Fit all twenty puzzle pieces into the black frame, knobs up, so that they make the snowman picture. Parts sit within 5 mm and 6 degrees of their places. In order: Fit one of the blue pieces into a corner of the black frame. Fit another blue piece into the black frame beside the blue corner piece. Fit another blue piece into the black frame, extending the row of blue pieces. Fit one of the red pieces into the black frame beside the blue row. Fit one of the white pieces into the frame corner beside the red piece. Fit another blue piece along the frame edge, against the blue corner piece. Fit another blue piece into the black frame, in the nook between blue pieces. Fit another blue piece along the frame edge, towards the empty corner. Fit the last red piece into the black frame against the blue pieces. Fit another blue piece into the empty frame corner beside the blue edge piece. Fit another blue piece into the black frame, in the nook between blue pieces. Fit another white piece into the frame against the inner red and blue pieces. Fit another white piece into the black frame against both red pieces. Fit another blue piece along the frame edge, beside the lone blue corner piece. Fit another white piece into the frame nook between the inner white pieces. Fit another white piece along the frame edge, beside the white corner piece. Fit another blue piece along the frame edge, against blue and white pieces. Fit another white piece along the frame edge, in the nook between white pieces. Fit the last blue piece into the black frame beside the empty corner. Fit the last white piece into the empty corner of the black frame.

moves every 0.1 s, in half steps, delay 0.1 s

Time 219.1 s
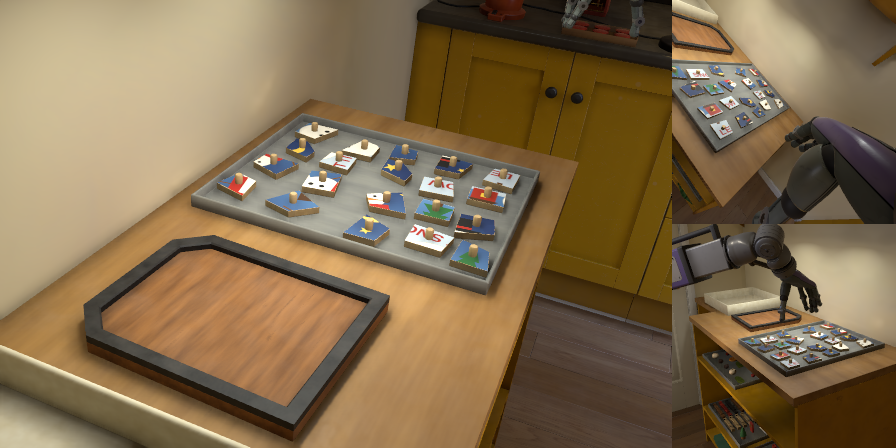C531 R618578569500600500401500513093t515490622i521603619m504605623r487605619l472601598e654535546

hold
R499498498
Ri501500500r500493502l500498501
Ri502500500m501500500r500464501l501481507
Rm502500500r501442485l504457503
Rm502500500r503439464l509440482
Ri501500500r504462462l509452467
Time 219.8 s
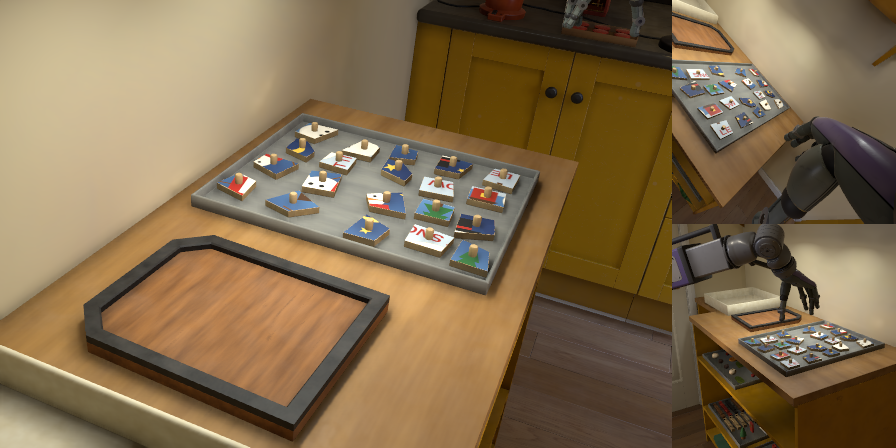C531 R618578569500600500401500513093t515490622i523603619m505605623r487558615l474570605e654534546

Rr503484472
Rr501496490l503493484
Rr500499494
R495500497500504500500t500504500i500497501m500496500l501499498
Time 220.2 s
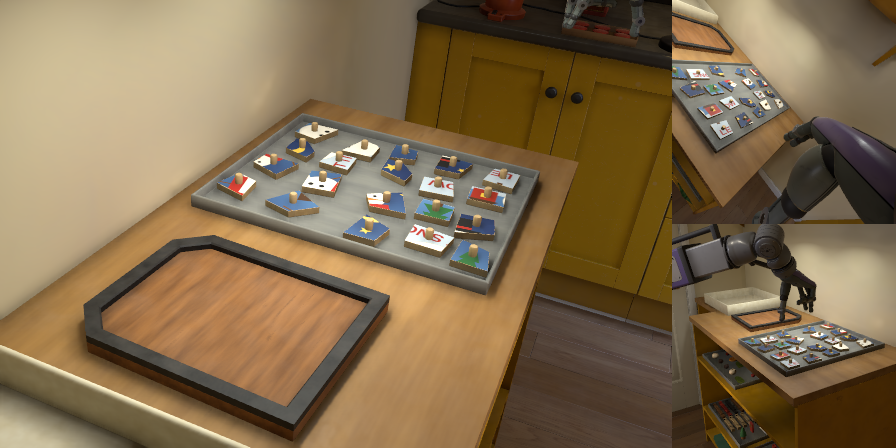C531 R618578569500600500401500513093t515490622i524603619m506605623r491532581l481533573e654534546

R486500496500508500500t500507500i500494502m500493500
R468500491500518500500t500510500i500491503m500490500
R449498484500530500500t500511500i500492502m500489500
R430498478500540500500t500511500i500491502m500489500
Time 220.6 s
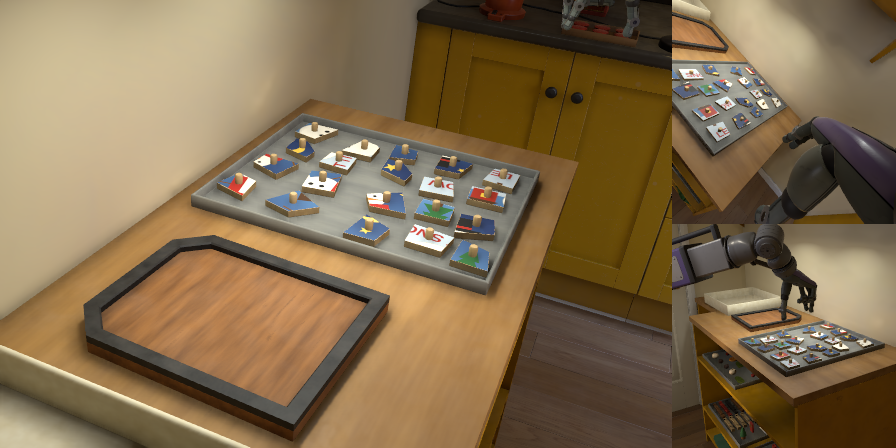C531 R614578568500600499403500523082t515499622i524596621m506597623r491532579l481532571e648535542

R419498475502548499500t500511500i500491501m500489500
R413500475502550499500t500510500i500490501m500489500
R411504475501552502500t500507500i500489500m500489500
R411516475501552502500t500506500i500489500m500489500
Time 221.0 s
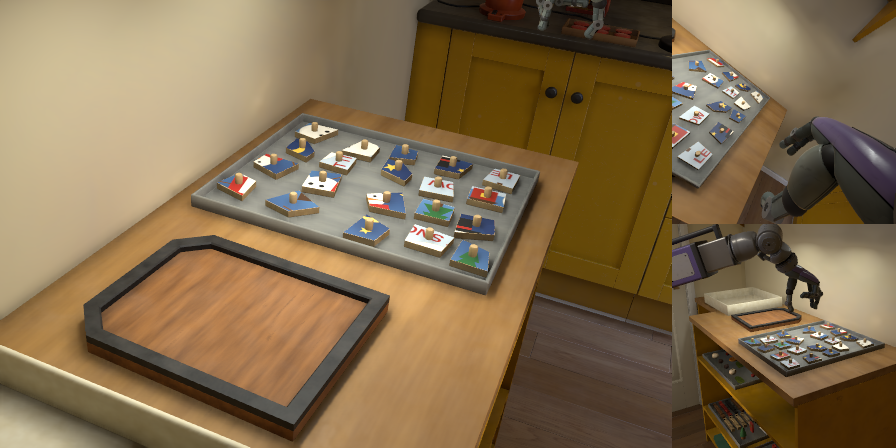C531 R599578564501600500413501550060t515510622i524586623m506584623r491532579l481532571e636535532

R411530475503552501500t500505500i500489500m500489500
R412540473503552501500t500506500i500490500
R412548473500552500500t500507500i500495500m500495500
R417550475500550500500t500507500i500495500m500496500
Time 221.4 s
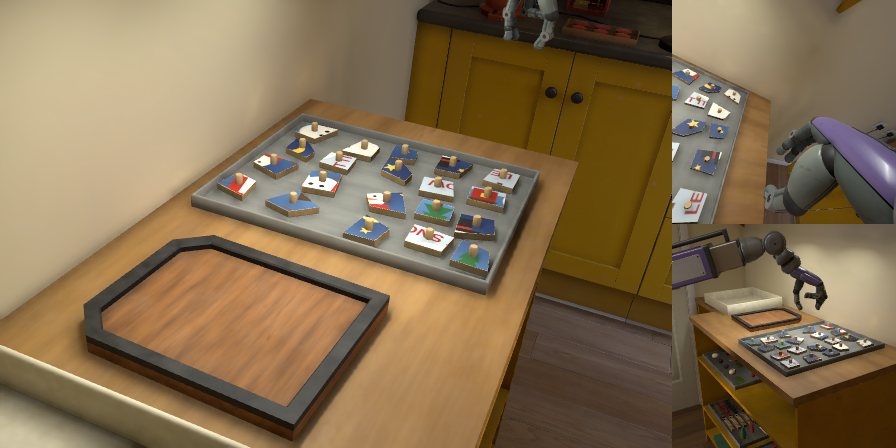C531 R581584559500600500438500578039t515517622i524572623m506571623r491532579l481532571e617539521

R425548479501544502500t500507500
R443540484501534502500t500504500
R465526490500522500500t500501500
R483514493500512500500t500506498i500496499m500497499r500499498l501500499
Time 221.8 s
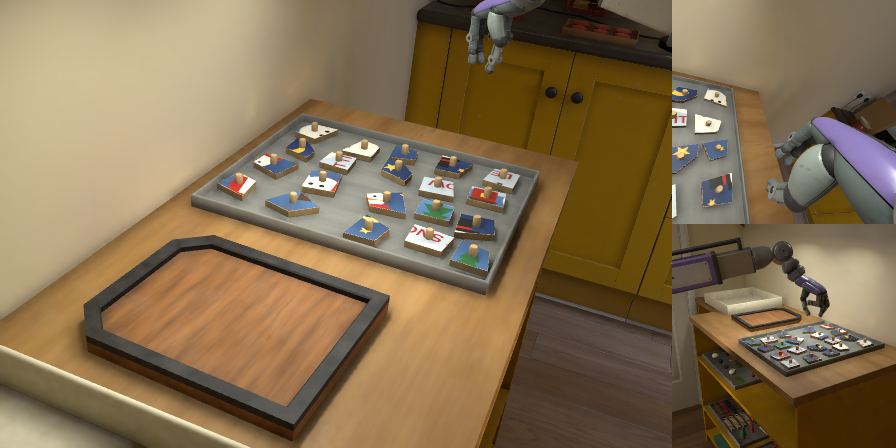C531 R565594555500600500465500594027t515525622i524567623m506567623r491532579l481532571e597547514

Rt500503500i500499500m501500500r500500499l501500500
Ri500501500
Rm500501500
Ri500501500
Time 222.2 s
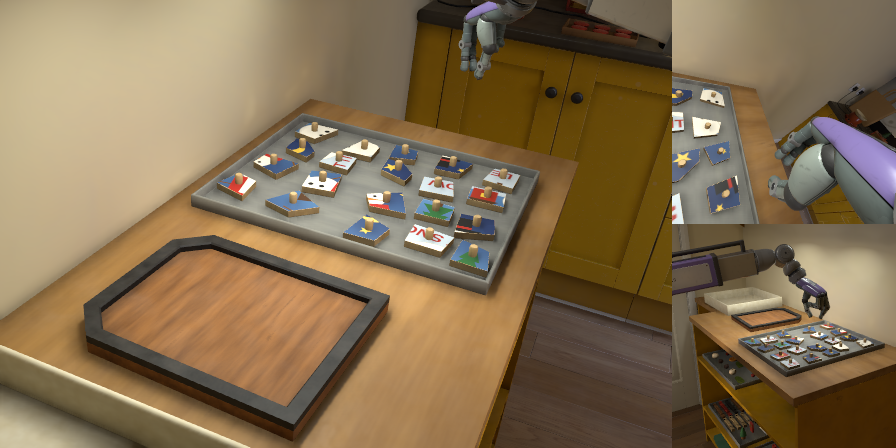C531 R563596554500600500470500595023t515528622i524567623m507567623r491532579l482532571e594549513

R500498500
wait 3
R497498490
R493498477
R483498453
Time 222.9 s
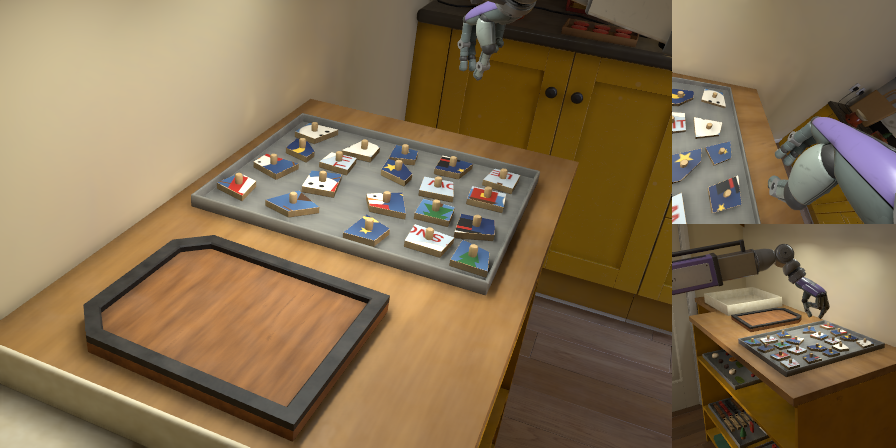C531 R562596553500600500470500595023t515528622i524567623m506567623r491532579l482532571e594549512

R475498432
R467498412
R461498401
R460498397
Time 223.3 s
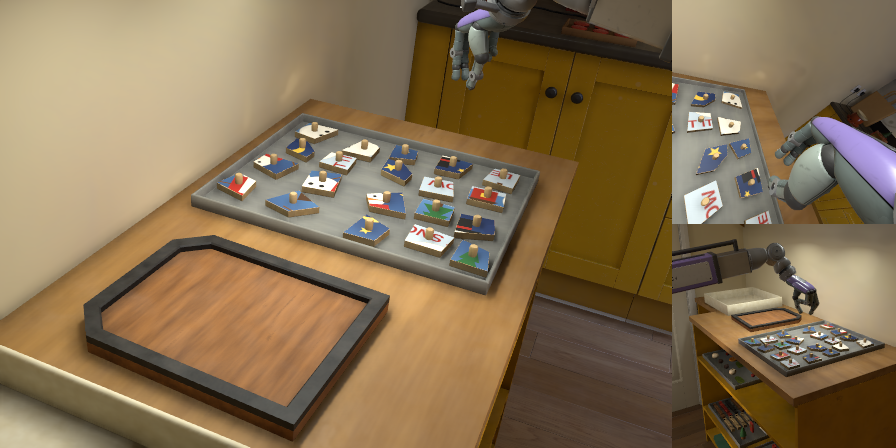C531 R556596537500600500470500595023t515528622i524567623m506567623r491532579l482532571e590549501

R461498399
R465500408
R471500421
R481498445
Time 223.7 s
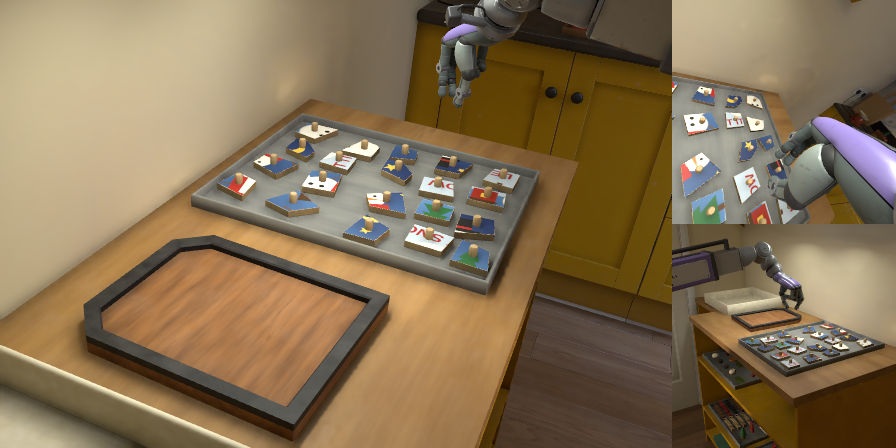C531 R547596515500600501470499596023t515528622i524567623m506567623r491532579l482532571e582549481

R487498466
R495498485
hold
hold
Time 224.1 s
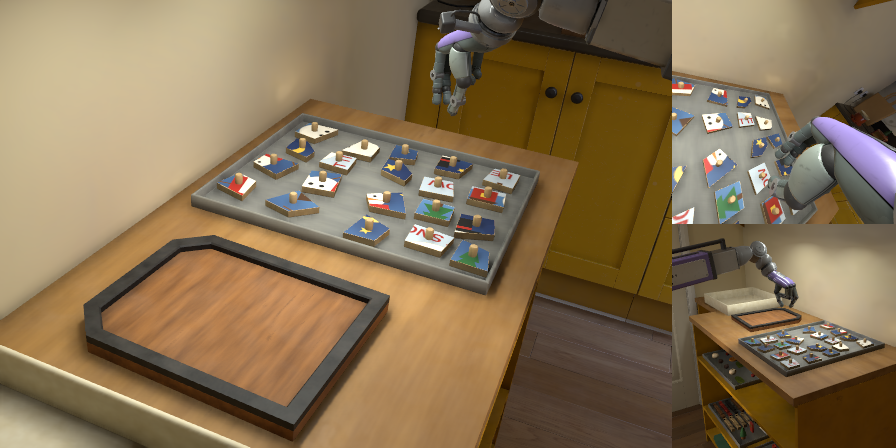C531 R546596511500600500470500595023t515528622i524567623m506567623r491532579l482532571e581549477

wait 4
R502500501
hold
hold
hold
B503503500
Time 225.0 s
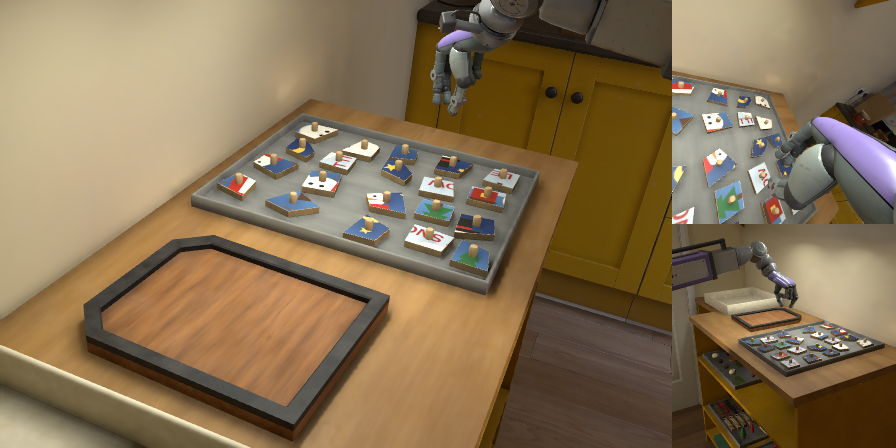C531 R546596511500600500470500595023t515528622i524567623m506567623r491532579l482532571e581549477

B512510500
B525520500
B536529499
B541533499
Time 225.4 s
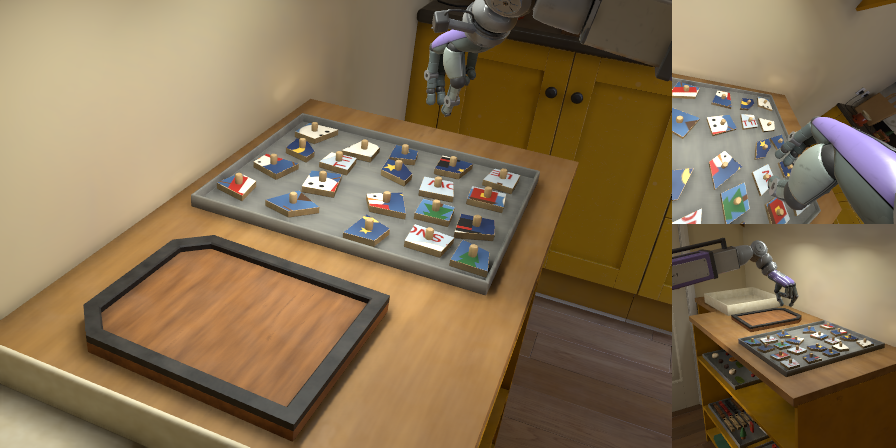C531 R541595508500600500470500595023t515528622i524567623m506567623r491532579l482532571e576549474

B541533500
B535528500
B524520500
B511509500
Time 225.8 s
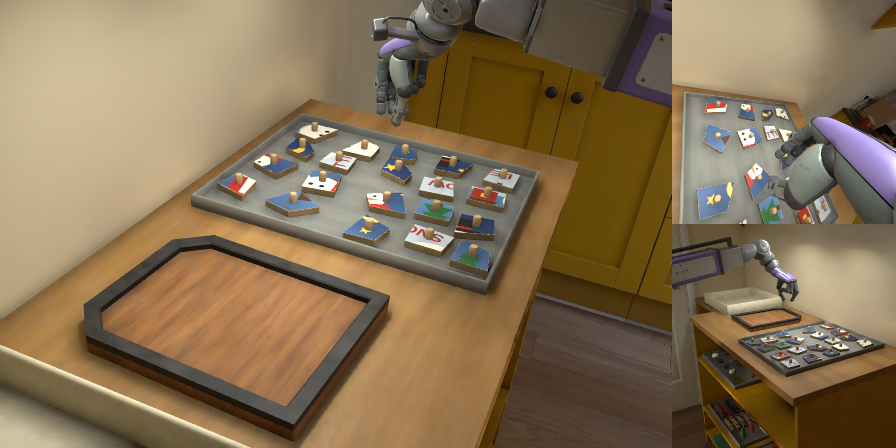C531 R520596495500600500470500595023t515528622i524567623m506567623r491532579l482532571e555549461

hold
hold
hold
hold
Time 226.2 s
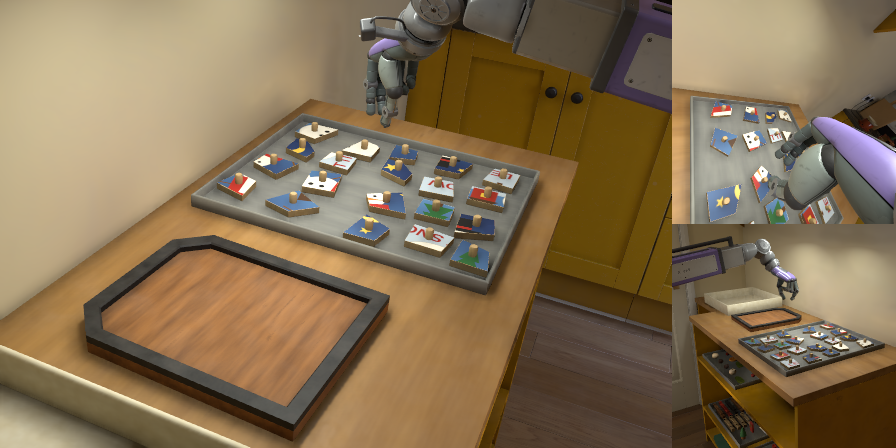C531 R519596495500600500470500595023t515528622i524567623m506567623r491532579l482532571e555549461

hold
hold
R497498509
R492500521500502500500
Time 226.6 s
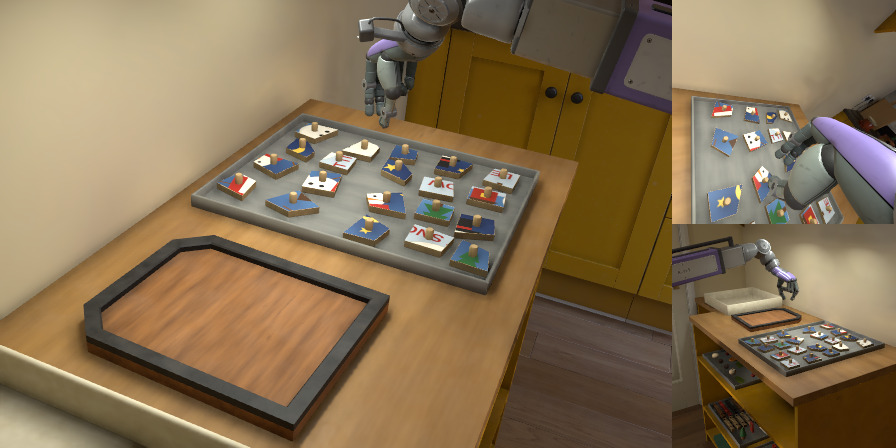C531 R519596495500600500470500595023t515528622i524567623m506567623r491532579l482532571e554549461

R483504541500504500500
R474510558500504500500
R467524575500506500500
R464538587500508500500
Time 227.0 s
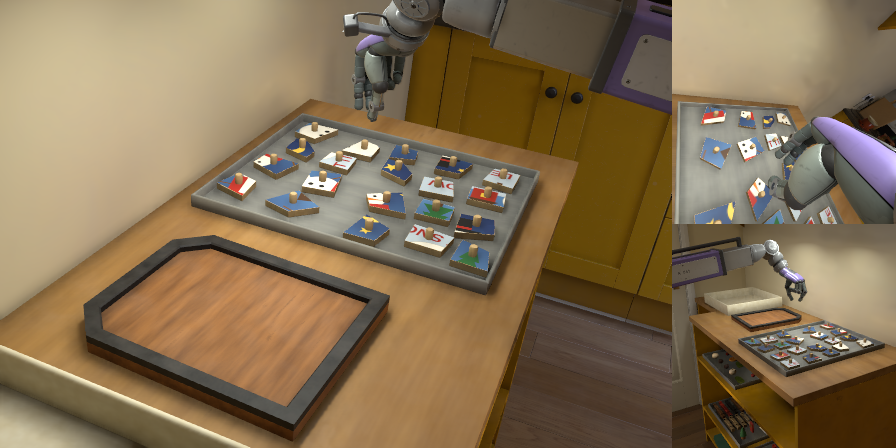C531 R513599507500600500473500596023t515528622i524567623m506567623r491532579l482532571e547551471

R461546590501508502500
R460550588501506502500
R461550590503506501500
R461550590502508499500
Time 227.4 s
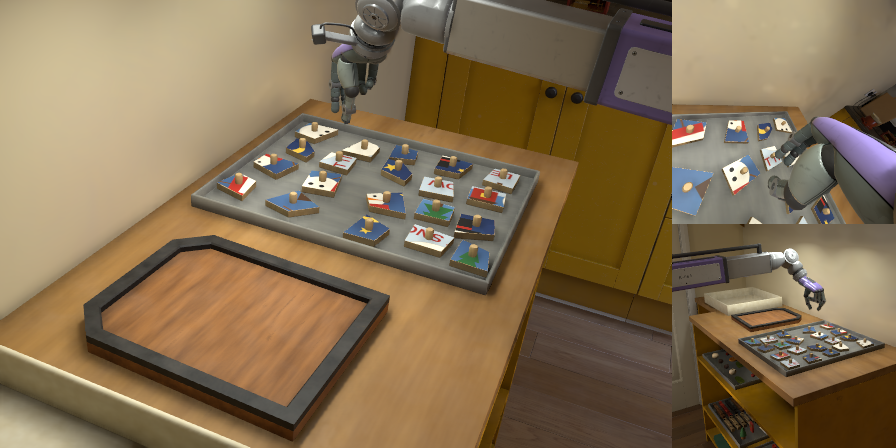C531 R506608523500600499478501597023t515528622i524567623m506567623r491532579l482532571e539557483

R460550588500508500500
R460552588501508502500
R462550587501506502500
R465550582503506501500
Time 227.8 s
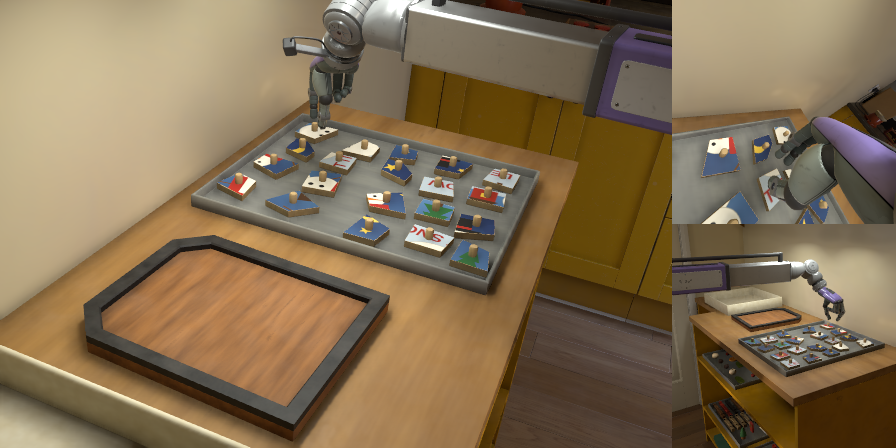C531 R496620544500600499484501599023t515528622i524567623m506567623r491532579l482532571e526569504

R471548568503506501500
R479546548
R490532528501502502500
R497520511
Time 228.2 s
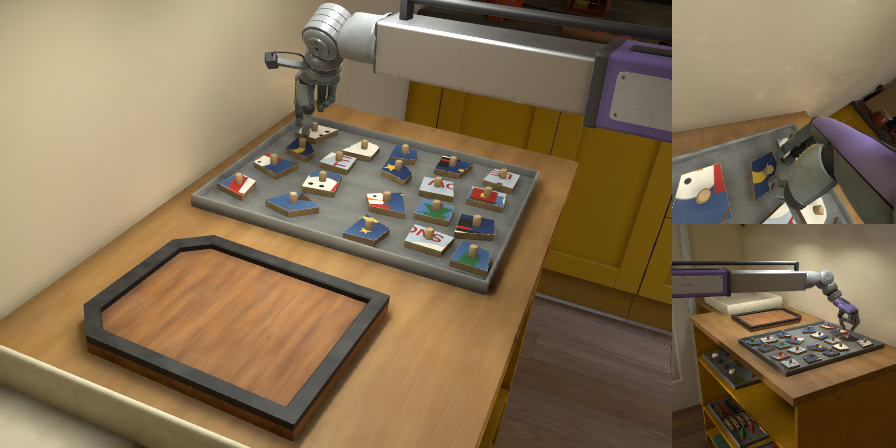C531 R491629555500600500486500599023t515528622i524567623m506567623r491532579l482532571e520576513

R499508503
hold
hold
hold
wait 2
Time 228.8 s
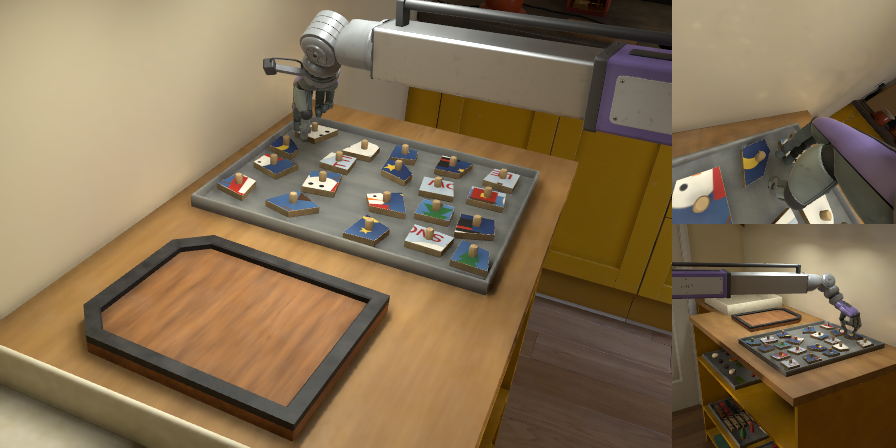C531 R491631556500600500487500599023t515528622i524567623m506567623r491532579l482532571e520579515

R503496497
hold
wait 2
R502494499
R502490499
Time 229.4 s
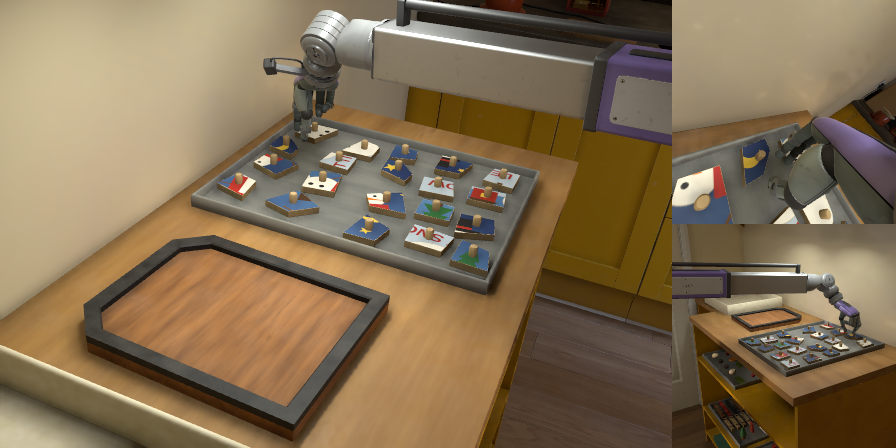C531 R491631555500600500487500599023t515528622i524567623m506567623r491532579l482532571e520578514

R500486500
R498482501500498500500
R494484502500492500500
R486488502500484500500
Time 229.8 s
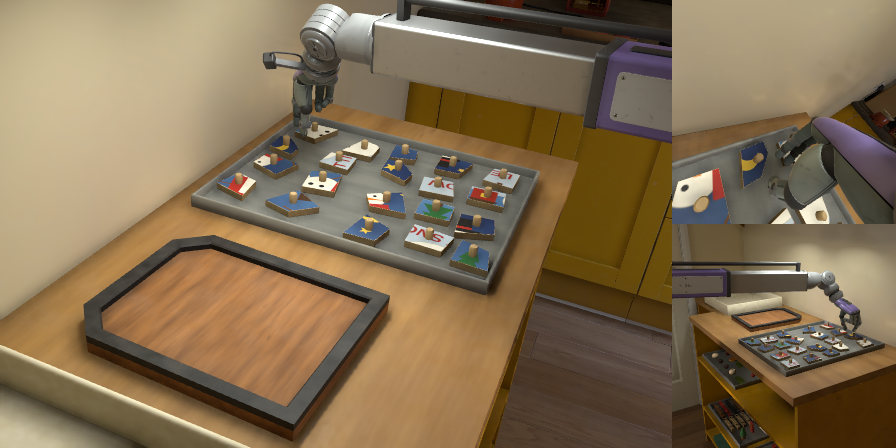C531 R490628555500600500484500599023t515528622i524567623m506567623r491532579l482532571e520576515

R478496505500476500500
R475504506500472500500
R476510505500476500500
R482512503501480502500
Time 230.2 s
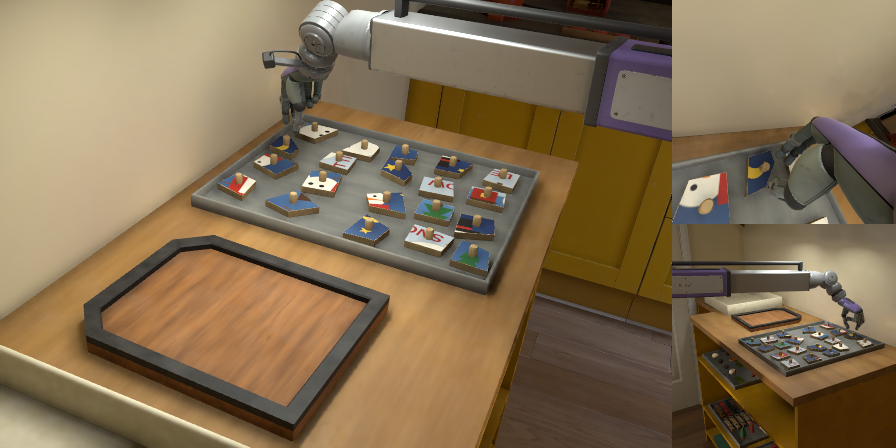C531 R486628556500600500469500595023t515528622i524567623m506567623r491532579l482532571e519576517

R490510503501488502500
R498506501
R502502499500498500500
hold
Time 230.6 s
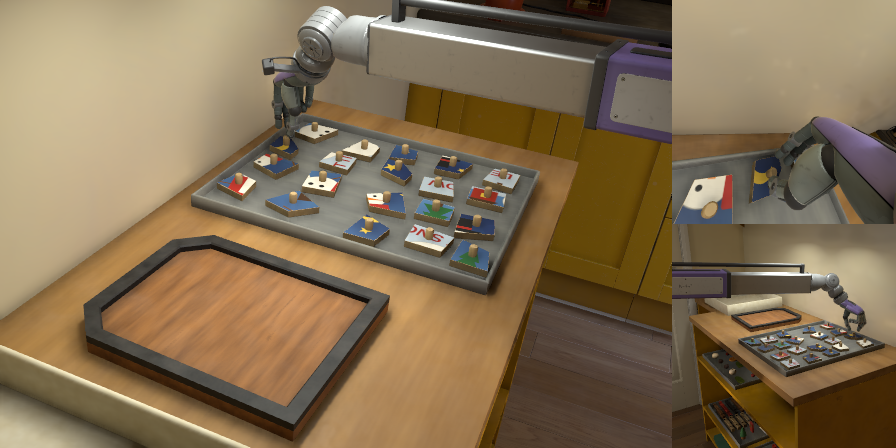C531 R483631557500600500462500592023t515528622i524567623m506567623r491532579l482532571e519578518

hold
hold
R502504499t500504500i500497500m500497500
R502512499t500506500i500495500m500496500
R502518499i500495500m500496501
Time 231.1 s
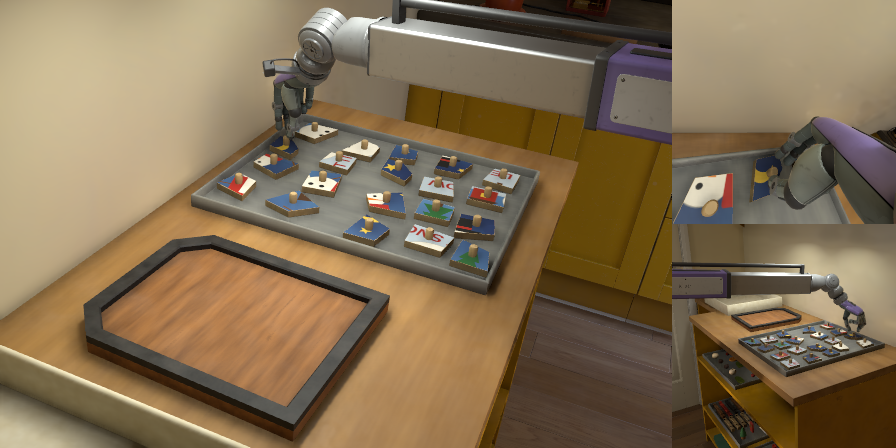C531 R484632557500600500462500592020t515530622i524566623m506565623r491532579l482532571e519579518

R502520499t500505499i500495499m500496500
R502516499t500505500i500495499m500495500
R503510501m500494500
Rt499503500i500499500m500495500
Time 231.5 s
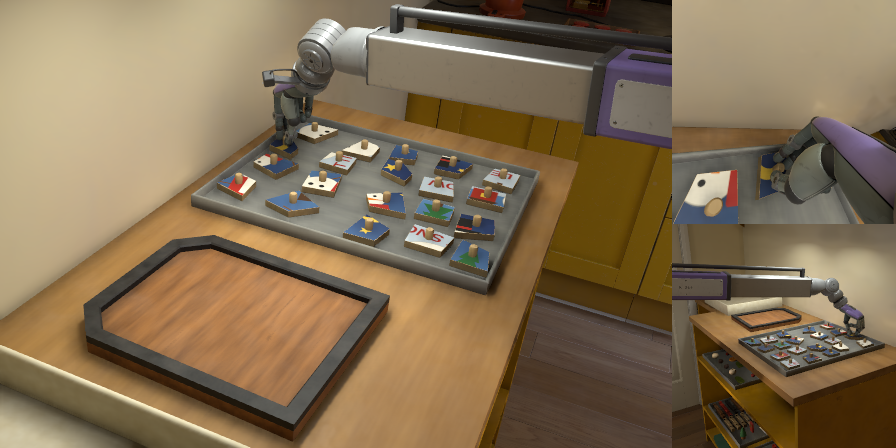C531 R484636557500600500462500592008t516536622i524559622m506560623r491532579l482532571e519582519

R502500499t499500500m500500499
Ri500498499m500501499
R502498499i500496499
Ri500499500
Rt500505498i499502501m500498499r500499498l500500499
Rt501508497m500497499r500499496l501500497
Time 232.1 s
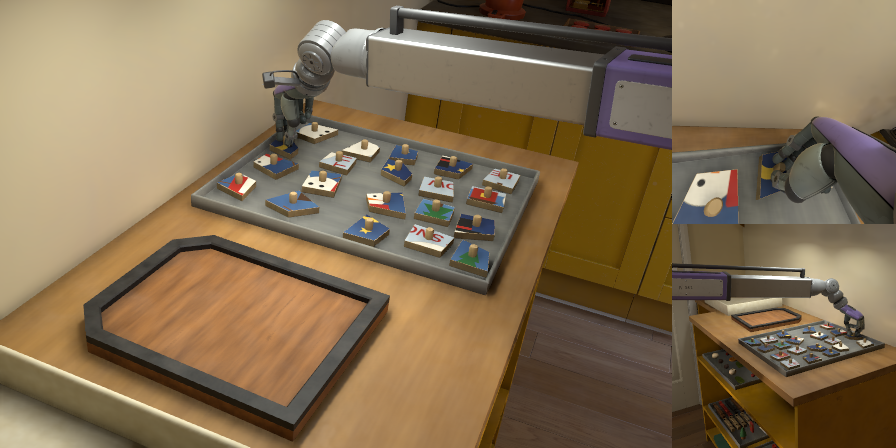C531 R484636557500600500462500592007t515536622i524558622m506559623r491532579l482532571e519583519

Ri499500500l502499496
Ri500497499m500496499r500499496l502499496
Rt500505499r500499496l502499496
Rr500499496l501500497
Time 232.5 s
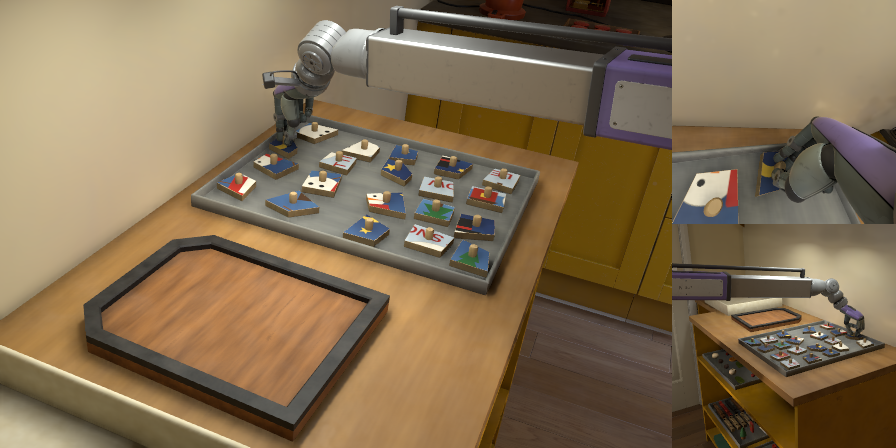C531 R484636557500600500462500592005t516539621i523560622m506559623r491531575l483531566e519583519

Rr500499496l501500497
Rt500506498r500499496
R502490499r500499496l501500498
R502482499m500496498r500499496l500500498
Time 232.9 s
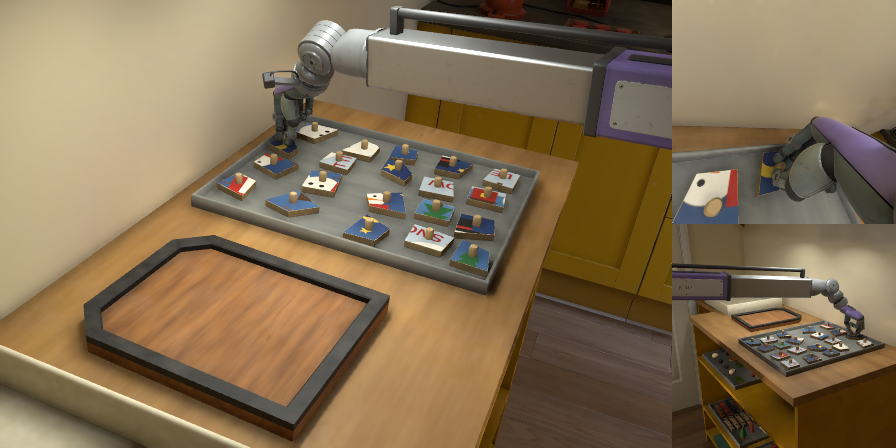C531 R484636557500600500462500592005t516539622i524559622m506559623r491529571l483531562e519583519

R501468497i499498500r500500496
R503456495
R498452482500492500500
R494456466500484500500r500500497l501500500
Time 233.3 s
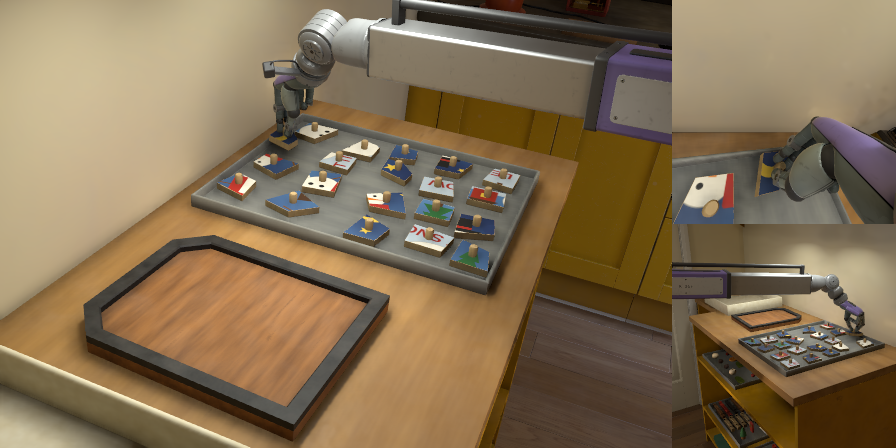C531 R484631557500600500462500592005t516539622i524559622m507559623r492529568l483531560e519578518

R489472443500472500500t500507497m499495498
R482484422500462500500r500500497l501500499
R480492408500456500500
R478494402500454500500t500508497i500497499r500500497
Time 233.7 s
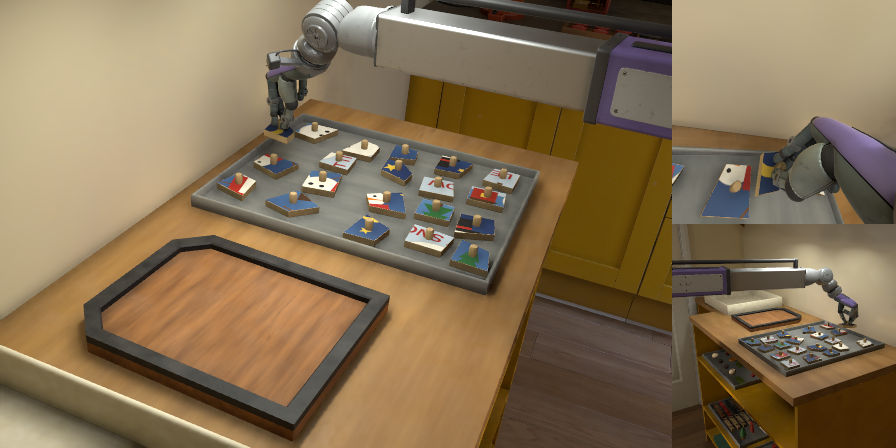C531 R481625546501600500445500584004t516539622i523559622m506558623r492529567l483531559e521573511

R477498398498452501500l501500500
R477498400498450501500r500500497l501500499
R477498398498450501500
R477498398499452503500
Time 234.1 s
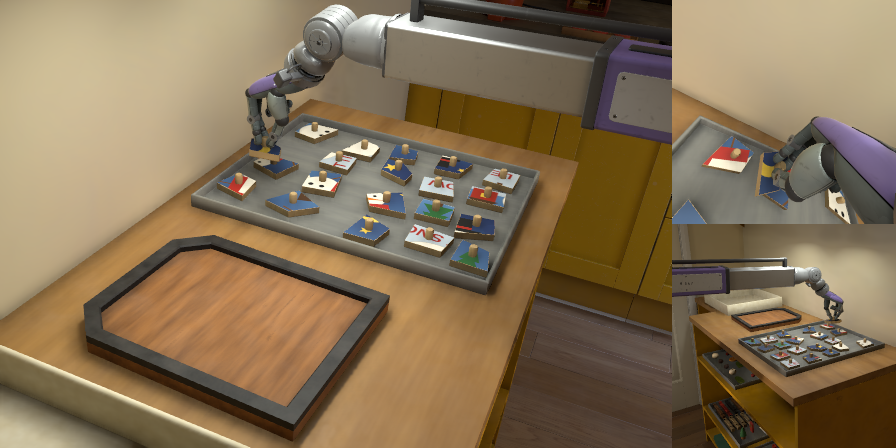C531 R475624522501600501417500556004t516539622i524558622m506558623r492529565l483530557e522572496

R477498398499452503500
R477498400498450501500
R477498398497450499500t499507498
R475498399498450501500
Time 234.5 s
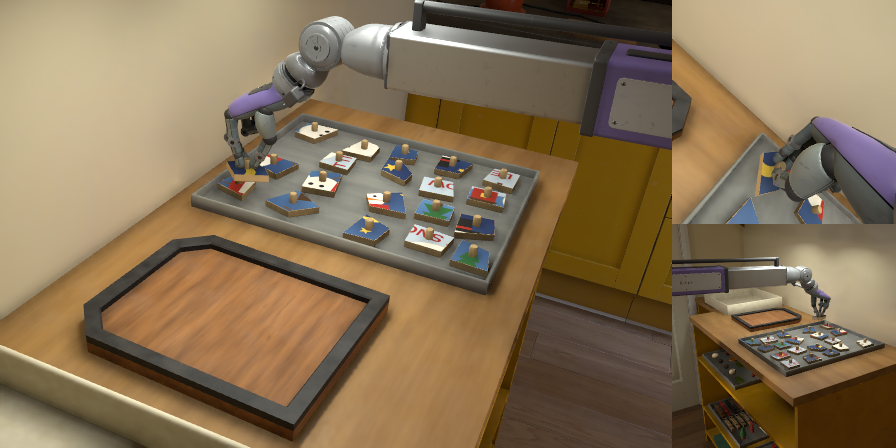C531 R470624501500600501403500524004t516539622i524558622m506558623r492529564l483531556e520572486

R475498399498450501500
R477498398498450501500
R477498398498452501500
R477498400498452501500
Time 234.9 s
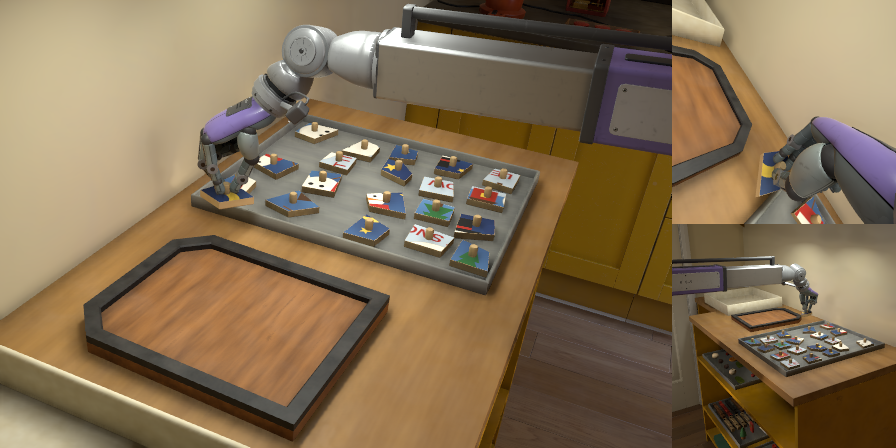C531 R465624483500600501400500493004t515539622i524558622m506558623r492529564l483531556e516572479

R479502410498456501500
R483506424498462501500
R489516443497472499500
R494520466497482499500
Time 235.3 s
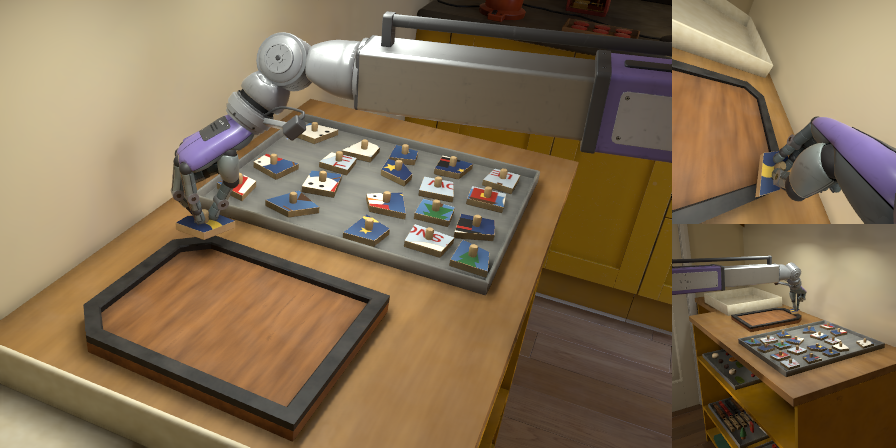C531 R460625462500600501408500460004t515539622i524558622m506558623r492529564l483531556e508574469

R497518484t500505498i499498500
R501512496t499504499i499499500m500496499r499501499l500500502
Rr499501500l500500503
Rt499504498r499501501l501500504
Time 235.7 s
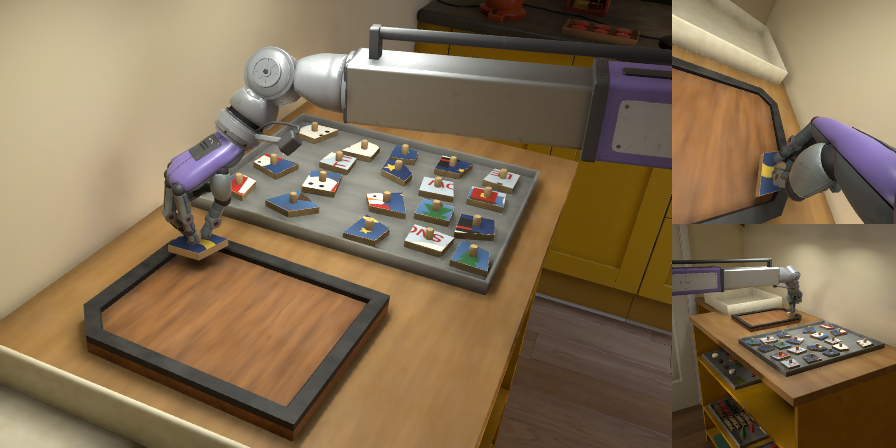C531 R460629459500600500411500455005t515539622i524559622m506558623r492529564l483531557e507577468

hold
hold
hold
R503498501
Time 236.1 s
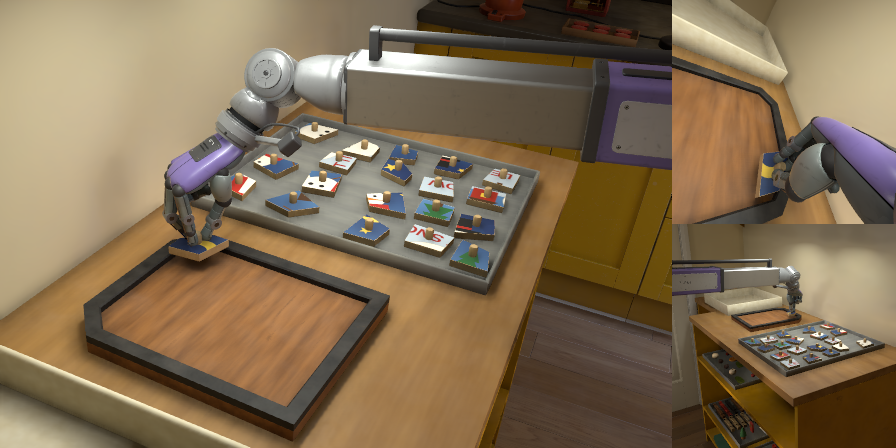C531 R459629459500600500410500455005t515538622i523558622m506558623r492529567l483530559e507577468

R503498503
hold
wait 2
R503498501
R502500506500502500500
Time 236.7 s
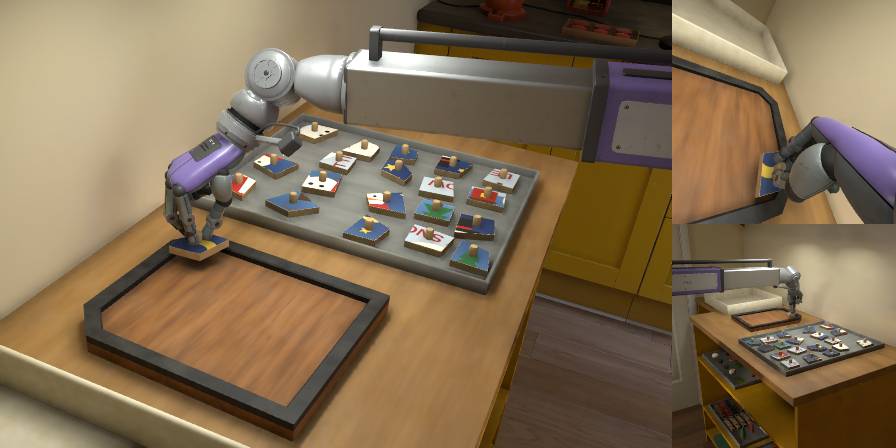C531 R460629459500600500410500455005t515538622i523558622m506558623r492529567l483530559e507577468

R502502506500504500500
R501506504
R503508501
R504508499
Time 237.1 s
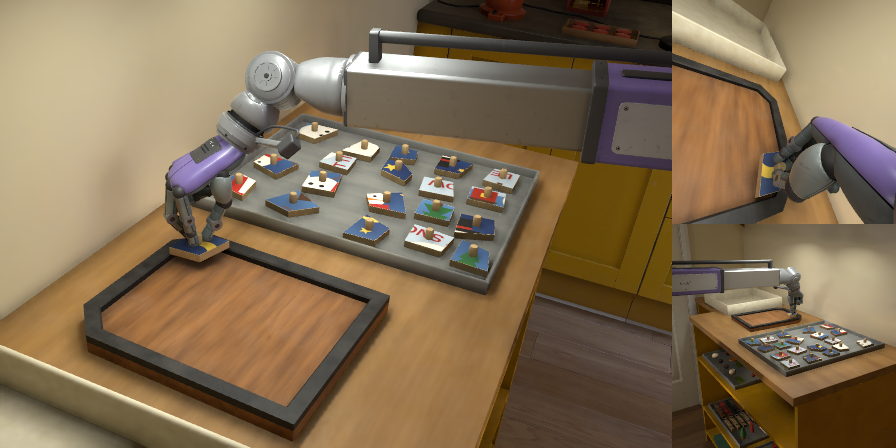C531 R459631460500600500410500457005t515538622i523558622m506558623r492529567l483530559e507578469

R504506499
R502504499
R501504502
R502504506
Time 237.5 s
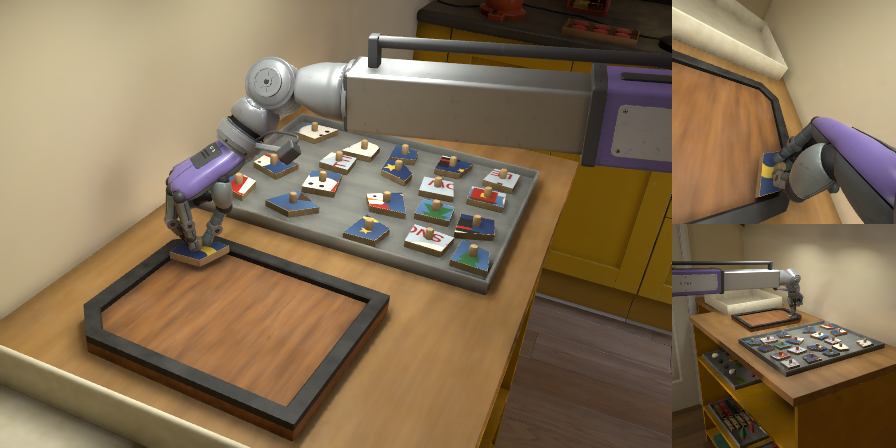C531 R459632460500600500410500457005t515538622i523558622m506558623r492529567l483530559e507580468

R502504506
R501504504
R501502502
hold
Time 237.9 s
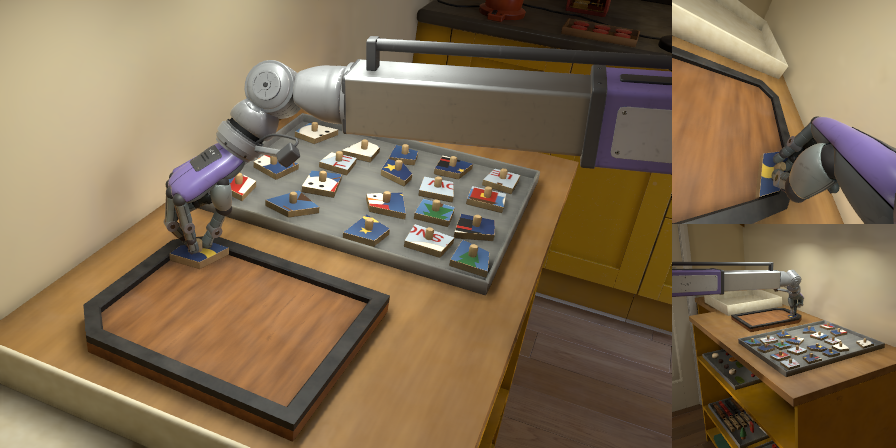C531 R459634461500600500410500457005t515538622i523558622m506558623r492529567l483530559e507581469

hold
Rt500503499m500498499r500500499l500500501
R503496501t500501500i500499500m500499500r500500499l500500501
Rt500499500i500501500m500501500r500500499l501500500
Rr499500500l501500500
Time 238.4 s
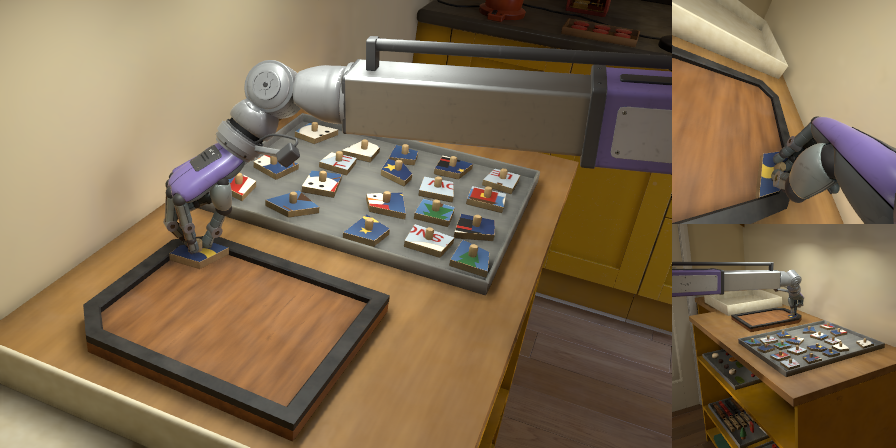C531 R459634461500600500410500457006t515537622i523558622m506559623r492529567l482530559e507581469

Rt500499500i500502501m500501500r499500500
R502496499t500499500m500502500r500500499
R502492499t500495500i500505501m500505500r500500499
R502486499t500492500i500507501m500508500r500500503l500500504
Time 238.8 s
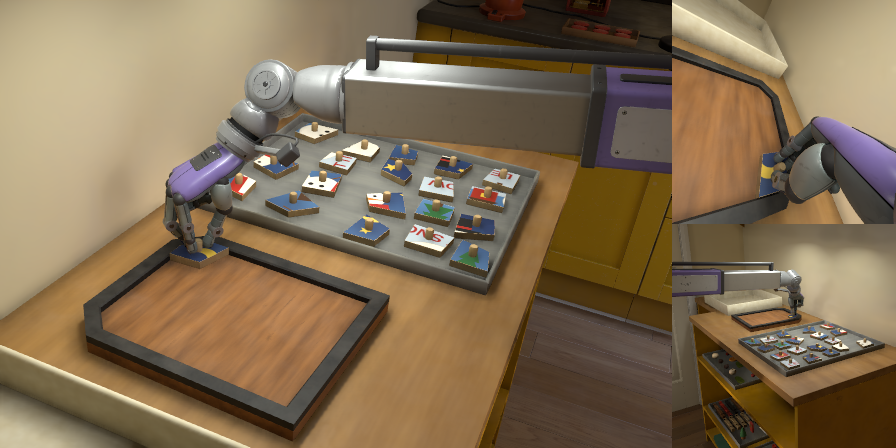C531 R459633461500600500410500457009t515536622i523560622m506560623r492529567l483530559e507581469

R504476501501502502500m500506500l500501508
R509470503501504502500i500503500
R526472511500514500500m501501500r500501503l500501504
R544482520500524500500r500501503l501501502
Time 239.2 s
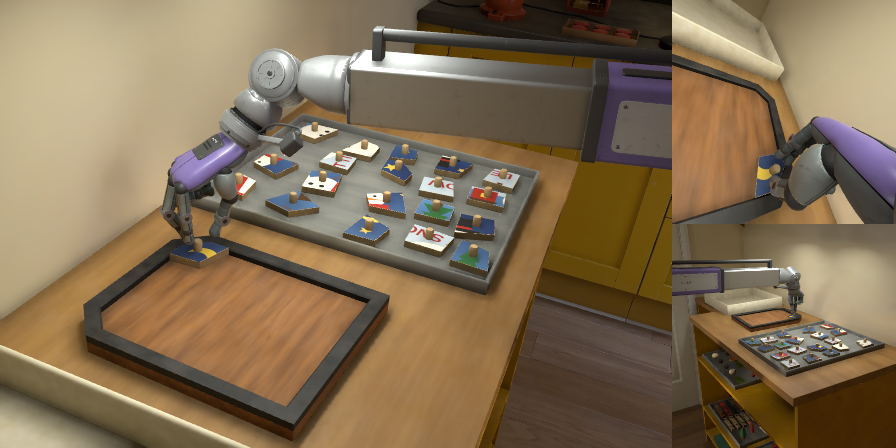C531 R460629461500600500409500459023t515529622i523567623m506567623r492530571l482531565e508577469

R565490528500538500500r500501503l501501502
R582496535500548500500r500501503l501501502
R594498540500552500500r499501503l500501502
R597498541500556500500l500501502
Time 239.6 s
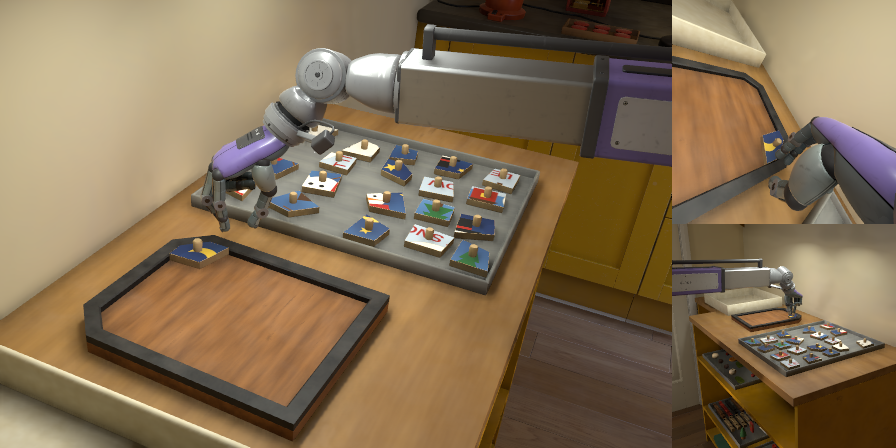C531 R477627469500600499400500492024t515528622i523567623m507567623r492531576l482532568e529575467

R596496539502556499500r500500502l500501502
R597498541502556499500r500500501
R597498541502556499500l500500502
R597498543501558497500
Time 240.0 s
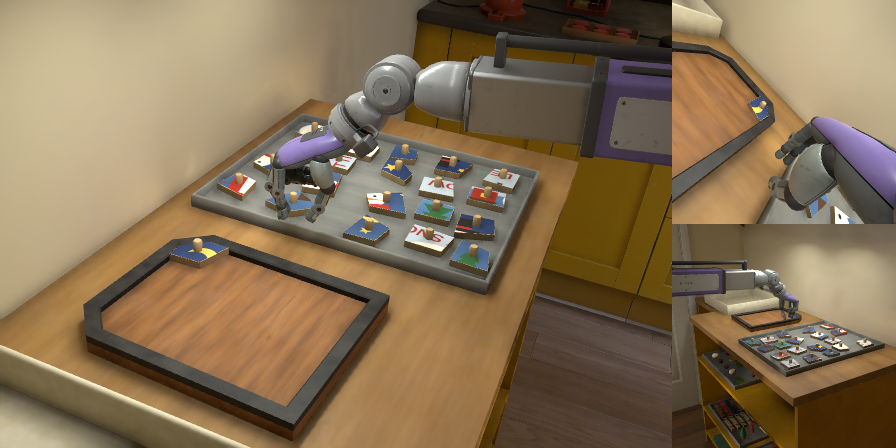C531 R494627476499600500404499527024t515528622i523567623m507567623r491531578l482532569e544575464

R594502540499556498500
R589506537499552498500
R575510531501542497500
R556514525502532499500
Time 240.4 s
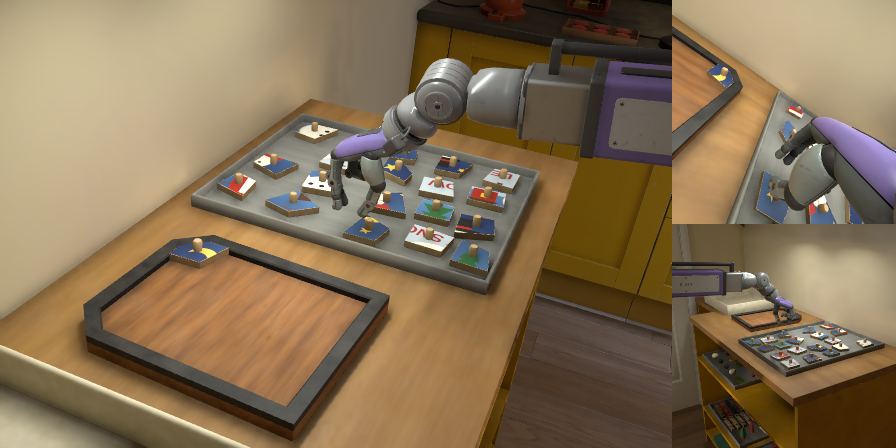C531 R513628484499600499421500561024t515528622i523567623m507567623r491532578l481532570e560575461

R532514515502520499500
R515508508501510497500
R505504503
hold
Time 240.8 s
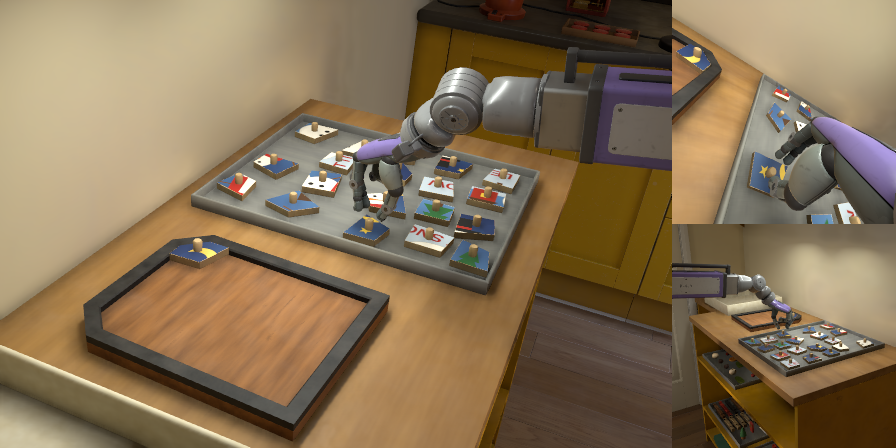C531 R519630487500600500429500571024t515528622i523567623m507567623r491532578l481532570e565577460

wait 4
R500500500
hold
hold
hold
R503506501t500504500i500496500m500495500
R501514502t500505500i500494500m500494500
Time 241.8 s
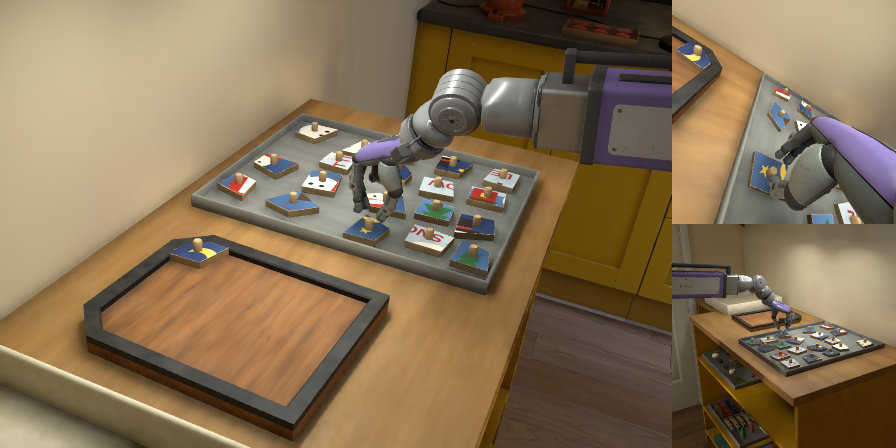C531 R519631487500600500429500571024t515528622i523567623m507567623r491532578l481532570e565577460

R500520500t500505500i500494499m500494500
R500520500t500505500i500495499m500494500
R502516499t500504500m500494500
R503510501t500504500m500494500
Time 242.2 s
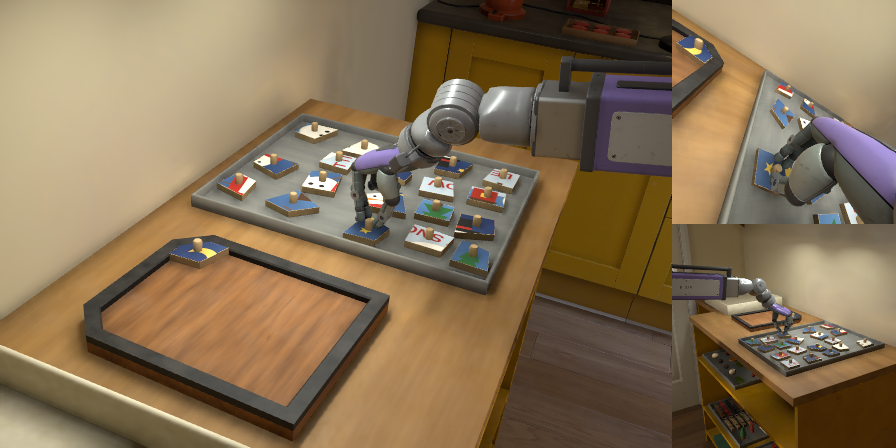C531 R519635487500600500429500571011t515534622i523560622m507560623r491532578l481532570e564580460

Rt500505500m500494500
Rt500500499m500499499
R500500500t500499499
Rt500506498i500502500m499496498l501500500
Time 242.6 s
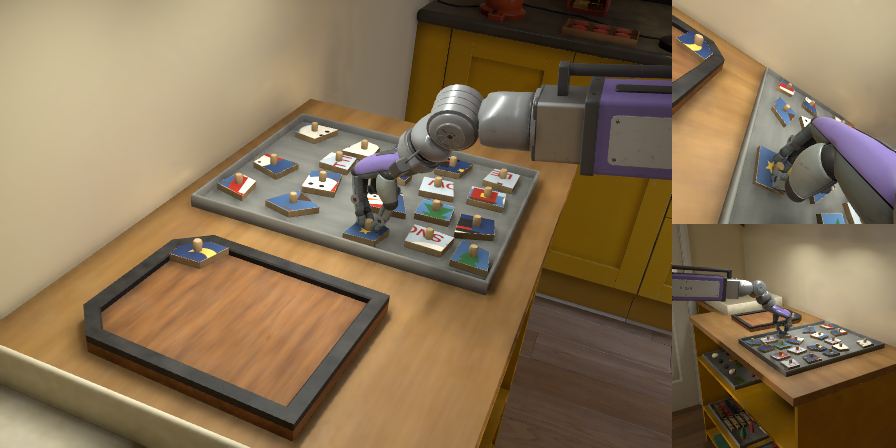C531 R519636487500600500429500571007t515536622i524559622m507556624r491532578l481532570e565582461

Rt501511497i499500500m499493498r500499496l501500497
Rt501507498i500501500m500495499l502499496
Ri499497499r500499496
Ri499494499m500501500r500499496l501499496
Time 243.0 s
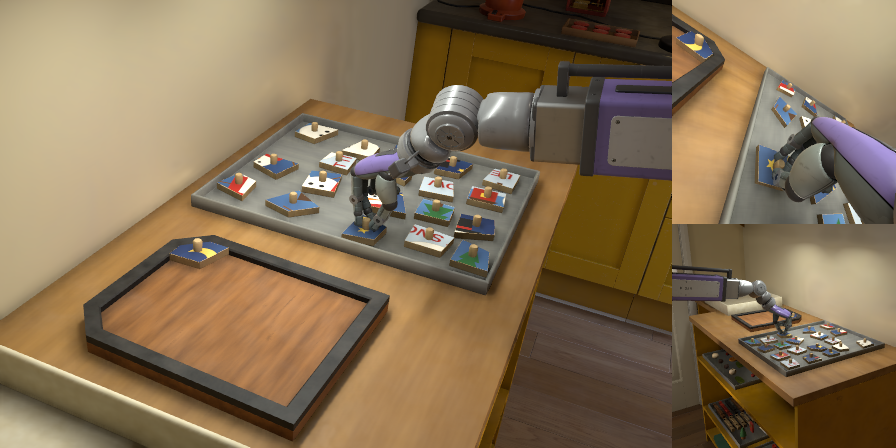C531 R519636487500600500429500571002t515540621i524562623m506551622r491531575l482531567e564582460

Rt500504499r500499496
Ri499495499r500499496l501500497
Rr500499496l501500497
hold
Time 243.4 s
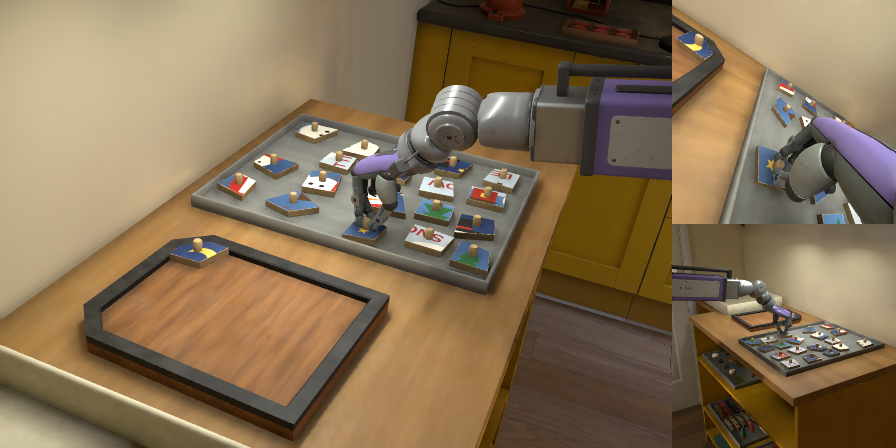C531 R519636487500600500429500571002t515539621i523561623m506552622r492530572l483531563e564582460

Rm500500501r500500496
R502492499
R502482499
R502468499
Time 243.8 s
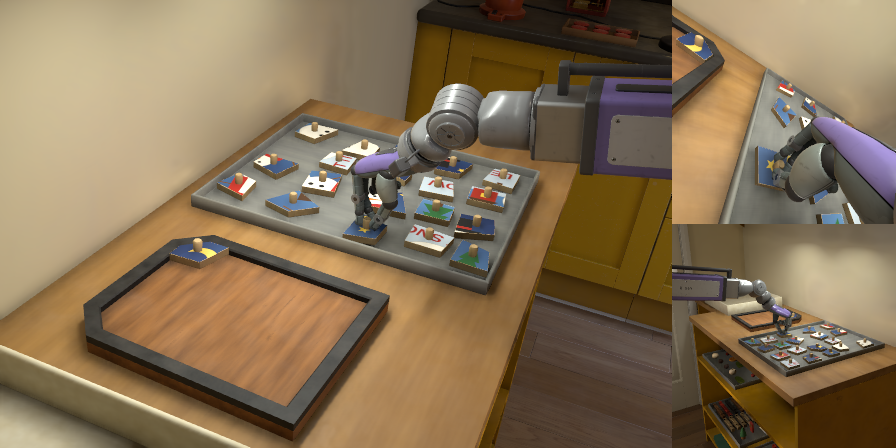C531 R519635486500600500429500571002t515539622i523561623m506551622r492529569l483531561e565580460

R500458500500498500500
R490454495500490500500
R479460488500480500500
R466470477500466500500
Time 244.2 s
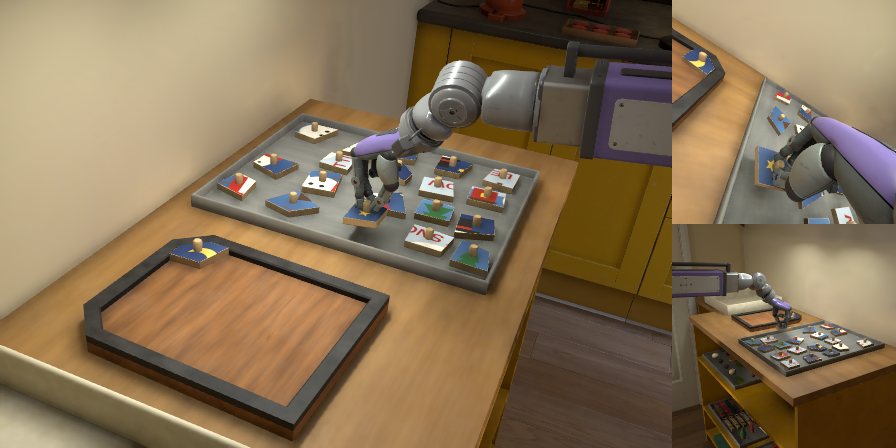C531 R517626485501600500424500566002t515539622i523561623m506551622r492529569l483531561e564574461

R455484470498454501500t499504498m500501500r500500498
R445492465499446503500t499505498
R440498462499442503500r500500497l501500500
R440500460500440500500t500506498i499495499m501500500r500500497l501500499
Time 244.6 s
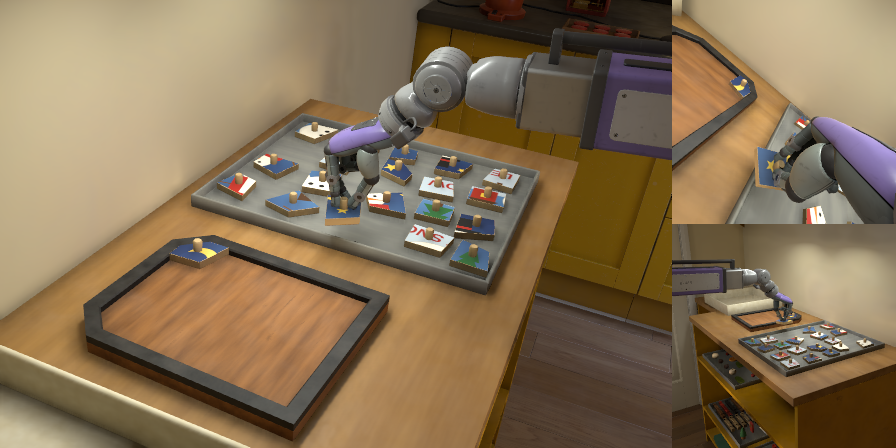C531 R506624478500600500406500534002t514539621i523561623m506552622r492529568l483531560e557572463

R438500461500438500500t501507498r500500496l501500498
R440500460498440501500i499494499m500499500r500500496
R440500460498440501500l500500499
R439498458498440501500
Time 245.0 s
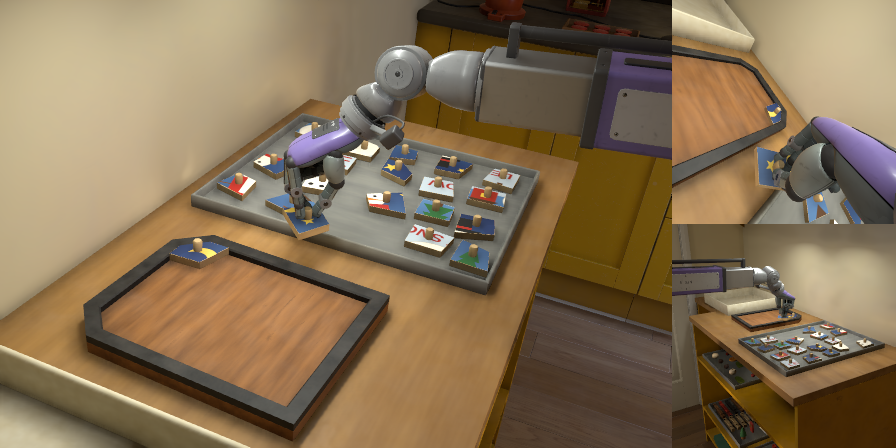C531 R495624471501600501400501497001t514539622i523561622m506551622r492529565l483530558e547572466

R437498459498438501500
R440500460498438501500
R440500460498440501500
R445504463498446501500
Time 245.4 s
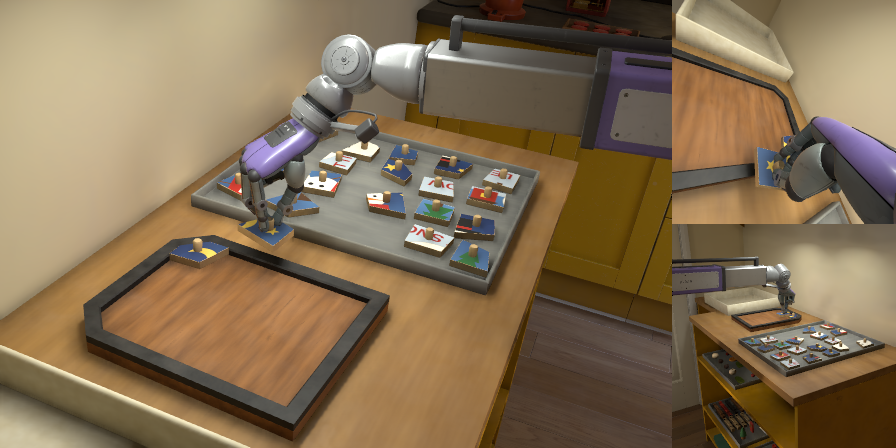C531 R480624461501600501414501449001t514539622i523560622m506551622r492529564l483530557e526572470

R455508468498454501500
R468516478498466501500
R481520487498480501500
R492518494498490501500t500506498i499495499
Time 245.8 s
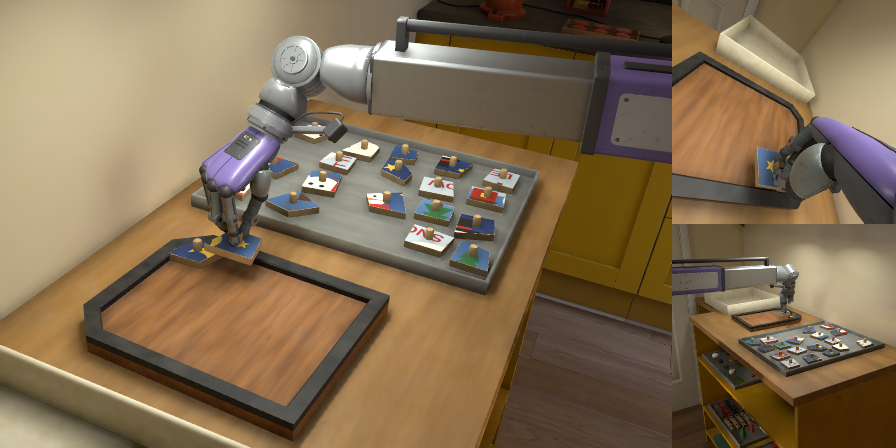C531 R472627456500600500429501429001t514539622i523560622m506551622r492529564l483530557e513575470

R499512498t500505498i500496499m500501500l501501501
Rr499500500l501501502
Rr499500501l501500503
Ri499496499l501500503
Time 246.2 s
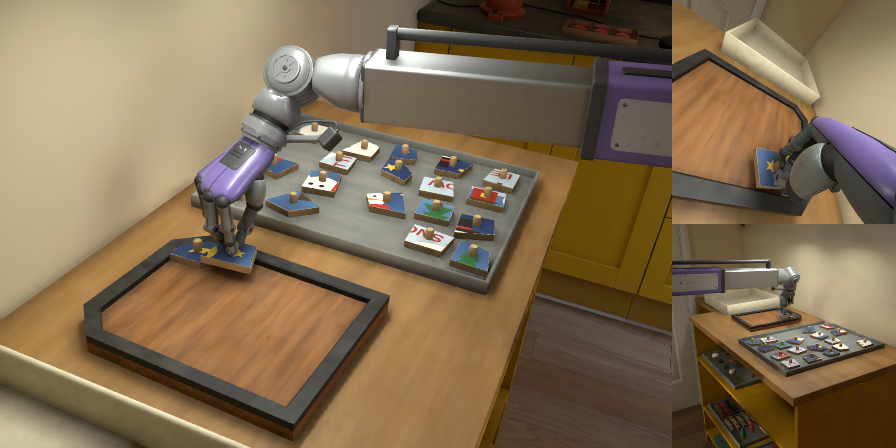C531 R472629456500600500431500428002t514539622i524560622m506552622r492529565l483531558e512577471

hold
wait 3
R503496501
Rt501504499
hold
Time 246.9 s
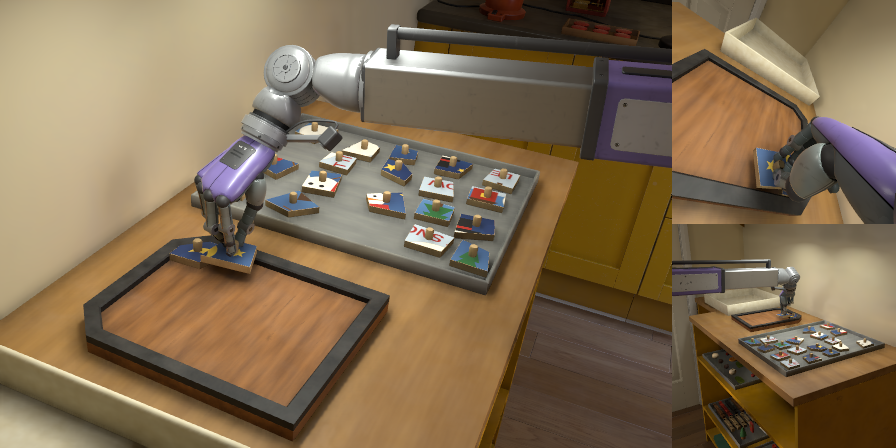C531 R472629456500600500430500428002t514539621i524561623m506552622r492529567l483531559e513577471

hold
R502498499500506500500
R504500499500516500500
R504500499500520500500
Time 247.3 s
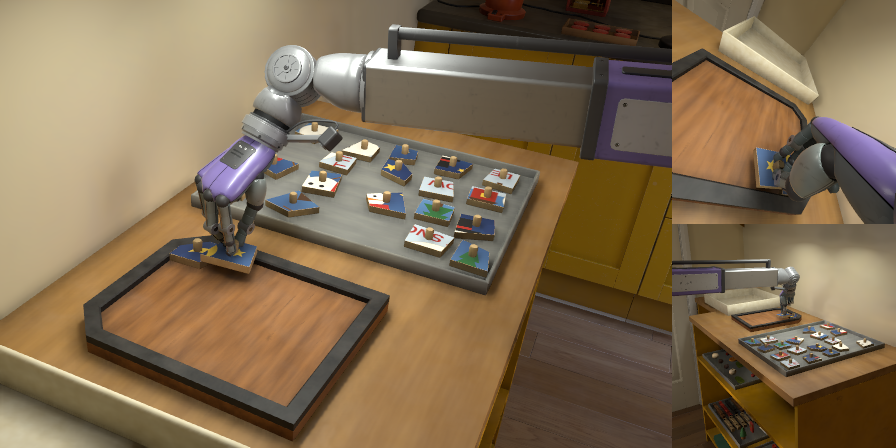C531 R472629456500600500428500430002t514539622i524561623m506552622r492529567l483531559e513577470

R504500499501516502500
R502502499501508502500
R502506499
R502508499
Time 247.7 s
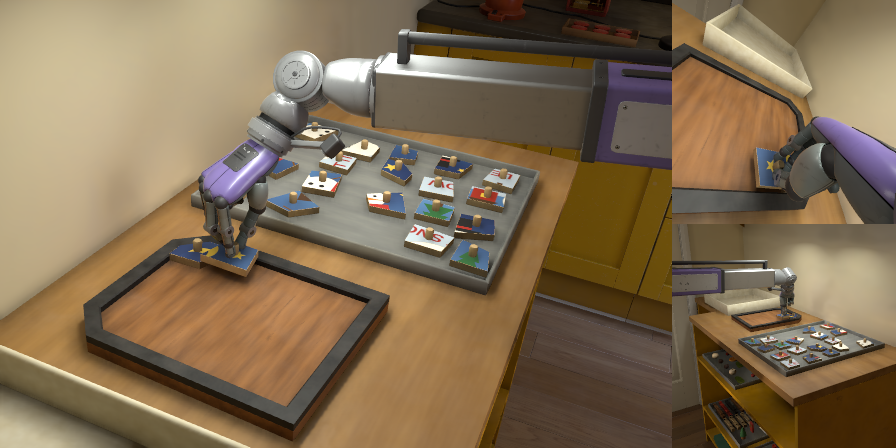C531 R472630455500600500422500437002t514539622i524561623m506552622r492529567l483531559e516577468

R502508499
R502506499
R503506501t502505498
R501506504
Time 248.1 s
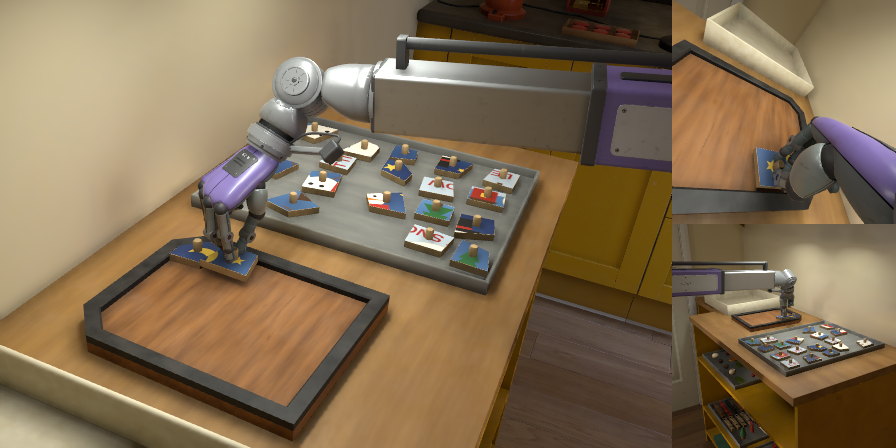C531 R472632455500600500422500437002t514539622i524561623m506552622r492529567l483531559e516580468

R502504506
R500504506
R501502504
R501502502
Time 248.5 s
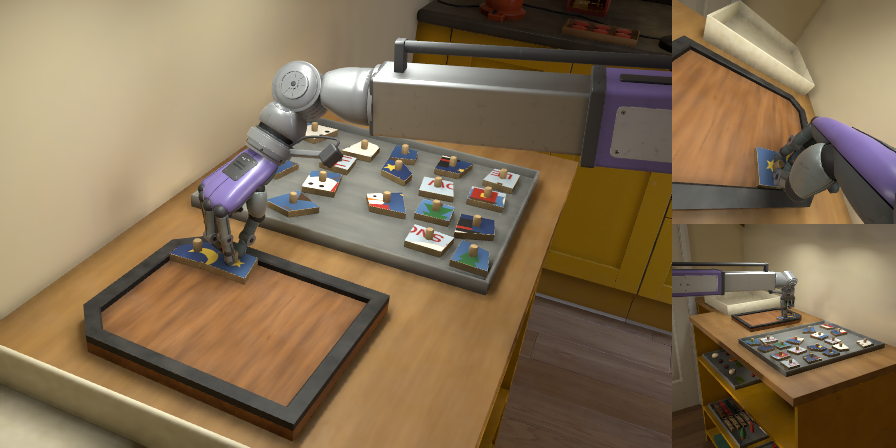C531 R472634456500600500422500437002t515540621i524561623m506552622r492529567l483531559e515581469

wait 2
R503498501t501504499i499496499
R503496501t500501500i500498500r500500499l500500501
Rt500499500i500501500r500500499l499500500
Rm500501500r499500500l501500500
Rt500499500i500501500m500502500r499500500l501500500
R502496499t500499500i500501500r500500501
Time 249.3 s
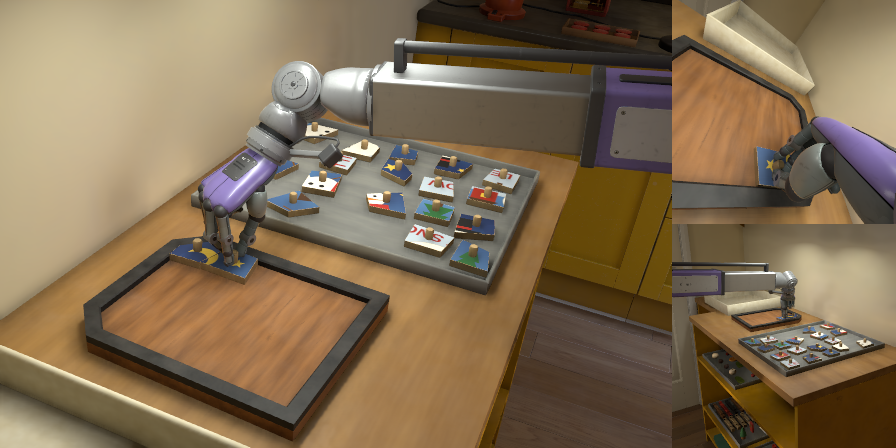C531 R472634456500600500422500437004t515538622i524562623m506552622r492529567l482531559e515581469

R502492499t500497500i500503500m500504500r501500500
R503484501t500493500i500508500m500509500r500500503l500500502
R503476503500502500500t500491500i500510500m500512500r500501506l501500505
R504470507i500505499r499501507l500501509
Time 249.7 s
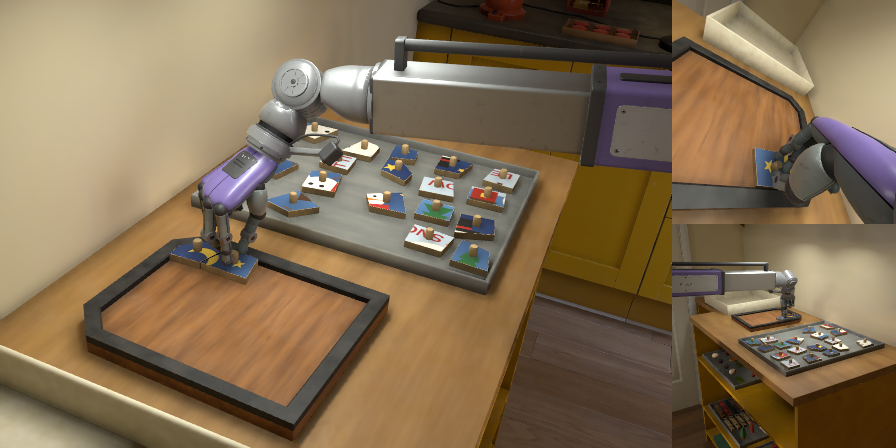C531 R472632456500600500422500437015t514534622i524568623m506559622r492529569l482530560e516578469

R511474522500506500500i499500500r500502506
R517480541500510500500m500502500r500501503
R525490561500514500500t501499500i500497500r500501502
R530496577500518500500r500500502l500501502
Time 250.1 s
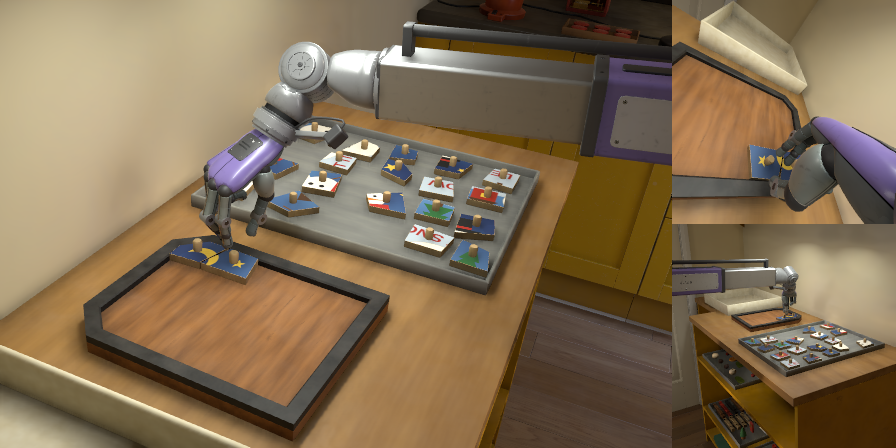C531 R473628461500600500419500441024t514529622i524570623m506566622r492531576l482531568e518575472

R535498587500522500500i500498500l500501502
R536498589500524500500l500501502
R536498589500522500500i500499500
R534498590500522500500
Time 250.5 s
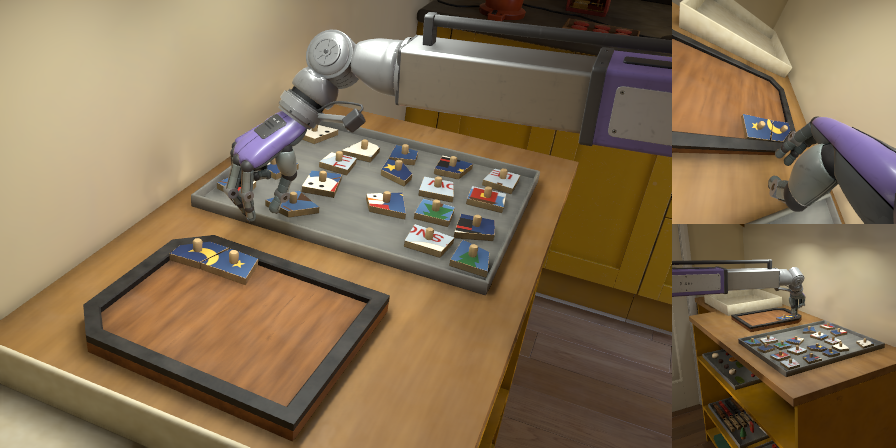C531 R481627480500600500411500455024t515528622i524568623m506567622r492531578l482532570e528575487

R534500590502522499500
R534504584502522499500
R528510569502518499500
R520512550500512500500
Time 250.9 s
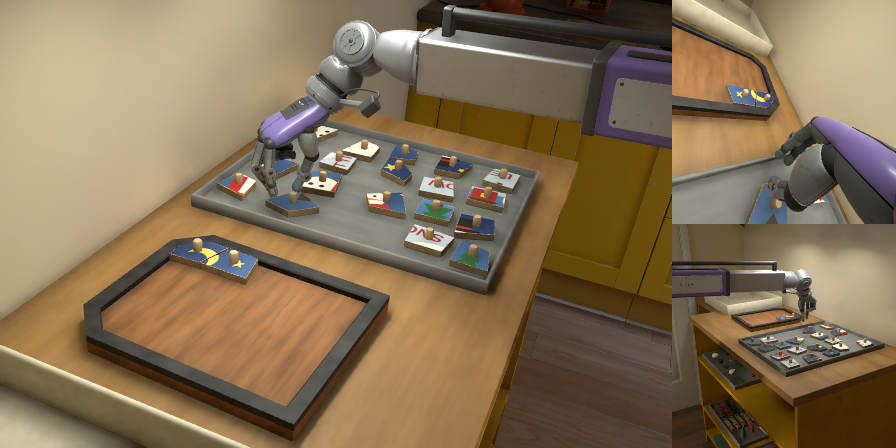C531 R487628496500600500405500468024t515528622i524567623m506567622r492531578l482532570e534576496

R513512529500506500500
R506508513500504500500
R503502503
hold
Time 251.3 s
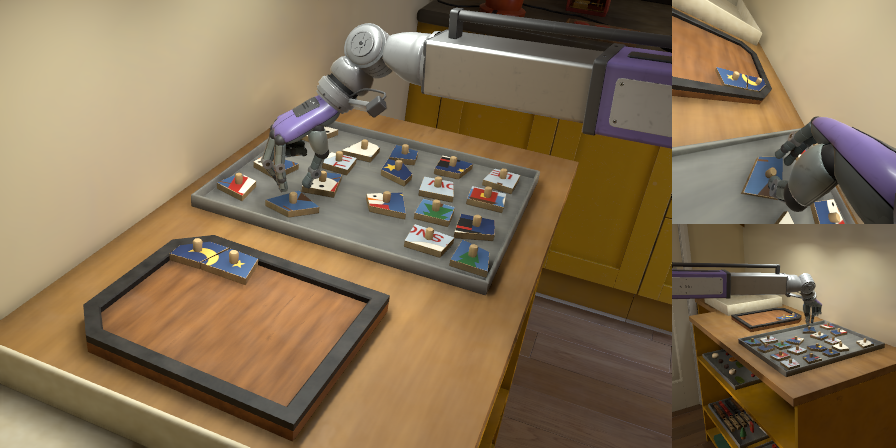C531 R490630504500600499403500474024t515528622i524567623m506567622r492531578l482532570e537578501

hold
hold
R502506499t500503500i500497500m500498500
R502514499t500504500i500496500m500496500
R502520499t500504500i500495500
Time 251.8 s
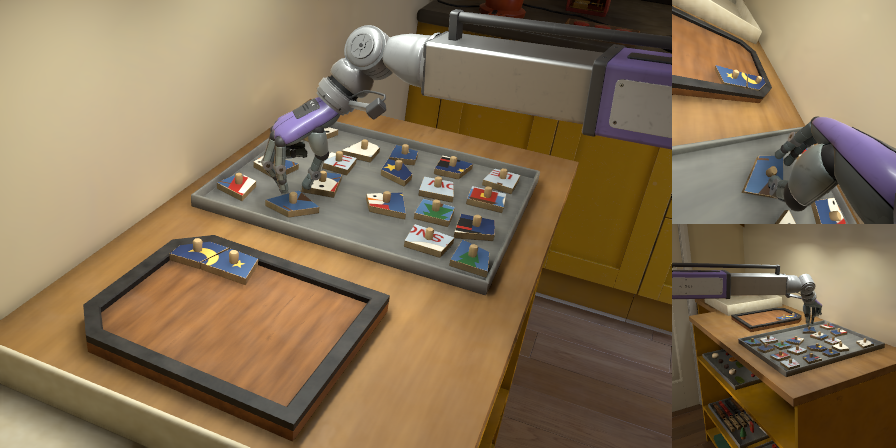C531 R490632504500600500403500474021t515529622i524566623m506566622r492531578l482532570e537578501

R502522499t500504500i500495499m500496500
R502516499t500504500i500496499m500496500
R502510499i500497499m500496500
Rt500503500i500499500m500496500
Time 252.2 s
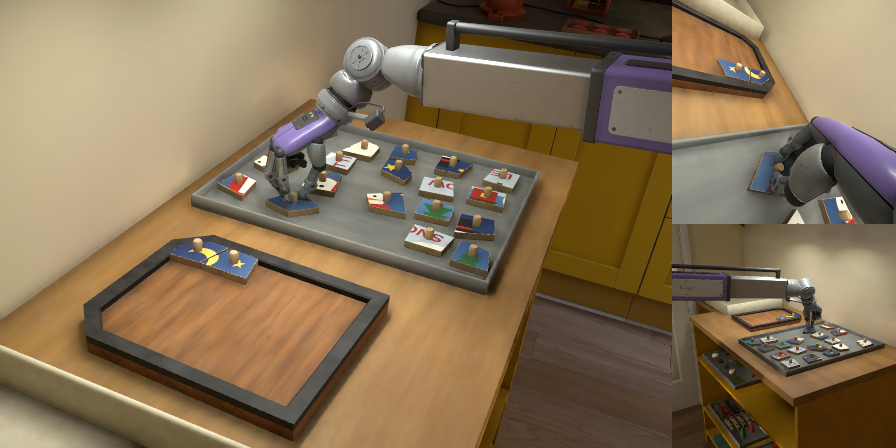C531 R490636504500600500403500474010t515535622i524559622m506560622r492531578l482532570e537583501

Rt500503500i500501500m500496500
Rt500504500i500501500m500496500
Rt499502500m500496500
Rt499499500m500501500
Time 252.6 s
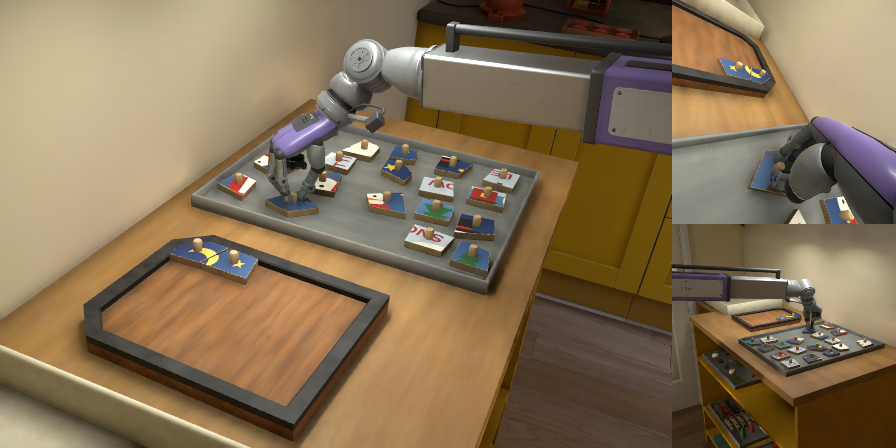C531 R490636504500600500403500474006t516537622i524560622m506556623r492531578l482532570e537583501

hold
hold
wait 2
Rt501504499i500503501m500498500
Rt501509497i499501500m500496498r500499497l501500497
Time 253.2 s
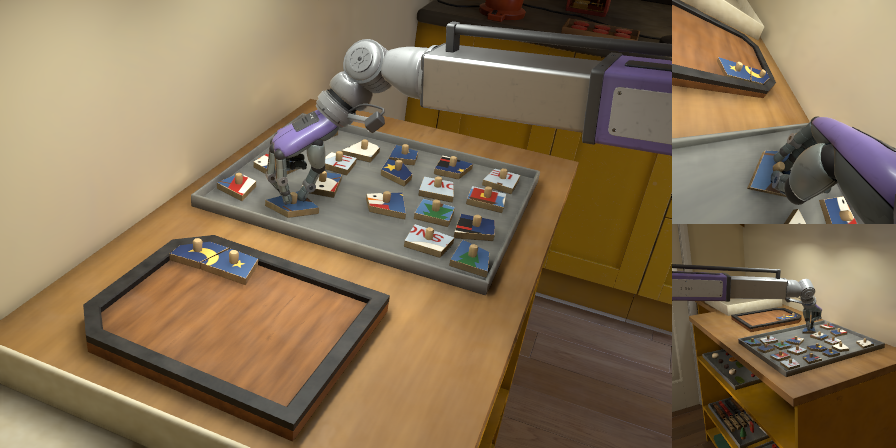C531 R490636504500600500403500474008t515536622i524560622m506558623r492531578l482532570e537583501

Rt500503500i500501501m500497500r499500500l500500501
Rt500498500i500501500m500501500
Rt500502500i500498500m500499500r500501500l500500501
Rt501507497i499496499m500497498r501499496l501499497
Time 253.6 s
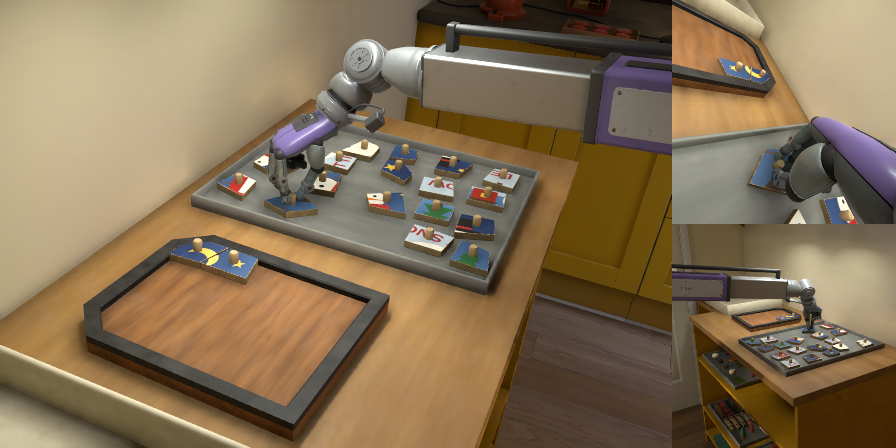C531 R490636504500600500403500474007t515538622i524563623m506556623r491531578l481532570e537583501

Rt501509497m500496498l502499496
Rt500506498m500497499r500499496l502500496
Rt500503499m500500501r500499496l502500496
Ri499495499r500499496l501499496
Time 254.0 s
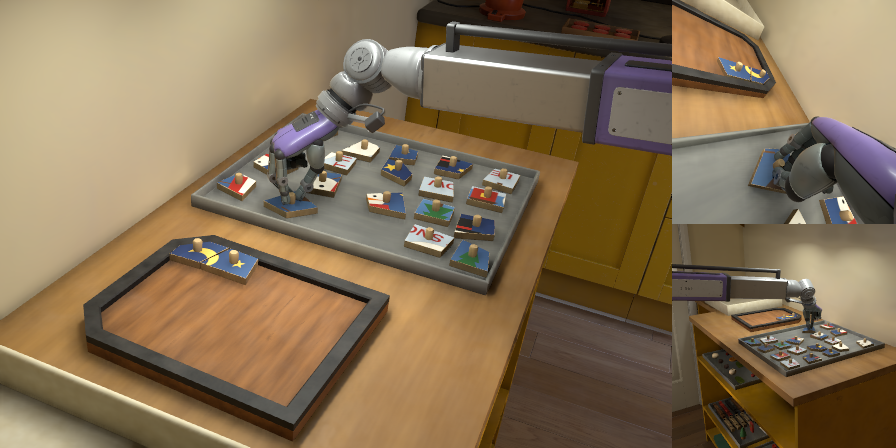C531 R490636504500600500403500474002t515541621i524563623m506553621r492530575l483531566e537583501

Rr500499496l501499496
Rr500499496
hold
hold
R500492500t501504499i500496499r500500498l500501500
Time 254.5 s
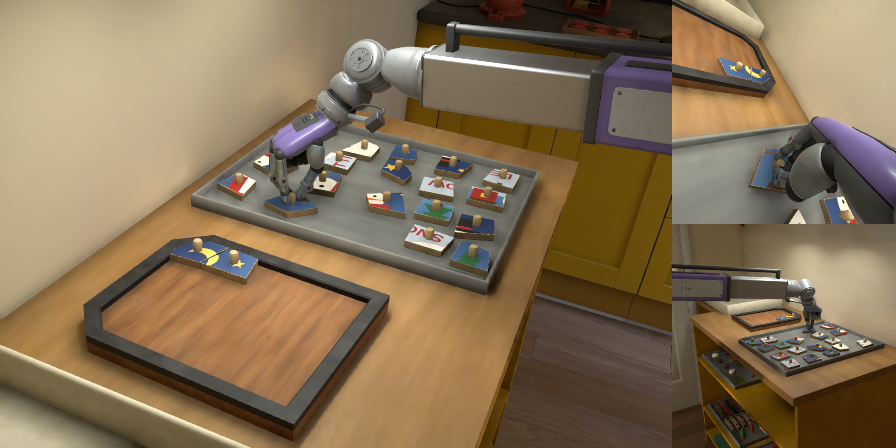C531 R490636504500600500403500474003t515540621i523562623m506553622r492529570l484530561e537583501

R500482500
R502468499
R503456495500502500500
R501452483500510500500r499501498
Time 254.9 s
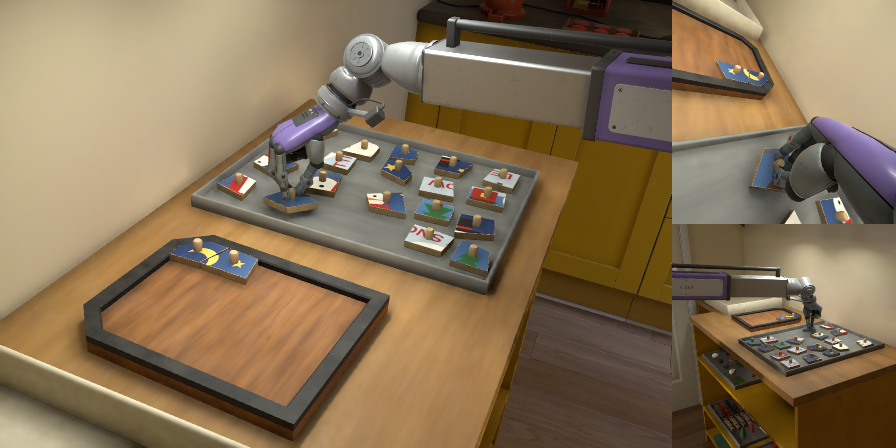C531 R490632504500600500403500474002t515540621i524562623m506554622r492529569l483531560e537578501

R500456466500518500500
R499468442500532500500
R497484421500544500500
R496494405500552500500t501505498i499495499m500499499r500500497l501500500
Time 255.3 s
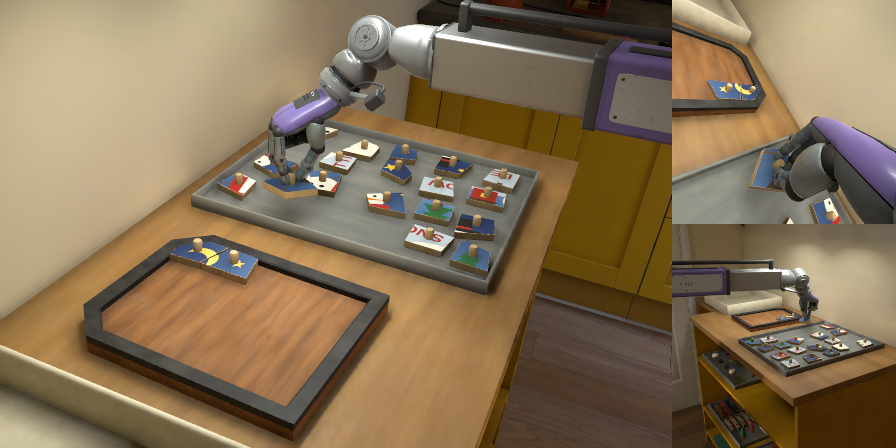C531 R489625497500600500401500487002t515540621i524562623m506554622r492529568l483531560e538573492

R496496399503556501500t502506498r500500496l501500499
R495498397500558500500m500498499
R496498399500558500500m500499500r500500496l500500499
R494498399500558500500t501506498i498494499l500500499
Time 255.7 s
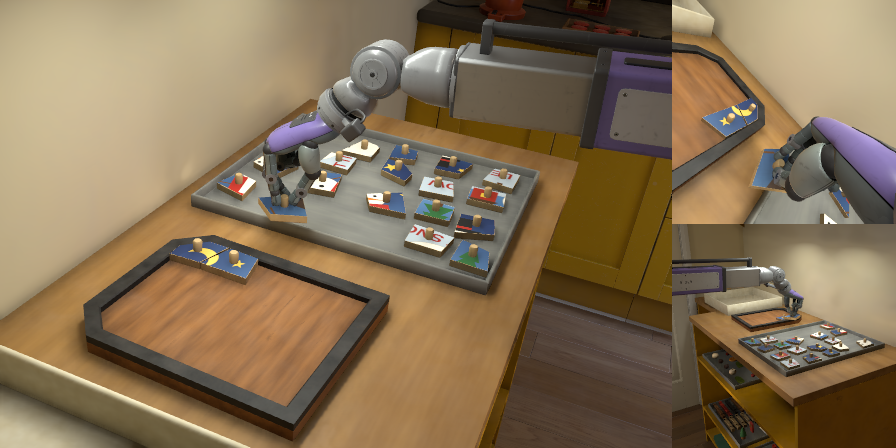C531 R488624476500600500404500527002t515541621i524562623m506553622r492529566l483531559e540572464

R495498401500558500500t501505498m500499500
R494502408501554502500
R497508421501546502500
R498516446498532501500t502507498m500498500l501500500
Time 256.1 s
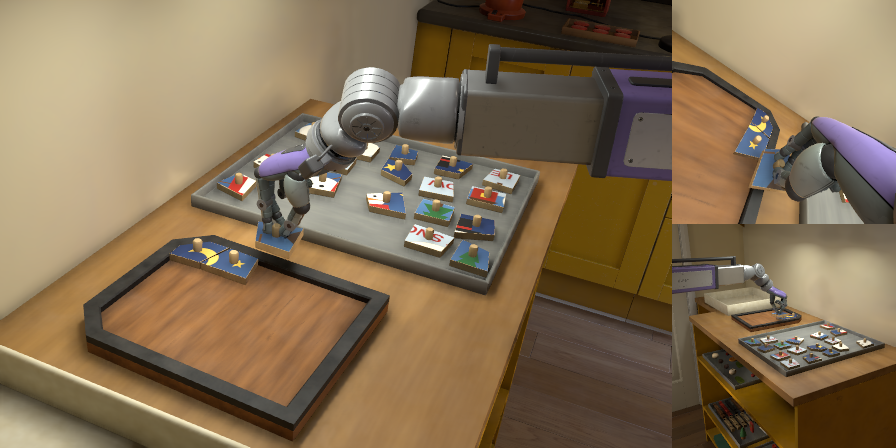C531 R487624456500600500422500563001t515541621i523562623m506552622r492529564l483531557e536572438

R500520466497520499500
R502518485499510498500
R501512496t502504499i500496499m500501500l501500501
Rt502503499i500497499m500502500r500500501l501500503
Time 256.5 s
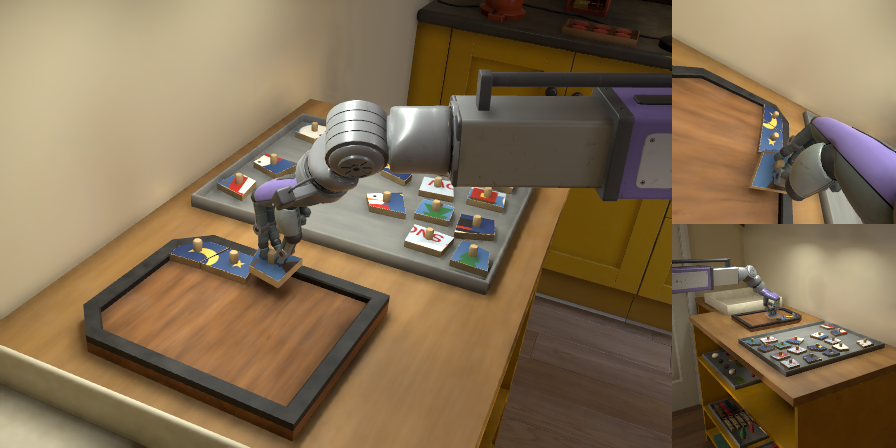C531 R486629447500600500434500575001t515541621i523562623m506550622r492529564l483531557e532576428

Rr500500503l501500505
Rr499500503l500500505
Rr499500502l500500504
hold
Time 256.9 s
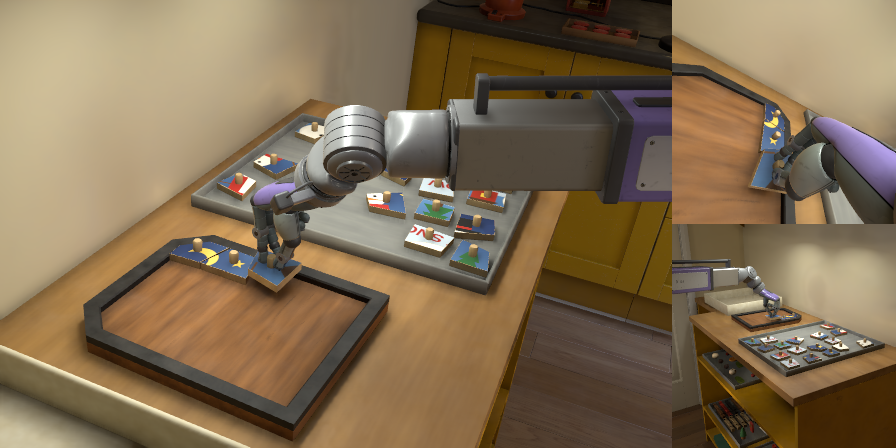C531 R486629447501600500434500575002t515540622i524562623m506552622r492529568l483531560e532576428

R501500502
R501504502500498500500
R501508502t501505498i499496499
R501508502t501506498m500499500r500500498
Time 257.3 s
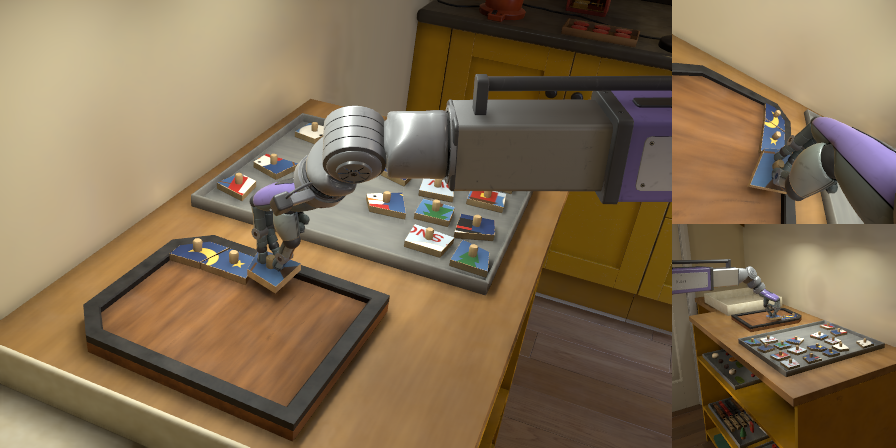C531 R486630447501600500433500575002t515540622i524562623m506552622r492529569l482531562e532577428

R501508502l501500500
R502506499
R502506499
R501504502
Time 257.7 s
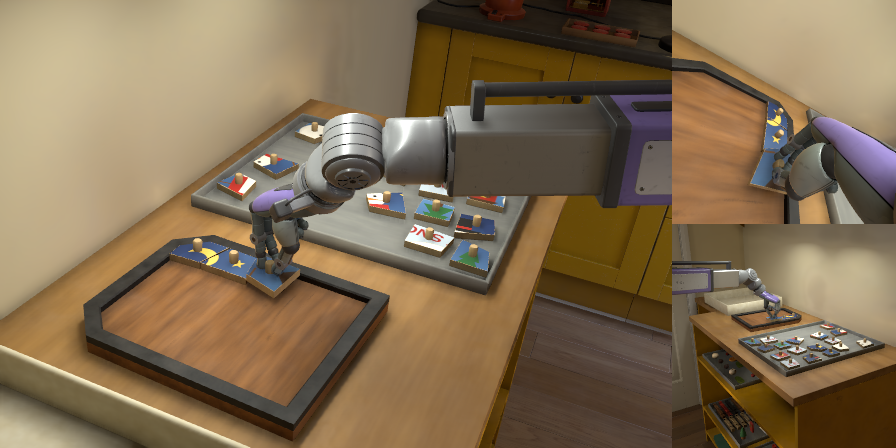C531 R486632447501600500433500574001t516540622i524563623m506552622r492529569l483531561e532579428

R499504504t500503499r500500498
R498504507m500501500r500500499l501500501
R500504506i500496499l501501502
R499504504t501503499r500501500
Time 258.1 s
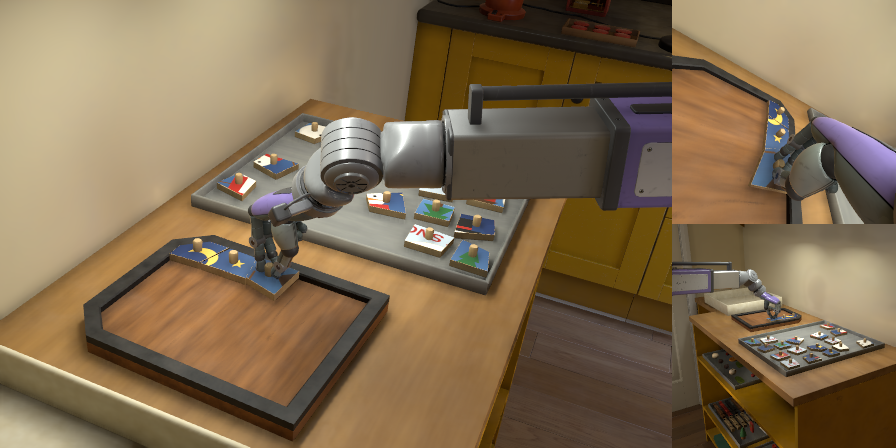C531 R485633448501600500433500574002t515540622i523562623m506552622r492529569l483531561e531580429

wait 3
Rt502505498m500499500
hold
R503498501t500502500i500499500r500500499l500500501
Rt500499500i500501500m500501500r500500499l500500499
R503496501r499500500l501500500
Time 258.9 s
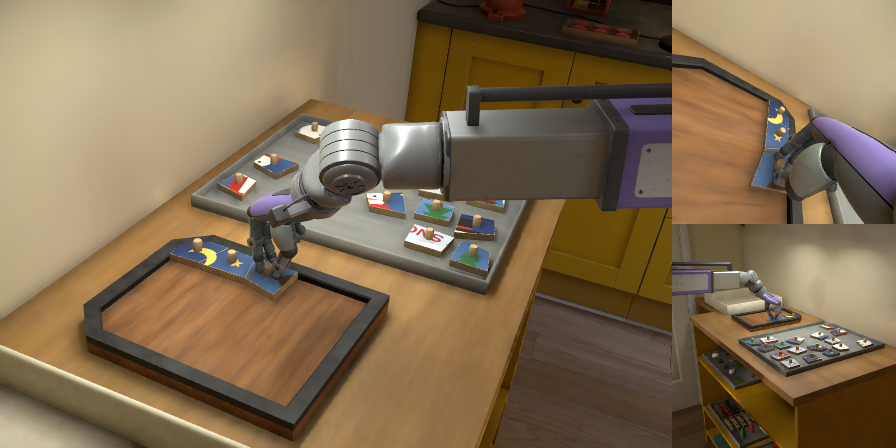C531 R485634448501600500433500574002t515540622i524563623m506552622r492530570l483531562e531580429

Rt500498500m500502500r500500501l501500500
Ri500501500m500502500r500500501l500500501
Rt500497500i500503500m500504500r500500499
R501492502t500492500i500507500m500509500r500500501l500500502
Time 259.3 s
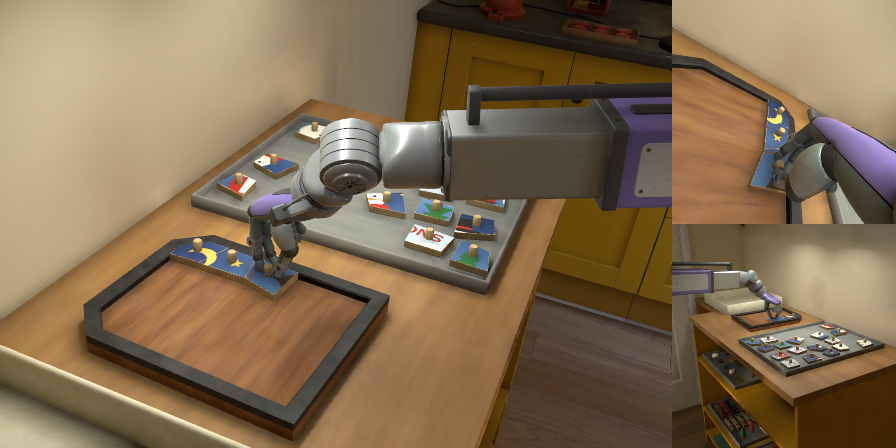C531 R485634448501600500433500574005t515538622i524564623m506554622r492530571l483531562e531580429

R501486502t500491500i500508500m500511501r500501503l500500502
R503478503t500492500m500509501l500500502
R508470506499498503500i499502500r499501503l500500502
R520472517501492502500i499499500m500502500r499500504l500501506
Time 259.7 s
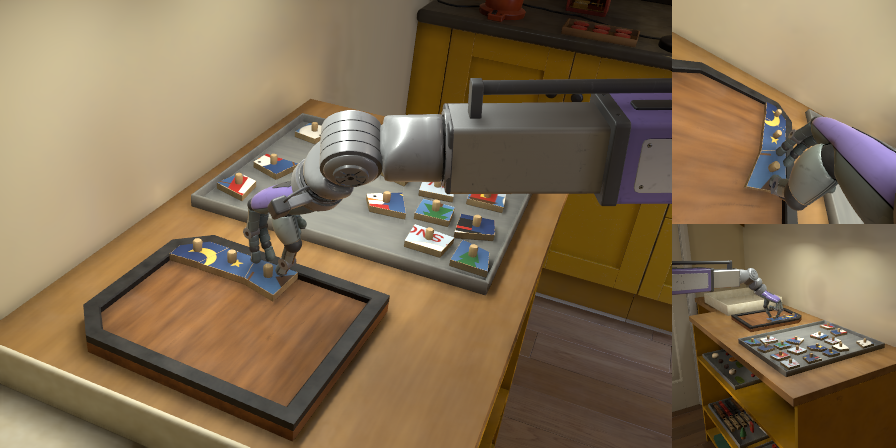C531 R486629449500600500433500574025t515529622i524572623m506566623r492531574l483531564e532577429

R532480530500486500500i500498500l500501506
R550490545500478500500i500497500r500500502l500501502
R565494560500472500500i500497500r500500501l500501502
R574498569500468500500i500497500l500501502
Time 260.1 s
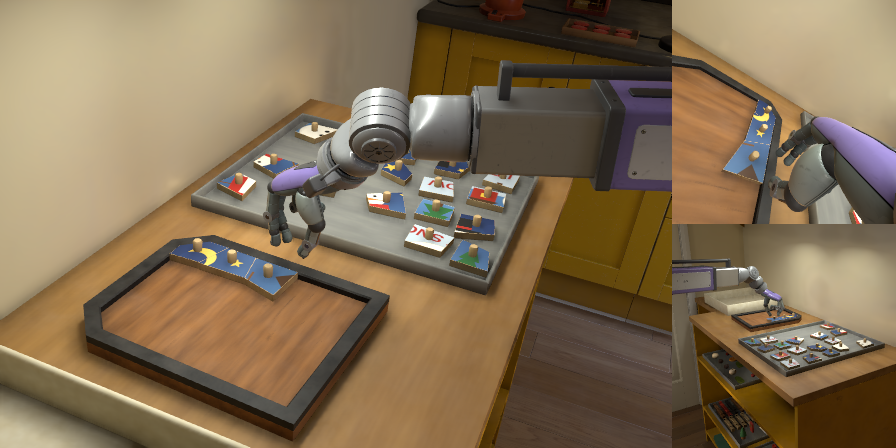C531 R495627457500600500423500563025t515528622i524569623m506567623r491531578l482532568e544575439

R577498573500466500500
R576498571500466500500
R578498570500468500500
R579500572500468500500
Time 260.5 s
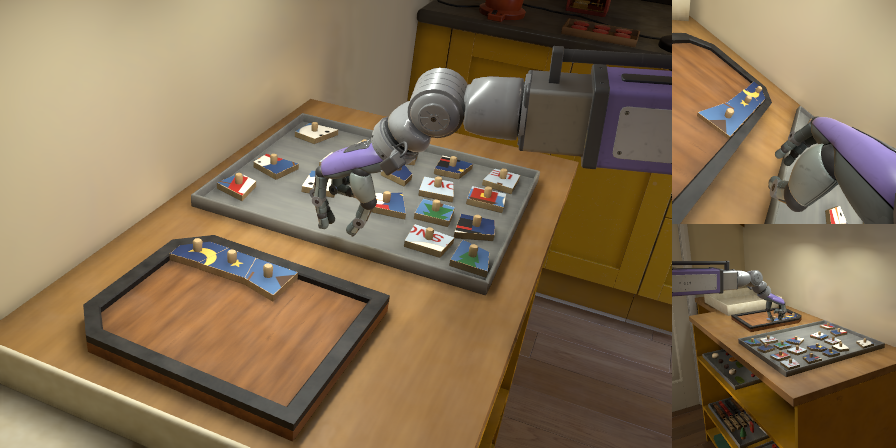C531 R509627470500600500411500545024t515528622i524567623m506567623r491531579l482532570e557574452

R581500571500466500500
R581498571500466500500
R583498571501466497500
R584500568501466497500
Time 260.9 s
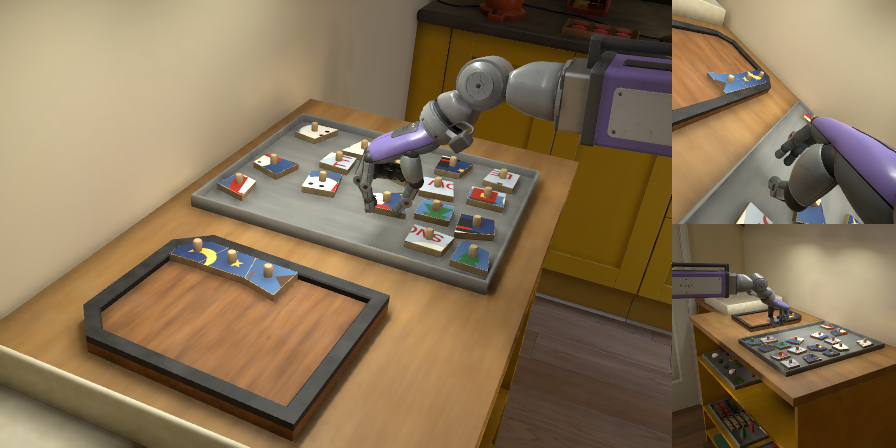C531 R525627485499600500403499523024t515528622i524567623m506567623r491531579l482532570e574574468

R584500568500466500500
R586500570500466500500
R586498568501466497500
R586498568501466497500
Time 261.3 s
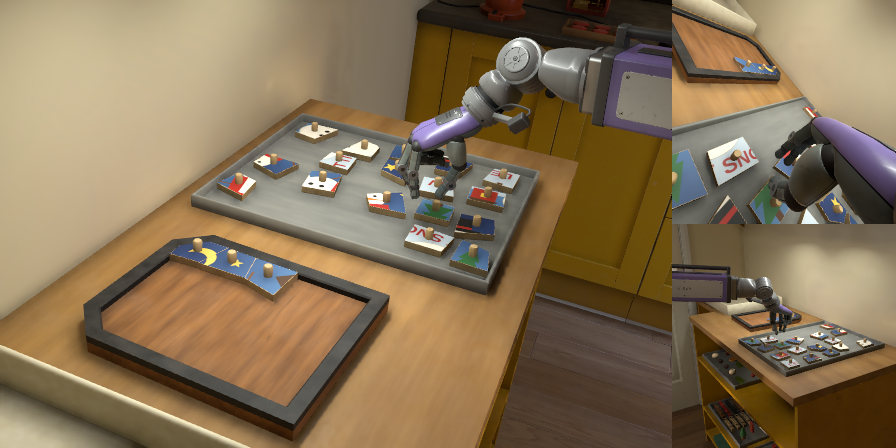C531 R545627501499600500400499495024t515528622i524567623m506567623r491531579l482532570e592574489

R585500566499466498500
R585504564499466498500
R582506561501468497500
R568510550501472497500
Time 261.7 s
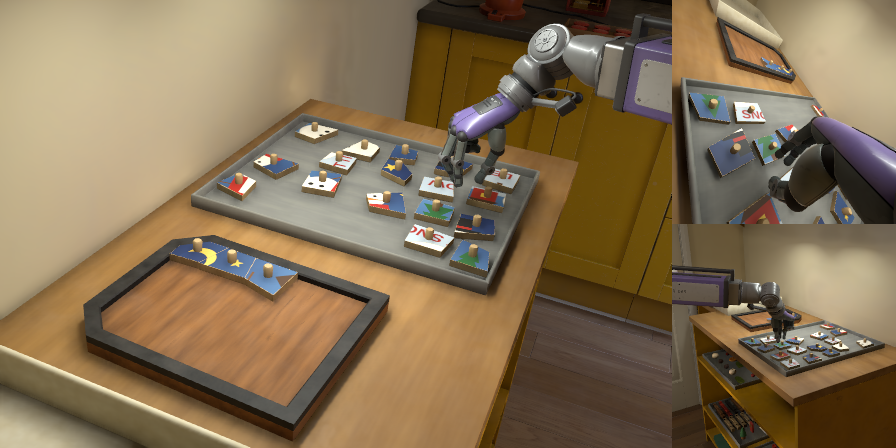C531 R561627513499600500403499474024t515528622i524567623m506567623r491531579l482532570e601575501

R551514537499480498500
R530514522499488498500
R514510510501494497500
hold
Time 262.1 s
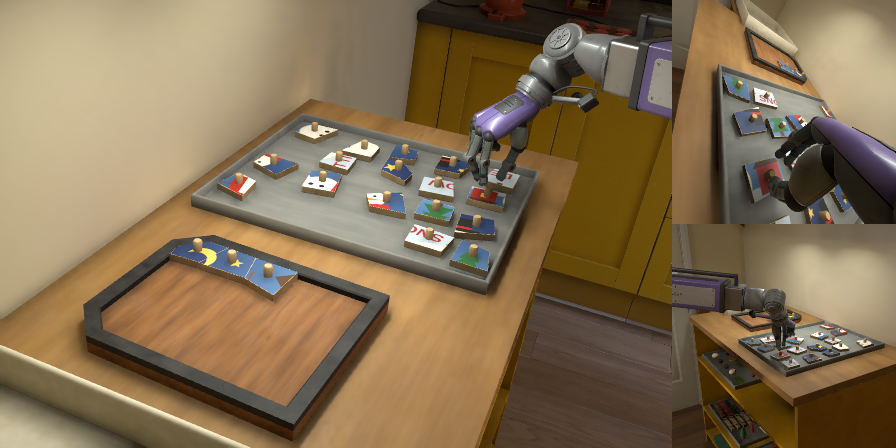C531 R570630520499600500407499462024t515528622i524567623m506567623r491531579l482532570e608577512

hold
R500500500
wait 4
R499500498
hold
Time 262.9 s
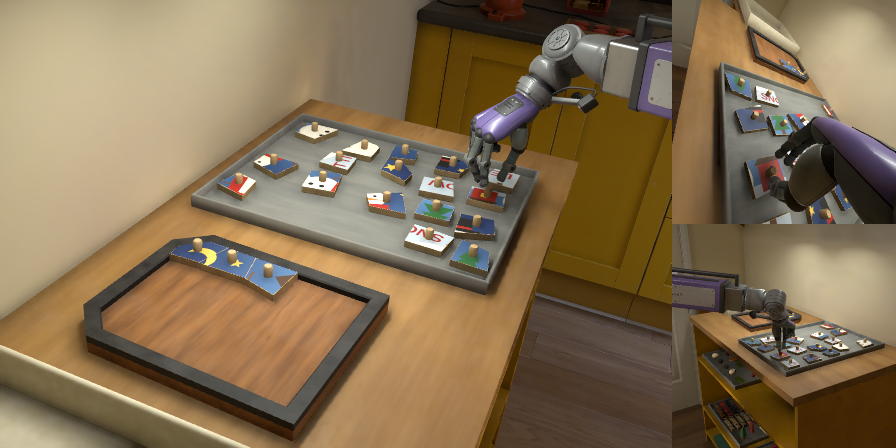C531 R571630520500600500408500462024t515528622i524567623m506567623r491531579l482532570e608577512

R499500498
hold
hold
R500506500t500502500i500499500m500497500
R500514500t500504500i500497500m500496500
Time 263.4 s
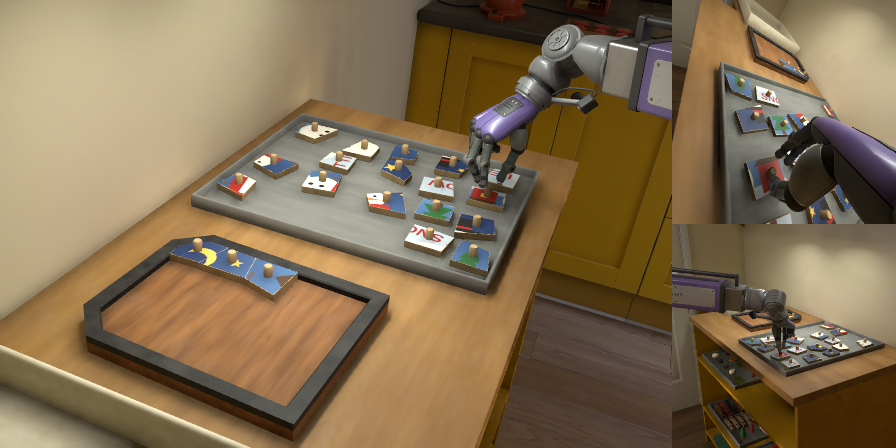C531 R570631520500600500408500462023t515528622i524567623m506566623r491531579l482532570e607578512

R500520500i500497500m500496500
R502522499t500504500i500496500m500496500
R502518499t500504500i500496500m500496500
R500512500t500504500i500496499m500496500
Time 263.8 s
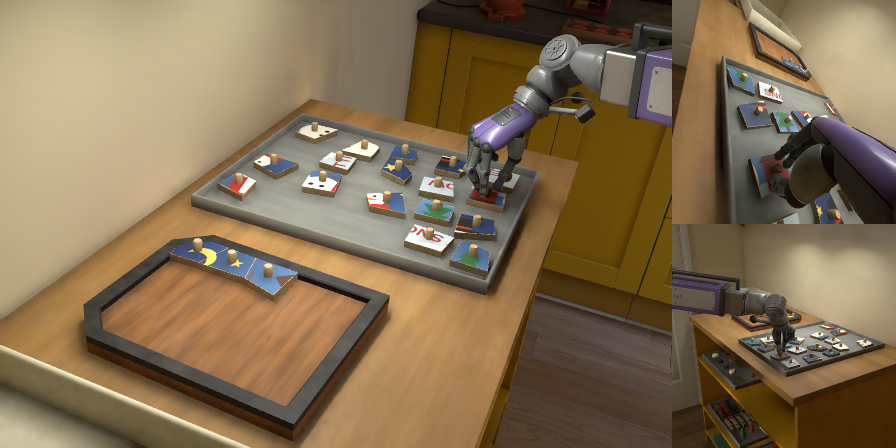C531 R570635520500600500408500462014t515533622i524563623m506561623r491531579l482532570e607581512

Rt500504500i500496499m500496500
Rt500503500m500496500
Rt500504500i500500501m500496500
Rt500499500m500495500
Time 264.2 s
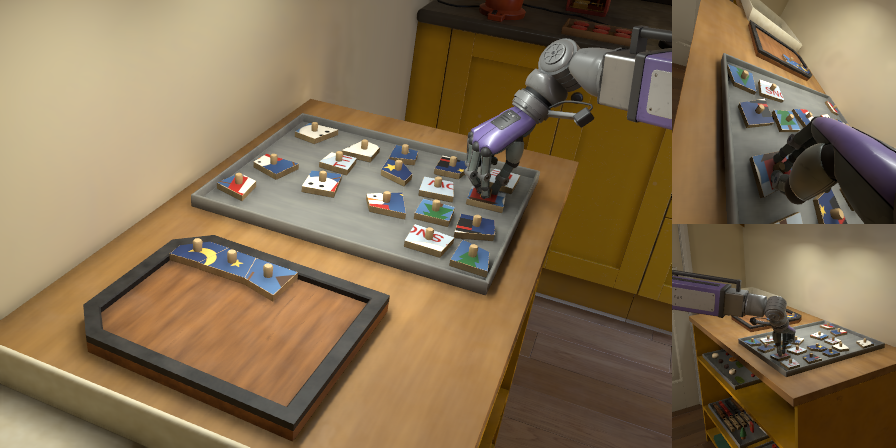C531 R570636520500600500408500462006t515536622i524559622m506556623r491531579l482532570e607582512

Rm500501500
Ri500497500
Ri500495499
Ri500495499
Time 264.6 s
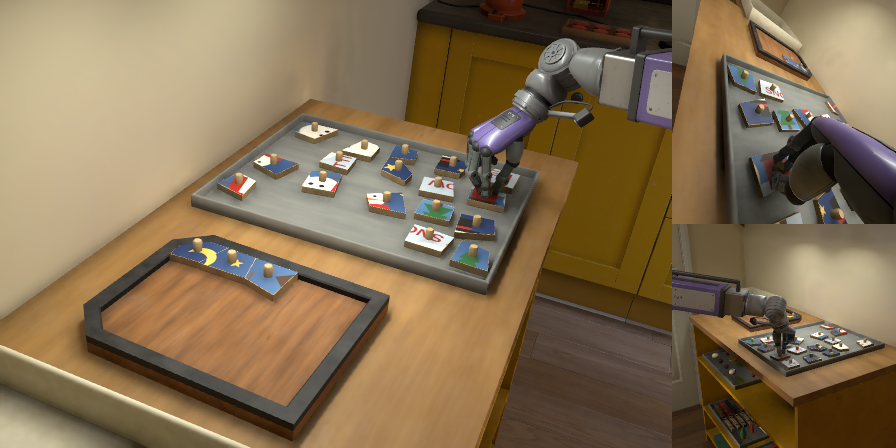C531 R570636520500600500408500462008t515535622i524559622m506557623r491531579l482532570e607582512

Rt500504499i499499500m500498499
Rt501508498i499499500m500496499r500499496l501499498
Rl501499496
Ri499497499m500497499r500499496
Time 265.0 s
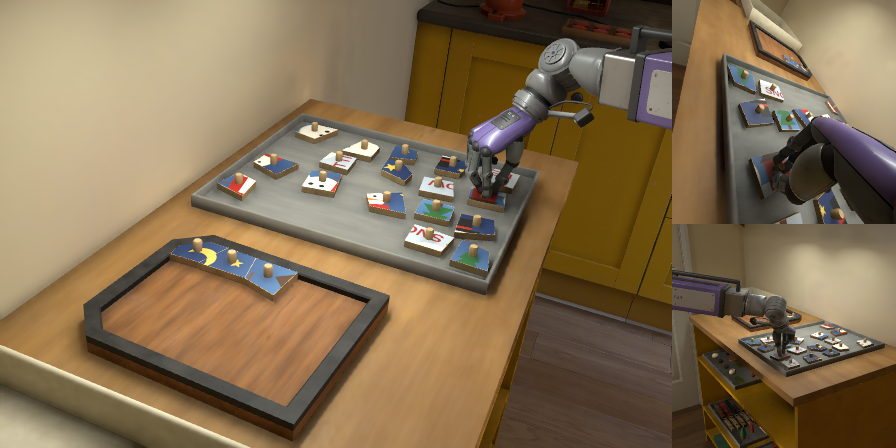C531 R570636520500600500408500462005t515536622i524558622m506555622r491531577l482532569e607582512

Ri499496499r500499496l501499496
R499492498r500499496l501499496
R499484498r500499496
R499470498r500499496l501500498
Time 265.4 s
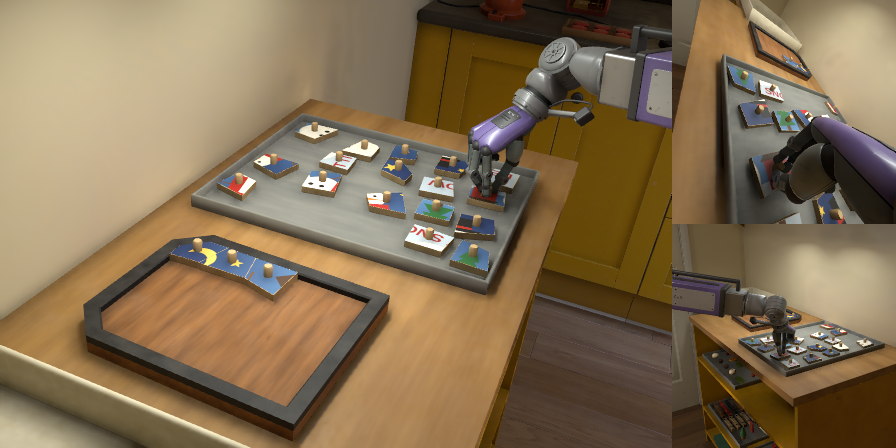C531 R570635520500600500408500462004t515537622i523558622m506555622r491530573l483531563e607581512

R497458499500502500500
R487452491500508500500r500500496l500501499
R471458482500514500500
R449472470500524500500
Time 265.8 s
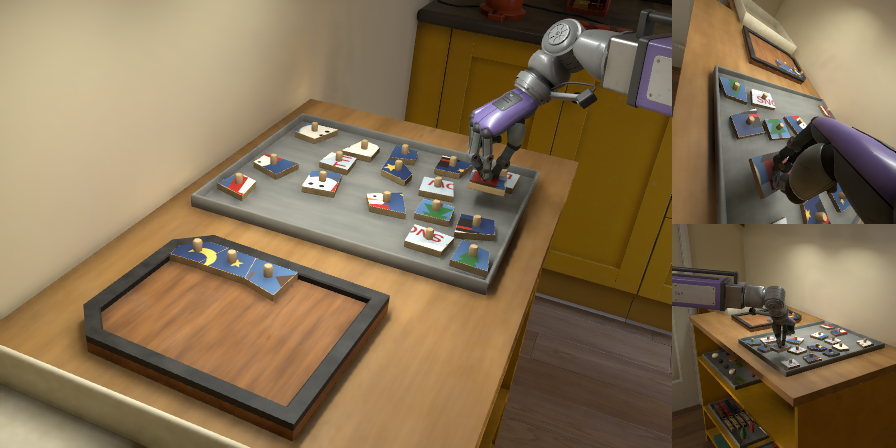C531 R568627519500600500406500466004t515537622i523558622m506555622r492529570l483531561e607575511

R429486459500534500500
R415492449501542502500
R411496442501546502500t501507498r500500497l501500500
R410498438501548502500t501508497i499495499m500497499r500500496l501500499
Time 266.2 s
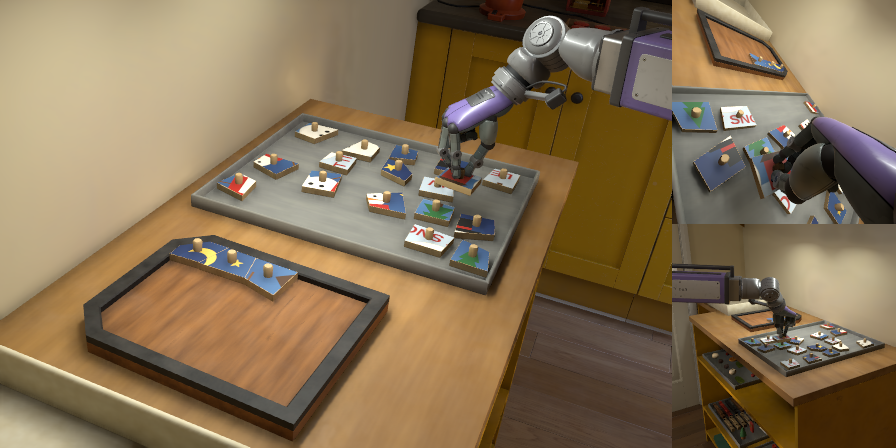C531 R551624508501600500400501494004t515537622i523558622m506555622r492529568l483531560e595572495

R408500434501548502500l501500498
R412500431501546502500r500500496
R416500425501546502500r500500496l500500499
R420498424501546502500
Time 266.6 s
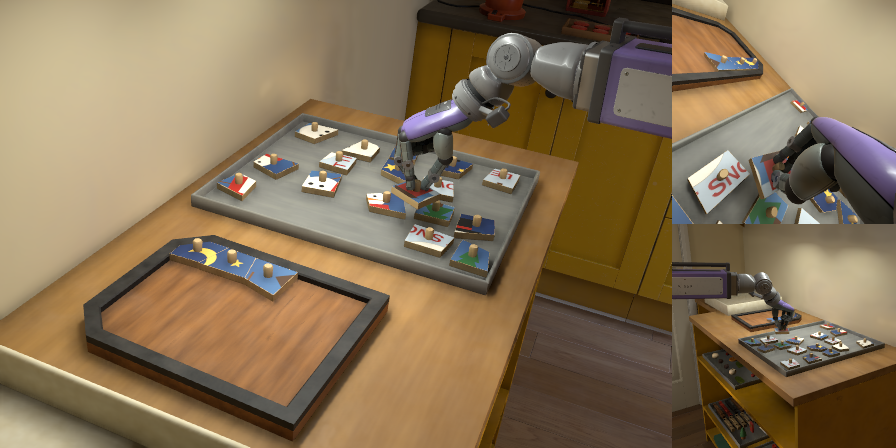C531 R532624494501600500404501528004t515537622i523557622m506554622r492529565l483531558e581572476

R423498421501546502500
R428498417499548503500
R434500416499548503500
R439500416501546502500
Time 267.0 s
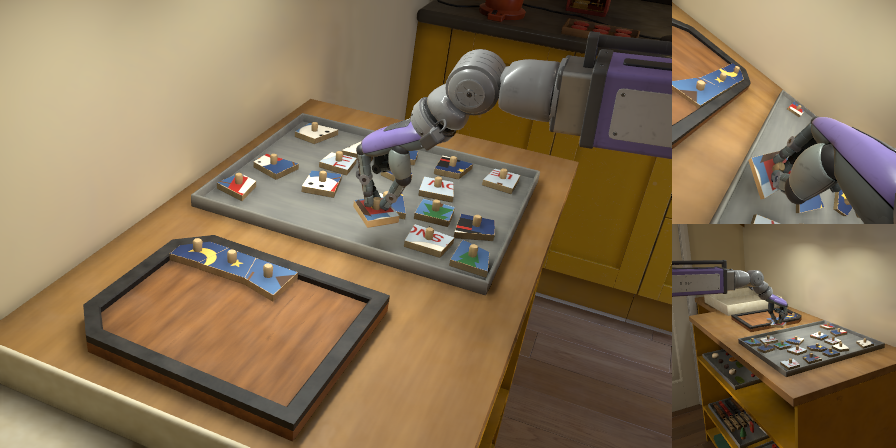C531 R517624477500600500419500558004t515537622i523557622m506554622r492529564l483531557e566572456

R443498417501546502500
R449498417498546501500
R454498418498546501500
R456498419500548500500
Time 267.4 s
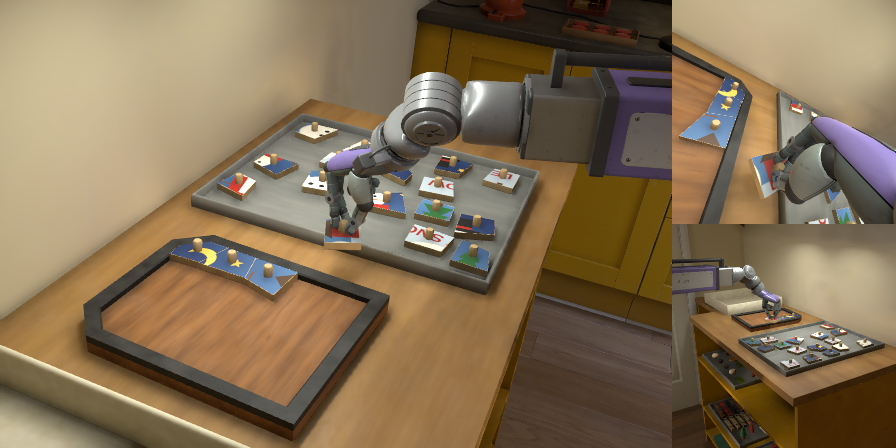C531 R507624462500600500439500579004t515537622i523557622m506554622r492529564l483531557e554572441

R461500420500546500500
R465504429498542501500
R473508439498536501500
R481516458500526500500
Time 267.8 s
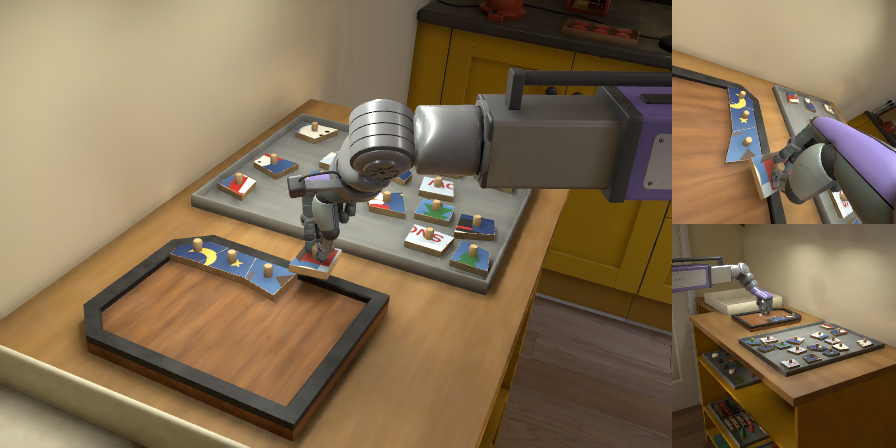C531 R499625446500600500467500594004t515537622i523557622m506554622r492529564l483531557e539573423

R490522474500516500500
R497518490
R499510498t501505498i500497499m500498499r500500499l501500501
R501504502497500499500r500501500l501500502
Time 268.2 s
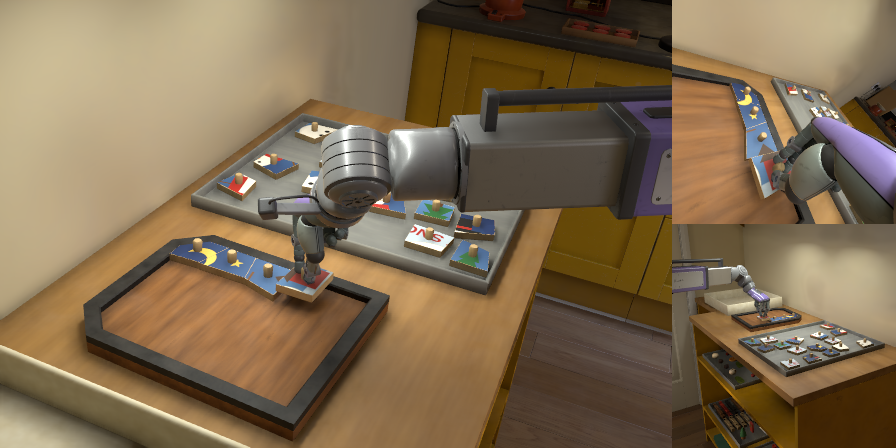C531 R497629441500600501477499597004t515537622i524557622m506554622r492529564l483531557e532576416

Rr500501501l501500503
hold
R503498501
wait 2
R503498503
hold
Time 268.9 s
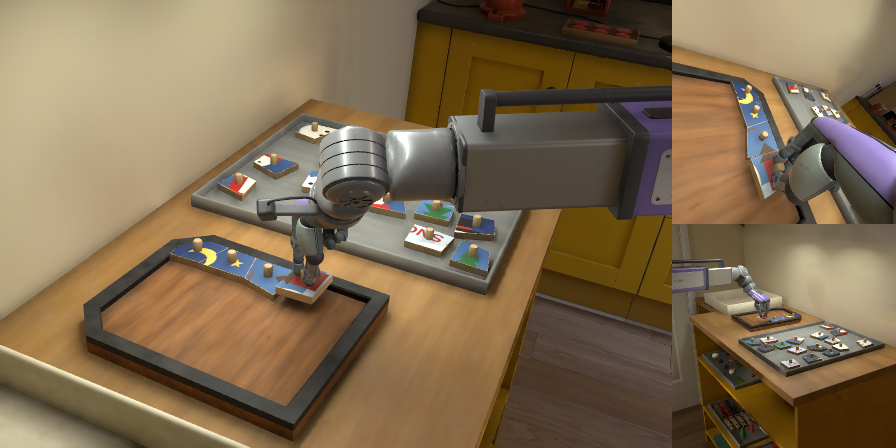C531 R497629441500600500477500597004t515536622i524557622m506554622r492530566l483531559e532577416

R503498503
hold
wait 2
R503498501501502502500
R503500501501504502500
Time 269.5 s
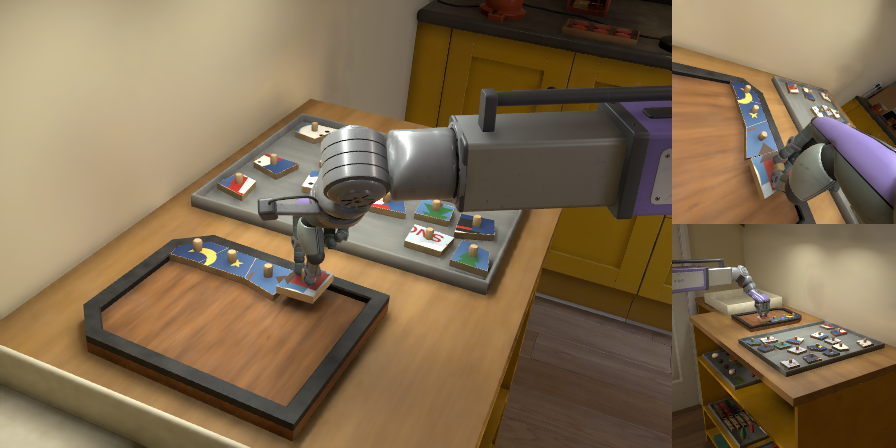C531 R497629441500600500477500597004t515536622i524557622m506554622r492530566l483531559e532577416

R503504501500504500500
R503508501
R502510499
R502508499
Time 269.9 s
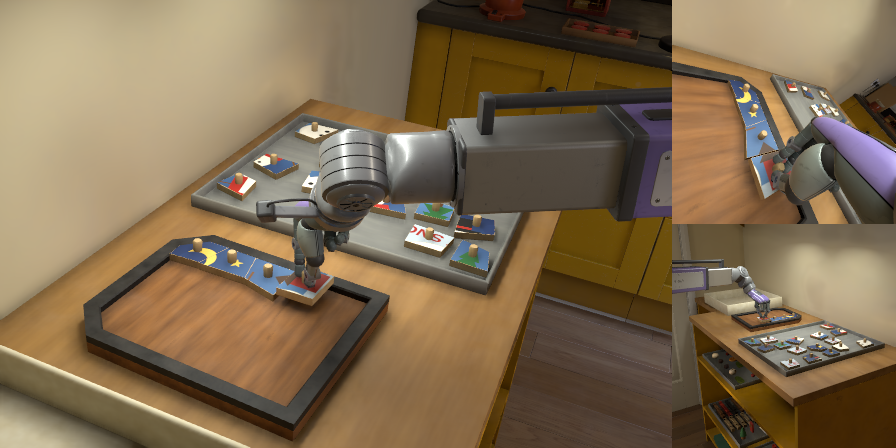C531 R497630441500600500479500598004t515536622i524557622m506554622r492530566l483531559e532578416

R500506500
R501504502
R501504504
R500504506
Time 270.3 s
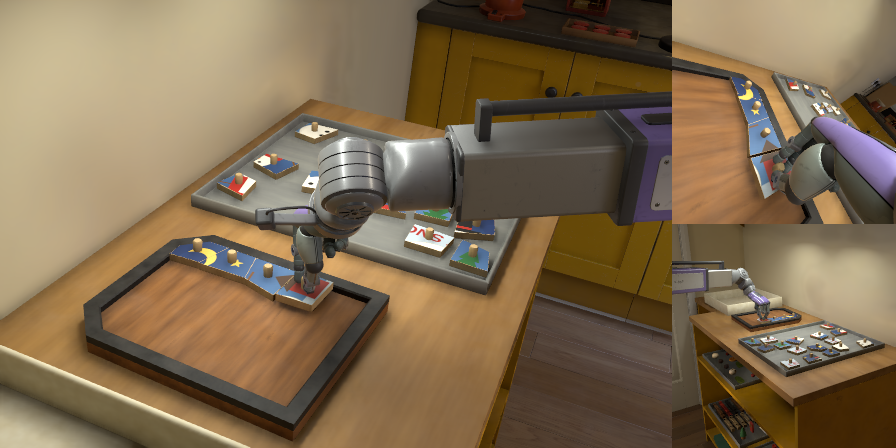C531 R497632441500600500479500598004t515536622i524557622m506554622r492530566l483531559e531579416

R500504506
R500504506
R501502504
hold
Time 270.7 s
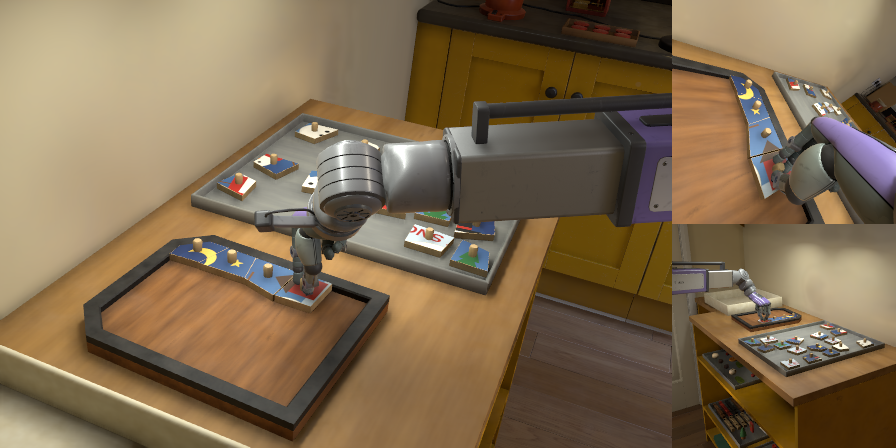C531 R496634442500600500479500598004t515536622i524557622m506554622r492530566l483531559e531580417

hold
Rt501503499i500499499m500499499r499500500
Rt500501500i500499500m500499500r499500500l500500501
R503496501t500499500i500501500m500501500r500500499l500500499
Rr500500499l500500499
Rt500499500i500501501m500502500l501500500
Rt500499500i500502500
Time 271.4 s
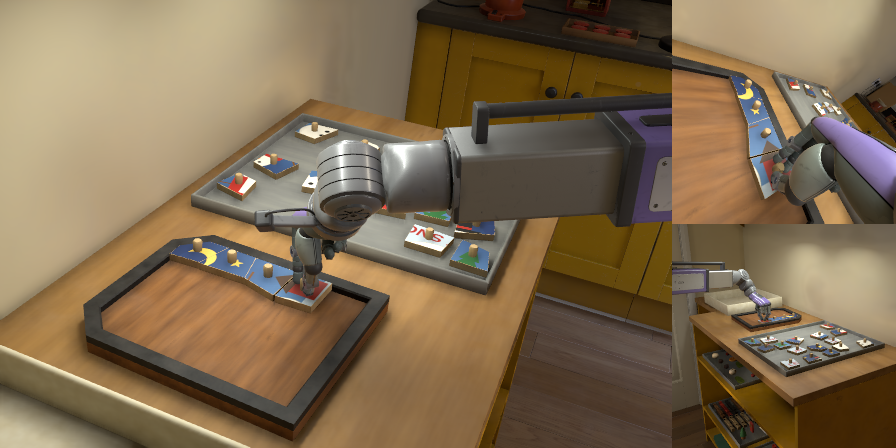C531 R497633442500600500479500598007t514535622i524558622m506556622r492530566l483531558e531580417

R503492501t500496500i500505501m500505500
R503486501t500492500i500508501m500510500r500500503l500501504
R503476503t500494500r499502505l500500508
R505470509500496500500m500506500r499502505l500500505
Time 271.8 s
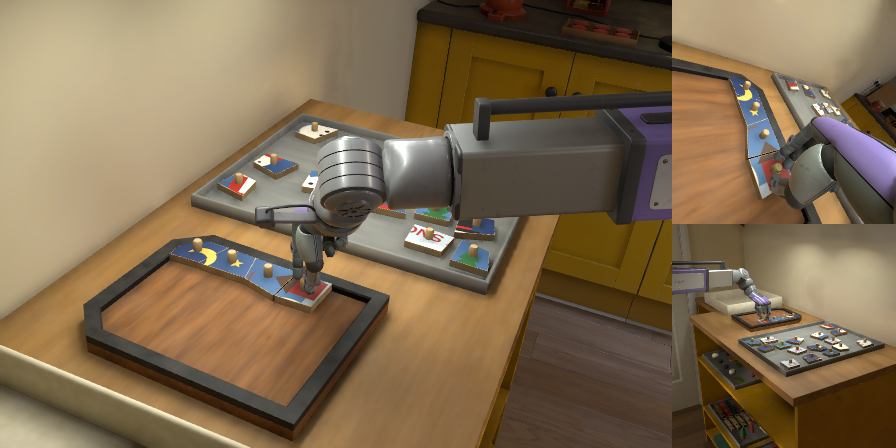C531 R497631442500600500479500598021t514528622i524566623m506564623r492530570l483531562e531578417

R515474522500486500500t501500500r499502504l500500506
R527482540500474500500r500501503l500500505
R540490563500462500500r500500502
R549496577500452500500r500500501l500501502
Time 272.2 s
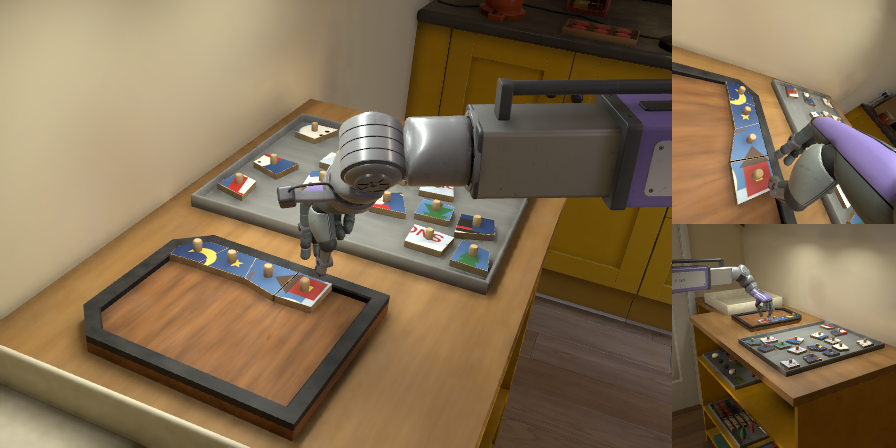C531 R501627450501600500462500593023t515528622i524567623m506567623r491532575l482531568e540575425

R556498585501446502500r500499501l500501502
R559498589501444502500
R559498590500444500500r500500501l500501502
R559498590500442500500r500500501
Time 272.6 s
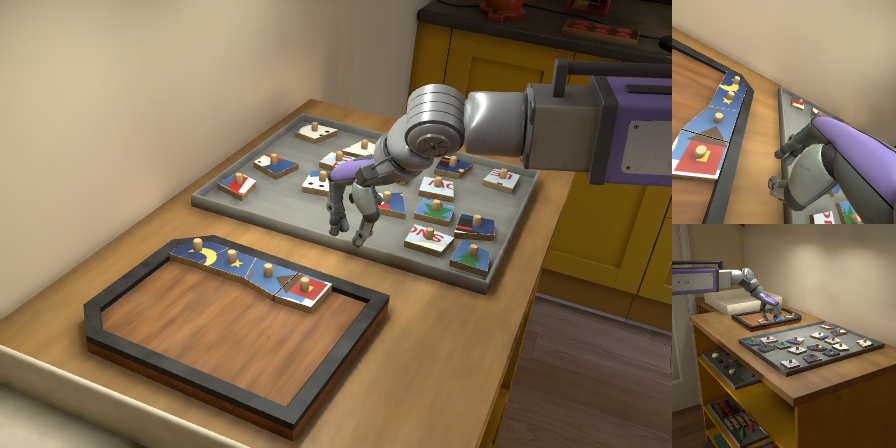C531 R513627468500600500429501571023t515528622i524567623m506567623r491531577l481532569e560574446

R559498589501442502500r500500501
R559498590501442502500
R557500591502442499500l501500501
R557500591502442499500
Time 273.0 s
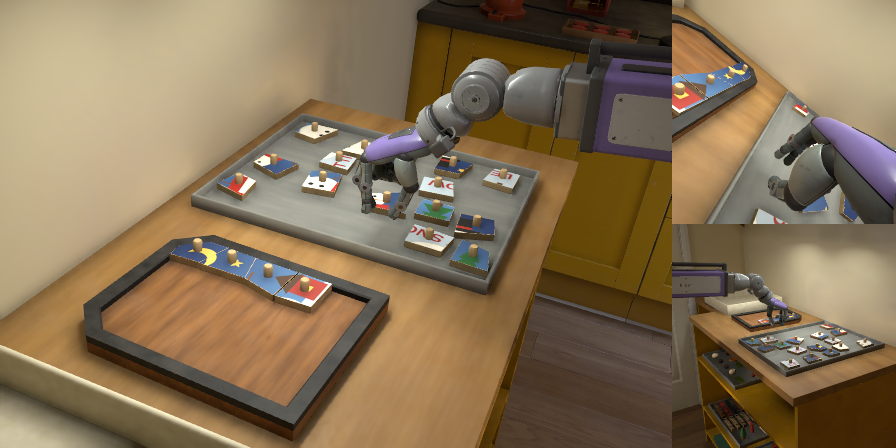C531 R524627484500600499409500541023t515528622i524567623m506567623r491532578l481532570e572574463

R557498591500442500500
R557498589500442500500
R556500587500442500500
R556500587500442500500
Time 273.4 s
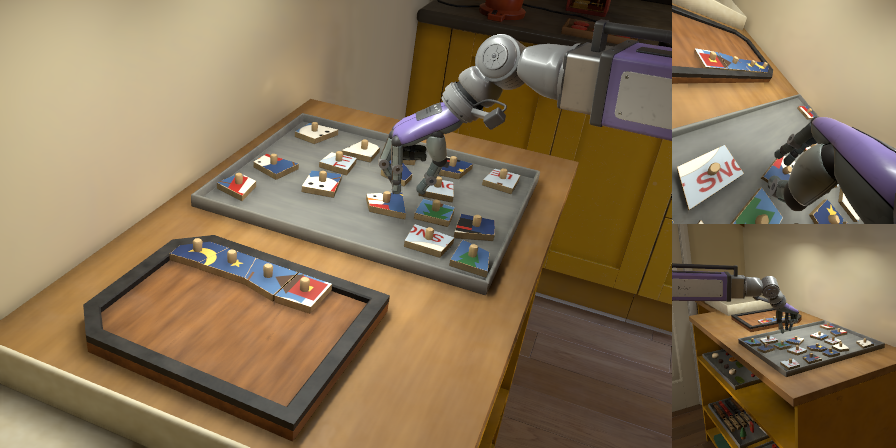C531 R535627503500600500400500500023t515528622i524567623m506567623r491532578l482532571e582574487

R556502587502442499500
R553506582502446499500
R544510568499456498500
R532514549499466498500
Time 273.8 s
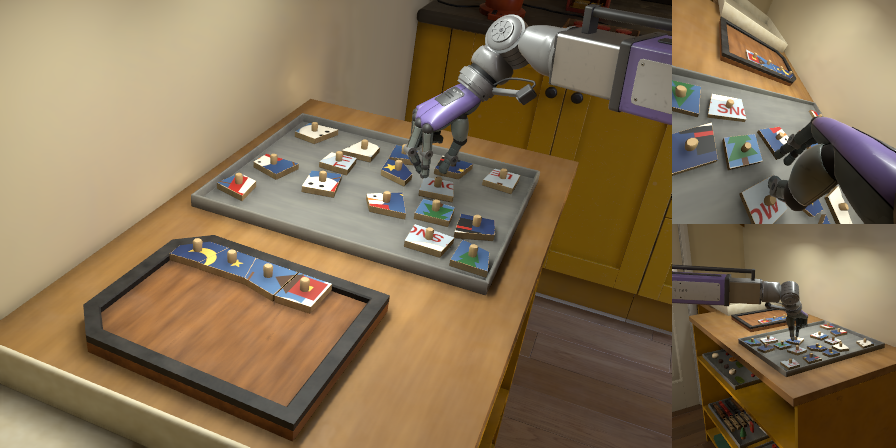C531 R548628522499600500409499459023t515528622i524567623m506567623r491532578l482532571e587576517

R519514528501480497500
R508510512501492497500
hold
hold
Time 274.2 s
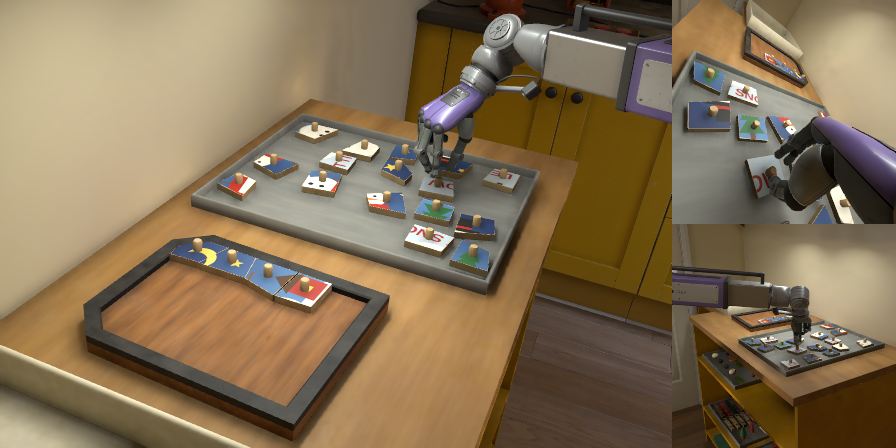C531 R550631526500600500413500450023t515528622i524567623m506567623r491532578l482532571e587578523

hold
hold
hold
R499498498
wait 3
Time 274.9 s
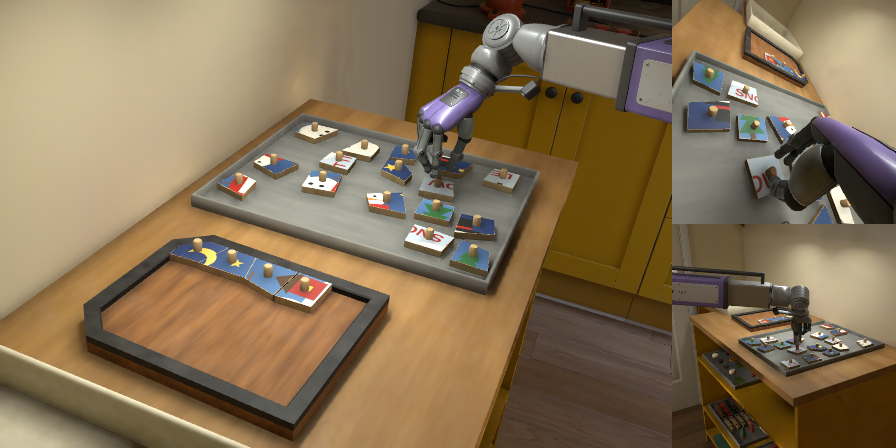C531 R550630526500600500413500451023t515528622i524567623m506567623r491532578l482532571e587578523

R501508497t500503500i499493499m500497500
R501516497t500505500i499492498m500496500
R499520498i500493499m500496500
R499520498t500504500m500496500
R501518497500498500500t500504500i500500501m500496500
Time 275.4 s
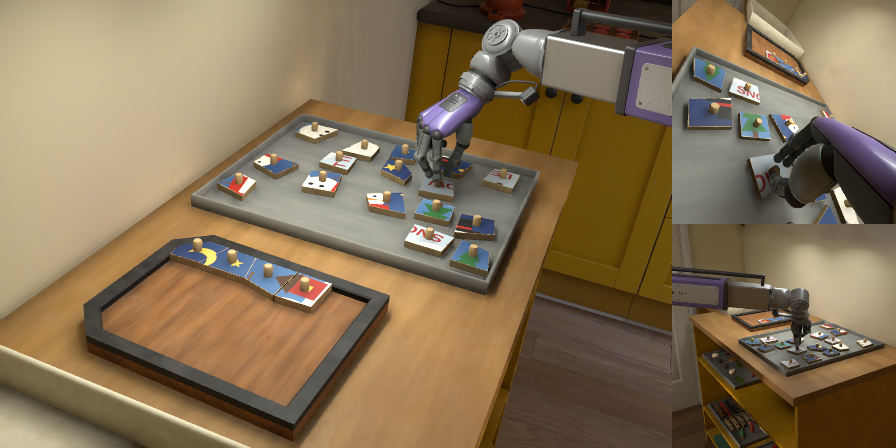C531 R550633526500600500413500451014t515532622i524559622m506563623r491532578l482532571e587580523

R502512499t500504500i500498500m500496500
Rt500504500i500495499m500496500
R500500500t500504500m500496500
Rt500502499i500499500m500499500
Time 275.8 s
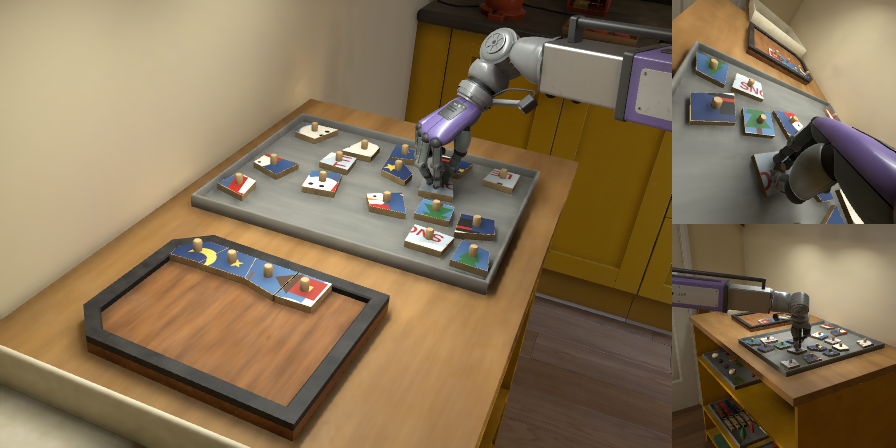C531 R550636526500600500414500450006t515536622i524556622m506558623r491532578l482532571e587582523

Rt500506498i499499500m500498499r500499498l501500498
Rt501510496i499498500m500496498r500499496l502499496
Rt501509496i499497499
Rt501509497i499496499m500494498r500499496l502499496
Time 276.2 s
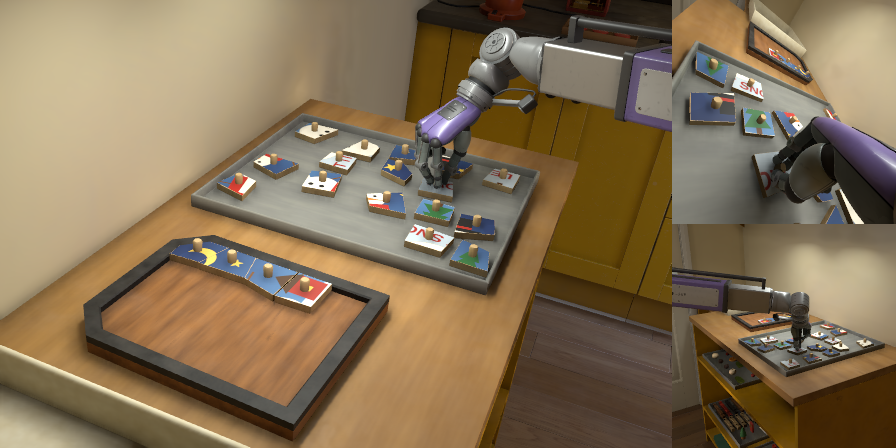C531 R550636526500600500414500450005t515537622i524556622m506558623r492531577l482532569e587582523

Rr500499496l502499496
Rr500499496l501499496
Rr500499496l501499496
Rr500499496
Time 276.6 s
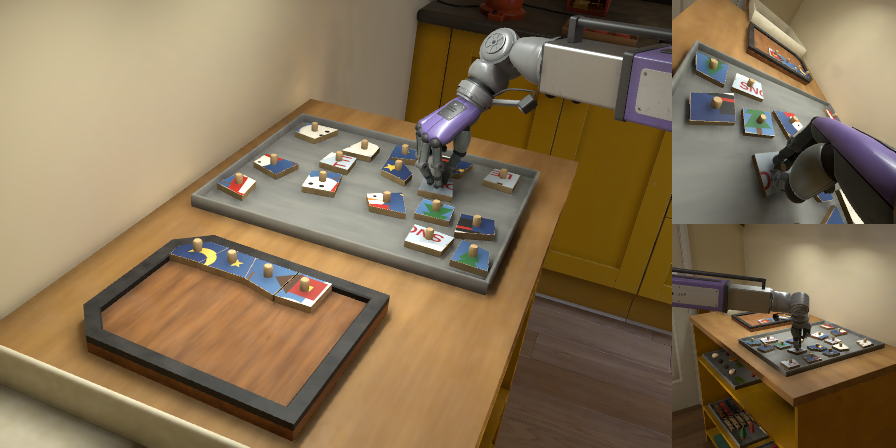C531 R550636526500600500414500450004t515537622i524556621m507557623r492530571l484530562e587582523

Rr500499496l501500497
Rr500499496
R502492499
R500484500r500500496l500501499
R499468498
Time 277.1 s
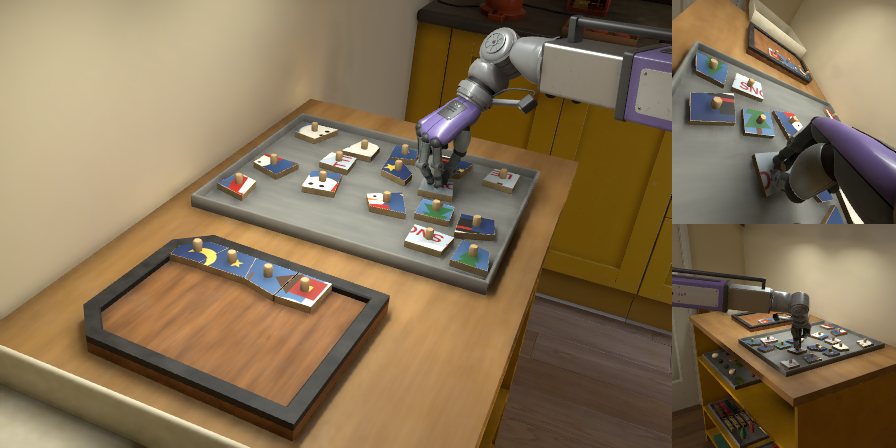C531 R550636526500600500414500450004t516537622i524556621m507557623r492528568l484530559e587582523

R499458496500502500500
R493454485500510500500m499495497r500500497l500501499
R483458472500518500500
R468470451500528500500
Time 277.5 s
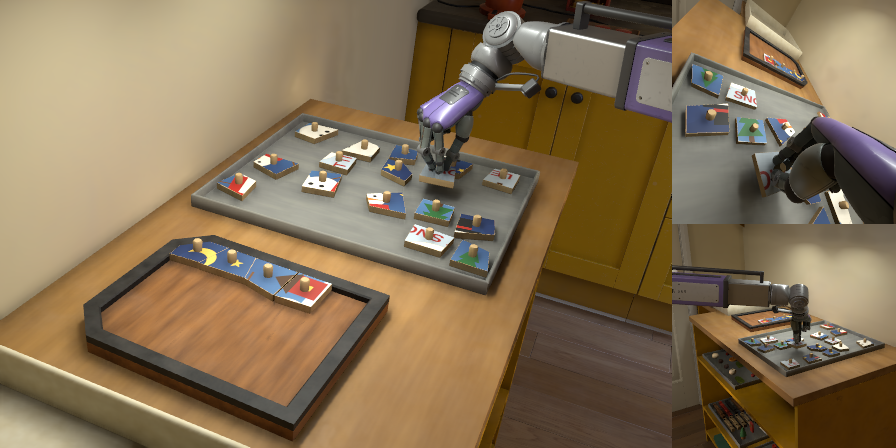C531 R549627524500600500411500454004t516537622i524556621m506557623r492529565l483531557e587574519

R457482436500538500500
R451494423501546502500
R449498415501550502500
R447498410501552502500
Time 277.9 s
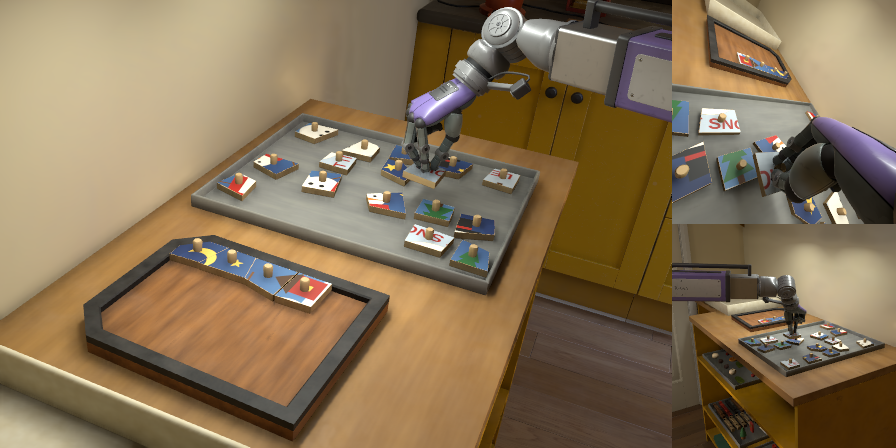C531 R540624510500600500402501481004t516537622i524556621m506557622r492529564l483531556e583572498

R449498409500550500500
R448500407501550502500
R450500407501552502500
R453498403499552503500
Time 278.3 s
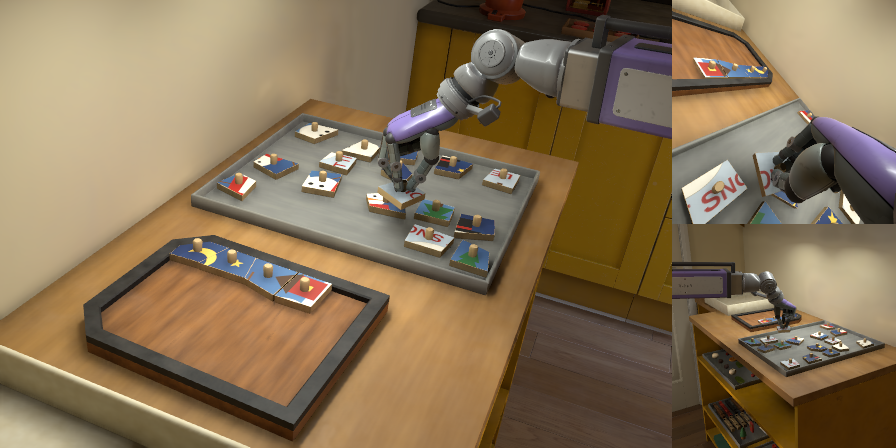C531 R529624491501600501402501517004t516537622i524556621m506557622r492529564l483531556e577572473

R457498402499552503500
R459498402498552501500
R462498403500552500500
R464498404500552500500
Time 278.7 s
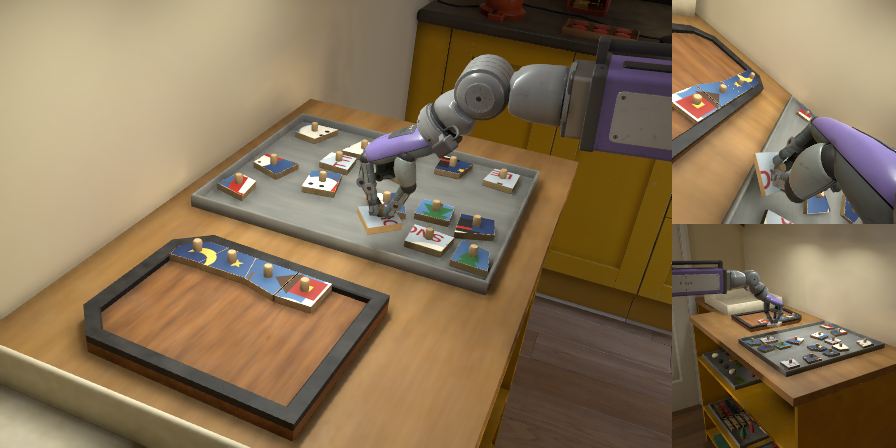C531 R519624471501600500415501552004t516537622i524556621m506557622r492529564l483531556e568572449

R466498404501552502500
R469498405499552503500
R471500406498550501500
R474504416498546501500
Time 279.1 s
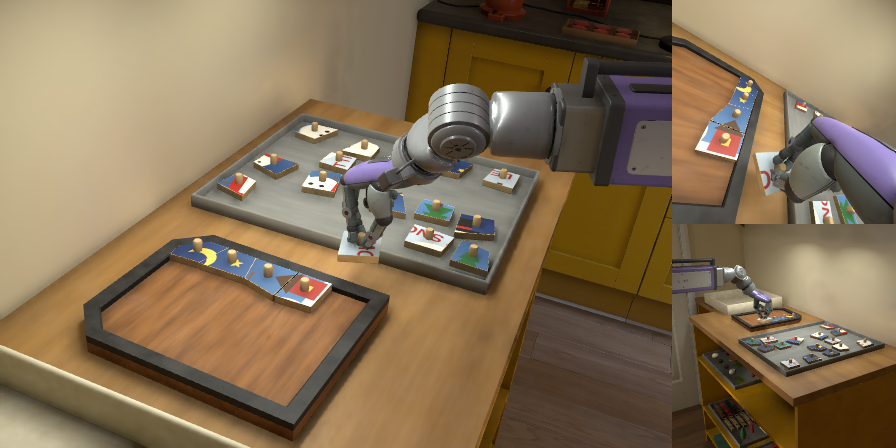C531 R512624450500600500440499580004t516537622i524556621m506557622r492529564l483531556e556572426

R478508429500540500500
R487516450499528498500
R492522469497518499500
R498520486
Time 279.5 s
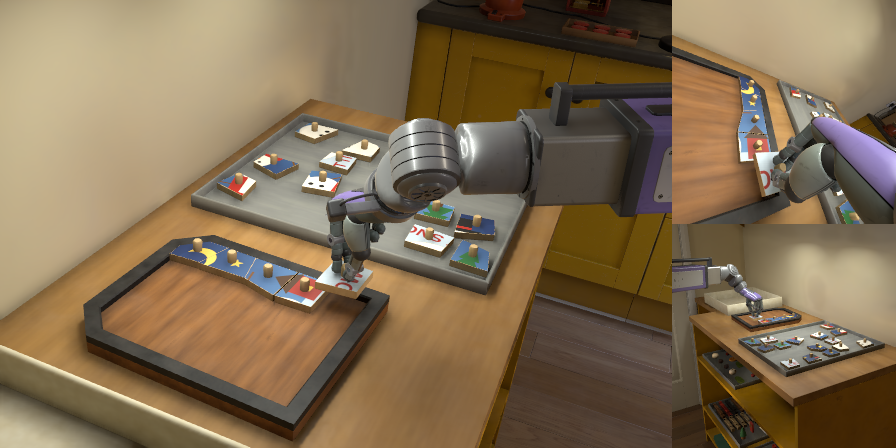C531 R508627437500600501462499592004t516537622i524556621m506557622r492529564l483531556e547575414

R501512497
R501504502t500509496i500498499
hold
hold
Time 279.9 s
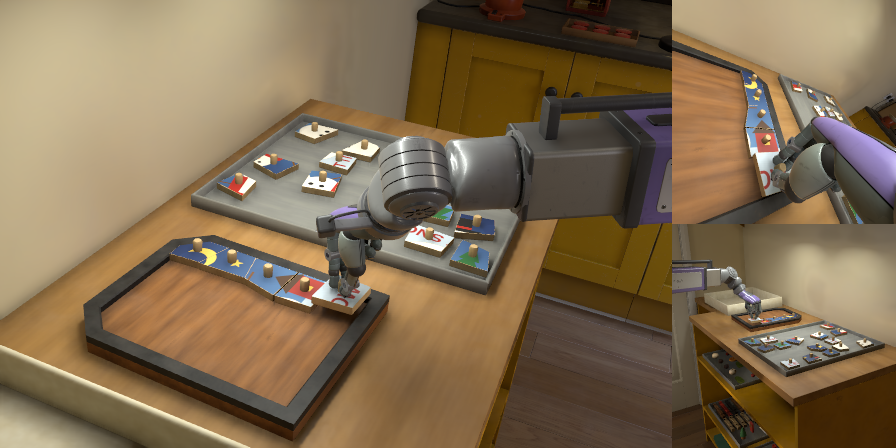C531 R508629436500600500464500593004t516538622i524556621m506557622r492529564l483531556e546576413

hold
hold
hold
R503498503
hold
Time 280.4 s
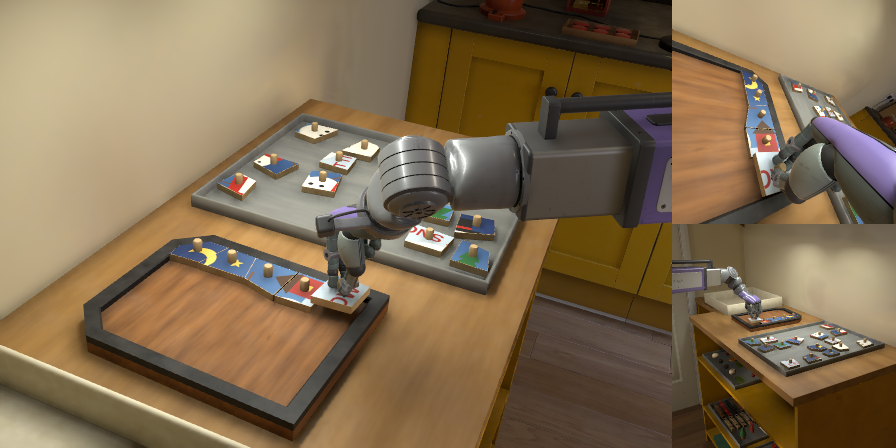C531 R508629436500600500463500593003t516538621i524556621m506558622r492529564l483531556e547576414

R503498503
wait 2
R503500501
R502502499500494500500
R502504499500490500500
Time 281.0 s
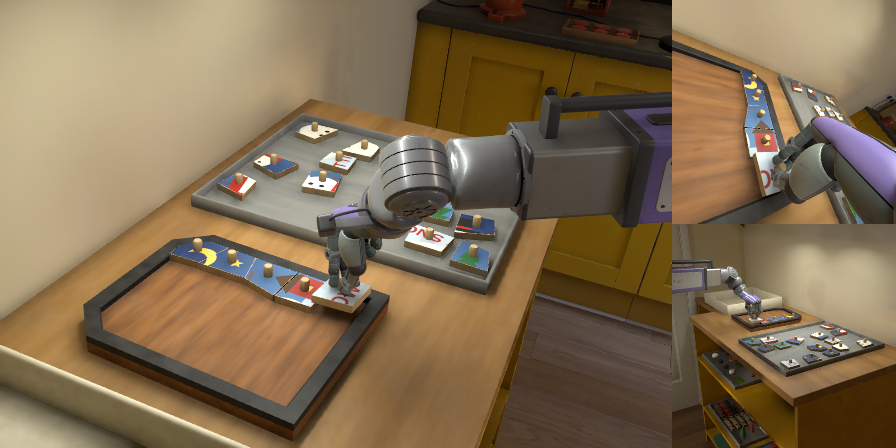C531 R508629436500600500463500593003t516538621i524556621m506558622r492529564l483531556e547576414

R502506499500492500500
R501508502
R501508502
R499508503
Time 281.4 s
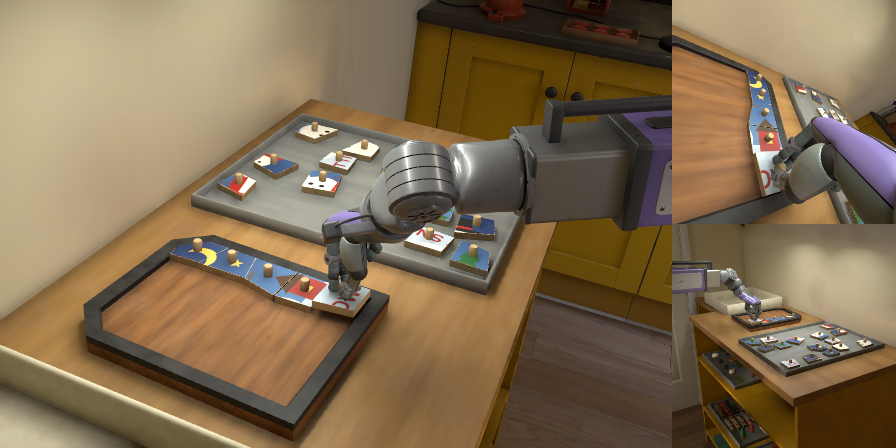C531 R508631436500600500459500591003t516538621i524556621m506558622r492529564l483531556e548578414

R498506501
R501506502
R503506503
R504504505
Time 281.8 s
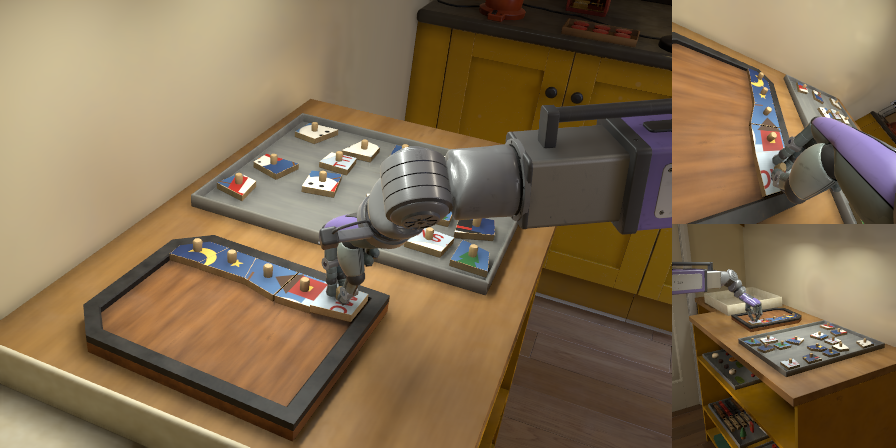C531 R508633436500600500459500591003t516538621i524556621m506558622r492529564l483531556e548579414

R502504506
R501504504
hold
hold
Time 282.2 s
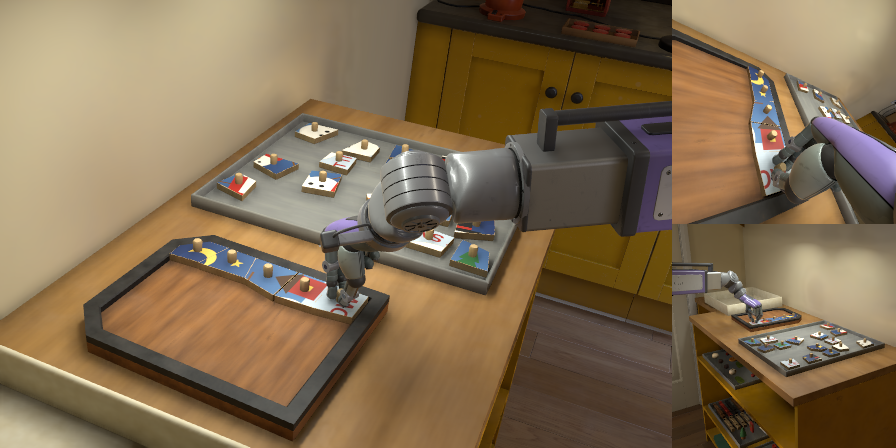C531 R508634436500600500459500591003t516538621i524555621m506557622r492529564l483531556e548580415

R503498501t500504499m500497499
Rt500501500i500499500m500499500r500500499
Rt500499500i500501500m500501500r500500501
R501498502r499500500
Rt500499499i500501500m500501499r500500499
R503496501t500499500i500502501m500501500r500500499
R503492501t500496500i500505501m500505500
R503486501t500492500i500511501m500508500r500500504l500500506
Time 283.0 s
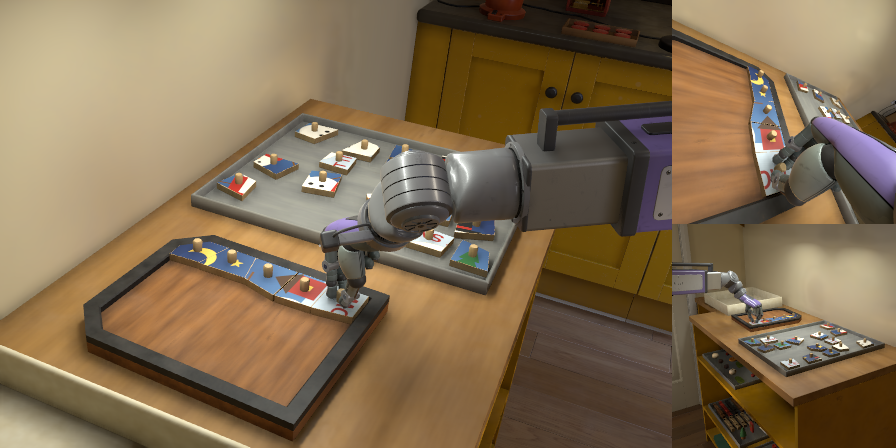C531 R508634436500600500459500591007t516536621i524557622m506560622r492529564l483531556e548580415

R503476503t500493500i499509501m500507500r499502510l500500505
R507470508500504500500m500503500l499501507
R519474521500512500500r499501505l500500504
R532482536500520500500r500501505l500501508
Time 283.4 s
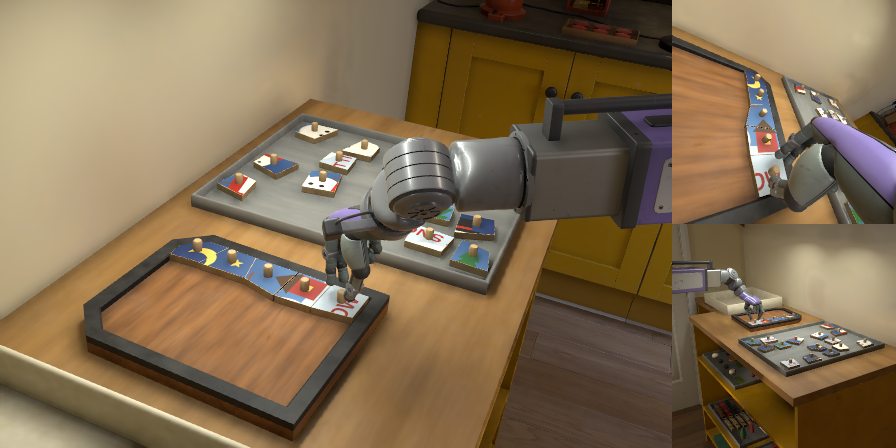C531 R508629437500600500460500592023t515529621i524567623m506567623r492530573l483531562e548576415

R550490554500530500500t500500501r500501504l500501507
R563496568500540500500
R570498577500546500500
R573498580502548499500
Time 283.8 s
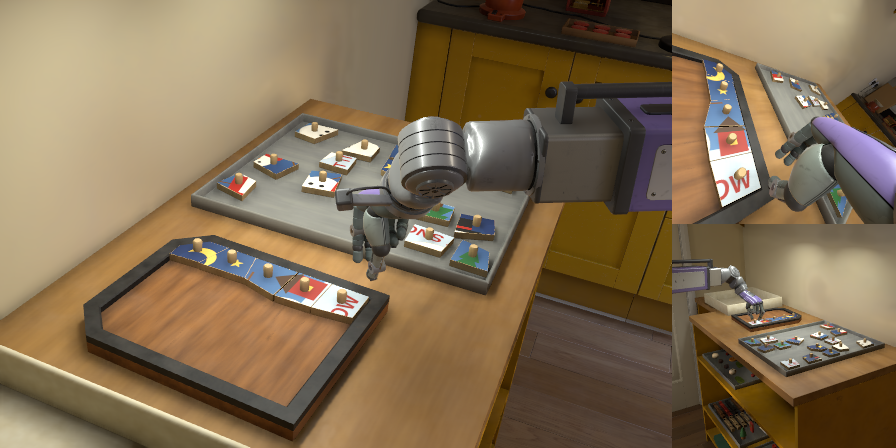C531 R518627447500600499479500598024t515528622i523568623m506567622r491531578l482532569e552574421

R575500581502548499500
R576500583502548499500
R576500583499548498500
R574498582499548498500
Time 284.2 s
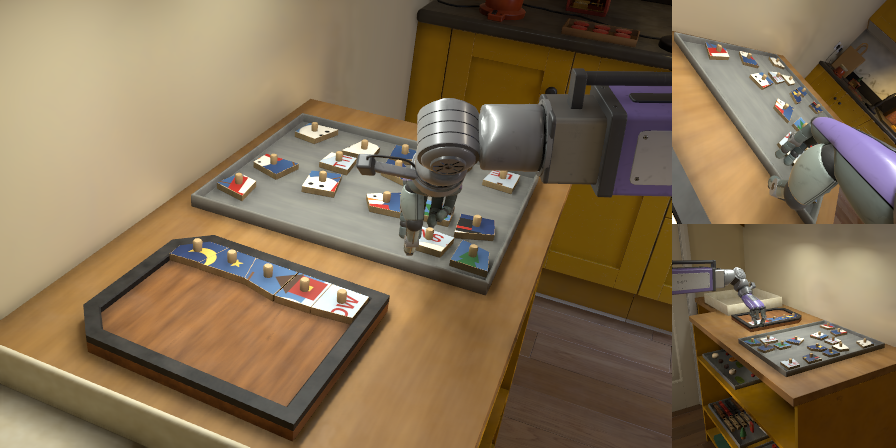C531 R533627464499600500513500599024t515528622i523568623m506567623r491531578l482532570e558574433

R574498582501550497500
R573500580501548497500
R572504578502548499500
R569506575502544499500
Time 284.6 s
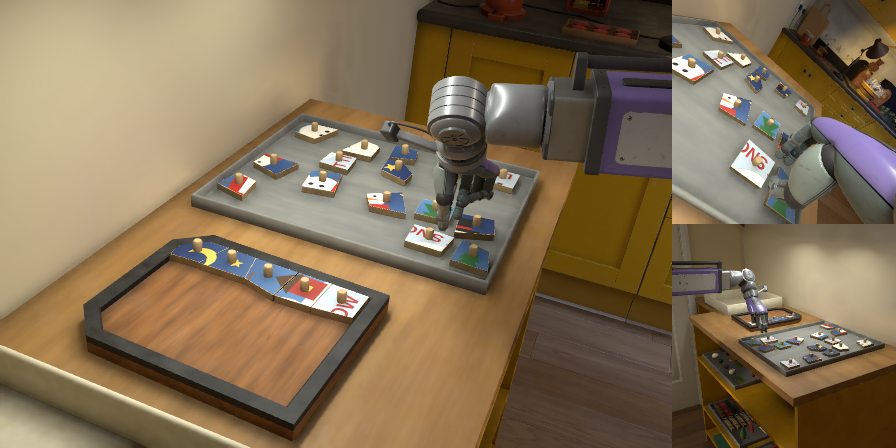C531 R550627482500600499550501587024t515528622i523568623m506567623r491531578l482532570e564574452

R557510564501536497500
R544514547501528497500
R525514528502518499500
R512508513500508500500
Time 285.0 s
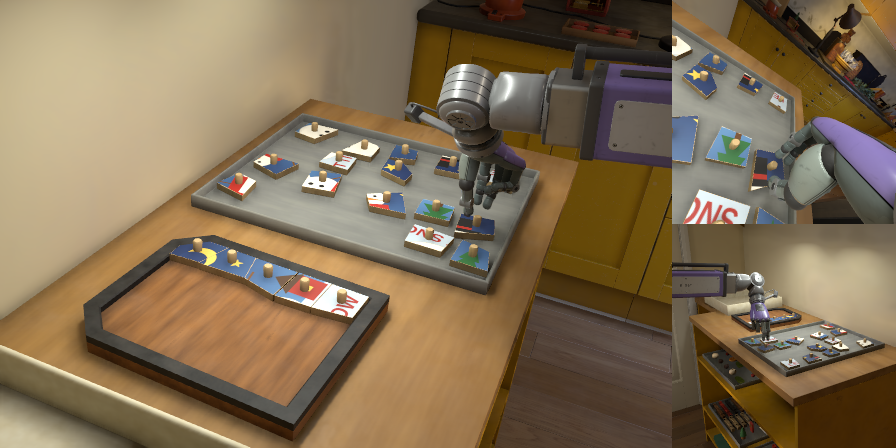C531 R561630494500600500569500572024t515528622i523568623m506567623r491531578l482532570e568577462

hold
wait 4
R500500500
hold
hold
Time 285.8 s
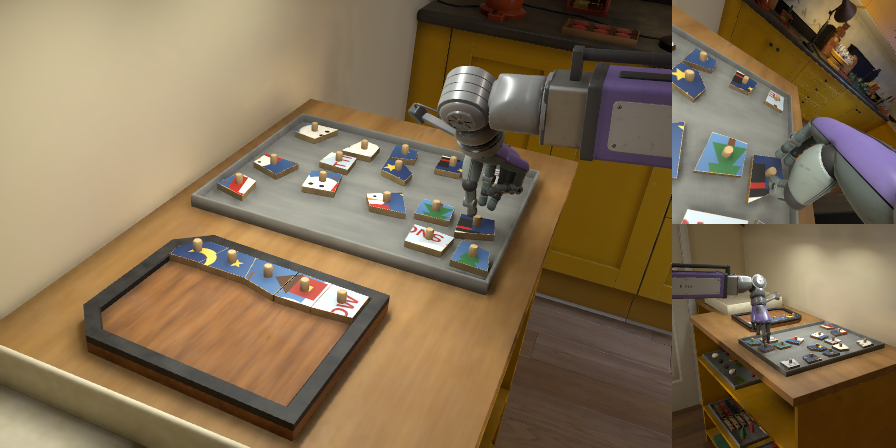C531 R561630495500600500571500571024t515528622i523568623m506567623r491531578l482532570e567577463

hold
R502508499t500504500i500496500m500497501
R502516499t500506500i500494500m500496501
R501522502i500494499m500495500
R501522502t500505500i500494499m500494500
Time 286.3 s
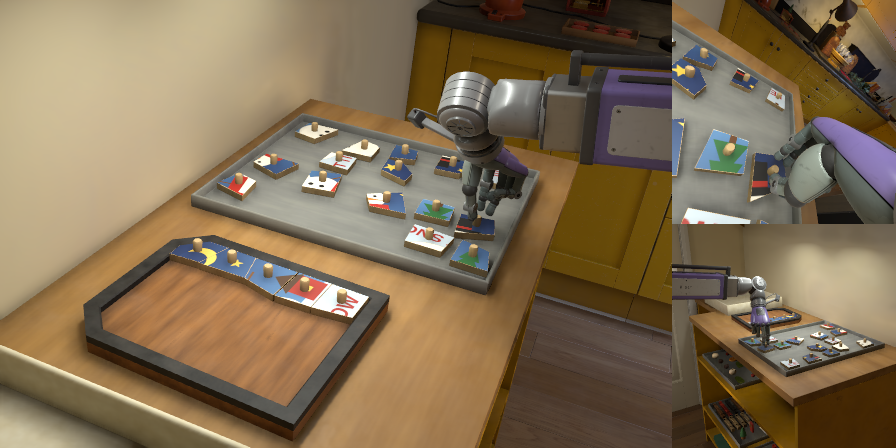C531 R561633495500600500571500571014t515533622i523562623m506563623r491531578l482532570e567580463

R500516500t500504500m500494500
R500510500t500504500i500498500m500494500
Rt500505500i500497500m500494500
R503502501t499500499i500496499m500499499
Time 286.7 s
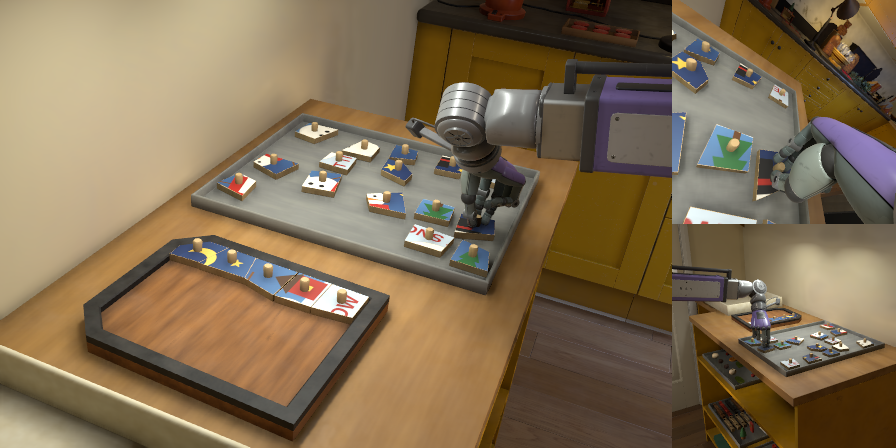C531 R561636495500600500571500571007t516536623i524559622m506557624r491531578l482532570e567582463

Ri500498500
Rt500507498m500496498r500500499
Rt501511497i499498500m500494498r500499496l501499497
Rt500510498l501499496
Rt500509497i499497499r500499496
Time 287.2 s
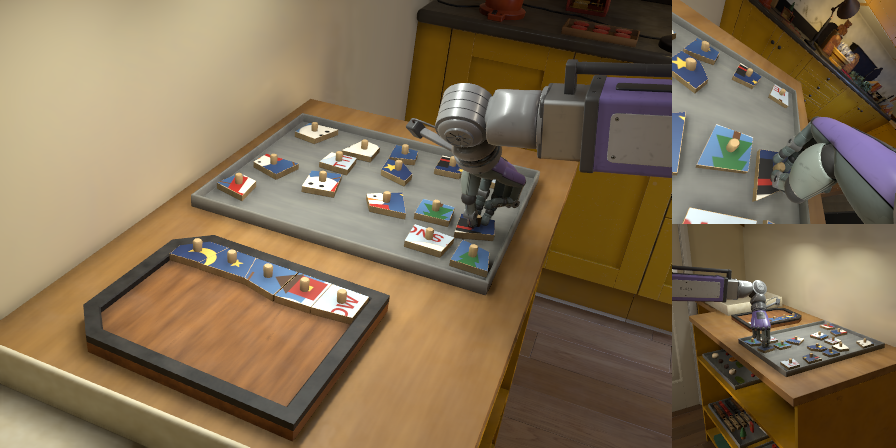C531 R561636495500600500571500571005t516537622i524558622m506556623r491531577l482532568e567582463

Rt500510496r500499496l501499496
Ri499496499m499494497r500499496l501500496
Rr500499496l501500496
Rr500499496l501500496
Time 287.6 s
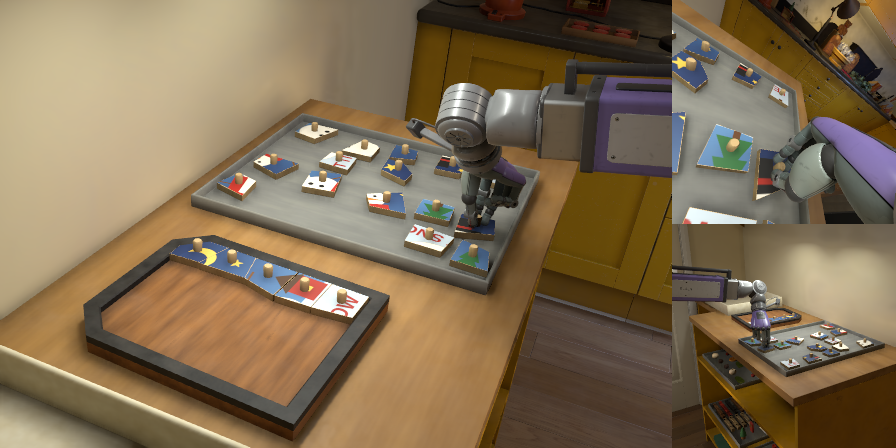C531 R561636495500600500571500571004t516538622i523558622m506556623r492530573l483531564e567582463

Rm500494498r500499496l501500496
R500498500t500507498i500497500m501496499r500499496
R500492500r500500496l500500499
R500484500l500500501
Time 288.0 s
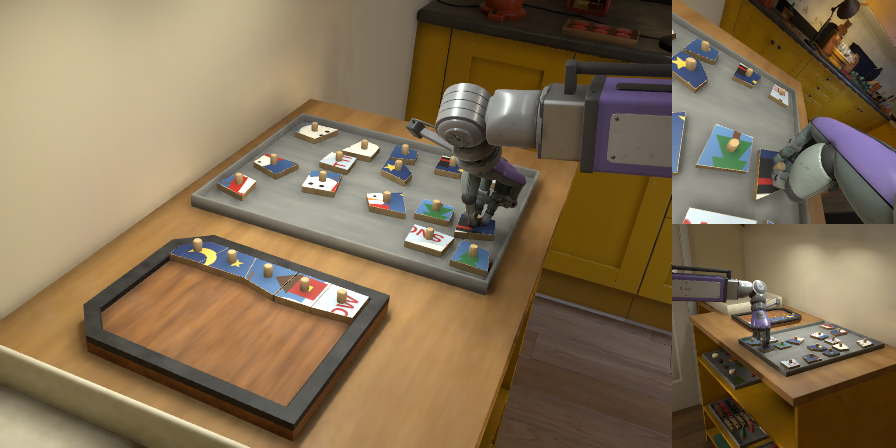C531 R561636495500600500571500571004t515538622i523558622m506556623r492529568l484531559e567582463

R500470500r500501498l500500502
R497458499
R486454494500494500500
R469458487500488500500
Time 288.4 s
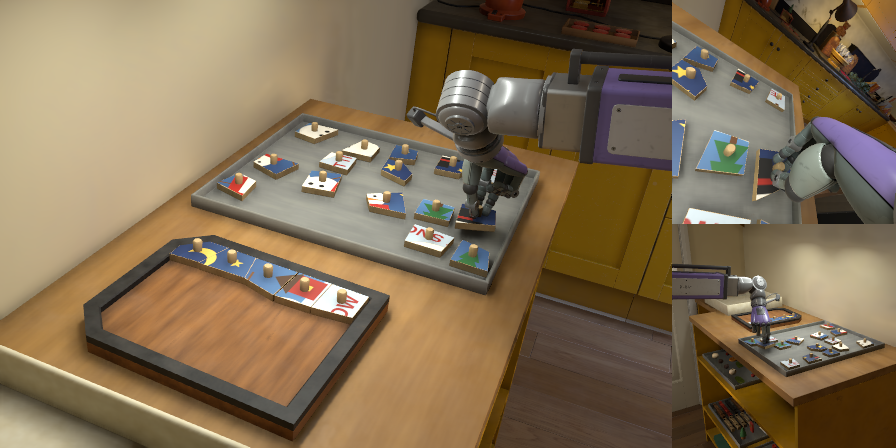C531 R561629494500600500570500571004t516537622i524558622m507556624r492529567l483531559e567575462

R444472475500478500500t501509497m499495498
R425484467500472500500r500500498
R410494461500466500500r500500497
R403498457500464500500t500510496i499496499m500494497l501500500
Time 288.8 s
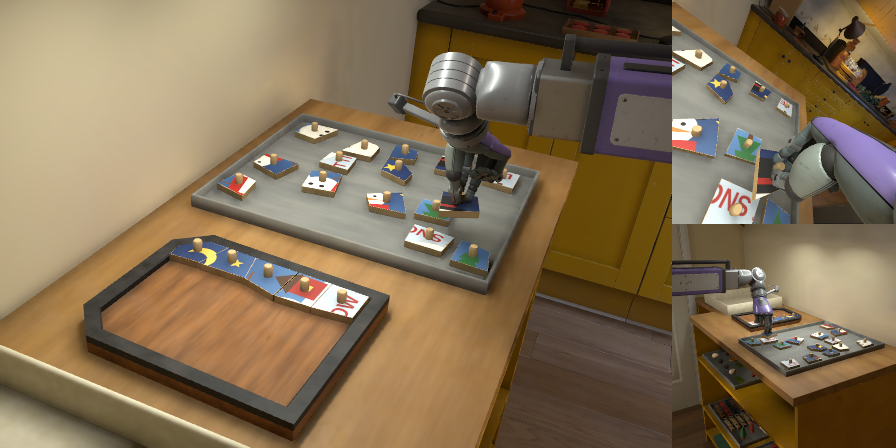C531 R548624489500600500558500582004t516538622i524558622m506556624r492529567l483531559e557572455

R400500455501462502500r500500497l501500499
R401500457501462502500r499500497
R401498457499462503500l500500499
R401498457498462501500
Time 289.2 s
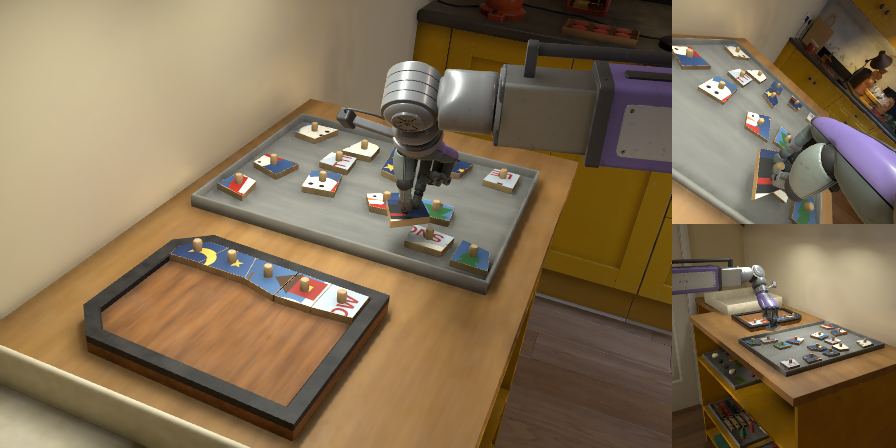C531 R527624480501600501534499594004t516538622i524558622m507556623r492529565l483531557e544572446

R400500455499462503500
R401500457501462502500
R401500457501462502500
R398498456499460503500
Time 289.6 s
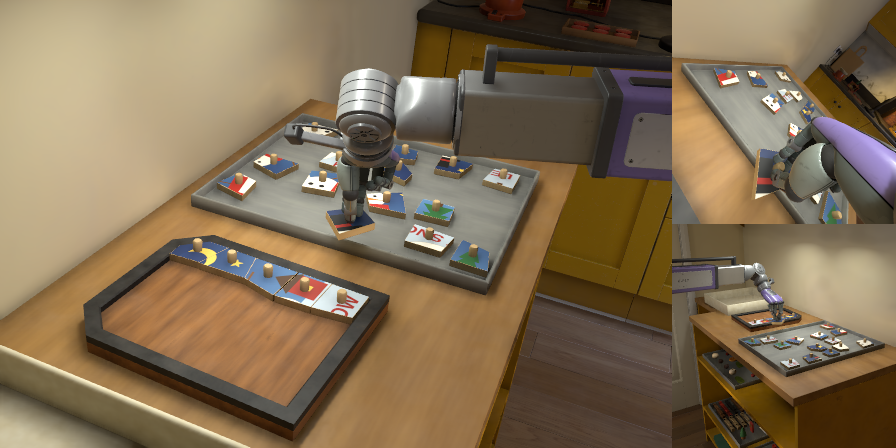C531 R506624470501600501507499600004t516538622i524558622m507556623r492529565l483531557e530572438

R401498457499462503500
R401498457499462503500
R402500459499462503500
R401500457499462503500
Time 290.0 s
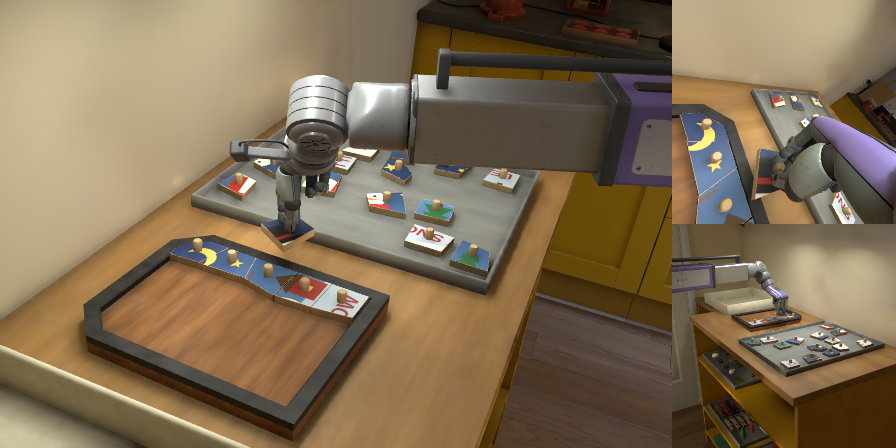C531 R484624461501600500480500598004t516538622i524558622m507556623r492529565l483531557e517572432

R401498457499462503500
R403498459499462503500
R411502463501466502500
R423508467501470502500
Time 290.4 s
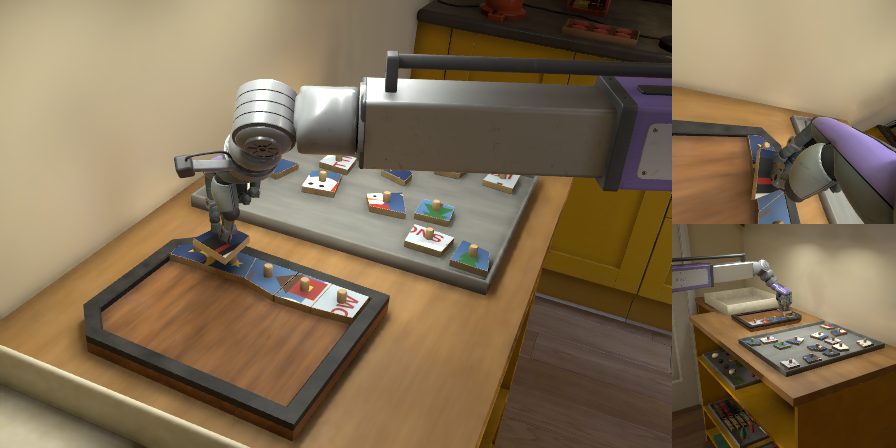C531 R466624453501600500457500590004t516538622i524558622m507556623r492529565l483531557e507572429

R447516477499478503500
R469520487499486503500
R488518495
R498512501
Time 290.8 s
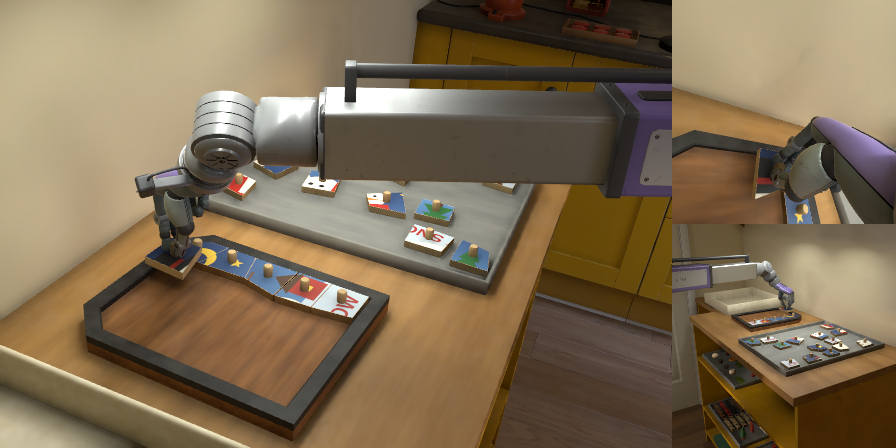C531 R454627447500600500443500582004t516538622i524558622m507556623r492529565l483531557e498575426

hold
R503500503
hold
hold
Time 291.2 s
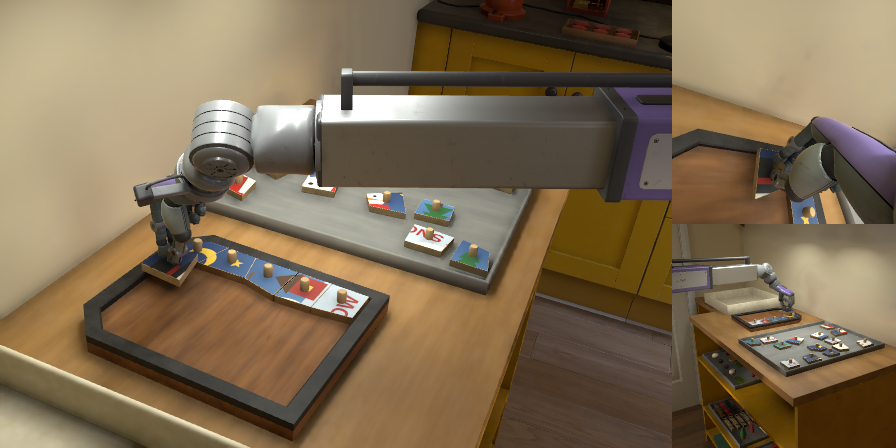C531 R453629447500600500442500582004t516538622i524558622m507556623r492529565l483531557e498577426

hold
hold
hold
R503496501
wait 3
R503498501500498500500
R501500502500496500500
R501504504500494500500
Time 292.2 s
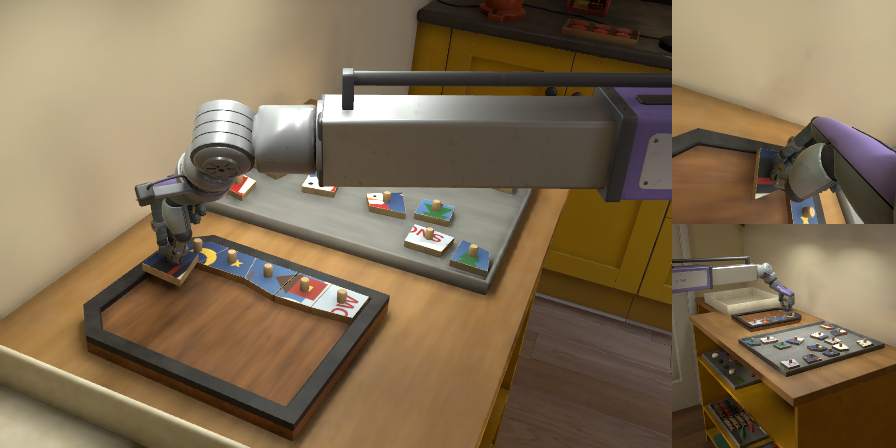C531 R453629447500600500442500581004t516538622i524558622m507556623r492529565l483531557e498577426

R503508501
R503508501
R503508501
R503506501
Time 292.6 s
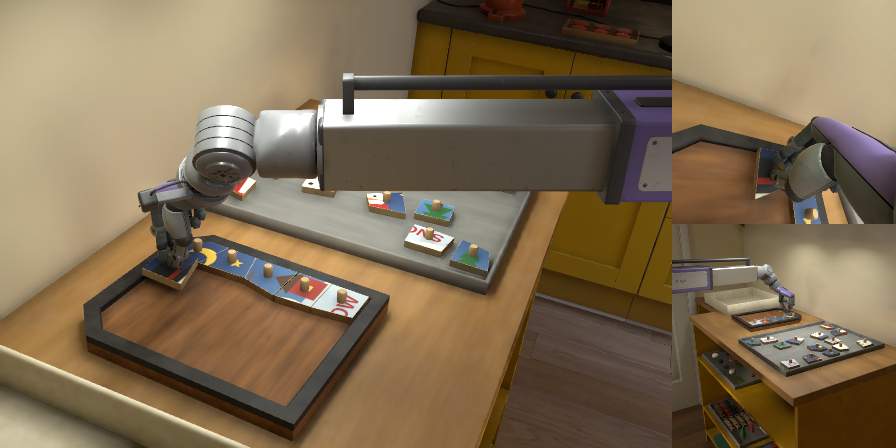C531 R453632447500600500440500580004t516538622i524558622m507556623r492529565l483531557e498579427

R504506501
R503504503
R502504508
R500504508
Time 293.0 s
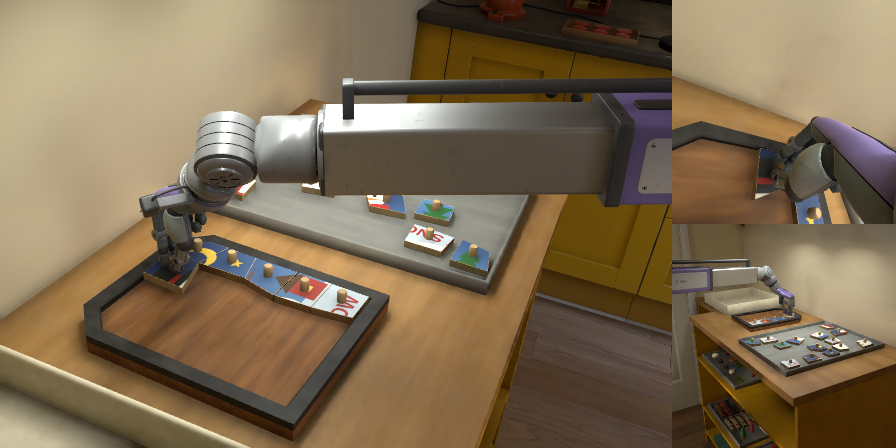C531 R453633448500600500440500580004t516538622i524558622m507556623r492529565l483531557e498580427

R500504506
R501502504
hold
hold
Rt500505498i499498499m500497499r500500499
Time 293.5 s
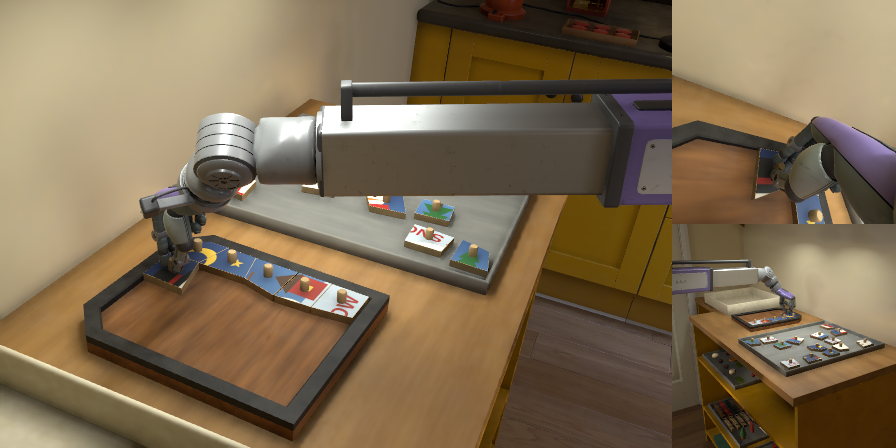C531 R453634448500600500440500580004t516537622i524557622m507555623r492529565l483531557e498581428

R503498501t500501500i500499500m500499500r500500499
Rt500499500i500501500m500501500r499500500
Rr499500500
Rt500499500i500501500m500501500r500501500
R503496501t500499500i500501500m500502500r500500499
R503492501t500495500i500504501m500505500
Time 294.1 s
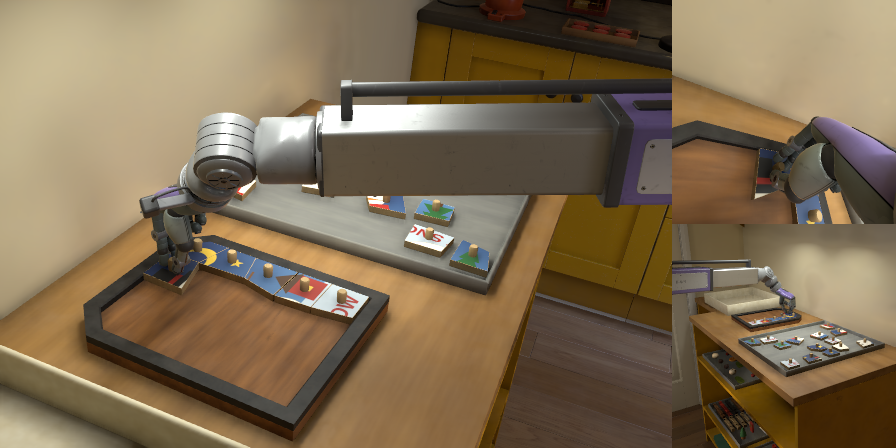C531 R453634449500600500440500580007t516536622i524559622m507557623r492529565l483531557e498581428

R503484501t499491500i500508501m500511499r500500503l500500506
R503474503t499493499m500509499r500501506l500500505
R509470508t499496500i500504500l500501509
R522472518m500501500l500501505
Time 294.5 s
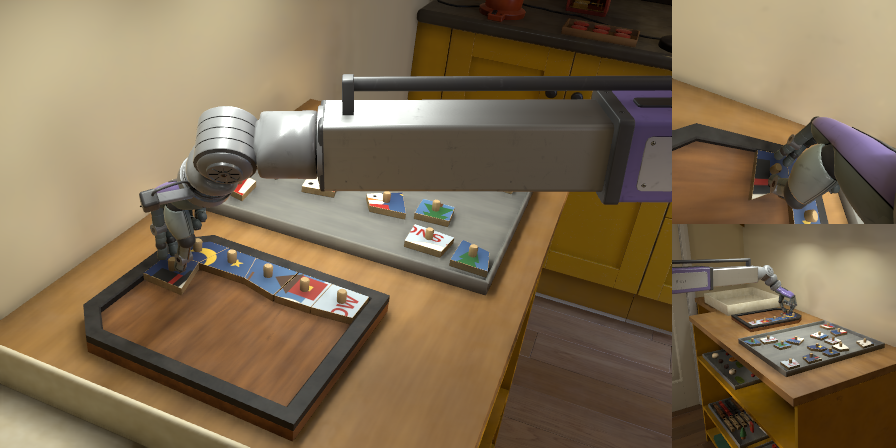C531 R453630449500600500440500580024t515528622i524567623m507567623r492530570l482531561e499577428

R541480531r500501503
R561488548r500501503l500501502
R578496562l500501502
R587498571r499501503l500501502
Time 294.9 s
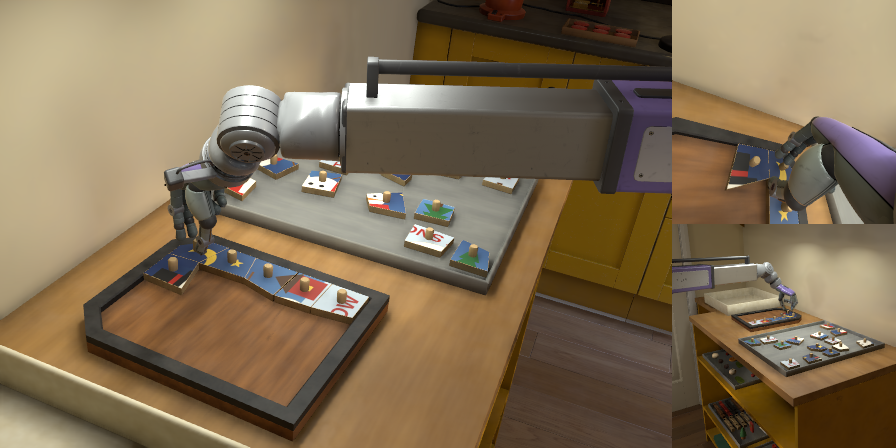C531 R461627455500600500440500580025t515527622i524567623m507567623r492531573l482531565e506575433

R590498573l500501502
R590498575r500500502l500501502
R590498575r500500502
R590498573
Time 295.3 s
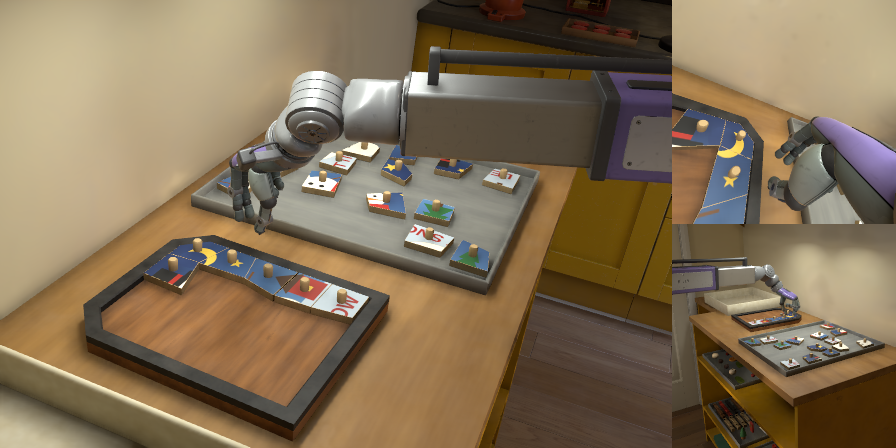C531 R481627472500600500440500580025t515527622i524567623m507567623r491531577l482533568e528575449

R592498574l501500503
R591498572
R590498573l500500501
R590498573l500500501
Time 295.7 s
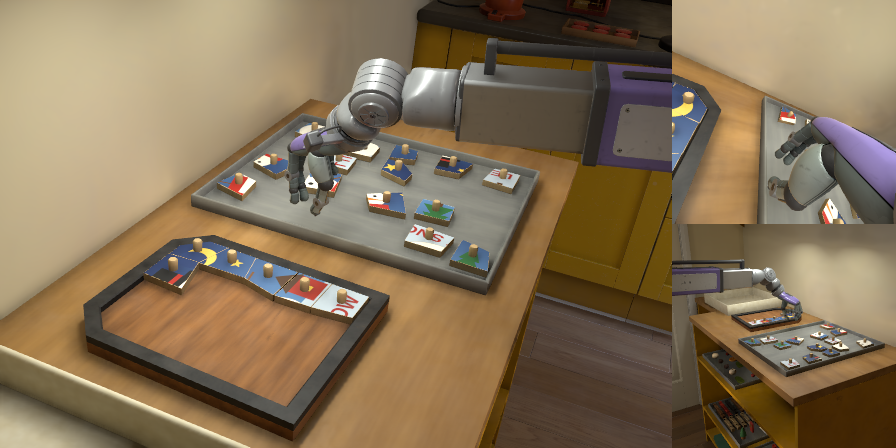C531 R500627487500600500440500580025t515527622i524567623m507567623r491532578l482533570e546575461

R590498573
R587502571
R581506567
R567510555499498498500
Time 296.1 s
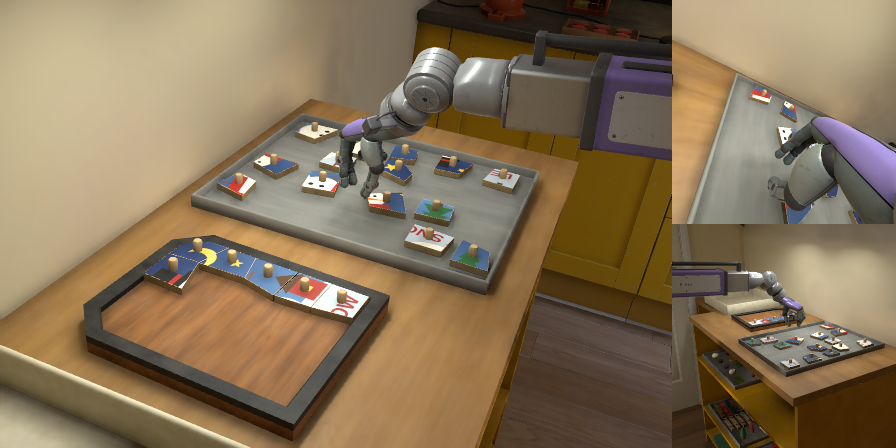C531 R516627500500600500440500580025t515527622i524567623m507567623r491532578l482533570e559575470

R552512540
R530512524
R514508510
hold
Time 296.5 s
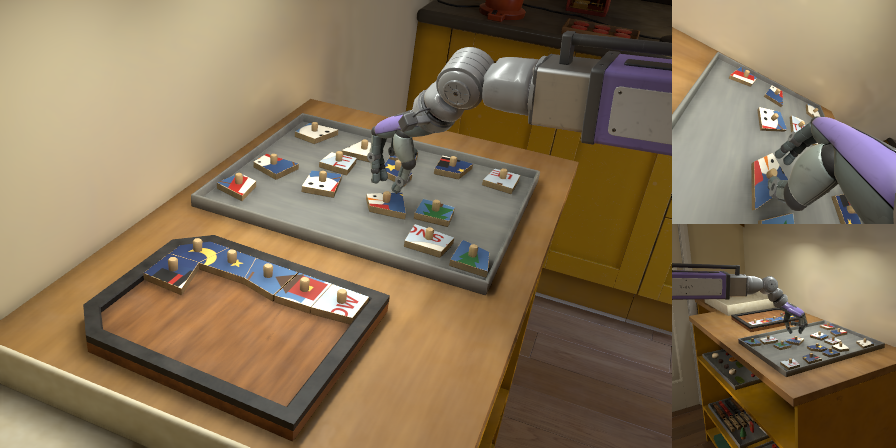C531 R527630509500600499439501579025t515527622i524567623m507567623r491532578l482533570e569577477

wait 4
R500500500
hold
hold
hold
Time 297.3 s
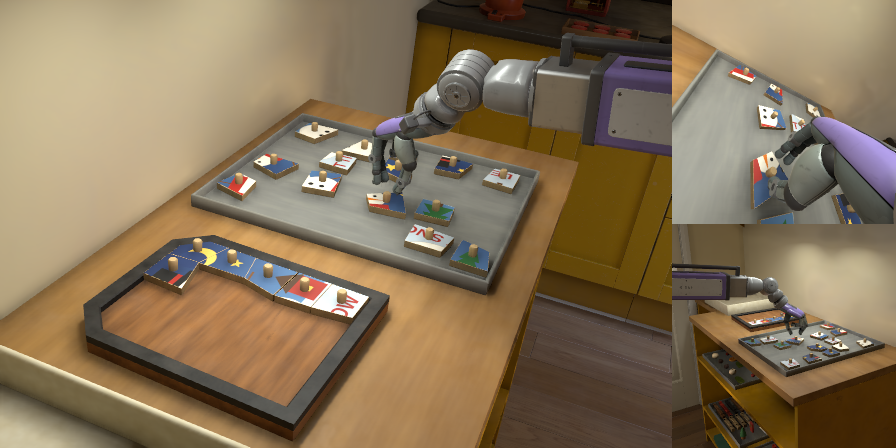C531 R527630509500600500439500579025t515527622i524567623m507567623r491532578l482533570e568577477

R502506499t500505500i500496500m500497500
R502516499t500506500i500495500m500495500
R502522499t500506499i500494499
R502522499t500505500i500494499m500495500
R500516500t500504500m500495500
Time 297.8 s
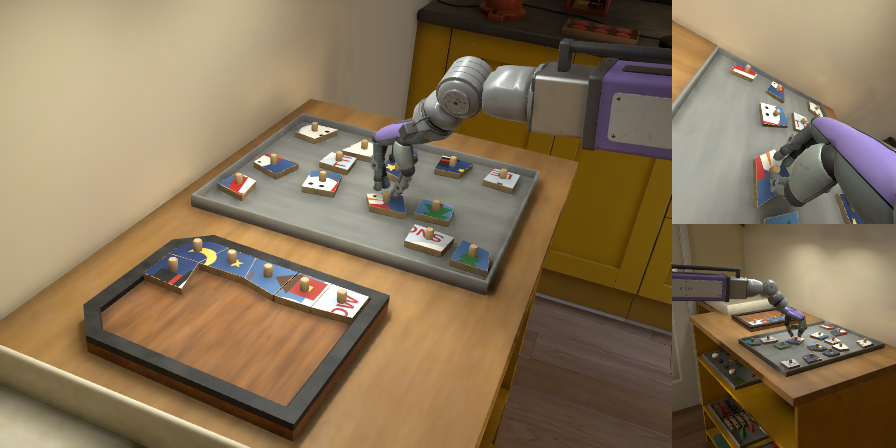C531 R527633509501600500439501579015t515533622i524562623m507563623r491532578l482533570e569580477

R501510502t500503500i500498500m500495500
Rt500504500i500498500m500495500
R502502499t500500499i500495499m500495500
Rm499500500
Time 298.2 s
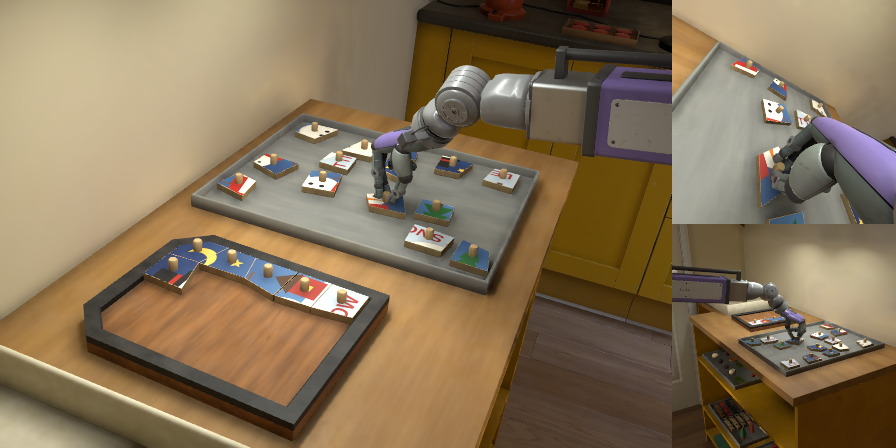C531 R527636509500600500439500579007t515536622i524559622m507558623r491532578l482533570e568582477

Rt500505498i499498500m499498499
Rt501511497i499499500m499498499r500499496l501499497
Rt501510498m500497499l501499496
Rt501506499m500498499r500499496
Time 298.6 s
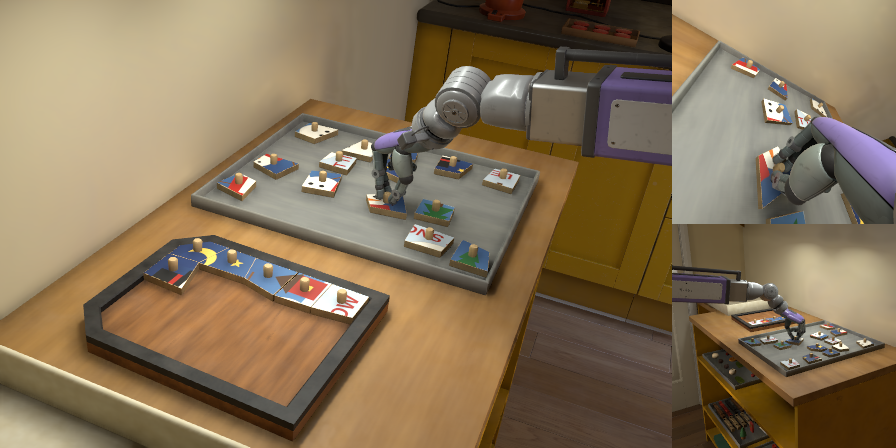C531 R527636509500600500439501579004t515537622i524557622m506556623r491531577l482532569e569582477

Rt501506498i499497499m500497498r500499496l501499496
Rr500499496l501499496
Ri499496499r500499496
Rr500499496l501500497
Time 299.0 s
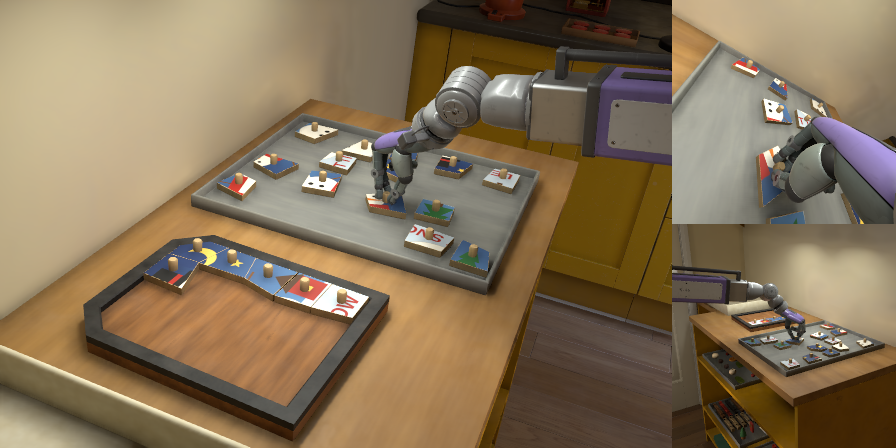C531 R527636509500600500439501579004t515538622i524558622m506556622r491530572l483531563e569582477

Rr500499496
R500498500
R500492500
R500482500
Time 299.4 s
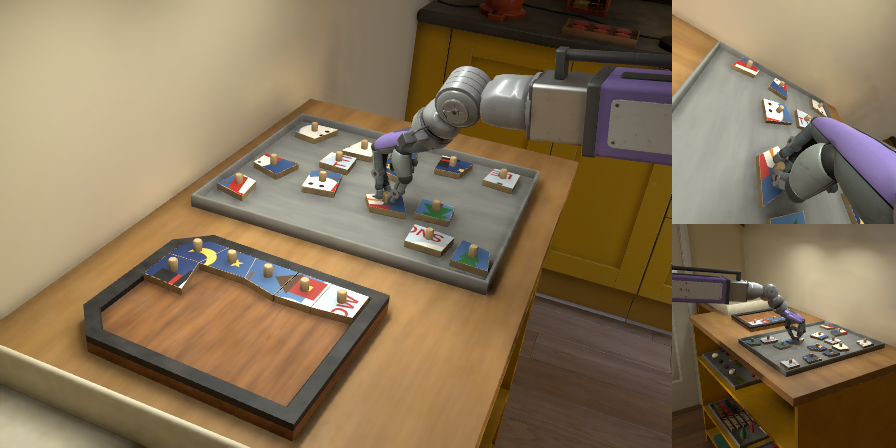C531 R527636509500600500439501579004t515538622i524558622m506556622r492529569l483531561e568582477

R502468499r500500498
R499458498
R490454488501494502500
R478458475500488500500
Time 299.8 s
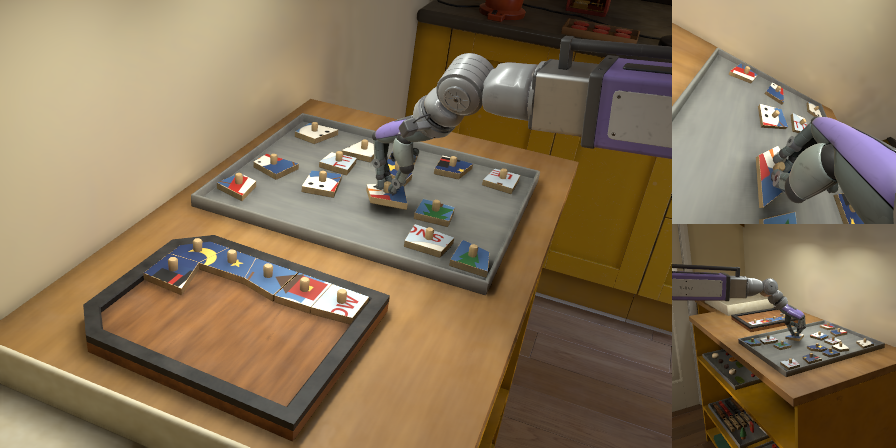C531 R527629509500600500439500579004t515538622i524558622m506556622r492529569l483531560e568575476

R461470456500480500500
R446484439500472500500
R436492430500466500500
R433496426500462500500t501507498r500500497
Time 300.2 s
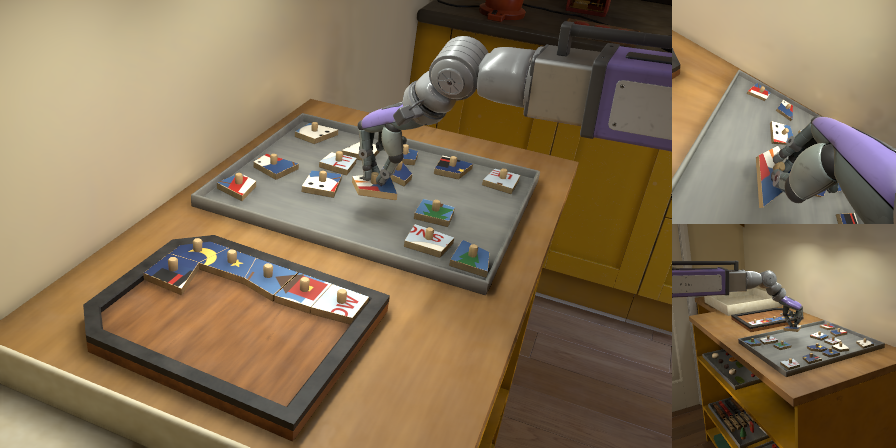C531 R518624499501600500427500568004t515538622i524558622m506556622r492529569l483531560e562572470

R430498423499462503500t501508497i499496499m500497499l501500500
R430500423499462503500i499495499m500496499r500500497l501500499
R430500423498462501500r500500496l500500498
R432500423498462501500
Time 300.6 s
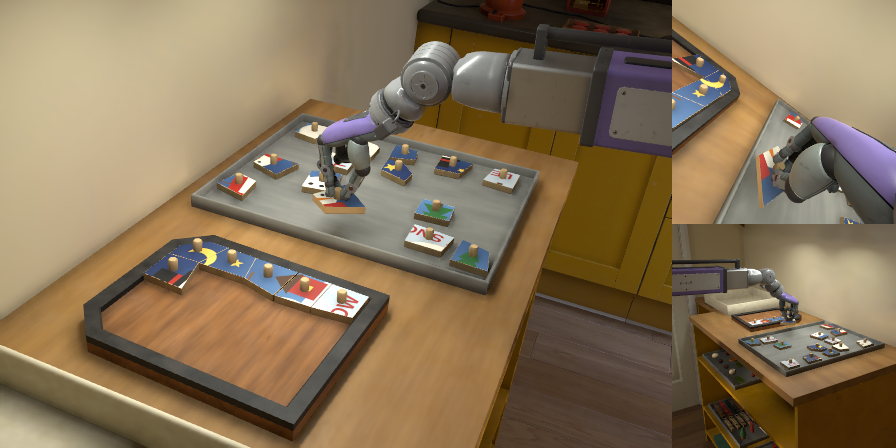C531 R503624483500600501411500546004t515538622i524557622m506556623r492529567l483531559e551572463

R432500423498464501500r500500497
R430498423499464503500
R430498423499462503500
R430500421498462501500
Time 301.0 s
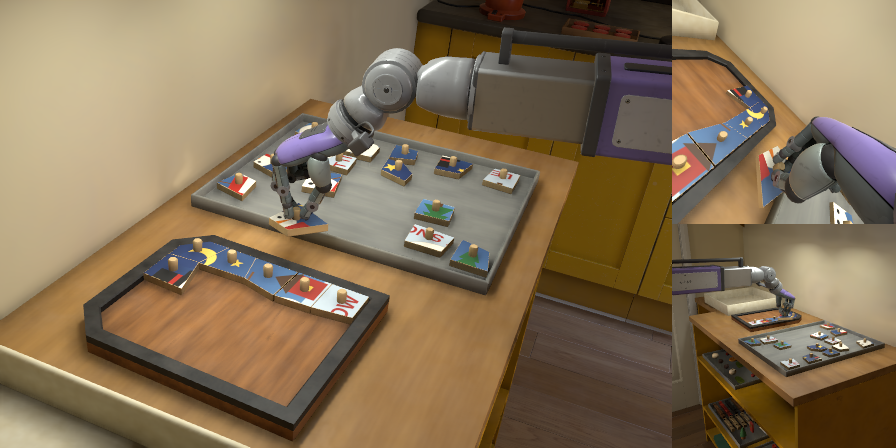C531 R488624466500600500402500521004t515537622i524557622m506555623r492529565l483531557e539572456

R430500423498462501500
R433500425498464501500
R437502432499466503500
R446508441499470503500
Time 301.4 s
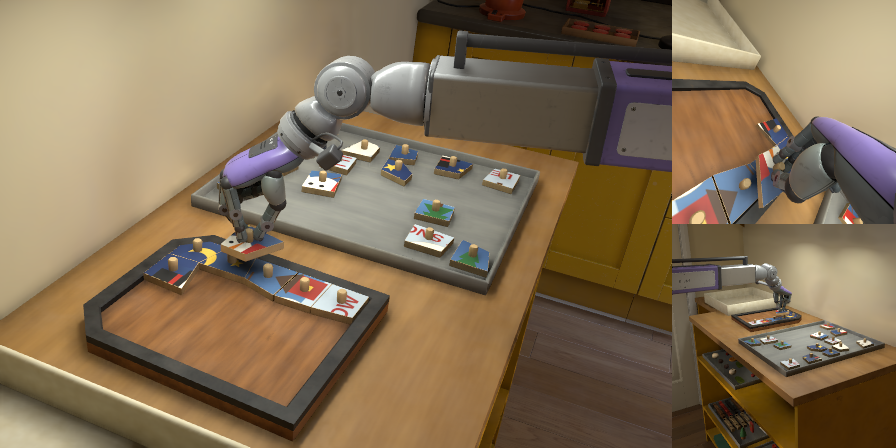C531 R474624450501600500400501494004t515537622i524557622m506555623r492529565l483531557e524572450

R462516457498478501500
R478522475500488500500
R492520488500494500500t502507497i499496499m500497498r500500498l501500500
R499512498t502506498i499497499m500498499r500501499l501500501
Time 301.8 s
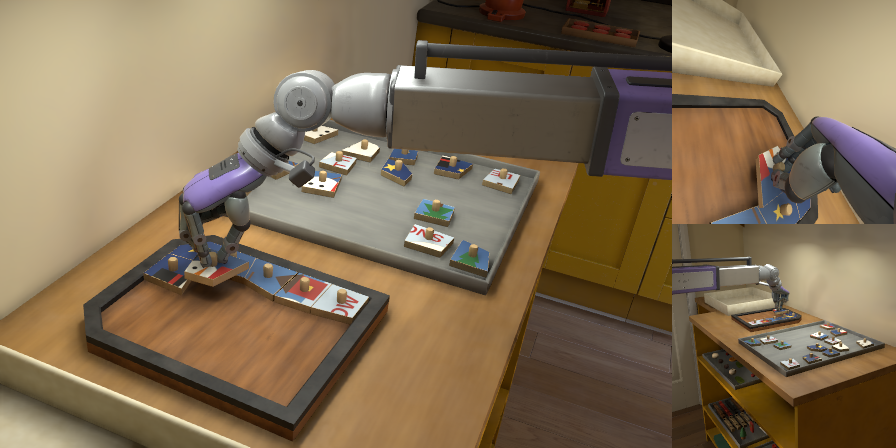C531 R466628442500600501402501481004t515537622i524557622m506555623r492529565l483531557e517576447

R503504501l501500502
Rt501506498r499501501l501500503
hold
hold
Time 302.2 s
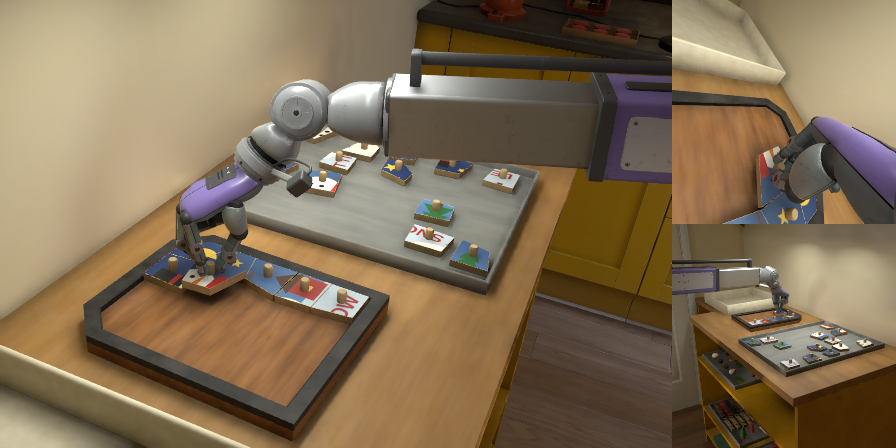C531 R466630442500600500402501480004t516537622i524557622m506555622r492530566l483531558e517577447

hold
hold
R503496501
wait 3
R503498501
R501500502500496500500
R500504500500494500500
R502506499
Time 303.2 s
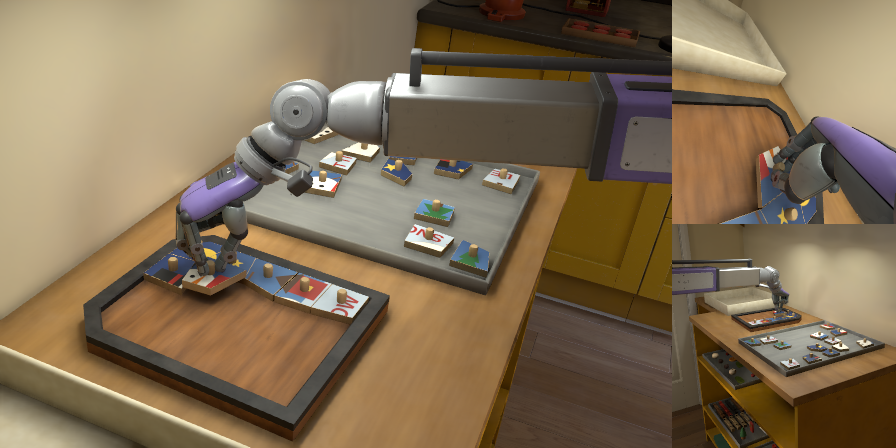C531 R466630442500600500402501478004t515537622i524557622m506555623r492530567l483531559e517577448

R503508501
R503508501
R503506501
R501504504
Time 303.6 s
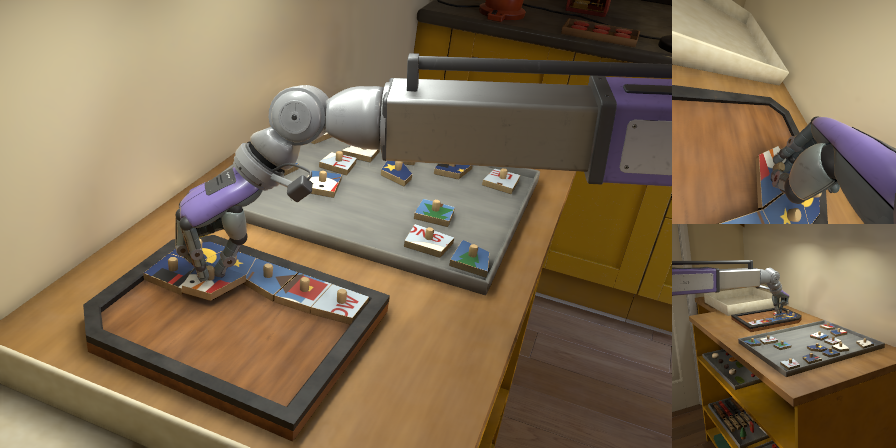C531 R466632442501600500403501478004t515537622i524557622m506555623r492530567l483531559e517579448

R500504506
R500506508
R500504506
R501502504
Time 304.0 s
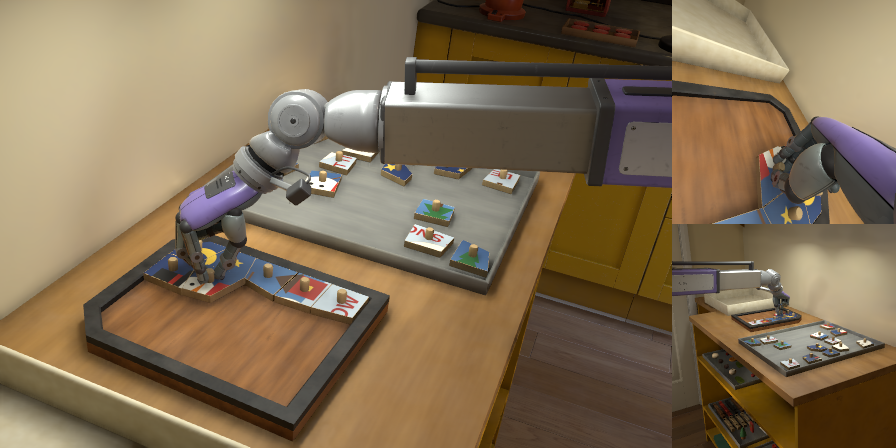C531 R465633443501600500403501478004t515537622i524557622m506555623r492530567l483531559e516580449

R501500504
hold
R503498501
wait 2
Rt500503499i500499499m500499499r500500499l500500501
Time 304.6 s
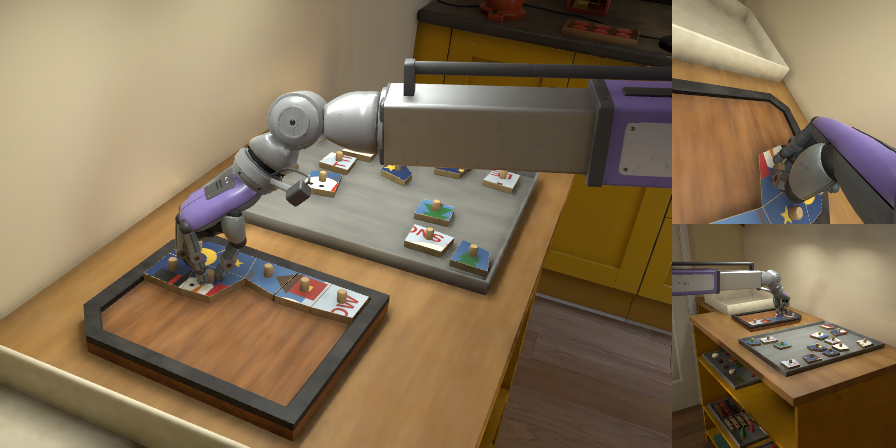C531 R466634443501600500403501478005t515536622i524558622m506556623r492530567l483530559e516581449

R503496501t500501500i500499500m500499500r500500499l500500501
Rt500499500i500501500m500501500r499500500l501500500
Rr499500500l501500500
Rt500499500i500501500m500502500r500500499
R503496501t500499500i500501500r500500499
R503492501t500496500i500505501m500505500
R503486501t500492500i499508501m500509500r500500504l500500504
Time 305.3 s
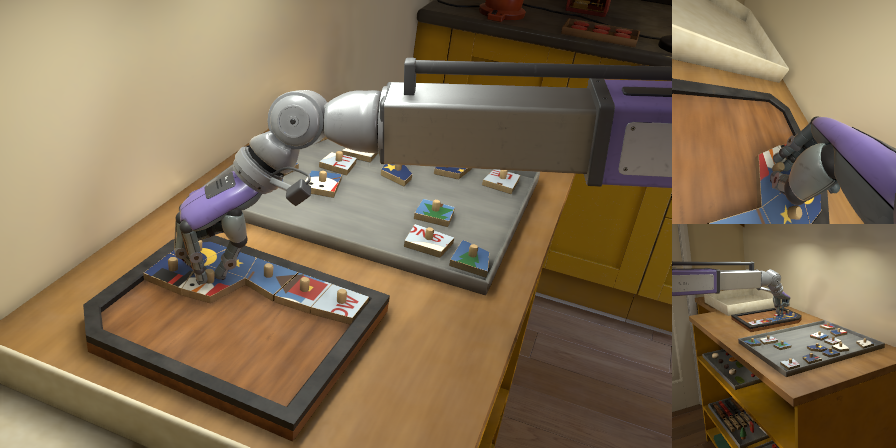C531 R466633444501600500403501478010t515534622i524560622m506559623r492530567l483530559e516580449

R503476503t500494500r500500506l500501508
R508470506i500504500m500505500r500500506
R521472521500496500500r500500505
R535480537498494501500r500501503l500501502
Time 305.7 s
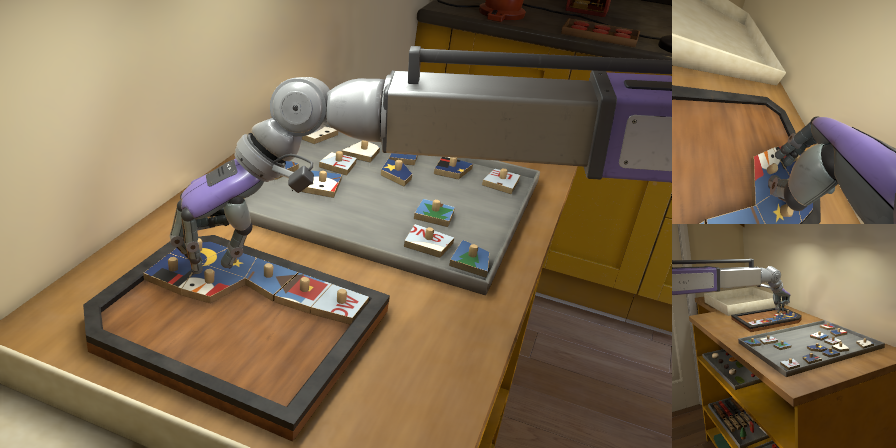C531 R466629444501600500403501477023t515529622i524567623m506566623r492530574l482531566e517577449

R551488557498492501500r500501502l500501502
R566496570500488500500r499501502l500501502
R573498580500488500500r499501502l500501504
R575498581500488500500l500501502
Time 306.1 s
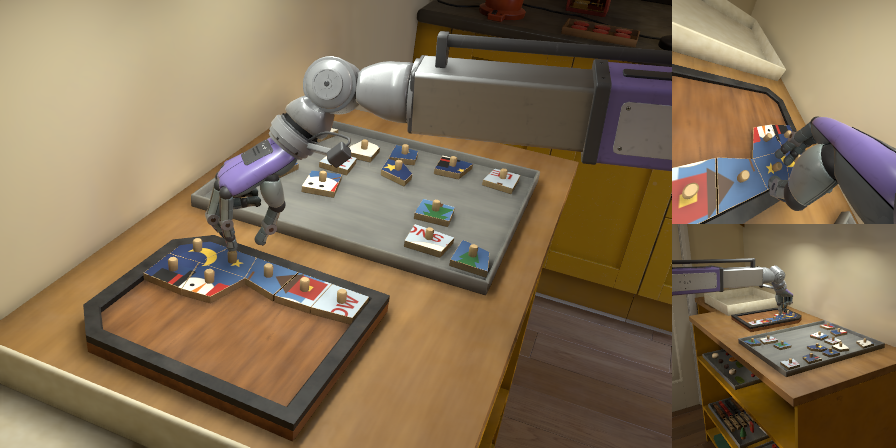C531 R478627457500600500405500470024t515528622i524567623m506567623r491531577l482532568e526575460

R577498585500488500500l500500502
R576498583500486500500
R576498583501486497500
R576498583501488497500
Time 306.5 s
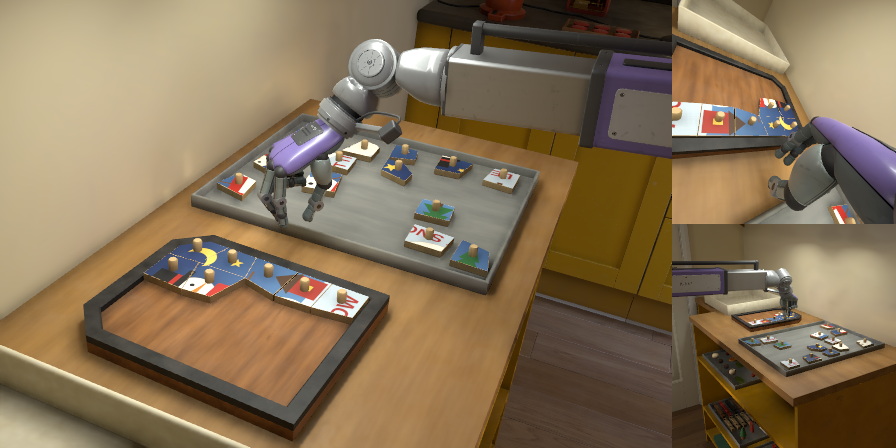C531 R493627474499600500408499462024t515528622i524567623m506567623r491531579l482532570e539575476

R576498583500488500500
R577500585500488500500
R576500583499486498500
R576498583501486497500
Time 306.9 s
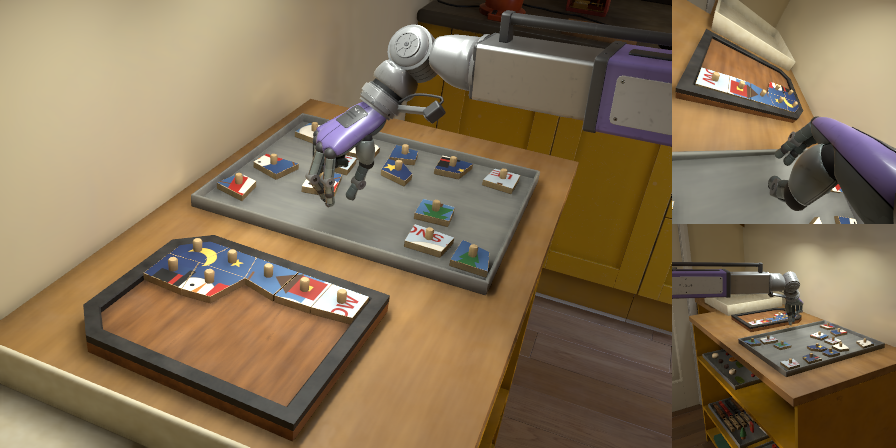C531 R511627494499600499412499452024t515528622i524567623m506567623r491531579l482532570e555575496

R576498583501488497500
R576498583502488499500
R574498584500488500500
R574498584499488498500
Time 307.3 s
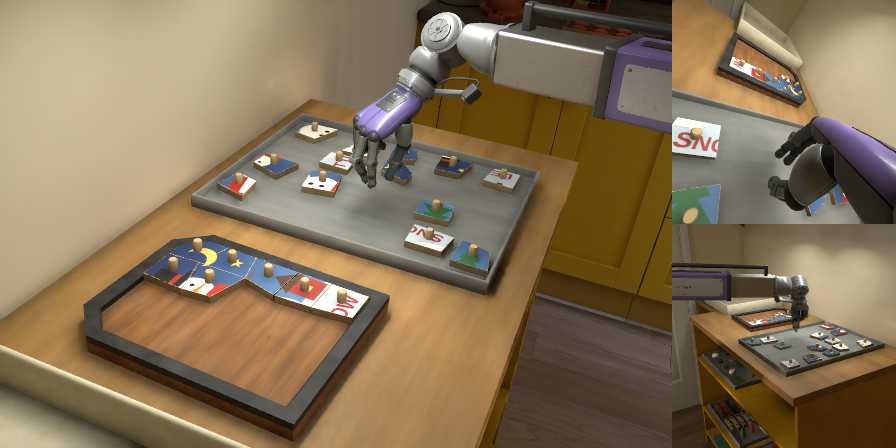C531 R525627509499600500416499445024t515528622i524567623m506567623r491531579l482532570e564575508

R574500582501488497500
R575500581501486497500
R575498581501486497500
R574498582499488498500
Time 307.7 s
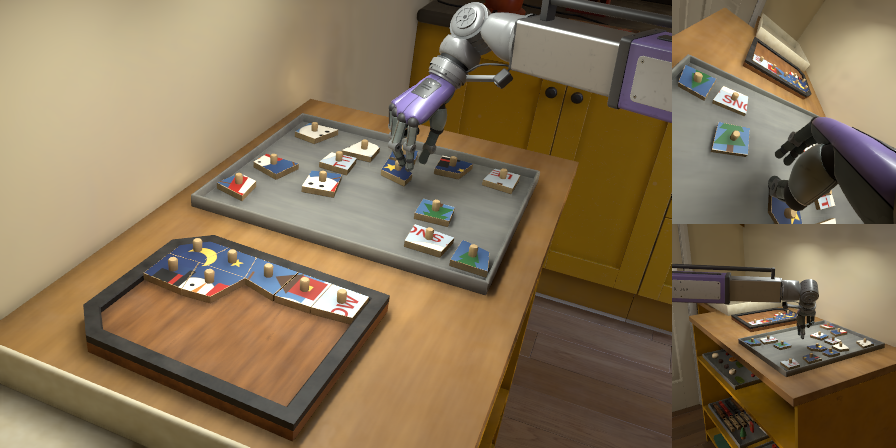C531 R542627528500600500422500437024t515528622i524567623m506567623r491531579l482532570e577575529

R574502582499488498500
R570506577502488499500
R557510562502490499500
R541514546501494497500
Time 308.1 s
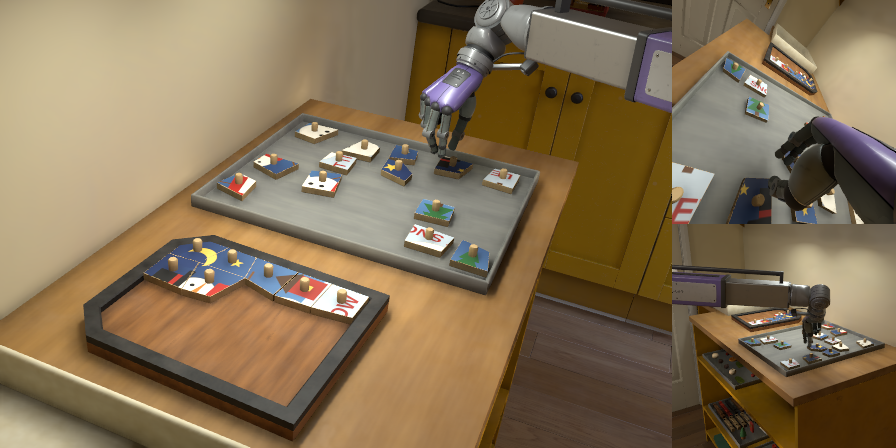C531 R556628544499600500428499431024t515528622i524567623m506567623r491531579l482532570e587576544

R523512526499496498500
R510508512
hold
hold
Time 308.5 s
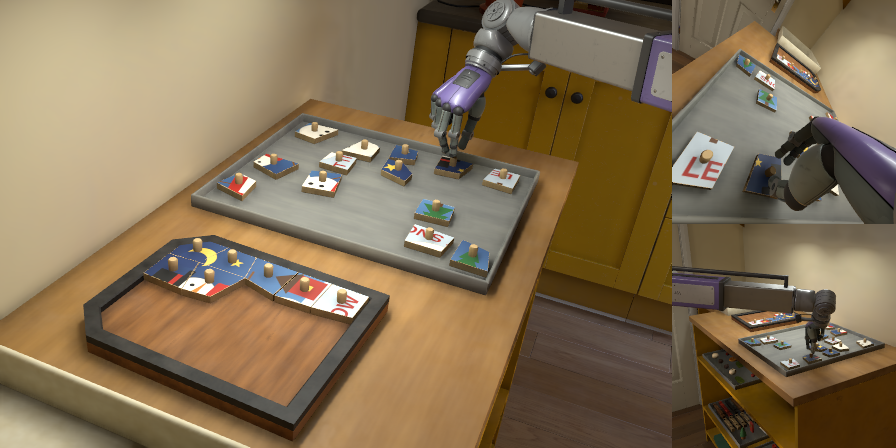C531 R560630548500600500429499429024t515528622i524567623m506567623r491531579l482532570e589578548

hold
hold
hold
R499500496
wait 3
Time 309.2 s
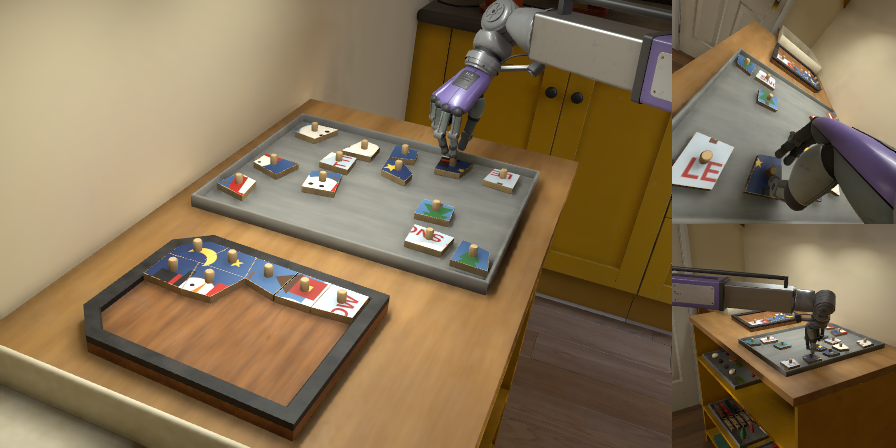C531 R559631547500600500429500429024t515528622i524567623m506567623r491531579l482532570e589578548

R502506499t500504500i500496500m500497500
R502514499t500505500i500495500m500495500
R501520497t500505500i500494499
R501522497t500505500i500494499m500495500
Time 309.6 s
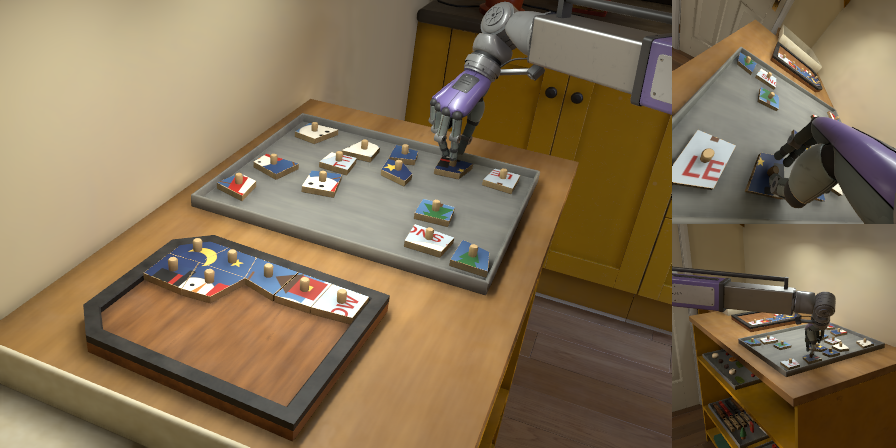C531 R560633547500600500429500429016t515532622i524564623m506563623r491531579l482532570e589579548

R500516500t500504500m500495500
R500510500t500504500i500498500m500495500
Rt500504500i500498500m500495500
Rt500500499i500495499m500499500
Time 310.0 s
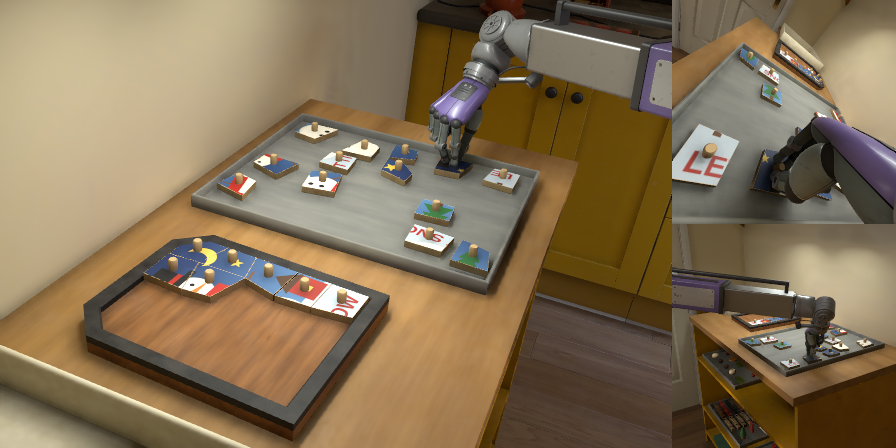C531 R559636547500600500429500429007t515536622i524559622m506558623r491531579l482532570e589583548

Rt500499500m500501500
Rt500504499i499499500m500498499
Rt501511497i499499500m500495498r500499496l501500498
Rt501509497i499500500m500496499l501499496
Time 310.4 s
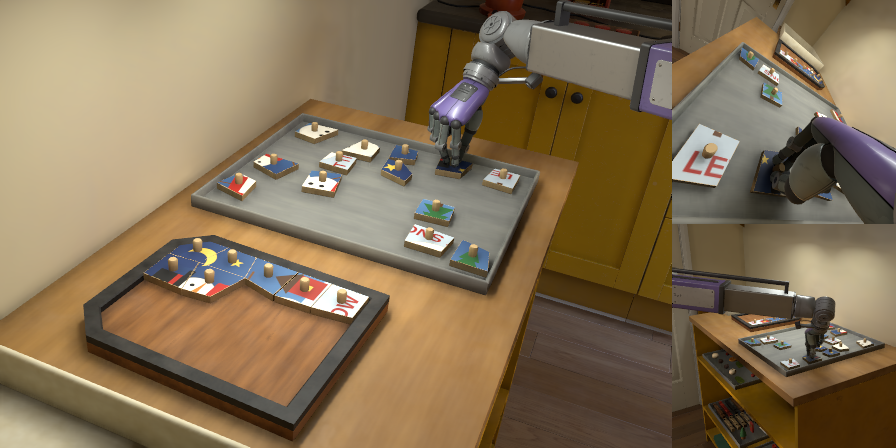C531 R559636547500600500429500429006t515536622i524557622m506557623r491531579l482532570e589583548

Ri500498500r501499496
Ri499497499r501499496l501499496
Rm499496498r500499496l501500496
Rr500499496
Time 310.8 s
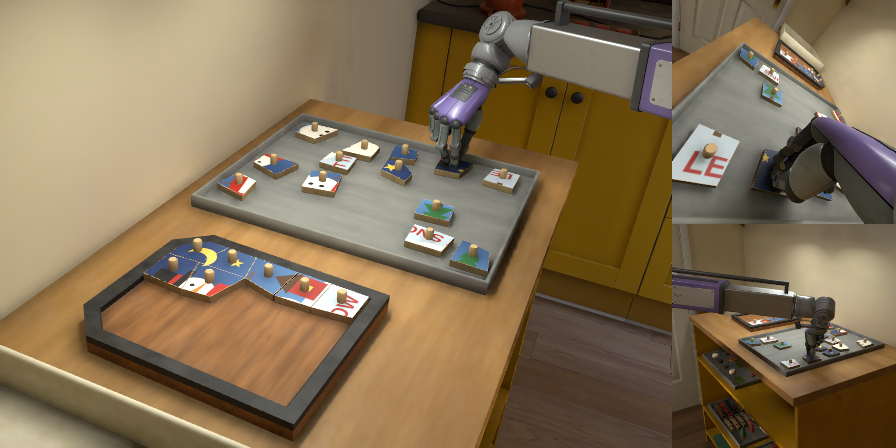C531 R559636547500600500429500429005t515537622i524558622m506557623r492530573l483531564e589583548

Rr500499496l501500497
Rr500499496
Rr500500496l501500498
R502492499
R502484499
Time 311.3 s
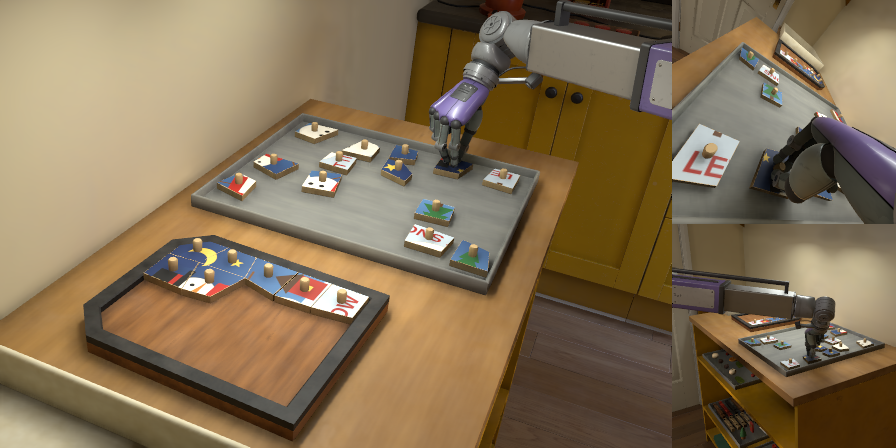C531 R559636547500600500429500429004t515537622i523558622m506556623r492529569l483531560e589582548

R499468498t500507498r500500497
R497456497
R488452487500504500500
R477460474500510500500
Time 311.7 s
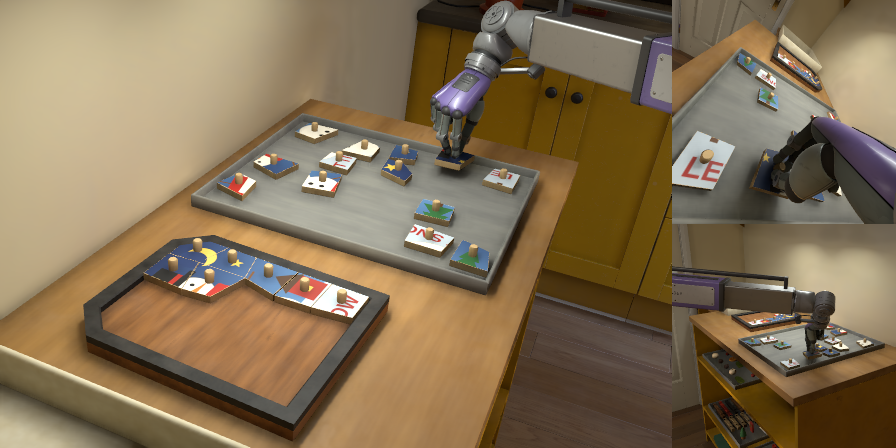C531 R559629547500600500429500430004t515537622i523558622m506556623r492529567l483531560e588576547

R459470454500518500500
R444482440500526500500
R433492431500530500500t500508497
R427498426500532500500t500509497i500496499m500496498r499500497l501500500
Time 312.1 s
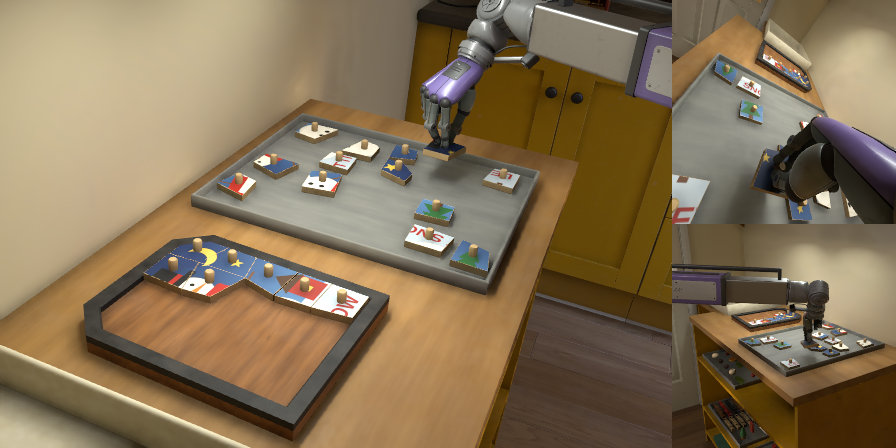C531 R549624537500600500419500441004t515537622i523558622m506556623r492529567l483531559e583572534

R426500422501532502500m500495498l500500499
R426500424501532502500r500500497
R426498424501532502500r500500497l500500499
R426498424501532502500
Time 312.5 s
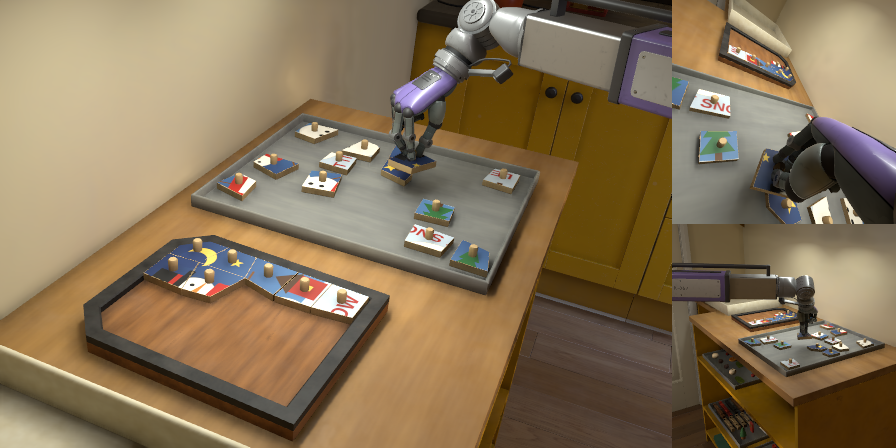C531 R534624522501600500408501461004t515538622i524558622m506556623r492529565l483531558e573572515

R426498422501532502500
R426500424501532502500
R426500424501532502500
R426500424500532500500
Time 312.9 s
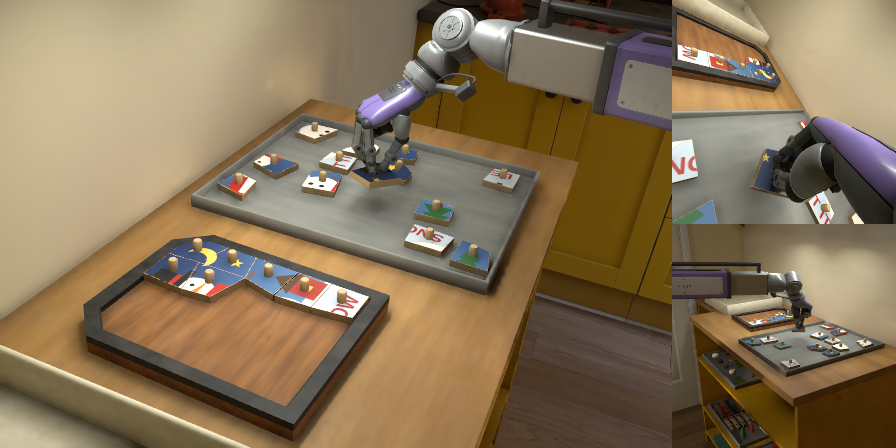C531 R520624508501600500402501480004t515538622i524557622m506556623r492529564l482531557e566572501

R426498422500532500500
R426498424501532502500
R426498424501532502500
R426498424501532502500
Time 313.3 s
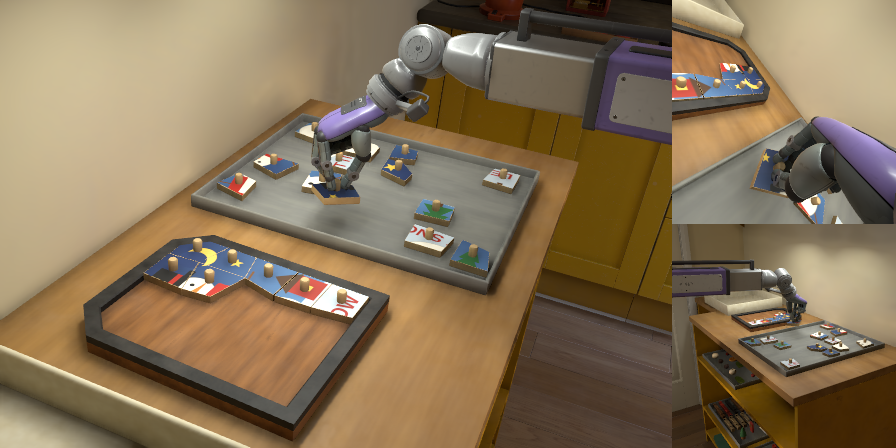C531 R504624492501600500400501504004t515538622i524557622m506556623r492529564l482531557e554572482

R426498424499532503500
R426498424499532503500
R427498426501532502500
R426498424500532500500
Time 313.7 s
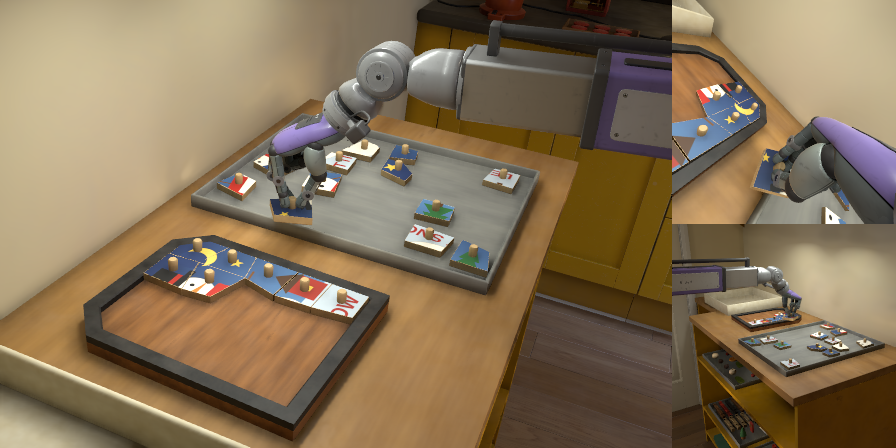C531 R488624476500600500404500526004t515538622i524557622m506556623r492529564l482531557e540572464

R428498424500532500500
R429498426501532502500
R427498426501532502500
R427498426499532503500
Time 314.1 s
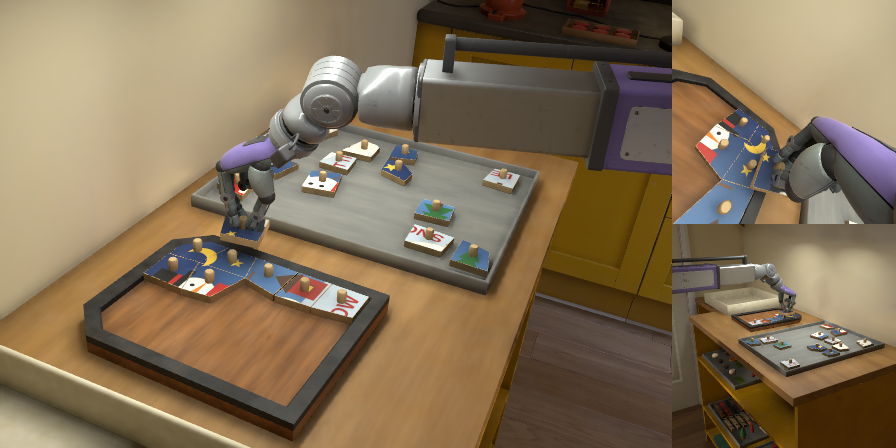C531 R473624460501600501412500548004t515538622i524557622m506556623r492529564l482531557e523572446

R426498424498532501500
R429498426500532500500
R436500434501528502500i498495499r500500498l501500500
R444506442501524502500
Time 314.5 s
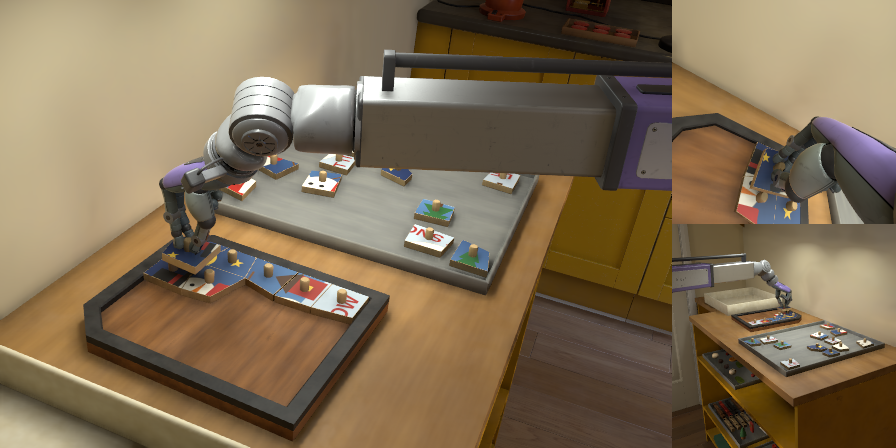C531 R455624442500600500428500569004t515538622i524557622m506556623r492529564l482531557e501573424

R460514460498518501500
R476520476498512501500
R491518490
R499512498
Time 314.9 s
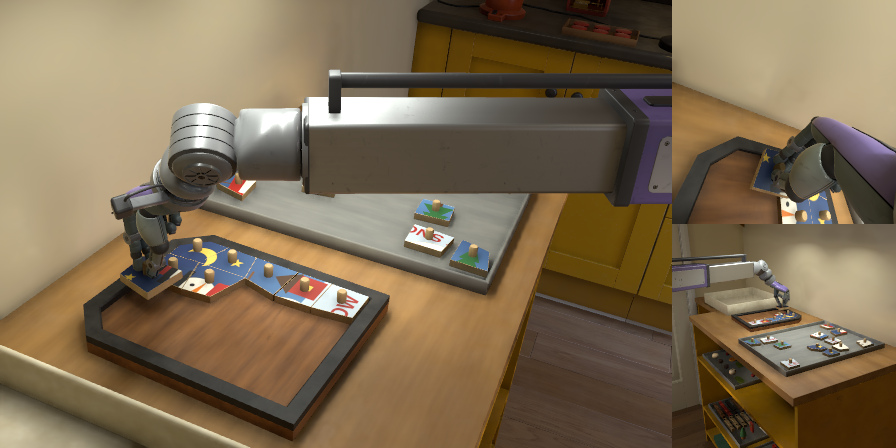C531 R447628434500600500436500577004t515538622i523557622m506556623r492529564l483531557e493576416

hold
hold
hold
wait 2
R504496505
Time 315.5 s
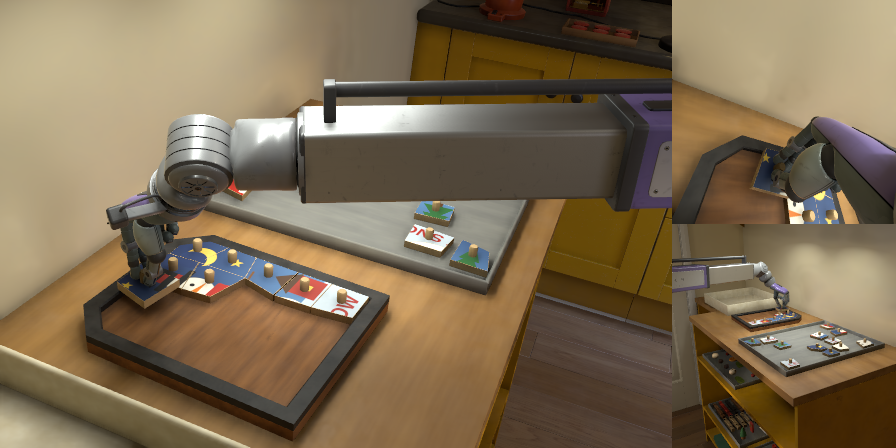C531 R447629434500600500436500577004t515538622i523557622m506556623r492529564l483531557e493577416

hold
hold
hold
R503500501
R503502501500502500500
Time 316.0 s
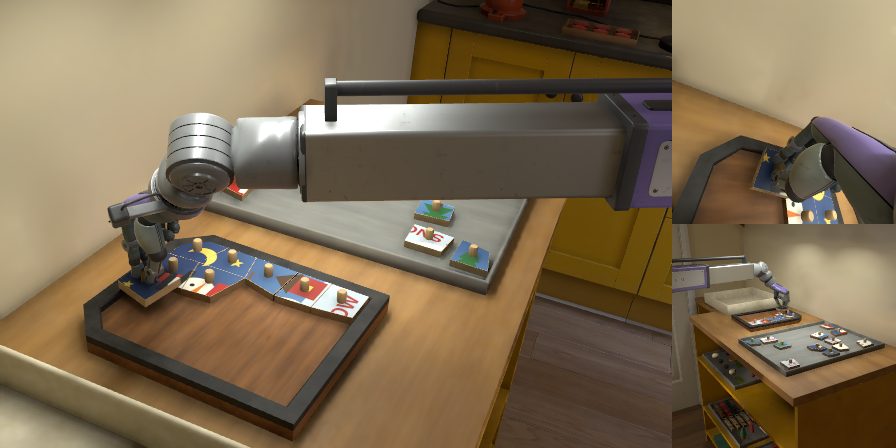C531 R447629435500600500436500577004t515538622i523557622m506556623r492529564l483531557e493577417

R503506501
R501508502500502500500
R501508502
R503506501
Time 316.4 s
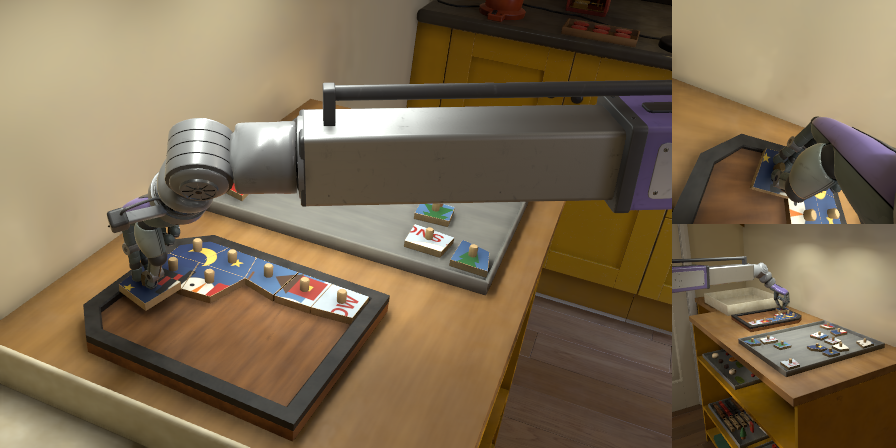C531 R447631435500600500437500578004t515538622i523557622m506556623r492529564l483531557e493579417

R504506501
R504504501
R503504501
R500504506
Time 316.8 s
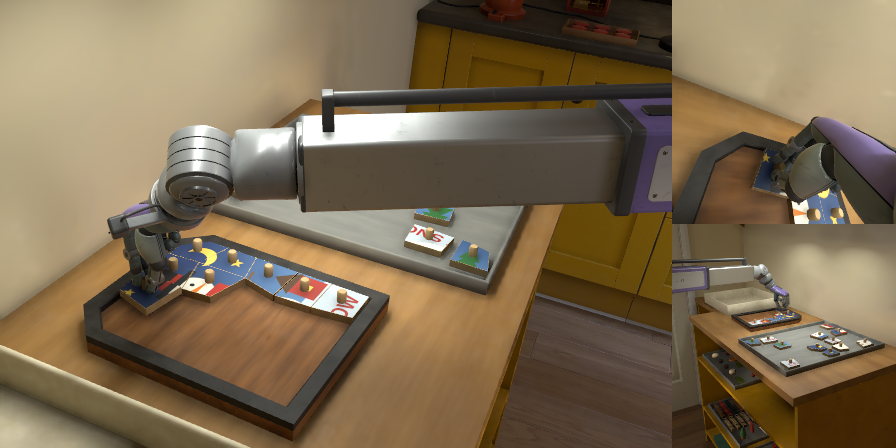C531 R447632435500600500437500578004t515538622i523557622m506556623r492529564l483531557e493580417

R500506508
hold
R503502503
hold
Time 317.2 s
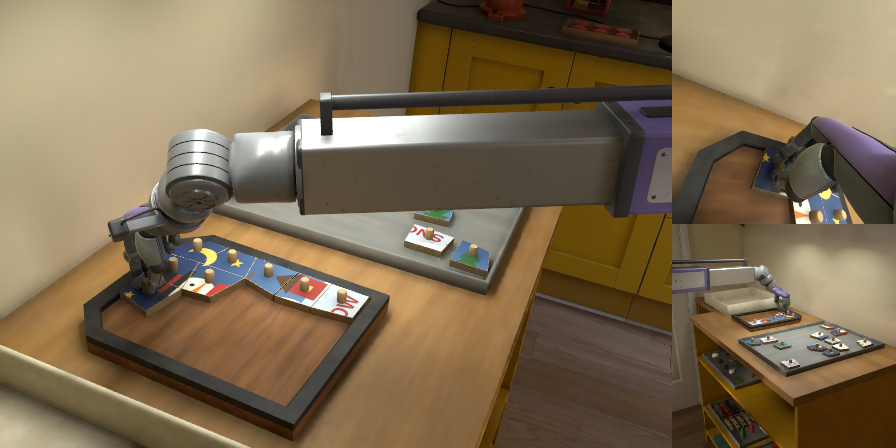C531 R447634436500600500437500578004t515538622i523557622m506556623r492529564l483531557e493581417

hold
Rt500505498i500498499m500497498r500500499
R501498502t500501500i500499500m500499500r500500499
Rt500499500i500501500m500501500r499500500
Rr499500500
R503498501t500499500i500501501m500501500r500500499
R503496501i500502500m500502500r500500499
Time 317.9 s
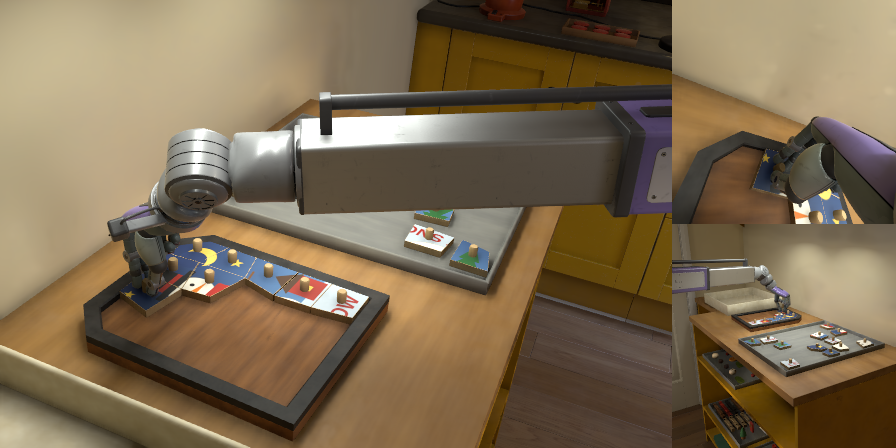C531 R447634436500600500437500578007t515536622i524558622m506557623r492529564l483531557e493581417

R503492501t500496500i500505501m500505500
R503486501t500492500i500508501m500509500r500501506l500500502
R504476505m500508500l500500508
R505468511500496500500i500504500l500500506
R509470529500490500500t500499500r499501504l500501507
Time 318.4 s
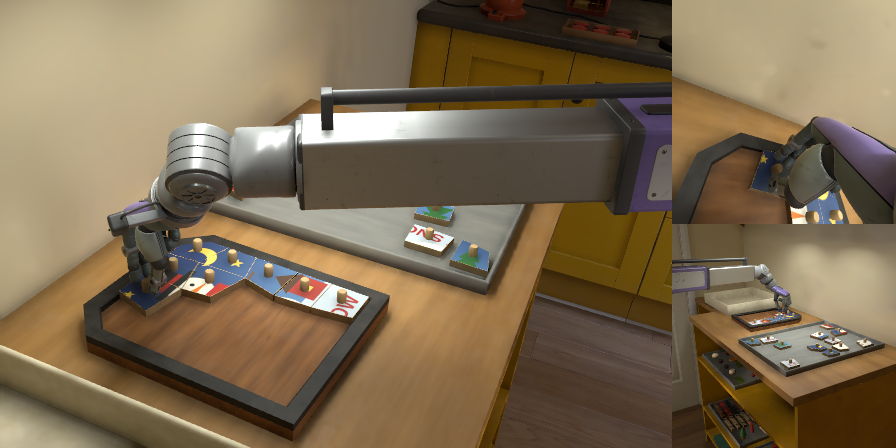C531 R447631436500600500437500578021t515529622i524565623m506565623r492529568l483531559e493579418

R513478548500484500500
R519488576500474500500r499501503
R523496595500466500500r500501503l500501502
R527498607500462500500r500501503l500501502
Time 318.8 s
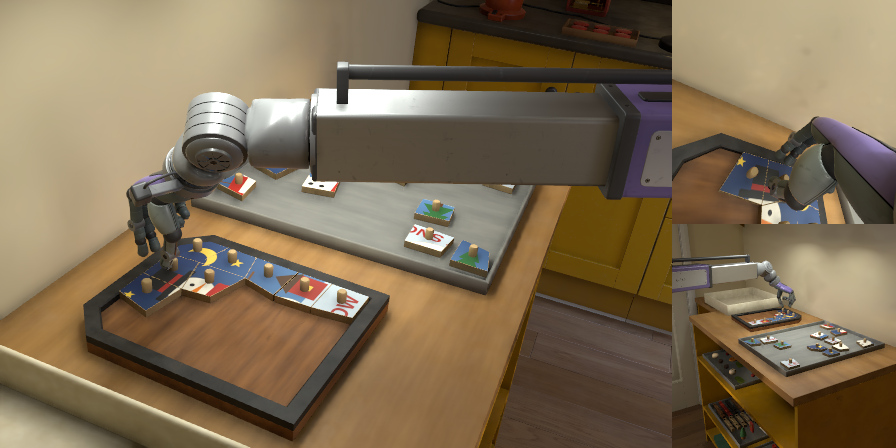C531 R450627448501600500426500567024t515528622i524567623m506567623r491531574l482531566e499575434

R530498610501460502500r500501503l500501502
R530498612501460502500l500501502
R528498611500460500500r500500502l500500504
R529498613500460500500l500500503
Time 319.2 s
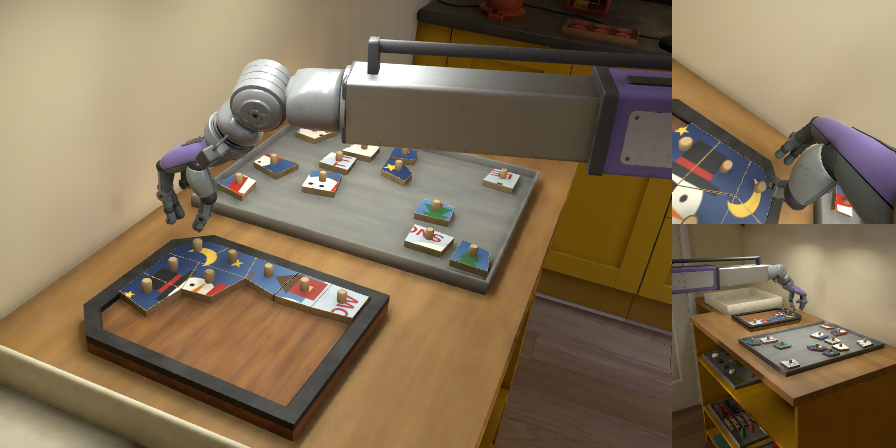C531 R456627471500600500410500544024t515528622i524567623m506567623r492532577l482532568e508575460

R529496613500460500500l500500501
R530498612500460500500l500500501
R527498609500460500500
R529500606500460500500
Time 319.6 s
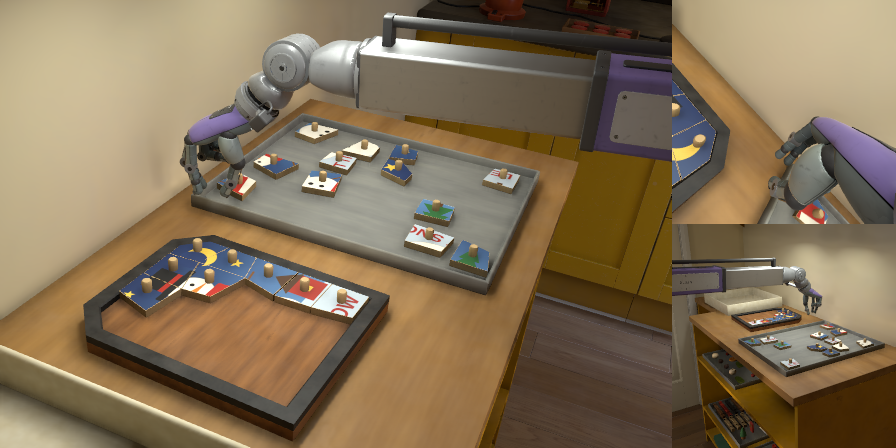C531 R461627494500600500401500516024t515528622i524567623m506567623r492531578l482532570e513575487

R528504602500462500500
R522510583500470500500
R517512562500476500500
R511510536500486500500
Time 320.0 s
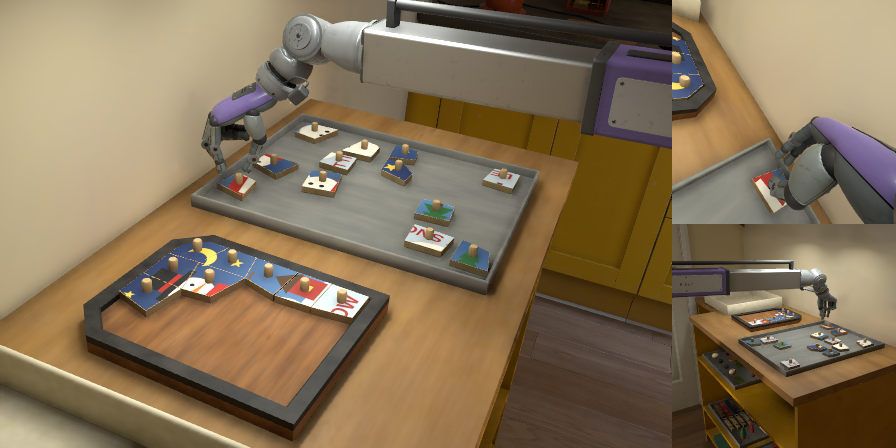C531 R465628512500600500400500494024t515528622i524567623m506567623r492531579l482532571e515576505

R507506517500494500500
hold
hold
hold
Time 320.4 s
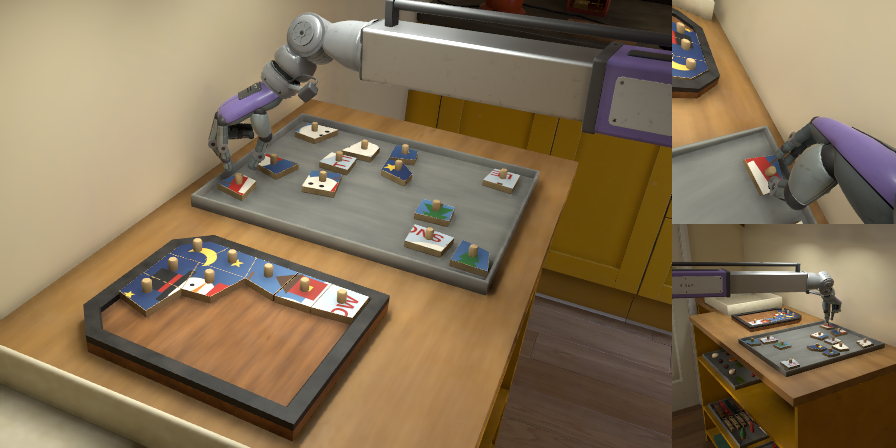C531 R467630517500600500401500487024t515528622i524567623m506567623r492531579l482532571e515578511

R500498500
hold
R499498498
hold
R501498497
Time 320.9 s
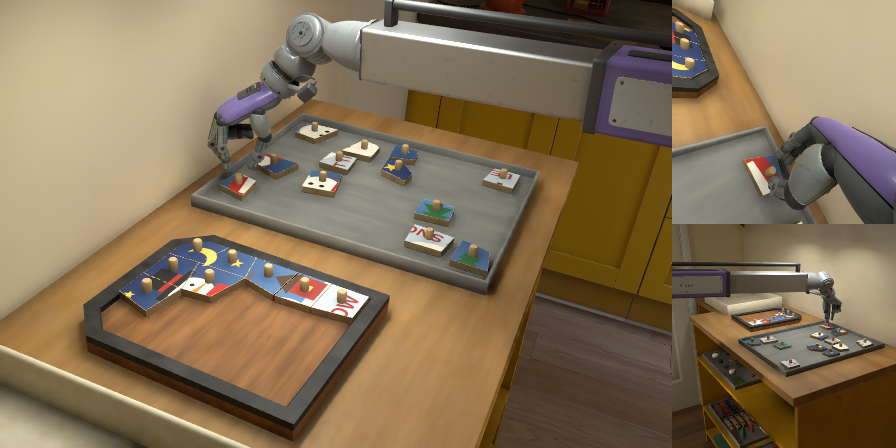C531 R466631517500600500401500487024t515528622i524567623m506567623r492531579l482532571e515578511

hold
hold
R504504499t500505500i500497500m500497500
R504512499t500506500i500495500m500495500
R504520499t500506500
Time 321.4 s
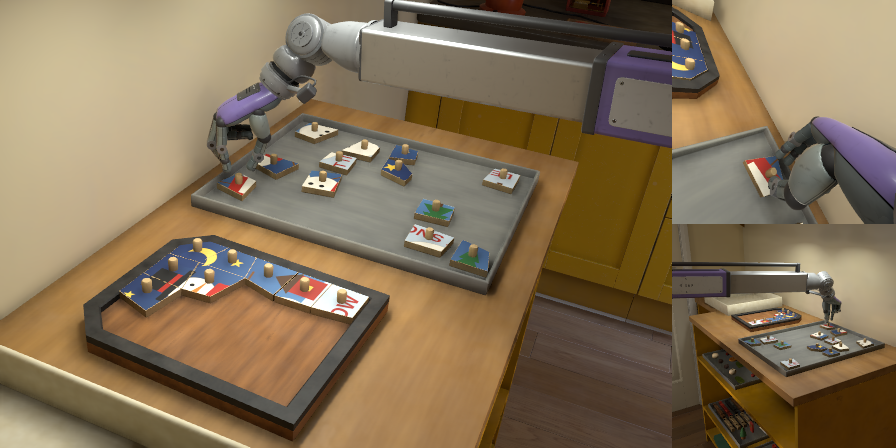C531 R467631517500600500401500487022t515529622i524566623m506567623r492531579l482532571e515579511

R502522499t500505499i500495499m500495500
R502516499t500505499i500495499m500495500
R502510499t500504500m500495500
Rt500503500i500499500m500495500
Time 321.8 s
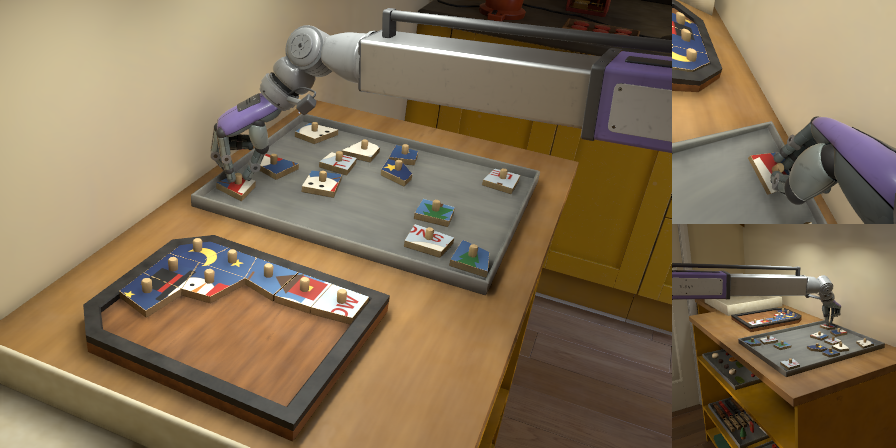C531 R467635516500600500401500487009t515536622i524560622m506560623r492531579l482532571e515582511

Rt500500499i500504501m500499500
Rt501505497i500501500m500498498r500499498l501500499
Rt501507497i499499500m500497498r500499496l502499496
Rt501503499i500499500m500498499
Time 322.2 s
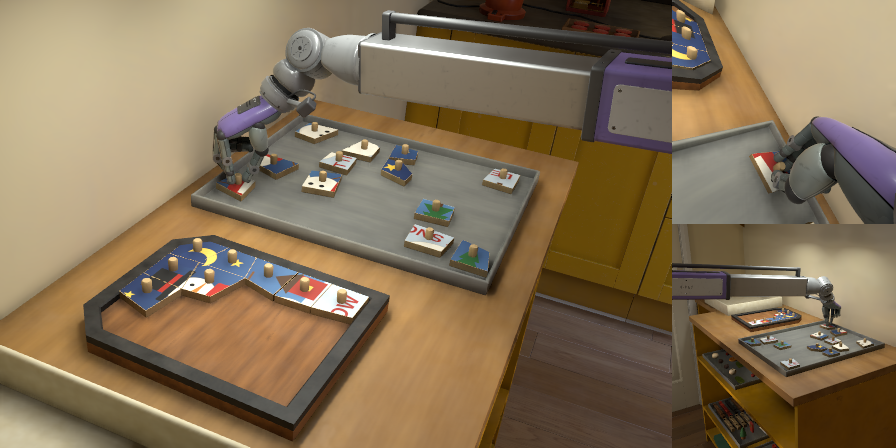C531 R467636516500600500401500487006t515538621i524561623m506557622r492531578l482532570e515583511

Rr500499496l501499496
Rt500503499i500498499r500499496l501499497
Rt500504499i499497499m500498499r500499496l501500497
Rr500499496l501500497
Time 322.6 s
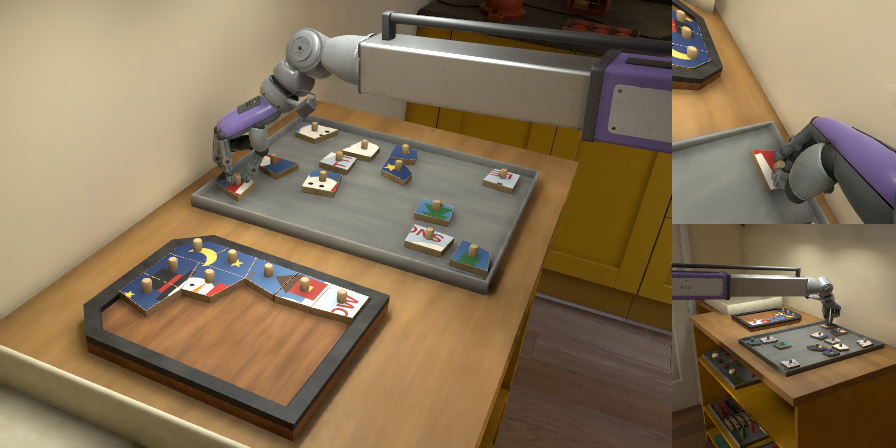C531 R467636516500600500401500487005t516539621i524561622m506557622r492530573l483530565e515583511

Rr500499496
Rt500504499r500499496l501500498
Rr500500496l501500498
Rt500505498
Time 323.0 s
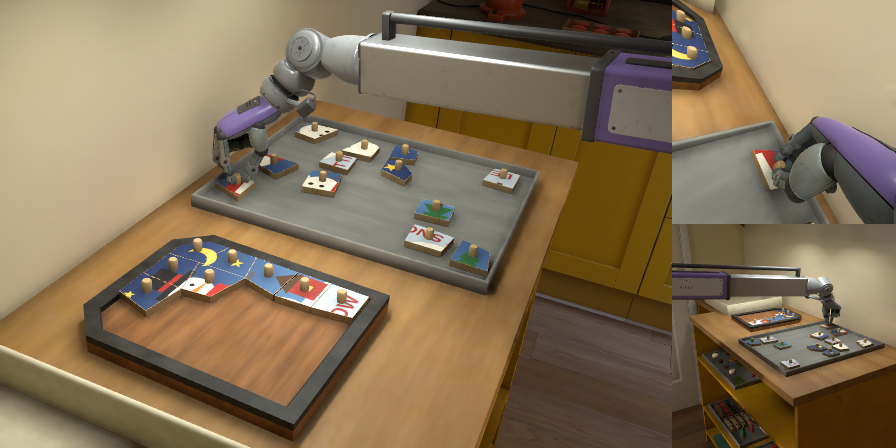C531 R467636516500600500401500487005t515539621i523561622m506557622r492529570l483530562e515583511

Ri500497499m500498499r500500497l500501499
R504496499r500500497
Ri500496499l500500499
Rr499500497
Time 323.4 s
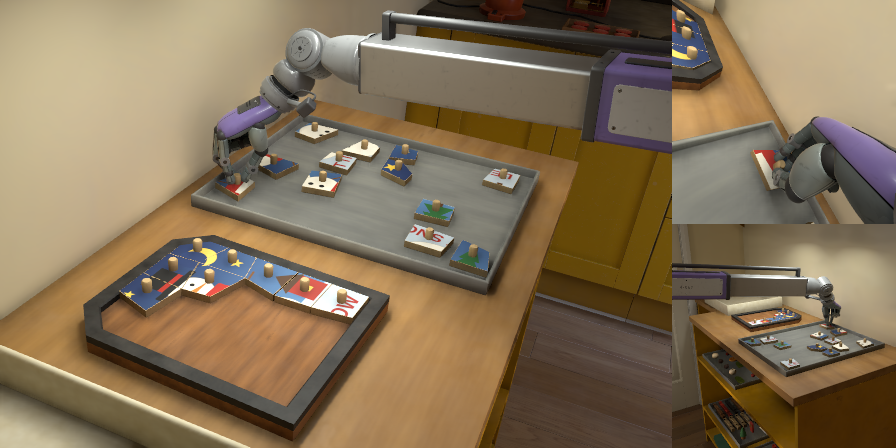C531 R467636516500600500401500487004t515540621i524561622m506556622r492529567l483531559e515583511

hold
Rr500500497l501500500
hold
R502494499
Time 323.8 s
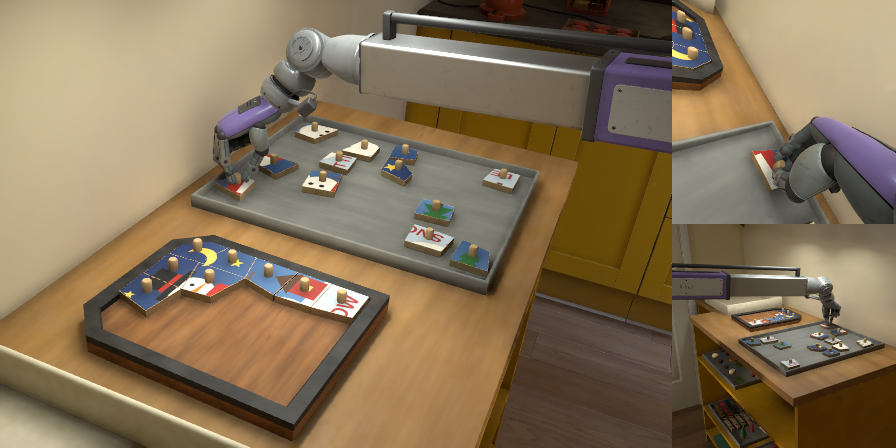C531 R467636516500600500401500487004t515540621i524561622m506556622r492529565l483531558e515583511

R503488501
R504474499
R504462499
R503454489500506500500
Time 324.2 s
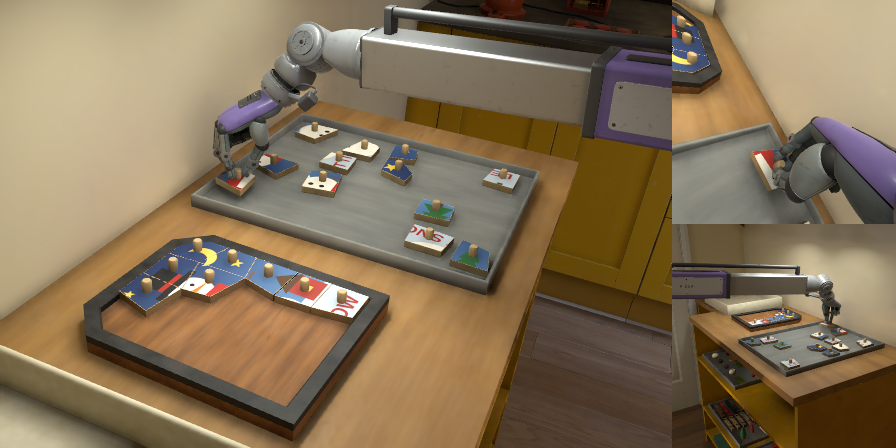C531 R467633516500600500401500487004t515540621i524561622m506556622r492529565l483531558e516581511

R505454475500514500500
R508460451501526502500
R514476429500540500500
R515488407500550500500t500505498i499495499l501500500
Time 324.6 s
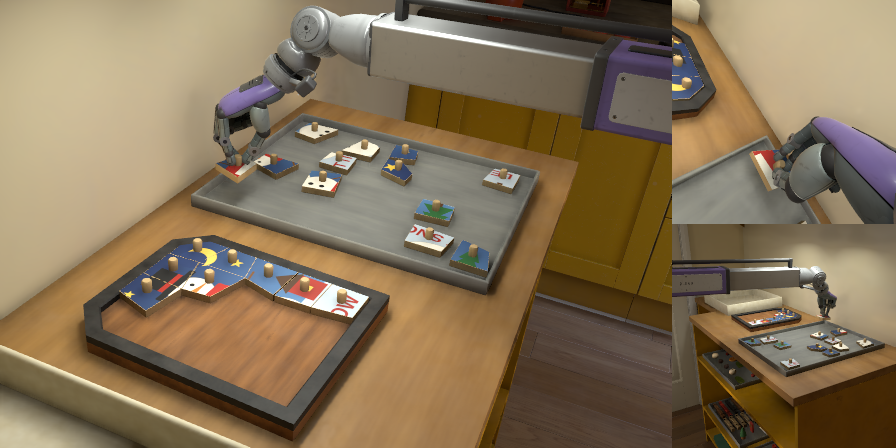C531 R468625509500600500400500501004t515540621i524561622m506556622r492529565l483531558e517573503

R517494399500554500500m500498500
R517496392500558500500
R515498393500560500500
R515498393500560500500
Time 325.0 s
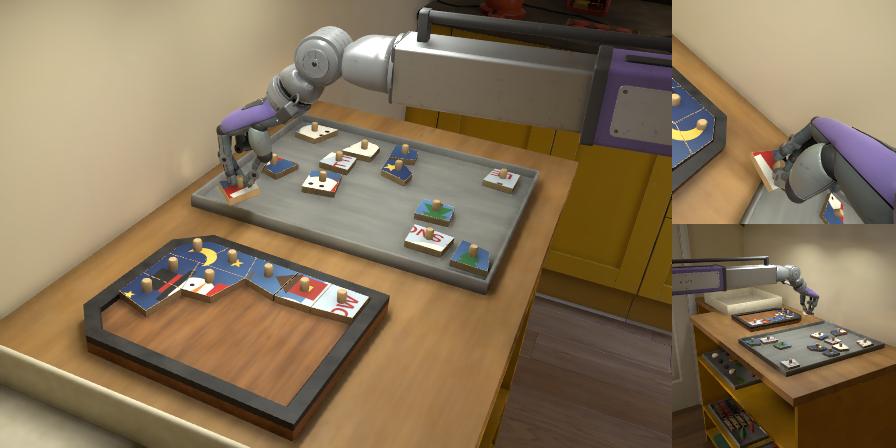C531 R471624488500600500408500540003t515540621i524561622m506556622r493529565l483531557e522572476

R517498392500558500500
R517498392500558500500
R516498395500560500500
R516498395499560498500
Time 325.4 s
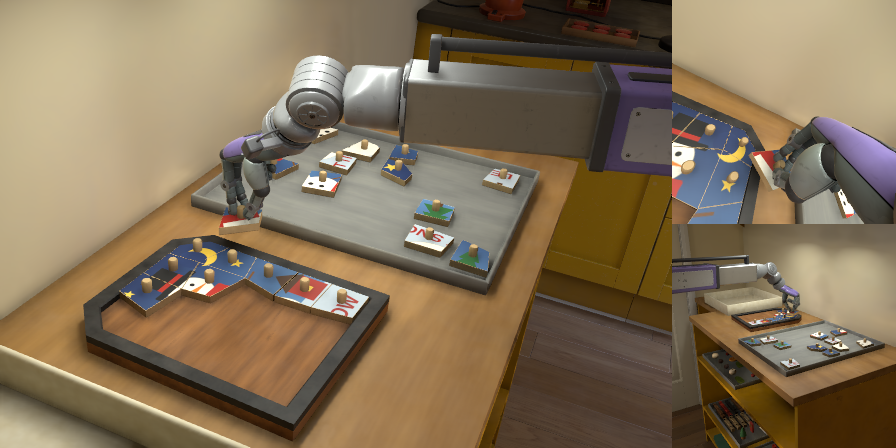C531 R474624463499600500437500578003t515540621i524560622m506556622r493529565l483531557e520572440

R517498392499560498500
R515502399499556498500
R514506410499550498500
R512512429499540498500
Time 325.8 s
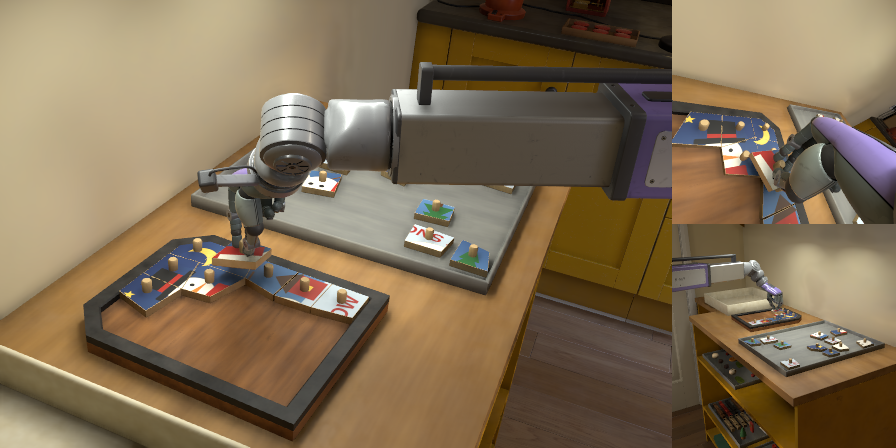C531 R477624444499600501468499595003t515540621i524560622m506556622r493529565l483531557e516572422

R509520453499528498500
R504522478497516499500
R501516491
R502508499
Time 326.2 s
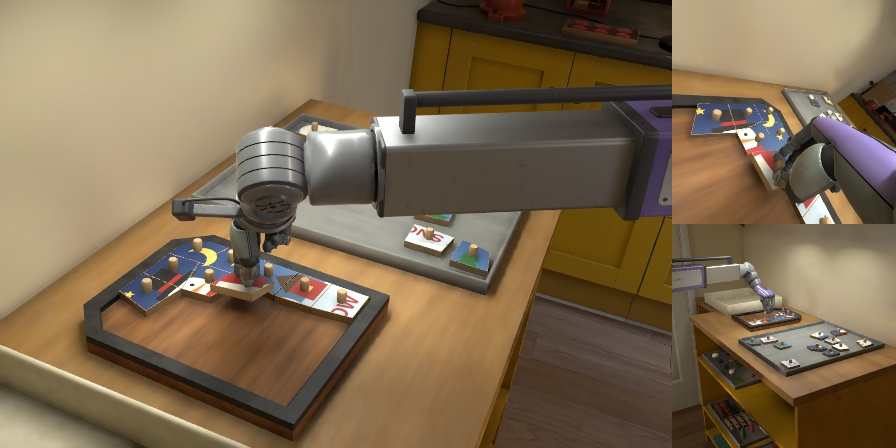C531 R478628435500600501486499599003t515540621i524560622m506556622r493529565l483531557e512576410

hold
hold
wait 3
R503498503
hold
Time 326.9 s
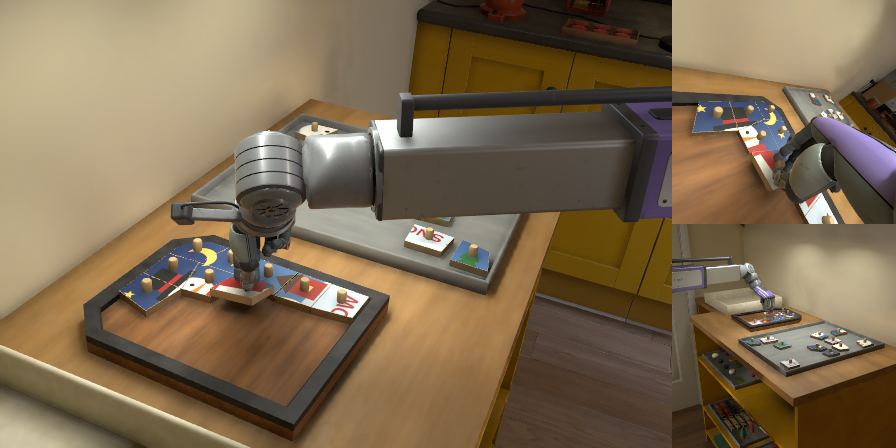C531 R478629435500600500486500599003t515540621i524560622m506556622r493529565l483531557e511577410

hold
hold
R501498502500502500500
R501502502500506500500
R501504502500508500500
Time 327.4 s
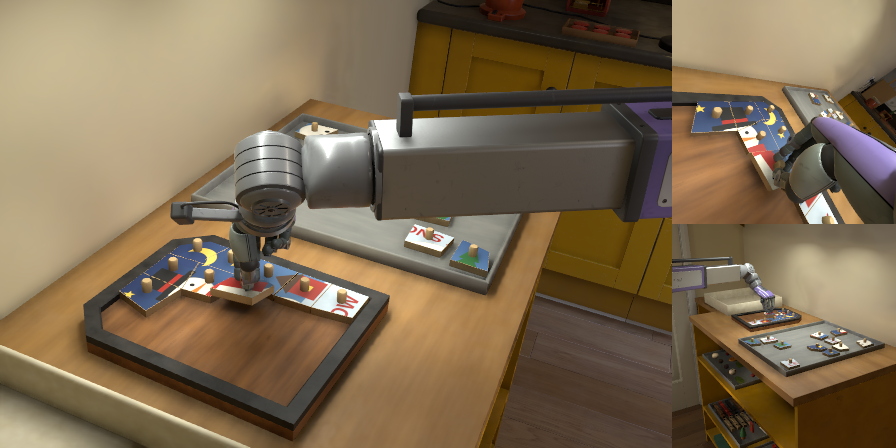C531 R478629435500600500488500599003t515540621i524560622m506556622r493529565l483531557e511577410

R501508502
R503508501t502505498i498495499
R503508501
R503506501
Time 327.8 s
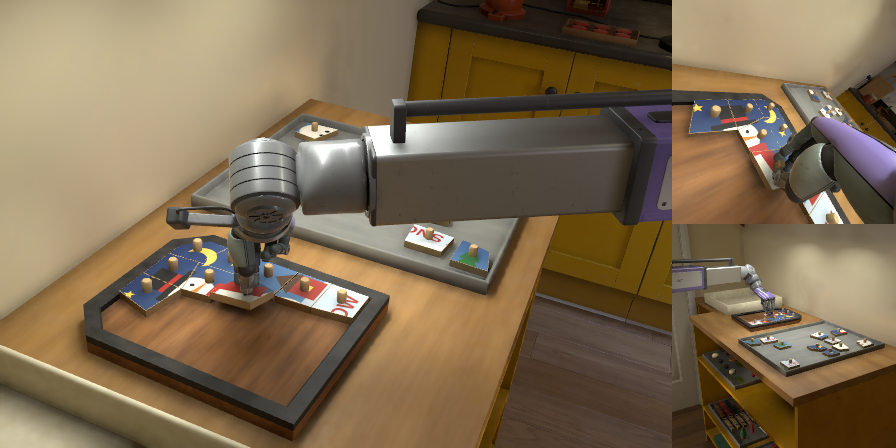C531 R478631435500600500490500599003t515540621i523561623m506555622r493529565l483531557e510579410

R501506504
R502504508
R502504508t500503499i500496499m500501500
R502504508r499501499l500500502
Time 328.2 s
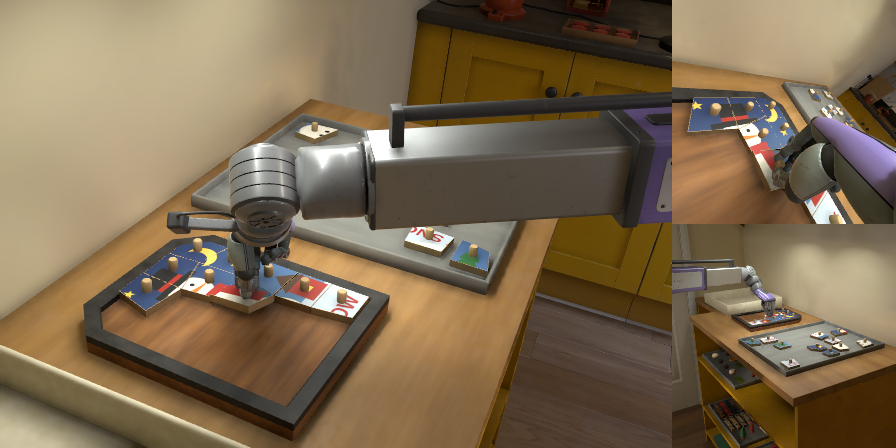C531 R478633436500600500490500599003t516539621i523561622m506555622r493529565l483531557e510580411

R502504506r499501500l500500503
Rr499501501
hold
hold
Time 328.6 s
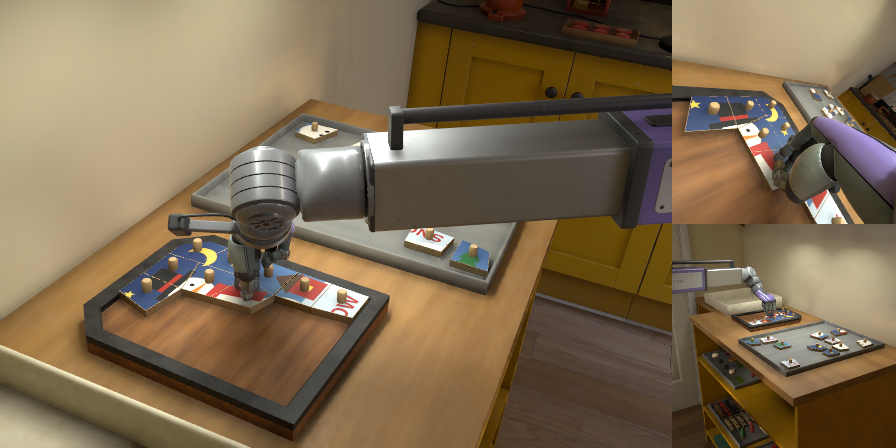C531 R478634436500600500490500599004t515539621i524560622m506556622r492530566l482531559e510581411

Rt500502500i499498500
R503496501t500501500i500499500l500500499
Rt500499500i500501500
Rm500501500
Rt500499500i500502500m500502500
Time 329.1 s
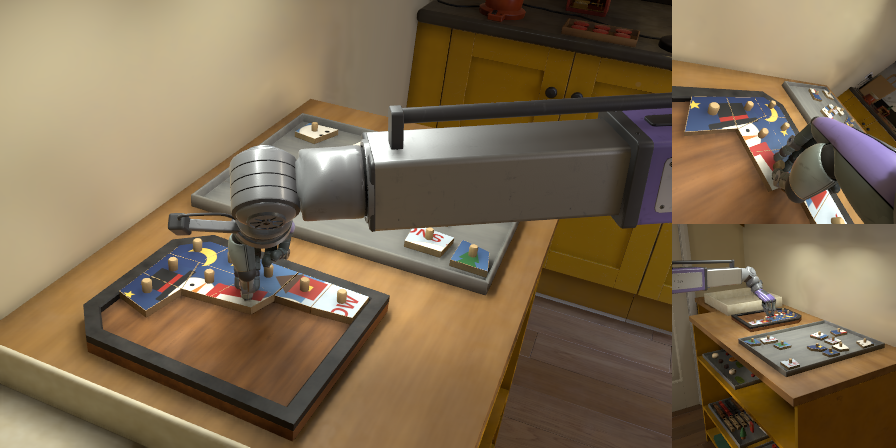C531 R478634436500600500490500599005t515538621i524561623m506556622r492530566l482531558e510581411

R503496501t500498500i500503500
R503490501t500496500i500505500m500505500
R503484501t500492500i500506500m500509500r500500505l500500502
R503478503i500504500r500500506l501499506
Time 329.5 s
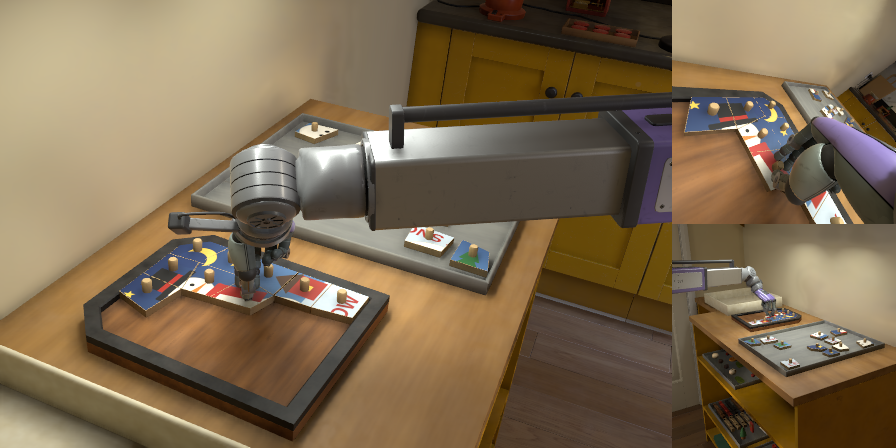C531 R478633436500600500490500599010t515536621i524564623m506559622r492530566l482531558e510580411

R505472509500502500500t500495501r500501504l500501507
R514474525500510500500t500497501i500499500r500501507l500502507
R524480545500516500500r500501503l500501503
R538488568500524500500r500501503l500501502
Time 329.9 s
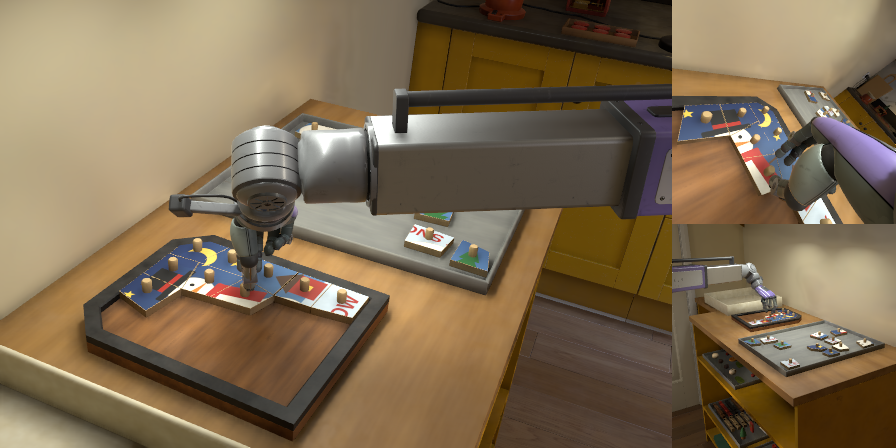C531 R479628438500600500492500600023t515529622i524568623m506567622r492530573l482531565e510576413

R547496586500530500500r500501503l500501504
R553498597500534500500
R555498598500534500500
R556498600500534500500
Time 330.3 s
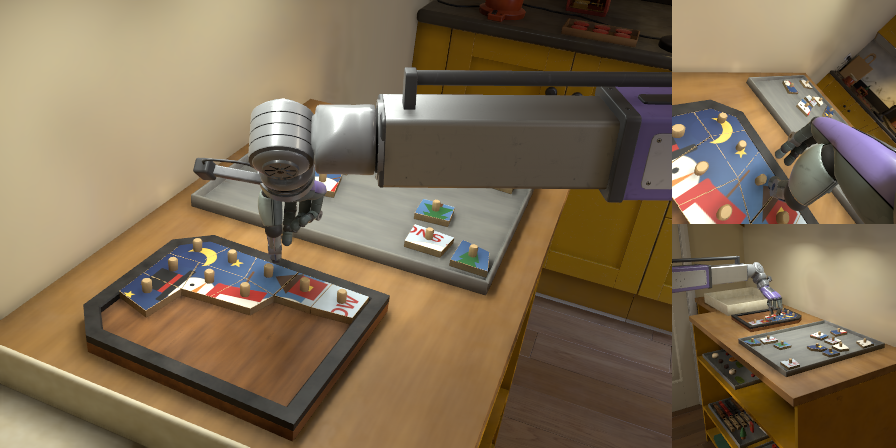C531 R488627455500600500512500599024t515528622i524567623m506567622r492531578l482532569e513575426

R556498600500536500500
R554498599502536499500
R553498597502536499500
R554500599502534499500
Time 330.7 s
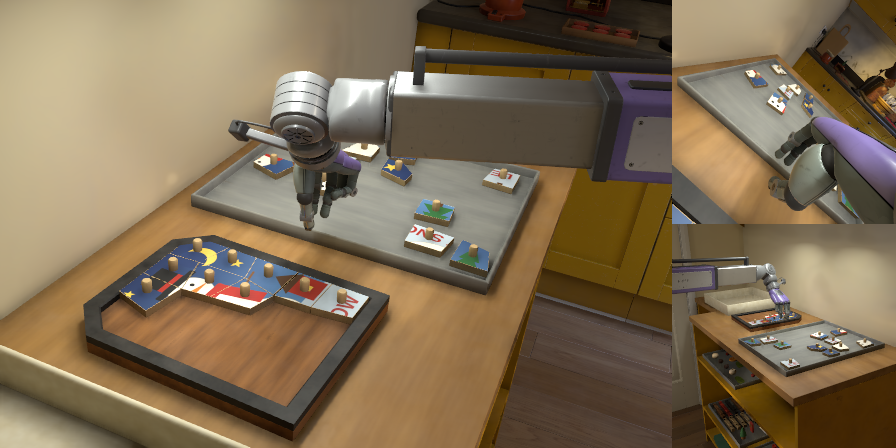C531 R500627478500600500540500592024t515528622i524567623m506567622r492532578l482532570e518575449

R555498598499534498500
R555498598499536498500
R554498599502536499500
R554498600502536499500
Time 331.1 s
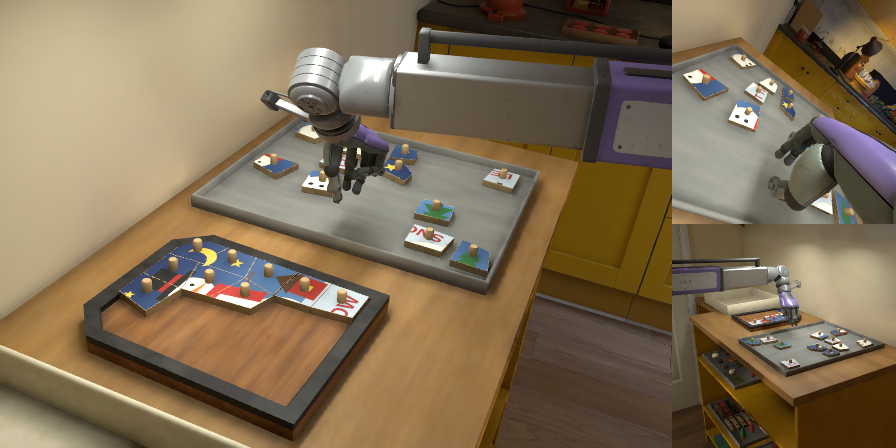C531 R510627496500600499560501580024t515528622i524567623m506567622r492532578l482532570e521575464

R554498599500534500500
R555498598500534500500
R555500596502534499500
R552502595502534499500
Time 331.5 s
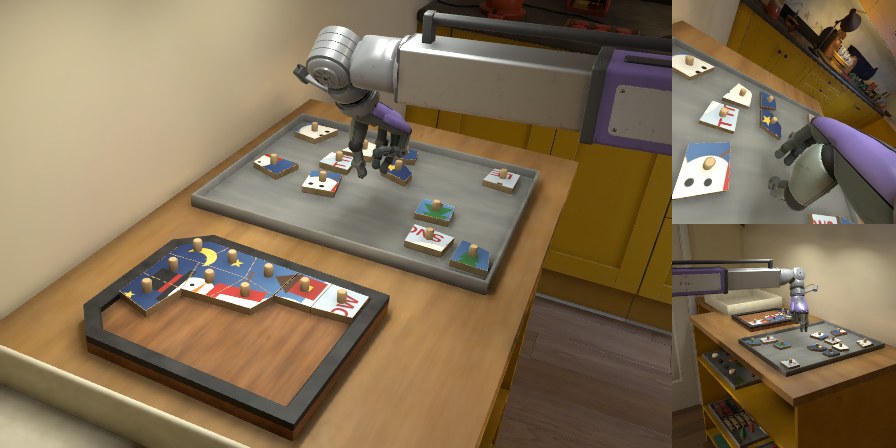C531 R521627517499600499578501563024t515528622i524567623m506567622r492532578l482532570e525575486

R549504590502532499500
R542510575500528500500
R532514555500520500500
R518510532502512499500
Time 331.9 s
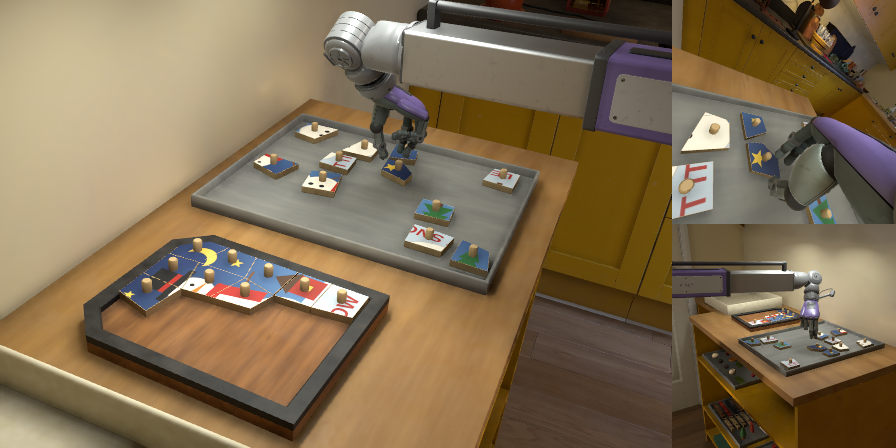C531 R532629536499600499591501541024t515528622i524567623m506567622r492532578l482532570e530577509

R509506514
hold
hold
R502498499
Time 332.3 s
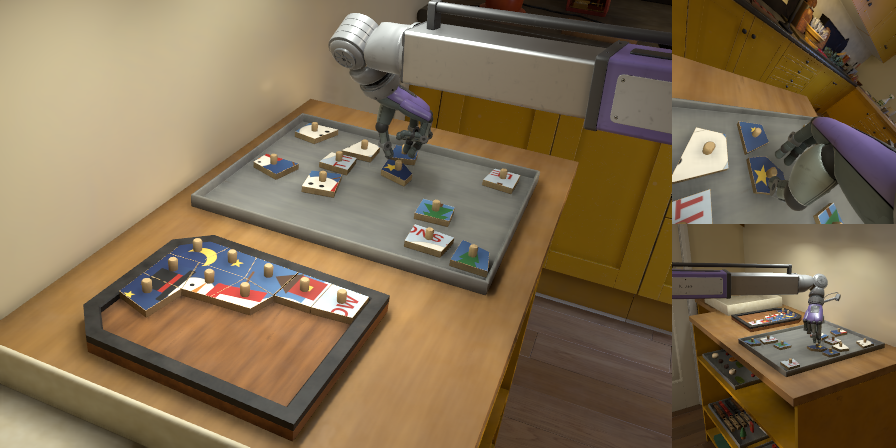C531 R534630540500600500592500538024t515528622i524567623m506567622r492532578l482532570e530578511

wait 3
R501498497
hold
R501498497
hold
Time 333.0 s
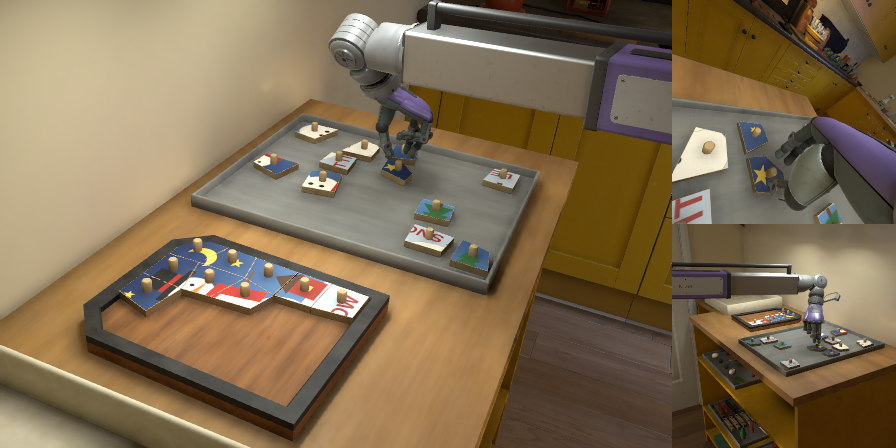C531 R534630539500600500592500538024t515528622i524567623m506567622r492532578l482532570e531578511

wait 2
R502506499t500504500i500496500m501498501
R502514499t500506500i500495500m501496501
R502522499i500494500
R502522499t500505500i500495499m500494500
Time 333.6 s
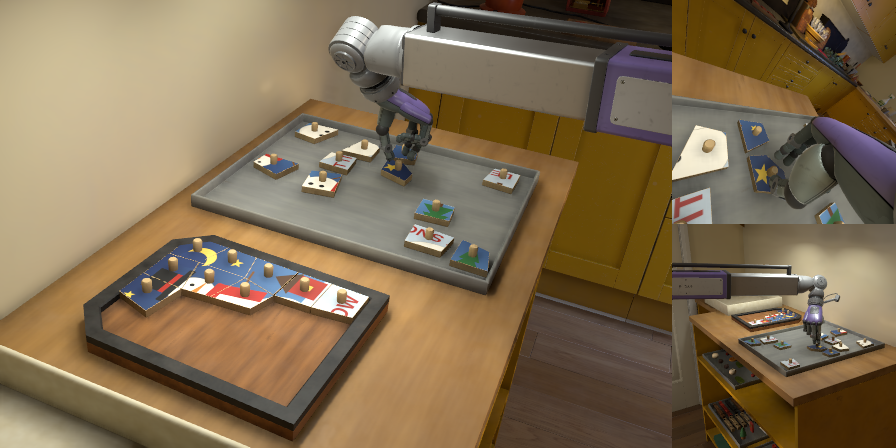C531 R534632539500600500592500538016t515532622i524563623m507564623r492532578l482532570e530580511

R502518499t500504500i500495499m500494500
R500510500t500504500m500494500
Rt500505500i500499500m500494500
R502500499t500500499i500497499m500499499
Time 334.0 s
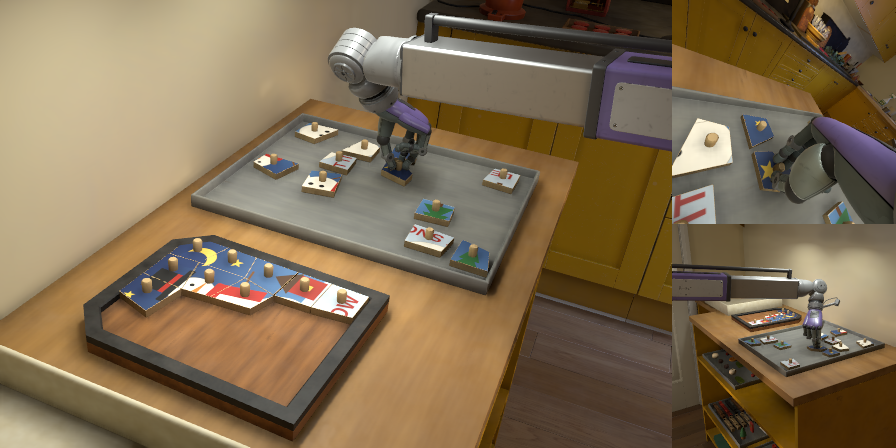C531 R534636539500600500592500538007t515536622i524558622m507558624r492532578l482532570e530583511

Rt500500499i500495499
Rt500502499i499500500m499497499
Rt501508498i499500500m499495499r500499499
Rt501511497i499498500m499493498r500499496l501499496
Ri499497499l502499496
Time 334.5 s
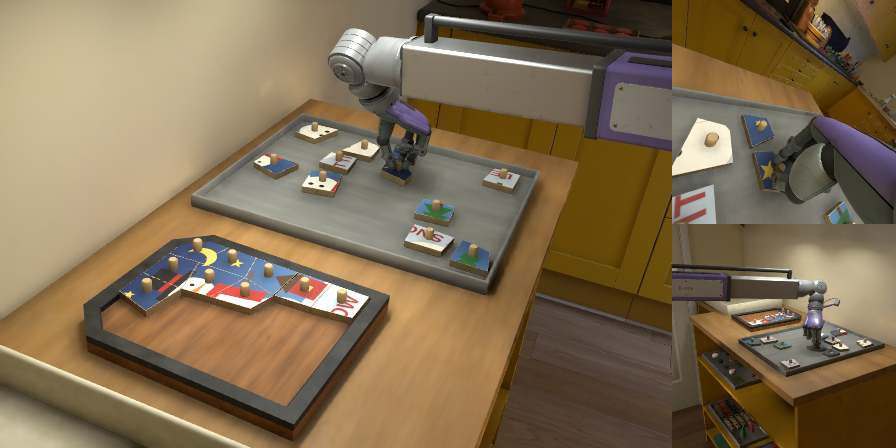C531 R534636539500600500592500538006t515536622i524557622m506557623r492531578l482532570e530583511

Ri499496499r500499496
Ri499495499r500499496l501500496
Rr500499496l501499496
Rr500499496l501499496
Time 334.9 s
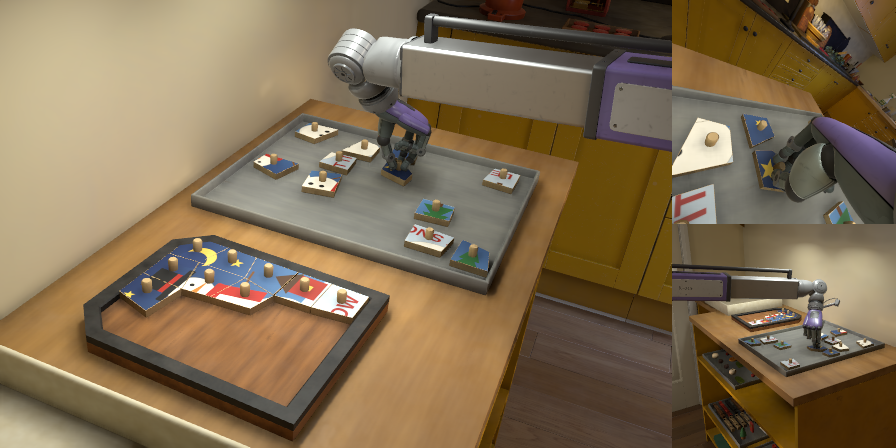C531 R534636539500600500592500538003t515538622i524557622m506555623r492530573l483531564e530583511

Rr500499496l501500496
hold
R502492499t500509497r500499496l500500497
R502482499r500499496l500500497
R500468500
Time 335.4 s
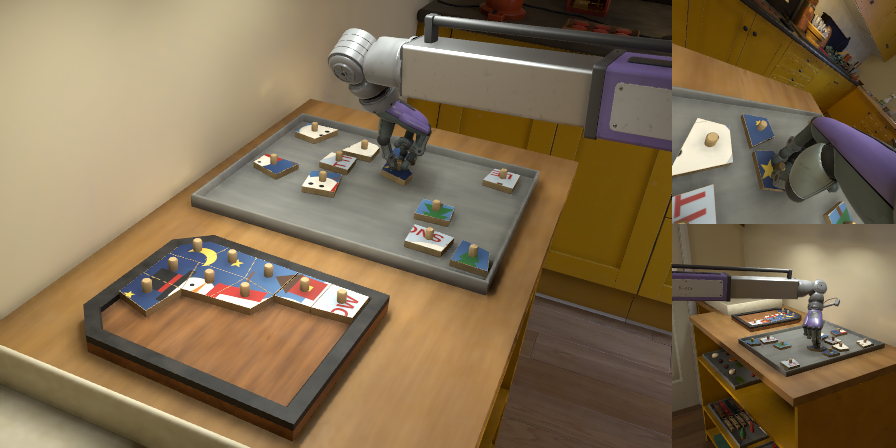C531 R534635539500600500592500538003t515538622i524557622m506555623r492529568l483531559e531582511

R499456498500498500500m500496498r500500497
R492454488500490500500
R482458476500482500500
R469470459500468500500t500509497r500501498
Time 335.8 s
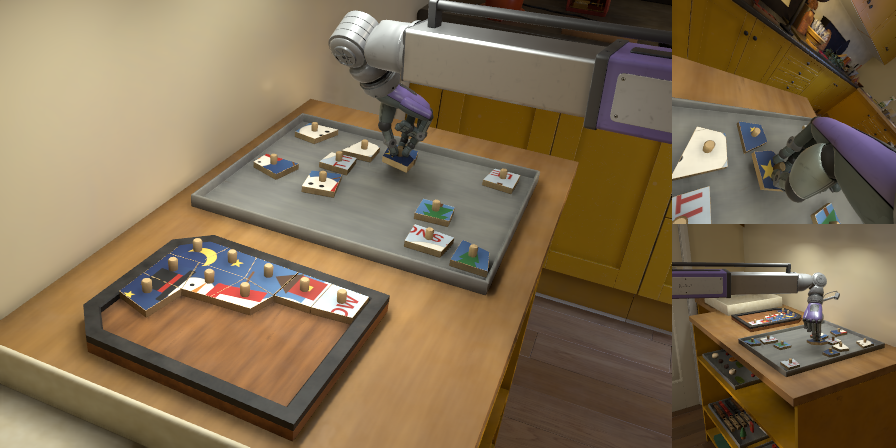C531 R532627538500600500591500542003t515538622i524557622m506556623r492528565l483531557e530574507

R458484444500456500500
R450492434500448500500
R447496429500444500500
R444498427500442500500
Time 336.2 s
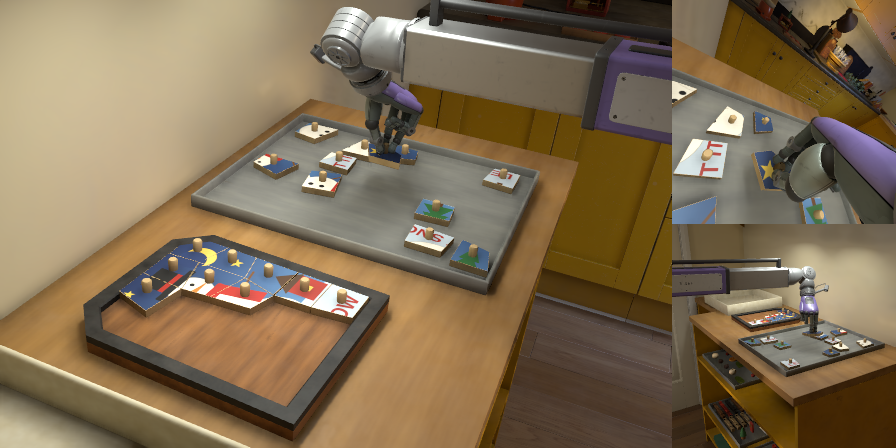C531 R523624526500600500572500569003t514538622i524557622m506556623r492529564l483531556e528572490

R444498427500442500500
R444498427499444503500
R446498427499444503500
R444498427501442502500
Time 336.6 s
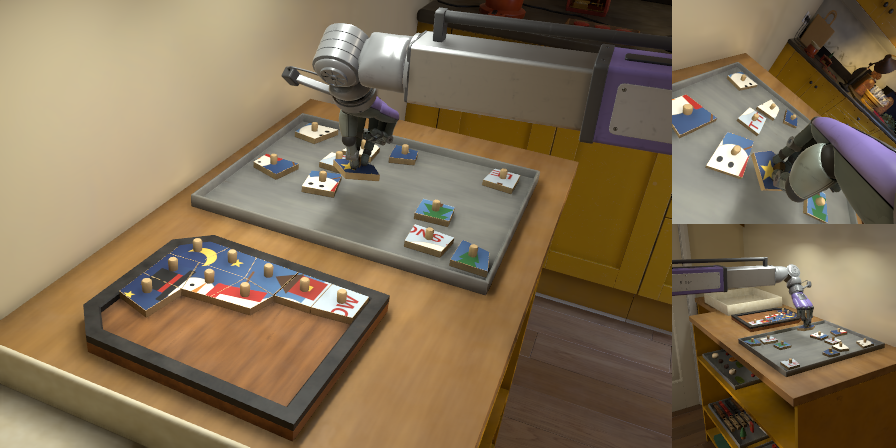C531 R512624513501600500543500590003t514538622i524557622m506556623r492529564l483531556e527572476

R445498429500442500500
R445498429498442501500
R447498429499442503500
R445498429499442503500
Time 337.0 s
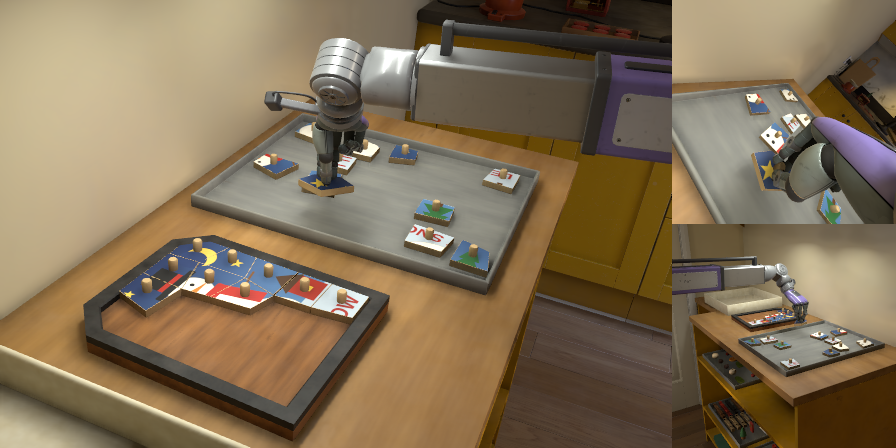C531 R500624497501600500502500600003t514538622i524557622m506556623r492529564l483531556e527572462

R445500429499444503500
R445500429499444503500
R445498429498442501500
R445498431498442501500
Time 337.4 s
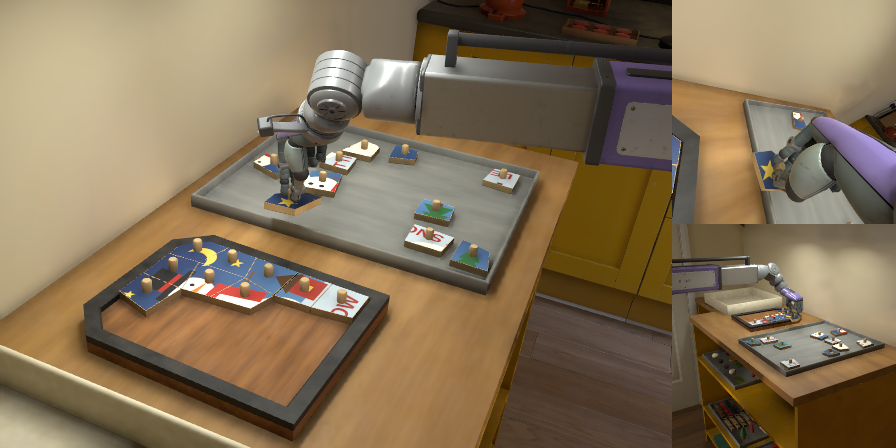C531 R487624480501600501456500590003t514538622i524557622m506556623r492529564l483531556e526572451

R445498429499442503500
R445498429499442503500
R445498429498442501500
R444498427498442501500
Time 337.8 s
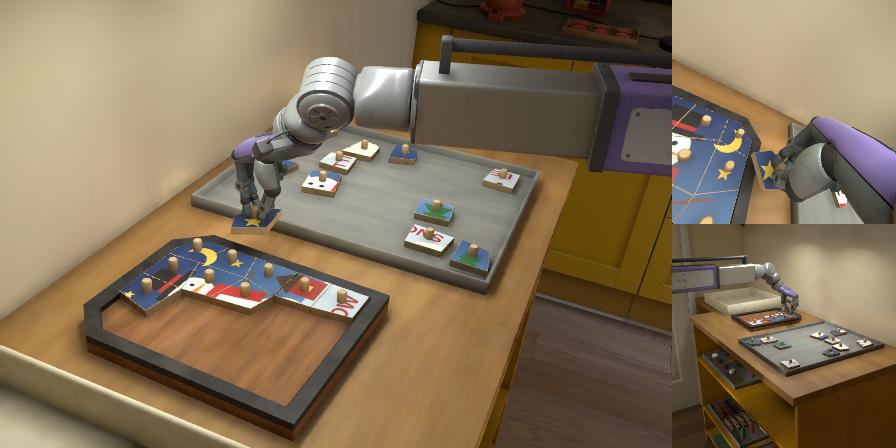C531 R475624465501600501423500564003t514538622i524557622m506556623r492529564l483531556e522572445

R445498429498444501500
R443498432496442501500
R443498432496442501500
R443498430497442503500
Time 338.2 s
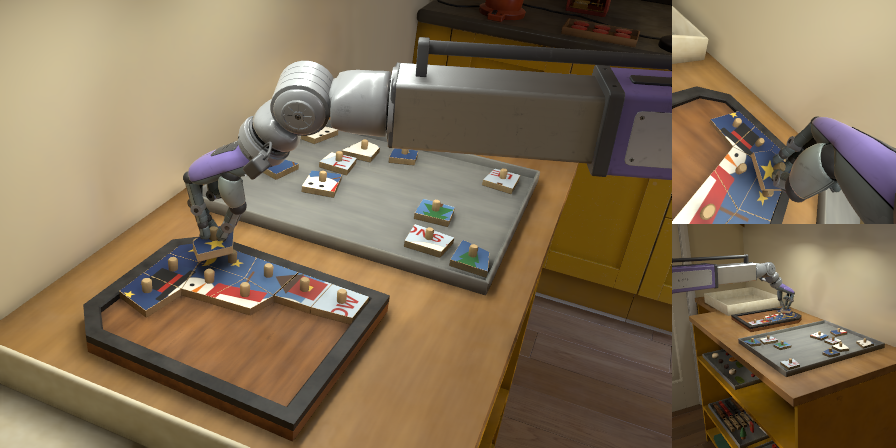C531 R464624452501600501405501532003t514538622i524557622m506556623r492529564l483531556e516572442

R445496429499444503500
R445498431498442501500
R445498431497442499500t499509497i498495499
R447502437496448501500
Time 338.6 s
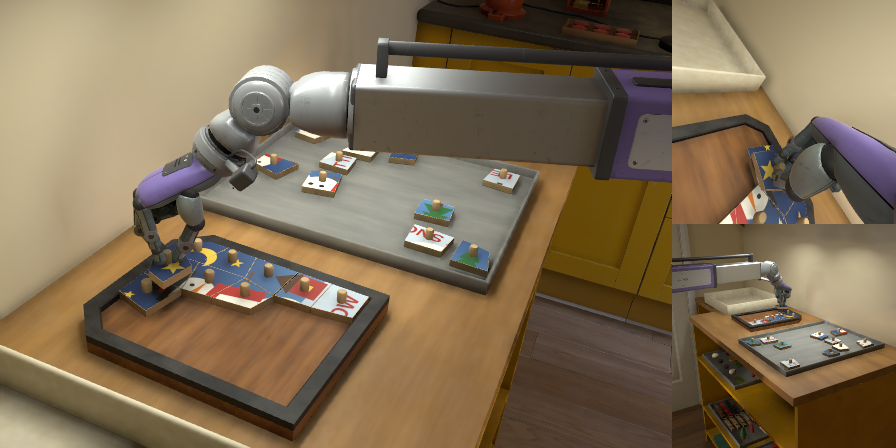C531 R452624437500600501400500491003t514538622i524557622m506556623r492529564l483531556e505572440

R456506445496456501500
R470514463498468501500
R483520478498480501500
R493518492498490501500
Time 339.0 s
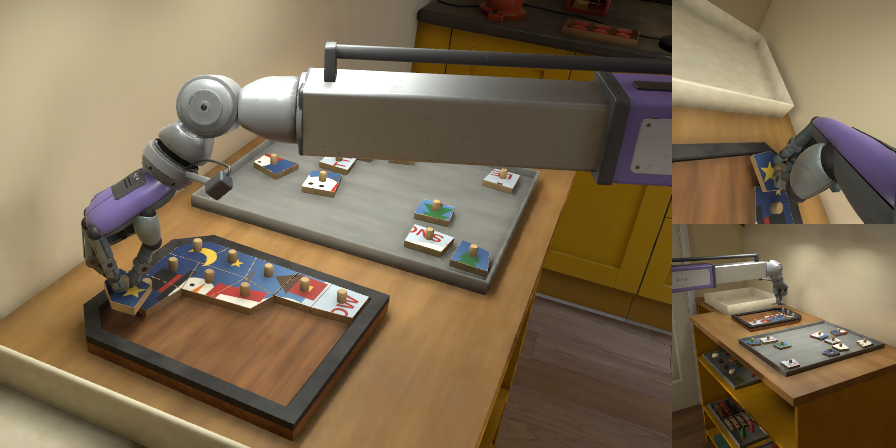C531 R442627424500600501409500458003t513538622i523556622m506556623r492529564l483531556e491575437

R499512498
Rt502509497
hold
hold
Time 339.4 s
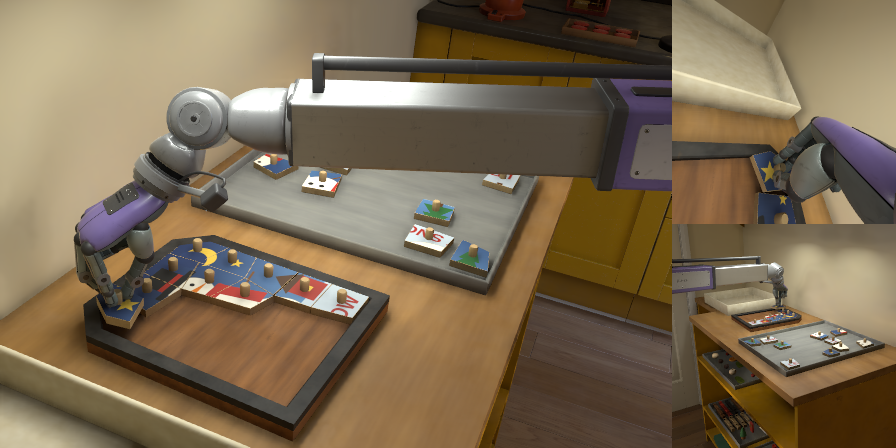C531 R441629423500600500410500456003t513538622i523556622m506556623r492529564l483531556e490577437

hold
hold
R503496503
hold
hold
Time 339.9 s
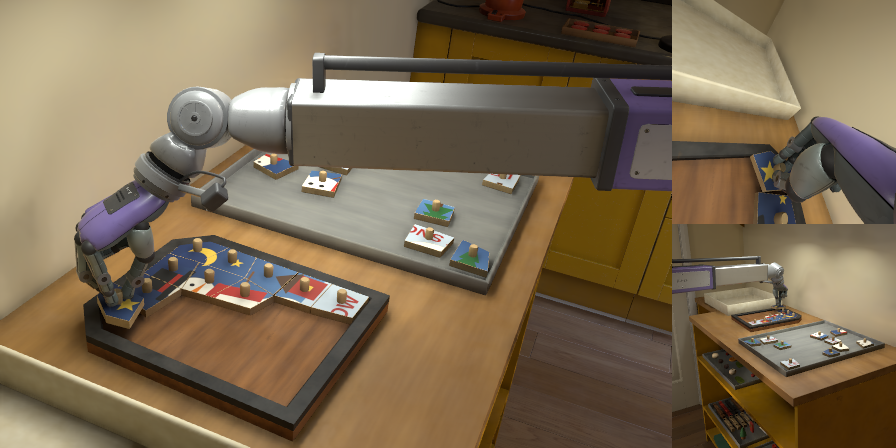C531 R442629424500600500410500456003t513538622i523556622m506556623r492529564l483531556e490577437

hold
R501498502500504500500
R501498502500512500500
R503500501500518500500
R502500499500520500500
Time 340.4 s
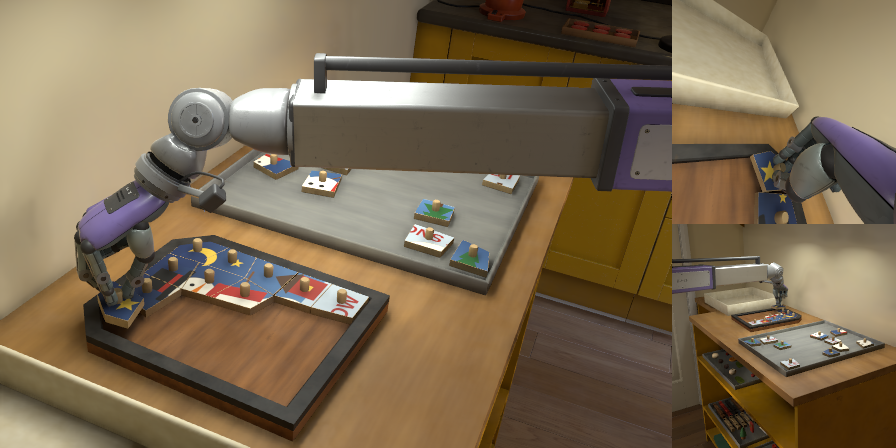C531 R441629424500600500407500463003t513538622i523556622m506556623r492529564l483531556e491577436

R502500499500518500500
R502500499500512500500
R503502501500506500500
R503506501
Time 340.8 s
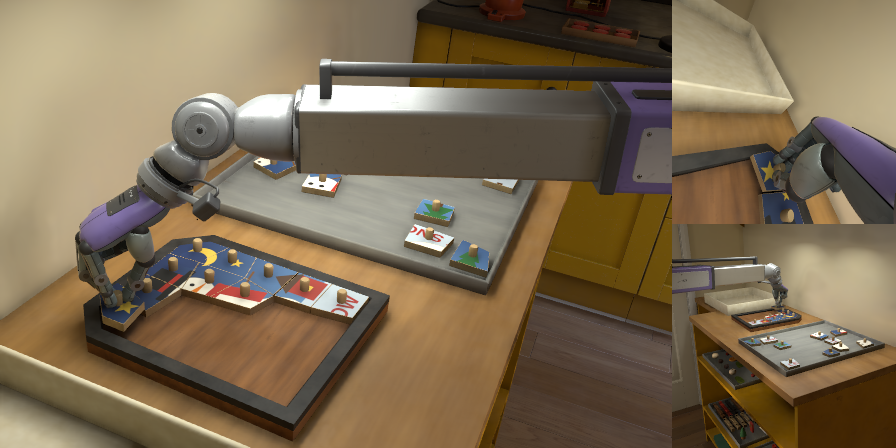C531 R441630424500600500404500471003t513538622i523556622m506556623r492529564l483531556e492577434

R503508503
R503506503
R505504503
R503504503m500496499
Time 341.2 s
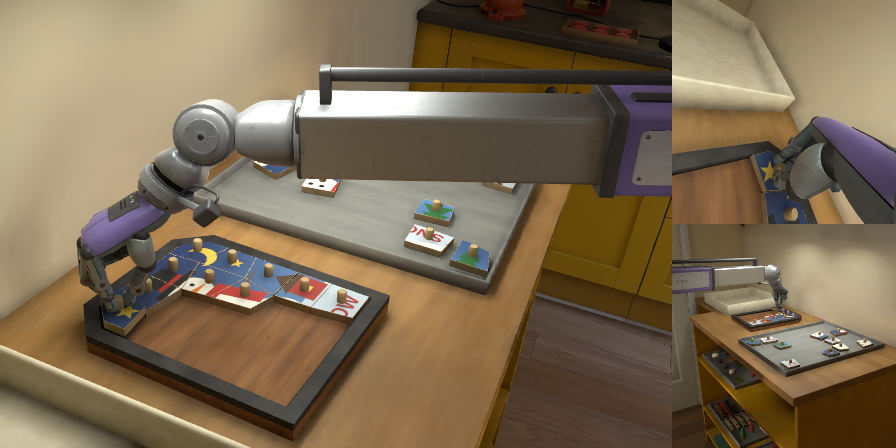C531 R442632424500600500404500471003t513538622i523556622m506556623r492529564l483531556e493579434

R501506504
R501506502
R501504502
R501502502
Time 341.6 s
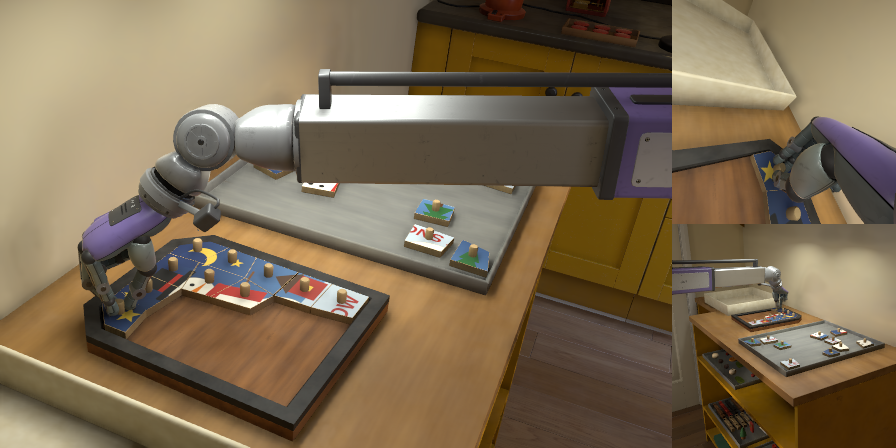C531 R442633424500600500404500471003t513538622i523556622m506556624r492529564l483531556e492580434

R501502502
hold
hold
R503498501
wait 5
R503496501t501505498i500498499m500498499
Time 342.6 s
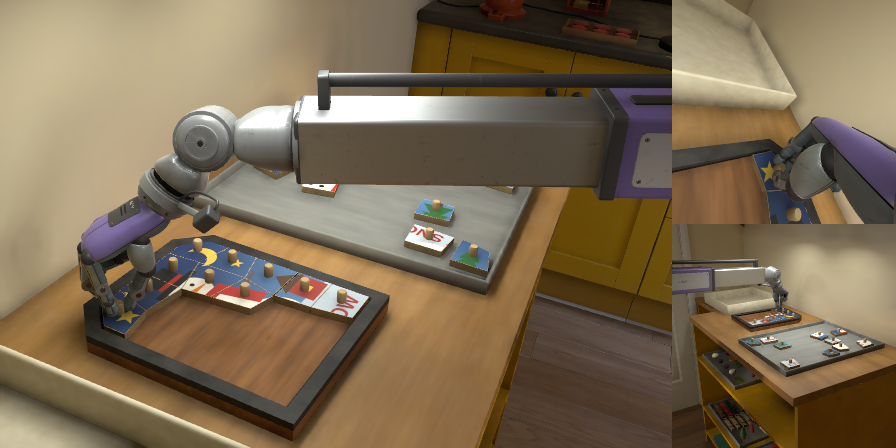C531 R441634424500600500404500471003t513537622i523556622m506556624r492529564l483531556e492581434

Rt500499500i500499500m500499500r500500499
Ri500501500m500501500r500501500
R503496501r499500500
Rt500500499i500501501m500502500r499500500
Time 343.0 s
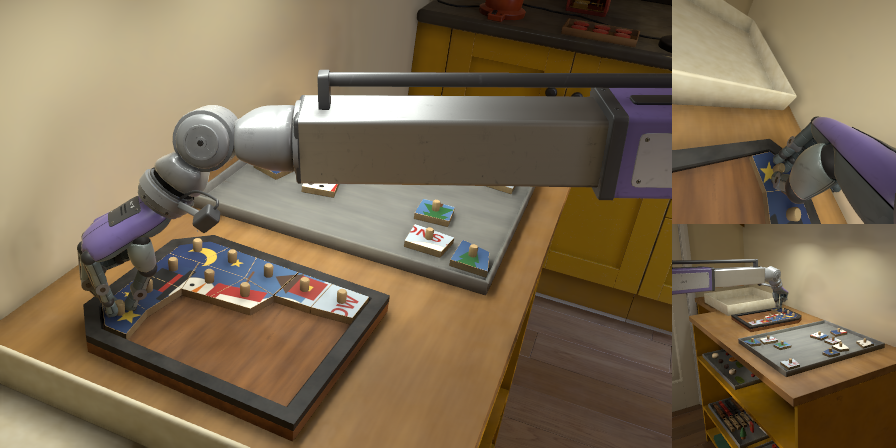C531 R442633424500600500404500471006t513536623i523558622m506557624r492529565l483531556e492581434

R503494501t500499500i500501500m500502500r500500499
R503492501t500495500i500505501m500506500r501500500l500500501
R503486501t501493500i500510501m500510499r500501506l500500502
R502478506t501493500i500509501r499501507l500500508
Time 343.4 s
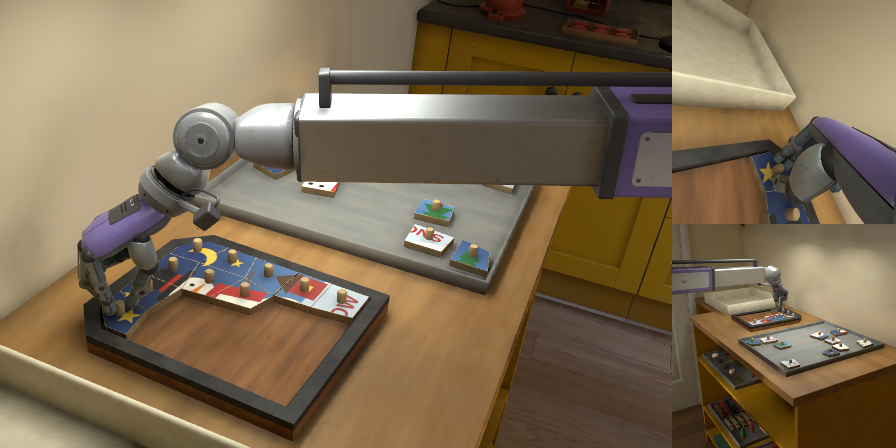C531 R442633424500600500404500471013t513533622i523561623m506561624r493529565l483531557e492580434

R504470511i500504500r499501509
R511472528500502500500t501499500r499501507l499501507
R519480547500504500500m501500500r500501503
R526490571500506500500r500501503l499502506
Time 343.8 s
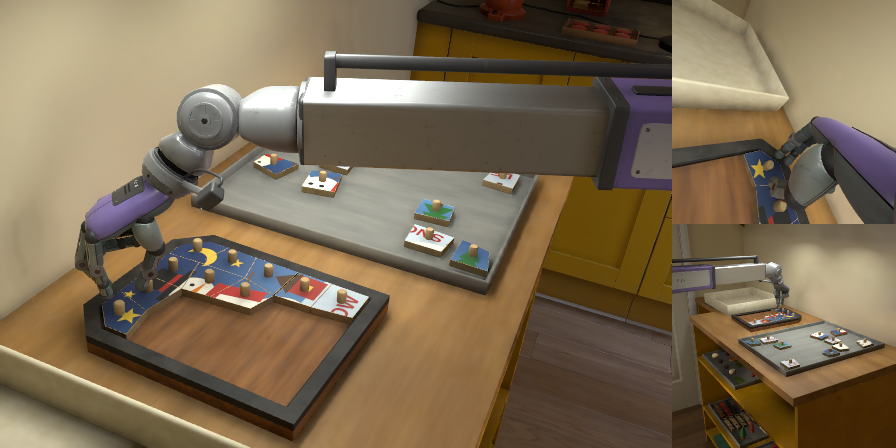C531 R443627429500600500404500473024t515528622i523567623m506568623r492531576l482531566e494575438

R533496592500506500500l500501505
R536498604498508501500
R538498608500508500500
R538498610500508500500
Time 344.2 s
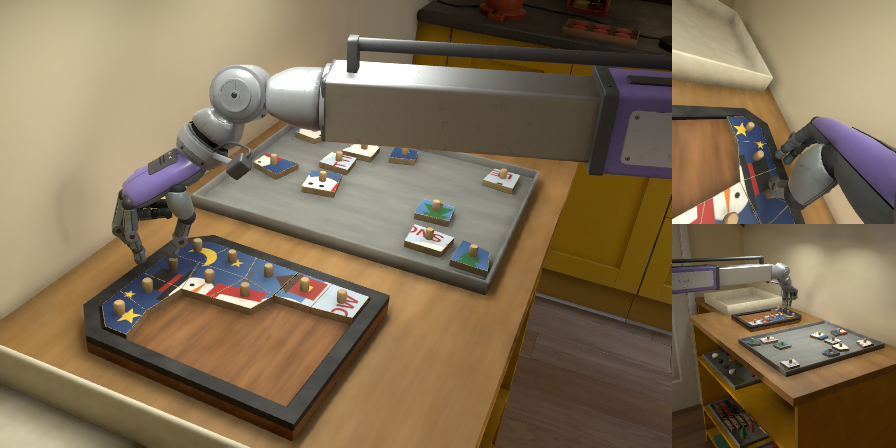C531 R450627450500600500402500478024t515528622i523567623m507567623r492531578l482532570e501575455

R538498608500508500500
R538498608500508500500
R538498610502508499500
R538498610502508499500
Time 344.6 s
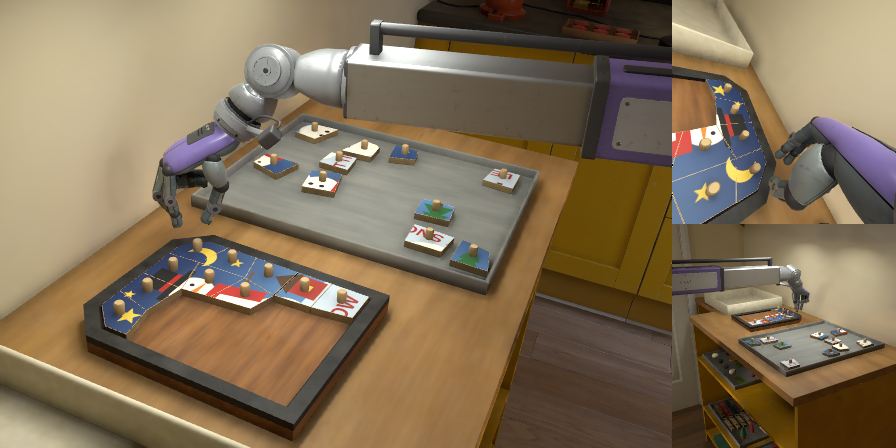C531 R458627473500600500401500483024t515528622i523567623m507567623r492531578l482532570e509575473

R538498608500508500500
R538498608500508500500
R539498605502508499500
R539498607502508499500
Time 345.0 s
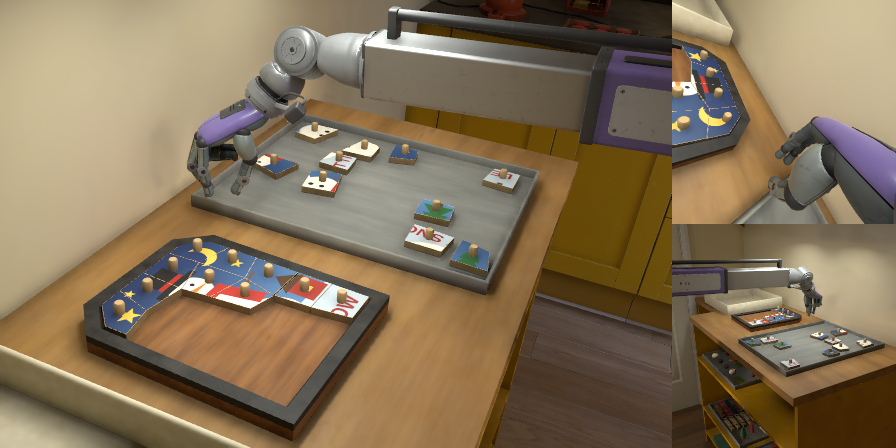C531 R465627495500600500401500489024t515528622i523567623m507567623r492531578l482532570e516575491

R538498608500508500500
R538496608500508500500
R537498606502508499500
R538500603502508499500
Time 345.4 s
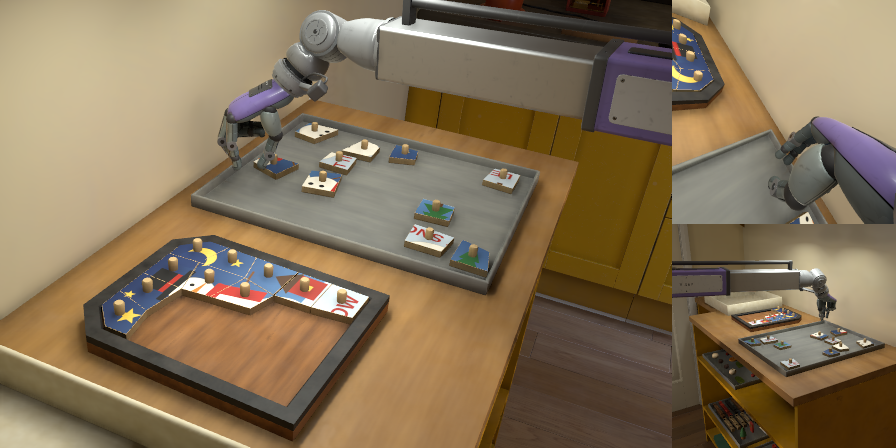C531 R473627518500600500400500495024t515528622i523567623m507567623r492531578l482532570e522575510

R535504598500508500500
R529508581500506500500
R522512558502504499500
R515512535
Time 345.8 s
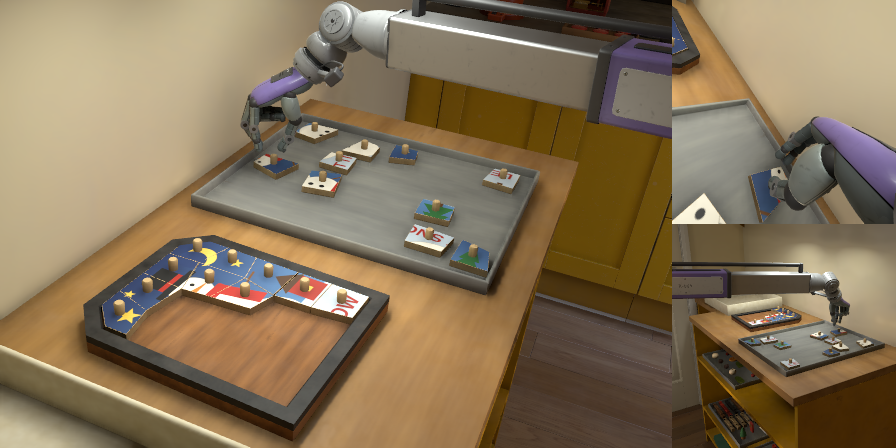C531 R479629535500600500400500499024t515528622i523567623m507567623r492531578l482532570e527577524

R507506515
R503502503
hold
hold
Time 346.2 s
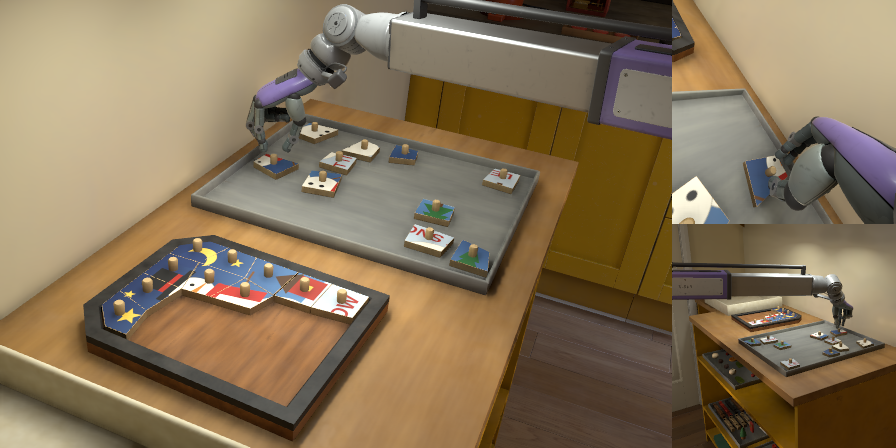C531 R480631537500600500400500500024t515528622i523567623m507567623r492531578l482532570e527578526

R500496500
hold
hold
R501498497
hold
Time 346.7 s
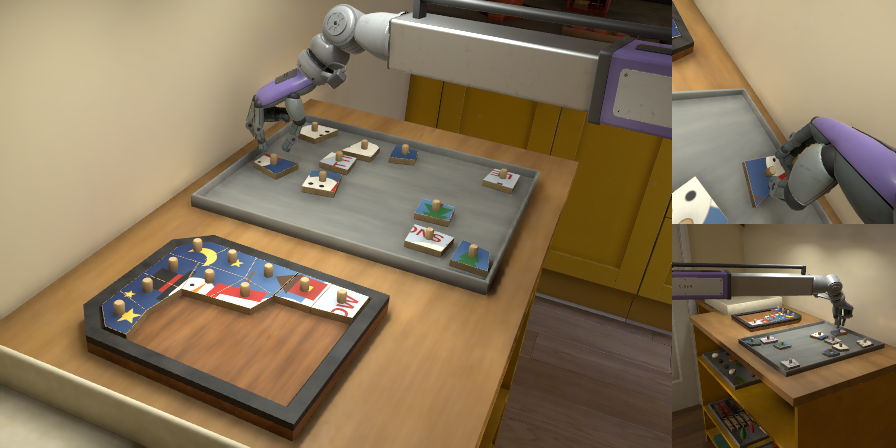C531 R479631537500600500400500500024t515528622i523567623m507567623r492531578l482532570e527578526

R501498497
hold
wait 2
R504504499t500504500i500497500m500497500
R504512499t500506500i500495500m500495500
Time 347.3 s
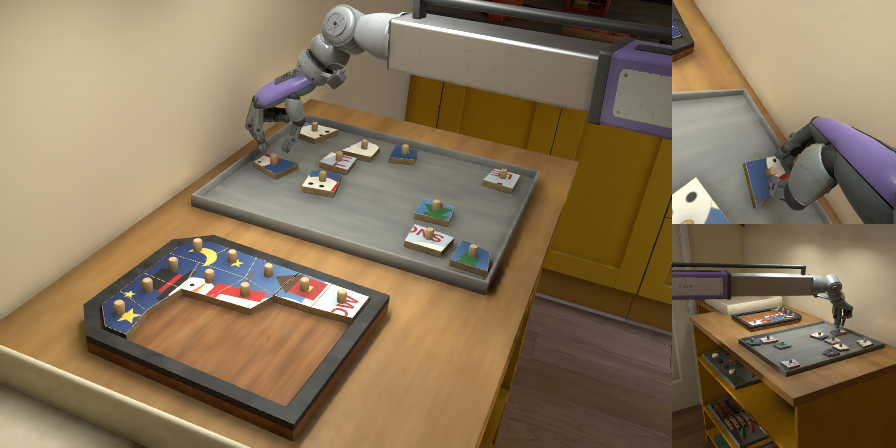C531 R479631537500600500400500500024t515528622i523567623m507567623r492531578l482532570e527578525

R504518499m500495500
R503520497t500505500i500495499m500495500
R501516497t500504500i500495499m500495500
R502510499t500504500m500495500
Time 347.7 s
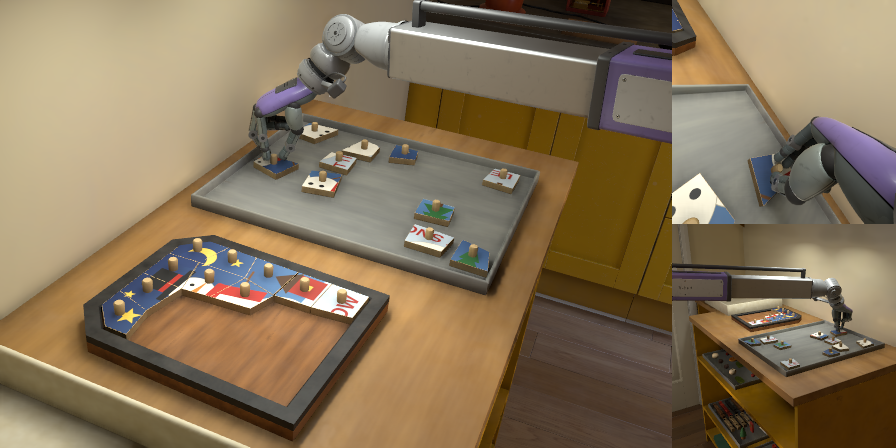C531 R480635537500600500400500499011t515535622i523561622m507561623r492531578l482532570e527581525

Rt500505500i500499500m500495500
Rt500500499m499500500
R502498499t501504498i500502500m499498499
Rt501509497i499499500m499496498r500499496l501500497
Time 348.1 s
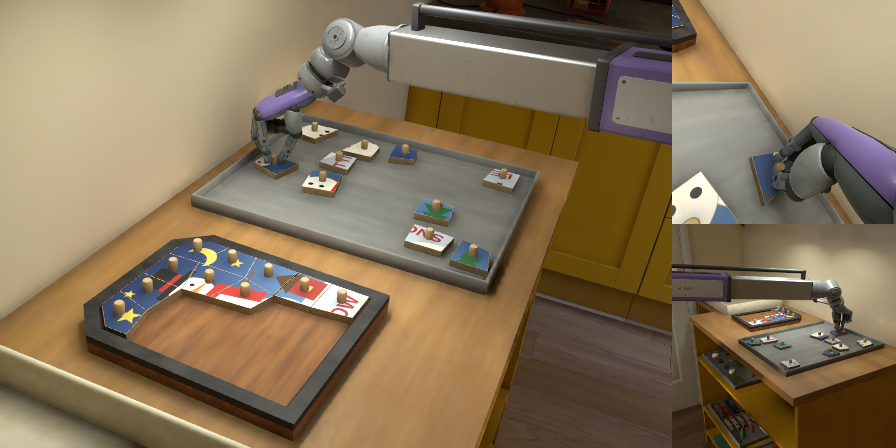C531 R480636537500600500400500500007t515537622i524560622m506558623r492531578l482532570e527583525

Rt501509497i499498500m500495498l502499496
Ri499496499r500499496
Ri499494499m500495498r500499496l502499496
Rt500506498r500499496l501499496
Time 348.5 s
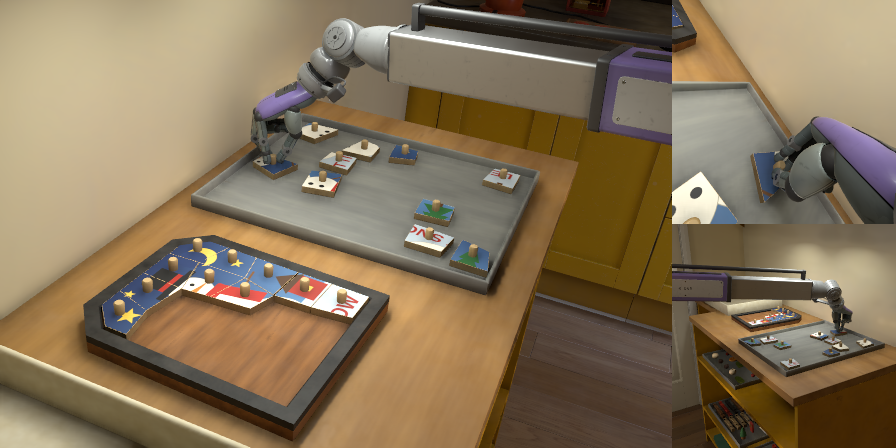C531 R480636537500600500400500500004t516539622i523560622m506557623r492530574l483531566e527583525

Rt499505498i500496499m500497499r500499496l501499496
Rt499504498i500497499m500498499r500499496l501500497
Rr500499496
Rt500505498r500500496l500501499
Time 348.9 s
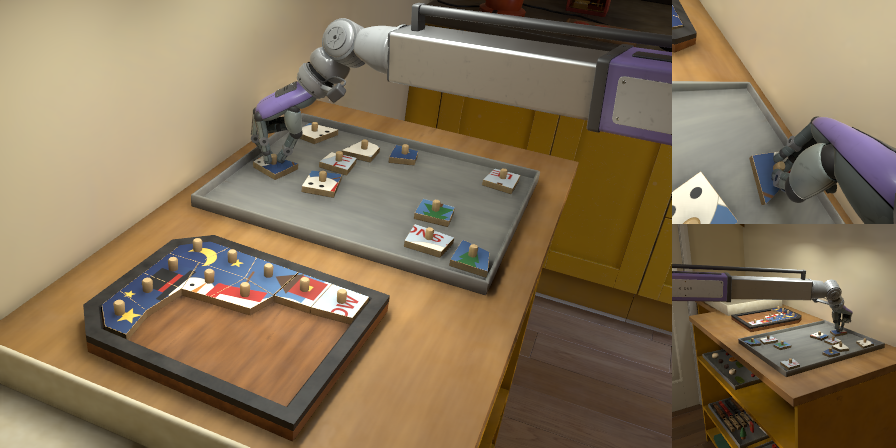C531 R480636537500600500400500500005t515538622i524559622m506557623r492529570l484530561e527583525

R502496499
R502490499
R502482499
R502468499
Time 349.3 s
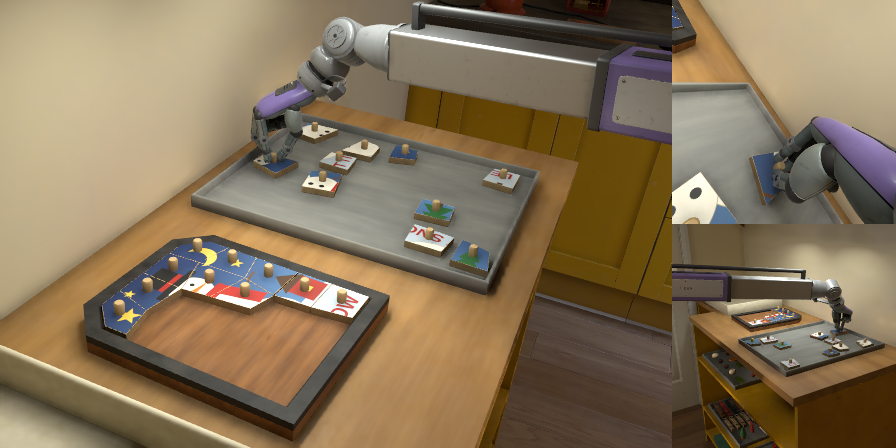C531 R480635537500600500400500500005t515538621i524559622m506557623r492529568l483531560e527582525

R501456496500502500500
R498452480500508500500
R494456462498514501500
R491472436500522500500
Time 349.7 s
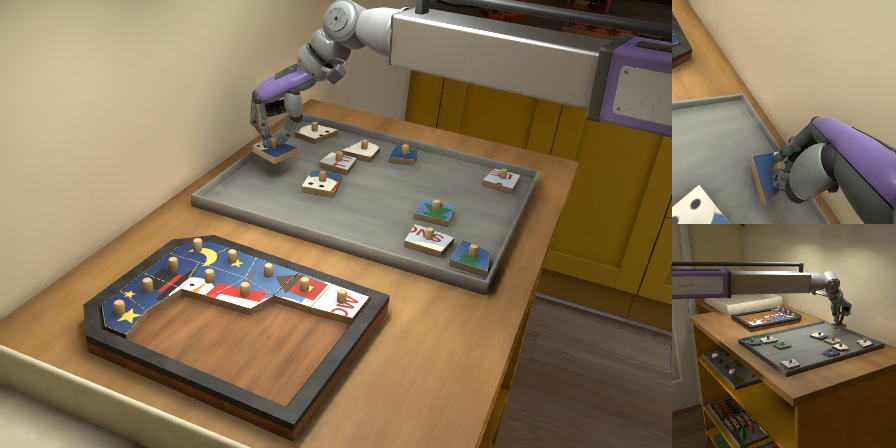C531 R479626533500600500400500505005t515538621i524559622m506557623r492529568l483531560e527574520

R485484412500530500500
R483492397501538502500
R481496391501540502500t500506498m500497499r499500498
R482498386500540500500t500507498i499497499r499500497l501500500
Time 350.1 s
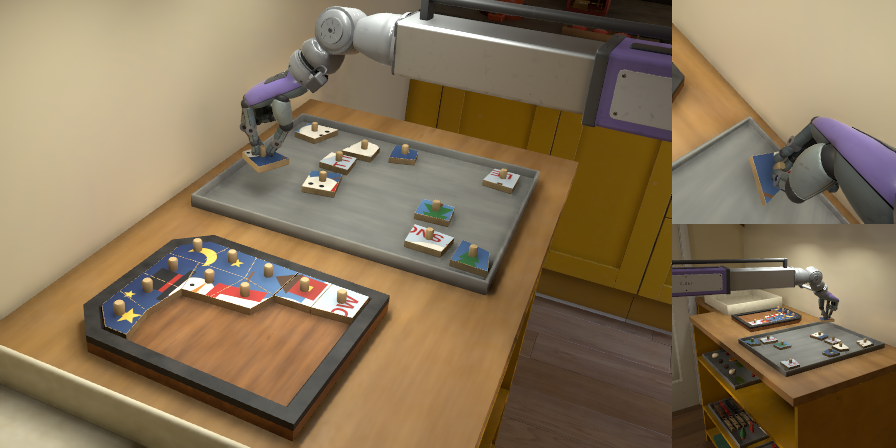C531 R475624513500600500405500530005t515538621i524559622m506557623r492529568l483531560e525573496

R482498386500540500500i499496499m500496499r500500496l501500499
R480496387500542500500l501500498
R480496387500542500500m500496498r500500496
R480498389500542500500l500500499
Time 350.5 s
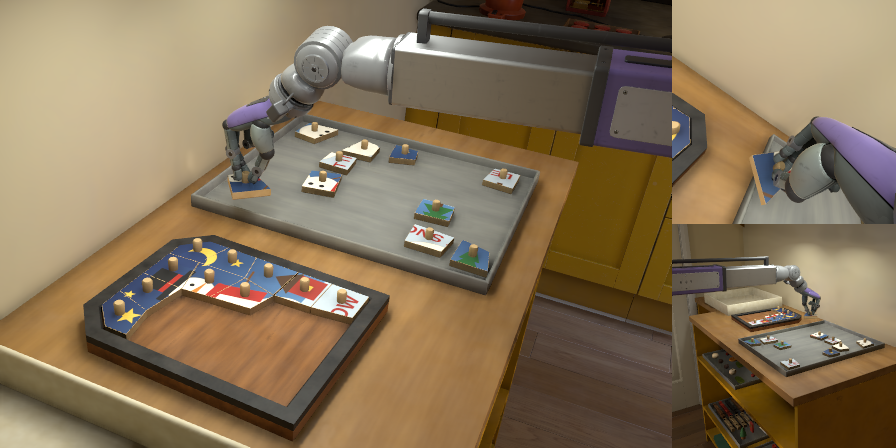C531 R471624492500600500416500553004t515538622i523559622m506557623r492529565l483531558e522572475

R482498388500542500500
R480498389498540501500
R480498387498540501500
R480498389500542500500
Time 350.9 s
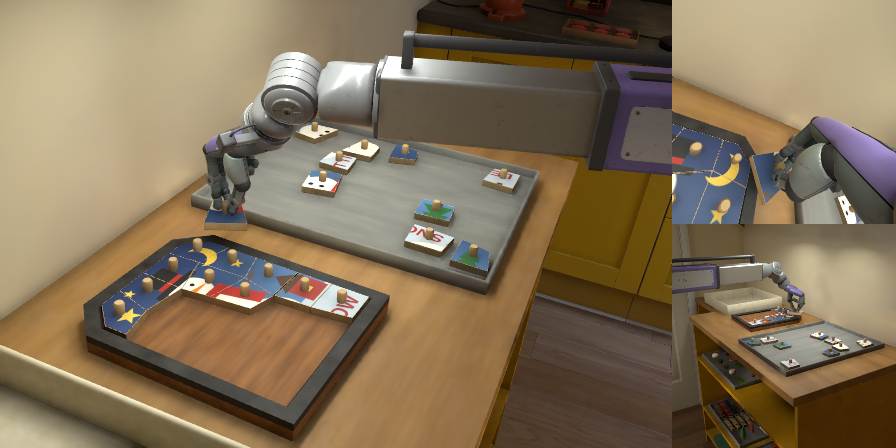C531 R466624465500600500438500578004t515538622i523559622m506556623r492529564l483531557e512572443

R482498388500542500500
R482498388500542500500
R481498391498540501500
R482502401497536499500
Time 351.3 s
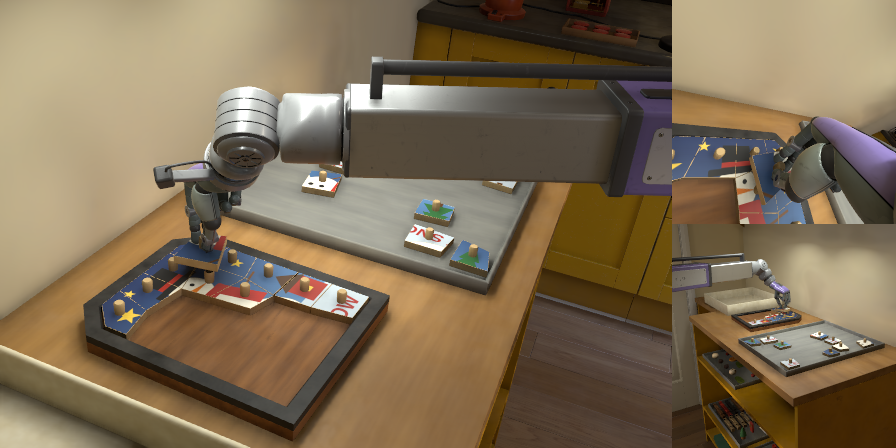C531 R462624442499600501464499593004t515538622i523559622m506556623r492529564l483531557e501573418

R486508414499532498500
R490514440500524500500
R495520464498514501500
R500518485
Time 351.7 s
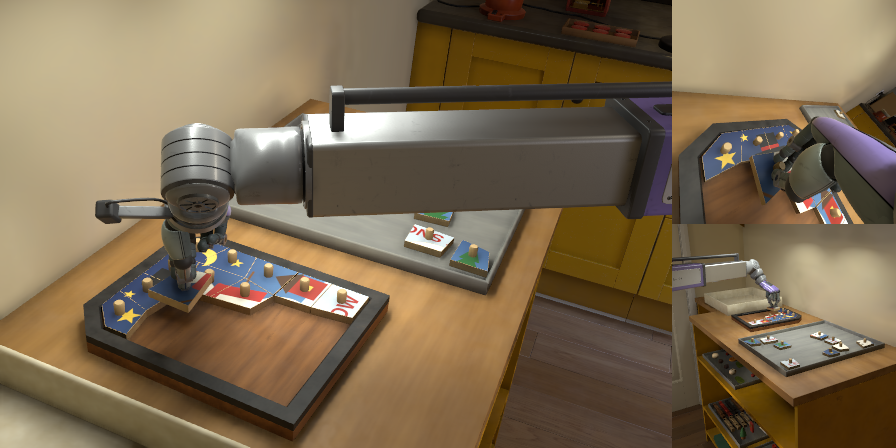C531 R459627429500600501480499598004t515538622i523559622m506556623r492529564l483531557e495574406

R501512496
hold
hold
hold
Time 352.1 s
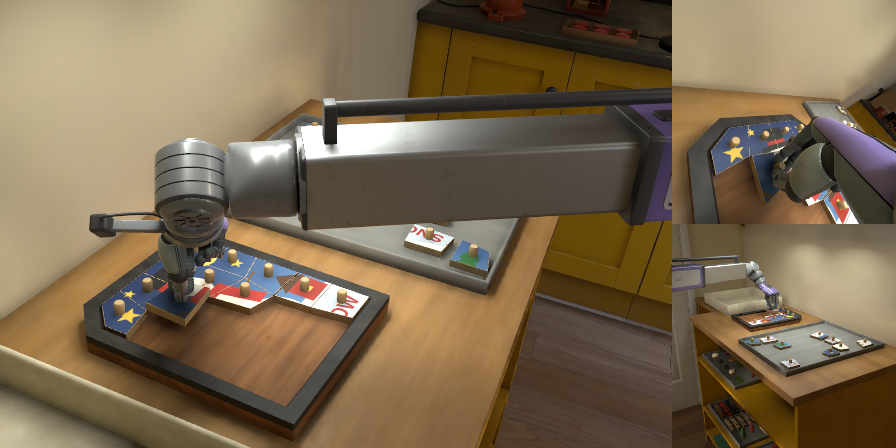C531 R459629427500600500481500598004t515538622i523559622m506556623r492529564l483531557e493577404

hold
R503498503
R504498505
hold
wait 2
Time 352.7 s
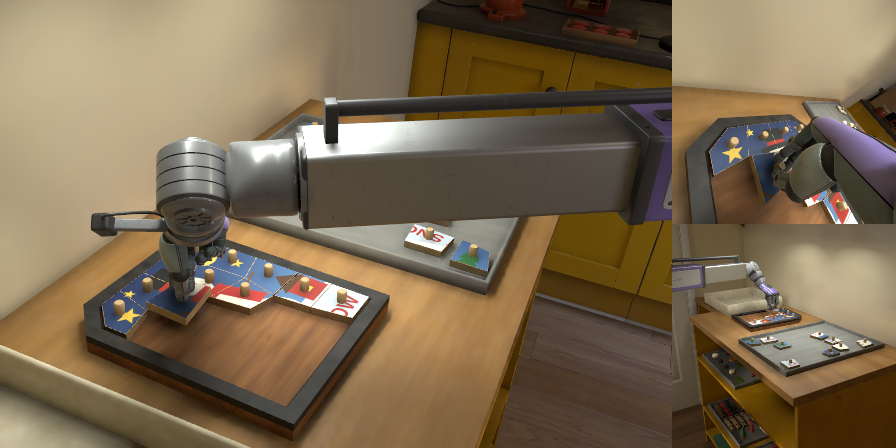C531 R459629428500600500481500598004t515538622i523559622m506556623r492529564l483531557e494577404

R503498501
R504500499500502500500
R504502499
R503506501
R503508501
R503506501
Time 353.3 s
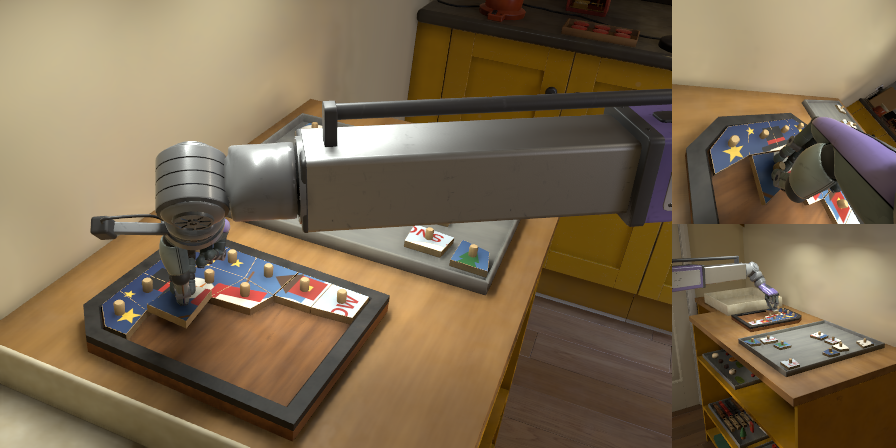C531 R460630428500600500482500598004t515538622i523559622m506556623r492529564l483531557e493578404

R501504502
R501504504
R500506506
R500504508
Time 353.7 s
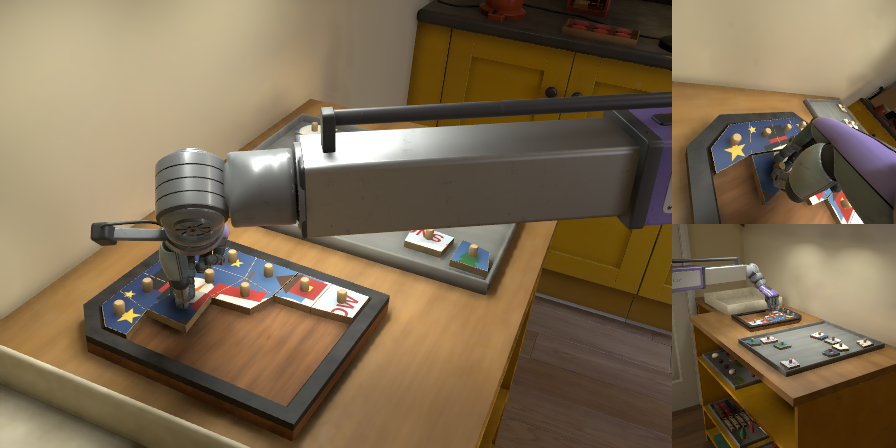C531 R459632428500600500482500598004t515538622i523559622m506556623r492529564l483531557e493580404

R500504506
R501502504
R501502504
hold
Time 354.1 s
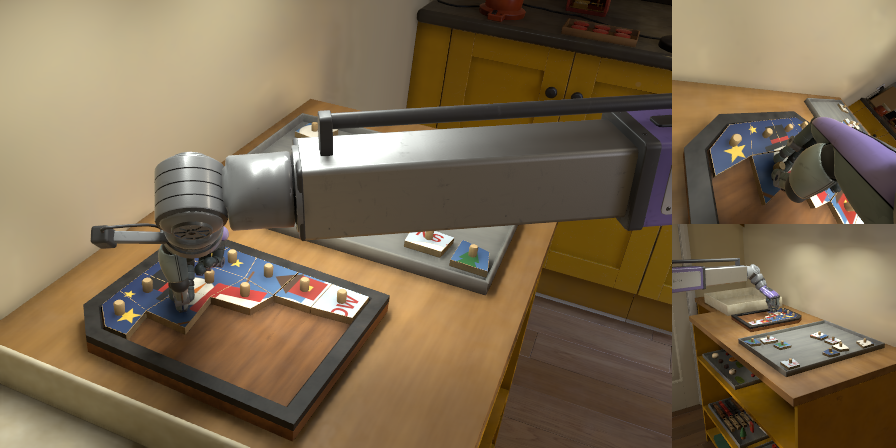C531 R459633429500600500482500598004t515538622i523559622m506556623r492529564l483531557e493581405

hold
hold
Rt500504499i500498500m500499500r500500499
R503496501t500501500i500499500m500499500r500500499
Rt500499500i500501500m500501500r499500500
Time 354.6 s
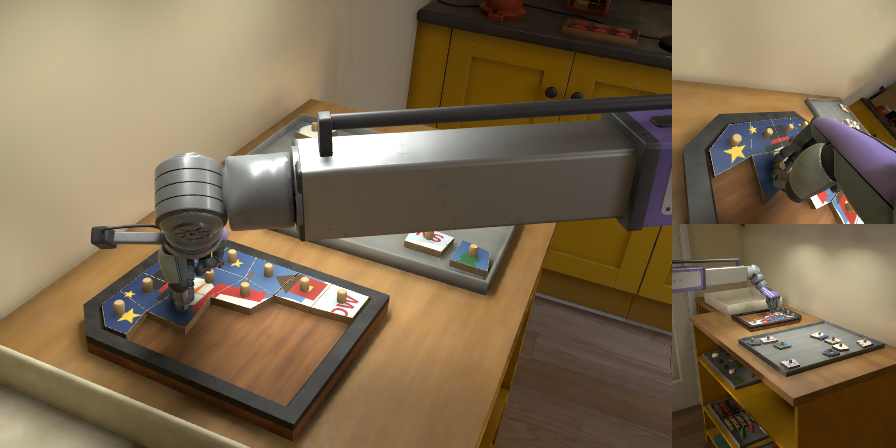C531 R459634429500600500482500598005t515538622i524559622m506557623r492529564l483531557e493581405

Rr499500500
R503496501t500499499i500501500m500501499r500500499
Rt500499500i500501501m500502500r501500500
R503490501t500495500i500506501m500505500
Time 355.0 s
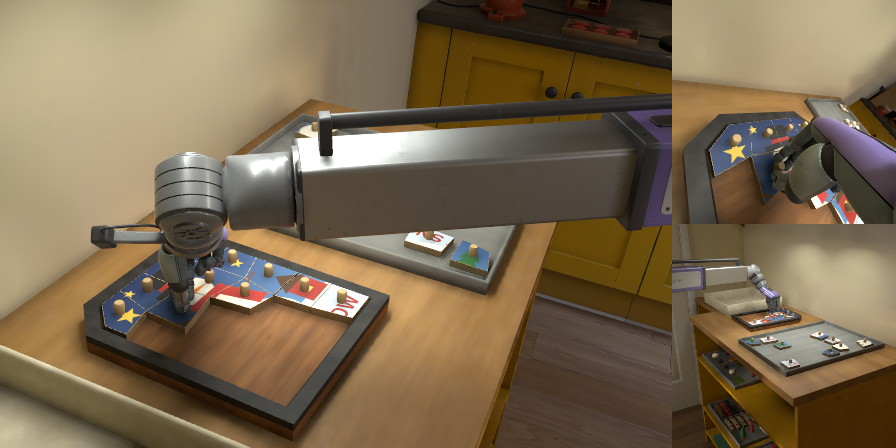C531 R459633429500600500482500598008t515536622i524561622m506558622r492529564l483531557e493581405

R503486501t500492500i500509500m500509500r500500503l500500506
R503478503i500506500r499501509l500500505
R505470509500502500500i500502500l500501509
R513472527500504500500l500501506
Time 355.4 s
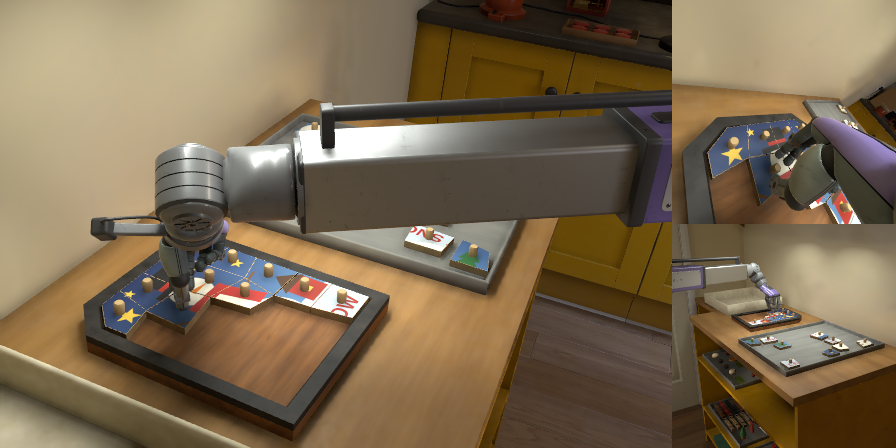C531 R459630429500600500482500598023t514529622i524568623m506567622r492529570l483531561e493579405

R521480546500506500500i500499500r500501503
R532490570500508500500r500501503l500501502
R539496586500512500500r499501503l500501502
R545498597500514500500r499501503l500501502
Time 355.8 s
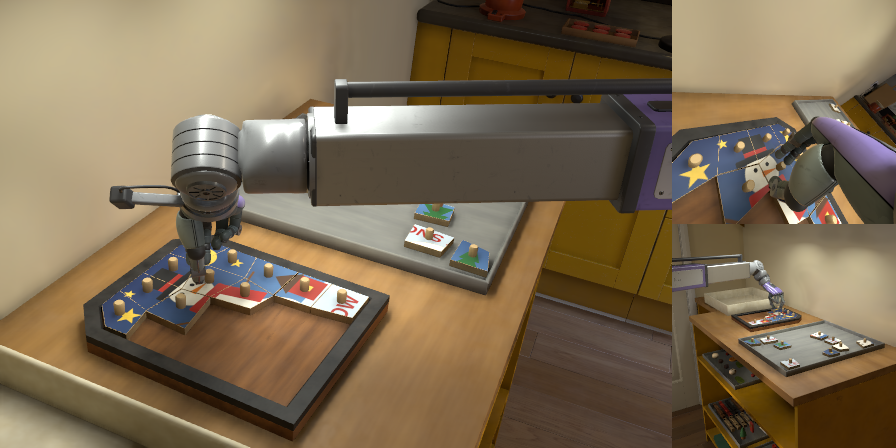C531 R464627440500600500487500599024t514528622i524567623m506567622r492530576l482532567e496575412

R545498599500514500500l500500504
R546498603500512500500
R546498603502512499500l500500502
R548498600502514499500
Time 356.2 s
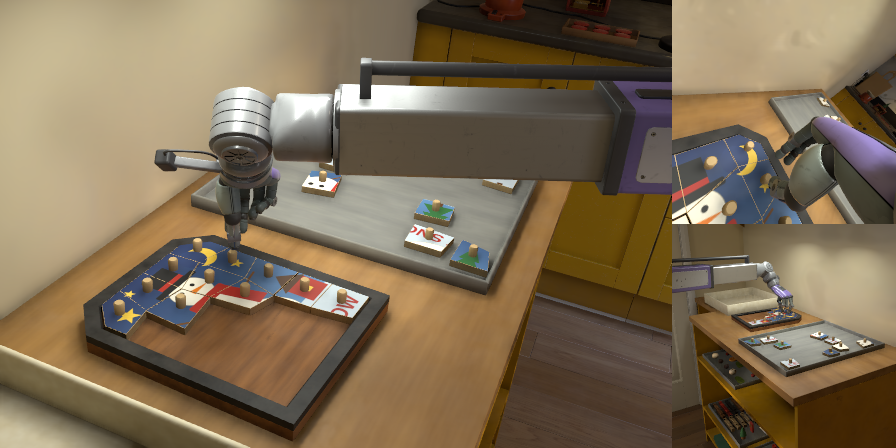C531 R474627463500600500498500600024t514528622i524567623m506567622r491531579l482532570e504575434

R546498601500514500500
R546498603500514500500
R546496603502514499500
R545496599502514499500
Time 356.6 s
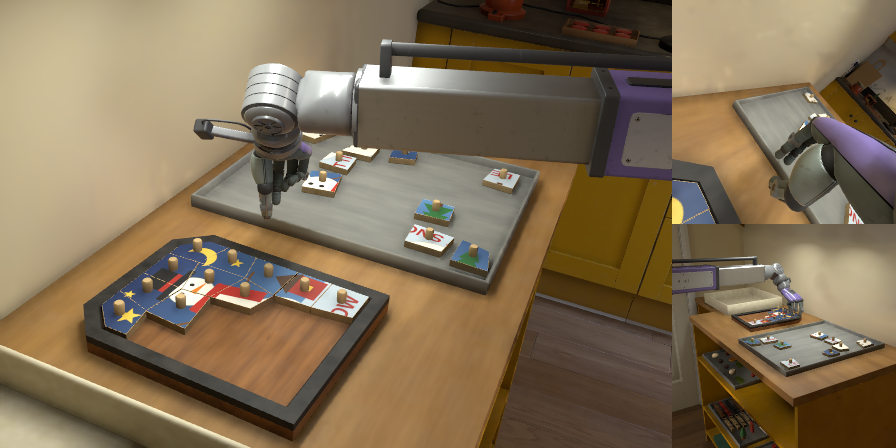C531 R484627485500600500508500600024t514528622i524567623m506567622r491531579l482532570e510575452

R545498599500514500500
R546498601500514500500
R546498601502512499500
R545500599502512499500
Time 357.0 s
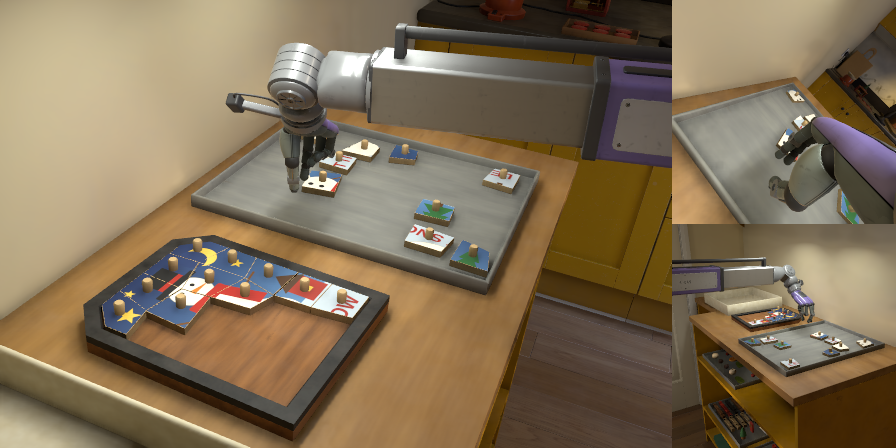C531 R492627503500600499517501599024t514528622i524567623m506567622r491531579l482532570e514575466

R543504591502512499500
R536510575500510500500
R528514556501508502500
R516512533
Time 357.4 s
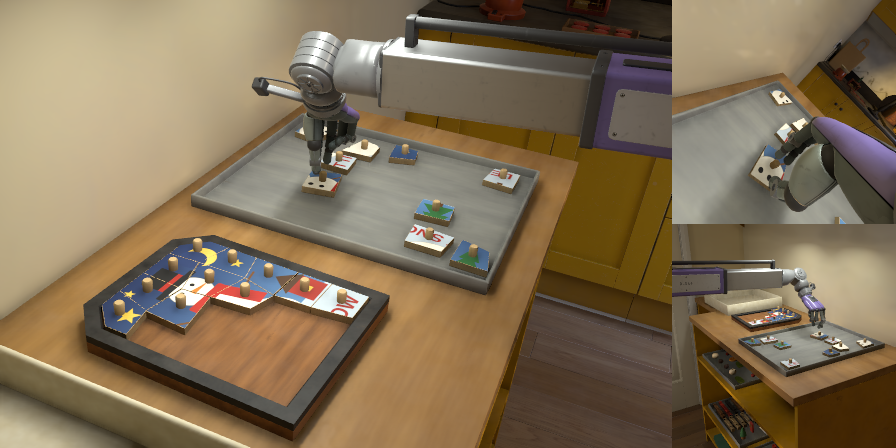C531 R499629520500600499524501597024t514528622i524567623m506567622r491531579l482532570e519576482

R509506516502502499500
hold
hold
hold
hold
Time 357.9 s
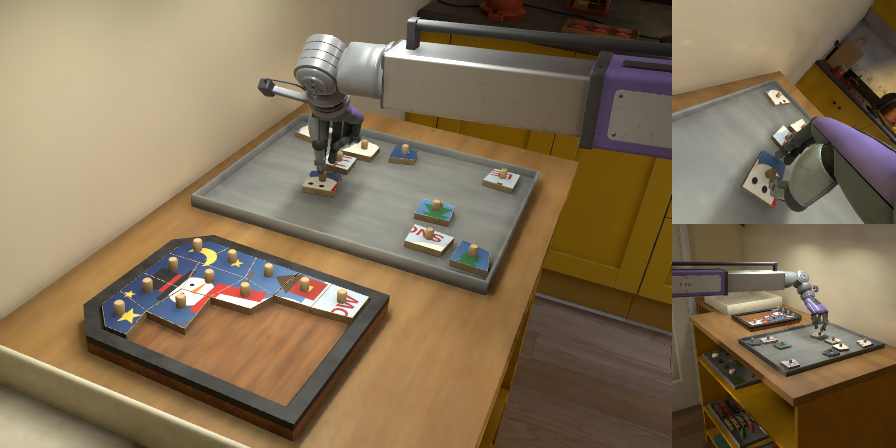C531 R501631524500600500526500597024t514528622i524567623m506567622r491531579l482532570e520578486

hold
R501500497
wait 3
R502504499t501503500i500495499m500497500
R500512500t501504500i500494499m500496500
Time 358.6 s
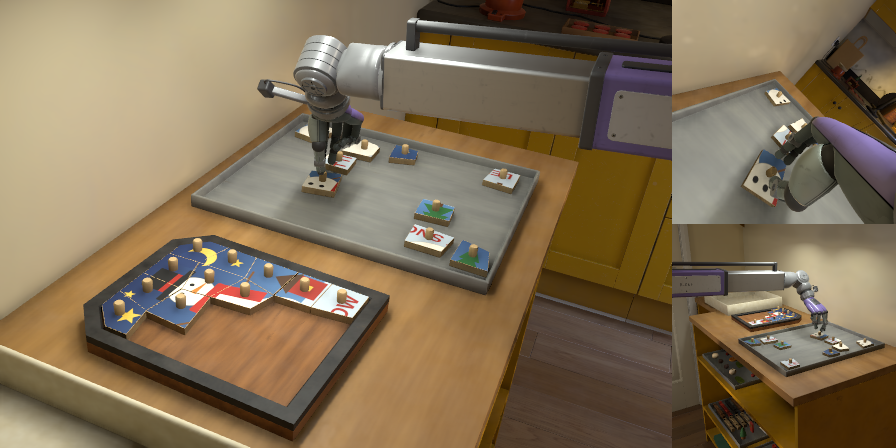C531 R501631523500600500526500597024t514528622i524567623m506567622r491531579l482532570e520578485

R500518500t500504500m500496500
R502520499t500504500i500498500m500496500
R502516499t500503500m500496500
R502510499t500504500i500499500m500496500
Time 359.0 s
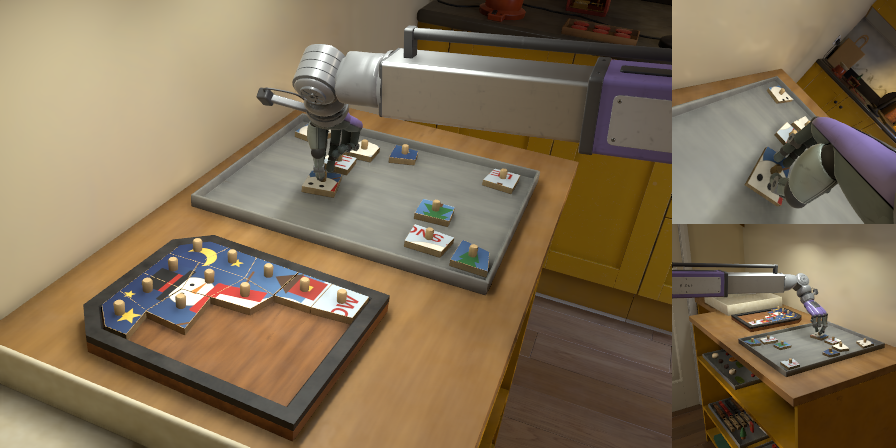C531 R501635523500600500526500597013t515533622i524561622m506562622r491531579l482532570e520582485

Ri500498500m500496500
Rt500504500m500496500
Rt500504500m500496500
Rt500499500i500497499m500501500
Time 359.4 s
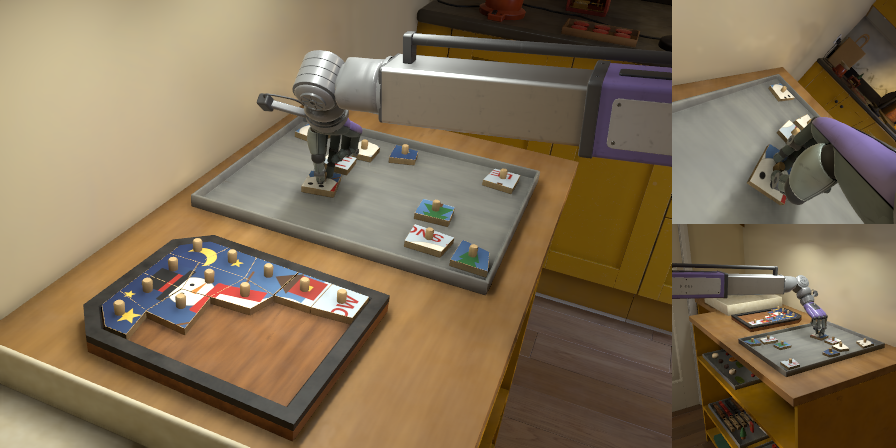C531 R501636523500600500526500597007t515536622i524560622m506558623r491531579l482532570e520583485

Ri500495499m500501500
Rt500504499i500499500m500498499r500500499
Rt501511497i499499500m500495499r500499496l501500498
Rt501508498i499501500m500496499l501499496
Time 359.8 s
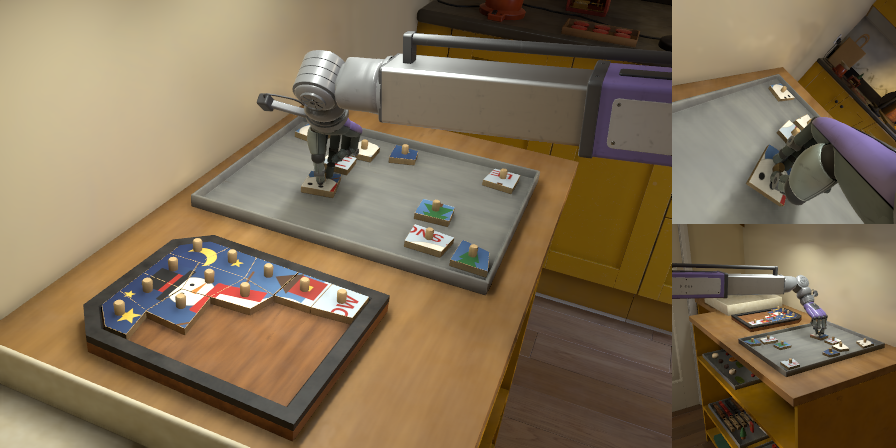C531 R501636523500600500526500597007t515535622i524558622m506558623r491531579l482532570e520583485

Ri499498500r501499496
Rr501499496l501499496
Ri500497499r500499496l501500496
Rr500499496l501500497
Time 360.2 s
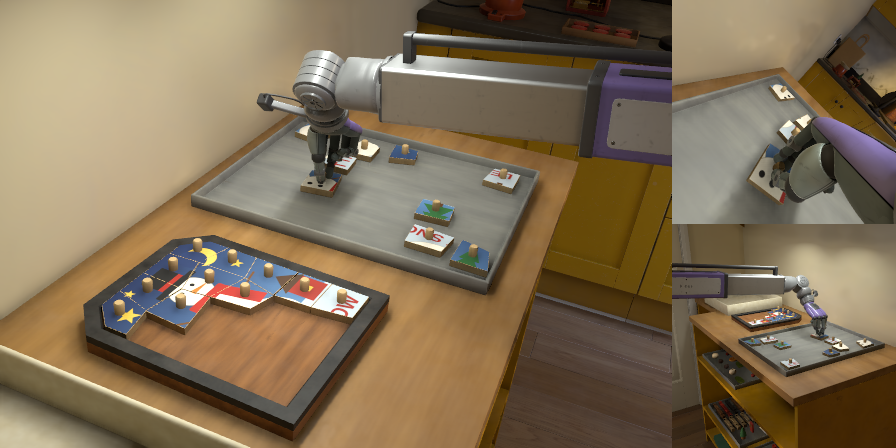C531 R501636523500600500526500597005t515538622i523559622m507557623r492530573l483531564e520583485

Rr500499496l501500497
R503492501m499496498r500499496
R503482501t500506498r500499496
R502468499
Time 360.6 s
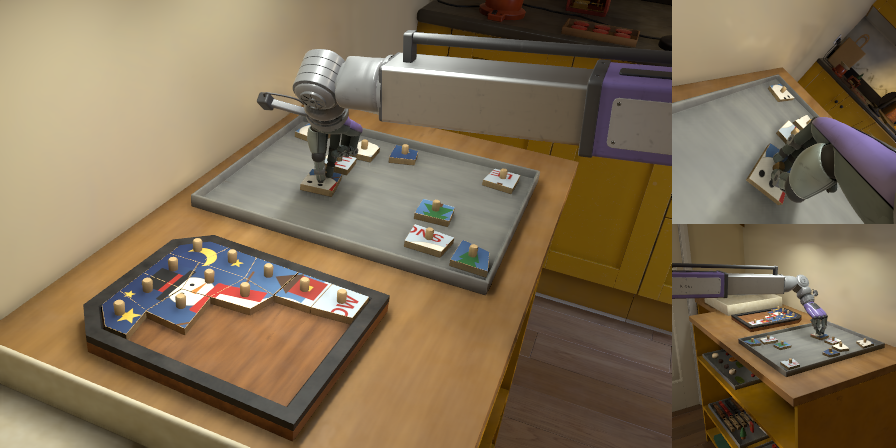C531 R501635523500600500526500597005t515538622i524559622m506556623r492529570l484531561e520582485

R501456497500498500500
R498454488500492500500
R495458478500482500500
R491470463500466500500
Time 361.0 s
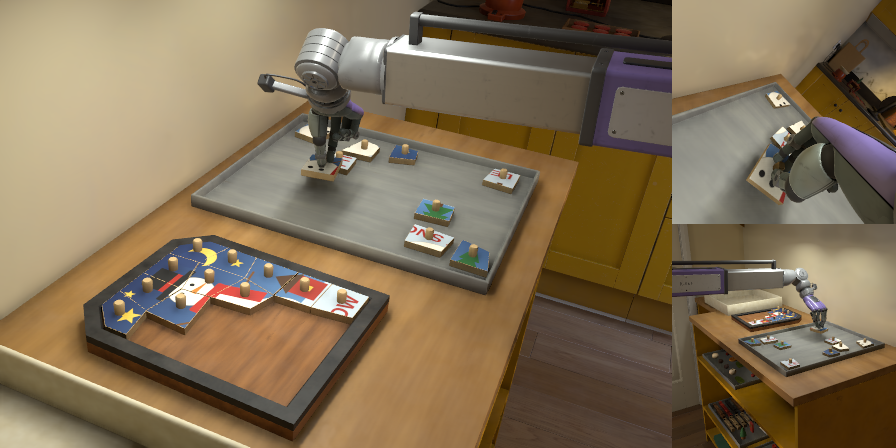C531 R500626521500600500519500598004t515538622i524559622m506556622r492529569l483531560e521574483

R487484450500454500500
R485494440500446500500
R482496434499442503500t500507497i499496499r500500498
R484498434499442503500r500500497l500500499
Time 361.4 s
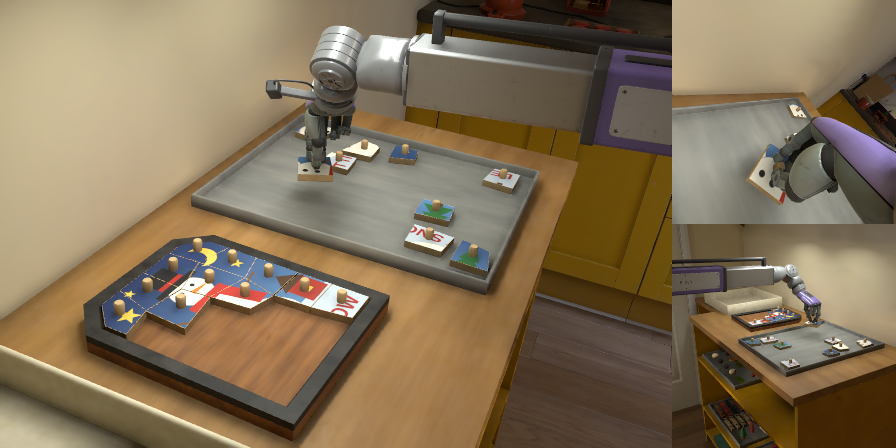C531 R497624511501600500488500599004t515538622i524559622m506556622r492529569l483531560e526573476

R482498434500442500500t500508497l500500498
R482498434500440500500i499495499r500500497
R482498434498440501500r500500497l501500499
R484500436499440503500
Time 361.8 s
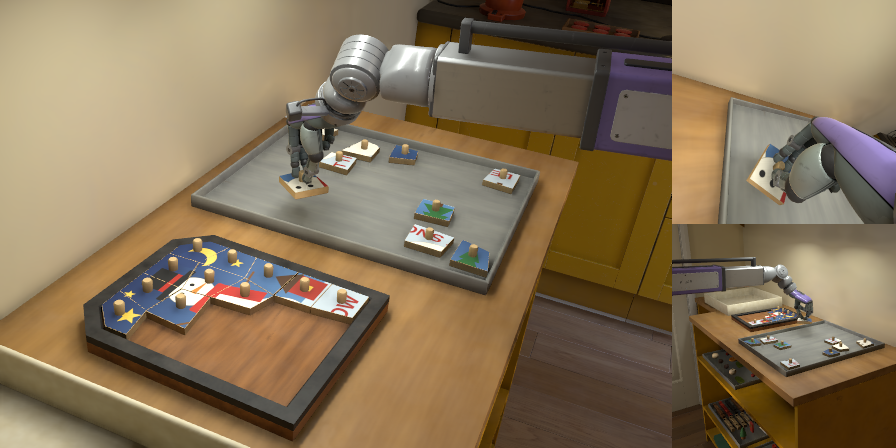C531 R493624497501600501448500585004t515539621i524559622m506556622r492528566l483531558e533572468

R484500434499440503500
R481498433498440501500i499496499r500500497
R482498434498440501500
R482498434498440501500
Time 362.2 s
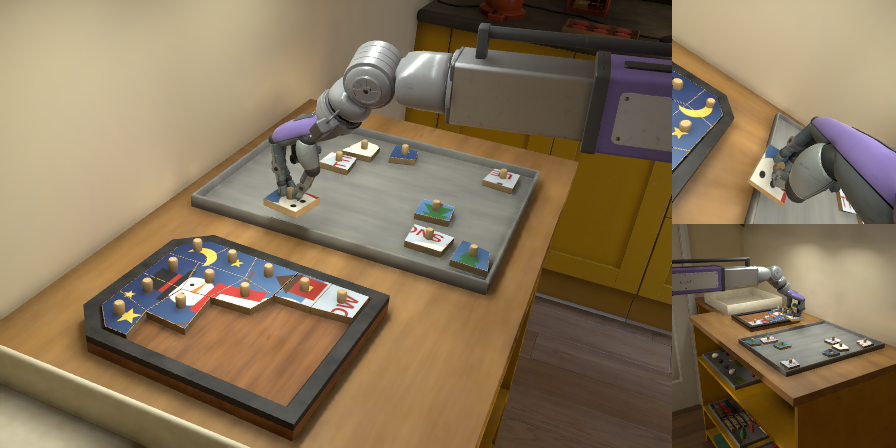C531 R488624481501600501414500551004t515538622i524559622m506556622r492528565l483531557e538572462

R482500434498440501500
R482498434498440501500
R482498434498440501500
R482498434498440501500
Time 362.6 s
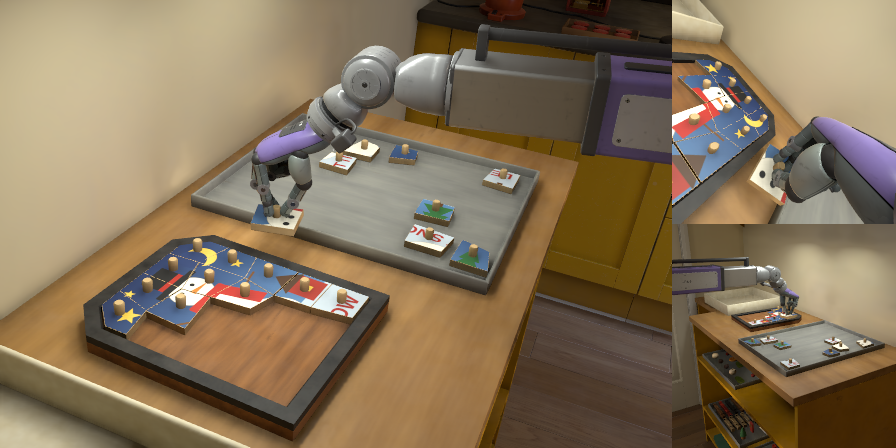C531 R484624468500600501401500510004t515538622i524559622m506556622r493528565l483531557e536572461

R482500434498440501500
R482500434498440501500
R482498434496440499500
R482498434497440499500
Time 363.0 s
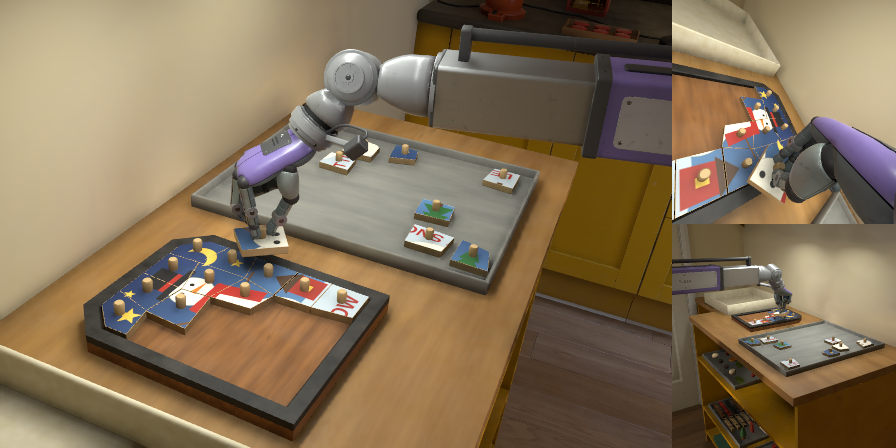C531 R480624454500600501405500468004t515538622i524559622m506556622r493528565l483531557e530572459

R482498434497440499500
R481498433498440501500
R482498434498440501500
R482498434497440499500
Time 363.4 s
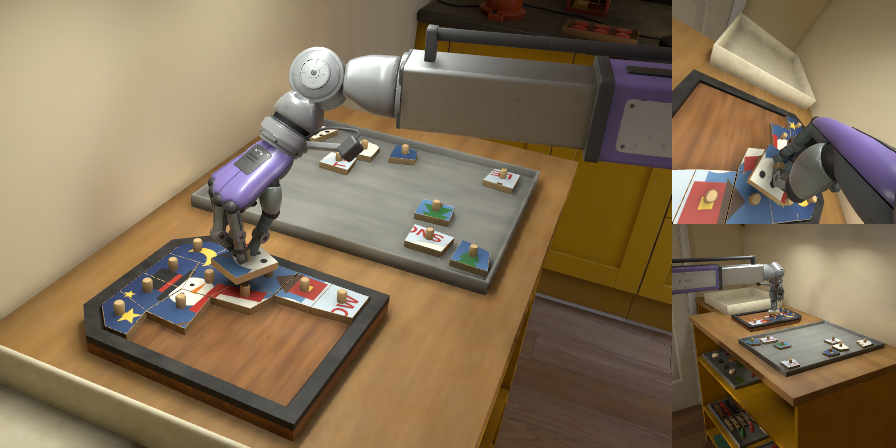C531 R476624440499600501428500431004t515538622i524559622m506556622r493528565l483531557e518572456

R482498436497442499500
R482502443497446499500
R486508448497454499500
R491516465497466499500
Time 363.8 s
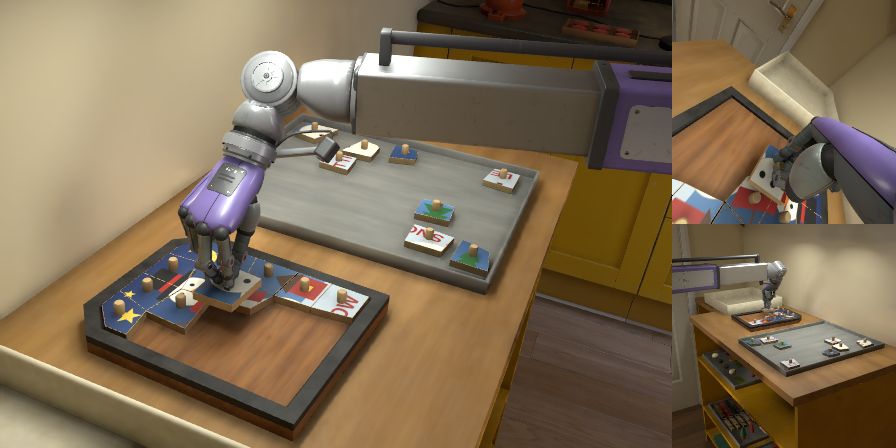C531 R472625429500600501456500410004t515538622i524559622m506556622r493528565l483531557e508573451

R495520478500480500500
R499516490500490500500t500505498i499497499m500498499r499501499
R501510497r499501500l500500502
R503504501l500500503
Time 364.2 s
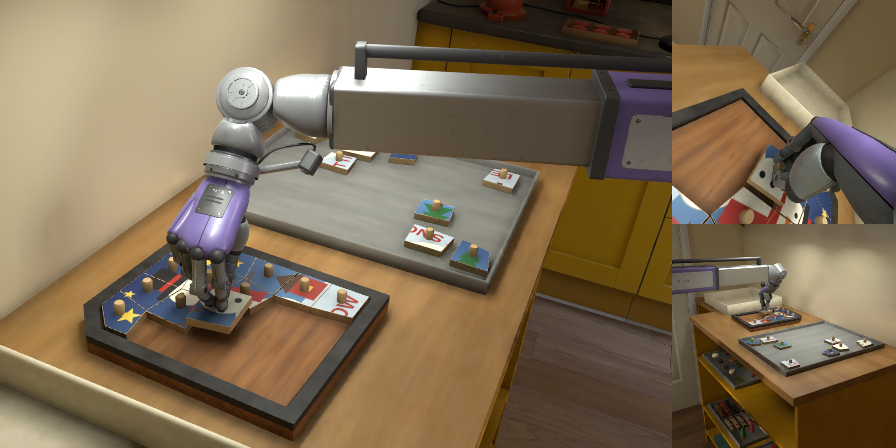C531 R471629424500600500469500405004t515538622i523559622m506556622r492529565l483531557e502576448

Rr500501500
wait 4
R503496503r499500500l501500502
hold
hold
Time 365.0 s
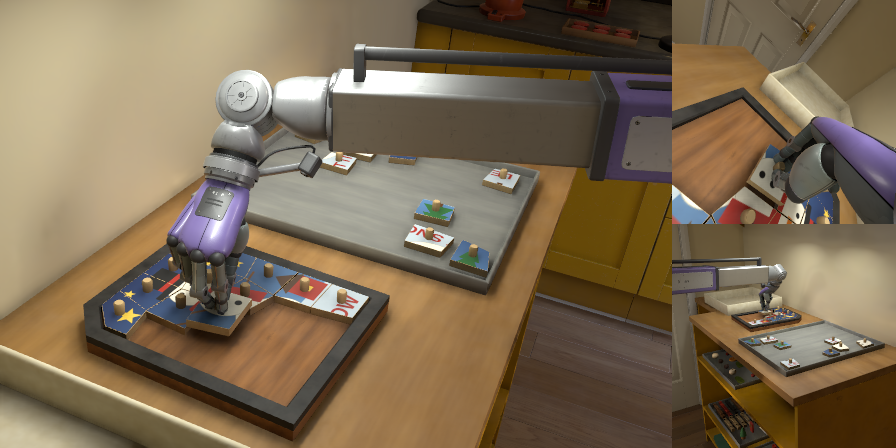C531 R471629424500600500468500405004t515538622i523559622m506556622r492530566l483531559e502577448

hold
R503500501
R504502499500502500500
R504504499500504500500
R504506499
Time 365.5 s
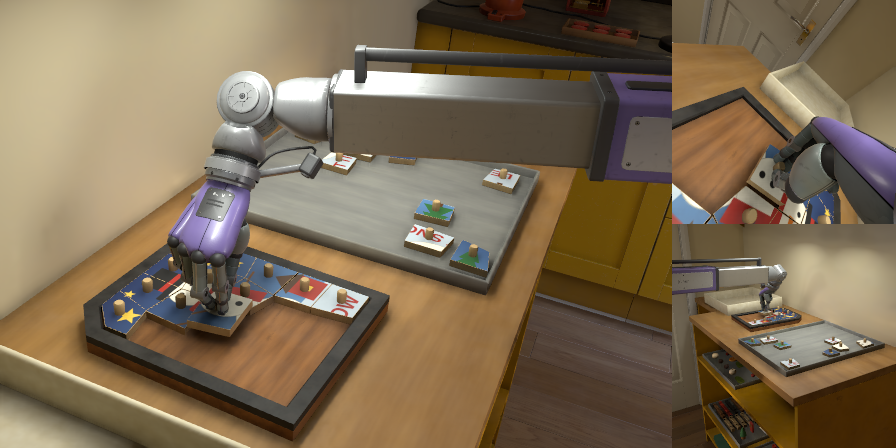C531 R472630424500600500467500406004t515538622i523559622m506556622r492529567l483530560e502578448

R503508501
R503506501
R501506502
R501506504
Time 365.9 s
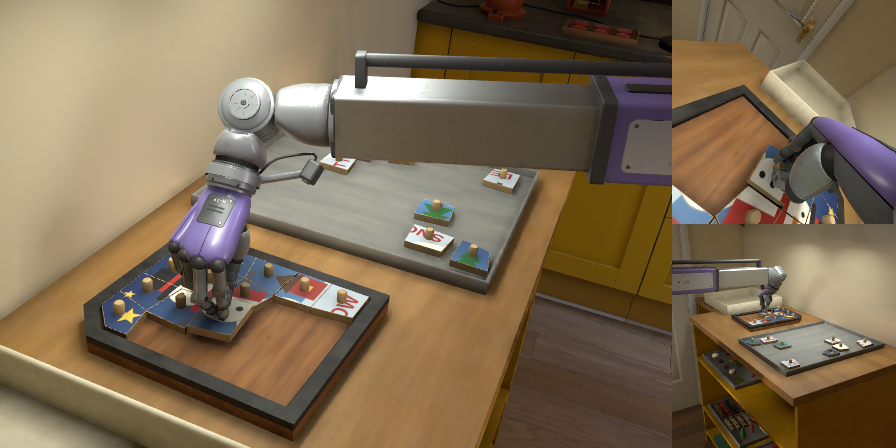C531 R472632424500600500467500406004t515538622i523559622m506556622r492529567l483530560e502579448

R499506504
R499504504
R499504504
R501502504
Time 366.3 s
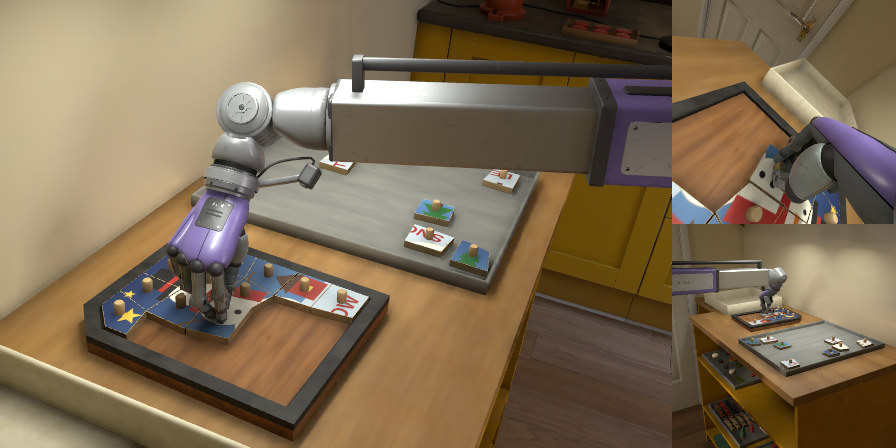C531 R471633425500600500467500406004t515538622i523559622m506556622r492529567l483530560e502581448

hold
R503500501
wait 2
R503498501t500504499
Rt500502500i500499500m500499500r500500499l500500501
R503496501t500499500i500501500m500501500r500500501l500500501
Rr499500500l501500500
Ri500501500r500500499l501500500
Rt500499500i500501500m500501500r500500499
R503492501t500497500i500503501m500503500
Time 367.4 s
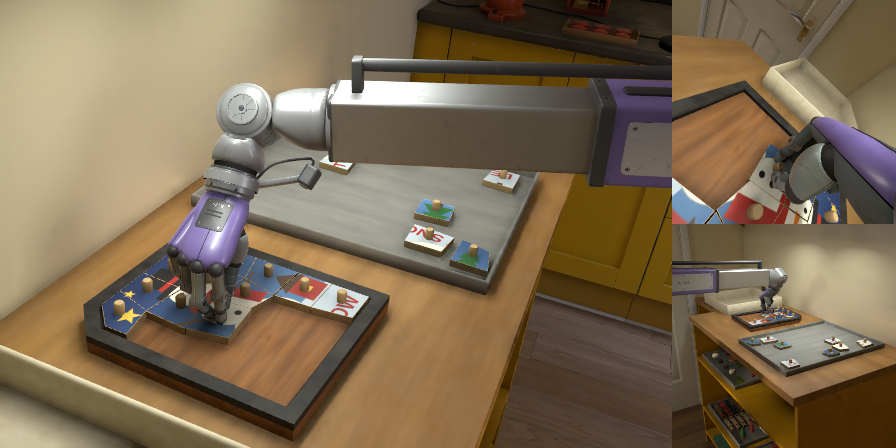C531 R471634425500600500467500406007t515536622i523560622m506557622r492529568l483530560e502581449

R503486501t500493500i500506501m500508500r500500502l500500502
R503476503t500493500i500506500m500509500r500500503l500500504
R505470509500504500500i500504500l500501508
R510472526500514500500r500501503
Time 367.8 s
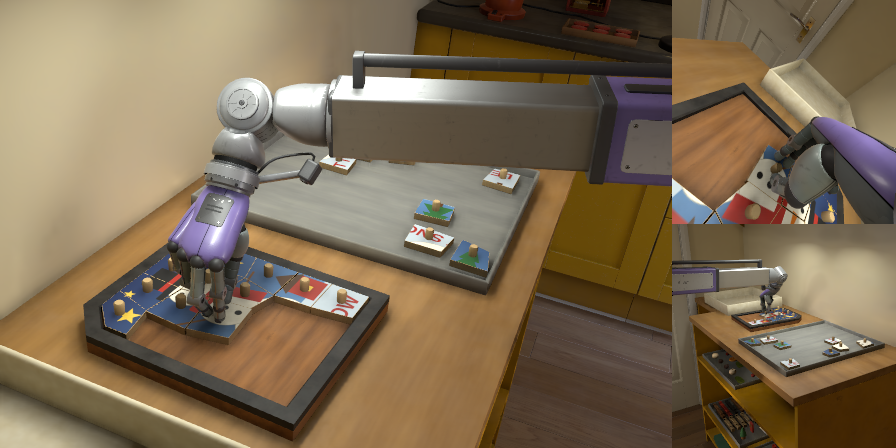C531 R471631425500600500467500406019t515531622i523565623m506564622r492529570l482530562e502579449

R519480547500526500500r499501503
R529488573500538500500r499501503l500502504
R537494591500548500500r499501503l500501502
R540498603501556502500r500501503l501501502
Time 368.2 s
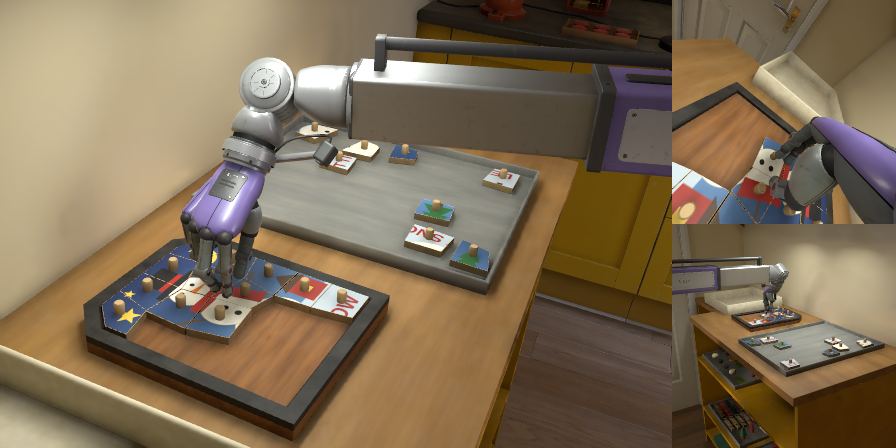C531 R475627437501600500447500415023t514529622i523567623m506567622r491531575l481531568e513575459

R541498607501558502500l501501502
R541498607500558500500
R541498605500558500500r500500501
R539498607502558499500
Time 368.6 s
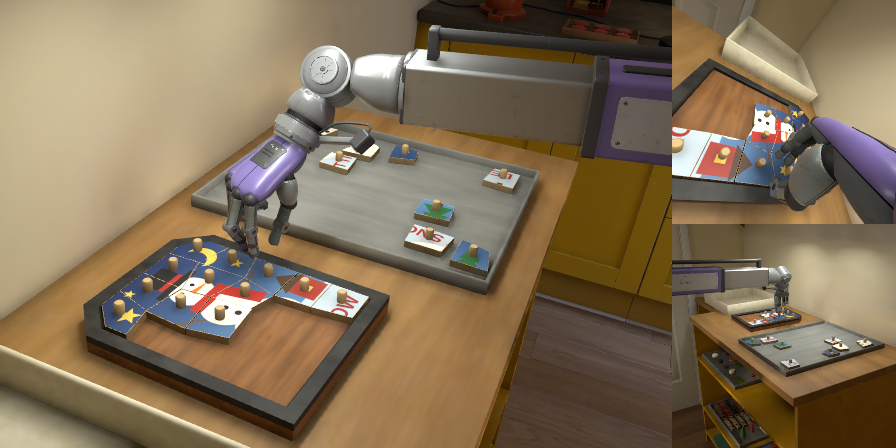C531 R482627456500600499420500440023t514528622i523567623m506567622r491532578l482532570e526575468

R539498607502558499500
R539498607502558499500
R541498607503560501500
R541498607503560501500
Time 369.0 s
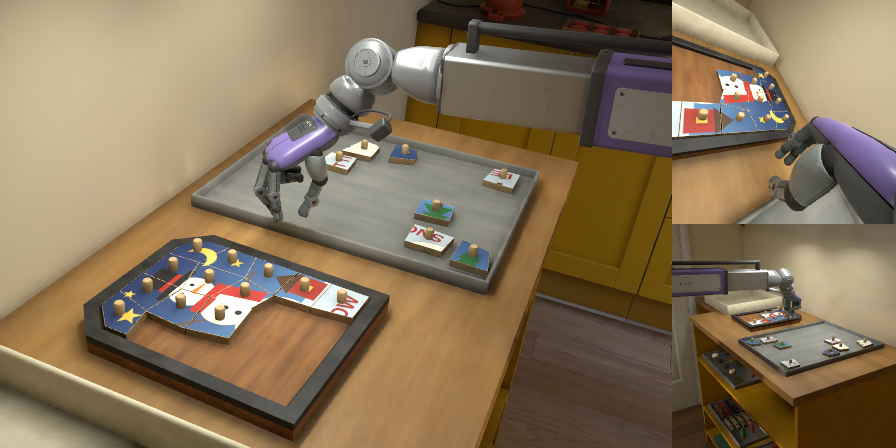C531 R490627478500600499403500477023t514528622i523567623m506567622r491532578l482532570e539575478

R539498605502558499500
R540498609502558499500
R539498607502558499500
R539498605502558499500
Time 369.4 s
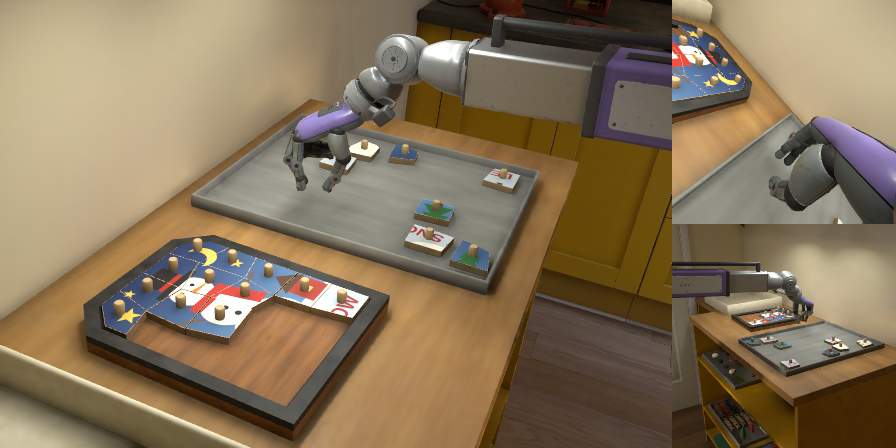C531 R500627503500600499403500525023t514528622i523567623m506567622r491532578l482532570e550575489

R539498605502558499500
R539498607502558499500
R539498607502560499500
R539498607502560499500
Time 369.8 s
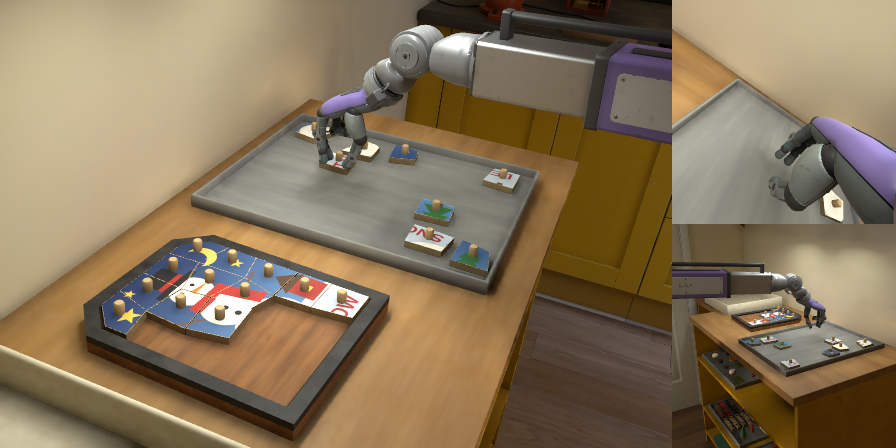C531 R508627525499600499422500562023t514528622i523567623m506567622r491532578l482532570e553575499

R539498605504558499500
R539500605503558497500
R535504598501554497500
R530510583502546499500
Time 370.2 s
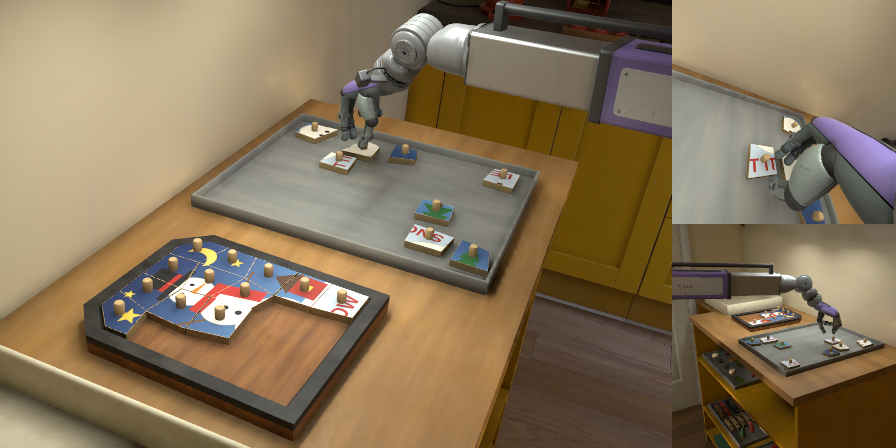C531 R516627547500600499454501589023t514528622i523567623m506567622r491532578l482532570e552575511

R523514562502534499500
R513512536502520499500
R505508515501510497500
hold
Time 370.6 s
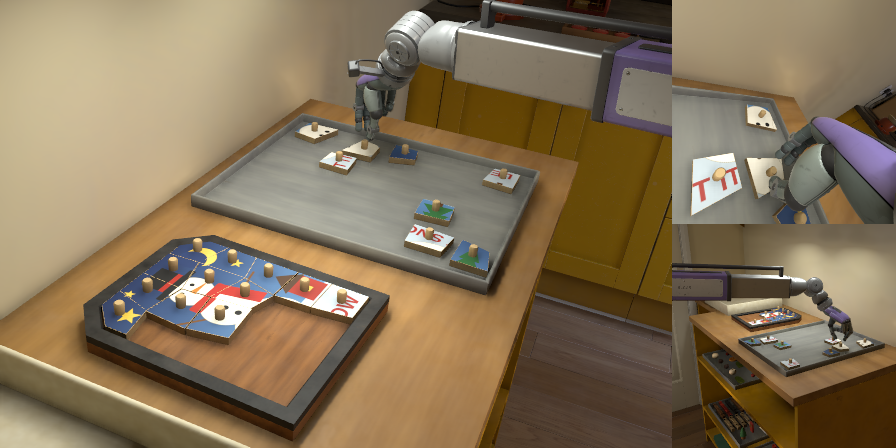C531 R520630558499600500473500596023t514528622i523567623m506567622r491532578l482532570e551577516

hold
hold
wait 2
R499500498
hold
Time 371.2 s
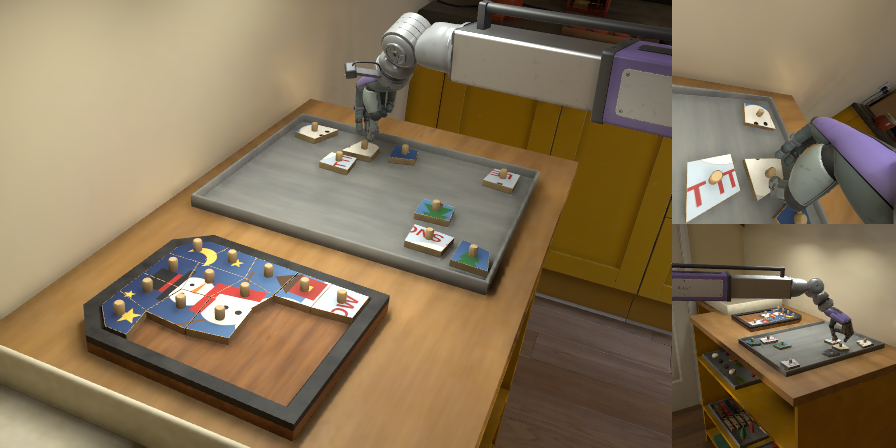C531 R520631559500600500474500597023t514528622i523567623m506567622r491532578l482532570e550578516

hold
hold
R501504497t501503500i500497500m501498500
R503512497t501505500i500495500m501496500
R501520497
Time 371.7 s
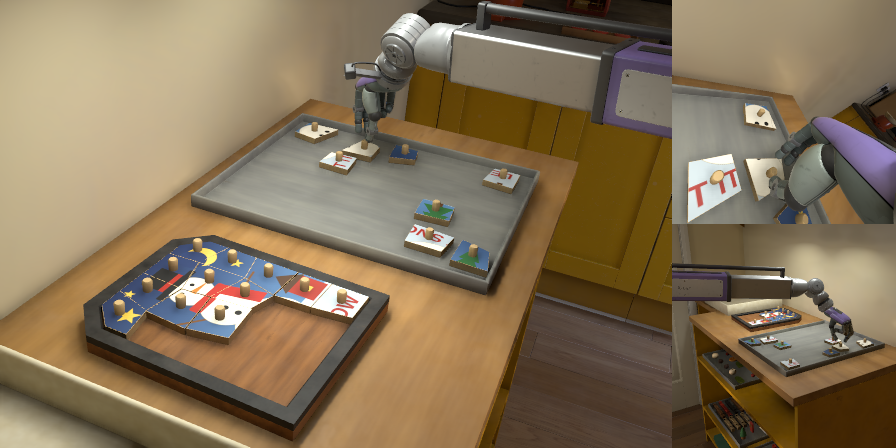C531 R520632558500600500474500597021t515530622i523566623m506566622r491532578l482532570e549579516

R502520499t500504500i500495499m500496500
R502516499t500504500i500495499m500496500
R502510499t500504500m500496500
Rt500503500i500499500m500496500
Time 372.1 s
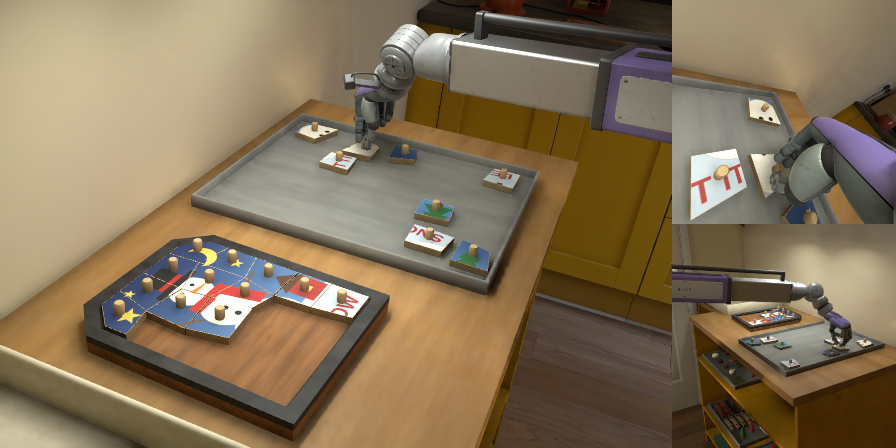C531 R520635558501600500474500597011t515535622i523560622m507561622r491532578l482532570e550582516

Rt500504500m500496500
Rt500499500i500498500m500501500
Ri500496499
Ri500496499
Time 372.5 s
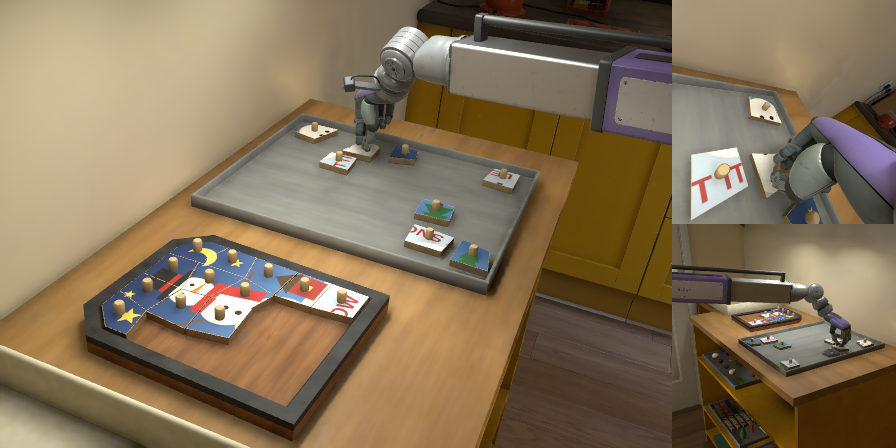C531 R520636558500600500474500597008t515536622i524558622m507560623r491532578l482532570e549583516

Rt500504499i500499500m500498500r500500499
Rt501509498i499499500m499496499r500499496l501499498
Rt500506498i500501500m499497499l501499496
Ri500499500m500496499r500499496
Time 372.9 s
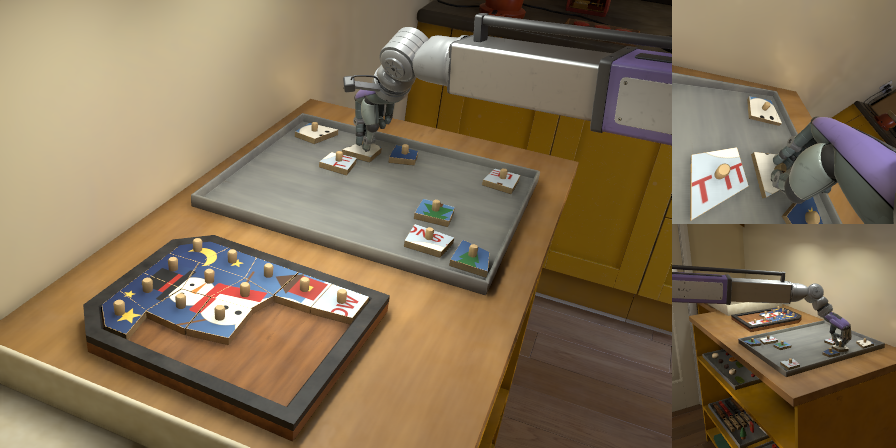C531 R520636558500600500474500597005t516538622i523557622m506560623r492531576l482532568e549583516

Rr500499496l501500497
Rt500505499i500498500r500499496l501500497
Rt500506498r500499496l501500497
Rm499496498r500499496l501500497
R502490499r500499496
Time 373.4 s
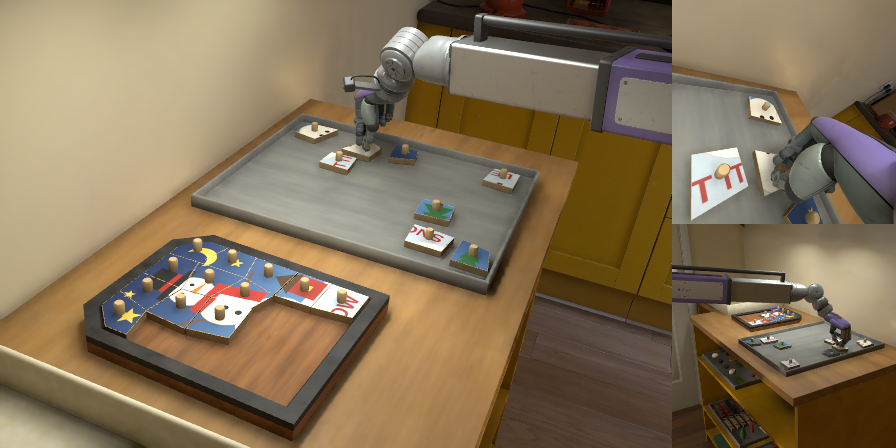C531 R520636558500600500474500597005t516538622i524556621m507559623r492530572l482531564e549583516

R502482499
R502468499
R501458496500498500500
R497454482500492500500t499505498r500500498l501500499
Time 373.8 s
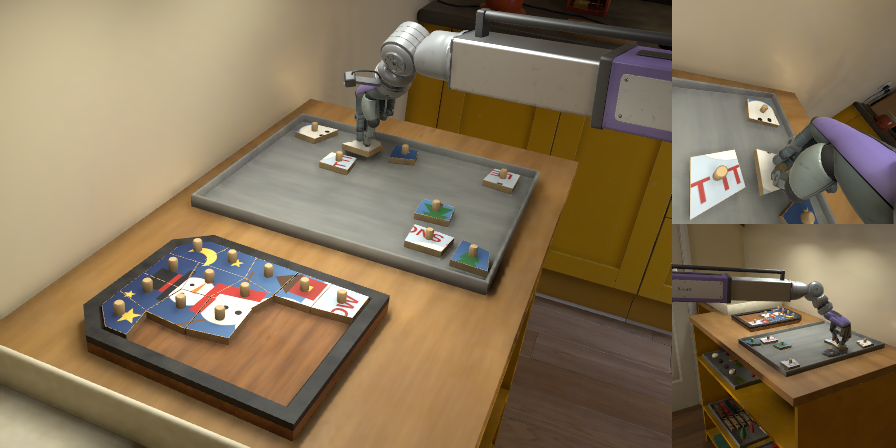C531 R520633558500600500474500597004t516538622i524556621m506559623r492529569l483531562e550580516

R493458463500486500500
R487468437501478502500
R482484415500468500500
R479494400500462500500
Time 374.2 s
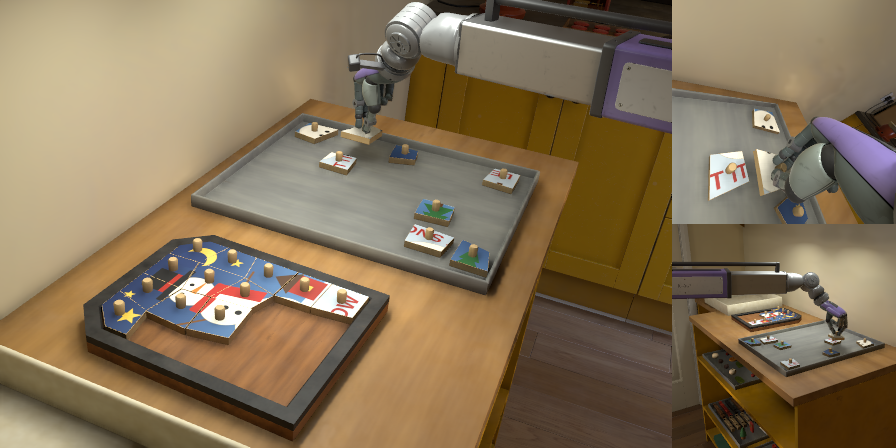C531 R518625551500600500465500594004t516538621i524556621m506559623r492529568l483531561e551573510

R477498392498460501500m500495498r499501498
R476498390498458501500t499506498i499498499l501500499
R476498390498458501500t499507497i499497499r500500497
R478498389498458501500t499507498m500494498r500500496l501500498
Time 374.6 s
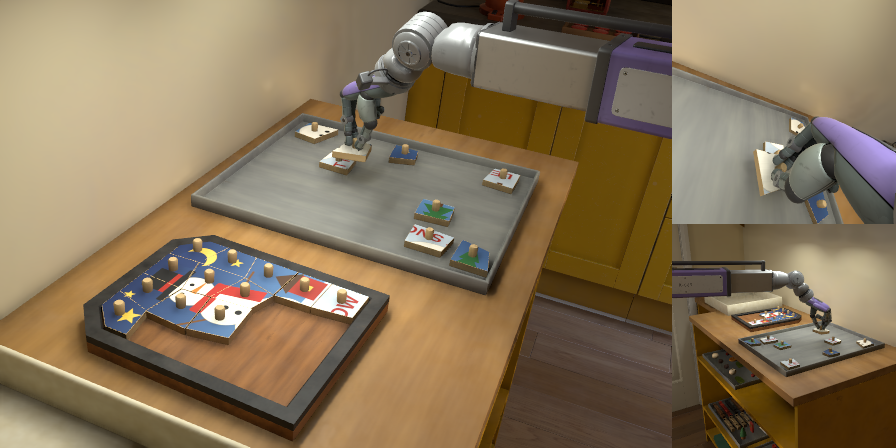C531 R513624529500600500440500580004t515538621i524556621m506559623r492529567l483531560e553572495

R478500389498458501500
R476500390498458501500i500498500
R476500390498458501500
R476500390498458501500
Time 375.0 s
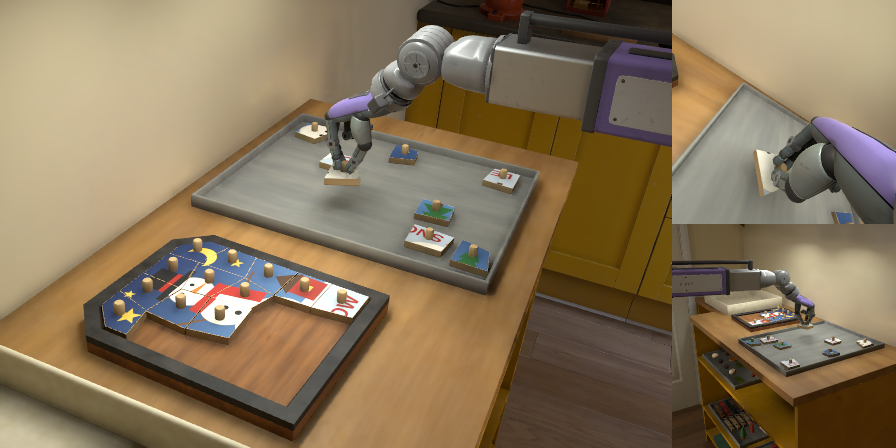C531 R508624506500600500419500559004t515538622i523555621m506559623r492529565l483531558e555572481

R476500388498458501500
R476500388498458501500
R476498390498458501500
R476498390498458501500
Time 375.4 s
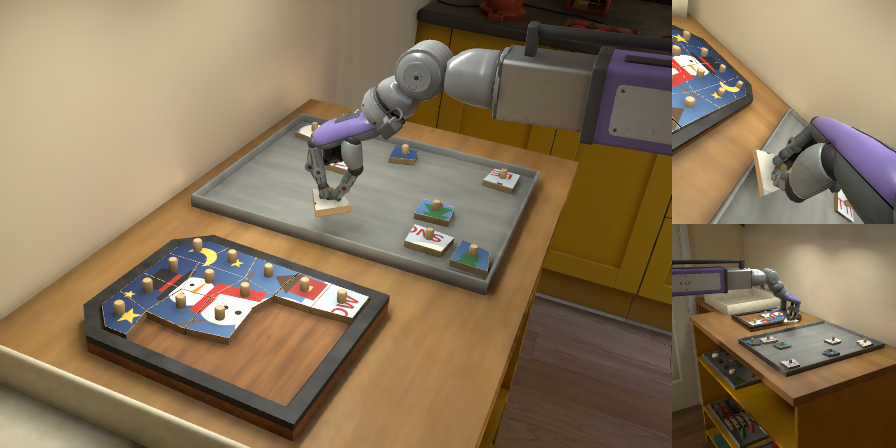C531 R502624480500600501404500529004t515538622i524555621m506559623r492529565l483531557e553572465

R476500390498458501500
R476500390498458501500
R476500390498458501500
R476498390498458501500
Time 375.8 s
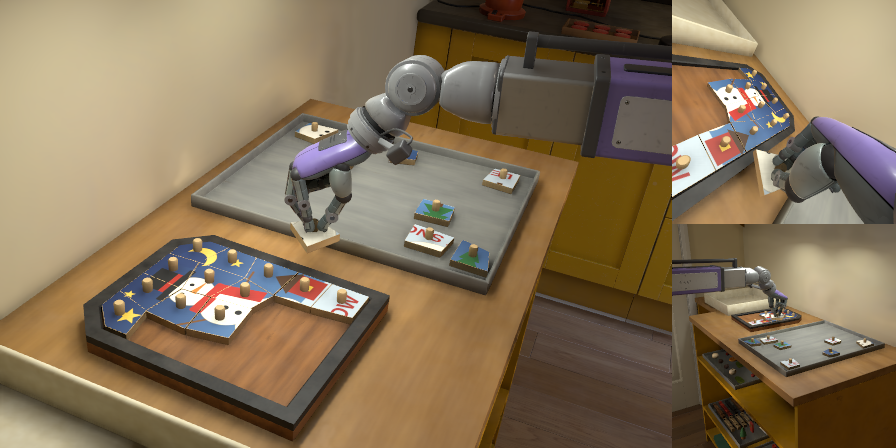C531 R498624460500600501400500503004t515538622i524555621m506559623r492529565l483531557e550572456

R476500390497458499500
R477504400497460499500
R480508414498466501500
R488516441498476501500
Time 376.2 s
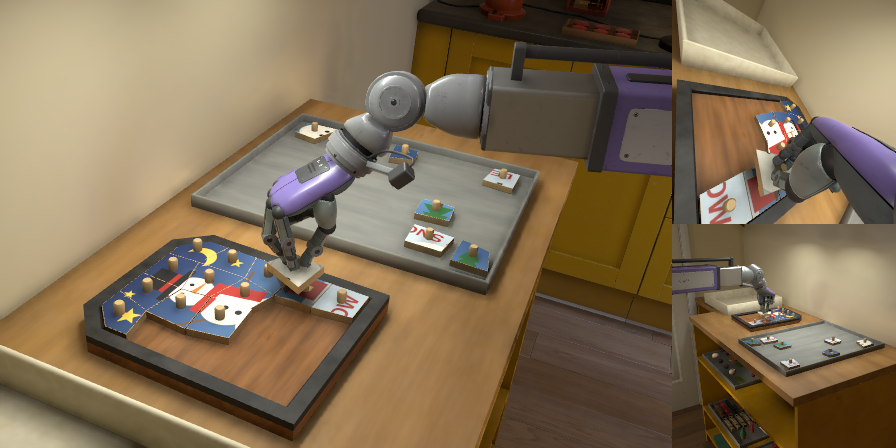C531 R492625436500600501404501470004t515538622i524555621m506559623r492529565l483531557e542573442

R493522464498486501500
R497518484
R498512494498498501500
hold
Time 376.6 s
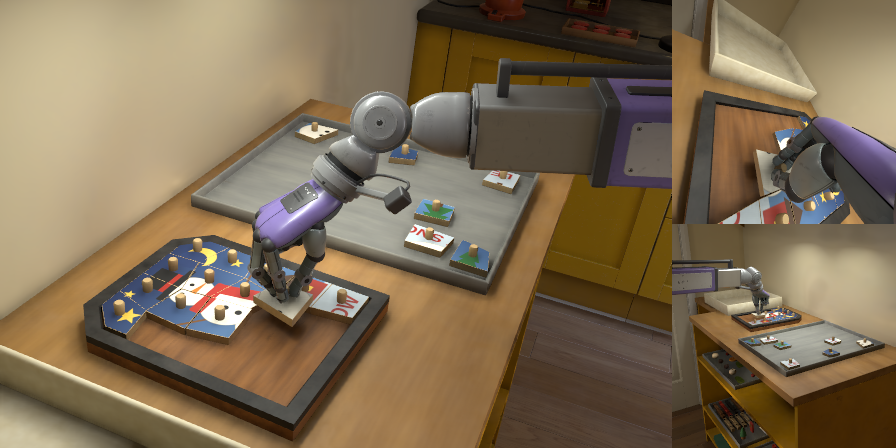C531 R490629428500600501408500462004t515538622i524555621m506559623r492529565l483531557e540576439

hold
hold
hold
R503498503
hold
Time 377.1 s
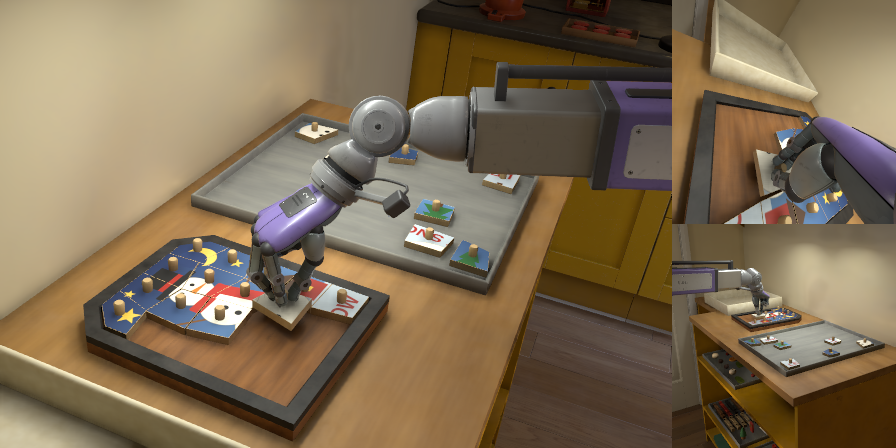C531 R490629428500600500408500462004t515538622i524555621m506559623r492529565l483531557e540577439

R503498503
hold
Rt498507498m500494497l501500500
hold
hold
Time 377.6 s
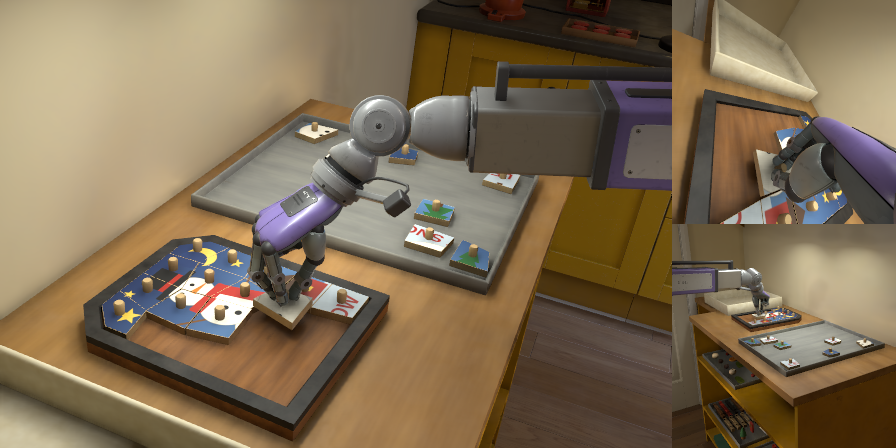C531 R491629429500600500408500462004t515538622i524555621m506559623r492529564l483531557e540577440

R504500499500494500500t499505498i499501500m500496498
R504502499500490500500r499500500l501500502
R502506499500492500500m500495498l501500503
R502508499r500500501
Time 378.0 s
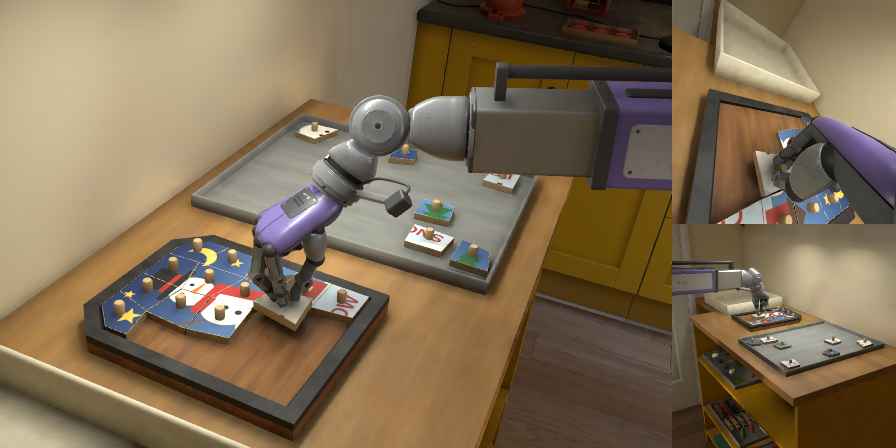C531 R491630428500600500409500458005t515538622i523556621m506559623r492529565l483531558e539577440

R502508499
R503506501
R501504504
R499504504
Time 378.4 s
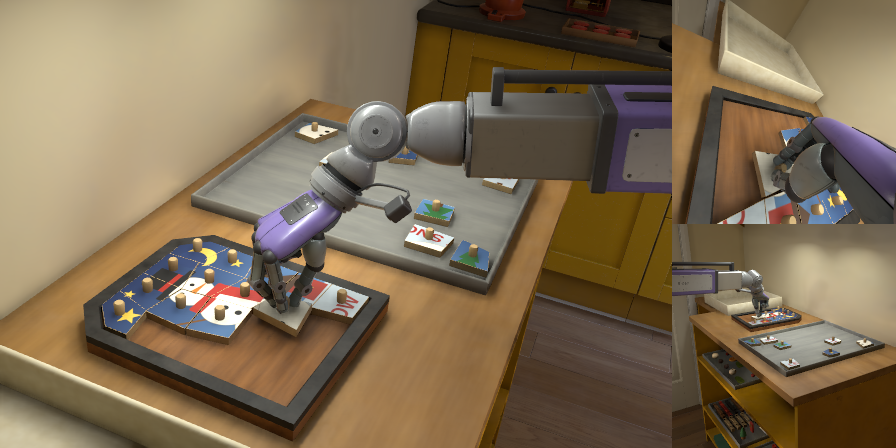C531 R491632428500600500410500457005t515538622i523556621m507559623r492529566l483531559e539579440

R498504507
R498506507
hold
R501502504
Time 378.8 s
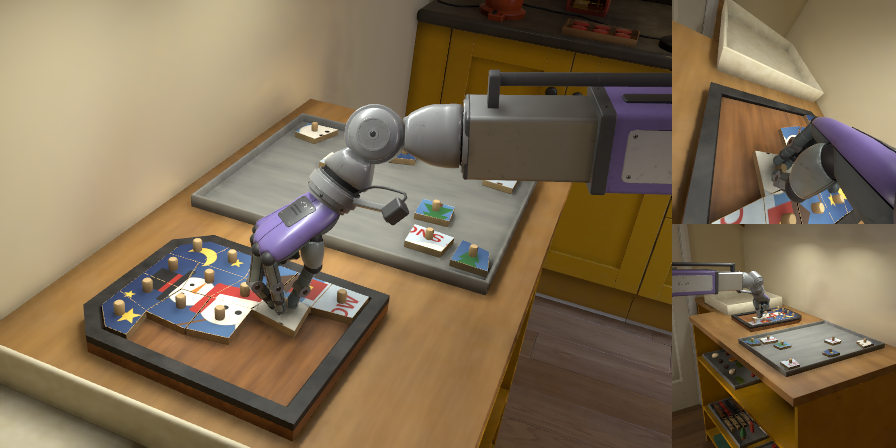C531 R490633429500600500410500457005t515538622i523556621m507559623r492529566l483531559e539580441

R503502501
hold
hold
R503498501t500504499i500499500r499500500
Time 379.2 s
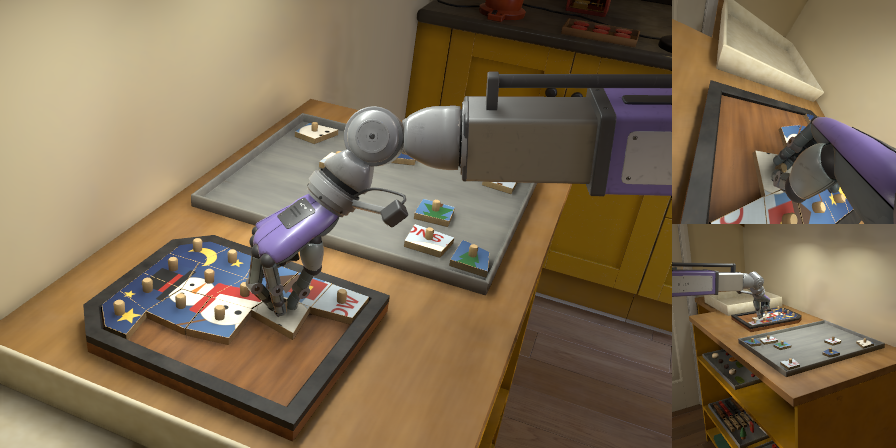C531 R490634429500600500410500457005t515537622i523556621m507559623r492529567l483531559e539580441

Rt500502500m500498500r499500500l500500501
Rt500499500i500501500m500501500r500500499l500500499
R501496502r500500499l501500500
Ri500501500m500501499l501500500
Rt500499500i500501501m500501500
R503492501t500497500i500503501m500503500
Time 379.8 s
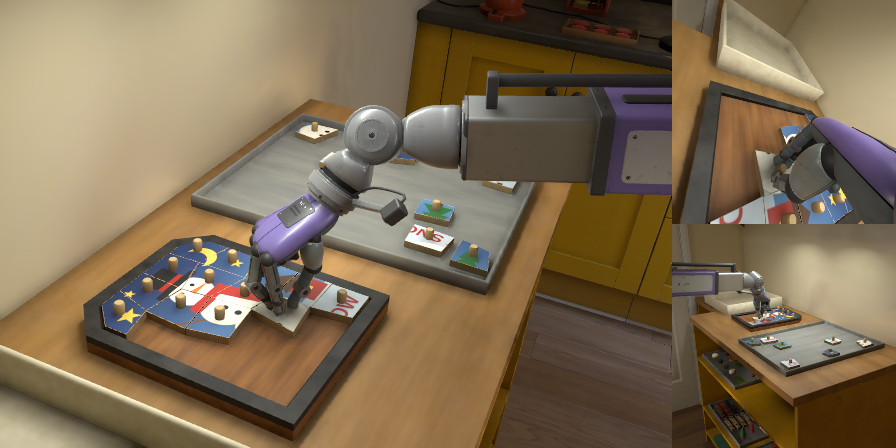C531 R490633430500600500410500457008t515536622i523557622m507561623r492529566l483531559e539580441

R503486501t500493500i500507501m500506500r500500503l500500502
R503478503t500493500i500508501m500506500l500501506
R505472509l500500505
R510474526500498500500i501504500m500501500r499500503l501500506
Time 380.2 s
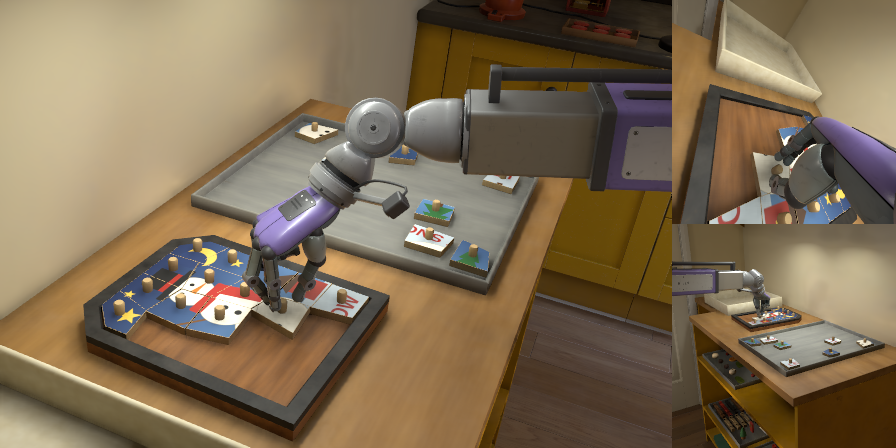C531 R491630430500600500410500457022t514529622i523565623m507567623r492529570l482531563e539577442

R518482545r499501503l500500505
R527490567500496500500r499501503
R533494586500496500500r500501503
R538498597500496500500r500501503l501501502
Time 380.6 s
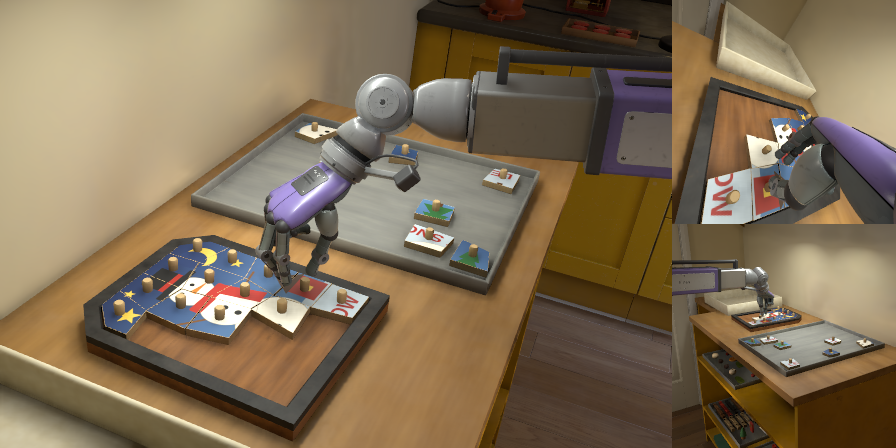C531 R495627441500600500411500455024t514529622i524567623m507567623r491530574l482530567e542575449

R540498603500496500500r500501503l501501502
R540498603500494500500l501501502
R540498601500494500500l500501502
R540500601r500500501
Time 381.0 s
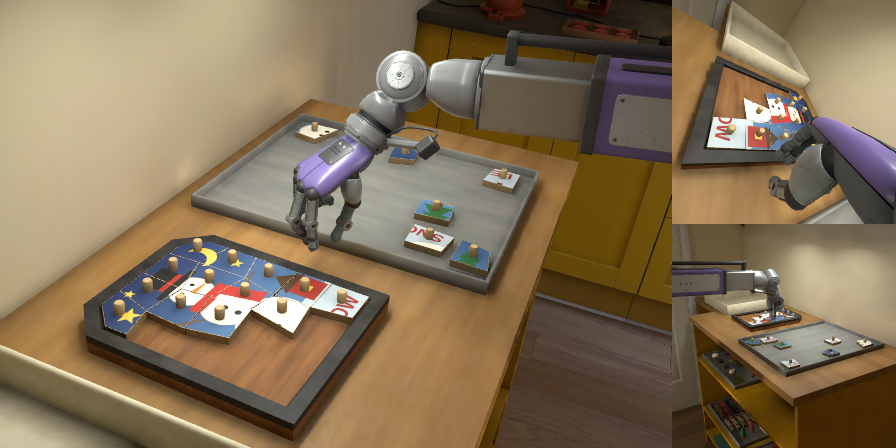C531 R503627464500600500412499452024t514528622i524567623m507567623r492531577l482531570e549575471

R540500603502496499500l500501501
R538498601502494499500
R538498601
R540498601499496498500
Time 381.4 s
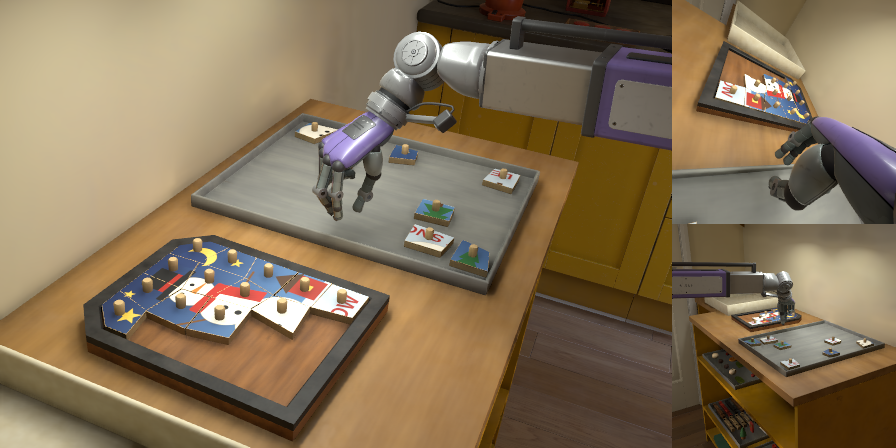C531 R510627483499600500414499449024t514528622i524567623m507567623r492531578l482532570e554575485

R540498601501496497500
R540498601502494499500
R540498601
R540498601500496500500
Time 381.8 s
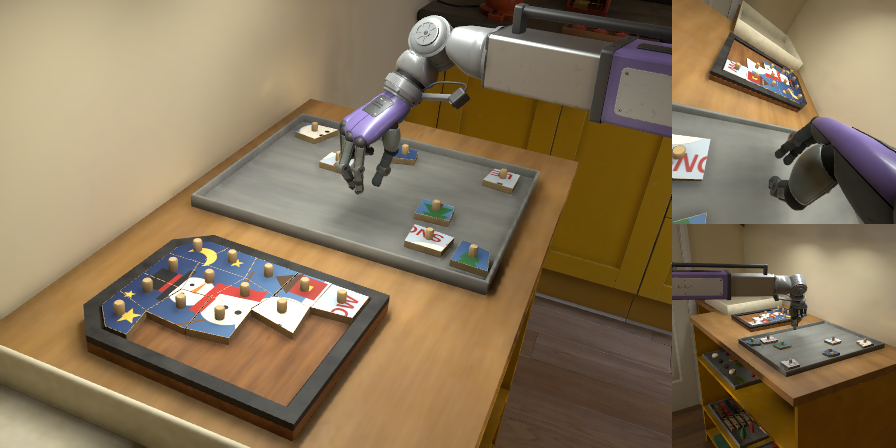C531 R520627507499600500416499446024t514528622i524567623m507567623r492531578l482532570e560575509

R538500601501494497500
R537500599501494497500
R539498599500496500500
R539498599500496500500
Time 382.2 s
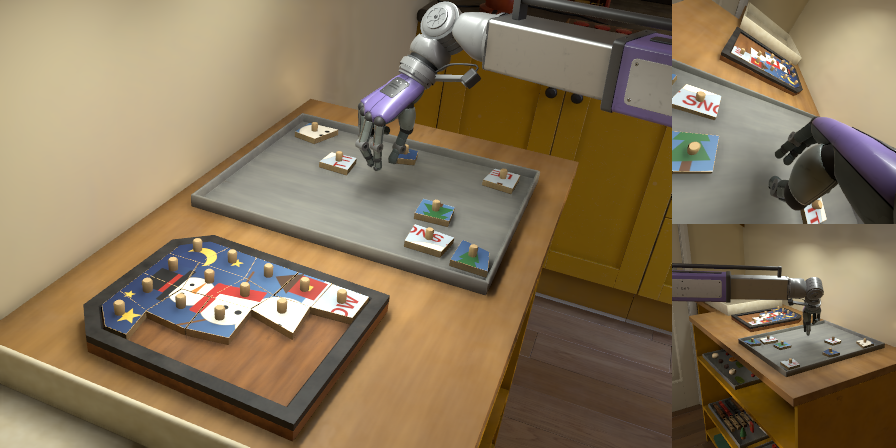C531 R527627525500600500418500443024t514528622i524567623m507567623r492531578l482532570e564575524

R540498601502496499500
R536502598502496499500
R535506594502496499500
R530510577500496500500
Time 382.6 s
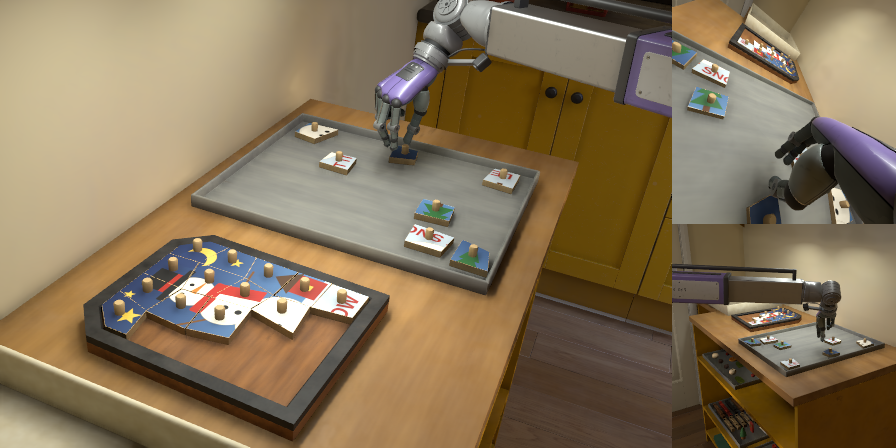C531 R534628546500600500419500441024t514528622i524567623m507567623r492531578l482532570e569575543

R523512556
R514512531502498499500
R506508513
hold
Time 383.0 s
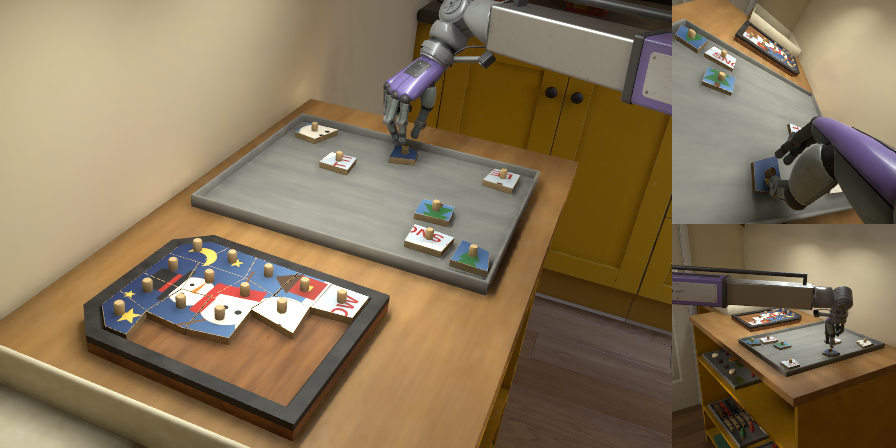C531 R539630557500600500421500439024t514528622i524567623m507567623r492531578l482532570e572578556

R502498499
hold
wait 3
R499498496
hold
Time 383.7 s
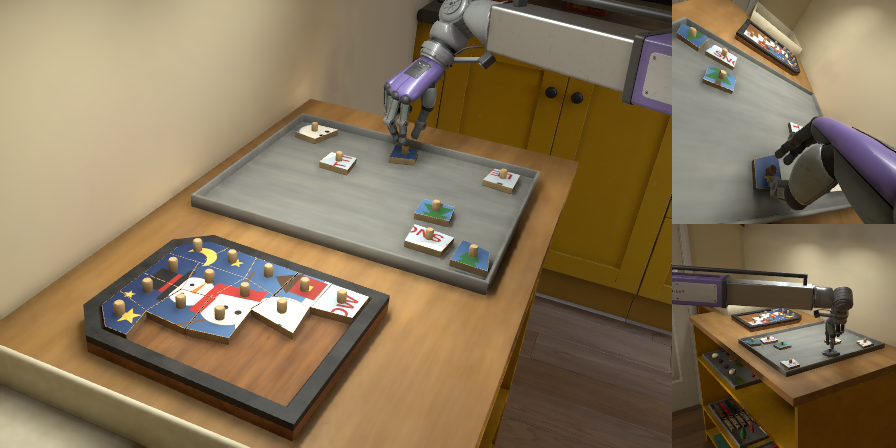C531 R539631557500600500421500439024t514528622i524567623m507567623r492531578l482532570e572578556

hold
hold
R501506497t501504500i500497500m500496500
R501514496t501506500i500495500m500495500
R501520496i500495500m500495500
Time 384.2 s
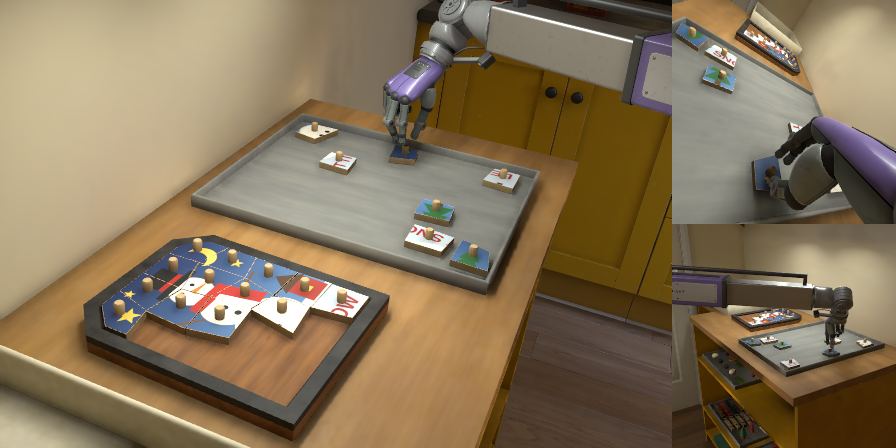C531 R538632557500600500421500439020t515530622i524566623m507565623r492531578l482532570e572579555

R501522497t500505500i500495499m500495500
R502518499t500504500i500495499m500495500
R500510500t500504500m500495500
Rt500505500i500499500m500494500
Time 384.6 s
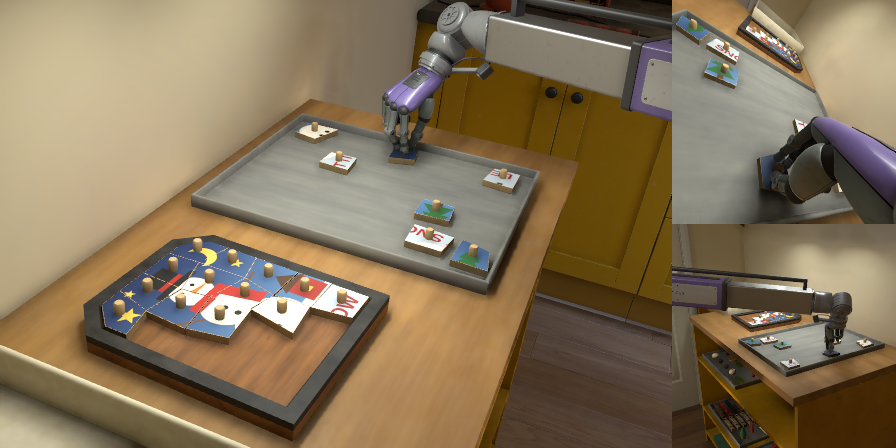C531 R538636557500600500421500439009t515536622i524560622m507560623r492531578l482532570e572582555

Rt500500499m500499500
Rt500500499i500498499
Ri500495499
Ri500497499
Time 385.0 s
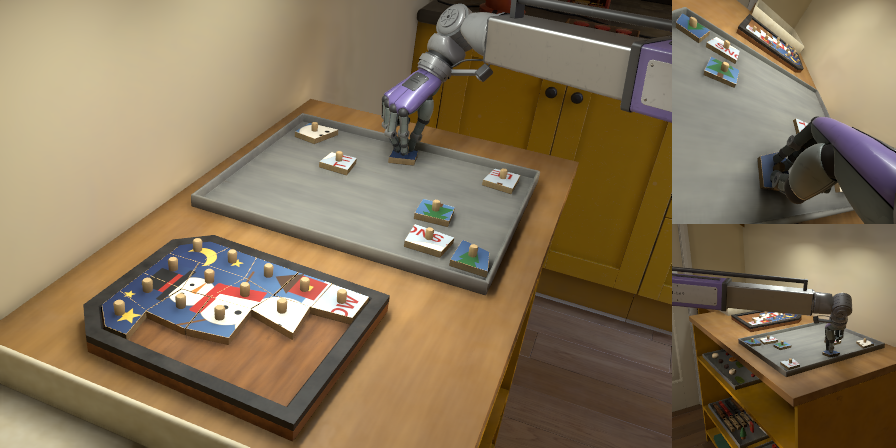C531 R538636557500600500421500439007t515536622i524558622m507558623r492531578l482532570e572583555

Rt500505499i499503501m499497499r500500499
Rt501509497i499503501m499495498r500499496l501499497
Rt500507497l502499496
Rt500506498i499497499m500495498r500499496
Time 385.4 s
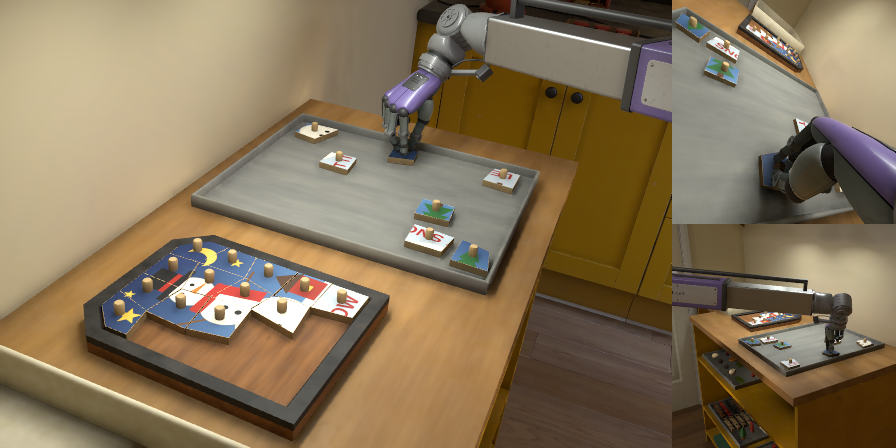C531 R538636557500600500421500439005t516538621i524560622m506557623r492530576l482531568e572583555

Ri499496499r500499496l502499496
Rm500496499r500499496
Rm500497499r500499496l501500497
Rr500499496
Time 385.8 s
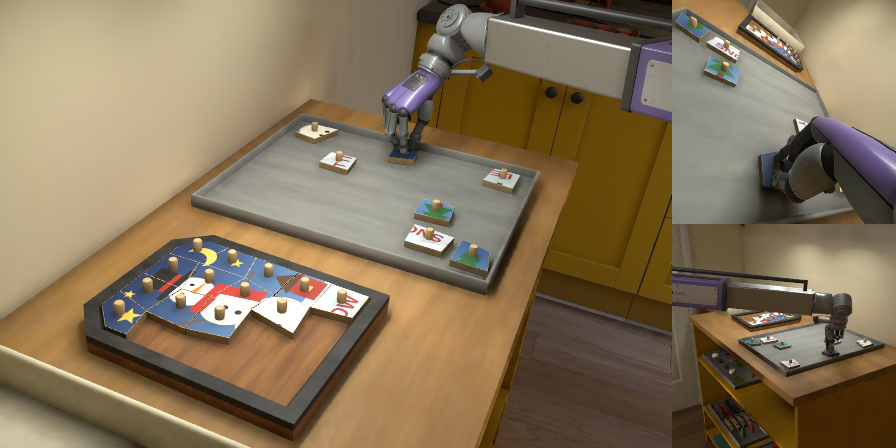C531 R538636557500600500421500439004t516538622i523559622m506556623r492529572l483530563e572583555

R502492499
R501482497t499505498r500500497l500500498
R501468497
R498458494
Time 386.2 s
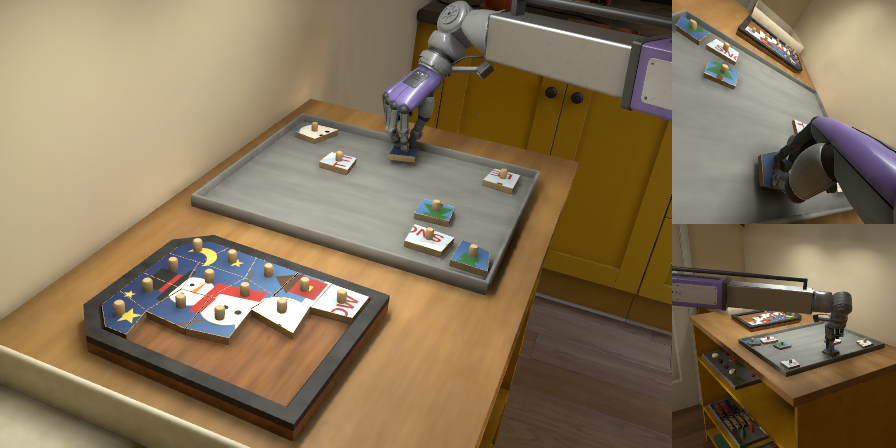C531 R538633556500600501421500439004t515538621i523559622m506556623r492529569l483531561e572580555

R493454483498506501500r500500498
R482458468498512501500
R469470447500518500500
R459484427500524500500
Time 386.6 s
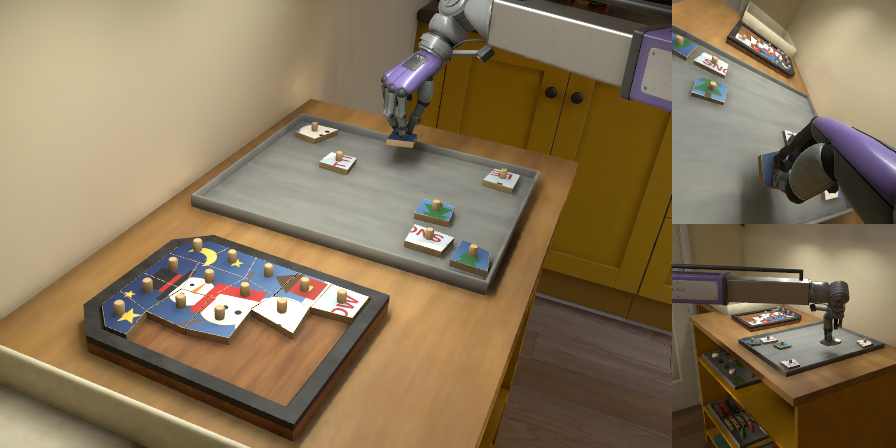C531 R536625552500600500417500444004t515538621i523559622m506556623r492529568l483531560e571574552

R450492413500530500500
R446496406500534500500
R446498406500534500500
R445498404501534502500t499507498i500496499r499500497
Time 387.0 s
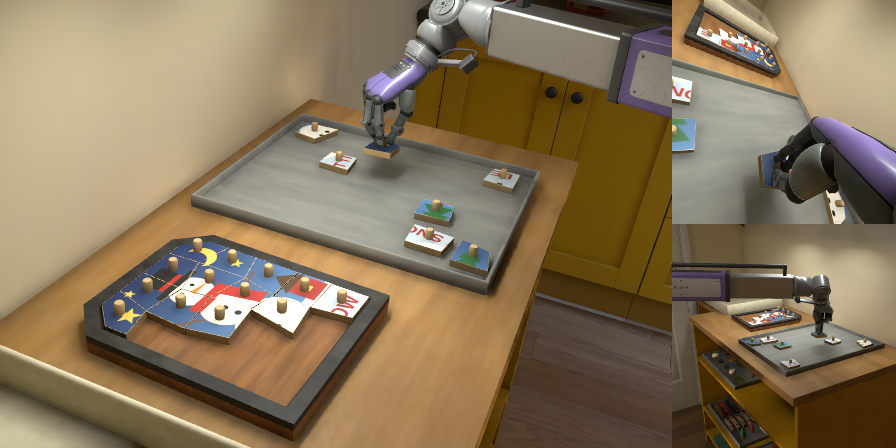C531 R523624532501600500406501466004t515538621i523559622m506556623r492529568l483531560e565572526

R445498404501534502500m500496499l501500499
R445498404501534502500t499508497i499496499m500496498r500500497l501500498
R446498406500532500500r500500497
R446498406500532500500m500495498r500500497l501500499
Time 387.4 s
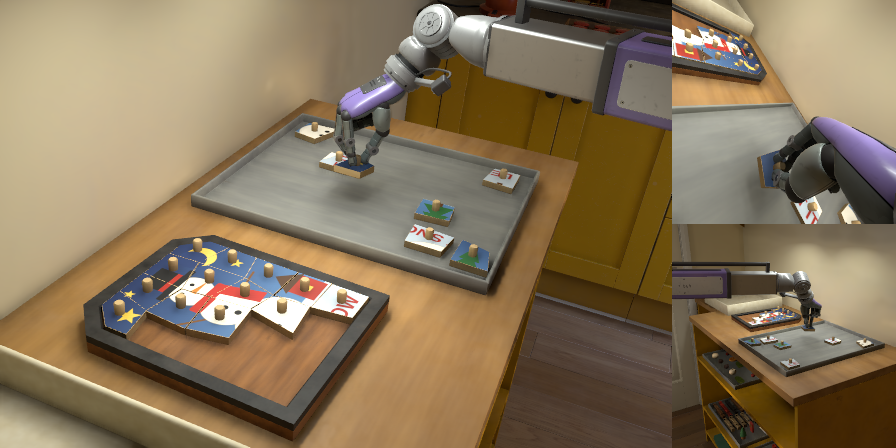C531 R512624512501600500401501490004t515538621i523559622m506556623r492529566l483530558e558572503

R443498405499534503500t500507498r500500497
R445498404499534503500
R446498406500532500500
R444498406500534500500
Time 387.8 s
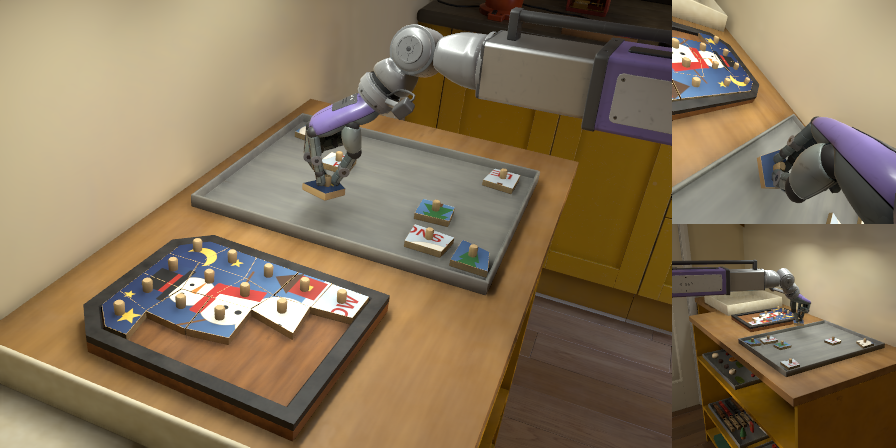C531 R500624492501600500401501514004t515538622i523559622m506556623r492529564l483530557e550572480

R444498408501534502500
R446498406501534502500
R446498406498532501500
R445498404498534501500
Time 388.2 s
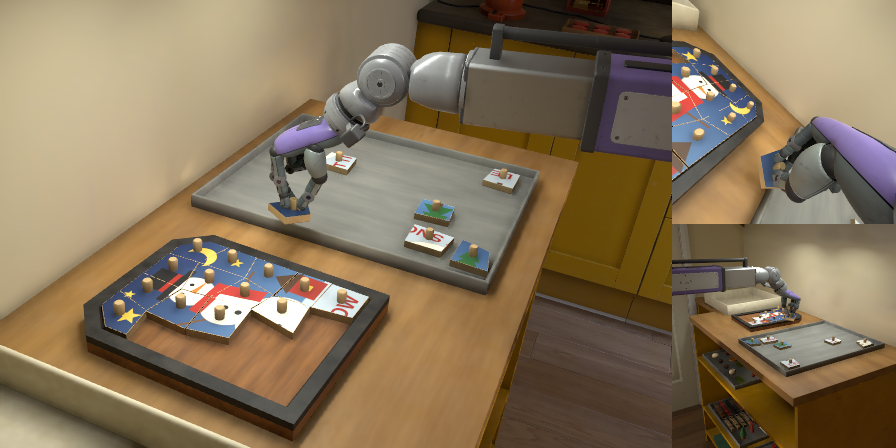C531 R488624472501600500407500538004t514538622i523559622m506556623r492529564l483530557e539572458

R446498406501534502500
R446498408501534502500
R444498408498532501500
R444498406498534501500
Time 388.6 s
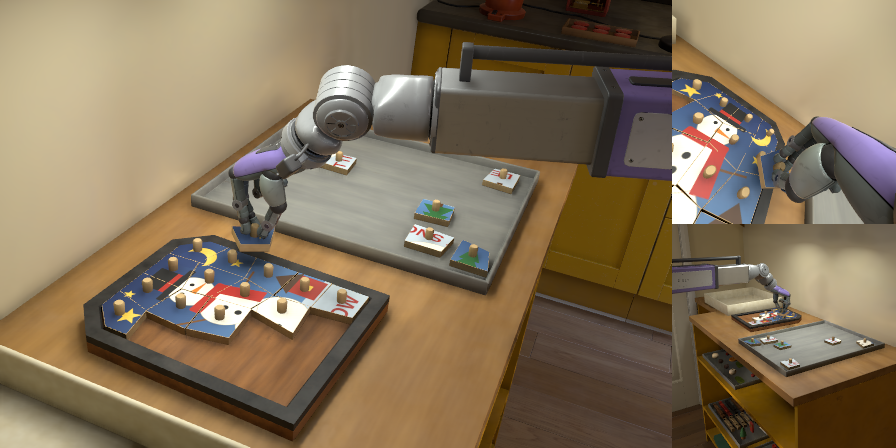C531 R477624455500600500417500556004t514538622i523559622m506556623r492529564l483530557e529572442

R446498406500534500500
R446498406500534500500
R446498408498532501500
R444498408498532501500
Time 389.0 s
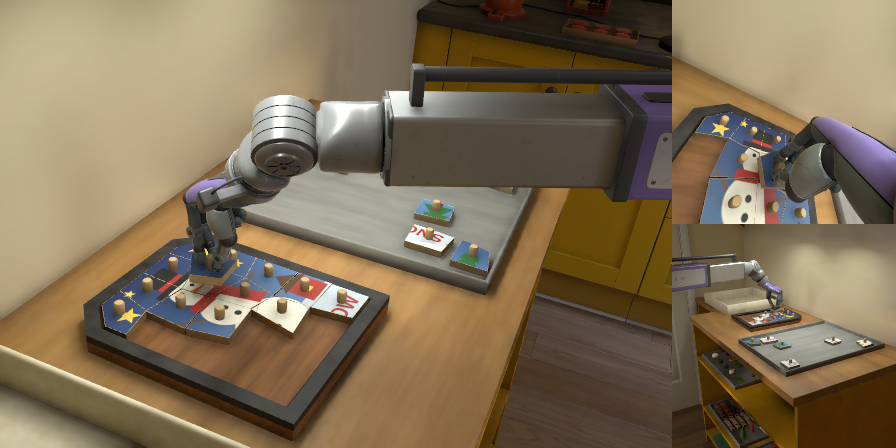C531 R465624435500600500434500575004t514538622i523559622m506556623r492529564l483530557e514573420

R452502419500530500500
R459506429500526500500
R472514450500518500500
R482520470500512500500
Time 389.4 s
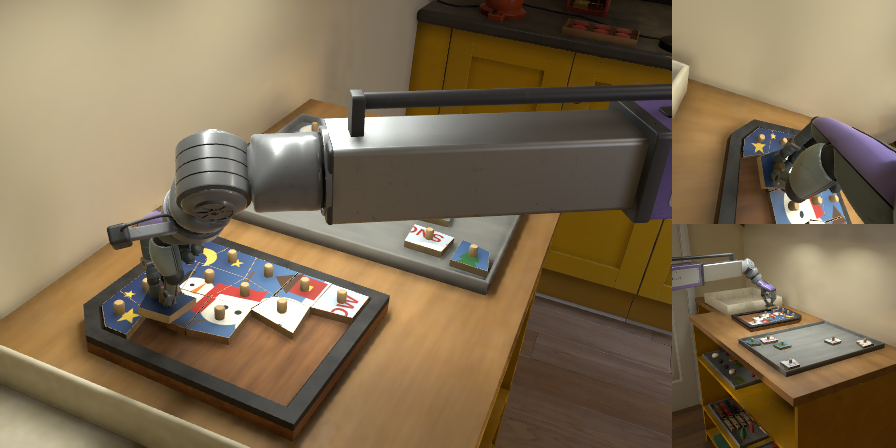C531 R455626417500600500451500587004t514538622i523559622m506556623r492529564l483530557e497574399

R494518487
R499512498t500505498i500497499m500497498
R503504503r499501500l501501502
Rr499501501l501501503
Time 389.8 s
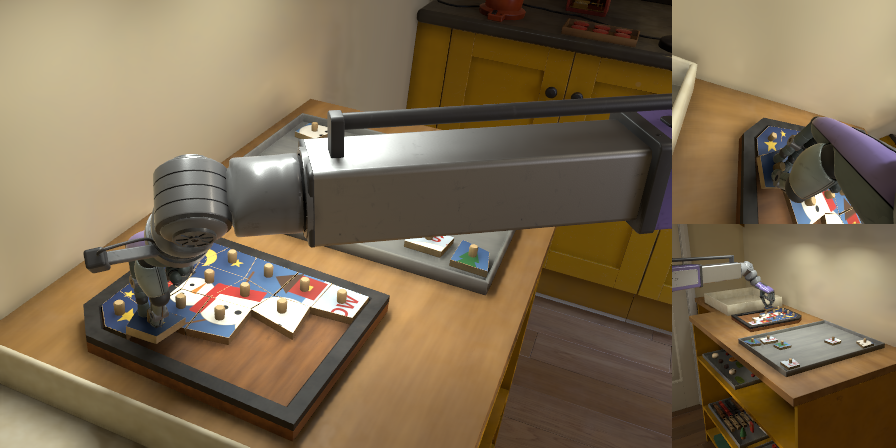C531 R454629416500600500453500588004t514538622i524558622m506556623r492529565l483531557e495577397

Ri499498500
hold
hold
hold
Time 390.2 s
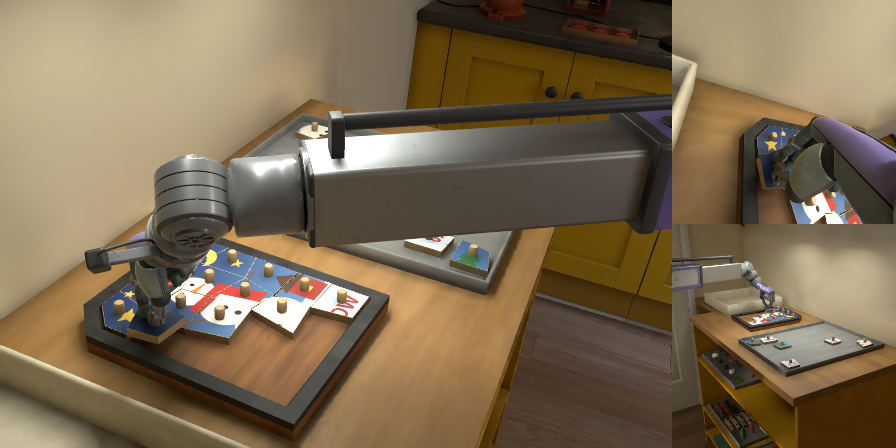C531 R454629416500600500453500588005t514538622i523559622m507556623r492529567l483531559e495577397

R503496503
R504496505
hold
hold
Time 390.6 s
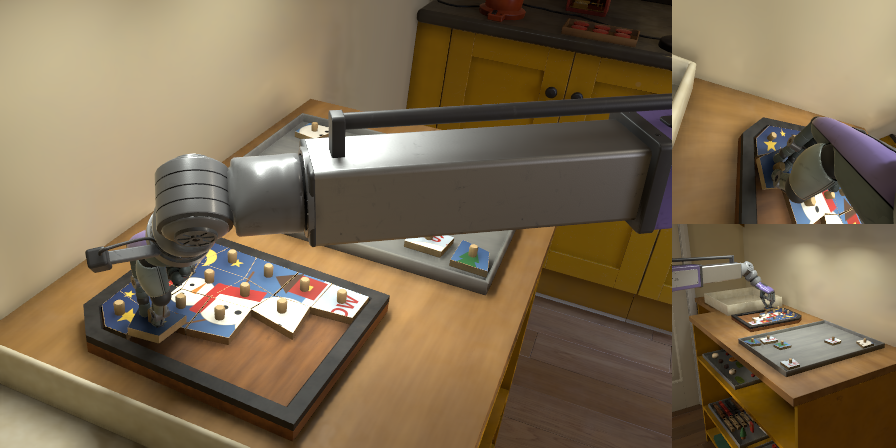C531 R454629416500600500453500588005t514538622i523559622m507556623r492529567l483531559e495577397

hold
R503498501500506500500
R501498502500520500500
R500498500500526500500
R501498502500520500500
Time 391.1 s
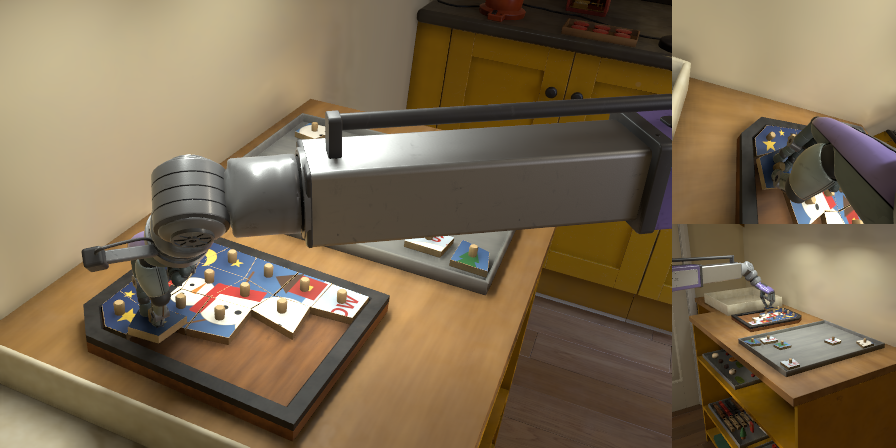C531 R454630416500600500461500592005t514538622i523559622m507556623r492529567l483531559e492577395

R503502501500510500500t501505498m500497499r499500500l501500502
R503506503
R503508501
R501506504
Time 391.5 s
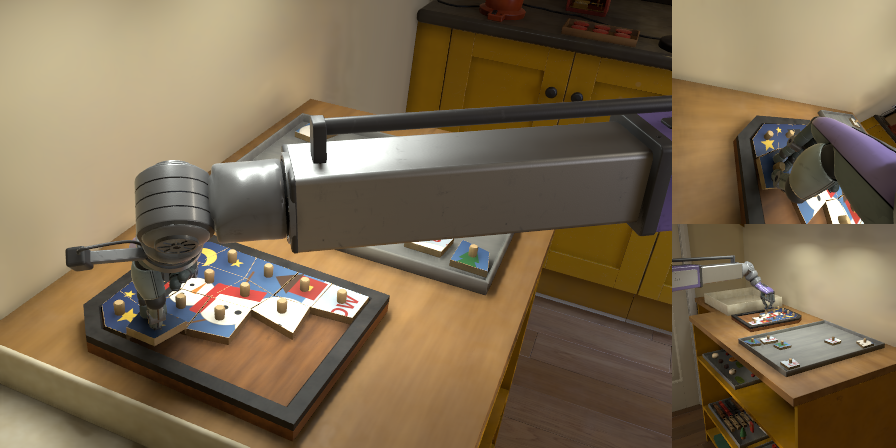C531 R454630416501600500468500595005t515538622i523559622m507556623r492529567l483531560e491578395

R501504504
R501504504
R501506504
R499506504
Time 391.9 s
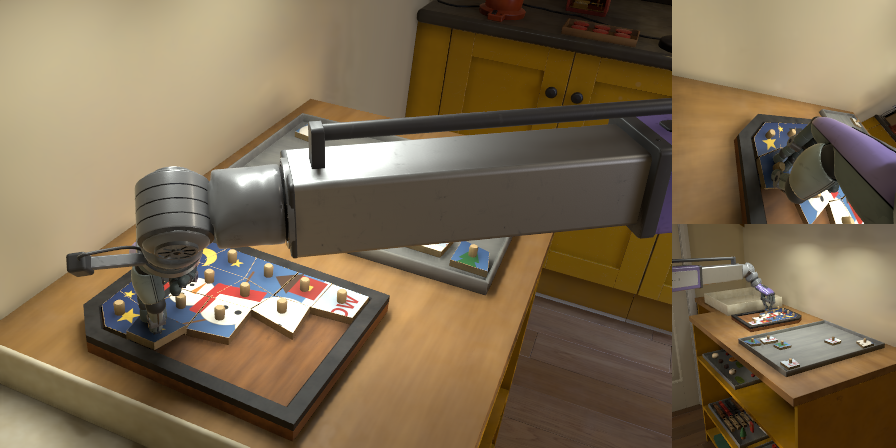C531 R453632416501600500467500595005t515537622i523559622m507556623r491529568l483531560e491579395

R497504505
R499502504
R501502502
hold
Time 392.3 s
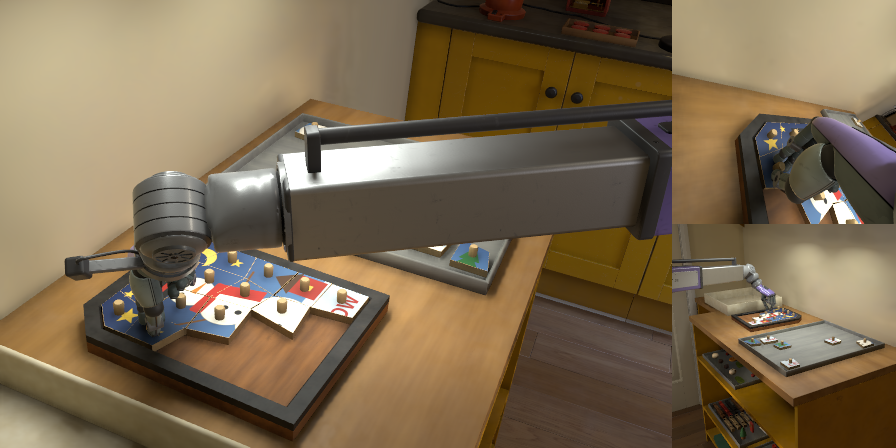C531 R453634417501600500467500595005t515537622i523559622m507556623r491529568l483531560e490581396

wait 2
Rt501506498i500497499r500500498
Rt500504499i500498499m500498499r500500499l501500500
Rt500501500i500499500m500499500r500500499l500500501
R501496502t500499500i499500500m500501500r499500500l500500501
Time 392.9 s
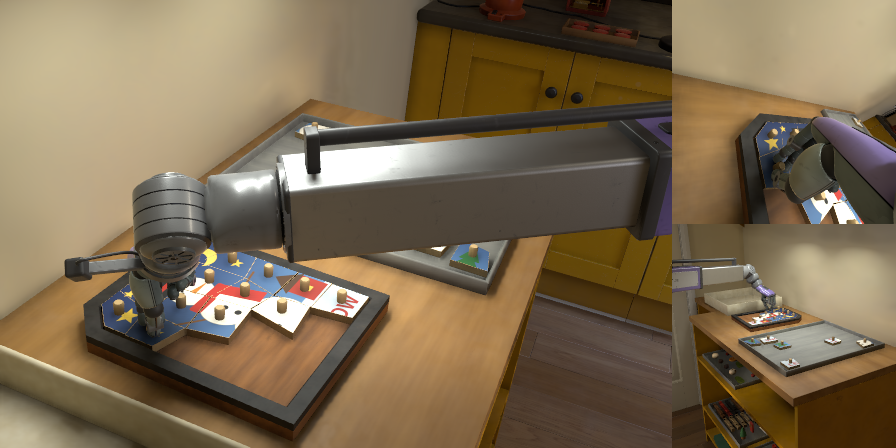C531 R453634417501600500467500595005t515538622i524559622m507556623r492529568l483531560e490581396

Ri499501500r499500500l501500500
Rt500499500i500501500m500501500l501500500
Rt500499500i500501500m500502500
R503494503t500496500i500504501m500505500
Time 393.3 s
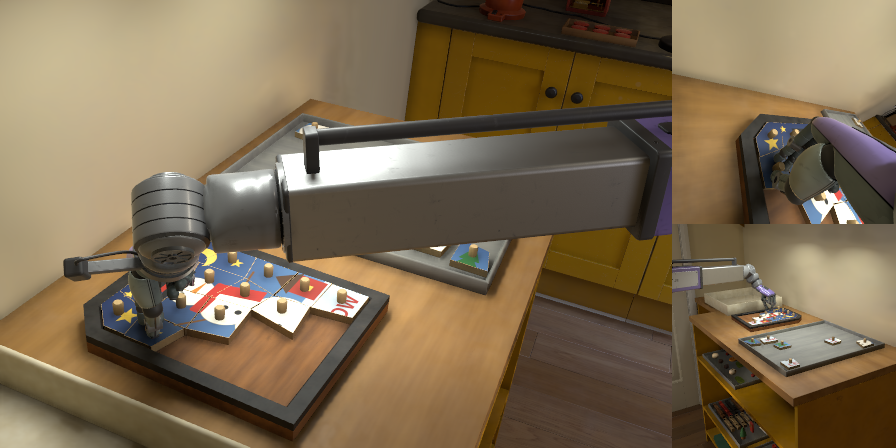C531 R453634417501600500467500595008t515536622i523560622m507557623r491529568l482531560e490581396

R503490503t500491500i500508501m500511500r500501503l500500502
R503482503t500493500i500506500m500508500r500500505l500501505
R504472505t500496500r500500506l500501508
R506470513r500500505l500501505
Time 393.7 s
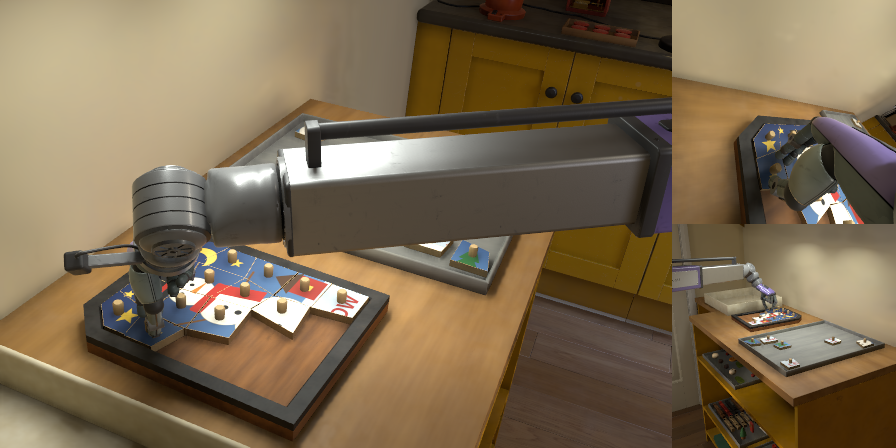C531 R453631417501600500467500595023t515528622i523567623m507567623r491530572l482531563e490579396

R510474532r500501503
R517484555r500501502l500501502
R525492580501498502500r500501502l500501502
R528496598501496502500l500501502
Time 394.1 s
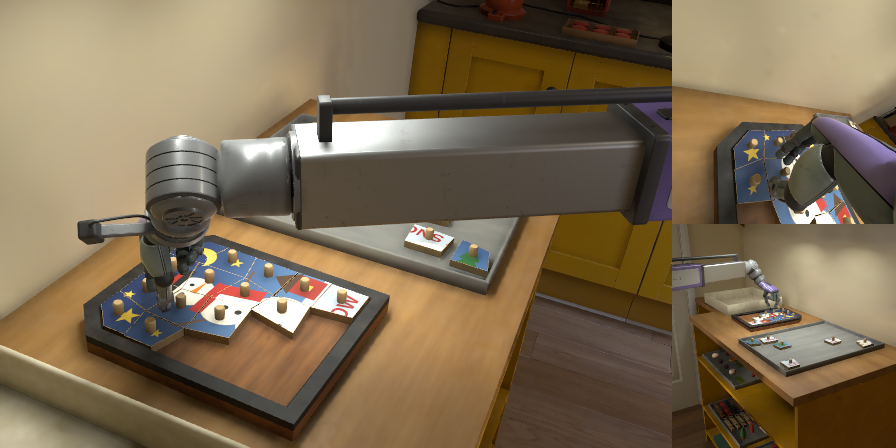C531 R455627425501600500467500594024t515528622i523567623m507567623r491531577l482532567e492575401

R531498606500496500500
R531498608500496500500l500500502
R532498609500496500500l500500501
R532498609500496500500
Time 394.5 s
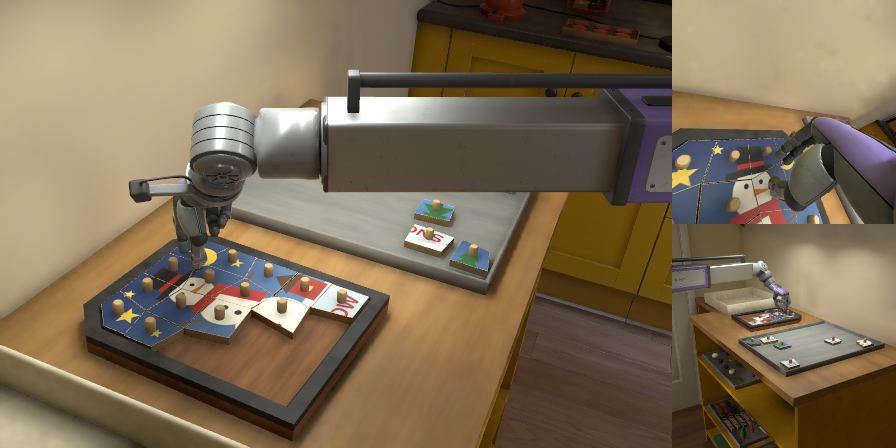C531 R461627447500600500464500593024t515528622i523567623m507567623r491531578l482533569e499575420

R532498609500496500500l500500501
R534496609500496500500
R534496609
R532498609501496502500
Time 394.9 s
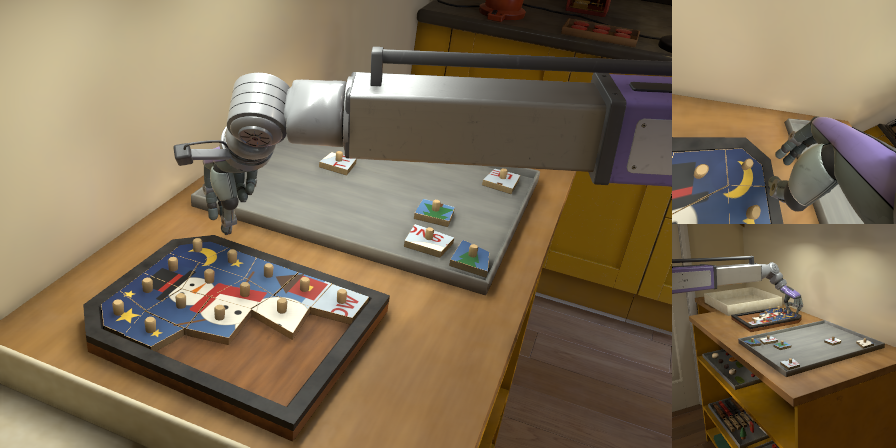C531 R467627470501600499461501592024t515528622i523567623m507567623r491531578l482532570e505575440

R532498609
R533498607502496499500
R531498606502496499500
R531498606
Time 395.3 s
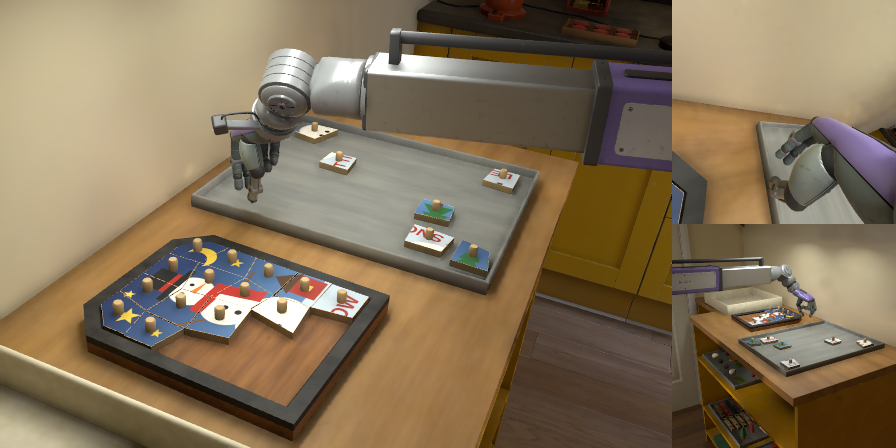C531 R474627495500600500459500591024t515528622i523567623m507567623r491531578l482532570e513575465

R531498608501496502500
R531496608
R533498607500496500500
R533498607
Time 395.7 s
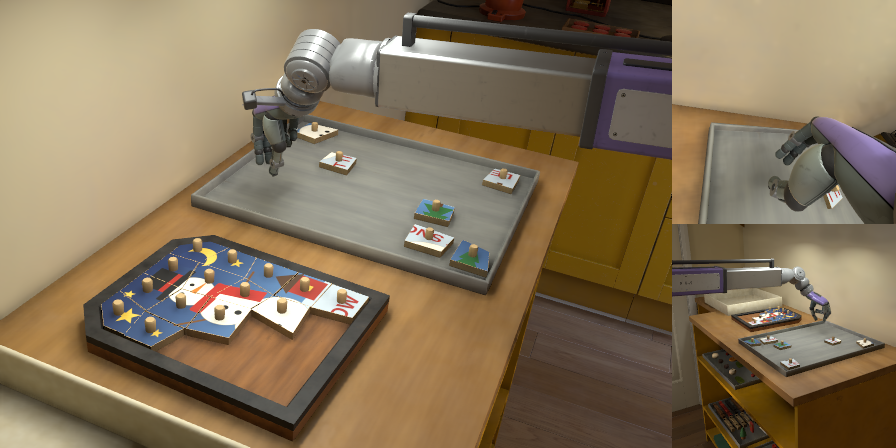C531 R480627518500600499456501590024t515528622i523567623m507567623r491531578l482532570e519575484

R532498609502496499500
R531496608503496501500
R531496606501496502500
R533498607
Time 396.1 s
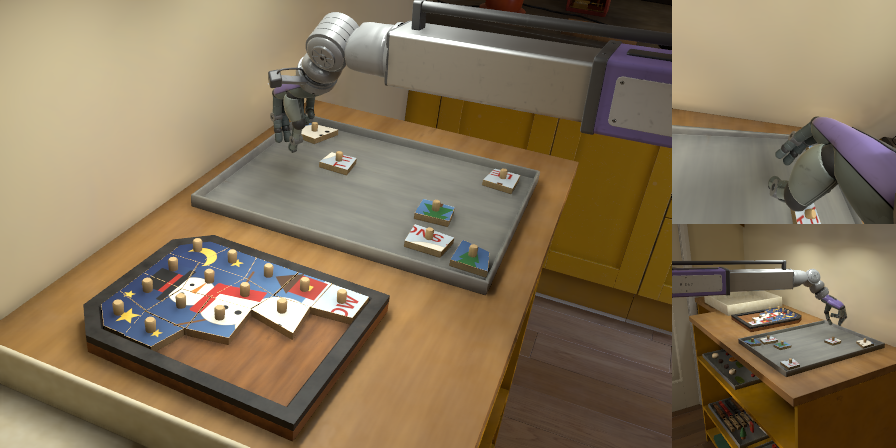C531 R487627540500600500453500589024t515528622i523567623m507567623r491531578l482532570e525575505

R531498608500496500500
R531500606502496499500
R530502604
R528506592500498500500
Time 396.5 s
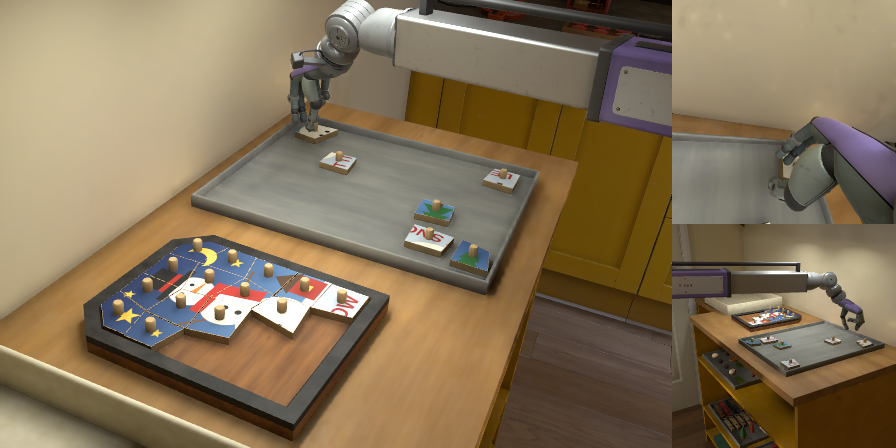C531 R493628563500600500451500587024t515528622i523567623m507567623r491531578l482532570e529576525

R523510575
R516512552503498501500
R510508526503498501500
R505504509
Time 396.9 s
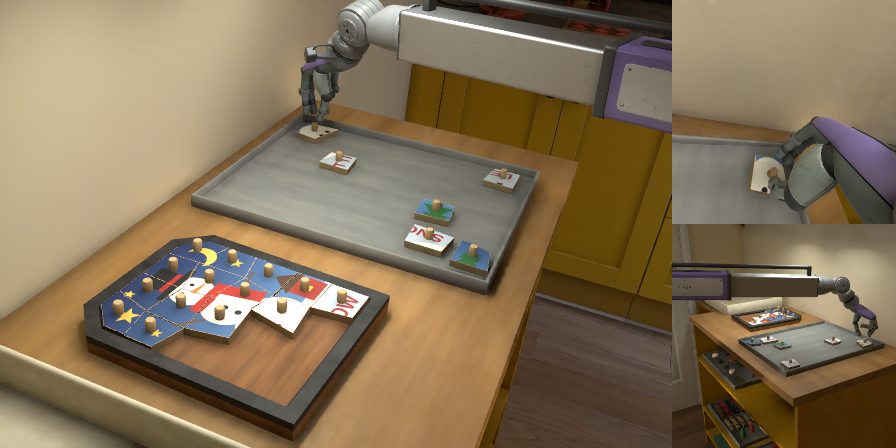C531 R496630575500600500450500587024t515528622i523567623m507567623r491531578l482532570e532578536

R503500501
hold
hold
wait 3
R501498496
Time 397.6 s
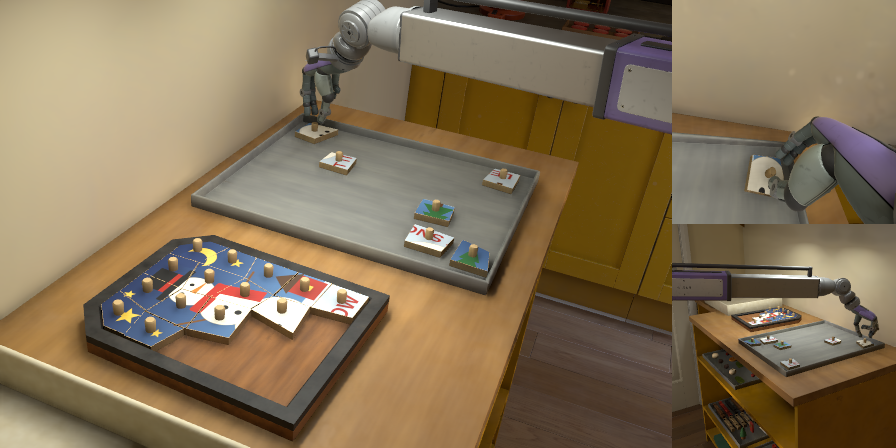C531 R496631575500600500450500587024t515528622i523567623m507567623r491531578l482532570e532578536

hold
hold
hold
R502504499t500503500i500499500m500496500
R502512499t500505500i500497500m500494500
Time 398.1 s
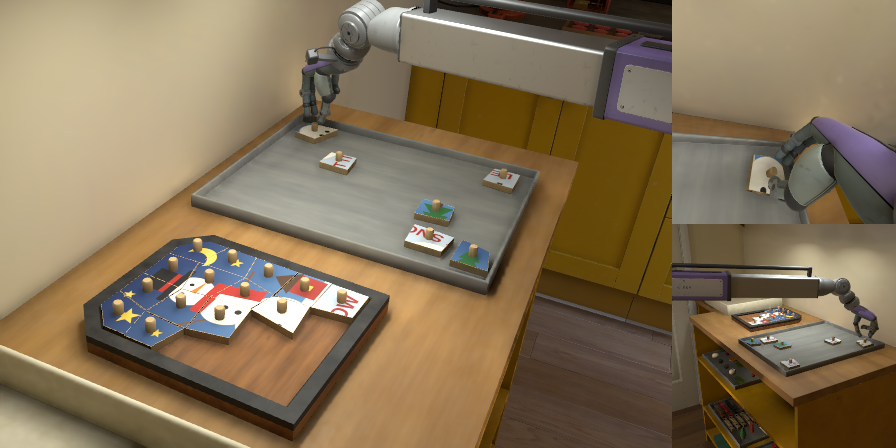C531 R496631575500600500450500587024t515528622i523567623m507567623r491531578l482532570e532579536

R502518499m500494500
R502520499t500504500i500497500m500494500
R502516499t500504500i500497500m500494500
R502510499t500504500i500497500m500494500
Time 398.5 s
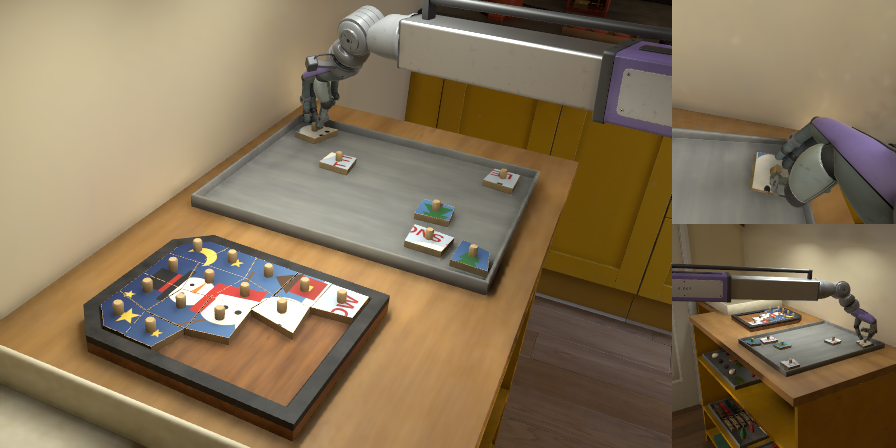C531 R496634575500600500450500587014t515533622i523564623m507560623r491531578l482532570e532582536

Rt500504500i500497500m500494500
Rt500504500i500496499m500494499
Rt500504500i500496499
Rt500501499i500501500m499499499
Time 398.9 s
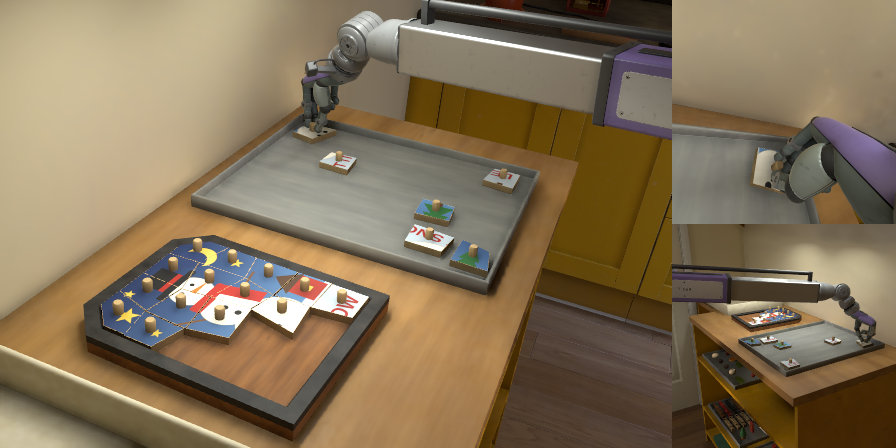C531 R496636575500600500450500587005t515537622i523561623m507553623r491531578l482532570e532583536

Rt501506497i500499500m499498499r500500498l501500499
Rt501509496i499496499m499497498r500499496l501499496
Rt501507497m500496498l502499496
Rt501504499m500498499r500499496l502499496
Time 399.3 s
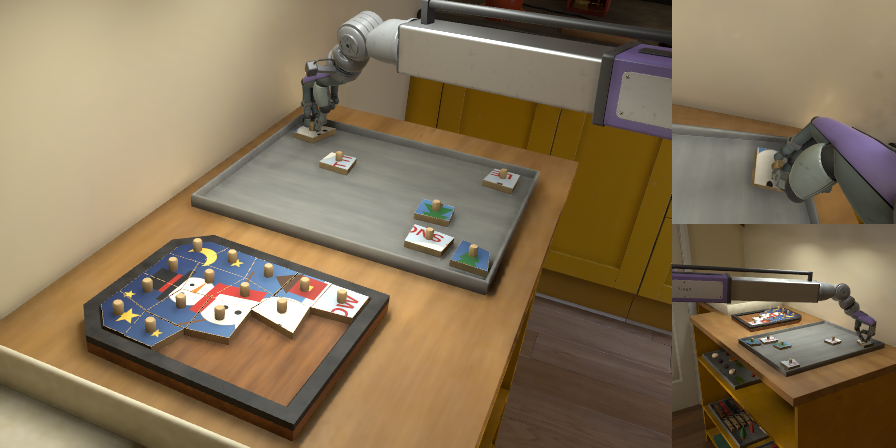C531 R496636575500600500450500587002t515539621i524562623m506550622r491531577l482532568e532583536

Rt501501500i500497499m500500501r500499496l501500496
Rr500499496l501500497
Rr500499496
Rr500500497
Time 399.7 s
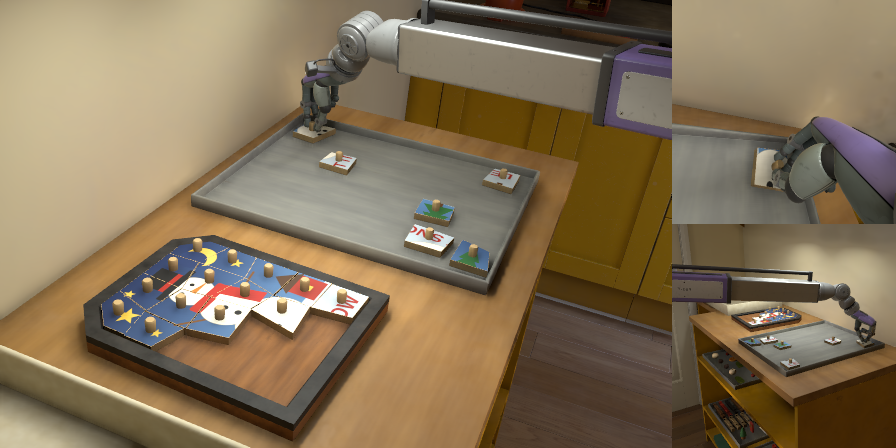C531 R496636575500600500450500587002t515538621i524561622m506550622r491529572l483531563e532583536

R502496499
R502490499
R502482499
R501468497
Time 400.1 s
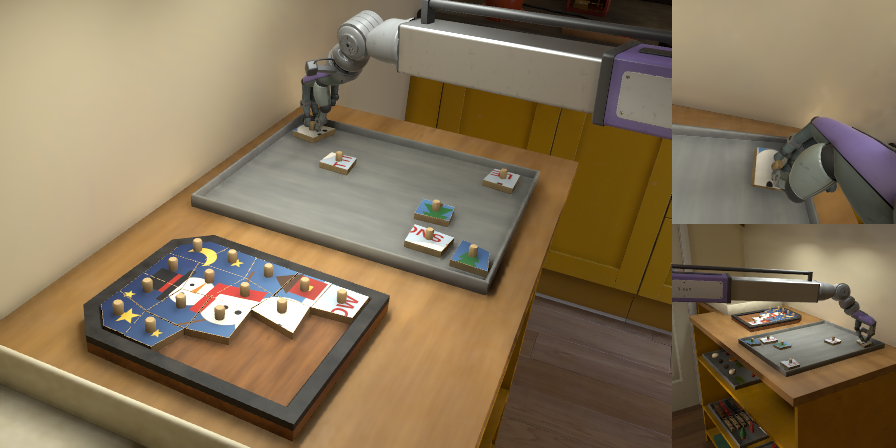C531 R496635575500600500450500587002t515538621i524561622m506550622r492529571l483531562e532582536

R502456493i499498500l500500502
R500454479500494500500
R499458463500488500500
R497470436500482500500i500496499
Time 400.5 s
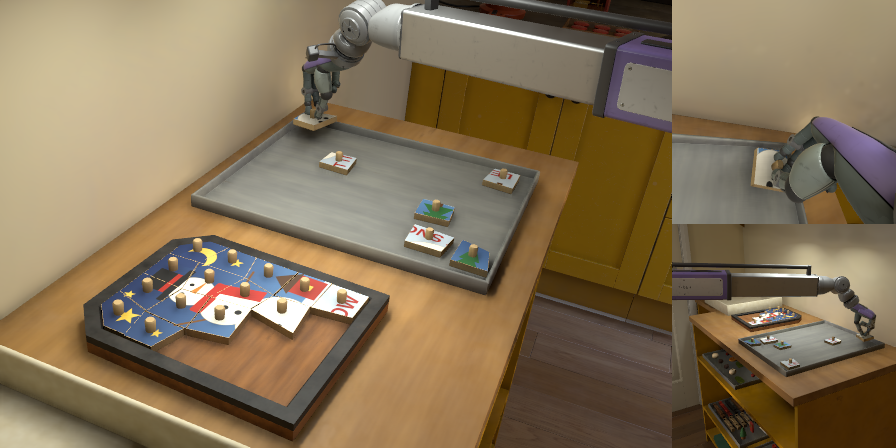C531 R496627572500600500448500585002t515538621i524562623m506550622r492529571l483531563e533574533

R496484413500476500500t501503499m500499499
R493492395500470500500
R493496389500468500500t501504499
R492498387498468501500t501505499r500500498l501500500
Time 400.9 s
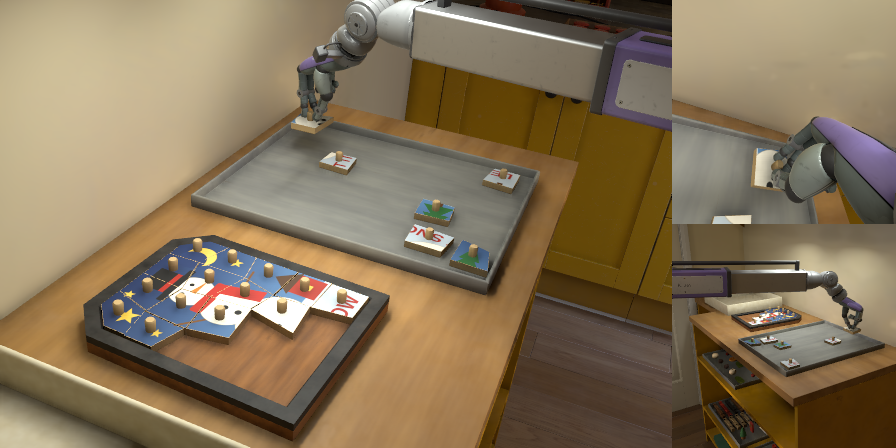C531 R495624554500600501433500574001t515538622i524561622m506549622r492529571l483531563e536573518

R494498387498468501500t501506498i499496499m500499499r500500497
R494498387498468501500i499495499m500498499r500500496l501500498
R492498387500468500500t502507498i498494499r500499496l500500498
R492498387500466500500r500499496l500500497
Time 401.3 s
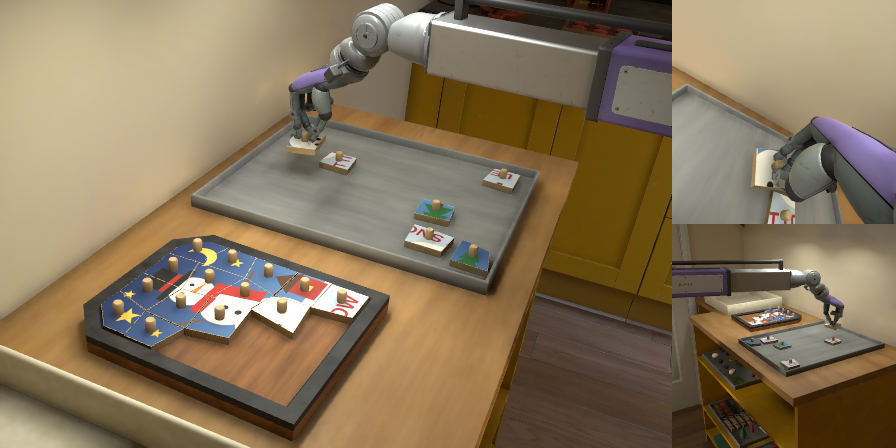C531 R493624530500600500418500557001t515539621i524561623m506549621r492529569l483531561e539572501

R492498385498466501500m500498499r500500496
R492498387497468499500t502508497r500500496l501500498
R493498389497468499500
R492498387498468501500
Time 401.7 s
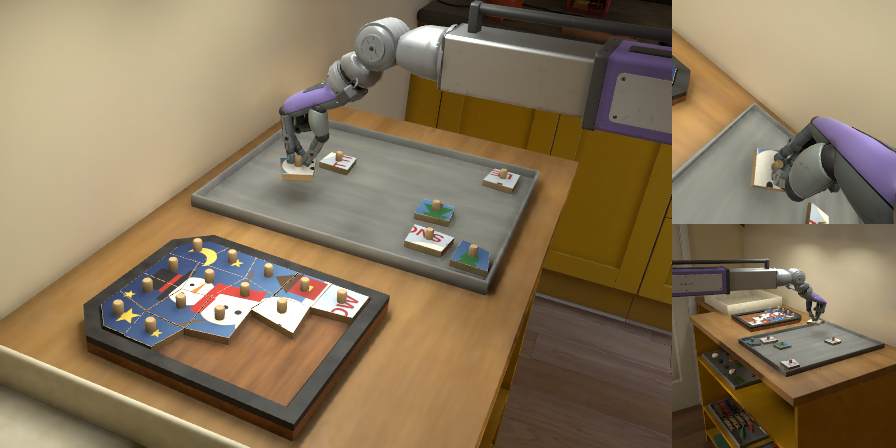C531 R491624510500600501408500539001t515539622i523561622m506548621r492529566l483531558e540572490

R492500387498468501500
R492500387498468501500
R493498389498466501500
R494498387498466501500
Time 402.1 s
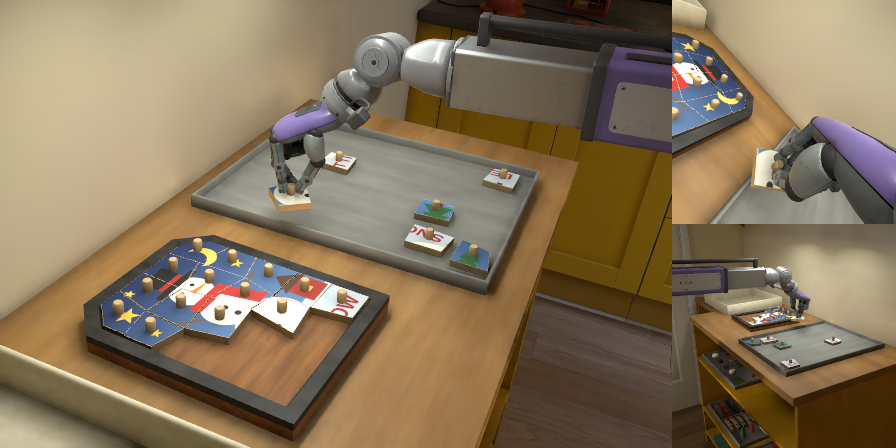C531 R489624486500600501401500517000t515539622i523561622m506548621r492529565l483531557e541572475

R493498389498468501500
R492500387498468501500
R492500387497468499500
R492498387499468498500
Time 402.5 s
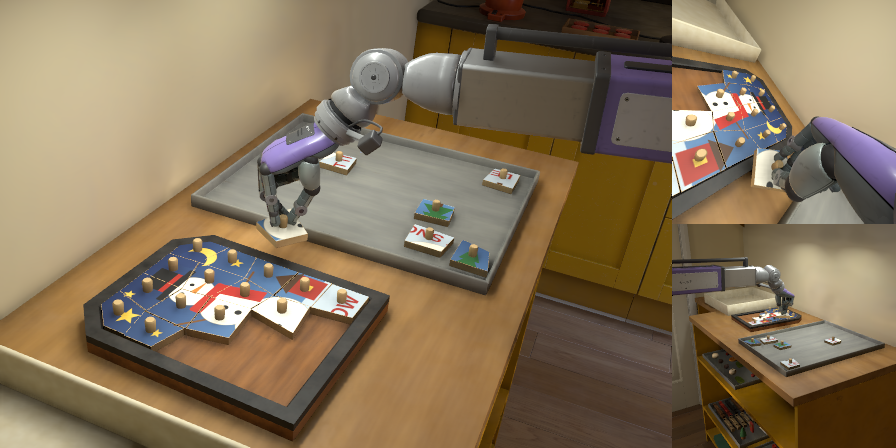C531 R488624462500600501400500493000t515539622i523561622m506548621r492529565l483531557e539572460

R493498389500468500500
R493498389498468501500
R492500392498468501500
R492502400498470501500
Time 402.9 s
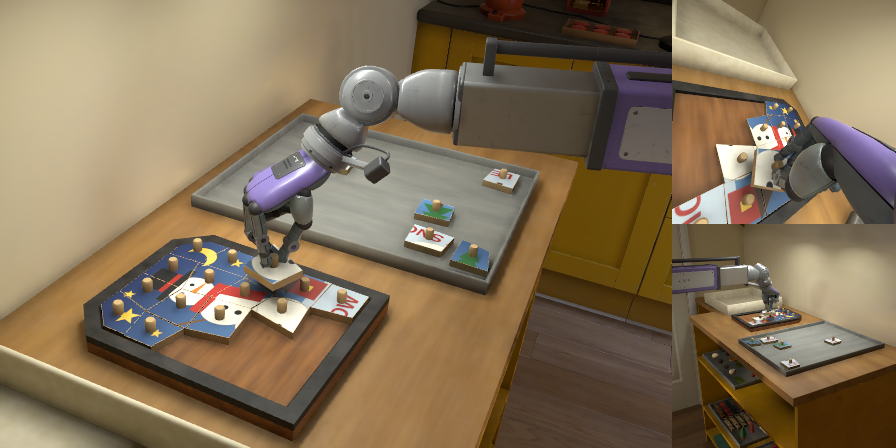C531 R486624436500600501405500467000t515539622i523561622m506548621r492529565l483531557e535572442

R494508414498474501500
R498516438497482499500
R500522465497490499500
R500518485498494501500t501506498m500498500r500500498
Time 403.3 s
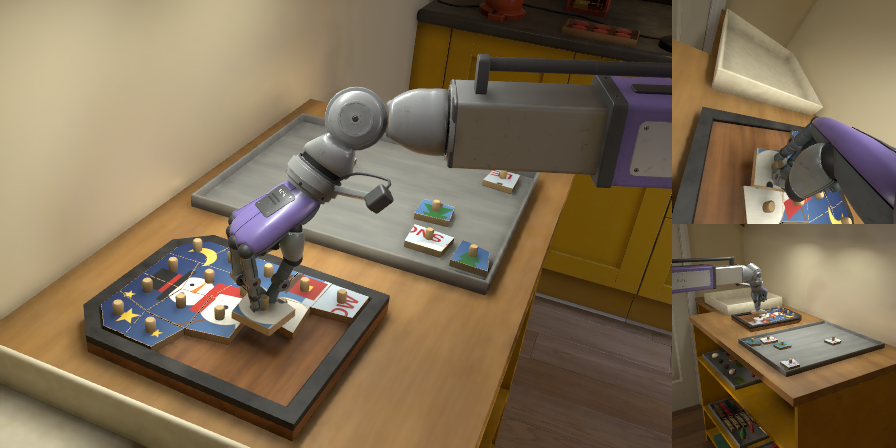C531 R484627419501600501412501452000t515539622i523561622m506548621r492529565l483531557e532575433

R501510496t501505498i500495499m500499500r500501499l500500502
Rr499501500
Rl501500503
Ri499496499r499500501l501500503
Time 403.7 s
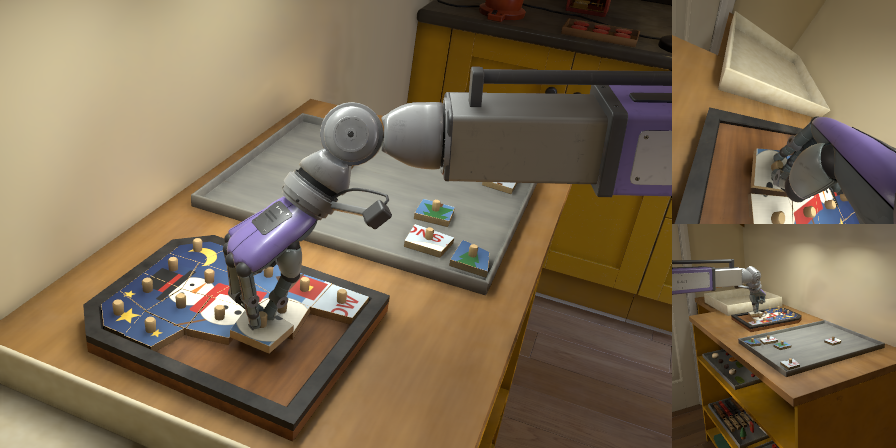C531 R484629418500600500413500451001t515538622i524560622m506548622r492529565l483531558e532576433

hold
hold
hold
R501498504
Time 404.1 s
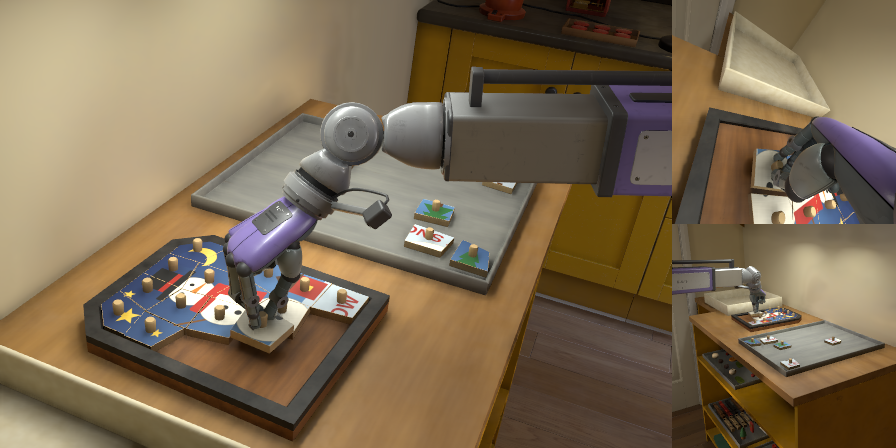C531 R484629418500600500413500451001t515538622i524560622m506548622r492529567l483531560e532576433

R502500506
hold
R503498501
hold
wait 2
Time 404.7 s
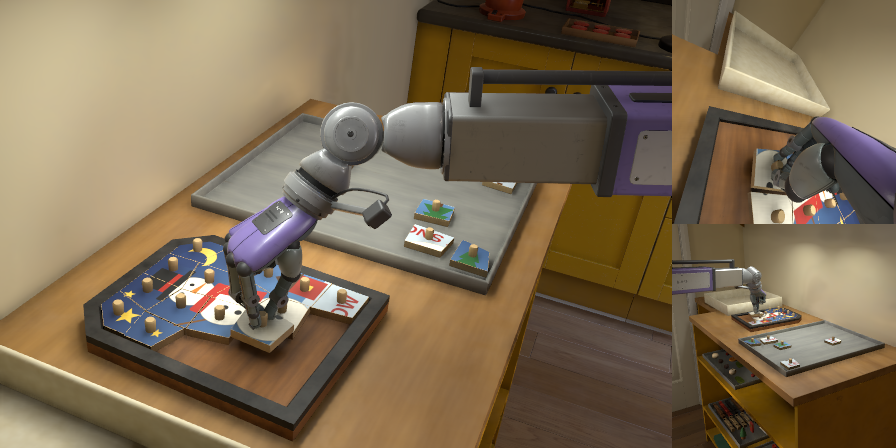C531 R484629418500600500413500451001t515538622i524560622m506548622r492529567l483531560e532577433

R501500497
R501504497
R500506500
R500508500
R503506501
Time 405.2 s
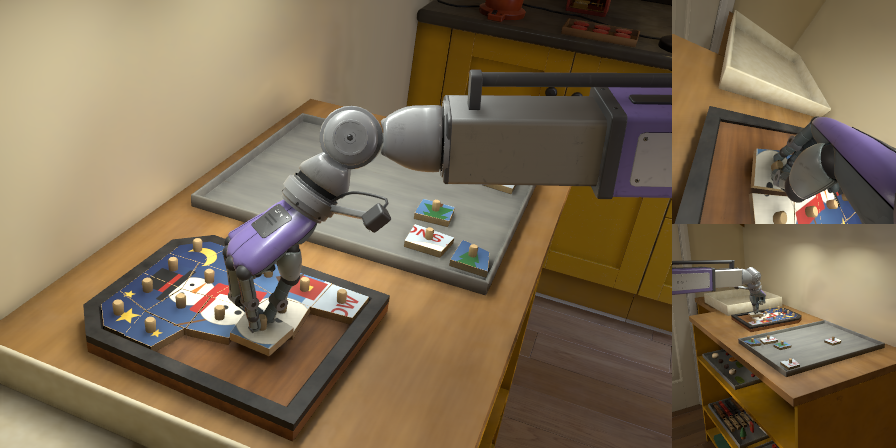C531 R484630418500600500413500451001t515538622i524560622m506548622r492529567l483531560e532578433

R503506501
R501504504
R500504506
R499504509500502500500
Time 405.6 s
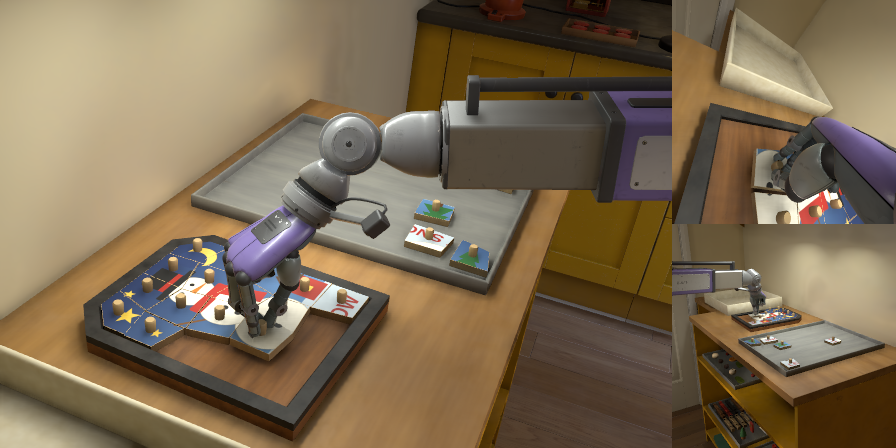C531 R484632418500600500413500451001t515538622i524560622m506548622r492529567l483531560e531579433

R499504509
R500504506
hold
hold
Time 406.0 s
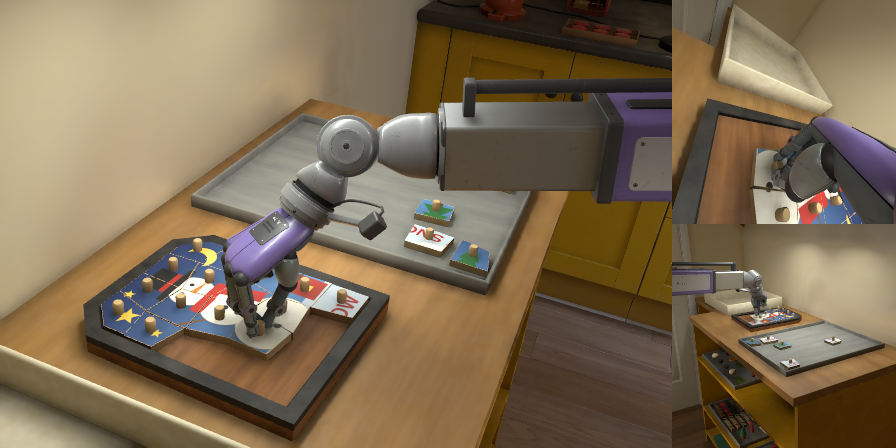C531 R484634419500600500413500451001t515538622i524560622m506548622r492529567l483531560e531580434

hold
Rt501503499i500498500r500500499
Rt500501500i500499500r500500499l500500501
R503496501t500499500i500501500m500501500r499500500l500500499
Rr499500500l501500500
Rt500499500i500501500m500502500r500500499l501500500
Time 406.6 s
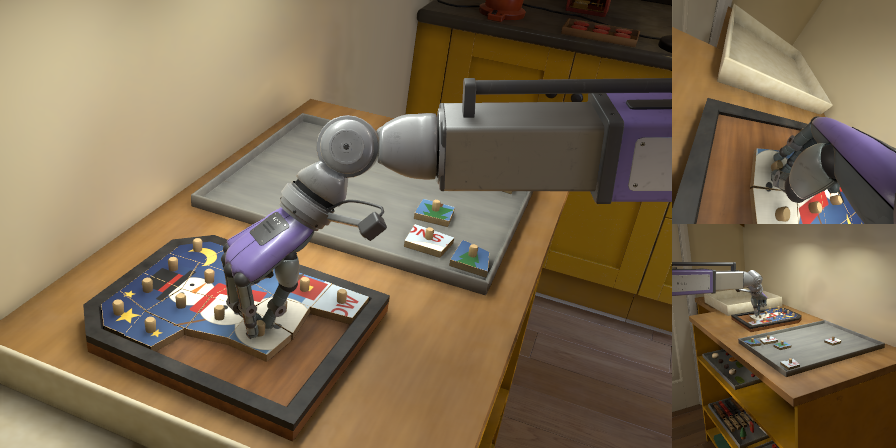C531 R484633419500600500413500451003t515537622i524561623m506548622r491529567l482531559e531580434

Rt500499500i500501500m500502500r501500500
R501492502t500496500i500505500m500505500
R503486501t500492500i500508501m500512501r500500503l500500502
R503476503t500492500i500508500m500515501r499502505l500499505
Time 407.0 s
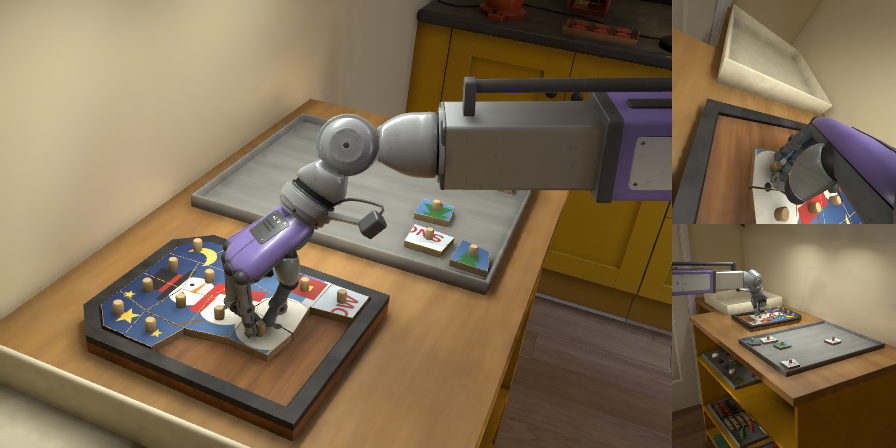C531 R484632420500600500413500451012t515533622i524566623m506555622r492529568l483531560e531579434

R506472506t500495500i500504500m500512501r499502506l500501508
R519474519i500500499r499502505
R533482534i500498500r500501503l500501505
R548490552i500497500m500501500r500500502l500502504
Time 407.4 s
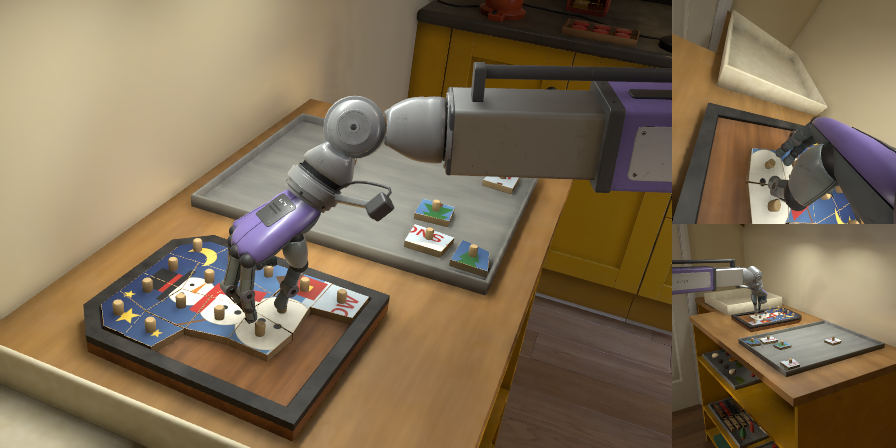C531 R487628423500600500413500452024t515528622i524569623m506567623r491531576l482531567e535575437

R560496565r500500502l500501502
R569498573500498500500l500501502
R571498574l500500502
R570498577
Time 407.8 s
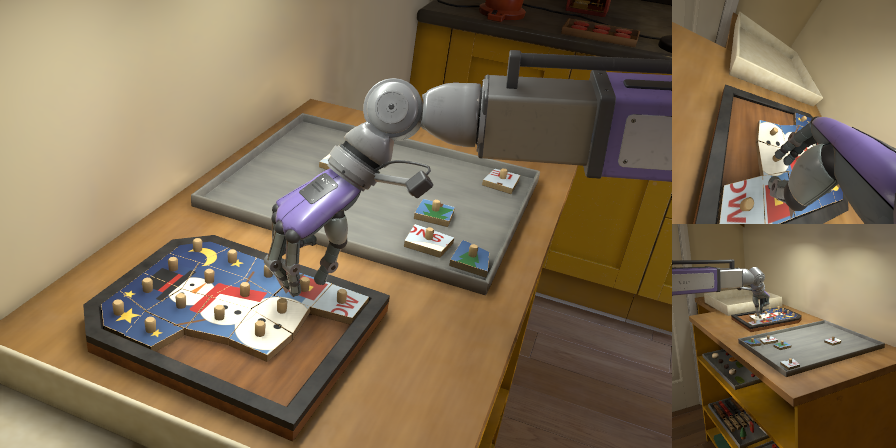C531 R500627437500600500413500451024t515528622i524567623m506567623r491531578l482532570e547575449

R570498579
R570500579
R572500576
R570498577
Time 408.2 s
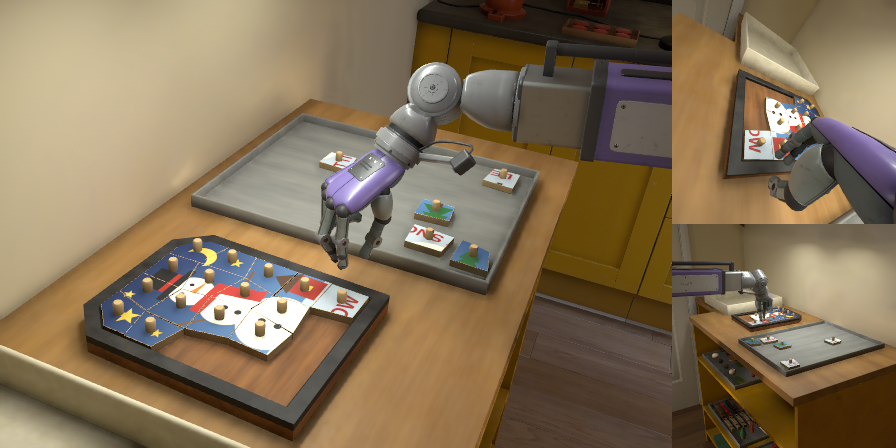C531 R515627454499600500413499451024t515528622i524567623m506567623r491532578l482532570e561575462

R569498575
R569500575
R570500577
R569502575
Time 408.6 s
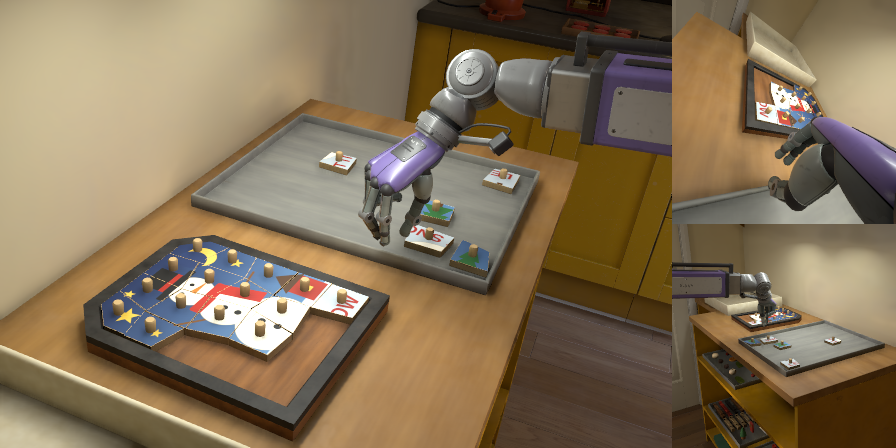C531 R527627467499600500413499451024t515528622i524567623m506567623r491532578l482532570e570575471

R564506570501498497500
R552512559
R539514544
R522512525
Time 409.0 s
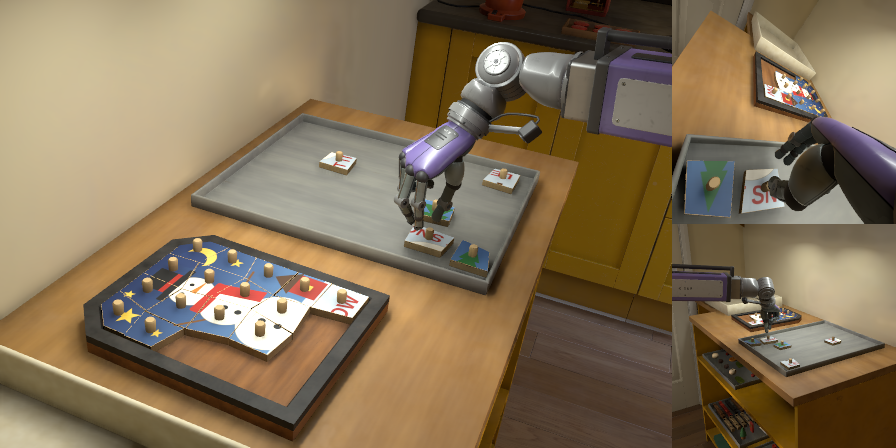C531 R540629482500600500413500450024t515528622i524567623m506567623r491532578l482532570e583576484

R510508512500500500500
R503504503
hold
hold
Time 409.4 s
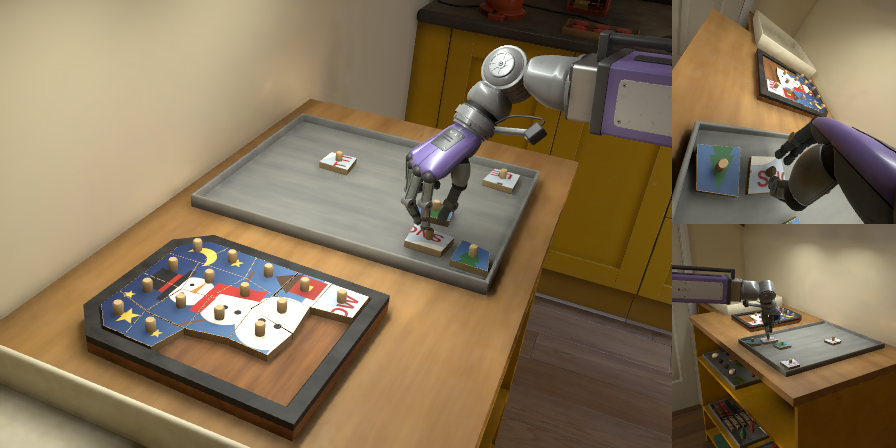C531 R542631483500600500413500450024t515528622i524567623m506567623r491532578l482532570e584577485

hold
hold
hold
R499500498
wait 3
R502506499t500504500i500496500m500497500
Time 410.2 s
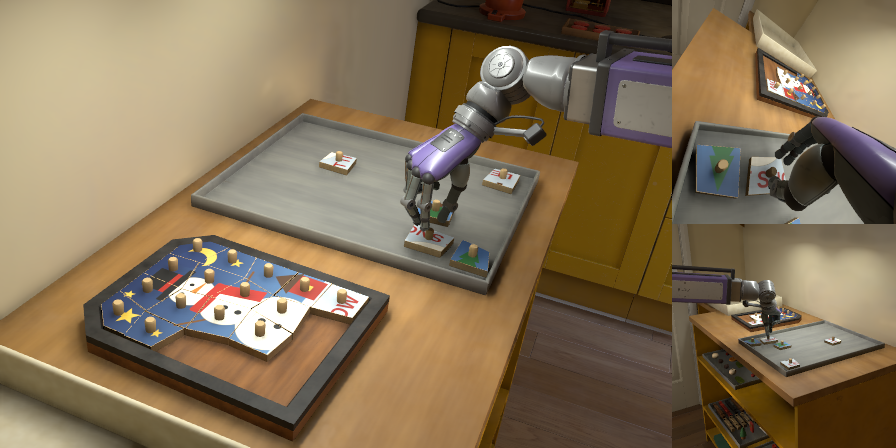C531 R542631483500600500413500450024t515528622i524567623m506567623r491532578l482532570e583577485

R502514499t500505500i500495500m500495500
R502518499t500505500i500494499m500495500
R501520502t500505500i500495499m500495500
R501516502t500505500m500495500
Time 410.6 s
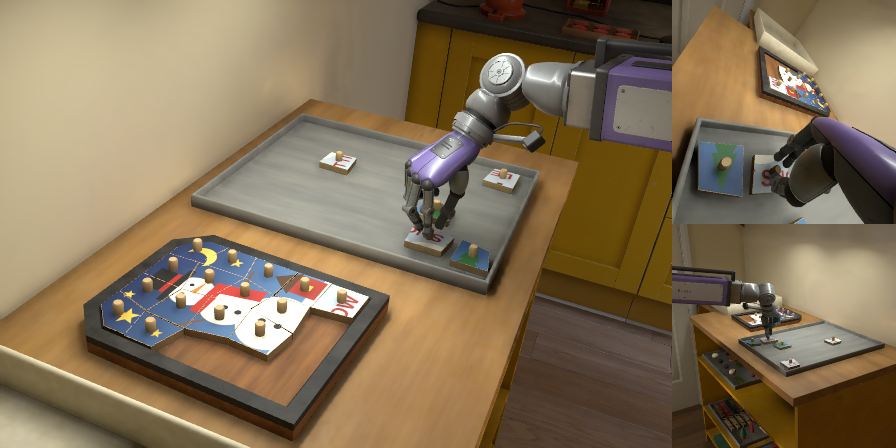C531 R542634483500600500413500450012t515534622i524560622m506561623r491532578l482532570e583580485

R500512500t500504500m500495500
Rt500504500m500495500
Rt500500499m500499500
Rm500501500
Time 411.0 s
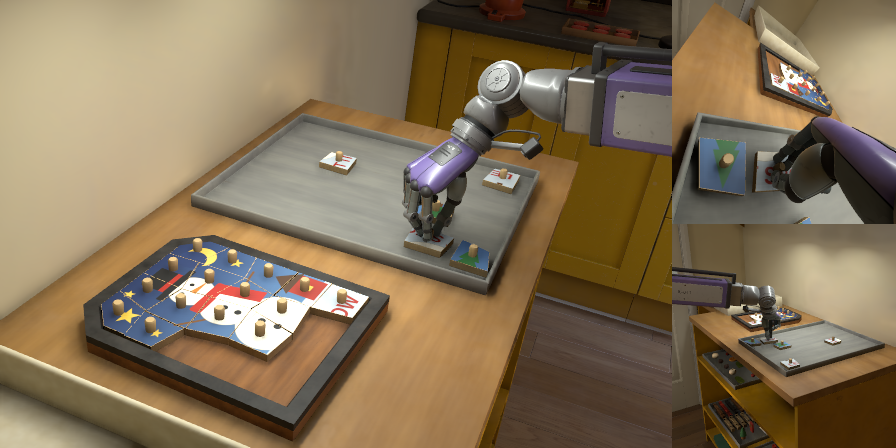C531 R542636483500600500413500450007t515536622i524559622m506557623r491532578l482532570e583582485

hold
Rt500505499i499503501m500497499
Rt501509498i499501500m500494498r500499496l501500497
Ri499500500l502499496
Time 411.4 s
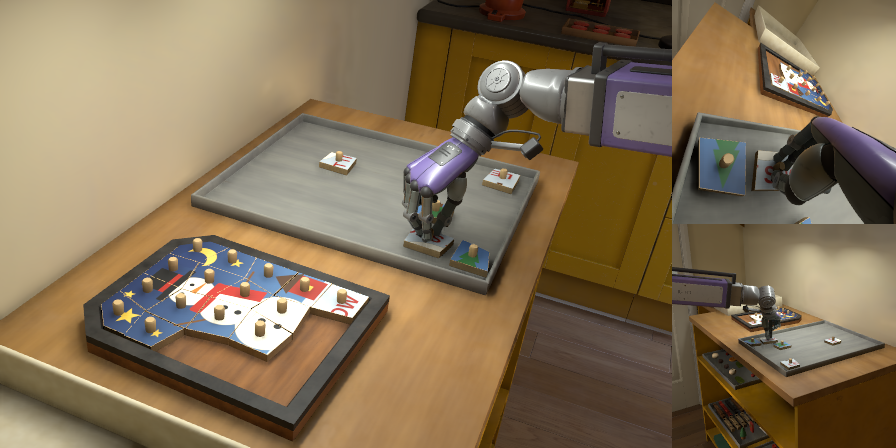C531 R542636483500600500413500450006t515538621i523561623m507557623r491531578l482532570e583582485

Rt500505499m499496499r500499496
Ri500497500r500499496l501499496
Ri500496499r500499496
Rt500505498i499495499m500498499r500499496l501500497
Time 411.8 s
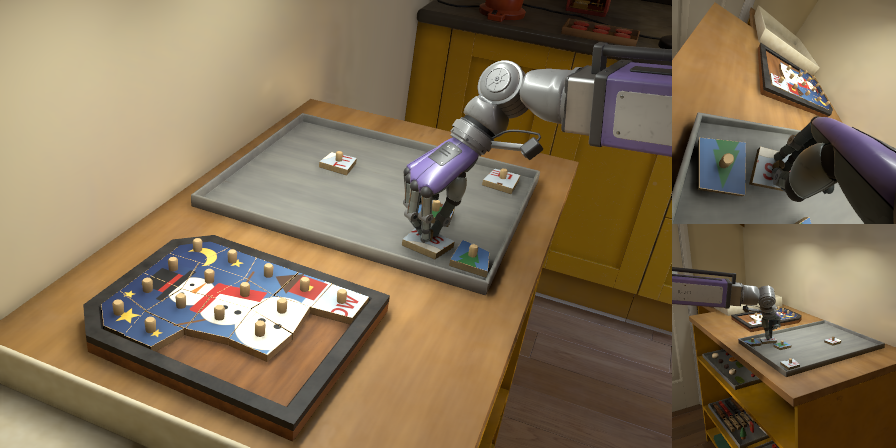C531 R542636483500600500413500450003t515539622i524562623m506554622r492530573l483530564e583582485

Rt500505498r500499496l501500497
R502498499
R502492499r500500496
R502484499
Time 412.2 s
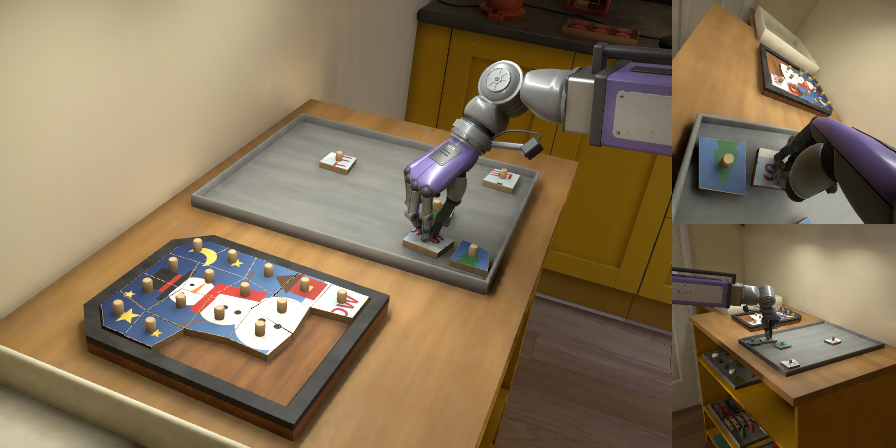C531 R542636483500600500413500450003t515539621i523561623m506554622r492529570l483530561e583582485

R500470500
R497458499500502500500
R487454491500508500500
R475460479500516500500t499505498i500496499m501500500r500500498
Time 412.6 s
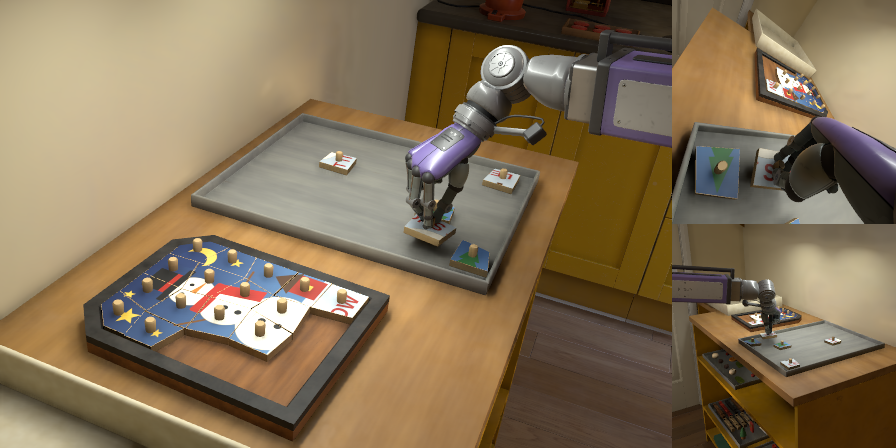C531 R541629483500600500413500451003t515539621i523561623m506554622r492529569l483530560e583577484

R455472462500530500500
R438484448500540500500
R428494436500546500500
R425498427501552502500t501506498m500498500r500500497l501501500
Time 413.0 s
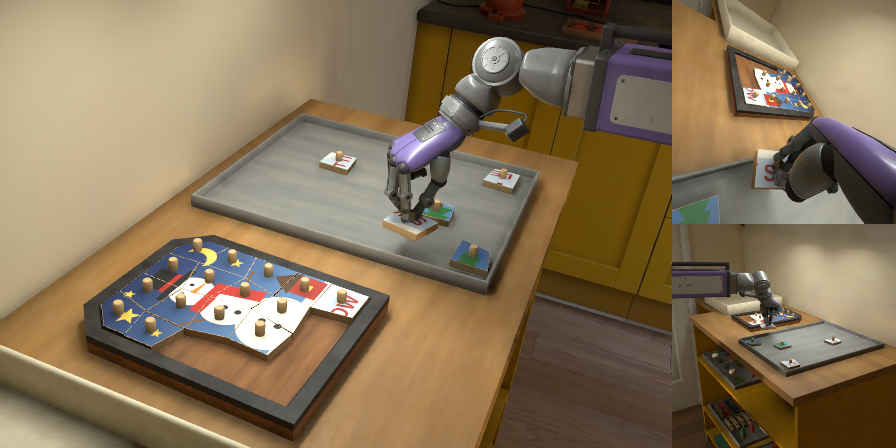C531 R531624474501600500404501472003t514540621i524561623m507554622r492529568l483530560e579572475

R428498422501554502500t501507498i499495499l501501499
R435498420501552502500t501508497r500500496l500501498
R440498416501552502500t501509497i499494499m499497499r500500496
R449500415501552502500l500500499
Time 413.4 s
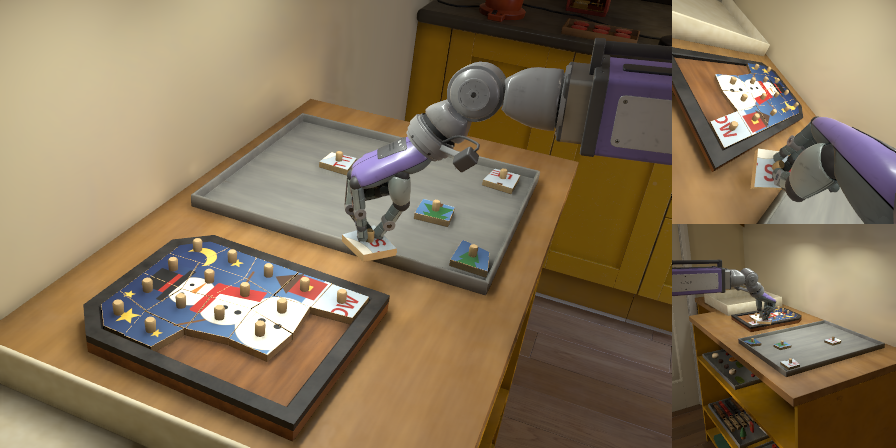C531 R516624458501600500400501509002t514540621i524560622m507554623r492529566l483531558e569572454

R456498413499554503500
R463498413499554503500
R471498415501552502500
R477500419500550500500
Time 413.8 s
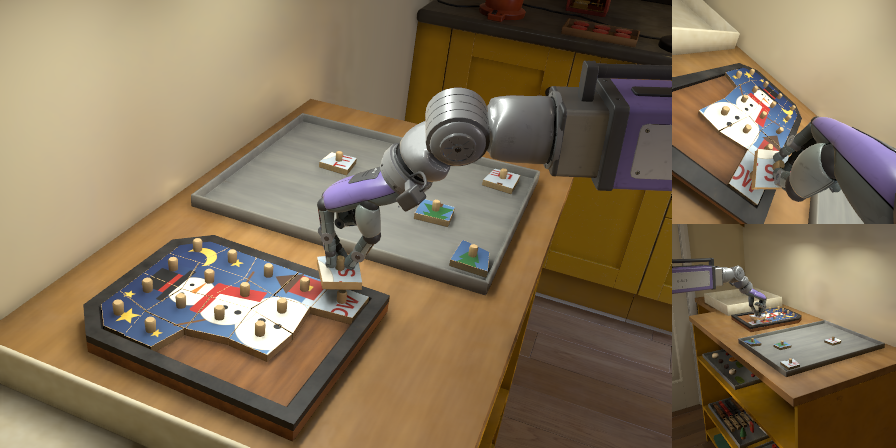C531 R507624439500600500411500546001t514540621i524560622m506553623r492529564l483531557e560572431

R483502426498548501500
R487508437498542501500
R491516459500528500500
R495520476500518500500
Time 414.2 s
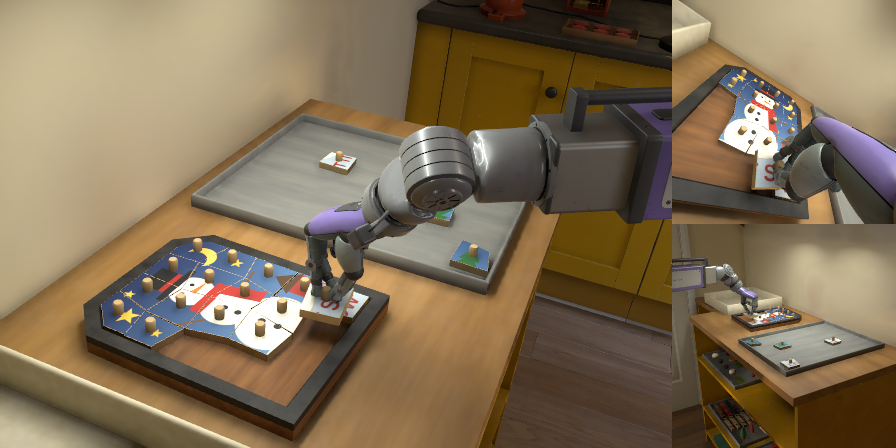C531 R503626424500600500431500573001t514540621i524560622m506553623r492529564l483531557e550574409

R499518490
R501512497t502506498i498495499m501500500l501500501
R503506501r499500500l501500502
Rl501500503
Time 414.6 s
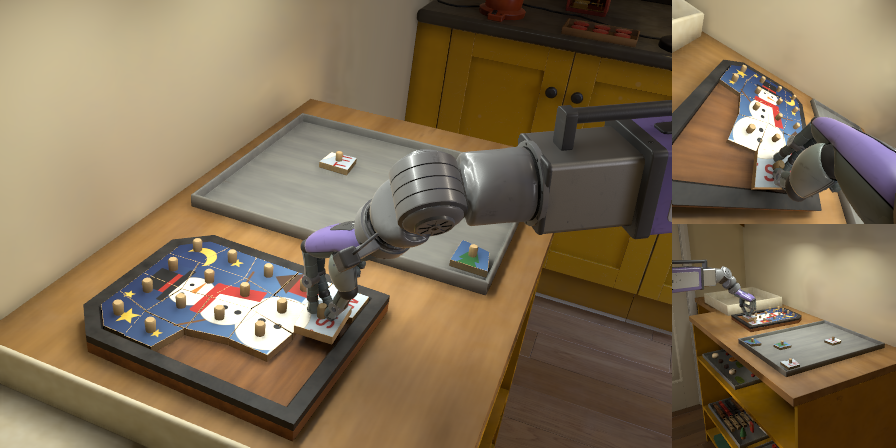C531 R503629422500600500434500575002t514540622i524560622m506553623r492529564l483531557e549576407

Ri499496499r499500501
hold
hold
hold
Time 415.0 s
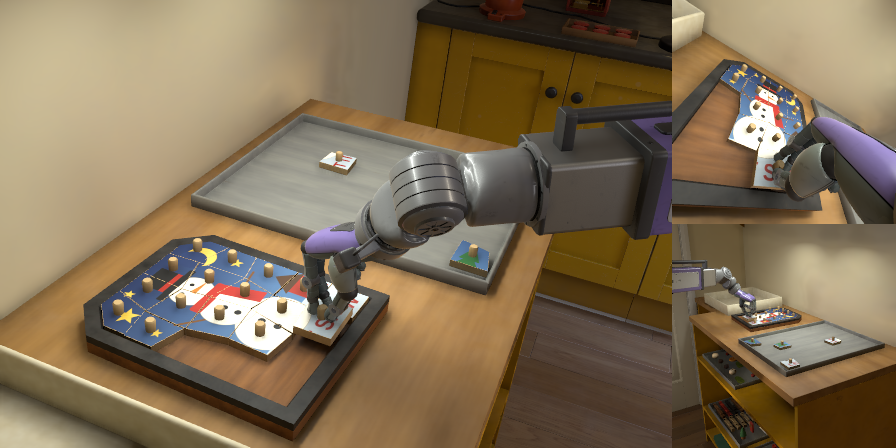C531 R503629422500600500434500575002t515540622i524561623m507553623r492529567l483531559e549576407

hold
R503498503
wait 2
R501498502
hold
R501498502500504500500
R503500501500508500500
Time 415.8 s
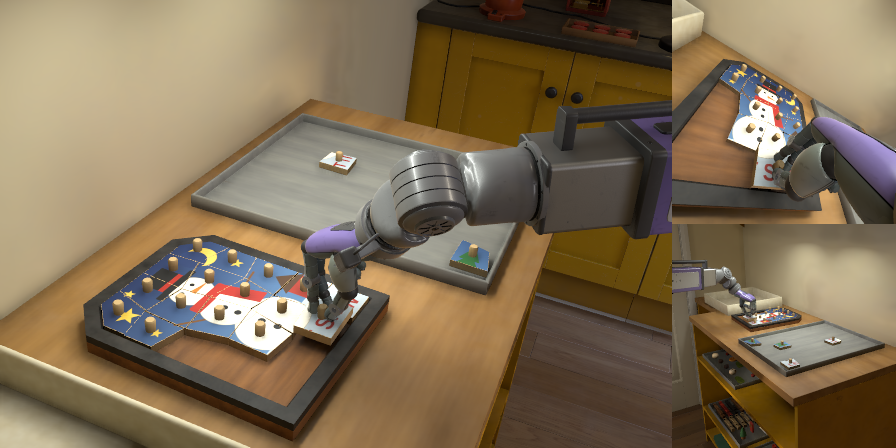C531 R503629423500600500434500575002t515540622i524561623m507553623r492529567l483531559e549576408

R503502501500508500500
R503506501
R501508502
R499508503
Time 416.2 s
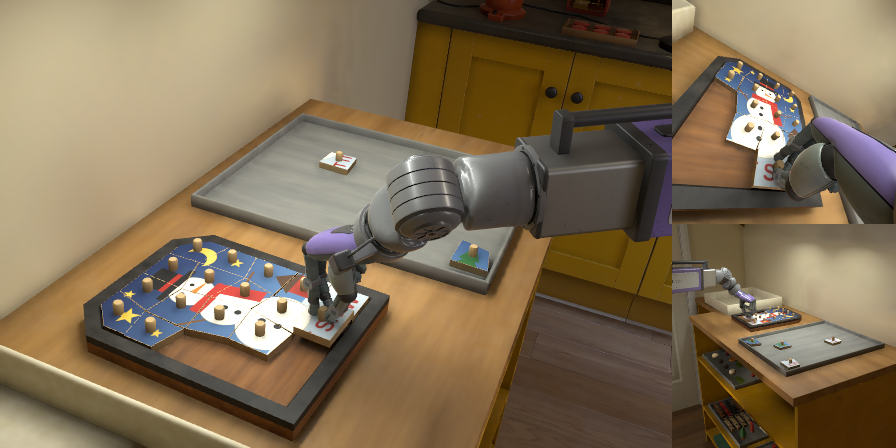C531 R503631423500600500437500578002t515540622i524561623m507553623r492529567l483531559e548578407

R499506503
R501506502
R501506504
R502506506
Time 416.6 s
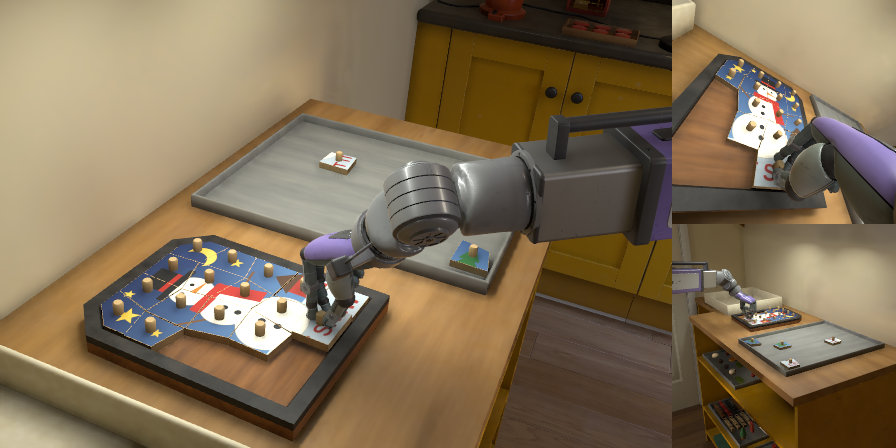C531 R503632423500600500437500578002t515540622i524561623m507553623r492529567l483531559e548579407

R504504505
R503504503
hold
R501500502
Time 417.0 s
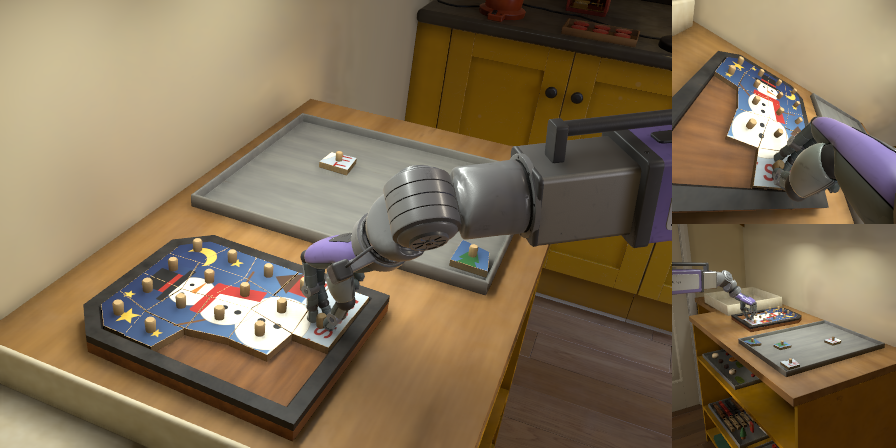C531 R503634423500600500437500578002t515540622i524561623m507553623r492529567l483531559e548580407

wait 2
Rt500504499i500497499r500500499
Rt500501500i500499500r500500499l500500501
R501496502t500499500i500501500m500501500r499500500l500500499
Rr499500500l500500499
Rt500499499i499501500m500502500r500500499l501500500
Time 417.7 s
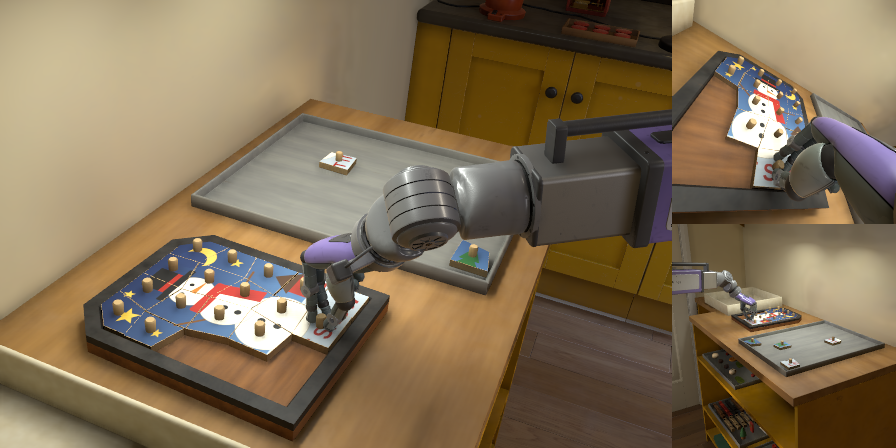C531 R503633423500600500437500578004t515539622i524562623m507553623r492529567l482531559e548580407

R503498501t500499500i500501500m500502500r501500500l501500501
R503494501t500495500i500506500m500506500
R503486501t500492500i500509500m500513500r500500504l500500504
R503478503500502500500t500492500i500507500m500511500r499500505l500500506
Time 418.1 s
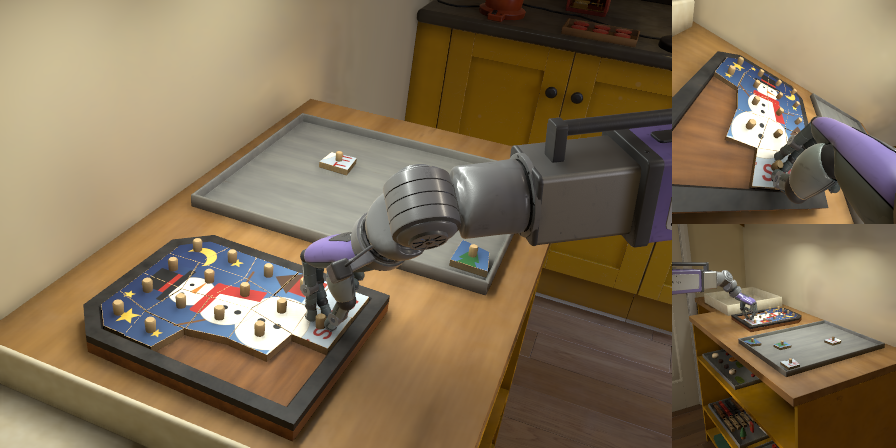C531 R503633423500600500437500578008t515537622i524564623m507556623r492529567l483531559e548579407

R506472506500506500500r499500506l500500506
R518474517500514500500i500499499r500500505l501500505
R533482532500524500500i500497499r500501503l500500504
R550492547500538500500i500497500r500501502l500501502
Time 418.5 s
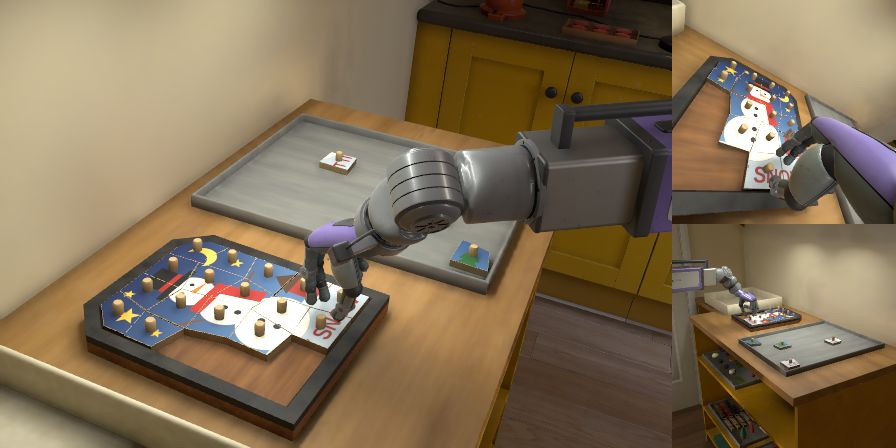C531 R505628426500600500443500582024t515529622i524570623m507567623r492529575l483530566e550575409

R564496558500548500500i500498500r500501502l500501503
R571498566500554500500r500501502
R574498569500558500500
R574498569500558500500l500501502
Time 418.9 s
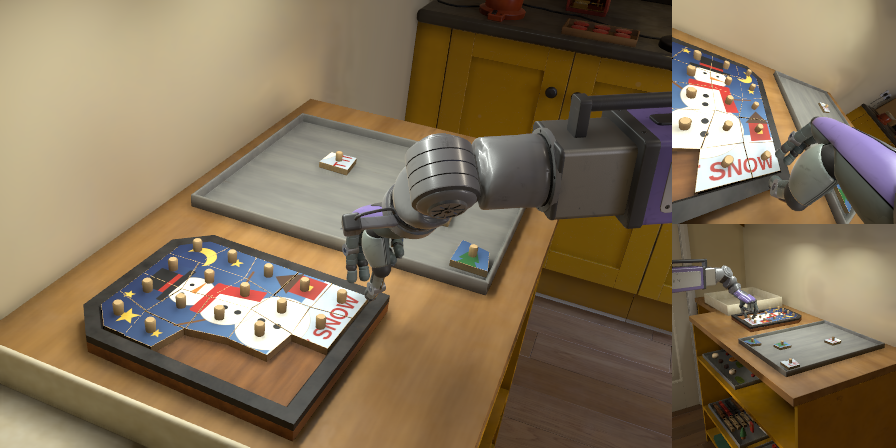C531 R516627436500600500469500595023t515529622i524567623m507567623r492531577l482531569e554575413

R573500567501558497500
R574500569501558497500
R574500569501558497500
R576498569500558500500
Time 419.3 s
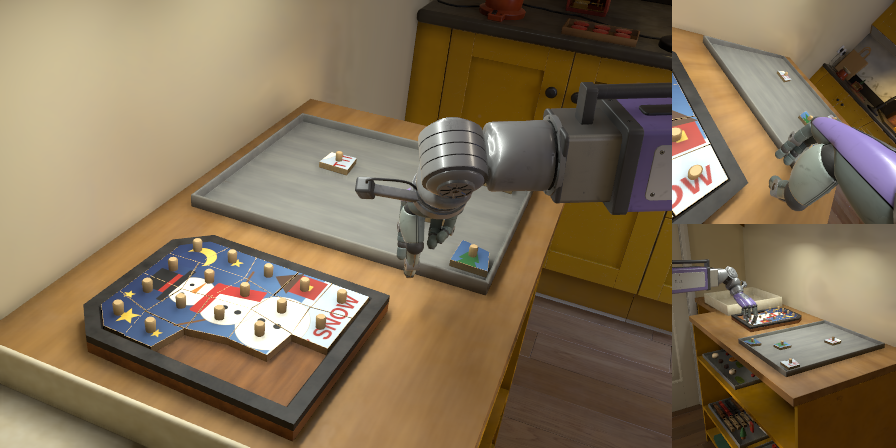C531 R531627450500600500511500599023t515529622i524567623m507567623r492531578l482532570e558574422

R573500567499558498500
R573502567501558497500
R568506565501554497500
R558510553499544498500
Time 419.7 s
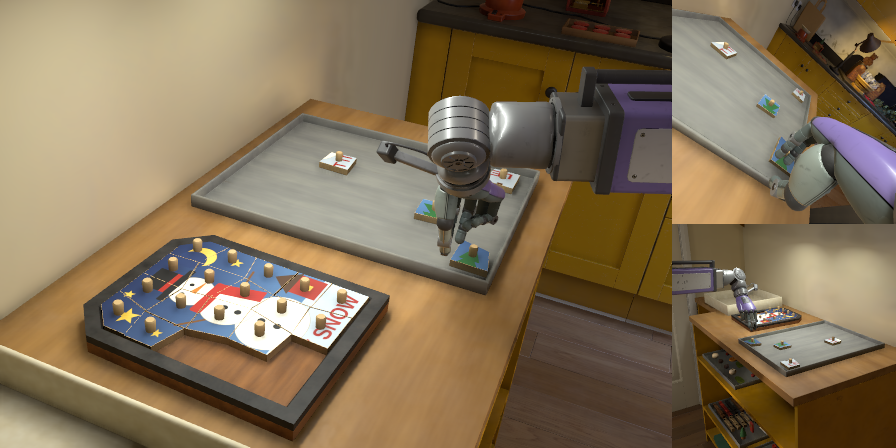C531 R549628465500600500554500584023t515529622i524567623m507567623r492531578l482532570e562575438

R543514539499532498500
R524514524502520499500
R512508511502510499500
R504504505
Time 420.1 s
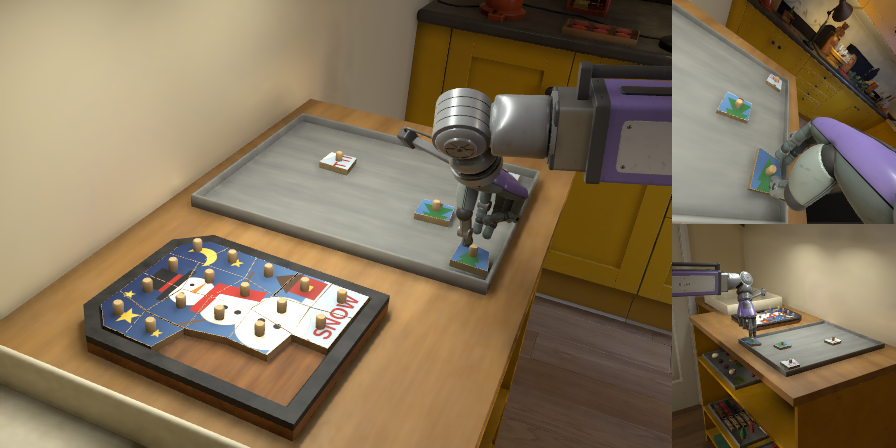C531 R556630472500600500570500571023t515529622i524567623m507567623r492531578l482532570e564577445

hold
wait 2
R502498499
hold
R501498497
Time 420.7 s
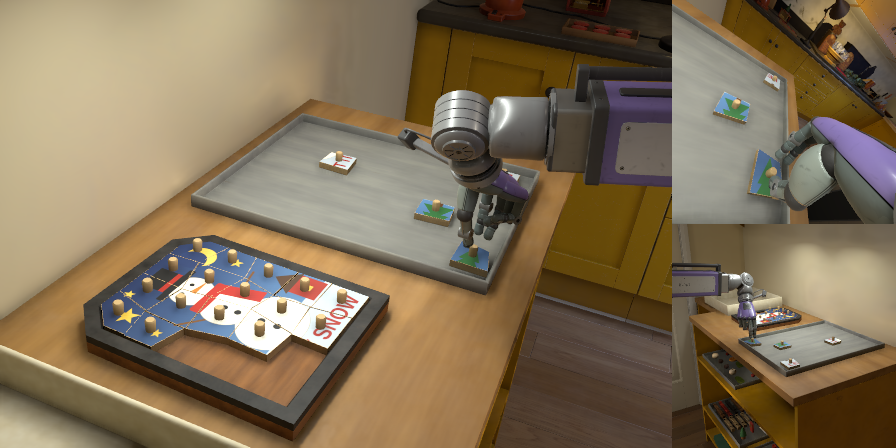C531 R556631473500600500571500571023t515529622i524567623m507567623r492531578l482532570e564577445

hold
hold
hold
R501508502t500503500i500498500m500497500
R501516504t500504500i500496500m500496500
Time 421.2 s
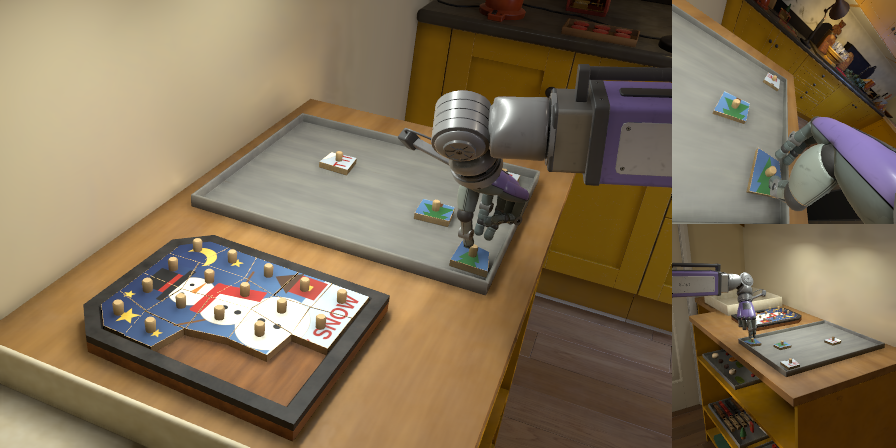C531 R556631472500600500571500571022t515529622i524567623m507567623r492531578l482532570e564578445

R501520504t500504500m500495500
R501520502t500504500i500496500m500495500
R500518500t500504500i500496499m500495500
R500512500t500504500i500496499m500495500
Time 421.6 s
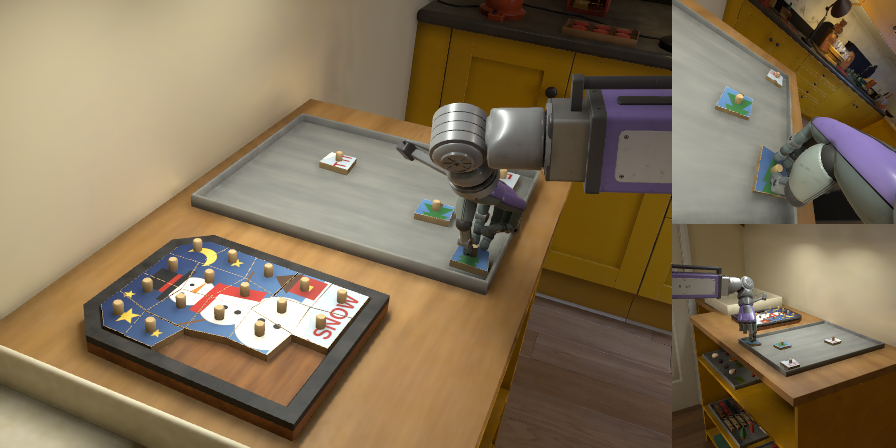C531 R556635473500600500571500571013t515534622i524562623m507561623r492531578l482532570e564580445

Rt500503500m500495500
R503500501t500503500m500495500
Rt500499500i500501501m499500500
Rm500501500
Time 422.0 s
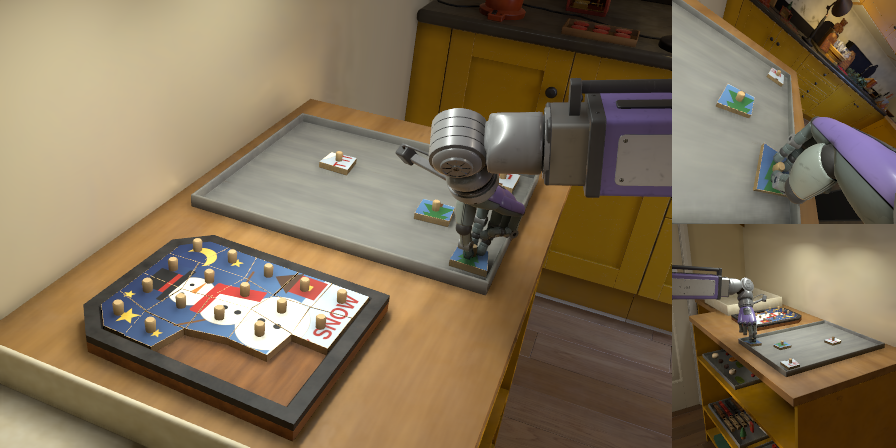C531 R556636473500600500571500571007t515536622i524560622m506556623r492531578l482532570e564582445

Ri500499500
Ri500497500m500501500
Ri500496499
Ri500496499
Rt500502500i500499500m500498500
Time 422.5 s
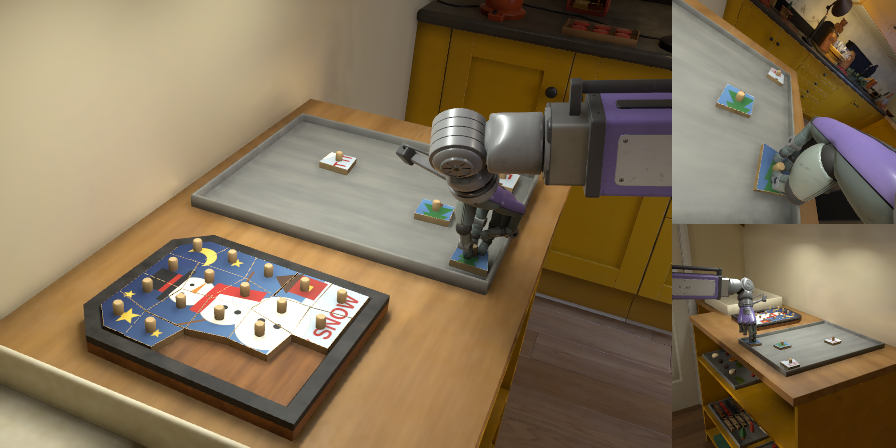C531 R556636473500600500571500571008t515535622i524558622m506558623r492531578l482532570e564582445

Rt501506499i499499500m500497499r500499497l501500499
Rr500499496l501500497
Ri499497500m500497499r500499496l501499497
Ri500496499r500499496l501499497
Rt500505498m500497499r500499496l501500497
R501500502t500506498r500499496l501500497
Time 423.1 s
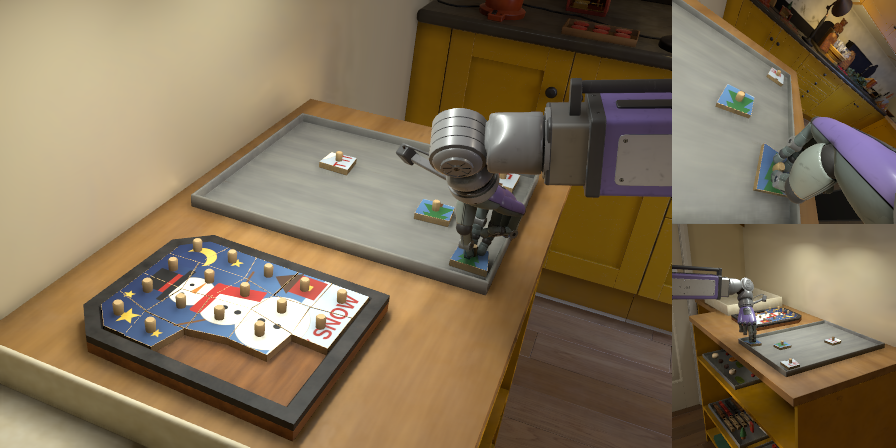C531 R556636473500600500571500571005t515537622i524558622m506556623r492530574l483531566e564582445

Rr500499496l501500497
Ri499496499r500499496l501500497
Rt501507498r500500496
Rl501500498
Rm500497499r500500497
R501496502
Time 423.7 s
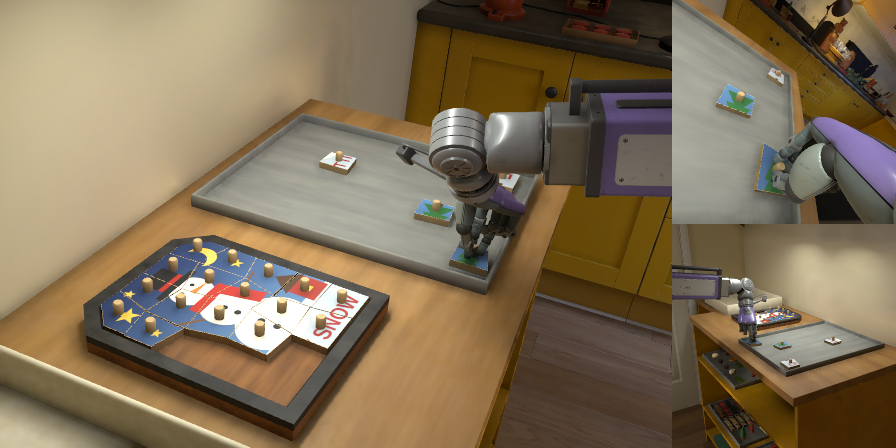C531 R556636473500600500571500571004t515537622i524557622m506556623r492529569l483531561e564582445

R501490502t501507497r499500497l500500499
R500478500t501508497
R500464500
R492456494500496500500i499496499r500500497l501500500
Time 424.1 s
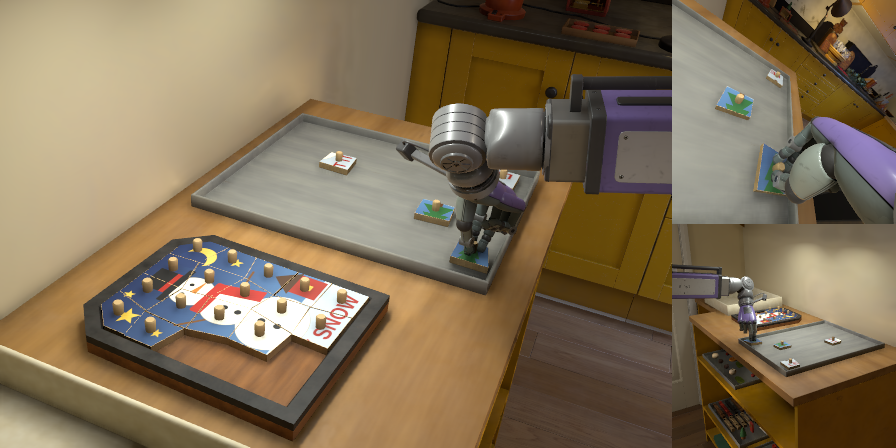C531 R556634473500600500571500571004t515537622i524557622m506555623r492529567l483531559e564580445

R479454486500490500500l501500499
R460464473500480500500t501509497m499496498
R439478458500468500500
R421490447500460500500r500500498l501500500
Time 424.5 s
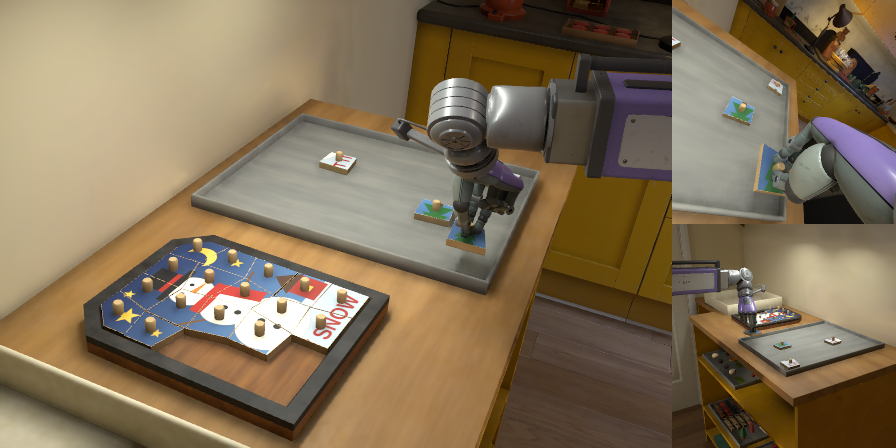C531 R552625470500600500565500576004t515537622i524557622m506555623r492529565l483531558e561573442

R413496441500458500500i499495499m500497499
R410500438498456501500
R407500437499454503500
R407500437499454503500
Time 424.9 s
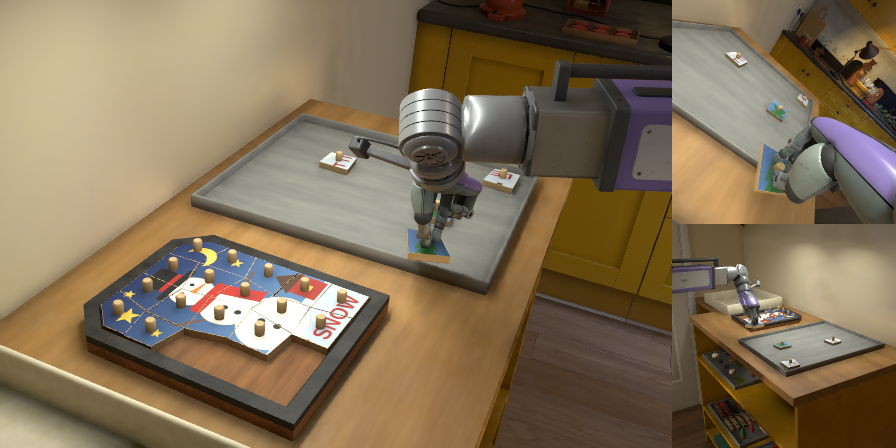C531 R534624458501600500540499592004t515537622i524557622m506555623r492528564l483531557e551572429

R408500439499454503500
R408500439499454503500
R407498437501454502500
R407498437500454500500
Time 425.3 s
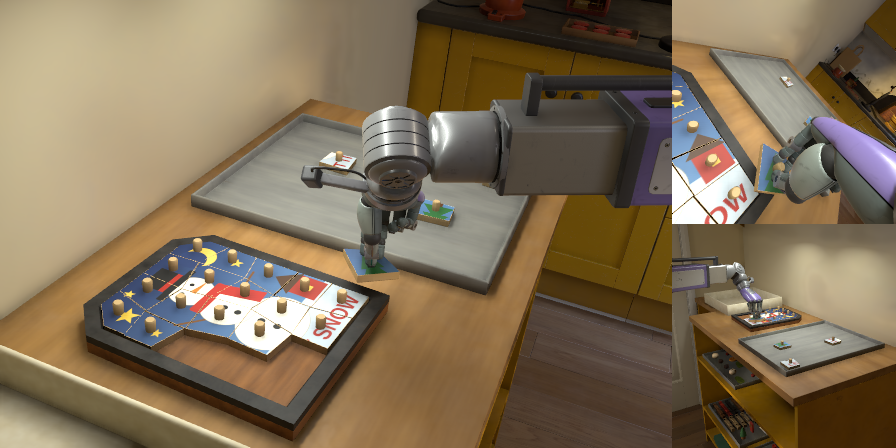C531 R514624444501600500508500600004t515537622i524557622m506555623r492528564l483531557e541572418

R410500438498452501500
R408500439499452503500
R408500439499454503500
R407498437499454503500
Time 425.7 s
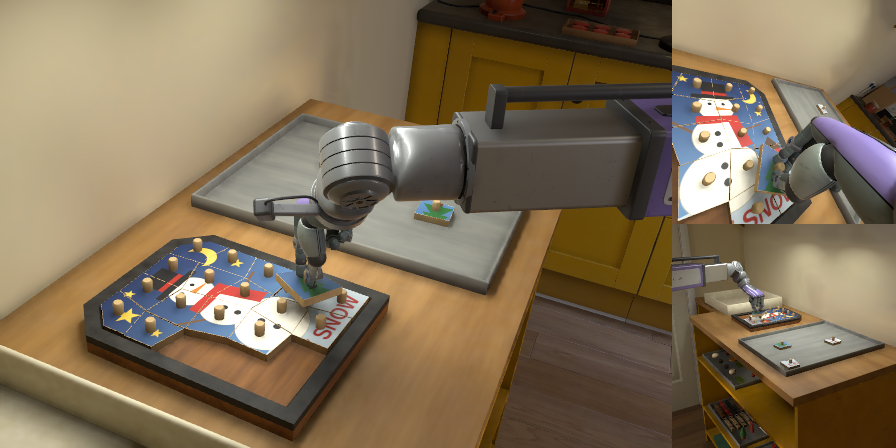C531 R492624429501600501471499596004t515537622i524557622m506555623r492528564l483531557e527573406

R408498439499454503500
R413502443499456503500
R421506447498460501500
R440512460498470501500
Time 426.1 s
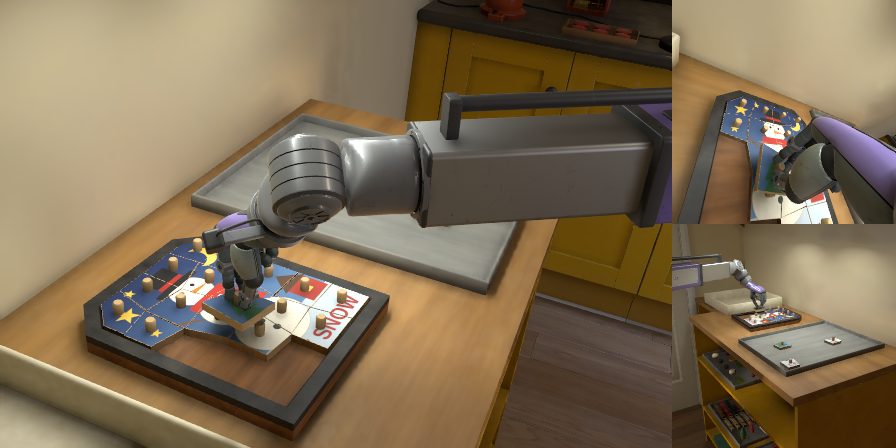C531 R473625416501600501442500582004t515537622i524557622m506555623r492528564l483531557e516573399

R461520474499480503500
R481522487499488503500
R495516497
R501506502
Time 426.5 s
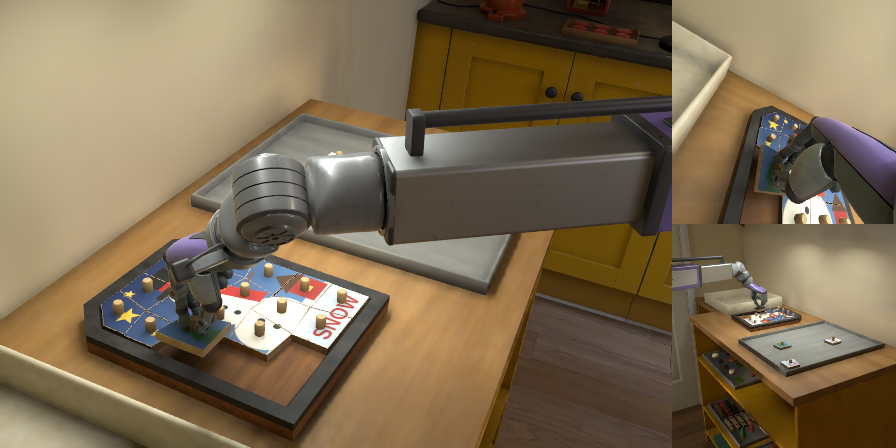C531 R466628411501600501432500574004t515537622i524557622m506555623r492528564l483531557e512576397

hold
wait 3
R503496503
hold
hold
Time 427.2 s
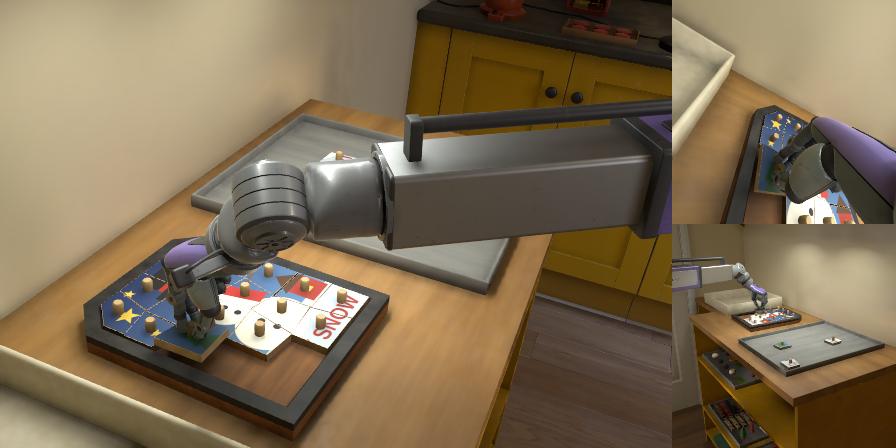C531 R466629411500600500432500573004t515537622i524557622m506555623r492528564l483531557e512577398

hold
R503498501498502501500
R502500499498504501500
R502502499500506500500
R503506501
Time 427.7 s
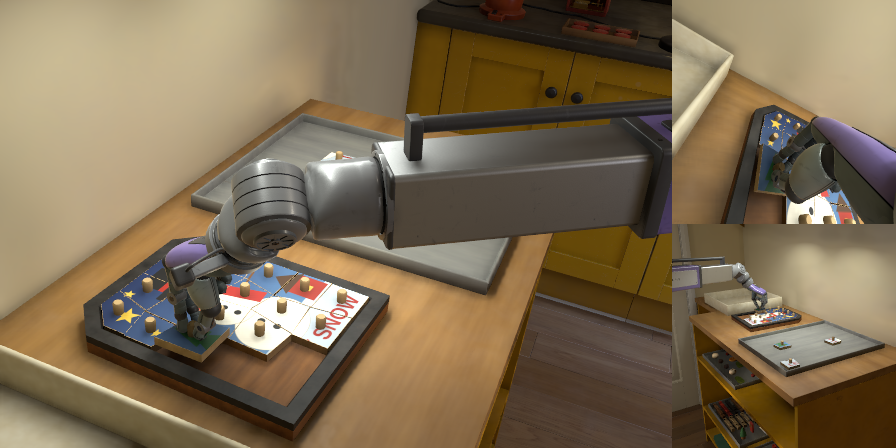C531 R466630411500600500433500575004t515537622i524557622m506555623r492528564l483531557e512577397

R503508501
R503508503
R503506503
R503506503
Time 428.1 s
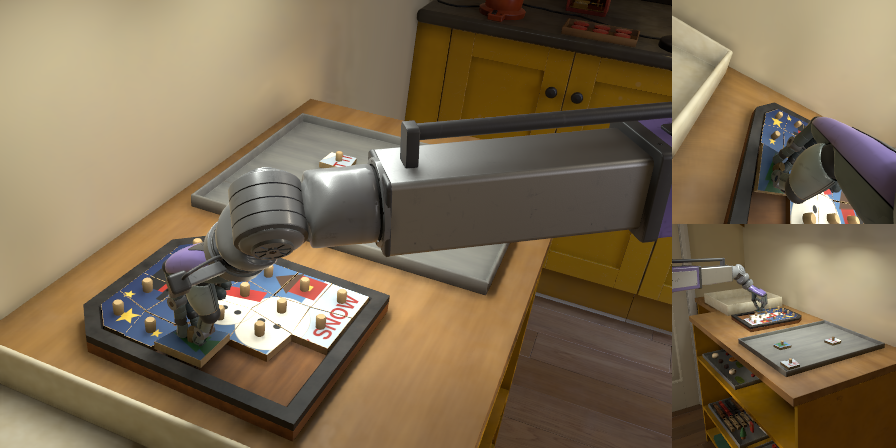C531 R466632411500600500434500576004t515537622i524557622m506555623r492528564l483531557e512579397

R501504504
R497504505m500498499
R497504505
R499504503
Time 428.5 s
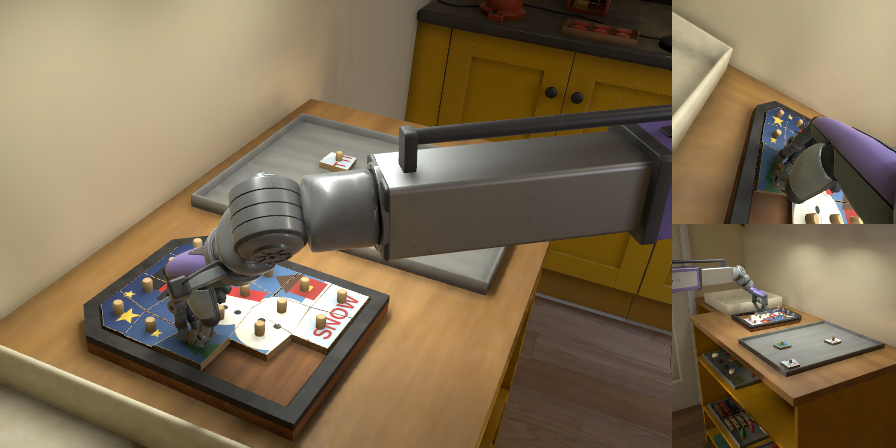C531 R466633412500600500434500576004t515537622i524557622m506555623r492528564l483531557e511580397

R501500502
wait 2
Rt501505498i499497499m500499499
Rt500501500i500499500m500499500r500500499l501500500
R501496502t500499500i500501500m500501500r500500499l500500499
Rr499500500l500500501
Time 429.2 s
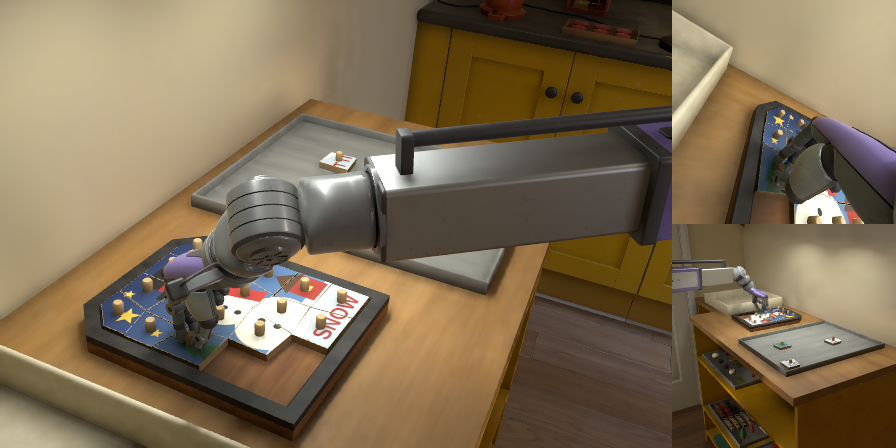C531 R465634412500600500434500576004t514537622i524557622m506555623r492528564l483531557e511581398

Rt500499500i500501500m500502500r499500500l500500501
R503496501t500499500i500501500r500500501
R503492501t500496500i500505501m500505500r501500500
R503486503t501493500i500508501m500509500r500500503l501499504
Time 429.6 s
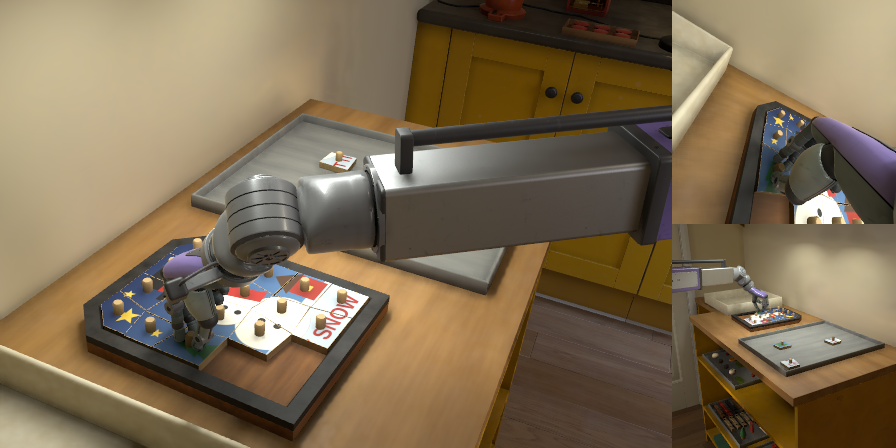C531 R465633412500600500434500576008t514535622i524559622m506557623r492528565l483531557e511580397

R504476505i500508501m500509500r499502507l500499506
R505470511500498500500r499502509l500501507
R510472526500496500500r499501506l500501505
R517480547500494500500r500500504l500501503
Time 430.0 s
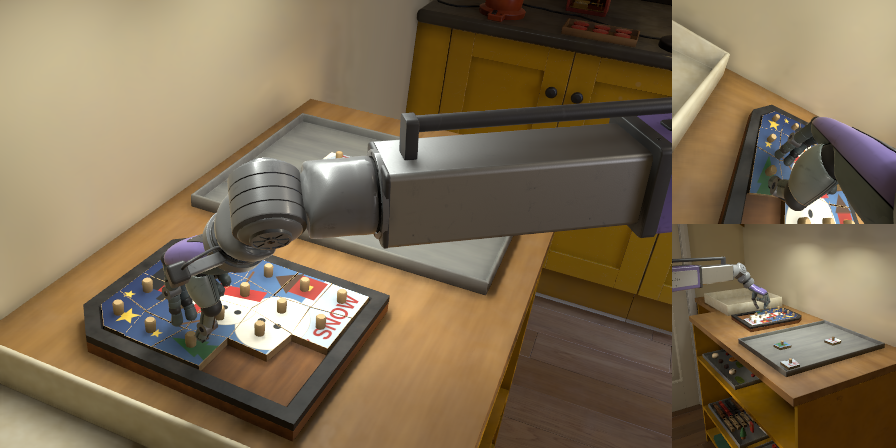C531 R466628414500600500433500575024t515528622i524567623m506567623r492530574l482531564e512576400

R524488572500492500500r500501503l500501502
R532496591500488500500r500502503l500502506
R536498602500488500500i499499500
R537498606501488502500
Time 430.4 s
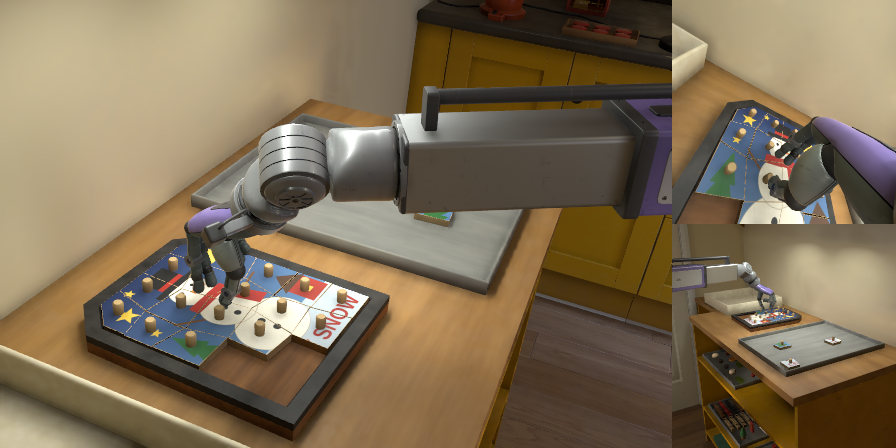C531 R471627429501600500429500570024t515528622i524568623m506567623r492531577l482532568e517575411

R536498608501486502500
R538498608500486500500
R537498606500486500500
R535498606500488500500
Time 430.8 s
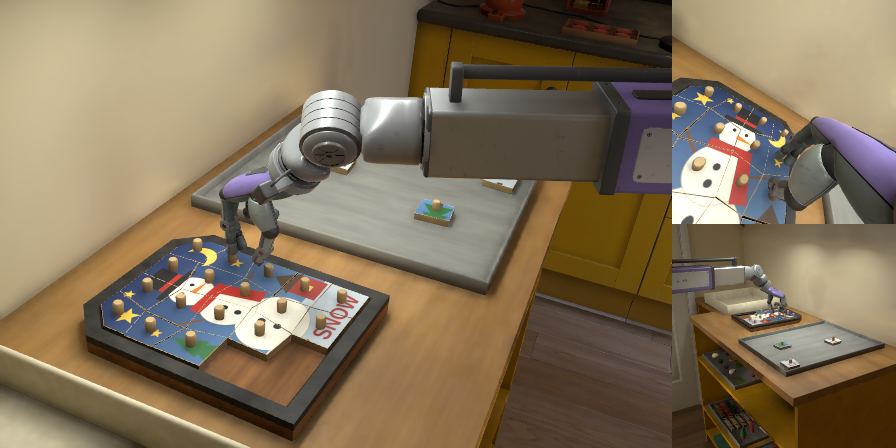C531 R478627451500600500422500563024t515528622i523567623m506567623r492532578l482532570e526575432

R535498606500488500500
R534496604500486500500
R537498606500486500500
R537498606500488500500
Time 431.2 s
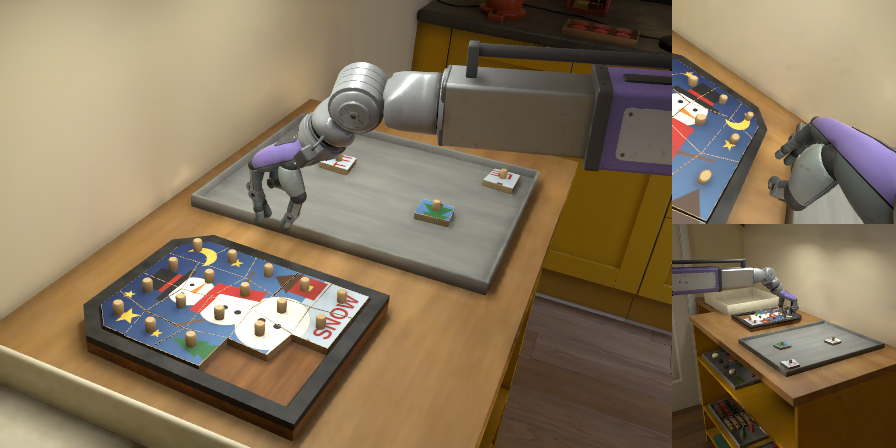C531 R486627476500600499416501554024t515528622i523567623m506567623r492532578l482532570e535575457

R537498606503488501500
R535498606503486501500
R535498606500486500500
R535498606500488500500
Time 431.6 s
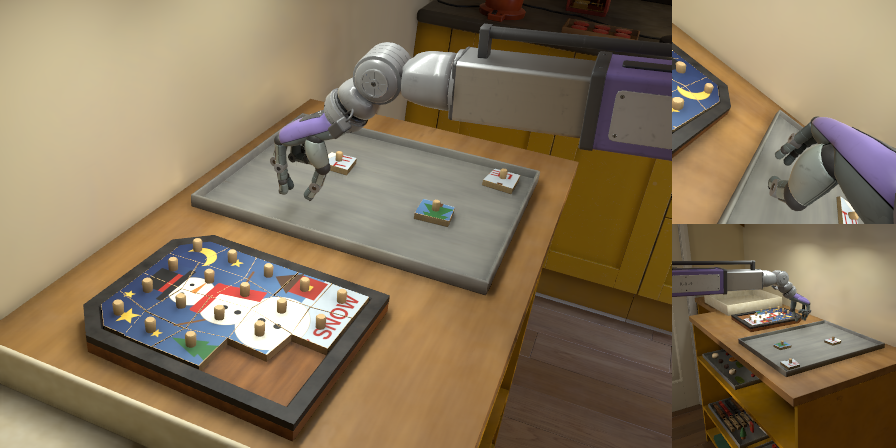C531 R493627498500600500411500545024t515528622i523567623m506567623r492532578l482532570e542575478

R536498604500488500500
R536498604500486500500
R535498606502486499500
R534498604502488499500
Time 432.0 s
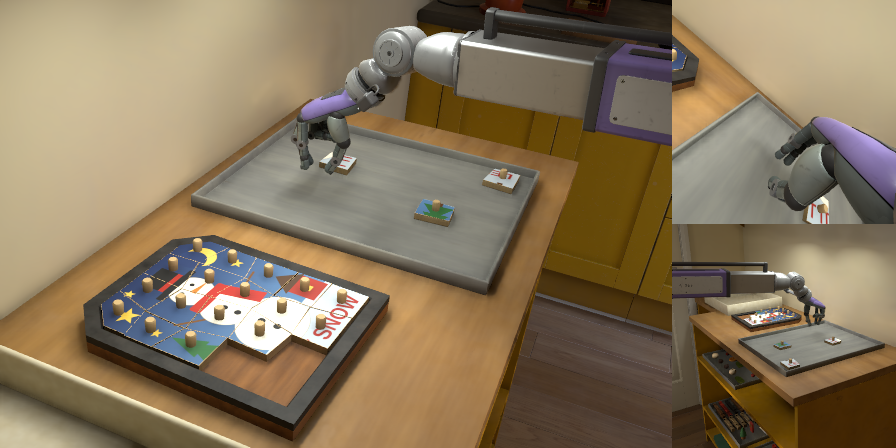C531 R499627517500600499407500537024t515528622i523567623m506567623r492532578l482532570e547575494

R535502600500488500500
R534504596500488500500
R527510580500490500500
R520512559500492500500
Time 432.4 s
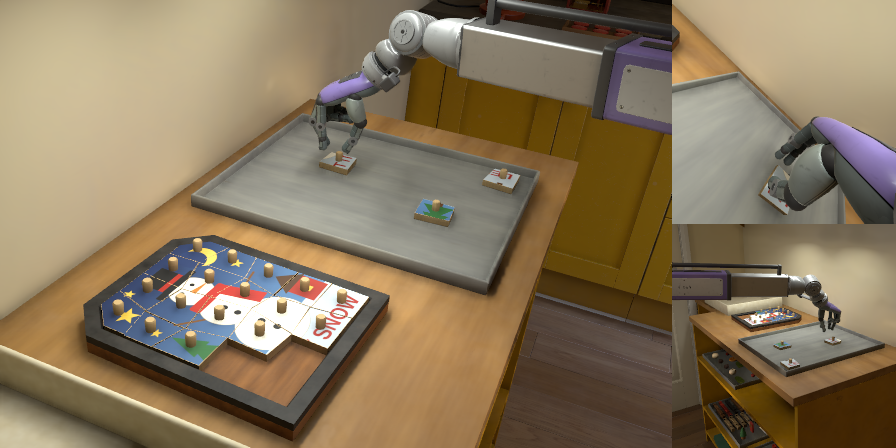C531 R506628538500600500404500529024t515528622i523567623m506567623r492532578l482532570e552576515

R513512534
R507508515
R503502503502500499500
hold
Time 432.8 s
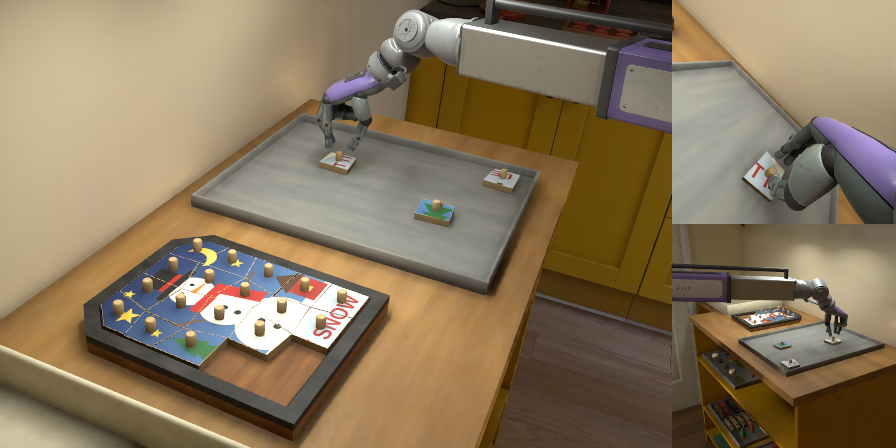C531 R508631545500600500403500526024t515528622i523567623m506567623r492532578l482532570e554578524

hold
hold
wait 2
R501500496
hold
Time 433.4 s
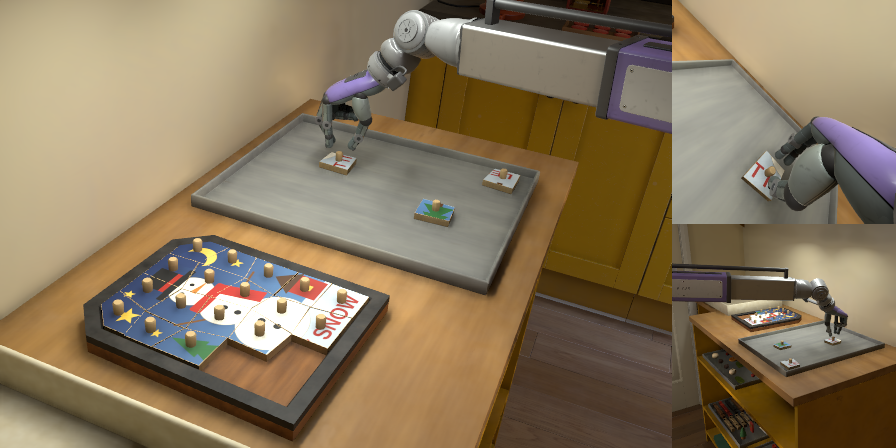C531 R508631544500600500403500526024t515528622i523567623m506567623r492532578l482532570e554578523

hold
hold
R502506499t500504500i500494499m500497500
R502514499t500505500i500493499m500495500
R502520499t500505500
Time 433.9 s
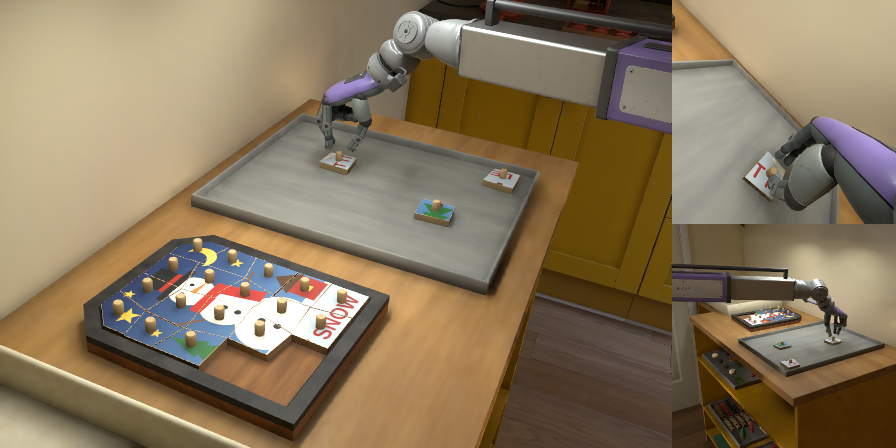C531 R508632544500600500403500526020t515530622i523564623m506566623r492532578l482532570e554579523

R500520500t500505500i500497500m500495500
R500516500t500505500i500497499m500495500
R502510499t500504500i500496499m500495500
Rt500505500i500498500m500495500
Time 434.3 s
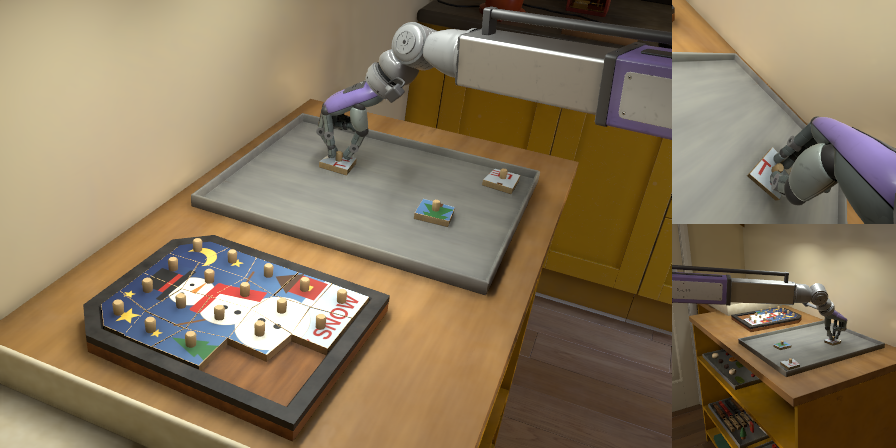C531 R508636544500600500403500526009t515535622i523559622m506560623r492532578l482532570e554582523

R502500499t500499500i500505501m500495500
Rt500504498i500504501m500498499r500499499
Rt501508496i499500500m500497497r500499496l501499497
Rt500508497i500499500m500498498l501499496
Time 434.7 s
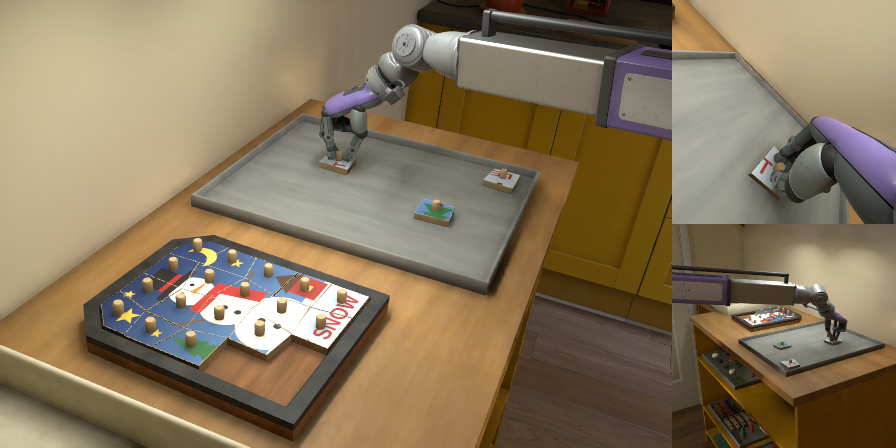C531 R508636544500600500403500526008t515536622i523561623m506557624r492532578l482532570e554583523

Rt500503499m500499499r500499496
Ri500498500r500499496l501499496
Rt500503499r500499496l501499496
Rt500504499i499497499m500498499r500499496
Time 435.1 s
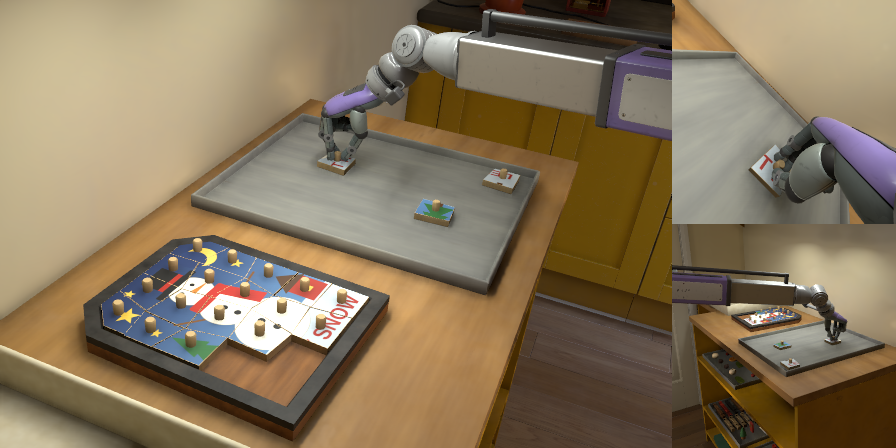C531 R508636544500600500403500526005t515539621i524562623m506556622r492530573l483531565e554583523

Rr500499496l501500498
Rm500498500r500499496l501501498
Rm500499500
Rr500500497
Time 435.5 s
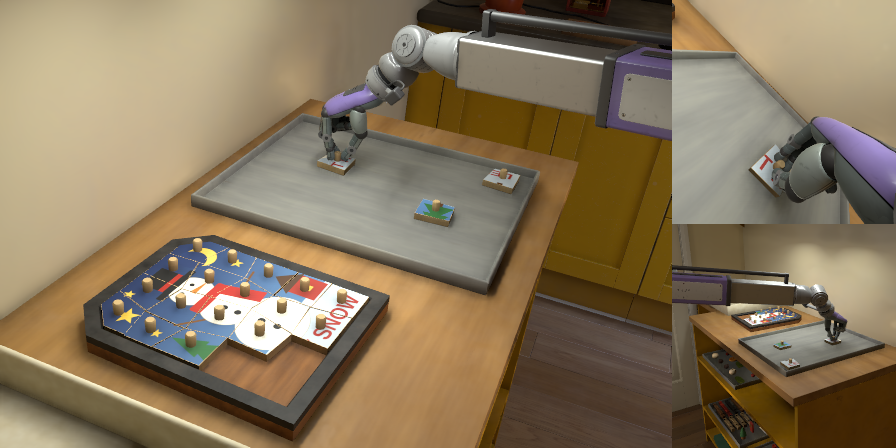C531 R508636544500600500403500526004t515539621i523561622m506556622r492529570l483531561e554583523

R502490499
R502482499
R501468497
R501458496
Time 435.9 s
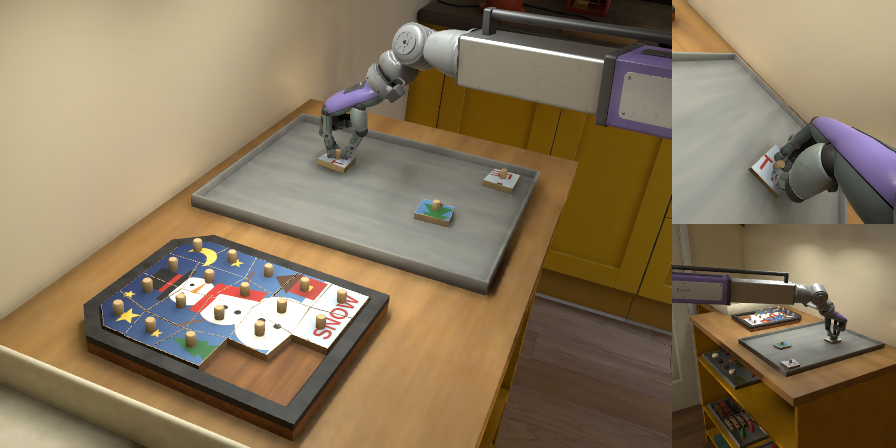C531 R508634544500600500403500526004t515539621i523561622m506556622r492529568l483531560e554580523

R498452482
R498458461
R496468434
R494482412
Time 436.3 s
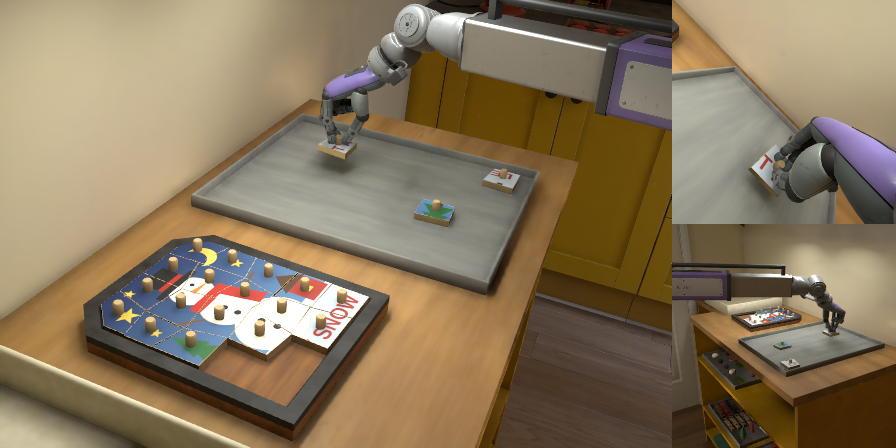C531 R508625539500600500403500526004t515539621i523561622m506556622r492529568l483531560e554573516

R493492395500502500500
R491498390m500498499r499500498
R492500387t500505498i500496499r500500497l501500500
R492498385t500506498m500497499r500500496l500500499
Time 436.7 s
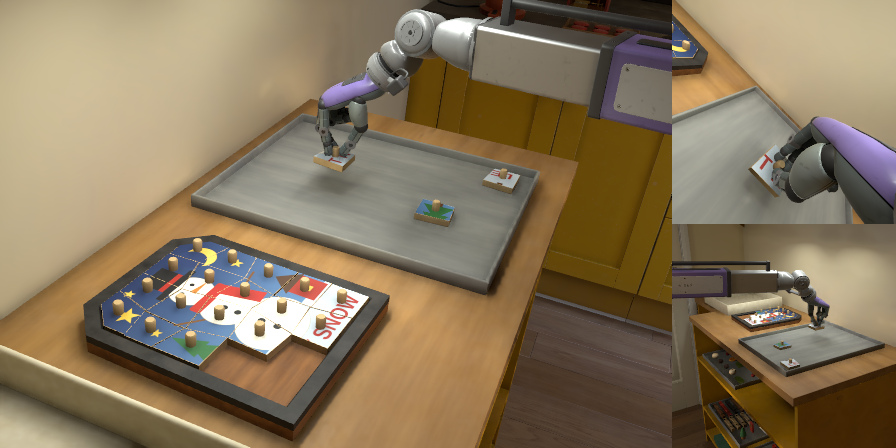C531 R506624520500600500404500527004t515539621i523561622m506556622r492529568l483531560e554572501

R491498383l500500498
R490498386498502501500m500498499r500500496
R490500388i499495499
R492498387l501500499
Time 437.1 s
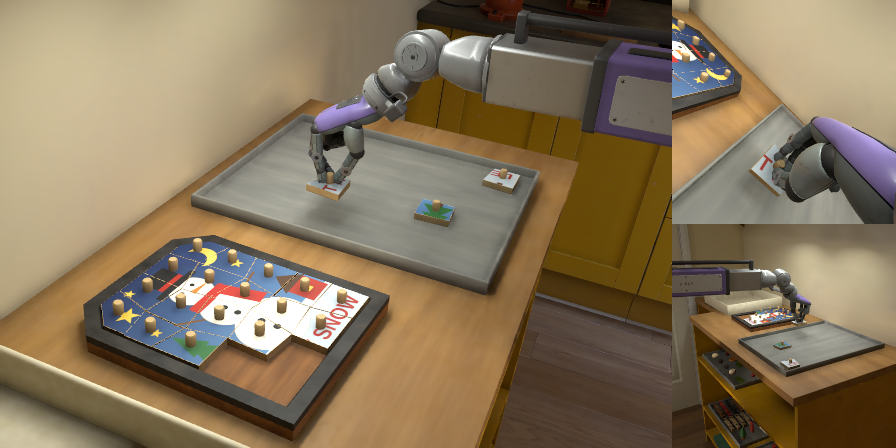C531 R503624493500600500404500528003t515540621i524561622m506554622r492529565l483531558e554572475

R492498387
R492498385
R492500387500502500500
R493498389
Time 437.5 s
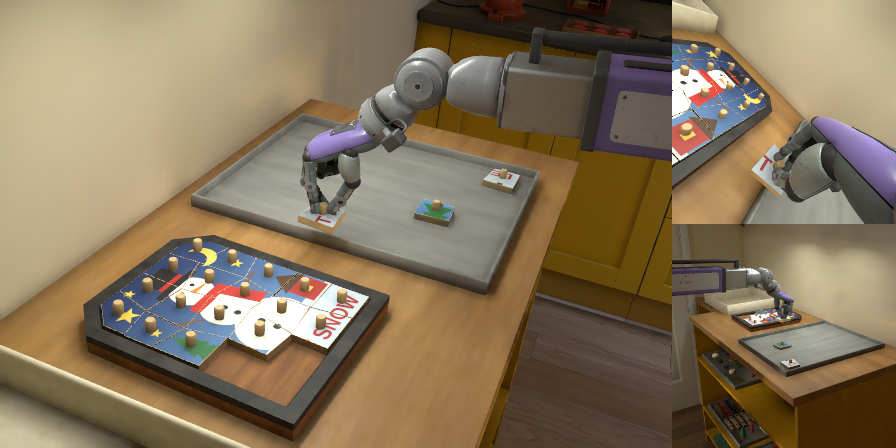C531 R502624469500600500404500528003t515540621i524561622m506554622r493529564l483531557e553572454

R492498387
R491498390498500501500
R490498388
R492498387498502501500
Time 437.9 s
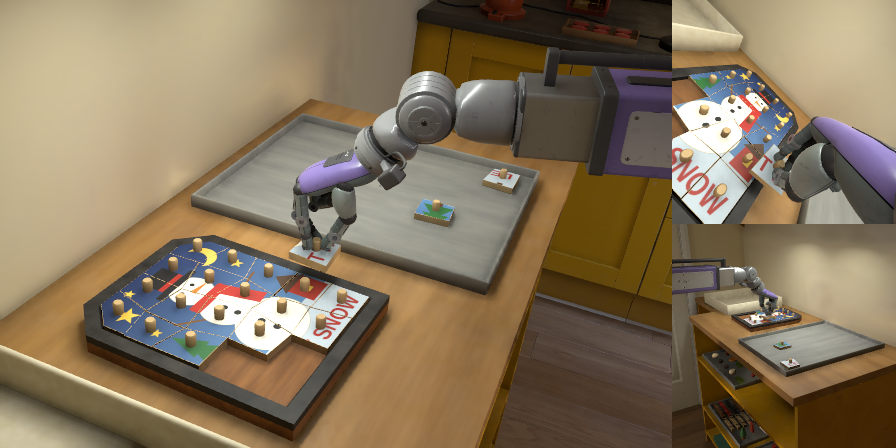C531 R500624448500600501404500529003t515540621i524561622m506554622r493529564l483531557e552572440

R492498387
R491500390
R492502400m500500501
R494508414
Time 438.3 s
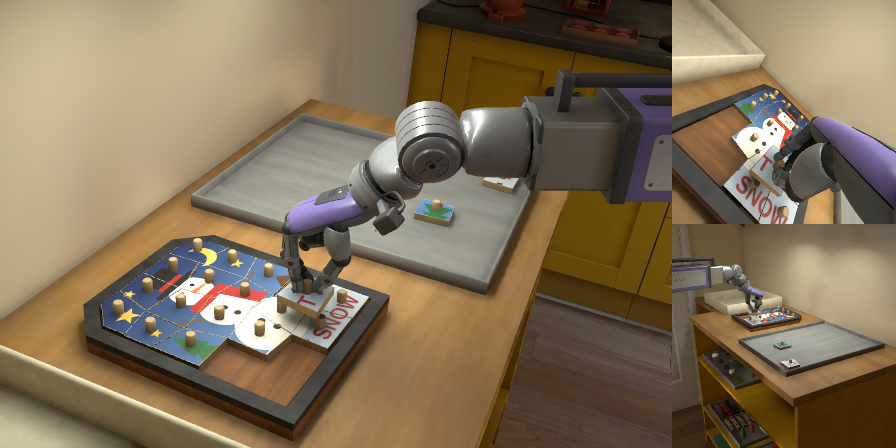C531 R498624425500600501405500530003t515540621i524561622m506554622r493529564l483531557e551572420

R498516438
R499520463
R500518485i499494499m500499499
R501512497
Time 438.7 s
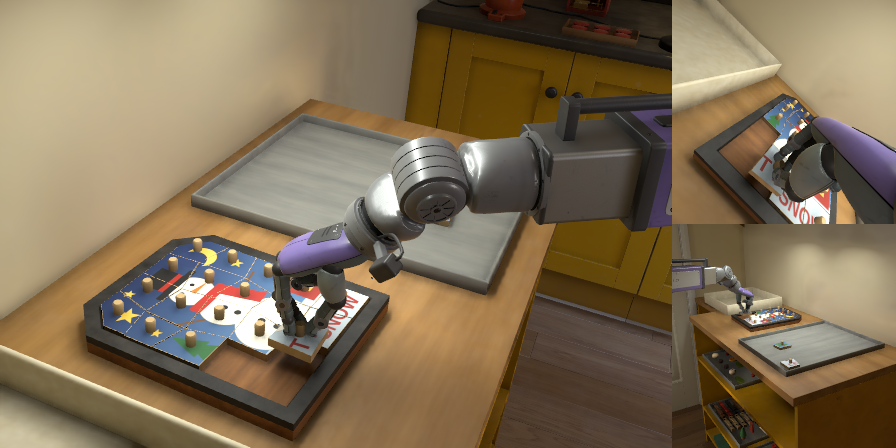C531 R497627410500600500405500530003t515540621i524561622m506555623r493529564l483531557e549575409

hold
R501500502
Rt502506499m500498500
hold
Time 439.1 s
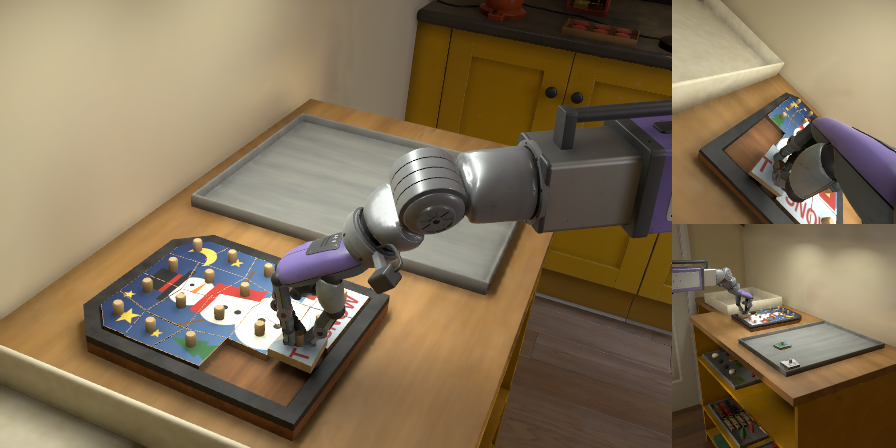C531 R496629410500600500405500530003t515539621i524560622m506554622r493529564l483531557e549576408

R503498503500502500500
Rt502508497i499494498
R503498501500504500500
R501498502500510500500
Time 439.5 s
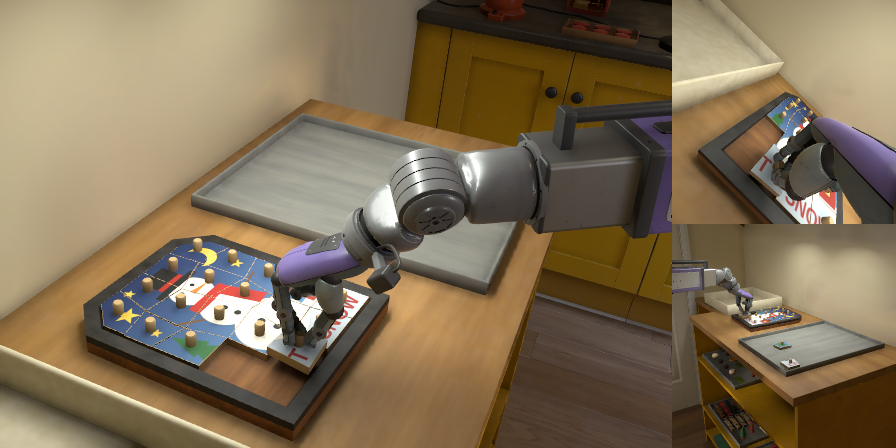C531 R497629410500600500405500531002t515540622i524560622m506554622r493529564l483531557e549576408

R501498502500514500500
R501500502500510500500i498492498m500498499
R503504501500506500500
R503506501
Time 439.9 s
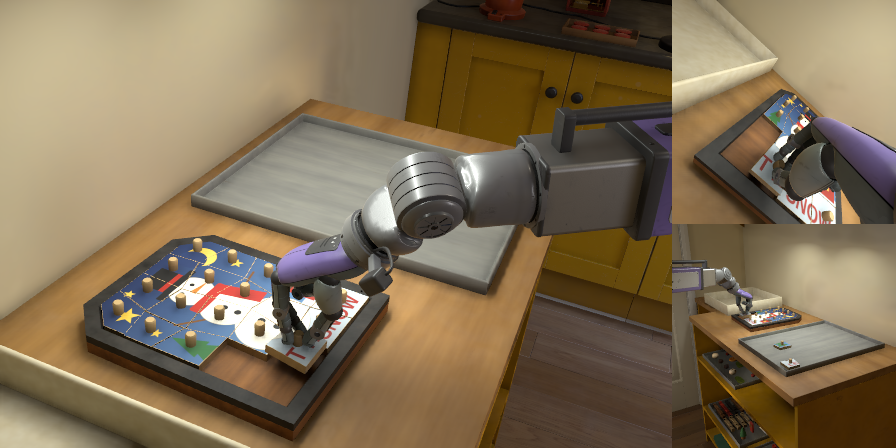C531 R496630410500600500407500538002t515540622i524561622m506553622r493529564l483531557e548577407

R501508502
R499508503
R499506503
R501506502
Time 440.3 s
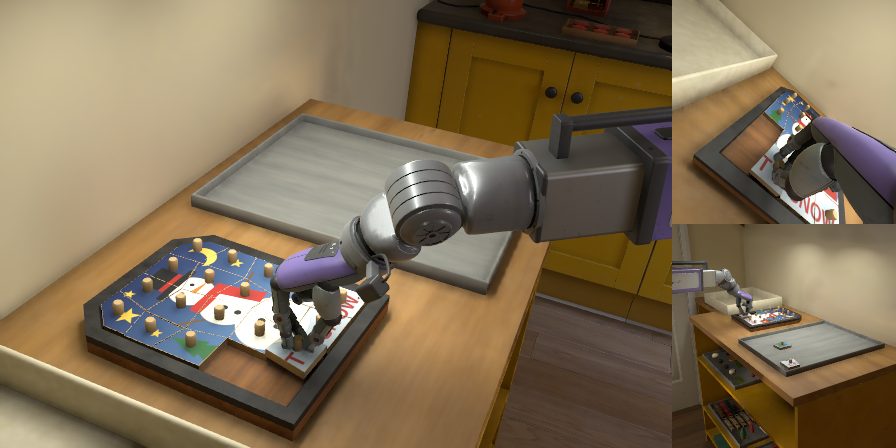C531 R496632410500600500408500539002t515540622i524560622m506553622r493529564l483531557e548578406

R501506504
R504504507
R505504509
R504504507
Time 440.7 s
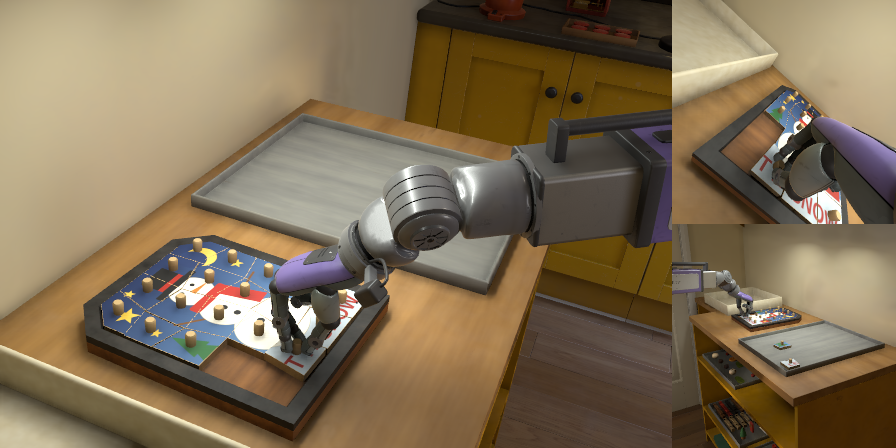C531 R496633411500600500408500539002t515540622i524560622m506553622r493529564l483531557e548580407

hold
hold
hold
hold
R501500504
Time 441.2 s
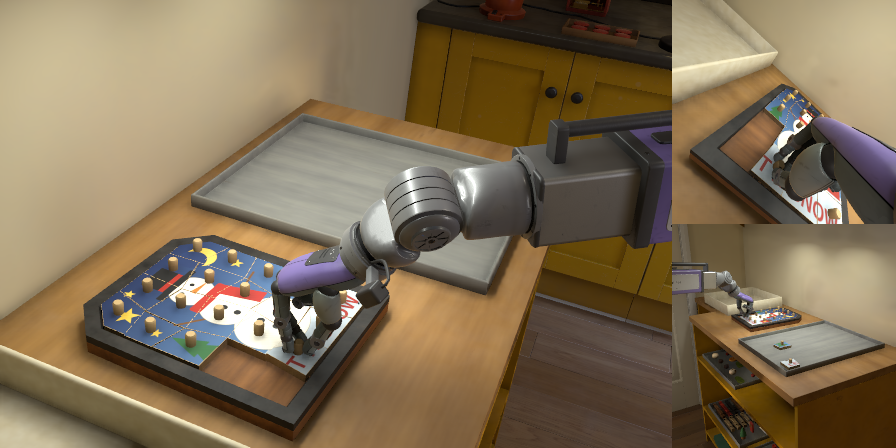C531 R497634411500600500408500539002t515540622i524561622m506553622r493529564l483531557e548580407

hold
hold
R503498503t501506498i499494499m500499500
Rt500502499i500498499m500499500
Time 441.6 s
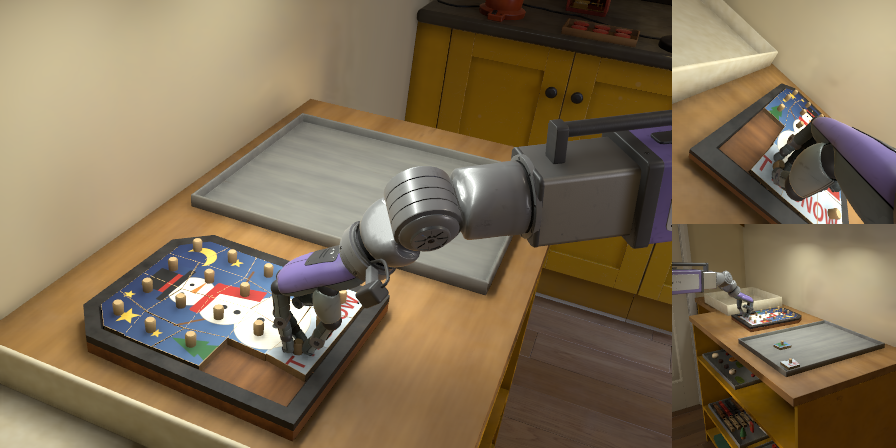C531 R497634411500600500408500539002t516540622i524561623m506553622r493529564l483531557e548580407

Rt500499500i500500499m500501500r500500501
Ri500501500r500500501
R501496502t500499500i500502500r500500499
Rt500499500i500503500m500502500r500500499
R503492501t500497500i500504500m500504500
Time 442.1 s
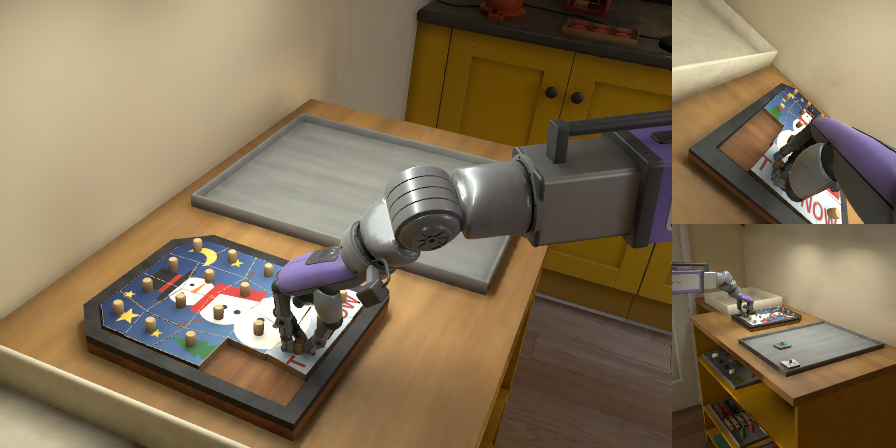C531 R497634412500600500408500539005t515538622i524563623m506554622r493529565l483531557e548580408

R503486501t500492500i500506500m500509500r500500503l500500502
R503478503t500491500i499507500m500511500r499499505l499500508
R505472509500498500500r499501509l499500506
R512474526500492500500i500502500l500501509
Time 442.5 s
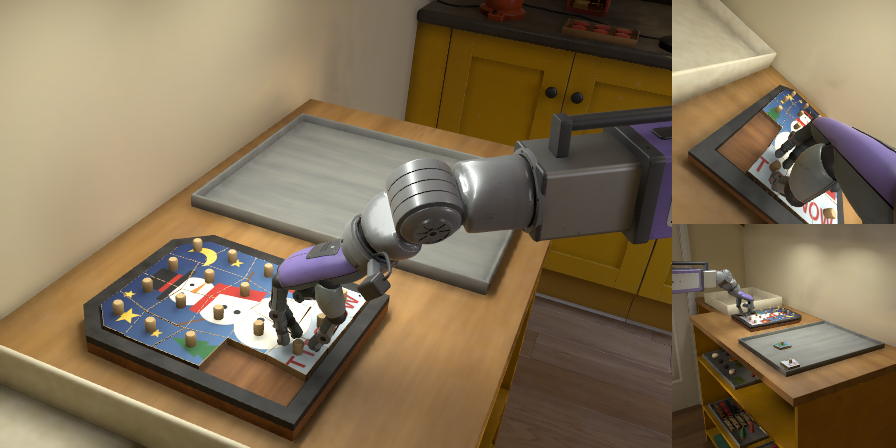C531 R497631412500600500408500539019t515532622i524569623m506562622r493529567l483531559e549578408

R522480545498486501500i500499500r499501505l500501506
R536490568498478501500t500499500i500498500r500501503l500501502
R544496587500472500500i500497500r500501503l500501502
R549498598500470500500i500497500r500501502l500501502
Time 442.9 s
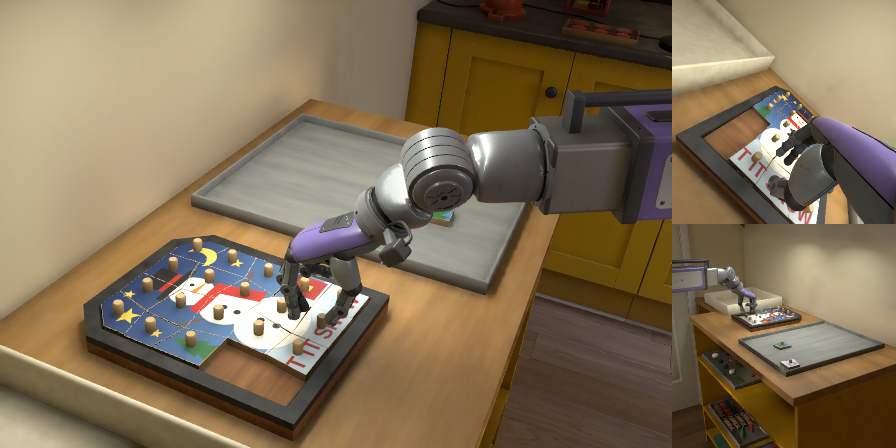C531 R502627422500600500404500527024t515529622i524570623m506567622r492530576l482532567e556575422

R550498602500468500500l500501504
R552500601500468500500l500500503
R553500603500468500500
R553498603502468499500
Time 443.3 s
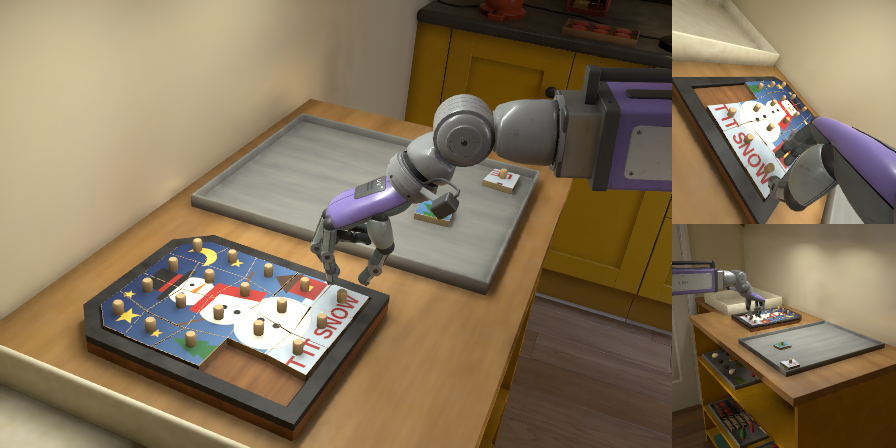C531 R512627443500600499400500505023t515528622i524567623m506567622r492531578l482532570e566575444

R552498601502468499500
R554498599500468500500
R554500600500468500500
R556500600502468499500
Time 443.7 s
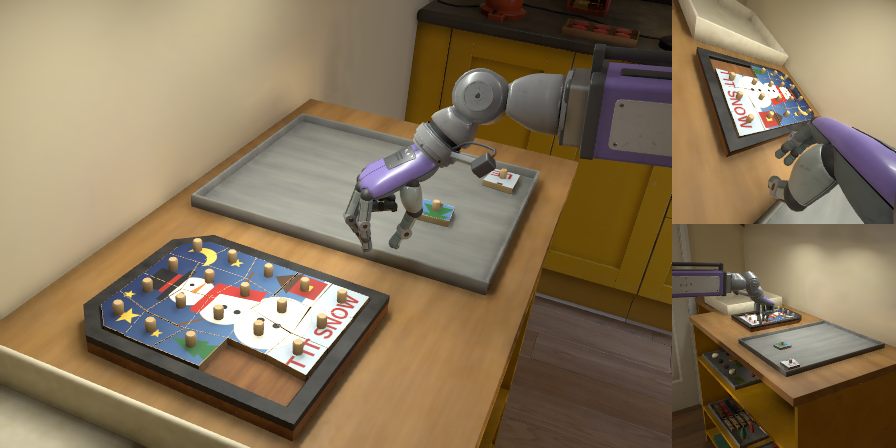C531 R524627464500600499402500481023t515528622i524567623m506567622r492531578l482532570e574575466

R556500600502468499500
R555498598502468499500
R555500598501468497500
R555502596501468497500
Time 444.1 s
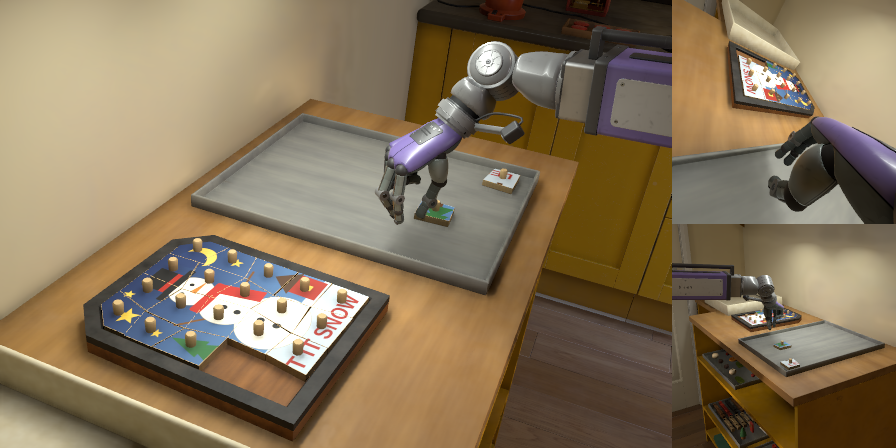C531 R535627485499600500409499459023t515528622i524567623m506567622r492531578l482532570e580575487

R554506592501470497500
R544512574499474498500
R532516555499482498500
R518512532501488497500
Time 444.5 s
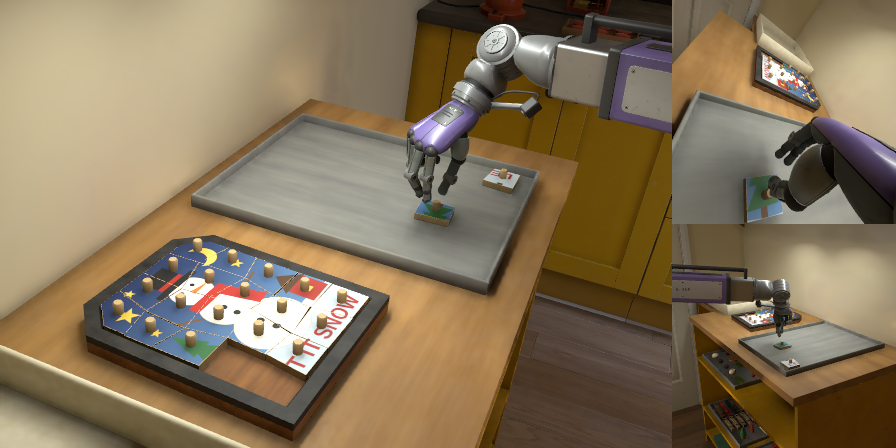C531 R545629502499600499419499442023t515528622i524567623m506567622r492531578l482532570e584577505

R509508514
hold
hold
hold
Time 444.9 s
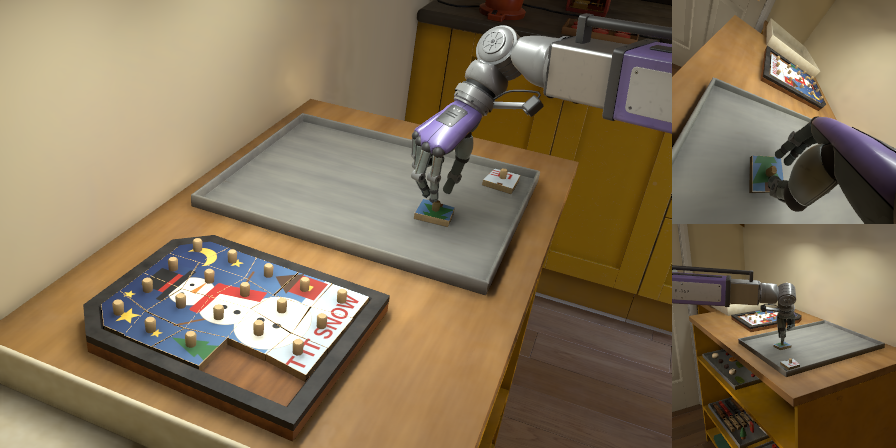C531 R547631506500600500421500439023t515528622i524567623m506567622r492531578l482532570e584578507

hold
hold
R499500498
hold
hold
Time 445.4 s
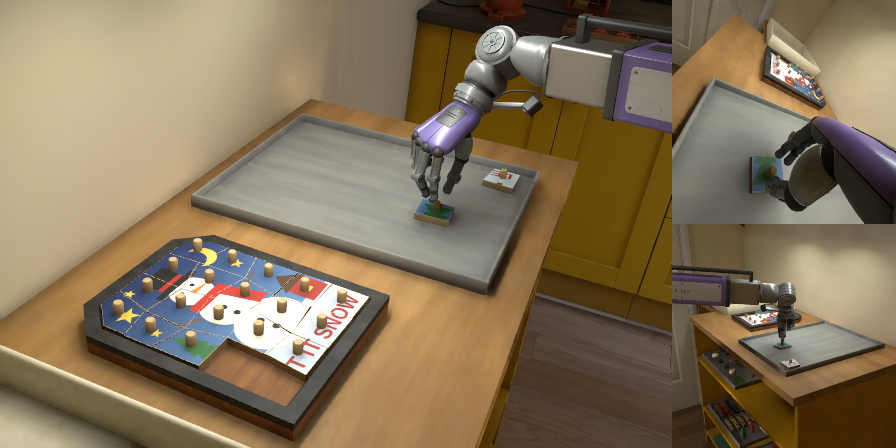C531 R547631505500600500421500439023t515528622i524567623m506567622r492531578l482532570e583578507

hold
R501506497t500503500i500498500m500498500
R501512497t500504500i500496500m500497500
R502518499t500504500i500496500m500497500
R502520499t500504501i500496500m500497501
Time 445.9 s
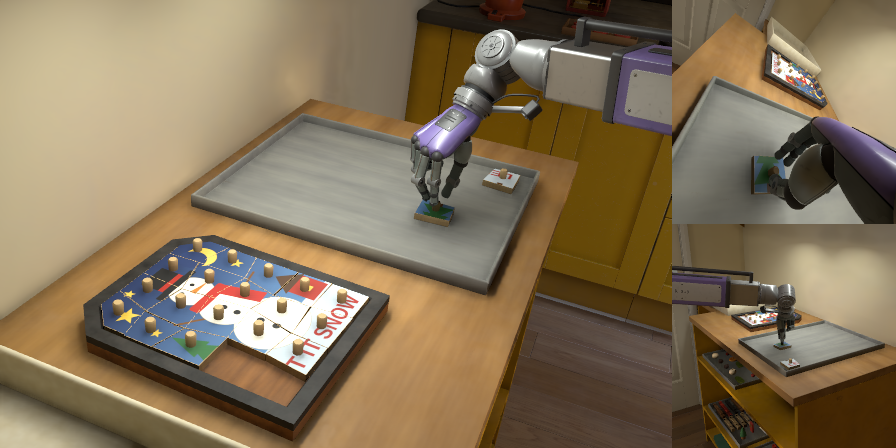C531 R547633505500600500421500439018t515531622i524565623m506564622r492531578l482532570e583579506

R502518499t500504500i500496499m500496500
R500510500t500504500i500496499m500496500
R500504500t500505500m500495500
Ri500499500m500496500
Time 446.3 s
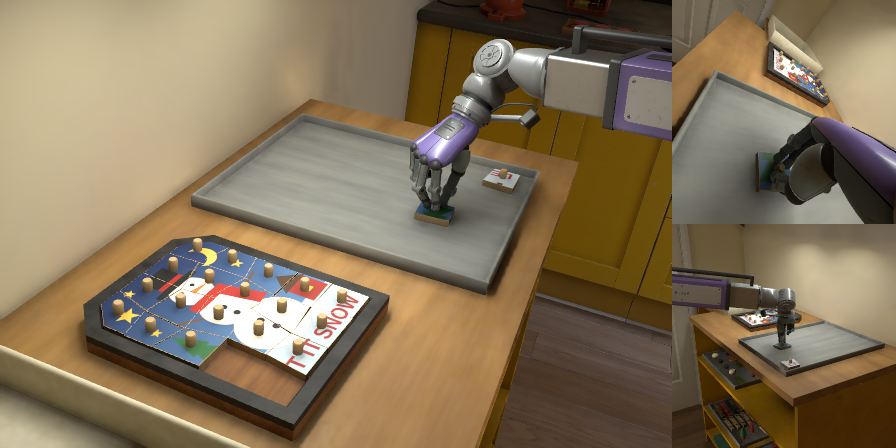C531 R547636505500600500421500439009t515535622i524560622m506560623r492531578l482532570e583582507

Rt500504500m500496500
Rt500499499m500501500
hold
hold
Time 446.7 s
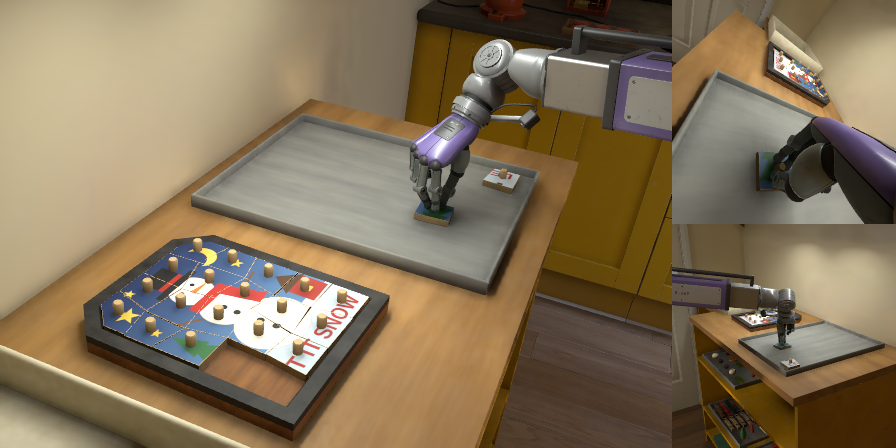C531 R547636505500600500421500439008t515536622i524559622m506559623r492531578l482532570e583582507

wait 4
Ri500504501m500499500
Rt500505499i499501501m500497499r500500499l501500499
Rt500501501i500502501m500498500r499500500l500500501
Ri500497500m500498500
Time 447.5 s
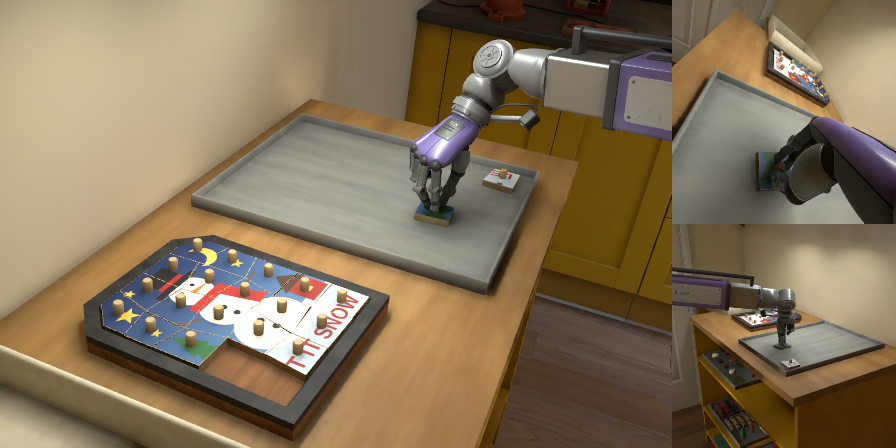C531 R547636505500600500421500439008t516537621i523561623m506559623r492531578l482532570e583582507

Rt499498500i500495499m500499500
hold
Rt500503499i500501500m500499499
Rt501509498i499500500m500497499r501500498l501500499
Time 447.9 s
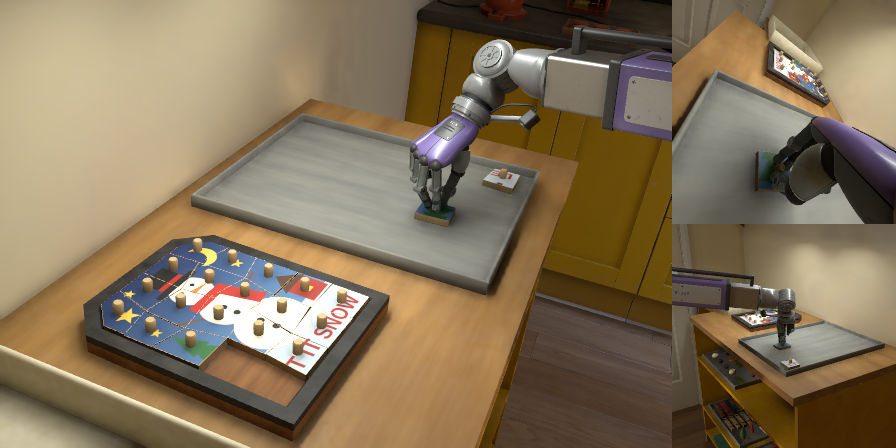C531 R547636505500600500421500439008t515535622i524558622m506558623r491531578l481532571e583582507

Rr501499496l502500497
Rt501506498i500497499m500497499l502499496
Ri500495499m500496498r500499496l502499496
Rt500505498r500499496l501499496
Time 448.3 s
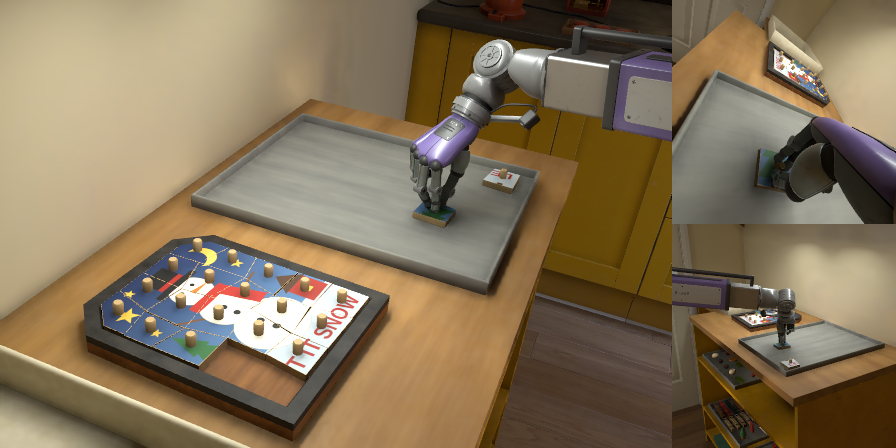C531 R547636505500600500421500439005t516538622i524559622m506557623r492530575l483531567e583582507

Rt500506498i499496499r500499496l501500497
R502492499i499497499r500499496l501500497
R502482499r500499496l501500497
R500468500
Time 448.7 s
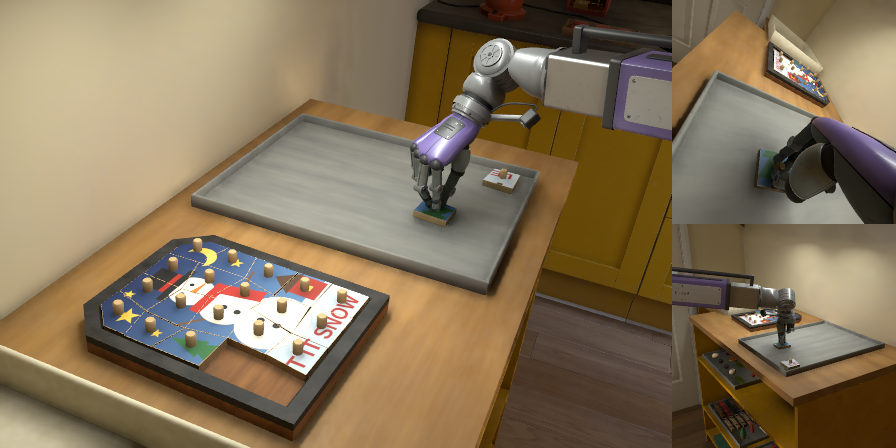C531 R547635505500600500421500439005t515538622i523558622m506556622r492529571l483531562e584581507

R497458497500502500500r500500496l500500498
R491456484500506500500
R480460469500514500500
R465472448500524500500r500500497
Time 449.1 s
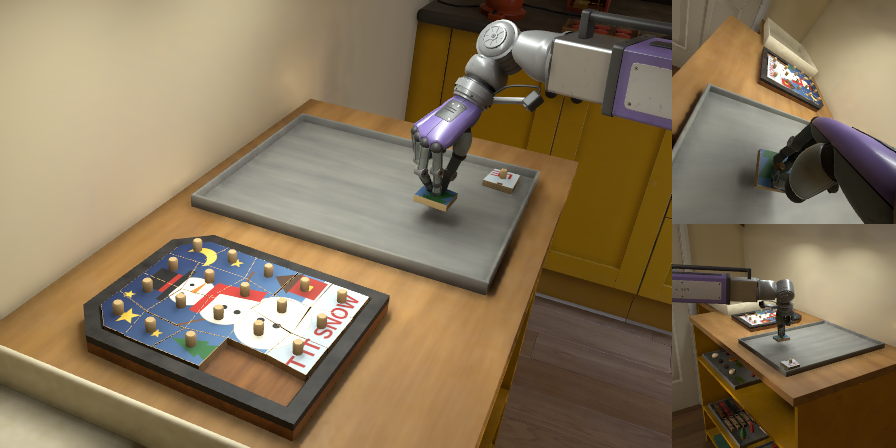C531 R545626502501600500418500443005t515538622i523558622m506556622r492529568l483531560e583574503

R453484429501532502500
R444494415501536502500t500507498
R438498408501540502500t500508497m500496499r499500497l501500500
R438498406498542501500t501509497i500496499l501500499
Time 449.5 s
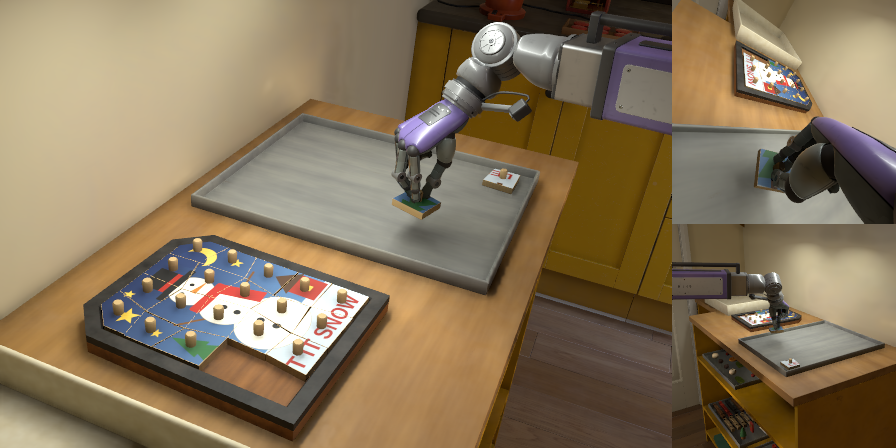C531 R533624485501600501406501466005t515538622i523558622m506556622r492529566l483530559e578572483

R438498406499542503500
R438500406501542502500m499496498r500500497l501501499
R437500406501542502500
R436498407501542502500
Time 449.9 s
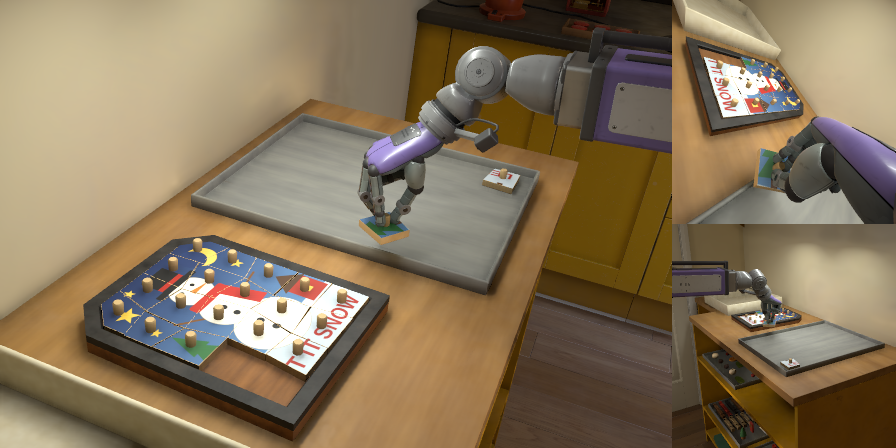C531 R522624468501600500400501492004t516538622i524558622m506556623r492529565l483531557e573572467

R436498407499542503500
R438498406499540503500
R437500406498540501500
R438498408500542500500
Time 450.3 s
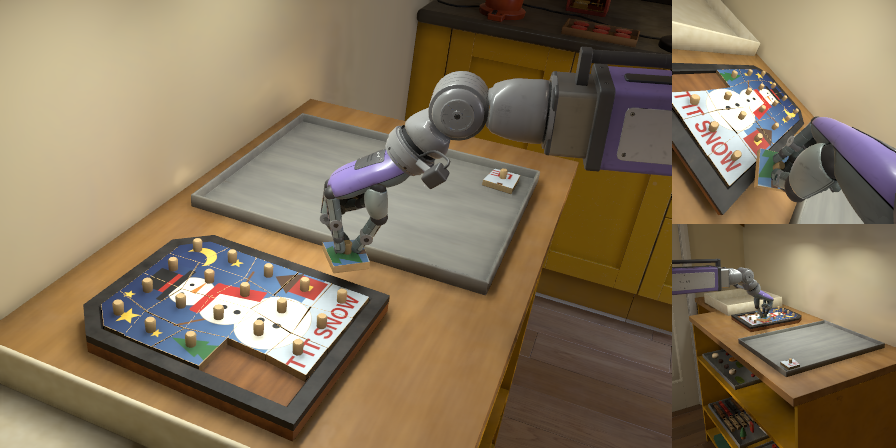C531 R508624449500600500402500521003t516538622i524559622m506555622r492529564l483531557e562572445

R436498409501542502500
R439498410499542503500
R439500410498542501500
R438498408498542501500
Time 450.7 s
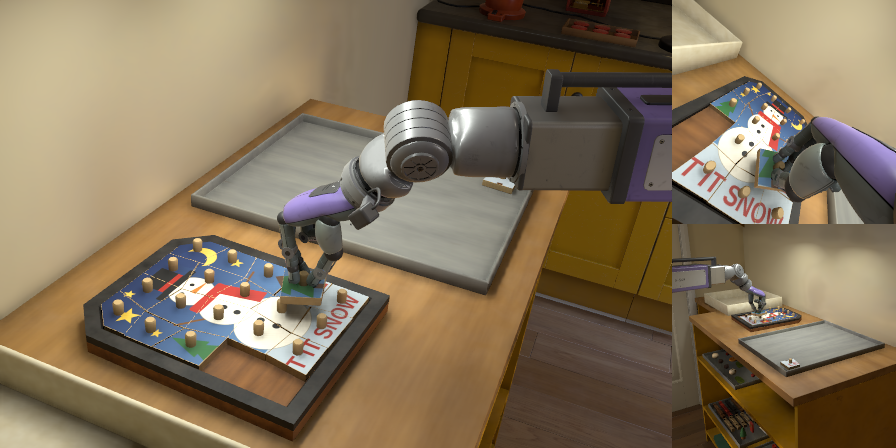C531 R493624427500600500415500553003t516538622i524559622m506555622r492529564l483531557e544572417

R439498410501540502500
R445502418501536502500
R453508431498532501500
R466516452498524501500
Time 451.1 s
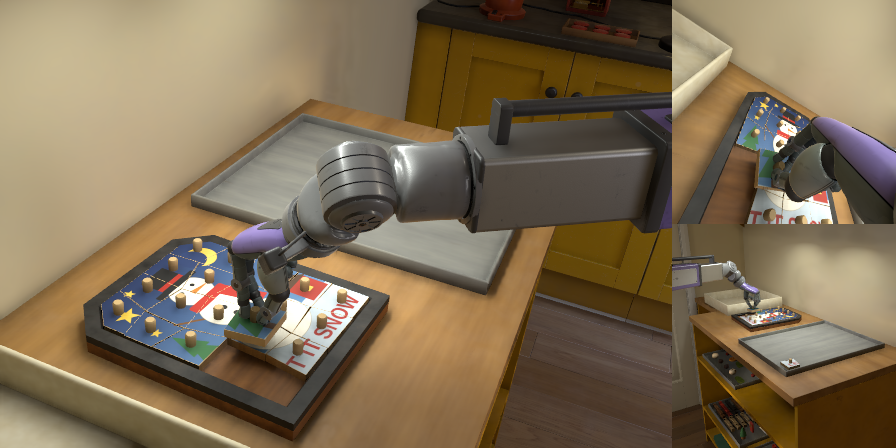C531 R482625411500600501430499572003t516538622i524559622m506555622r492529564l483531557e531573400

R478520471500514500500
R492518488
R499510498498502501500
hold
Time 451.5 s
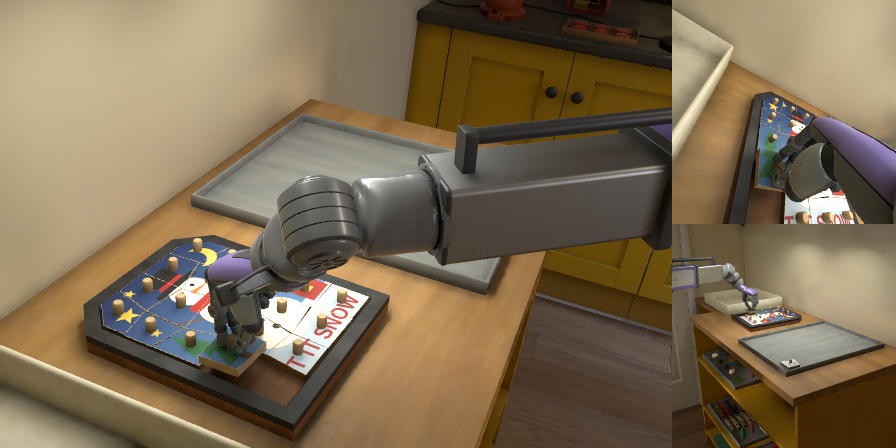C531 R478629405500600500437500578003t516538622i524559622m506555622r492529564l483531557e523577391

Rt500507497i498495498m500498499
R503498501
hold
hold
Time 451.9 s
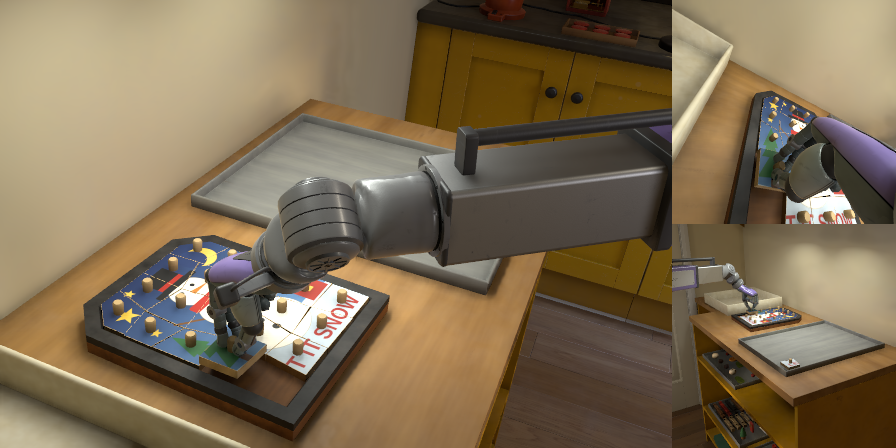C531 R478629405500600500437500578003t515539622i524559622m506555622r492529564l483531557e523577392

hold
R504498505
R504496505
hold
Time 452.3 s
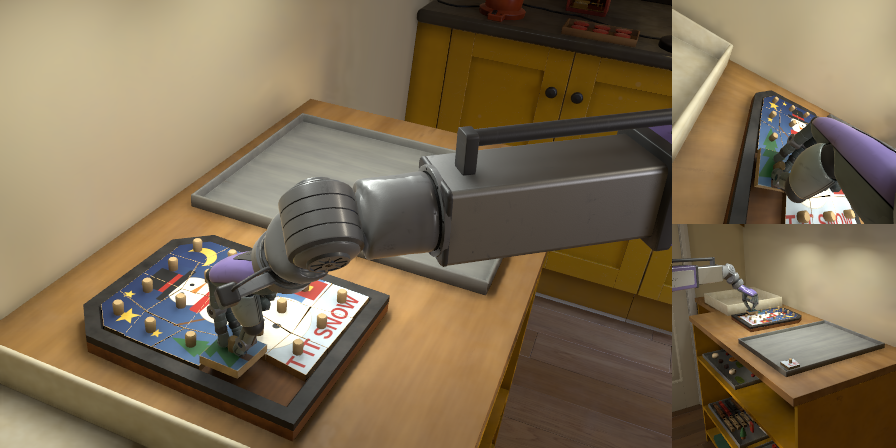C531 R478629405500600500437500578003t515538621i523559622m506555622r492529564l483531557e524577392

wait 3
R503500501
R502504499
R502508499
R503510501
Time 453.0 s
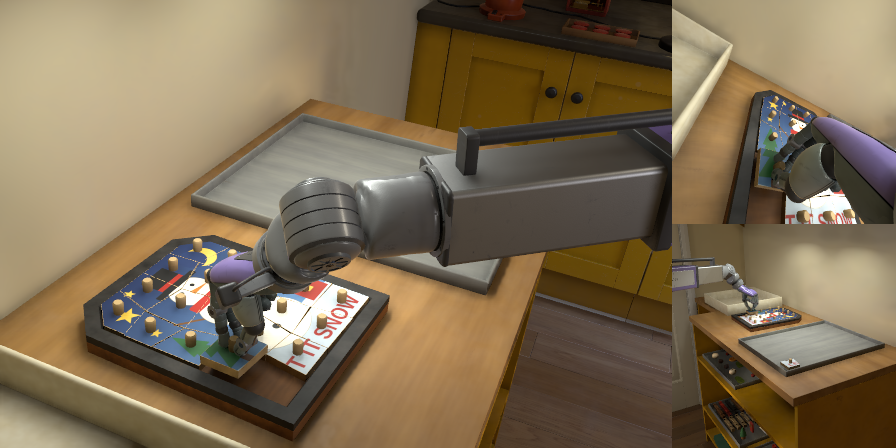C531 R478630405500600500437500578003t515538621i523559622m506555622r492529564l483531557e523578392

R504508505
R504506505
R501504504
R501504504
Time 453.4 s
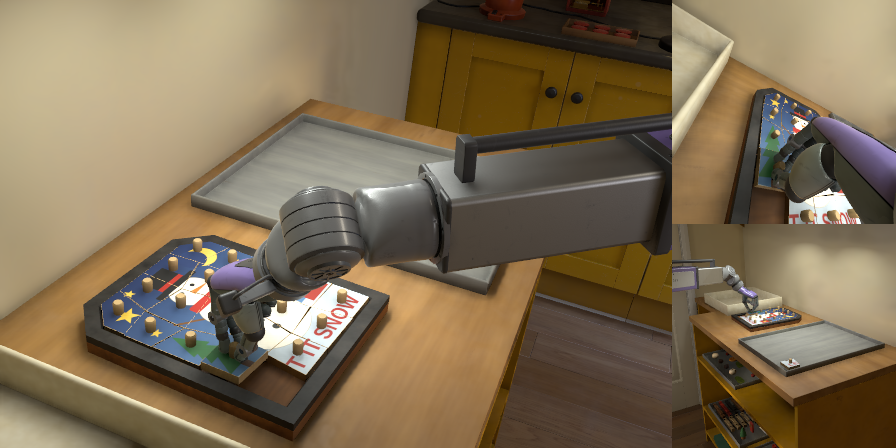C531 R478632405500600500437500578003t515538621i523559622m506555622r492529564l483531557e524579392

R499504504t499507498i499494499
R499504504
R499502503
R501502502
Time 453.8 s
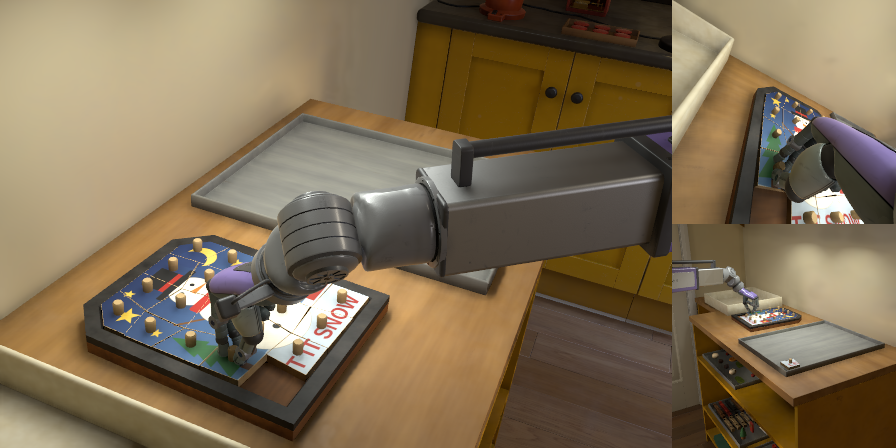C531 R478633406500600500437500578003t515538622i524559622m506555622r492529564l483531557e523580392

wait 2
R503498501t500504498i499497499r500500499
Rt500501500i500499500m500499500r500500499l501500500
R501496502t500499500i500501500m500501500r499500500l499500500
Rr499500500l499500500
Rt500499500i500501500m500502500r499500500l501500500
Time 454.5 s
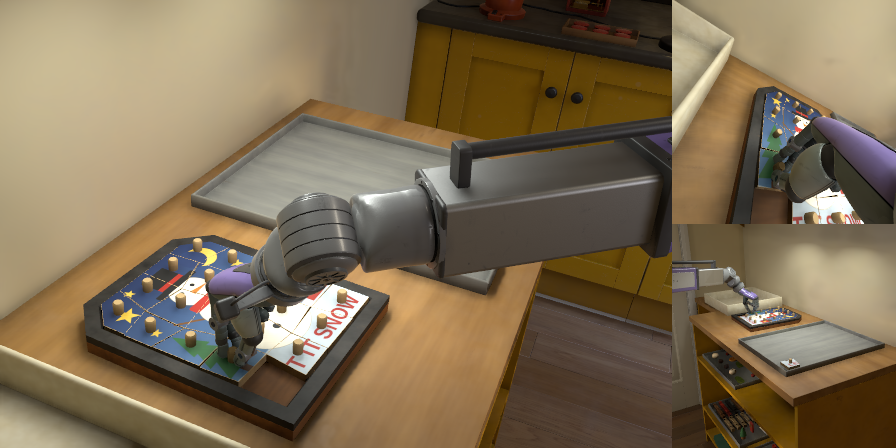C531 R478634406500600500437500578005t514537622i524559622m506556622r492529564l483531557e523580392

R503496501t500499500i500501500m500502500r501500500l501500500
R503492501t500496500i500505501m500505500
R503486503t500492499i500508500m500509500r500501505l500501504
R504476505t501493500r499501506l500500506
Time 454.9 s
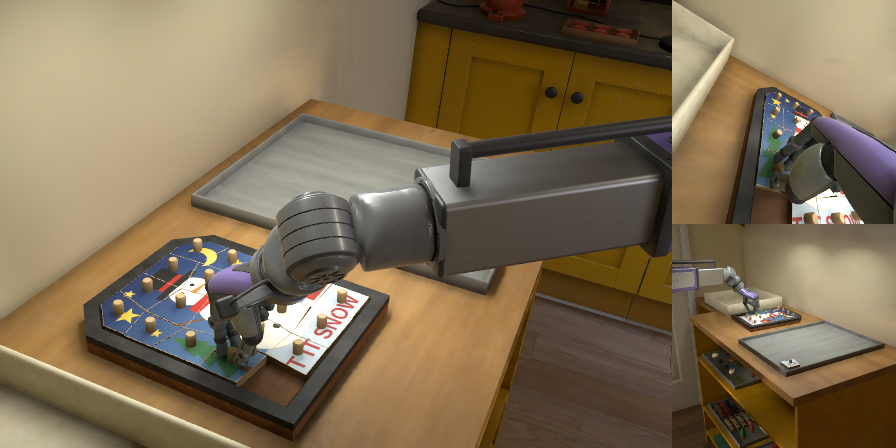C531 R478633406500600500437500578010t514535622i524561623m506559622r493529564l482531557e523580392

R507470508500498500500i500503500l500500509
R513474521500494500500r500500506l500500505
R522482537500490500500r500500505l500500506
R535490558500484500500m501501501r500500504
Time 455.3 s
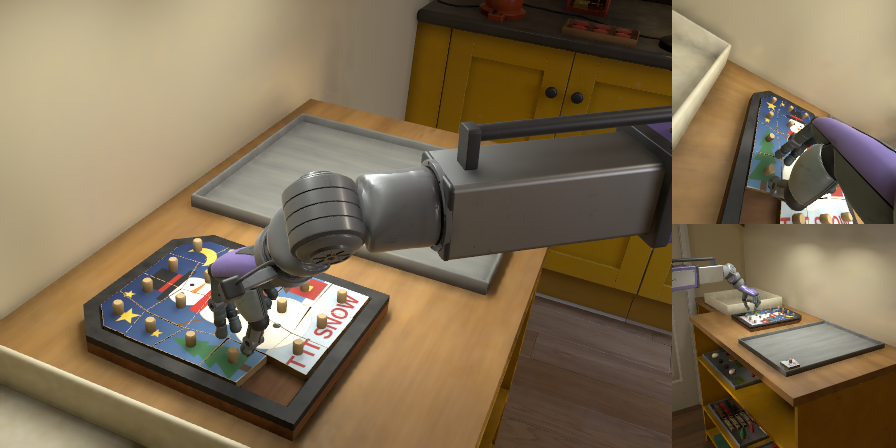C531 R479628408500600500436500577023t515528622i524567623m506566622r492530572l482531564e525576394

R543494572500480500500r500501503l500501504
R549498583500478500500
R552498587500478500500r499501502l500501502
R552498588500476500500l500501502
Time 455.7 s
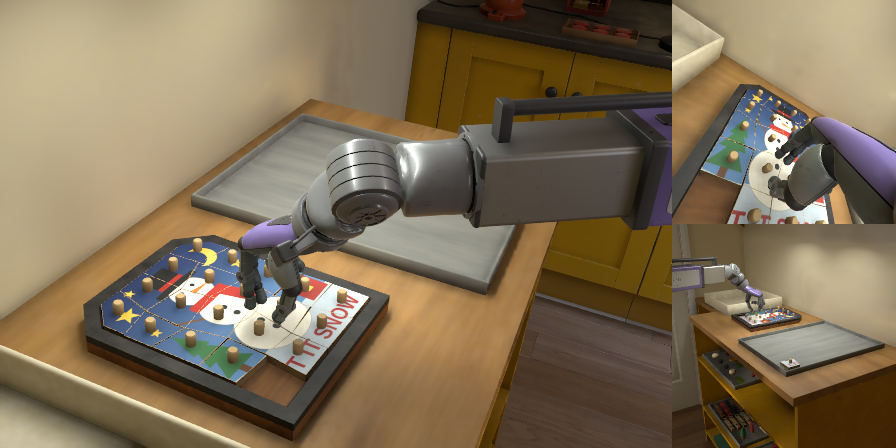C531 R487627422500600500426500567024t515528622i524567623m507567623r492530577l482532569e535575409

R552498588500476500500
R553498590500476500500
R555498590500478500500
R557498591500478500500
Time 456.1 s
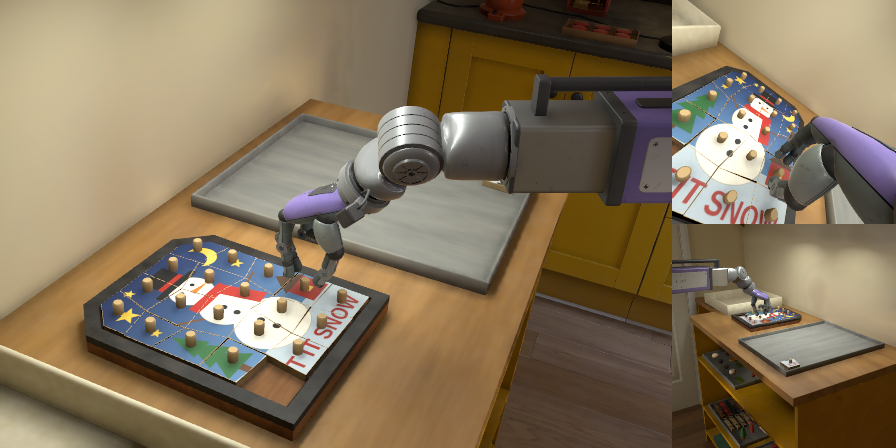C531 R499627442500600500414500552024t515528622i524567623m507567623r491531578l481532570e551575432

R560498592500476500500
R560498592502476499500
R561500590502478499500
R564500591500478500500
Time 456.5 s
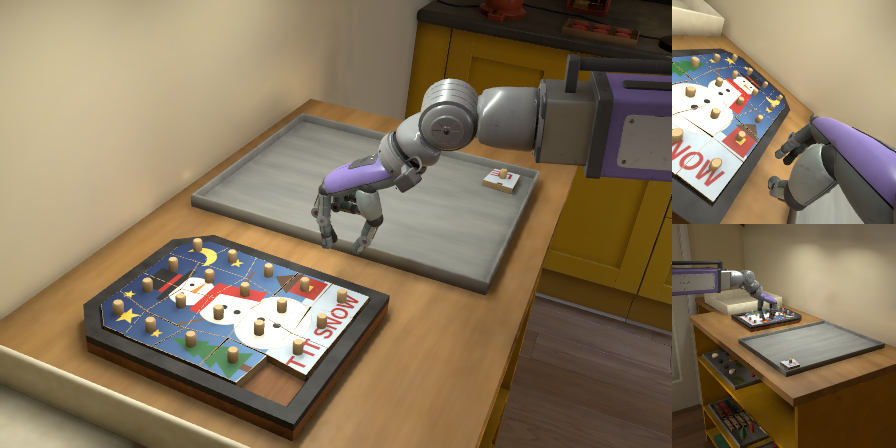C531 R511627461500600500407500537024t515528622i524567623m507567623r491531578l481532570e564574451

R566500591500476500500
R568498592502476499500
R572498591502476499500
R571498589500476500500
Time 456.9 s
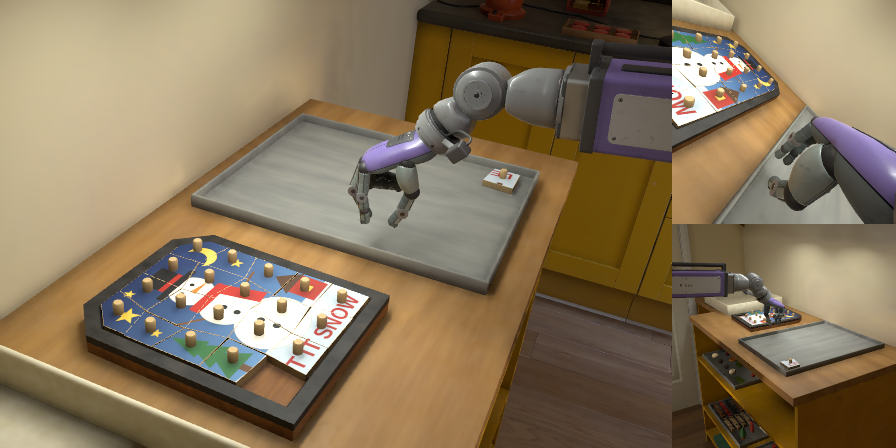C531 R525627480500600500402500520024t515528622i524567623m507567623r491531578l481532570e577574469

R573500586500476500500
R575500586502476499500
R577500585502478499500
R576498583501478497500
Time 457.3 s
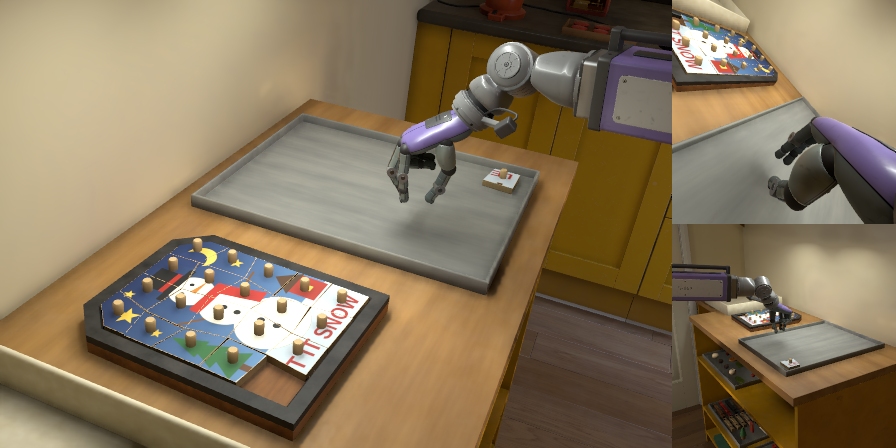C531 R539627496499600500400499505024t515528622i524567623m507567623r491531578l481532570e586575483

R577498581501476497500
R577500581501476497500
R579500578499476498500
R579500578499476498500
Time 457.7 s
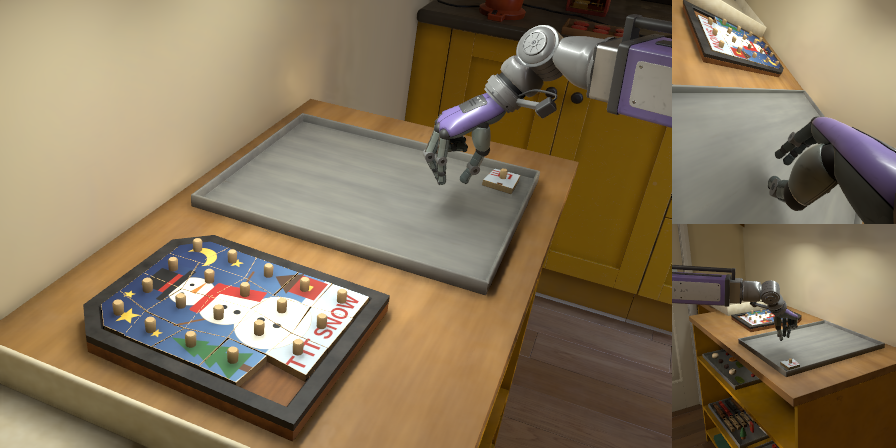C531 R555627514500600500401500489024t515528622i524567623m507567623r491531578l481532570e598575501

R577500574502476499500
R574502571502478499500
R571506566499478498500
R559512555499482496500
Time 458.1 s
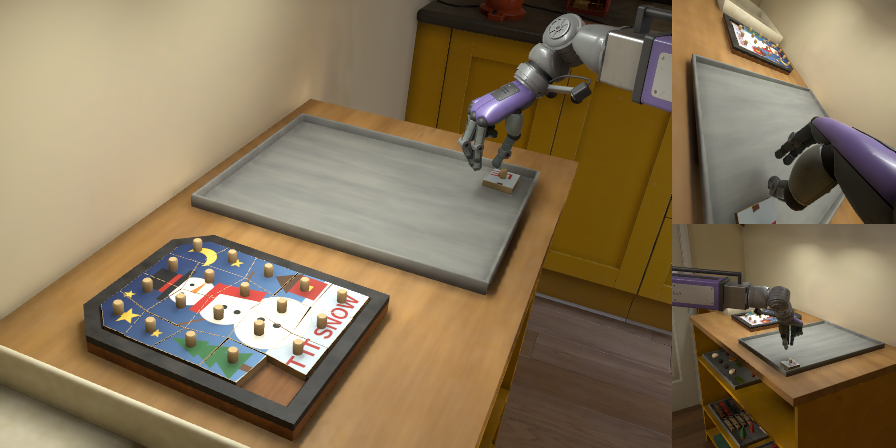C531 R573627531499600500405499470024t515528622i524567623m507567623r491531578l481532570e611575523

R543516539501486497500
R524514522501492497500
R511508509
hold
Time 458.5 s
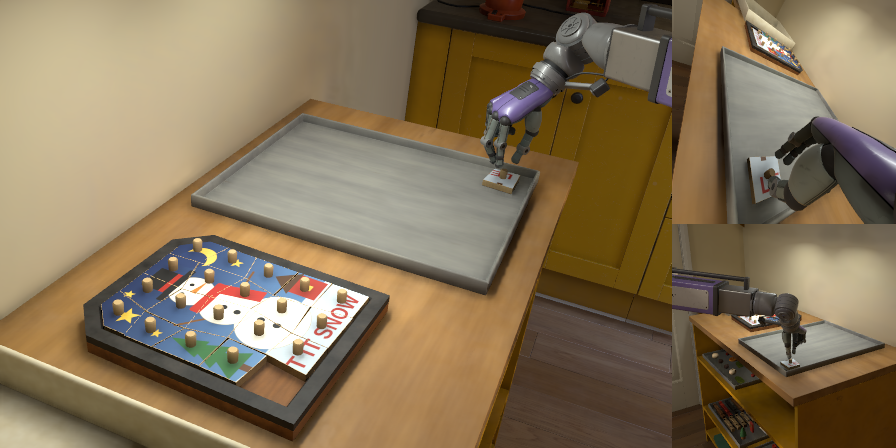C531 R581630538499600500408499462024t515528622i524567623m507567623r491531578l481532570e615577529

hold
hold
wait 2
R497500497
hold
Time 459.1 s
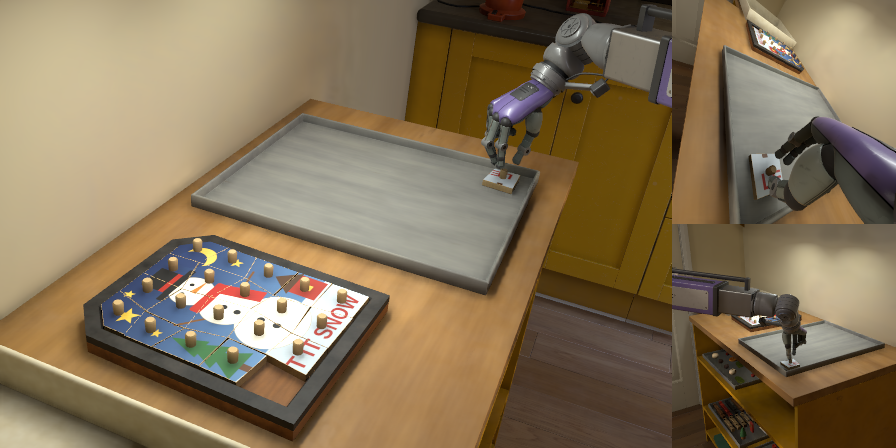C531 R581630539500600500408500462024t515528622i524567623m507567623r491531578l481532570e615578529

hold
hold
R501506497t500504500i500496500m500496500
R501514497t500506500i500494500m500494500
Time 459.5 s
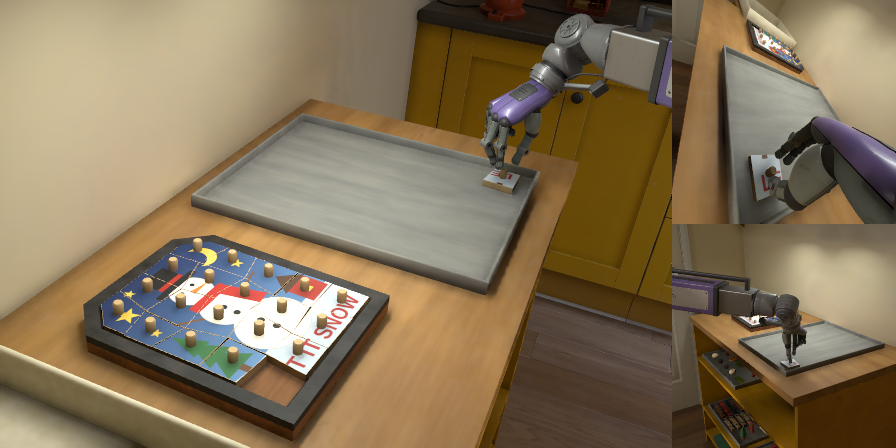C531 R581631538500600500408500462022t515529622i524566623m507566623r491531578l481532570e615578529

R501520497i500494500m500494500
R499522498t500505500i500495499m500494500
R499518498t500504500i500495499m500494500
R500512500t500504499m500494499
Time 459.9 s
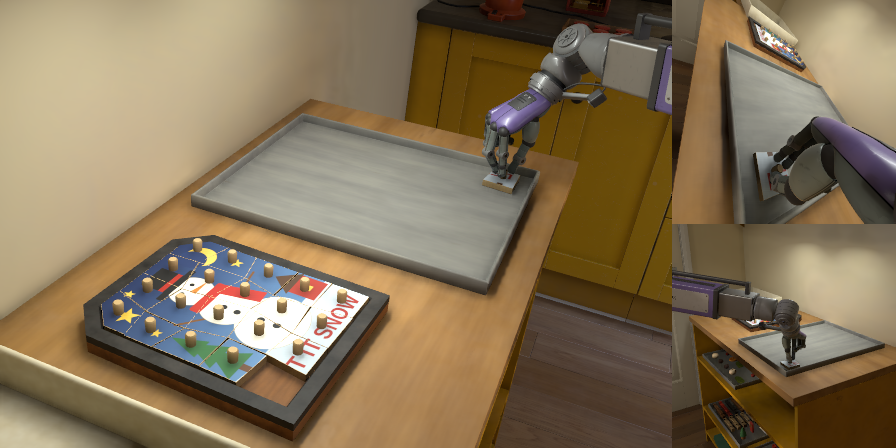C531 R581635538500600500408500462008t515535622i524559622m507559623r491531578l481532570e615582529

Rt500505500m500494500
Rt500501499i499500500m500498499
Rt500505498i499498499m499497498r500500498l501500499
Rt501510496i499495499m499495497r501499496l502499496
hold
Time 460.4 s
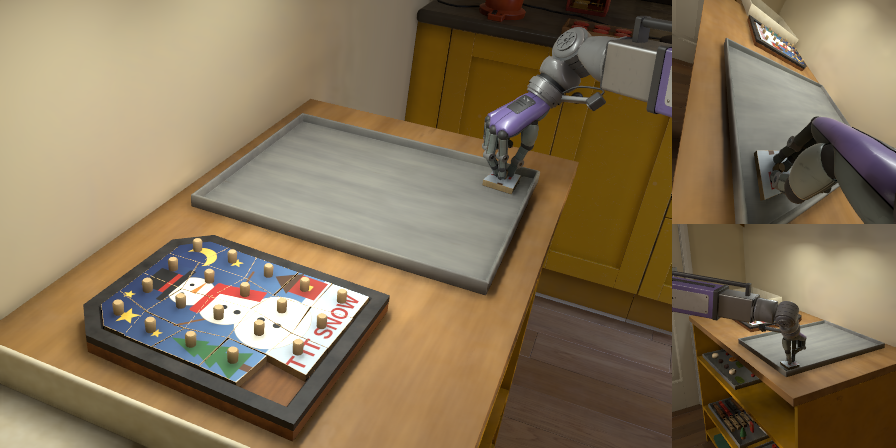C531 R581636538500600500408500462006t515536622i523558622m507557623r491531578l482532570e615582529

Rt500508497r500499496l502499496
Rt500506498i499496499m500497499r500499496l501499496
Rt500505498i499497499m500498499r500499496l501499496
Rr500499496l501500497
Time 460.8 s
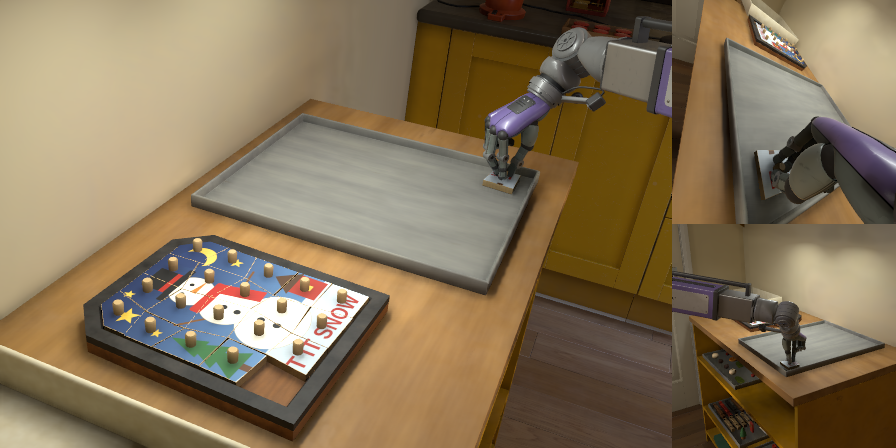C531 R581636538500600500408500462004t515537622i524557622m506555623r492530573l483531564e615582529

Rr500499496l500500498
Rr500500496
hold
hold
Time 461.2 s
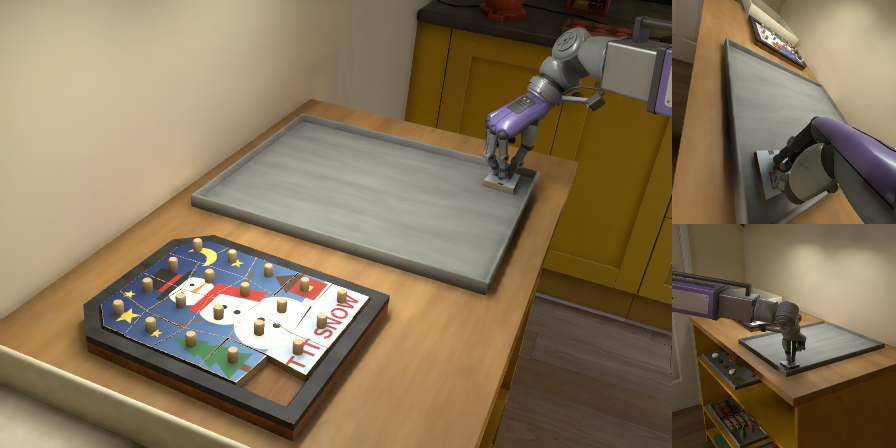C531 R581636538500600500408500462005t515536622i523557622m506555623r492529569l483531561e615582529

R499492498
R499482498
R499468498
R497458499
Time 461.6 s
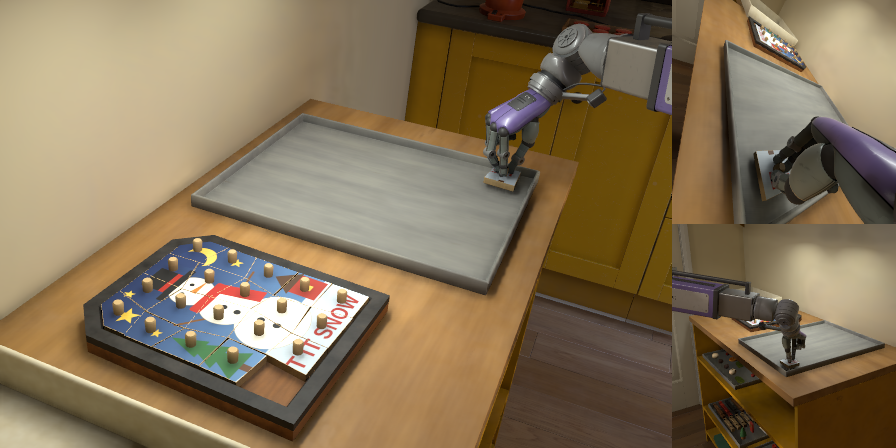C531 R581633538500600500408500462005t515536622i523557622m506555623r492529569l483531561e615579529

R489456491500504500500
R475458479500510500500
R455472464500516500500
R439484452500522500500
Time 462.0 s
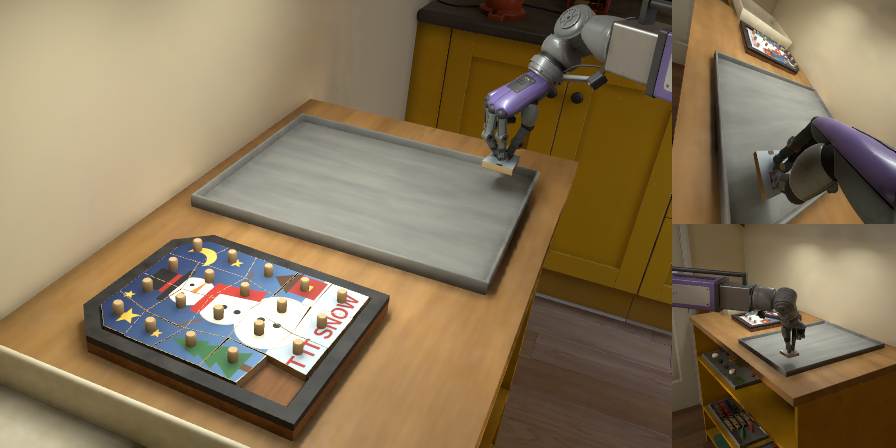C531 R577625535500600500406500466005t515536622i523557622m506555623r492529569l483531561e613574526

R428494443500526500500
R421498434501528502500t500507498r500500497
R417498429501530502500l501500499
R417498427501530502500t500508497i499496499m500497499r500500496l501500498
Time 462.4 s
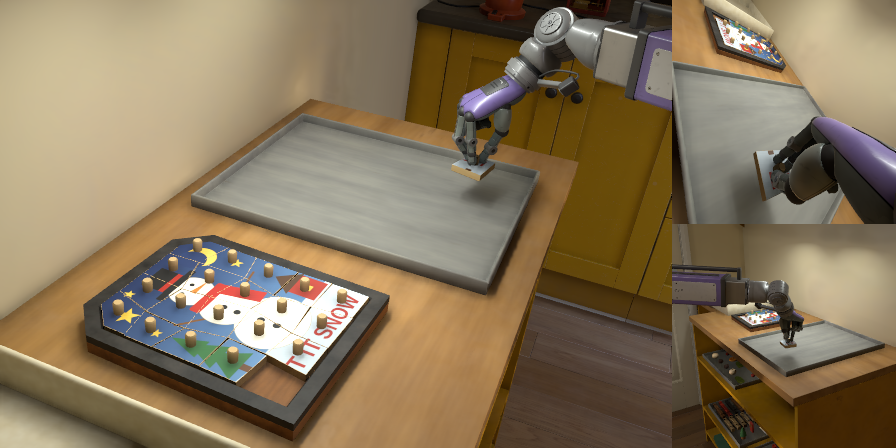C531 R559624521501600500401501487005t515537622i523557622m506556623r492529568l483530560e601572508

R418498423501530502500
R418500419499530503500r500500496l501501499
R420500416499530503500l500501499
R419500414501530502500
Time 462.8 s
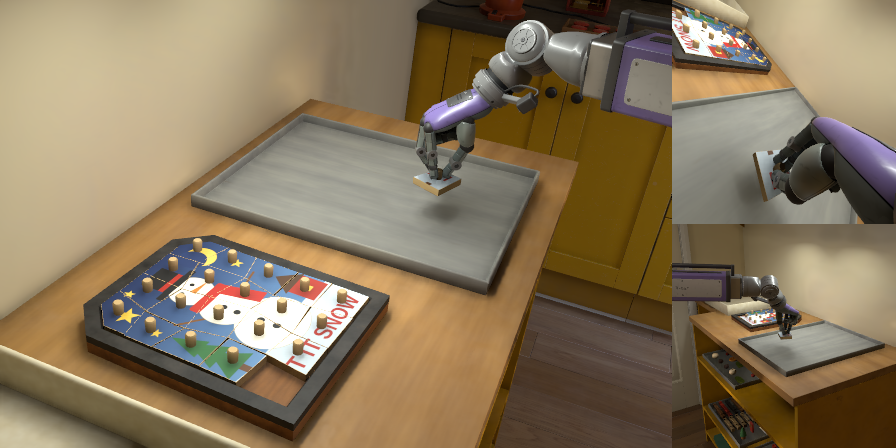C531 R544624507501600500400501506004t515537622i523557622m506556623r492529565l483531558e592572494

R422498411501528502500
R425498408501528502500
R431498406501530502500
R432500404498530501500
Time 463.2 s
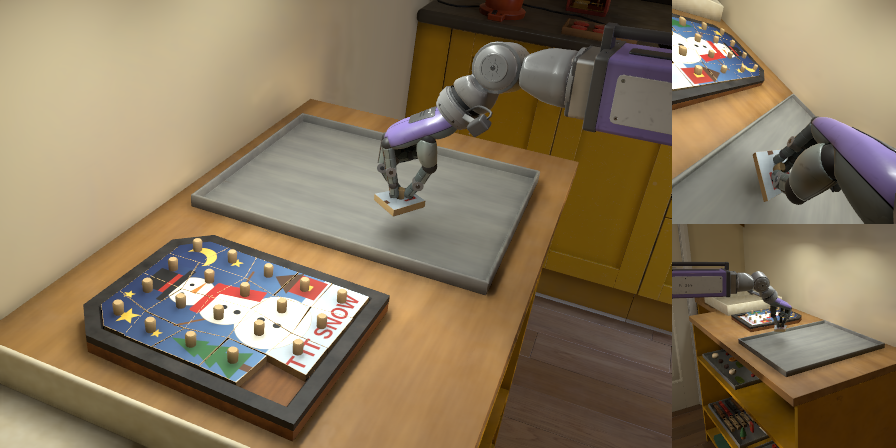C531 R528624488501600500404500527004t515537622i523557622m506556623r492529564l483531557e579572474

R436498402498530501500
R438498402501530502500
R444498400501528502500
R448500399499528503500
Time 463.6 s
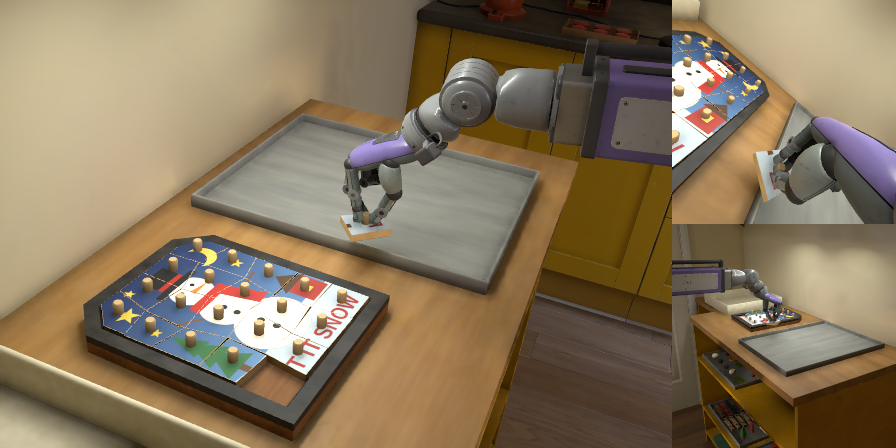C531 R515624468500600501412500547004t515537622i523557622m506556623r492529564l483531557e566572453

R452498400498530501500
R455498403498530501500
R459498402498530501500
R464500402498528501500
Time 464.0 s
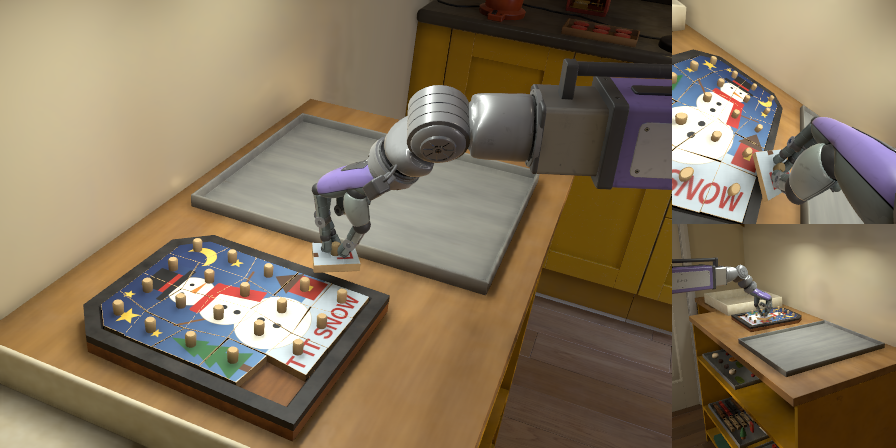C531 R503624444500600500425500567004t515537622i523557622m506556623r492529564l483531557e552572427

R467500406498528501500
R469498407498530501500
R472498408498530501500
R474498410500528500500
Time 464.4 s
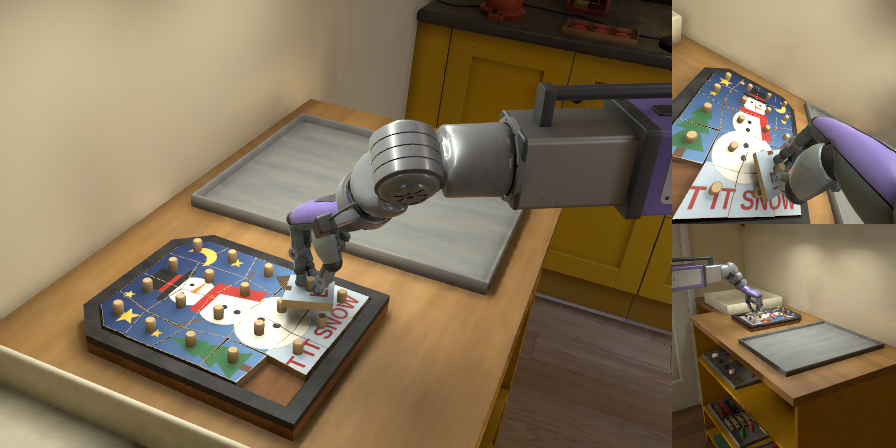C531 R497624426500600500439500579004t515537622i523557622m506556623r492529564l483531557e544572412

R475498412500528500500
R476500415498528501500
R481504424497526499500
R485508438499522498500
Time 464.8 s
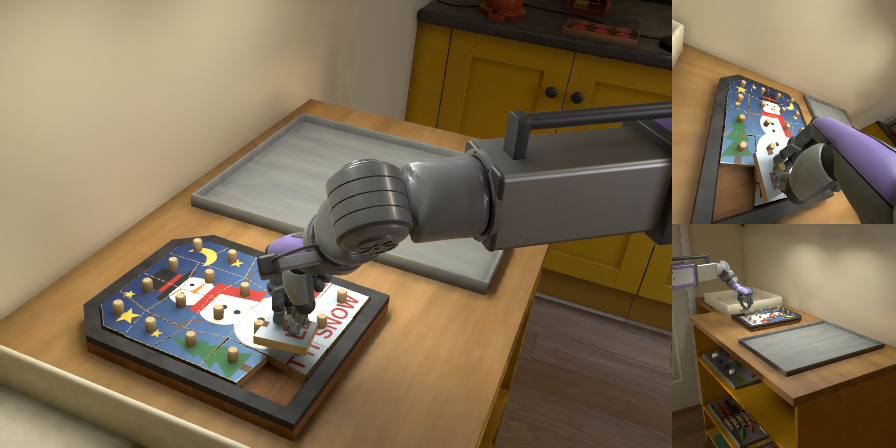C531 R491625406500600500459500591004t514537621i523557622m506556623r492529564l483531557e531573389

R488514455500516500500
R494520475498510501500
R499518490
R501512497
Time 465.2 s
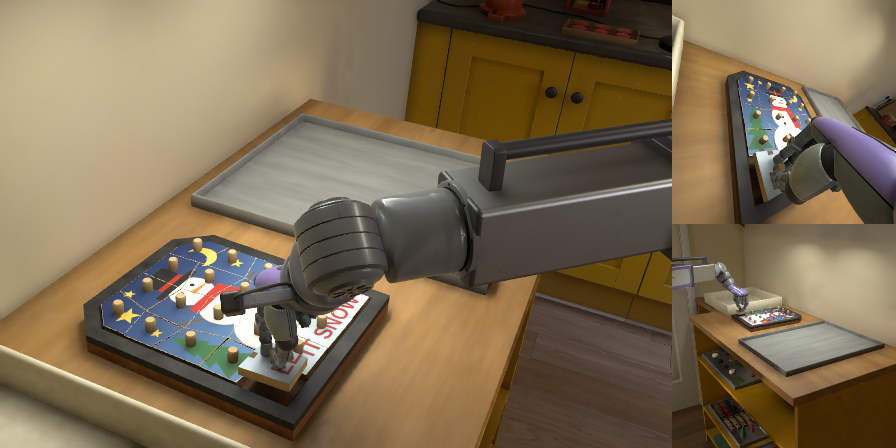C531 R490629399500600500467500594004t514537621i523557622m506556623r492529564l483531557e527576382

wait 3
R501498502
hold
R504498505t502507498i499495499
hold
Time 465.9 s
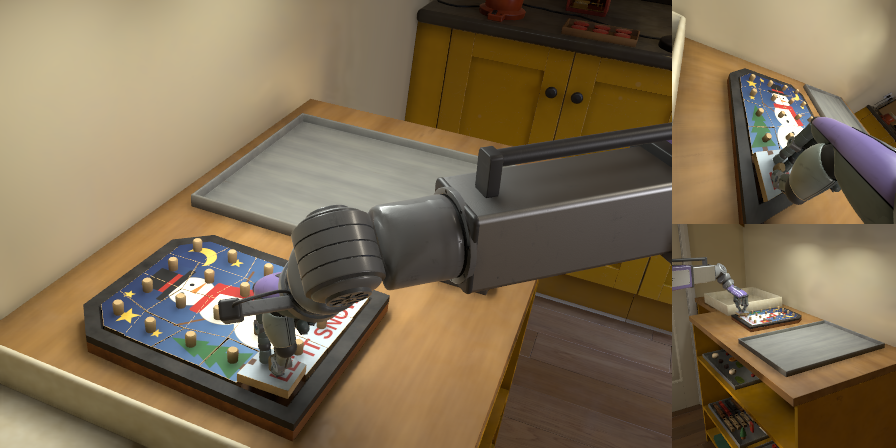C531 R489630399500600500467500594004t514537621i523557622m506556623r492529564l483531557e527577382

hold
Rt501505498i500497499m500499499l501500501
Rr499500500l501500502
R501498502502502499500r499500501l501500503
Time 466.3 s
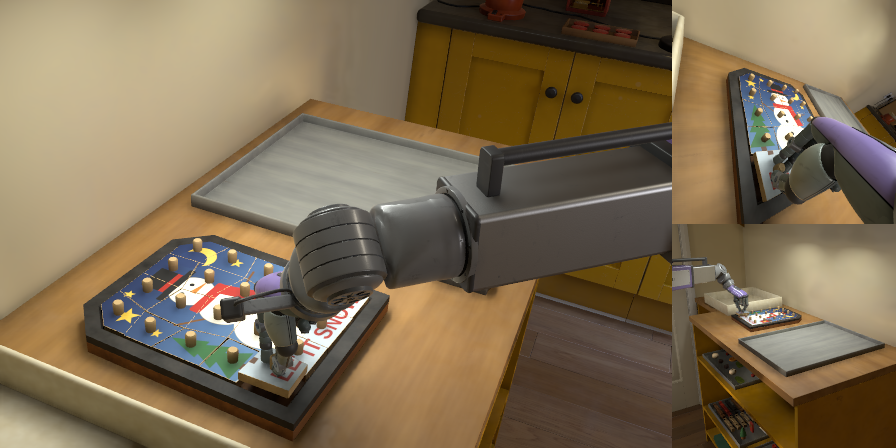C531 R490630399500600500466500594004t515536622i523557622m506555623r492529564l483531557e527577382

R500498500502506499500i499498499l501500503
R502500499500508500500
R502504499
R503508501
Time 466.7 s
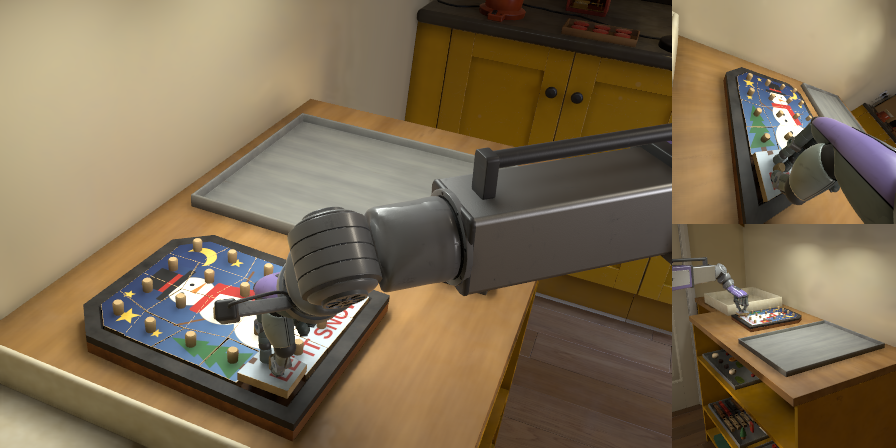C531 R490630399500600500470500595005t515536622i523557622m506556623r492529566l483531559e526577381

R501508502
R501506504
R501506504
R501506504
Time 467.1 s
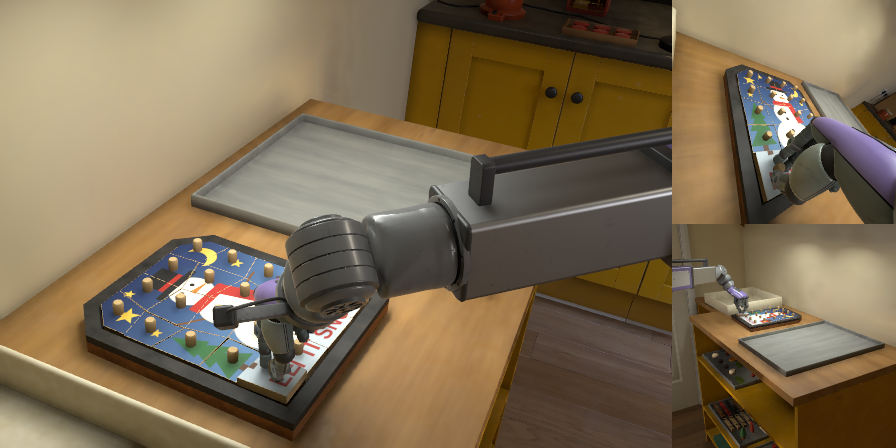C531 R490632399500600500470500595005t515536622i523557622m506556623r492529566l483531559e525579381

R501504502
R503504501
R503502501
R503502501
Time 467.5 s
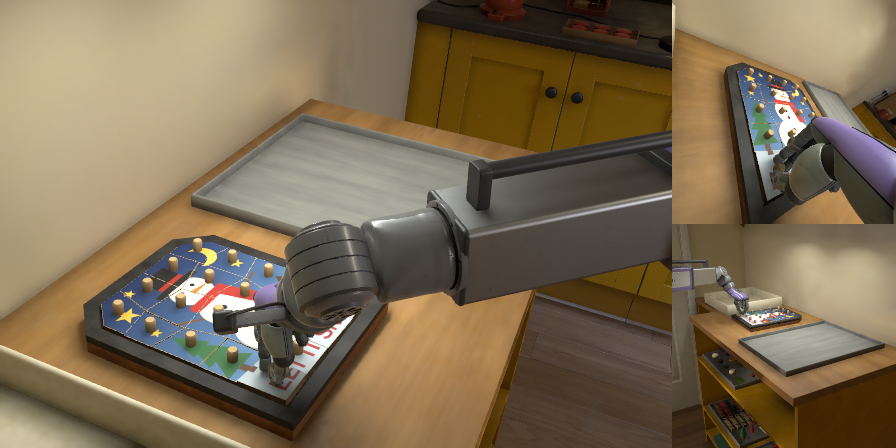C531 R489633399500600500470500596005t515536622i523557622m506556623r492529566l483531559e525580381

R501500502
hold
hold
hold
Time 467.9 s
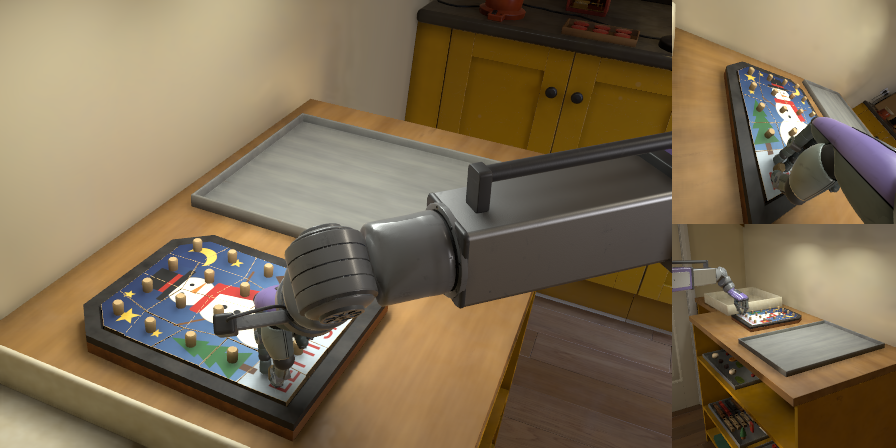C531 R489634399500600500470500595005t515536622i523557622m506556623r492529566l483531559e525581382

Rt500503500i500498500m500499500r500501500l500500501
R503496501t500501500i500499500m500499500r500501500l500500501
Rt500499500i500501500m500501500r500500499l501500500
Rr500499499l501500500
Rt500499499i500501500m500502499
R501496502t500499500i500502501m500502500
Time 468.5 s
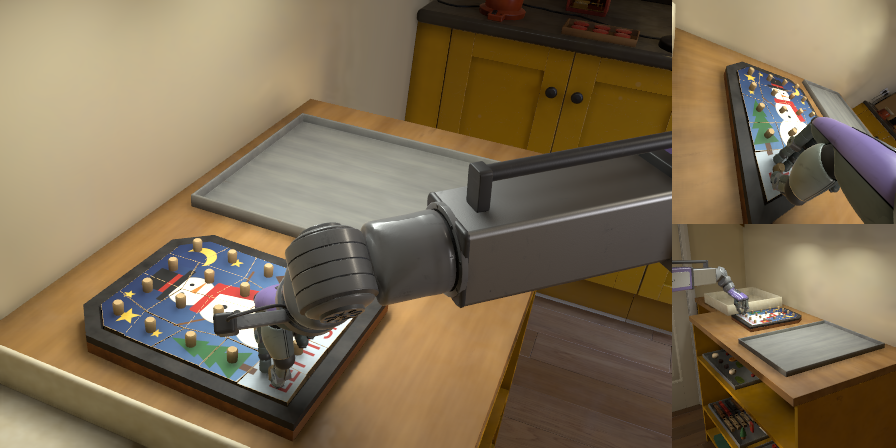C531 R490634399500600500470500595008t515535622i523558622m506557623r492529567l483531559e525580381

R501488502t500496500i500505501m500505500
R503478503t500492500i500509501m500509500r500500503l499501504
R503462503t500490500i500511500m500512500l500500508
R505450503t500488500i500511500m500512500r499502506l500500505
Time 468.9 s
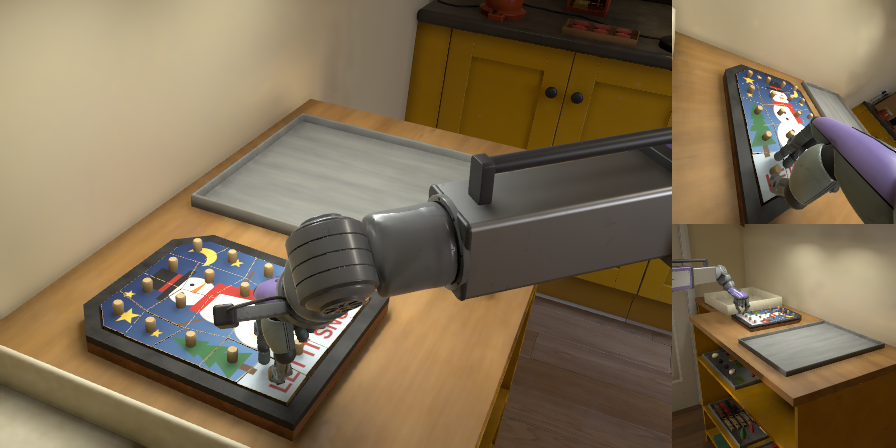C531 R490631400500600500470500595020t515529622i524565623m506564622r492529568l482531561e526579382

R518440505t500492500i500508499m500509500r499502506l500500503
R536436508i500505500r499502506l500500505
R558436511r500501503
R576436514r500501503l500501502
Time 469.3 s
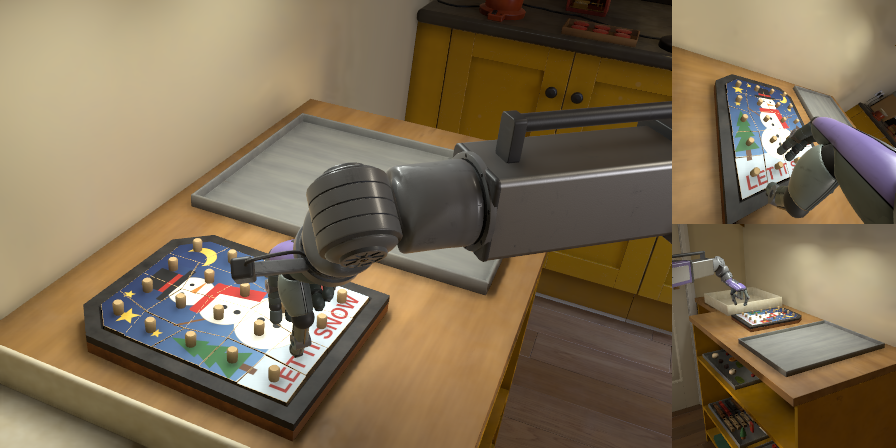C531 R494618401500600500470500595040t515520622i524575623m506575622r491531576l482531567e529569382

R581438517l500501502
R574444517r500500501l500501502
R554458513
R534472508
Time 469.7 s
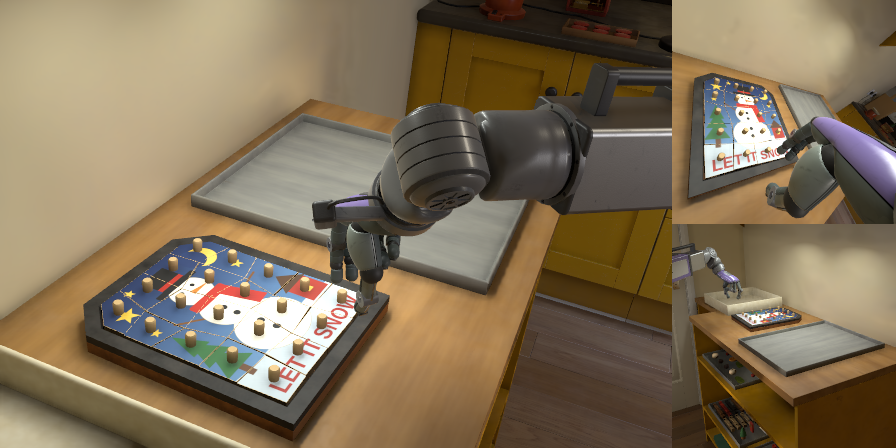C531 R511605404499600500470500595041t515520622i524575623m506575622r491531578l482532570e547557386

R516486505l500501501
hold
R501498502
hold
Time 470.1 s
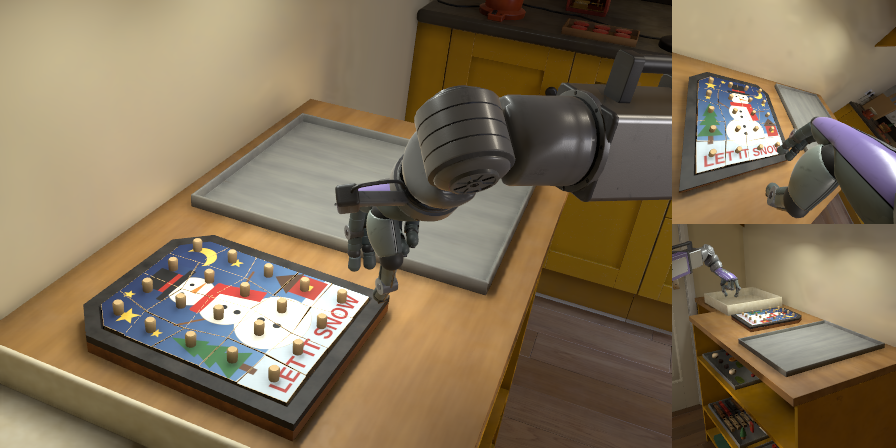C531 R513604404500600500470500595041t515520622i524575623m506575622r491531578l482533570e549555386

hold
hold
hold
hold
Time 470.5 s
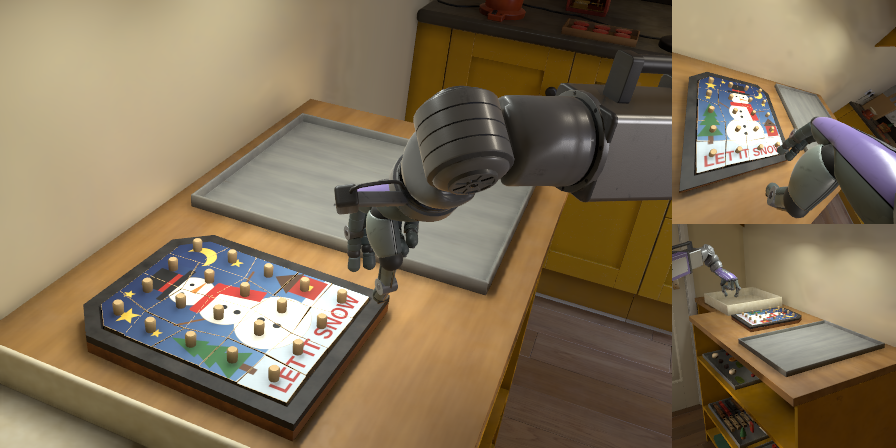C531 R513604404500600500470500595041t515520622i524575623m506575622r491531578l482533570e549555386

hold
hold
hold
hold
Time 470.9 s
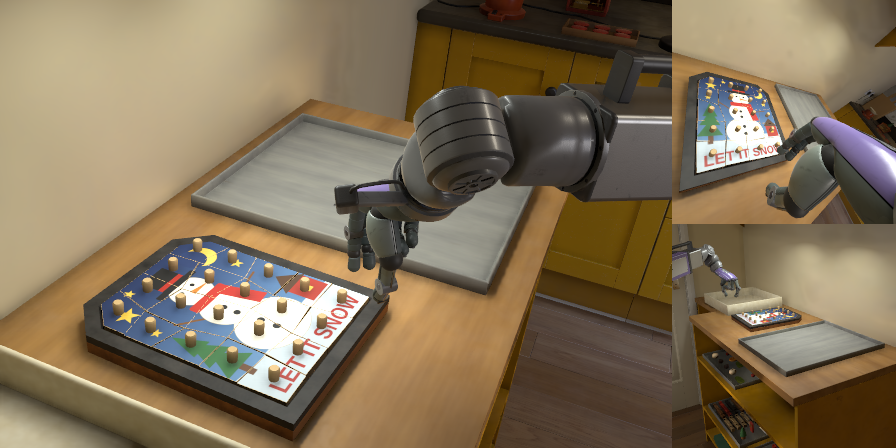C531 R513604404500600500470500595041t515520622i524575623m506575622r491531578l482533570e549555386

done
